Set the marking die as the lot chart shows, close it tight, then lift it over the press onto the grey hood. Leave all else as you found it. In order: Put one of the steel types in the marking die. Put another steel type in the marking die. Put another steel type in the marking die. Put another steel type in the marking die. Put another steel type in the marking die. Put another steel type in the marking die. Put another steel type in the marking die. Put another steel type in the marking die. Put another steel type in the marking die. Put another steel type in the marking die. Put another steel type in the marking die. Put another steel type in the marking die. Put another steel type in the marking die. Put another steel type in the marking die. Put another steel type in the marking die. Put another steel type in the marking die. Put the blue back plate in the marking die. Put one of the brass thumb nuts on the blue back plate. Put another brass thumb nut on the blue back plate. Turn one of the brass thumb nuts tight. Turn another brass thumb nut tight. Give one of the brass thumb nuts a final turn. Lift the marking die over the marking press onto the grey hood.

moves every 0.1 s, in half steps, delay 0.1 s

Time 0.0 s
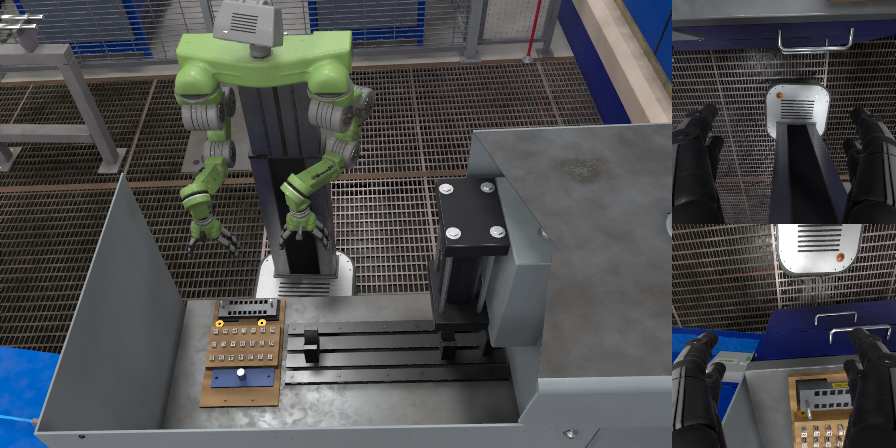C549 R379876549500600500600500494126t518426647i518574647m482574647r482426647e382838621 L453876552500600500400500506126t518574647i518426647m482426647r482574647e486838617

hold
R500494500 L500494500
R500482500e500482500 L500482500e500482500
R500466502e500468500 L500466502e500466500
R500452502e500454500 L500452502e500454500
R500448502e500452500 L502450502e500452500
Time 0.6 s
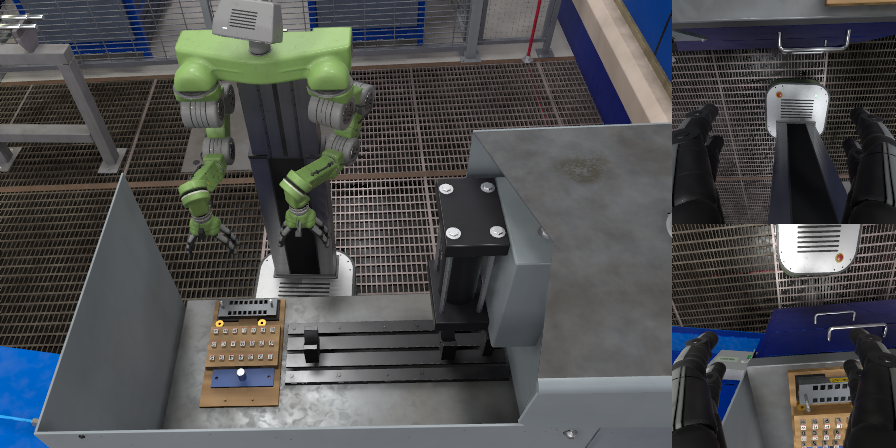C549 R379871549500600500600500494126t518426647i518574647m482574647r482426647e382834621 L453871552500600500400500506126t518574647i518426647m482426647r482574647e486834617

R500448502e500450500 L502450500e500452500
R500452500e500452500 L500450500e500452500
R500454500e500454500 L500452500e500452500
R502456500e500456500 L500456502e500456500
R502464502e500462502 L500464502e500462500
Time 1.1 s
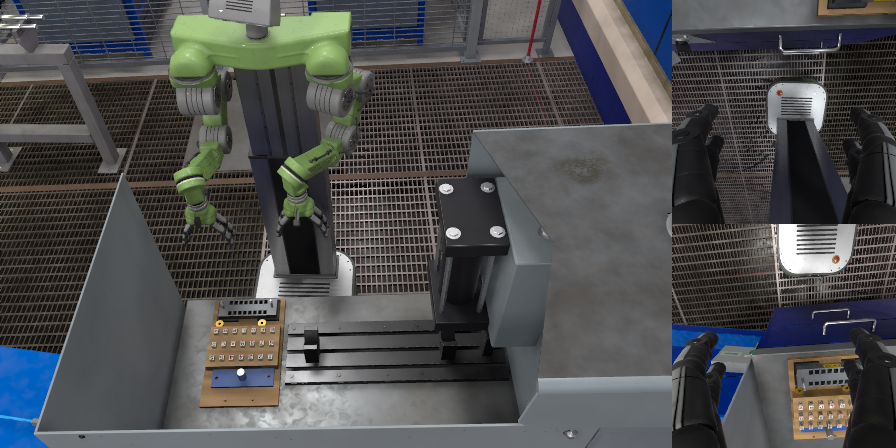C549 R379857549500600500600500494126t518426647i518574647m482574647r482426647e382820621 L453857552500600500400500506126t518574647i518426647m482426647r482574647e486819617

R500478502e502472502 L500476502e502474502
Re500490500
Re500498500 Le500498502
L500500500
hold
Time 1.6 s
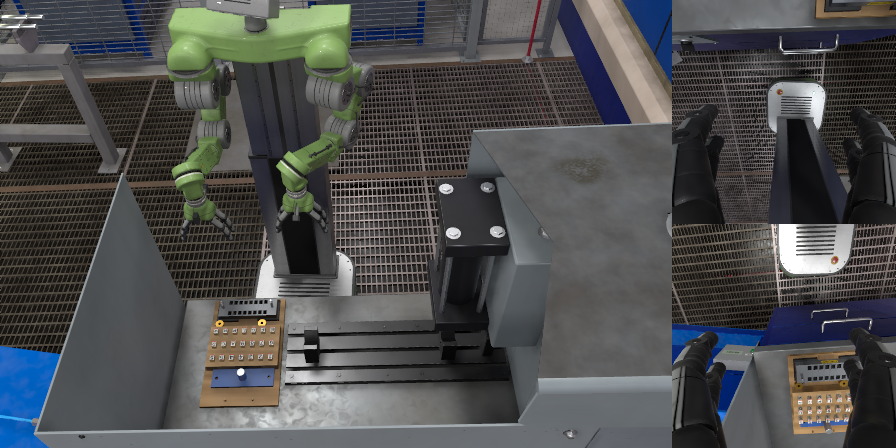C549 R379854549500600500600500494126t518426647i518574647m482574647r482426647e382816621 L453854553500600500400500506126t518574647i518426647m482426647r482574647e486816617

hold
R498504498502492502500t500505500i500495500m500495500r500505500 L524520502498498486500
R495510493503482507500t500511500i500489500m500489500r500511500 L552540503499494471500
R494516489503472509500t500512500i500489500m500489500r500511500 L578554507497492457500
R494518485505466509500t500510499i500489499m500489499r500511499 L594556508495492446500
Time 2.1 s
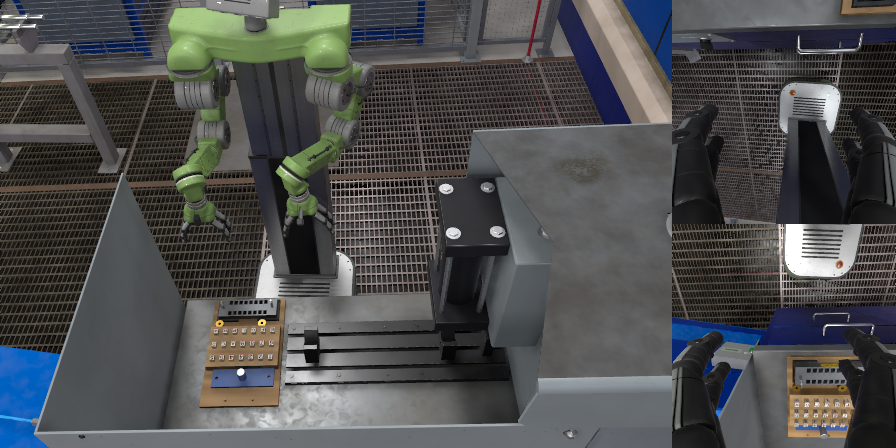C549 R377856547496600502600504505112t518436647i518564647m482564647r482436647e382816620 L462861553517598500402517503126t518574647i518426647m482426647r482574647e487817619

R493520485507462509500t500507500i500489500m500489500r500511500 L602550509492494440500
R493520485506462511500t500505500i500489500m500489500r500511500 L602538507490496437500
R493518485504462511500t500505500i500488500m500488500r500512500 L598524509490500437500
R493518485505462509500t500506500i500489500m500489500r500511500 L594514508488502437500
R493516485507464509500t500507500i500489500m500489500r500511500 L588502507488506439500
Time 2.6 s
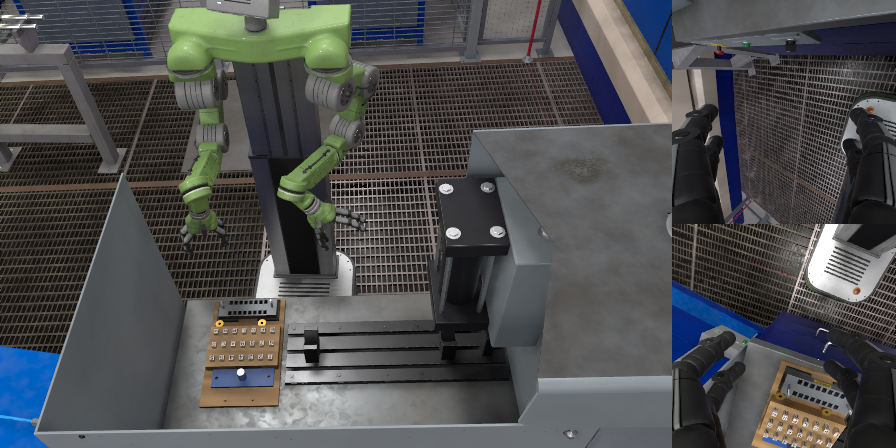C549 R375861543487599505593510536088t518445647i518549647m482549647r482451647e382816616 L487869554561579495421561497126t518574647i518426647m482426647r482574647e491819622

R495516483509464510500t500508500i500488500m500488500r500512500 L581490504486510439500
R495514483507462509500t500509500i500488500m500488500r500512500 L571480502486512437500
R495516483507462509500t500509500i500488500m500488500r500512500 L559472498485514436500
R497516483509462510500t500509500i500488500m500488500r500512500 L547464498484518438500
R497514483509462510500t500510500i500488500m500488500r500512500 L535460496484522440500
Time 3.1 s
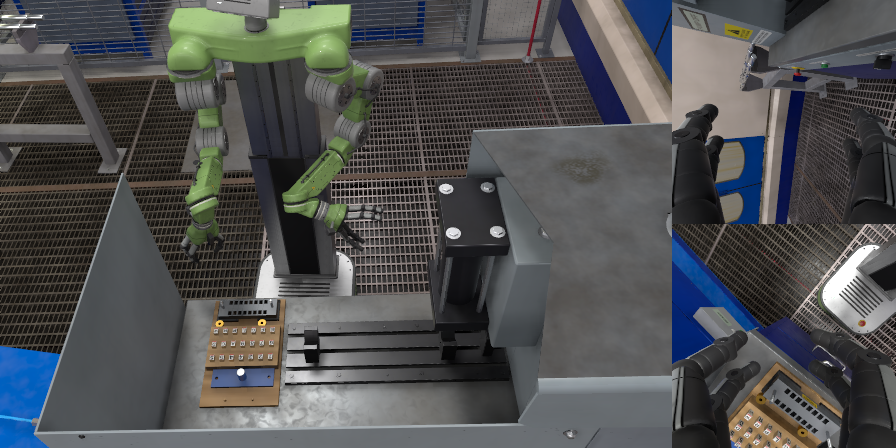C549 R374866538476597506572513568056t518459647i518531647m482531647r482469647e382816610 L508863554593529478468594492126t518574647i518426647m482426647r482574647e496822625

R497512483509462510500t500512500i500488500m500488500r500512500 L521456495484524440500
R497512481509462510500t500512500i500494500m500494500r500506500 L509454495484526440500
R499512482511464508500t500512500i500495500m500495500r500505500 L496454497484528440500
R499510482511462508500t500506500 L484454499483532442500
R499510482511462508500t500506498i500487496m500487496r500513496 L469458501483534444500
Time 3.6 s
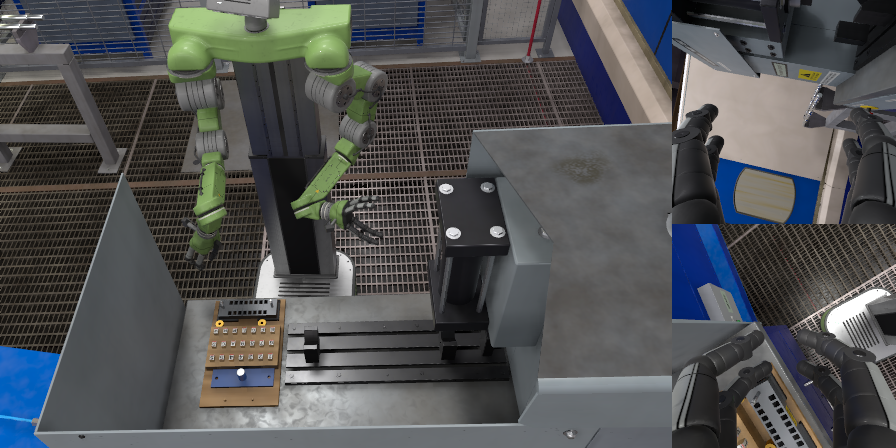C549 R373869533467594506544510589028t518476647i518520647m482520647r482480647e383816606 L509850552586476455515597479126t518574647i518426647m482426647r482574647e500823627

R499510482510462510500t500502500i500499500m500499500r500501500 L459462505483536444500
R501510482510462510500t500504499i500496499m500496499r500504499 L447468511483540444500
R503508482511464508500t500511497i500488495m500488495r500512495 L440476518483540446500
R503506484511468506500t500503501i500504501m500504501r500496501 L442484520485536455500
R502506488509476506500 L452492518490528466500
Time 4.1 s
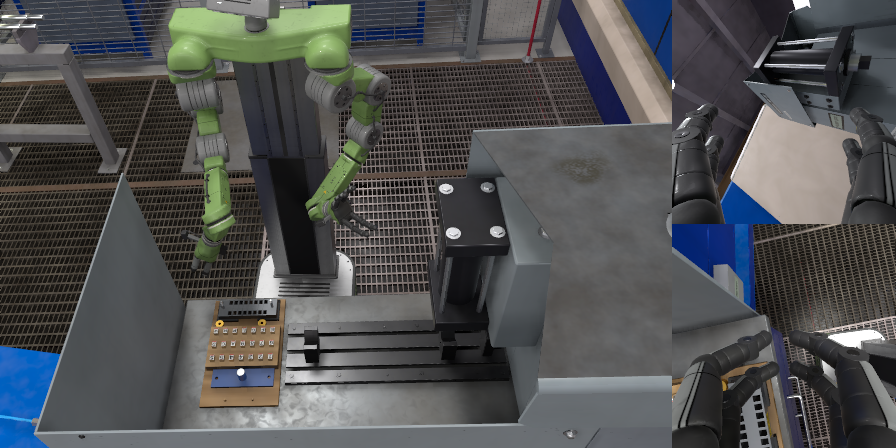C549 R373872529459591504515503599010t518484645i518510644m482510644r482490644e384816602 L496842554551439439544579458126t518574647i518426647m482426647r482574647e505825627

R499504494504486503500t500496502 L471496513493518481500
L487498506497508491500
hold
R500498502500500500500
hold
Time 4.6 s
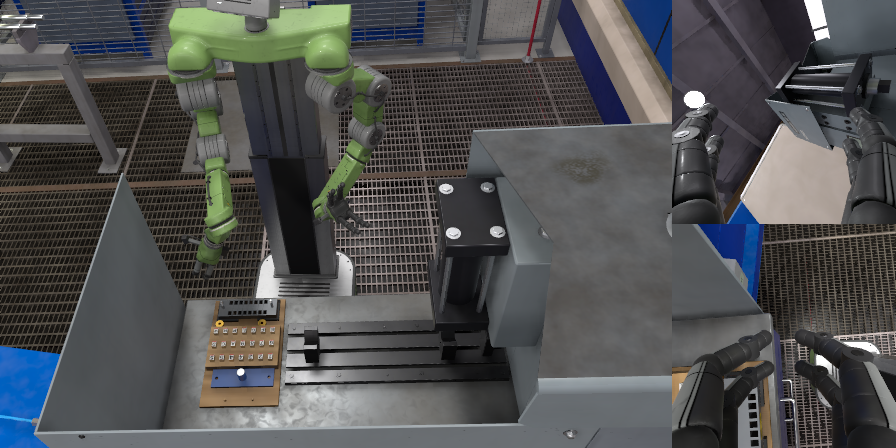C549 R373872527457590503506500600022t518481647i518519647m482519647r482481647e384816601 L491841556536432437548572450126t518574647i518426647m482426647r482574647e506825628

R500500502
hold
B506507502
B515519506
B525531510
B532539513
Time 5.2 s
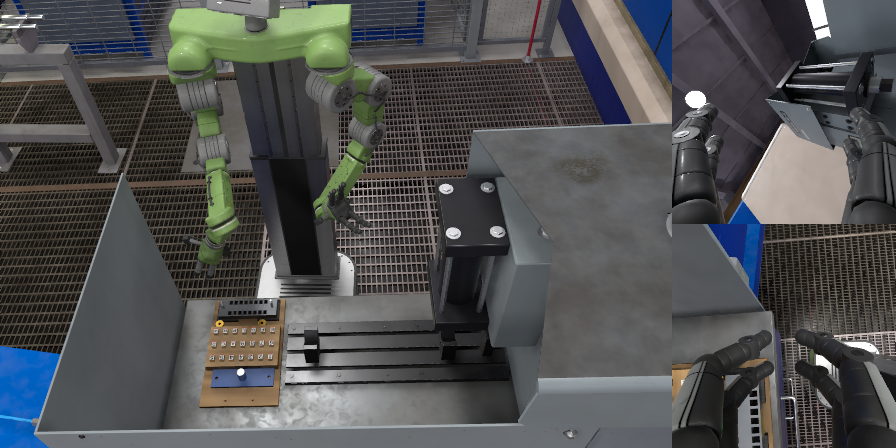C549 R375872526458591502505500600022t518481647i518519647m482519647r482481647e387816598 L493840555536431437549571450126t518574647i518426647m482426647r482574647e509825626

B535544514
B534543514
B529536512
B520524508
L485492514 B509511504
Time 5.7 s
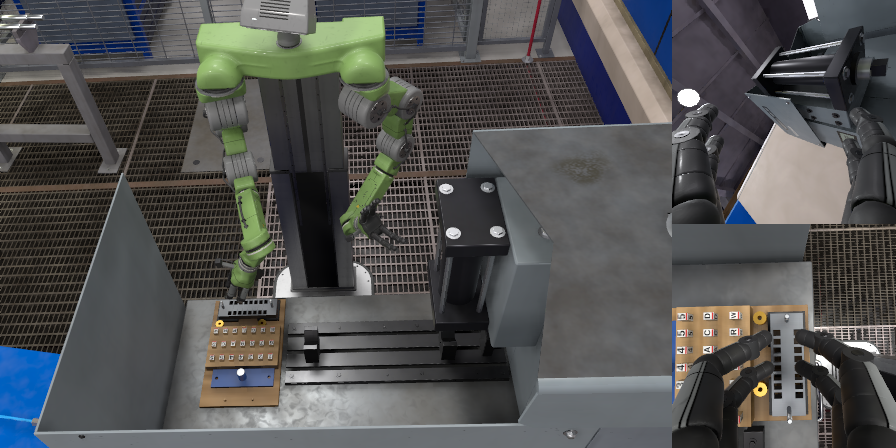C549 R405873501456590501500499600022t518481647i518519647m482519647r482481647e411816576 L521842536540432438550573453126t518574647i518426647m482426647r482574647e532825610

R484498511
hold
hold
hold
hold
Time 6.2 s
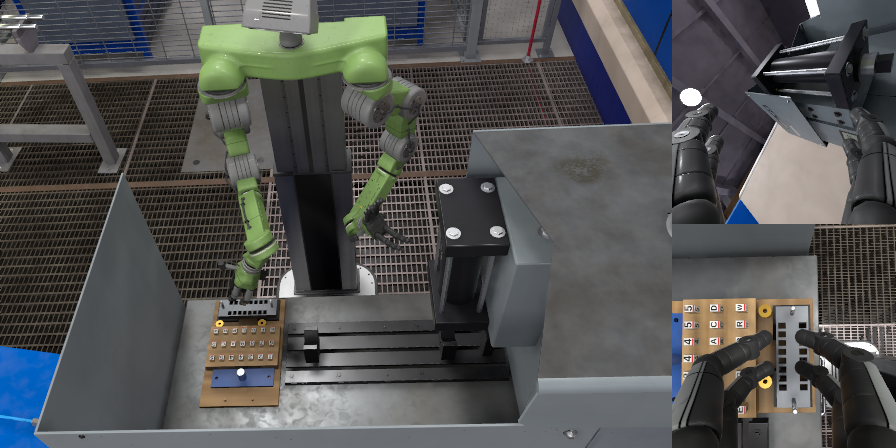C549 R404872503457590500500500600022t518481647i518519647m482519647r482481647e412816576 L520840538540431439551572453126t518574647i518426647m482426647r482574647e532825611

hold
hold
hold
hold
hold
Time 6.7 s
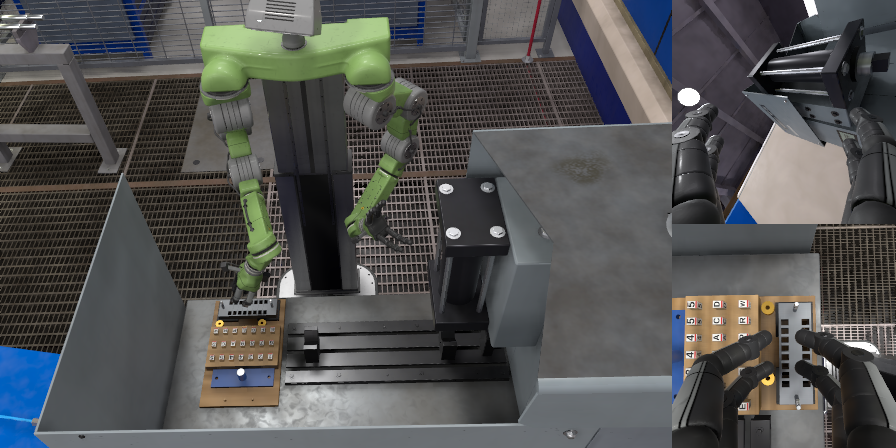C549 R405872501457590500500500600022t518481647i518519647m482519647r482481647e412816576 L522841537540432439551572453126t518574647i518426647m482426647r482574647e532825610

R496526467
R491552432500502500500
R490562415
R490560419
R493552448
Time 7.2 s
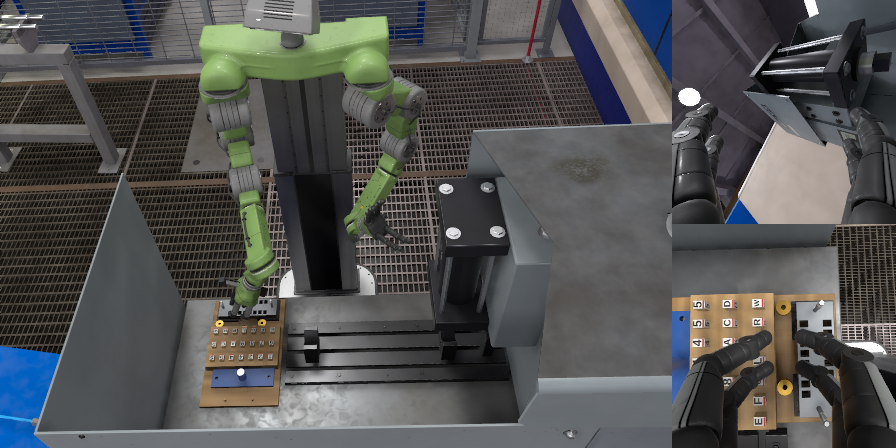C549 R403882489456590502501499600022t518481646i518519647m482519647r482481647e414820561 L521841537540432439551572453126t518574647i518426647m482426647r482574647e532825610

R497542483e502528486 Le500498500
R499532504
R499524506
R500512502
hold
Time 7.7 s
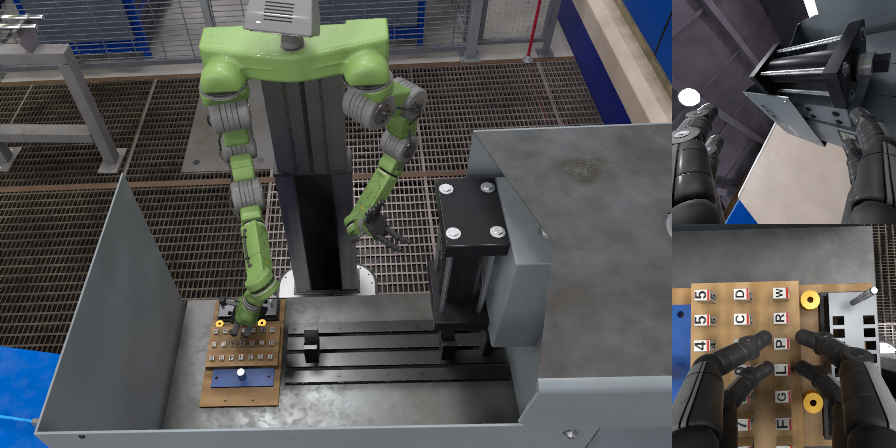C549 R402892484457590501501500600022t518481646i518519647m482519647r482481647e414825558 L521841537540432439551572453126t518574647i518426647m482426647r482574647e532825610

hold
Rt500503500i500497500m500497500r500503500
Rt500505500i500495500m500495500r500505500
Ri500495500r500505500
Rt500505500i500495500m500494500r500505500
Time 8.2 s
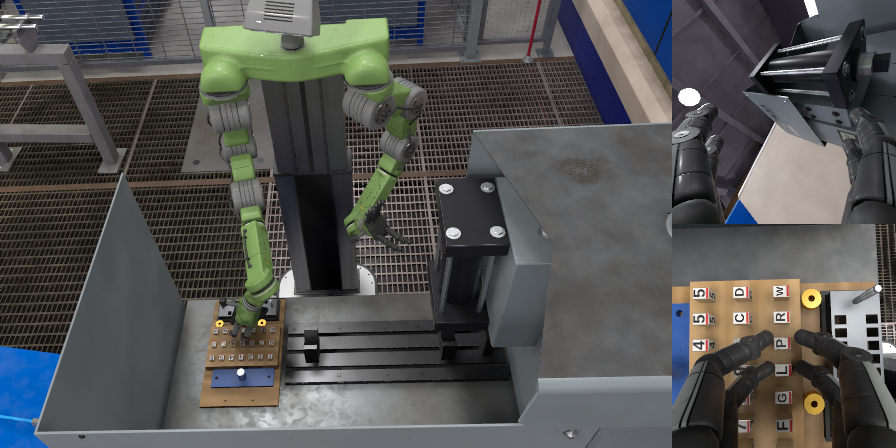C549 R403892484457590500501500600016t518484647i518516647m482517647r482483647e414825558 L521841537540432439551572453126t518574647i518426647m482426647r482574647e532825610

Rt500505500i500495500m500494500r500500499
Rt500505500i500495500m500499500
Rt500505500i500494500r500500499
Rt500505500i500494500
Rt500505500i500494500r500501500
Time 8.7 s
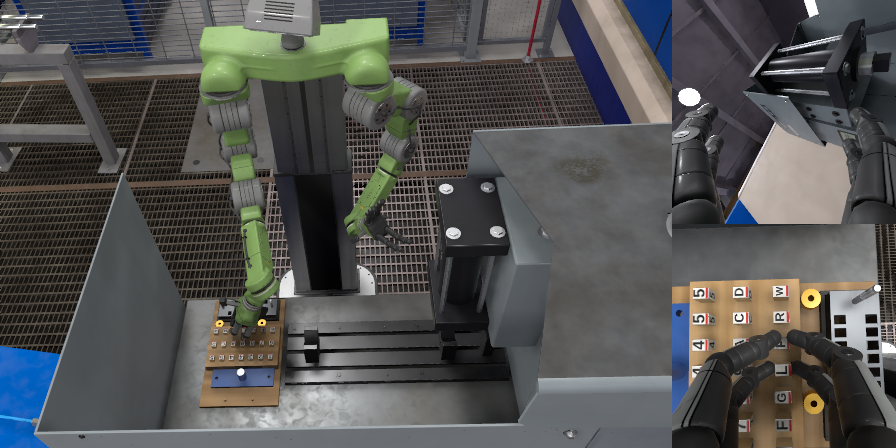C549 R403892484457590501501500600001t518492647i518509647m482515647r482482647e414825559 L521841537540432439551572453126t518574647i518426647m482426647r482574647e532825610

Rt500501499i500496498m500495498r500504499
R498500502t500504497i500492495m500489496r500509497
R498490502t500501498i500496497m500493498r500505498
R500476502
R500458500i500498499
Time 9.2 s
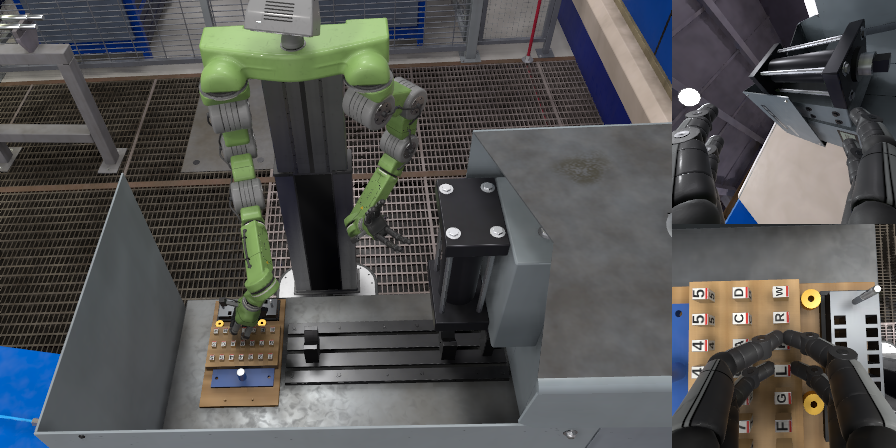C549 R402891484457590501501500600000t518493646i518506646m482513646r482483646e414824559 L521841537540432439551572453126t518574647i518426647m482426647r482574647e532825610

R503448505
R518456523
R535472545500500502500
R545486556
R547494559
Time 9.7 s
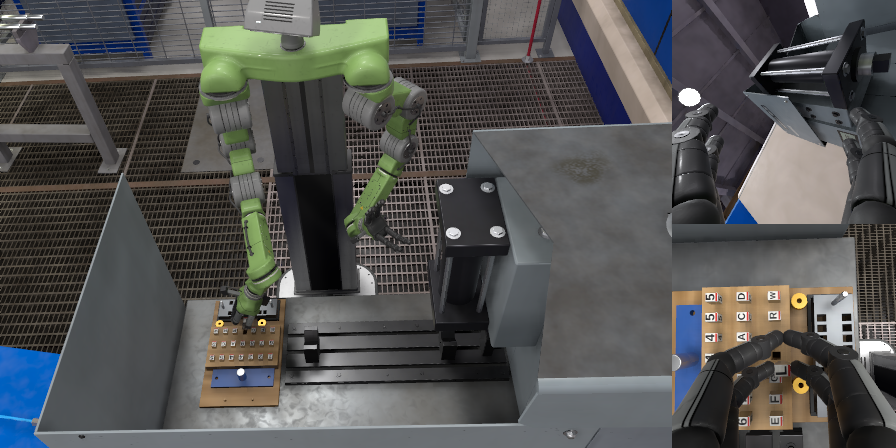C549 R406882488457590500500500600000t518493646i518506646m482513647r482483646e415821563 L521841537540432439551572453126t518574647i518426647m482426647r482574647e532825610

R545500558
R542502552
R527512533
R510524514
R500530502
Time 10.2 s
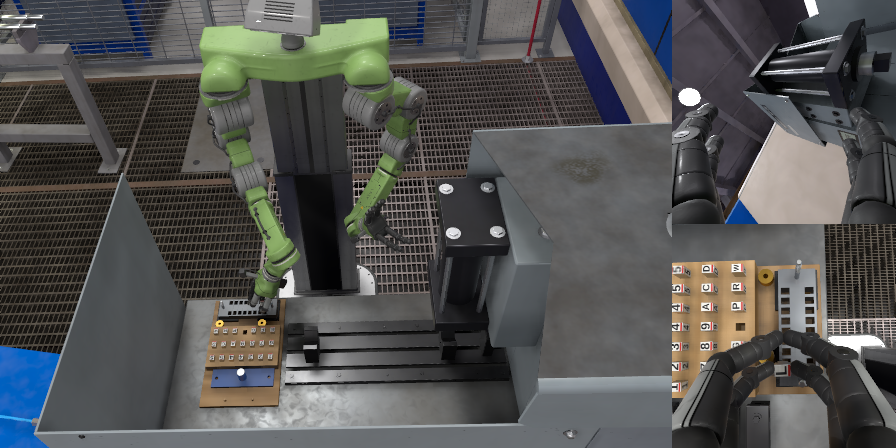C549 R417881501456590499500501600000t518493646i518506646m482513647r482483646e415822572 L521841537540432439551572453126t518574647i518426647m482426647r482574647e532825610

R500524500
R500512500
R500504502
hold
hold
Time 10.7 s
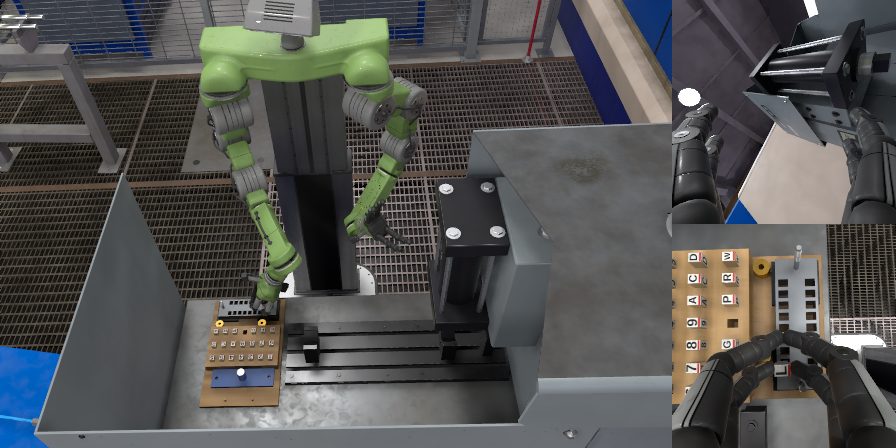C549 R417887501456590500501500600000t518493646i518506646m482513647r482483646e415824572 L521841537540432439551572453126t518574647i518426647m482426647r482574647e532825610

hold
hold
hold
R496500501
R493502503
R495508503
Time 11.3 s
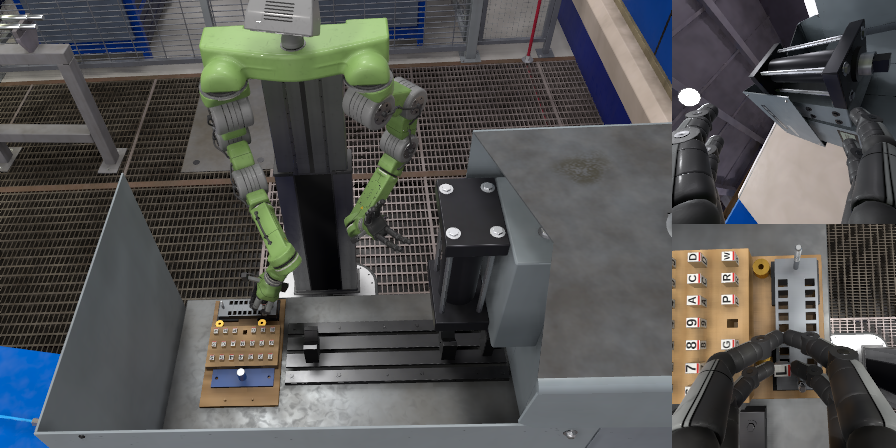C549 R417887501456590500501500600000t518493646i518506646m482513647r482483646e415824572 L521841537540432439551572453126t518574647i518426647m482426647r482574647e532825610

R497514504
R498522502r500505499
R498528502
R500522502
R500508500
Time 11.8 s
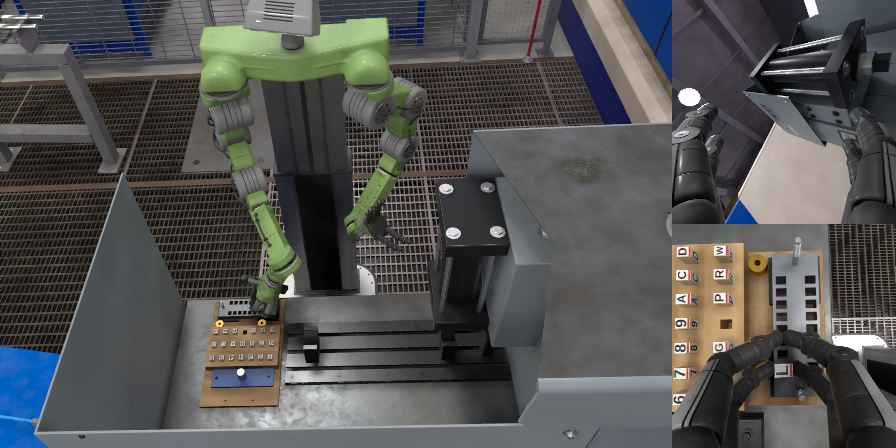C549 R416892502456590500501500600000t518493646i518506646m482511646r482485646e415826572 L521841537540432439551572453126t518574647i518426647m482426647r482574647e532825610

hold
hold
hold
R500496500
R500494500499500504500
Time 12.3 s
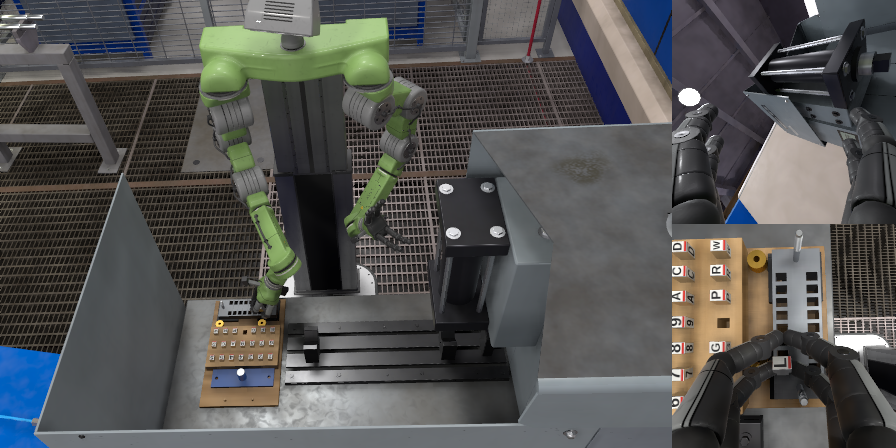C549 R416892502456590500501500600000t518493646i518506646m482511646r482485646e415826572 L521841537540432439551572453126t518574647i518426647m482426647r482574647e532825610

R500492500500500512500
R502494502499500518500
R502496500499500520500
R502498500499500518500
R502498500500500512500
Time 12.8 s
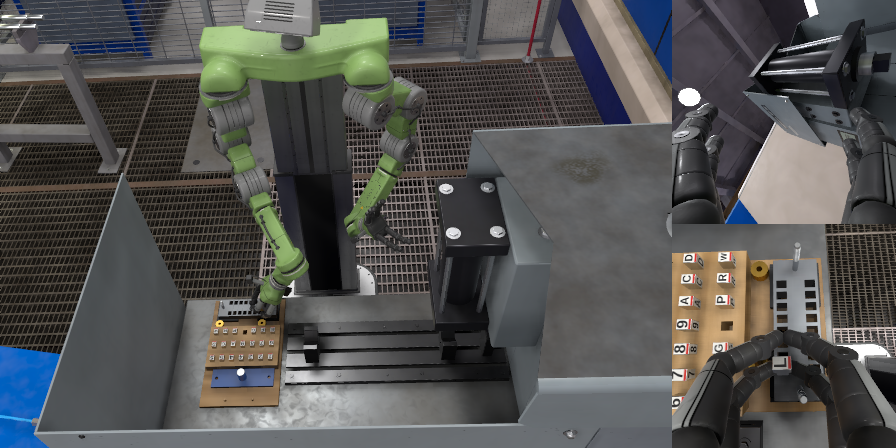C549 R417891502445584500501501600000t518493646i518506646m482511646r482485646e417825569 L521841537540432439551572453126t518574647i518426647m482426647r482574647e532825610

hold
hold
R498500502
hold
hold
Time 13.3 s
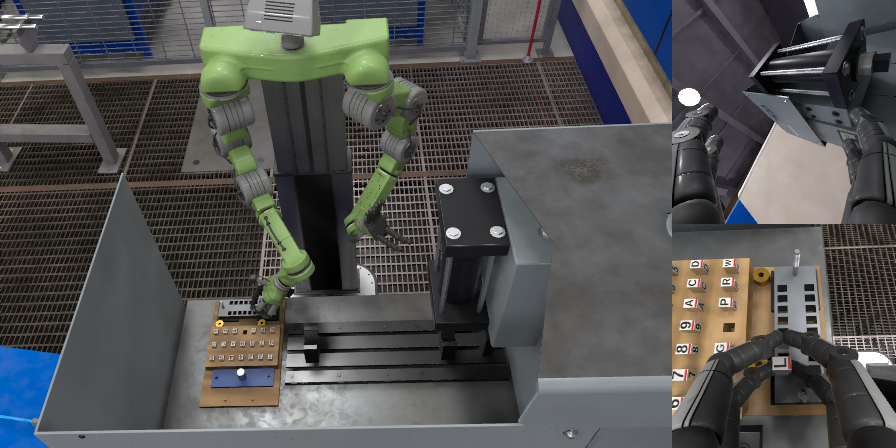C549 R417890502442581500501501600000t518493646i518506646m482511646r482485646e418825569 L521841537540432439551572453126t518574647i518426647m482426647r482574647e532825610

R498498502
hold
R498502502
R498504502
R500506502
R500504502
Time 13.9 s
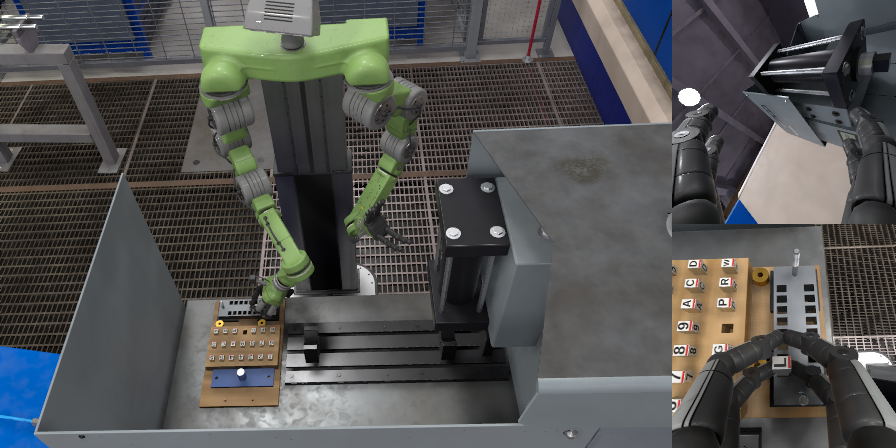C549 R416891502442582500501501600000t518493646i518506646m482511646r482485646e418826569 L521841537540432439551572453126t518574647i518426647m482426647r482574647e532825610

R500504502
R500504500
hold
hold
hold
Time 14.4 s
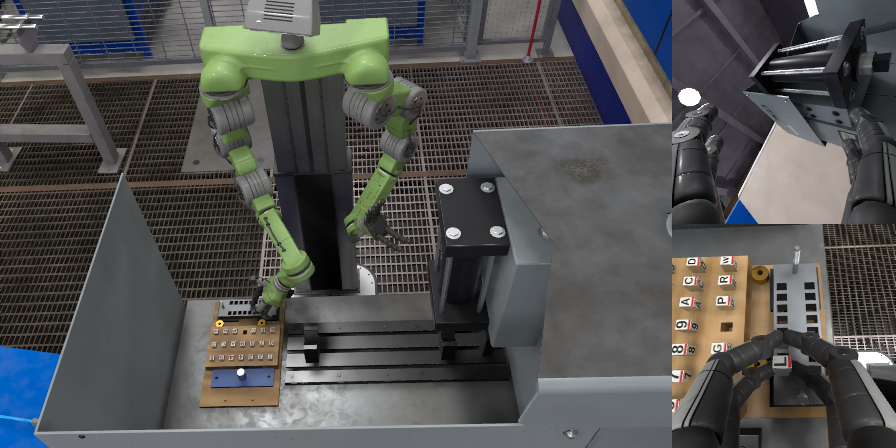C549 R417892502442582500501501600000t518493646i518506646m482511646r482485646e418826569 L521841537540432439551572453126t518574647i518426647m482426647r482574647e532825610

R500502502
R502502502
R502502502501500496500
R502502500500500490500
R504504501500502488500
R504504503500500488500
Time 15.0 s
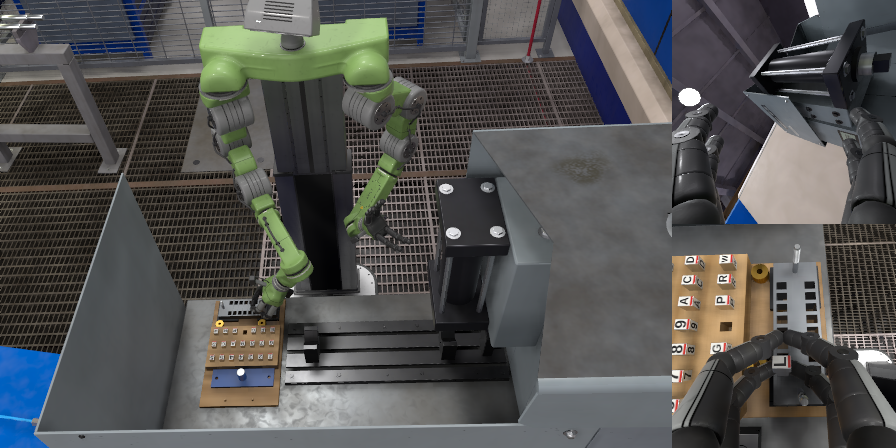C549 R417892502446584500501501600000t518493646i518506646m482511646r482485646e417826570 L521841537540432439551572453126t518574647i518426647m482426647r482574647e532825610

R502504502499500492500
hold
hold
hold
Rt500501500i500499499m500499500r500503499
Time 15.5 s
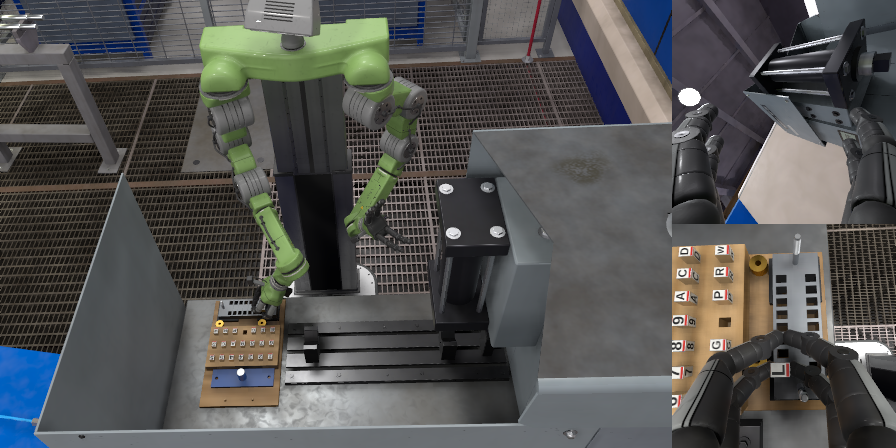C549 R417892502449586500501501600000t518493646i518506646m482510645r482484646e416826571 L521841537540432439551572453126t518574647i518426647m482426647r482574647e532825610

Rt500495501i500505500m500504501r500499500
Rt500489501i500512501m500509501r500496500
Rt500487501i500513501m500510502r500495501
R500502502m500511502r500496500
Rm500511502
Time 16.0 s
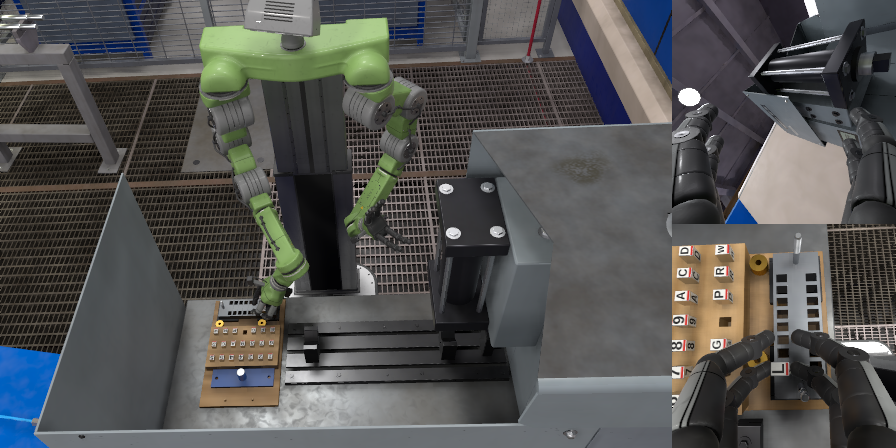C549 R417892502450586500501501600019t518482647i518517647m482514645r482480647e416826571 L521841537540432439551572453126t518574647i518426647m482426647r482574647e532825610

Rm500511502
Ri500501500m500510502
R498500502501500494500m500509502
R496494501500500486500
R494490501500500486500m500506502
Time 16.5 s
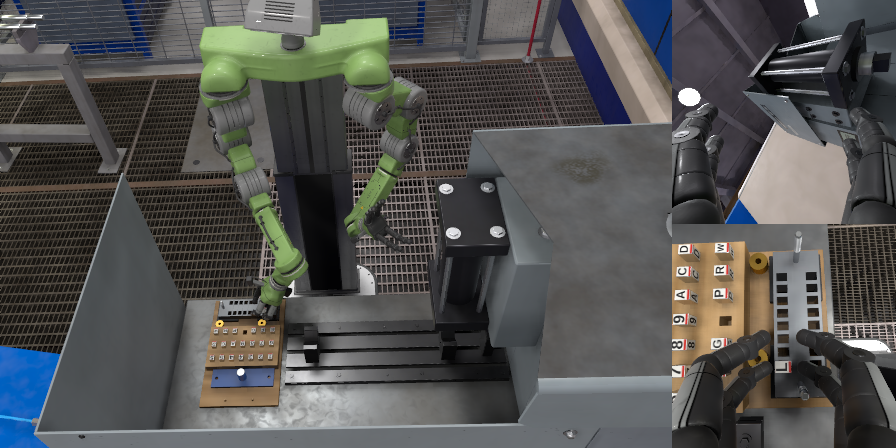C549 R418892502454589500501501600025t518479647i518520647m482525647r482479646e416826571 L521841537540432439551572453126t518574647i518426647m482426647r482574647e532825610

R496492499m500499500
R500498500500500498500m500495500
R500500500m500494499
hold
R498490502t500501499i500499499
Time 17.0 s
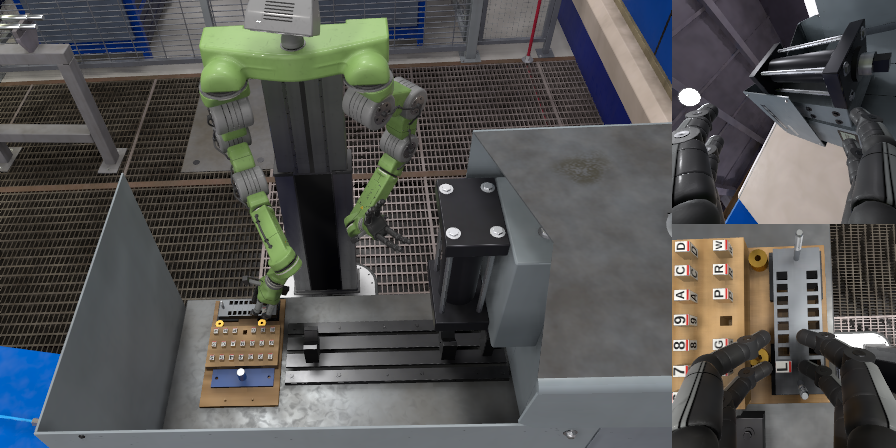C549 R417891501457590500501500600025t518479647i518520647m482522647r482479646e415826572 L521841537540432439551572453126t518574647i518426647m482426647r482574647e532825610

R498472502t500505498i500494498m500494498r500505498
R491462480t500501500i500499500m500498500r500502500
R479462444t500502499i500497499m500497499r500503499
R468476413t500504499i500494498m500493498r500507498
R466492403t500499501i500501501m500500501r500499501
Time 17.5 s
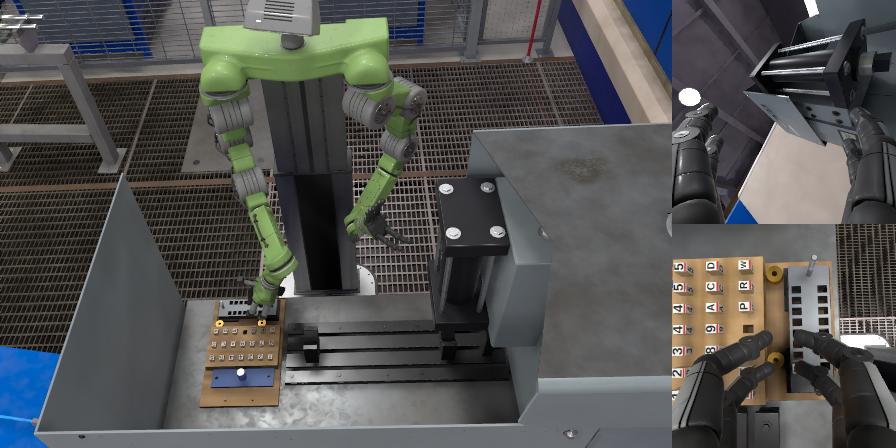C549 R414883492457590500501500600017t518483645i518516645m482517646r482483645e416823564 L521841538540432439551572453126t518574647i518426647m482426647r482574647e532825610

R466504401t500498501m500502501e509482414
R466508403r500496502
R466508405
R466506405i500501500
R474512427
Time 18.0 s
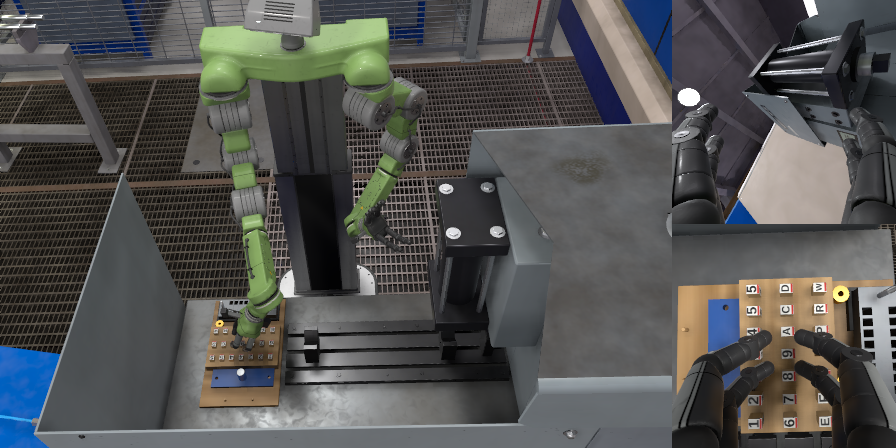C549 R405885466456590502502499600021t518481647i518518647m482519647r482481647e418818540 L521841537540432439551572453126t518574647i518426647m482426647r482574647e532825610

R486524463
R497532493
R499530504
R501520504
hold
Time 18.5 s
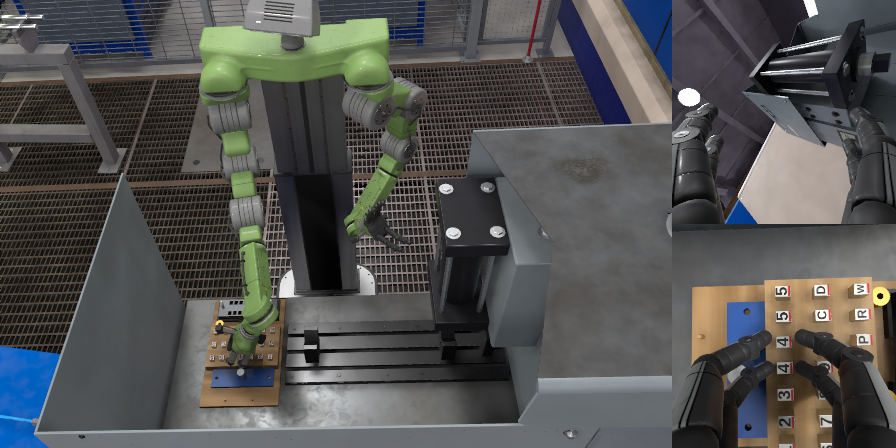C549 R403891461456590501501500600022t518481646i518519647m482519647r482481647e417818535 L521841537540432439551572453126t518574647i518426647m482426647r482574647e532825610

hold
hold
Rt500505500i500495500m500495500r500505500
Rm500495500
Rt500505500i500495500r500505500
Rt500505500i500495500m500498500r500505500
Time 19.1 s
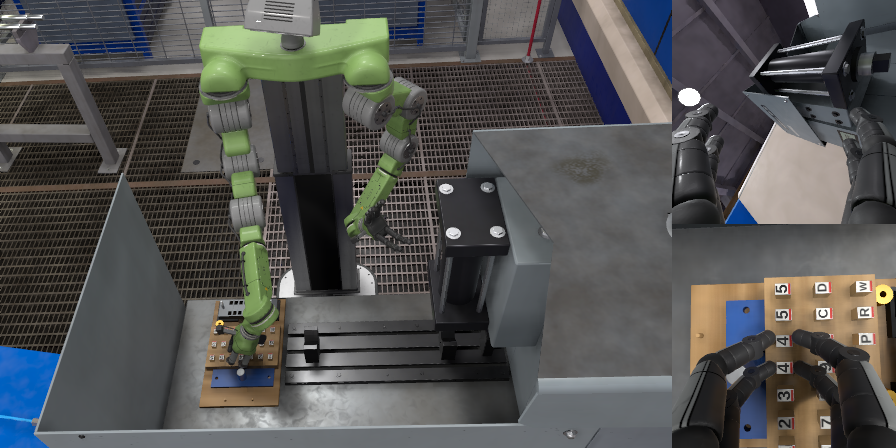C549 R403892461457590500501500600013t518486646i518514647m482517647r482484647e418819535 L521841537540432439551572453126t518574647i518426647m482426647r482574647e532825610

Rt500505500i500495500m500500499r500501500
Rt500505500i500495500m500500499
Rt500505500i500495500r500500499
Rt500505500i500495500
Rt500501500i500499500r500502500
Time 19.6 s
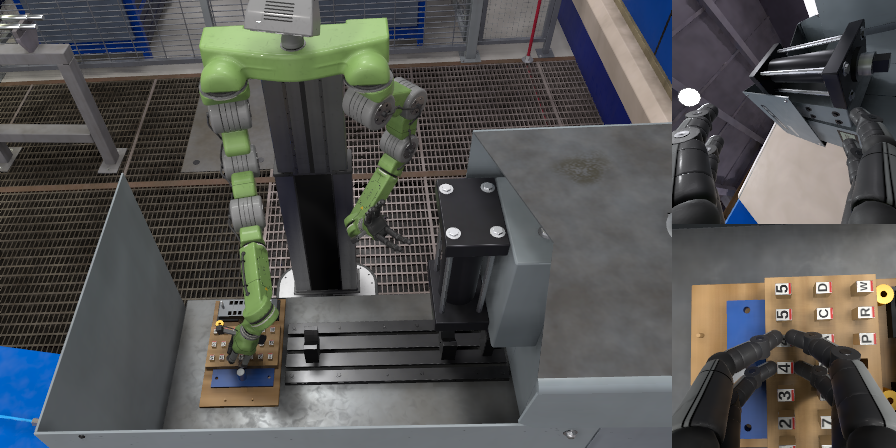C549 R403892461457590500501501600000t518492647i518508647m482517646r482485647e418819535 L521841537540432439551572453126t518574647i518426647m482426647r482574647e532825610

Rt500502498i500495497m500495498r500507498
Rt500505497i500490495m500490497r500512496
Rt500507496i500488494m500487496r500515495
Rt500504498i500493497m500492498r500509497
Rt500501499i500498499m500497499r500505498
Ri500499499
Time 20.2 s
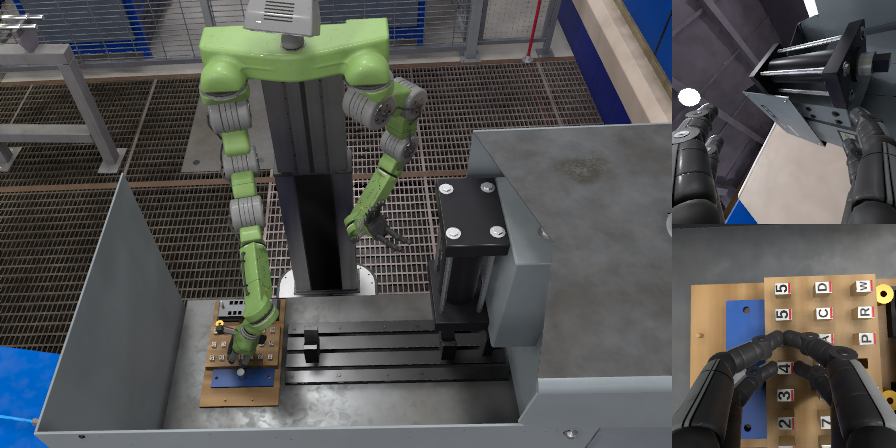C549 R403892461457590500501501600000t518493646i518506646m482516646r482487646e418819535 L521841537540432439551572453126t518574647i518426647m482426647r482574647e532825610

Rt500501499r500505498
Rm500496499
Rt500501500
Rt500502500i500497499
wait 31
R498494502
R498482502
R498466502
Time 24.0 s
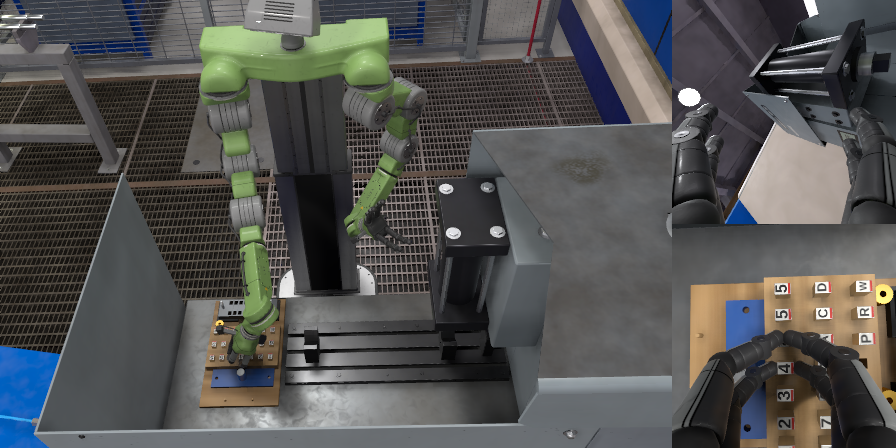C549 R403892461457590500501500600000t518493646i518507646m482517646r482486646e418819535 L521841537540432439551572453126t518574647i518426647m482426647r482574647e532825610

R500450502
R504450523
R514462559
R521480591
R524490599502500500500
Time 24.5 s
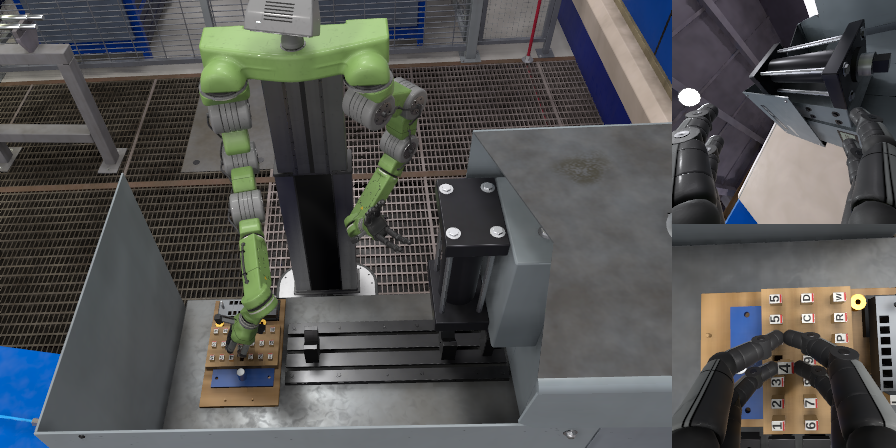C549 R404882466457590500501501600000t518493646i518507646m482517646r482486646e417818542 L521841537540432439551572453126t518574647i518426647m482426647r482574647e532825610

R524496599
R524500599
R524502599
R522502597
R517508578
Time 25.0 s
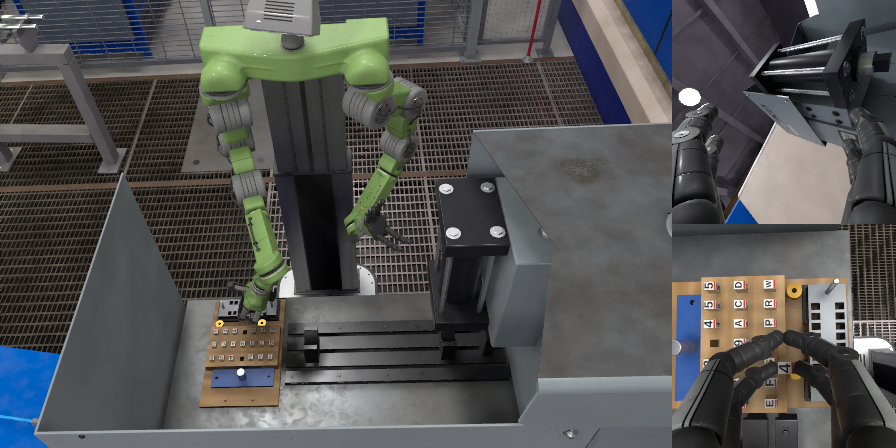C549 R411880494457590499500501600000t518493646i518507646m482517646r482486646e414821570 L521841537540432439551572453126t518574647i518426647m482426647r482574647e532825610

R509520542
R502528513
R500526500
R500518498
hold
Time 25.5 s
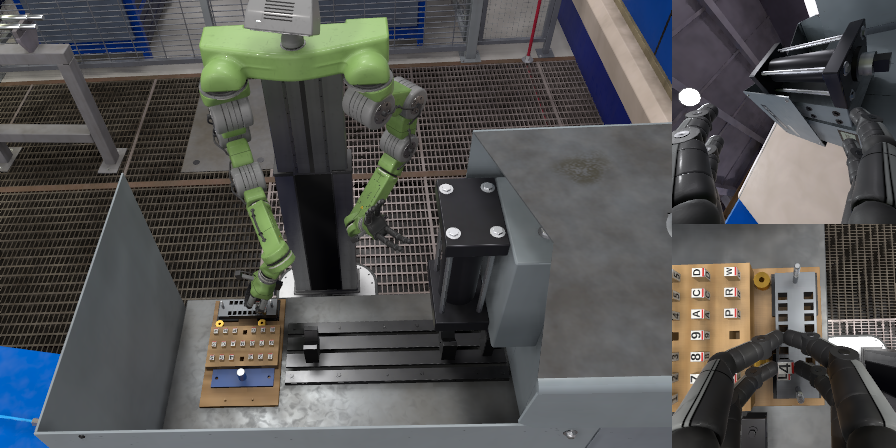C549 R413885501457590500501500600000t518493646i518507646m482517646r482486646e414824573 L521841537540432439551572453126t518574647i518426647m482426647r482574647e532825610

hold
hold
hold
hold
R498500502
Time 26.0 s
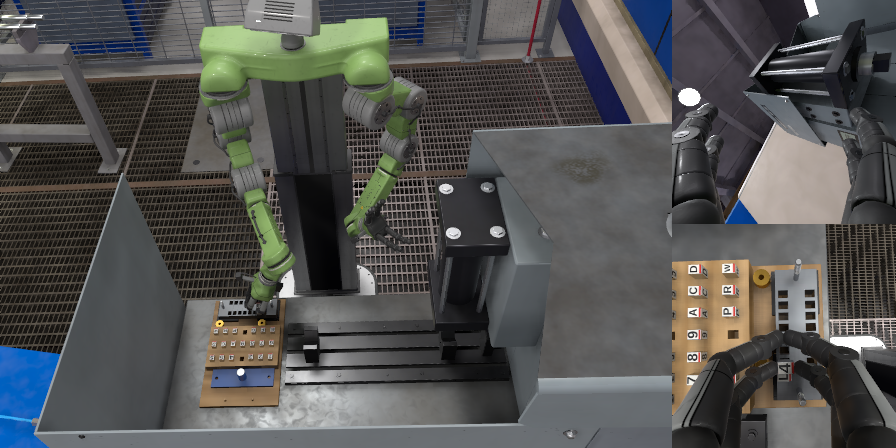C549 R413886501457590500501500600000t518493646i518507646m482517646r482486646e414824573 L521841537540432439551572453126t518574647i518426647m482426647r482574647e532825610

hold
hold
R500498502
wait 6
R498500502
R498502502
R498508502
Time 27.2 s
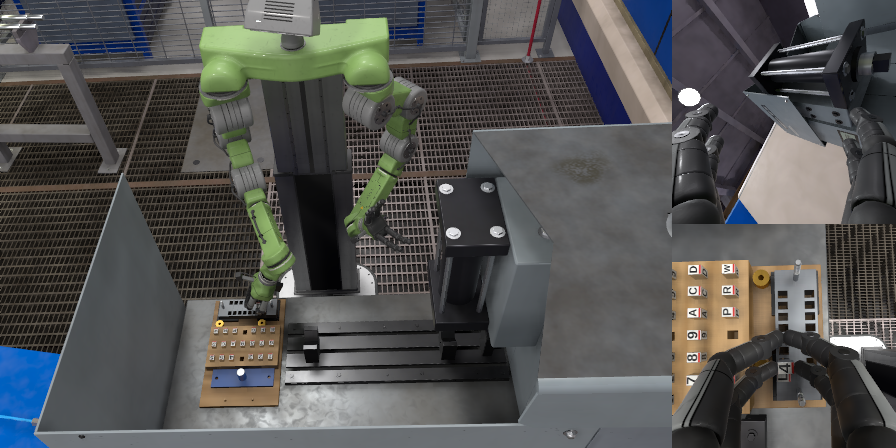C549 R413886501457590500501500600000t518493646i518507646m482517646r482486646e414824573 L521841537540432439551572453126t518574647i518426647m482426647r482574647e532825610

R500514500
R500522500
R500530500
R498522502
Rr500504499
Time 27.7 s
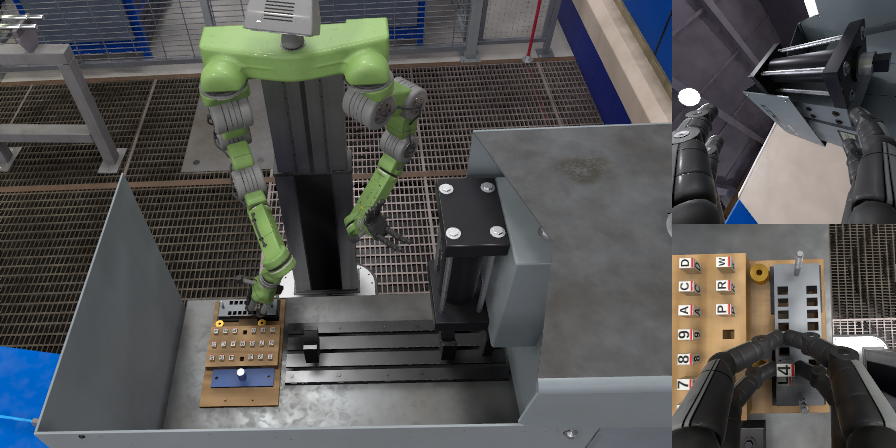C549 R413891501457590501501500600000t518493646i518507646m482515646r482488645e414826573 L521841537540432439551572453126t518574647i518426647m482426647r482574647e532825610

hold
hold
R500496502
R500492500
R500492500m500497499
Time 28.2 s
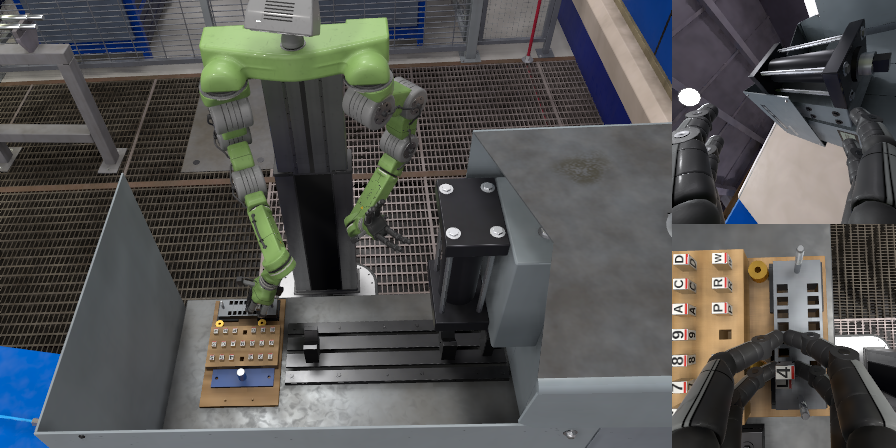C549 R413891502457590500501500600000t518493646i518507646m482515646r482489646e414826573 L521841537540432439551572453126t518574647i518426647m482426647r482574647e532825610

hold
hold
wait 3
R498502500
R498504500
R500506502
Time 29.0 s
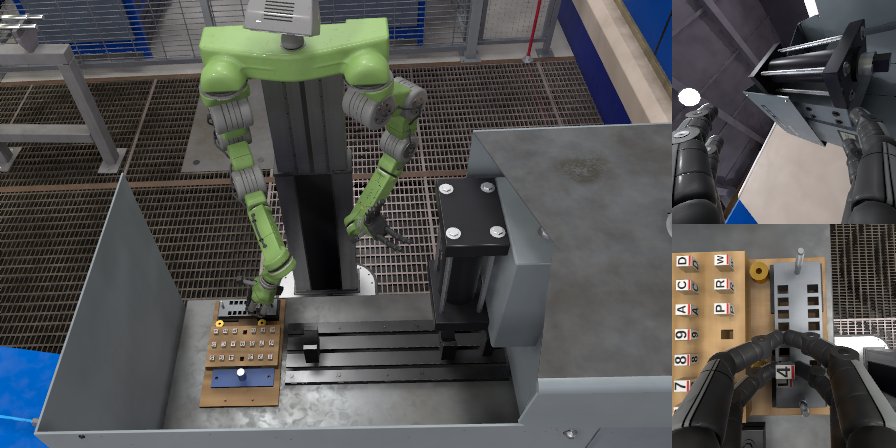C549 R413891501457590500501500600000t518493646i518507646m482515646r482489646e414826573 L521841537540432439551572453126t518574647i518426647m482426647r482574647e532825610

R500506502
R500506500
R500508500
hold
hold
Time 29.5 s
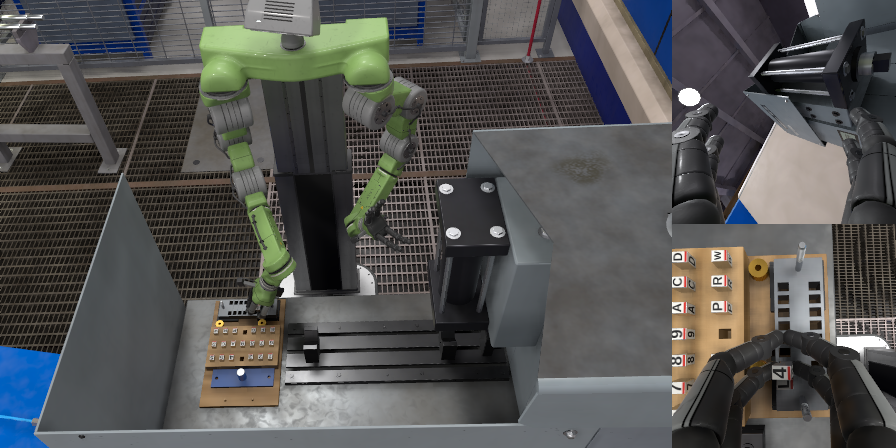C549 R413892501457590500501500600000t518493646i518507646m482515645r482489646e414826573 L521841537540432439551572453126t518574647i518426647m482426647r482574647e532825610

hold
R498492502
R497486504
R500486502
hold
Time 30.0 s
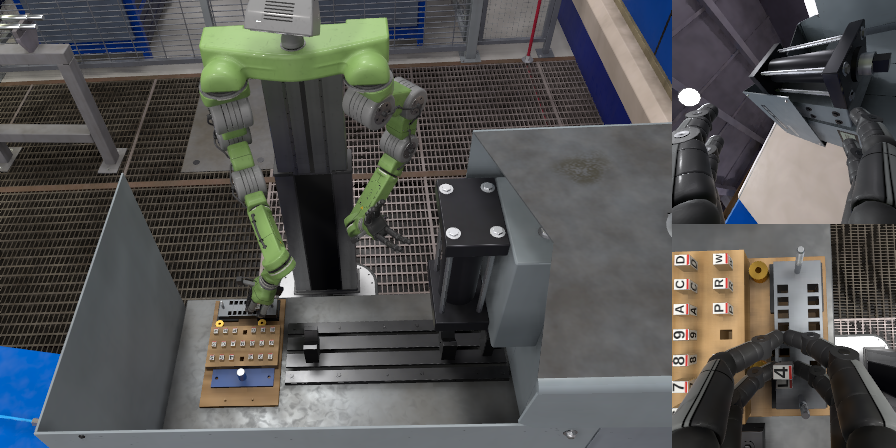C549 R413891501457590500501500600000t518493646i518507646m482515646r482488646e414826573 L521841537540432439551572453126t518574647i518426647m482426647r482574647e532825610

hold
hold
R498500500
R498500498
R498502498
R500504500
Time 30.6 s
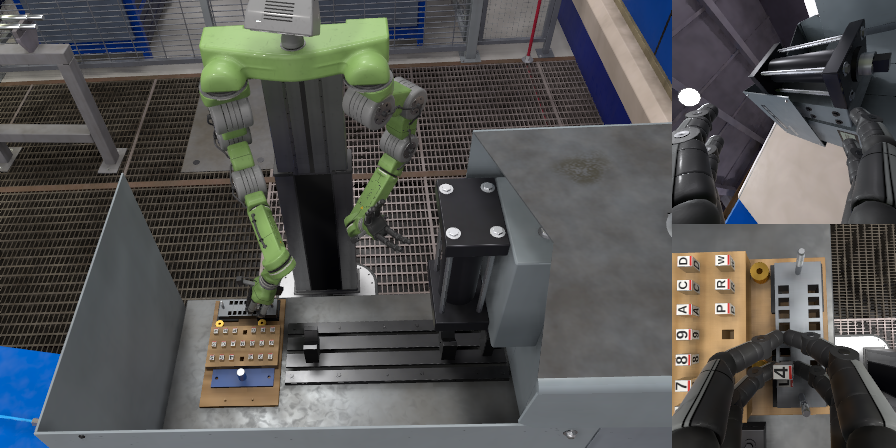C549 R413891501457590500501500600000t518493646i518507646m482515646r482488646e414826573 L521841537540432439551572453126t518574647i518426647m482426647r482574647e532825610

R500506500
R500506500
R500506502
R500506502e500494500
hold
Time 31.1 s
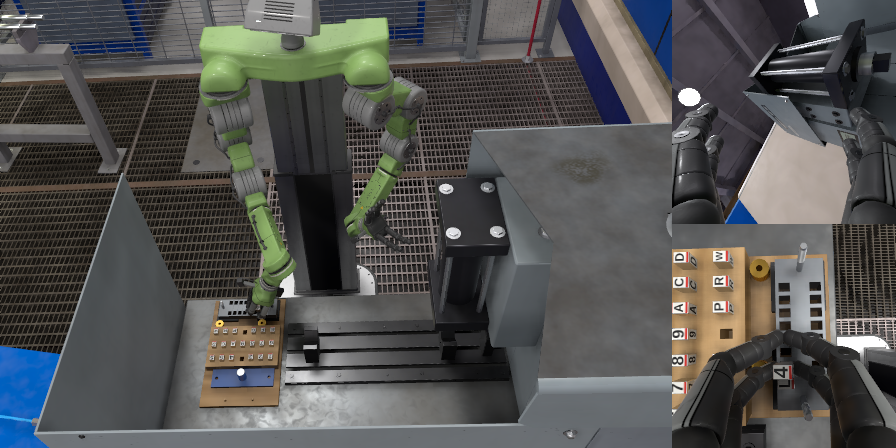C549 R413892501457590500501500600000t518493646i518507646m482515646r482488646e414826572 L521841537540432439551572453126t518574647i518426647m482426647r482574647e532825610

hold
hold
hold
Rt500501499i500498499r500502499
Rt500496500i500504500m500501500r500498500
Rt500490501i500510501m500503501r500494501
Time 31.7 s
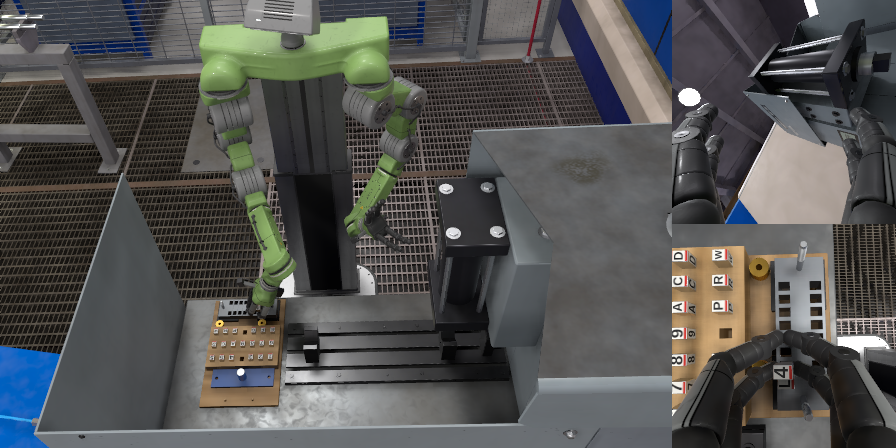C549 R413892501457590500501500600000t518493646i518507646m482515645r482488646e414825572 L521841537540432439551572453126t518574647i518426647m482426647r482574647e532825610

Rt500489501i500512501m500504501r500493501
Rm500505502r500494501
Rt500496500m500505502r500497500
Rm500506502
hold
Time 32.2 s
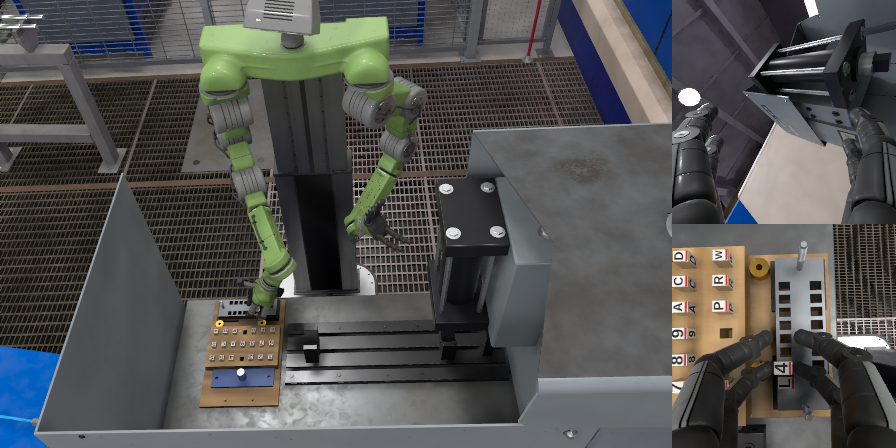C549 R413892501457590500501500600021t518482647i518518647m482516646r482481647e414825572 L521841537540432439551572453126t518574647i518426647m482426647r482574647e532825610

R498498502m500506502
R498492502
R498490502m500505501
Rm500501500
Rm500498499
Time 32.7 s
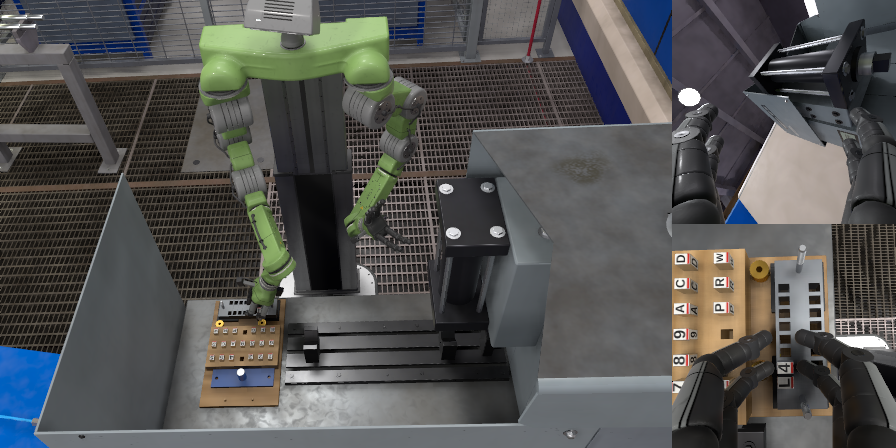C549 R413891501457590500501500600022t518481647i518519647m482522648r482481646e414825573 L521841537540432439551572453126t518574647i518426647m482426647r482574647e532825610

Rm500497499
Rm500497499
R500490500
R500472500
R497462481
R493464448
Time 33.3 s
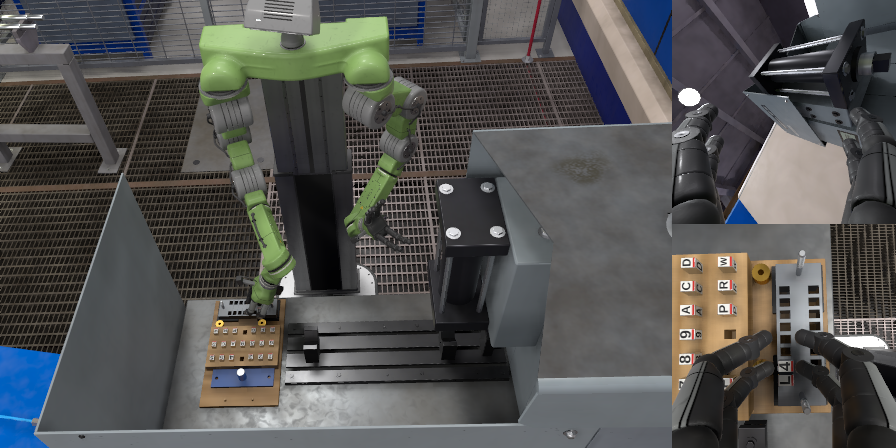C549 R413888501457590500501500600022t518481647i518519647m482519647r482481646e414824573 L521841537540432439551572453126t518574647i518426647m482426647r482574647e532825610

R491478419
R491494409
R492506407
R491510409
R492516430
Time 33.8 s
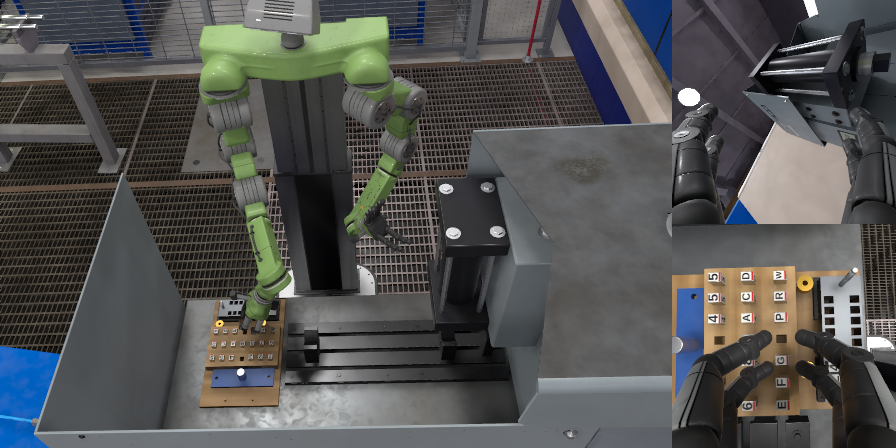C549 R411884482457590501501499600022t518481647i518519647m482519647r482481646e418821555 L521841537540432439551572453126t518574647i518426647m482426647r482574647e532825610

R496526467
R499532496
R499528504
R499518504
R500508502
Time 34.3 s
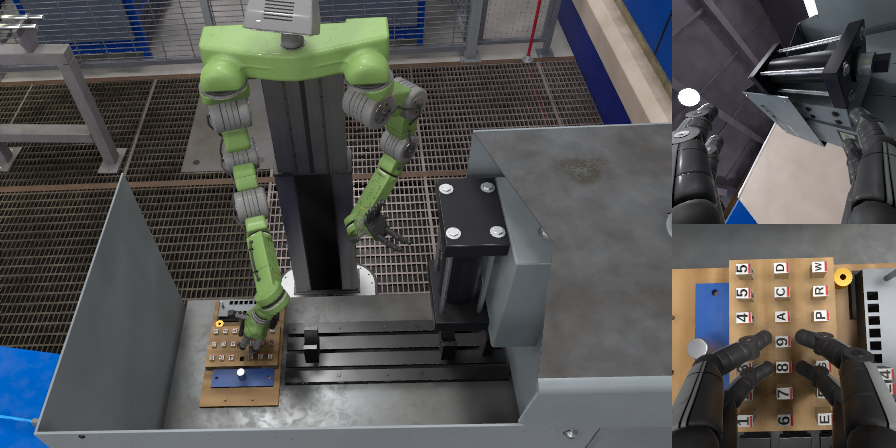C549 R410891473456590501501500600022t518481647i518519647m482519647r482481646e419822546 L521841537540432439551572453126t518574647i518426647m482426647r482574647e532825610

hold
hold
hold
Rt500505500i500495500m500496500r500504500
hold
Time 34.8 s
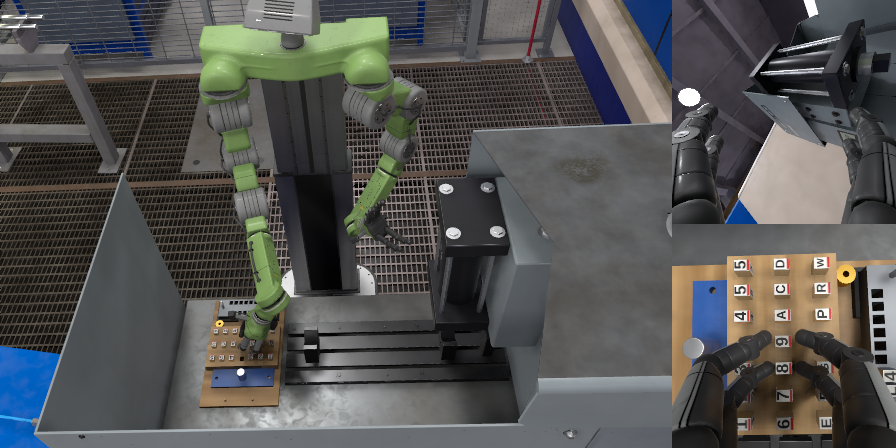C549 R410892473457590500501500600022t518481647i518519647m482519646r482481646e419822546 L521841537540432439551572453126t518574647i518426647m482426647r482574647e532825610

Rt500505500i500495500m500496500r500504500
Rt500505500i500495500m500495500r500505500
Rt500505500i500495500m500500501r500499500
Rt500505500i500495500m500501500r500499500
Rt500505500i500495500m500500499
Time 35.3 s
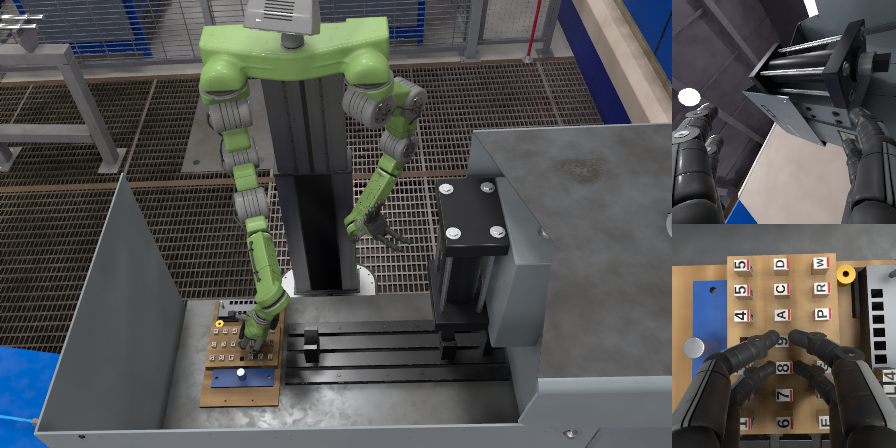C549 R410892473457590500501500600006t518490647i518511647m482516647r482484647e419822546 L521841537540432439551572453126t518574647i518426647m482426647r482574647e532825610

Rt500505500i500495500
Rt500504500i500495500
Rt500502499i500496498m500495499r500505499
Rt500505497i500492496m500490497r500510497
Rt500502498i500496497m500495498r500506498
R498494502
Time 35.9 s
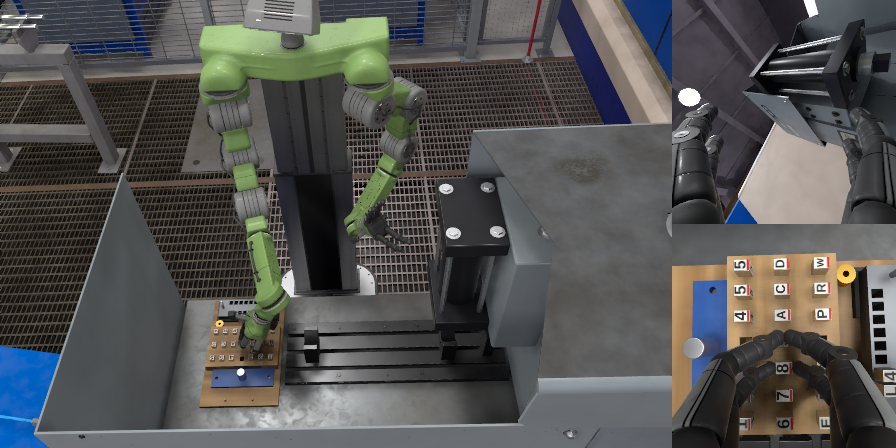C549 R410892473457590500501500600000t518494646i518506646m482515646r482484646e419822546 L521841537540432439551572453126t518574647i518426647m482426647r482574647e532825610

R498482502m500496499
R500466502
R500452502
R498452522r500504499
R496462556
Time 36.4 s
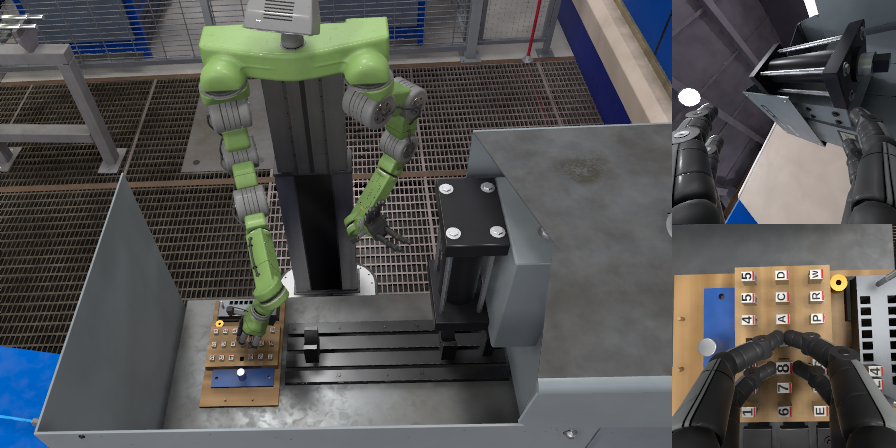C549 R410883474457590500501500600000t518494646i518507646m482515646r482485646e418820548 L521841537540432439551572453126t518574647i518426647m482426647r482574647e532825610

R495478586
R494490596
R494498596
R494500594
R495508574
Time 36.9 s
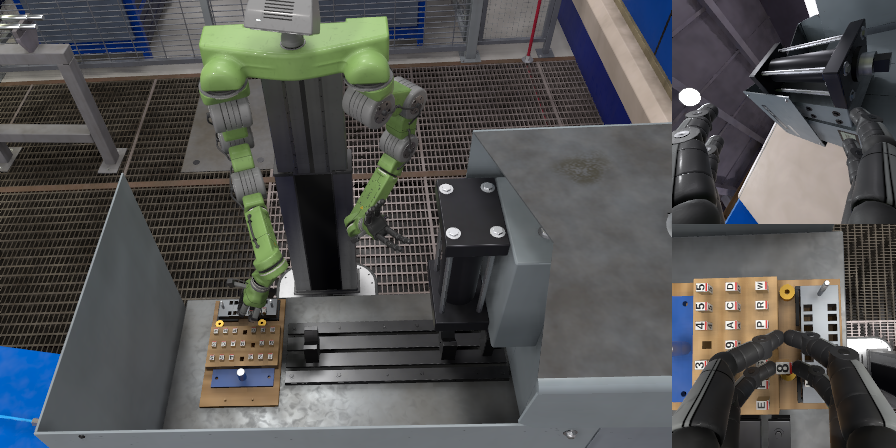C549 R409880497457590499500501600000t518494646i518507646m482515646r482484647e414822571 L521841537540432439551572453126t518574647i518426647m482426647r482574647e532825610

R498520538
R500528510e499504504
R500526500e501504496
R500518500e500502498
hold
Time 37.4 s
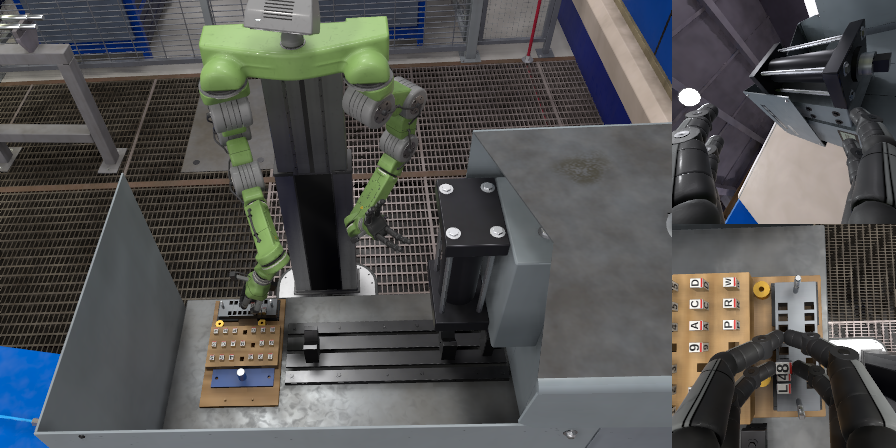C549 R409886501457590500501500600000t518494646i518507646m482515646r482484647e413823574 L521841537540432439551572453126t518574647i518426647m482426647r482574647e532825610

hold
hold
R498500502
R498502502
R500508500
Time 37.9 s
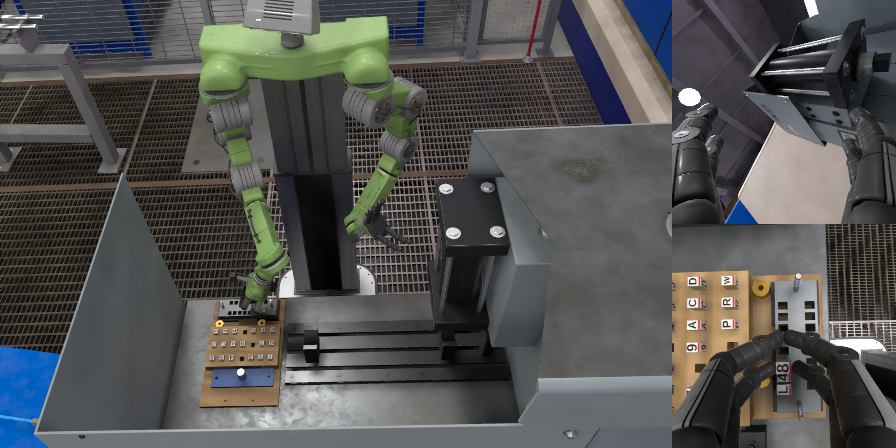C549 R409886502457590500501500600000t518494646i518507646m482515646r482484647e413823574 L521841537540432439551572453126t518574647i518426647m482426647r482574647e532825610

R500514500
R500522500
R498528502
R500520502
R500508502
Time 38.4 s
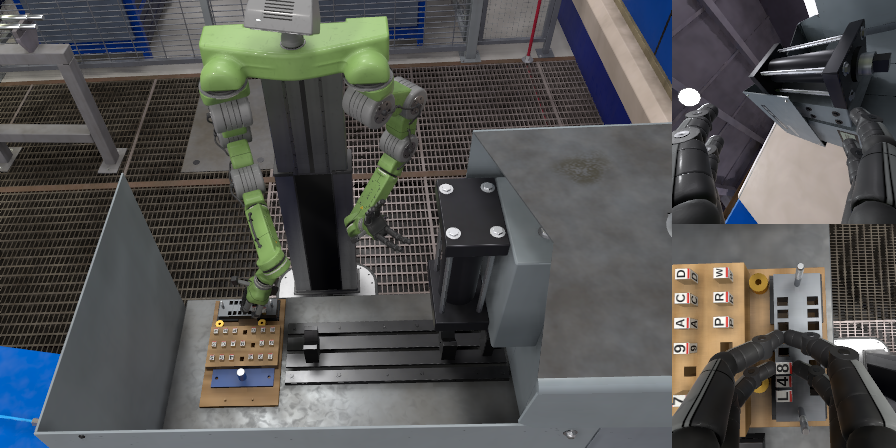C549 R409892501457590501501500600000t518494646i518507646m482515646r482484647e413825574 L521841537540432439551572453126t518574647i518426647m482426647r482574647e532825610

R500500502
hold
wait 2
Rt500501499i500498499
R500494500t500497500i500503500m500499499r500502499
R500478500t500490501i500509501m500502500r500498500
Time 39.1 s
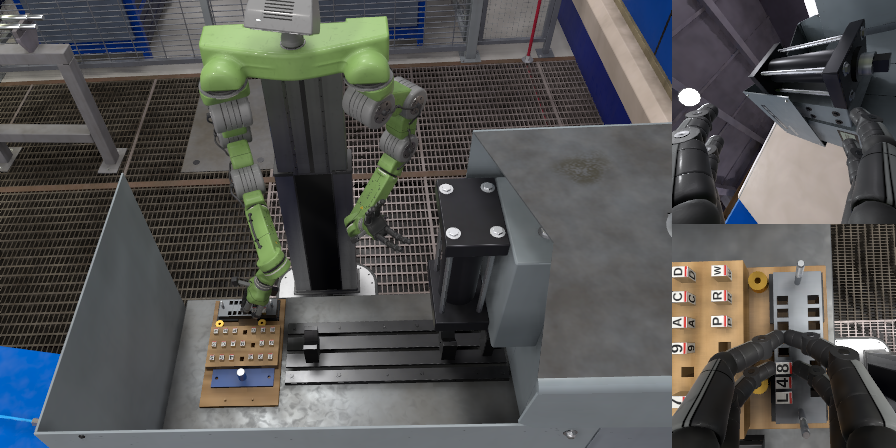C549 R409892502457590500501500600000t518493646i518507646m482515646r482484647e413825574 L521841537540432439551572453126t518574647i518426647m482426647r482574647e532825610

R494462497t500488501i500512501m500504500r500497500
R472458473r500497500
R448466448
R433482432
R431500429
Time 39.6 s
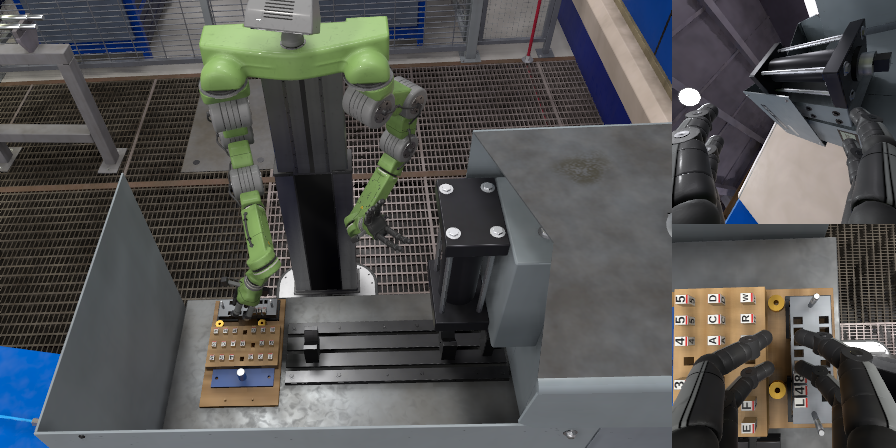C549 R402883494457590500501500600021t518481647i518519647m482519647r482481647e413822570 L521841537540432439551572453126t518574647i518426647m482426647r482574647e532825610

R433508430
R433508432
R433506432
R438508437
R460520461
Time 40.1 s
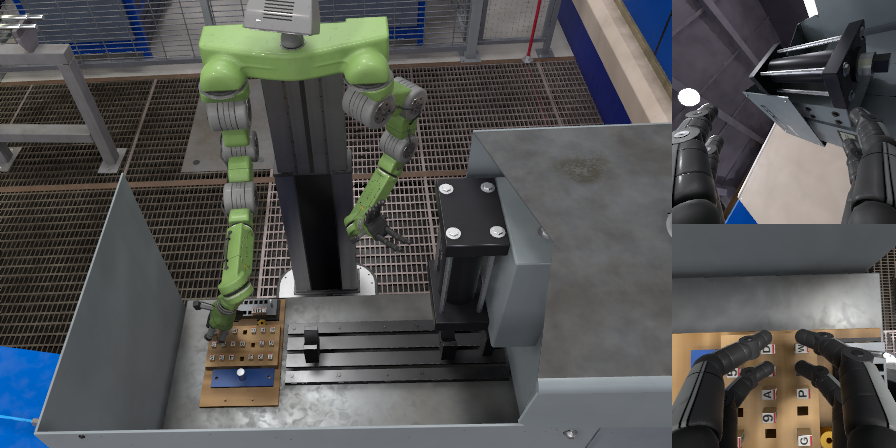C549 R383885475457590501501499600022t518481647i518519647m482519647r482481647e409821550 L521841537540432439551572453126t518574647i518426647m482426647r482574647e532825610

R484530485
R500532502
R501522504
R501514504
hold
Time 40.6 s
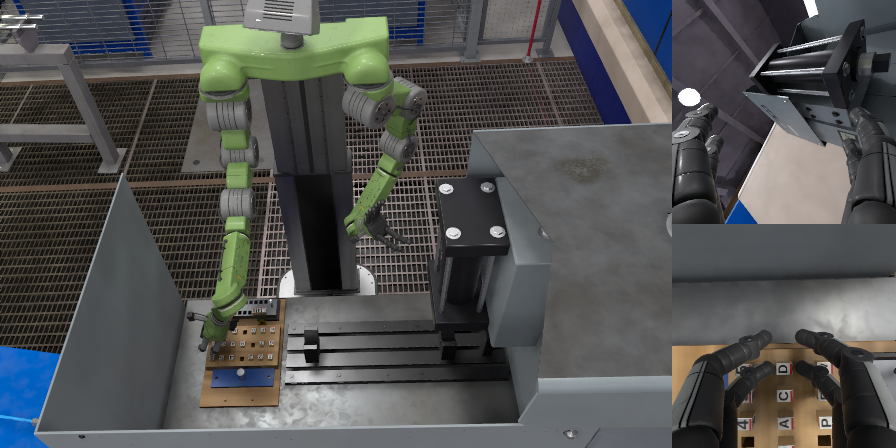C549 R381892473457590501501500600022t518481647i518519647m482519646r482481646e409823548 L521841537540432439551572453126t518574647i518426647m482426647r482574647e532825610

hold
hold
Rt500506500i500494500m500495500r500504500
hold
Rt500506500r500505500
Rt500506500i500494500m500495500r500505500
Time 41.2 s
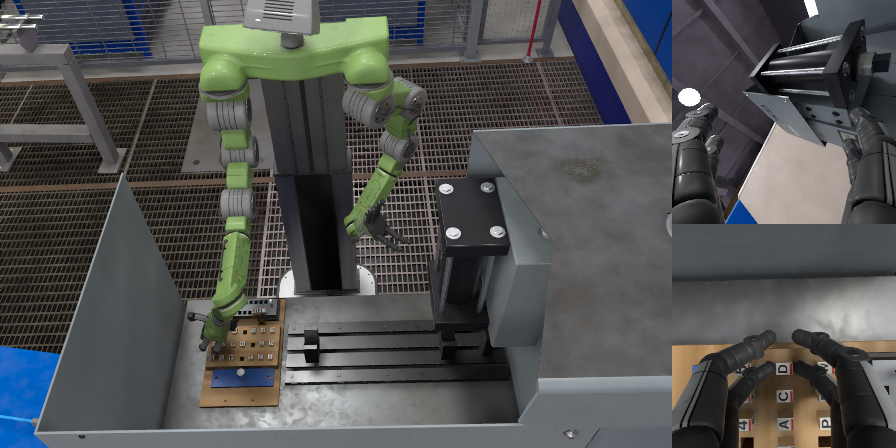C549 R381892473457590500501500600011t518487647i518514647m482516647r482484647e409823548 L521841537540432439551572453126t518574647i518426647m482426647r482574647e532825610

Rt500506500i500494500m500499500r500499500
Rt500506500i500494500m500500499r500499500
Rt500506500i500494500m500500499
Rt500502499i500497499m500497499r500503499
Rt500504498i500494497m500492498r500508498
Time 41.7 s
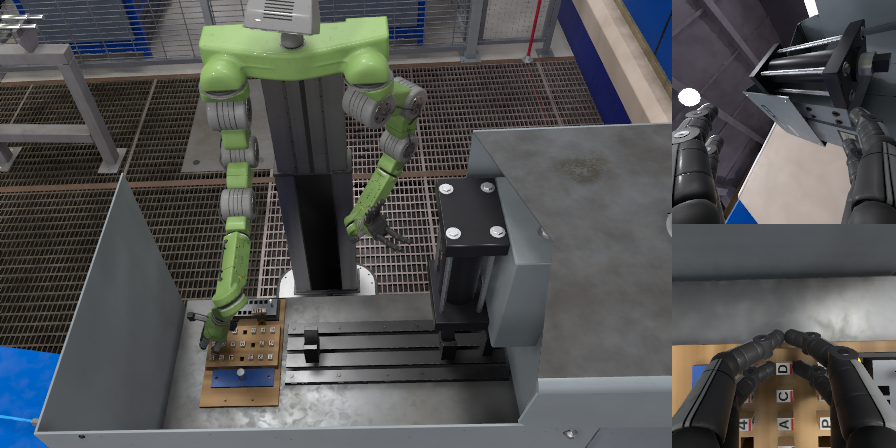C549 R381892473457590500501500600000t518494647i518508647m482516646r482484646e409823548 L521841537540432439551572453126t518574647i518426647m482426647r482574647e532825610

R500500502t500502498i500495497m500493498r500507498
R500494502i500496498r500506499
R500482502
R500466500
R500452502r500506498
R511450516
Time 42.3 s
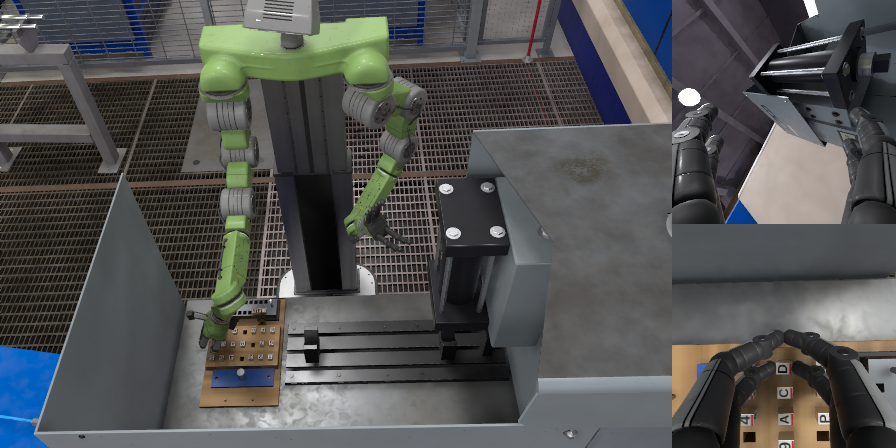C549 R381888472457590500501500600000t518494646i518507646m482515646r482484647e409821549 L521841537540432439551572453126t518574647i518426647m482426647r482574647e532825610

R533460544
R550476565
R557490573
R559498573
R557500573e508496558 Le500502500
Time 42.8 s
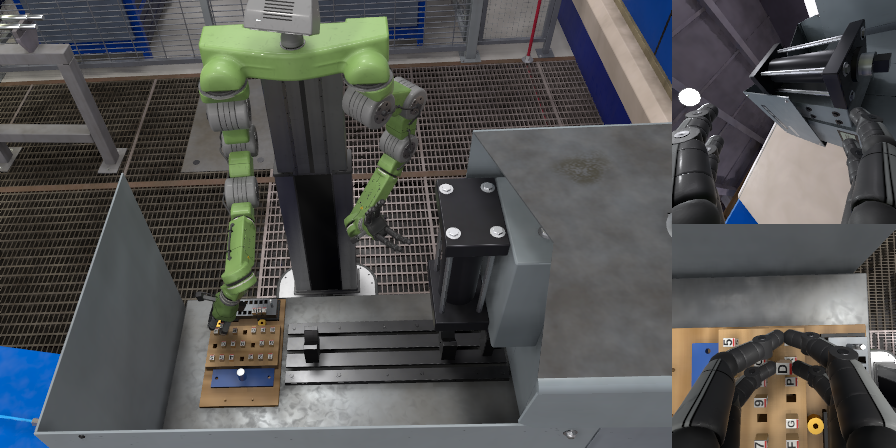C549 R392880485457590499500501600000t518494646i518507646m482515646r482485647e411822564 L521841537540432439551572453126t518574647i518426647m482426647r482574647e532825610

R557502571
R555502570
R543508556
R523520530
R507526509
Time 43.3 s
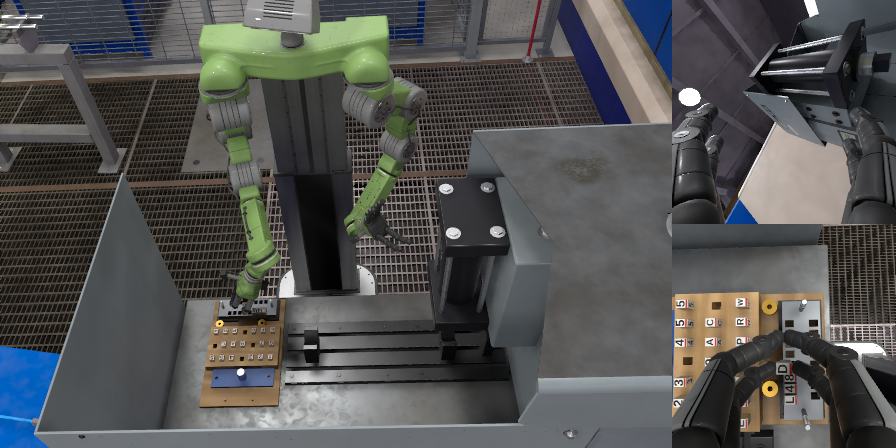C549 R404881500457590500500501600000t518494646i518507646m482515646r482485647e412821575 L521841537540432439551572453126t518574647i518426647m482426647r482574647e532825610

R500526500
R498518500
hold
hold
hold
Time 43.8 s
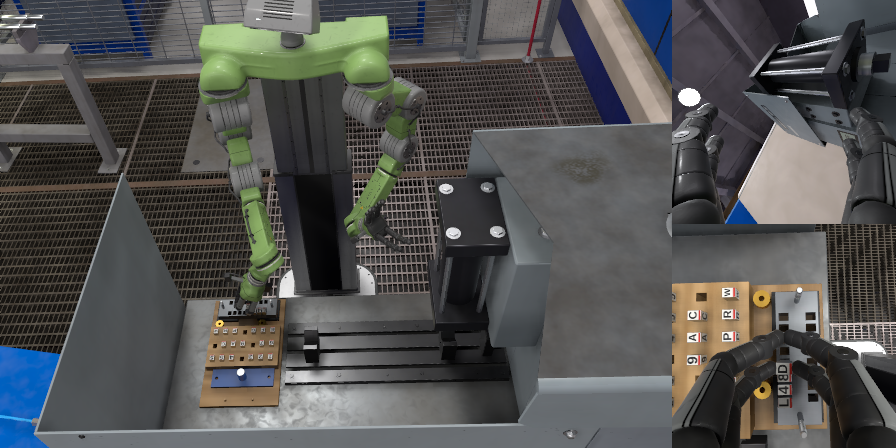C549 R405886501457590500501500600000t518494646i518507646m482515646r482485647e412823575 L521841537540432439551572453126t518574647i518426647m482426647r482574647e532825610

R498500502
R496500499
R496502499
R498504500
R500508502
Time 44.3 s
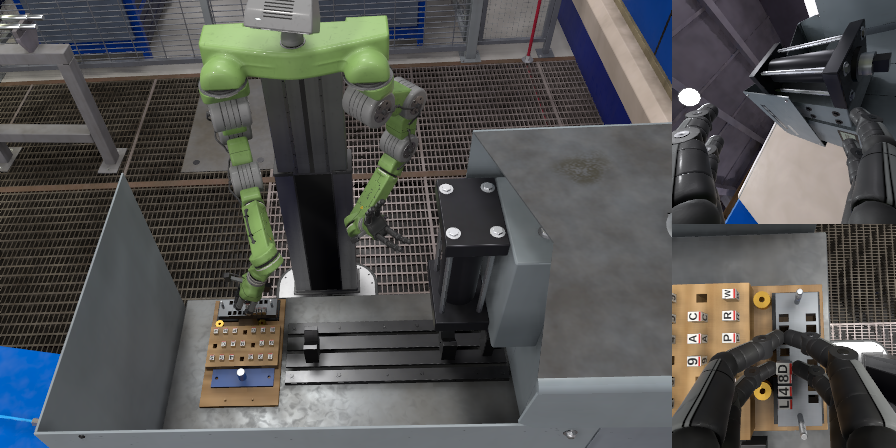C549 R405886501457590500501500600000t518494646i518507646m482515646r482485647e412823575 L521841537540432439551572453126t518574647i518426647m482426647r482574647e532825610

R500512502
R500524502m500495499r500505498
R500530500
R498522500
Rt500503499m500495499r500505499
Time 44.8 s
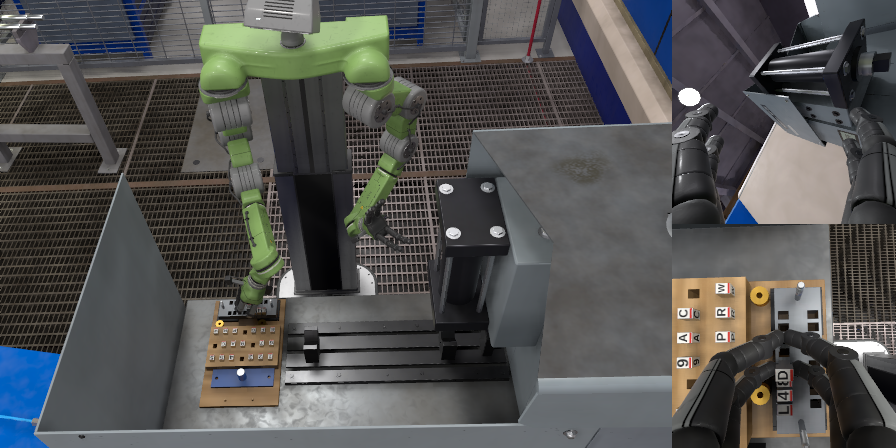C549 R405891501457590501501500600000t518494646i518507646m482514646r482486646e412825575 L521841537540432439551572453126t518574647i518426647m482426647r482574647e532825610

Rm500496499
hold
Rr500503499
R496500501499500492500
R494500501499500482500
R491500503500500474500
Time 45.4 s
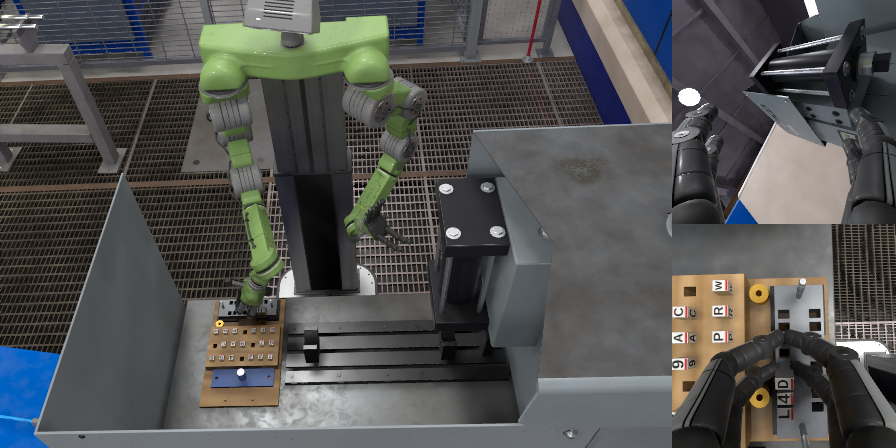C549 R405892501460592500501500600000t518494646i518507646m482513646r482487646e411826576 L521841537540432439551572453126t518574647i518426647m482426647r482574647e532825610

R489500502499500469500
R489502502499500467500
R492502501499500469500
R494502499499500480500
R498500500t500502499
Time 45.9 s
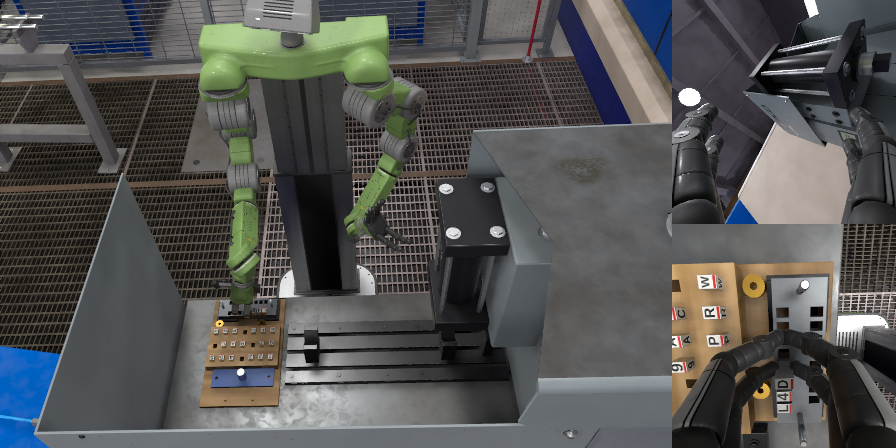C549 R403892502484599500501500600000t518494646i518507646m482513646r482487646e409826578 L521841537540432439551572453126t518574647i518426647m482426647r482574647e532825610

hold
hold
hold
R500498502500500498500
R500498502501500496500
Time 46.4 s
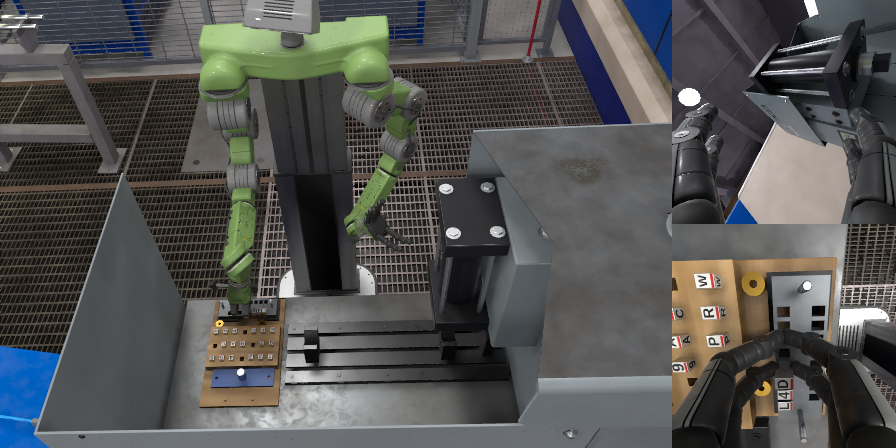C549 R403892501487599500501500600000t518494646i518507646m482513646r482487646e409826578 L521841537540432439551572453126t518574647i518426647m482426647r482574647e532825610

R500500502501500496500
hold
R500502500498500498500
R500504500
R500506502
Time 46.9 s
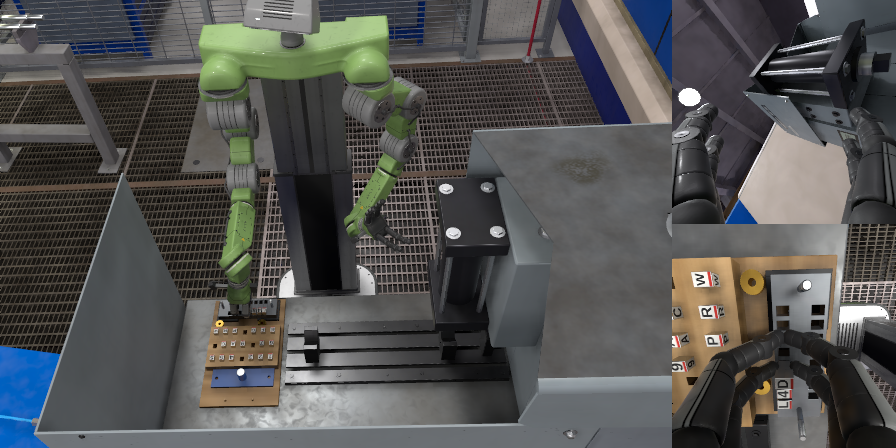C549 R404893501490600500501500600000t518494646i518507646m482513646r482487646e409826578 L521841537540432439551572453126t518574647i518426647m482426647r482574647e532825610

R500504502
hold
hold
hold
Rt500498499i500501499m500499499r500501499
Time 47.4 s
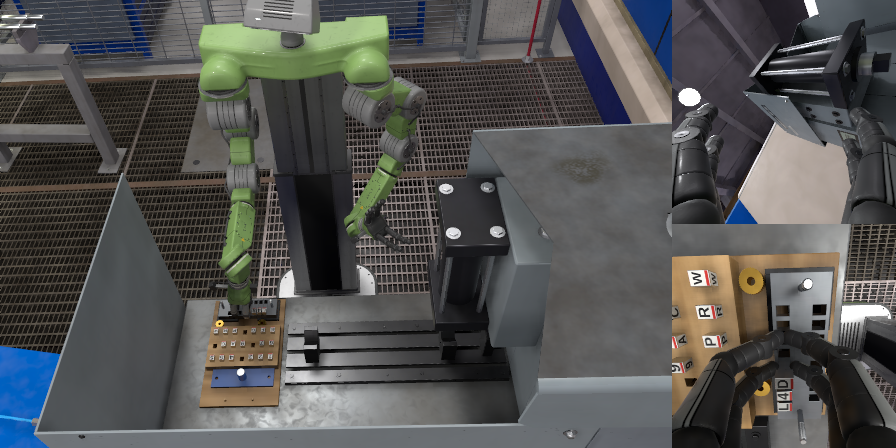C549 R404894501490600499501501600000t518494646i518507646m482513646r482487646e409826579 L521841537540432439551572453126t518574647i518426647m482426647r482574647e532825610

Rt500490500i500509500m500504500r500496500
R498500500t500486500i500513500m500507500r500493500
Rt500488501i500512501m500507501r500493501
R500500502
Rm500503500
Rr500499500
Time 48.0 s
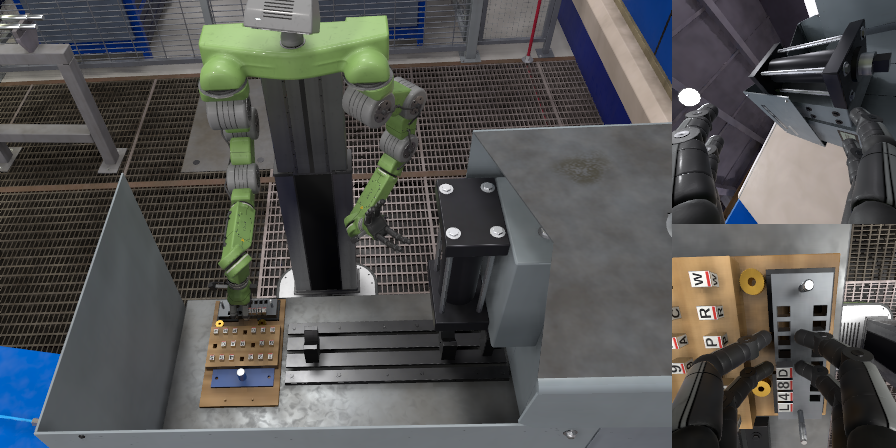C549 R404894501490600499501501600024t518480647i518519647m482519647r482480647e409826579 L521841537540432439551572453126t518574647i518426647m482426647r482574647e532825610

R500500500502500502500i500501500
R502494500502500514500m500502500
R506488501500500526500
R510484502499500532500m500500501
R510484502501500533500m500499500
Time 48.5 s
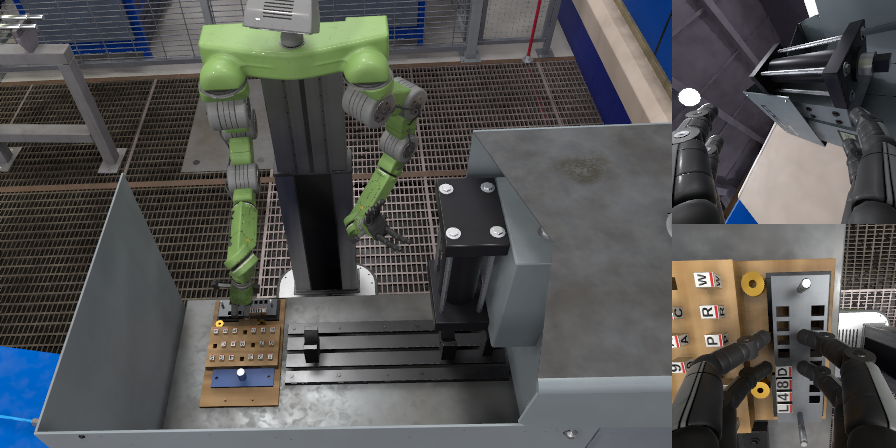C549 R404893502481598500501500600025t518479647i518521647m482521646r482479647e409826578 L521841537540432439551572453126t518574647i518426647m482426647r482574647e532825610

R506488499500500522500m500499500
R502494500
hold
hold
R502486500500500510500t500502500i500498500m500498500r500502500
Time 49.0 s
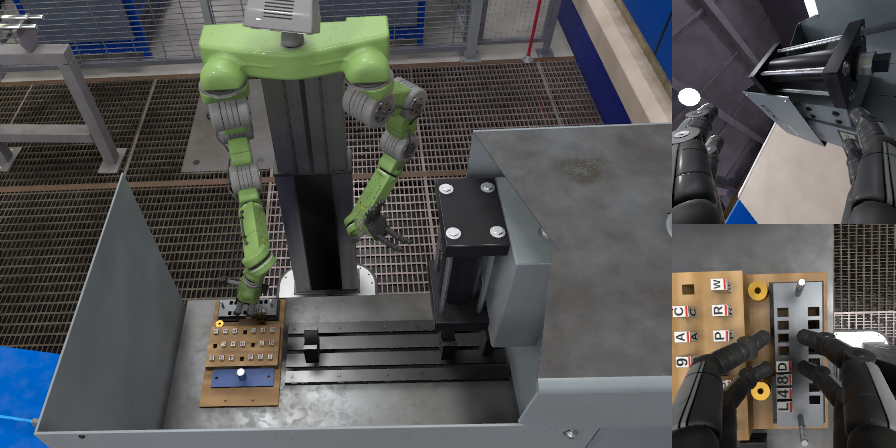C549 R405890502466594500501500600025t518479647i518521647m482521647r482479647e411825577 L521841537540432439551572453126t518574647i518426647m482426647r482574647e532825610

R507472495501500520500t500504499i500495499m500495499r500505499
R523466471499500516500t500501500i500499500m500498500r500502500
R537468448
R546482433
R549498429r500499500
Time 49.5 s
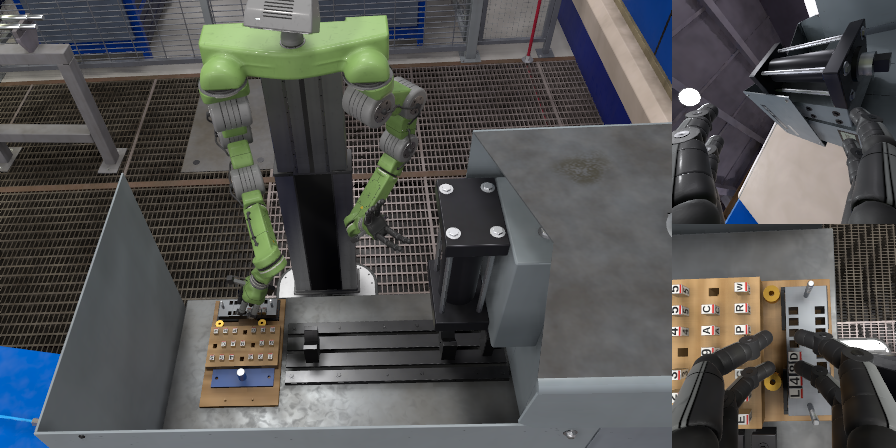C549 R410883494456590500501501600022t518481647i518519646m482518646r482482646e415822565 L521841537540432439551572453126t518574647i518426647m482426647r482574647e532825610

R546508431
R546508431
R546508433
R545508439
R529518460
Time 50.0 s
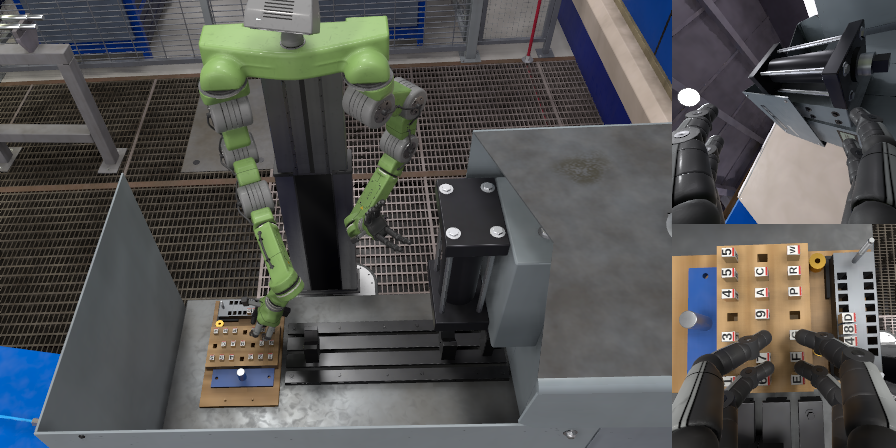C549 R422885476456590501501500600022t518481647i518519646m482518646r482481646e424819545 L521841537540432439551572453126t518574647i518426647m482426647r482574647e532825610

R511530486
R498532502
R497524504
R497514504
hold
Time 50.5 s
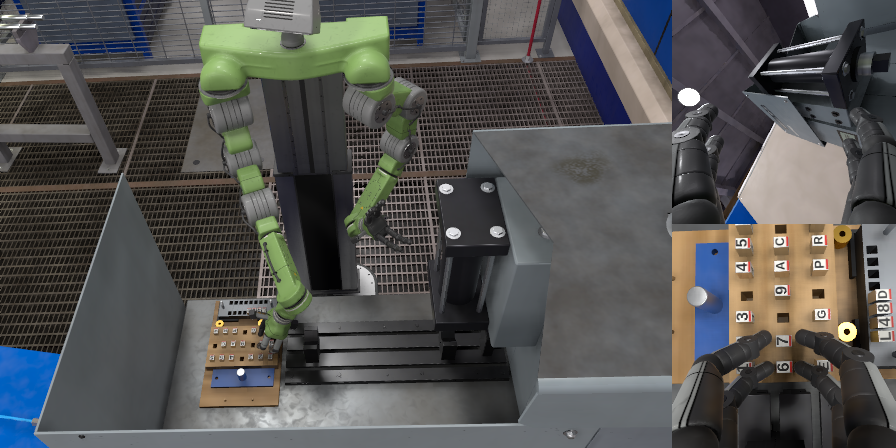C549 R425892472456590500501500600022t518481647i518519646m482518646r482481646e425821543 L521841537540432439551572453126t518574647i518426647m482426647r482574647e532825610

hold
Rt500503500i500497500m500498500r500502500
Rt500505500i500495500m500496500r500505500
Rt500505500
Rt500505500i500495500m500496500r500505500
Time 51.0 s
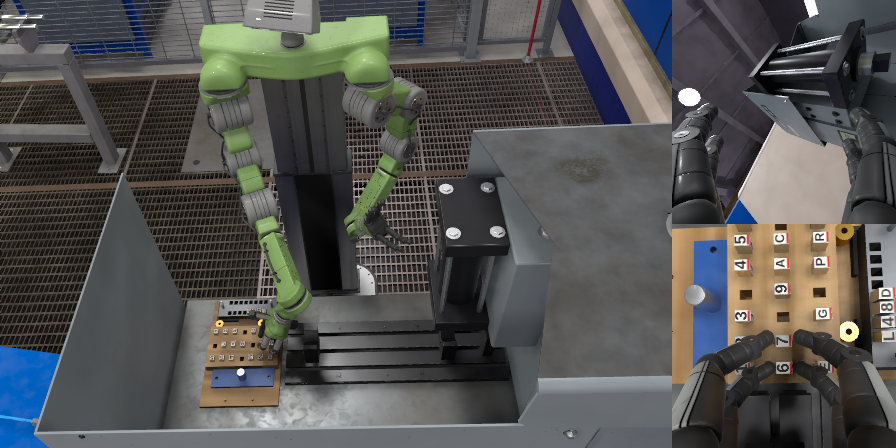C549 R425892472457590500501500600015t518485647i518516647m482517646r482484647e425821543 L521841537540432439551572453126t518574647i518426647m482426647r482574647e532825610

Rt500505500i500495500m500499500r500501500
Rt500505500i500495500m500501500r500499500
Rt500505500i500495500m500501500r500499500
Rt500505500i500495500m500501500
Rt500505500i500495500
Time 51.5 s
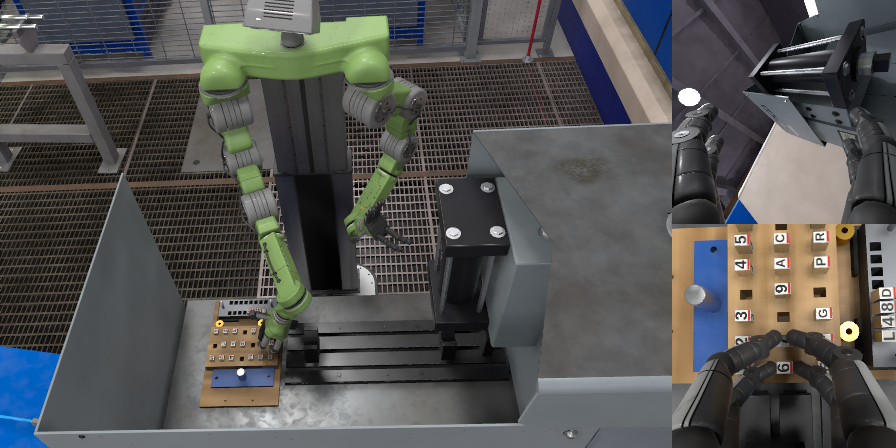C549 R425892472457590500501501600001t518492647i518509647m482517646r482484647e425821543 L521841537540432439551572453126t518574647i518426647m482426647r482574647e532825610

Rt500501500i500499500m500499500r500501500
Rt500503498i500495497m500494498r500506498
Rt500506496i500490494m500489496r500511496
R498500502t500508495i500488493m500487495r500514494
R498488502t500502499i500497499m500496499r500504499
R498474502r500504499
R500458502
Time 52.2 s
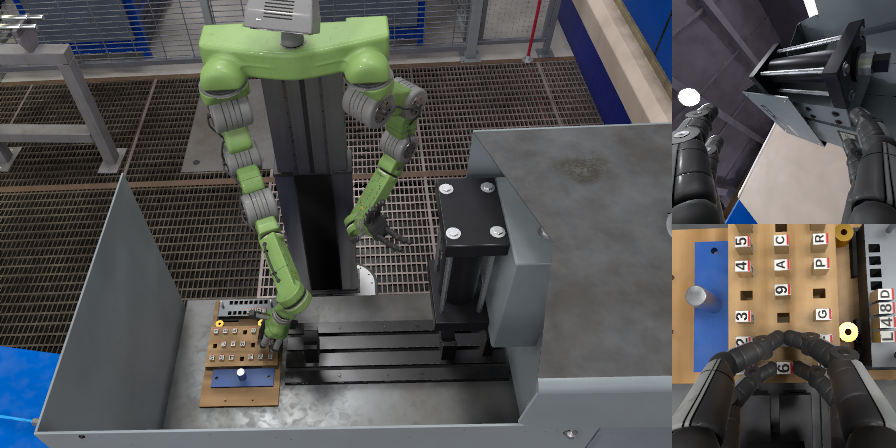C549 R425891472457590500501500600000t518494646i518507646m482516646r482485646e425821543 L521841537540432439551572453126t518574647i518426647m482426647r482574647e532825610

R495450507
R477456530
R454468555
R441484571502500500500
R439494573
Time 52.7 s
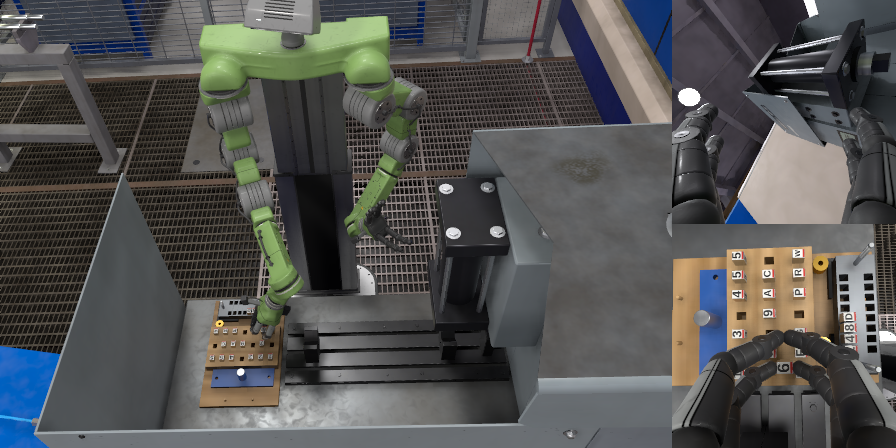C549 R418881481457590499501501600000t518494646i518507646m482516646r482485646e420820555 L521841537540432439551572453126t518574647i518426647m482426647r482574647e532825610

R441500573
R441500571
R441500571
R446504566
R464514543
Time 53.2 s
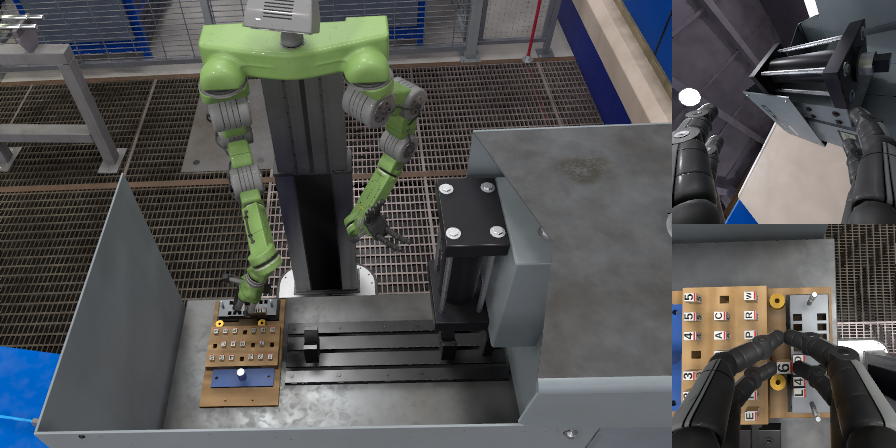C549 R403881499457591500500501600000t518494646i518507646m482516646r482485646e412822574 L521841537540432439551572453126t518574647i518426647m482426647r482574647e532825610

R485524518
R498526502
R500524500
hold
R500504502
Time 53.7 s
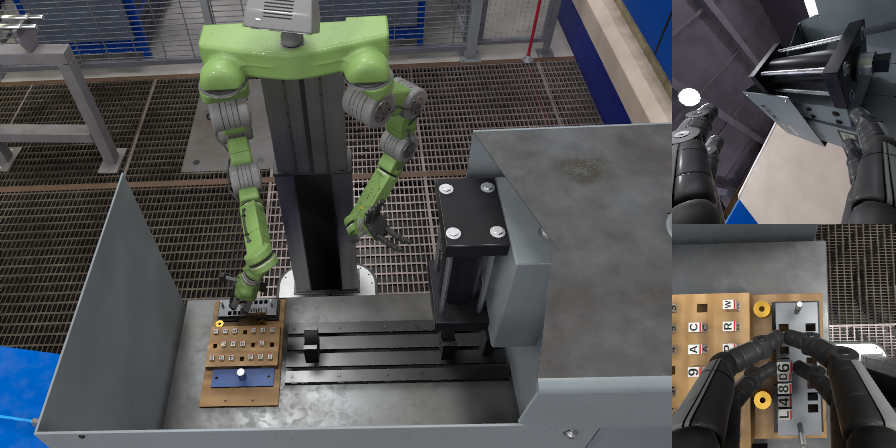C549 R401886501457590500501500600000t518494646i518507646m482516646r482485646e411824576 L521841537540432439551572453126t518574647i518426647m482426647r482574647e532825610

hold
hold
hold
hold
hold
R498502500
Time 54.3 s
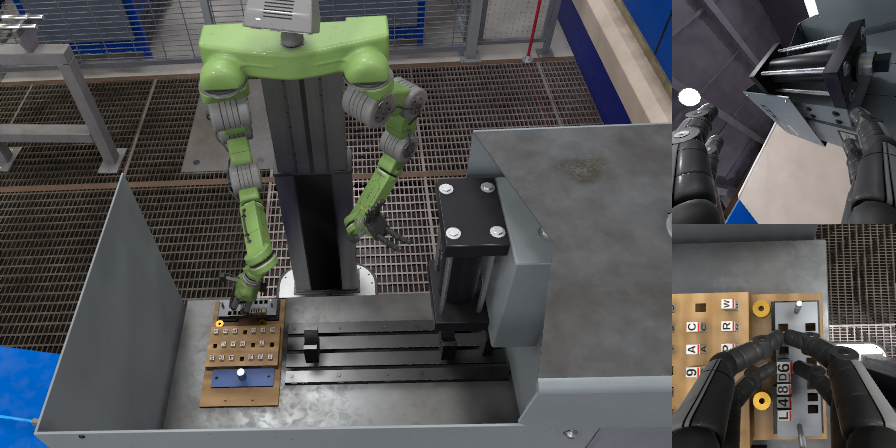C549 R401886502457590500501500600000t518494646i518507646m482516646r482485646e411824576 L521841537540432439551572453126t518574647i518426647m482426647r482574647e532825610

R498504500
R500506502
R500506502
R500508502
hold
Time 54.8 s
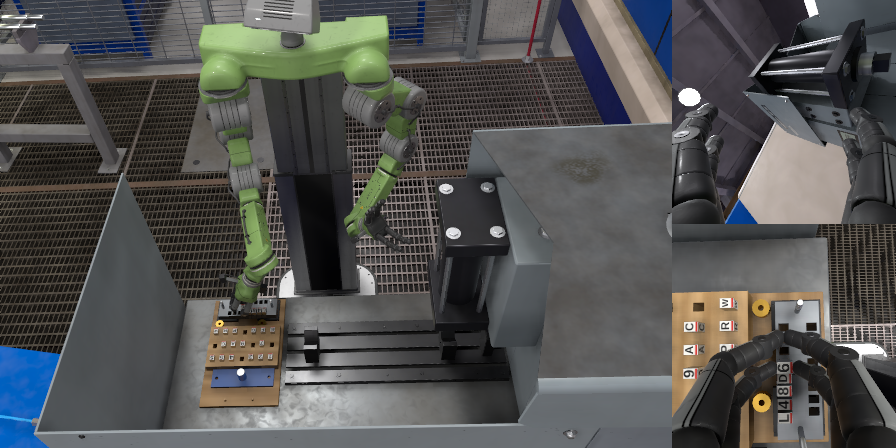C549 R401887501457590500501500600000t518494646i518507646m482516646r482485646e411825576 L521841537540432439551572453126t518574647i518426647m482426647r482574647e532825610

hold
hold
R500508500
R500516500
R500518500
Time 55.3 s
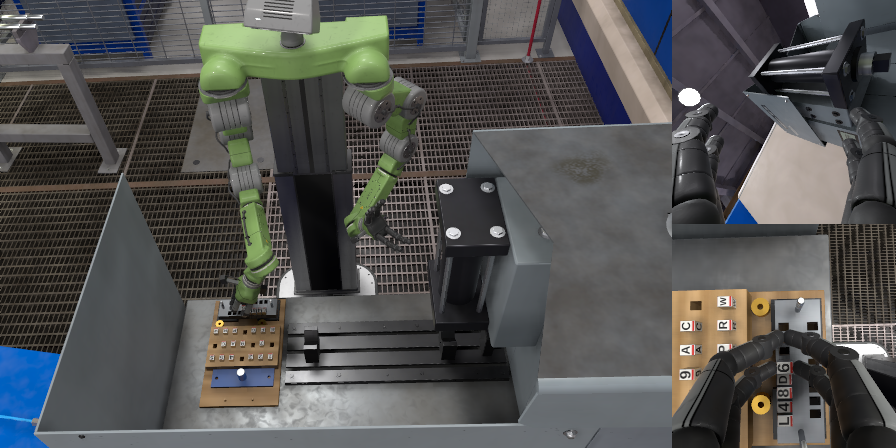C549 R401890501457590500501500600000t518494646i518507646m482516646r482485646e411826576 L521841537540432439551572453126t518574647i518426647m482426647r482574647e532825610

R498514500
hold
R500502502
hold
hold
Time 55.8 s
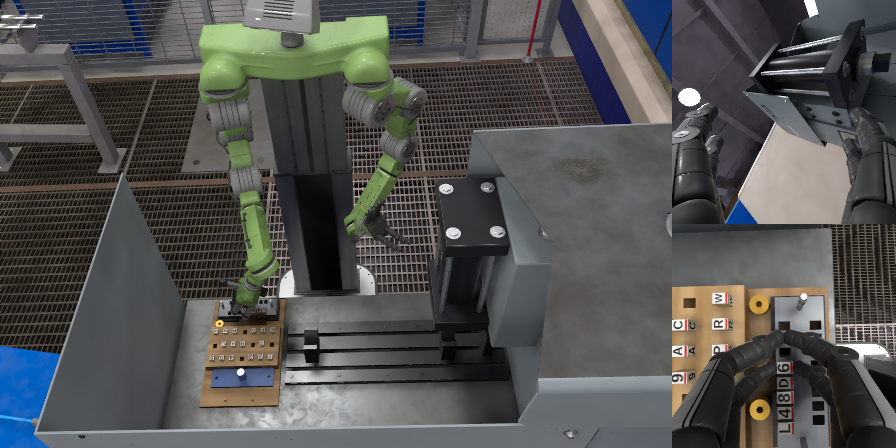C549 R401892501457590500501500600000t518494646i518507646m482516646r482485646e411827576 L521841537540432439551572453126t518574647i518426647m482426647r482574647e532825610

hold
R500498502t500502499
R500492500t500498499i500501499m500498499r500502499
R500478500t500492500i500508500m500501500r500498500
R501462494t500488501i500512501m500503501r500496501
R514458464r500496500
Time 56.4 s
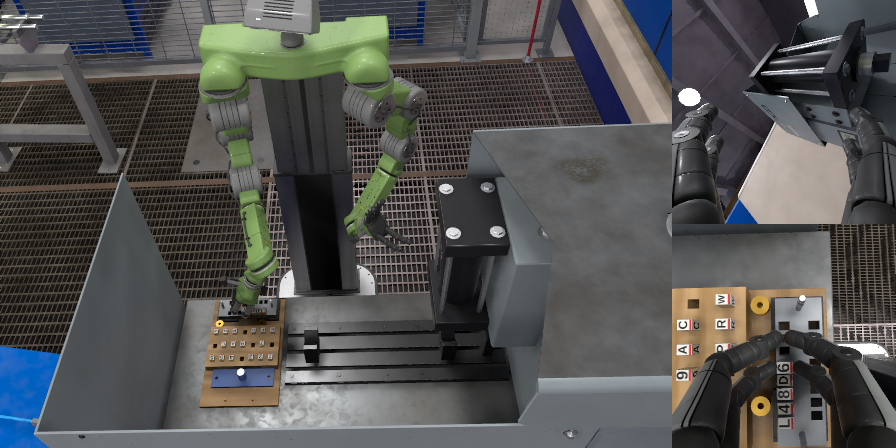C549 R401888501457590500501500600009t518487646i518512646m482517646r482483647e411825575 L521841537540432439551572453126t518574647i518426647m482426647r482574647e532825610

R529466428m500502500
R539484405t500498500
R539500401
R541506404e531472402 Le500502500
R541506405
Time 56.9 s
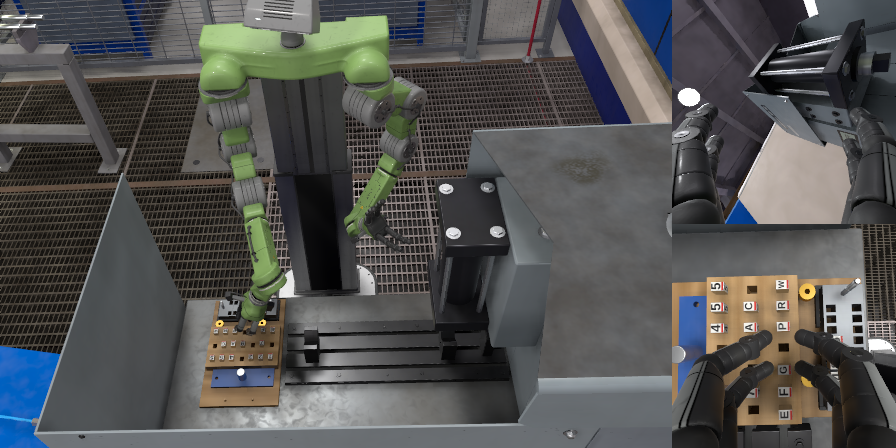C549 R410884478456590501501499600021t518481647i518519647m482519646r482481646e418820552 L521841537540432439551572453126t518574647i518426647m482426647r482574647e532825610

R539506405
R535510413
R524518445
R509530481
R500534502
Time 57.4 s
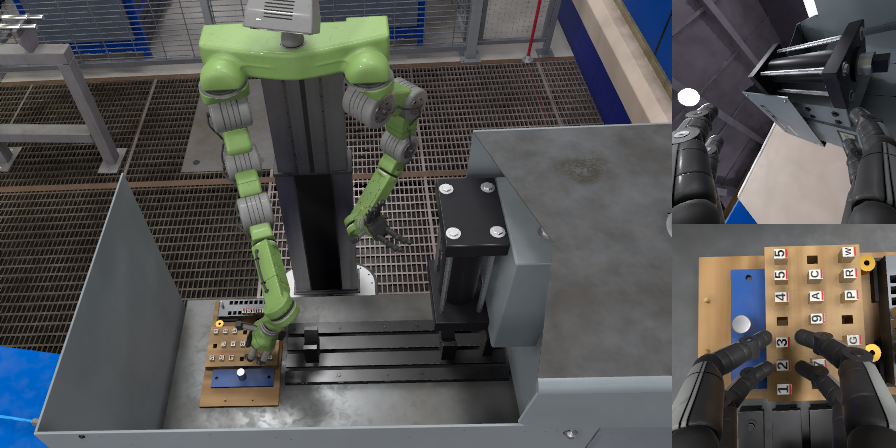C549 R417889461456590502501499600021t518481647i518519647m482519646r482481646e424815533 L521841537540432439551572453126t518574647i518426647m482426647r482574647e532825610

R497526504
hold
R500504502
R500502502
hold
Rt500503500i500497500m500498501r500502501
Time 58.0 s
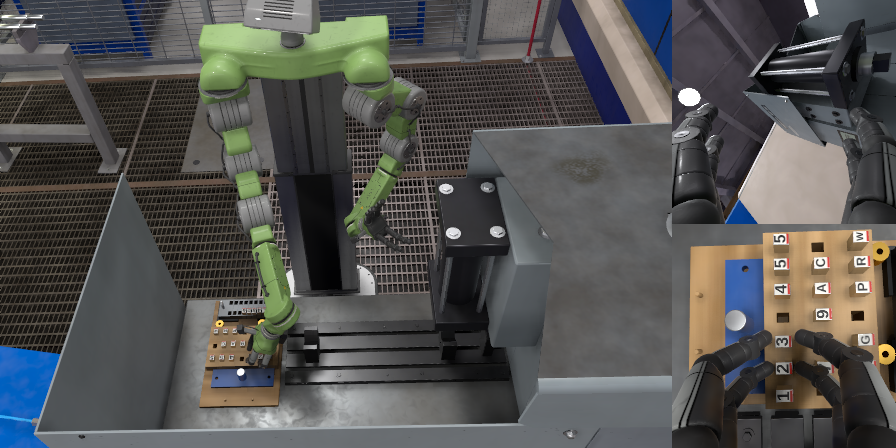C549 R417892461457590500501500600021t518481647i518519647m482519646r482481646e424816533 L521841537540432439551572453126t518574647i518426647m482426647r482574647e532825610

Rt500505500i500495500m500496500r500504500
Rt500505500i500495500r500504500
Rt500505500i500494500m500494500r500506500
Rt500505500i500494500m500495500r500505500
Rt500505500i500494500m500499500r500501500
Rt500505500i500494500m500500499
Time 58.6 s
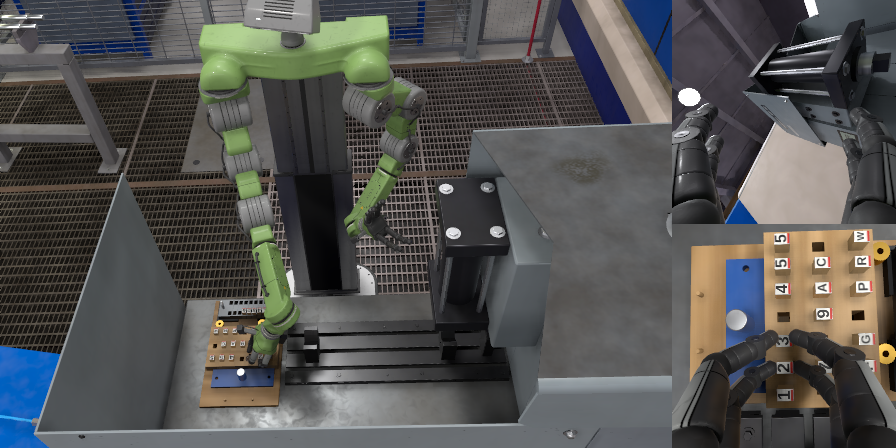C549 R418892461457590500501500600008t518488647i518512647m482517647r482485647e424816533 L521841537540432439551572453126t518574647i518426647m482426647r482574647e532825610

Rt500505500i500494500r500499499
Rt500501499i500498499m500497499r500503499
Rt500503498i500494497m500492498r500508498
R499500504t500506496i500490494m500487496r500513496
R497490504t500508496i500488494m500485495r500515495
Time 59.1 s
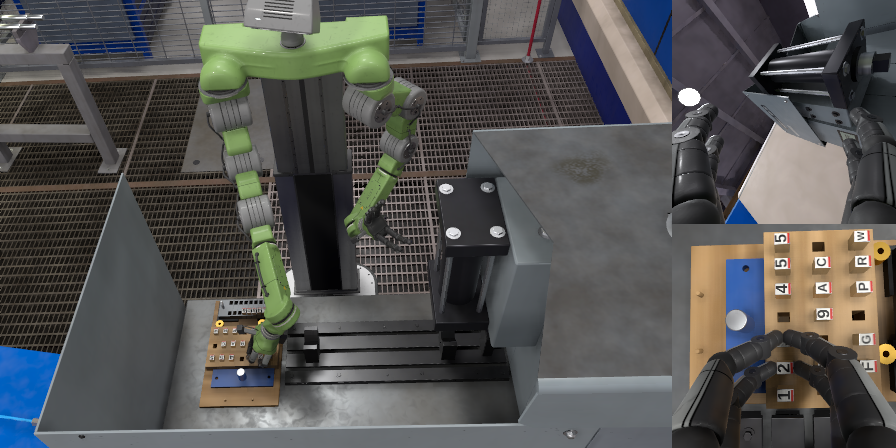C549 R417892461457590500501500600000t518493646i518506646m482516646r482485646e424816533 L521841537540432439551572453126t518574647i518426647m482426647r482574647e532825610

R497476504t500502499i500497498m500494498r500506498
R498458502i500498499
R497448508t500501499
R484454534
R469470562m500494498r500506498
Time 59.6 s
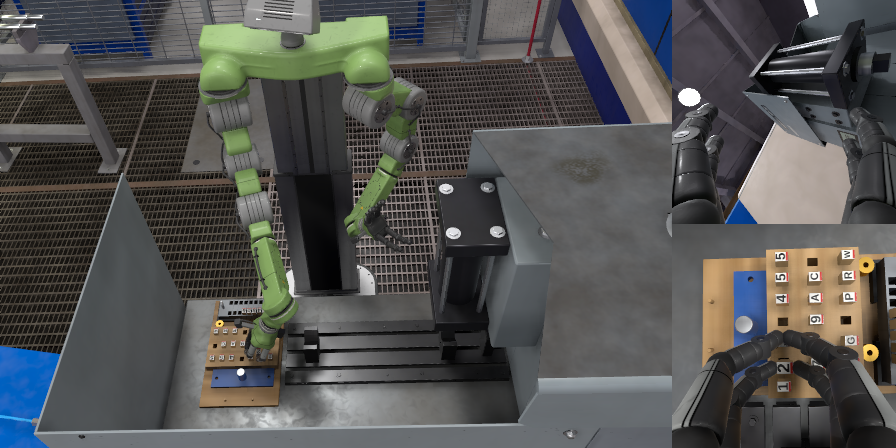C549 R416882463457590500500500600000t518493645i518506646m482516647r482486647e423815537 L521841537540432439551572453126t518574647i518426647m482426647r482574647e532825610

R458486578t500501500
R456494580t500502500
R456500582
R460500578
R460502578
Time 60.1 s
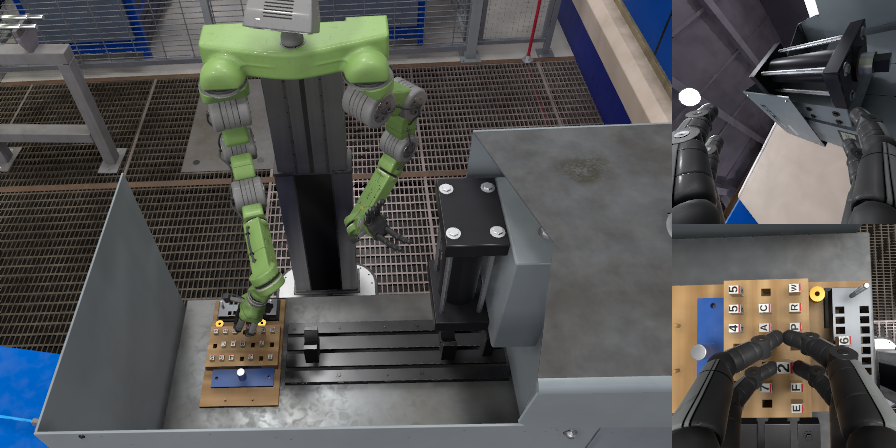C549 R406880483457590499500501600000t518493646i518506646m482516647r482486647e415820559 L521841537540432439551572453126t518574647i518426647m482426647r482574647e532825610

R458502578
R458502580
R461502574
R473512548
R488524520
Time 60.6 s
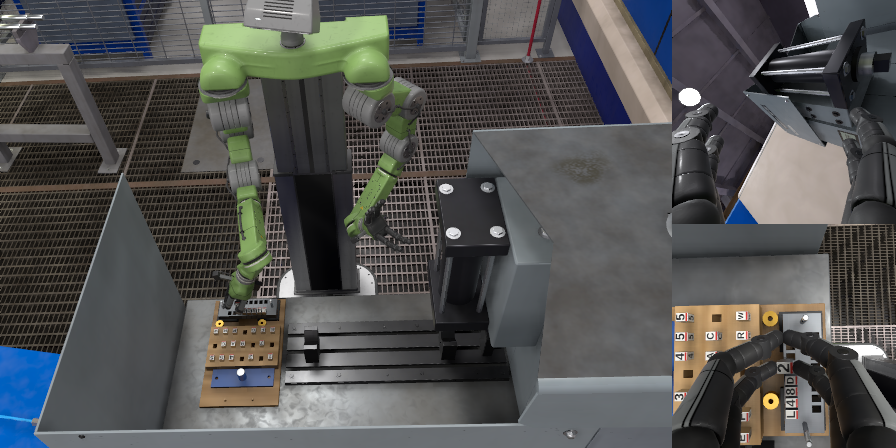C549 R397881501457590500500501600000t518493646i518506646m482516647r482486647e410822577 L521841537540432439551572453126t518574647i518426647m482426647r482574647e532825610

R500528502
R500526498
hold
R500504502
hold
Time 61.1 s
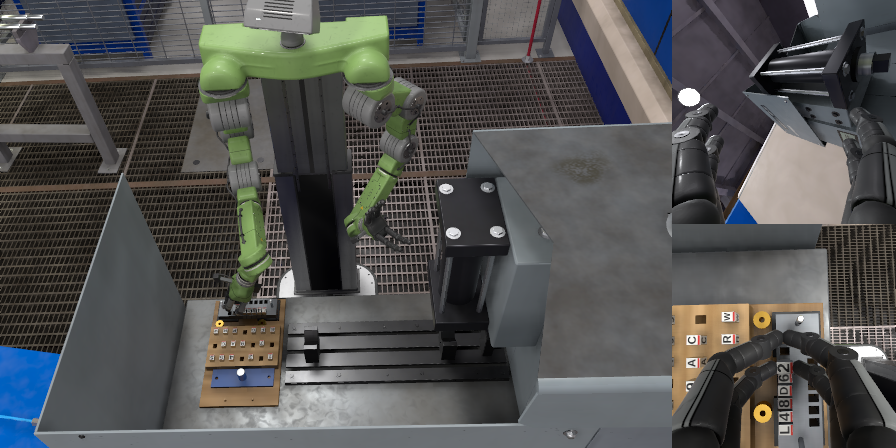C549 R397886501457590501501500600000t518493646i518506646m482516647r482486647e410824577 L521841537540432439551572453126t518574647i518426647m482426647r482574647e532825610

hold
hold
hold
hold
R500500498
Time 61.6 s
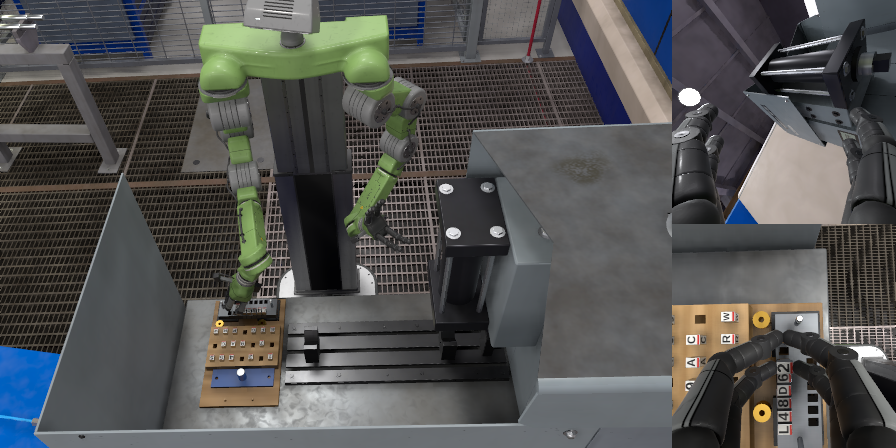C549 R397886502457590500501500600000t518493646i518506646m482516647r482486647e410824577 L521841537540432439551572453126t518574647i518426647m482426647r482574647e532825610

R500502500
R500506500
R500508502
R500508502
hold
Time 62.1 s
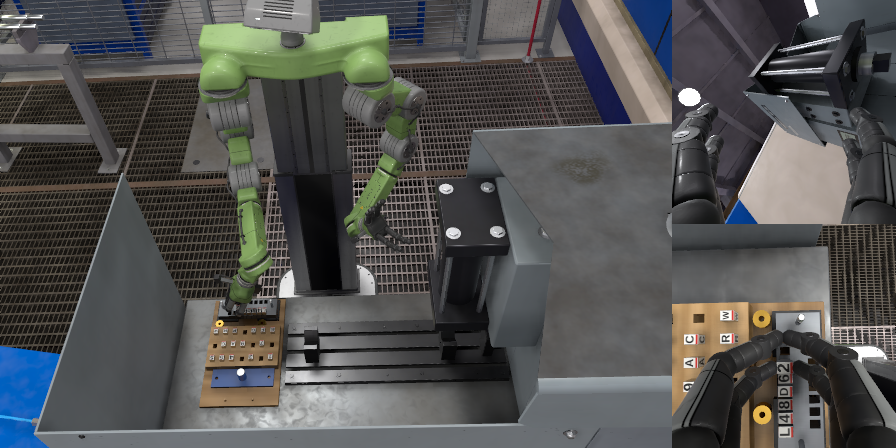C549 R397888501457590500501500600000t518493646i518506646m482516647r482486647e411824577 L521841537540432439551572453126t518574647i518426647m482426647r482574647e532825610

hold
hold
R500508500
R500516500
R500518502
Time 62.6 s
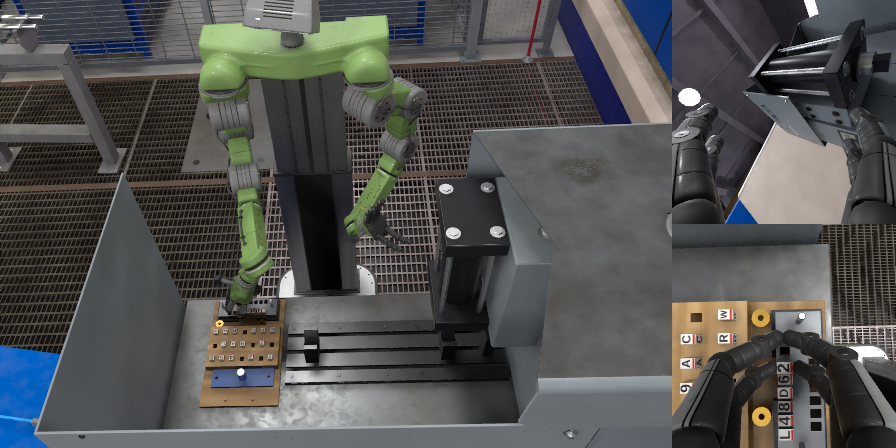C549 R397890501457590500501500600000t518493646i518506646m482516647r482486647e411825576 L521841537540432439551572453126t518574647i518426647m482426647r482574647e532825610

R500514502
R498508502
hold
hold
R500498500
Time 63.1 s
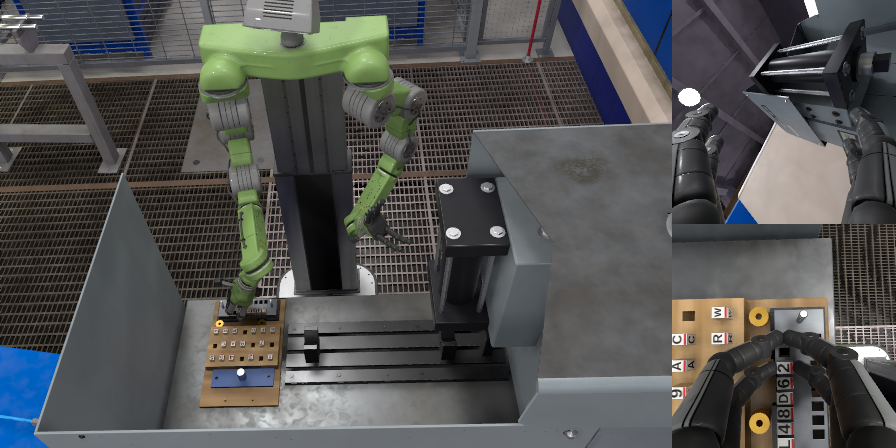C549 R397892501457590500501500600000t518493646i518506646m482516647r482485647e411826576 L521841537540432439551572453126t518574647i518426647m482426647r482574647e532825610

hold
Rt500498500i500501500m500496499r500503499
R500494502t500493500i500508500m500500499r500499499
R500478502t500489501i500512501m500503500r500496500
R499462496i500511501m500503500r500496500
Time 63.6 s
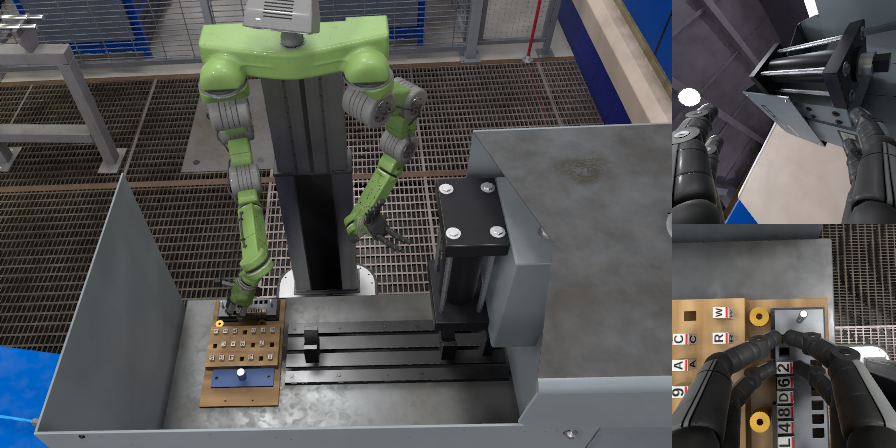C549 R397890501457590500501500600009t518487646i518512646m482517646r482484647e411825576 L521841537540432439551572453126t518574647i518426647m482426647r482574647e532825610

R492458462t500494500m500503500
R484466426
R478484405m500501500
R478500401i500501500
R478506403
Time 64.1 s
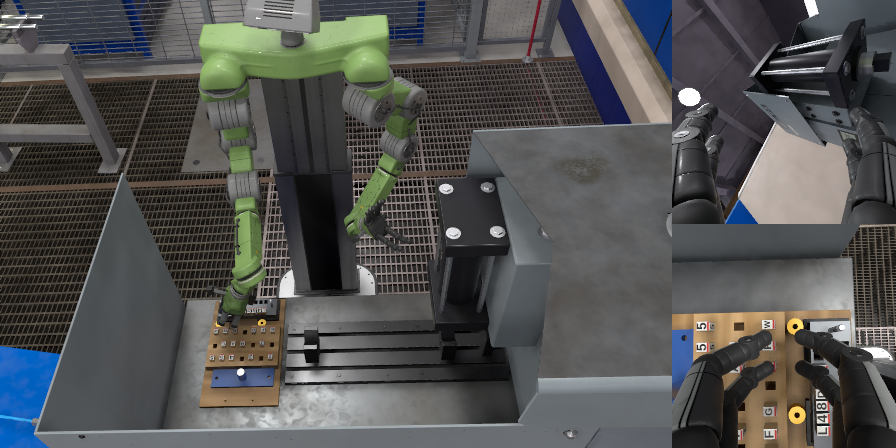C549 R393884484457590501501499600022t518481646i518519647m482519646r482481647e412822559 L521841537540432439551572453126t518574647i518426647m482426647r482574647e532825610

R480506405
R479506407
R480508413
R487518445
R495530481
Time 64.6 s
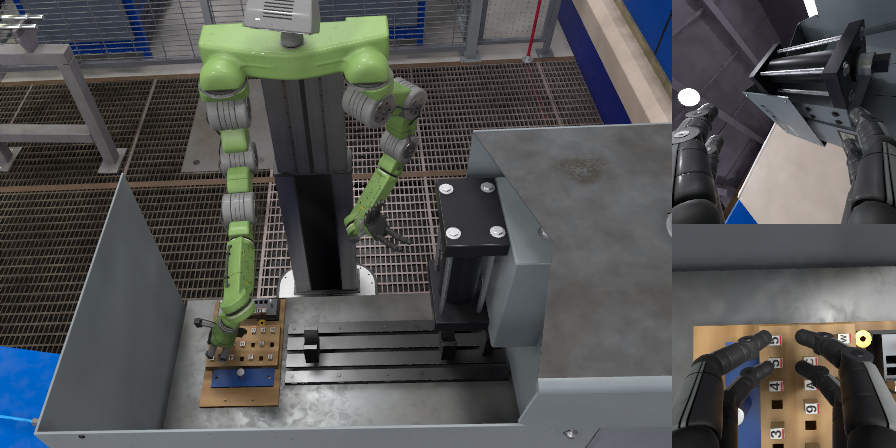C549 R388887461457590502501499600022t518481646i518519647m482519646r482481647e411817536 L521841537540432439551572453126t518574647i518426647m482426647r482574647e532825610

R500534502
R501524504
R502512502
hold
hold
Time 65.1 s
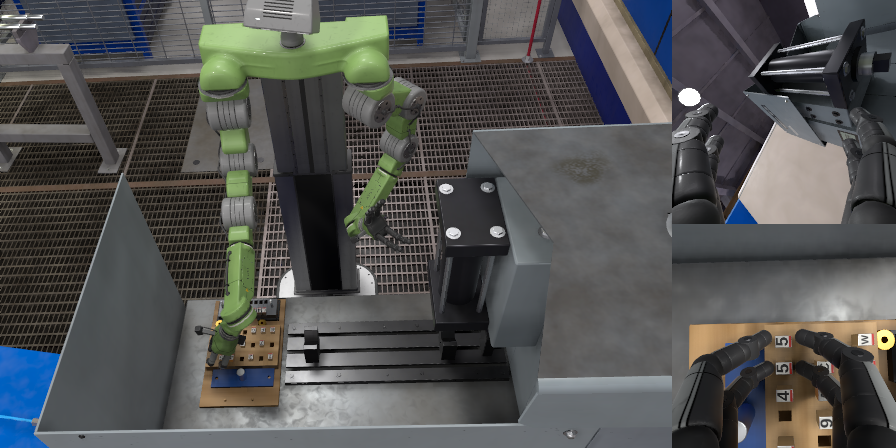C549 R388892461457590501501500600022t518481646i518519647m482519646r482481647e411819536 L521841537540432439551572453126t518574647i518426647m482426647r482574647e532825610

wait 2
Rt500484501i500508500m500489496r500512496
Ri500509500m500488496
Rt500485500i500509500
Rt500489499i500509500
Ri500510500
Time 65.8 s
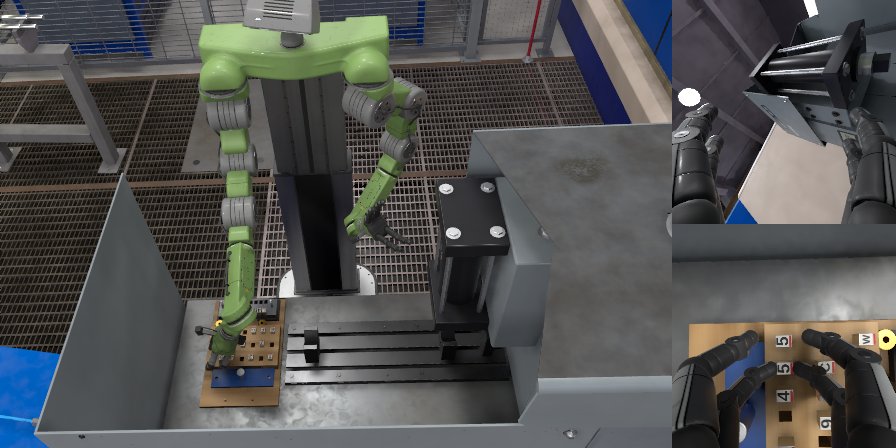C549 R389892461457590500501500600047t518465647i518528647m482516645r482486645e411819536 L521841537540432439551572453126t518574647i518426647m482426647r482574647e532825610

Ri500510500
Rt500499500i500509500
hold
hold
R500488502
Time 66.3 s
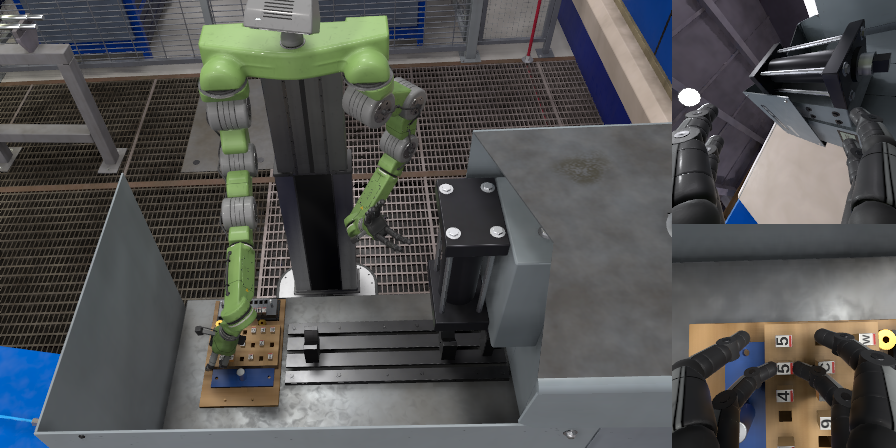C549 R389892461457590500501500600065t518459646i518540647m482515645r482486645e411819536 L521841537540432439551572453126t518574647i518426647m482426647r482574647e532825610

R500474502
R500456502
R500450510
R503456541
R507470576
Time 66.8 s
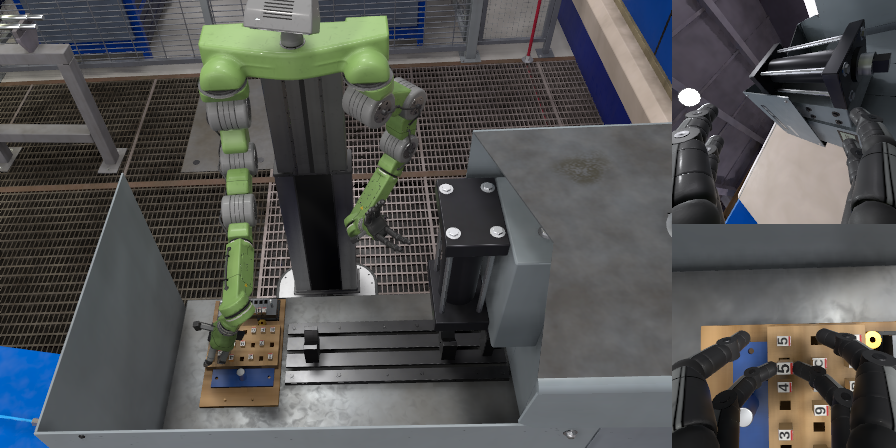C549 R389885462457590500501500600065t518459646i518540647m482515645r482486645e411817538 L521841537540432439551572453126t518574647i518426647m482426647r482574647e532825610

R509484599
R511494601
R509500601
R509502599
R510502597
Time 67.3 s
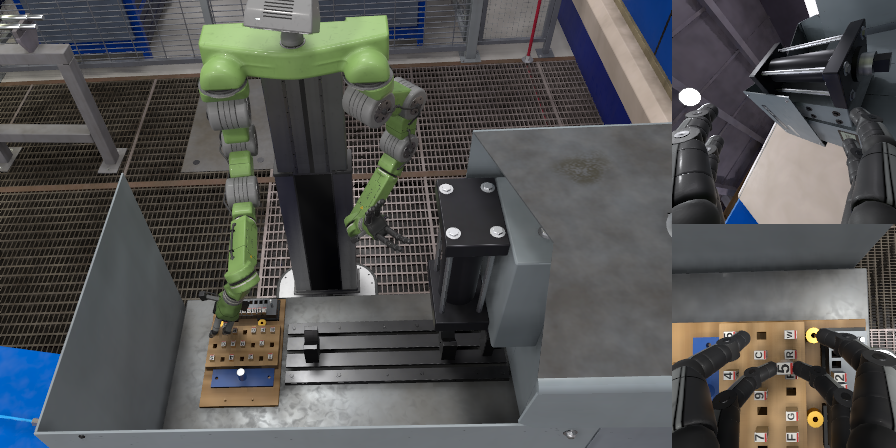C549 R391880484457590499500501600065t518459646i518540647m482515645r482486645e411822561 L521841537540432439551572453126t518574647i518426647m482426647r482574647e532825610

R509504591
R506514560
R502526525
R499528504
R498524500
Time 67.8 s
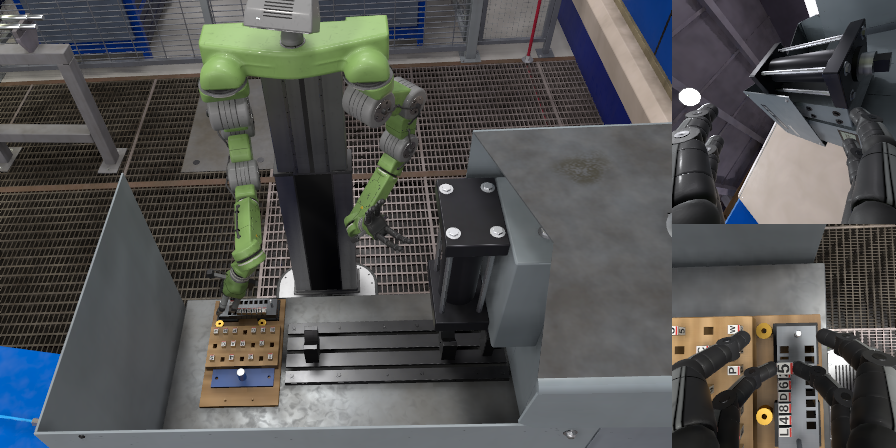C549 R393884502457590500501500600065t518459646i518540647m482515645r482486645e410824578 L521841538540432439551572453126t518574647i518426647m482426647r482574647e532825610

R500514500
hold
hold
hold
R498500500
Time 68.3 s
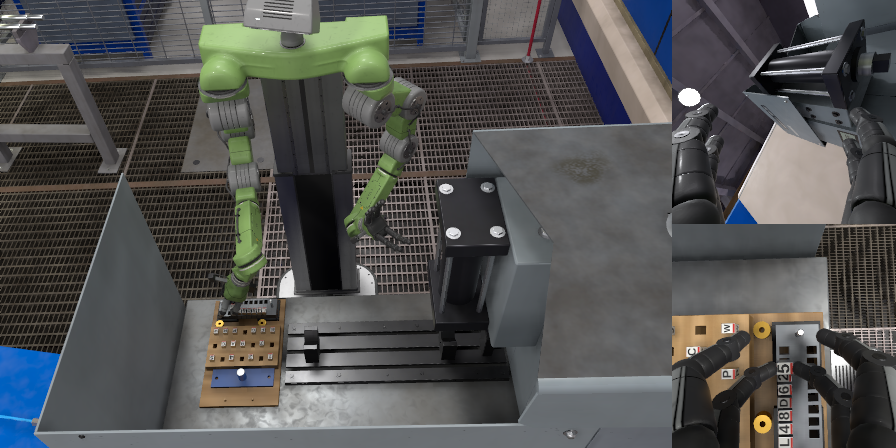C549 R393886502457590500501500600065t518459646i518540647m482515645r482486645e410825578 L521841537540432439551572453126t518574647i518426647m482426647r482574647e532825610

hold
R498502498
R500506500
R500508502
R500508502
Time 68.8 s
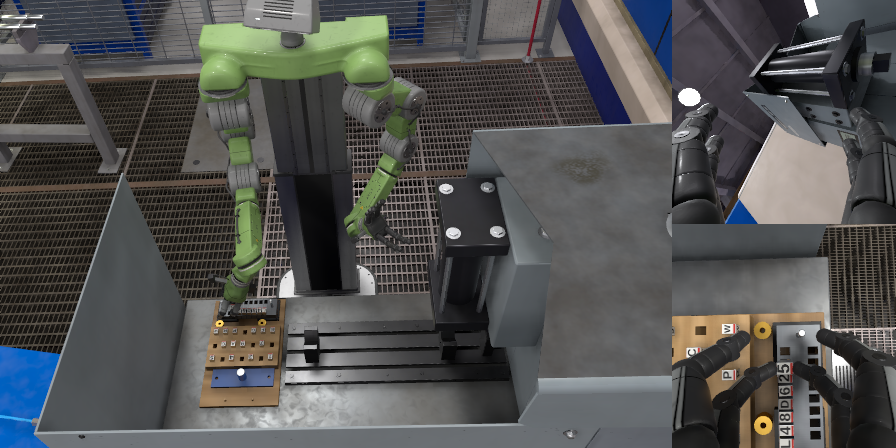C549 R393887501457590500501500600065t518459646i518540647m482515645r482486645e410825577 L521841537540432439551572453126t518574647i518426647m482426647r482574647e532825610

hold
hold
hold
R500508500
R500514500
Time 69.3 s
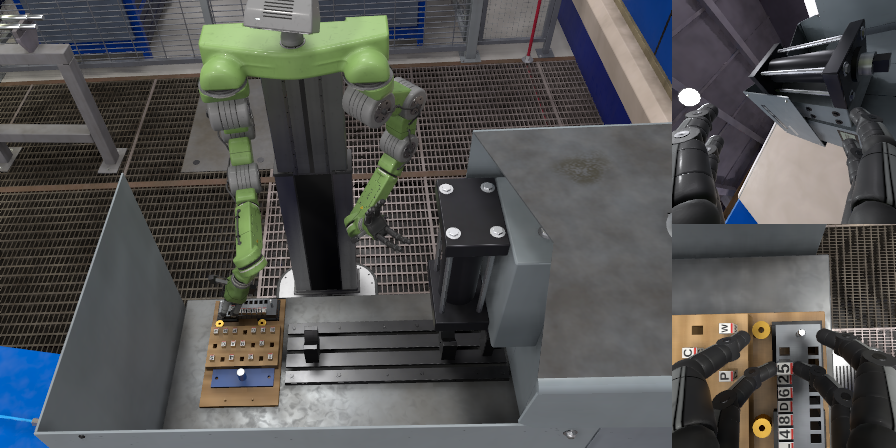C549 R393888501457590500501500600065t518459646i518540647m482515645r482486645e410825577 L521841537540432439551572453126t518574647i518426647m482426647r482574647e532825610

R500518500
R500514502
R498508502
hold
hold
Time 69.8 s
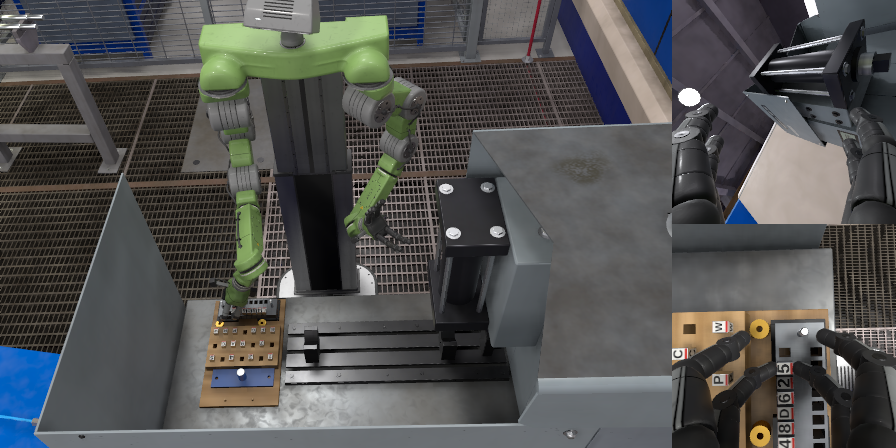C549 R393892501457590500501500600065t518459646i518540647m482515645r482486645e410827577 L521841537540432439551572453126t518574647i518426647m482426647r482574647e532825610

hold
Rm500507500r500493500
Rm500506499r500494499
hold
Rm500504500r500496500
Rm500500501r500499501
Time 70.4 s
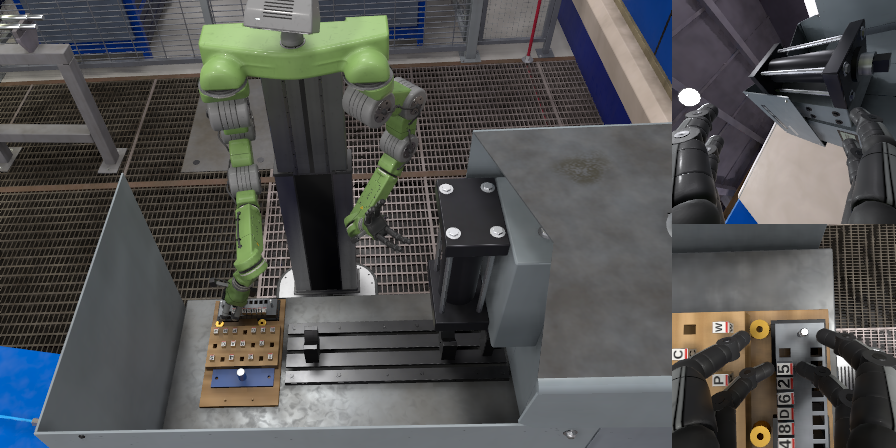C549 R393892501457590500501500600065t518459646i518540647m482521644r482480644e410827577 L521841537540432439551572453126t518574647i518426647m482426647r482574647e532825610

R500500500500500502500m500499502r500500502
Rm500498502
Rr500501501
R500500502
hold
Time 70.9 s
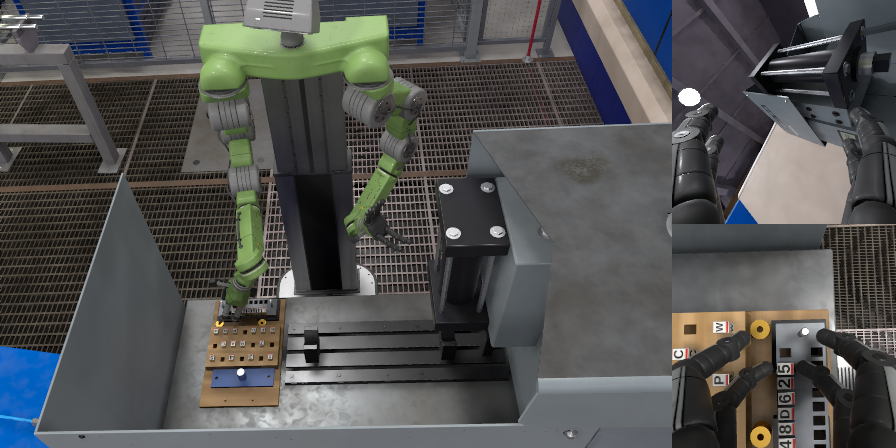C549 R393892501456590500501500600065t518459646i518540647m482520647r482480646e410827577 L521841537540432439551572453126t518574647i518426647m482426647r482574647e532825610

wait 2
R500478502
R501460494
R502456464
R506468430
R509486410
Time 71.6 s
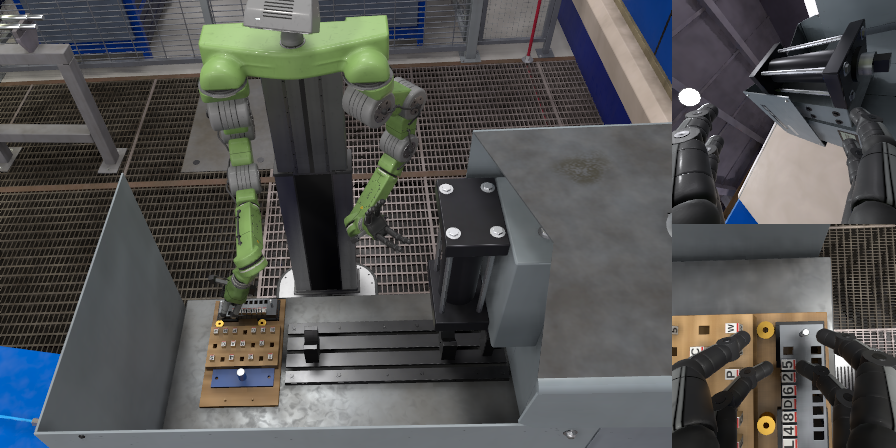C549 R393886499456590500501500600065t518459646i518540647m482520647r482480646e410825574 L521841537540432439551572453126t518574647i518426647m482426647r482574647e532825610

R510502406
R508510408e512482409 Le500502500
R507512414
R505520448
R503530482
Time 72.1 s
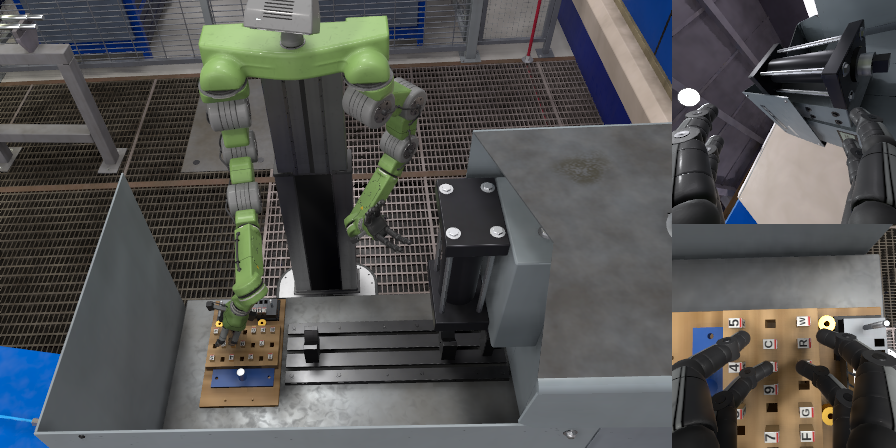C549 R396886473456590501501499600065t518459646i518540647m482520647r482480646e414820548 L521841537540432439551572453126t518574647i518426647m482426647r482574647e532825610

R500532502
R499524504
R500512502
hold
R500502502
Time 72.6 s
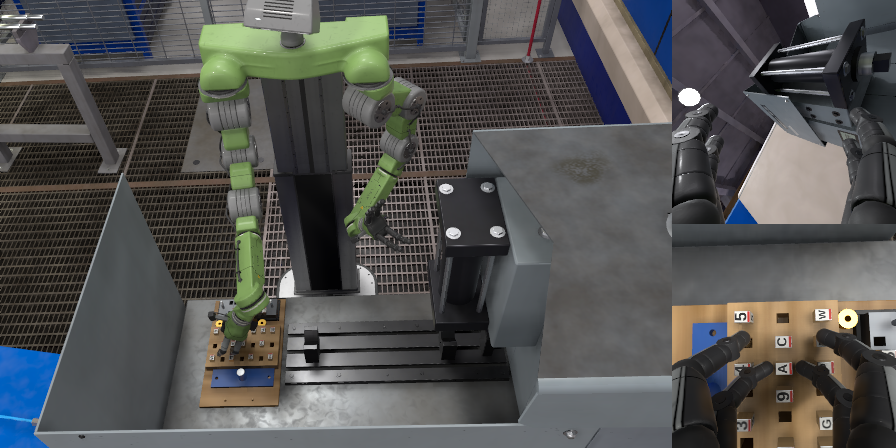C549 R396892472456590501501500600065t518459646i518540647m482520647r482480646e414822547 L521841537540432439551572453126t518574647i518426647m482426647r482574647e532825610

hold
Rm500494501r500506501
Rm500489497r500511497
hold
hold
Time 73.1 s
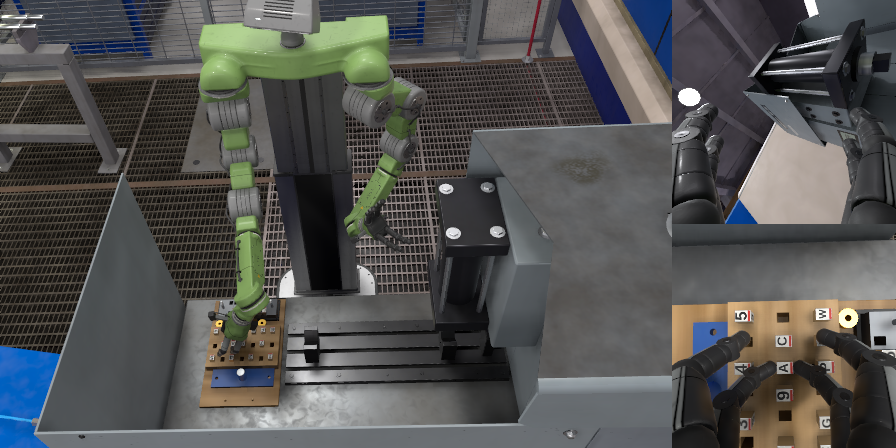C549 R396892473456590500501500600065t518459646i518540647m482515646r482485646e414823548 L521841537540432439551572453126t518574647i518426647m482426647r482574647e532825610

hold
hold
Rm500494498
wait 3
R500488502
R500474502
R500456500
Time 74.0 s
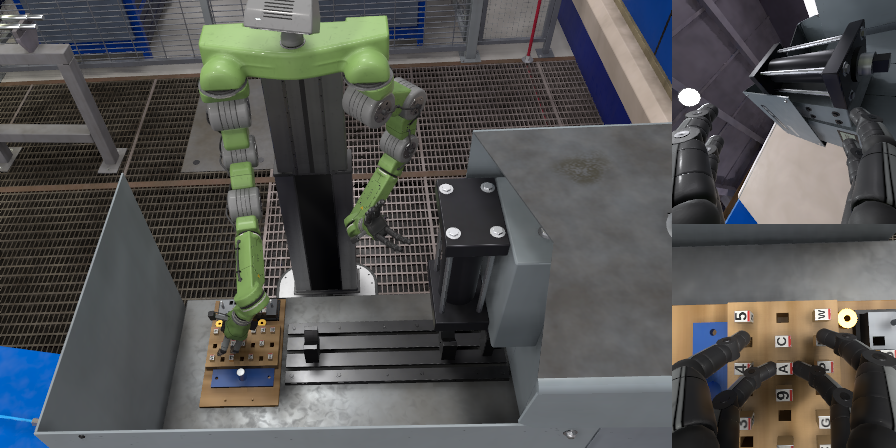C549 R396891473456590500501500600065t518459646i518540647m482515646r482485646e414822548 L521841537540432439551572453126t518574647i518426647m482426647r482574647e532825610

R497450508
R491456541
R481468574
R478484594
R475494597
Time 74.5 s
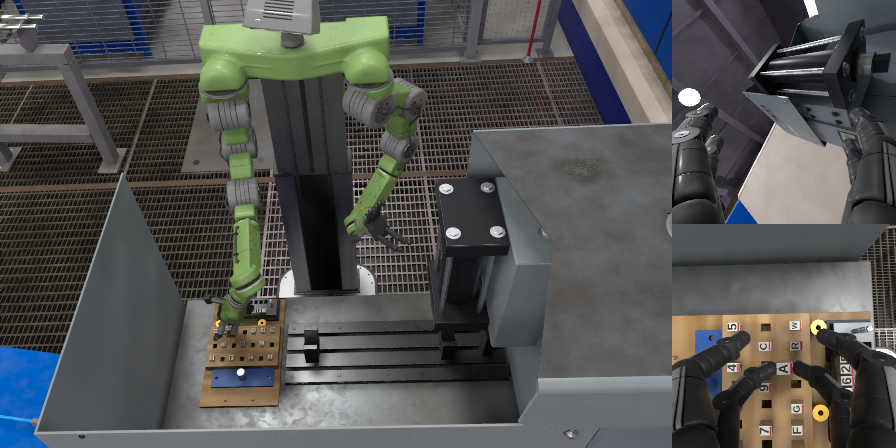C549 R394881482456590499500501600065t518459646i518540647m482515646r482485646e412821557 L521841537540432439551572453126t518574647i518426647m482426647r482574647e532825610

R476500595
R479504588
R486514556
R494524523
R500528502
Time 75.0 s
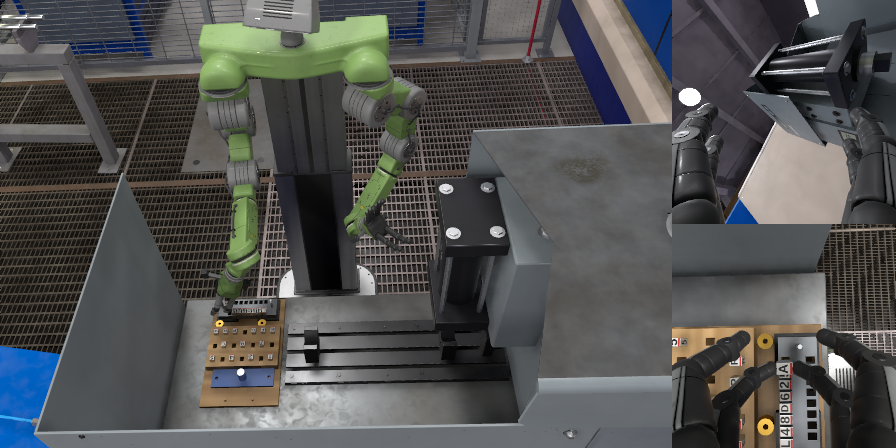C549 R389883502456590500500501600065t518459646i518540647m482515646r482485646e409823578 L521841538540432439551572453126t518574647i518426647m482426647r482574647e532825610

R500524498
R500514500
hold
hold
hold
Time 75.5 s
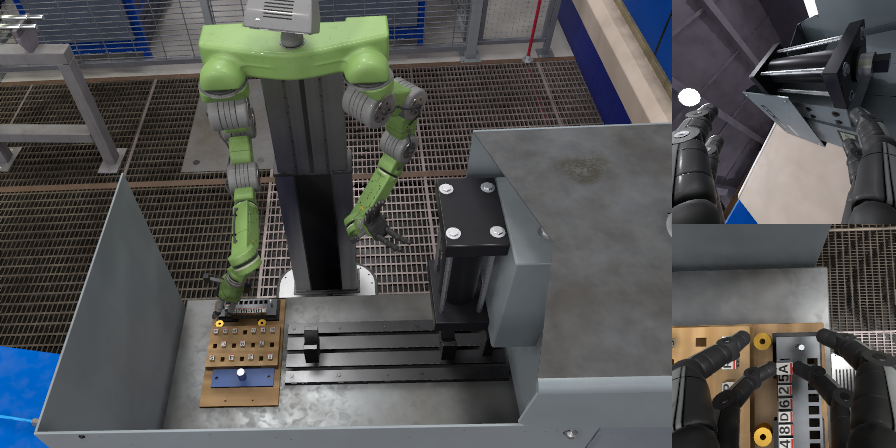C549 R389886502456590500501500600065t518459646i518540647m482515646r482485646e410824578 L521841537540432439551572453126t518574647i518426647m482426647r482574647e532825610

hold
R498500500
R498504500
R498506502
R500508502
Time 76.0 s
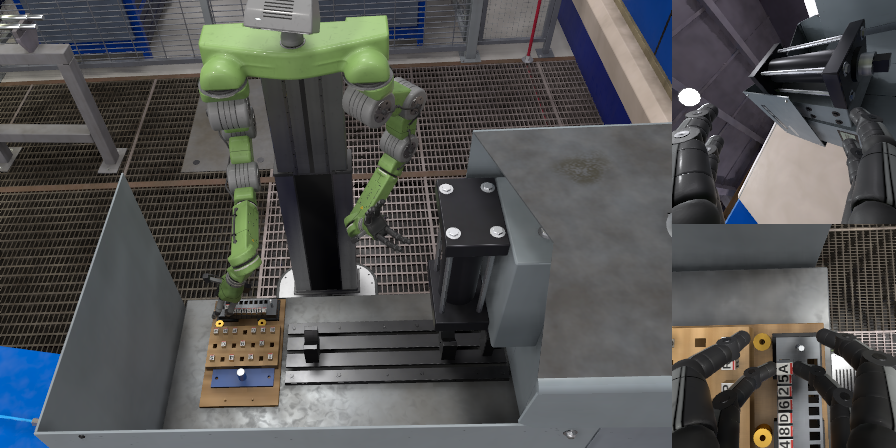C549 R389887502456590500501500600065t518459646i518540647m482515646r482485646e410825578 L521841537540432439551572453126t518574647i518426647m482426647r482574647e532825610

R500506502
R500504500
hold
hold
R500500502
hold
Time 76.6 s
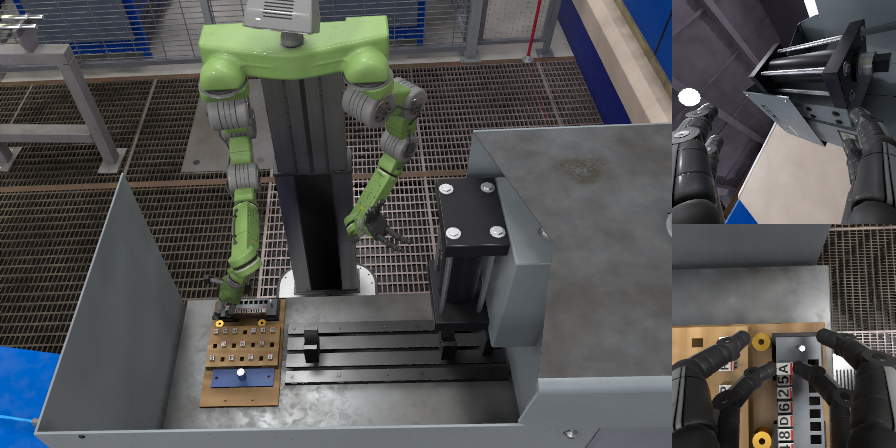C549 R389888501456590500501500600065t518459646i518540647m482515646r482485646e410825578 L521841537540432439551572453126t518574647i518426647m482426647r482574647e532825610

R500508502
R500514502
R500518502
R500514500
R500508500
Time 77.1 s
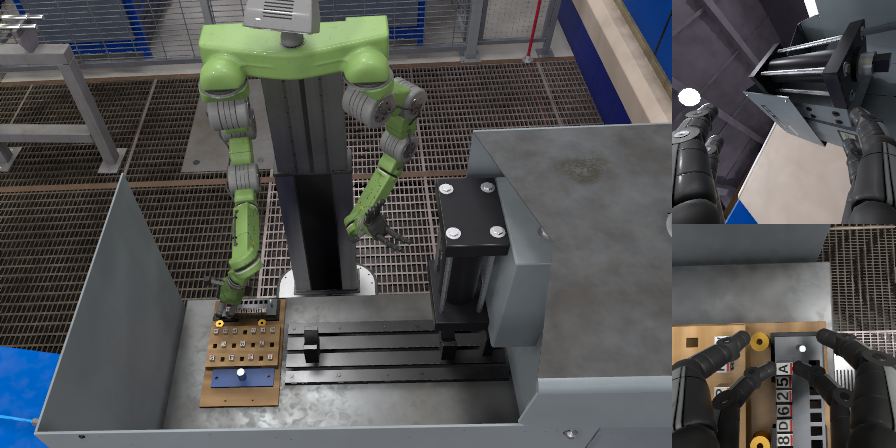C549 R389890502456590500501500600065t518459646i518540647m482515646r482485646e410826578 L521841537540432439551572453126t518574647i518426647m482426647r482574647e532825610

R500502502
R500500502498500498500
hold
hold
Rm500504500r500494500
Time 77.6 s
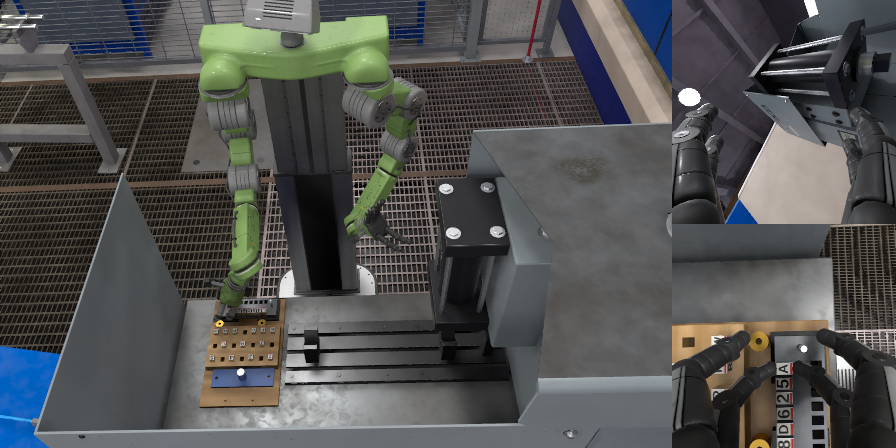C549 R389892502457590500501501600065t518459646i518540647m482515646r482485646e409827578 L521841537540432439551572453126t518574647i518426647m482426647r482574647e532825610

Rm500507500r500494499
hold
Rm500504500r500496500
Rm500500501r500499501
Rm500498501r500501502
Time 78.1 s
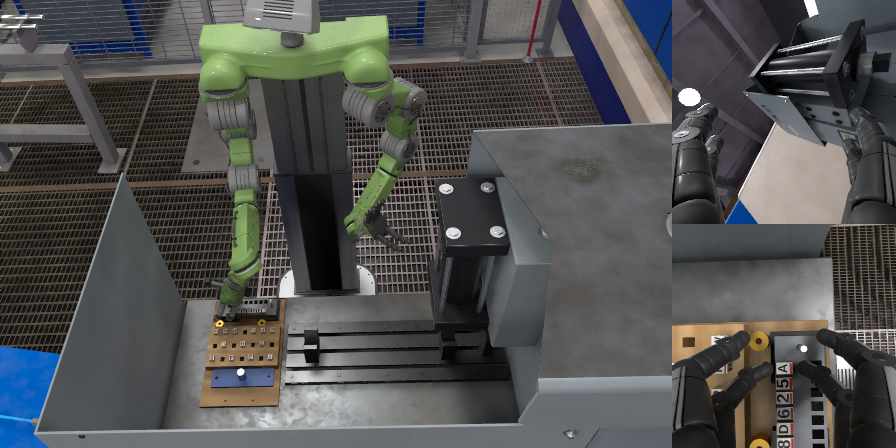C549 R389892502457590500501501600065t518459646i518540647m482522646r482479645e409826578 L521841537540432439551572453126t518574647i518426647m482426647r482574647e532825610

hold
hold
hold
R500478502t500503500i500497500m500501500r500499500
R497460495t500509500i500492500
R485460467t500512500i500488500
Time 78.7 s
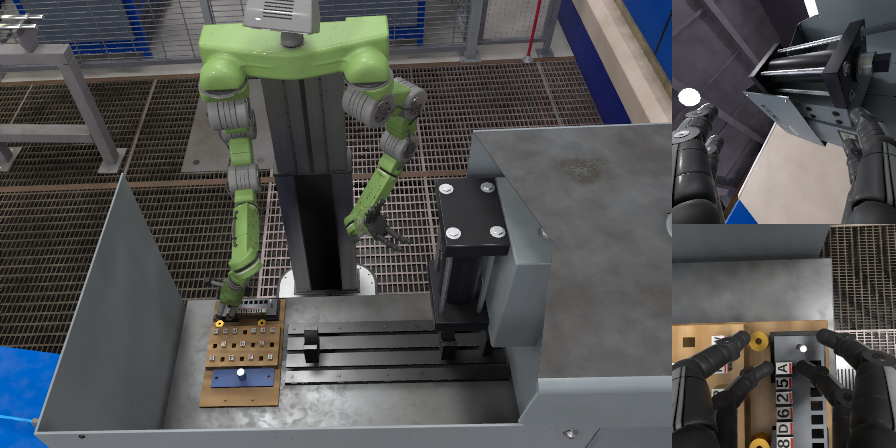C549 R389889501457590500501501600063t518461646i518539647m482520647r482480647e409825578 L521841537540432439551572453126t518574647i518426647m482426647r482574647e532825610

R470474436t500512500i500488500
R462490416t500512500i500487500
R465508419t500502500i500496499m500495499r500505499
R479524448t500509498i500486496m500485495r500515495
R491532480t500503500i500496500m500501500r500499500
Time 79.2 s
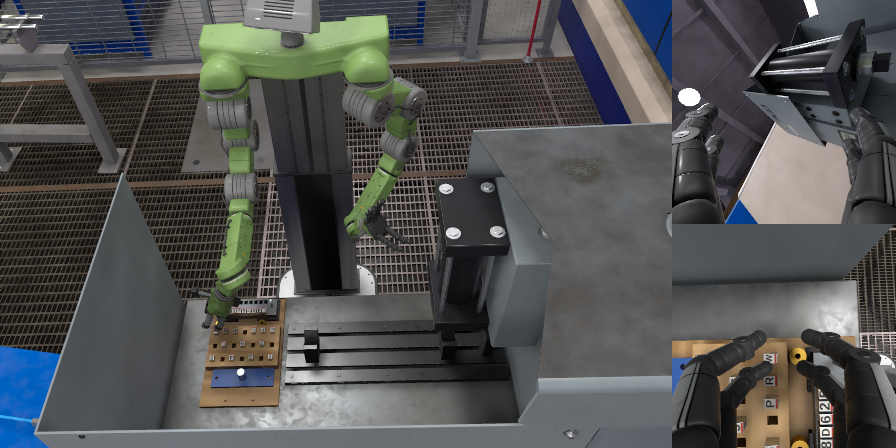C549 R382885486457590501501500600032t518476647i518524647m482520647r482480647e409824563 L521841537540432439551572453126t518574647i518426647m482426647r482574647e532825610

R500532502t500508498i500490498m500494498r500506498
R501524506t500500501i500502502m500509502r500492502
R501522508500500500500m500510504
Rm500514506
Rm500516507
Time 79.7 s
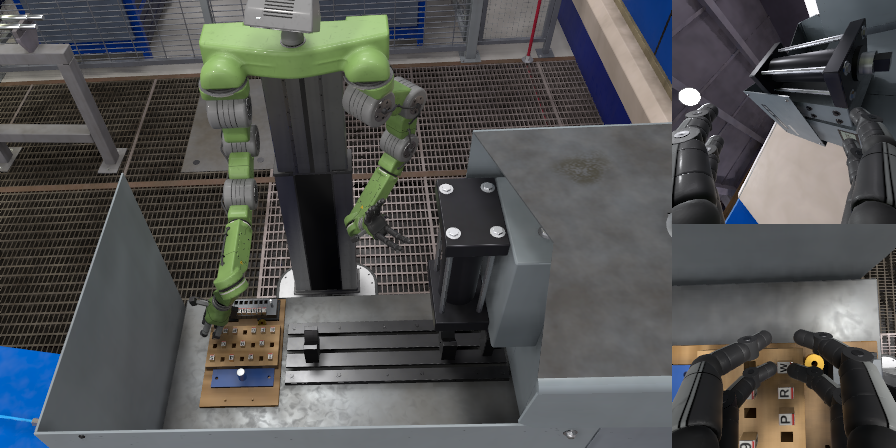C549 R381890484457590499501501600022t518480646i518519646m482510642r482483646e409825560 L521841538540432439551572453126t518574647i518426647m482426647r482574647e532825610

Rm500518507
R501514506m500519508
R501482508m500521508
R501450508m500522508
R500450502m500506502
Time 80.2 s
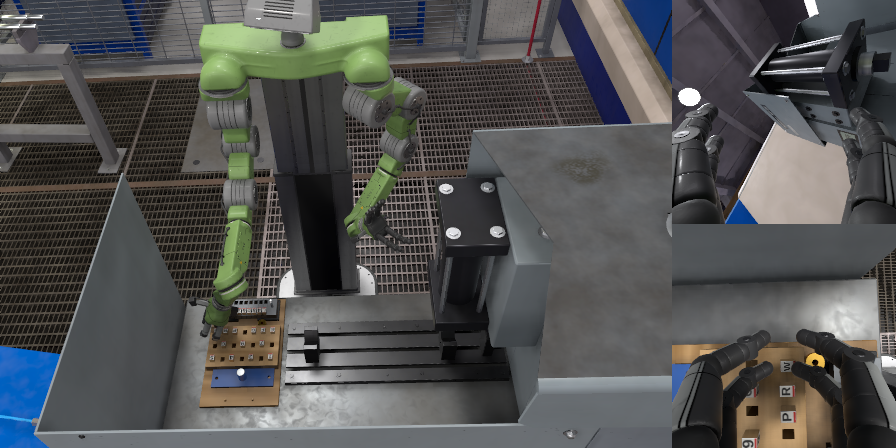C549 R382888484457590500501500600025t518480647i518520647m482522647r482480646e409825560 L521841537540432439551572453126t518574647i518426647m482426647r482574647e532825610

R500476502m500493498
Rm500489497
Rm500491497
R500502502
R499512504m500498499
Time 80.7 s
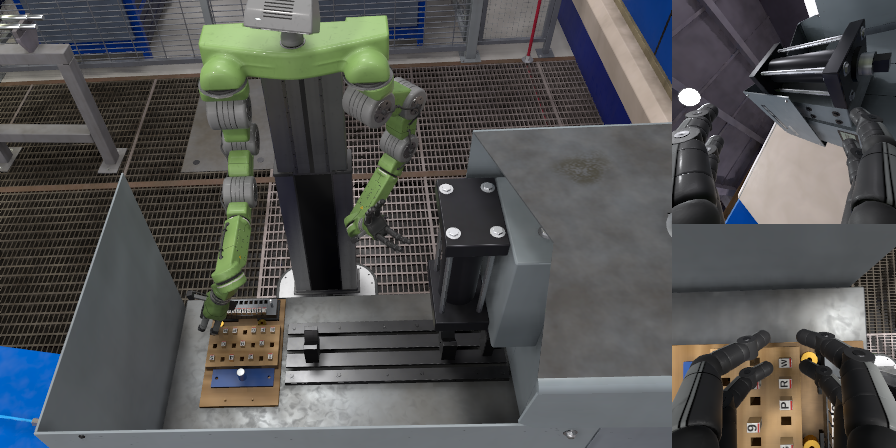C549 R381882484457590500501500600025t518479647i518520647m482523648r482480646e409823561 L521841537540432439551572453126t518574647i518426647m482426647r482574647e532825610

R499524504
R499534504502500500500
R500536502
R502530502
R500524502
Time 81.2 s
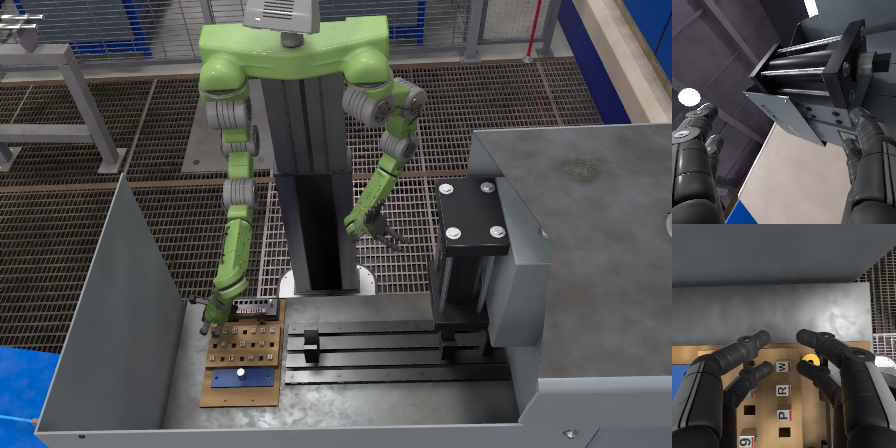C549 R381888484456590501501499600025t518479647i518520647m482521647r482480646e409825560 L521841537540432439551572453126t518574647i518426647m482426647r482574647e532825610

R500512502
R500504502
hold
hold
Rt500505500i500495500m500495500r500504500
hold
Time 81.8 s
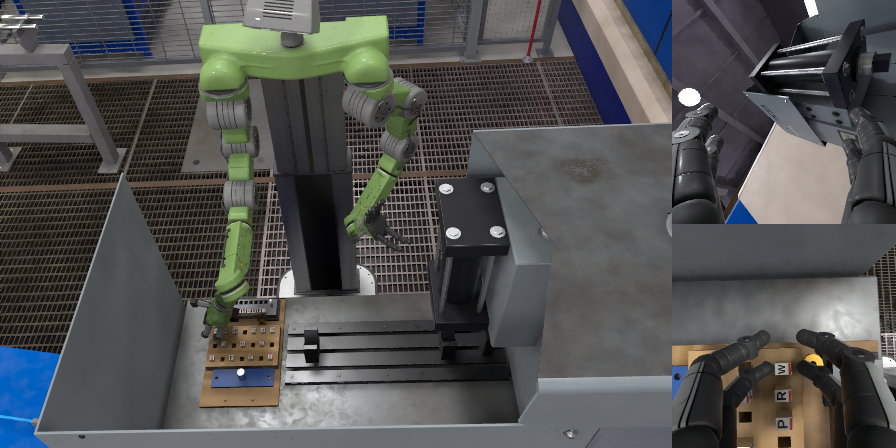C549 R381892484456590501501499600025t518479647i518520647m482521647r482480646e409826560 L521841537540432439551572453126t518574647i518426647m482426647r482574647e532825610

Rt500505500i500494500m500495500
Rt500505500i500494500m500495500r500504500
Rt500505500i500494500m500495500r500499500
Rt500505500i500494500m500495500r500499500
Rt500505500i500494500m500500499
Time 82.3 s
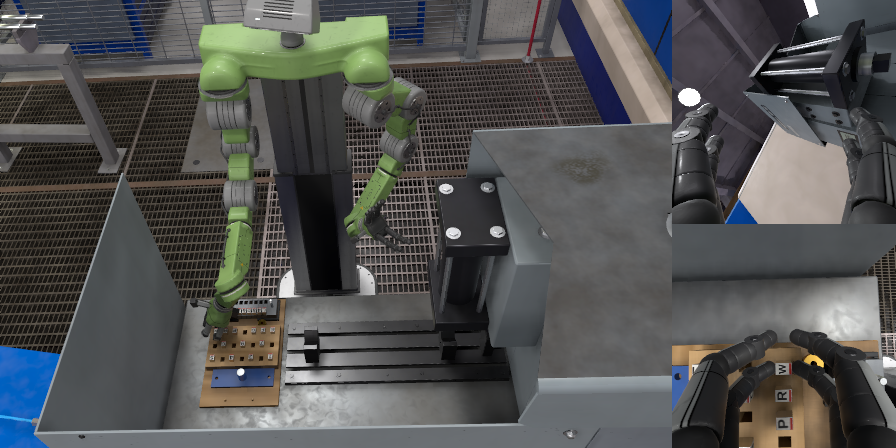C549 R381892484457590501501499600008t518488647i518512647m482515647r482483647e409826560 L521841537540432439551572453126t518574647i518426647m482426647r482574647e532825610

Rt500505500i500494500m500501500
Rt500505500i500495500
Rt500501499i500497498m500497499r500502499
Rt500503498i500493496m500492497r500507498
Rt500502498i500495497m500493498r500506498
R500494502m500495498r500505499
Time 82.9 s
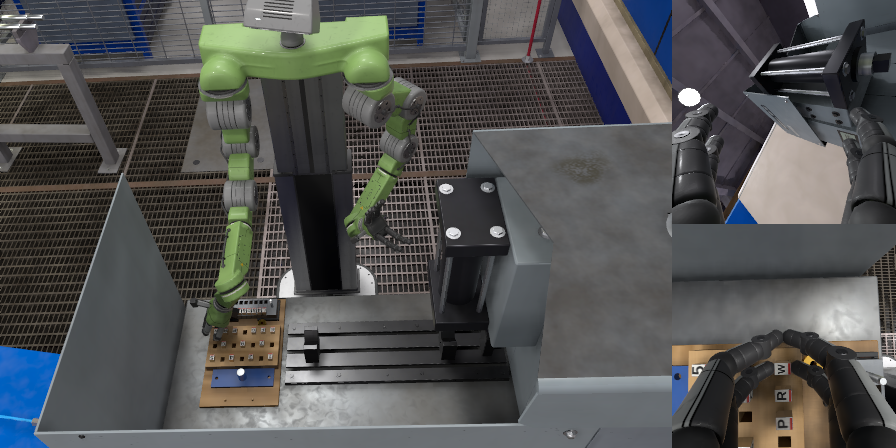C549 R381892484457590501501499600000t518493646i518506646m482514646r482482646e409826560 L521841537540432439551572453126t518574647i518426647m482426647r482574647e532825610

R500482502
R500466502
R500452502
R514450513
R541462533498502500500
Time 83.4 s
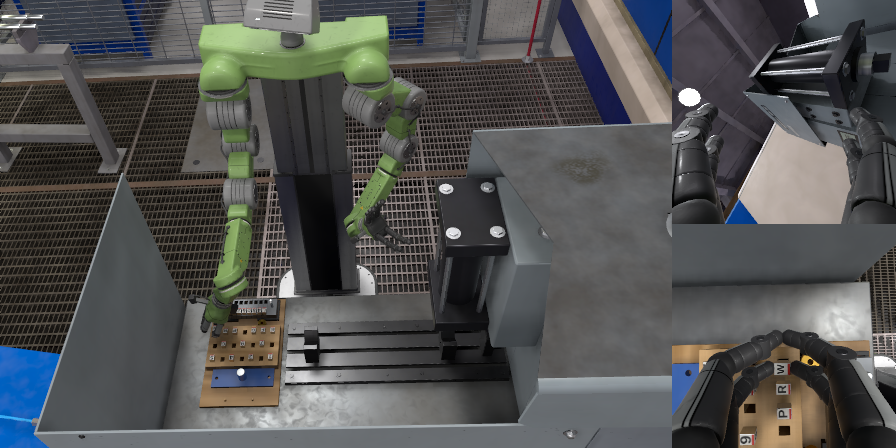C549 R381886484457590501501500600000t518493646i518506646m482513646r482482647e409824561 L521841537540432439551572453126t518574647i518426647m482426647r482574647e532825610

R561478549
R568490554
R570498555
R568502554
R568502552502500500500
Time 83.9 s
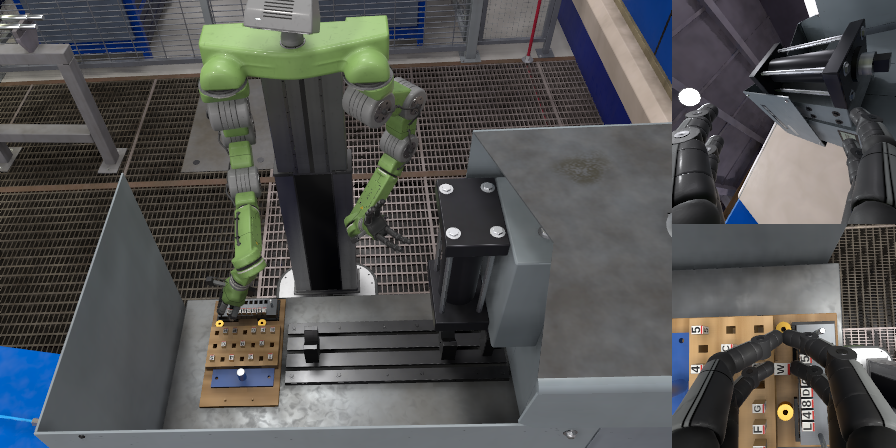C549 R398880497456590499501501600000t518493646i518506646m482513646r482482647e411823574 L521841537540432439551572453126t518574647i518426647m482426647r482574647e532825610

R568502552
R568500552
R568502554
R554508542
R529520523
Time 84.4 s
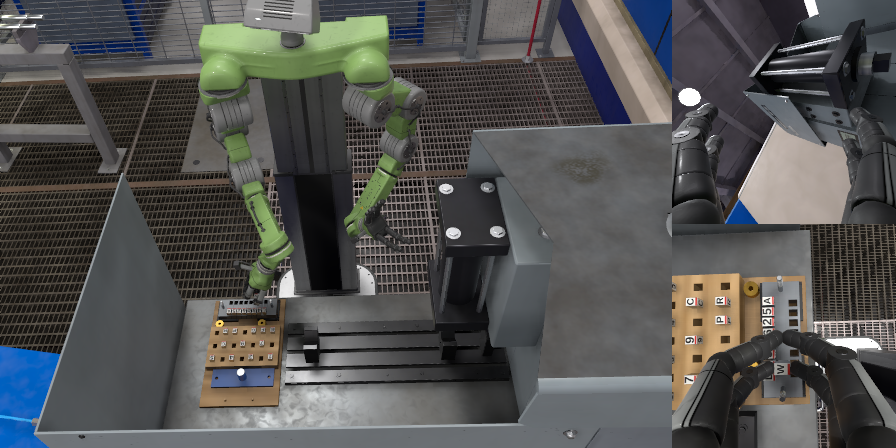C549 R414880508456590500501501600000t518493646i518506646m482513646r482482647e412823580 L521841537540432439551572453126t518574647i518426647m482426647r482574647e532825610

R507528507
R498526500
R498518500
hold
R500502502
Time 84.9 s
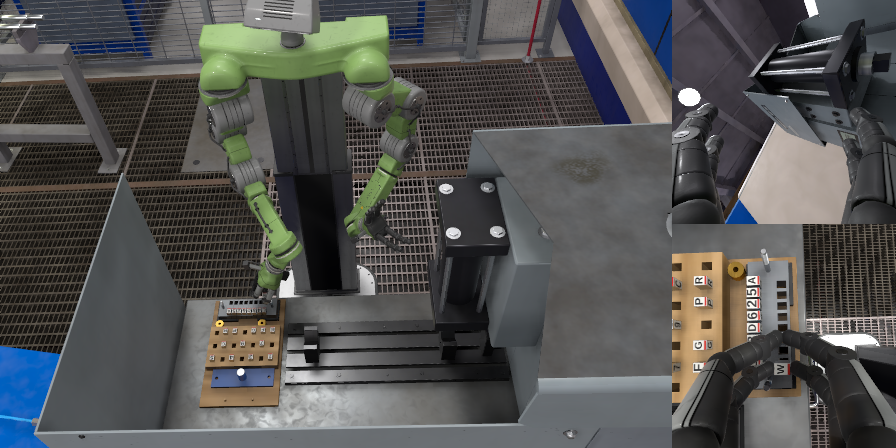C549 R417886511456590500501500600000t518493646i518506646m482513646r482482647e412825580 L521841537540432439551572453126t518574647i518426647m482426647r482574647e532825610

hold
hold
Rt500502499i500497498
R498500502
hold
R498500502i500497499
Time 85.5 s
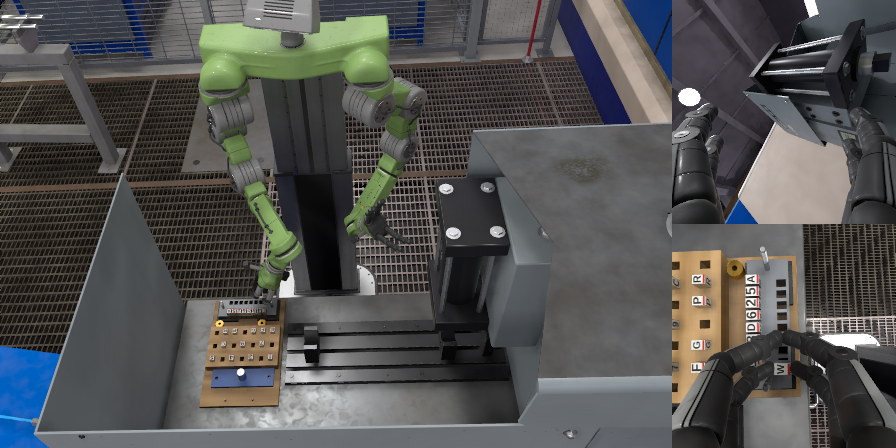C549 R417886511456590500501500600000t518493646i518506646m482513646r482482647e412825580 L521841537540432439551572453126t518574647i518426647m482426647r482574647e532825610

R498500502
R498502502
R500504500i500496499
R500508500
R500508500
R498506502
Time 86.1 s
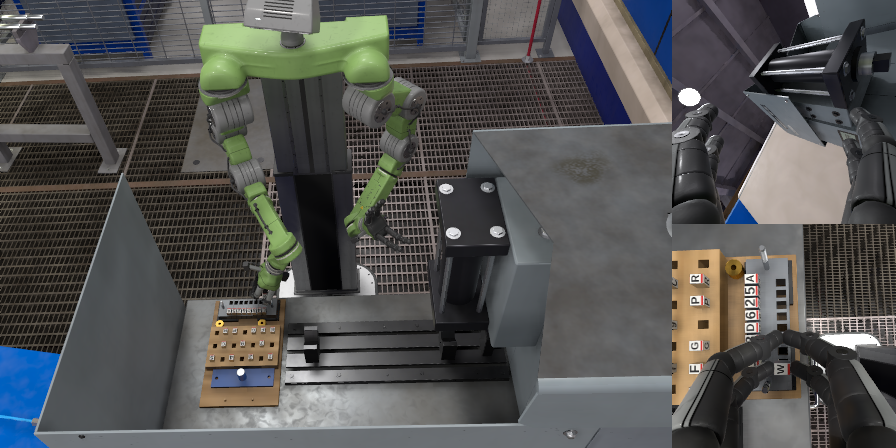C549 R417887511456590500501500600000t518493646i518506646m482513646r482482647e412825580 L521841537540432439551572453126t518574647i518426647m482426647r482574647e532825610

hold
hold
hold
hold
hold
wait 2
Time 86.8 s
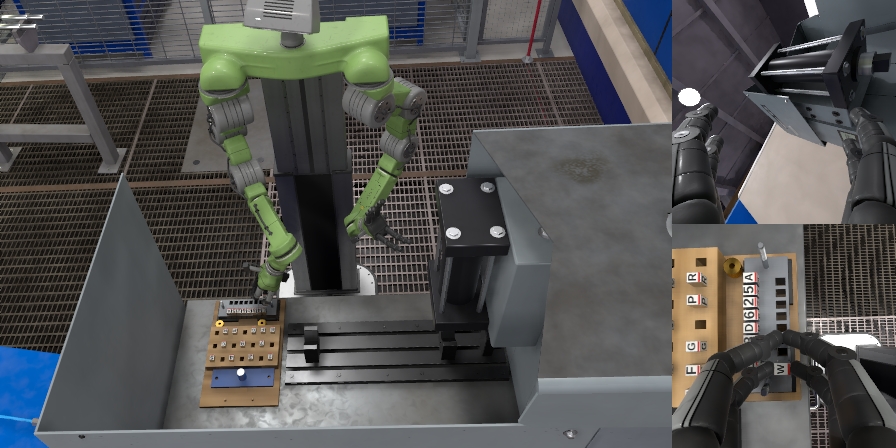C549 R417888511456590500501500600000t518493646i518506646m482513646r482482647e412826581 L521841537540432439551572453126t518574647i518426647m482426647r482574647e532825610

R500506500
R500512500
R500514502
R500510502
R500506500
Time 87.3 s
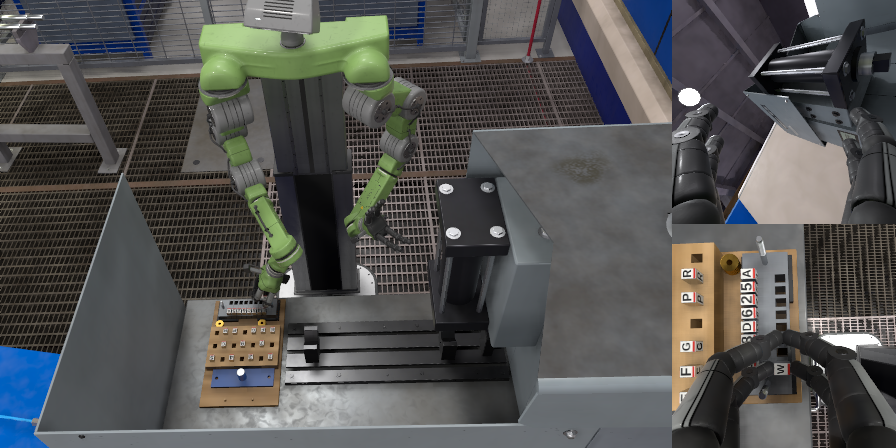C549 R417890511456590500501500600000t518493646i518506646m482513646r482482647e412827580 L521841537540432439551572453126t518574647i518426647m482426647r482574647e532825610

hold
R498500502
hold
hold
hold
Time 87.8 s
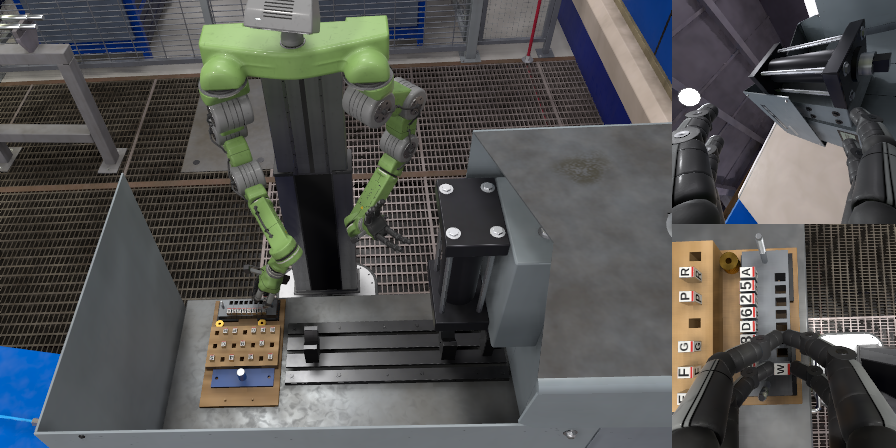C549 R417891511456590500501500600000t518493646i518506646m482513646r482482647e412827580 L521841537540432439551572453126t518574647i518426647m482426647r482574647e532825610

hold
R500498500i500497499m500496499
R500494500t500497500i500503499m500499499r500503499
R500480502t500491501i500510500m500504500r500500499
R494468497t500489501i500513500m500506500r500499500
R477462468i500511501r500498500
R454466437
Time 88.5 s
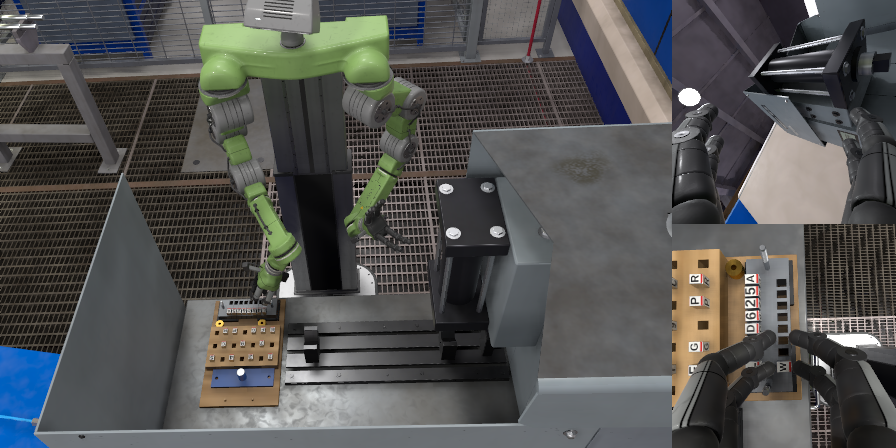C549 R416886511456590500501500600015t518483647i518515646m482517646r482482646e412826580 L521841537540432439551572453126t518574647i518426647m482426647r482574647e532825610

R442480421
R443496419
R443504419
R442504421
R441504421
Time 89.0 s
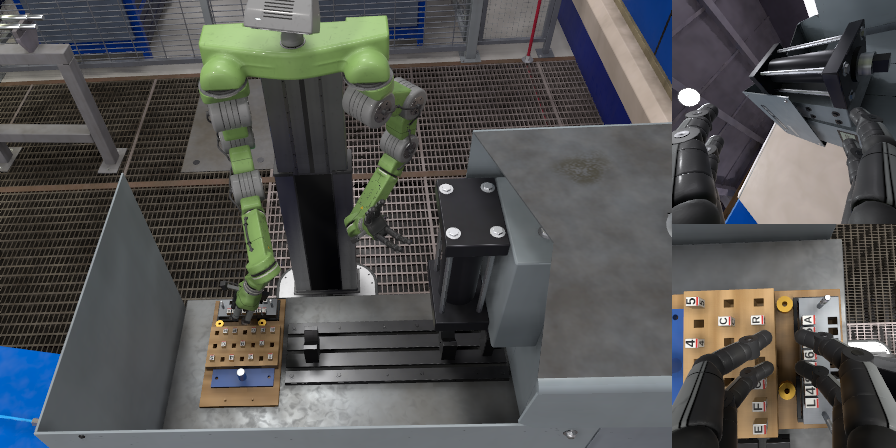C549 R401884488456590501502499600022t518481647i518519646m482519646r482481646e413824563 L521841537540432439551572453126t518574647i518426647m482426647r482574647e532825610

R442504421
R442504421
R442504421
R442504421
R446506426e482472428 Le500502500
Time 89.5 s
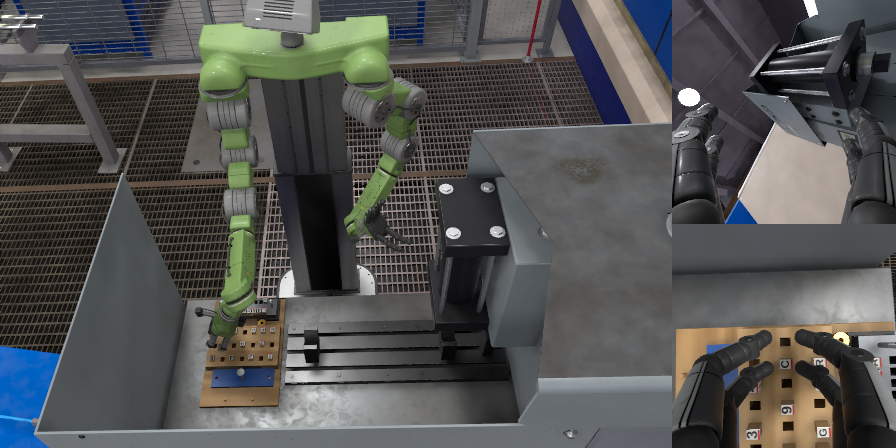C549 R387885470456590502502499600022t518481647i518519646m482519646r482481646e411822548 L521841537540432439551572453126t518574647i518426647m482426647r482574647e532825610

R465518453
R487530483
R500532502
R503524505
hold
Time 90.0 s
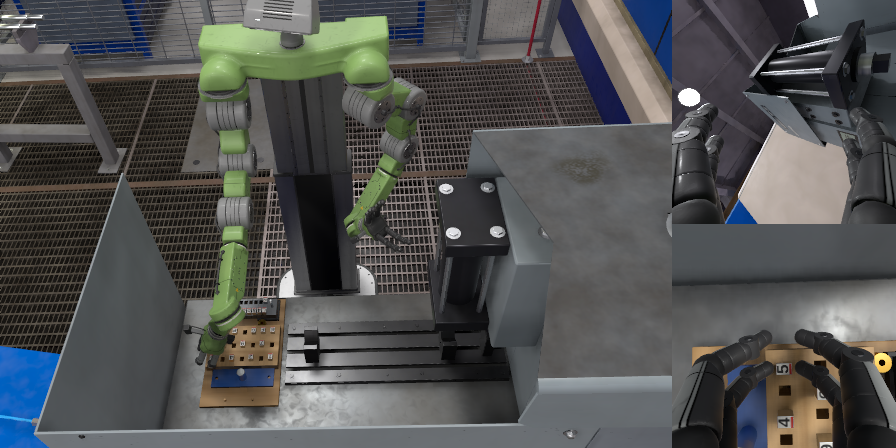C549 R381891462456590501502500600022t518481647i518519646m482519646r482481646e409819537 L521841537540432439551572453126t518574647i518426647m482426647r482574647e532825610

hold
R500500500
hold
Rt500503500i500498500m500498500r500502500
Rt500506500i500495500m500496500r500504500
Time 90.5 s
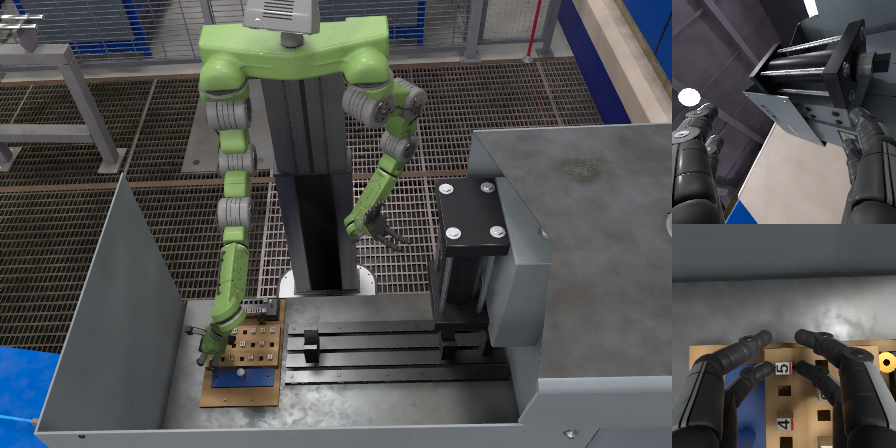C549 R381892461456590500501500600021t518482647i518519646m482519646r482481646e409820537 L521841537540432439551572453126t518574647i518426647m482426647r482574647e532825610

hold
Rt500506500i500495500m500496500r500504500
Rt500506500i500495500m500496500r500505500
Rt500506500i500495500m500501500r500499500
Rt500506500i500495500m500501500r500499500
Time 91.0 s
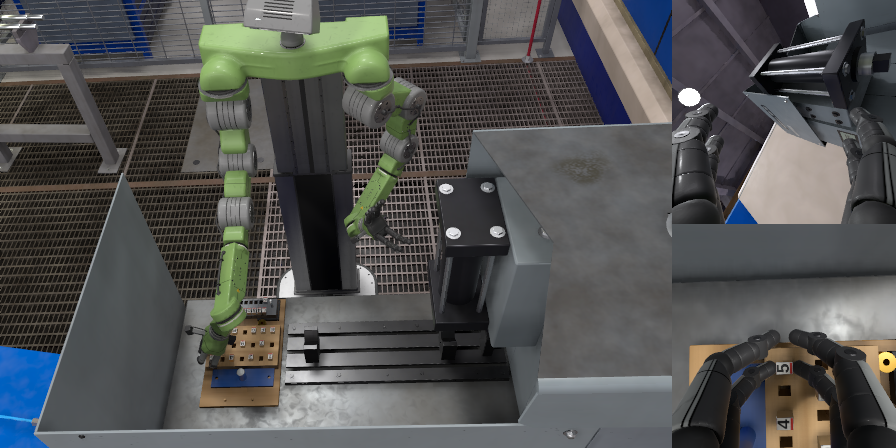C549 R381892461456590500501500600004t518491647i518511647m482516647r482484647e409820537 L521841537540432439551572453126t518574647i518426647m482426647r482574647e532825610

Rt500505500i500495500
Ri500495500
Rt500502499i500498499m500499499r500502499
R498498502t500505497i500494497m500493498r500507498
R498488502t500504497i500495497m500495498r500506498
R500474502m500495499
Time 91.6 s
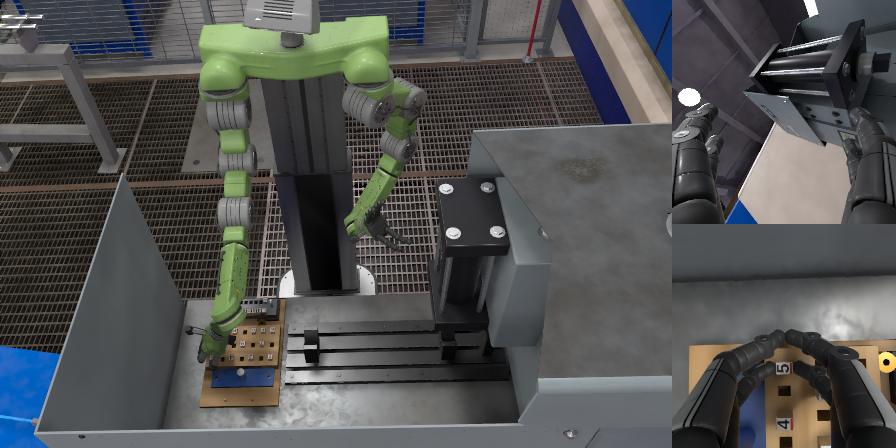C549 R381892462456590501501500600000t518495646i518508647m482515646r482485646e409820537 L521841537540432439551572453126t518574647i518426647m482426647r482574647e532825610

R500458502t500503499
R503450507
R521454534
R540470564
R549484581i500496498
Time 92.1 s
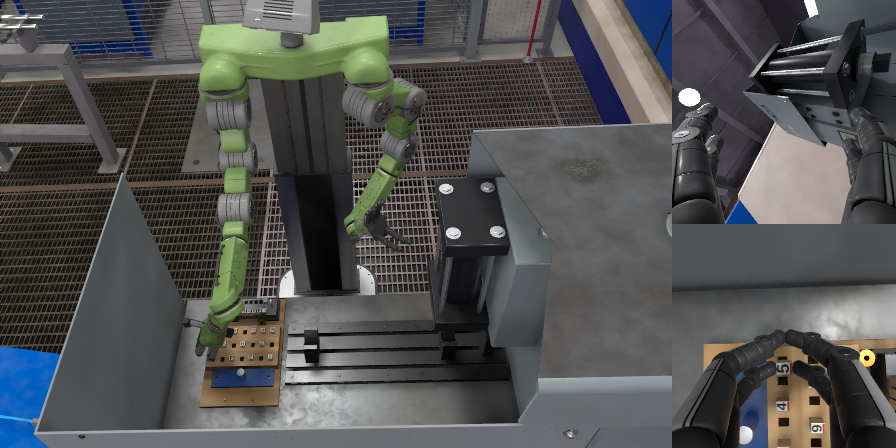C549 R383882464456590500501501600000t518495647i518508646m482515646r482485646e409818541 L521841537540432439551572453126t518574647i518426647m482426647r482574647e532825610

R551494584
R551500582
R551502580
R551502580
R551502582
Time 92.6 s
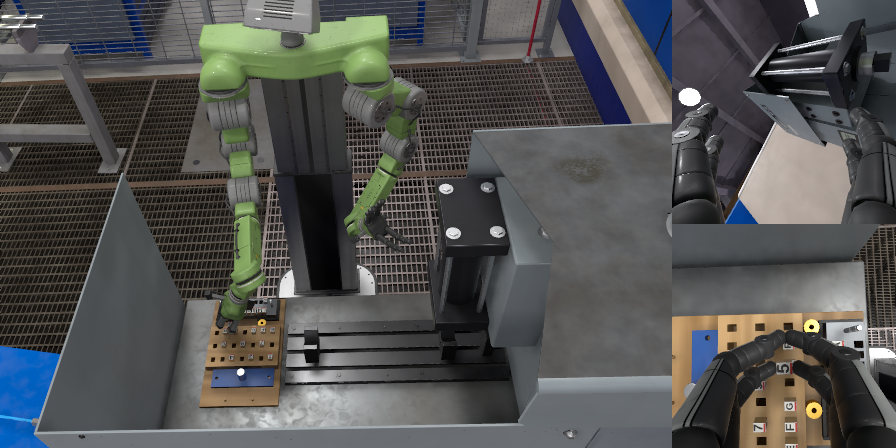C549 R397880486456590499501501600000t518496646i518508646m482515646r482485646e413822565 L521841537540432439551572453126t518574647i518426647m482426647r482574647e532825610

R551502582
R551500584t500502499
R551500584
R546504577
R530516550i500496499
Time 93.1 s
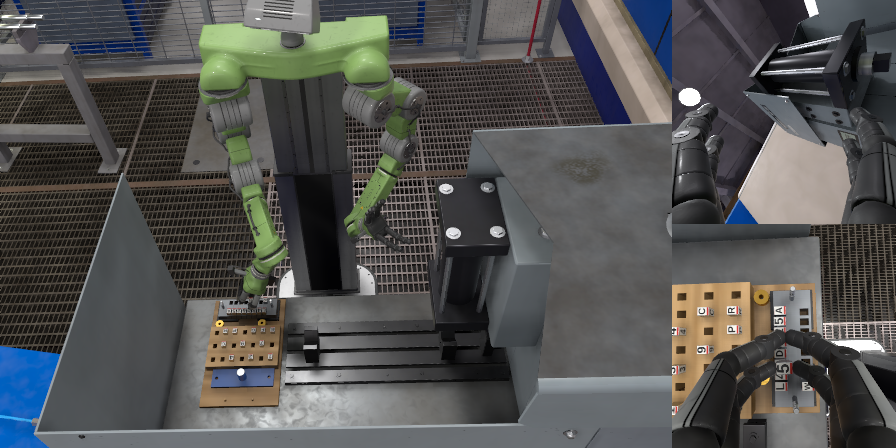C549 R410880505456590499501501600000t518495647i518508646m482515646r482485646e412823578 L521841537540432439551572453126t518574647i518426647m482426647r482574647e532825610

R511526518
R500528502502500498500
R498522500t500502498i500496498
R500512500
hold
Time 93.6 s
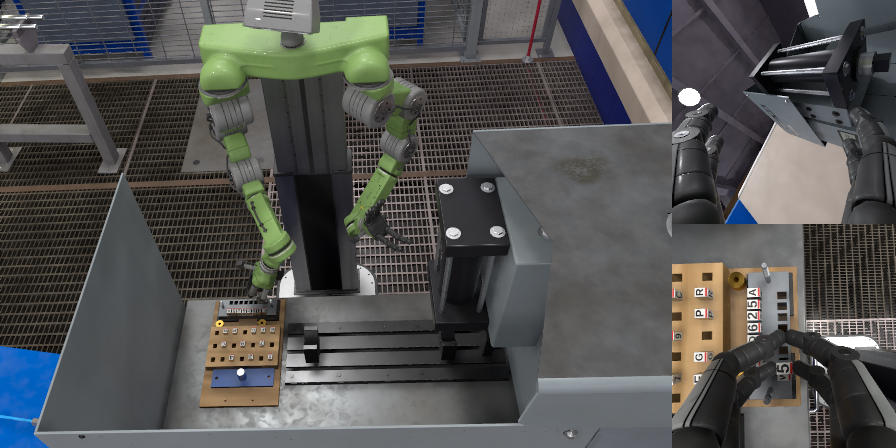C549 R413886511457590500501500600000t518495646i518508646m482515646r482485646e411825582 L521841537540432439551572453126t518574647i518426647m482426647r482574647e532825610

hold
R500500502i500497499
hold
hold
R498500502
R496500501
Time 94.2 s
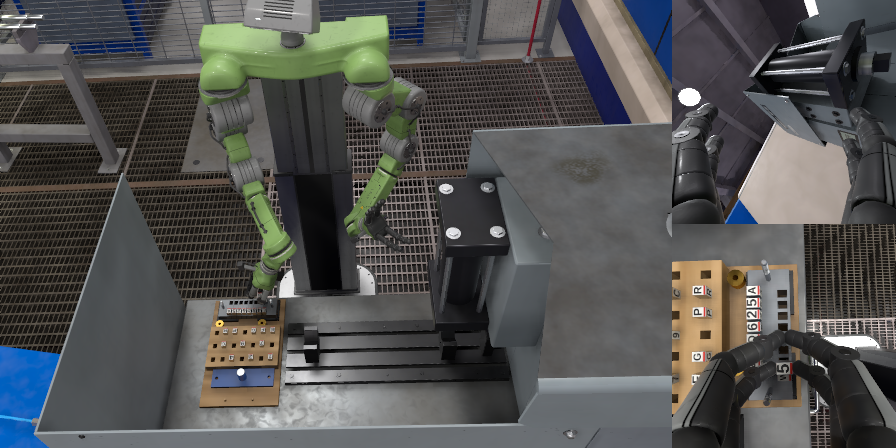C549 R414886511457590500501500600000t518495646i518508646m482515646r482485646e411825582 L521841537540432439551572453126t518574647i518426647m482426647r482574647e532825610

hold
R498502502
R500504500
R500506500
R500506500
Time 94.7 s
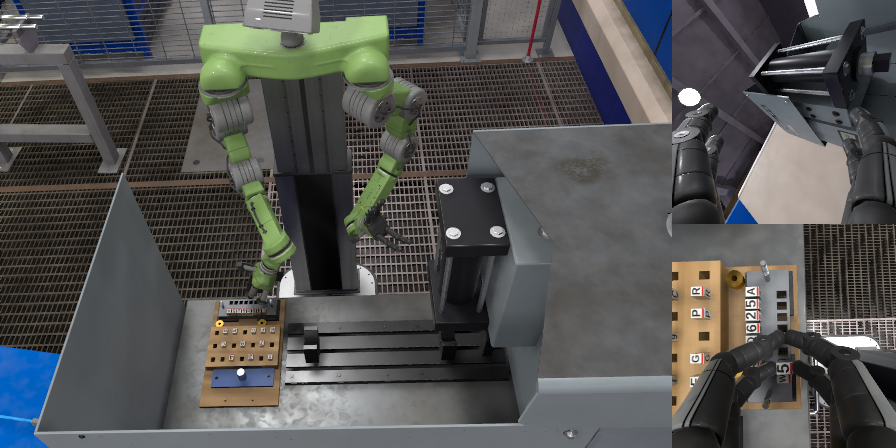C549 R413886511457590500501500600000t518495646i518508646m482515646r482485646e411825582 L521841537540432439551572453126t518574647i518426647m482426647r482574647e532825610

R498506502
R498504502
hold
hold
R500506500
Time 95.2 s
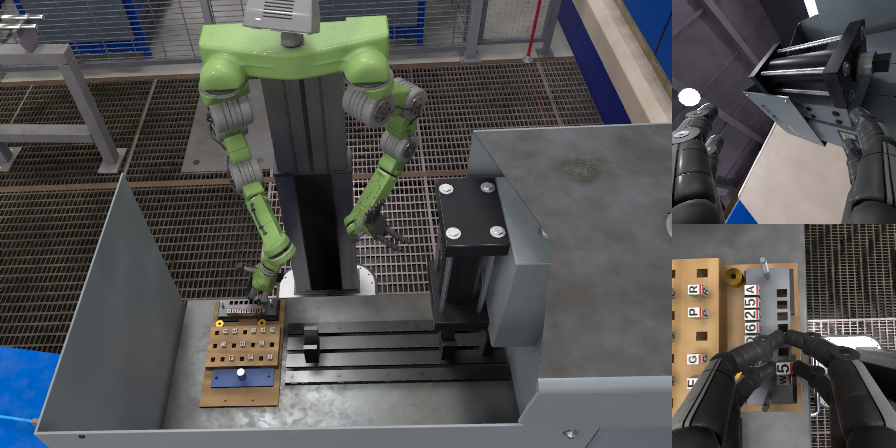C549 R413888511457590500501500600000t518495646i518508646m482515646r482485646e411826582 L521841537540432439551572453126t518574647i518426647m482426647r482574647e532825610

R500512500
R500514500
R500512500
hold
hold
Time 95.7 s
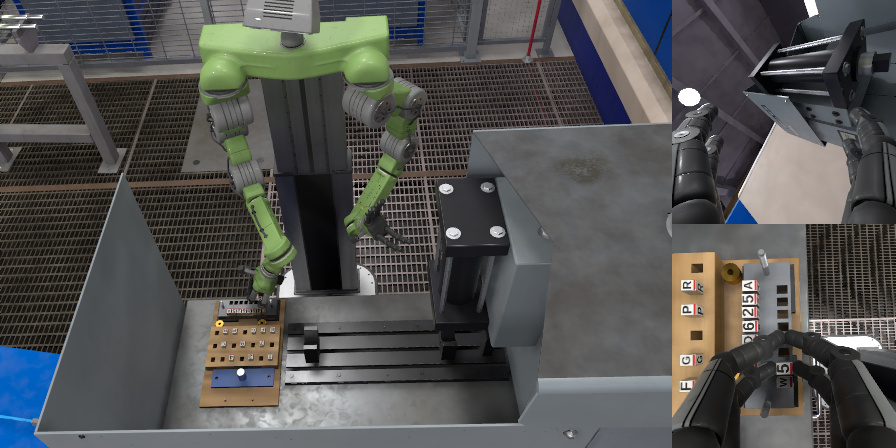C549 R413891511457590500501500600000t518495646i518508646m482515646r482485646e411827581 L521841537540432439551572453126t518574647i518426647m482426647r482574647e532825610

hold
hold
R500494500t500500499i500499499m500497499r500504499
R500480500t500493500i500505500m500500499r500500499
R501468494t500487501i500511501m500503500r500497500
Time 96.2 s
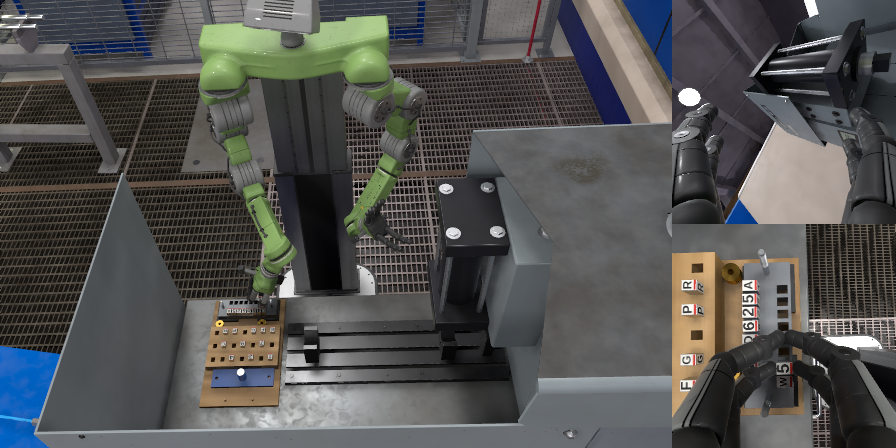C549 R413890511457590500501500600000t518494646i518508646m482516646r482485646e411827581 L521841537540432439551572453126t518574647i518426647m482426647r482574647e532825610

R508464463t500487501i500512501m500503500r500496500
R516466428m500503501
R522480406i500504500m500502500
R523496402i500501500m500501500
R523506402t500501500
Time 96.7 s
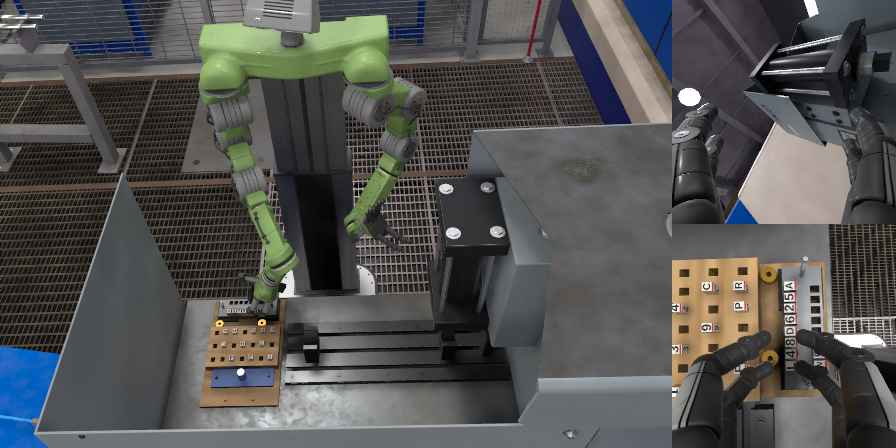C549 R417883493456590501501500600023t518480646i518520647m482519647r482481646e417823565 L521841537540432439551572453126t518574647i518426647m482426647r482574647e532825610

R520506404t500501500i500499500e532478408 Le500502500
R520506406
R522504408
R524506409
R521508412
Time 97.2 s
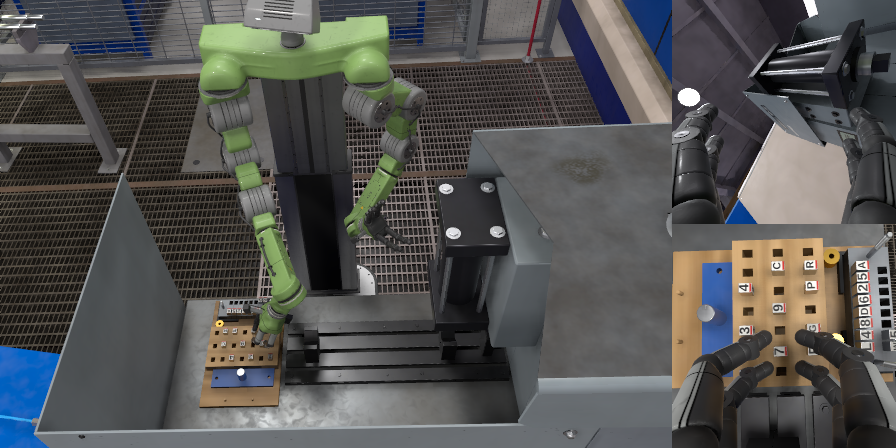C549 R423885469456590502502499600022t518481646i518519647m482519646r482481646e425817539 L521841537540432439551572453126t518574647i518426647m482426647r482574647e532825610

R514518444
R506528479
R500532502
R497524506
R499514504
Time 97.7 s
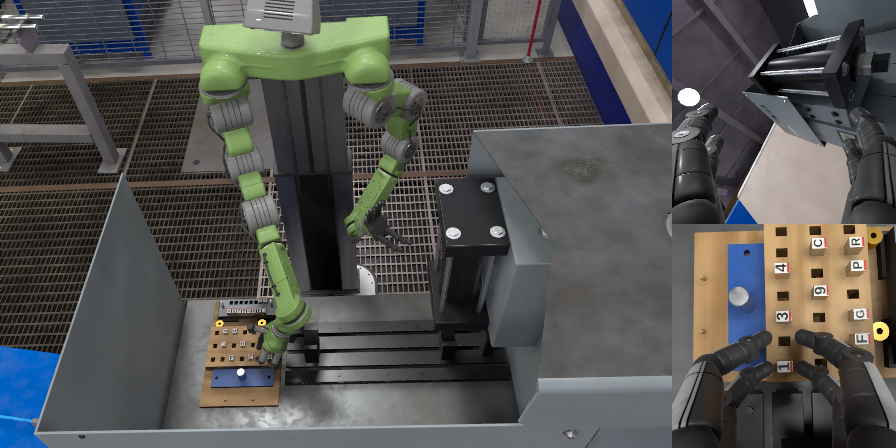C549 R425891461456590501501500600022t518481646i518519647m482519646r482481646e428815531 L521841537540432439551572453126t518574647i518426647m482426647r482574647e532825610

hold
hold
R498500502
Rt500502500i500497500m500497500r500502500
Rt500505500i500495500m500495500r500504500
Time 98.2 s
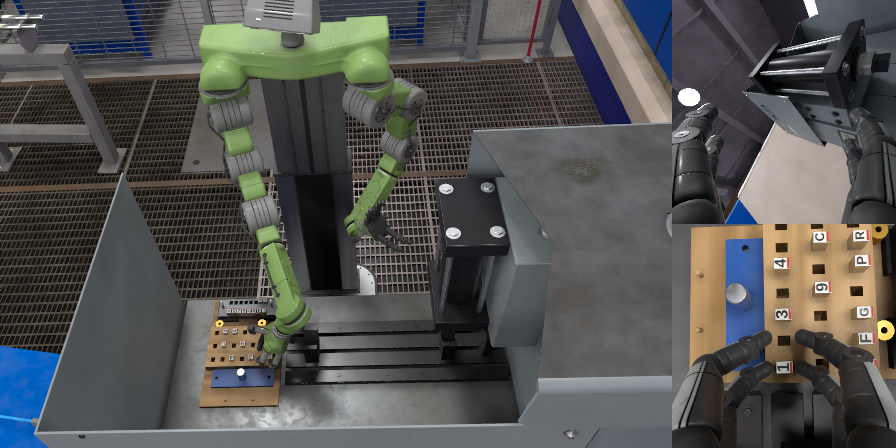C549 R425892461457590500501500600021t518481646i518518647m482519646r482481646e428816532 L521841537540432439551572453126t518574647i518426647m482426647r482574647e532825610

Ri500495500
Rt500505500i500495500m500495500r500504500
Rt500504500i500495500m500495500r500505500
Rt500504500i500495500m500499500r500499500
Rt500504500i500495500m500500499r500499500
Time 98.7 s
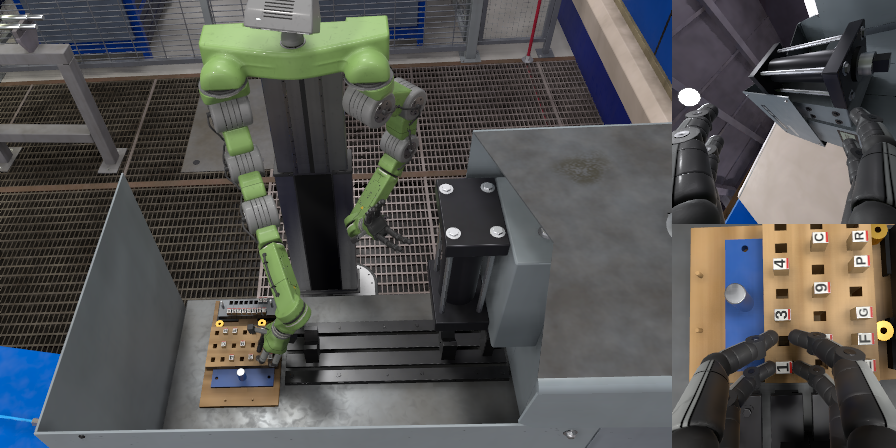C549 R425892461457590500501500600006t518489646i518511647m482516647r482484647e428816532 L521841537540432439551572453126t518574647i518426647m482426647r482574647e532825610

Rt500504500i500495500m500500499
Rt500504500i500495500
Rt500504500i500496500
Rt500501499i500497498m500497499r500504499
Rt500504497i500492495m500492497r500509497
R498498502t500502498i500495497m500495498r500505498
R498488502t500502499m500496499
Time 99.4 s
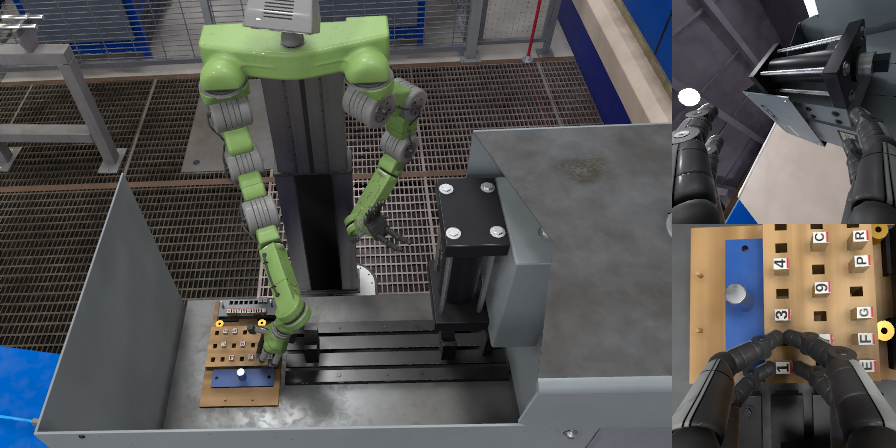C549 R425892461457590500501500600000t518493646i518505646m482515646r482485646e428816532 L521841537540432439551572453126t518574647i518426647m482426647r482574647e532825610

R500474502i500497499m500496499
R500458502
R496448510
R485454540r500504499
R475470575
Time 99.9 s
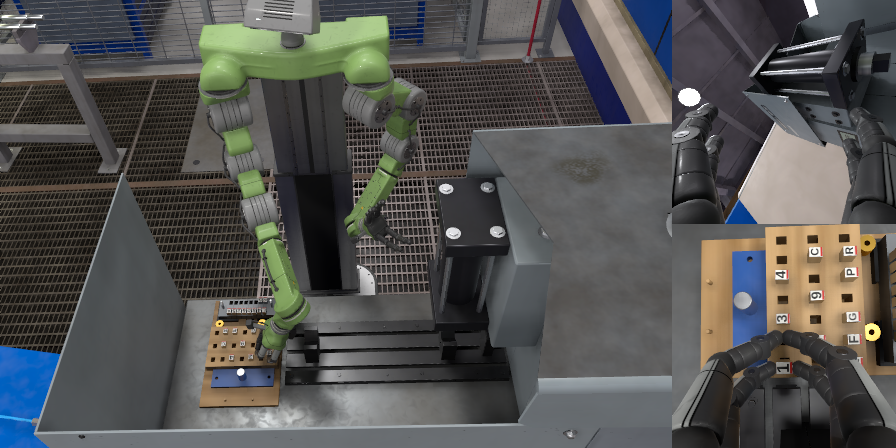C549 R424883462457590500501501600000t518493646i518506646m482515646r482485646e426815537 L521841537540432439551572453126t518574647i518426647m482426647r482574647e532825610

R469486596
R469494600
R469500600
R469502598
R469502598
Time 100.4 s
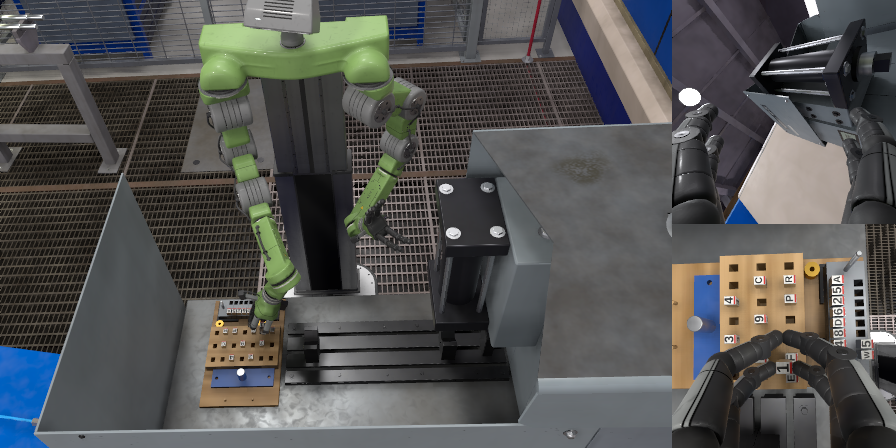C549 R418880484457590499501501600000t518493646i518506646m482515646r482484646e419820557 L521841537540432439551572453126t518574647i518426647m482426647r482574647e532825610

R469502598
R469500598
R470502592
R480514559
R492526523
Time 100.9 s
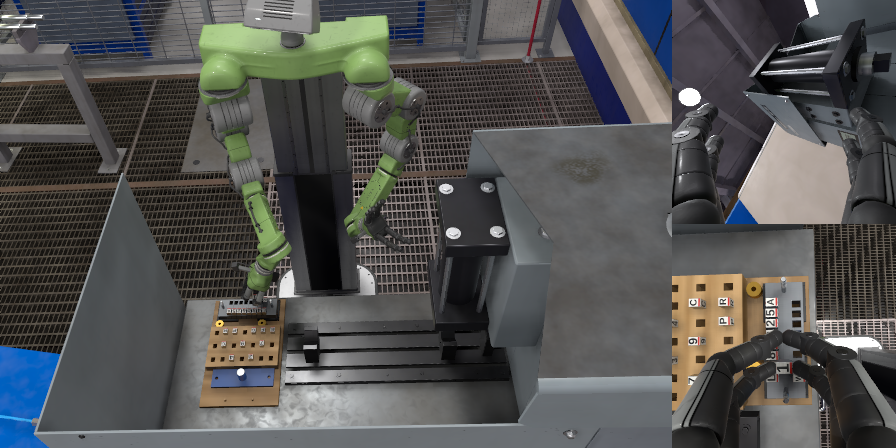C549 R411880508457590499501501600000t518493646i518506646m482515646r482484646e411822581 L521841537540432439551572453126t518574647i518426647m482426647r482574647e532825610

R500528502
R500524498
R500514500
hold
hold
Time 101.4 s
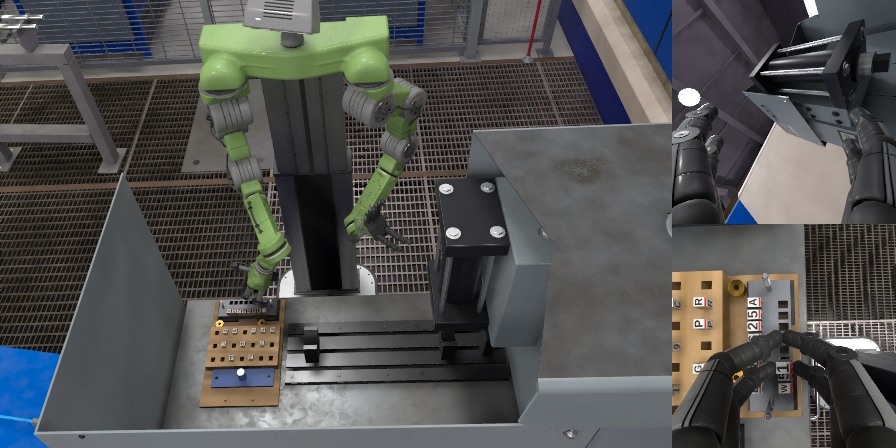C549 R410886511457590500501500600000t518493646i518506646m482515646r482484646e410824583 L521841537540432439551572453126t518574647i518426647m482426647r482574647e532825610

hold
hold
hold
R498500500
R496500499
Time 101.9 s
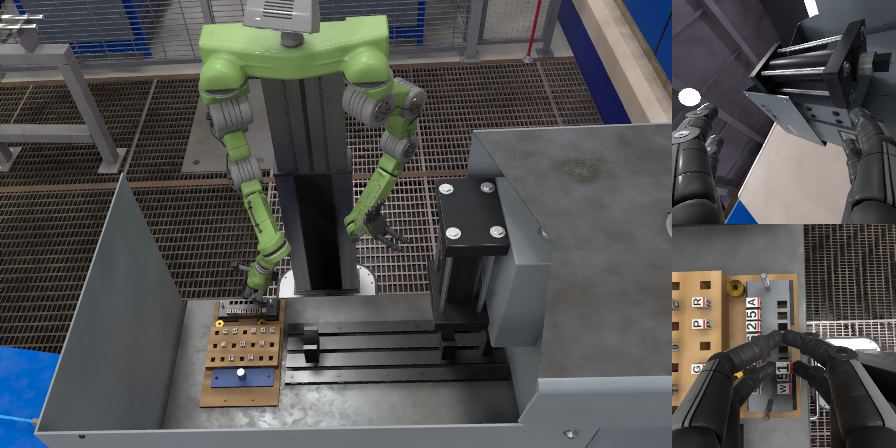C549 R410886511457590500501500600000t518493646i518506646m482515646r482484646e410824583 L521841537540432439551572453126t518574647i518426647m482426647r482574647e532825610

hold
R498502500
R500504500
R500506502
R500506502
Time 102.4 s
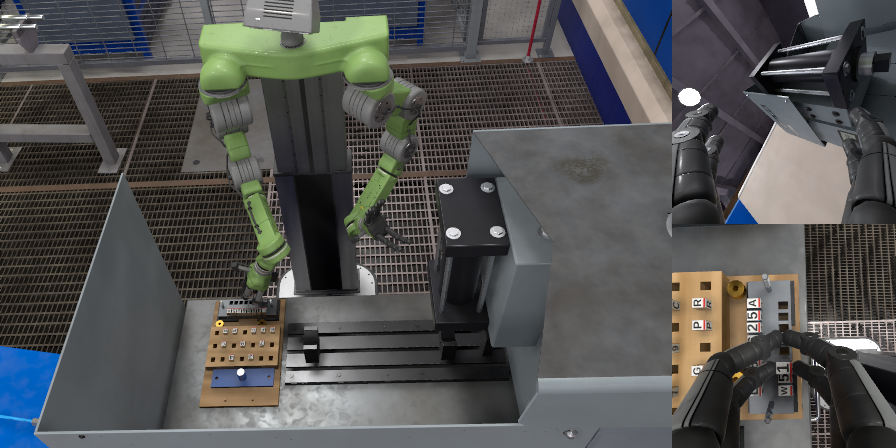C549 R409887511457590500501500600000t518493646i518506646m482515646r482484646e410825583 L521841537540432439551572453126t518574647i518426647m482426647r482574647e532825610

R500508502
hold
hold
hold
hold
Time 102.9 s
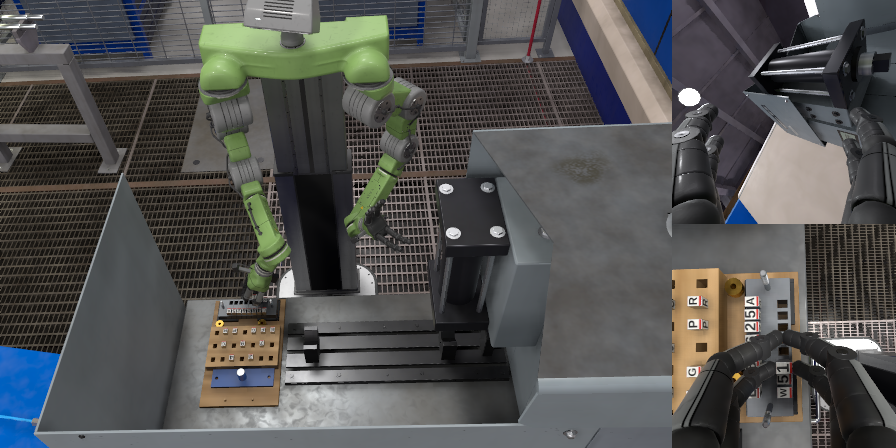C549 R409888511457590500501500600000t518493646i518506646m482515646r482484646e410825583 L521841537540432439551572453126t518574647i518426647m482426647r482574647e532825610

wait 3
R498506500
R498512500
R500514500
R500512500
hold
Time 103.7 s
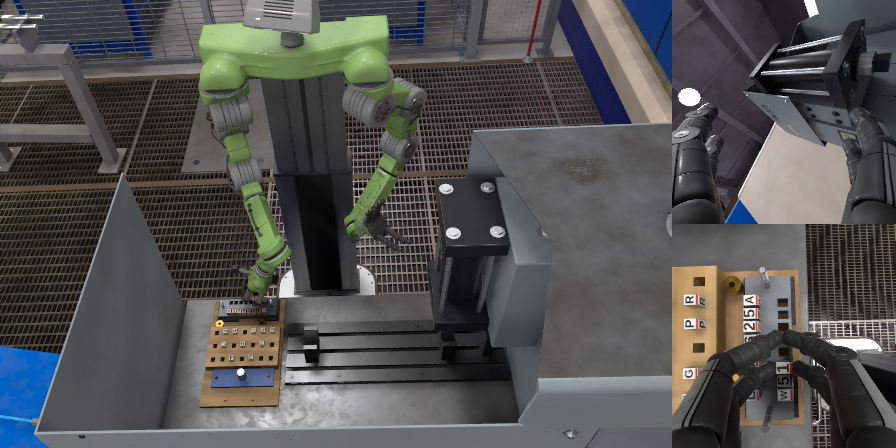C549 R409890511457590500501500600000t518493646i518506646m482515646r482484646e410826583 L521841537540432439551572453126t518574647i518426647m482426647r482574647e532825610

hold
hold
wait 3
R500494502t500500499i500499499m500497499r500503499
R500480502t500494500i500506500m500501500r500500499
R497468495t500490500i500512500m500503500r500497500
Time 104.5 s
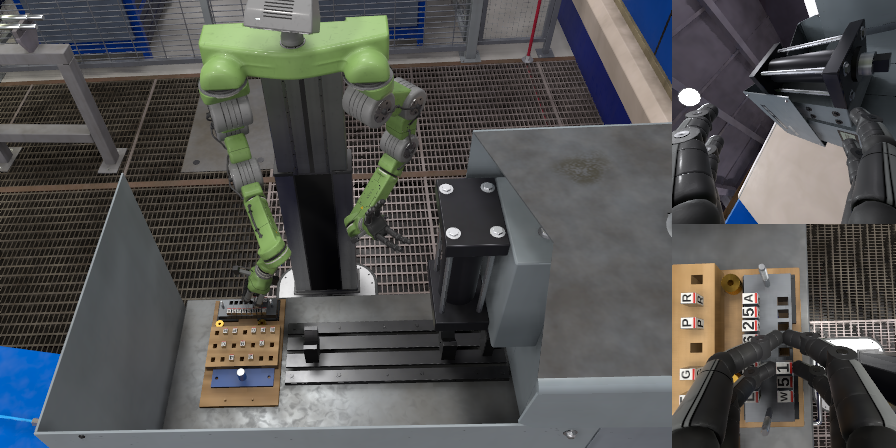C549 R409890511457590500501500600000t518492646i518506646m482515646r482484646e410826583 L521841537540432439551572453126t518574647i518426647m482426647r482574647e532825610

R480464462t500490501i500513501m500504500
R462468428i500509501r500497501
R451482408
R449500406
R449508406
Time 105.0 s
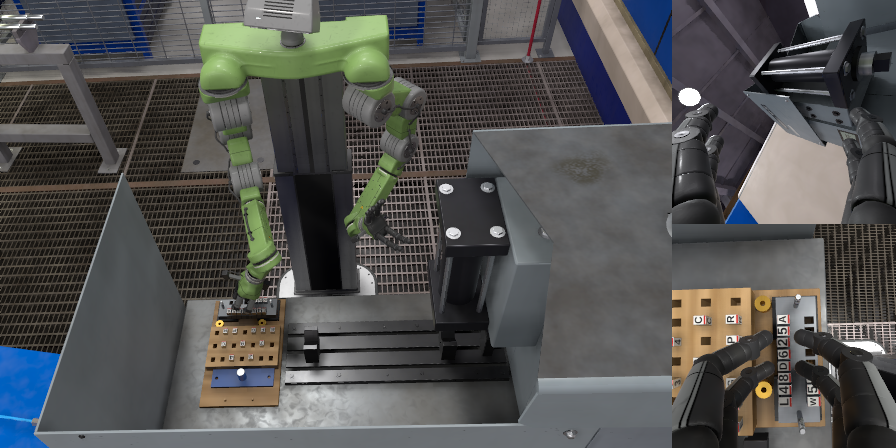C549 R403883499457590501501500600021t518482646i518518647m482519646r482481647e412824573 L521841537540432439551572453126t518574647i518426647m482426647r482574647e532825610

R449508408
R450506410
R453508417
R471518446
R489530480
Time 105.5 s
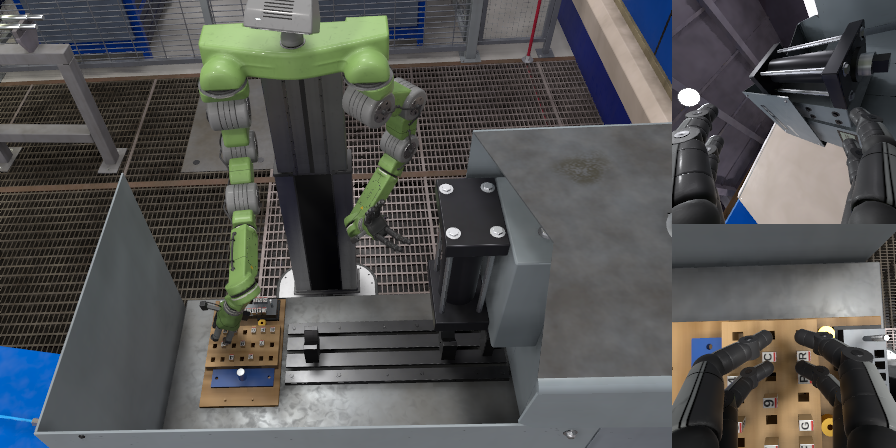C549 R390886475457590502501499600021t518481647i518519647m482520646r482481647e411822551 L521841537540432439551572453126t518574647i518426647m482426647r482574647e532825610

R500532500
R501524504
hold
R500504502
hold
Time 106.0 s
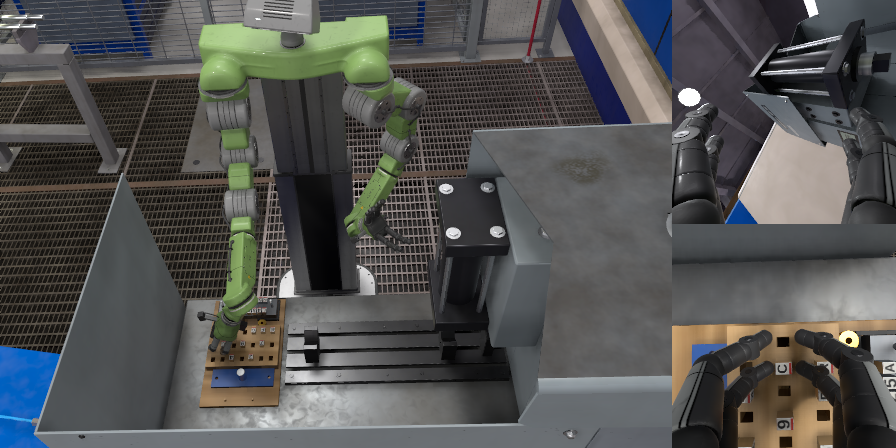C549 R388892473457590501501500600021t518481647i518519647m482519646r482481647e411824548 L521841537540432439551572453126t518574647i518426647m482426647r482574647e532825610

hold
Rt500503500i500497500m500498500r500503500
Rt500505500i500495500m500496500r500505500
Rt500505500i500495500
Rt500505500i500495500m500496500r500505500
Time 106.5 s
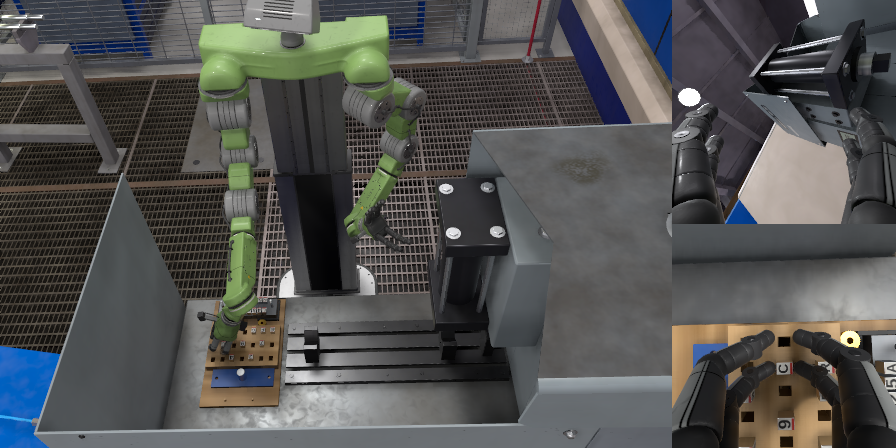C549 R388892472457590500501500600013t518486647i518515647m482517646r482484647e411824548 L521841537540432439551572453126t518574647i518426647m482426647r482574647e532825610

Rt500505500i500495500m500496500r500501500
Rt500505500i500495500m500501500
Rt500505500i500495500m500501500
Rt500505500i500495500
Rt500505500i500495500
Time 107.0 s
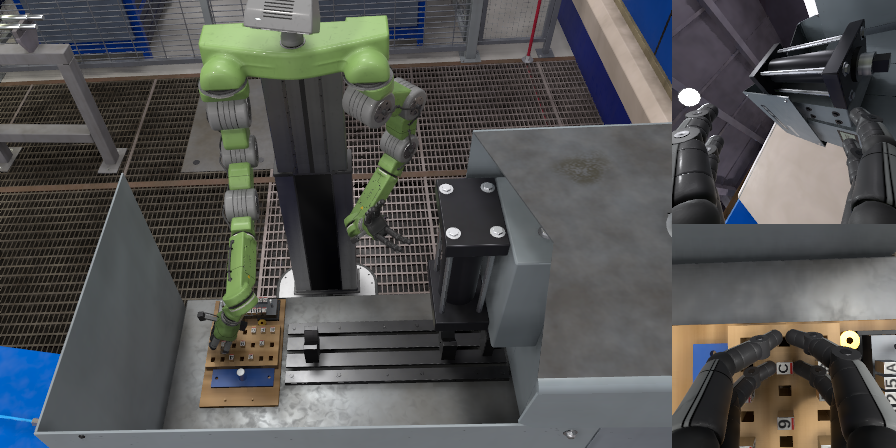C549 R388892473457590500501500600001t518492647i518509647m482517647r482484647e411824548 L521841537540432439551572453126t518574647i518426647m482426647r482574647e532825610

Rt500502499i500496498m500495499r500506498
R500498502t500504497i500492495m500490496r500511496
R500488502t500501498i500496497m500494498r500506498
R500476502
R500458502
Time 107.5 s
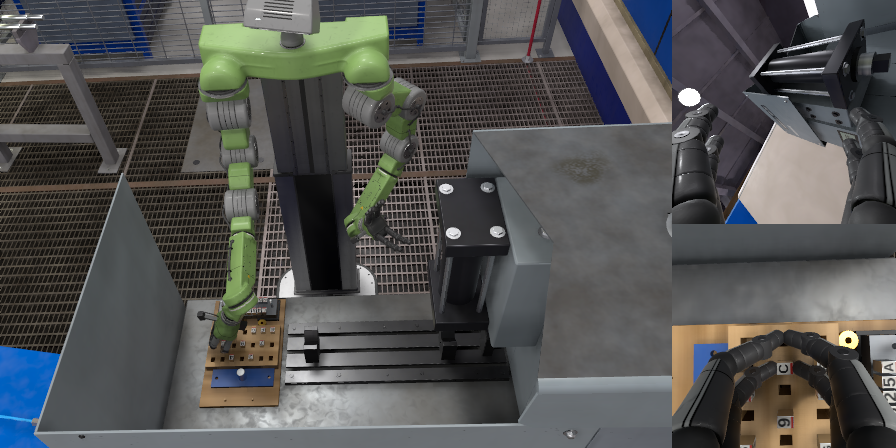C549 R389890472457590500501500600000t518493646i518506646m482516646r482485646e411823549 L521841537540432439551572453126t518574647i518426647m482426647r482574647e532825610

R503450509
R516454539
R530470574
R537484594
R538494596
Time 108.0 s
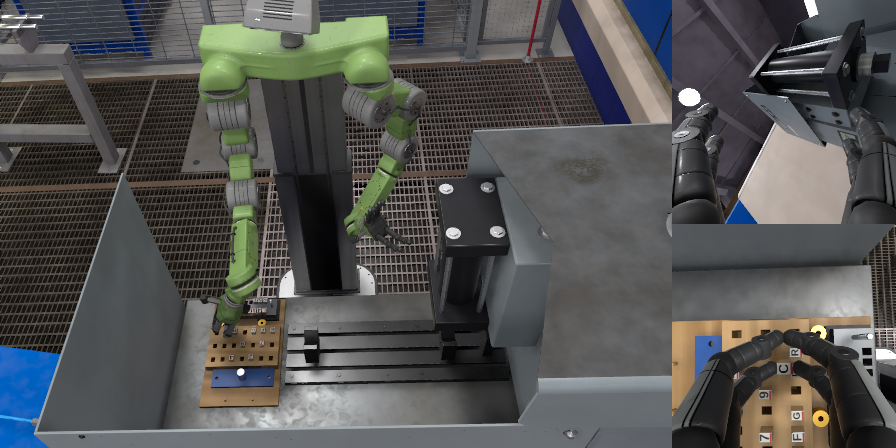C549 R394880485457590499501501600000t518493646i518506646m482516646r482485646e412823562 L521841537540432439551572453126t518574647i518426647m482426647r482574647e532825610

R539500594
R539502594
R539502594
R536504587
R523514557
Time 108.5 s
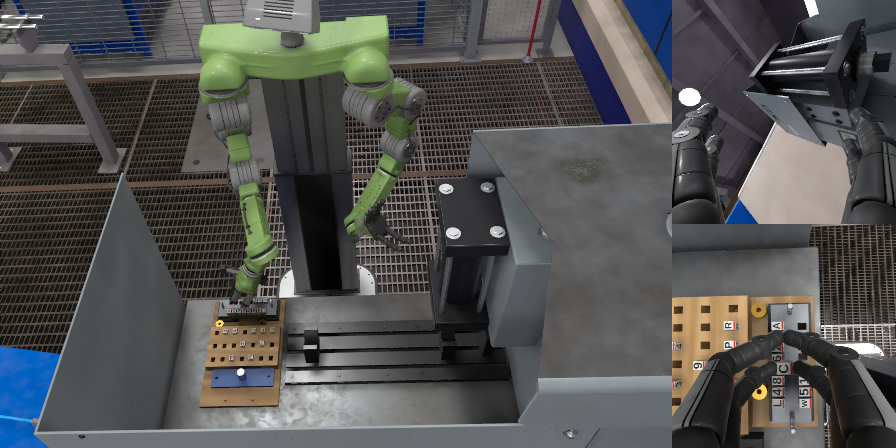C549 R403880506457590499500501600000t518493646i518506646m482516646r482485646e411824579 L521841537540432439551572453126t518574647i518426647m482426647r482574647e532825610

R508524524
R499528504
R500524498502500500500
R500516500
hold
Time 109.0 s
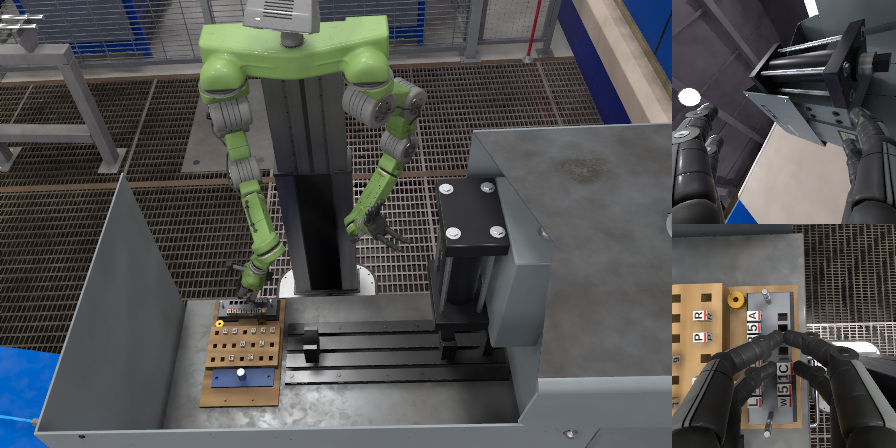C549 R405886511456590501501500600000t518493646i518506646m482516646r482485646e410825584 L521841537540432439551572453126t518574647i518426647m482426647r482574647e532825610

hold
hold
R498498500
R498500498
R498504498
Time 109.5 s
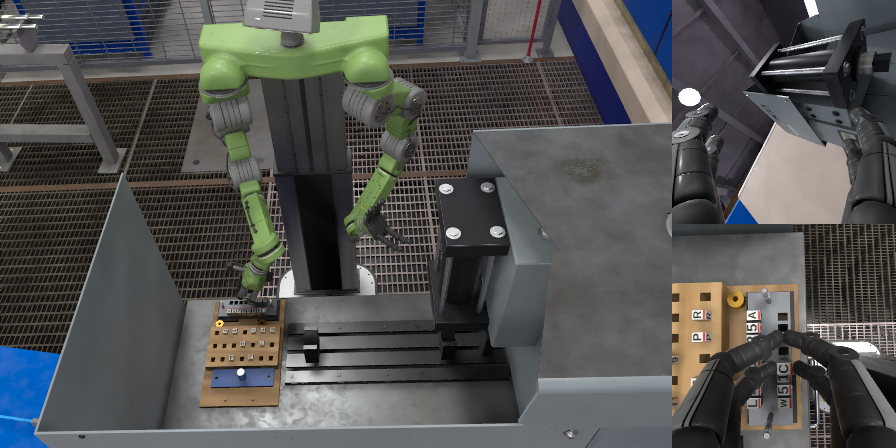C549 R405886511456590500501500600000t518493646i518506646m482516646r482485646e410826584 L521841537540432439551572453126t518574647i518426647m482426647r482574647e532825610

R498506500
R498508502
R500508502
hold
hold
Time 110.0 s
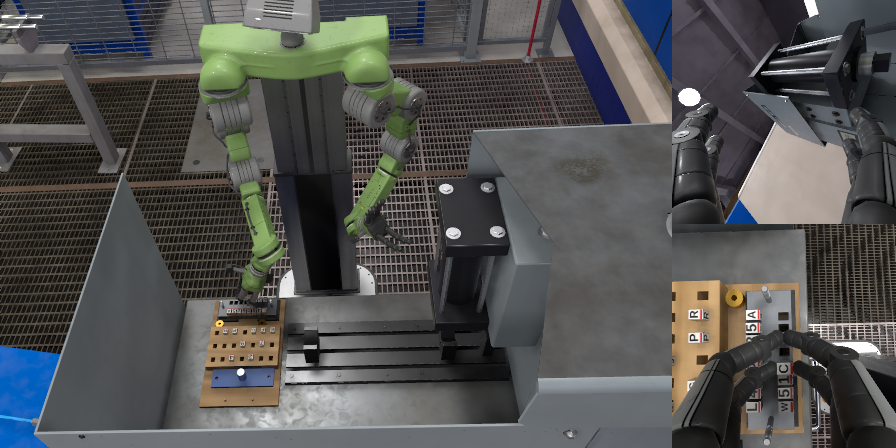C549 R405888511456590501501500600000t518493646i518506646m482516646r482485646e410826584 L521841537540432439551572453126t518574647i518426647m482426647r482574647e532825610

hold
R500506500
R500512500
R500514500
R500512502
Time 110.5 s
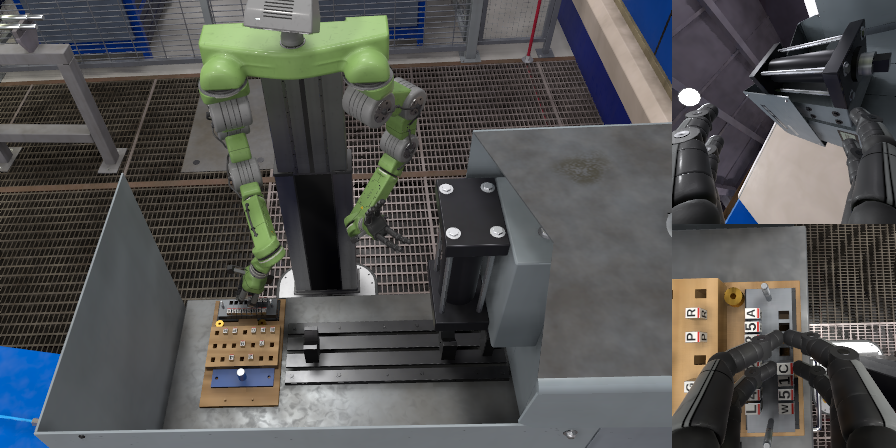C549 R405890511456590500501500600000t518493646i518506646m482516646r482485646e410827584 L521841537540432439551572453126t518574647i518426647m482426647r482574647e532825610

hold
R498502502
hold
hold
hold
R500498500i500498499m500496499
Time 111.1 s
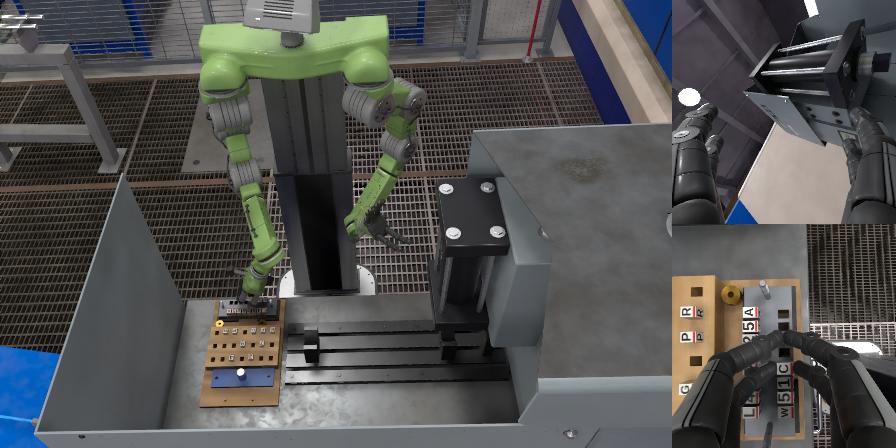C549 R405891511456590500501500600000t518493646i518506646m482516646r482485646e410827584 L521841537540432439551572453126t518574647i518426647m482426647r482574647e532825610

R500494500t500497500i500502500m500498499r500502499
R500480500t500491501i500509501m500501500r500498500
R499468496t500488501i500512501m500503500r500496500
R492462462r500496500
R484466426
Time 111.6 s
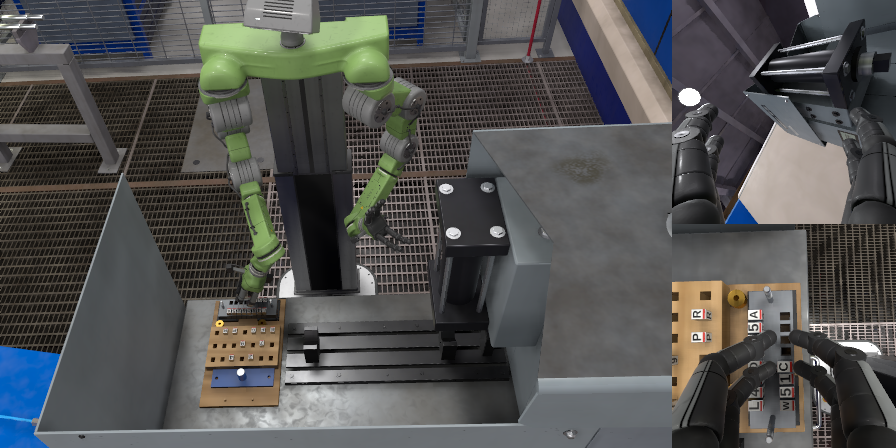C549 R405885508456590500501500600018t518482647i518517647m482518646r482482646e410826581 L521841537540432439551572453126t518574647i518426647m482426647r482574647e532825610

R482480406e516486416 Le500502500
R482498404e515490413
R482506406e511492415
R482506406
R484504406
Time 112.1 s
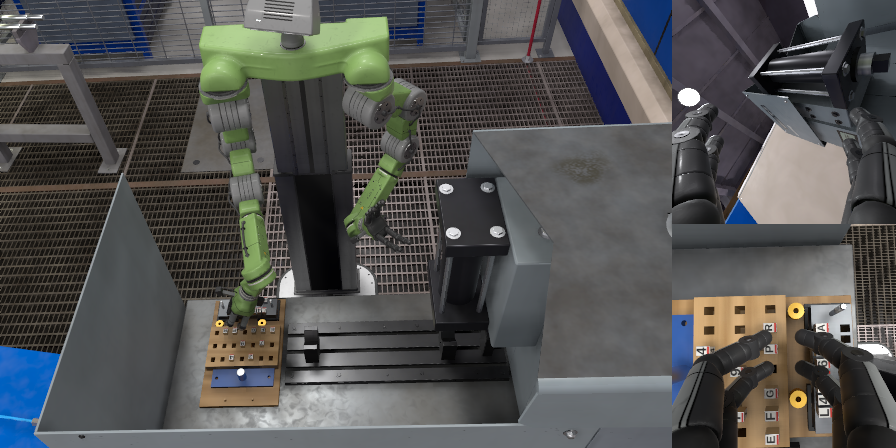C549 R400884486456590502501499600022t518481647i518519647m482519646r482481647e413823563 L521841537540432439551572453126t518574647i518426647m482426647r482574647e532826611

R483504408
R483506408
R483508412
R489518443
R497530481
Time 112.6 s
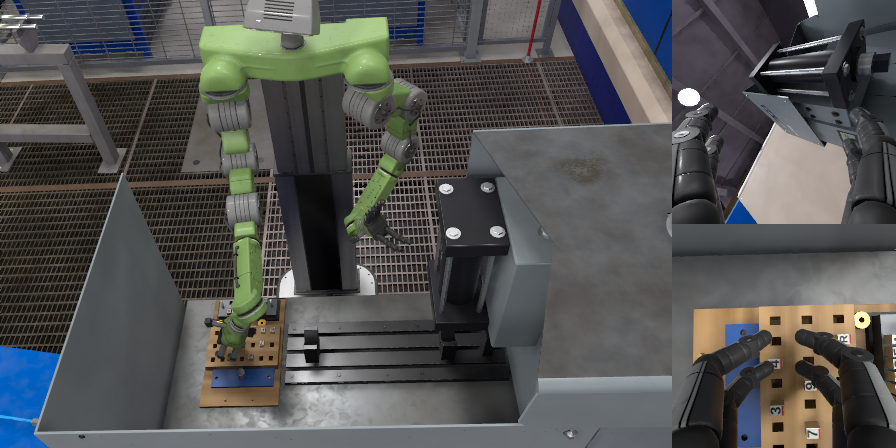C549 R396887461456590502501499600022t518481647i518519647m482519646r482481647e414818536 L521841537540432439551572453126t518574647i518426647m482426647r482574647e533826611

R500532502
R501524506
R499514504
R500506502
hold
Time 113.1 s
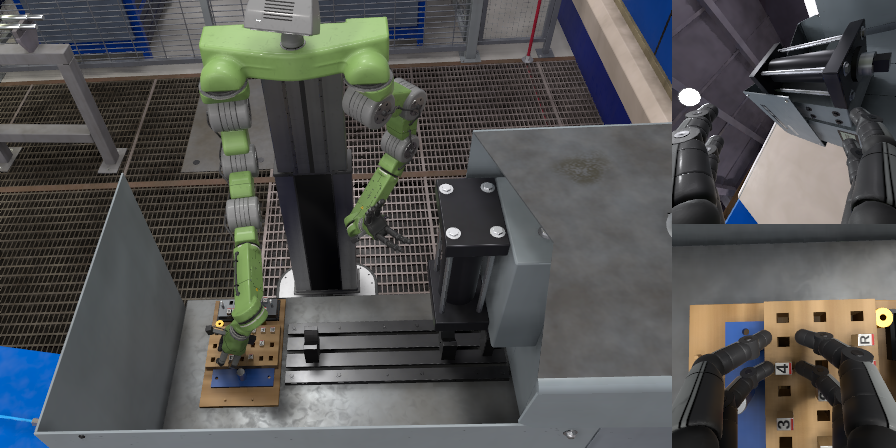C549 R396892461456590501501500600022t518481647i518519647m482519646r482481646e414820536 L521841537540432439551572453126t518574647i518426647m482426647r482574647e533826611

hold
Rt500503500i500497500m500497500r500502500
Rt500505500i500495500m500495500r500504500
Rt500505500i500495500
Rt500505500i500494500m500495500r500505500
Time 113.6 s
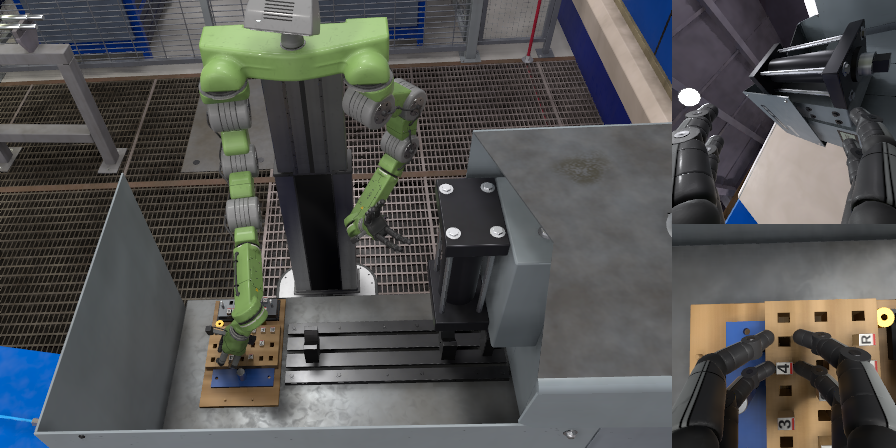C549 R396892461456590500501500600014t518485647i518515647m482517647r482484646e414820536 L521841537540432439551572453126t518574647i518426647m482426647r482574647e533826611

Rt500505500i500494500m500495500r500505500
Rt500505500i500494500m500499500r500499500
Rt500505500i500494500m500500499r500499500
Rt500505500i500494500
Rt500501499i500498499m500498499r500502499
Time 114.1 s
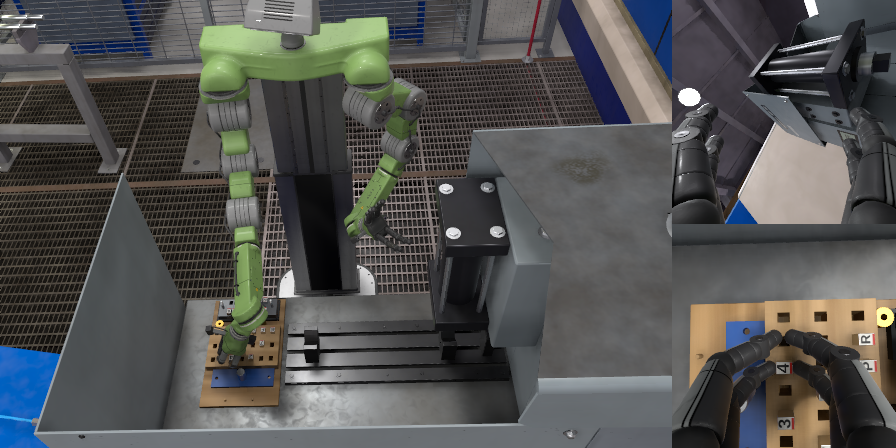C549 R396892461457590500501500600000t518492647i518507647m482516646r482484647e414820536 L521841537540432439551572453126t518574647i518426647m482426647r482574647e532826611

Rt500503498i500495497m500492498r500507498
R499498504t500506496i500490494m500487496r500512496
R499488504t500508496i500488494m500485495r500514495
R498474502t500502500i500497499m500495499r500505499
R498458500t500501500
R501448508i500498499
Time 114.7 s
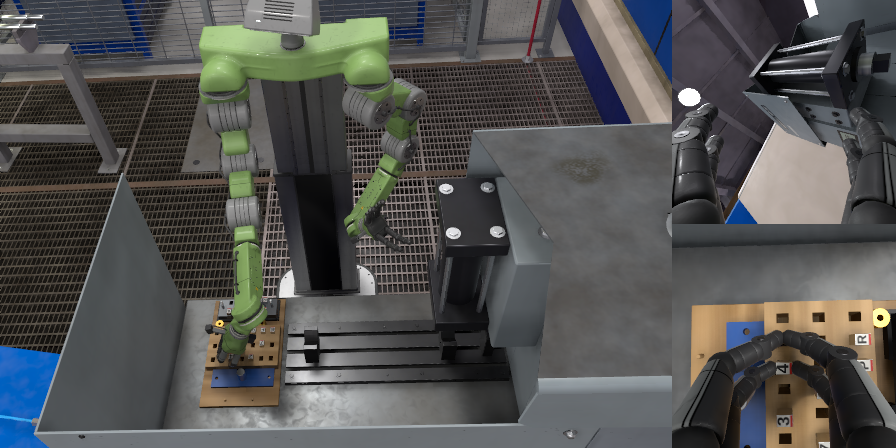C549 R396890461456590500501500600000t518493646i518505645m482514646r482485646e414820537 L521841537540432439551572453126t518574647i518426647m482426647r482574647e533826611

R503454539
R508468574r500506498
R508486597
R509494601
R509500599
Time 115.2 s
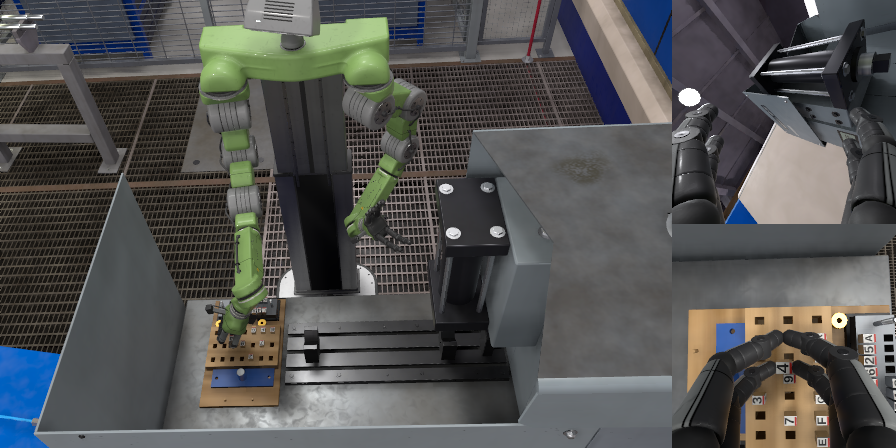C549 R397880476457590499500501600000t518493646i518506646m482515647r482484647e413822555 L521841537540432439551572453126t518574647i518426647m482426647r482574647e533826611

R510500597
R510502597
R508502597
R508502597e485492587 Le500502500
R508502593
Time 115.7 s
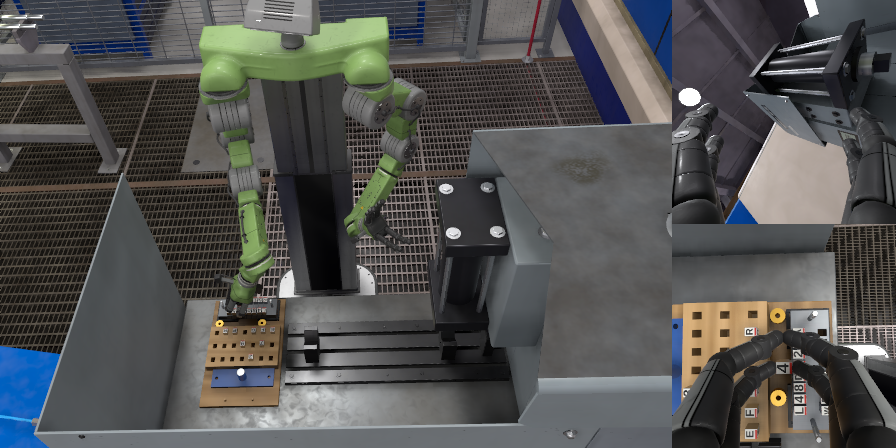C549 R400880501457590499500501600000t518493646i518506646m482515647r482484647e410823579 L521841537540432439551572453126t518574647i518426647m482426647r482574647e532826611

R506514562
R502526525
R500528502
R499522496
R500514500
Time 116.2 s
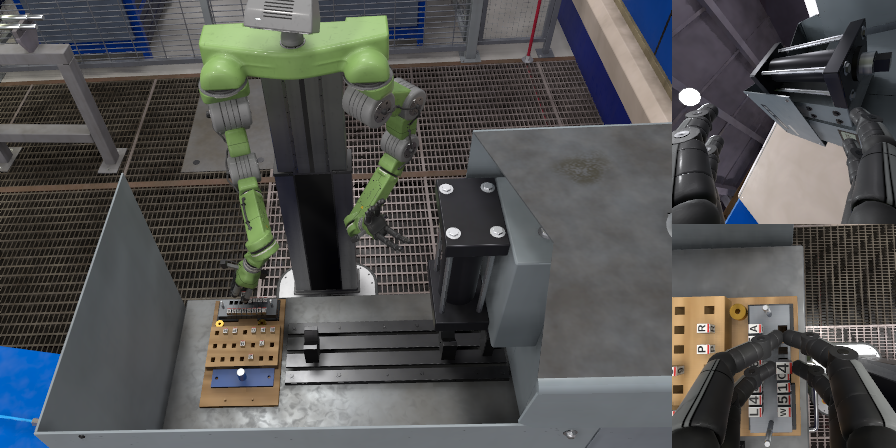C549 R401884511456590500501500600000t518493646i518506646m482515647r482484647e409824585 L521841538540432439551572453126t518574647i518426647m482426647r482574647e533826611

R500506502
hold
hold
hold
hold
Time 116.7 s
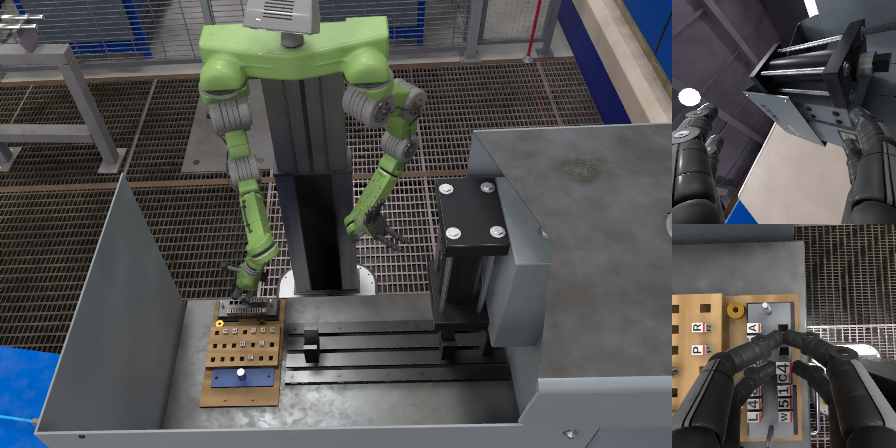C549 R401886511456590500501500600000t518493646i518506646m482515647r482484647e409824585 L521841537540432439551572453126t518574647i518426647m482426647r482574647e533826611

hold
R500500500
R500502500
R500506502
R500508502
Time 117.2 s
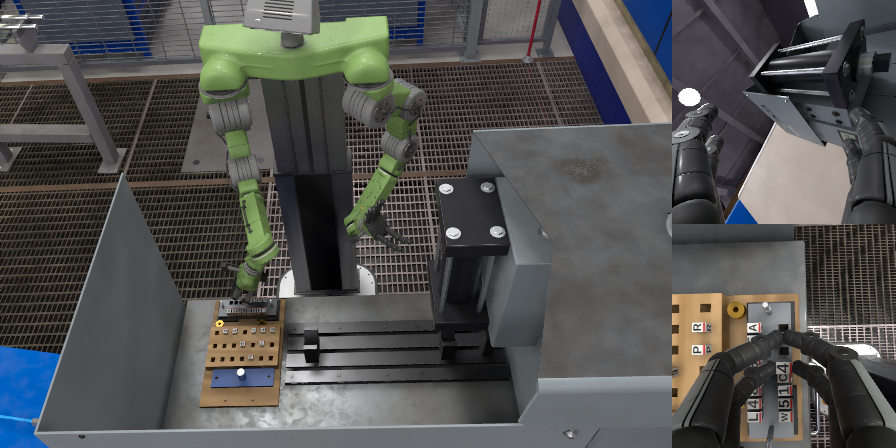C549 R401887511456590500501500600000t518493646i518506646m482515647r482484647e409825585 L521841537540432439551572453126t518574647i518426647m482426647r482574647e533826611

R500508500
hold
hold
hold
R500506502
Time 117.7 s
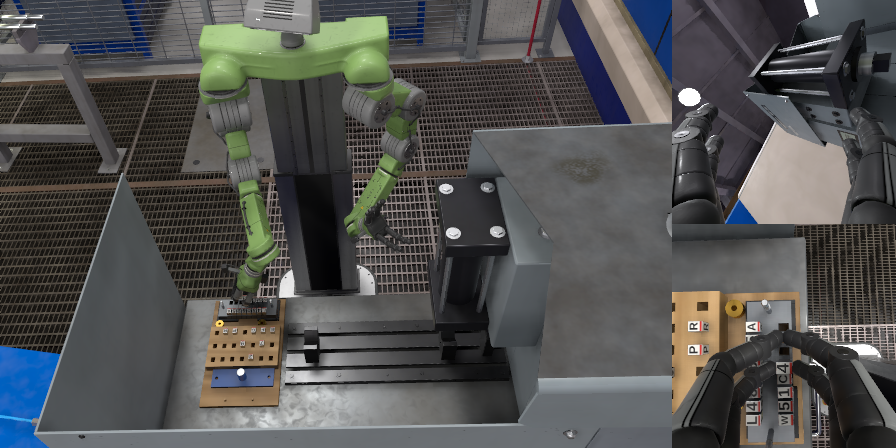C549 R401888511456590500501500600000t518493646i518506646m482515647r482485647e409825585 L521841537540432439551572453126t518574647i518426647m482426647r482574647e533826611

R500512502
R500514502
R500512500
hold
hold
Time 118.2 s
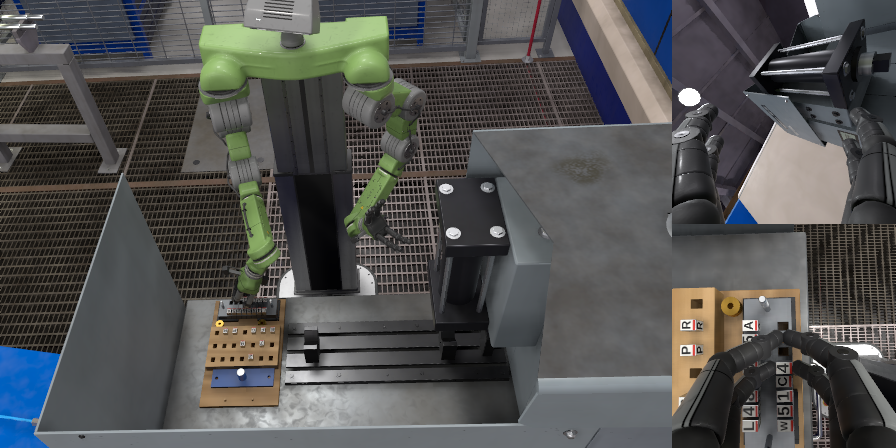C549 R401891511456590501501500600000t518493646i518506646m482515647r482485647e409826585 L521841537540432439551572453126t518574647i518426647m482426647r482574647e533826611

R498500502
hold
hold
hold
R500498500m500495498r500505498
R500494500t500498500i500501500m500497499r500503499
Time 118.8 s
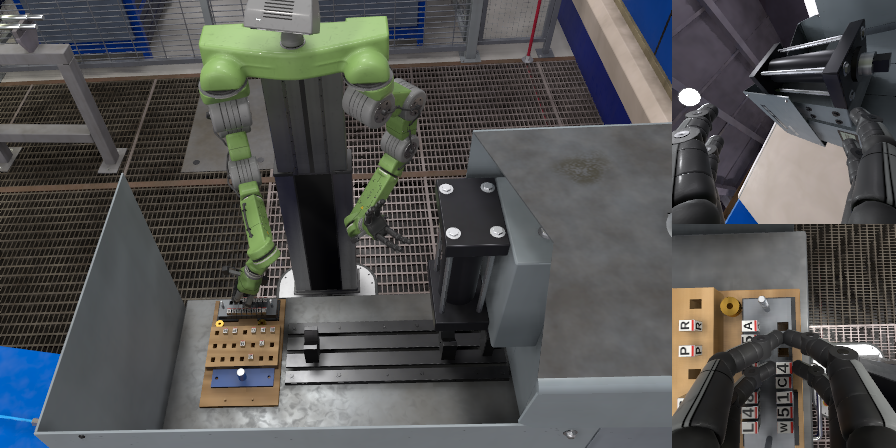C549 R401891511456590500501500600000t518493646i518506646m482515647r482484647e409826585 L521841537540432439551572453126t518574647i518426647m482426647r482574647e533826611

R500480500t500492500i500508500m500501499r500499499e500500500 Le495494495
R503466496t500489501i500512501m500504500r500497500
R516462464i500511501r500497500
R530468430t500495500m500503500r500497500
R538484409r500498500
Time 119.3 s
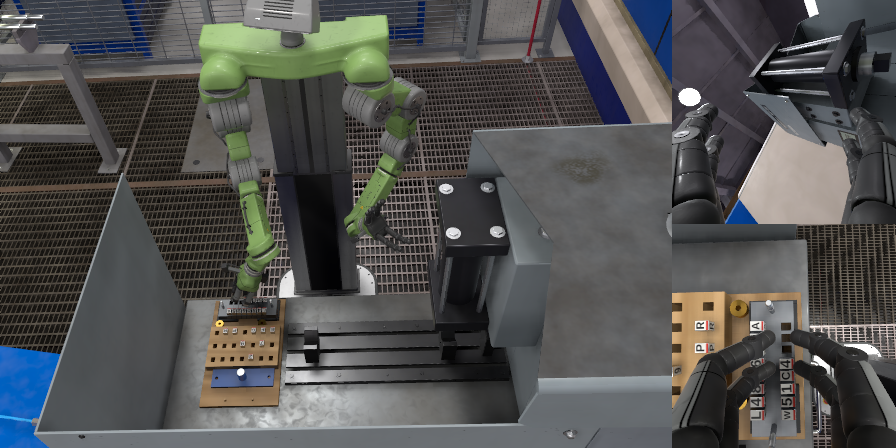C549 R403885509457590500501500600017t518483647i518516646m482518647r482482647e410825582 L521841537540432439551572453126t518574647i518426647m482426647r482574647e532825610

R539500405r500499500
R539506405i500501500e532488406
R540506407e532484408
R540508409e532480408
R537510417
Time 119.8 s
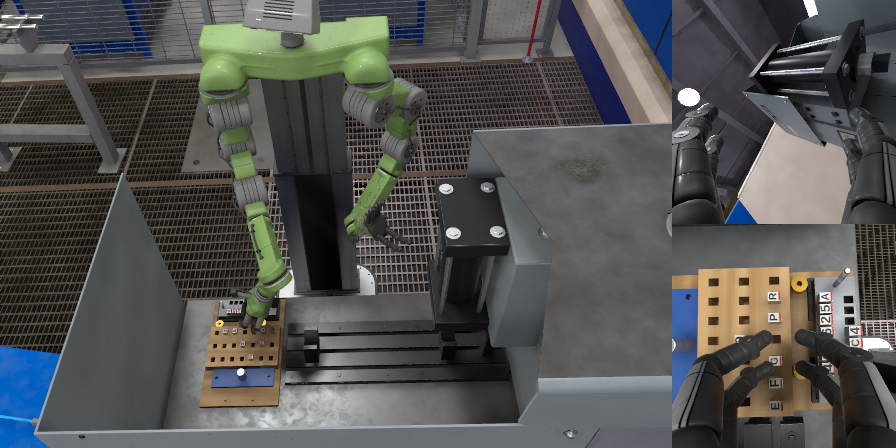C549 R414885482456590502501499600022t518481646i518519647m482519647r482481647e420821552 L521841537540432439551572453126t518574647i518426647m482426647r482574647e532826611

R523518447
R509528481
R500532502
R497524504
R497516504
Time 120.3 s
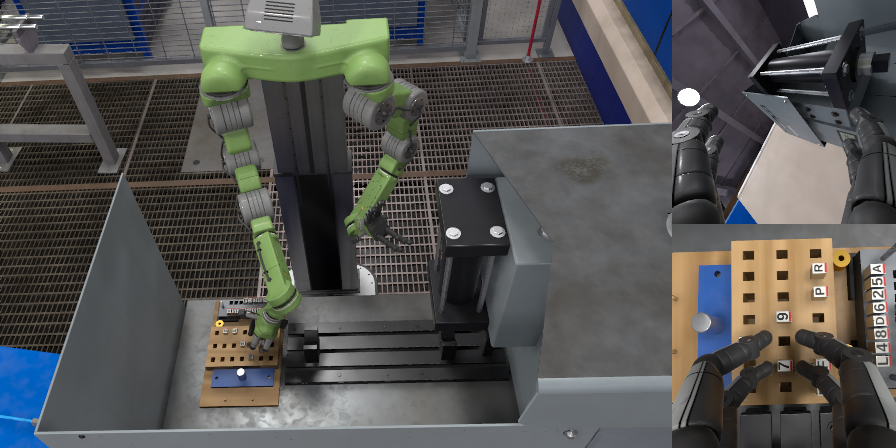C549 R418890472456590501501499600022t518481646i518519647m482519647r482481647e422821544 L521841537540432439551572453126t518574647i518426647m482426647r482574647e533826611

hold
hold
hold
Rt500504500i500495500m500495500r500505500
hold
Rt500504500i500495500
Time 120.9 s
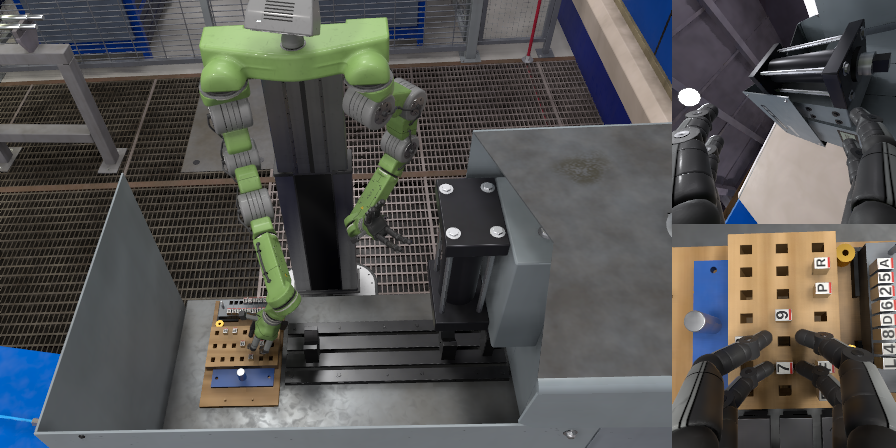C549 R418892472456590500501500600021t518482646i518519647m482519647r482481647e422822544 L521841537540432439551572453126t518574647i518426647m482426647r482574647e532826611

Rt500504500i500494500m500495500r500505500
Rt500504500i500494500m500499500r500501500
Rt500504500i500494500
Rt500504500i500494499r500500499
Rt500504501i500494500
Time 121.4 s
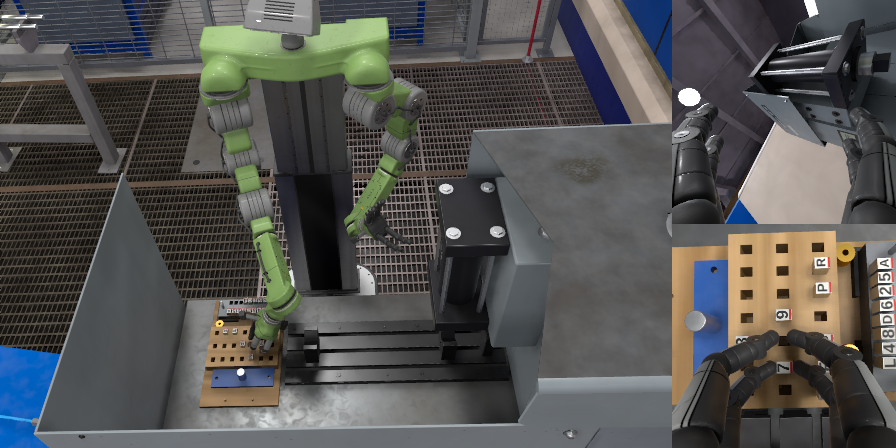C549 R418892472457590500501500600004t518489646i518509647m482516647r482484647e422822544 L521841537540432439551572453126t518574647i518426647m482426647r482574647e532826611

Rt500504500
Rt500505500
Rt500503498i500496497m500495498r500505498
Ri500495497m500494498r500506498
R498494502t500502498
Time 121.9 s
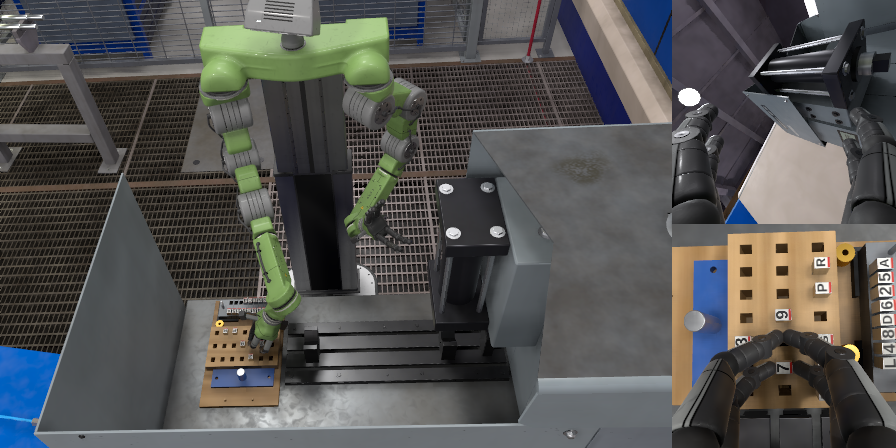C549 R418892472456590501501500600000t518493647i518506647m482516646r482484646e422822544 L521841537540432439551572453126t518574647i518426647m482426647r482574647e532826611

R498482502
R500466502
R500452502
R488450522
R468462557
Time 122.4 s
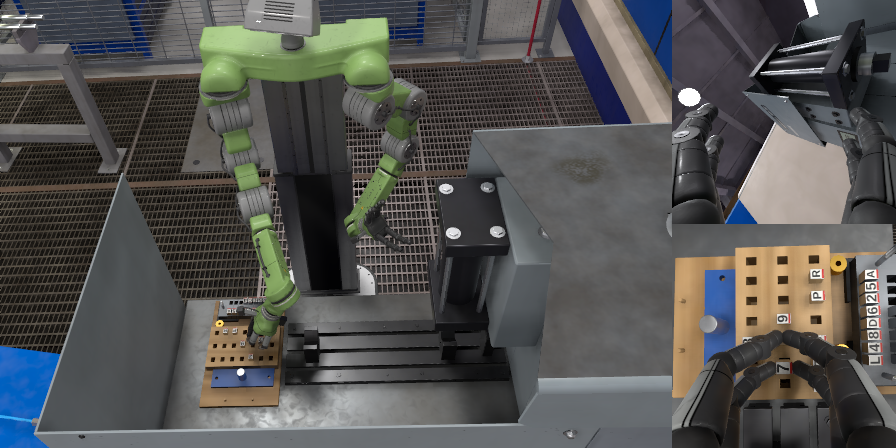C549 R418885472457590500501500600000t518493646i518505646m482515646r482485646e422820545 L521841537540432439551572453126t518574647i518426647m482426647r482574647e532826611

R455478586
R449490597
R447496596
R447500594
R449502595
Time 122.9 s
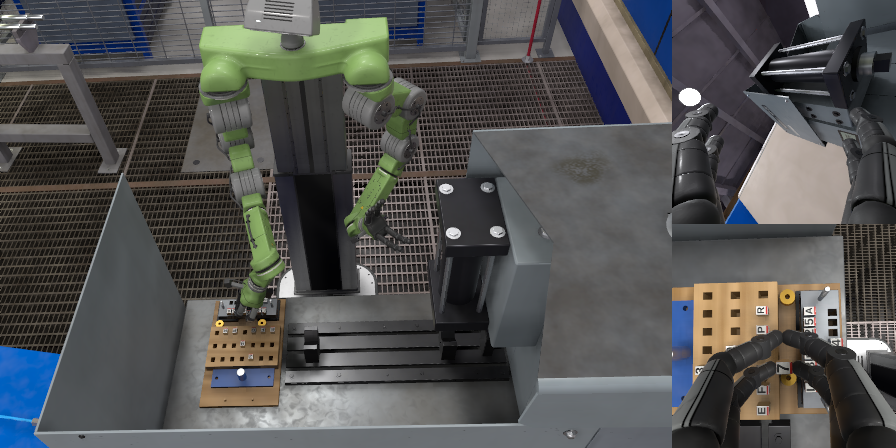C549 R406880494457590499500501600000t518493646i518505646m482515646r482485646e414822566 L521841537540432439551572453126t518574647i518426647m482426647r482574647e532826611

R449502595
R461508574
R479518539
R494528511
R498526500
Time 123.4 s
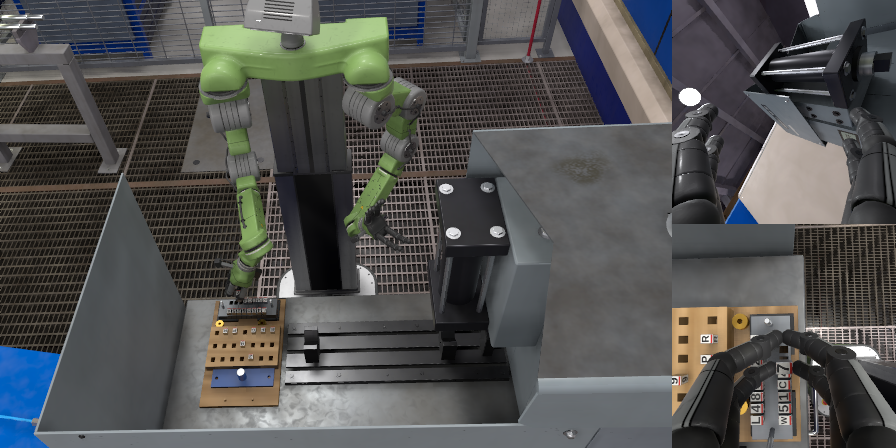C549 R397883512457590500501500600000t518493646i518505646m482515646r482485646e409823586 L521841538540432439551572453126t518574647i518426647m482426647r482574647e532826611

R498518498
R500508500
R500502502
hold
hold
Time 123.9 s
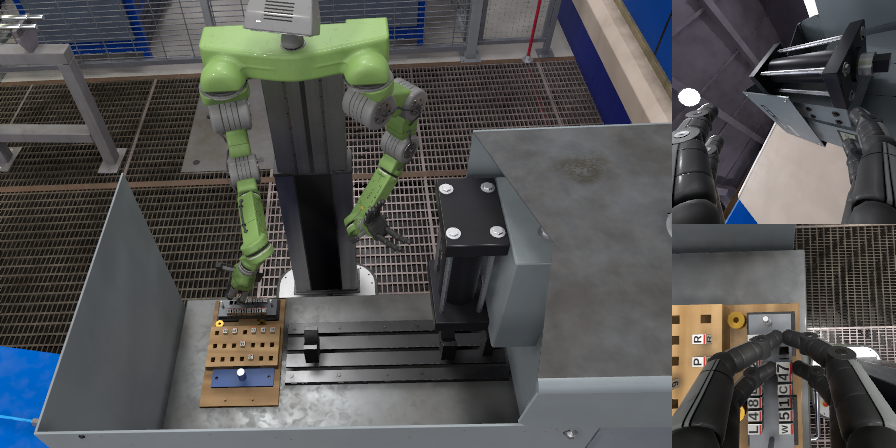C549 R397886511456590501501500600000t518493646i518505646m482515646r482485646e409824586 L521841537540432439551572453126t518574647i518426647m482426647r482574647e532826611

Rt500502499i500496498
hold
hold
R498500500
R498502500
R500506500
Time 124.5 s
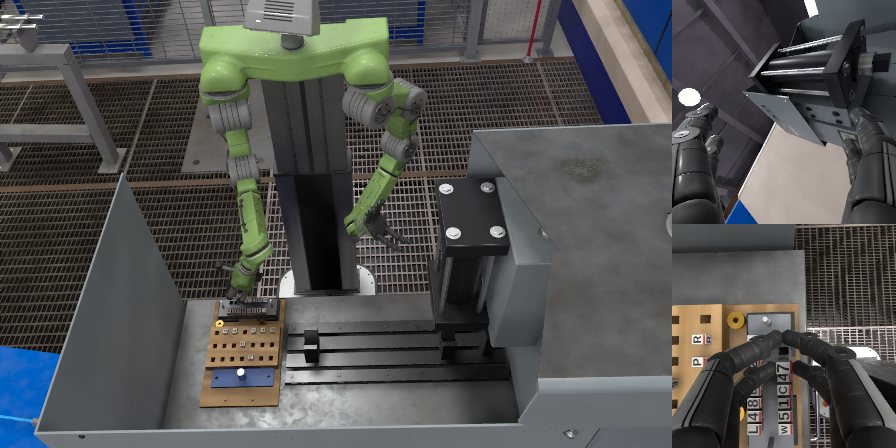C549 R397886511456590500501500600000t518492646i518505646m482515646r482485646e409824586 L521841537540432439551572453126t518574647i518426647m482426647r482574647e532826611

R500508502
R500508502
R500506500
R500502500
hold
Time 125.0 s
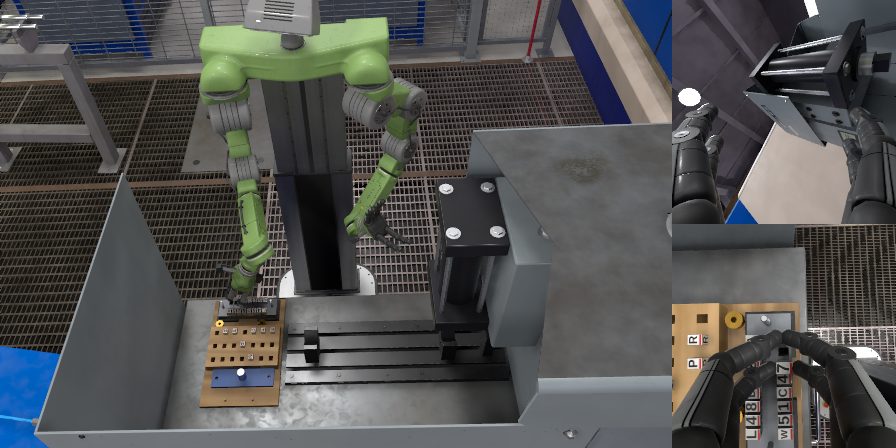C549 R397888511456590500501500600000t518492646i518505646m482515646r482485646e409825586 L521841537540432439551572453126t518574647i518426647m482426647r482574647e532826611

hold
hold
R500506500
R500512500
R500516500
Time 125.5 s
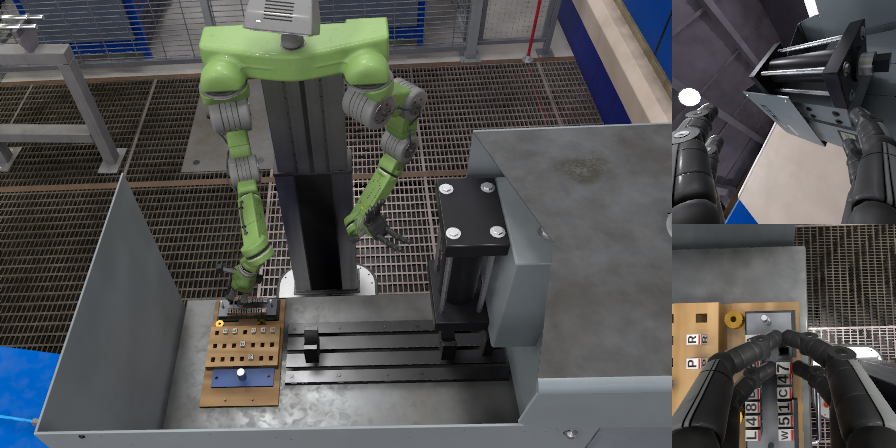C549 R397889511456590501501500600000t518492646i518505646m482515646r482485646e409826586 L521841537540432439551572453126t518574647i518426647m482426647r482574647e532826611

R498512502
R498506502498500500500
Rt500502499
R500500500
hold
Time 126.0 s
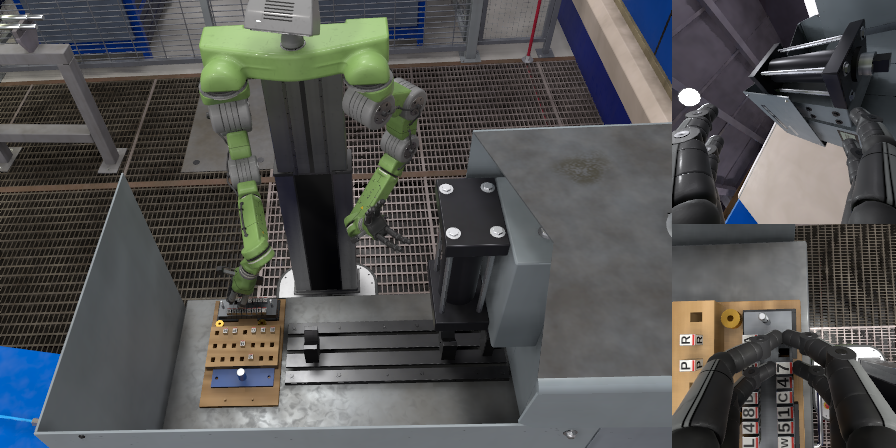C549 R397891511456590500501501600000t518492646i518505646m482515646r482485646e409826586 L521841537540432439551572453126t518574647i518426647m482426647r482574647e532826611

hold
hold
R500498502i500497499
R500494502t500498499i500502499m500497499r500502499
R500480500t500492500i500510500m500501500r500499500
R497468495t500489500i500514500m500504500r500497500
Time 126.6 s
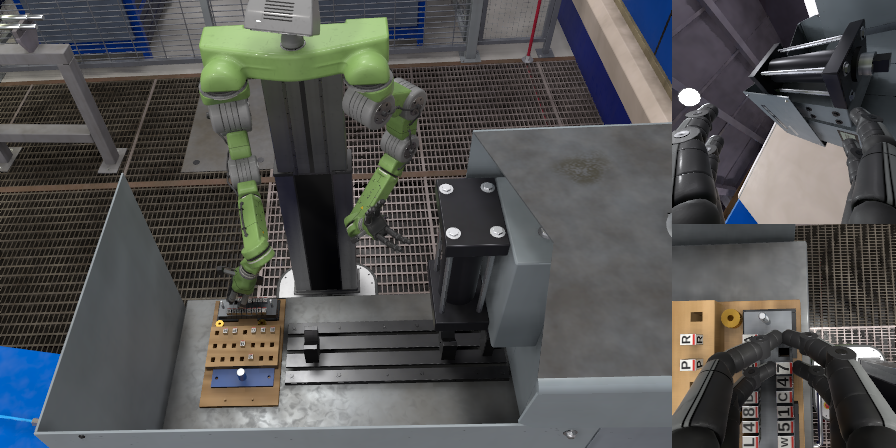C549 R397890511456590500501501600000t518491646i518506646m482515646r482484646e409826586 L521841537540432439551572453126t518574647i518426647m482426647r482574647e532826611

R488464465r500497500
R479470433i500507501
R474484414
R473502410
R470510412
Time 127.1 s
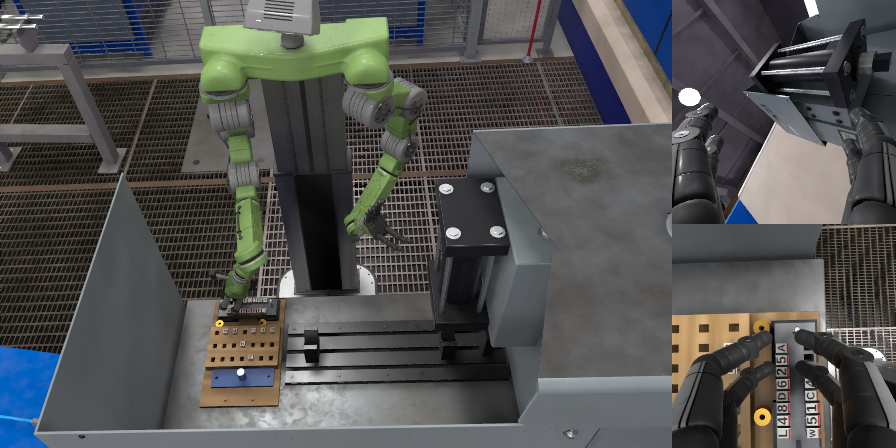C549 R394884500457590500501500600022t518481646i518519647m482519646r482481646e410824576 L521841537540432439551572453126t518574647i518426647m482426647r482574647e533826611

R473512418
R484520451
R495530483t500500501
R500532502
R499524504
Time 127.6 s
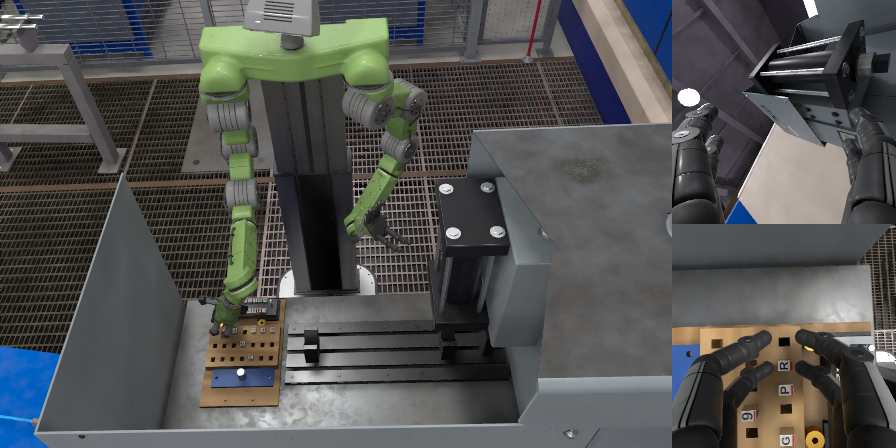C549 R388889483456590501501500600022t518481646i518519647m482519646r482481646e411825560 L521841537540432439551572453126t518574647i518426647m482426647r482574647e533826611

R500514502
hold
hold
R500500502
Rt500490500i500508500r500505501
Rt500486500i500509501m500495501r500511497
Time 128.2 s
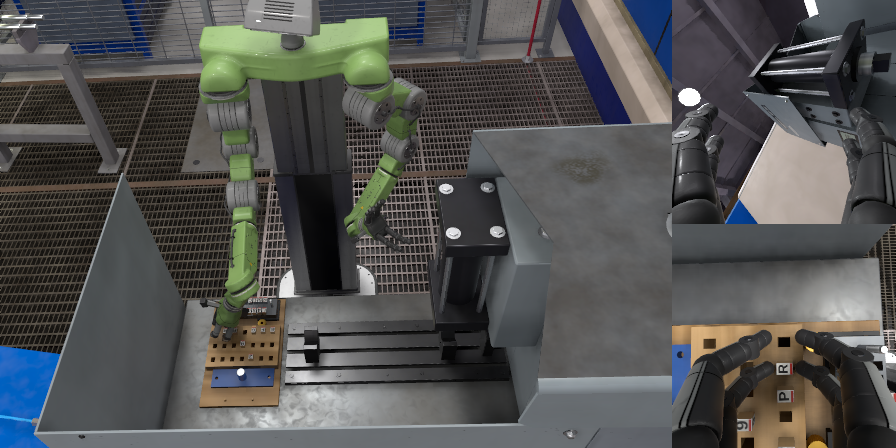C549 R388892484457590500501500600023t518481647i518519647m482519646r482481646e411827560 L521841537540432439551572453126t518574647i518426647m482426647r482574647e532826611

Rt500486500i500509501m500489497r500512496
Rt500486499i500509500r500512495
Ri500509500r500512495
Ri500508500
Rt500498500i500509499
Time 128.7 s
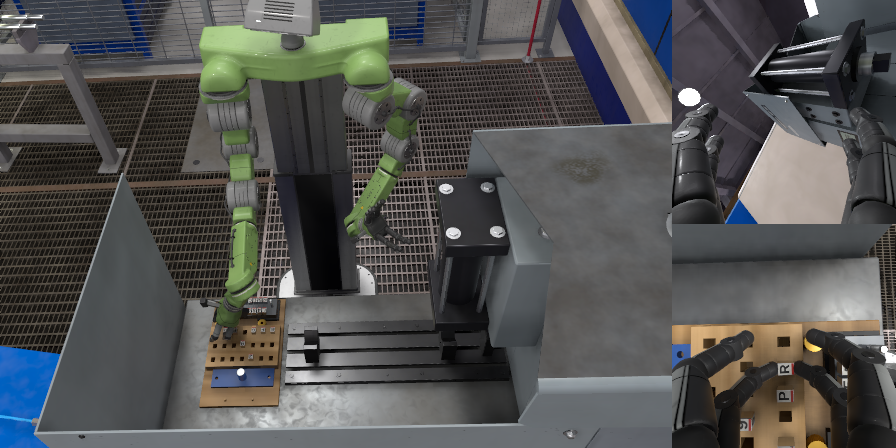C549 R389892484457590500501500600057t518460646i518533647m482517646r482487645e411827560 L521841537540432439551572453126t518574647i518426647m482426647r482574647e532826611

Ri500507499
hold
hold
hold
R500488502
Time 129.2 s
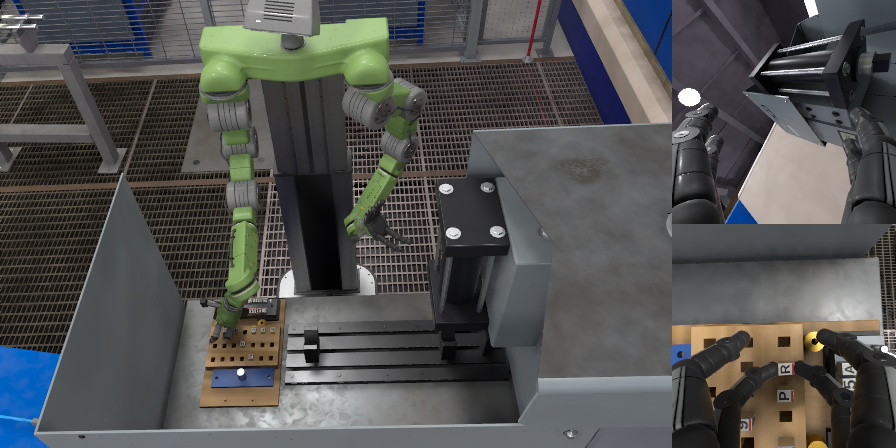C549 R389892484457590500501500600066t518459646i518541646m482517646r482487645e411827560 L521841537540432439551572453126t518574647i518426647m482426647r482574647e532826611

R500474502
R500458502e500480500
R501450508e499476506 Le496498497
R504454535
R511470569
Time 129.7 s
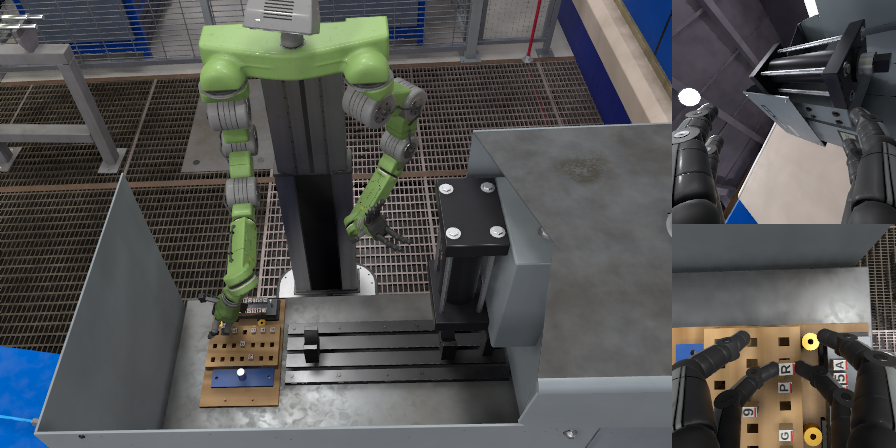C549 R389883485457590499501501600066t518459646i518541646m482517646r482488645e410823563 L521841537540432439551572453126t518574647i518426647m482426647r482574647e532826611

R513484589
R513494591
R513500591
R512502583
R509514552
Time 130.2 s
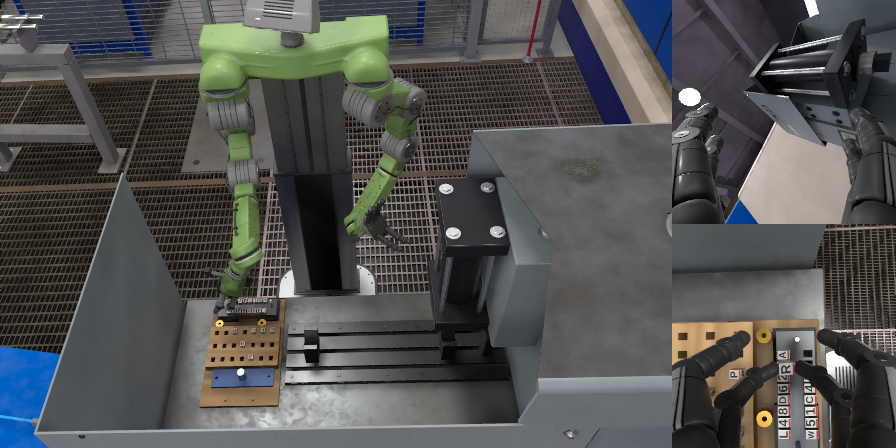C549 R392880507457590499500501600066t518459646i518541646m482517646r482488645e409823585 L521841537540432439551572453126t518574647i518426647m482426647r482574647e532826611

R503526521
R500528502
R500522498
R500514500
hold
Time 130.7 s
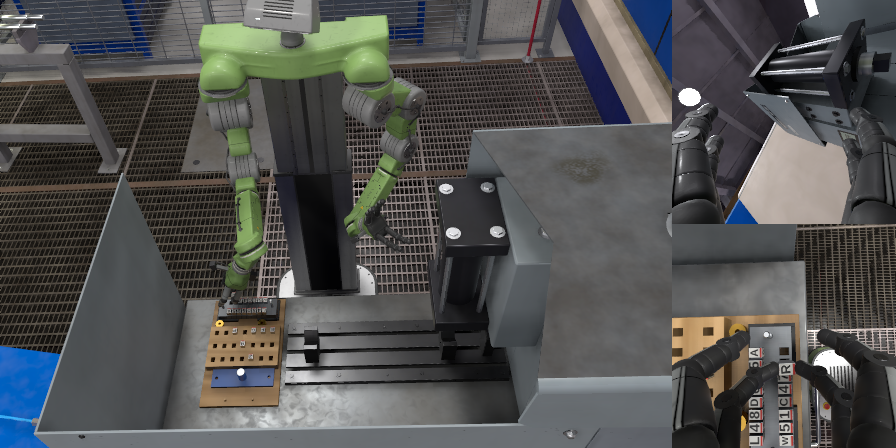C549 R393885511456590500501500600066t518459646i518541646m482517646r482488645e409824587 L521841537540432439551572453126t518574647i518426647m482426647r482574647e532826611

hold
hold
hold
R498500500
R498504500
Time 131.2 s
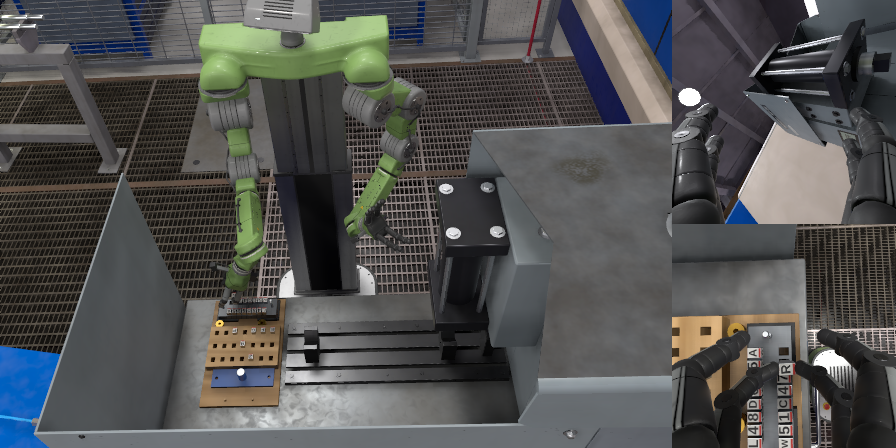C549 R393886511456590500501501600066t518459646i518541646m482517646r482488645e409825587 L521841537540432439551572453126t518574647i518426647m482426647r482574647e532826610

R498506500
R500508500
R500508502
hold
hold
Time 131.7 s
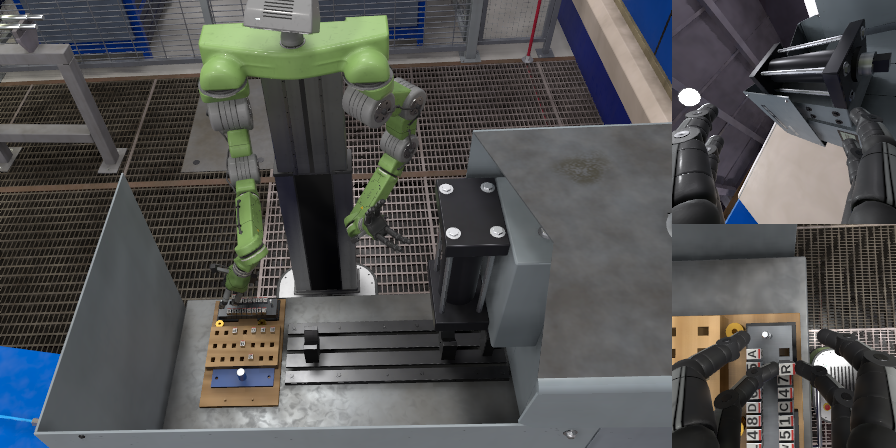C549 R393888511456590500501500600066t518459646i518541646m482517646r482488645e409825587 L521841537540432439551572453126t518574647i518426647m482426647r482574647e532826610

hold
R500506500
R500514498
R500516498
R500512500
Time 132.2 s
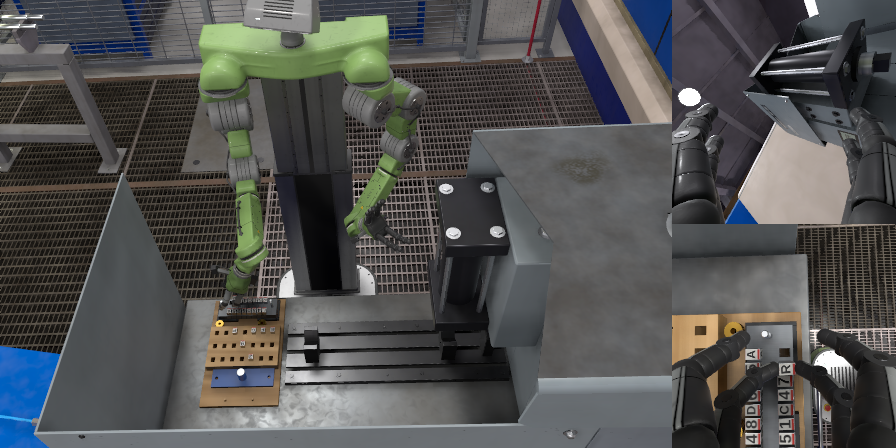C549 R393890511456590500501500600066t518459646i518541646m482517646r482488645e409826586 L521841537540432439551572453126t518574647i518426647m482426647r482574647e532826610

R500506500
hold
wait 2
Rm500503500r500495499
Rm500505500
Rm500506500r500495499
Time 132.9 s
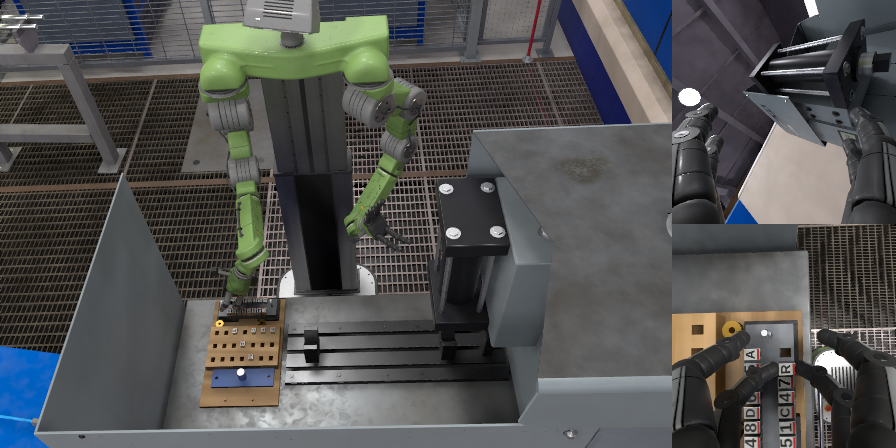C549 R393891511457590500501500600066t518459646i518541646m482518646r482486644e409826586 L521841537540432439551572453126t518574647i518426647m482426647r482574647e532826610

Rm500503500r500493500
Rm500499500r500495501
Rm500497500r500497502
Rr500500502
Rr500503501
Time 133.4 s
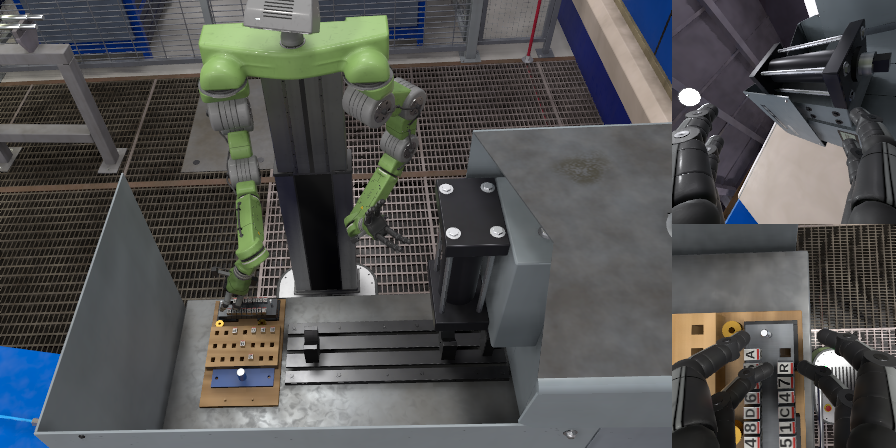C549 R393891511457590500501501600066t518459646i518541646m482521646r482480645e409826586 L521841537540432439551572453126t518574647i518426647m482426647r482574647e532826611

Rr500503501
Rr500502501
Rr500499501
hold
Rr500497500
R498494500r500495500
R498478500r500494500
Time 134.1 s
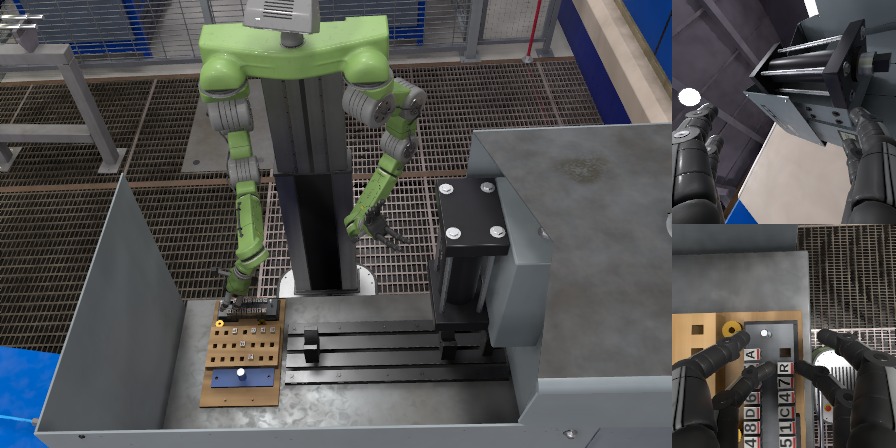C549 R393891511457590500501501600066t518459646i518541646m482520646r482482646e409826586 L521841537540432439551572453126t518574647i518426647m482426647r482574647e532826610

R504464489r500497500
R518462456r500501500
R528468422
R532484406
R533500404
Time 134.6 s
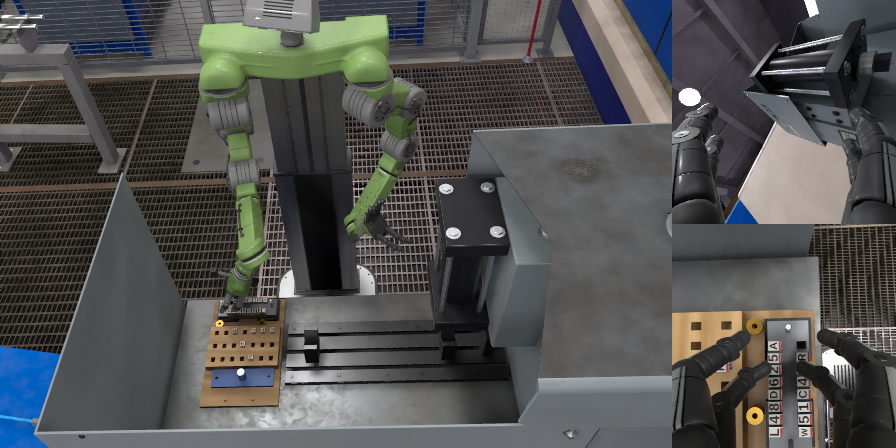C549 R397883500456590500501501600066t518459646i518541646m482520646r482479646e411824573 L521841538540432439551572453126t518574647i518426647m482426647r482574647e532826610

R535506404r500501500
R534506406
R532504408
R532504408
R534506406
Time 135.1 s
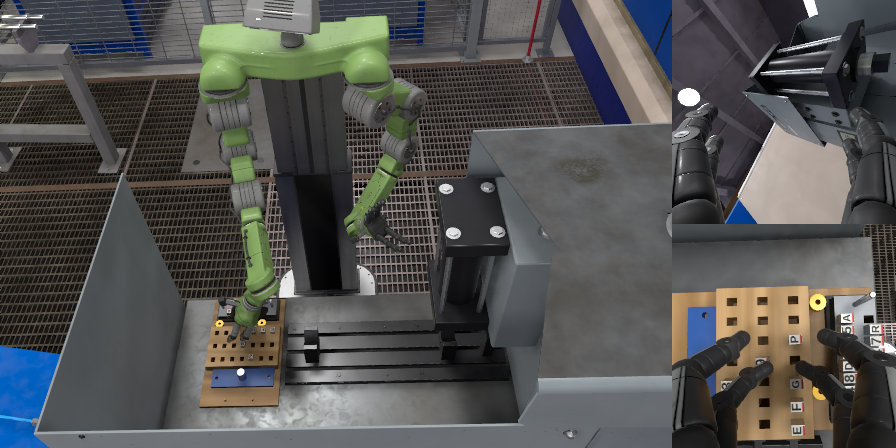C549 R405885475456590501501499600066t518459646i518541646m482520646r482480646e417820547 L521841537540432439551572453126t518574647i518426647m482426647r482574647e532825610

R530510418
R518520452
R505530485
R497532504
R497522506
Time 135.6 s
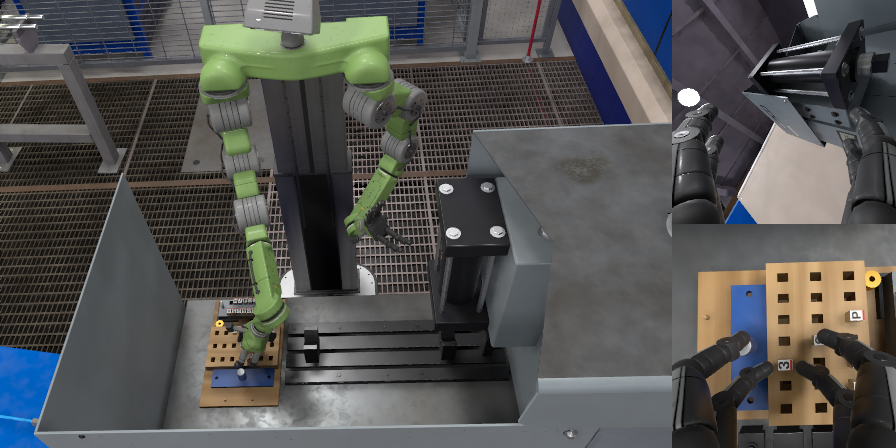C549 R410890461456590501501500600066t518459646i518541646m482520646r482480646e421818534 L521841537540432439551572453126t518574647i518426647m482426647r482574647e532825611

R499512504
hold
hold
hold
Rt499498501m500494501r500506501
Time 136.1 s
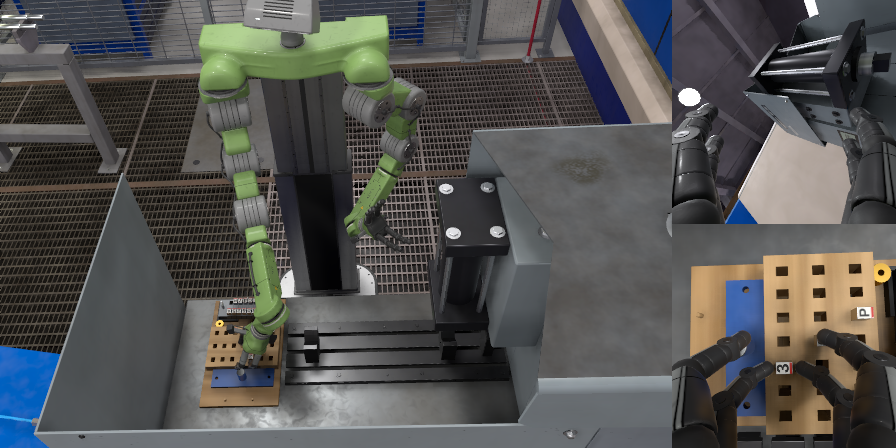C549 R410892461456590500501501600065t519460646i518541646m482520646r482480646e421819535 L521841537540432439551572453126t518574647i518426647m482426647r482574647e532826610

Rt499496501m500489497r500511497
Rt499495501m500488496r500512496
Rt499495500m500488495r500512495
Rt499494500m500488495r500512495
hold
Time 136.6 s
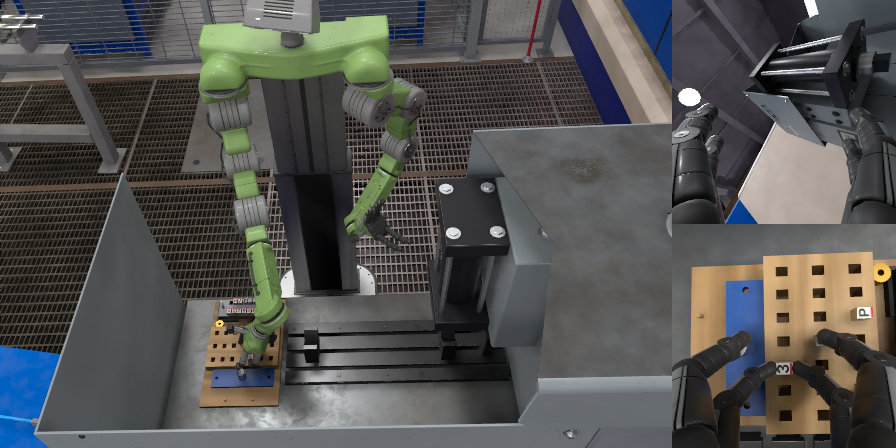C549 R410892461456590500501501600066t518459646i518541646m482515646r482485646e421819535 L521841537540432439551572453126t518574647i518426647m482426647r482574647e532826610

Rt500494499
hold
Rt500495499
Rt500496500
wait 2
R500488500
R500474500
R498458502t500503500
R494450509
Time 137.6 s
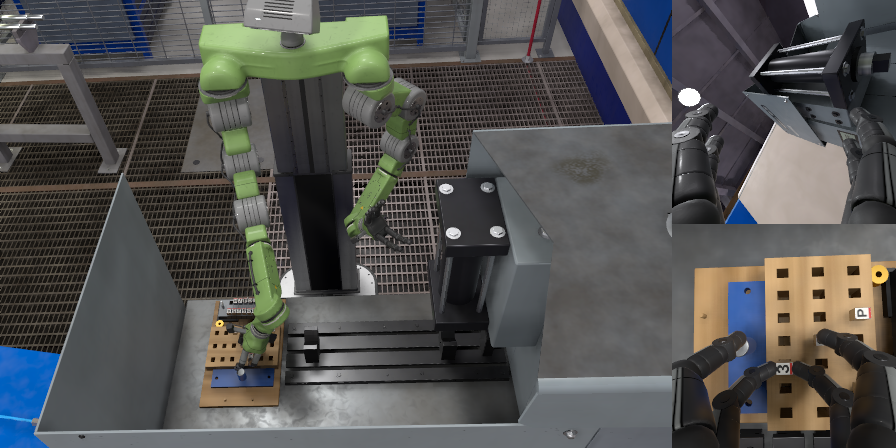C549 R410890461456590500501501600070t518455646i518541646m482515646r482485646e421818535 L521841537540432439551572453126t518574647i518426647m482426647r482574647e532826611

R481454541502500500500
R468468578
R459486596
R456494600
R457500598
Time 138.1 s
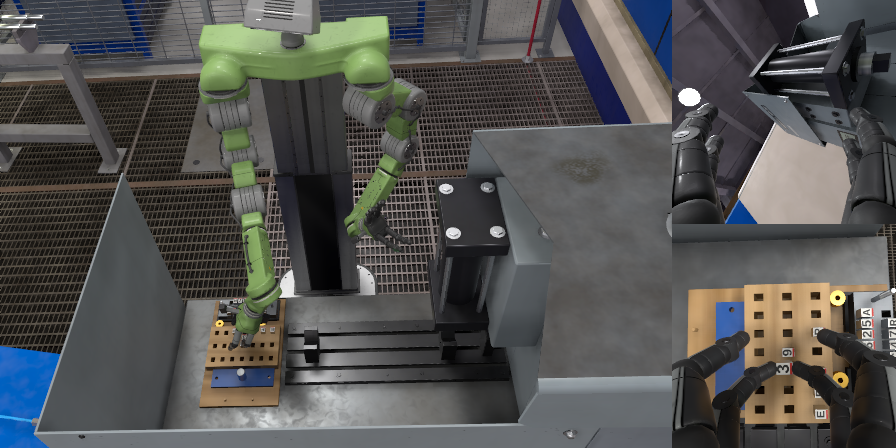C549 R404880476457590499500501600066t518459646i518541646m482515646r482485646e415821555 L521841537540432439551572453126t518574647i518426647m482426647r482574647e532826611

R457502598
R457502596
R457502598
R459502598
R462504591
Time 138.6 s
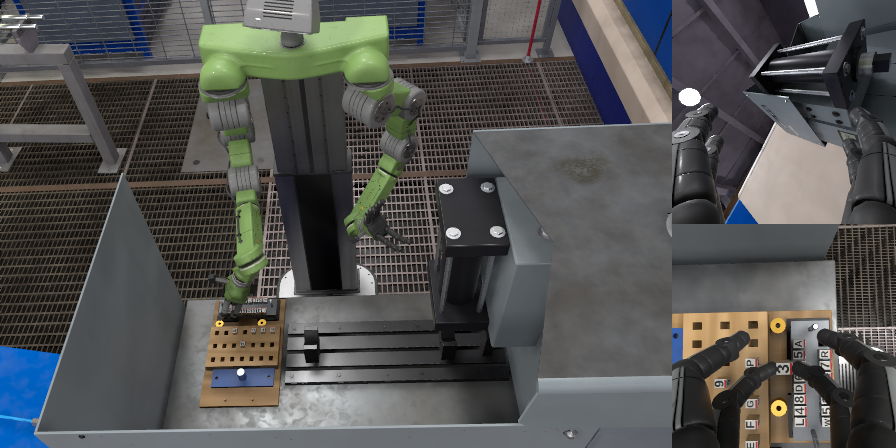C549 R394880499457590499500501600066t519459646i518541646m482515646r482485646e410824575 L521841537540432439551572453126t518574647i518426647m482426647r482574647e532826611

R474514558
R488524524
R497528504
R500524498
R500514498
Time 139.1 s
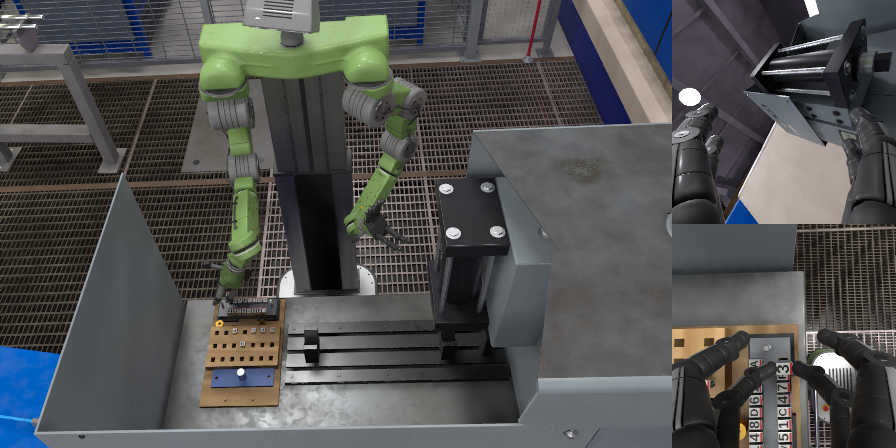C549 R389885511457590500501500600066t518459646i518541646m482515646r482485646e409825587 L521841537540432439551572453126t518574647i518426647m482426647r482574647e532826611

hold
hold
hold
R498500500
hold
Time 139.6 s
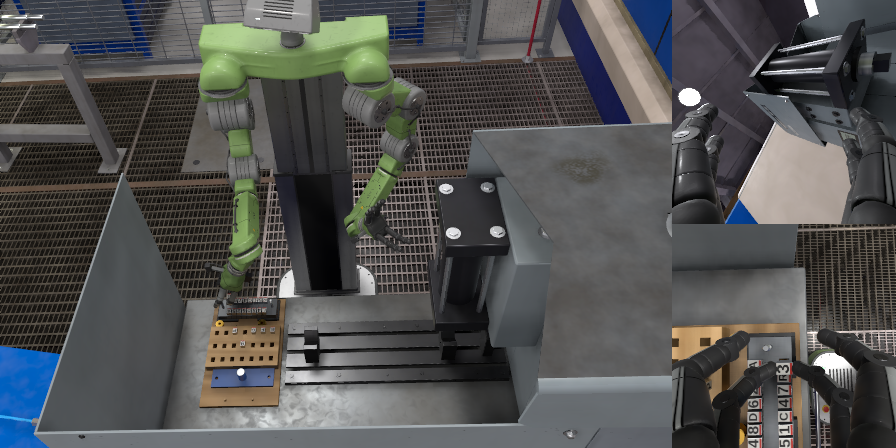C549 R389886511456590500501500600066t518459646i518541646m482515646r482485646e409825587 L521841537540432439551572453126t518574647i518426647m482426647r482574647e532826610

R498504500
R498506500
R498508500
R500508502
hold
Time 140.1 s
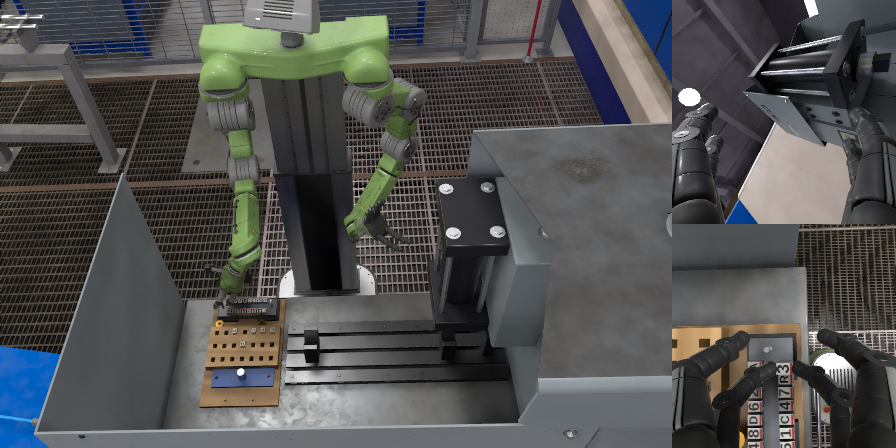C549 R389887511456590501501500600066t518459646i518541646m482515646r482485646e409826587 L521841537540432439551572453126t518574647i518426647m482426647r482574647e532826610

R500500500
hold
hold
R500506500
R500512500
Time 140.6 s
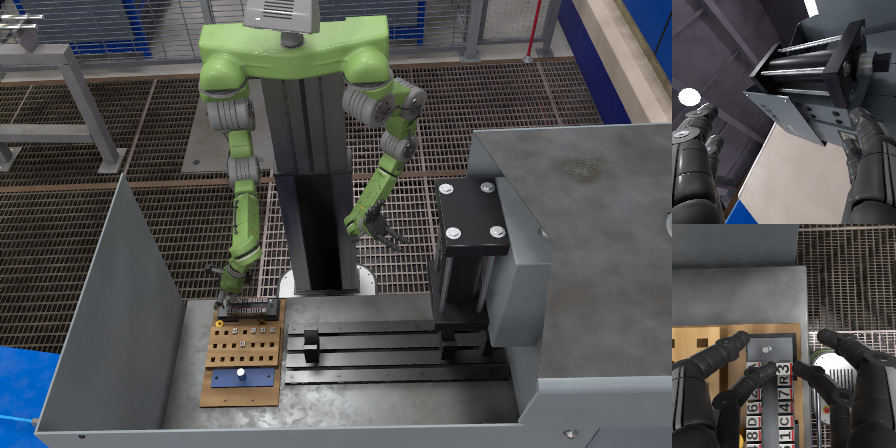C549 R389888511456590501501500600066t518459646i518541646m482515646r482485646e409826587 L521841537540432439551572453126t518574647i518426647m482426647r482574647e532826611

R500514502
R500512502
R500508502
hold
hold
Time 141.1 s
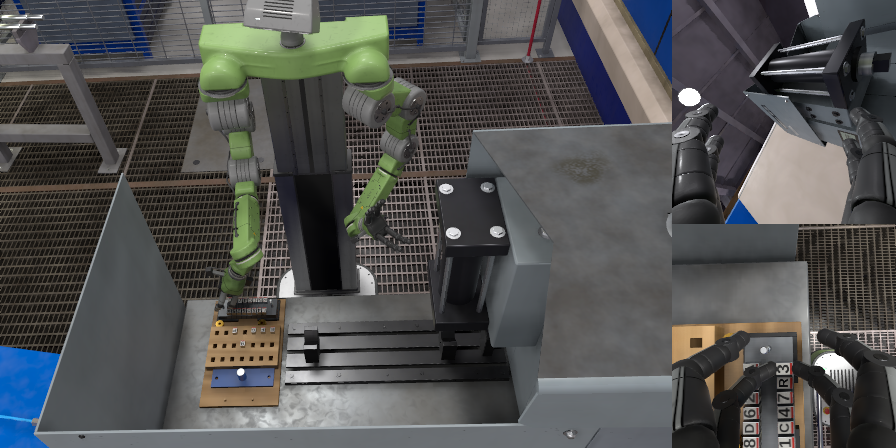C549 R389891511456590501501500600066t518459646i518541646m482515646r482485646e409827587 L521841537540432439551572453126t518574647i518426647m482426647r482574647e532826610

hold
Rt500500501m500507500r500493500
Rm500506499r500494499
hold
R500500500m500504500r500496500
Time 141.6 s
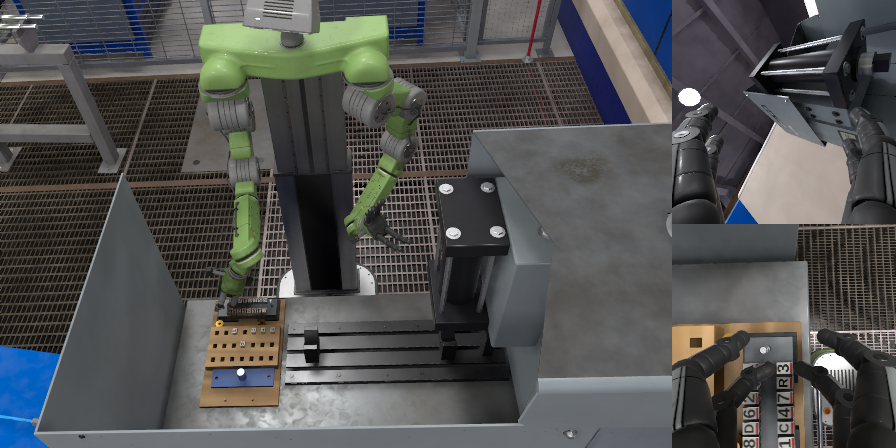C549 R389891511456590500501500600066t518459647i518541646m482519645r482481645e409827587 L521841537540432439551572453126t518574647i518426647m482426647r482574647e532826610

Rm500501501r500499501
Rm500500501
Rm500499501r500501502
Rr500502501
Rm500499500r500503502
Rr500501501
Rr500499500
hold
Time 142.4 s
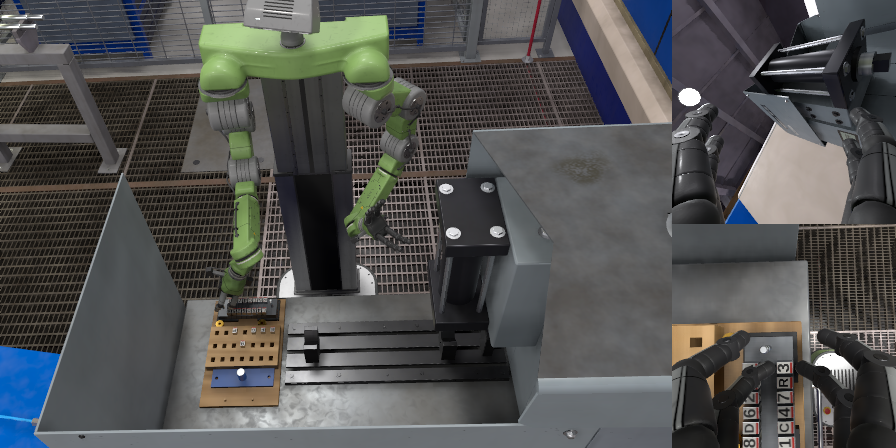C549 R389891511456590501501500600066t518459647i518541646m482520646r482482647e409827587 L521841537540432439551572453126t518574647i518426647m482426647r482574647e532826610

R500496500t500503500i500497500m500499501
R500482500t500508500i500492500
R502466498t500512500i500488500
R522458490t500512500i500488500
R542456479t500513500i500488500
R553456473t500511500i500488500
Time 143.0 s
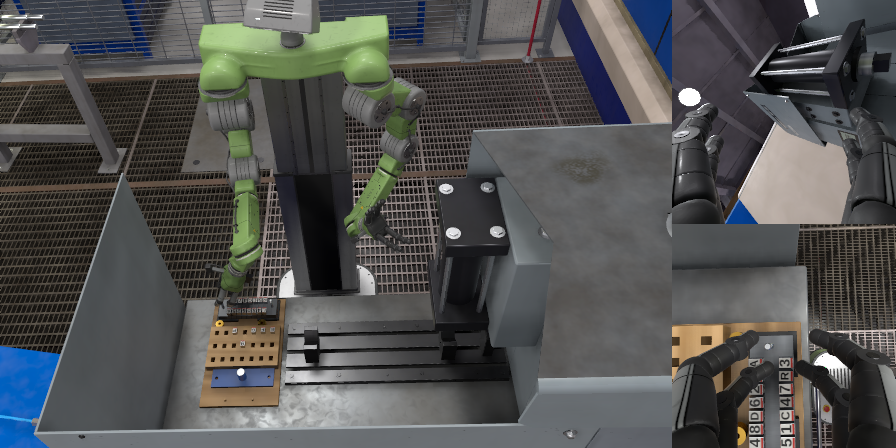C549 R392884509456590500501500600042t518471647i518530647m482519647r482481647e409825584 L521841537540432439551572453126t518574647i518426647m482426647r482574647e532826611

R553458475t500506498i500493498m500492497r500508497
R533474483t500502500i500499500m500500499r500500501
R513490494t500501500i500499500m500499500r500500501
Rt500509498i500489497m500492497r500508497
R497500504t500502500i500499500m500502501r500498500
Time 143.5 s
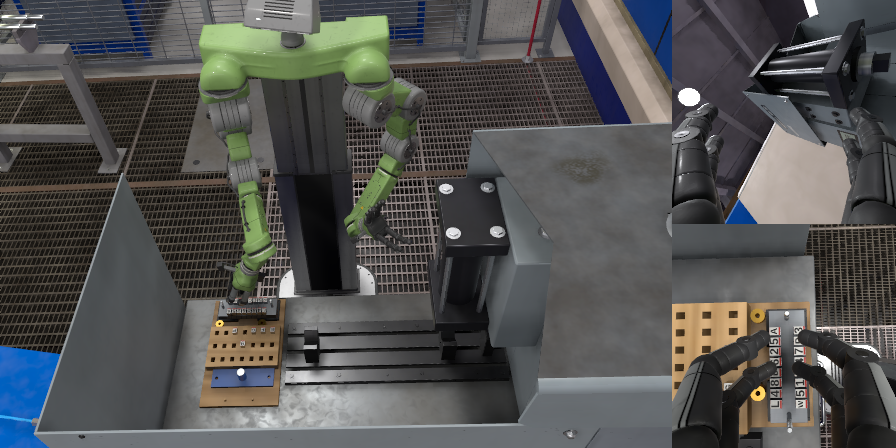C549 R401877505456590500501500600026t518480647i518522646m482517646r482483647e410822579 L521841537540432439551572453126t518574647i518426647m482426647r482574647e532826610

R498500502498502498500t500496500i500503501m500507501r500494500
R500500490493514495500t500489501i500510502m500514502r500487502
R500500474486528489500m500510501r500490501
R503500458480542484500
R503500446477550480500
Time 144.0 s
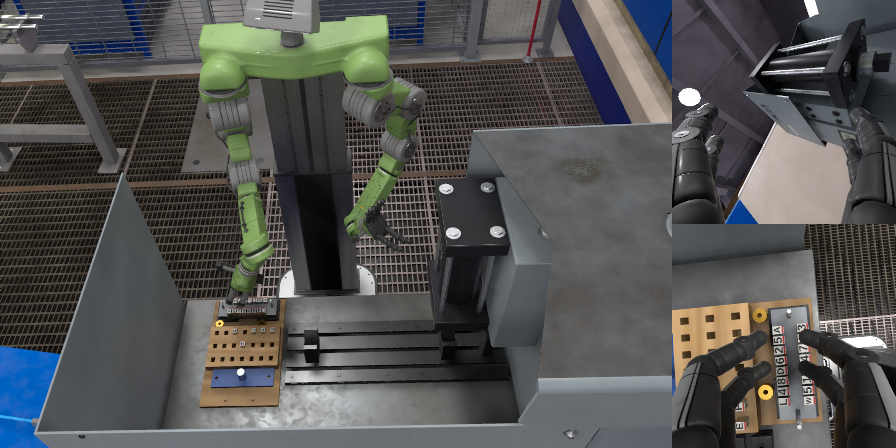C549 R401877503460592500511505599033t518475646i518524646m482524646r482477646e411823578 L521841537540432439551572453126t518574647i518426647m482426647r482574647e532826611

R505500438477556480500
R503502434479558480500
R506502430481558479500
R506502428481558479500
R507502424483558479500
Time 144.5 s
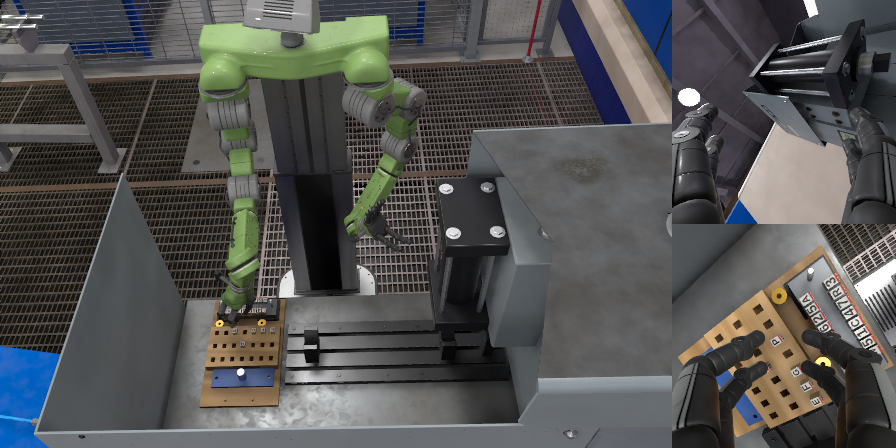C549 R403878486476597499558515580036t518474646i518526647m482526647r482474647e411826563 L521841537540432439551572453126t518574647i518426647m482426647r482574647e532826610

R505504422483558479500
R506506416479558480500
R509512412477558480500
R510516406477556480500
R510520404477556480500
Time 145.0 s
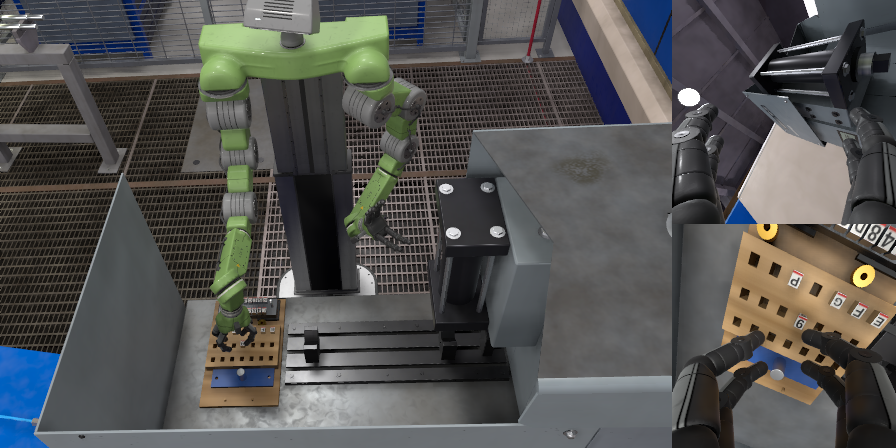C549 R405881462493599491594510531036t518474646i518526647m482526647r482474647e409826543 L521841537540432439551572453126t518574647i518426647m482426647r482574647e532826610

R509518414481548482500
R508514430484538485500
R505508460490520490500
hold
hold
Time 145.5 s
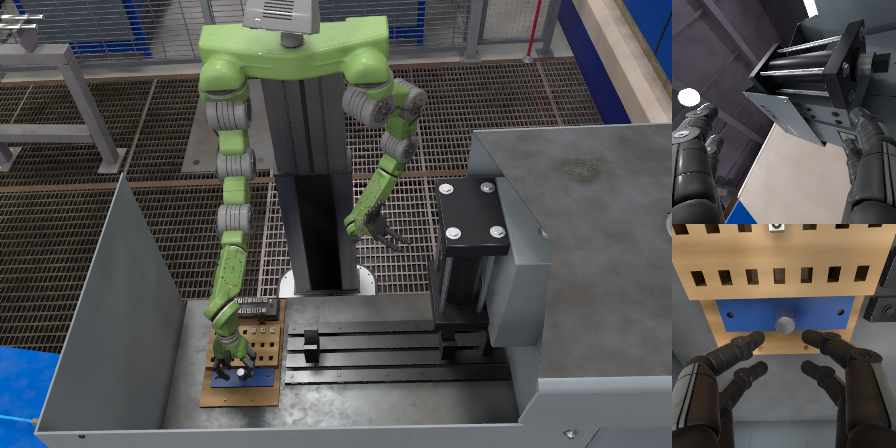C549 R407885444500598481600500498036t518474646i518526647m482526647r482474647e408823533 L521841537540432439551572453126t518574647i518426647m482426647r482574647e532825611

hold
hold
hold
R502508500
R504516503
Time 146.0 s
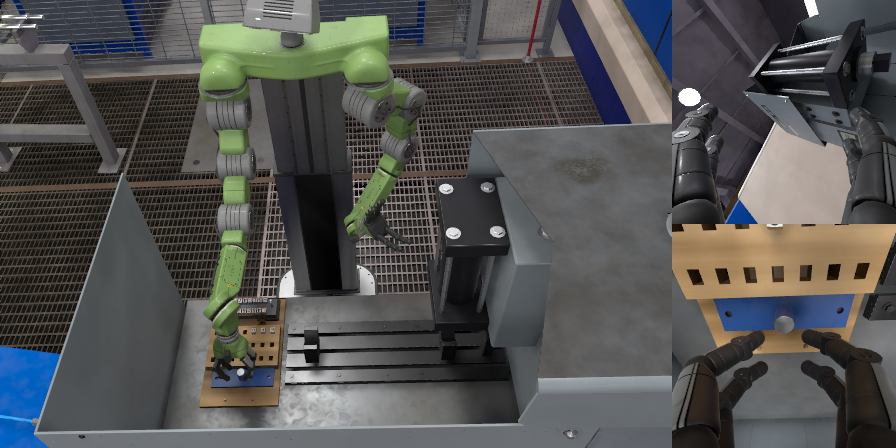C549 R407885444500598480600500499036t518474646i518526647m482526647r482474647e408824534 L521841537540432439551572453126t518574647i518426647m482426647r482574647e532826611

R504526503
R499534504
R500532502
R499528504
R500518502
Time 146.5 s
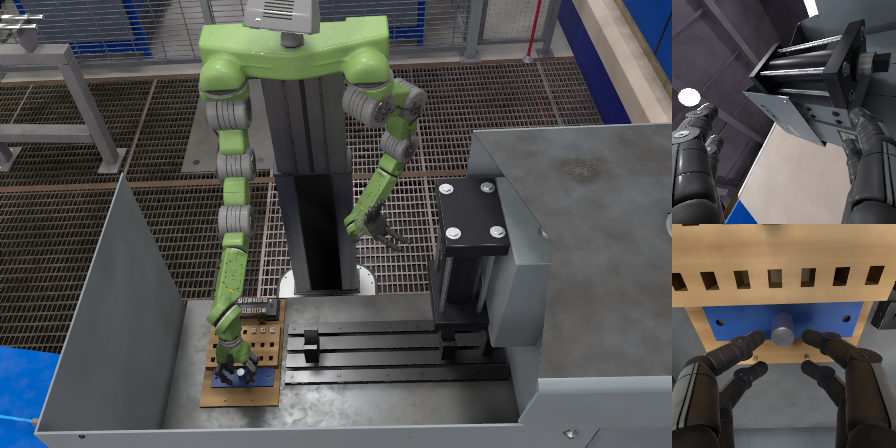C549 R408892444500598480600500499036t518474646i518526647m482526647r482474647e408825534 L521841537540432439551572453126t518574647i518426647m482426647r482574647e532826611

R500514502
hold
hold
hold
Rt500504500i500495500m500495500r500505500
hold
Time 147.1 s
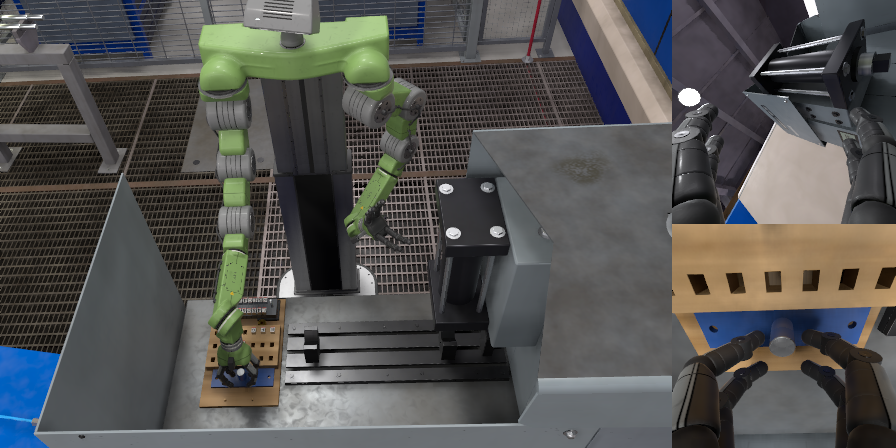C549 R408895444500598480600500499036t518474646i518526647m482526647r482474647e408825534 L521841537540432439551572453126t518574647i518426647m482426647r482574647e532826611

Rt500504500i500495500m500495500r500505500
Rt500504500i500495500m500495500r500505500
Rt500504500i500495500m500495500r500505500
Rt500504500i500495500m500495500r500505500
Rt500499500i500495500m500495500r500505500
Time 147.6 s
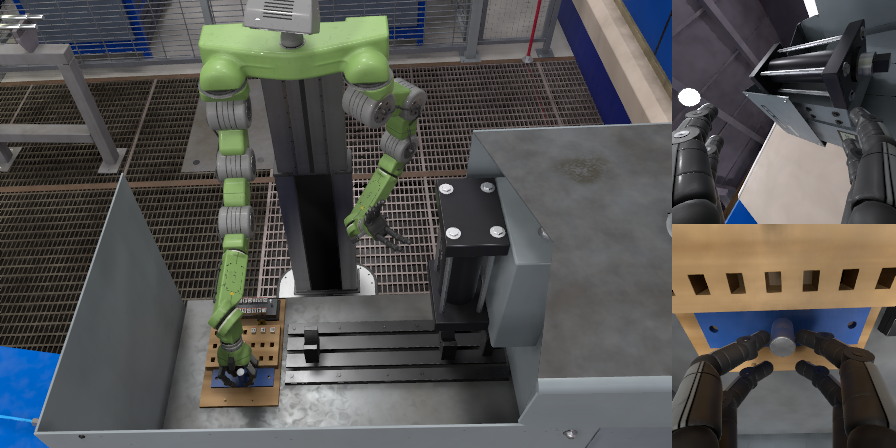C549 R408895444500598480600500499023t518480646i518519647m482519647r482481647e408825534 L521841537540432439551572453126t518574647i518426647m482426647r482574647e532826611

Rt500499500i500500499m500495500r500505500
Rm500495500r500505500
Rm500495500r500505500
Rm500495500r500505500
Ri500501501m500495500r500505500
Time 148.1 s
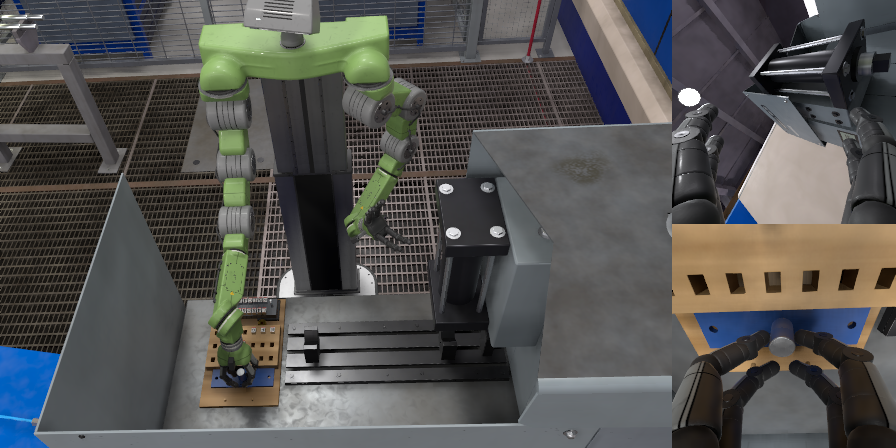C549 R408895444500598480600500499023t518479647i518518646m482512647r482488647e408825534 L521841537540432439551572453126t518574647i518426647m482426647r482574647e532826611

Rm500495500r500505500
Rm500497500
Rt500511496i500485494m500486493r500514493
Rt500502500i500497500m500497500r500503500
Rt500501500i500497499m500497499r500503499
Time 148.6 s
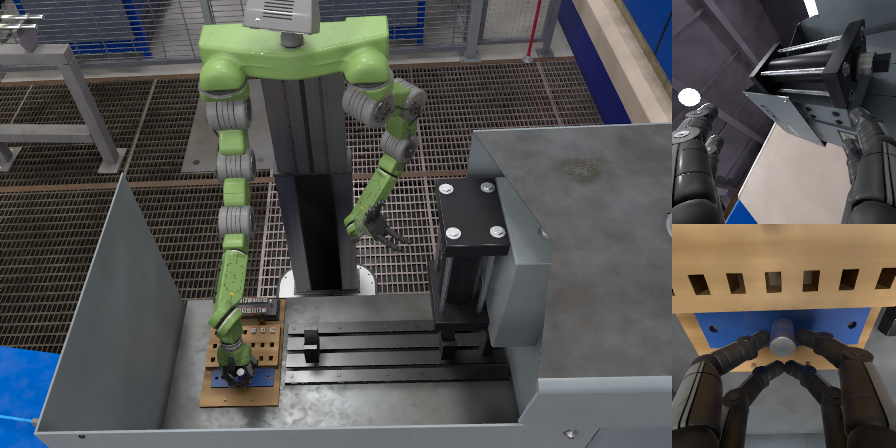C549 R408895444500598480600500499021t518480646i518518646m482506647r482494647e408825534 L521841537540432439551572453126t518574647i518426647m482426647r482574647e532826611

Rt500511496i500483493m500483491r500517491
Rt500522490i500469484m500469480r500531480
Rt500526487i500464479m500464474r500536474
R500494502m500465475
R500486502
R500472502i500465480
R500454500
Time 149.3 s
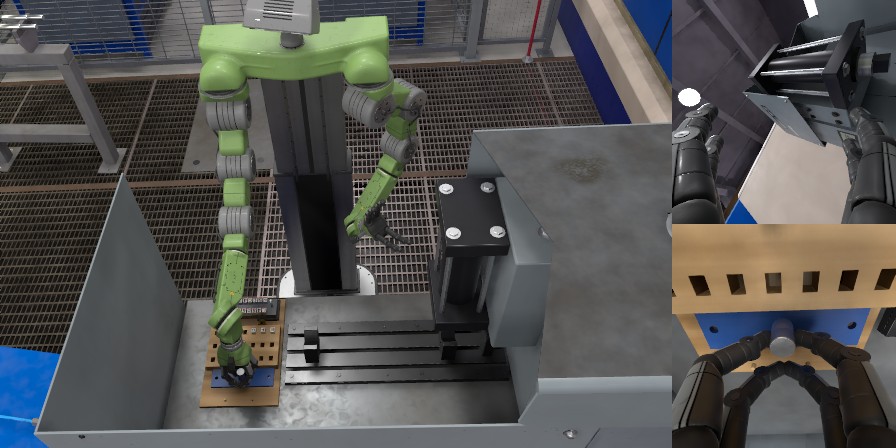C549 R408894444500598480600500499017t519482646i518516646m482505646r482495646e408826534 L521841537540432439551572453126t518574647i518426647m482426647r482574647e532826611

R499440504
R500430514
R499428530
R499432555
R499448579
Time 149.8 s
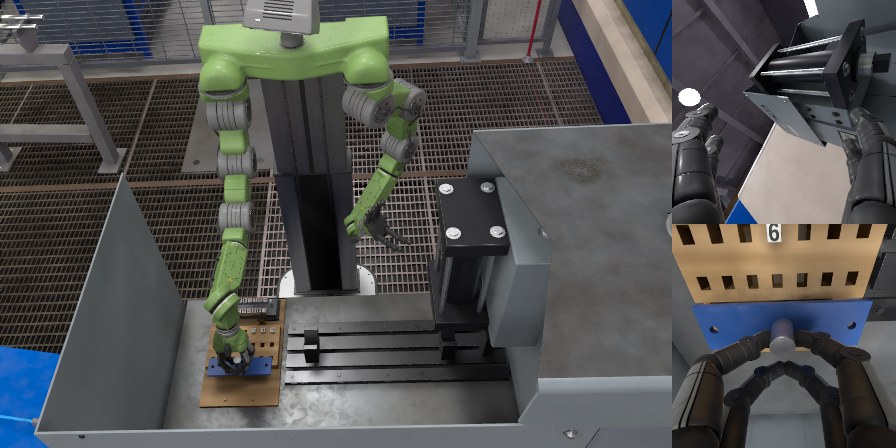C549 R408880448500598479600500499017t519482646i518516646m482505646r482495646e408825537 L521841537540432439551572453126t518574647i518426647m482426647r482574647e532825611

R498466593
R497484599
R497492601
R497496601
R497498601504500501500
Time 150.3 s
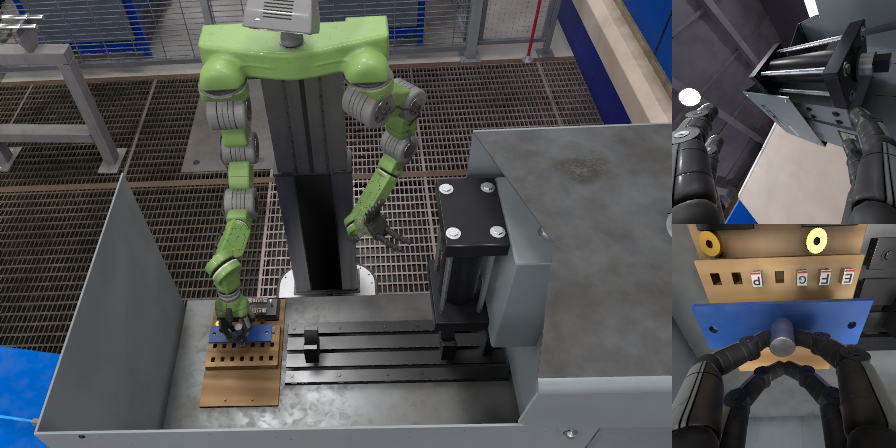C549 R407874475500598478600500499017t519482646i518516646m482505646r482495646e408833563 L521841537540432439551572453126t518574647i518426647m482426647r482574647e532826611

R497500603
R498500605
R498502597
R498500583
R498500557
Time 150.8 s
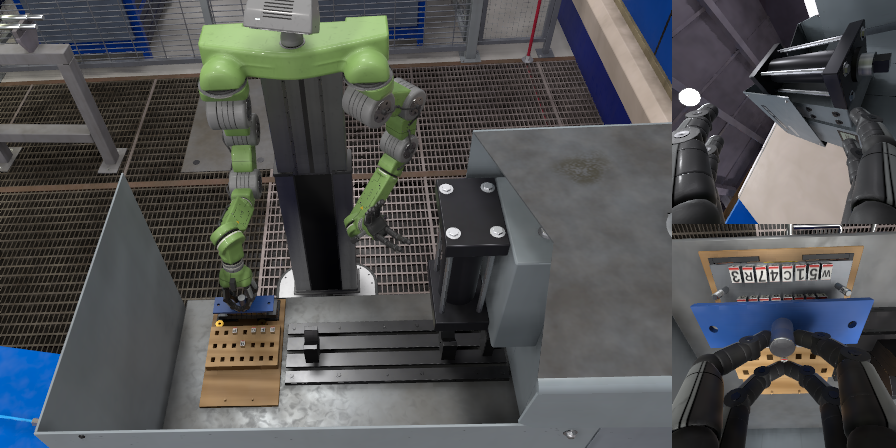C549 R407875497500598479600500499017t519482646i518516646m482505646r482495646e409836582 L521841537540432439551572453126t518574647i518426647m482426647r482574647e532826611

R499500528
hold
hold
hold
hold
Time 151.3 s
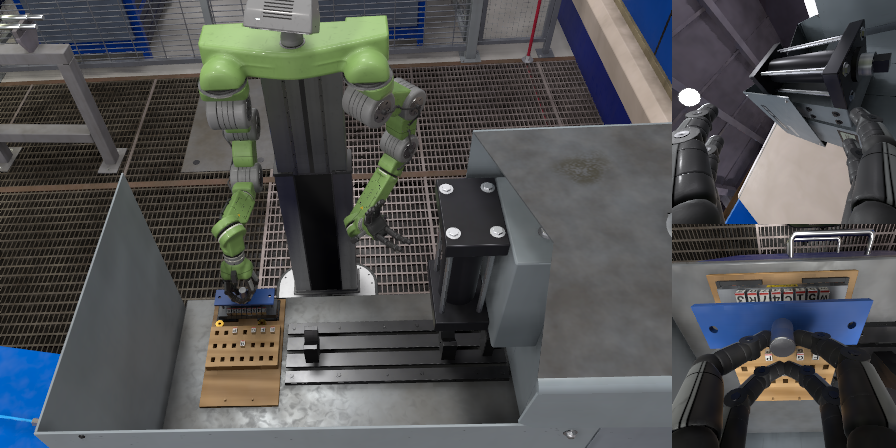C549 R407876502500598480600500499017t519482646i518516646m482505646r482495646e409836589 L521841537540432439551572453126t518574647i518426647m482426647r482574647e532826610

hold
hold
R502496502
hold
R500496502
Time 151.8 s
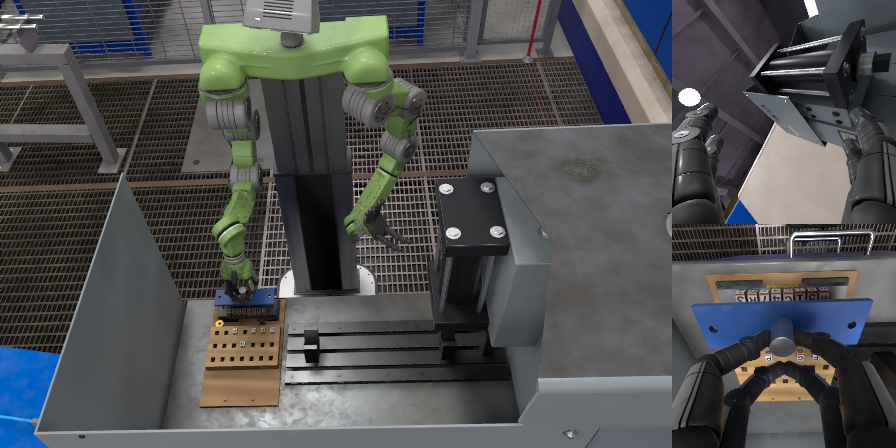C549 R407876502500598480600500499017t519482646i518516646m482505646r482495646e409836589 L521841537540432439551572453126t518574647i518426647m482426647r482574647e532826611

hold
R500496502
R500502502
R500506500
R500508500
R502506502
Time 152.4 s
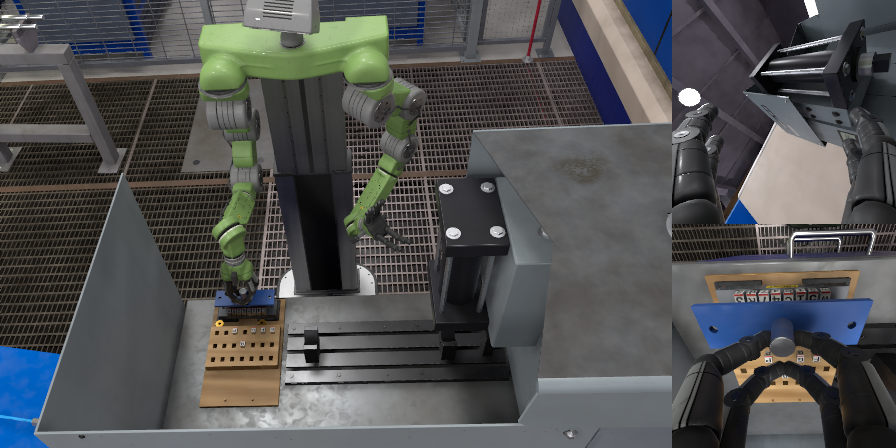C549 R407877502500598480600500499017t519482646i518516646m482505646r482495646e409836589 L521841537540432439551572453126t518574647i518426647m482426647r482574647e532826611

R502506502
R500506502
R500506502
R500508502
R500510502
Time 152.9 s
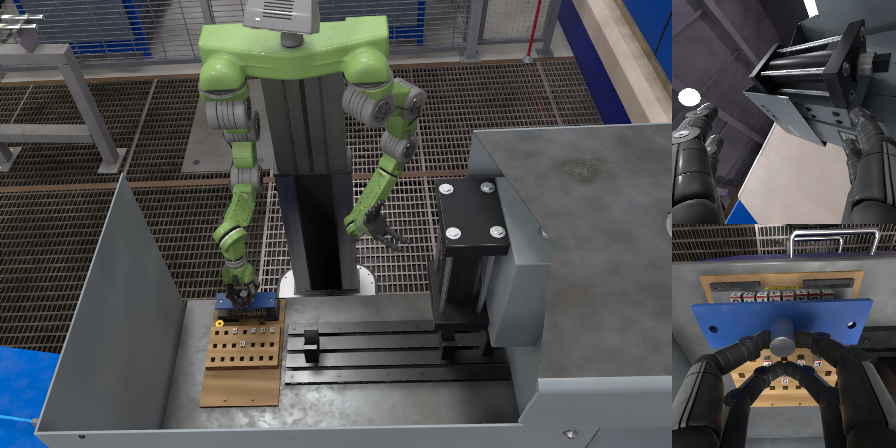C549 R407880502500598480600500499017t519482646i518516646m482505646r482495646e409837589 L521841537540432439551572453126t518574647i518426647m482426647r482574647e532826611

R500514502
R500512502
R500510502
R499506504
R500502502
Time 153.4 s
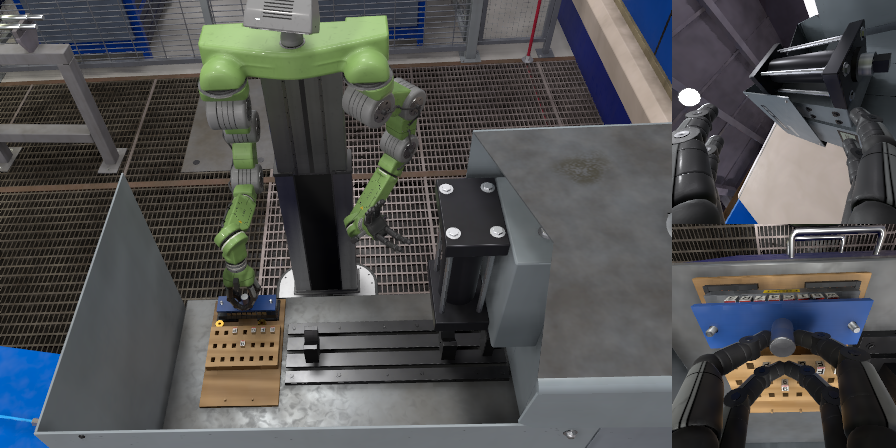C549 R407885502500598480600500499017t519482646i518516646m482505646r482495646e409838590 L521841537540432439551572453126t518574647i518426647m482426647r482574647e532826610

R502498502
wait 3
R500500502t500513495i500481492m500481490r500519490
Rt500501500i500499500m500499500r500501500
Rt500499500i500501500m500501500r500499500
Rt500498500i500501500m500501500r500499500
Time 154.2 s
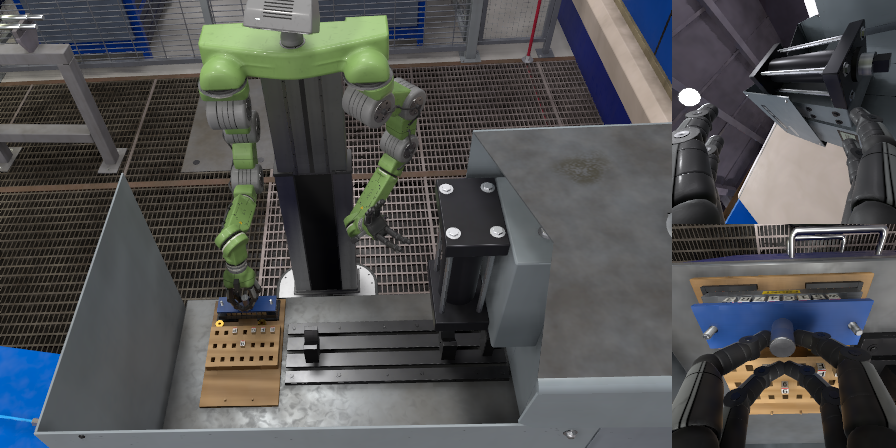C549 R407885502500598480600500499020t519481646i518517646m482506647r482494647e409838590 L521841537540432439551572453126t518574647i518426647m482426647r482574647e532826610

Rt500498499i500501499m500501499r500499499
Rt500498499i500502499m500502499r500498499
Rt500493500i500508500m500511500r500489500
Rm500516501r500484501
Rt500496501i500505501m500514501r500486501
Rt500500501i500501501
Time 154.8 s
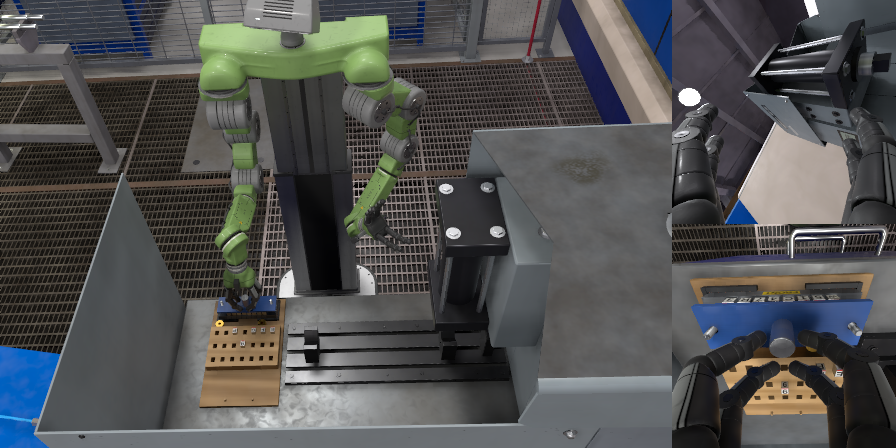C549 R407885502500598480600500499035t519473646i518524646m482518647r482482647e409838590 L521841537540432439551572453126t518574647i518426647m482426647r482574647e532826610

R500490502t500503501
R500472502t500503500i500499500
R500454500m500501500
R500444500
R498452500
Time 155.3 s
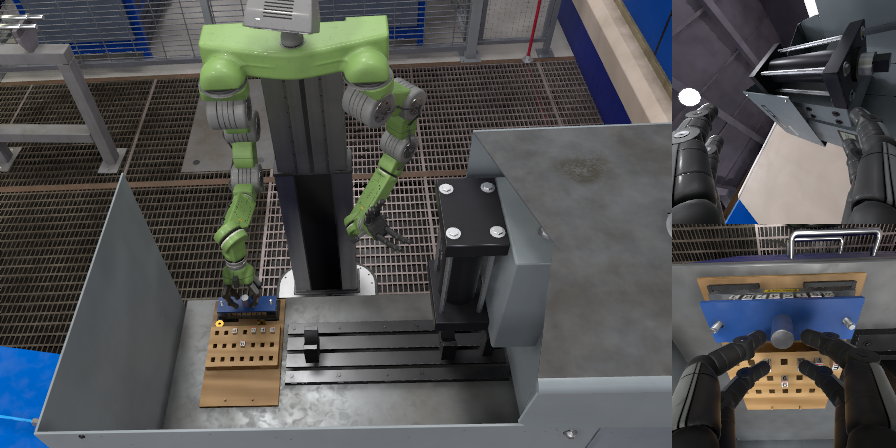C549 R407879502500598480600500499032t519476646i518524647m482524647r482477647e409836589 L521841537540432439551572453126t518574647i518426647m482426647r482574647e532826610

R498476500
R500494500
hold
hold
hold
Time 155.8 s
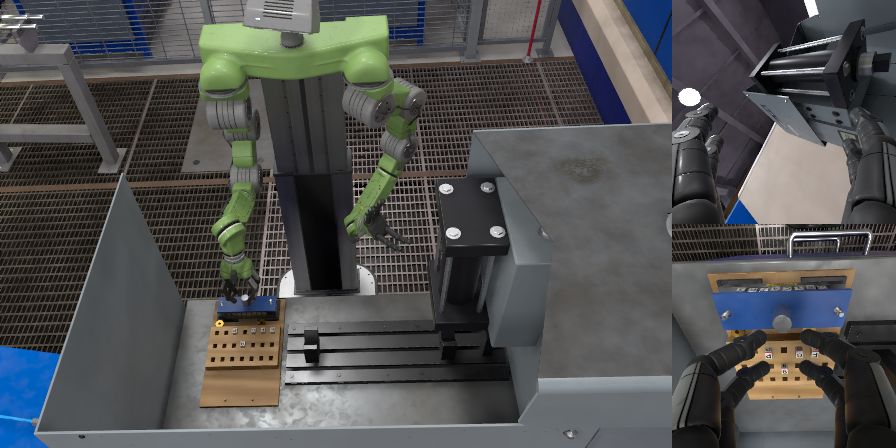C549 R407874502500598480600500499032t519476646i518524647m482524647r482477647e409835588 L521841537540432439551572453126t518574647i518426647m482426647r482574647e532826610

hold
R498500500
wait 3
Rt500479501i500513501r500499500
Rt500476501i500515502
Rt500476501i500515502
Rt500477498i500516501
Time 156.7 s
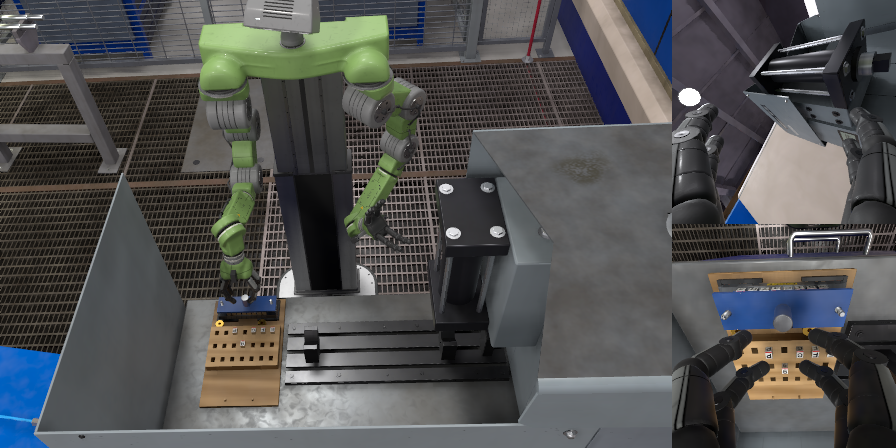C549 R407874502500598480600500499067t519454648i518537648m482524647r482476647e409835588 L521841537540432439551572453126t518574647i518426647m482426647r482574647e532826610

Rt500476496i500516500
Rt500478495i500516499
Rt500484496i500516498
Rt500488497i500516497
Rt500491497i500516496
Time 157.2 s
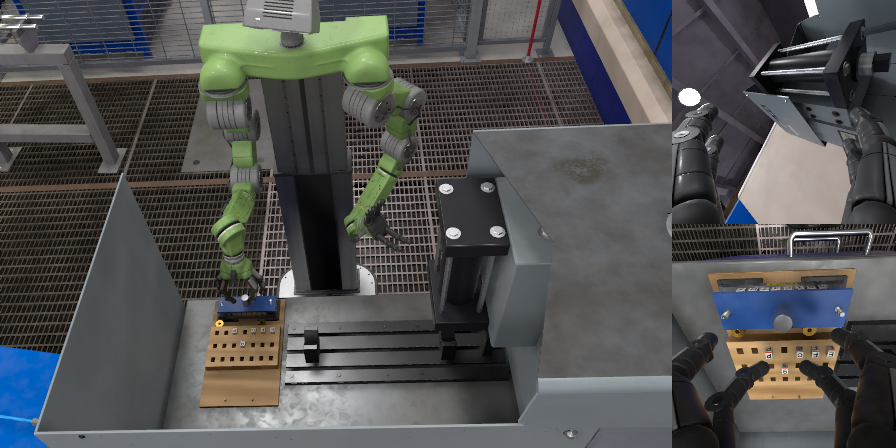C549 R407874502500598480600500499116t519426643i518558648m482524647r482476647e409835588 L521841537540432439551572453126t518574647i518426647m482426647r482574647e532826610

Rt500491497i500516495
Rt500492497i500515495
Rt500493498i500515494
R500498500500496502500t500494498i500513495
R503500496503472505500t500493497i500510495
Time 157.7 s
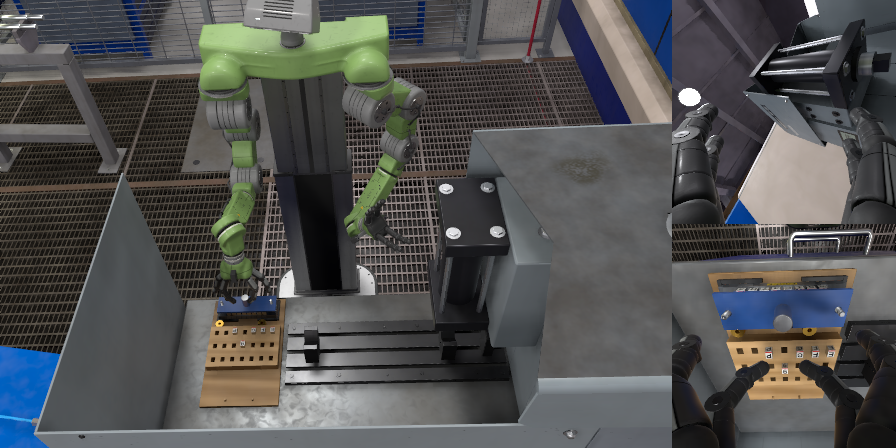C549 R407874502500598480600500500126t519412638i518582640m482524647r482476647e409835588 L521841537540432439551572453126t518574647i518426647m482426647r482574647e532826610

R508504491509444510500t500492496i500508496
R510506488514420513500t500492495i500507497
R511506484516404513500t500492495i500505498
R511504482516398511500t500492494i500505498
R513502484515396509500i500505497
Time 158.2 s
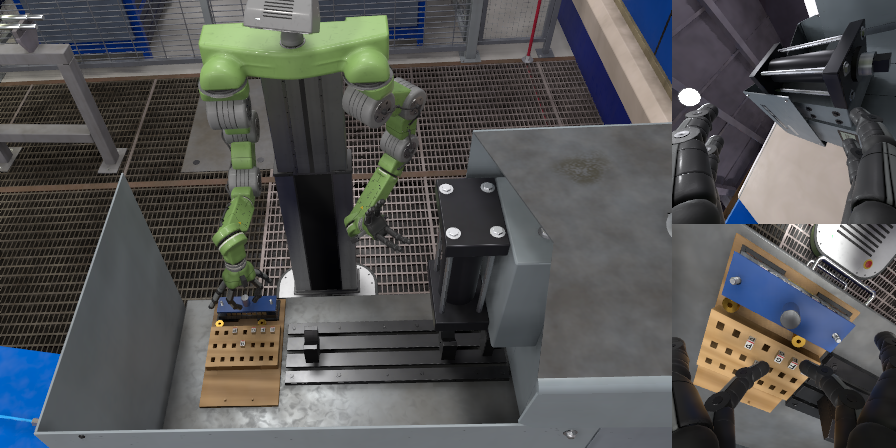C549 R410876499500600492575505566126t519399631i518593635m482524647r482476647e409831578 L521841537540432439551572453126t518574647i518426647m482426647r482574647e532826610

R513500486509396506500i500505497
R512500488506396503500t500500499i500506496
R513498486501396504500
R513498486497396504500t500501501i500505497
R513498486497396504500t500502502i500504497
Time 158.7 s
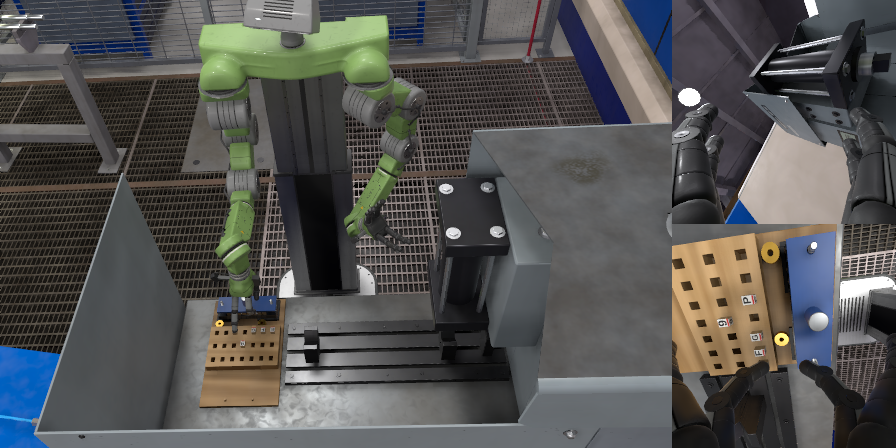C549 R413876495500600497491503600126t519397629i518601630m482524647r482476647e409826572 L521841537540432439551572453126t518574647i518426647m482426647r482574647e532826610

R512500488497396504500
R513502486493396505500t500501500
R512506488487398506500
R512512488485398507500e500498522
R512518490482400511500t500501501e500502524
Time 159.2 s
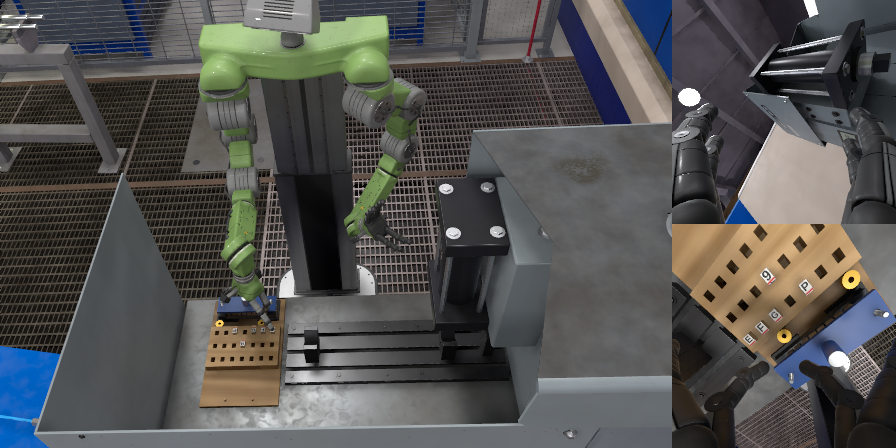C549 R416877491500599490415505552126t519399629i518604628m482524647r482476647e410824573 L521841537540432439551572453126t518574647i518426647m482426647r482574647e532825610

R510520491484410511500e500504524
R507518493486428512500t500501501e499508520
R505510495491458507500t500499500e500504512
R502504498495484503500t500499499
hold
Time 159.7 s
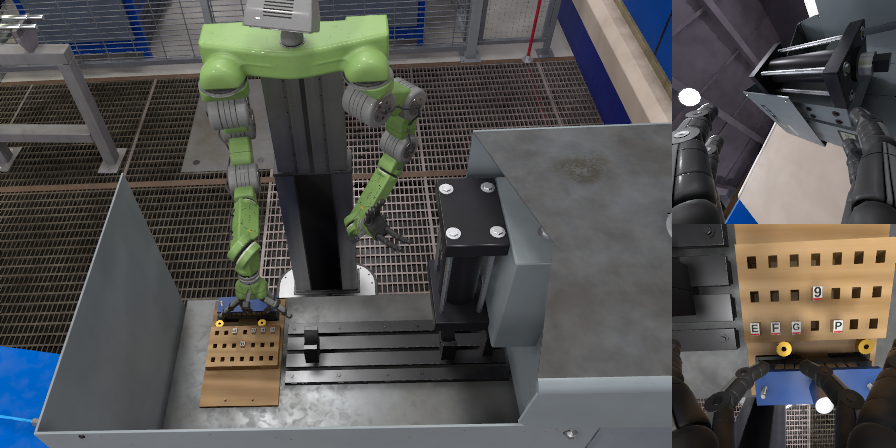C549 R418881489500598481400500501126t519399630i518604628m482524647r482476647e410825577 L521841537540432439551572453126t518574647i518426647m482426647r482574647e532825610

Rt500499499
R500504502t500501502i500501499
R500524502t500502503
R500548502t500500501
R499560504t500496496i500501499
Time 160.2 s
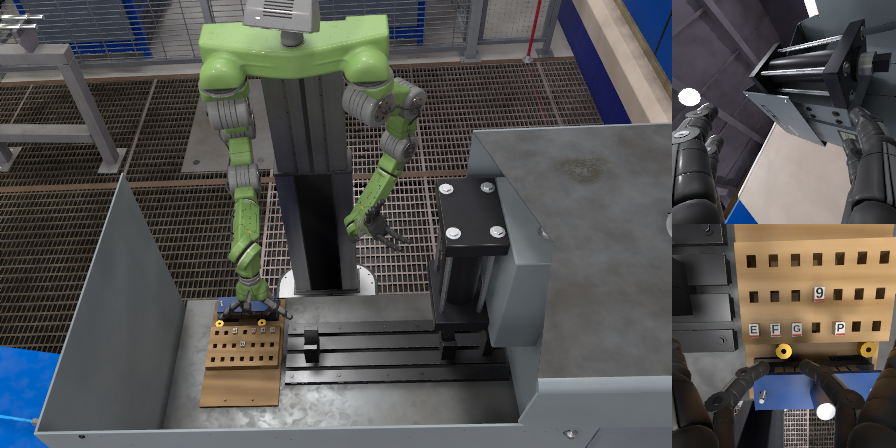C549 R418884489500598480400500501126t519400631i518604627m482524647r482476647e410826577 L521841537540432439551572453126t518574647i518426647m482426647r482574647e532825610

R500560502t500497497
R500550502t500497497
R500540502
R500528502t499500500
R500520502
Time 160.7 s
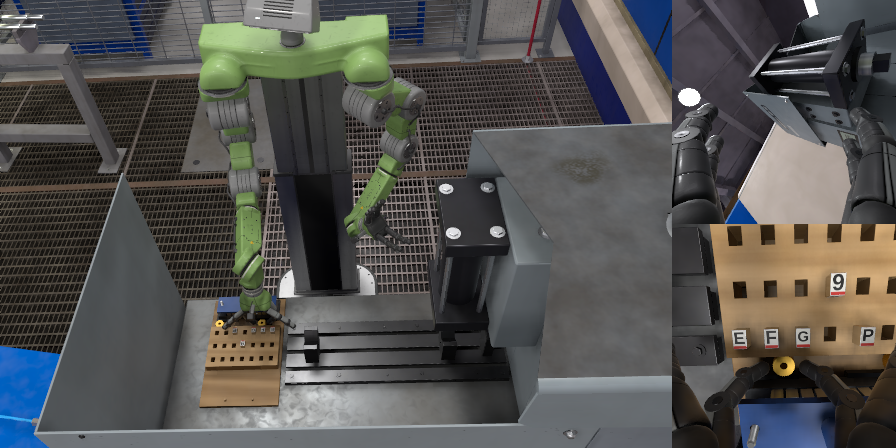C549 R418897489500598481400500501126t519396628i518605627m482524647r482476647e410830577 L521841537540432439551572453126t518574647i518426647m482426647r482574647e532825610

R500510502
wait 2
Rm500498501r500502501
Rm500495499r500505499
hold
Rm500495499r500505499
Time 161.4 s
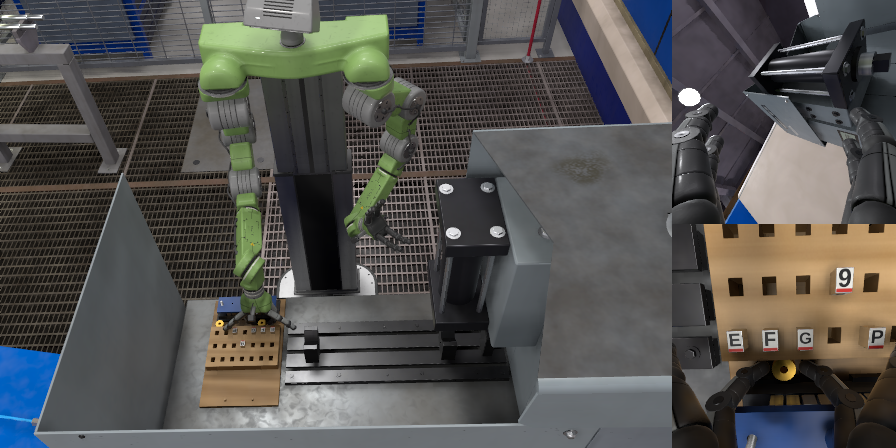C549 R418899489500598480400500501126t518396628i518605627m482523647r482477647e410831577 L521841537540432439551572453126t518574647i518426647m482426647r482574647e532825610

Rm500495499r500505499
Rm500495499r500505499
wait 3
R498488502
R498474502
R500456500
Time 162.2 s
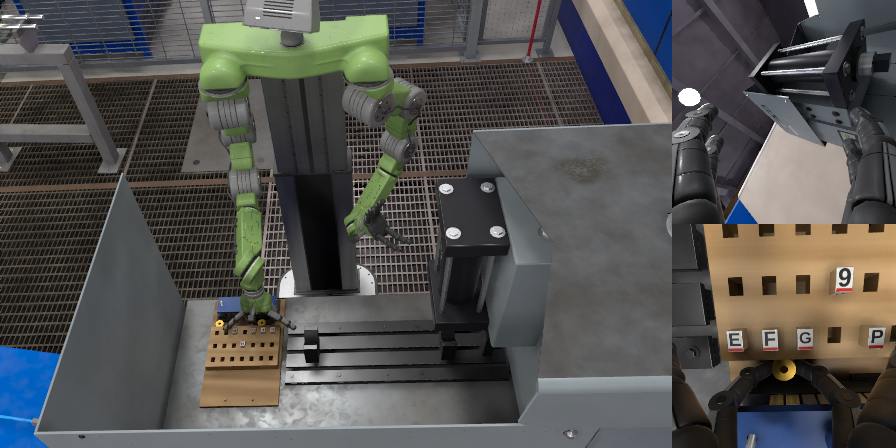C549 R418898489500598480400500501126t518397628i518605627m482519646r482481646e410830578 L521841537540432439551572453126t518574647i518426647m482426647r482574647e532825610

R500444502
R501434504
R506434513
R519446532
R530466552
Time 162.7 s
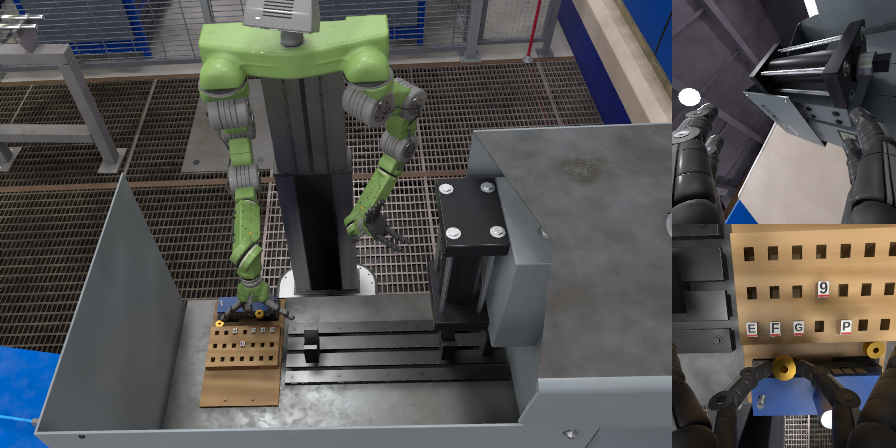C549 R419883491500598480400500501126t518397628i518605627m482519646r482481646e410826581 L521841537540432439551572453126t518574647i518426647m482426647r482574647e532825610

R532486560
R529500554
R519504532
R506502511
hold
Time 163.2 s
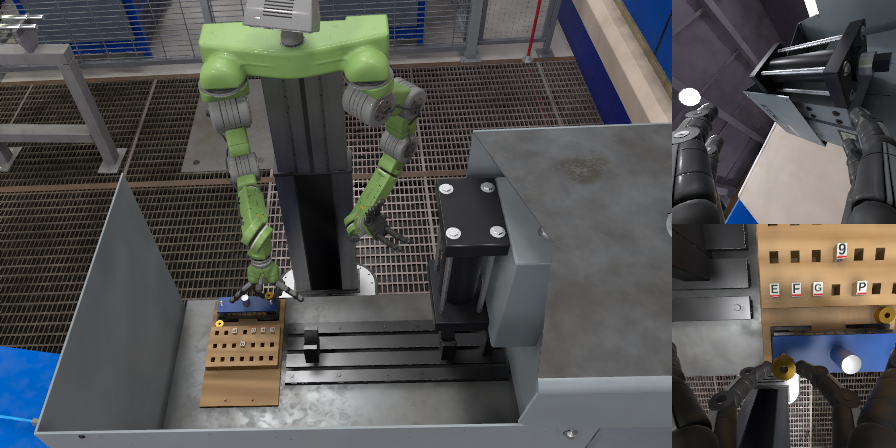C549 R426880502500598480400500501126t518397628i518605627m482519646r482481646e408825589 L521841537540432439551572453126t518574647i518426647m482426647r482574647e532825610

hold
hold
R500506500
R500512500
R500514500
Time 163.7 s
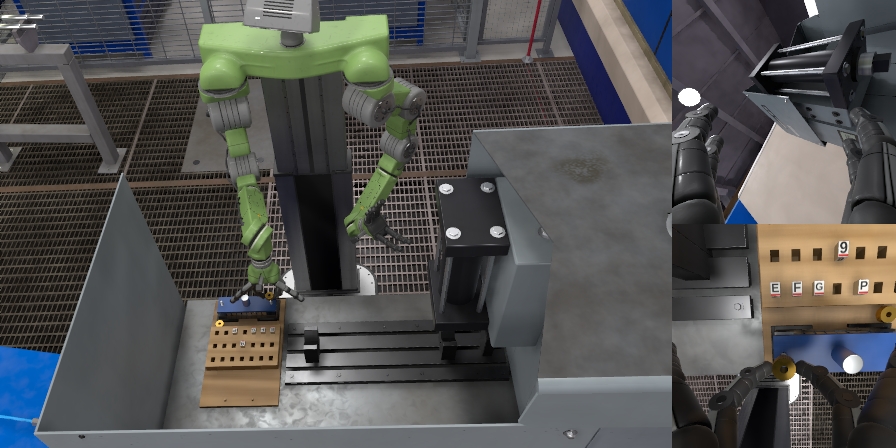C549 R426881502500598480400500501126t518397628i518605627m482519646r482481646e408826589 L521841537540432439551572453126t518574647i518426647m482426647r482574647e532825610

R500512500
R500512502
R500512502
R500512500
R498510500
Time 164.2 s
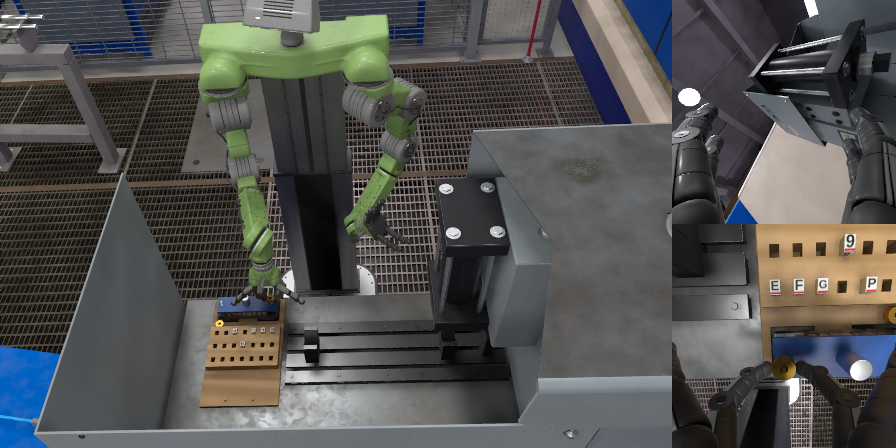C549 R426885502500598480400500501126t518397628i518605627m482519646r482481646e408827589 L521841537540432439551572453126t518574647i518426647m482426647r482574647e532825610

R498506502
hold
hold
R500498500
hold
hold
Rm500502499r500498499
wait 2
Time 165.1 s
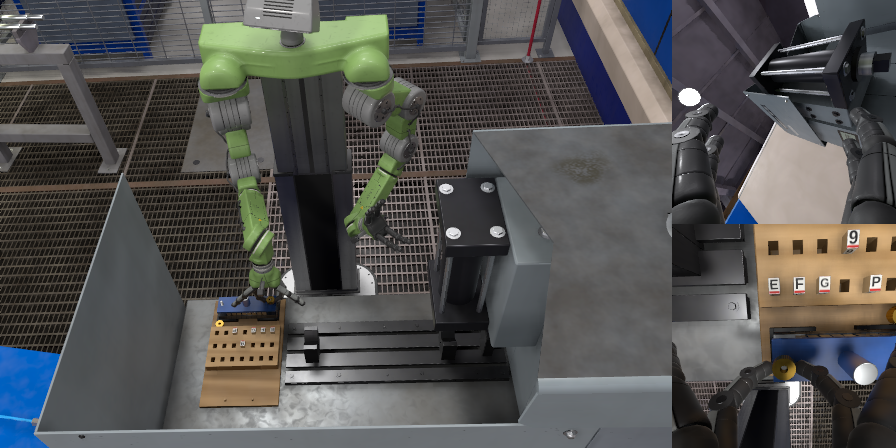C549 R426886502500598480400500501126t518397628i518605627m482520646r482480646e408827589 L521841537540432439551572453126t518574647i518426647m482426647r482574647e532825610

Rm500503500r500497500
Rm500504501r500496501
Rr500497501
hold
hold
hold
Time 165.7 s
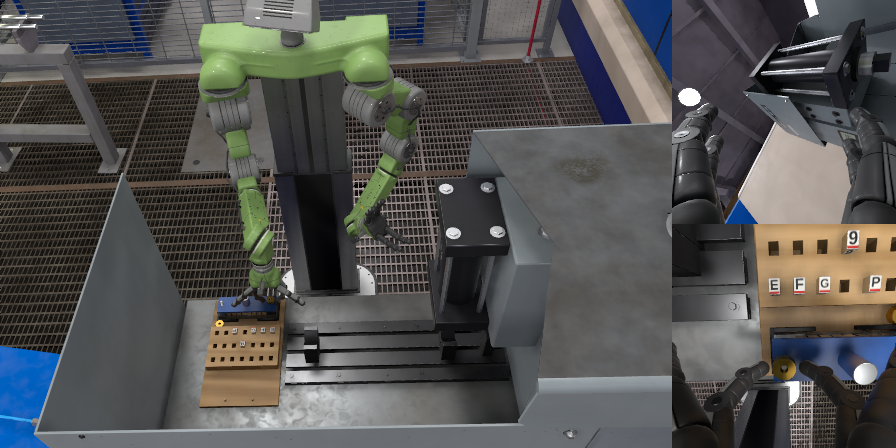C549 R426886502500598480400500501126t518397628i518605627m482524646r482476647e408827589 L521841537540432439551572453126t518574647i518426647m482426647r482574647e532825610

hold
Re500518498 Le500498500
hold
hold
hold
hold
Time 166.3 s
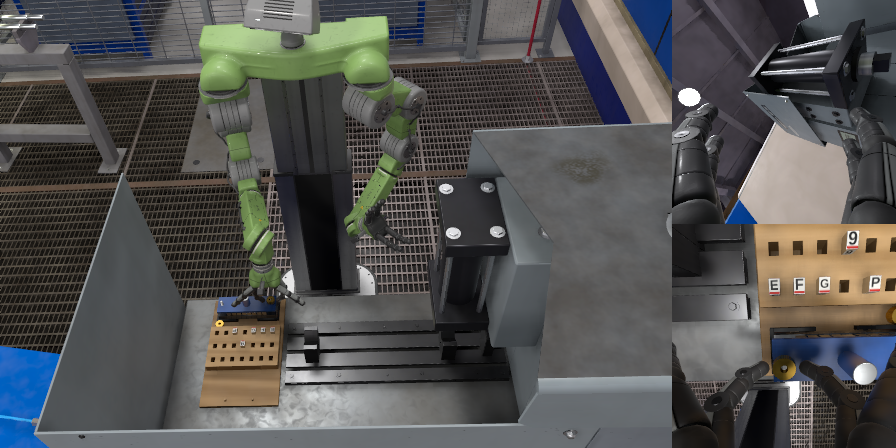C549 R426886502500598480400500501126t518397628i518605627m482524646r482476647e408829589 L521841537540432439551572453126t518574647i518426647m482426647r482574647e532825610

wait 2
R500480500
R496460499
R482462497
R465476492
R442486484
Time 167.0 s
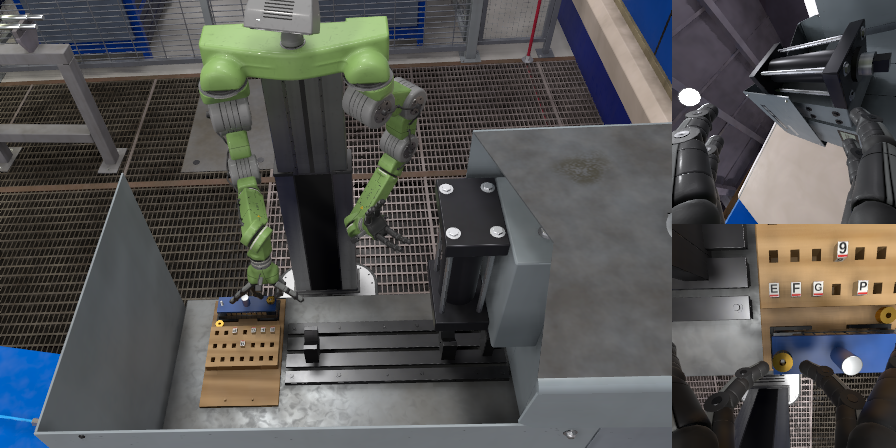C549 R425880501500598480400500501126t518397628i518605627m482524646r482476647e408828589 L521841537540432439551572453126t518574647i518426647m482426647r482574647e532825610

R423490477
R413494473
R415496475500502500500
R421500478498506502500
R424502479495508503500
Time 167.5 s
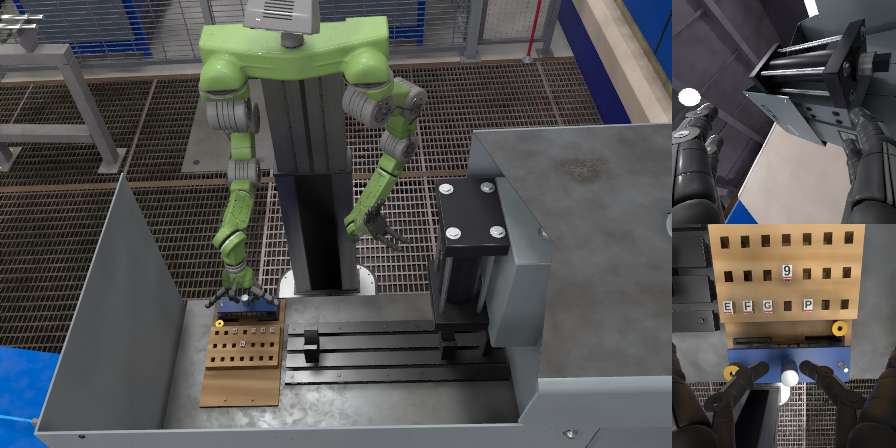C549 R406878496501598480400501501126t518397628i518605627m482524646r482476647e409827584 L521841537540432439551572453126t518574647i518426647m482426647r482574647e532825610

R428506480493510503500
R430508480494510501500
R438512483496508501500
R449512487496508501500
R471506493
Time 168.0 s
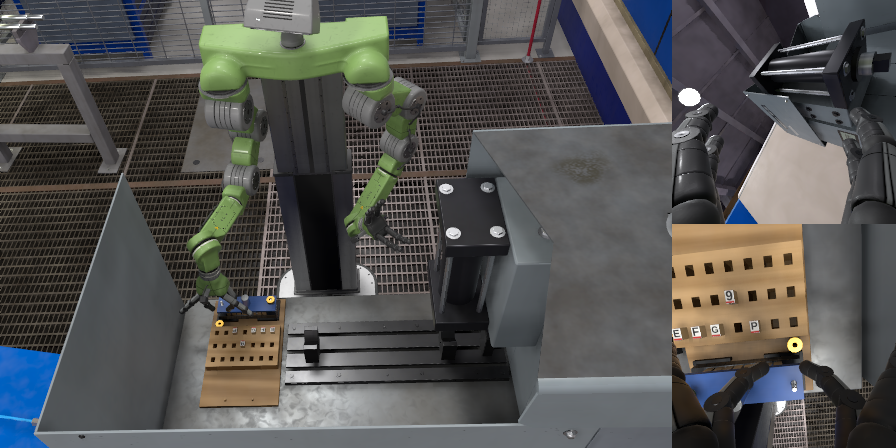C549 R388880491499597476400501509126t518397628i518605627m482524646r482476647e407828579 L521841537540432439551572453126t518574647i518426647m482426647r482574647e532825610

R488500498
hold
hold
hold
Re498550489
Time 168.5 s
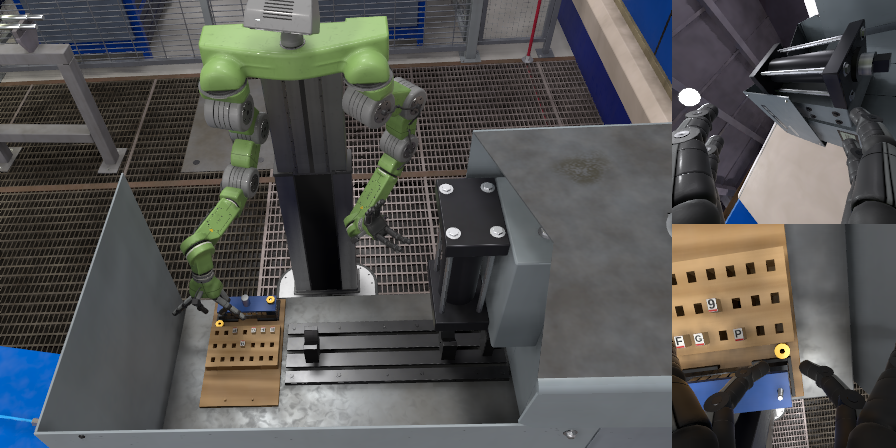C549 R384881490498597475401500511126t518397628i518605627m482524646r482476647e406828579 L521841537540432439551572453126t518574647i518426647m482426647r482574647e532825610

hold
hold
R502524500
R504548501
R504562501
R504558499
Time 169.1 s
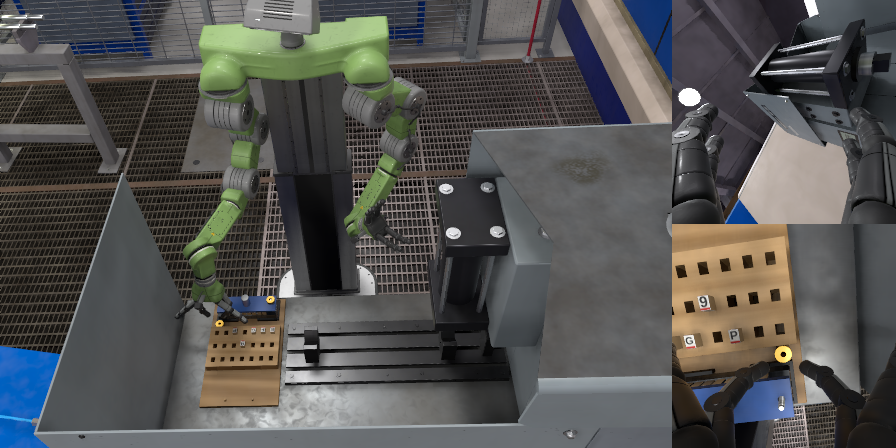C549 R384889489498597476401500511126t518397628i518605627m482524646r482476647e406831579 L521841537540432439551572453126t518574647i518426647m482426647r482574647e532825610

R502550500
R500538500
R500530502
R500520502
R500510502
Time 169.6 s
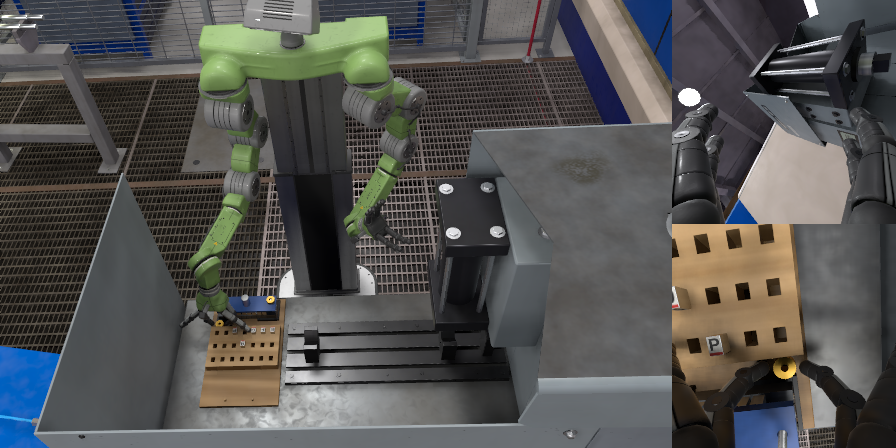C549 R385898489498597475401501511126t518395627i518605627m482524646r482476647e406833579 L521841537540432439551572453126t518574647i518426647m482426647r482574647e532825610

Rt501503503
Rt501503503
hold
Rt500504504m500498501r500502501
Rm500495499r500505499
Rt499504504
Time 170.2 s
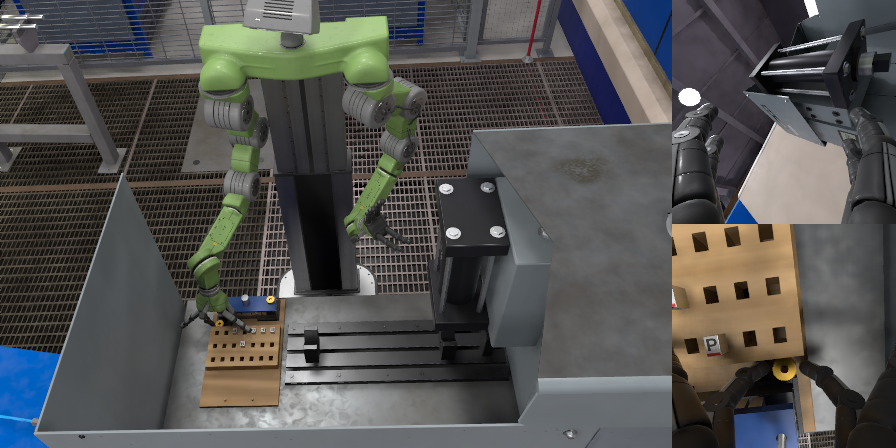C549 R385899489499597475401502511126t519395627i518605627m482523647r482477647e406833579 L521841537540432439551572453126t518574647i518426647m482426647r482574647e532825610

Rt498502502m500495499r500505499
Rt498501501m500495499r500505499
Rt498499499
Rt498498498r500505499
Rt499497497
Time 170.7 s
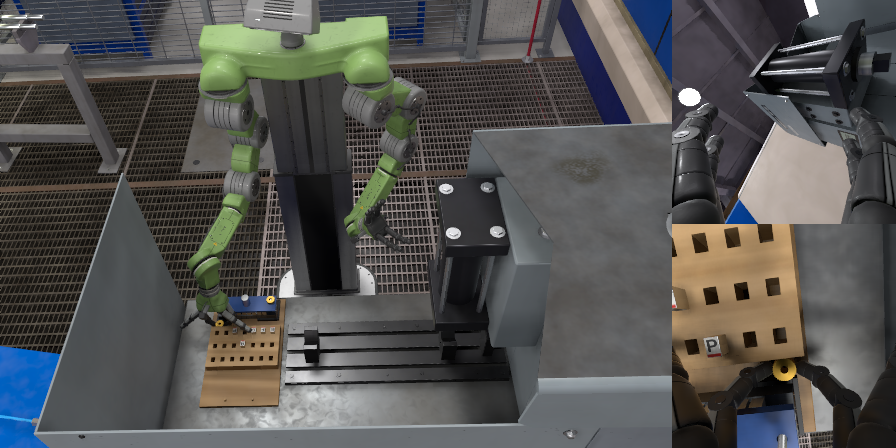C549 R385899489499597475401501511126t518394626i518605627m482519646r482481646e406833579 L521841537540432439551572453126t518574647i518426647m482426647r482574647e532825610

R502502502502498502500
Rt501499499
R500502502t503501501
hold
hold
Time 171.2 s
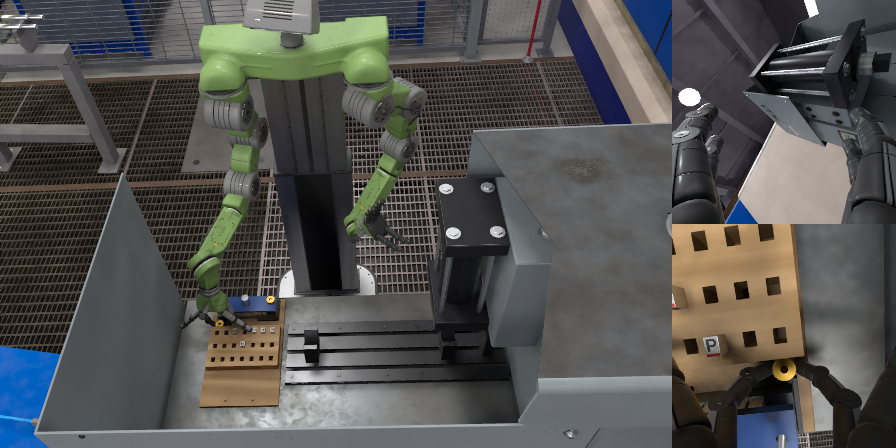C549 R385899489498597475401501511126t519393624i518605627m482519646r482481646e406833579 L521841537540432439551572453126t518574647i518426647m482426647r482574647e532825610

Rt499504504
Rt497505504
Rt497504504
Rt497504504
Rt497503503
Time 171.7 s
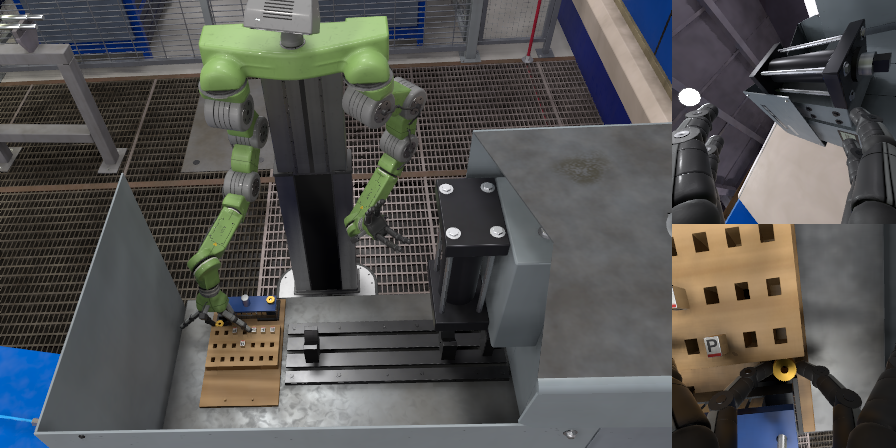C549 R385899489499597475401501511126t518394626i518605627m482519646r482481646e406833579 L521841537540432439551572453126t518574647i518426647m482426647r482574647e532825610

Rt498504504
hold
R500494502
R500482502
R500464502t503499499
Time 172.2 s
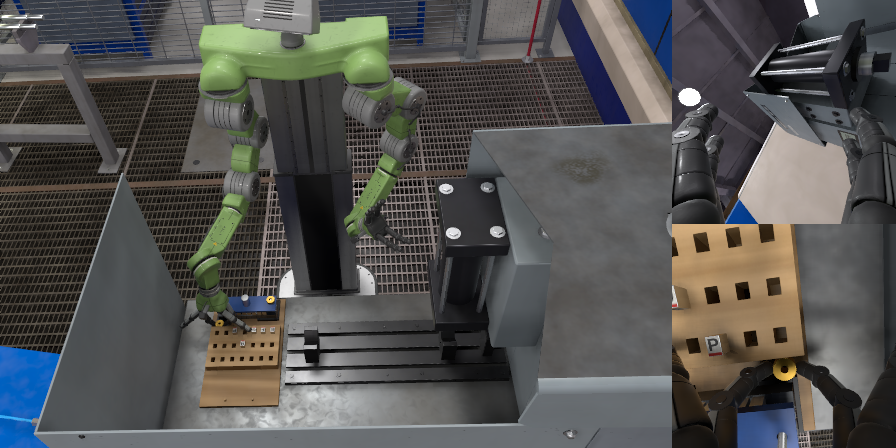C549 R385897490498597476401501511126t516397629i518605627m482520646r482481646e406833579 L521841537540432439551572453126t518574647i518426647m482426647r482574647e532825610

R500448500
R502438502500498502500t502498498
R501434506500496502500
R504442525502488500500
R508458548502484500500
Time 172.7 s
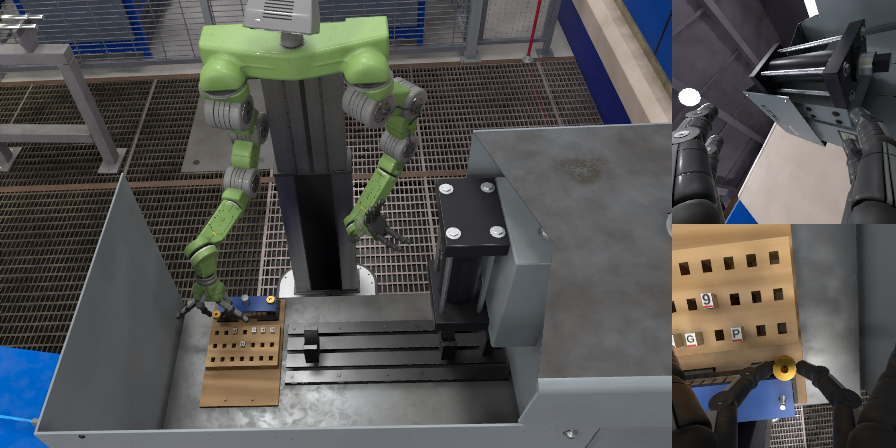C549 R385883491498597475400500507126t519395627i518605627m482520646r482481646e407829581 L521841537540432439551572453126t518574647i518426647m482426647r482574647e532825610

R510478559500486500500
R511496557
R506502538
R500500502500500500500
hold
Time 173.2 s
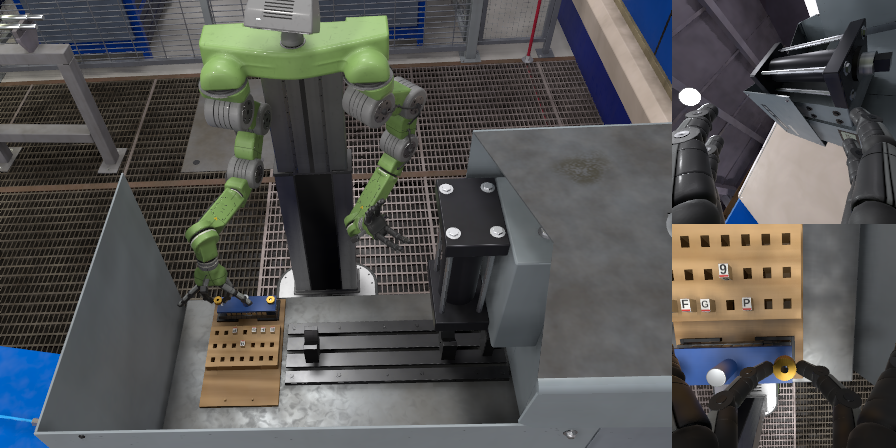C549 R387879499499597474400499501126t519395627i518605627m482520646r482481646e409828588 L521841537540432439551572453126t518574647i518426647m482426647r482574647e532825610

hold
hold
hold
hold
hold
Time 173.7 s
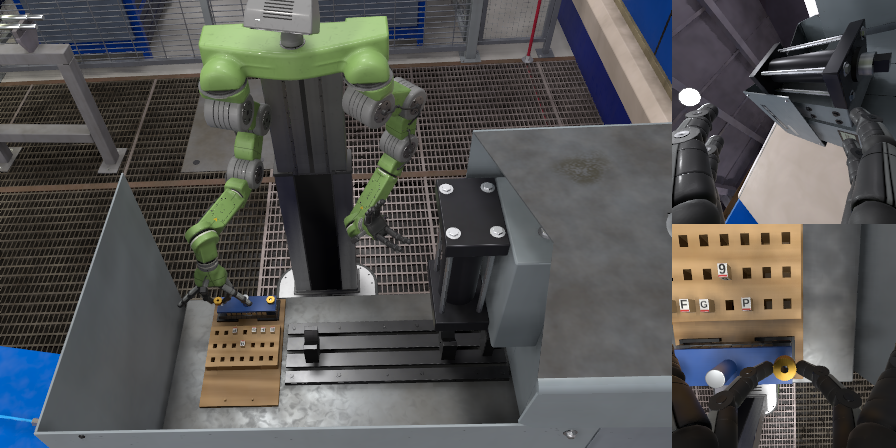C549 R387880499499597475400500501126t519395627i518605627m482520646r482481646e409828588 L521841537540432439551572453126t518574647i518426647m482426647r482574647e532825610

hold
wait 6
R502498500 B500499500
R508498499500500500500 B499497500
R512500500 B498495500
R498500502500500500500
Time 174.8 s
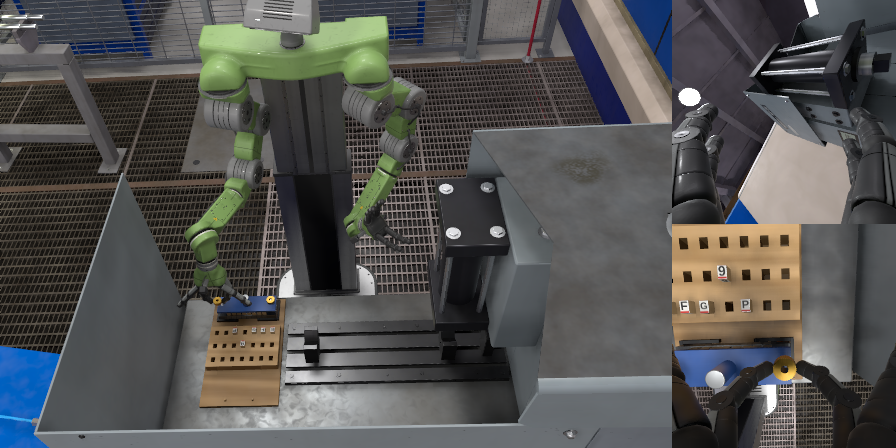C549 R386879498499597474400499501126t519395627i518605627m482520646r482481646e409828588 L521841537540432439551572453126t518574647i518426647m482426647r482574647e531825610

R500498500
hold
hold
hold
hold
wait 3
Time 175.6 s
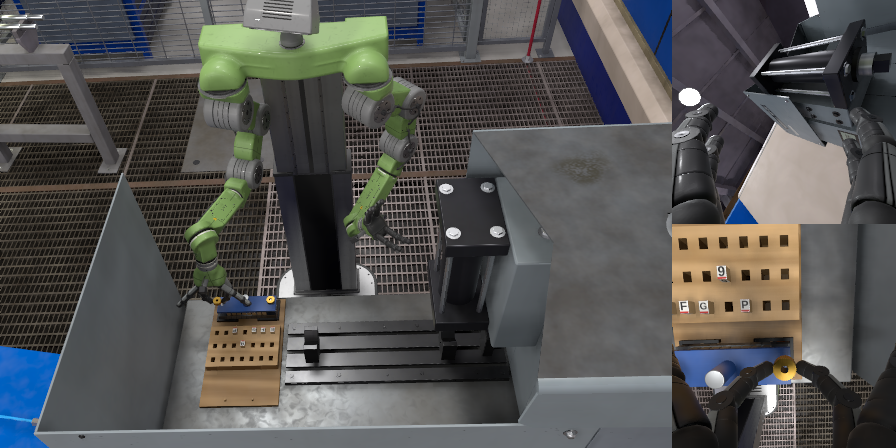C549 R386879498499597474400499501126t519395627i518605627m482520646r482481646e409828588 L521841537540432439551572453126t518574647i518426647m482426647r482574647e531825610

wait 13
B497500500
B488501500
B480502500
B480502499
hold
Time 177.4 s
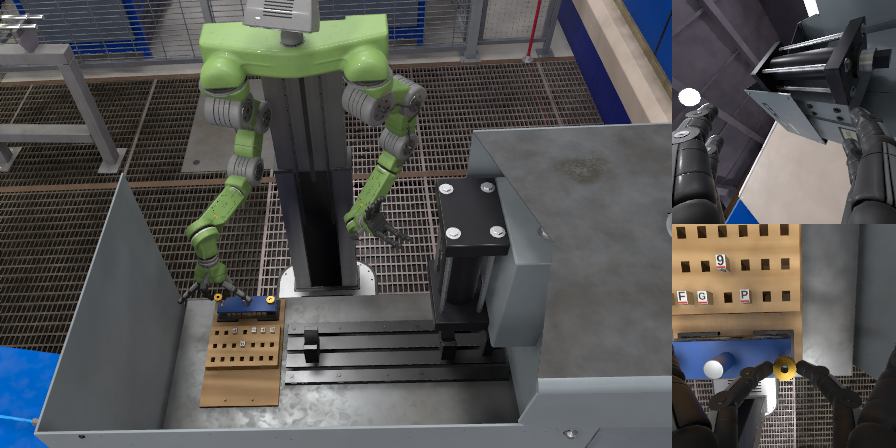C549 R386879504499596473400499501126t519395627i518605627m482520646r482481646e409828594 L521841544540431439551572453126t518574647i518426647m482426647r482574647e532825617

R500502498
L495504479
hold
hold
hold
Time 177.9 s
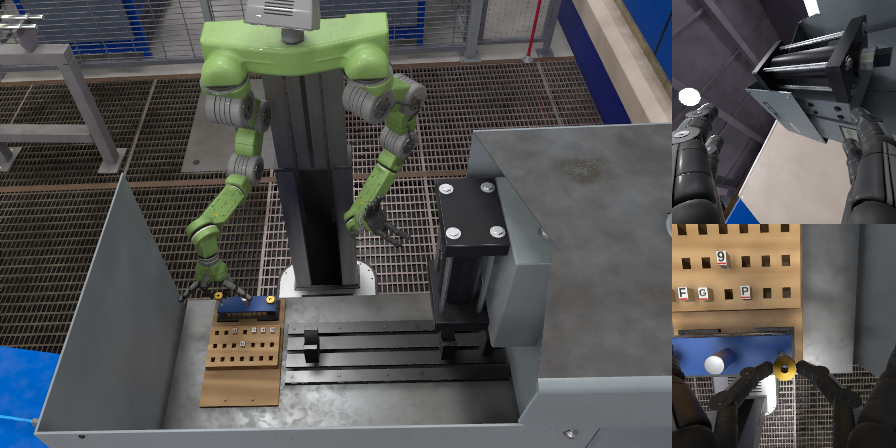C549 R386879503499597474400499501126t519395627i518605627m482520646r482481646e409828593 L521841542540432439551572453126t518574647i518426647m482426647r482574647e532825616

hold
hold
hold
hold
hold
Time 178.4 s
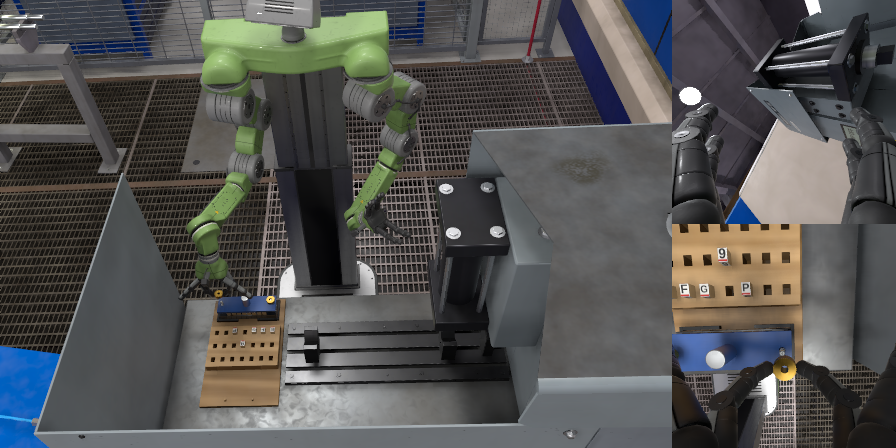C549 R387879504499597474400499501126t519395627i518605627m482520646r482481646e409828593 L521841544540432439551572453126t518574647i518426647m482426647r482574647e532825616

hold
hold
hold
hold
hold
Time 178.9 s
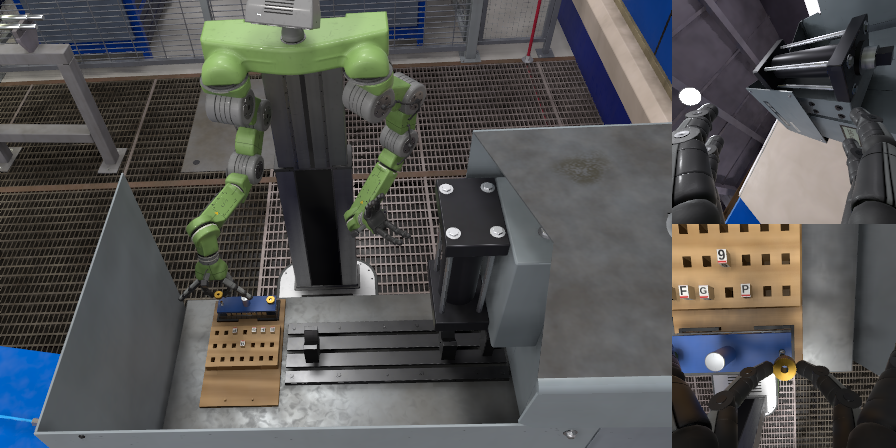C549 R387879504499597474400499501126t519395627i518605627m482520646r482481646e409828593 L521841543540432439551572453126t518574647i518426647m482426647r482574647e532825616

R501502496502500500500
R503506494506500499500
R503506492508500499500
R503506494506500499500
R501502496504500499500
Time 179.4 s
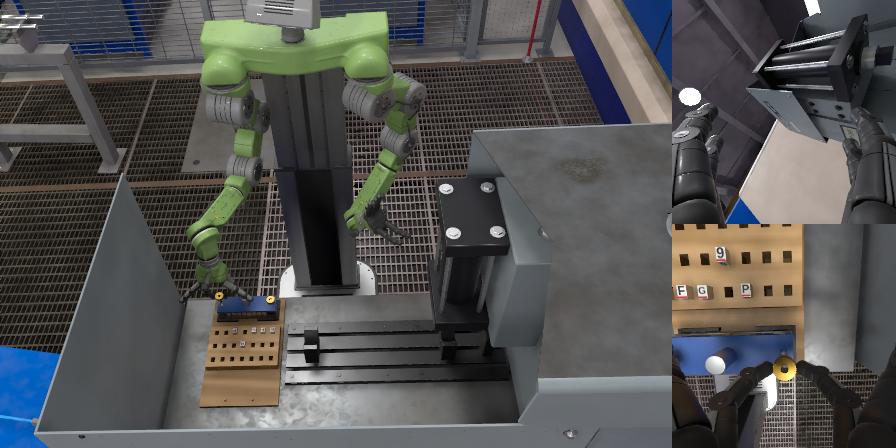C549 R387880502499598478400500501126t519395627i518605627m482520646r482481646e408828590 L521841543540432439551572453126t518574647i518426647m482426647r482574647e532825616

hold
hold
hold
R500504500
R500510500
R500514500
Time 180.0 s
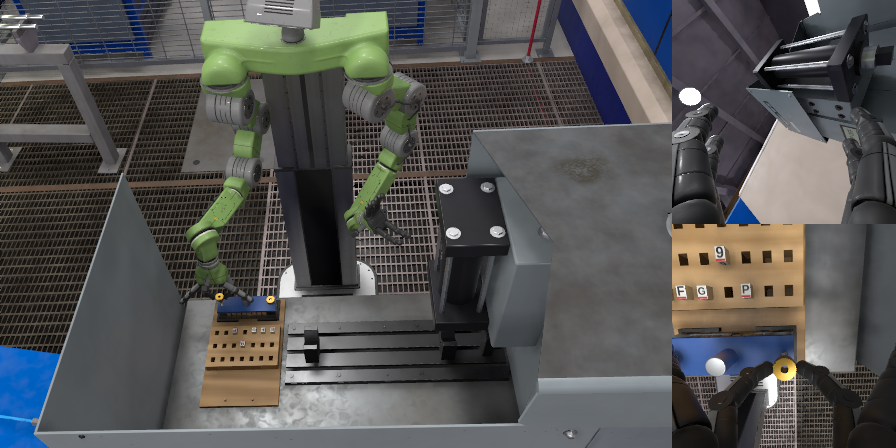C549 R387881502500598479400500501126t519395627i518605627m482520646r482481646e408828589 L521841543540432439551572453126t518574647i518426647m482426647r482574647e532825616

R500512500
R500510500
R500510502
R500512502
R500512502
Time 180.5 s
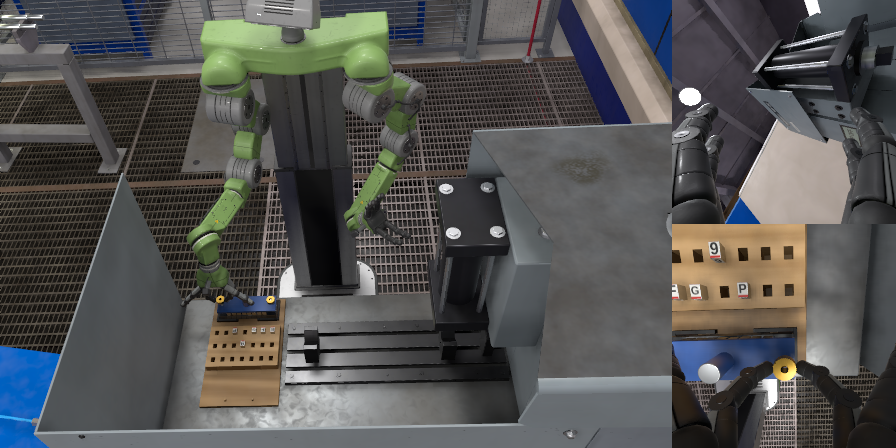C549 R387884502500598479400500501126t519395627i518605627m482520646r482481646e408829589 L521841543540432439551572453126t518574647i518426647m482426647r482574647e532825616

hold
hold
hold
Rt500536519i500463520m500501500r500499500
Rt500542519i500458520
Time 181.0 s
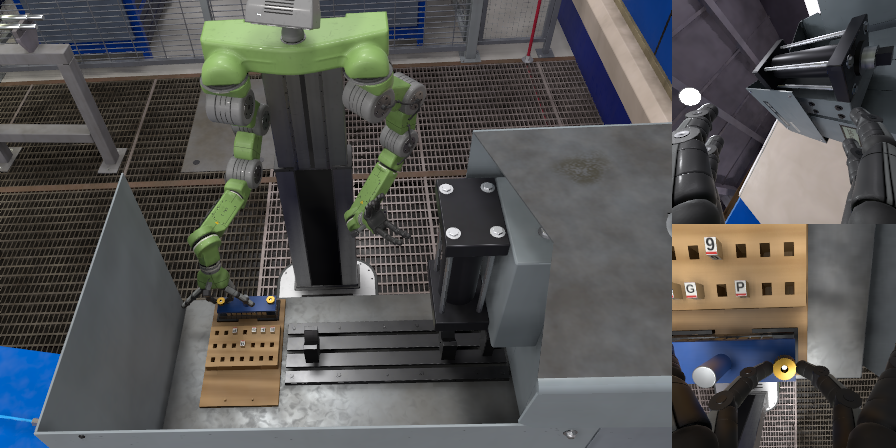C549 R387886502500598479400500501126t519396628i518605627m482520646r482481646e408829589 L521841543540432439551572453126t518574647i518426647m482426647r482574647e532825616

Ri500462515
Rt500520503i500480504
Rt500514501i500486501
Rt500515500i500487500
Rt500516500i500488500
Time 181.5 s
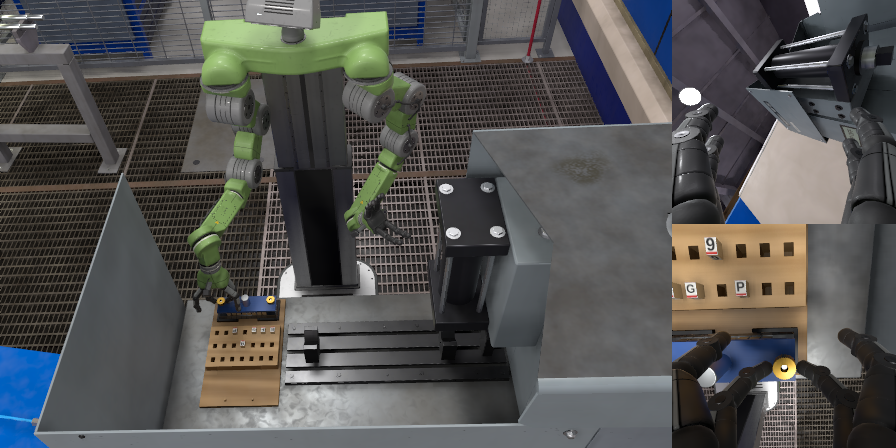C549 R387885502500598479400500501098t518444647i518558647m482521646r482479647e408829589 L521841543540432439551572453126t518574647i518426647m482426647r482574647e532825616

Rt500515500i500488500
Rt500513500i500488500
Rt500512500i500488500
Rt500512500i500488500
Rt500511500i500488500
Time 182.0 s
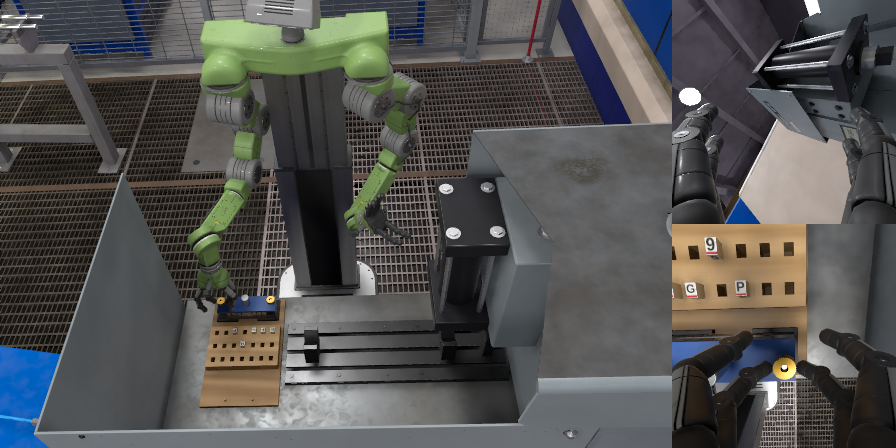C549 R387886502500598479400500501058t518466647i518540647m482521646r482479647e408829589 L521841543540432439551572453126t518574647i518426647m482426647r482574647e532825616

Rt500505500i500488500
Rt500501500i500499500m500503500r500497500
Rt500502500i500494500m500504500r500496500
Rt500502500r500496500
hold
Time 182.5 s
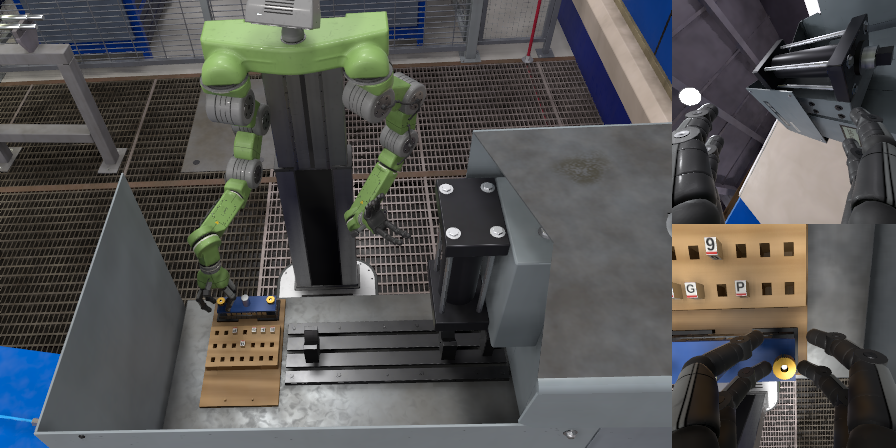C549 R387886502500598479400500501042t518473647i518531647m482523646r482478647e408829589 L521841543540432439551572453126t518574647i518426647m482426647r482574647e532825616

Ri500497500
hold
R498502510506494501500
R498504524518484503500
R496504534526476502500
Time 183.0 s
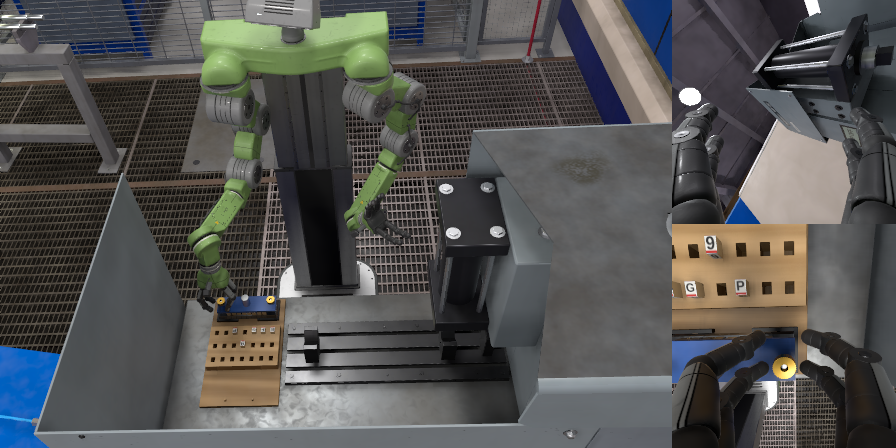C549 R387886503500598481400500500034t518475647i518525647m482525646r482475647e408829589 L521841543540432439551572453126t518574647i518426647m482426647r482574647e532825616

R496506538528472503500
R495506530522478502500
R497504516512488500500
R499502504
R500502502502500500500
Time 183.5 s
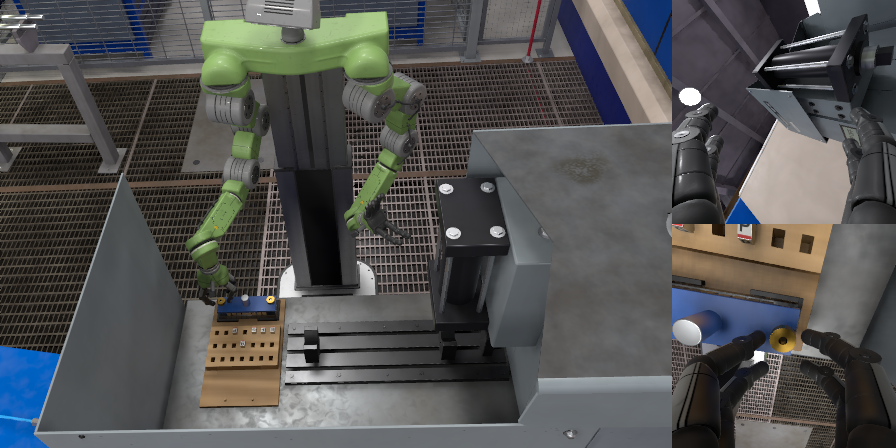C549 R386887511500600499402500481034t518475647i518525647m482525646r482475647e407826585 L521841543540432439551572453126t518574647i518426647m482426647r482574647e532825616

hold
hold
R500498500500502500500t500503500i500497500m500498500r500503500
R502498500500506500500t500505500i500495500m500496500r500505500
R502500500500514500500t500505500i500495500
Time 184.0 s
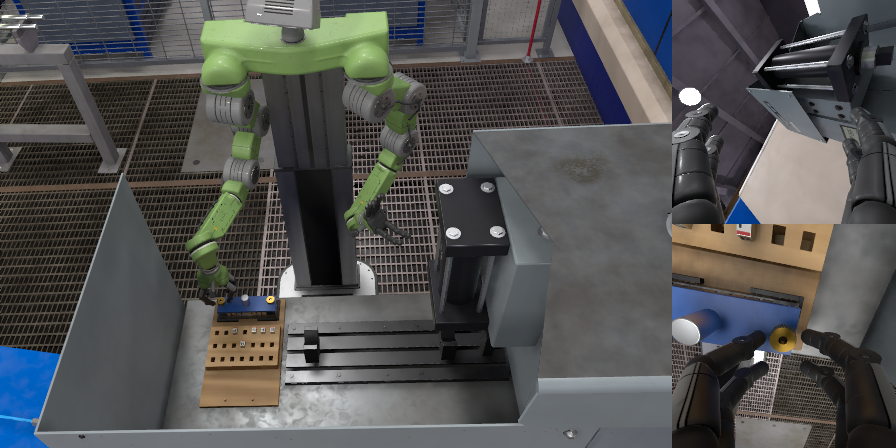C549 R386887511500600500402500482032t518476647i518524647m482524646r482476647e407826585 L521841543540432439551572453126t518574647i518426647m482426647r482574647e532825616

R504500503500528500500t500505500i500495500m500496500r500505500
R510500502500562500500t500505500i500495500m500496500r500505500
R514500498500594500500t500500499m500496500
R515500494500612500500t500504498i500495498m500496498r500504498
R514500492500616500500t500510496i500485494m500487495r500513495
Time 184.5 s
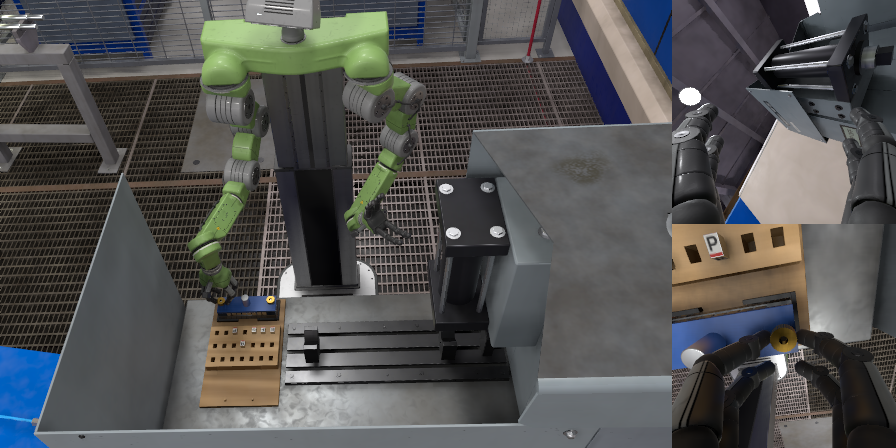C549 R388887511500600500403500524023t518481647i518519647m482519646r482483647e407828585 L521841543540432439551572453126t518574647i518426647m482426647r482574647e532825616

R514500490500616500500t500518493i500476489m500479490r500521490
R510498488500616500500t500519493i500475488m500480491r500521490
R507498485498616500500t500519492i500474488m500486494r500514493
R505498485500616500500
R501498484500616500500
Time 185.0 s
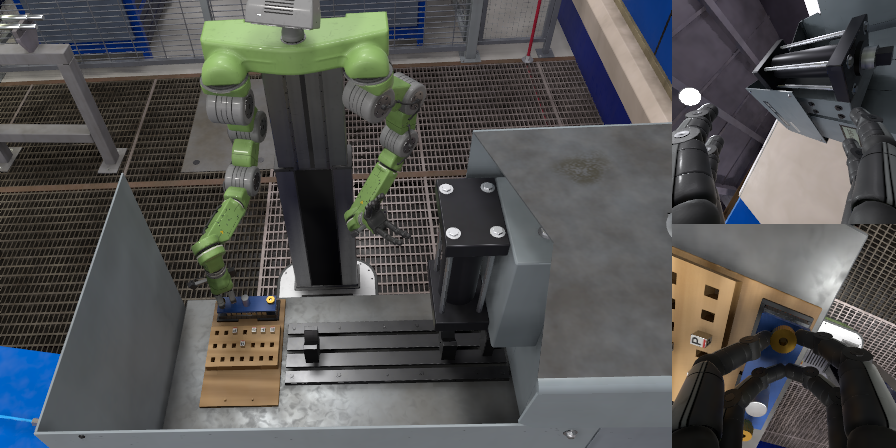C549 R391888507500600500482500598019t518482646i518518646m482506641r482495641e407833581 L521841543540432439551572453126t518574647i518426647m482426647r482574647e532825616

R497500483500616500500t500518493m500489495r500511495
R493498485500614500500t500517493i500475489
R490498486500614500500
R488498490500616500500t500516494i500477490m500491496r500510495
R485498491500616500500t501515495i500477491m500492497r500509496
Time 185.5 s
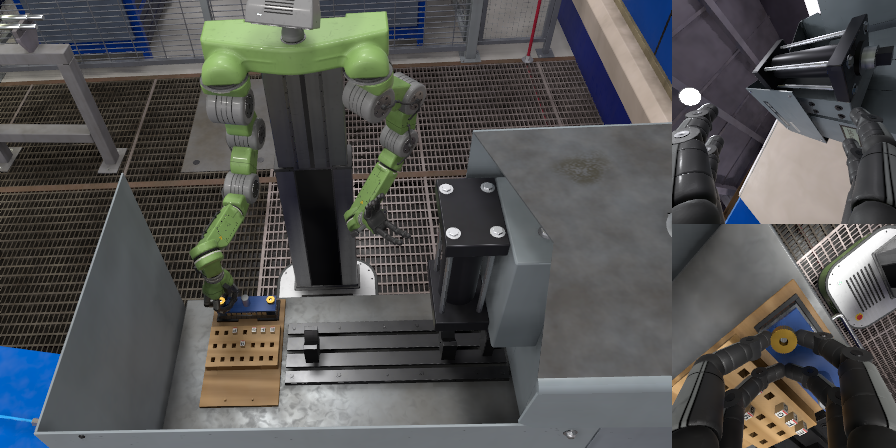C549 R390888503500600500575500566019t518483646i518518646m482506642r482495642e405836577 L521841543540432439551572453126t518574647i518426647m482426647r482574647e532825616

R483500495500616500500i500478491m500493497r500508496
R482500499500616500500t501514495i500479492m500494497r500507497
R483500503500616500500t500512495i500481492m500496498r500505498
R483500505500614500500t500510496i500484494m500498499r500502499
R484500509500614500500t500508497i500486495m500500501r500501500
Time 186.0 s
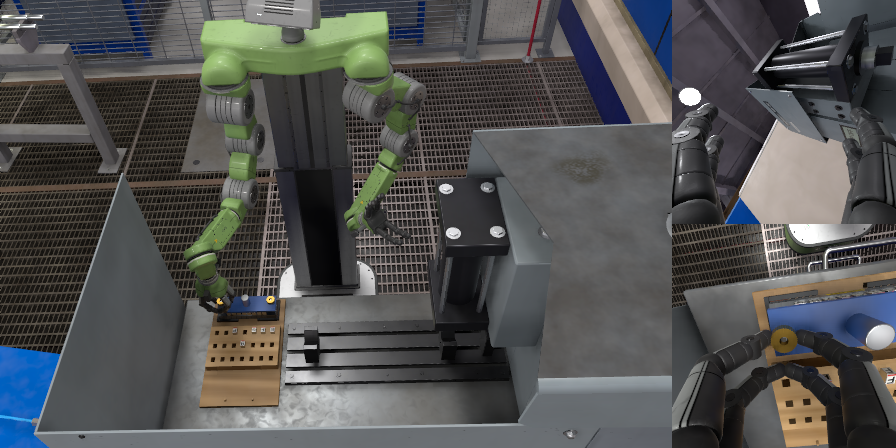C549 R386888502500600500595500468020t519483647i518518646m482507642r482494642e404839575 L521841543540432439551572453126t518574647i518426647m482426647r482574647e532825616

R486500512500616500500i500487495m500501500r500499500
R487500514500616500500t500508497
R491500517500616500500i500488496
R495500517500614500500t500509497i500486495m500499500r500501500
R499500518500616500500t500510496i500484494m500497499r500504499
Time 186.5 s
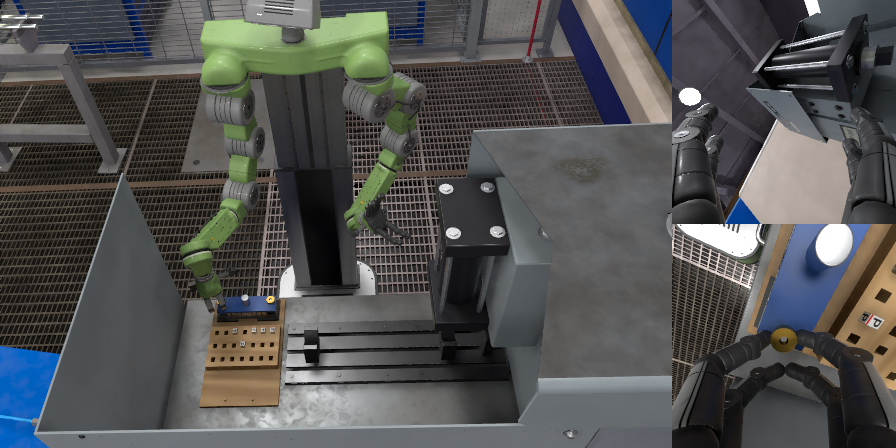C549 R383888505500600500521500402020t519482647i518518646m482508643r482493643e404842578 L521841543540432439551572453126t518574647i518426647m482426647r482574647e532825616

R501500518500616500500t500511496i500483494m500496499
R505500517500616500500r500504498
R507500515500616500500i500484494m500497499r500503499
R510500514500608500500
R507500509500568500500t500509497i500486495m500499500r500501500
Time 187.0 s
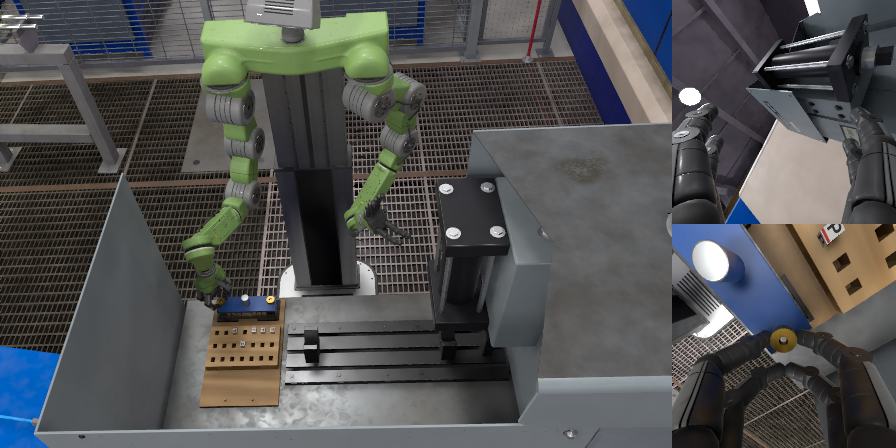C549 R384888509500600500434500425020t518482647i518518646m482507643r482494643e405844581 L521841543540432439551572453126t518574647i518426647m482426647r482574647e532825616

R501500504500528500500
Ri500487496m500500499r500500499
Rt500508497i500488496m500501500
R498500502500498500500t500506498i500491497r500499500
R498500502500494500500t500502499i500497499m500500501r500500501
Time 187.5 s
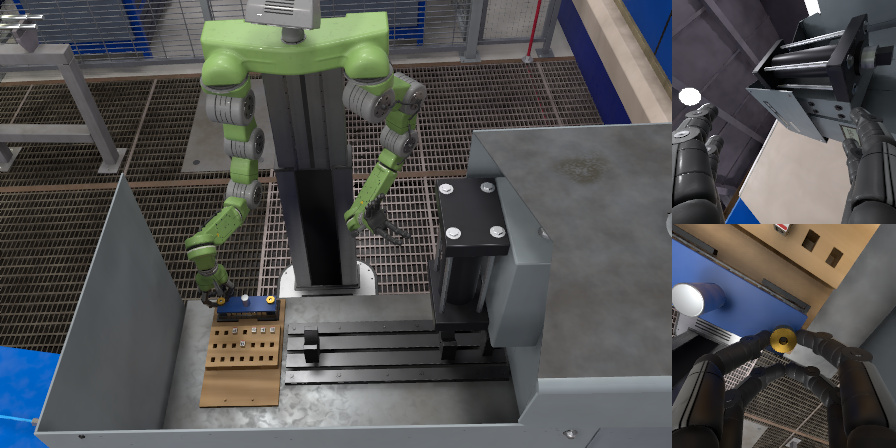C549 R385888510500600500414500449020t518482647i518518647m482508643r482493642e406845582 L521841543540432439551572453126t518574647i518426647m482426647r482574647e532825616

R496500499500482500500t500499500i500501500
R493500495500444500500t500499500i500501500m500501500r500499500
R490500490500406500500t500499500i500502500m500502500r500498500
R490500488500386500500t500498500i500502500m500503500r500497500
R493498485500380500500t500496499i500504499m500504500r500496500
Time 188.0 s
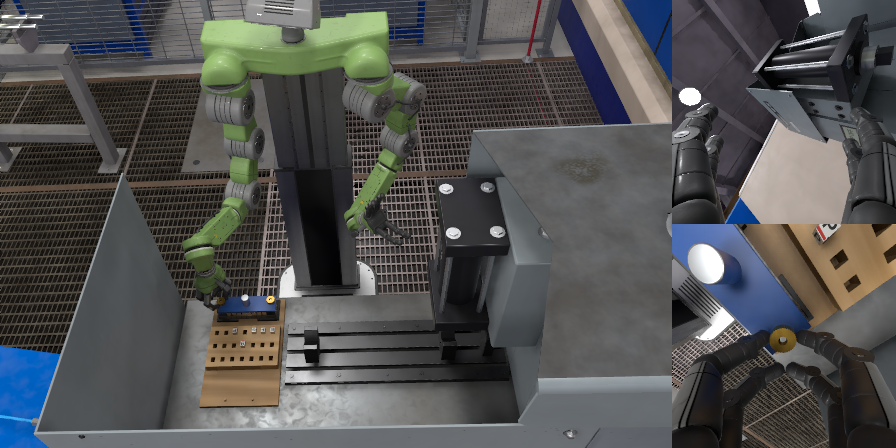C549 R383888509500600500447500415025t519479647i518520647m482510643r482492643e405844580 L521841543540432439551572453126t518574647i518426647m482426647r482574647e532825616

R497498483500380500500t500497500i500502500m500504501r500496501
R501498482500380500500t500499500m500507501r500492501
R505500485500382500500t500501500m500508502r500491502
R509498485500380500500m500507502r500491502
R512498488500380500500m500505502r500494502
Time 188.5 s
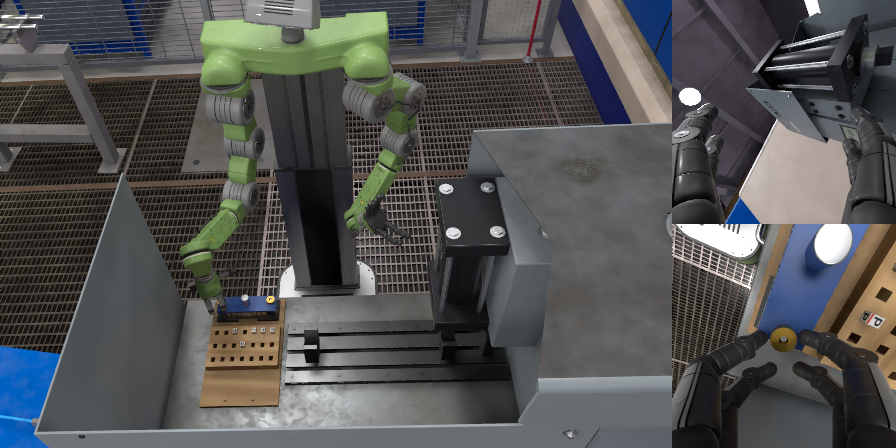C549 R383888504500600500559500419030t519477647i518523647m482519645r482482645e404841576 L521841543540432439551572453126t518574647i518426647m482426647r482574647e532825616

R514498490500382500500m500503501r500496501
R515500494498382500500r500498501
R517500497498380500500
R518498501500380500500m500501500
R517500505500382500500
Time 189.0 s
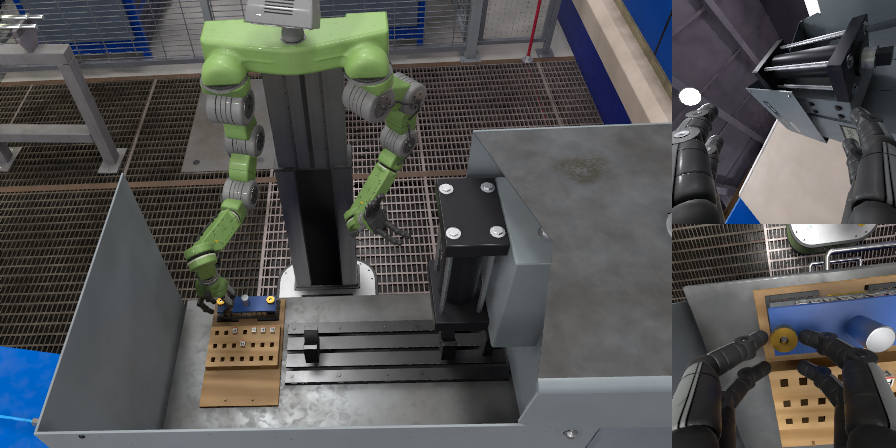C549 R388888502500600500599500513029t519477647i518522647m482522646r482478647e405838575 L521841543540432439551572453126t518574647i518426647m482426647r482574647e532825616

R517500509500382500500
R516500513500380500500
R512498514500380500500
R509498518500382500500
R505500519500382500500
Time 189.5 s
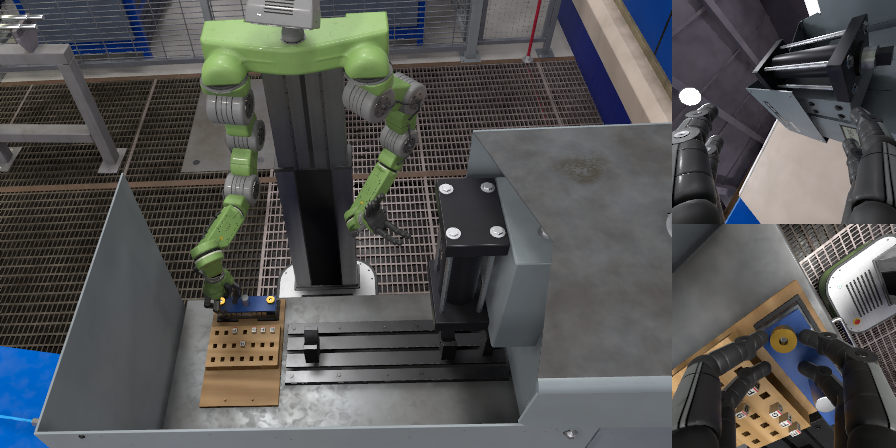C549 R391888505500600500536500593029t519477647i518522647m482522646r482478647e406836579 L521841543540432439551572453126t518574647i518426647m482426647r482574647e532825616

R503500519500380500500
R497500518500380500500
R493500519500382500500
R489500516500382500500
R487498514500382500500
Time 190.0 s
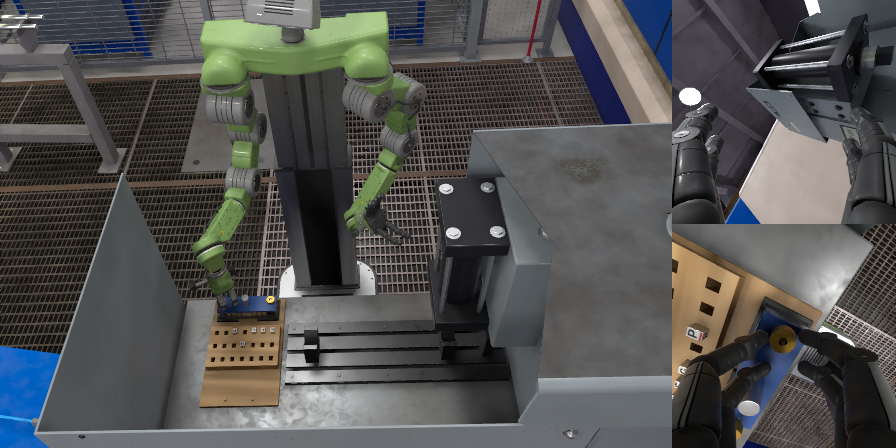C549 R390888509500600500435500576029t519477647i518522647m482522646r482478647e407833584 L521841543540432439551572453126t518574647i518426647m482426647r482574647e532825616

R486498512500380500500
R485500507500388500500
R489500504500428500500
R495500503500472500500
hold
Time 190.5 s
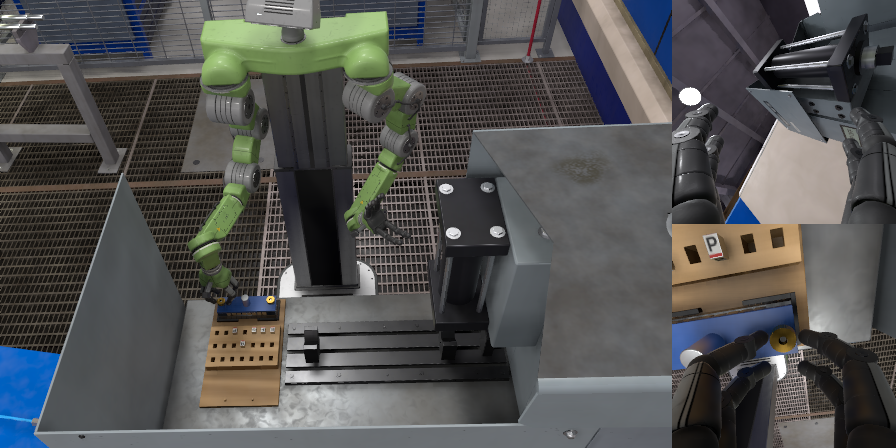C549 R388888511500600500401500512029t519477647i518522647m482522646r482478647e407830585 L521841543540432439551572453126t518574647i518426647m482426647r482574647e532825616

hold
R500498500500504500500t500503500i500497500m500498500r500503500
R500498500500506500500t500505500i500495500m500496500r500505500
R502500500500514500500t500505500i500495500m500496500r500505500
R504500499500528500500t499500500i500496500m500496500r500504500
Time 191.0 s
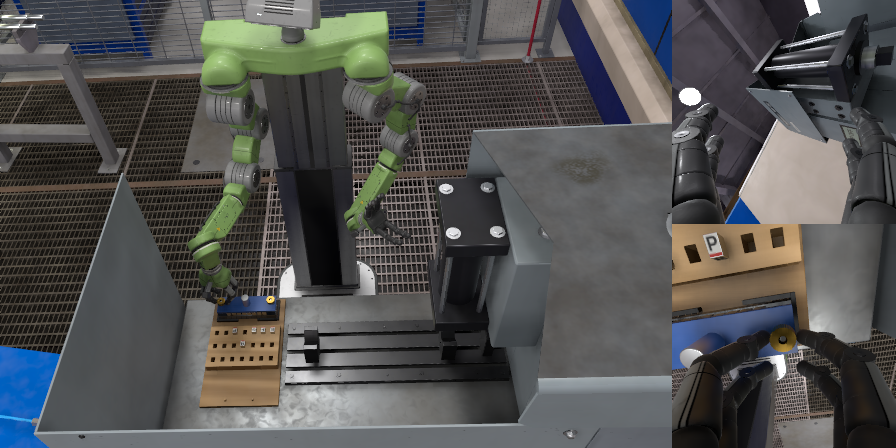C549 R388888511500600500401500517023t519480647i518519647m482519646r482482647e407830585 L521841543540432439551572453126t518574647i518426647m482426647r482574647e532825616

R509500497500564500500t500504499i500495499m500496499r500505499
R513500494500598500500t500511496i500485494m500487495r500513495e500492498 Le500502500
R514500490500616500500t501518493i500476489m500479491r500522490
R512500488500618500500t500519492i500474488m500479490r500521489
R509498485498618500500t500519492i500474488m500486493r500514493
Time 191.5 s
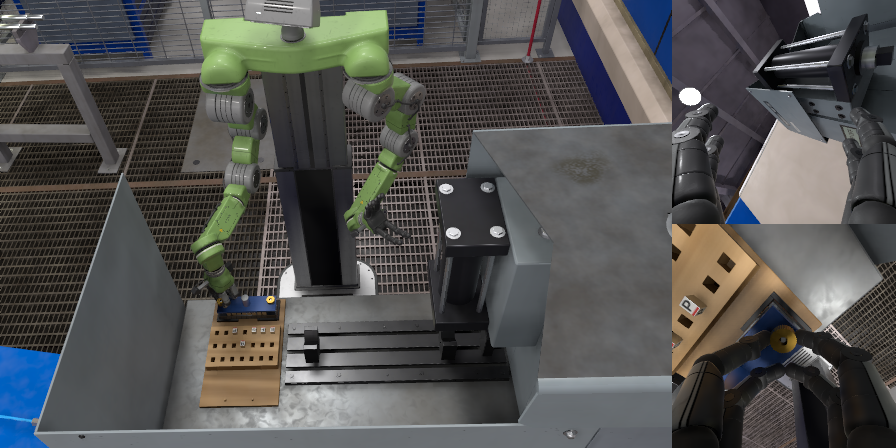C549 R391888509500600501445499584019t518482646i518517646m482506642r482495642e407831583 L521841543540432439551572453126t518574647i518426647m482426647r482574647e532825616

R505498485498618500500t500518493i500475489m500489495r500511495
R501498484500620500500t500517494i500477490m500491496r500509496
R499498484500620500500t500516494i500478491m500492497r500508497
R494498485500618500500t500515494i500479492m500493497r500507497
R490498486500618500500t501513495i500481493m500495498r500505498
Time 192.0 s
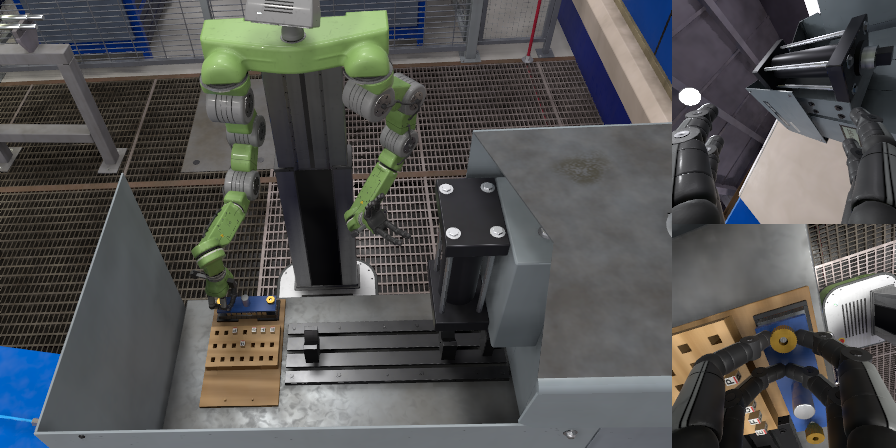C549 R391888504500600500546500589019t518482647i518518646m482507642r482495642e406834579 L521841543540432439551572453126t518574647i518426647m482426647r482574647e532825616

R488500488500618500500t501511496i500483494m500497499r500503499
R485500491500620500500t501510497i499485495m500499500r500501500
R483498495500620500500t500509497i499486495r500501500
R482500499500618500500t500508497i499488496m500501500r500499500
R482500501500618500500t500507498i499489497m500502501r500498501
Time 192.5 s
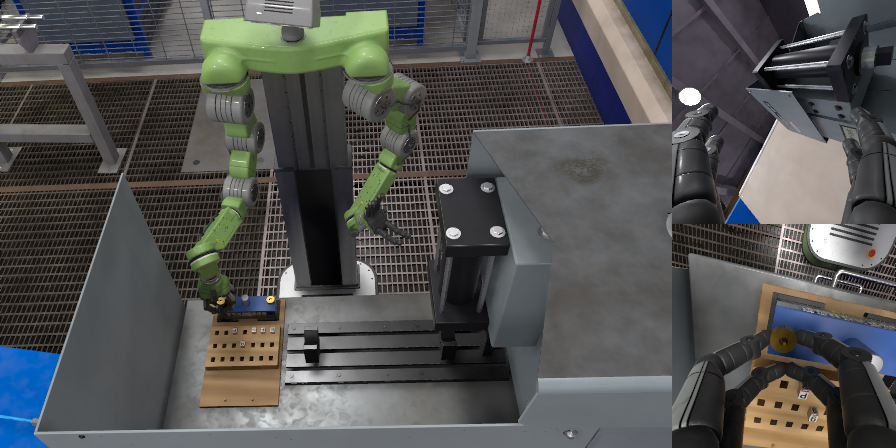C549 R387888502500600500600500502020t518482647i518518647m482508643r482494643e405837576 L521841543540432439551572453126t518574647i518426647m482426647r482574647e532825616

R481500505500618500500t500506498i499491497m500503501r500497501
R482500509500618500500i499491497
R485500514500618500500i499491497m500502501r500498501
R489500516500618500500i499491497
R491500517500618500500i499490497
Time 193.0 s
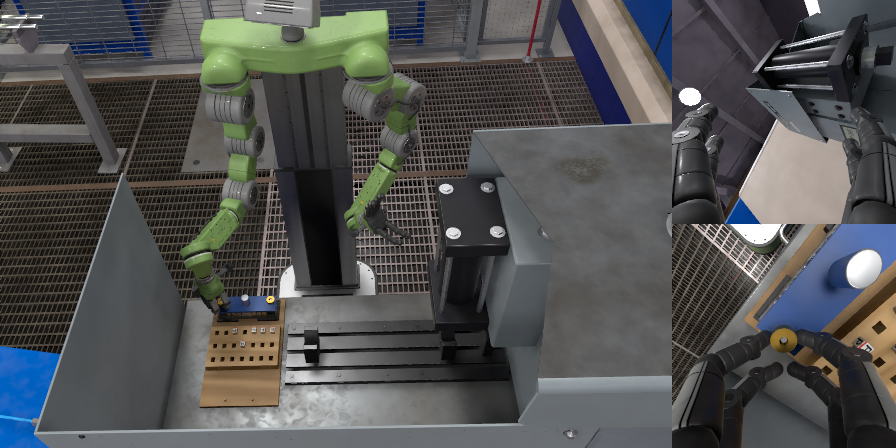C549 R384888504500600500559500419021t518482647i518519647m482511644r482491644e404840576 L521841543540432439551572453126t518574647i518426647m482426647r482574647e532825616

R495500517500618500500i499490497
R499500520500620500500i499490497
R503498519500620500500i499491497
R505500517500610500500
R504500511500570500500
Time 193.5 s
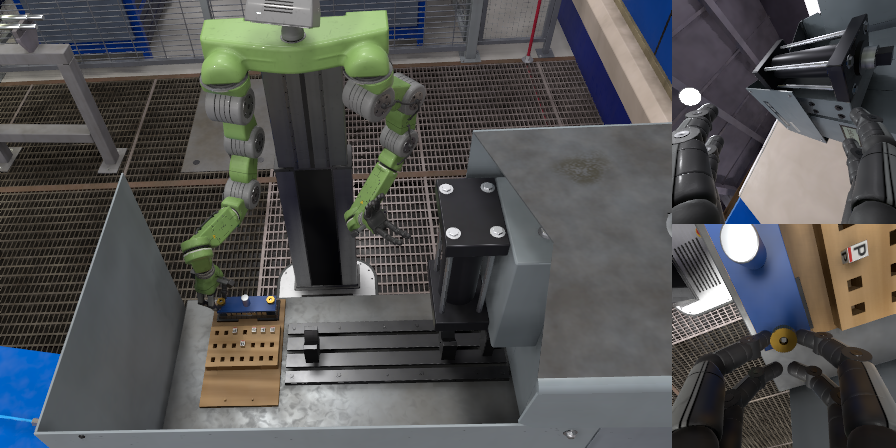C549 R383888509500600500450500413021t518482647i518518647m482511644r482491645e405843580 L521841543540432439551572453126t518574647i518426647m482426647r482574647e532825616

R501500504500528500500
hold
hold
R498498502500494500500t500505499i499493498
R498500500500482500500t500502500i500498500
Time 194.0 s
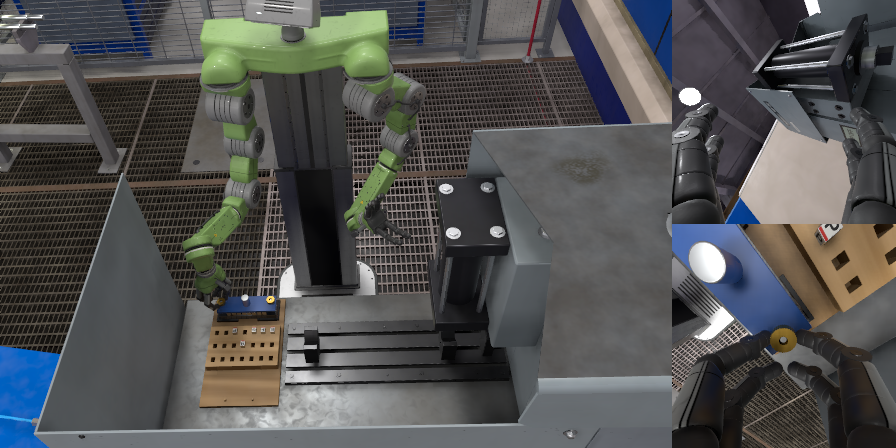C549 R384888509500600500441500419021t518482647i518518647m482511644r482491645e405843581 L521841543540432439551572453126t518574647i518426647m482426647r482574647e532825616

R495500493500444500500t500499500i500501500
R494500487500404500500t500499500i500501500m500502500r500498500
R497500483500384500500t500498499i500502499m500503500r500497500
R499500484500380500500t500498499i500502499m500504500r500496500
R505498483500378500500t500496499i500504499m500505500r500495500
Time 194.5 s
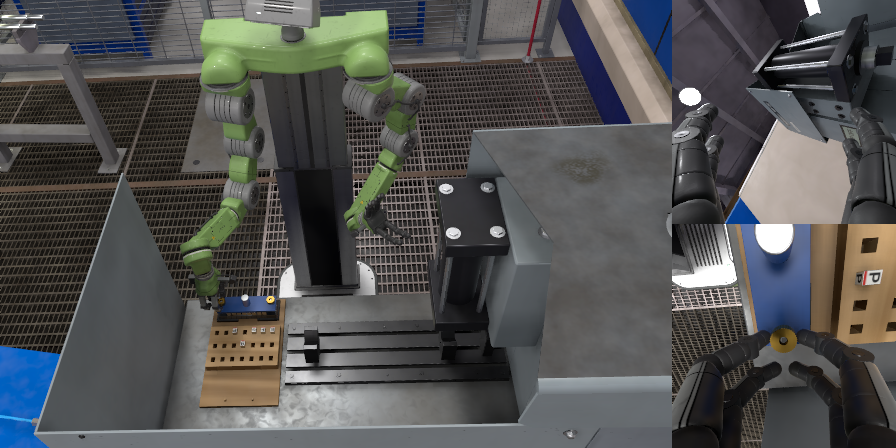C549 R383888506500600500516500401026t518479647i518521647m482513644r482488645e404842578 L521841543540432439551572453126t518574647i518426647m482426647r482574647e532825616

R509498485500378500500t500497500i500503500
R512498488500378502500t500499500i500501500m500505501r500494501
R514498490500380502500m500505501r500494501
R515500493500380500500t500501500m500505502r500494502
R517500497500380498500
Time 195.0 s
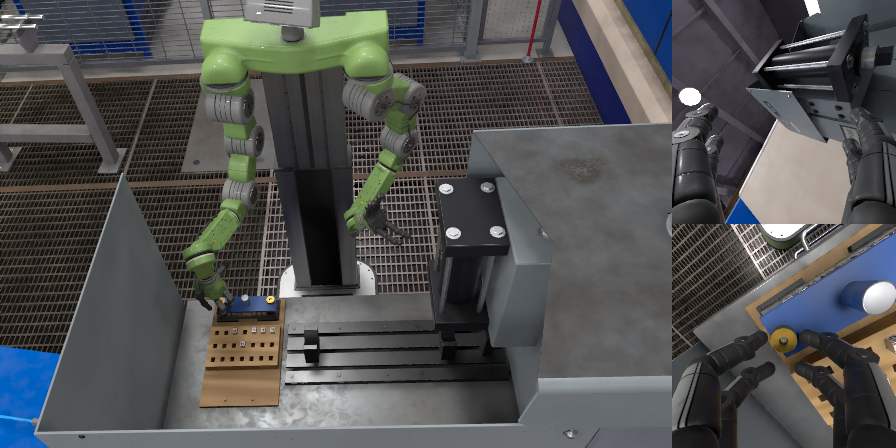C549 R385888502500600500591501459030t518477647i518523646m482519645r482482645e404839575 L521841543540432439551572453126t518574647i518426647m482426647r482574647e532825616

R518500501500378500500r500497501
R517498505498378500500
R517498509500380500500m500501500
R516498513500380500500
R512498514500380500500
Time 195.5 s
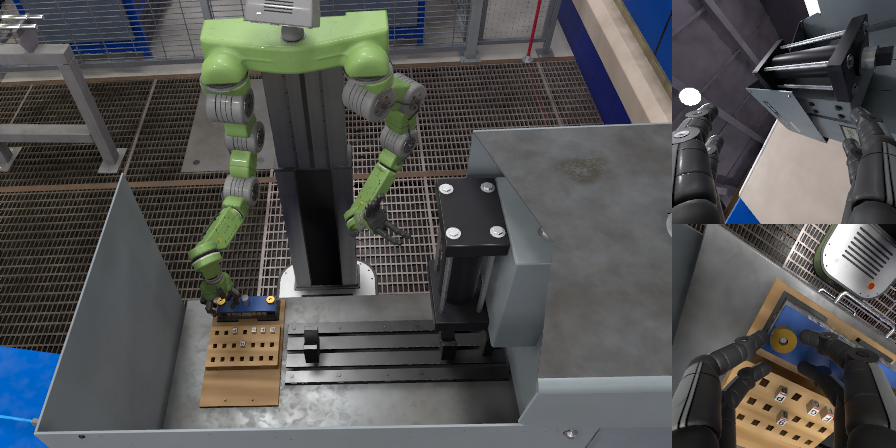C549 R390888503500600500572500570030t518477647i518523646m482522647r482478647e406836578 L521841543540432439551572453126t518574647i518426647m482426647r482574647e532825616

R509500518500378500500
R505500519500378500500
R501500520500380500500
R497500520500380500500
R493500517500378500500
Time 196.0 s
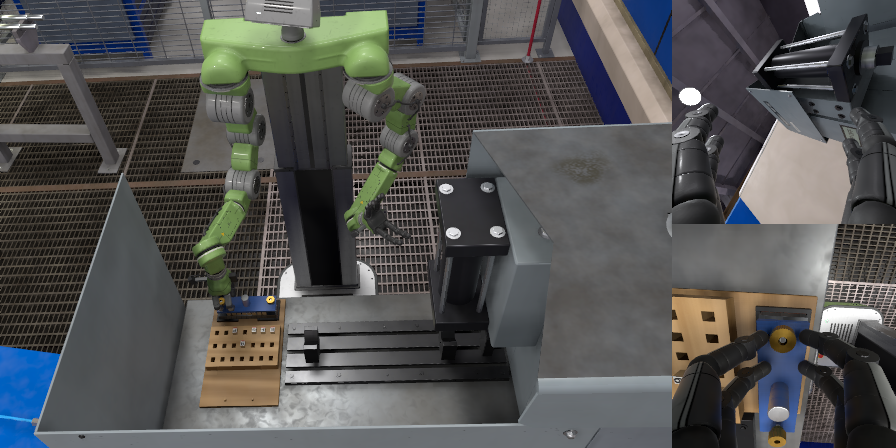C549 R391888508500600500471500596030t518477647i518523646m482523647r482478647e407834582 L521841543540432439551572453126t518574647i518426647m482426647r482574647e532825616

R489500516500378500500
R487498514500380500500
R484498511500380500500
R485500507500388500500
R489500504500426500500
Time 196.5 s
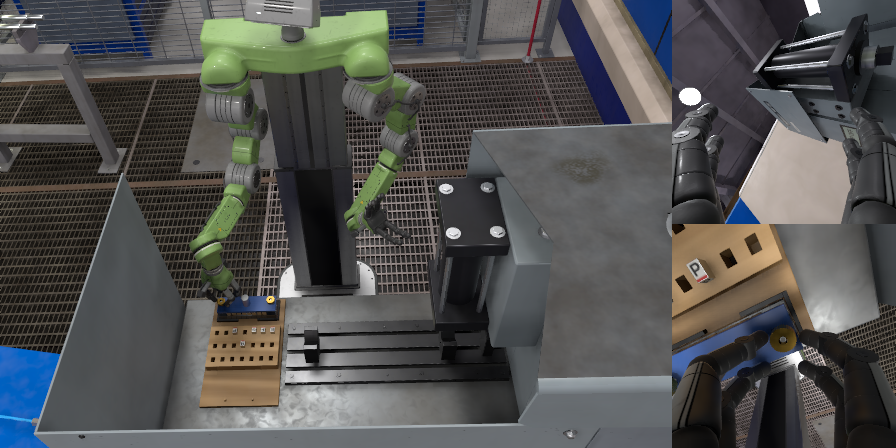C549 R388888511500600500405500530030t518477647i518523646m482523646r482478647e407831585 L521841543540432439551572453126t518574647i518426647m482426647r482574647e532825616

hold
hold
hold
R500500500500502500500t500505500i500495500m500495500r500505500
R500500500500506500500
R502500500500514500500t500505500r500505500
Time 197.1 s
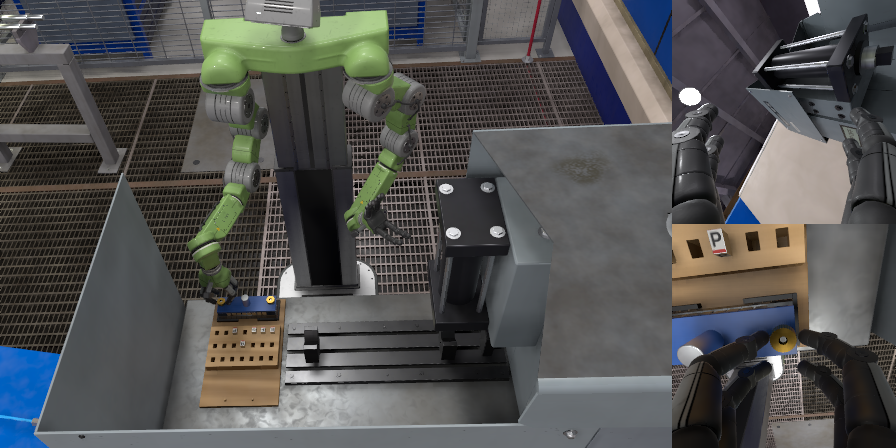C549 R388888511500600500400500510024t518480647i518520647m482520647r482481647e407830585 L521841543540432439551572453126t518574647i518426647m482426647r482574647e532825616

R504498501500528500500t500501500i500499500m500499500r500501500
R509500497500564500500t500508497i500490496m500491496r500510496
R513500496500598500500t500514494i500480492m500481492r500519492
R514500492500614500500t500519492i500474488m500476489r500524489
R512500488500618500500m500483492r500516492
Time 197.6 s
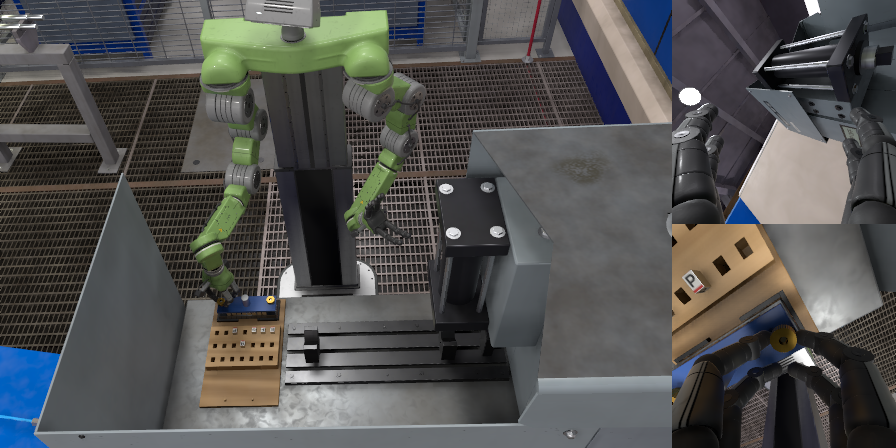C549 R390888510500600500426500567020t518482646i518518646m482506642r482495642e407832584 L521841543540432439551572453126t518574647i518426647m482426647r482574647e532825616

R509498485500620500500t500519492i500475489m500487494r500513494
R505498485500620500500m500488495r500512495
R503498484500620500500t500518493i500476490m500489495r500511495
R499498484500618500500t500517494i500478491m500490496r500510496
R494498485498618500500t501516494i500479492m500491496r500509496
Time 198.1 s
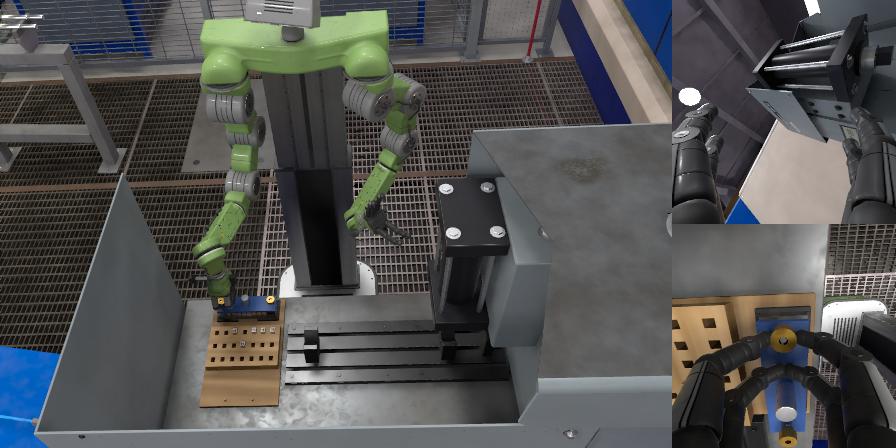C549 R392888505500600501523499597020t518482646i518518646m482506642r482495642e406836580 L521841543540432439551572453126t518574647i518426647m482426647r482574647e532825616

R490498486498618500500t501514494i500480492m500493497r500507496
R488500488500618500500t500512495i500483494m500495498r500505498
R485500491500620500500t500511496i500485495m500498499r500502499
R483500495500620500500t500510496i500486495m500499499r500501499
R482500499500618500500t500509497i500487496m500499500
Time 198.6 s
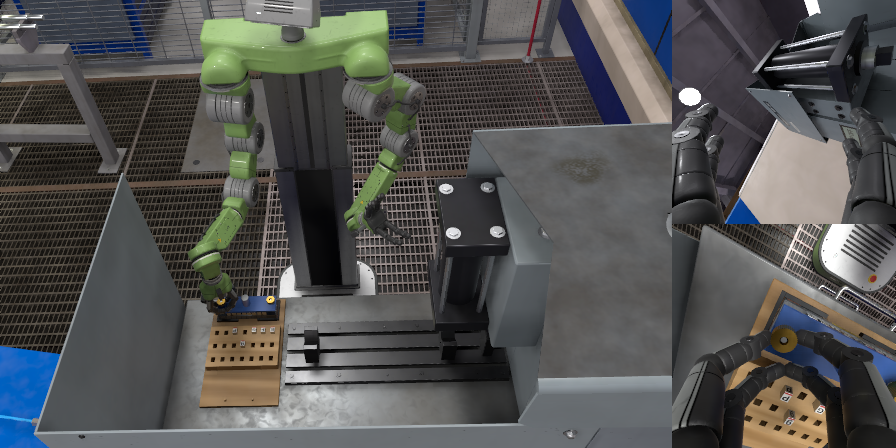C549 R389888502500600500593500537020t518482647i518519646m482507643r482494643e405838577 L521841543540432439551572453126t518574647i518426647m482426647r482574647e532825616

R482498501500618500500m500499500r500501500
R483500505500618500500i500486495r500502499
R484500509500620500500t500510496m500498499
R486500512500618500500i500487495r500502499
R487500514500618500500t500509497i500487496m500499500r500501500
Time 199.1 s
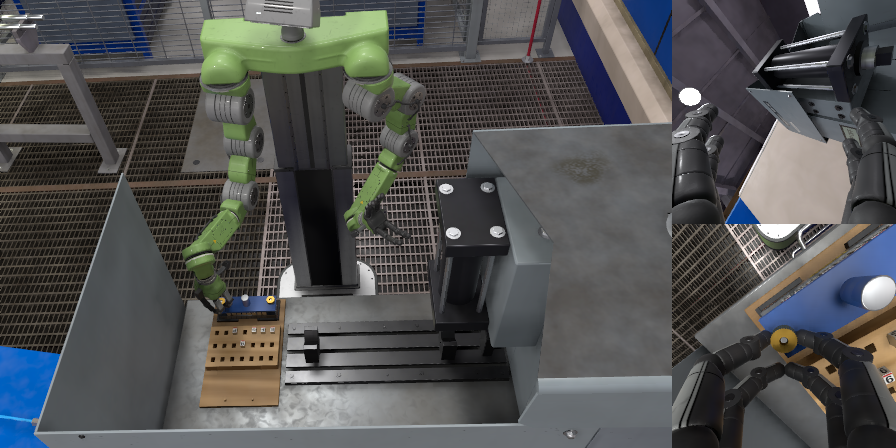C549 R384888503500600500577500436021t518482647i518519646m482507643r482494643e404840576 L521841543540432439551572453126t518574647i518426647m482426647r482574647e532825616

R491500517500618500500
R495500519500620500500
R499500520500620500500
R501500518500618500500
R505500517500610500500t501508497i500488496r500501500
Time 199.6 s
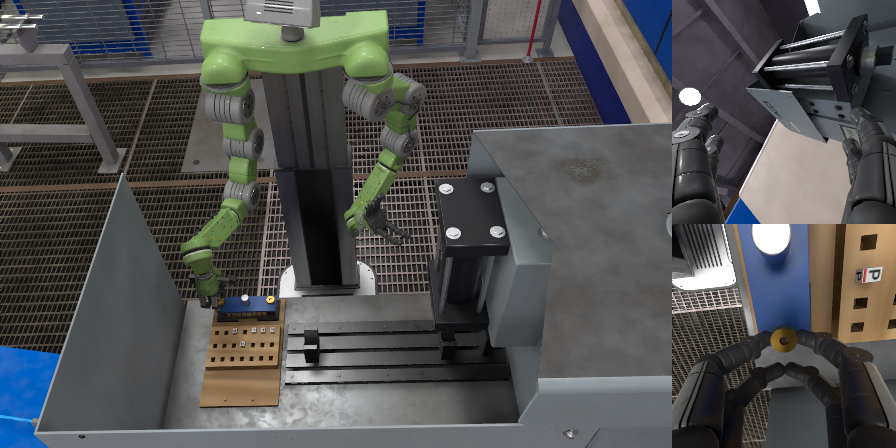C549 R383888507500600500481500402021t518482647i518519647m482507643r482493643e405843578 L521841543540432439551572453126t518574647i518426647m482426647r482574647e532825616

R504500511500572500500i500489496m500501500r500499500
hold
Rt500507498i499490497
hold
Rt500506498i500491497m500499500r500501500
R498498500500494500500t500502499i500497499
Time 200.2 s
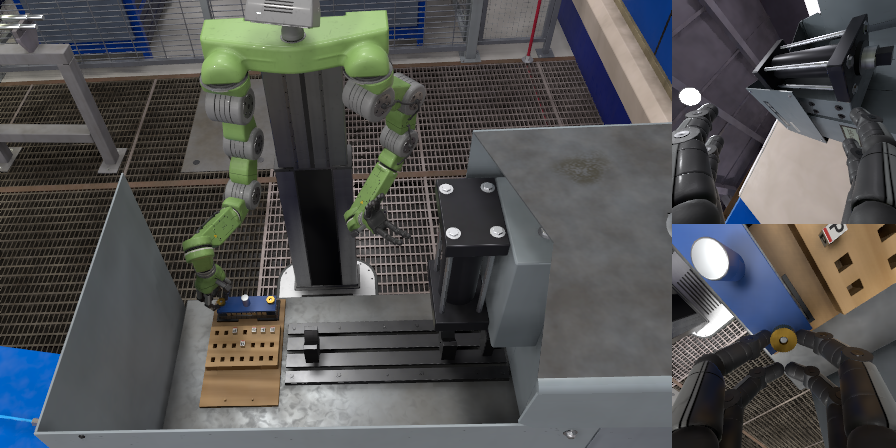C549 R384888509500600500443500418021t519481647i518519647m482508643r482492643e405844580 L521841543540432439551572453126t518574647i518426647m482426647r482574647e532825616

R498498500500482500500t500499500i500501500m500501500r500499500
R497500493500444500500t500499500i500502500m500502500r500498500
R496500487500404500500t500498500i500502500m500503500r500497500
R497500483500384500500t500497500i500502500m500503500r500497500
R501500484500380500500t500496500i500503500m500504501r500496501
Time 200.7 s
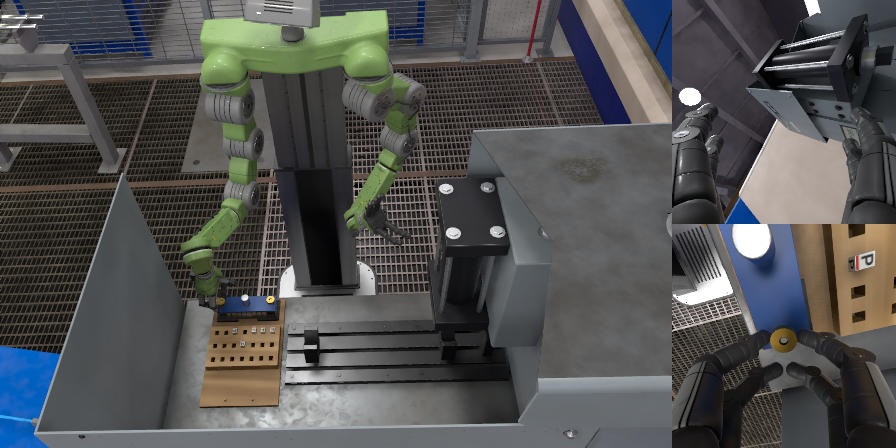C549 R383888506500600500499500400026t519479647i518521647m482510644r482490643e404843578 L521841543540432439551572453126t518574647i518426647m482426647r482574647e532825616

R505498483500378500500t500498500m500507501r500492501
R509498485500378500500i500501500m500509502r500491502
R510498488498380500500t500501500m500508502r500491502
R514498490498380500500i500499500m500506502r500494502
R515498494500378500500
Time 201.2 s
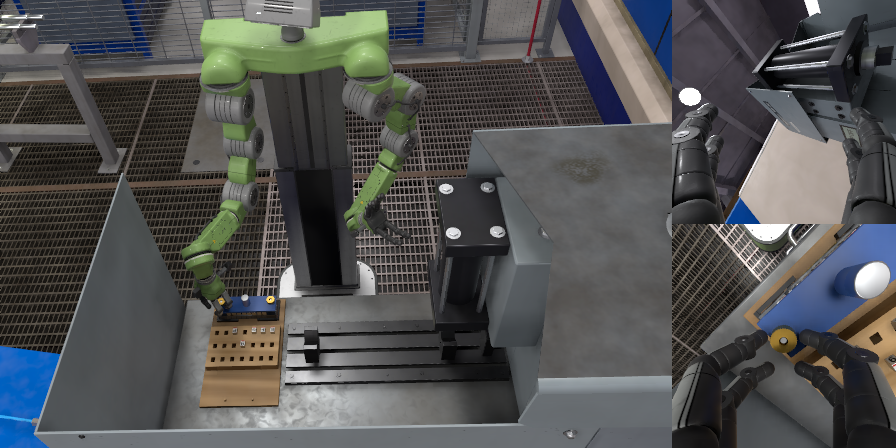C549 R385888503500600500582500443030t519477647i518523647m482519646r482481645e404841576 L521841543540432439551572453126t518574647i518426647m482426647r482574647e532825616

R519500497500378500500r500498501
R518500501500380500500
R517500505500380500500m500501500
R516498511500378500500
R514498513498378500500
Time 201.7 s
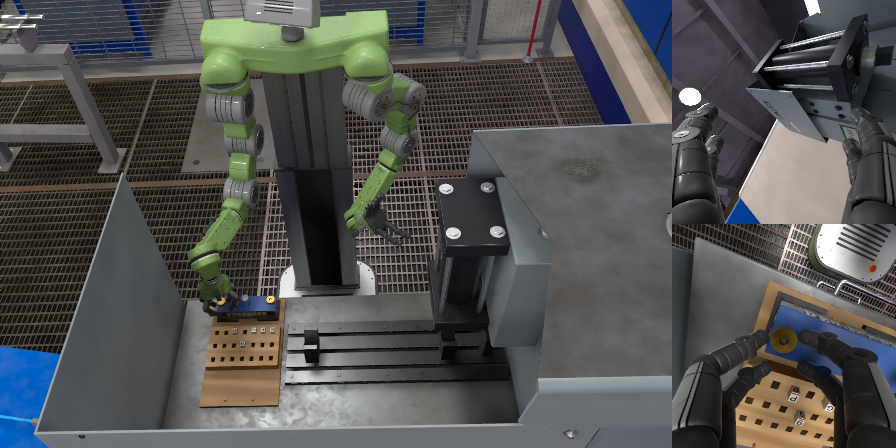C549 R389888502500600501588500547029t519477647i518522647m482522647r482478647e405839576 L521841543540432439551572453126t518574647i518426647m482426647r482574647e532825616

R511498516498380500500
R509500518500380500500
R505500519500380500500
R501500518500378500500
R497498518500378500500
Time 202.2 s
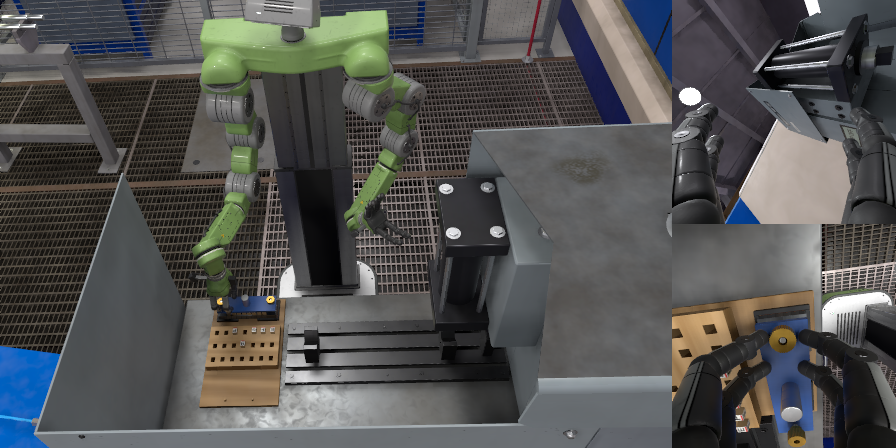C549 R392888507500600500489500599029t519477647i518522647m482522647r482478647e407836581 L521841543540432439551572453126t518574647i518426647m482426647r482574647e532825616

R493500519500378500500
R489500516500380500500
R485500514500380500500
R484498509500380500500
R483500507500386500500
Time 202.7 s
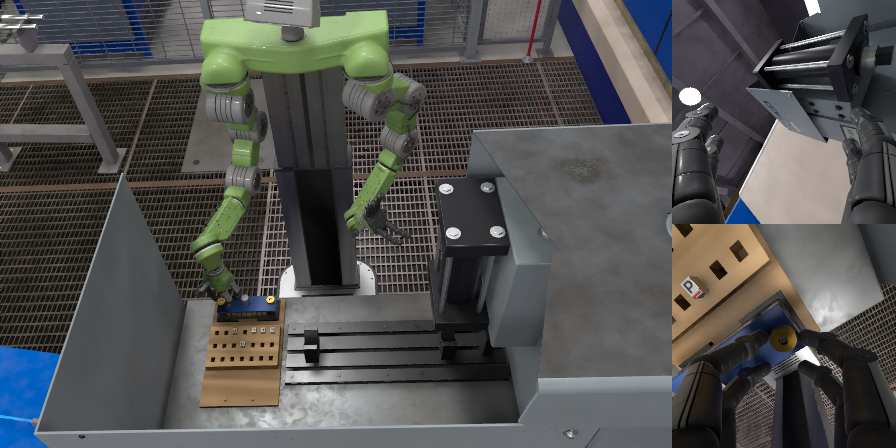C549 R389888510500600500407500536029t519477647i518522647m482522647r482478647e407832585 L521841543540432439551572453126t518574647i518426647m482426647r482574647e532825616

R489500504500426500500e499480504 Le500502500
R496500501
hold
hold
R500498500500502500500t500504500i500497500m500497500r500503500
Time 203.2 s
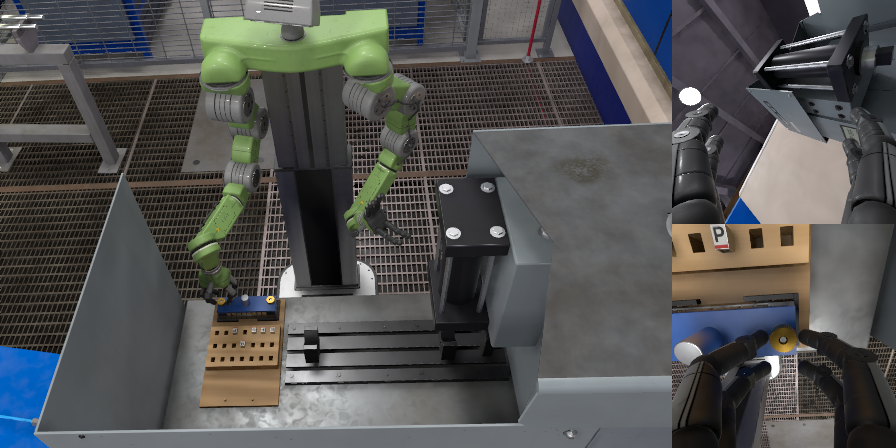C549 R387888511500600500400500505029t519477647i518522647m482522647r482478647e407830585 L521841543540432439551572453126t518574647i518426647m482426647r482574647e532825616

R500498500500506500500t500506500i500495500m500495500r500505500
R502498500500514500500i500495500r500505500
R504500501500528500500t500502499i500499500m500499500r500501500
R508500499500564500500t500508497i500489496m500491497r500509497
R513500496500598500500t500515493i500480491m500483492r500517492
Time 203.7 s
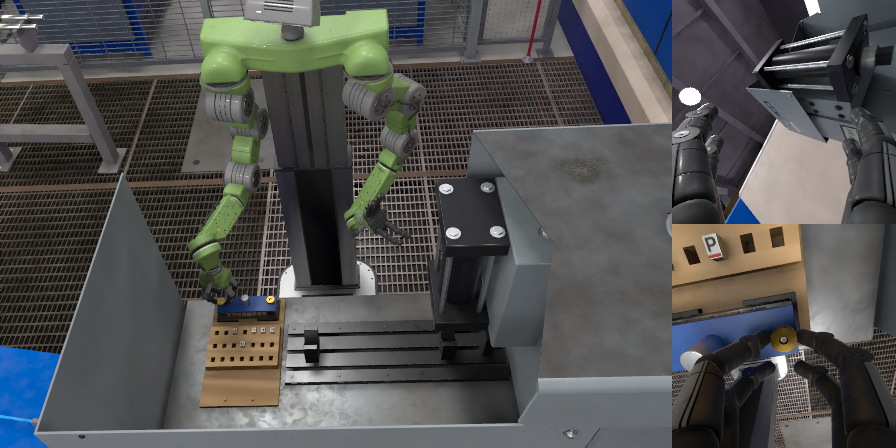C549 R389888511500600500404500528022t519481647i518519647m482517646r482483646e407830585 L521841543540432439551572453126t518574647i518426647m482426647r482574647e532825616

R514500492500616500500t500519492i500475489m500478490r500523490
R512498488500618500500i500476489r500516492
R509498485500618500500t500519492i500476489r500511495
R507498485500618502500t500518493i500477490m500490496r500509496
R503498484500620502500t500517494i500478491m500492497r500508497
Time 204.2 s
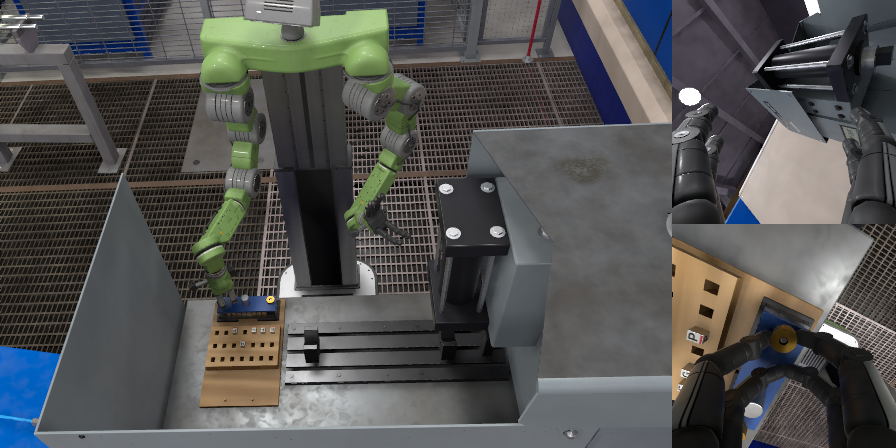C549 R392888507500600501477499597019t518482646i518518646m482506641r482495642e407834582 L521841543540432439551572453126t518574647i518426647m482426647r482574647e532825616

R499498484498620500500
R495498483498620500500t500515494i500480492m500494497r500506497
R490498486500618500500t500513495i500483494m500496499r500504499
R488498488500618500500t500510496i500486495m500499500r500501500
R486498489500620500500t500509497i500488496m500501501r500499501
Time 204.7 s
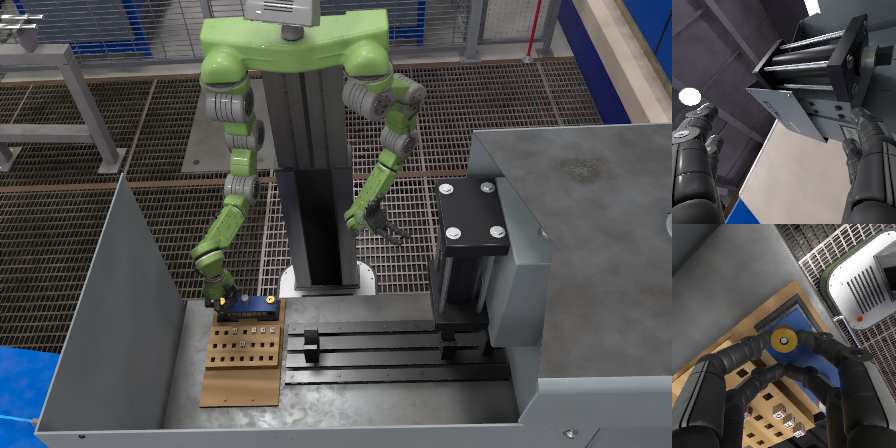C549 R390888503500600500574500567020t518483647i518519647m482507642r482494643e406837577 L521841543540432439551572453126t518574647i518426647m482426647r482574647e532825616

R483498493500620500500t501508497i500489496m500502501r500498500
R482498497500618500500t501507498i499491497m500503501r500497501
R484498501500618500500t501506498i499491497m500504501r500496501
R483498505500618500500t500506498i499491497
R484500509500618500500i499491497r500499500
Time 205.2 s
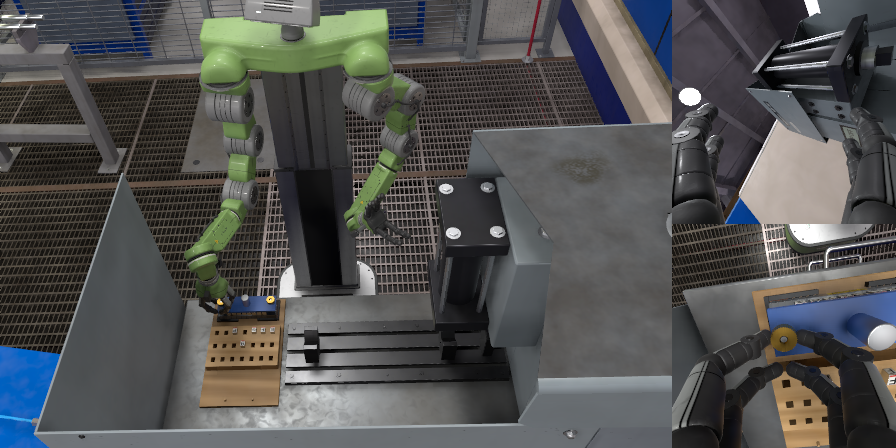C549 R386888502500600500595500468021t519482647i518519647m482511644r482490644e404839575 L521841543540432439551572453126t518574647i518426647m482426647r482574647e532825616

R486498512500618500500t500508497i499489497m500499500r500501500
R487498514500618500500t500509497i499487496m500496499r500504499
R491498517500620500500t500510496i499487495
R495498517500620500500i499487496
R497498518500618500500t500508497i499489496m500501500r500499500
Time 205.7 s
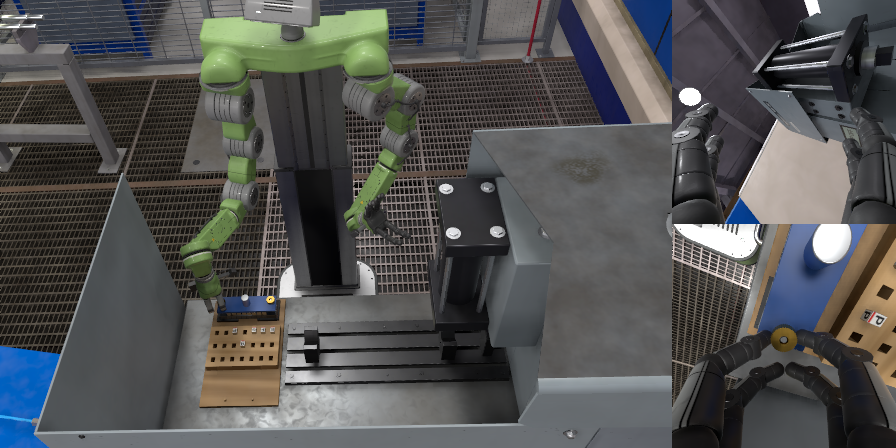C549 R383888506500600500517500401020t518482647i518518647m482508643r482493643e404842578 L521841543540432439551572453126t518574647i518426647m482426647r482574647e532825616

R501498518500618500500t500507498i499491497m500503501r500497501
R503498517500610500500t500506498i499492497m500504501r500496501
R504498511500572500500i499492498
Rt500507497i499492497m500501500r500499500
Rt501508497i499490497m500498500r500502500
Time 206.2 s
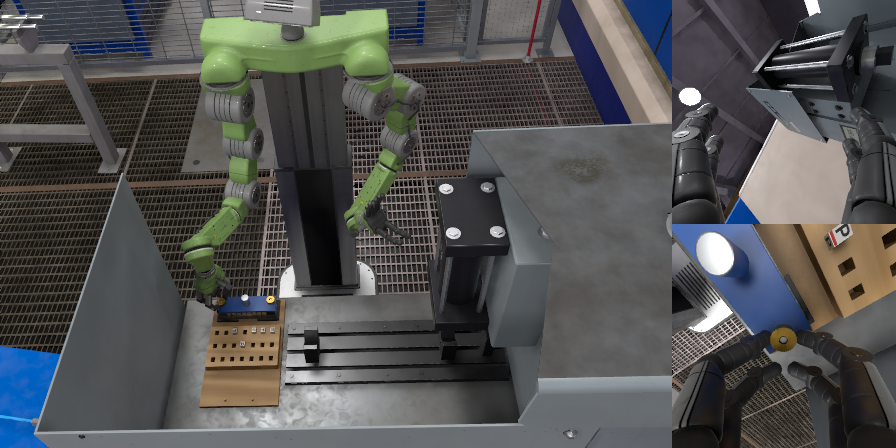C549 R383888509500600500446500416021t518482647i518519647m482511644r482489644e405844580 L521841543540432439551572453126t518574647i518426647m482426647r482574647e532825616

R500500502500500500500t501509497i499488496m500497499r500503499
Rt500511496i499486495m500494498r500506498
Rt500511496i499486495m500496498r500504498
R500498500t500508497i499490496m500498499r500502499
R498498500500494500500t500502499i500497499m500501500r500499500
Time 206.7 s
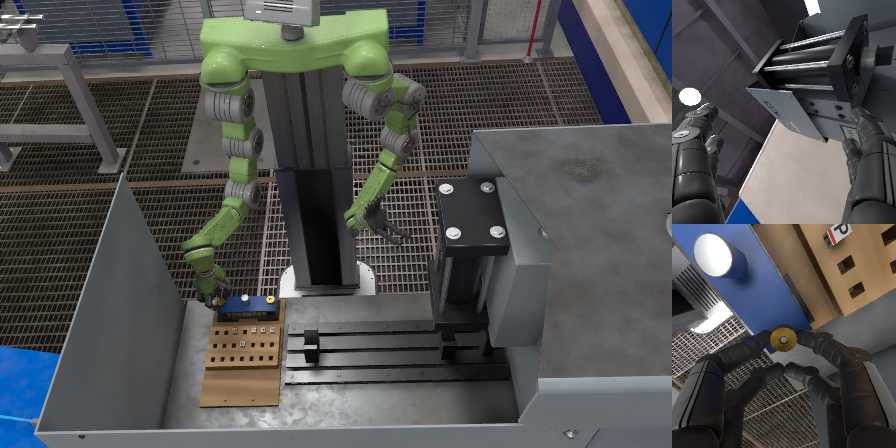C549 R383888509500600500446500416020t518482647i518518647m482507643r482493643e405844580 L521841543540432439551572453126t518574647i518426647m482426647r482574647e532825616

R498498498500482500500t500499500i500501500m500503501r500497501
R497498493498444500500t500499500i500501500m500503501r500497501
R496500487500404500500t500498500i500502500m500504501r500496501
R496500485500384500500t500498500i500502500m500504501r500496501
R501498482500380500500t500496500i500504500m500505501r500495501
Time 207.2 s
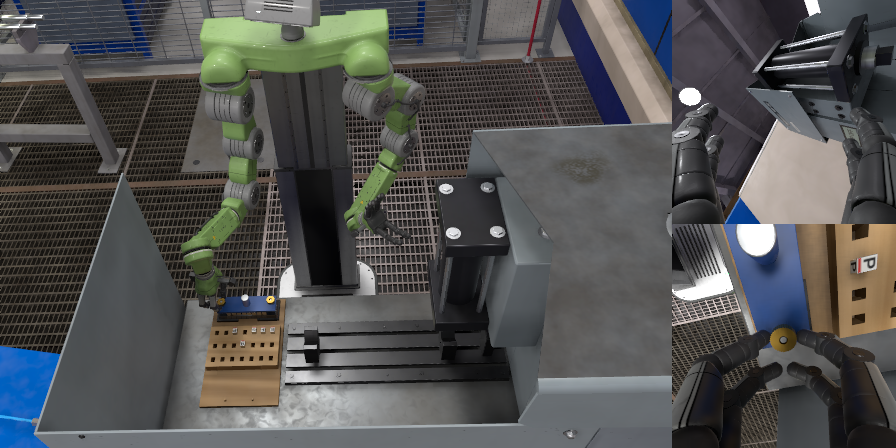C549 R383888507500600500492500400025t519479647i518520647m482511644r482490644e405843579 L521841543540432439551572453126t518574647i518426647m482426647r482574647e532825616

R505500485500378500500t500498500i500502500m500506501r500493501
R511500486500378500500m500507502r500492502
R514500488500378500500m500507502r500493502
R514498490500380500500r500495502
R515498494500380500500m500504501r500497501
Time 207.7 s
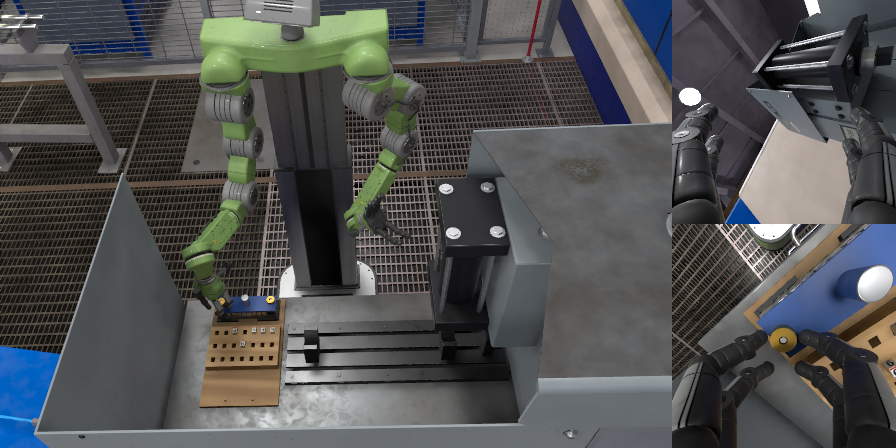C549 R385888502500600500590500456030t519477647i518523647m482520646r482480646e404840575 L521841543540432439551572453126t518574647i518426647m482426647r482574647e532825616

R518498499500380500500t500501499r500498500
R520500503500380500500
R517498505500380500500r500499500
R514500511500378500500
R514498513500378500500
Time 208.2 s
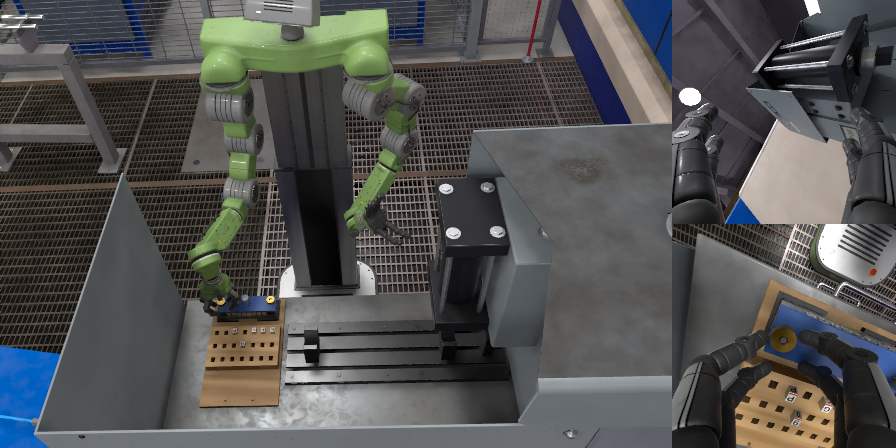C549 R389888502500600500587500550029t519478646i518523647m482522647r482478646e405838576 L521841543540432439551572453126t518574647i518426647m482426647r482574647e532825616

R511500516500378500500
R507500517500380500500
R503500519500380500500
R501498520500380500500
R497498520500378500500
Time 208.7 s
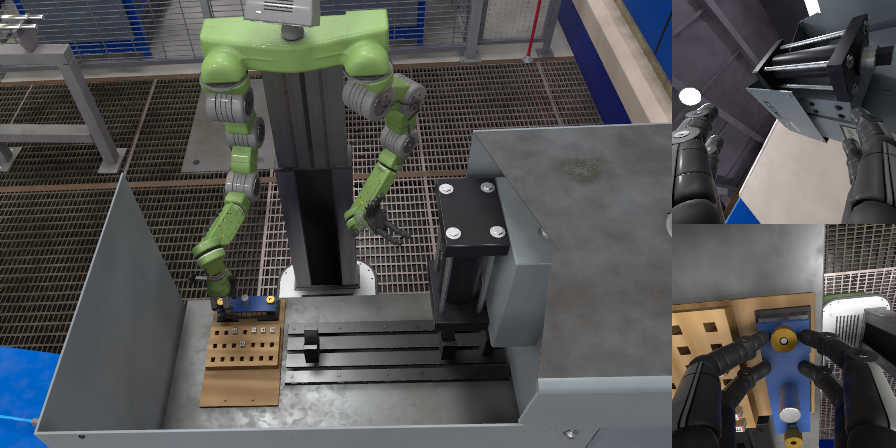C549 R392888506500600500496500600029t519478646i518523647m482522647r482478647e406836580 L521841543540432439551572453126t518574647i518426647m482426647r482574647e532825616

R493500519500378500500
R487500516500380500500
R486500512500380500500
R484500509500380500500
R483500507500386500500
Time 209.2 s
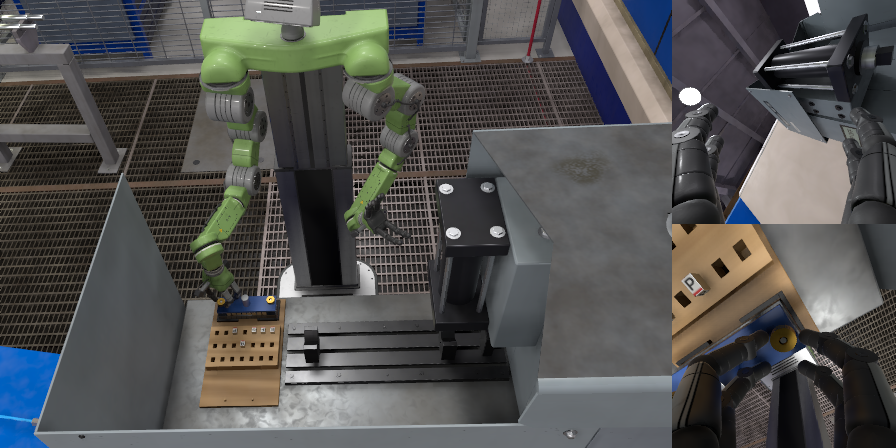C549 R389888510500600500410500543029t519478646i518523647m482522647r482478647e407833585 L521841543540432439551572453126t518574647i518426647m482426647r482574647e532825616

R489500504500428500500
R496500501500472500500
hold
hold
R500498500500502500500t500502500i500497500m500497500r500503500
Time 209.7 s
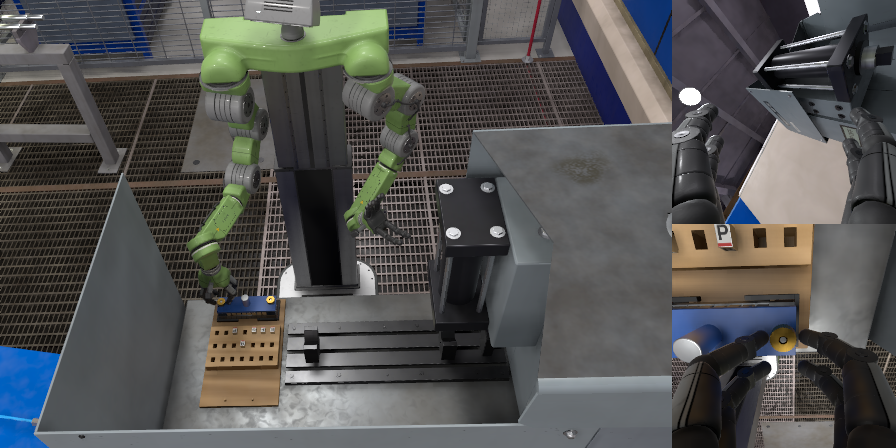C549 R387888511500600500400500501029t519478646i518523647m482522647r482478647e407831585 L521841543540432439551572453126t518574647i518426647m482426647r482574647e532825616

R500498500500506500500t500504500i500494500m500495500r500505500
R502498500500514500500t500504500
R504500501500528500500t500504500i500495500m500496500r500504500
R510500500500564500500t500503499i500494498m500495498r500505498
R515500496500598500500t500510496i500484493m500486494r500514494
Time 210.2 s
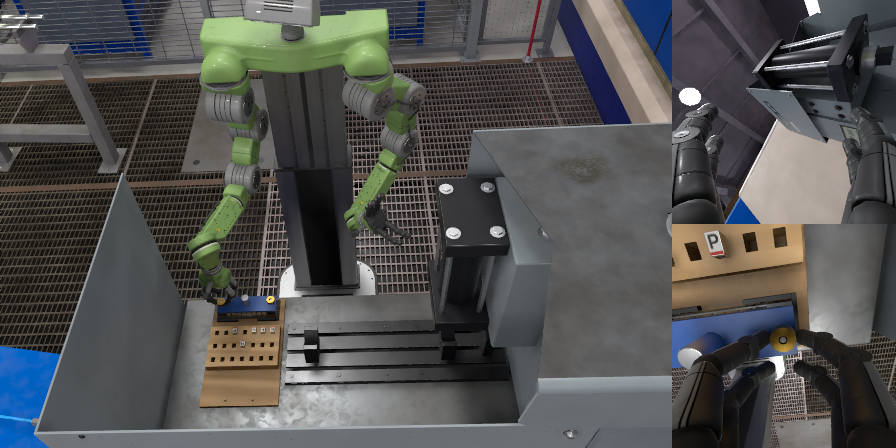C549 R388888511500600500403500525022t518481647i518519647m482517646r482484646e407832585 L521841543540432439551572453126t518574647i518426647m482426647r482574647e532825616

R515500493500616500500t500517493i500475488m500478490r500522490
R514500488500618500500t500517492i500474487m500480490r500520490e500504490 Le500502500
R511498486500618500500t500519493i500473488m500486494r500514494
R507498485500618500500t500518493
R503498482500620500500
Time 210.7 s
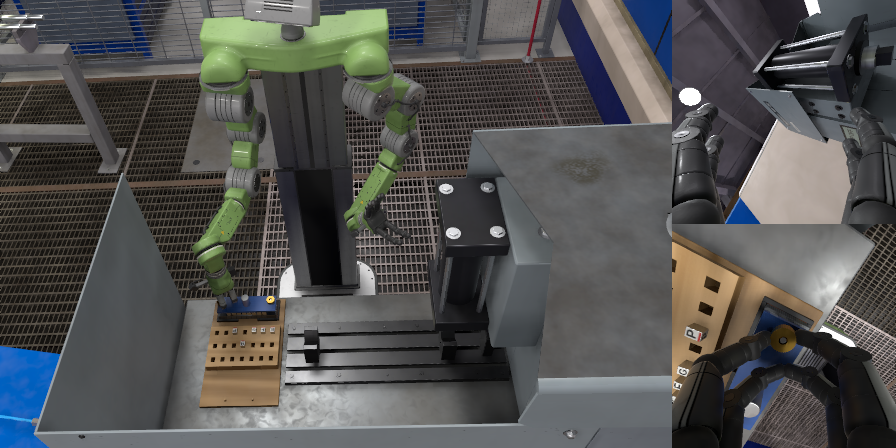C549 R391888508500600500473500596019t518482646i518517646m482506642r482495642e407834582 L521841543540432439551572453126t518574647i518426647m482426647r482574647e533826616

R499498482500620500500i500475489m500488494r500512494
R495498483500620500500t500515494i500477490m500490495r500510495
R493498485498618500500t500513495i500479492m500493497r500507497
R488498488500618500500t500512496i500481493m500494498r500506498
R486498489500618500500t500511496i500482493m500495498r500505498
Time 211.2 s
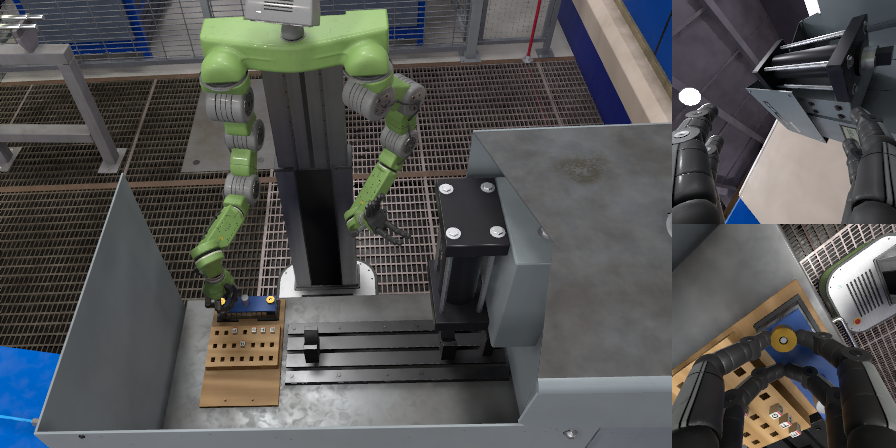C549 R390888503500600500572500570020t518482646i518518647m482506643r482494643e406837578 L521841543540432439551572453126t518574647i518426647m482426647r482574647e533826616

R483498493500618500500i500483493m500496498r500504498
R483498495500620500500t501509497i500485495m500498499r500502499
R482498499500618500500t501508497i500486495m500499499r500501499
R481498503500618500500i499487495r500501500
R482500509500618500500t500508497m500499500r500499500
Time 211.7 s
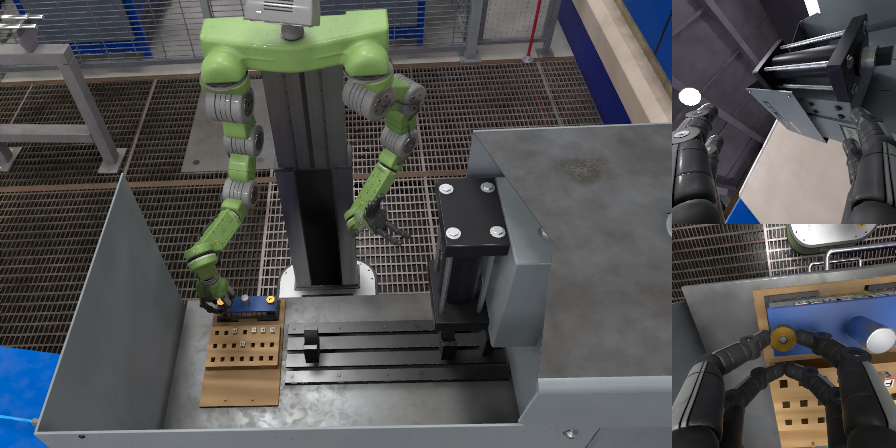C549 R386888502500600500598500482020t519482647i518518647m482507643r482493643e405839575 L521841543540432439551572453126t518574647i518426647m482426647r482574647e533826616

R484498511500620500500i499488495m500500501
R487498514500618500500m500499500r500501499
R489498516500618500500
R493498519500618500500
R497498520500618500500i499486495m500498499r500502499
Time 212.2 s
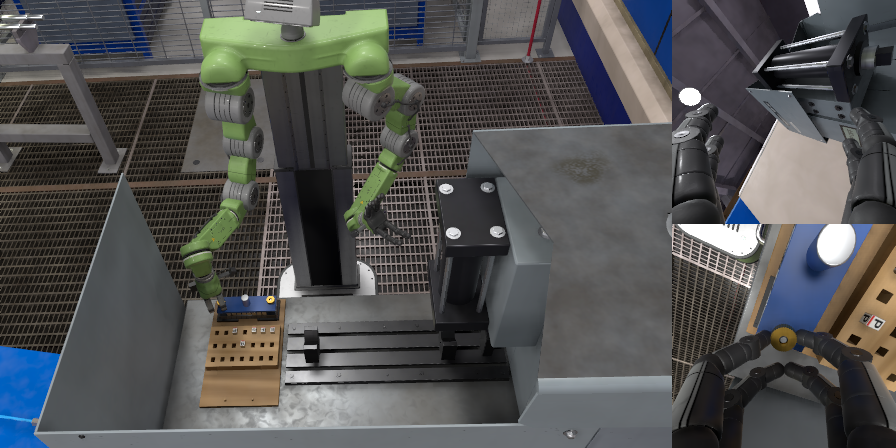C549 R383888505500600500521500402020t518482646i518518647m482507643r482493643e404842578 L521841543540432439551572453126t518574647i518426647m482426647r482574647e533826616

R501498518500618500500t500509497i499485495r500503499
R503498517500612498500m500497499
R504498513500572498500
R501498506500528500500m500498499
Ri499487495m500499499r500501500
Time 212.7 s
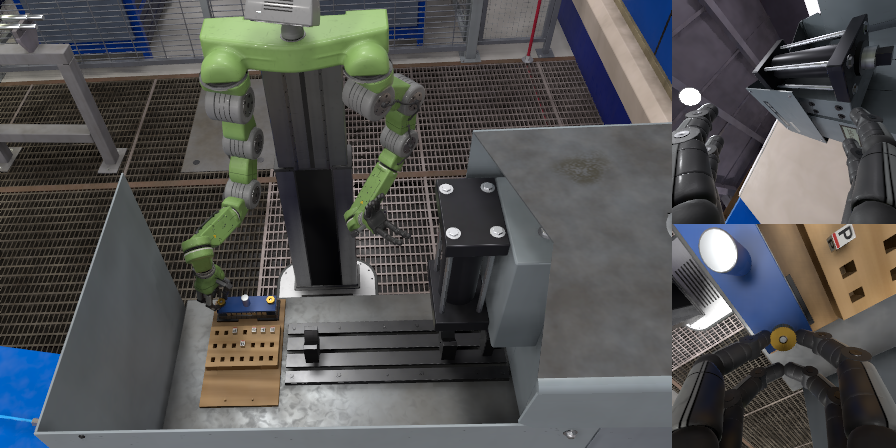C549 R383888509500600500449500414020t518482647i518518647m482507643r482493643e405843580 L521841543540432439551572453126t518574647i518426647m482426647r482574647e532826616

R500498502500500500500t500508497i499488496m500500499
Rt500506498i500491497m500501500r500500501
R500498500500494500500t500502499i500497499m500499500r500501500
R498494498500482500500t500499500i500501500m500499500r500500499
R497480493500446500500t500499500i500501500m500501500r500499499
R496466489500410500500t500498500i500502500m500502500r500498500
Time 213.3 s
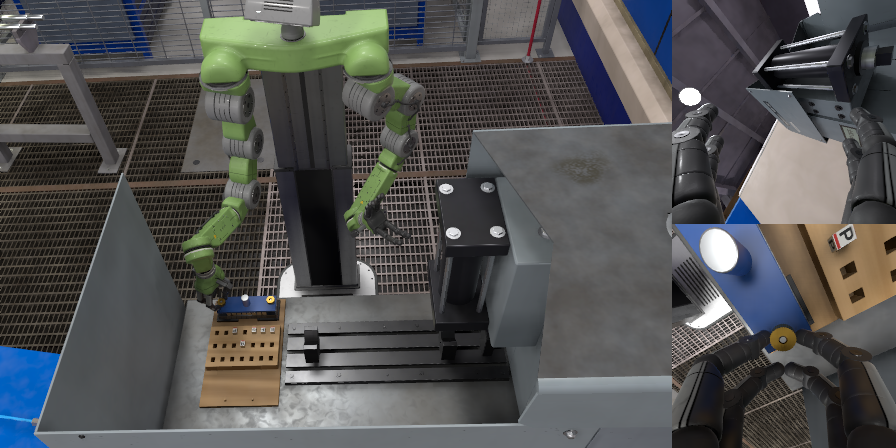C549 R383887508500600500458500409023t518480647i518519647m482507643r482493643e405843579 L521841543540432439551572453126t518574647i518426647m482426647r482574647e532826616

R498458486500390500500t500498500i500502500m500503500r500497500
R503458484500386500500t500494500i500506500m500511502r500489502
R511464484500386500500t500496500m500514503r500487503
R519476485502386500500m500513503r500487503
R532488489502386500500
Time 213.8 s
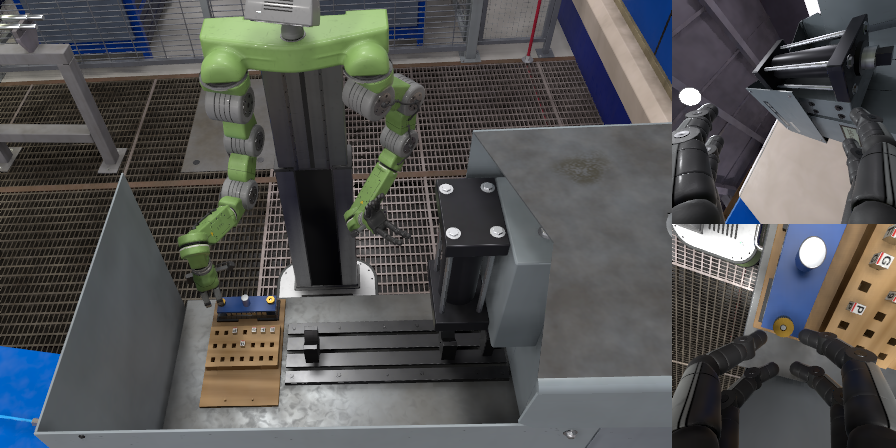C549 R384878504500600499551500414033t518475647i518524647m482518645r482482645e404837575 L521841543540432439551572453126t518574647i518426647m482426647r482574647e532826616

R544494491500386500500m500504501r500495501
R556498495500386500500i500500499m500502500
R563500497500386500500
R571500502500386500500m500501500
R574498505500388498500
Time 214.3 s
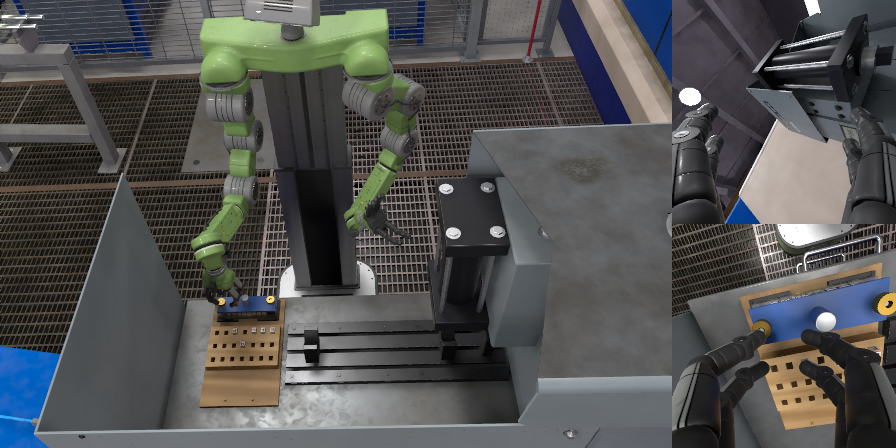C549 R397877502499600500600501500034t518475647i518525646m482524646r482476646e407834576 L521841543540432439551572453126t518574647i518426647m482426647r482574647e532826616

R576500507500388498500
R575500511500386498500
R573500514500386500500
R568498516500388500500
R560500516500388498500
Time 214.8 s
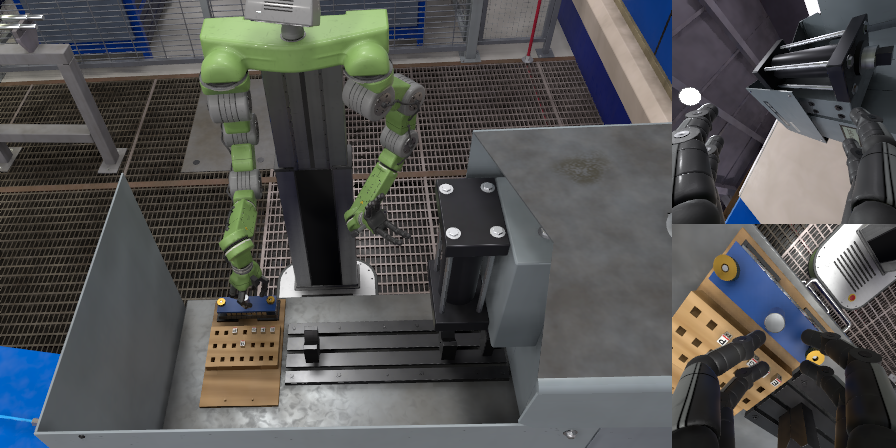C549 R417877504499600500552500586034t518475647i518525646m482525647r482476646e411831579 L521841543540432439551572453126t518574647i518426647m482426647r482574647e532826616

R552498519500386498500
R541500519500386498500
R531500518500388498500
R517500517500388498500
R506502515498386498500
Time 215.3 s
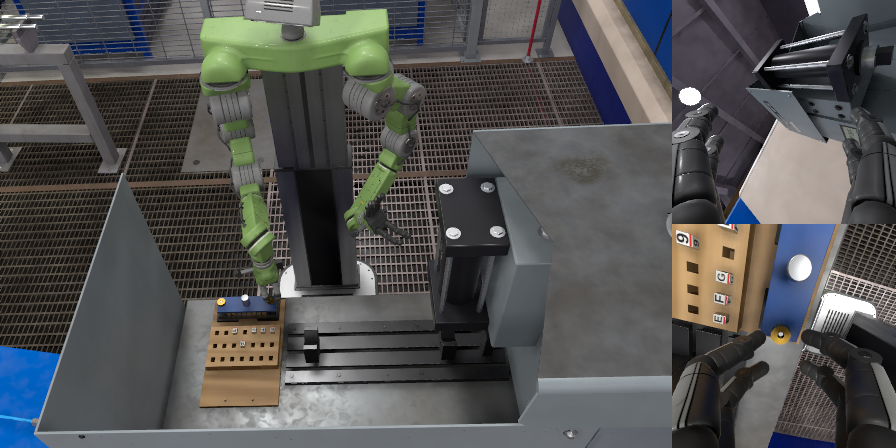C549 R429877508500600500454499589034t518475647i518525646m482525647r482476646e412828582 L521841543540432439551572453126t518574647i518426647m482426647r482574647e532826616

R494518513500386500500
R486534510500386500500
R483538505500386500500
R481534503500388500500
R482528499498388500500
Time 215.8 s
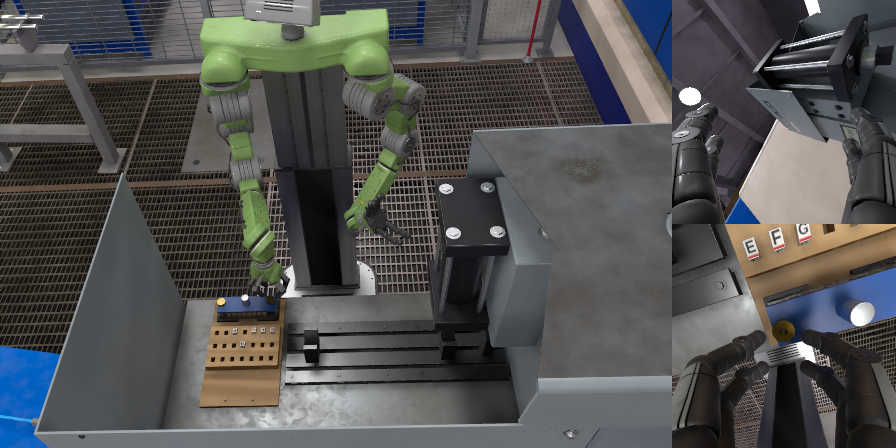C549 R427883510500600500400500507034t518475647i518525646m482525647r482476646e410826585 L521841543540432439551572453126t518574647i518426647m482426647r482574647e532826616

R484522497498394498500
R490512498500432500500
R496504501500474500500
hold
R498500500500500500500
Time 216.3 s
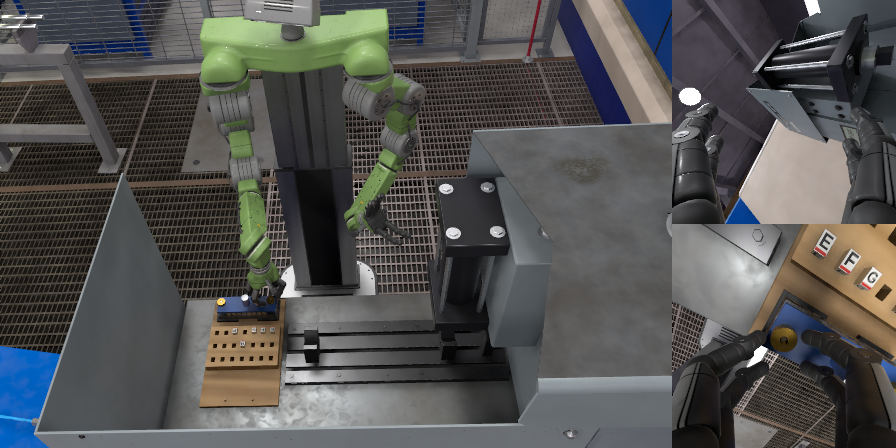C549 R424887510500600500414500448034t518475647i518525646m482525647r482476646e410826586 L521841543540432439551572453126t518574647i518426647m482426647r482574647e533826616

hold
hold
R500498502500502500500t500504500i500498500m500497500r500502500
R502498502500506500500t500506500i500496500m500495500r500505500
R502500502500514500500i500496500
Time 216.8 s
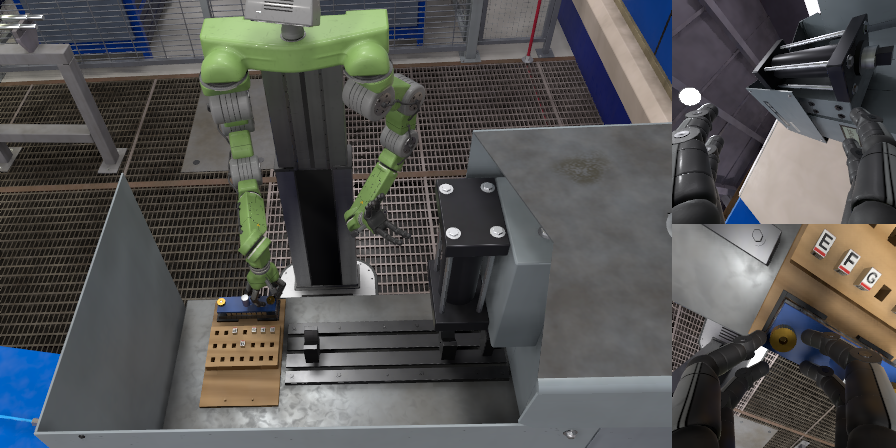C549 R424887510500600500414500449032t518477647i518524646m482524647r482476646e410826585 L521841543540432439551572453126t518574647i518426647m482426647r482574647e533826616

R504500503500528500500t500506500i500496500m500495500r500505500
R510500504498564500500i500496500m500495500r500505500
R514498502498600500500t500501499i500496500
R516498499500618500500t500503499i500499500m500499500r500501500
R517500497500620500500t500510496i500490496m500491496r500509496
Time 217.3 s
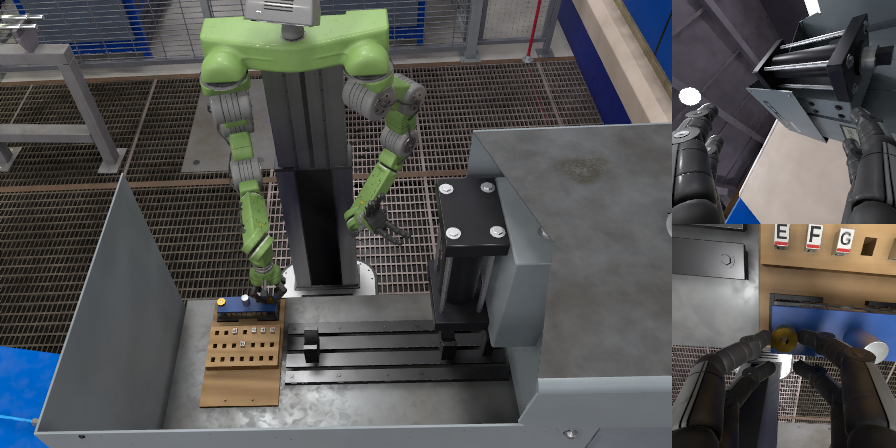C549 R427887510500600500401500512023t518481647i518520647m482517647r482483646e410828585 L521841543540432439551572453126t518574647i518426647m482426647r482574647e533826616

R515500494500620500500t500516494i500481492m500482492r500518492
R514500492500620500500t500520492i500475489m500477489r500523489
R510500488500622498500t500519492m500484493r500516493
R508500487500622498500t500518493i500477491m500490496r500510496
R504498487500620500500t500515494i500480492m500493497r500507497
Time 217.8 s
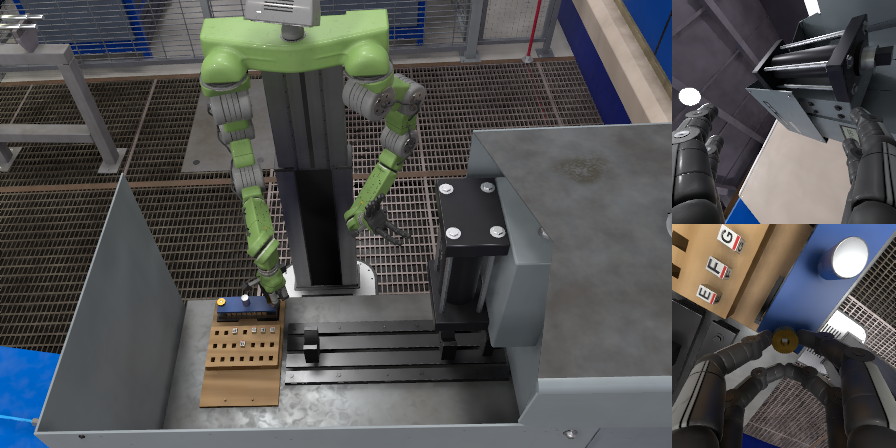C549 R430888508500600500455500589019t518484646i518519646m482505642r482494642e411831583 L521841543540432439551572453126t518574647i518426647m482426647r482574647e533826616

R503500484500620500500t500513495i500483494m500495498r500505498
R499500484500622500500t500512496i500486495m500497499r500502499
R494498485500622500500t500510497i500488496m500499500r500501500
R492500486500620500500t500509497i500489496m500501500r500499500
R488500488500620500500t500509497i500490497m500502501r500499501
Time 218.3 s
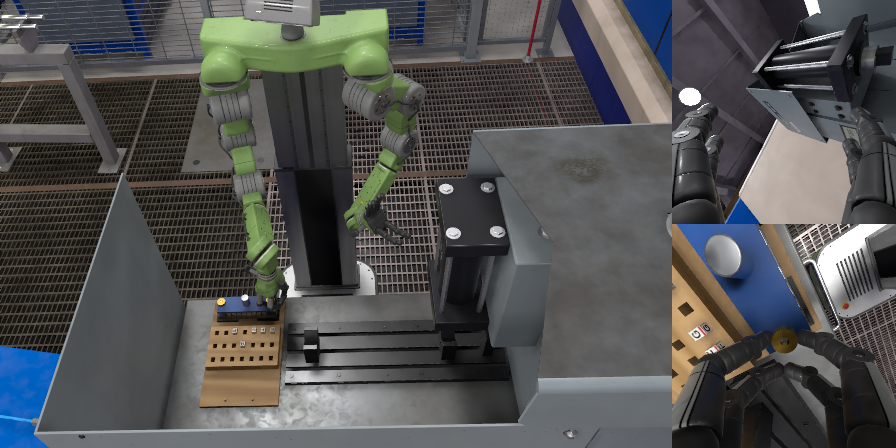C549 R429888503500600500566500575021t518483647i518519646m482507643r482493643e412835577 L521841543540432439551572453126t518574647i518426647m482426647r482574647e533826616

R485500491500622500500t500508497i500492498m500503501r500497501
R483500495500622500500t500507497i500493498m500503501
R482500497500620500500t500507498r500497501
R484500501500620500500r500499501
R483500505498622500500t500510497i500489496m500497499r500503499
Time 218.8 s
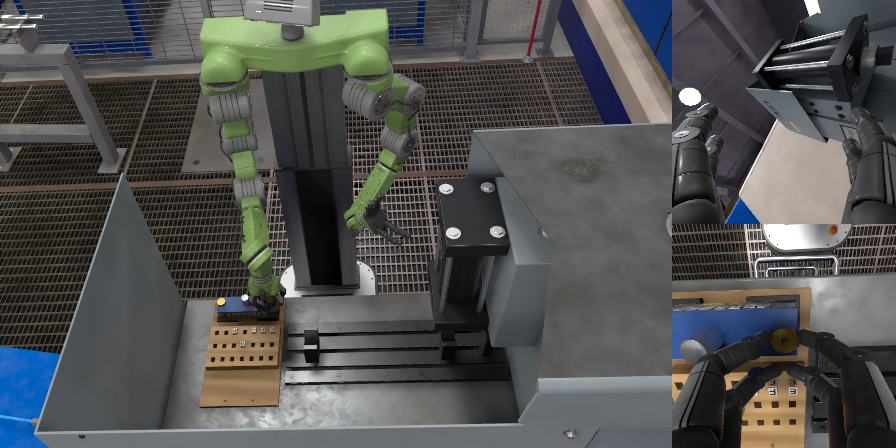C549 R425888502500600501599500488021t518482647i518520646m482510644r482490644e412838576 L521841543540432439551572453126t518574647i518426647m482426647r482574647e533826616

R483500507498622500500t500511496i500488496m500496498r500504498
R486500512500622500500t500510496i500489496
R488500512500620500500t500509497i500491497m500499500r500500499
R491500515500620500500t500508497m500502501r500498501
R495500517500620500500m500501501r500499501
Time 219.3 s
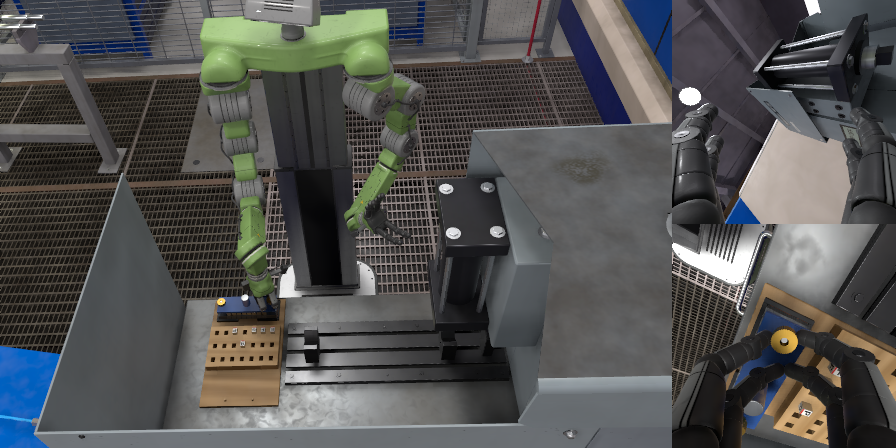C549 R422888505500600500535500406021t518482647i518519646m482507643r482492643e411841578 L521841543540432439551572453126t518574647i518426647m482426647r482574647e533826616

R499500518500622500500t500509497
R501500516500614500500
R500500510500574500500
hold
hold
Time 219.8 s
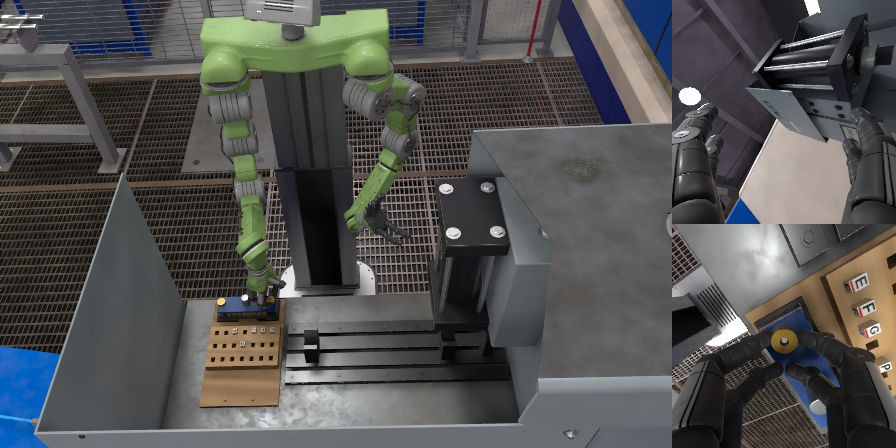C549 R423888508500600500451500413021t518482647i518519646m482508644r482491644e411843582 L521841543540432439551572453126t518574647i518426647m482426647r482574647e533826616

Rt500508497i500492498m500501500r500499500
Rt500506498i500494498
R496500499500494502500t500502499i500498499
R496500497500482502500t500499500i500501500
R495500491500442500500t500499500m500501500r500499500
R494500485500402500500t500499500i500502500m500502500r500498500
R497498483500380500500t500498500i500503500m500503500r500497500
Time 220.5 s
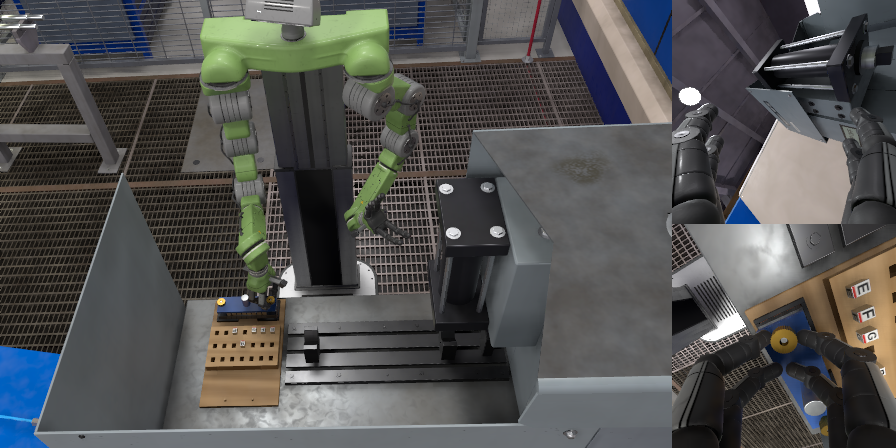C549 R422888507500600500477500403024t518480647i518520646m482509644r482490644e411842580 L521841543540432439551572453126t518574647i518426647m482426647r482574647e533826616

R501498484500378500500t500496499i500504500m500504500r500496500
R505500483500378500500i500502500
R511500486500378500500i500499500m500507501r500493501
R514498488500376500500t500501500m500508502r500493502
R515498493500376500500t500501500i500499500m500507502r500493502
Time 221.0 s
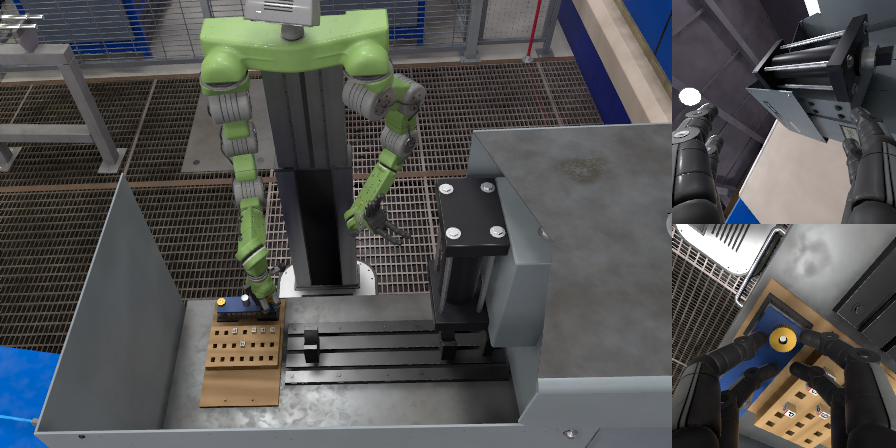C549 R423888503500600500569500427031t518476646i518523646m482514644r482486644e411840577 L521841543540432439551572453126t518574647i518426647m482426647r482574647e532826616

R517500497500378500500m500505502r500495502
R518500501500378498500
R517498505500376498500m500502501r500498501
R515498507498378500500
R514500511498378500500
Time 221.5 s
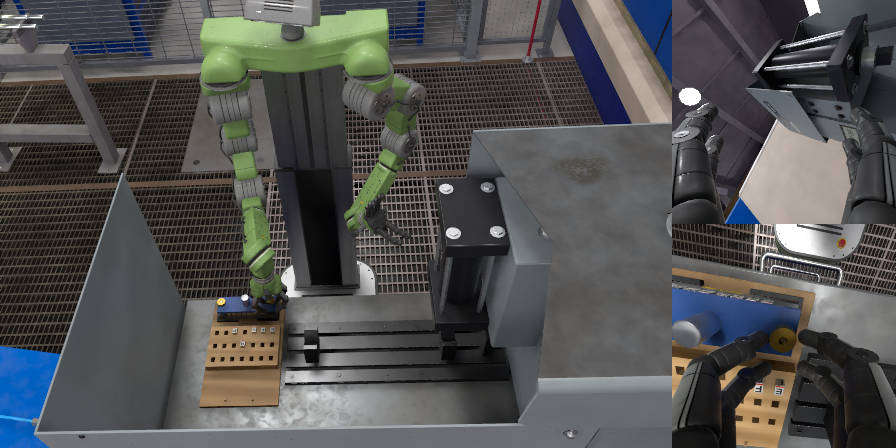C549 R428888502500600501596500529029t518477646i518522646m482522646r482478646e412838576 L521841543540432439551572453126t518574647i518426647m482426647r482574647e532826616

R514500515500378500500
R509500518500376500500
R505498519500376500500
R501498520500376500500
R497500520500378500500
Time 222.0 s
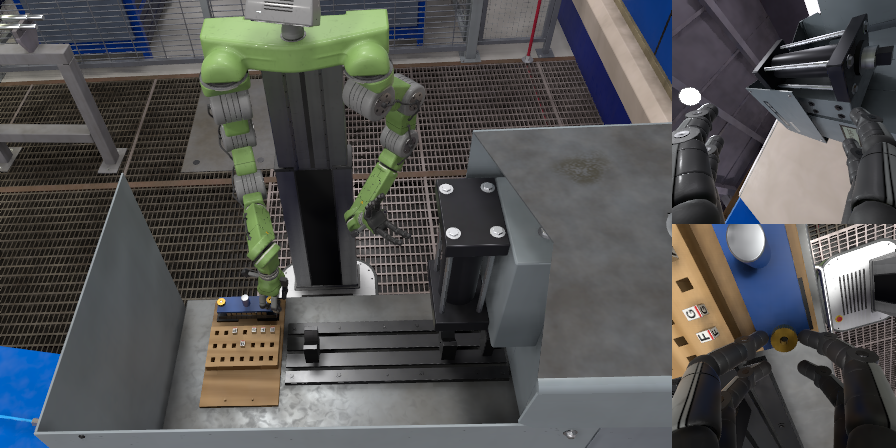C549 R431888506500600500506500600029t518477646i518522646m482522647r482478647e412835580 L521841543540432439551572453126t518574647i518426647m482426647r482574647e532826616

R493500519500378500500
R489500518500378500500
R485500514500378500500
R484500511500376500500
R481500507500378500500
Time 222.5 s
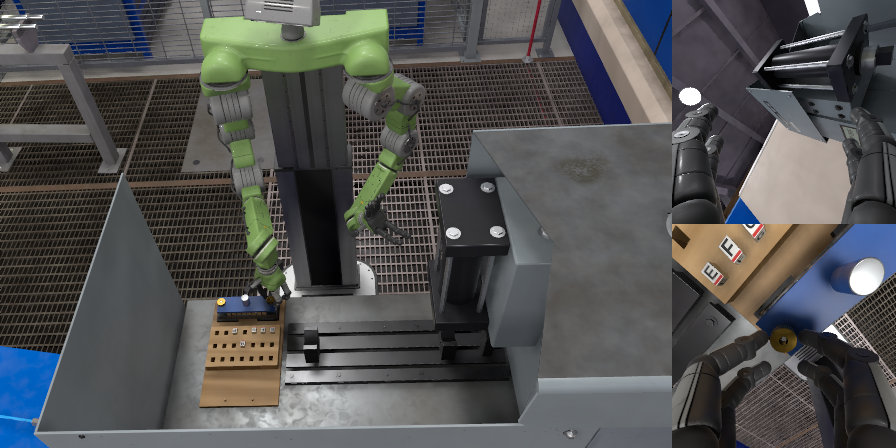C549 R428888510500600500414500550029t518477646i518522646m482522647r482478647e411832585 L521841543540432439551572453126t518574647i518426647m482426647r482574647e532826616

R481498503500378500500e497478508 Le500502500
R482498499500378500500
R482500497500384500500
R488502498500426500500
R494498499500470500500
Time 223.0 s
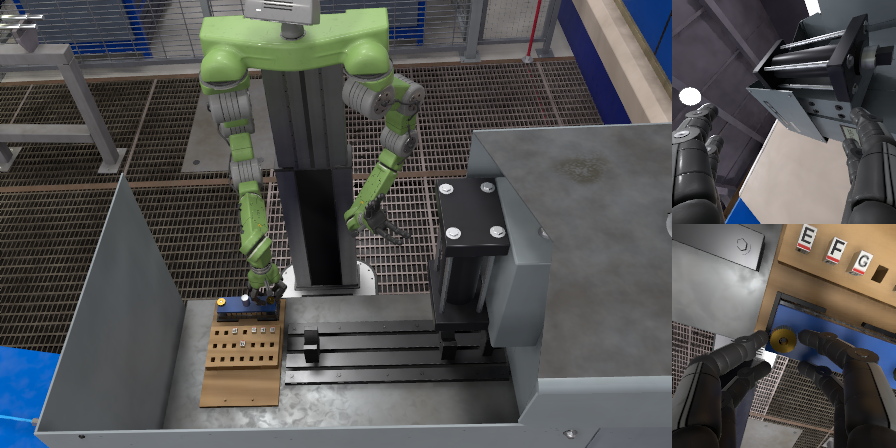C549 R424888510500600500413500450029t518477646i518522646m482522647r482478647e410827585 L521841543540432439551572453126t518574647i518426647m482426647r482574647e533826617

hold
hold
R500500500500504500500t500502500i500498500m500497500r500503500
R502500500500506500500t500505500i500496500m500495500r500505500
R502500502500514500500r500505500
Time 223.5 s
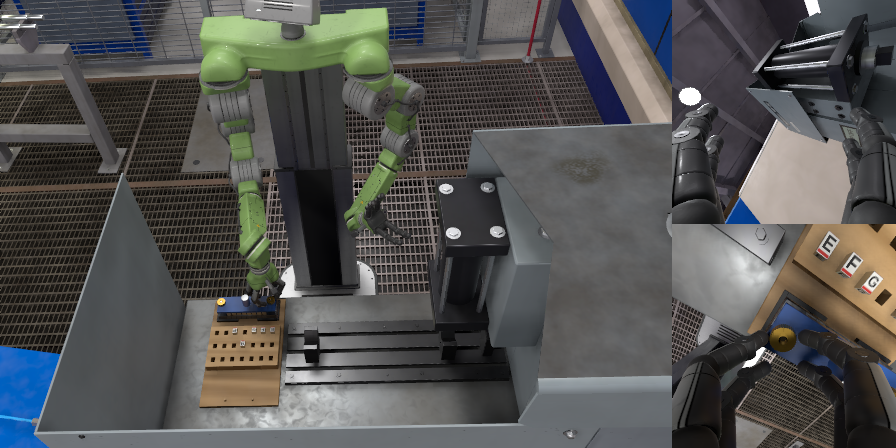C549 R424888510500600500416500446028t518478646i518522646m482522647r482478647e410827585 L521841543540432439551572453126t518574647i518426647m482426647r482574647e533826617

R504500503498528500500t500505500i500496500m500496500r500504500
R507500505498564500500t500503499i500496499m500496499r500505499
R513500506500596500500t500510496i500486495m500486495r500514495
R516500503500612500500t500516493i500477490m500478490r500522490
R516500499500616500500t500518492i500476489m500479489r500521489
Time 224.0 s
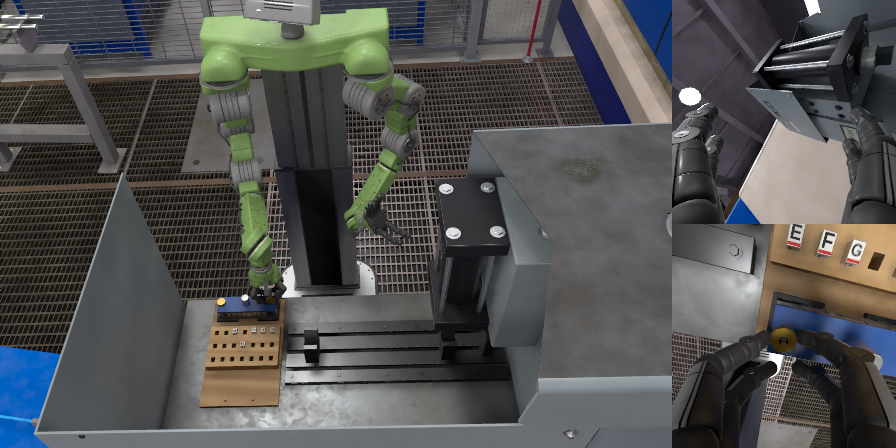C549 R426888511500600500401500486021t518481647i518519646m482514645r482487646e410829586 L521841543540432439551572453126t518574647i518426647m482426647r482574647e533826617

R515498494500618500500t500519493i500475490m500485493r500514493
R514498490500618500500t500517493i500477490m500488494r500512494
R512498488500618498500i500478491m500489495r500511495
R508498487500618500500t501515494i500479492m500491496r500510496
R505498485500616500500t501514495i500481493m500492497r500508497
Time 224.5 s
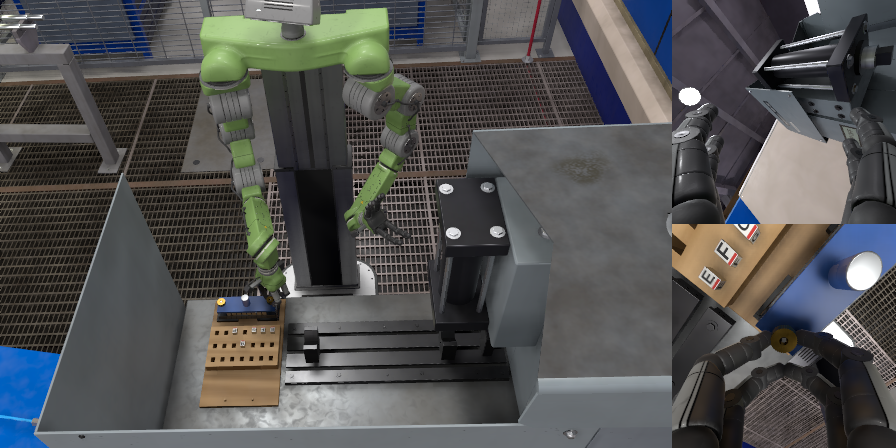C549 R430888508500600500447500585019t518482646i518518646m482506642r482494642e412833582 L521841543540432439551572453126t518574647i518426647m482426647r482574647e533826617

R503500484500616500500t501513495i500483493m500494497r500506497
R499500484498618500500t500512496i500484494m500495498r500505498
R494498485500618500500t500510497i500486495m500497499r500503499
R490500486500618500500t500509497i500487496m500498499r500502499
R488500488500616500500i500488496m500499499r500501499
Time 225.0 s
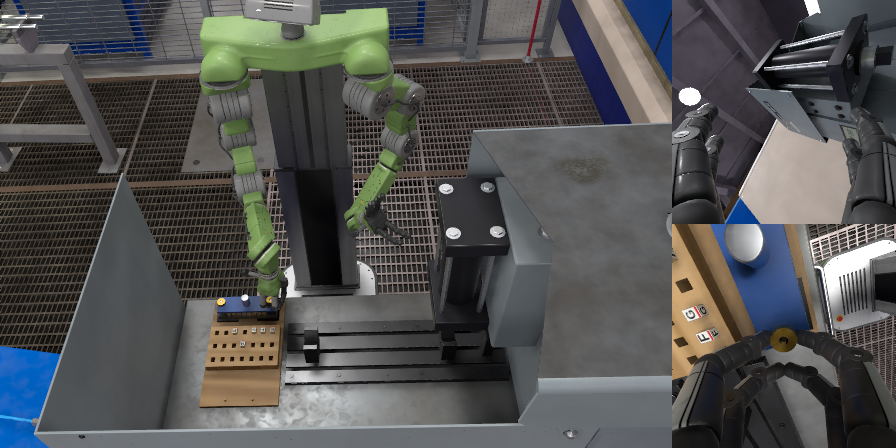C549 R430888504500600500547500588020t518482647i518518646m482506643r482494643e412836577 L521841543540432439551572453126t518574647i518426647m482426647r482574647e533826616

R486500489500616500500t500507497i500490497m500501500r500499500
R483500493500618500500i500491498m500501501r500498501
R482500497500618500500t500506498i500492498m500502501
R482500501500616500500t500508498i500489497m500499500r500501500
R481500503500616500500t500508497i500489496m500498499r500502499
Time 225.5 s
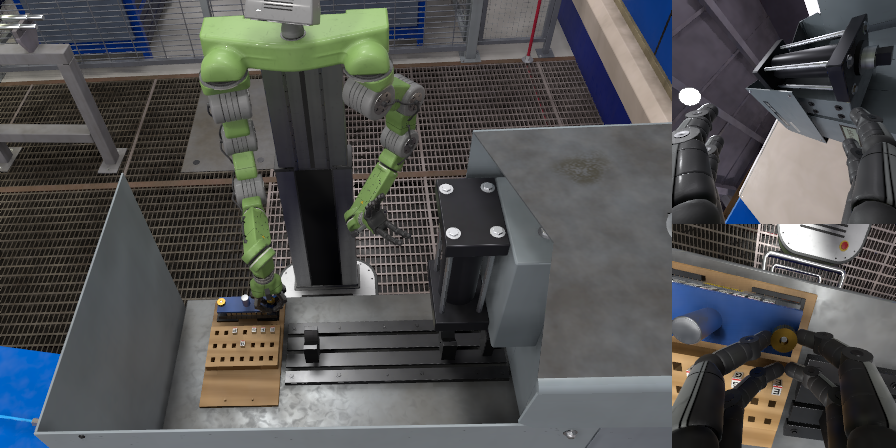C549 R426888502500600500600500502021t518482647i518519647m482508644r482492644e412838576 L521841543540432439551572453126t518574647i518426647m482426647r482574647e533826616

R483500507500616500500
R484500511500616500500t500507498i500491497m500501500r500499500
R485500514500616500500t500506498i500492497
R489500516500618500500i500491497m500501500
R493500517500618500500
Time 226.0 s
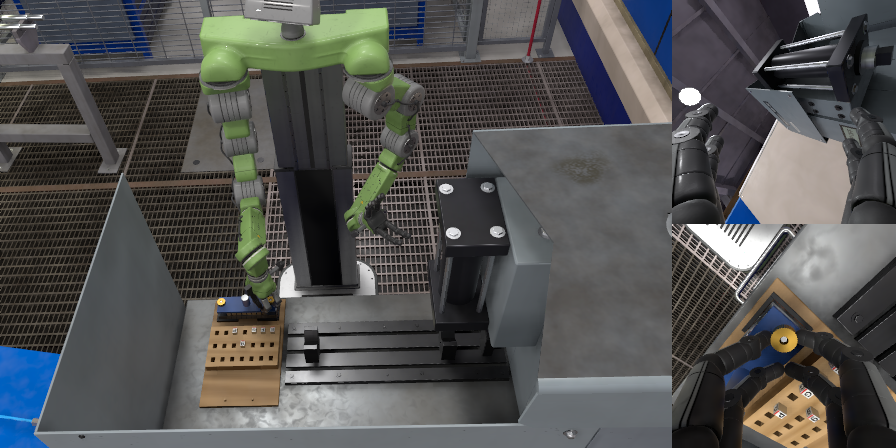C549 R422888504500600500552500415021t518482647i518519647m482508644r482492644e411841579 L521841543540432439551572453126t518574647i518426647m482426647r482574647e533826617

R497500518500616500500t500507498i500490497m500499500r500501500
R499500518500608500500t500508497i500489496m500498499r500502499
R500500512500570500500t500509497i500488496m500497499r500503499
R499500504500528500500i500489496
Rt501507497i500491497m500501500r500500501
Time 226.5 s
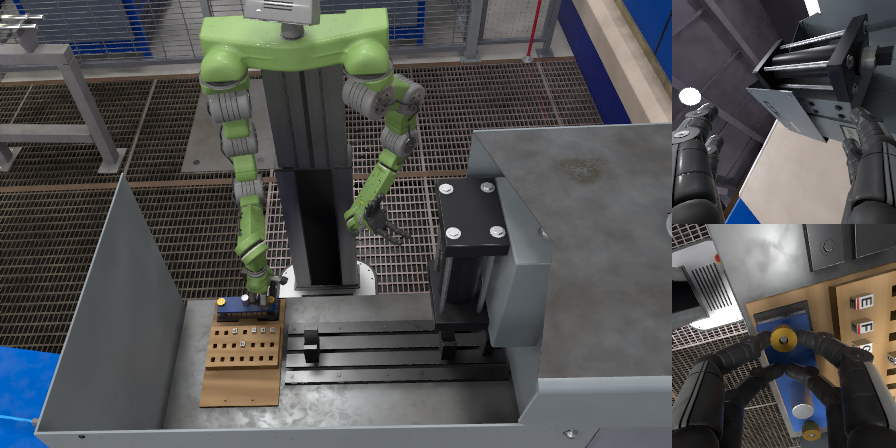C549 R422888507500600500472500404020t518482647i518518646m482507643r482493643e411843582 L521841543540432439551572453126t518574647i518426647m482426647r482574647e533826617

Rt501504499i500494499m500504502r500496502
Rt500504499i500496499m500503501r500497501
R498500500500494500500t500502500i500498500m500499500r500500499
R498500498500482500500t499500500i500500499m500498499
R499500492500444500500t500499500i500501500m500499499r500501499
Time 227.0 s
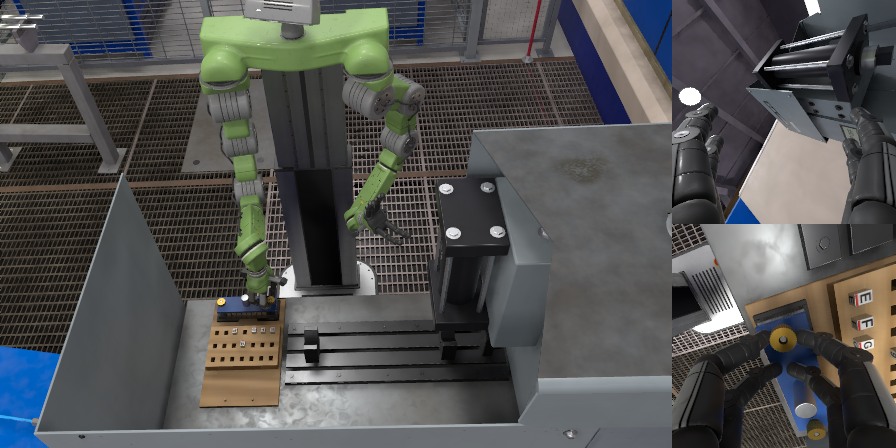C549 R422888507500600500472500404022t518481647i518519647m482510644r482491644e411843581 L521841543540432439551572453126t518574647i518426647m482426647r482574647e533826617

R500500488500406500500t500498500i500502500m500501500r500499500
R503500484500386500500t500498499i500502500m500503500r500497500
R505500485500382500500t500496499i500504499m500504500r500496500
R509498485500380500500t500498500i500503500m500506501r500495501
R512498488500380500500t500499500i500501500m500509502r500491502
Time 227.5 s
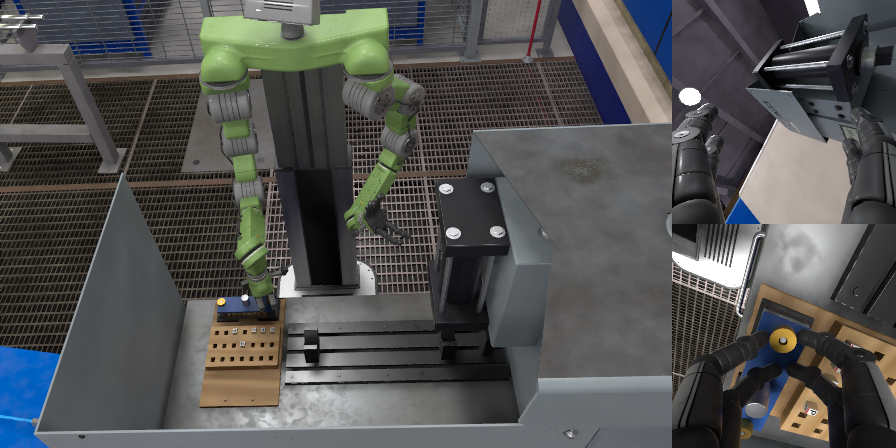C549 R422888503500600500557500418029t518477647i518522646m482511643r482489643e411840577 L521841543540432439551572453126t518574647i518426647m482426647r482574647e533826617

R515498493498380500500m500509502r500491502
R517498497498382500500t500501500m500507502r500492502
R516498499500380500500m500505502
R516500503500380500500m500503501
R517500507500382500500
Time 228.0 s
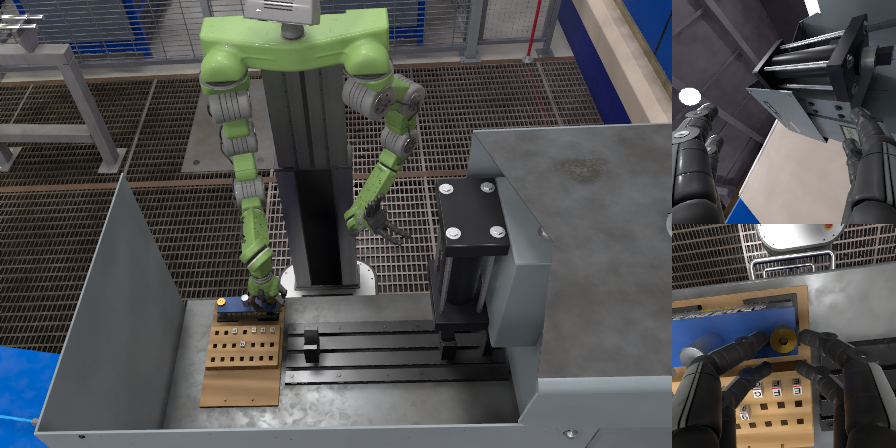C549 R427888502500600500599500512029t518477647i518523646m482521646r482479646e412838576 L521841543540432439551572453126t518574647i518426647m482426647r482574647e533826617

R514500511500382500500
R512498512500380500500
R509498516498380500500
R507500517498382500500
R503500519500382500500
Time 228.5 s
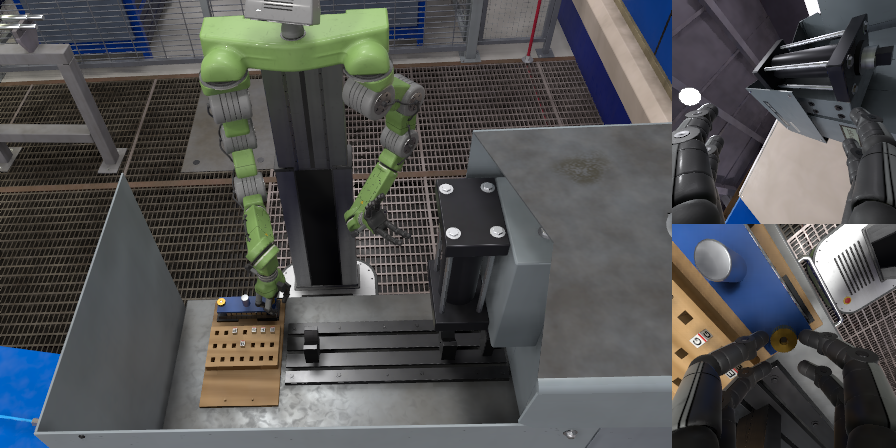C549 R430888504500600500537500593029t518478647i518523646m482522646r482478646e412836579 L521841543540432439551572453126t518574647i518426647m482426647r482574647e533826617

R499498520500382500500
R495498519500380500500
R493500517500380500500
R489500514500382500500
R486500512500382500500
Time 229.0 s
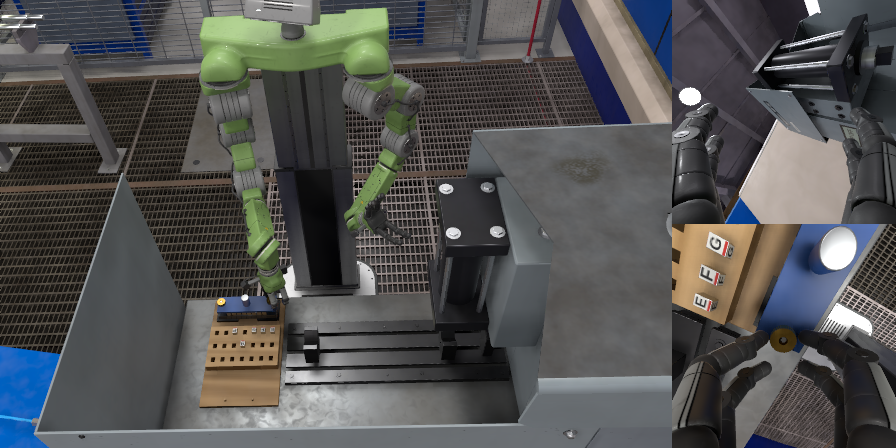C549 R430888509500600500436500577029t518478647i518523646m482522646r482478646e411834583 L521841543540432439551572453126t518574647i518426647m482426647r482574647e533826617

R482500509500380500500
R481500507500380500500
R481500503500380500500
R482498497500382500500
R483498495500390500500
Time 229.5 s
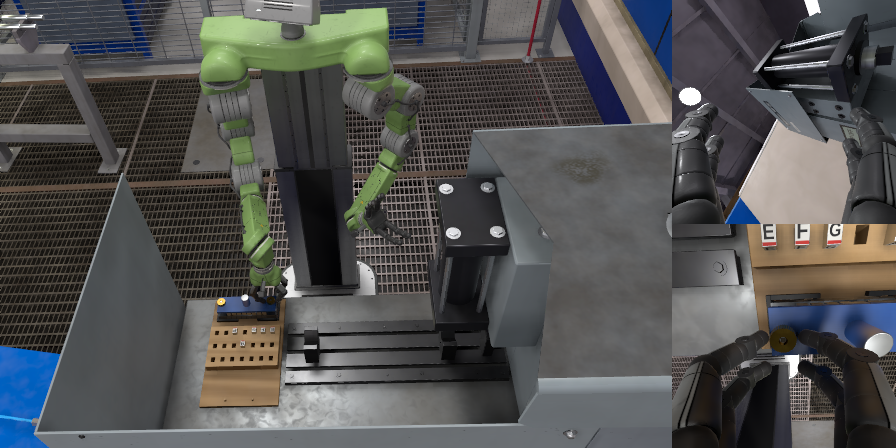C549 R426888510500600500400500491029t518478647i518523646m482522646r482478646e410831586 L521841543540432439551572453126t518574647i518426647m482426647r482574647e533826617

R488500498500428500500
R496500499
hold
hold
R500500502500502500500t500503499i500498500m500498500r500502500
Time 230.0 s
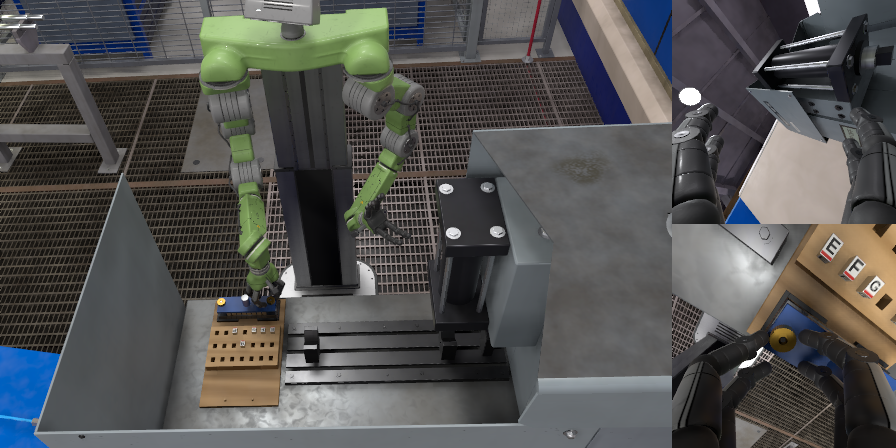C549 R424888510500600500418500442029t518478647i518523646m482522646r482478646e410829585 L521841543540432439551572453126t518574647i518426647m482426647r482574647e533826617

R500500502500506500500t500506499i500496500m500495500r500504500
R502500502500514500500t500505500i500496500
R504498503500528500500t500499500i500496500m500495500r500504500
R508498503500562500500t500503499i500496499m500496499r500503499
R513500504500596500500t500510496i500486495m500488495r500512496
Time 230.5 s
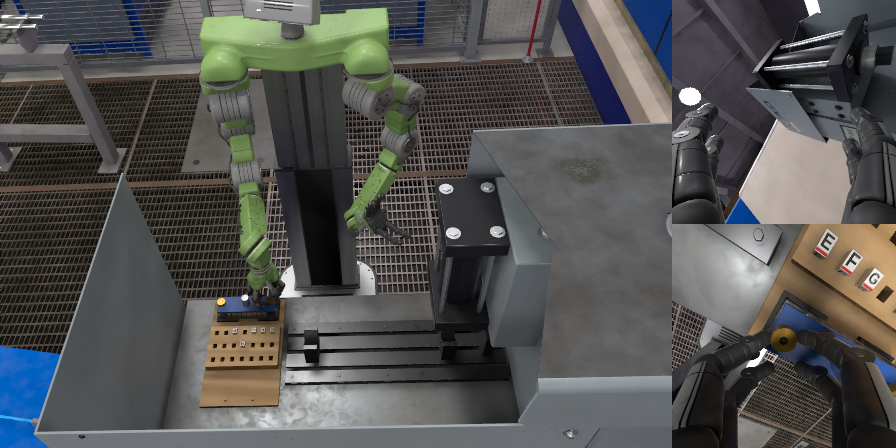C549 R424888510500600500410500456024t518480647i518520647m482517646r482483646e410830585 L521841543540432439551572453126t518574647i518426647m482426647r482574647e533826617

R516500503500614500500t500517493i500477490m500479490r500521491
R516500501500616500500t500518493i500475489m500479490r500521490
R517500497500616500500t500519493i500474489r500515493
R515498493500618500500
R512500490500618500500m500488495
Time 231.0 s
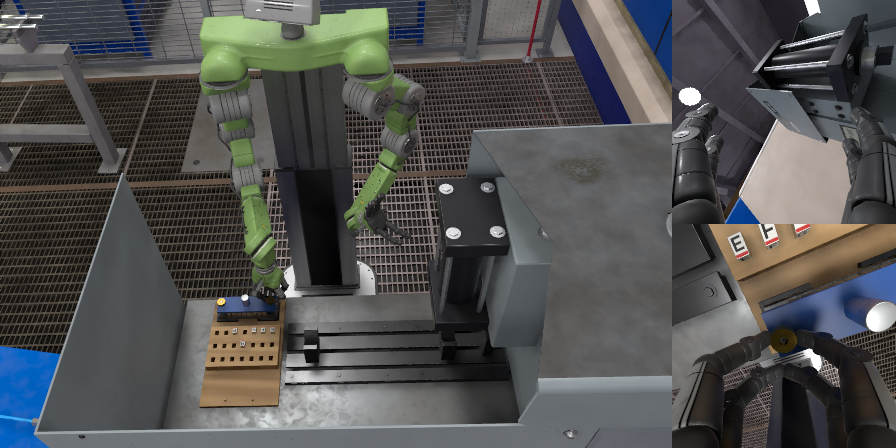C549 R428888510500600500410500543019t518483646i518518646m482505641r482494642e411833584 L521841543540432439551572453126t518574647i518426647m482426647r482574647e533826617

R510500488500618500500t501517493i500476490m500489496r500511495
R507500485500616500500t501515494i500478491m500492497r500509496
R503500484500616500500t500513495i500481492m500494497r500506497
R499500484500618500500t500511496i500483494m500496498r500504498
R497500483500618500500t500510496i500485494m500498499r500503499
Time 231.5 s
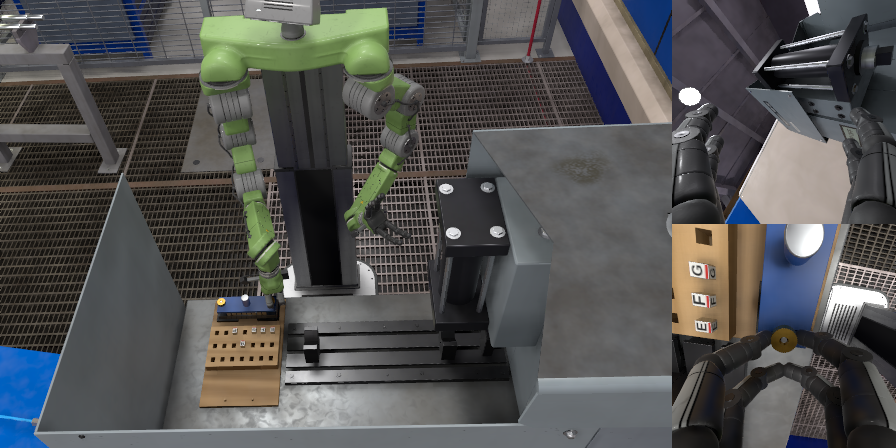C549 R431888506500600500493500600019t518483646i518518646m482505642r482494642e412836580 L521841543540432439551572453126t518574647i518426647m482426647r482574647e533826616

R493500485500618500500i500486495m500499499r500502499
R490500486500616500500t500509497m500499500
R486500489500616500500i500487495r500502499
R485500493500616500500t500510496i500486495m500497499r500503499
R483500495500616500500
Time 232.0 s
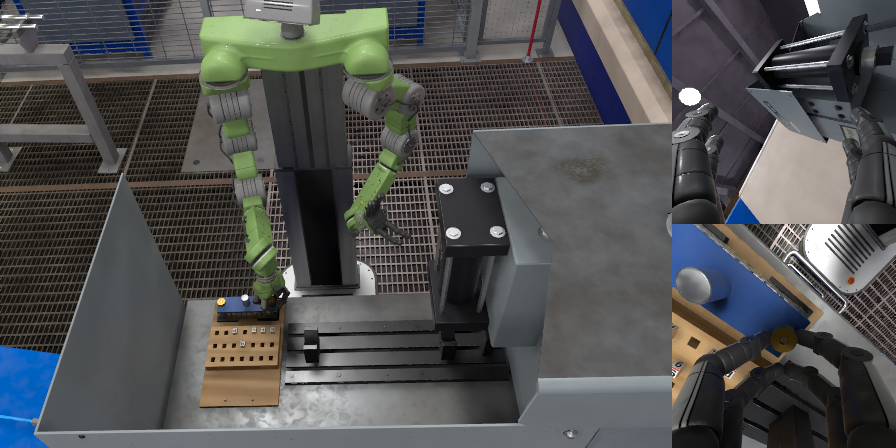C549 R428888502500600500588500547020t518482647i518518646m482507643r482493643e412838576 L521841543540432439551572453126t518574647i518426647m482426647r482574647e533826617

R482500499500618500500
R481500503498618500500
R483500505498616500500
R484498509500616500500
R486498512500616500500
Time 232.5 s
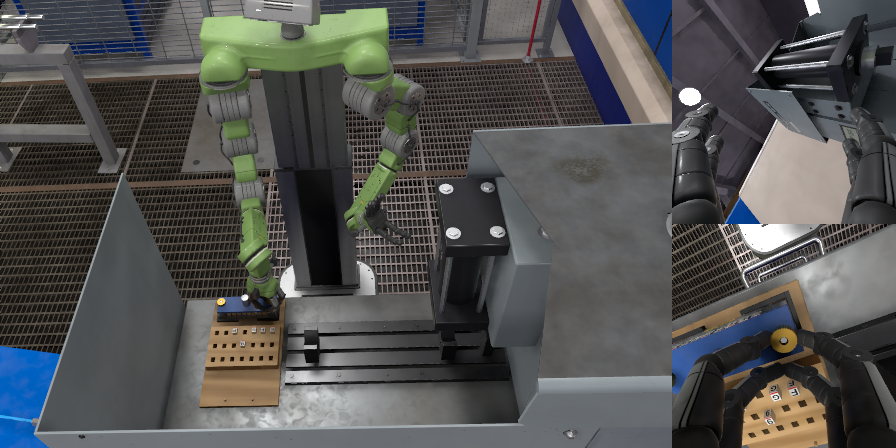C549 R424888502500600500590500456020t518482646i518518646m482506643r482493643e412840577 L521841543540432439551572453126t518574647i518426647m482426647r482574647e533826617

R489500514500616500500i500485495
R491500517500618500500
R495500517500618500500
R497500518500610500500
R500500512500570500500
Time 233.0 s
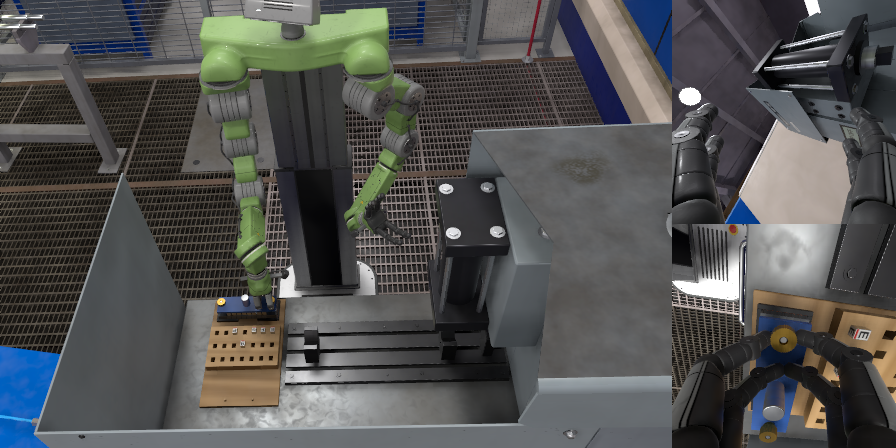C549 R422888506500600500496500400020t518482646i518518646m482506643r482493643e411843581 L521841543540432439551572453126t518574647i518426647m482426647r482574647e533826617

hold
R498500502500504500500
hold
Rt500508497i500489496m500498499r500502499
R498500500500494500500t500503499i500496499m500499500r500501500
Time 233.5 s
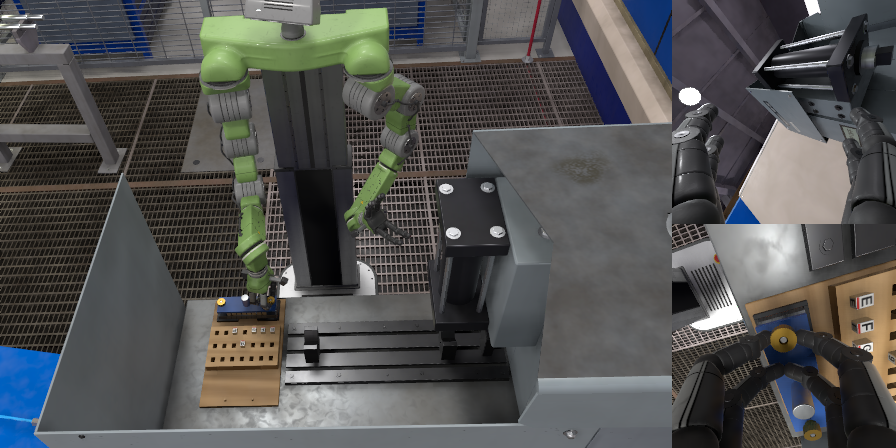C549 R422888507500600500475500403020t518482646i518518646m482506643r482493643e411843581 L521841543540432439551572453126t518574647i518426647m482426647r482574647e533826617

R498500498500482500500t500499500i500501500m500501500r500499500
R499500492500444500500t500499500i500501500
R500500486500406500500t500498500i500502500m500502500r500498500
R503500484500386500500t500498500i500502500m500503500r500497500
R505498485500382500500t500497500i500503500m500504500r500496500
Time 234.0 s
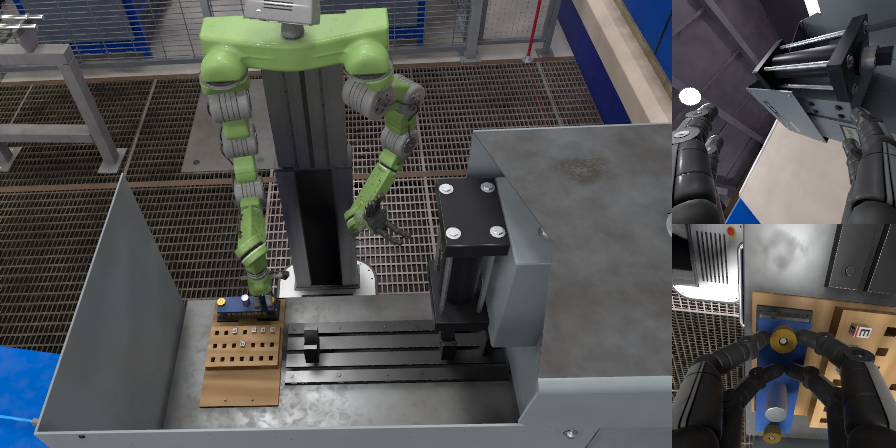C549 R422888504500600500533500406025t518479647i518521647m482508643r482491643e411842579 L521841543540432439551572453126t518574647i518426647m482426647r482574647e533826616

R510498488500380500500i500502500m500504501r500496501
R512498488500380500500t500499500m500509502r500492502
R514500492500382500500m500510503r500491503
R517500497500382500500r500492503
R518500501500382500500m500506502r500494502
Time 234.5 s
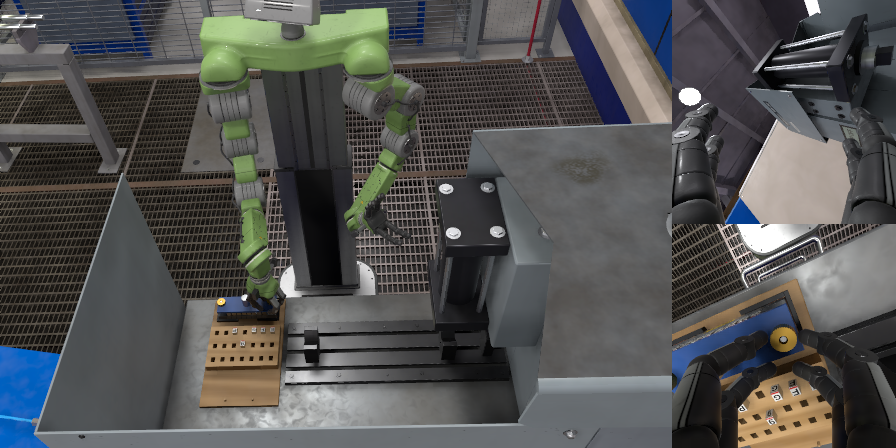C549 R425888502500600500596500473029t518477647i518522647m482518645r482482645e412840576 L521841543540432439551572453126t518574647i518426647m482426647r482574647e533826617

R518498503500380500500
R515498507498380500500
R514498511500382500500
R512498514500382500500m500501500r500499500
R509500516500380500500
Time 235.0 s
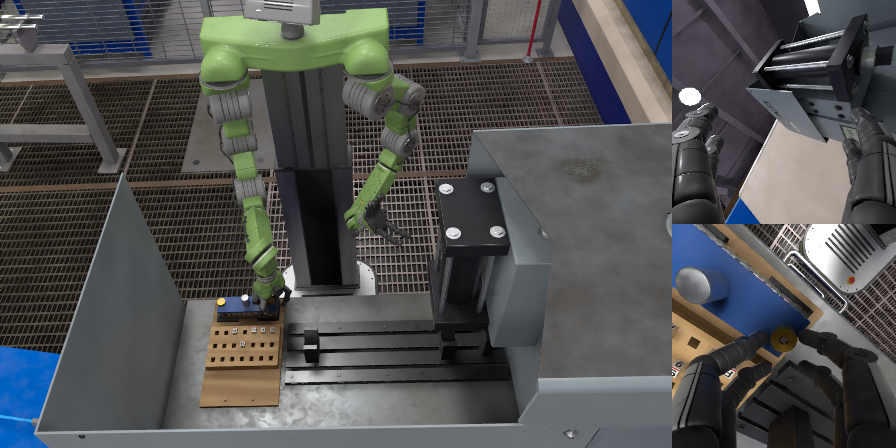C549 R430888503500600500562500579029t518477647i518522647m482522646r482478647e413838577 L521841543540432439551572453126t518574647i518426647m482426647r482574647e533826617

R505500517500380500500
R503500519500382500500
R499500520500382500500
R495500519500382500500
R491498519500380500500
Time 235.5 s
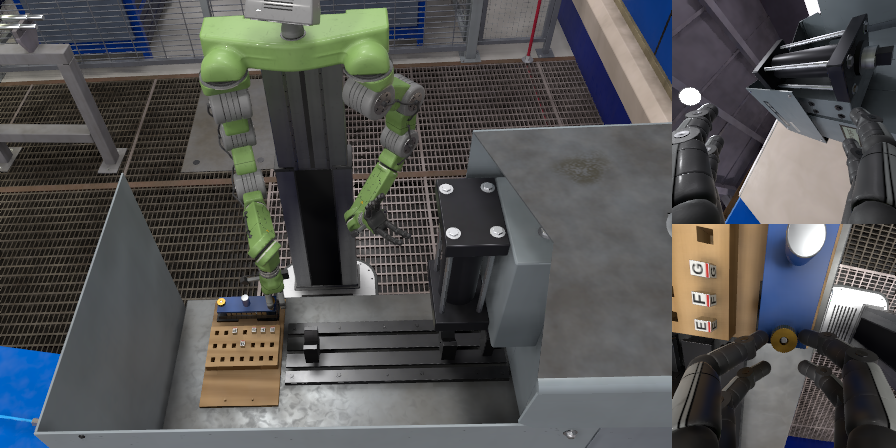C549 R430888508500600500460500592029t518477647i518522647m482523646r482477647e412836582 L521841543540432439551572453126t518574647i518426647m482426647r482574647e533826617

R487498516500380500500
R484500511500382500500
R482500509500382500500
R483500505500382500500
R482500501500380500500
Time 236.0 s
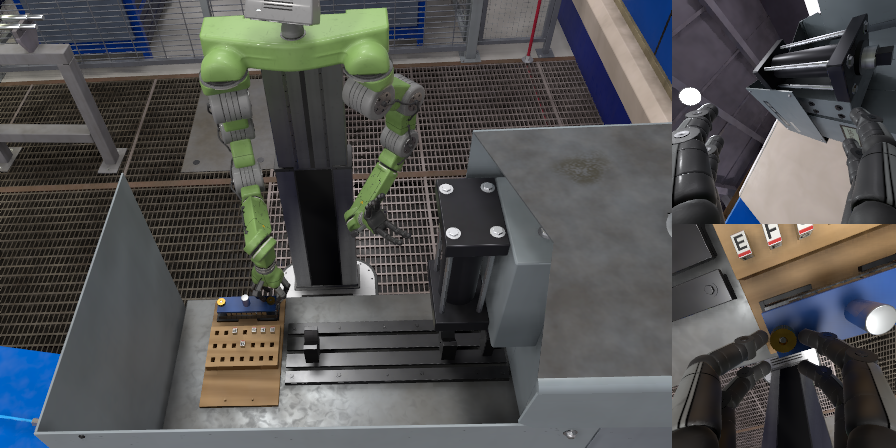C549 R427888510500600500400500509029t518477647i518522647m482523646r482477647e410833585 L521841543540432439551572453126t518574647i518426647m482426647r482574647e533826617

R480500497500380500500
R483500495500388500500
R490500498500428500500
R496498499
hold
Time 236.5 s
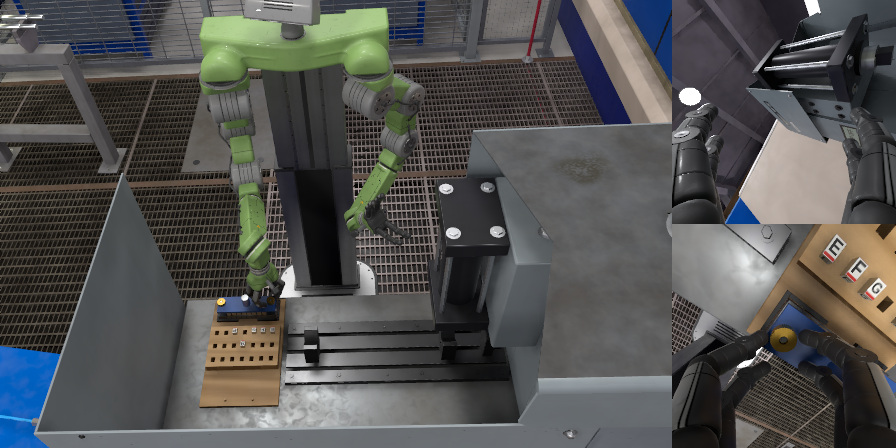C549 R423888510500600500421500439029t518477647i518522647m482523646r482477647e410830585 L521841543540432439551572453126t518574647i518426647m482426647r482574647e533826617

hold
R500500500500502500500t500503500i500497500m500497500r500503500
R500500502500506500500t500505500i500495500m500495500r500505500
R502500502500514500500t500505500i500495500r500505500
R504500503500528500500t500505500i500496500m500495500r500505500
R508500503500562500500t500506497i500490496m500492497r500509496
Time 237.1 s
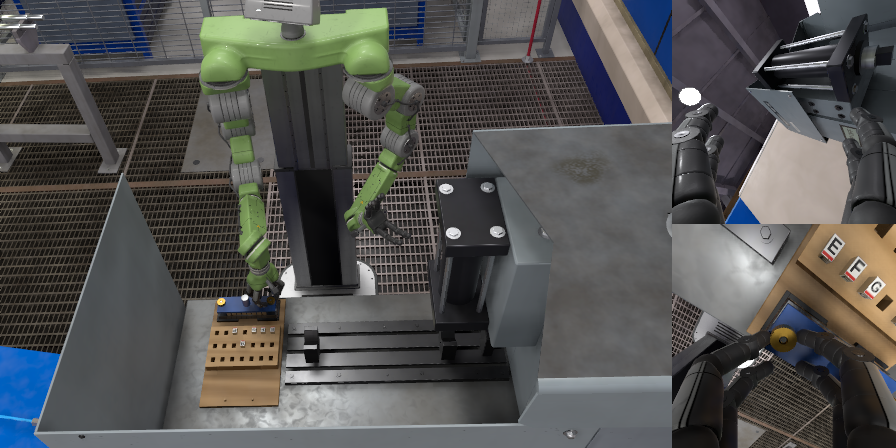C549 R424888510500600500417500445023t518481647i518520647m482518647r482482647e410831585 L521841543540432439551572453126t518574647i518426647m482426647r482574647e533826617

R513500506500596500500t500513494i500480491m500483492r500517492
R515500505500614500500t500515493i500478490m500482491r500518491
R516498501500618500500t500517493i500476489m500484493r500515493
R517498497500618500500i500476489r500511495
R515498494500616500500
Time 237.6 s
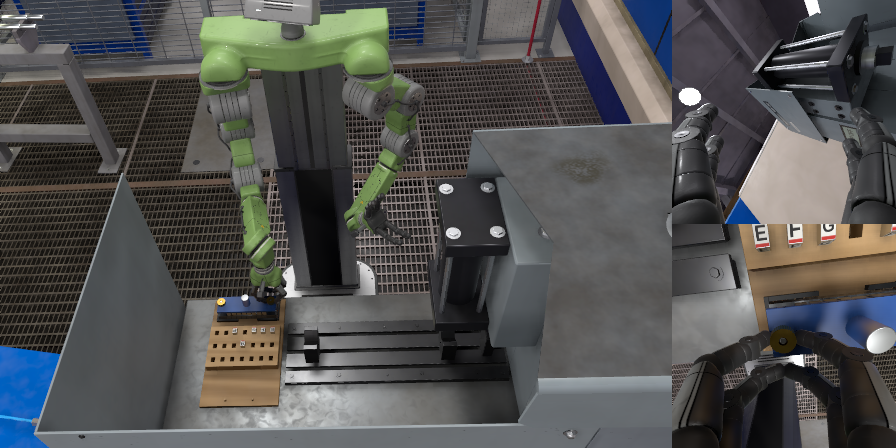C549 R427888510500600500405500530019t518482646i518517646m482506641r482494641e411834584 L521841543540432439551572453126t518574647i518426647m482426647r482574647e533826617

R514498490500616500500
R510498488500618500500
R509498485498618500500
R505498485498616500500
R501496484500616500500
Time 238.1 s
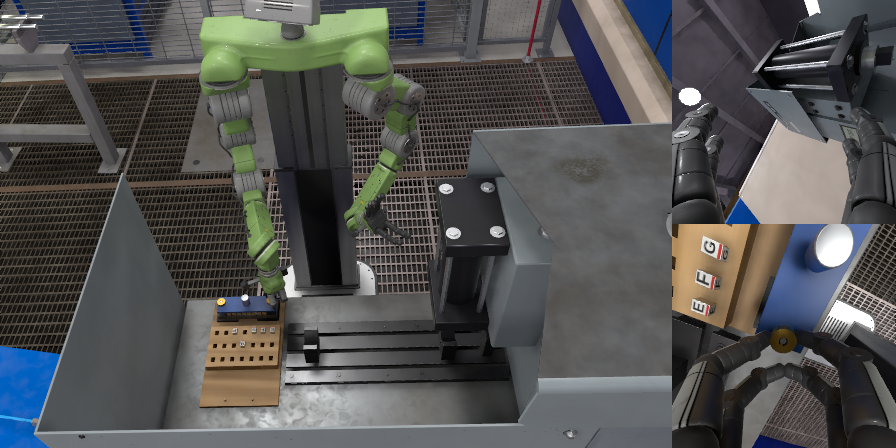C549 R430888507500600500468500595019t518482646i518518646m482506642r482494641e412836581 L521841543540432439551572453126t518574647i518426647m482426647r482574647e533826617

R497498483500618500500
R493498483500618500500i500477490m500491495r500510495
R490496486500616500500
R486496487500616500500
R485498491500616500500
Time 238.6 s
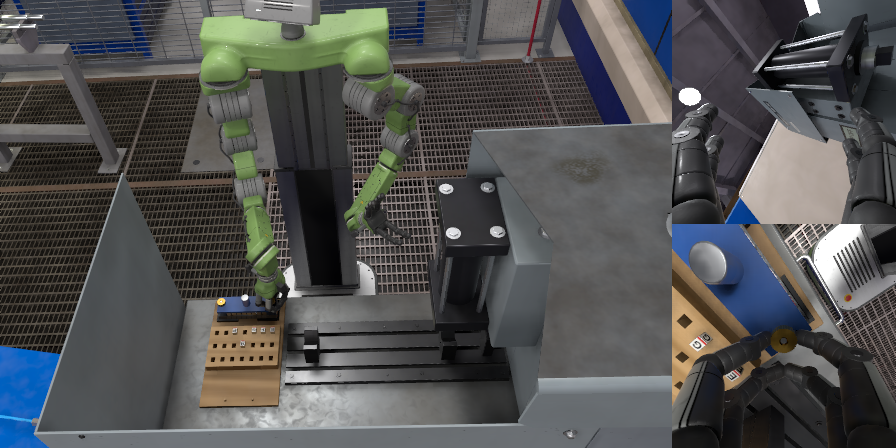C549 R429888503500600500574500567019t518482646i518518646m482506642r482494641e412839576 L521841543540432439551572453126t518574647i518426647m482426647r482574647e533826617

R483498495500618500500
R482496497500618500500t500515494m500492496r500509496
R482498501500616500500
R483498505500616502500
R482496509500616500500
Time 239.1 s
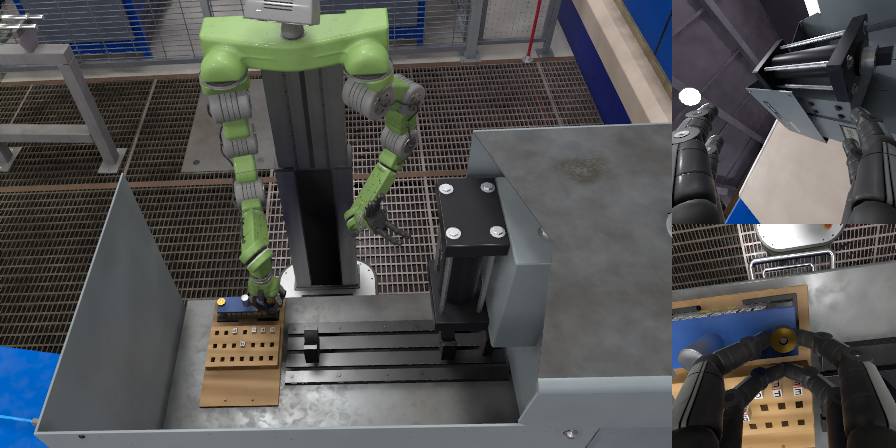C549 R425888502500600500595500469019t518482646i518518646m482506642r482494642e412841576 L521841543540432439551572453126t518574647i518426647m482426647r482574647e533826617

R484498511500618500500i499478490
R487498514500618500500
R491496517500616500500t501514494i499479491m500493497r500508497
R495498517500616500500i499479491
R497498518500610500500i499479491
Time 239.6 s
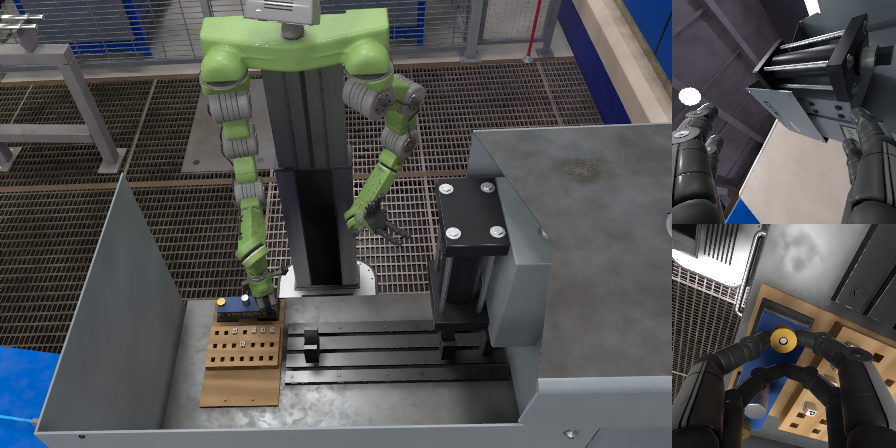C549 R422888505500600500521500402020t518482646i518518646m482506642r482494642e411843580 L521841543540432439551572453126t518574647i518426647m482426647r482574647e533826617

R498496512500570500500t500514494i499480491r500507496
R499498506500528498500i499480492m500493497
hold
hold
R498496500500494500500t500511496i499485494m500495498r500505498
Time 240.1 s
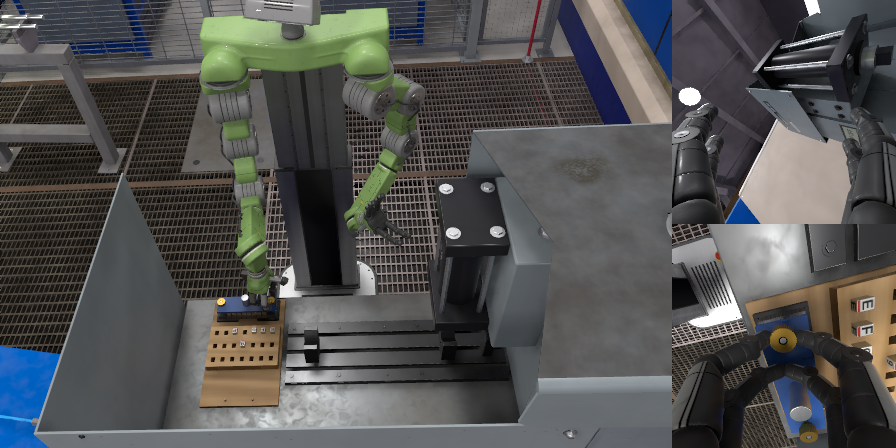C549 R422888507500600500478500402020t519482646i518518646m482506642r482494642e411844581 L521841543540432439551572453126t518574647i518426647m482426647r482574647e533826617

R498496498500482500500t500504499i500495498m500498499r500502499
R499498492500444500500t500499500i500501500m500501500r500499500
R500498488500406500500t500499500i500501500m500501500r500499500
R502498486500386500500t500499499i500502500m500502500r500498500
R507498485500382500500t500498500i500502500m500502500r500498500
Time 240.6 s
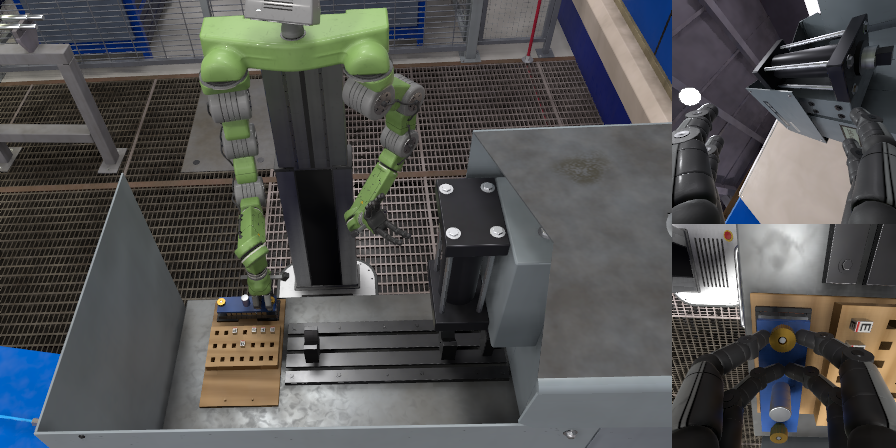C549 R422888505500600500516500401024t519480647i518519646m482507642r482493642e411843579 L521841543540432439551572453126t518574647i518426647m482426647r482574647e533826616

R510500488500382500500t500497500i500503500m500503500r500497500
R514500490500382500500t500498500
R515500494500382500500i500501500m500507502r500493502
R515498496500382500500t500501500m500509503r500491503
R516500501500382500500m500509503r500490503
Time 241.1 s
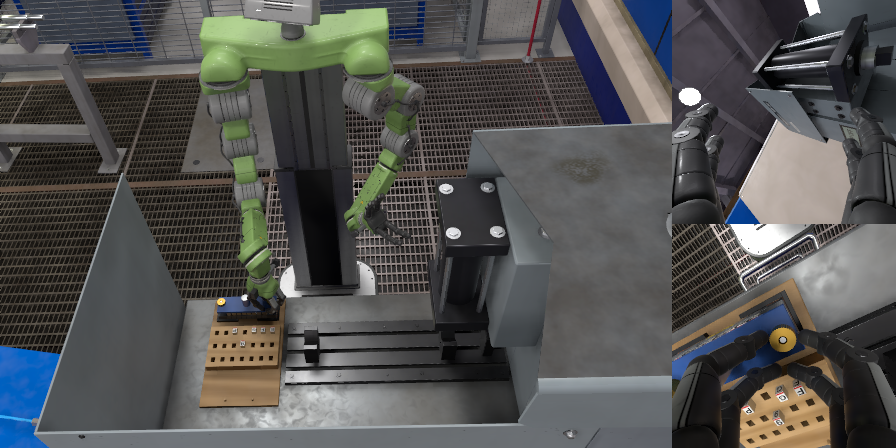C549 R425888502500600500597500476029t519477646i518522647m482513643r482488643e412840576 L521841543540432439551572453126t518574647i518426647m482426647r482574647e533826616

R517500505500382500500m500507502r500493502
R517500509500382500500t500499500r500495502
R514498511500382500500t500499500m500503501
R512498514500382500500
R509498516500382500500
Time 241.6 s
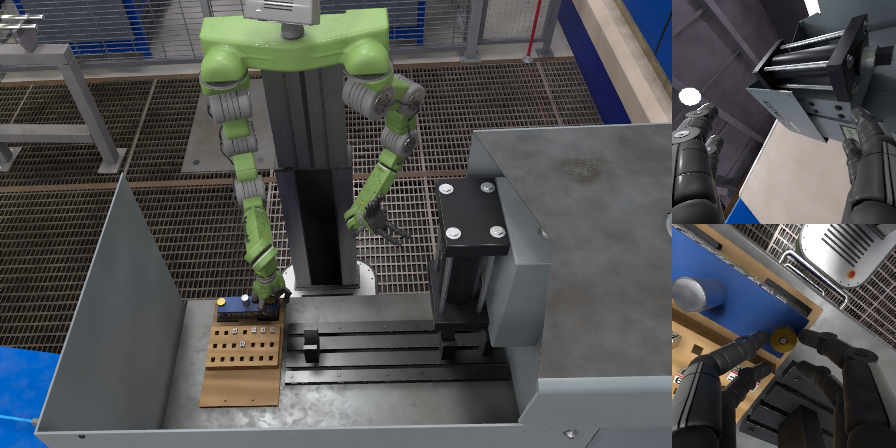C549 R429888503500600500576500566029t519477647i518522647m482521646r482479646e413839577 L521841543540432439551572453126t518574647i518426647m482426647r482574647e533826617

R505500517500382500500
R501500518500382500500
R499500520500382500500
R495500519500382500500
R491498517500382500500
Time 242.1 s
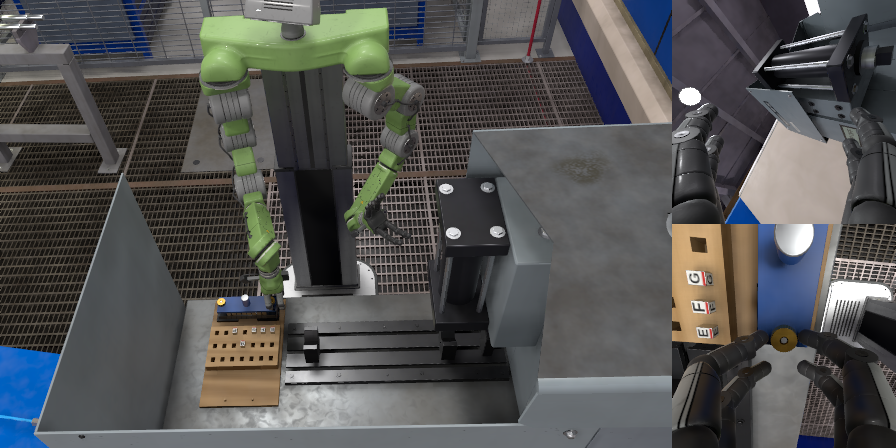C549 R430888507500600500469500595029t519477647i518522647m482522646r482478647e412836582 L521841543540432439551572453126t518574647i518426647m482426647r482574647e533826617

R487498514500382500500
R484500511500382500500
R482500509500382500500
R481500505500382500500
R481500503500380500500
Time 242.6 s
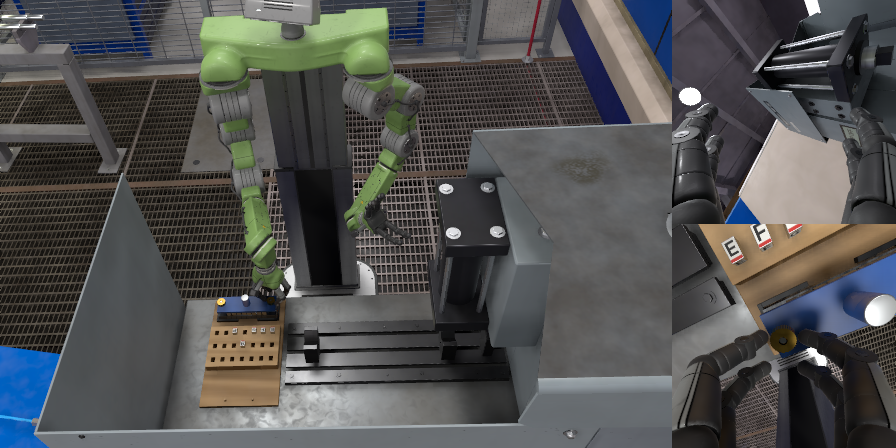C549 R427888510500600500402500519029t519477647i518522647m482522646r482478647e410833585 L521841543540432439551572453126t518574647i518426647m482426647r482574647e533826617

R482500497500380500500
R485500495500390500500
R490498496500430500500
R494500499500472502500
hold
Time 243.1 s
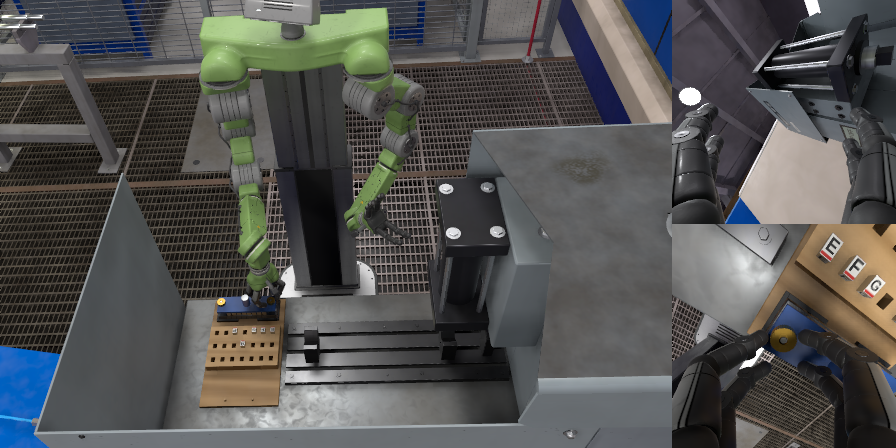C549 R424888510500600500420500440029t519477647i518522647m482522646r482478647e410831585 L521841543540432439551572453126t518574647i518426647m482426647r482574647e533826617

R500500502
Rt500503500i500497500m500498500r500503500
R500498502500502500500t500505500i500495500m500496500r500505500
R500500502500506500500r500505500
R502500502500516500500t500502500i500496500m500496500r500504500
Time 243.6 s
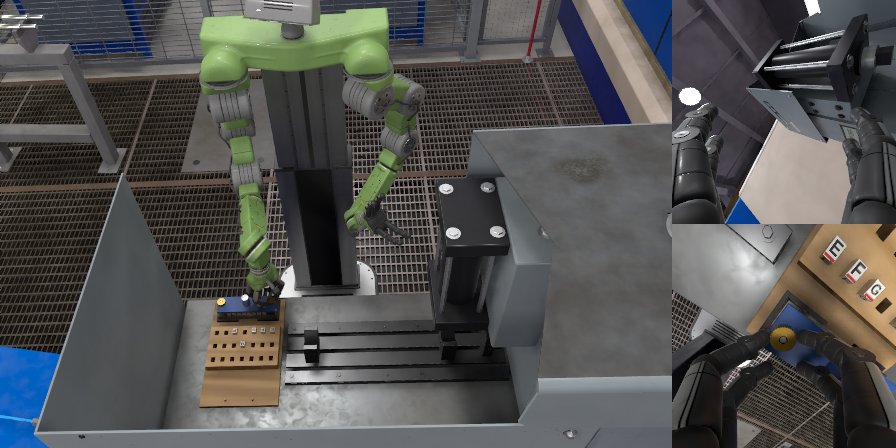C549 R423888510500600500420500440024t519480647i518520647m482519646r482482647e410831585 L521841543540432439551572453126t518574647i518426647m482426647r482574647e533826617

R504500503500530500500t500506498i500491497m500492498r500508497
R508500503500562498500t500513495i500481492m500484493r500517493
R513500504500596498500t500519492i500474488m500477489r500523489
R518498503500614500500m500482491
R518498501500618500500t500519492i500474489m500487494
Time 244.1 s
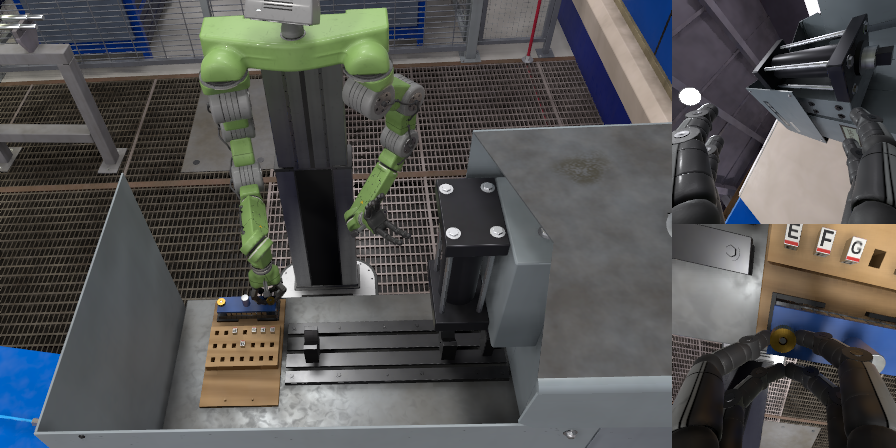C549 R426888510500600500400500499019t519482646i518518646m482506642r482495642e410833585 L521841543540432439551572453126t518574647i518426647m482426647r482574647e533826617

R517498497500618500500t500518493i500475489m500488495r500512495
R515498493500618500500t500517493i500476490m500489496r500511495
R512498490500618500500i500477490m500490496r500510496
R510498488500618500500t500515494i500478491m500492496r500508496
R507498485500618500500t500513495i500480492m500494497r500506497
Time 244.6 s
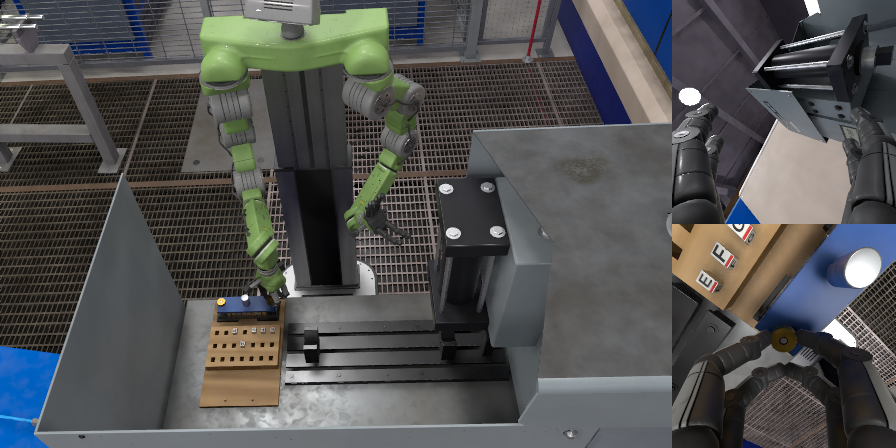C549 R430888508500600501450500587019t518483646i518518646m482506642r482495642e412836582 L521841543540432439551572453126t518574647i518426647m482426647r482574647e533826617

R505498485500618500500t500512496i500482493m500495498r500505498
R499498484500618500500t500511496i500483494m500496498r500504498
R497498483500618500500t500511496i500484494m500497499r500503499
R493498485500618502500t500510496i500485495m500498499r500502499
R490498486500618502500i500486495m500499499r500501499
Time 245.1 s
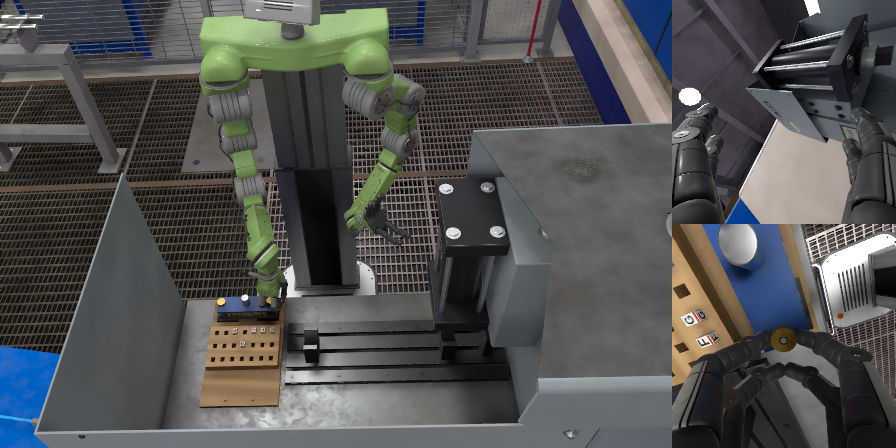C549 R430888504500600501552499586020t518482647i518518647m482507643r482494643e413838577 L521841543540432439551572453126t518574647i518426647m482426647r482574647e533826617

R486498487498618500500t500509497i500487496r500501500
R483498491498618500500m500499500r500501500
R483498495500618500500i499486495
R482498499500618500500
R482498501500616500500t500508497i499487495
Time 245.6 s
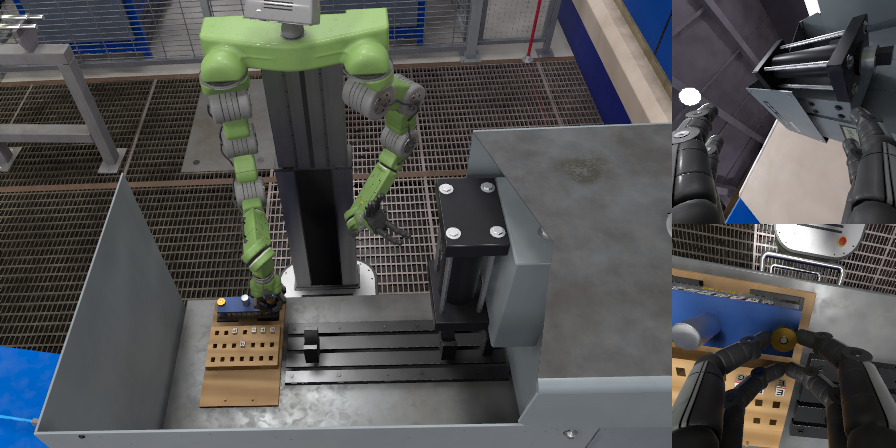C549 R426888502500600500600500507020t518482647i518518647m482508643r482493643e412840576 L521841543540432439551572453126t518574647i518426647m482426647r482574647e533826617

R483498505500616500500i499488496m500501500r500500499
R484498509500618500500t501507497i499489496r500499500
R486498512500610500500t501507498i499490497m500502501
R490498509500572500500t500508497i499489496m500499500
Rt500510497i499486495m500497499r500503499
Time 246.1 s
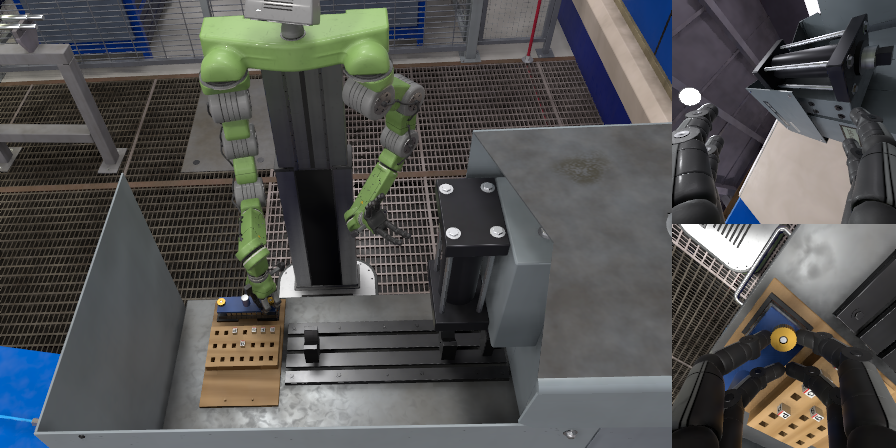C549 R423888503500600500560500420021t519482647i518518647m482509644r482493643e411842577 L521841543540432439551572453126t518574647i518426647m482426647r482574647e533826617

Ri499486495
Rt500509497i499487495m500498499r500502499
Rt500510496i499485495m500497499r500503499
Rt500517493i499476490m500489495r500511495
R498498500500504500500t500521491i499471486m500483491r500517491
R498498502500518500500i499471486
R495498505500532500500t500522490i499470486m500483491r500516491
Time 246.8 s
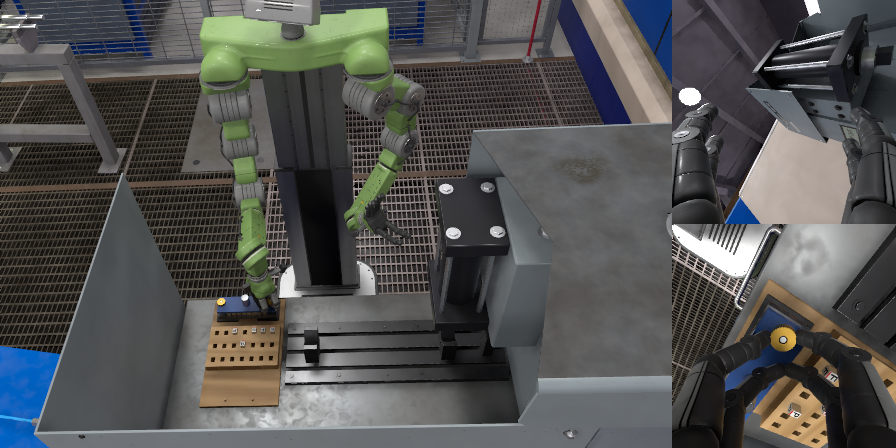C549 R422888503500600500555500416019t518482647i518517647m482506643r482495642e411842578 L521841543540432439551572453126t518574647i518426647m482426647r482574647e533826617

R495498505500540498500i499472487m500484492r500515492
R495498505500538498500t500521491i499472487m500485492
R497498504500524500500i499473488m500486493r500514493
Rt500520492i499474488r500513493
R498498500500502500500i499474488m500487493
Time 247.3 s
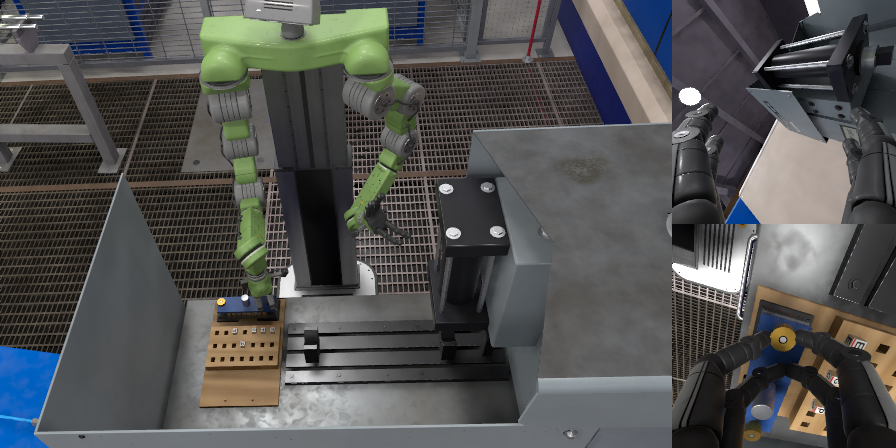C549 R422888505500600500529500404019t518482647i518517647m482506643r482495642e411843579 L521841543540432439551572453126t518574647i518426647m482426647r482574647e533826617

Rt500519492i499474489r500512494
R498498502500504500500i499475489m500488494
R497498504500516500500i499476489r500511494
R497498504500526500500t500518493i499476490m500489495r500511495
R497498504500520500500i498476490
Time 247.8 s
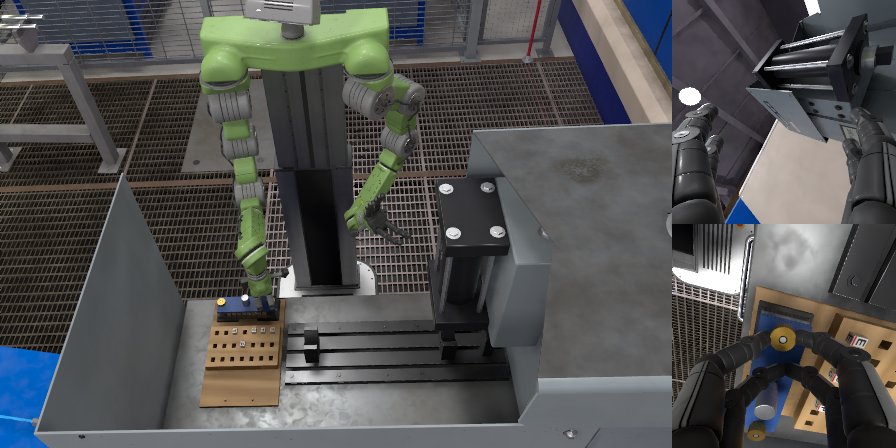C549 R422888505500600500522500402019t518482647i518517647m482506643r482495642e411843579 L521841543540432439551572453126t518574647i518426647m482426647r482574647e533826617

Ri498477490
Ri498477490r500510495
Rt501517493i498478490m500490495
R498498500498502500500t501516494i498479491m500491496r500508496
R498498502498514500500i498479491
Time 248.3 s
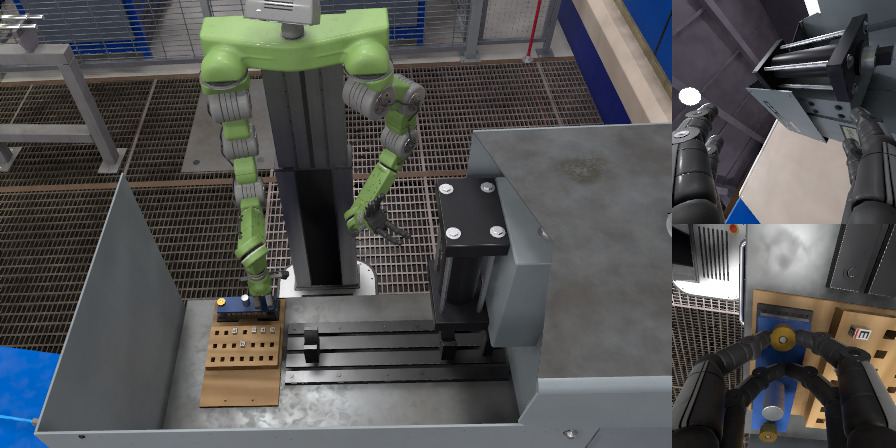C549 R422888505500600500516500401019t518482647i518517647m482506643r482495643e411843579 L521841543540432439551572453126t518574647i518426647m482426647r482574647e533826617

R499498506500526498500i498480492m500492496
R499500504500522498500i498480492
Ri498480492
Rt500515494i498481492m500493497r500507497
Ri498481492
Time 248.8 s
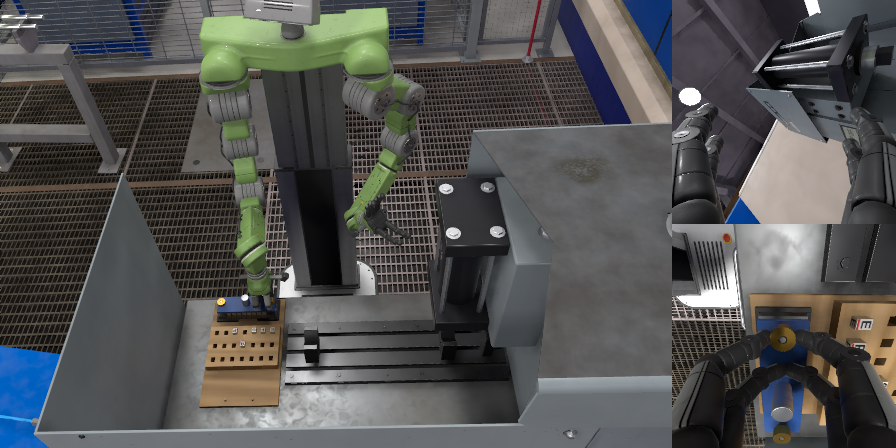C549 R422888506500600500503500400019t519482647i518517647m482507643r482495643e411843580 L521841543540432439551572453126t518574647i518426647m482426647r482574647e533826616

R498498500500502500500i498481492r500506497
R498498502500514500500i498481493
R499498504500526500500i498482493
R499498504500522500500i498482493
Ri498482493
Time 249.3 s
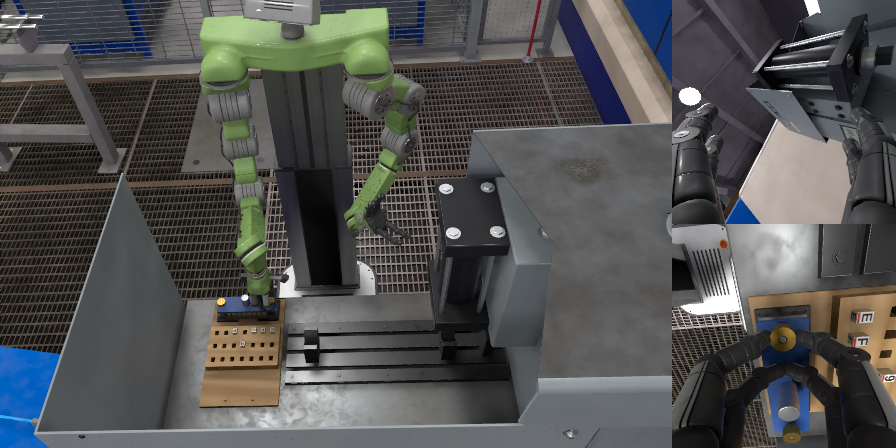C549 R422888506500600500491500400020t518482647i518517647m482507643r482495643e411843580 L521841543540432439551572453126t518574647i518426647m482426647r482574647e533826617

Ri498481493
Ri498481493
Rt500511496i498486495m500495498r500505498
R498498500500496500500t500504498i499495498m500498499r500502499
R498494498500484500500t500499500i500501500m500501500r500499500
R499480492500446500500t500499500i500501500m500501500r500499500
R502466486500410500500t500499500i500502500m500502500r500498500
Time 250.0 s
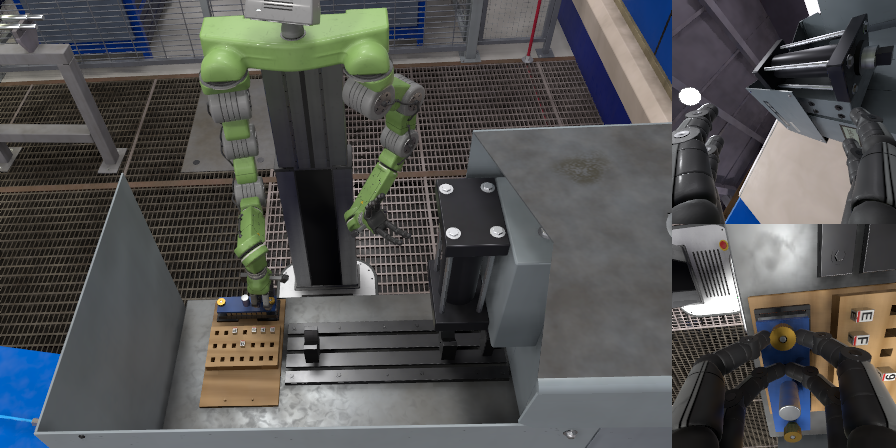C549 R422888506500600500495500400022t518480647i518518647m482507644r482494643e411843580 L521841543540432439551572453126t518574647i518426647m482426647r482574647e533826617

R504458487500390500500t500498500i500502500m500502500r500498500
R504458487500386500500t500495499i500505499m500509501r500490501
R488466490500384500500t500495499i500506499m500513502r500485502
R463476492500384500500m500513502r500486502
R430488496500386500500m500509502r500490502
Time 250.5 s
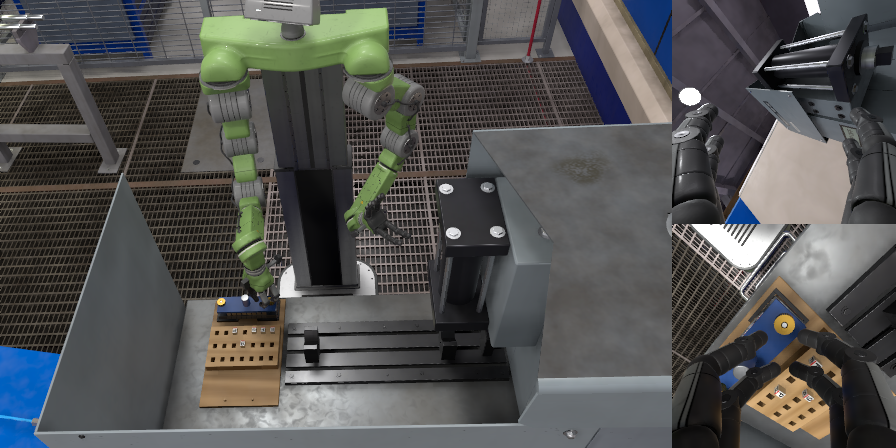C549 R420878502500600500583500445032t518475647i518524646m482517645r482483645e411838575 L521841543540432439551572453126t518574647i518426647m482426647r482574647e533826617

R403494498500386500500i500501500m500505501
R390498501500384502500m500503501r500497501
R391500506500384502500t500501500
R415500510500386502500
R443502513500386502500
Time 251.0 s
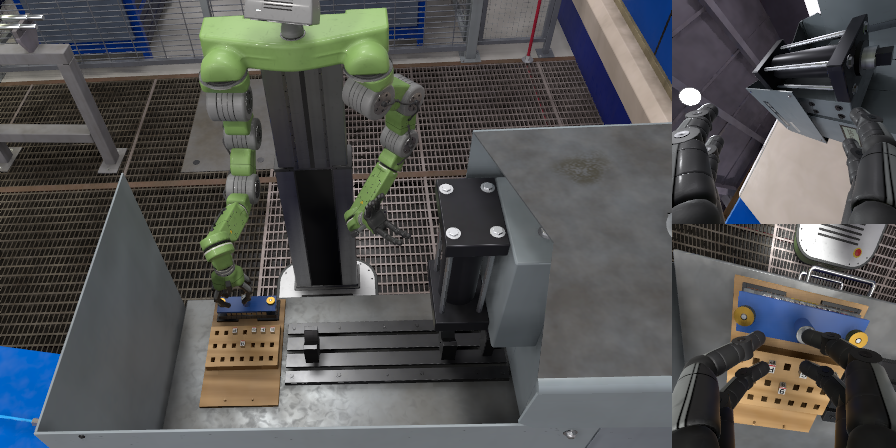C549 R396877502501600500590499543035t518475646i518525646m482524647r482476646e406833576 L521841543540432439551572453126t518574647i518426647m482426647r482574647e533826617

R475518514500384502500e499482516 Le500502500
R497534516500384502500
R505542517500386502500
R503540519498386502500
R499532518498386500500
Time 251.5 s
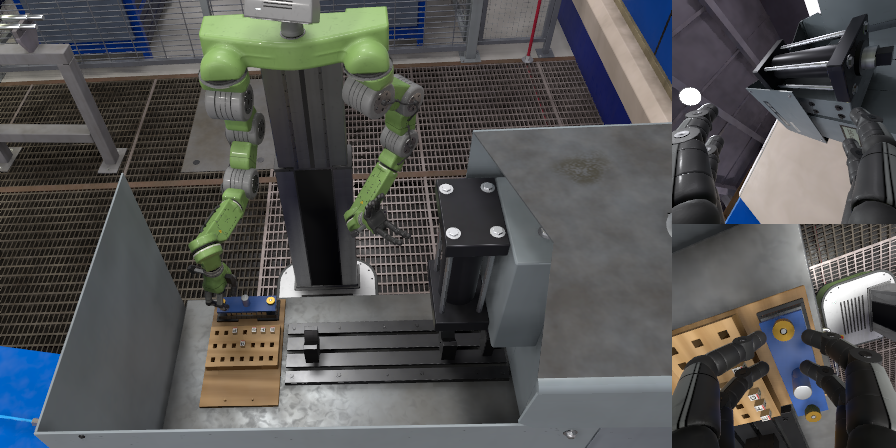C549 R391883505500600501520499598034t518475646i518525646m482525647r482476646e406831580 L521841543540432439551572453126t518574647i518426647m482426647r482574647e533826617

R497524518500394500500
R496512511500432500500
hold
R500500502498496500500
hold
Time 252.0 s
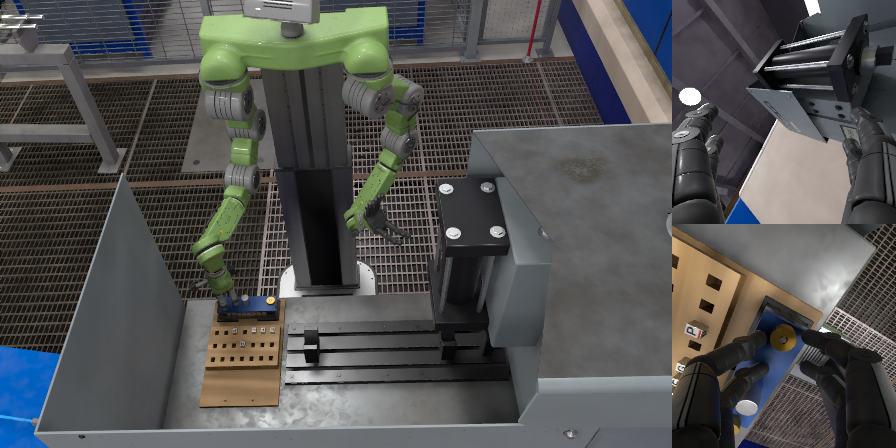C549 R391888508500600500450500587034t518475646i518525646m482525647r482476646e407830584 L521841543540432439551572453126t518574647i518426647m482426647r482574647e533826617

hold
Rt500502500i500498500m500497500r500502500
Rt500508500i500492500m500491500r500508500
Rt500503500i500497500m500498500r500502500
Rt500507498i500489497m500489496r500511497
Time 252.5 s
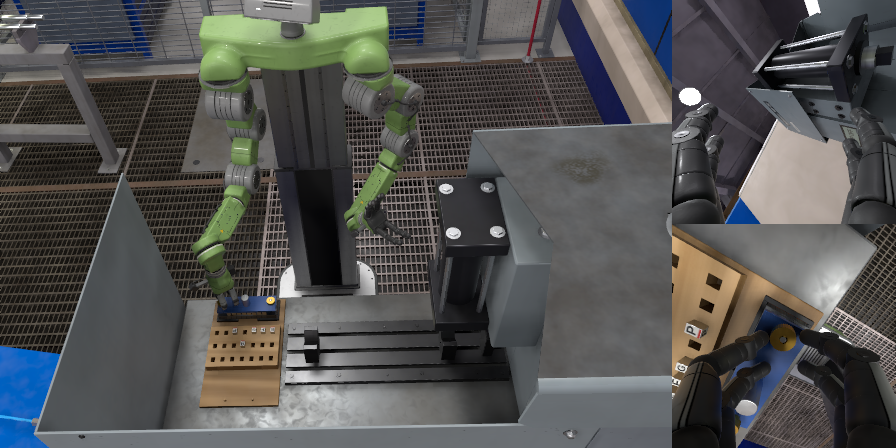C549 R391888509500600500450500587025t518480647i518521646m482519647r482480646e407831584 L521841543540432439551572453126t518574647i518426647m482426647r482574647e533826617

Rt500516494i500477491m500477490r500523491
Rt500525488i500466482m500466481r500534482
R502498502500502500500t500525488i500466482m500471484r500529484
R502498500500516500500t501527487i500465481
R503498496500532500500m500478488
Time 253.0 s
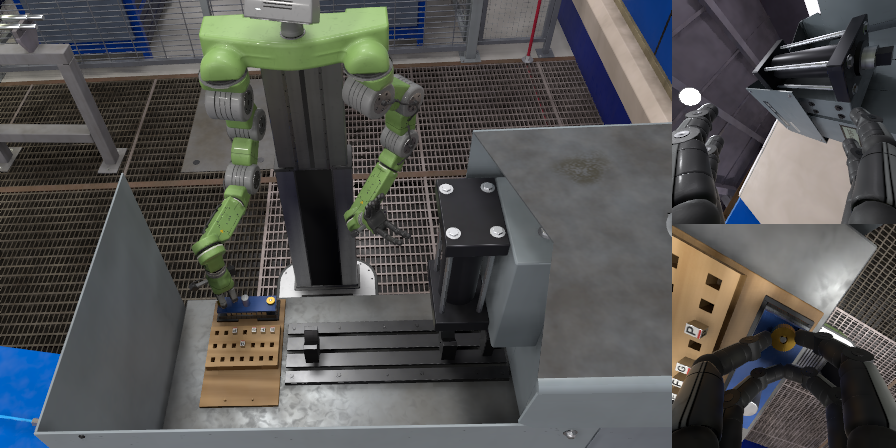C549 R391888508500600500454500589019t518482646i518517645m482505640r482495641e407831584 L521841543540432439551572453126t518574647i518426647m482426647r482574647e533826617

R503498496500540500500
R503498496500540500500r500522488
R500498498500526500500
hold
R500498502
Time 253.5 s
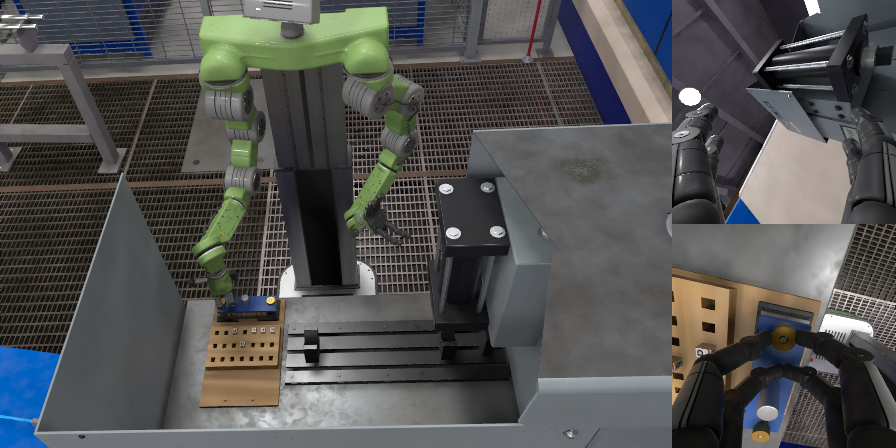C549 R392888507500600500477500597019t519483646i518517645m482504641r482494642e407831583 L521841543540432439551572453126t518574647i518426647m482426647r482574647e533826617

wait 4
R499496504
hold
hold
hold
R500498500500516500500
R500498498500528500500
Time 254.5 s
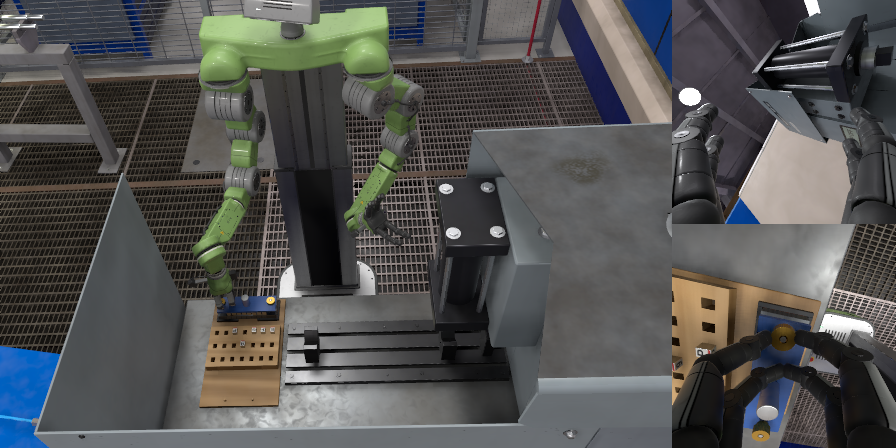C549 R392888507500600500477500597019t519483646i518517645m482504641r482494642e407831583 L521841543540432439551572453126t518574647i518426647m482426647r482574647e533826617

R500496500500524502500
hold
hold
hold
R500498502500514500500
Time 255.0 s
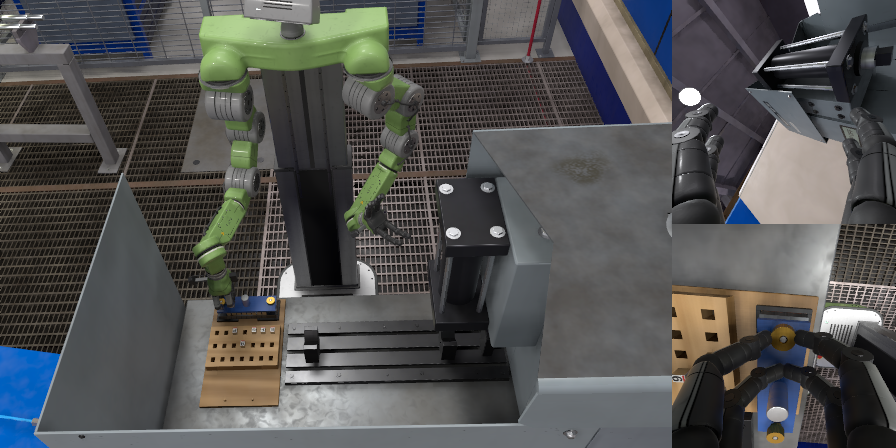C549 R392888507500600500491500600019t519482646i518517645m482504641r482494642e407832582 L521841543540432439551572453126t518574647i518426647m482426647r482574647e533826617

R500498500500528500500
R500496500500522500500
R500498502500510500500
hold
hold
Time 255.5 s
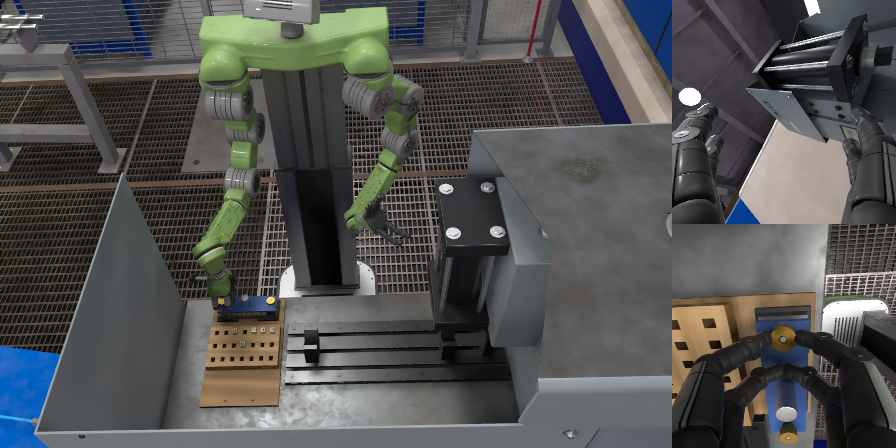C549 R392888506500600500503500600019t518483646i518517645m482504641r482494642e407832582 L521841543540432439551572453126t518574647i518426647m482426647r482574647e533826617

R500498502500516500500
R500498500500528500500
R500498500500522500500
R500496502500510500500
Rt500526487i501465481r500523486
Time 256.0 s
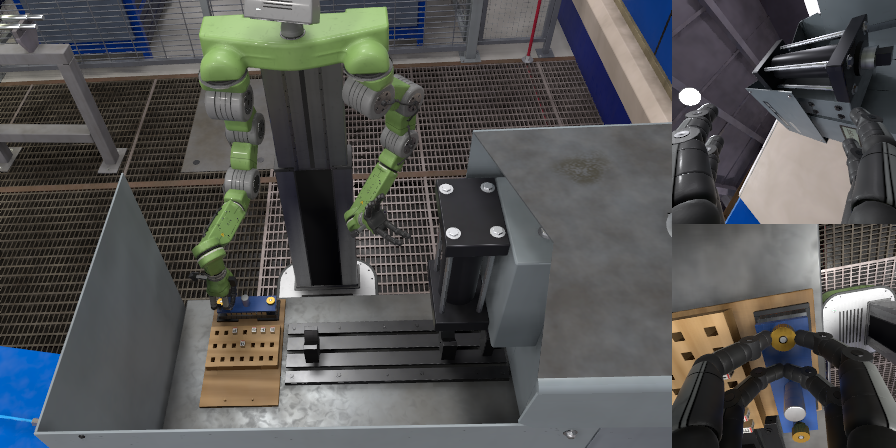C549 R392888506500600500516500599019t518482646i518517645m482504641r482494642e407833581 L521841543540432439551572453126t518574647i518426647m482426647r482574647e533826617

Ri501465481
R500498502500504500500i501465481
R500498500500516500500i501465481
R500496500500526500500i501465481
R500498500500522500500
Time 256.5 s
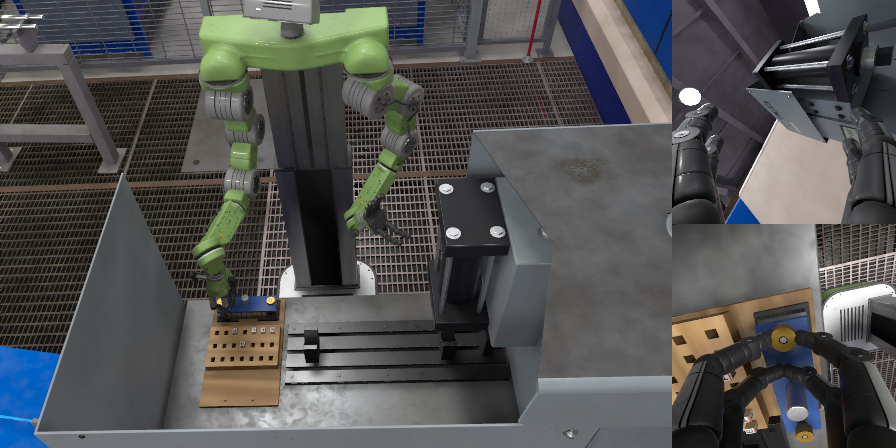C549 R392888505500600500523500597019t517482646i518517645m482504641r482494642e406833581 L521841543540432439551572453126t518574647i518426647m482426647r482574647e533826617

R500498502
hold
hold
R500498502500516500500
R498498500500528500500
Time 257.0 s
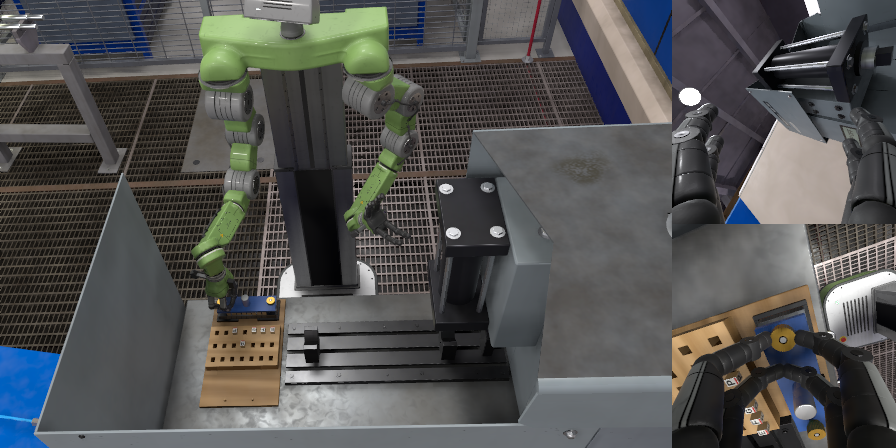C549 R392888505500600500529500596019t517482646i518517645m482504641r482494642e406833580 L521841543540432439551572453126t518574647i518426647m482426647r482574647e533826617

R500498500500522500500
hold
R500496502500504500500
hold
R500498502502504500500
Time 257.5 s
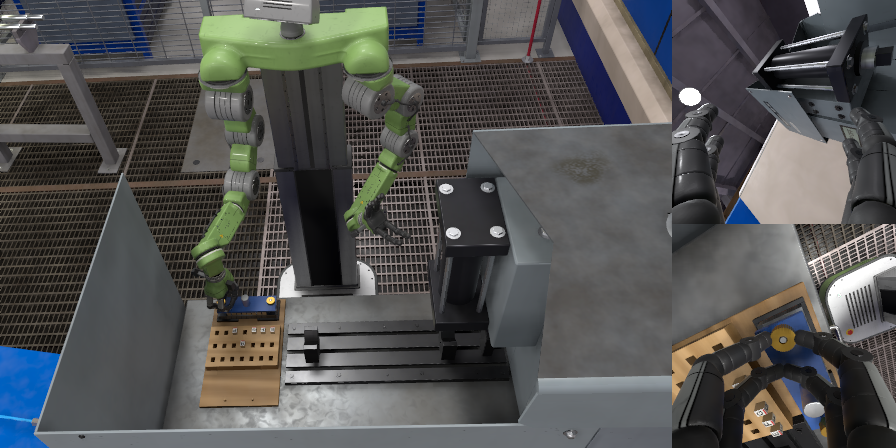C549 R391888505500600500541500591019t517482646i518517645m482504641r482494642e406833580 L521841543540432439551572453126t518574647i518426647m482426647r482574647e533826617

R500498502502516500500
R498498500500528500500
R500498500500522500500
hold
R500498502500504500500
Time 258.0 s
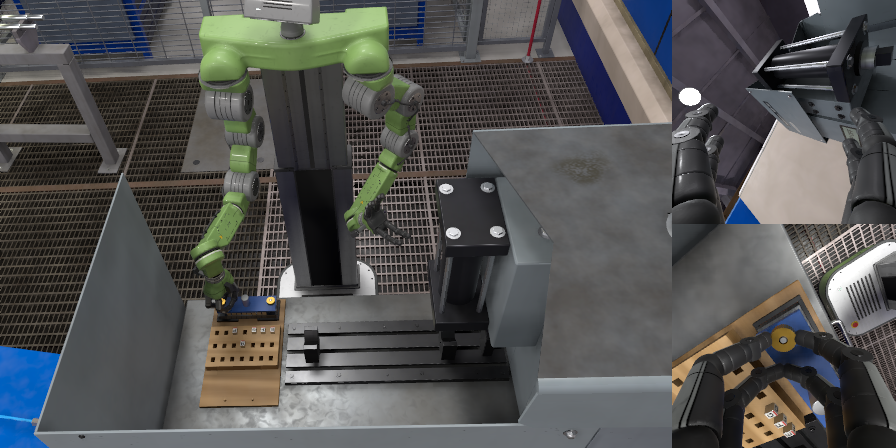C549 R391888504500600500552500586019t517482646i518517645m482504641r482494642e406834579 L521841543540432439551572453126t518574647i518426647m482426647r482574647e533826617

hold
R502496502500504500500
R500496502500516500500
R498498500500528500500
R498498500500524500500
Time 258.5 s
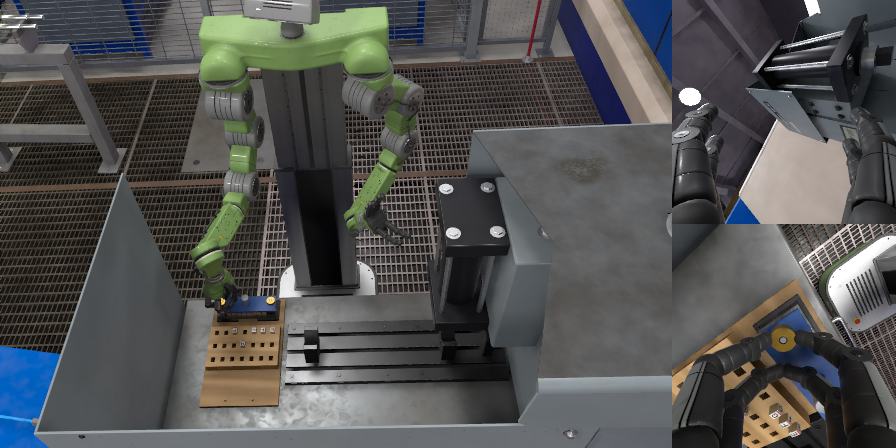C549 R391888504500600500557500582019t517482646i518517645m482504641r482494642e406834579 L521841543540432439551572453126t518574647i518426647m482426647r482574647e533826617

hold
hold
hold
Rt501520491i499473487m500483490r500518490
Rt500507498i500490497m500494498r500506498
Rt500499500i500501500m500501500r500499500
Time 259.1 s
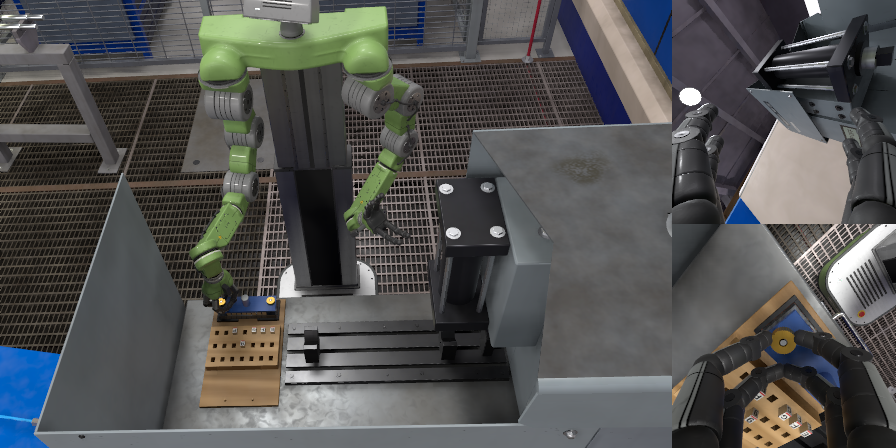C549 R390888504500600500564500577018t518483646i518517645m482504641r482494642e406834579 L521841543540432439551572453126t518574647i518426647m482426647r482574647e533826617

Rt499499500i500501500m500501500r500499500
Rt499499499i500502499m500501499r500499499
Rt500499500i500502500m500502500r500498500
Rt500498500i500502500m500502500
Rt500498500
Ri500501500r500499500
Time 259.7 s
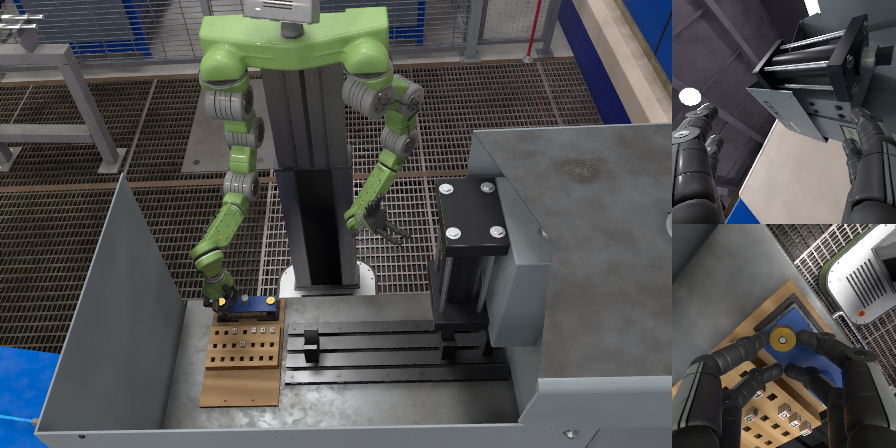C549 R391888504500600500564500577026t518478646i518521646m482508642r482491642e406834578 L521841543540432439551572453126t518574647i518426647m482426647r482574647e533826617

Rm500506501r500494501
Rt500501500m500510503r500491503
R500498502500494500500t501501500m500511503r500490503
R501498504500482500500i500501501m500509504r500492503
R505500509500446500500t501500501r500495502
R506500513500410500500m500503501r500497501
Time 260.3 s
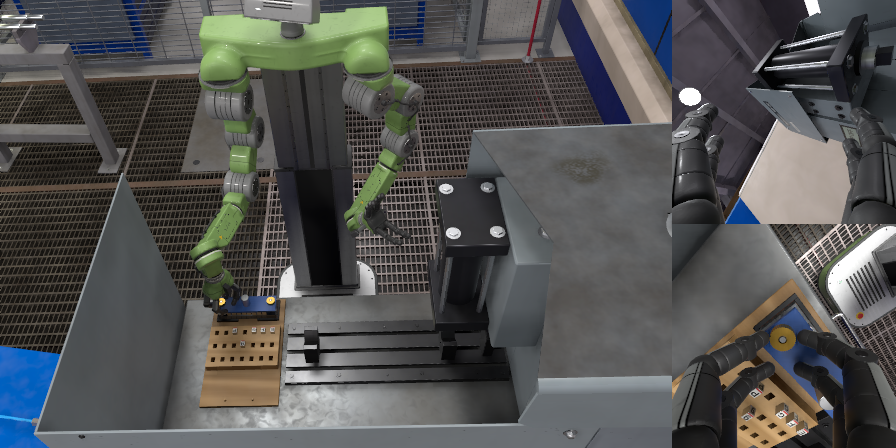C549 R391888504500600500556499583028t519478646i518522646m482520646r482480646e406833579 L521841543540432439551572453126t518574647i518426647m482426647r482574647e533826617

R503498517500390500500
R501498518498386500500m500501500r500499500
R497500520498384500500
R493500519500384500500
R489500516500386502500t500499500m500501500
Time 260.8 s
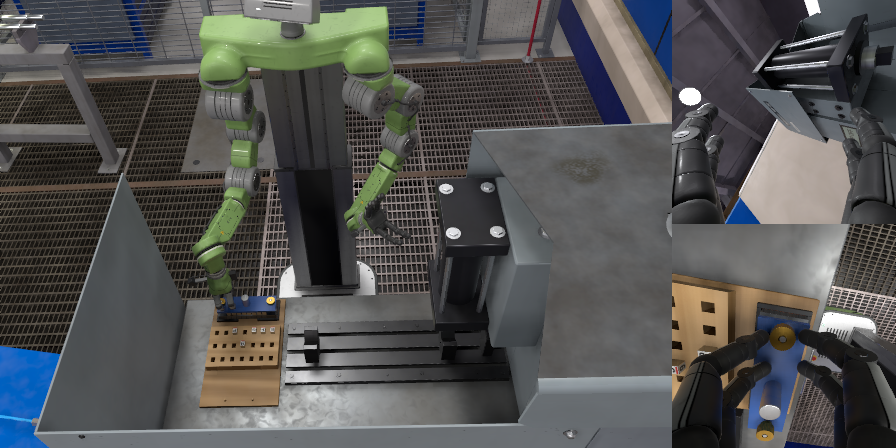C549 R391888508500600500461500592028t519478647i518522647m482522646r482478646e407831584 L521841543540432439551572453126t518574647i518426647m482426647r482574647e533826617

R488500512500394502500
R493500507500432500500
R497498504500472500500
hold
hold
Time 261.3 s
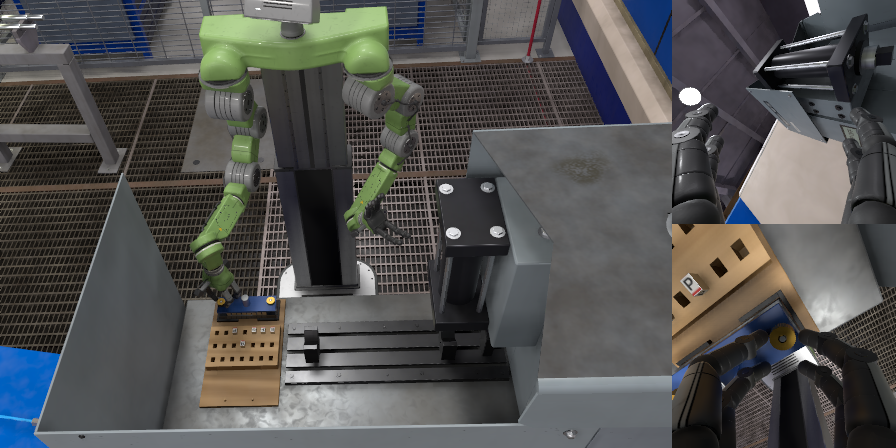C549 R389888510500600500415500553029t519477647i518522647m482523646r482478646e407829585 L521841543540432439551572453126t518574647i518426647m482426647r482574647e533826617

R500500500
hold
R500500500500502500500t500506500i500494500m500495500r500505500
R500500500500504500500
R502500500500510500500t500506499
R502498500500520500500t500503499i500498499m500499500r500501500
R505500497500542500500t500509496i500488495m500491496r500509496
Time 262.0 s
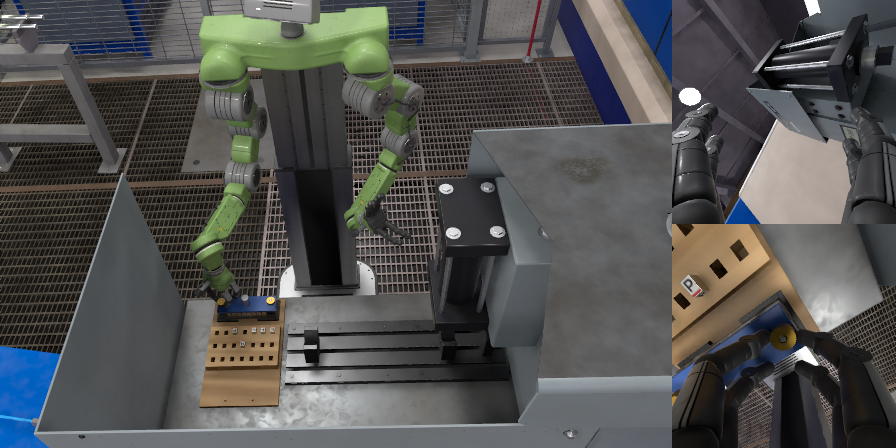C549 R390888510500600500418500557023t519481647i518519647m482518646r482482646e407830585 L521841543540432439551572453126t518574647i518426647m482426647r482574647e533826617

R507500493500576500500t500516493i500478490m500482492r500518492
R508498489500600500500t500520492i500473488m500477490r500523490
R504498487500608500500t500519492
R504498489500586500500m500489495r500511495
R499498494498544500500i500476490m500490496r500510496
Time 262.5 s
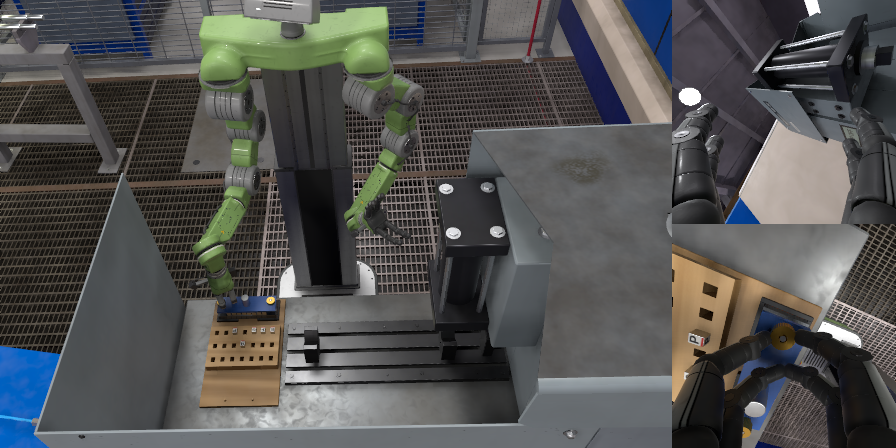C549 R392888507500600500478499598019t518482647i518517646m482506642r482495642e407832582 L521841543540432439551572453126t518574647i518426647m482426647r482574647e533826617

Rt501517494i500478491m500492497r500508497
R498500502500502500500t501515494i500479491m500494497r500506497
Rt501514495i500481493m500495498r500505498
Rt501512496i499483494m500497499r500503499
Rt500518492i499476489m500490495r500510495
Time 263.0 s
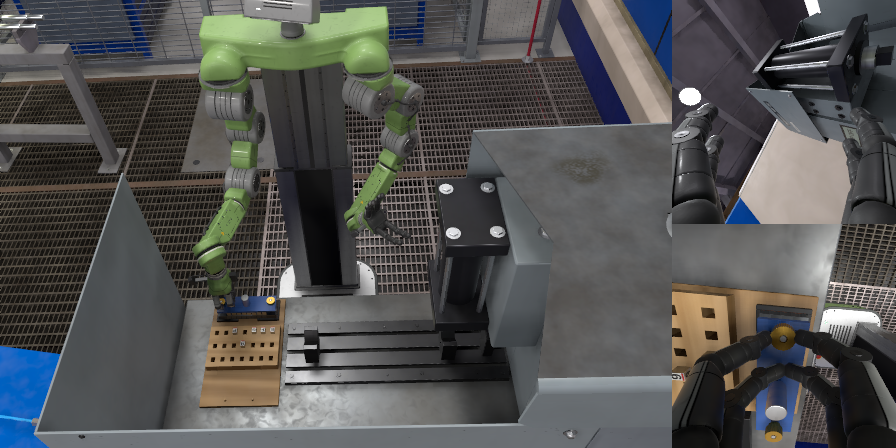C549 R392888507500600500489500599020t518482647i518518646m482507642r482494643e407832582 L521841543540432439551572453126t518574647i518426647m482426647r482574647e533826617

Rt500524488i499468483m500482489r500518489
R498500502500508500500i499468483
R498500500500524500500t501525488i499466482m500481489r500519489
R498498498500538500500t501527487i499464481m500480488r500521488
R499498496500544500500i499463480m500479488r500522487
R498500498500536500500i499463480r500521487
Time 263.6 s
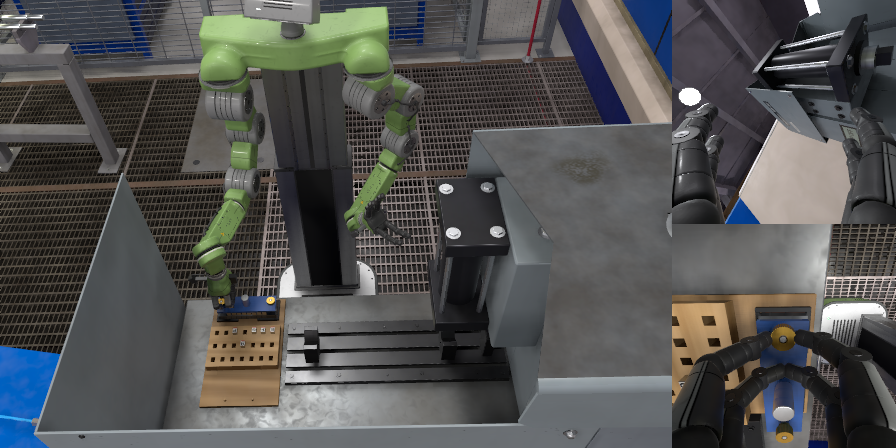C549 R392888506500600500503500600019t517482646i518517646m482505641r482495642e407833581 L521841543540432439551572453126t518574647i518426647m482426647r482574647e533826617

Ri499463480r500521488
Ri499464481r500520488
Ri498465481
Rt502526488i498466482m500480489r500520489
R494498501500510500500i498466482m500481489r500519489
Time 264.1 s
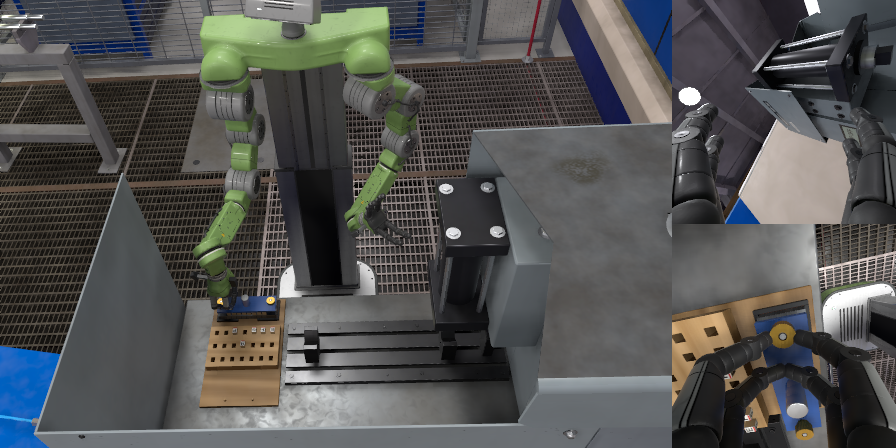C549 R392888505500600500518500598018t517483646i518517646m482505642r482495642e407833581 L521841543540432439551572453126t518574647i518426647m482426647r482574647e533826617

R494498499500524500500i498467482
R492500499500526500500t501525488i498467483m500481490
Ri498467483m500482490r500518489
Rt501524489i498468484r500518490
R491500505500502502500i497468484m500483490r500517490
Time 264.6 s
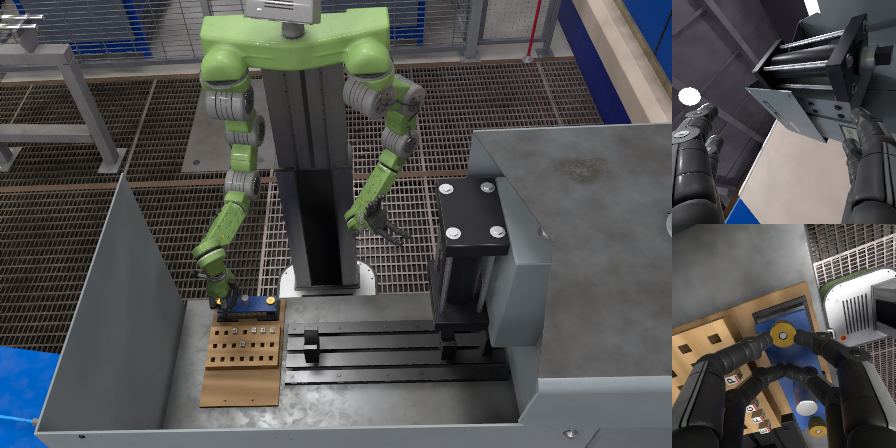C549 R392888505501600500531500595018t517483646i518517646m482506642r482495642e406833580 L522841543540432439551572453126t518574647i518426647m482426647r482574647e533826617

Ri497469484m500483491r500517491
Rt502523489i497469484
R493498505t501512496i498483494m500491496r500509496
Rt501500500i500499500m500499500r500501500
R493488505500496500500t500499500i500501500m500501500r500499500
R493470505500488500500t500499500i500501500m500501500r500499500
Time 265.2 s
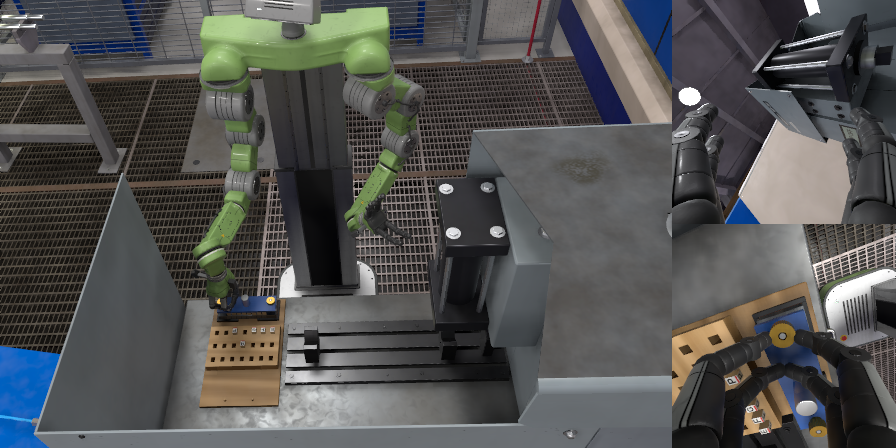C549 R392887505500600500530500595022t517480647i518518647m482507643r482494643e406833580 L521841543540432439551572453126t518574647i518426647m482426647r482574647e533826617

R497456506500480500500t500500499i500502499m500502499r500498499
R501450506500472500500t500497500i500504500m500506501r500494501
R503452507500468500500t501494500i500506500m500513503r500487503
R501458506500468500500t501495500i500505500m500514503r500486503
R501472504502476500500m500511503r500488503
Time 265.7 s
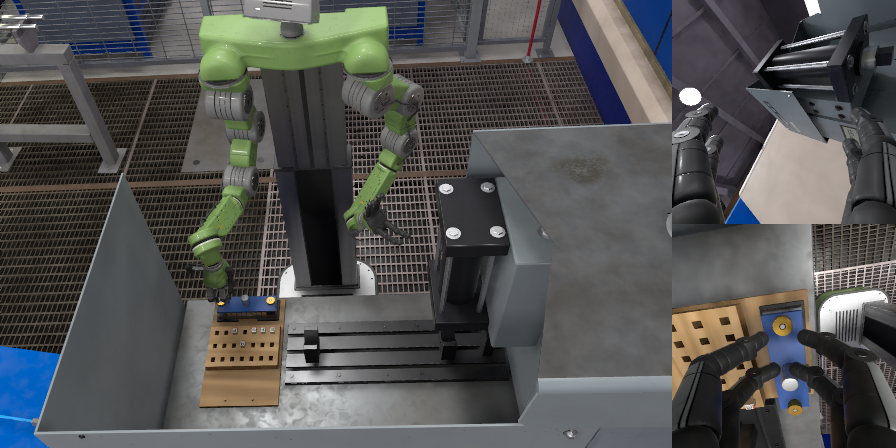C549 R392876506500600499506501600031t518476647i518523646m482518645r482483645e406829580 L521841543540432439551572453126t518574647i518426647m482426647r482574647e533826617

R500486502502488500500i500502500m500507501
Rm500504501r500496501
hold
Rr500498500
hold
hold
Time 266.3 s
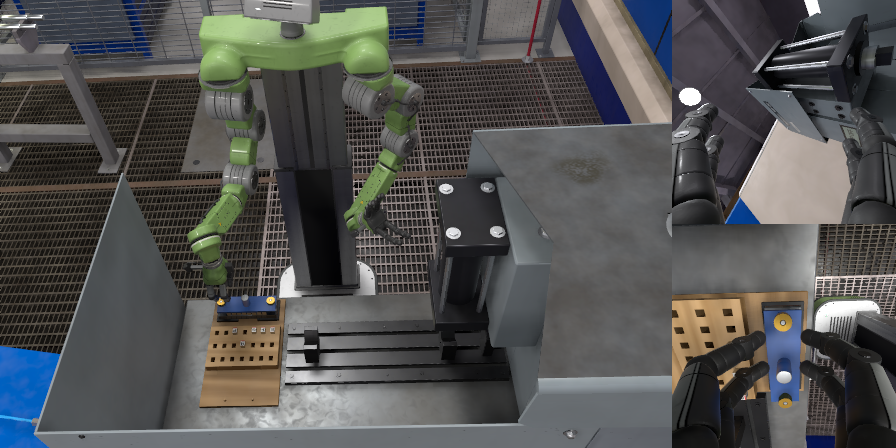C549 R392874506500600500501500600034t518475647i518525646m482525646r482475646e406827580 L521841543540432439551572453126t518574647i518426647m482426647r482574647e533826617

R500502500
hold
hold
R500498502
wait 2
B500504500
B501510500
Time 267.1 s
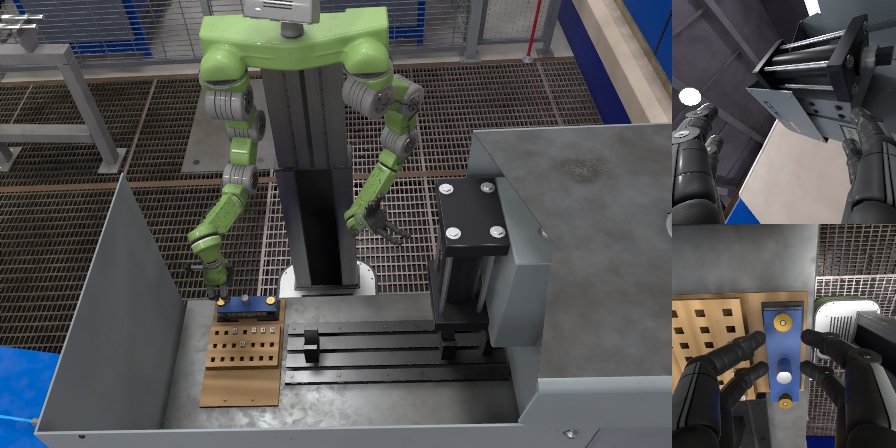C549 R392874506500600500501500600034t518475647i518525646m482525646r482475646e406828580 L521841543540432439551572453126t518574647i518426647m482426647r482574647e533826617

B501519500
B501526500
B501534500
B502540500
B503547499
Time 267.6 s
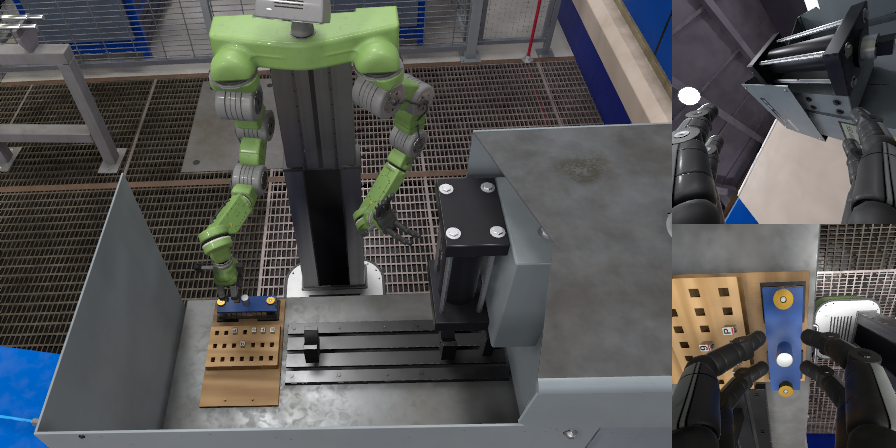C549 R404874506500600500501500600034t518475647i518525646m482525646r482475646e421828579 L533841543540432439551572453126t518574647i518426647m482426647r482574647e548826616

B503552499
B503557499
B503560500
B503563500
B503565500
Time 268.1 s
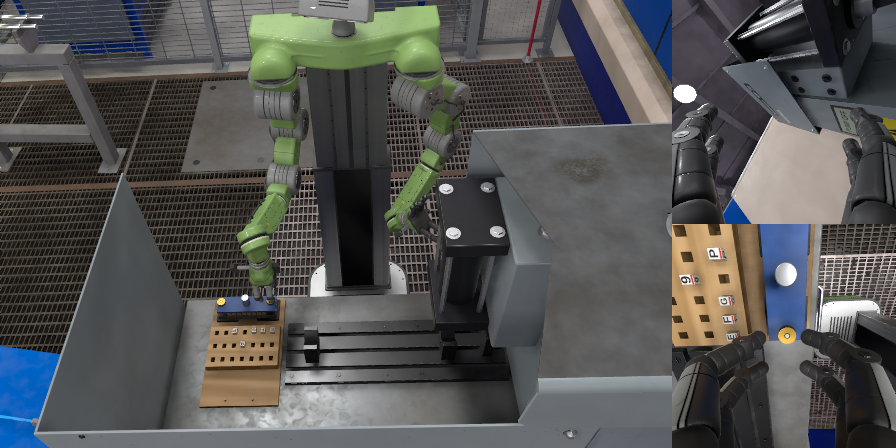C549 R432874504500600500501500600034t518475647i518525646m482525646r482475646e451828578 L562841541540432439551572453126t518574647i518426647m482426647r482574647e577826614

B503567499
B503568499
B503567500
B503565500
B503562500
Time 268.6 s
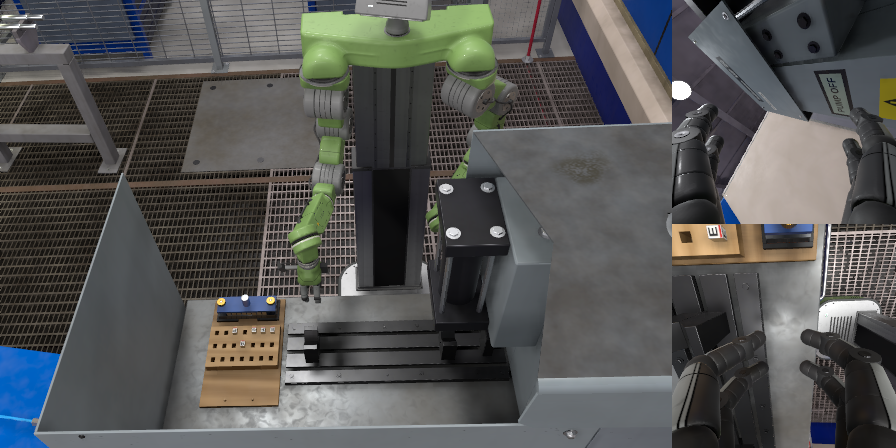C549 R464874503500600500501500600034t518475647i518525646m482525646r482475646e479828577 L594841539540432439551572453126t518574647i518426647m482426647r482574647e605826613

B503559499
B503555499
B503550499
B502544500
B502538500
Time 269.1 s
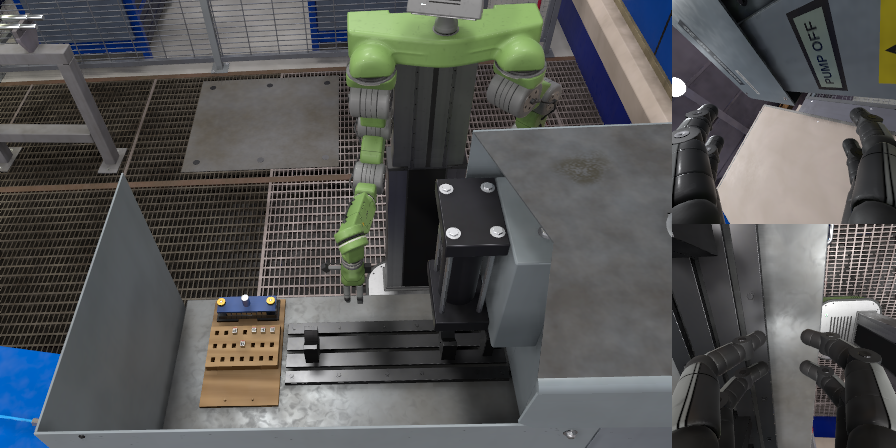C549 R497874501500600500502500600034t518475647i518525646m482525646r482475646e513828575 L626841537540432439551572453126t518574647i518426647m482426647r482574647e640826611

B501530500
B501523500
B501515500
B501508500
hold
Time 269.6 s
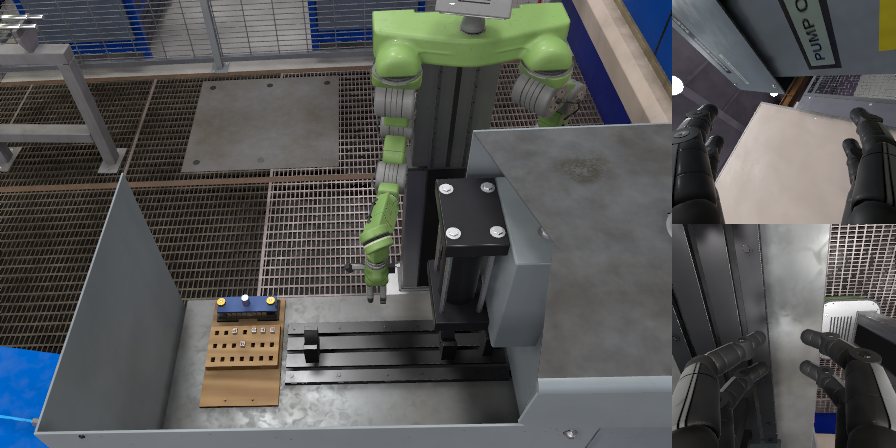C549 R509874501500600500502500600034t518475647i518525646m482525646r482475646e524828574 L639841537540432439551572453126t518574647i518426647m482426647r482574647e651826610

hold
hold
hold
hold
R475492504501500508500t501499500i500502500m500502500r500499500
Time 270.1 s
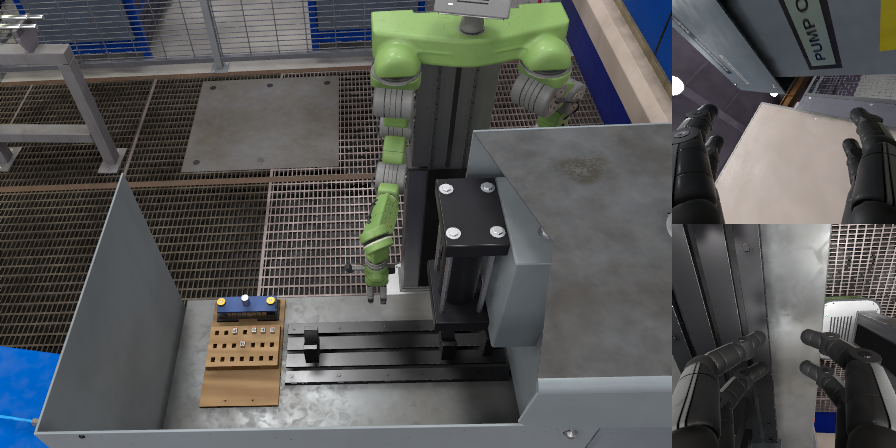C549 R509874501500600500502500600034t518475647i518525646m482525646r482475646e524828574 L638841537540432439551572453126t518574647i518426647m482426647r482574647e651826610

R444488505499500516500t501493500i500507500m500507500r500493500
R413484508500500524500t500488500i500513500m500513500r500488500
R397484509499500530500t500484500i500516500m500517500r500483500
R387488509501500533500t500487500i500514500m500514500
R387492509500500535500r500491500
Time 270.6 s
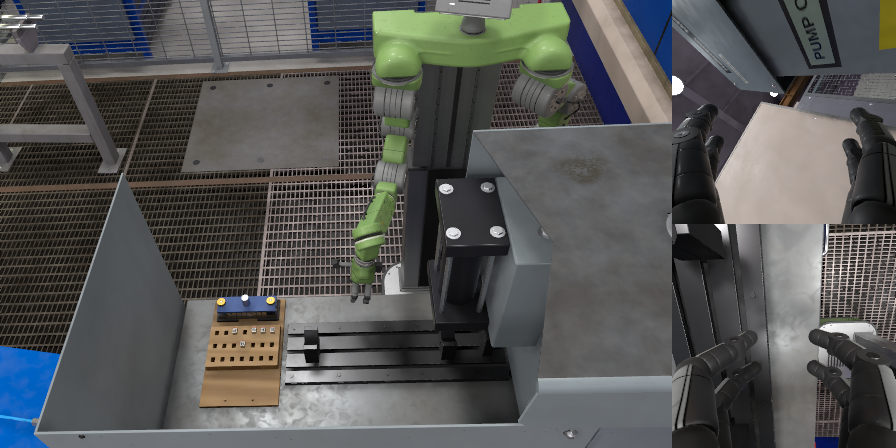C549 R493871502485599500502500600056t518464647i518535647m482535646r482465647e523827574 L639841537540432439551572453126t518574647i518426647m482426647r482574647e651826610

R389494507500500535500i500504500
R389496507500498535500
R389500509499498530500
R387506509500500526500
R387512507500500524500
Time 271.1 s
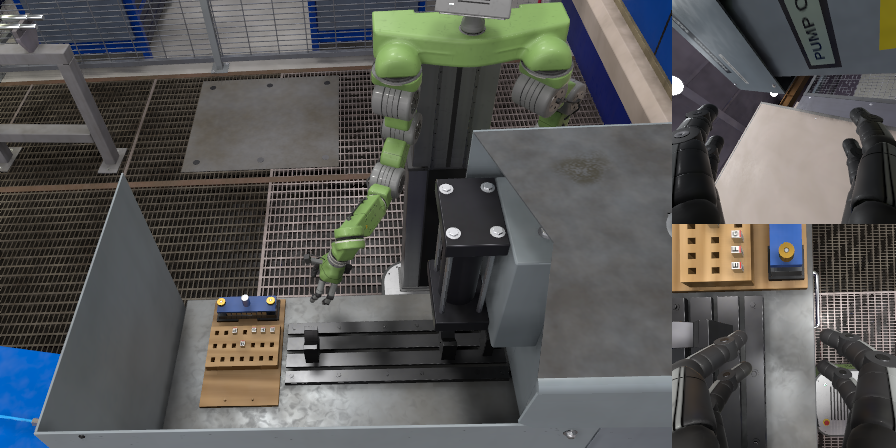C549 R463870504458591501501500600072t519456647i518544647m482544646r482456647e520829572 L639841537540432439551572453126t518574647i518426647m482426647r482574647e651826610

R389518507500500524500
R389524509498500524500
R391526508498498524500
R408526506499498520500
R430522506499500516500
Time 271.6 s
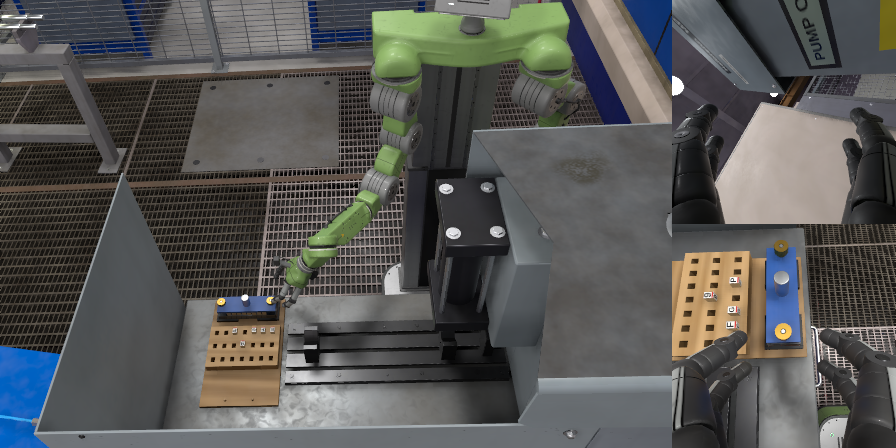C549 R433875506441581501501499600072t519456647i518544647m482544646r482456647e514831569 L638841537540432439551572453126t518574647i518426647m482426647r482574647e651826610

R461512505498500510500
R486504502
hold
hold
hold
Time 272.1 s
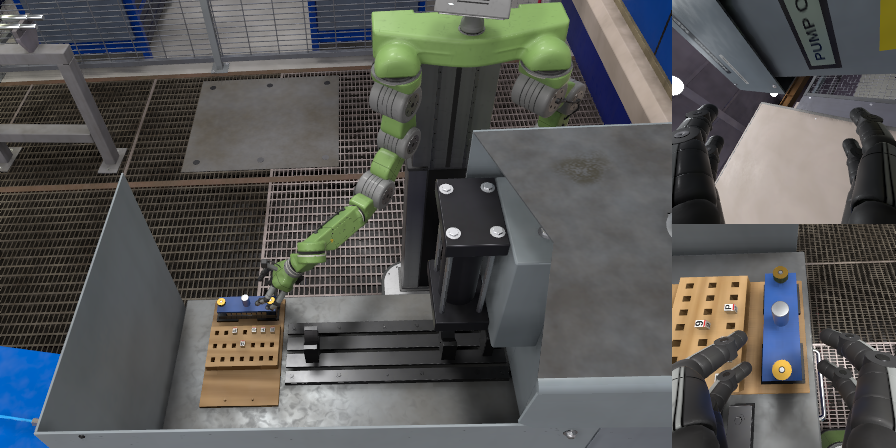C549 R423878507436577501501500600072t519456647i518544647m482544646r482456647e511832567 L638841537540432439551572453126t518574647i518426647m482426647r482574647e651826610

hold
R488520498
R476540496
R468550497500500502500
R466548498
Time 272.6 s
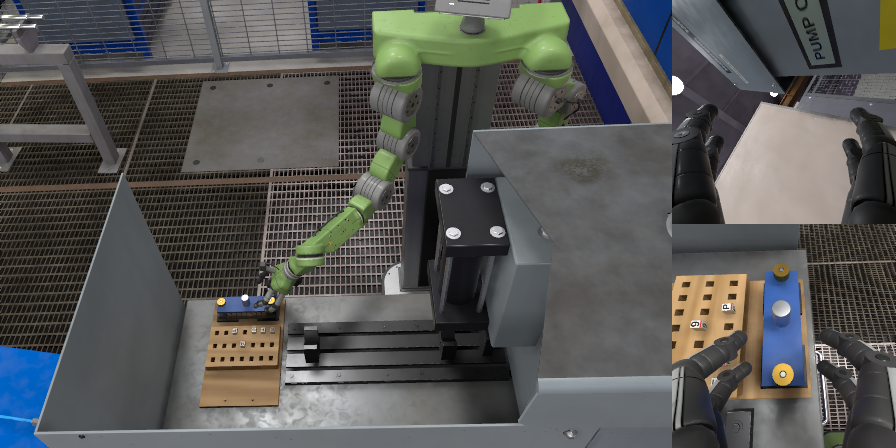C549 R420884506436577501501500600072t519456647i518544647m482544646r482456647e509833565 L639841537540432439551572453126t518574647i518426647m482426647r482574647e651826610

R464546500
R464542500
R469536503
R477528504
R484518501
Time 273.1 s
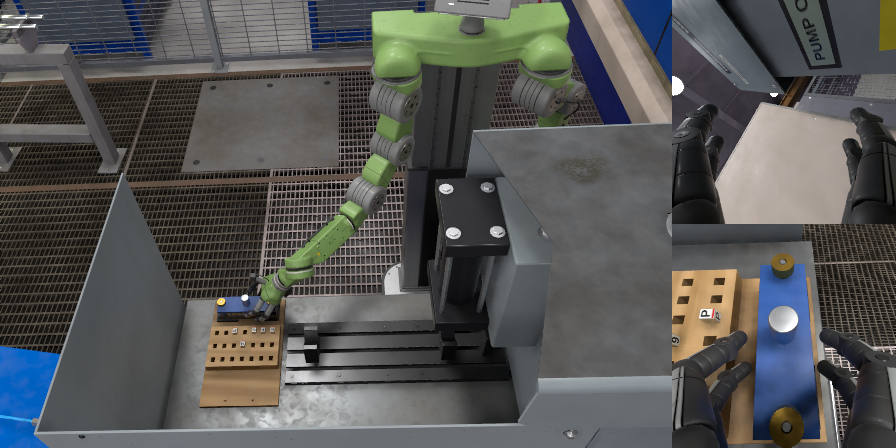C549 R412894506435576501501500600072t519456647i518544647m482544646r482456647e504833562 L638841537540432439551572453126t518574647i518426647m482426647r482574647e651826610

R489510502
R496504501
hold
hold
hold
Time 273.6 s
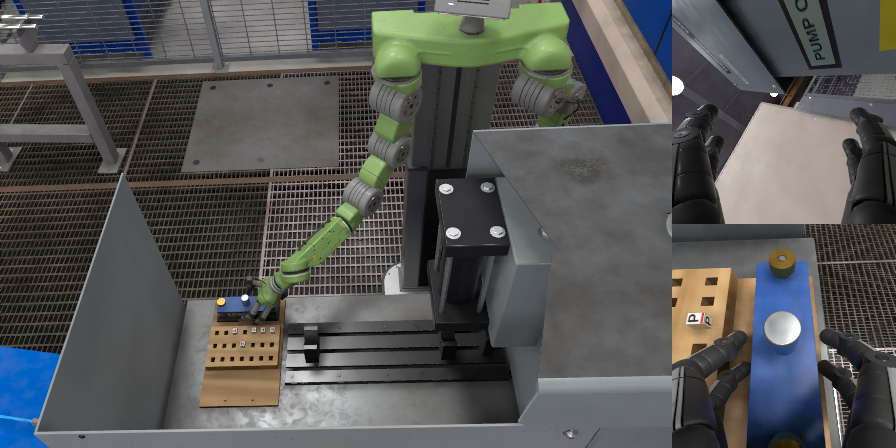C549 R409897506435576501501500600072t519456647i518544647m482544646r482456647e502832560 L638841537540432439551572453126t518574647i518426647m482426647r482574647e651826610

hold
Rt500503500i500497500m500497500r500503500
Rt500505500i500495500m500495500r500505500
Rm500495500
Rt500505500i500495500m500495500r500505500
Rt500505500i500495500m500495500r500505500
Rt500505500i500495500m500495500r500505500
Rt500505500i500495500m500499500r500505500
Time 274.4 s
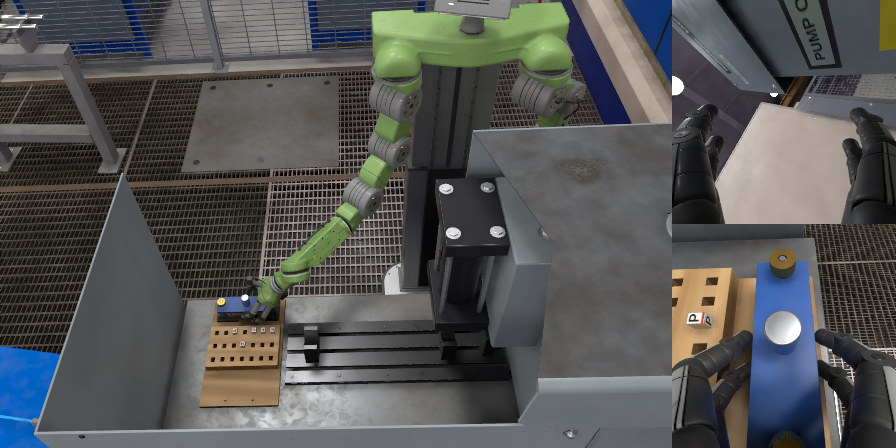C549 R409897506435576500501500600059t519463647i518538647m482538646r482462647e502832560 L638841537540432439551572453126t518574647i518426647m482426647r482574647e651826610

Rt500505500i500495500r500501500
Rt500501500i500499500m500499500r500501500
Rt500507498i500489498m500487498r500512498
Rt500517495i500475493m500473493r500526493
Rt500527491i500461486m500461487r500538486
Rt500528490i500460484m500459485r500540484
R502490502t500527491i500461485r500540485
R502482502
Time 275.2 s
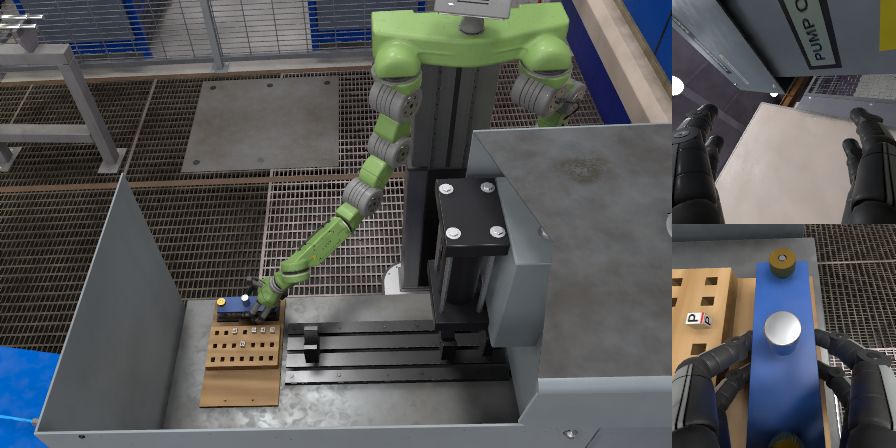C549 R409897506435576501501500600049t519468646i518533646m482535646r482466646e502832560 L638841537540432439551572453126t518574647i518426647m482426647r482574647e651826610

R502470502
R502458500
R502446500
R501430496
R500412488497494506500
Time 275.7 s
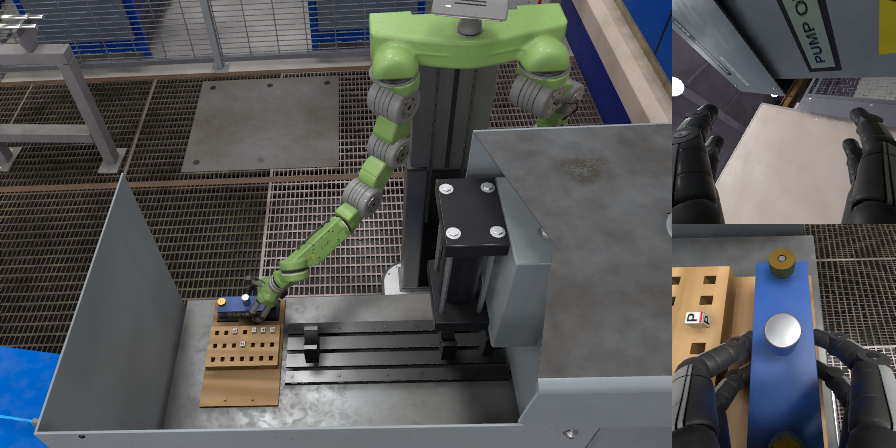C549 R410896507437578501501499600048t518468646i518532646m482534646r482465646e503832562 L637840536539432439551572453126t518574647i518426647m482426647r482574647e651826610

R504380474497488506500
R504370462497484506500
R502366452497480506500
R502372452499478506500
R506374452499476506500
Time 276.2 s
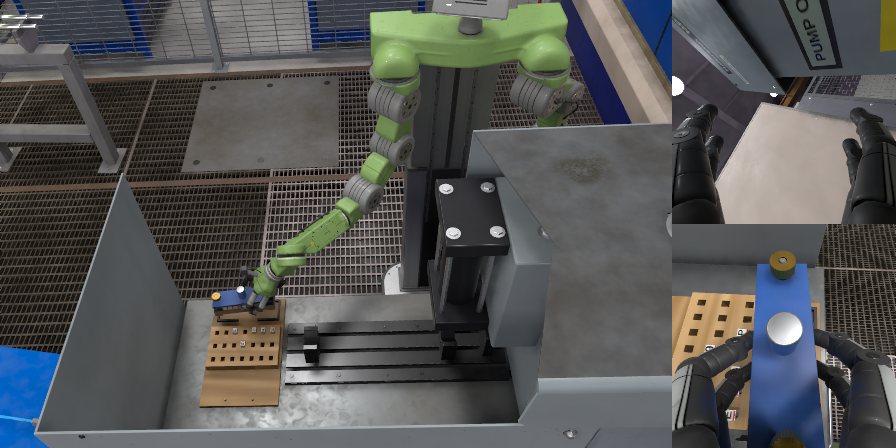C549 R410874499437578493488500599049t518468646i518533646m482535646r482465646e502827560 L638840536540432439551572453126t518574647i518426647m482426647r482574647e651826610

R514374456497476504500
R519374459497476504500
R527372460497478504500
R531372463497478506500
R535374463497476506500
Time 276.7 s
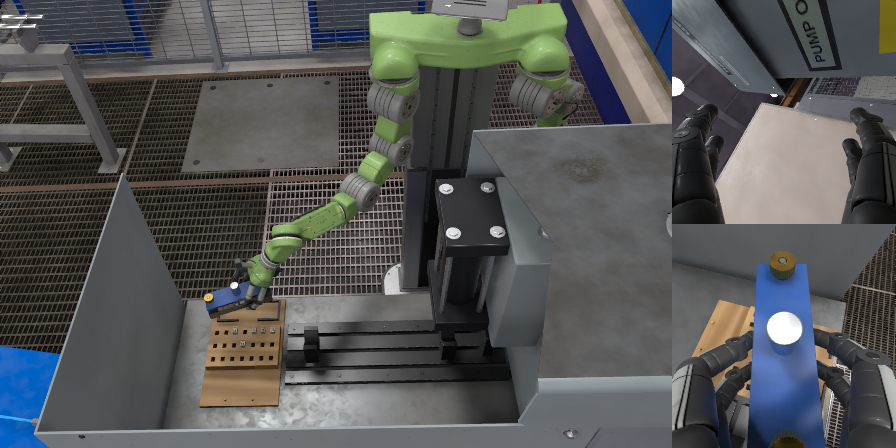C549 R412851487440578481470500595049t518468646i518533646m482535646r482465646e500821556 L638840536540432439551572453126t518574647i518426647m482426647r482574647e651826610

R536376466497476504500
R539376464497476504500
R538384468497478504500
R529416483497484504500
R516452499
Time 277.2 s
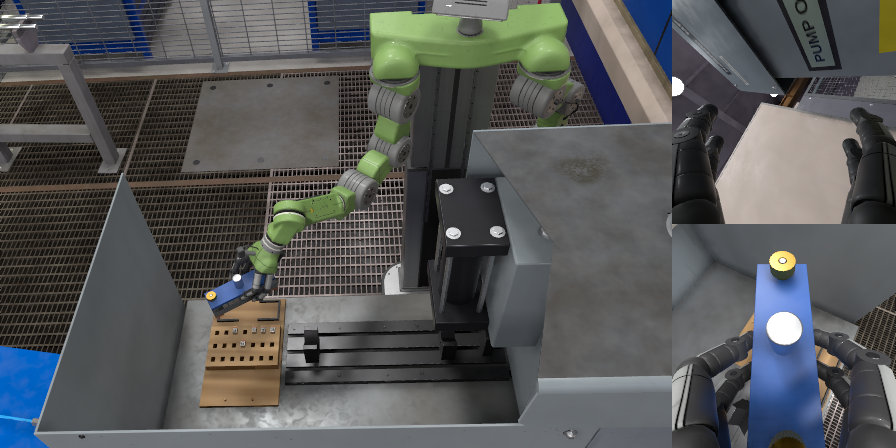C549 R420824475445577468449500586049t518468646i518533646m482535646r482465646e498811550 L638841536540432439551572453126t518574647i518426647m482426647r482574647e651826610

hold
hold
hold
hold
hold
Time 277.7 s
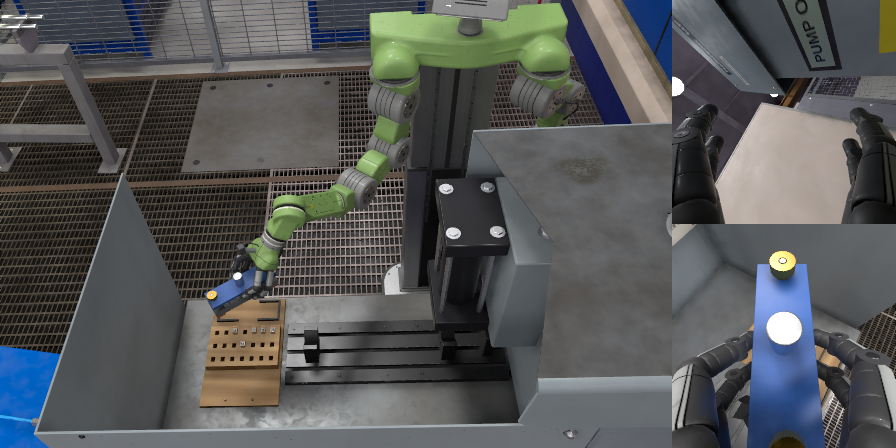C549 R420823475446577467448499585049t518468646i518533646m482535646r482465646e498811550 L638840536540432439551572453126t518574647i518426647m482426647r482574647e651826610

hold
hold
hold
hold
R524438492498490502500
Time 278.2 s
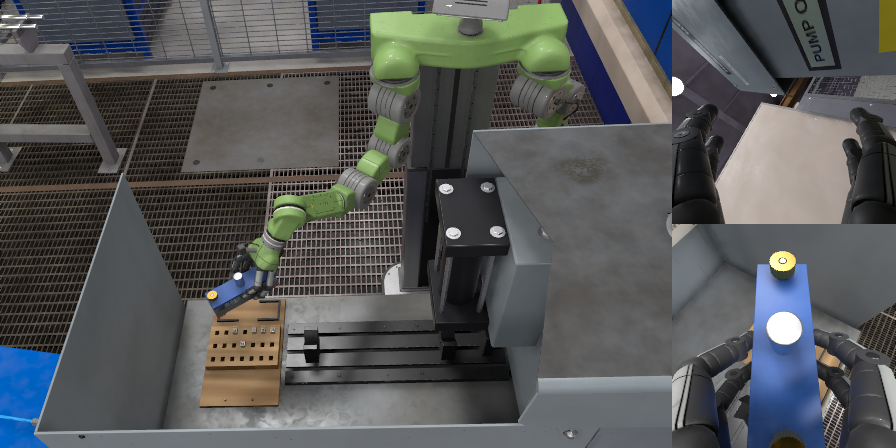C549 R421823475446577467448499585049t518468646i518533646m482535646r482465646e498811550 L638841536540432439551572453126t518574647i518426647m482426647r482574647e651826610

R541400477498480502500
R550370466495476503500
R554376469495476503500
R556382471495476503500
R553382473497476504500
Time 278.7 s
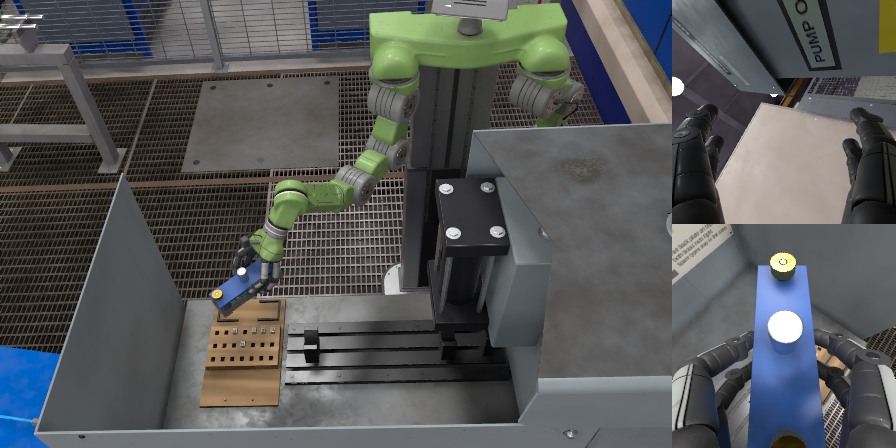C549 R428807468452578459436500577049t518468646i518533647m482535646r482465646e496802545 L638841536540432439551572453126t518574647i518426647m482426647r482574647e651826610

R551382474497478504500
R553382475496478501500
R557382475496480501500
R559382478495480503500
R562382482495482503500
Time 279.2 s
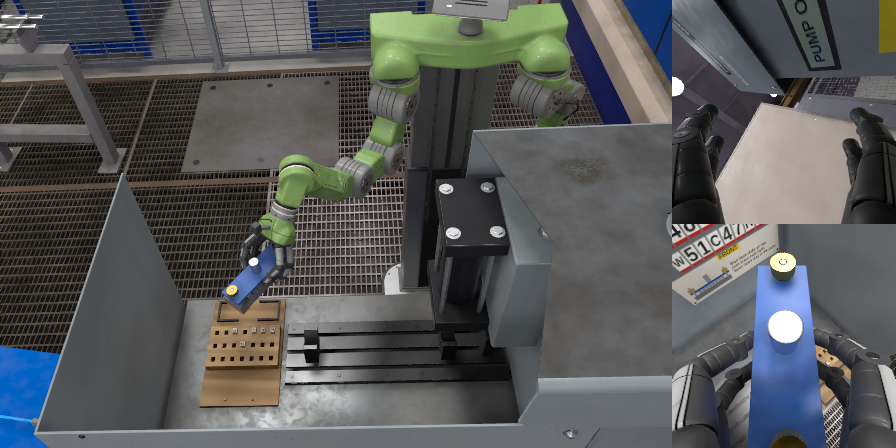C549 R441781457462578450421500561049t518468646i518533647m482535646r482465646e496783536 L638841536540432439551572453126t518574647i518426647m482426647r482574647e651826610

R563380486495484503500
R563378490495484503500
R562380496495486503500
R561380500496486501500
R564380503496486501500
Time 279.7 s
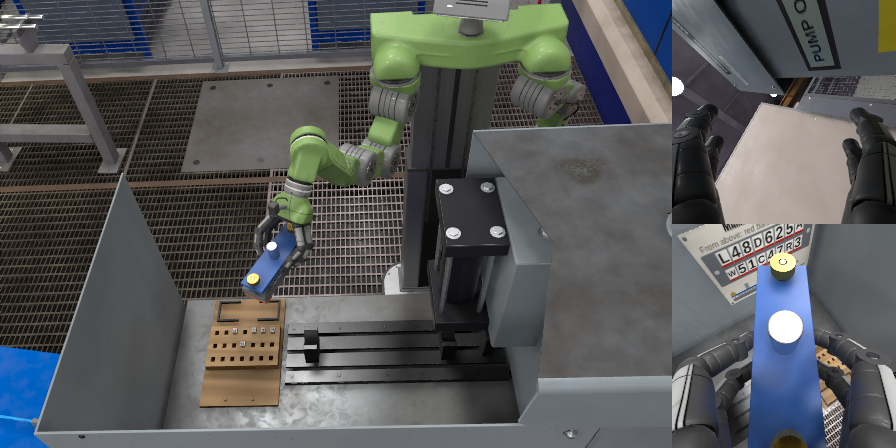C549 R454759451468577445413500550049t518468646i518533647m482535646r482465646e498768532 L638841536540432439551572453126t518574647i518426647m482426647r482574647e651826610

R566382503495486503500
R570384506495488503500
R572386506496488501500
R576386507494486501500
R578392505494484501500
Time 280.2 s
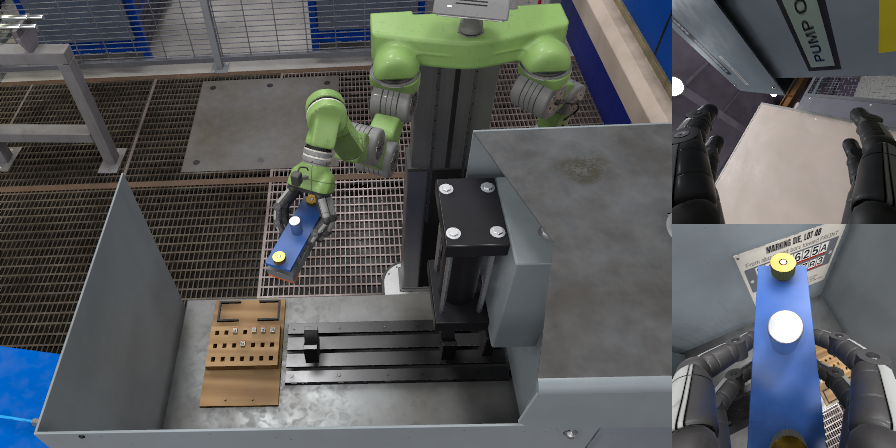C549 R469736448475577442408500540049t518468646i518533647m482535646r482465646e504747530 L638841536540432439551572453126t518574647i518426647m482426647r482574647e651826610

R582398506496484501500
R588406505496482501500
R593412504496480501500e533450487 Le498502500
R597418502496480501500
R601424503496480501500e539454495 Le498504500
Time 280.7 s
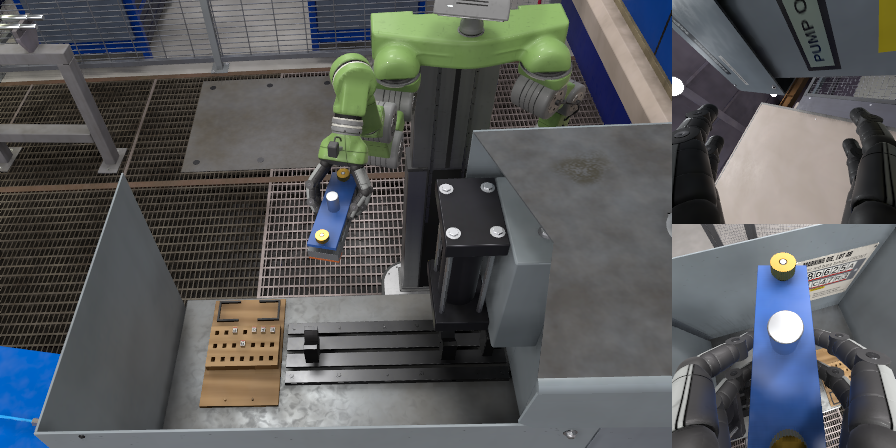C549 R489716445484577439403500525049t518468646i518533647m482535646r482465646e511730528 L638841536540432439551572453126t518574647i518426647m482426647r482574647e651826610

R604430508496480501500
R606434510494480501500
R605438514494480501500
R607448516496480499500
R608458519496478499500
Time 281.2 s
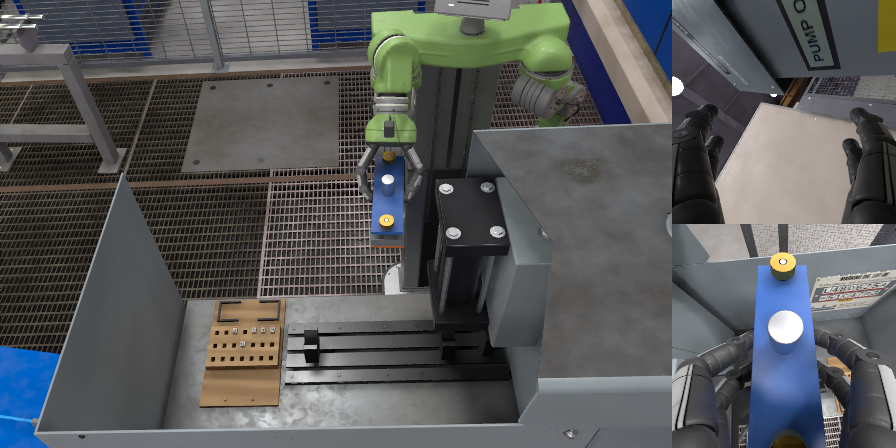C549 R515704442495577436400500508049t518468646i518533647m482535646r482465646e522718527 L638841536540432439551572453126t518574647i518426647m482426647r482574647e651826610

R608466521496478501500
R608474523496478501500
R607478526496478499500
R606482530496478497500
R604482534496478499500
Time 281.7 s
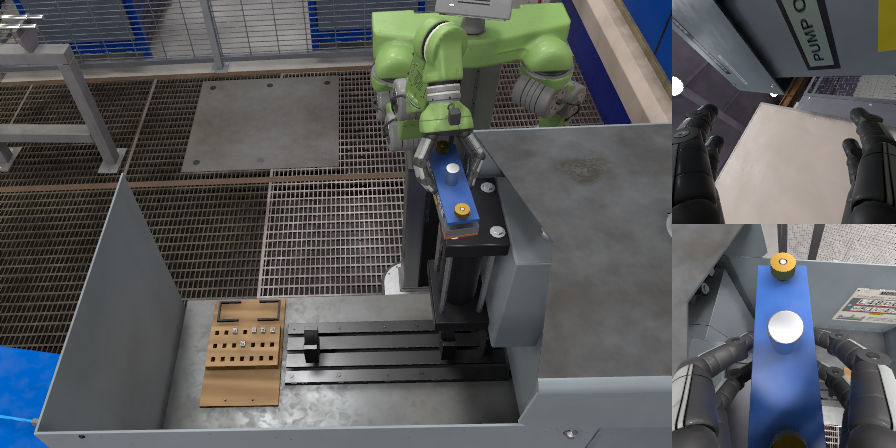C549 R546700444508577437401500486049t518468646i518533647m482535646r482465646e536715529 L639841536540432439551572453126t518574647i518426647m482426647r482574647e651826610

R603482540496478499500
R602482544496478499500
R599484547498478498500
R597484549498478498500
R594484553498478500500
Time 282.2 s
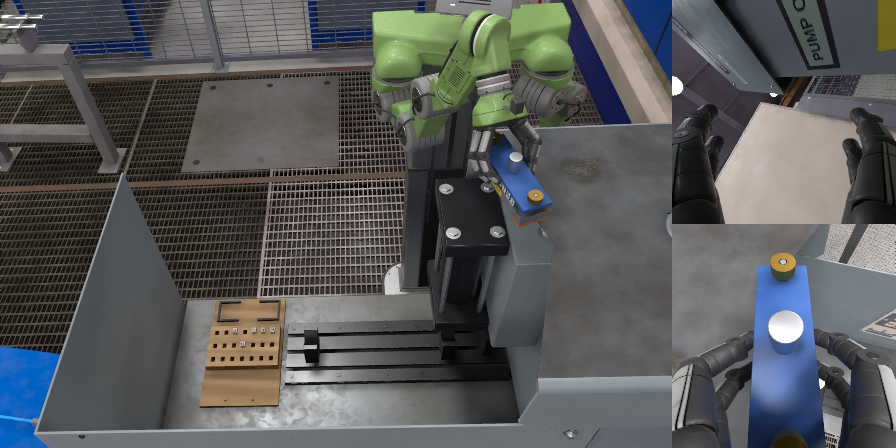C549 R572700450519577439405500469049t518468646i518533647m482535646r482465646e545715531 L639841536540432439551572453126t518574647i518426647m482426647r482574647e651826610

R592484556496478499500
R589486562496478497500
R583486563498478498500
R569486559498480498500
R550486549498486498500
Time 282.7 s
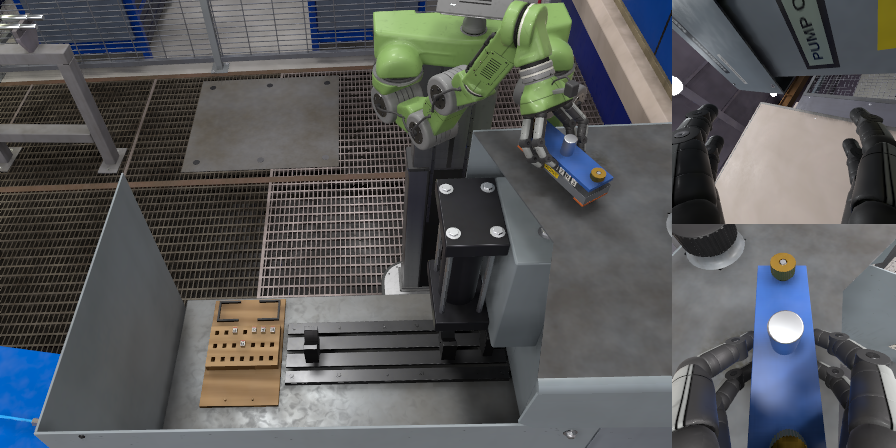C549 R598701461531577444413500451049t518468646i518533647m482535646r482465646e556716536 L639841536540432439551572453126t518574647i518426647m482426647r482574647e651826610

R523486534496492497500
hold
hold
hold
hold
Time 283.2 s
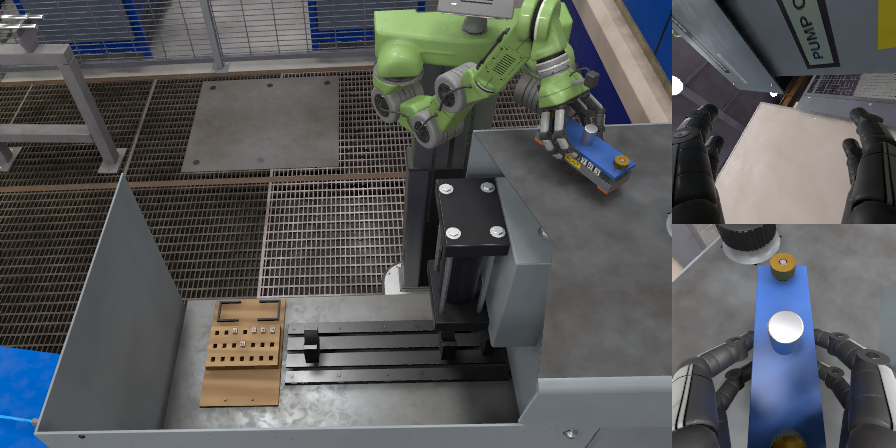C549 R606702466535577446416500445049t518468646i518533647m482535646r482465646e559717538 L639841536540432439551572453126t518574647i518426647m482426647r482574647e651826610

hold
R495480517
R494480521
R490478523
R488480520
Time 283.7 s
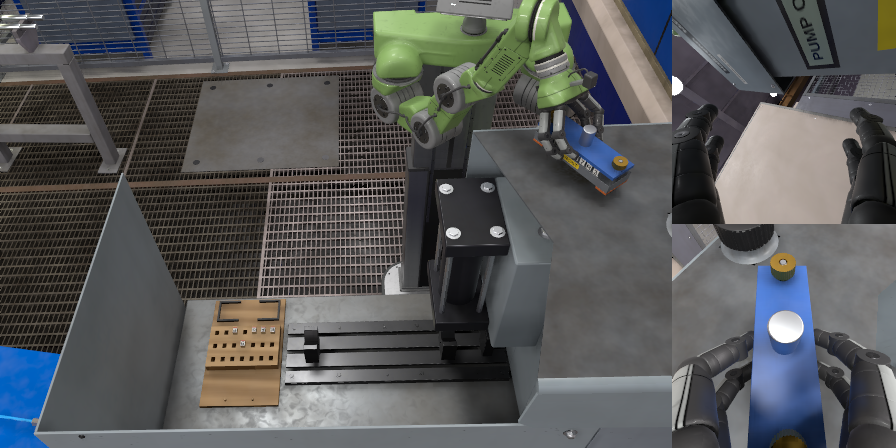C549 R606701467535577446416500445049t518468646i518533647m482535646r482465646e559716538 L639841536540432439551572453126t518574647i518426647m482426647r482574647e651826610

hold
hold
hold
hold
hold
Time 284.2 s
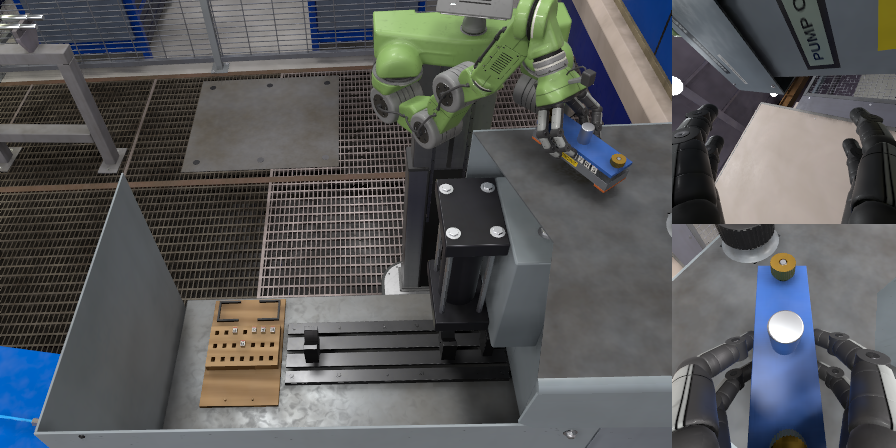C549 R605701467535577446416500445049t518468646i518533647m482535646r482465646e559716538 L639841536540432439551572453126t518574647i518426647m482426647r482574647e651826610

R493494515e504518489
R493504515e506530489 Le496500497
R492514513498500498500e501532492
R492510513e498526500 Le492494497
R490506512e498518498
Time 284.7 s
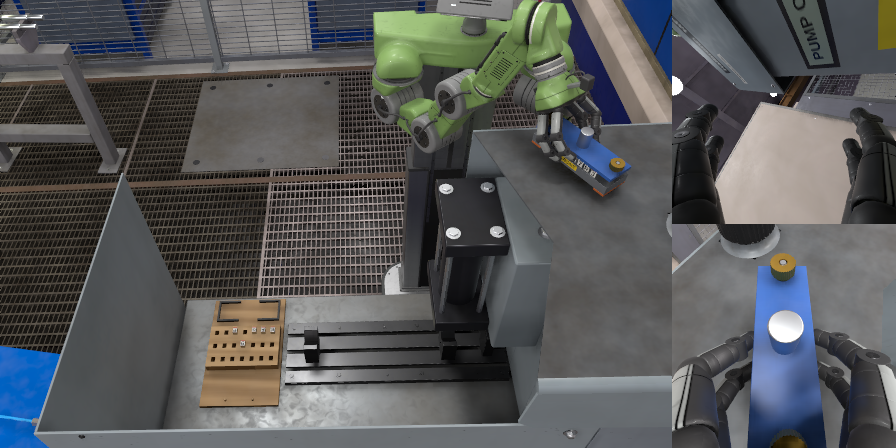C549 R605706467536576446416500445049t518468646i518533647m482535646r482465646e560723537 L639841536540432439551572453126t518574647i518426647m482426647r482574647e651826610

R492496513e498510498
R494494513
R493492515
R493490515e498504500
R494492513e498502500
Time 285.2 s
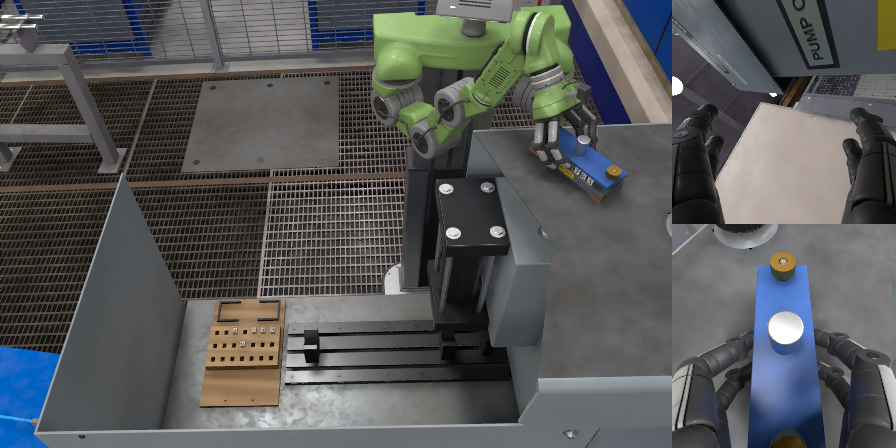C549 R605709467535576446416500445049t518468646i518533647m482535646r482465646e560726537 L639841536540432439551572453126t518574647i518426647m482426647r482574647e651826610

R494492513e498502500
R494492511e498500500
Re498498502
hold
hold
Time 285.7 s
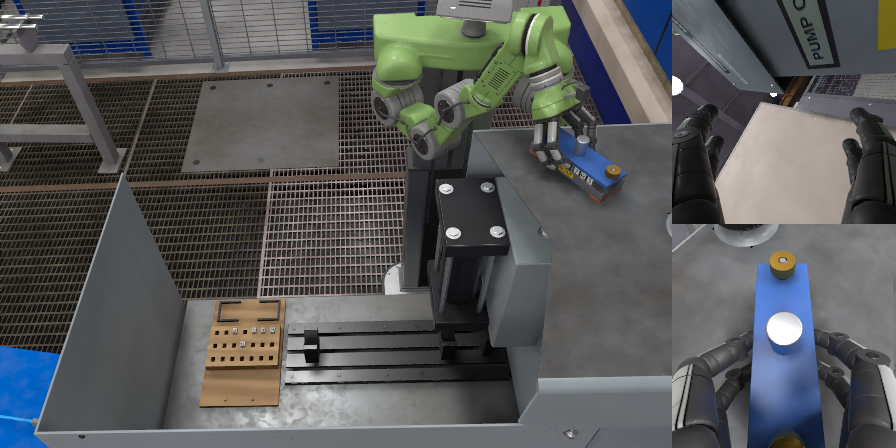C549 R605710467535576445416499445049t518468646i518533646m482535646r482465646e560728537 L639841536540432439551572453126t518574647i518426647m482426647r482574647e651826610

R495504507502500498500t500514496i500479495m500479495r500521495
Rt500501500i500500501m500499500r500501500
Rt500499500i500501500m500501500r500499500
Rt500499500i500502500m500501500r500499500
Rt500499500m500501500r500498500
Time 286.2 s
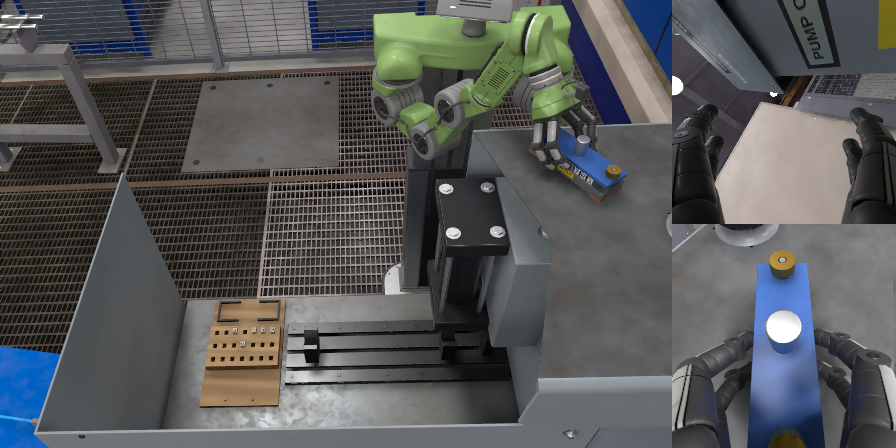C549 R605710468536575445416499445053t518466647i518535647m482537646r482464647e560728537 L639841536540432439551572453126t518574647i518426647m482426647r482574647e651826610

Rt500498500i500502500m500502500r500498500
Rt500491500i500508500m500508500r500491500
Rt500487500i500510500m500511500r500490500
Rt500491500m500507500r500493500
Rm500502500
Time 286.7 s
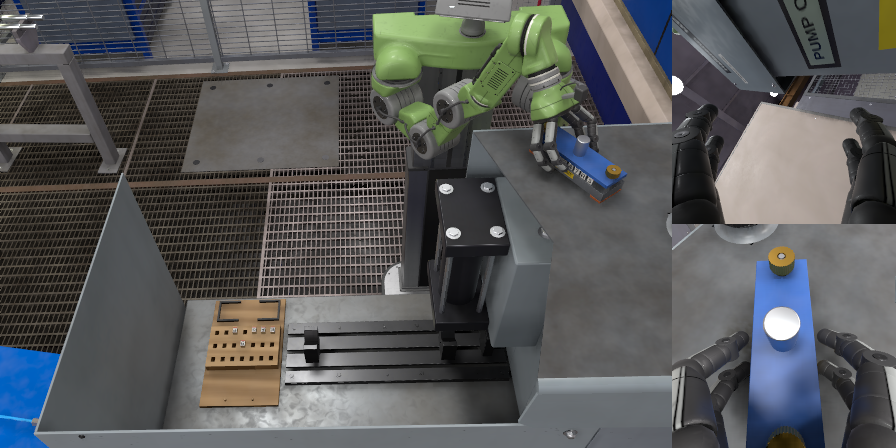C549 R605711468536576446416500445074t518454647i518544647m482547647r482454647e560728536 L639841536540432439551572453126t518574647i518426647m482426647r482574647e651826610

hold
hold
R495492507
R489478514
R481462527498500500500
R471448542494500497500
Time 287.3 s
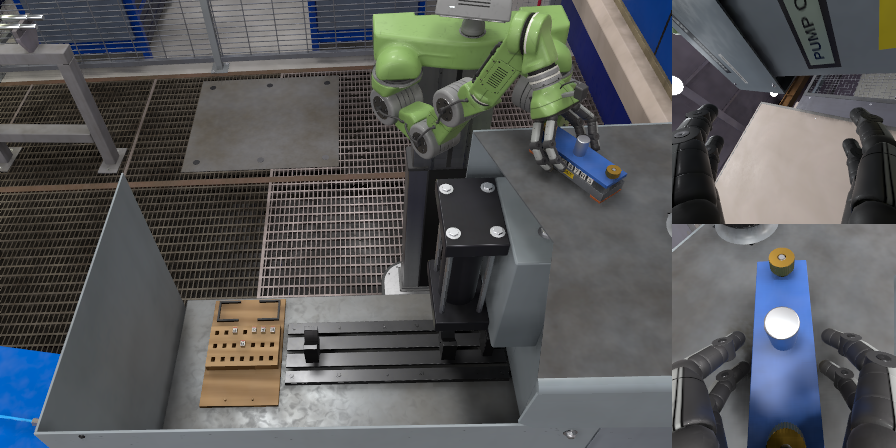C549 R604708469536576446416500445076t518454647i518545647m482546647r482454647e559725538 L639841536540432439551572453126t518574647i518426647m482426647r482574647e651826610

R462442554489500494500
R456442566486500489500
R453450571482500487500
R449462572480500486500
R454474567480500488500
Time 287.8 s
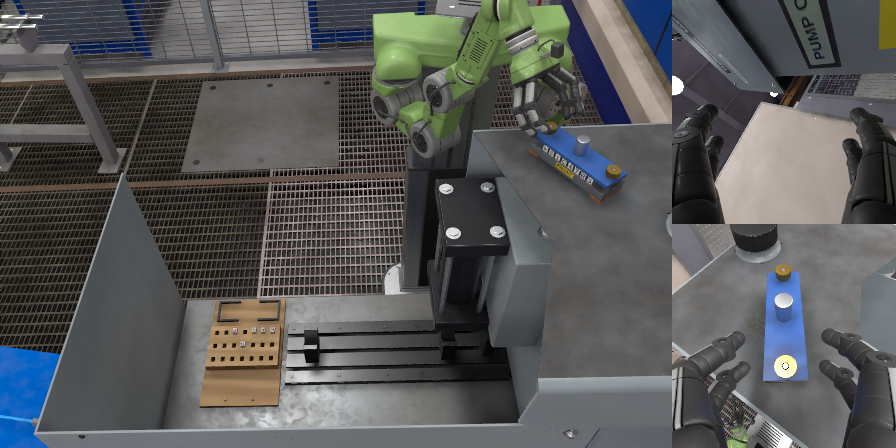C549 R595694484542565437416500445076t518454647i518545647m482546647r482454647e552726548 L639841537540432439551572453126t518574647i518426647m482426647r482574647e651826610

R460484558484500489500
R473490542491500492500
R486496520496500497500
hold
hold
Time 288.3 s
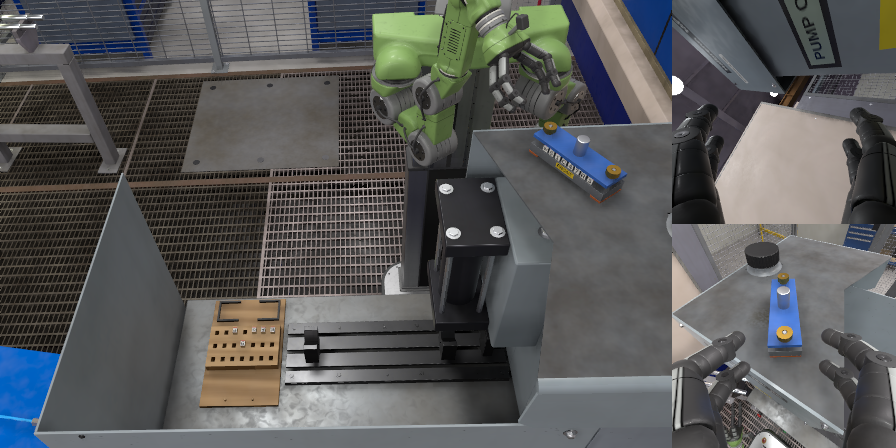C549 R588691494546555430416500445076t518454647i518545647m482546647r482454647e549731553 L639841537540432439551572453126t518574647i518426647m482426647r482574647e651826610

hold
hold
hold
R494498501
R494500497
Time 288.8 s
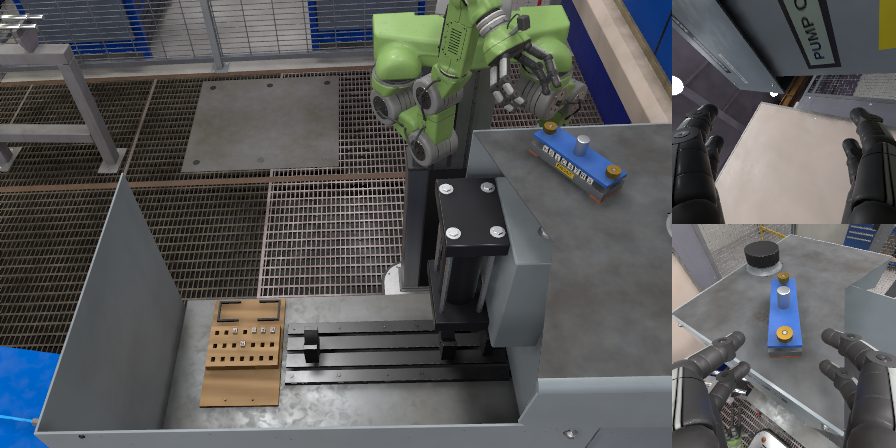C549 R588691494546555430416500445076t518454647i518545647m482546647r482454647e549731553 L639841537540432439551572453126t518574647i518426647m482426647r482574647e651826610

R497500495
hold
R498500502
hold
hold
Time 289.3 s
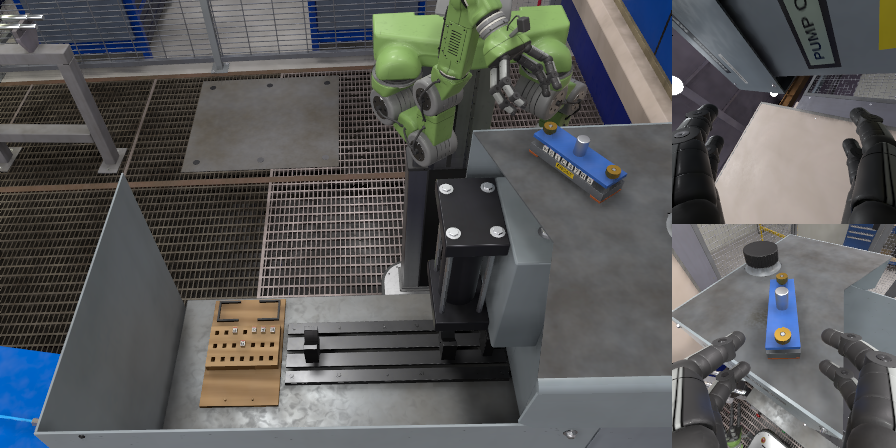C549 R588691493546555430416500445076t518454647i518545647m482546647r482454647e549731552 L639841536540432439551572453126t518574647i518426647m482426647r482574647e651826610

hold
hold
hold
hold
hold
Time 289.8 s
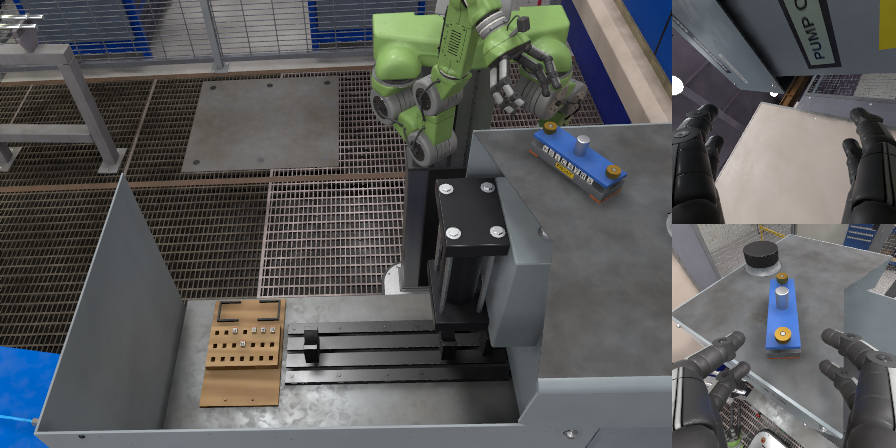C549 R588691493546555430416500445076t518454647i518545647m482546647r482454647e549731552 L639841537540432439551572453126t518574647i518426647m482426647r482574647e651826610

hold
hold
hold
hold
hold
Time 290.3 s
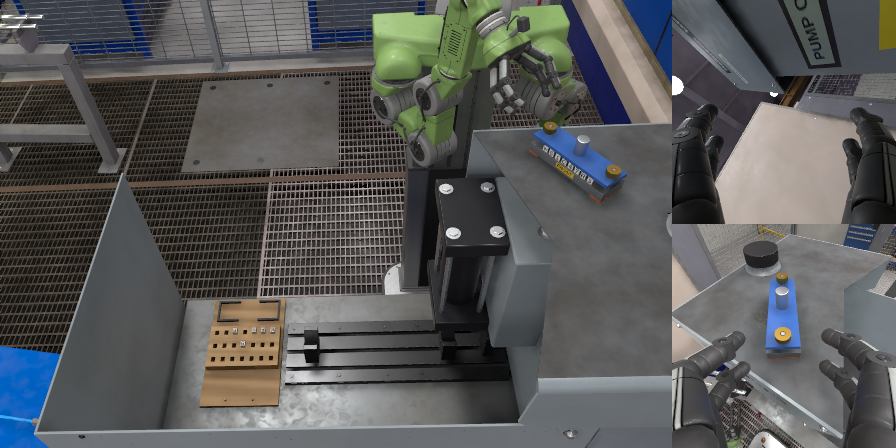C549 R588691493546555430416500445076t518454647i518545647m482546647r482454647e549731552 L639841537540432439551572453126t518574647i518426647m482426647r482574647e651826610

done
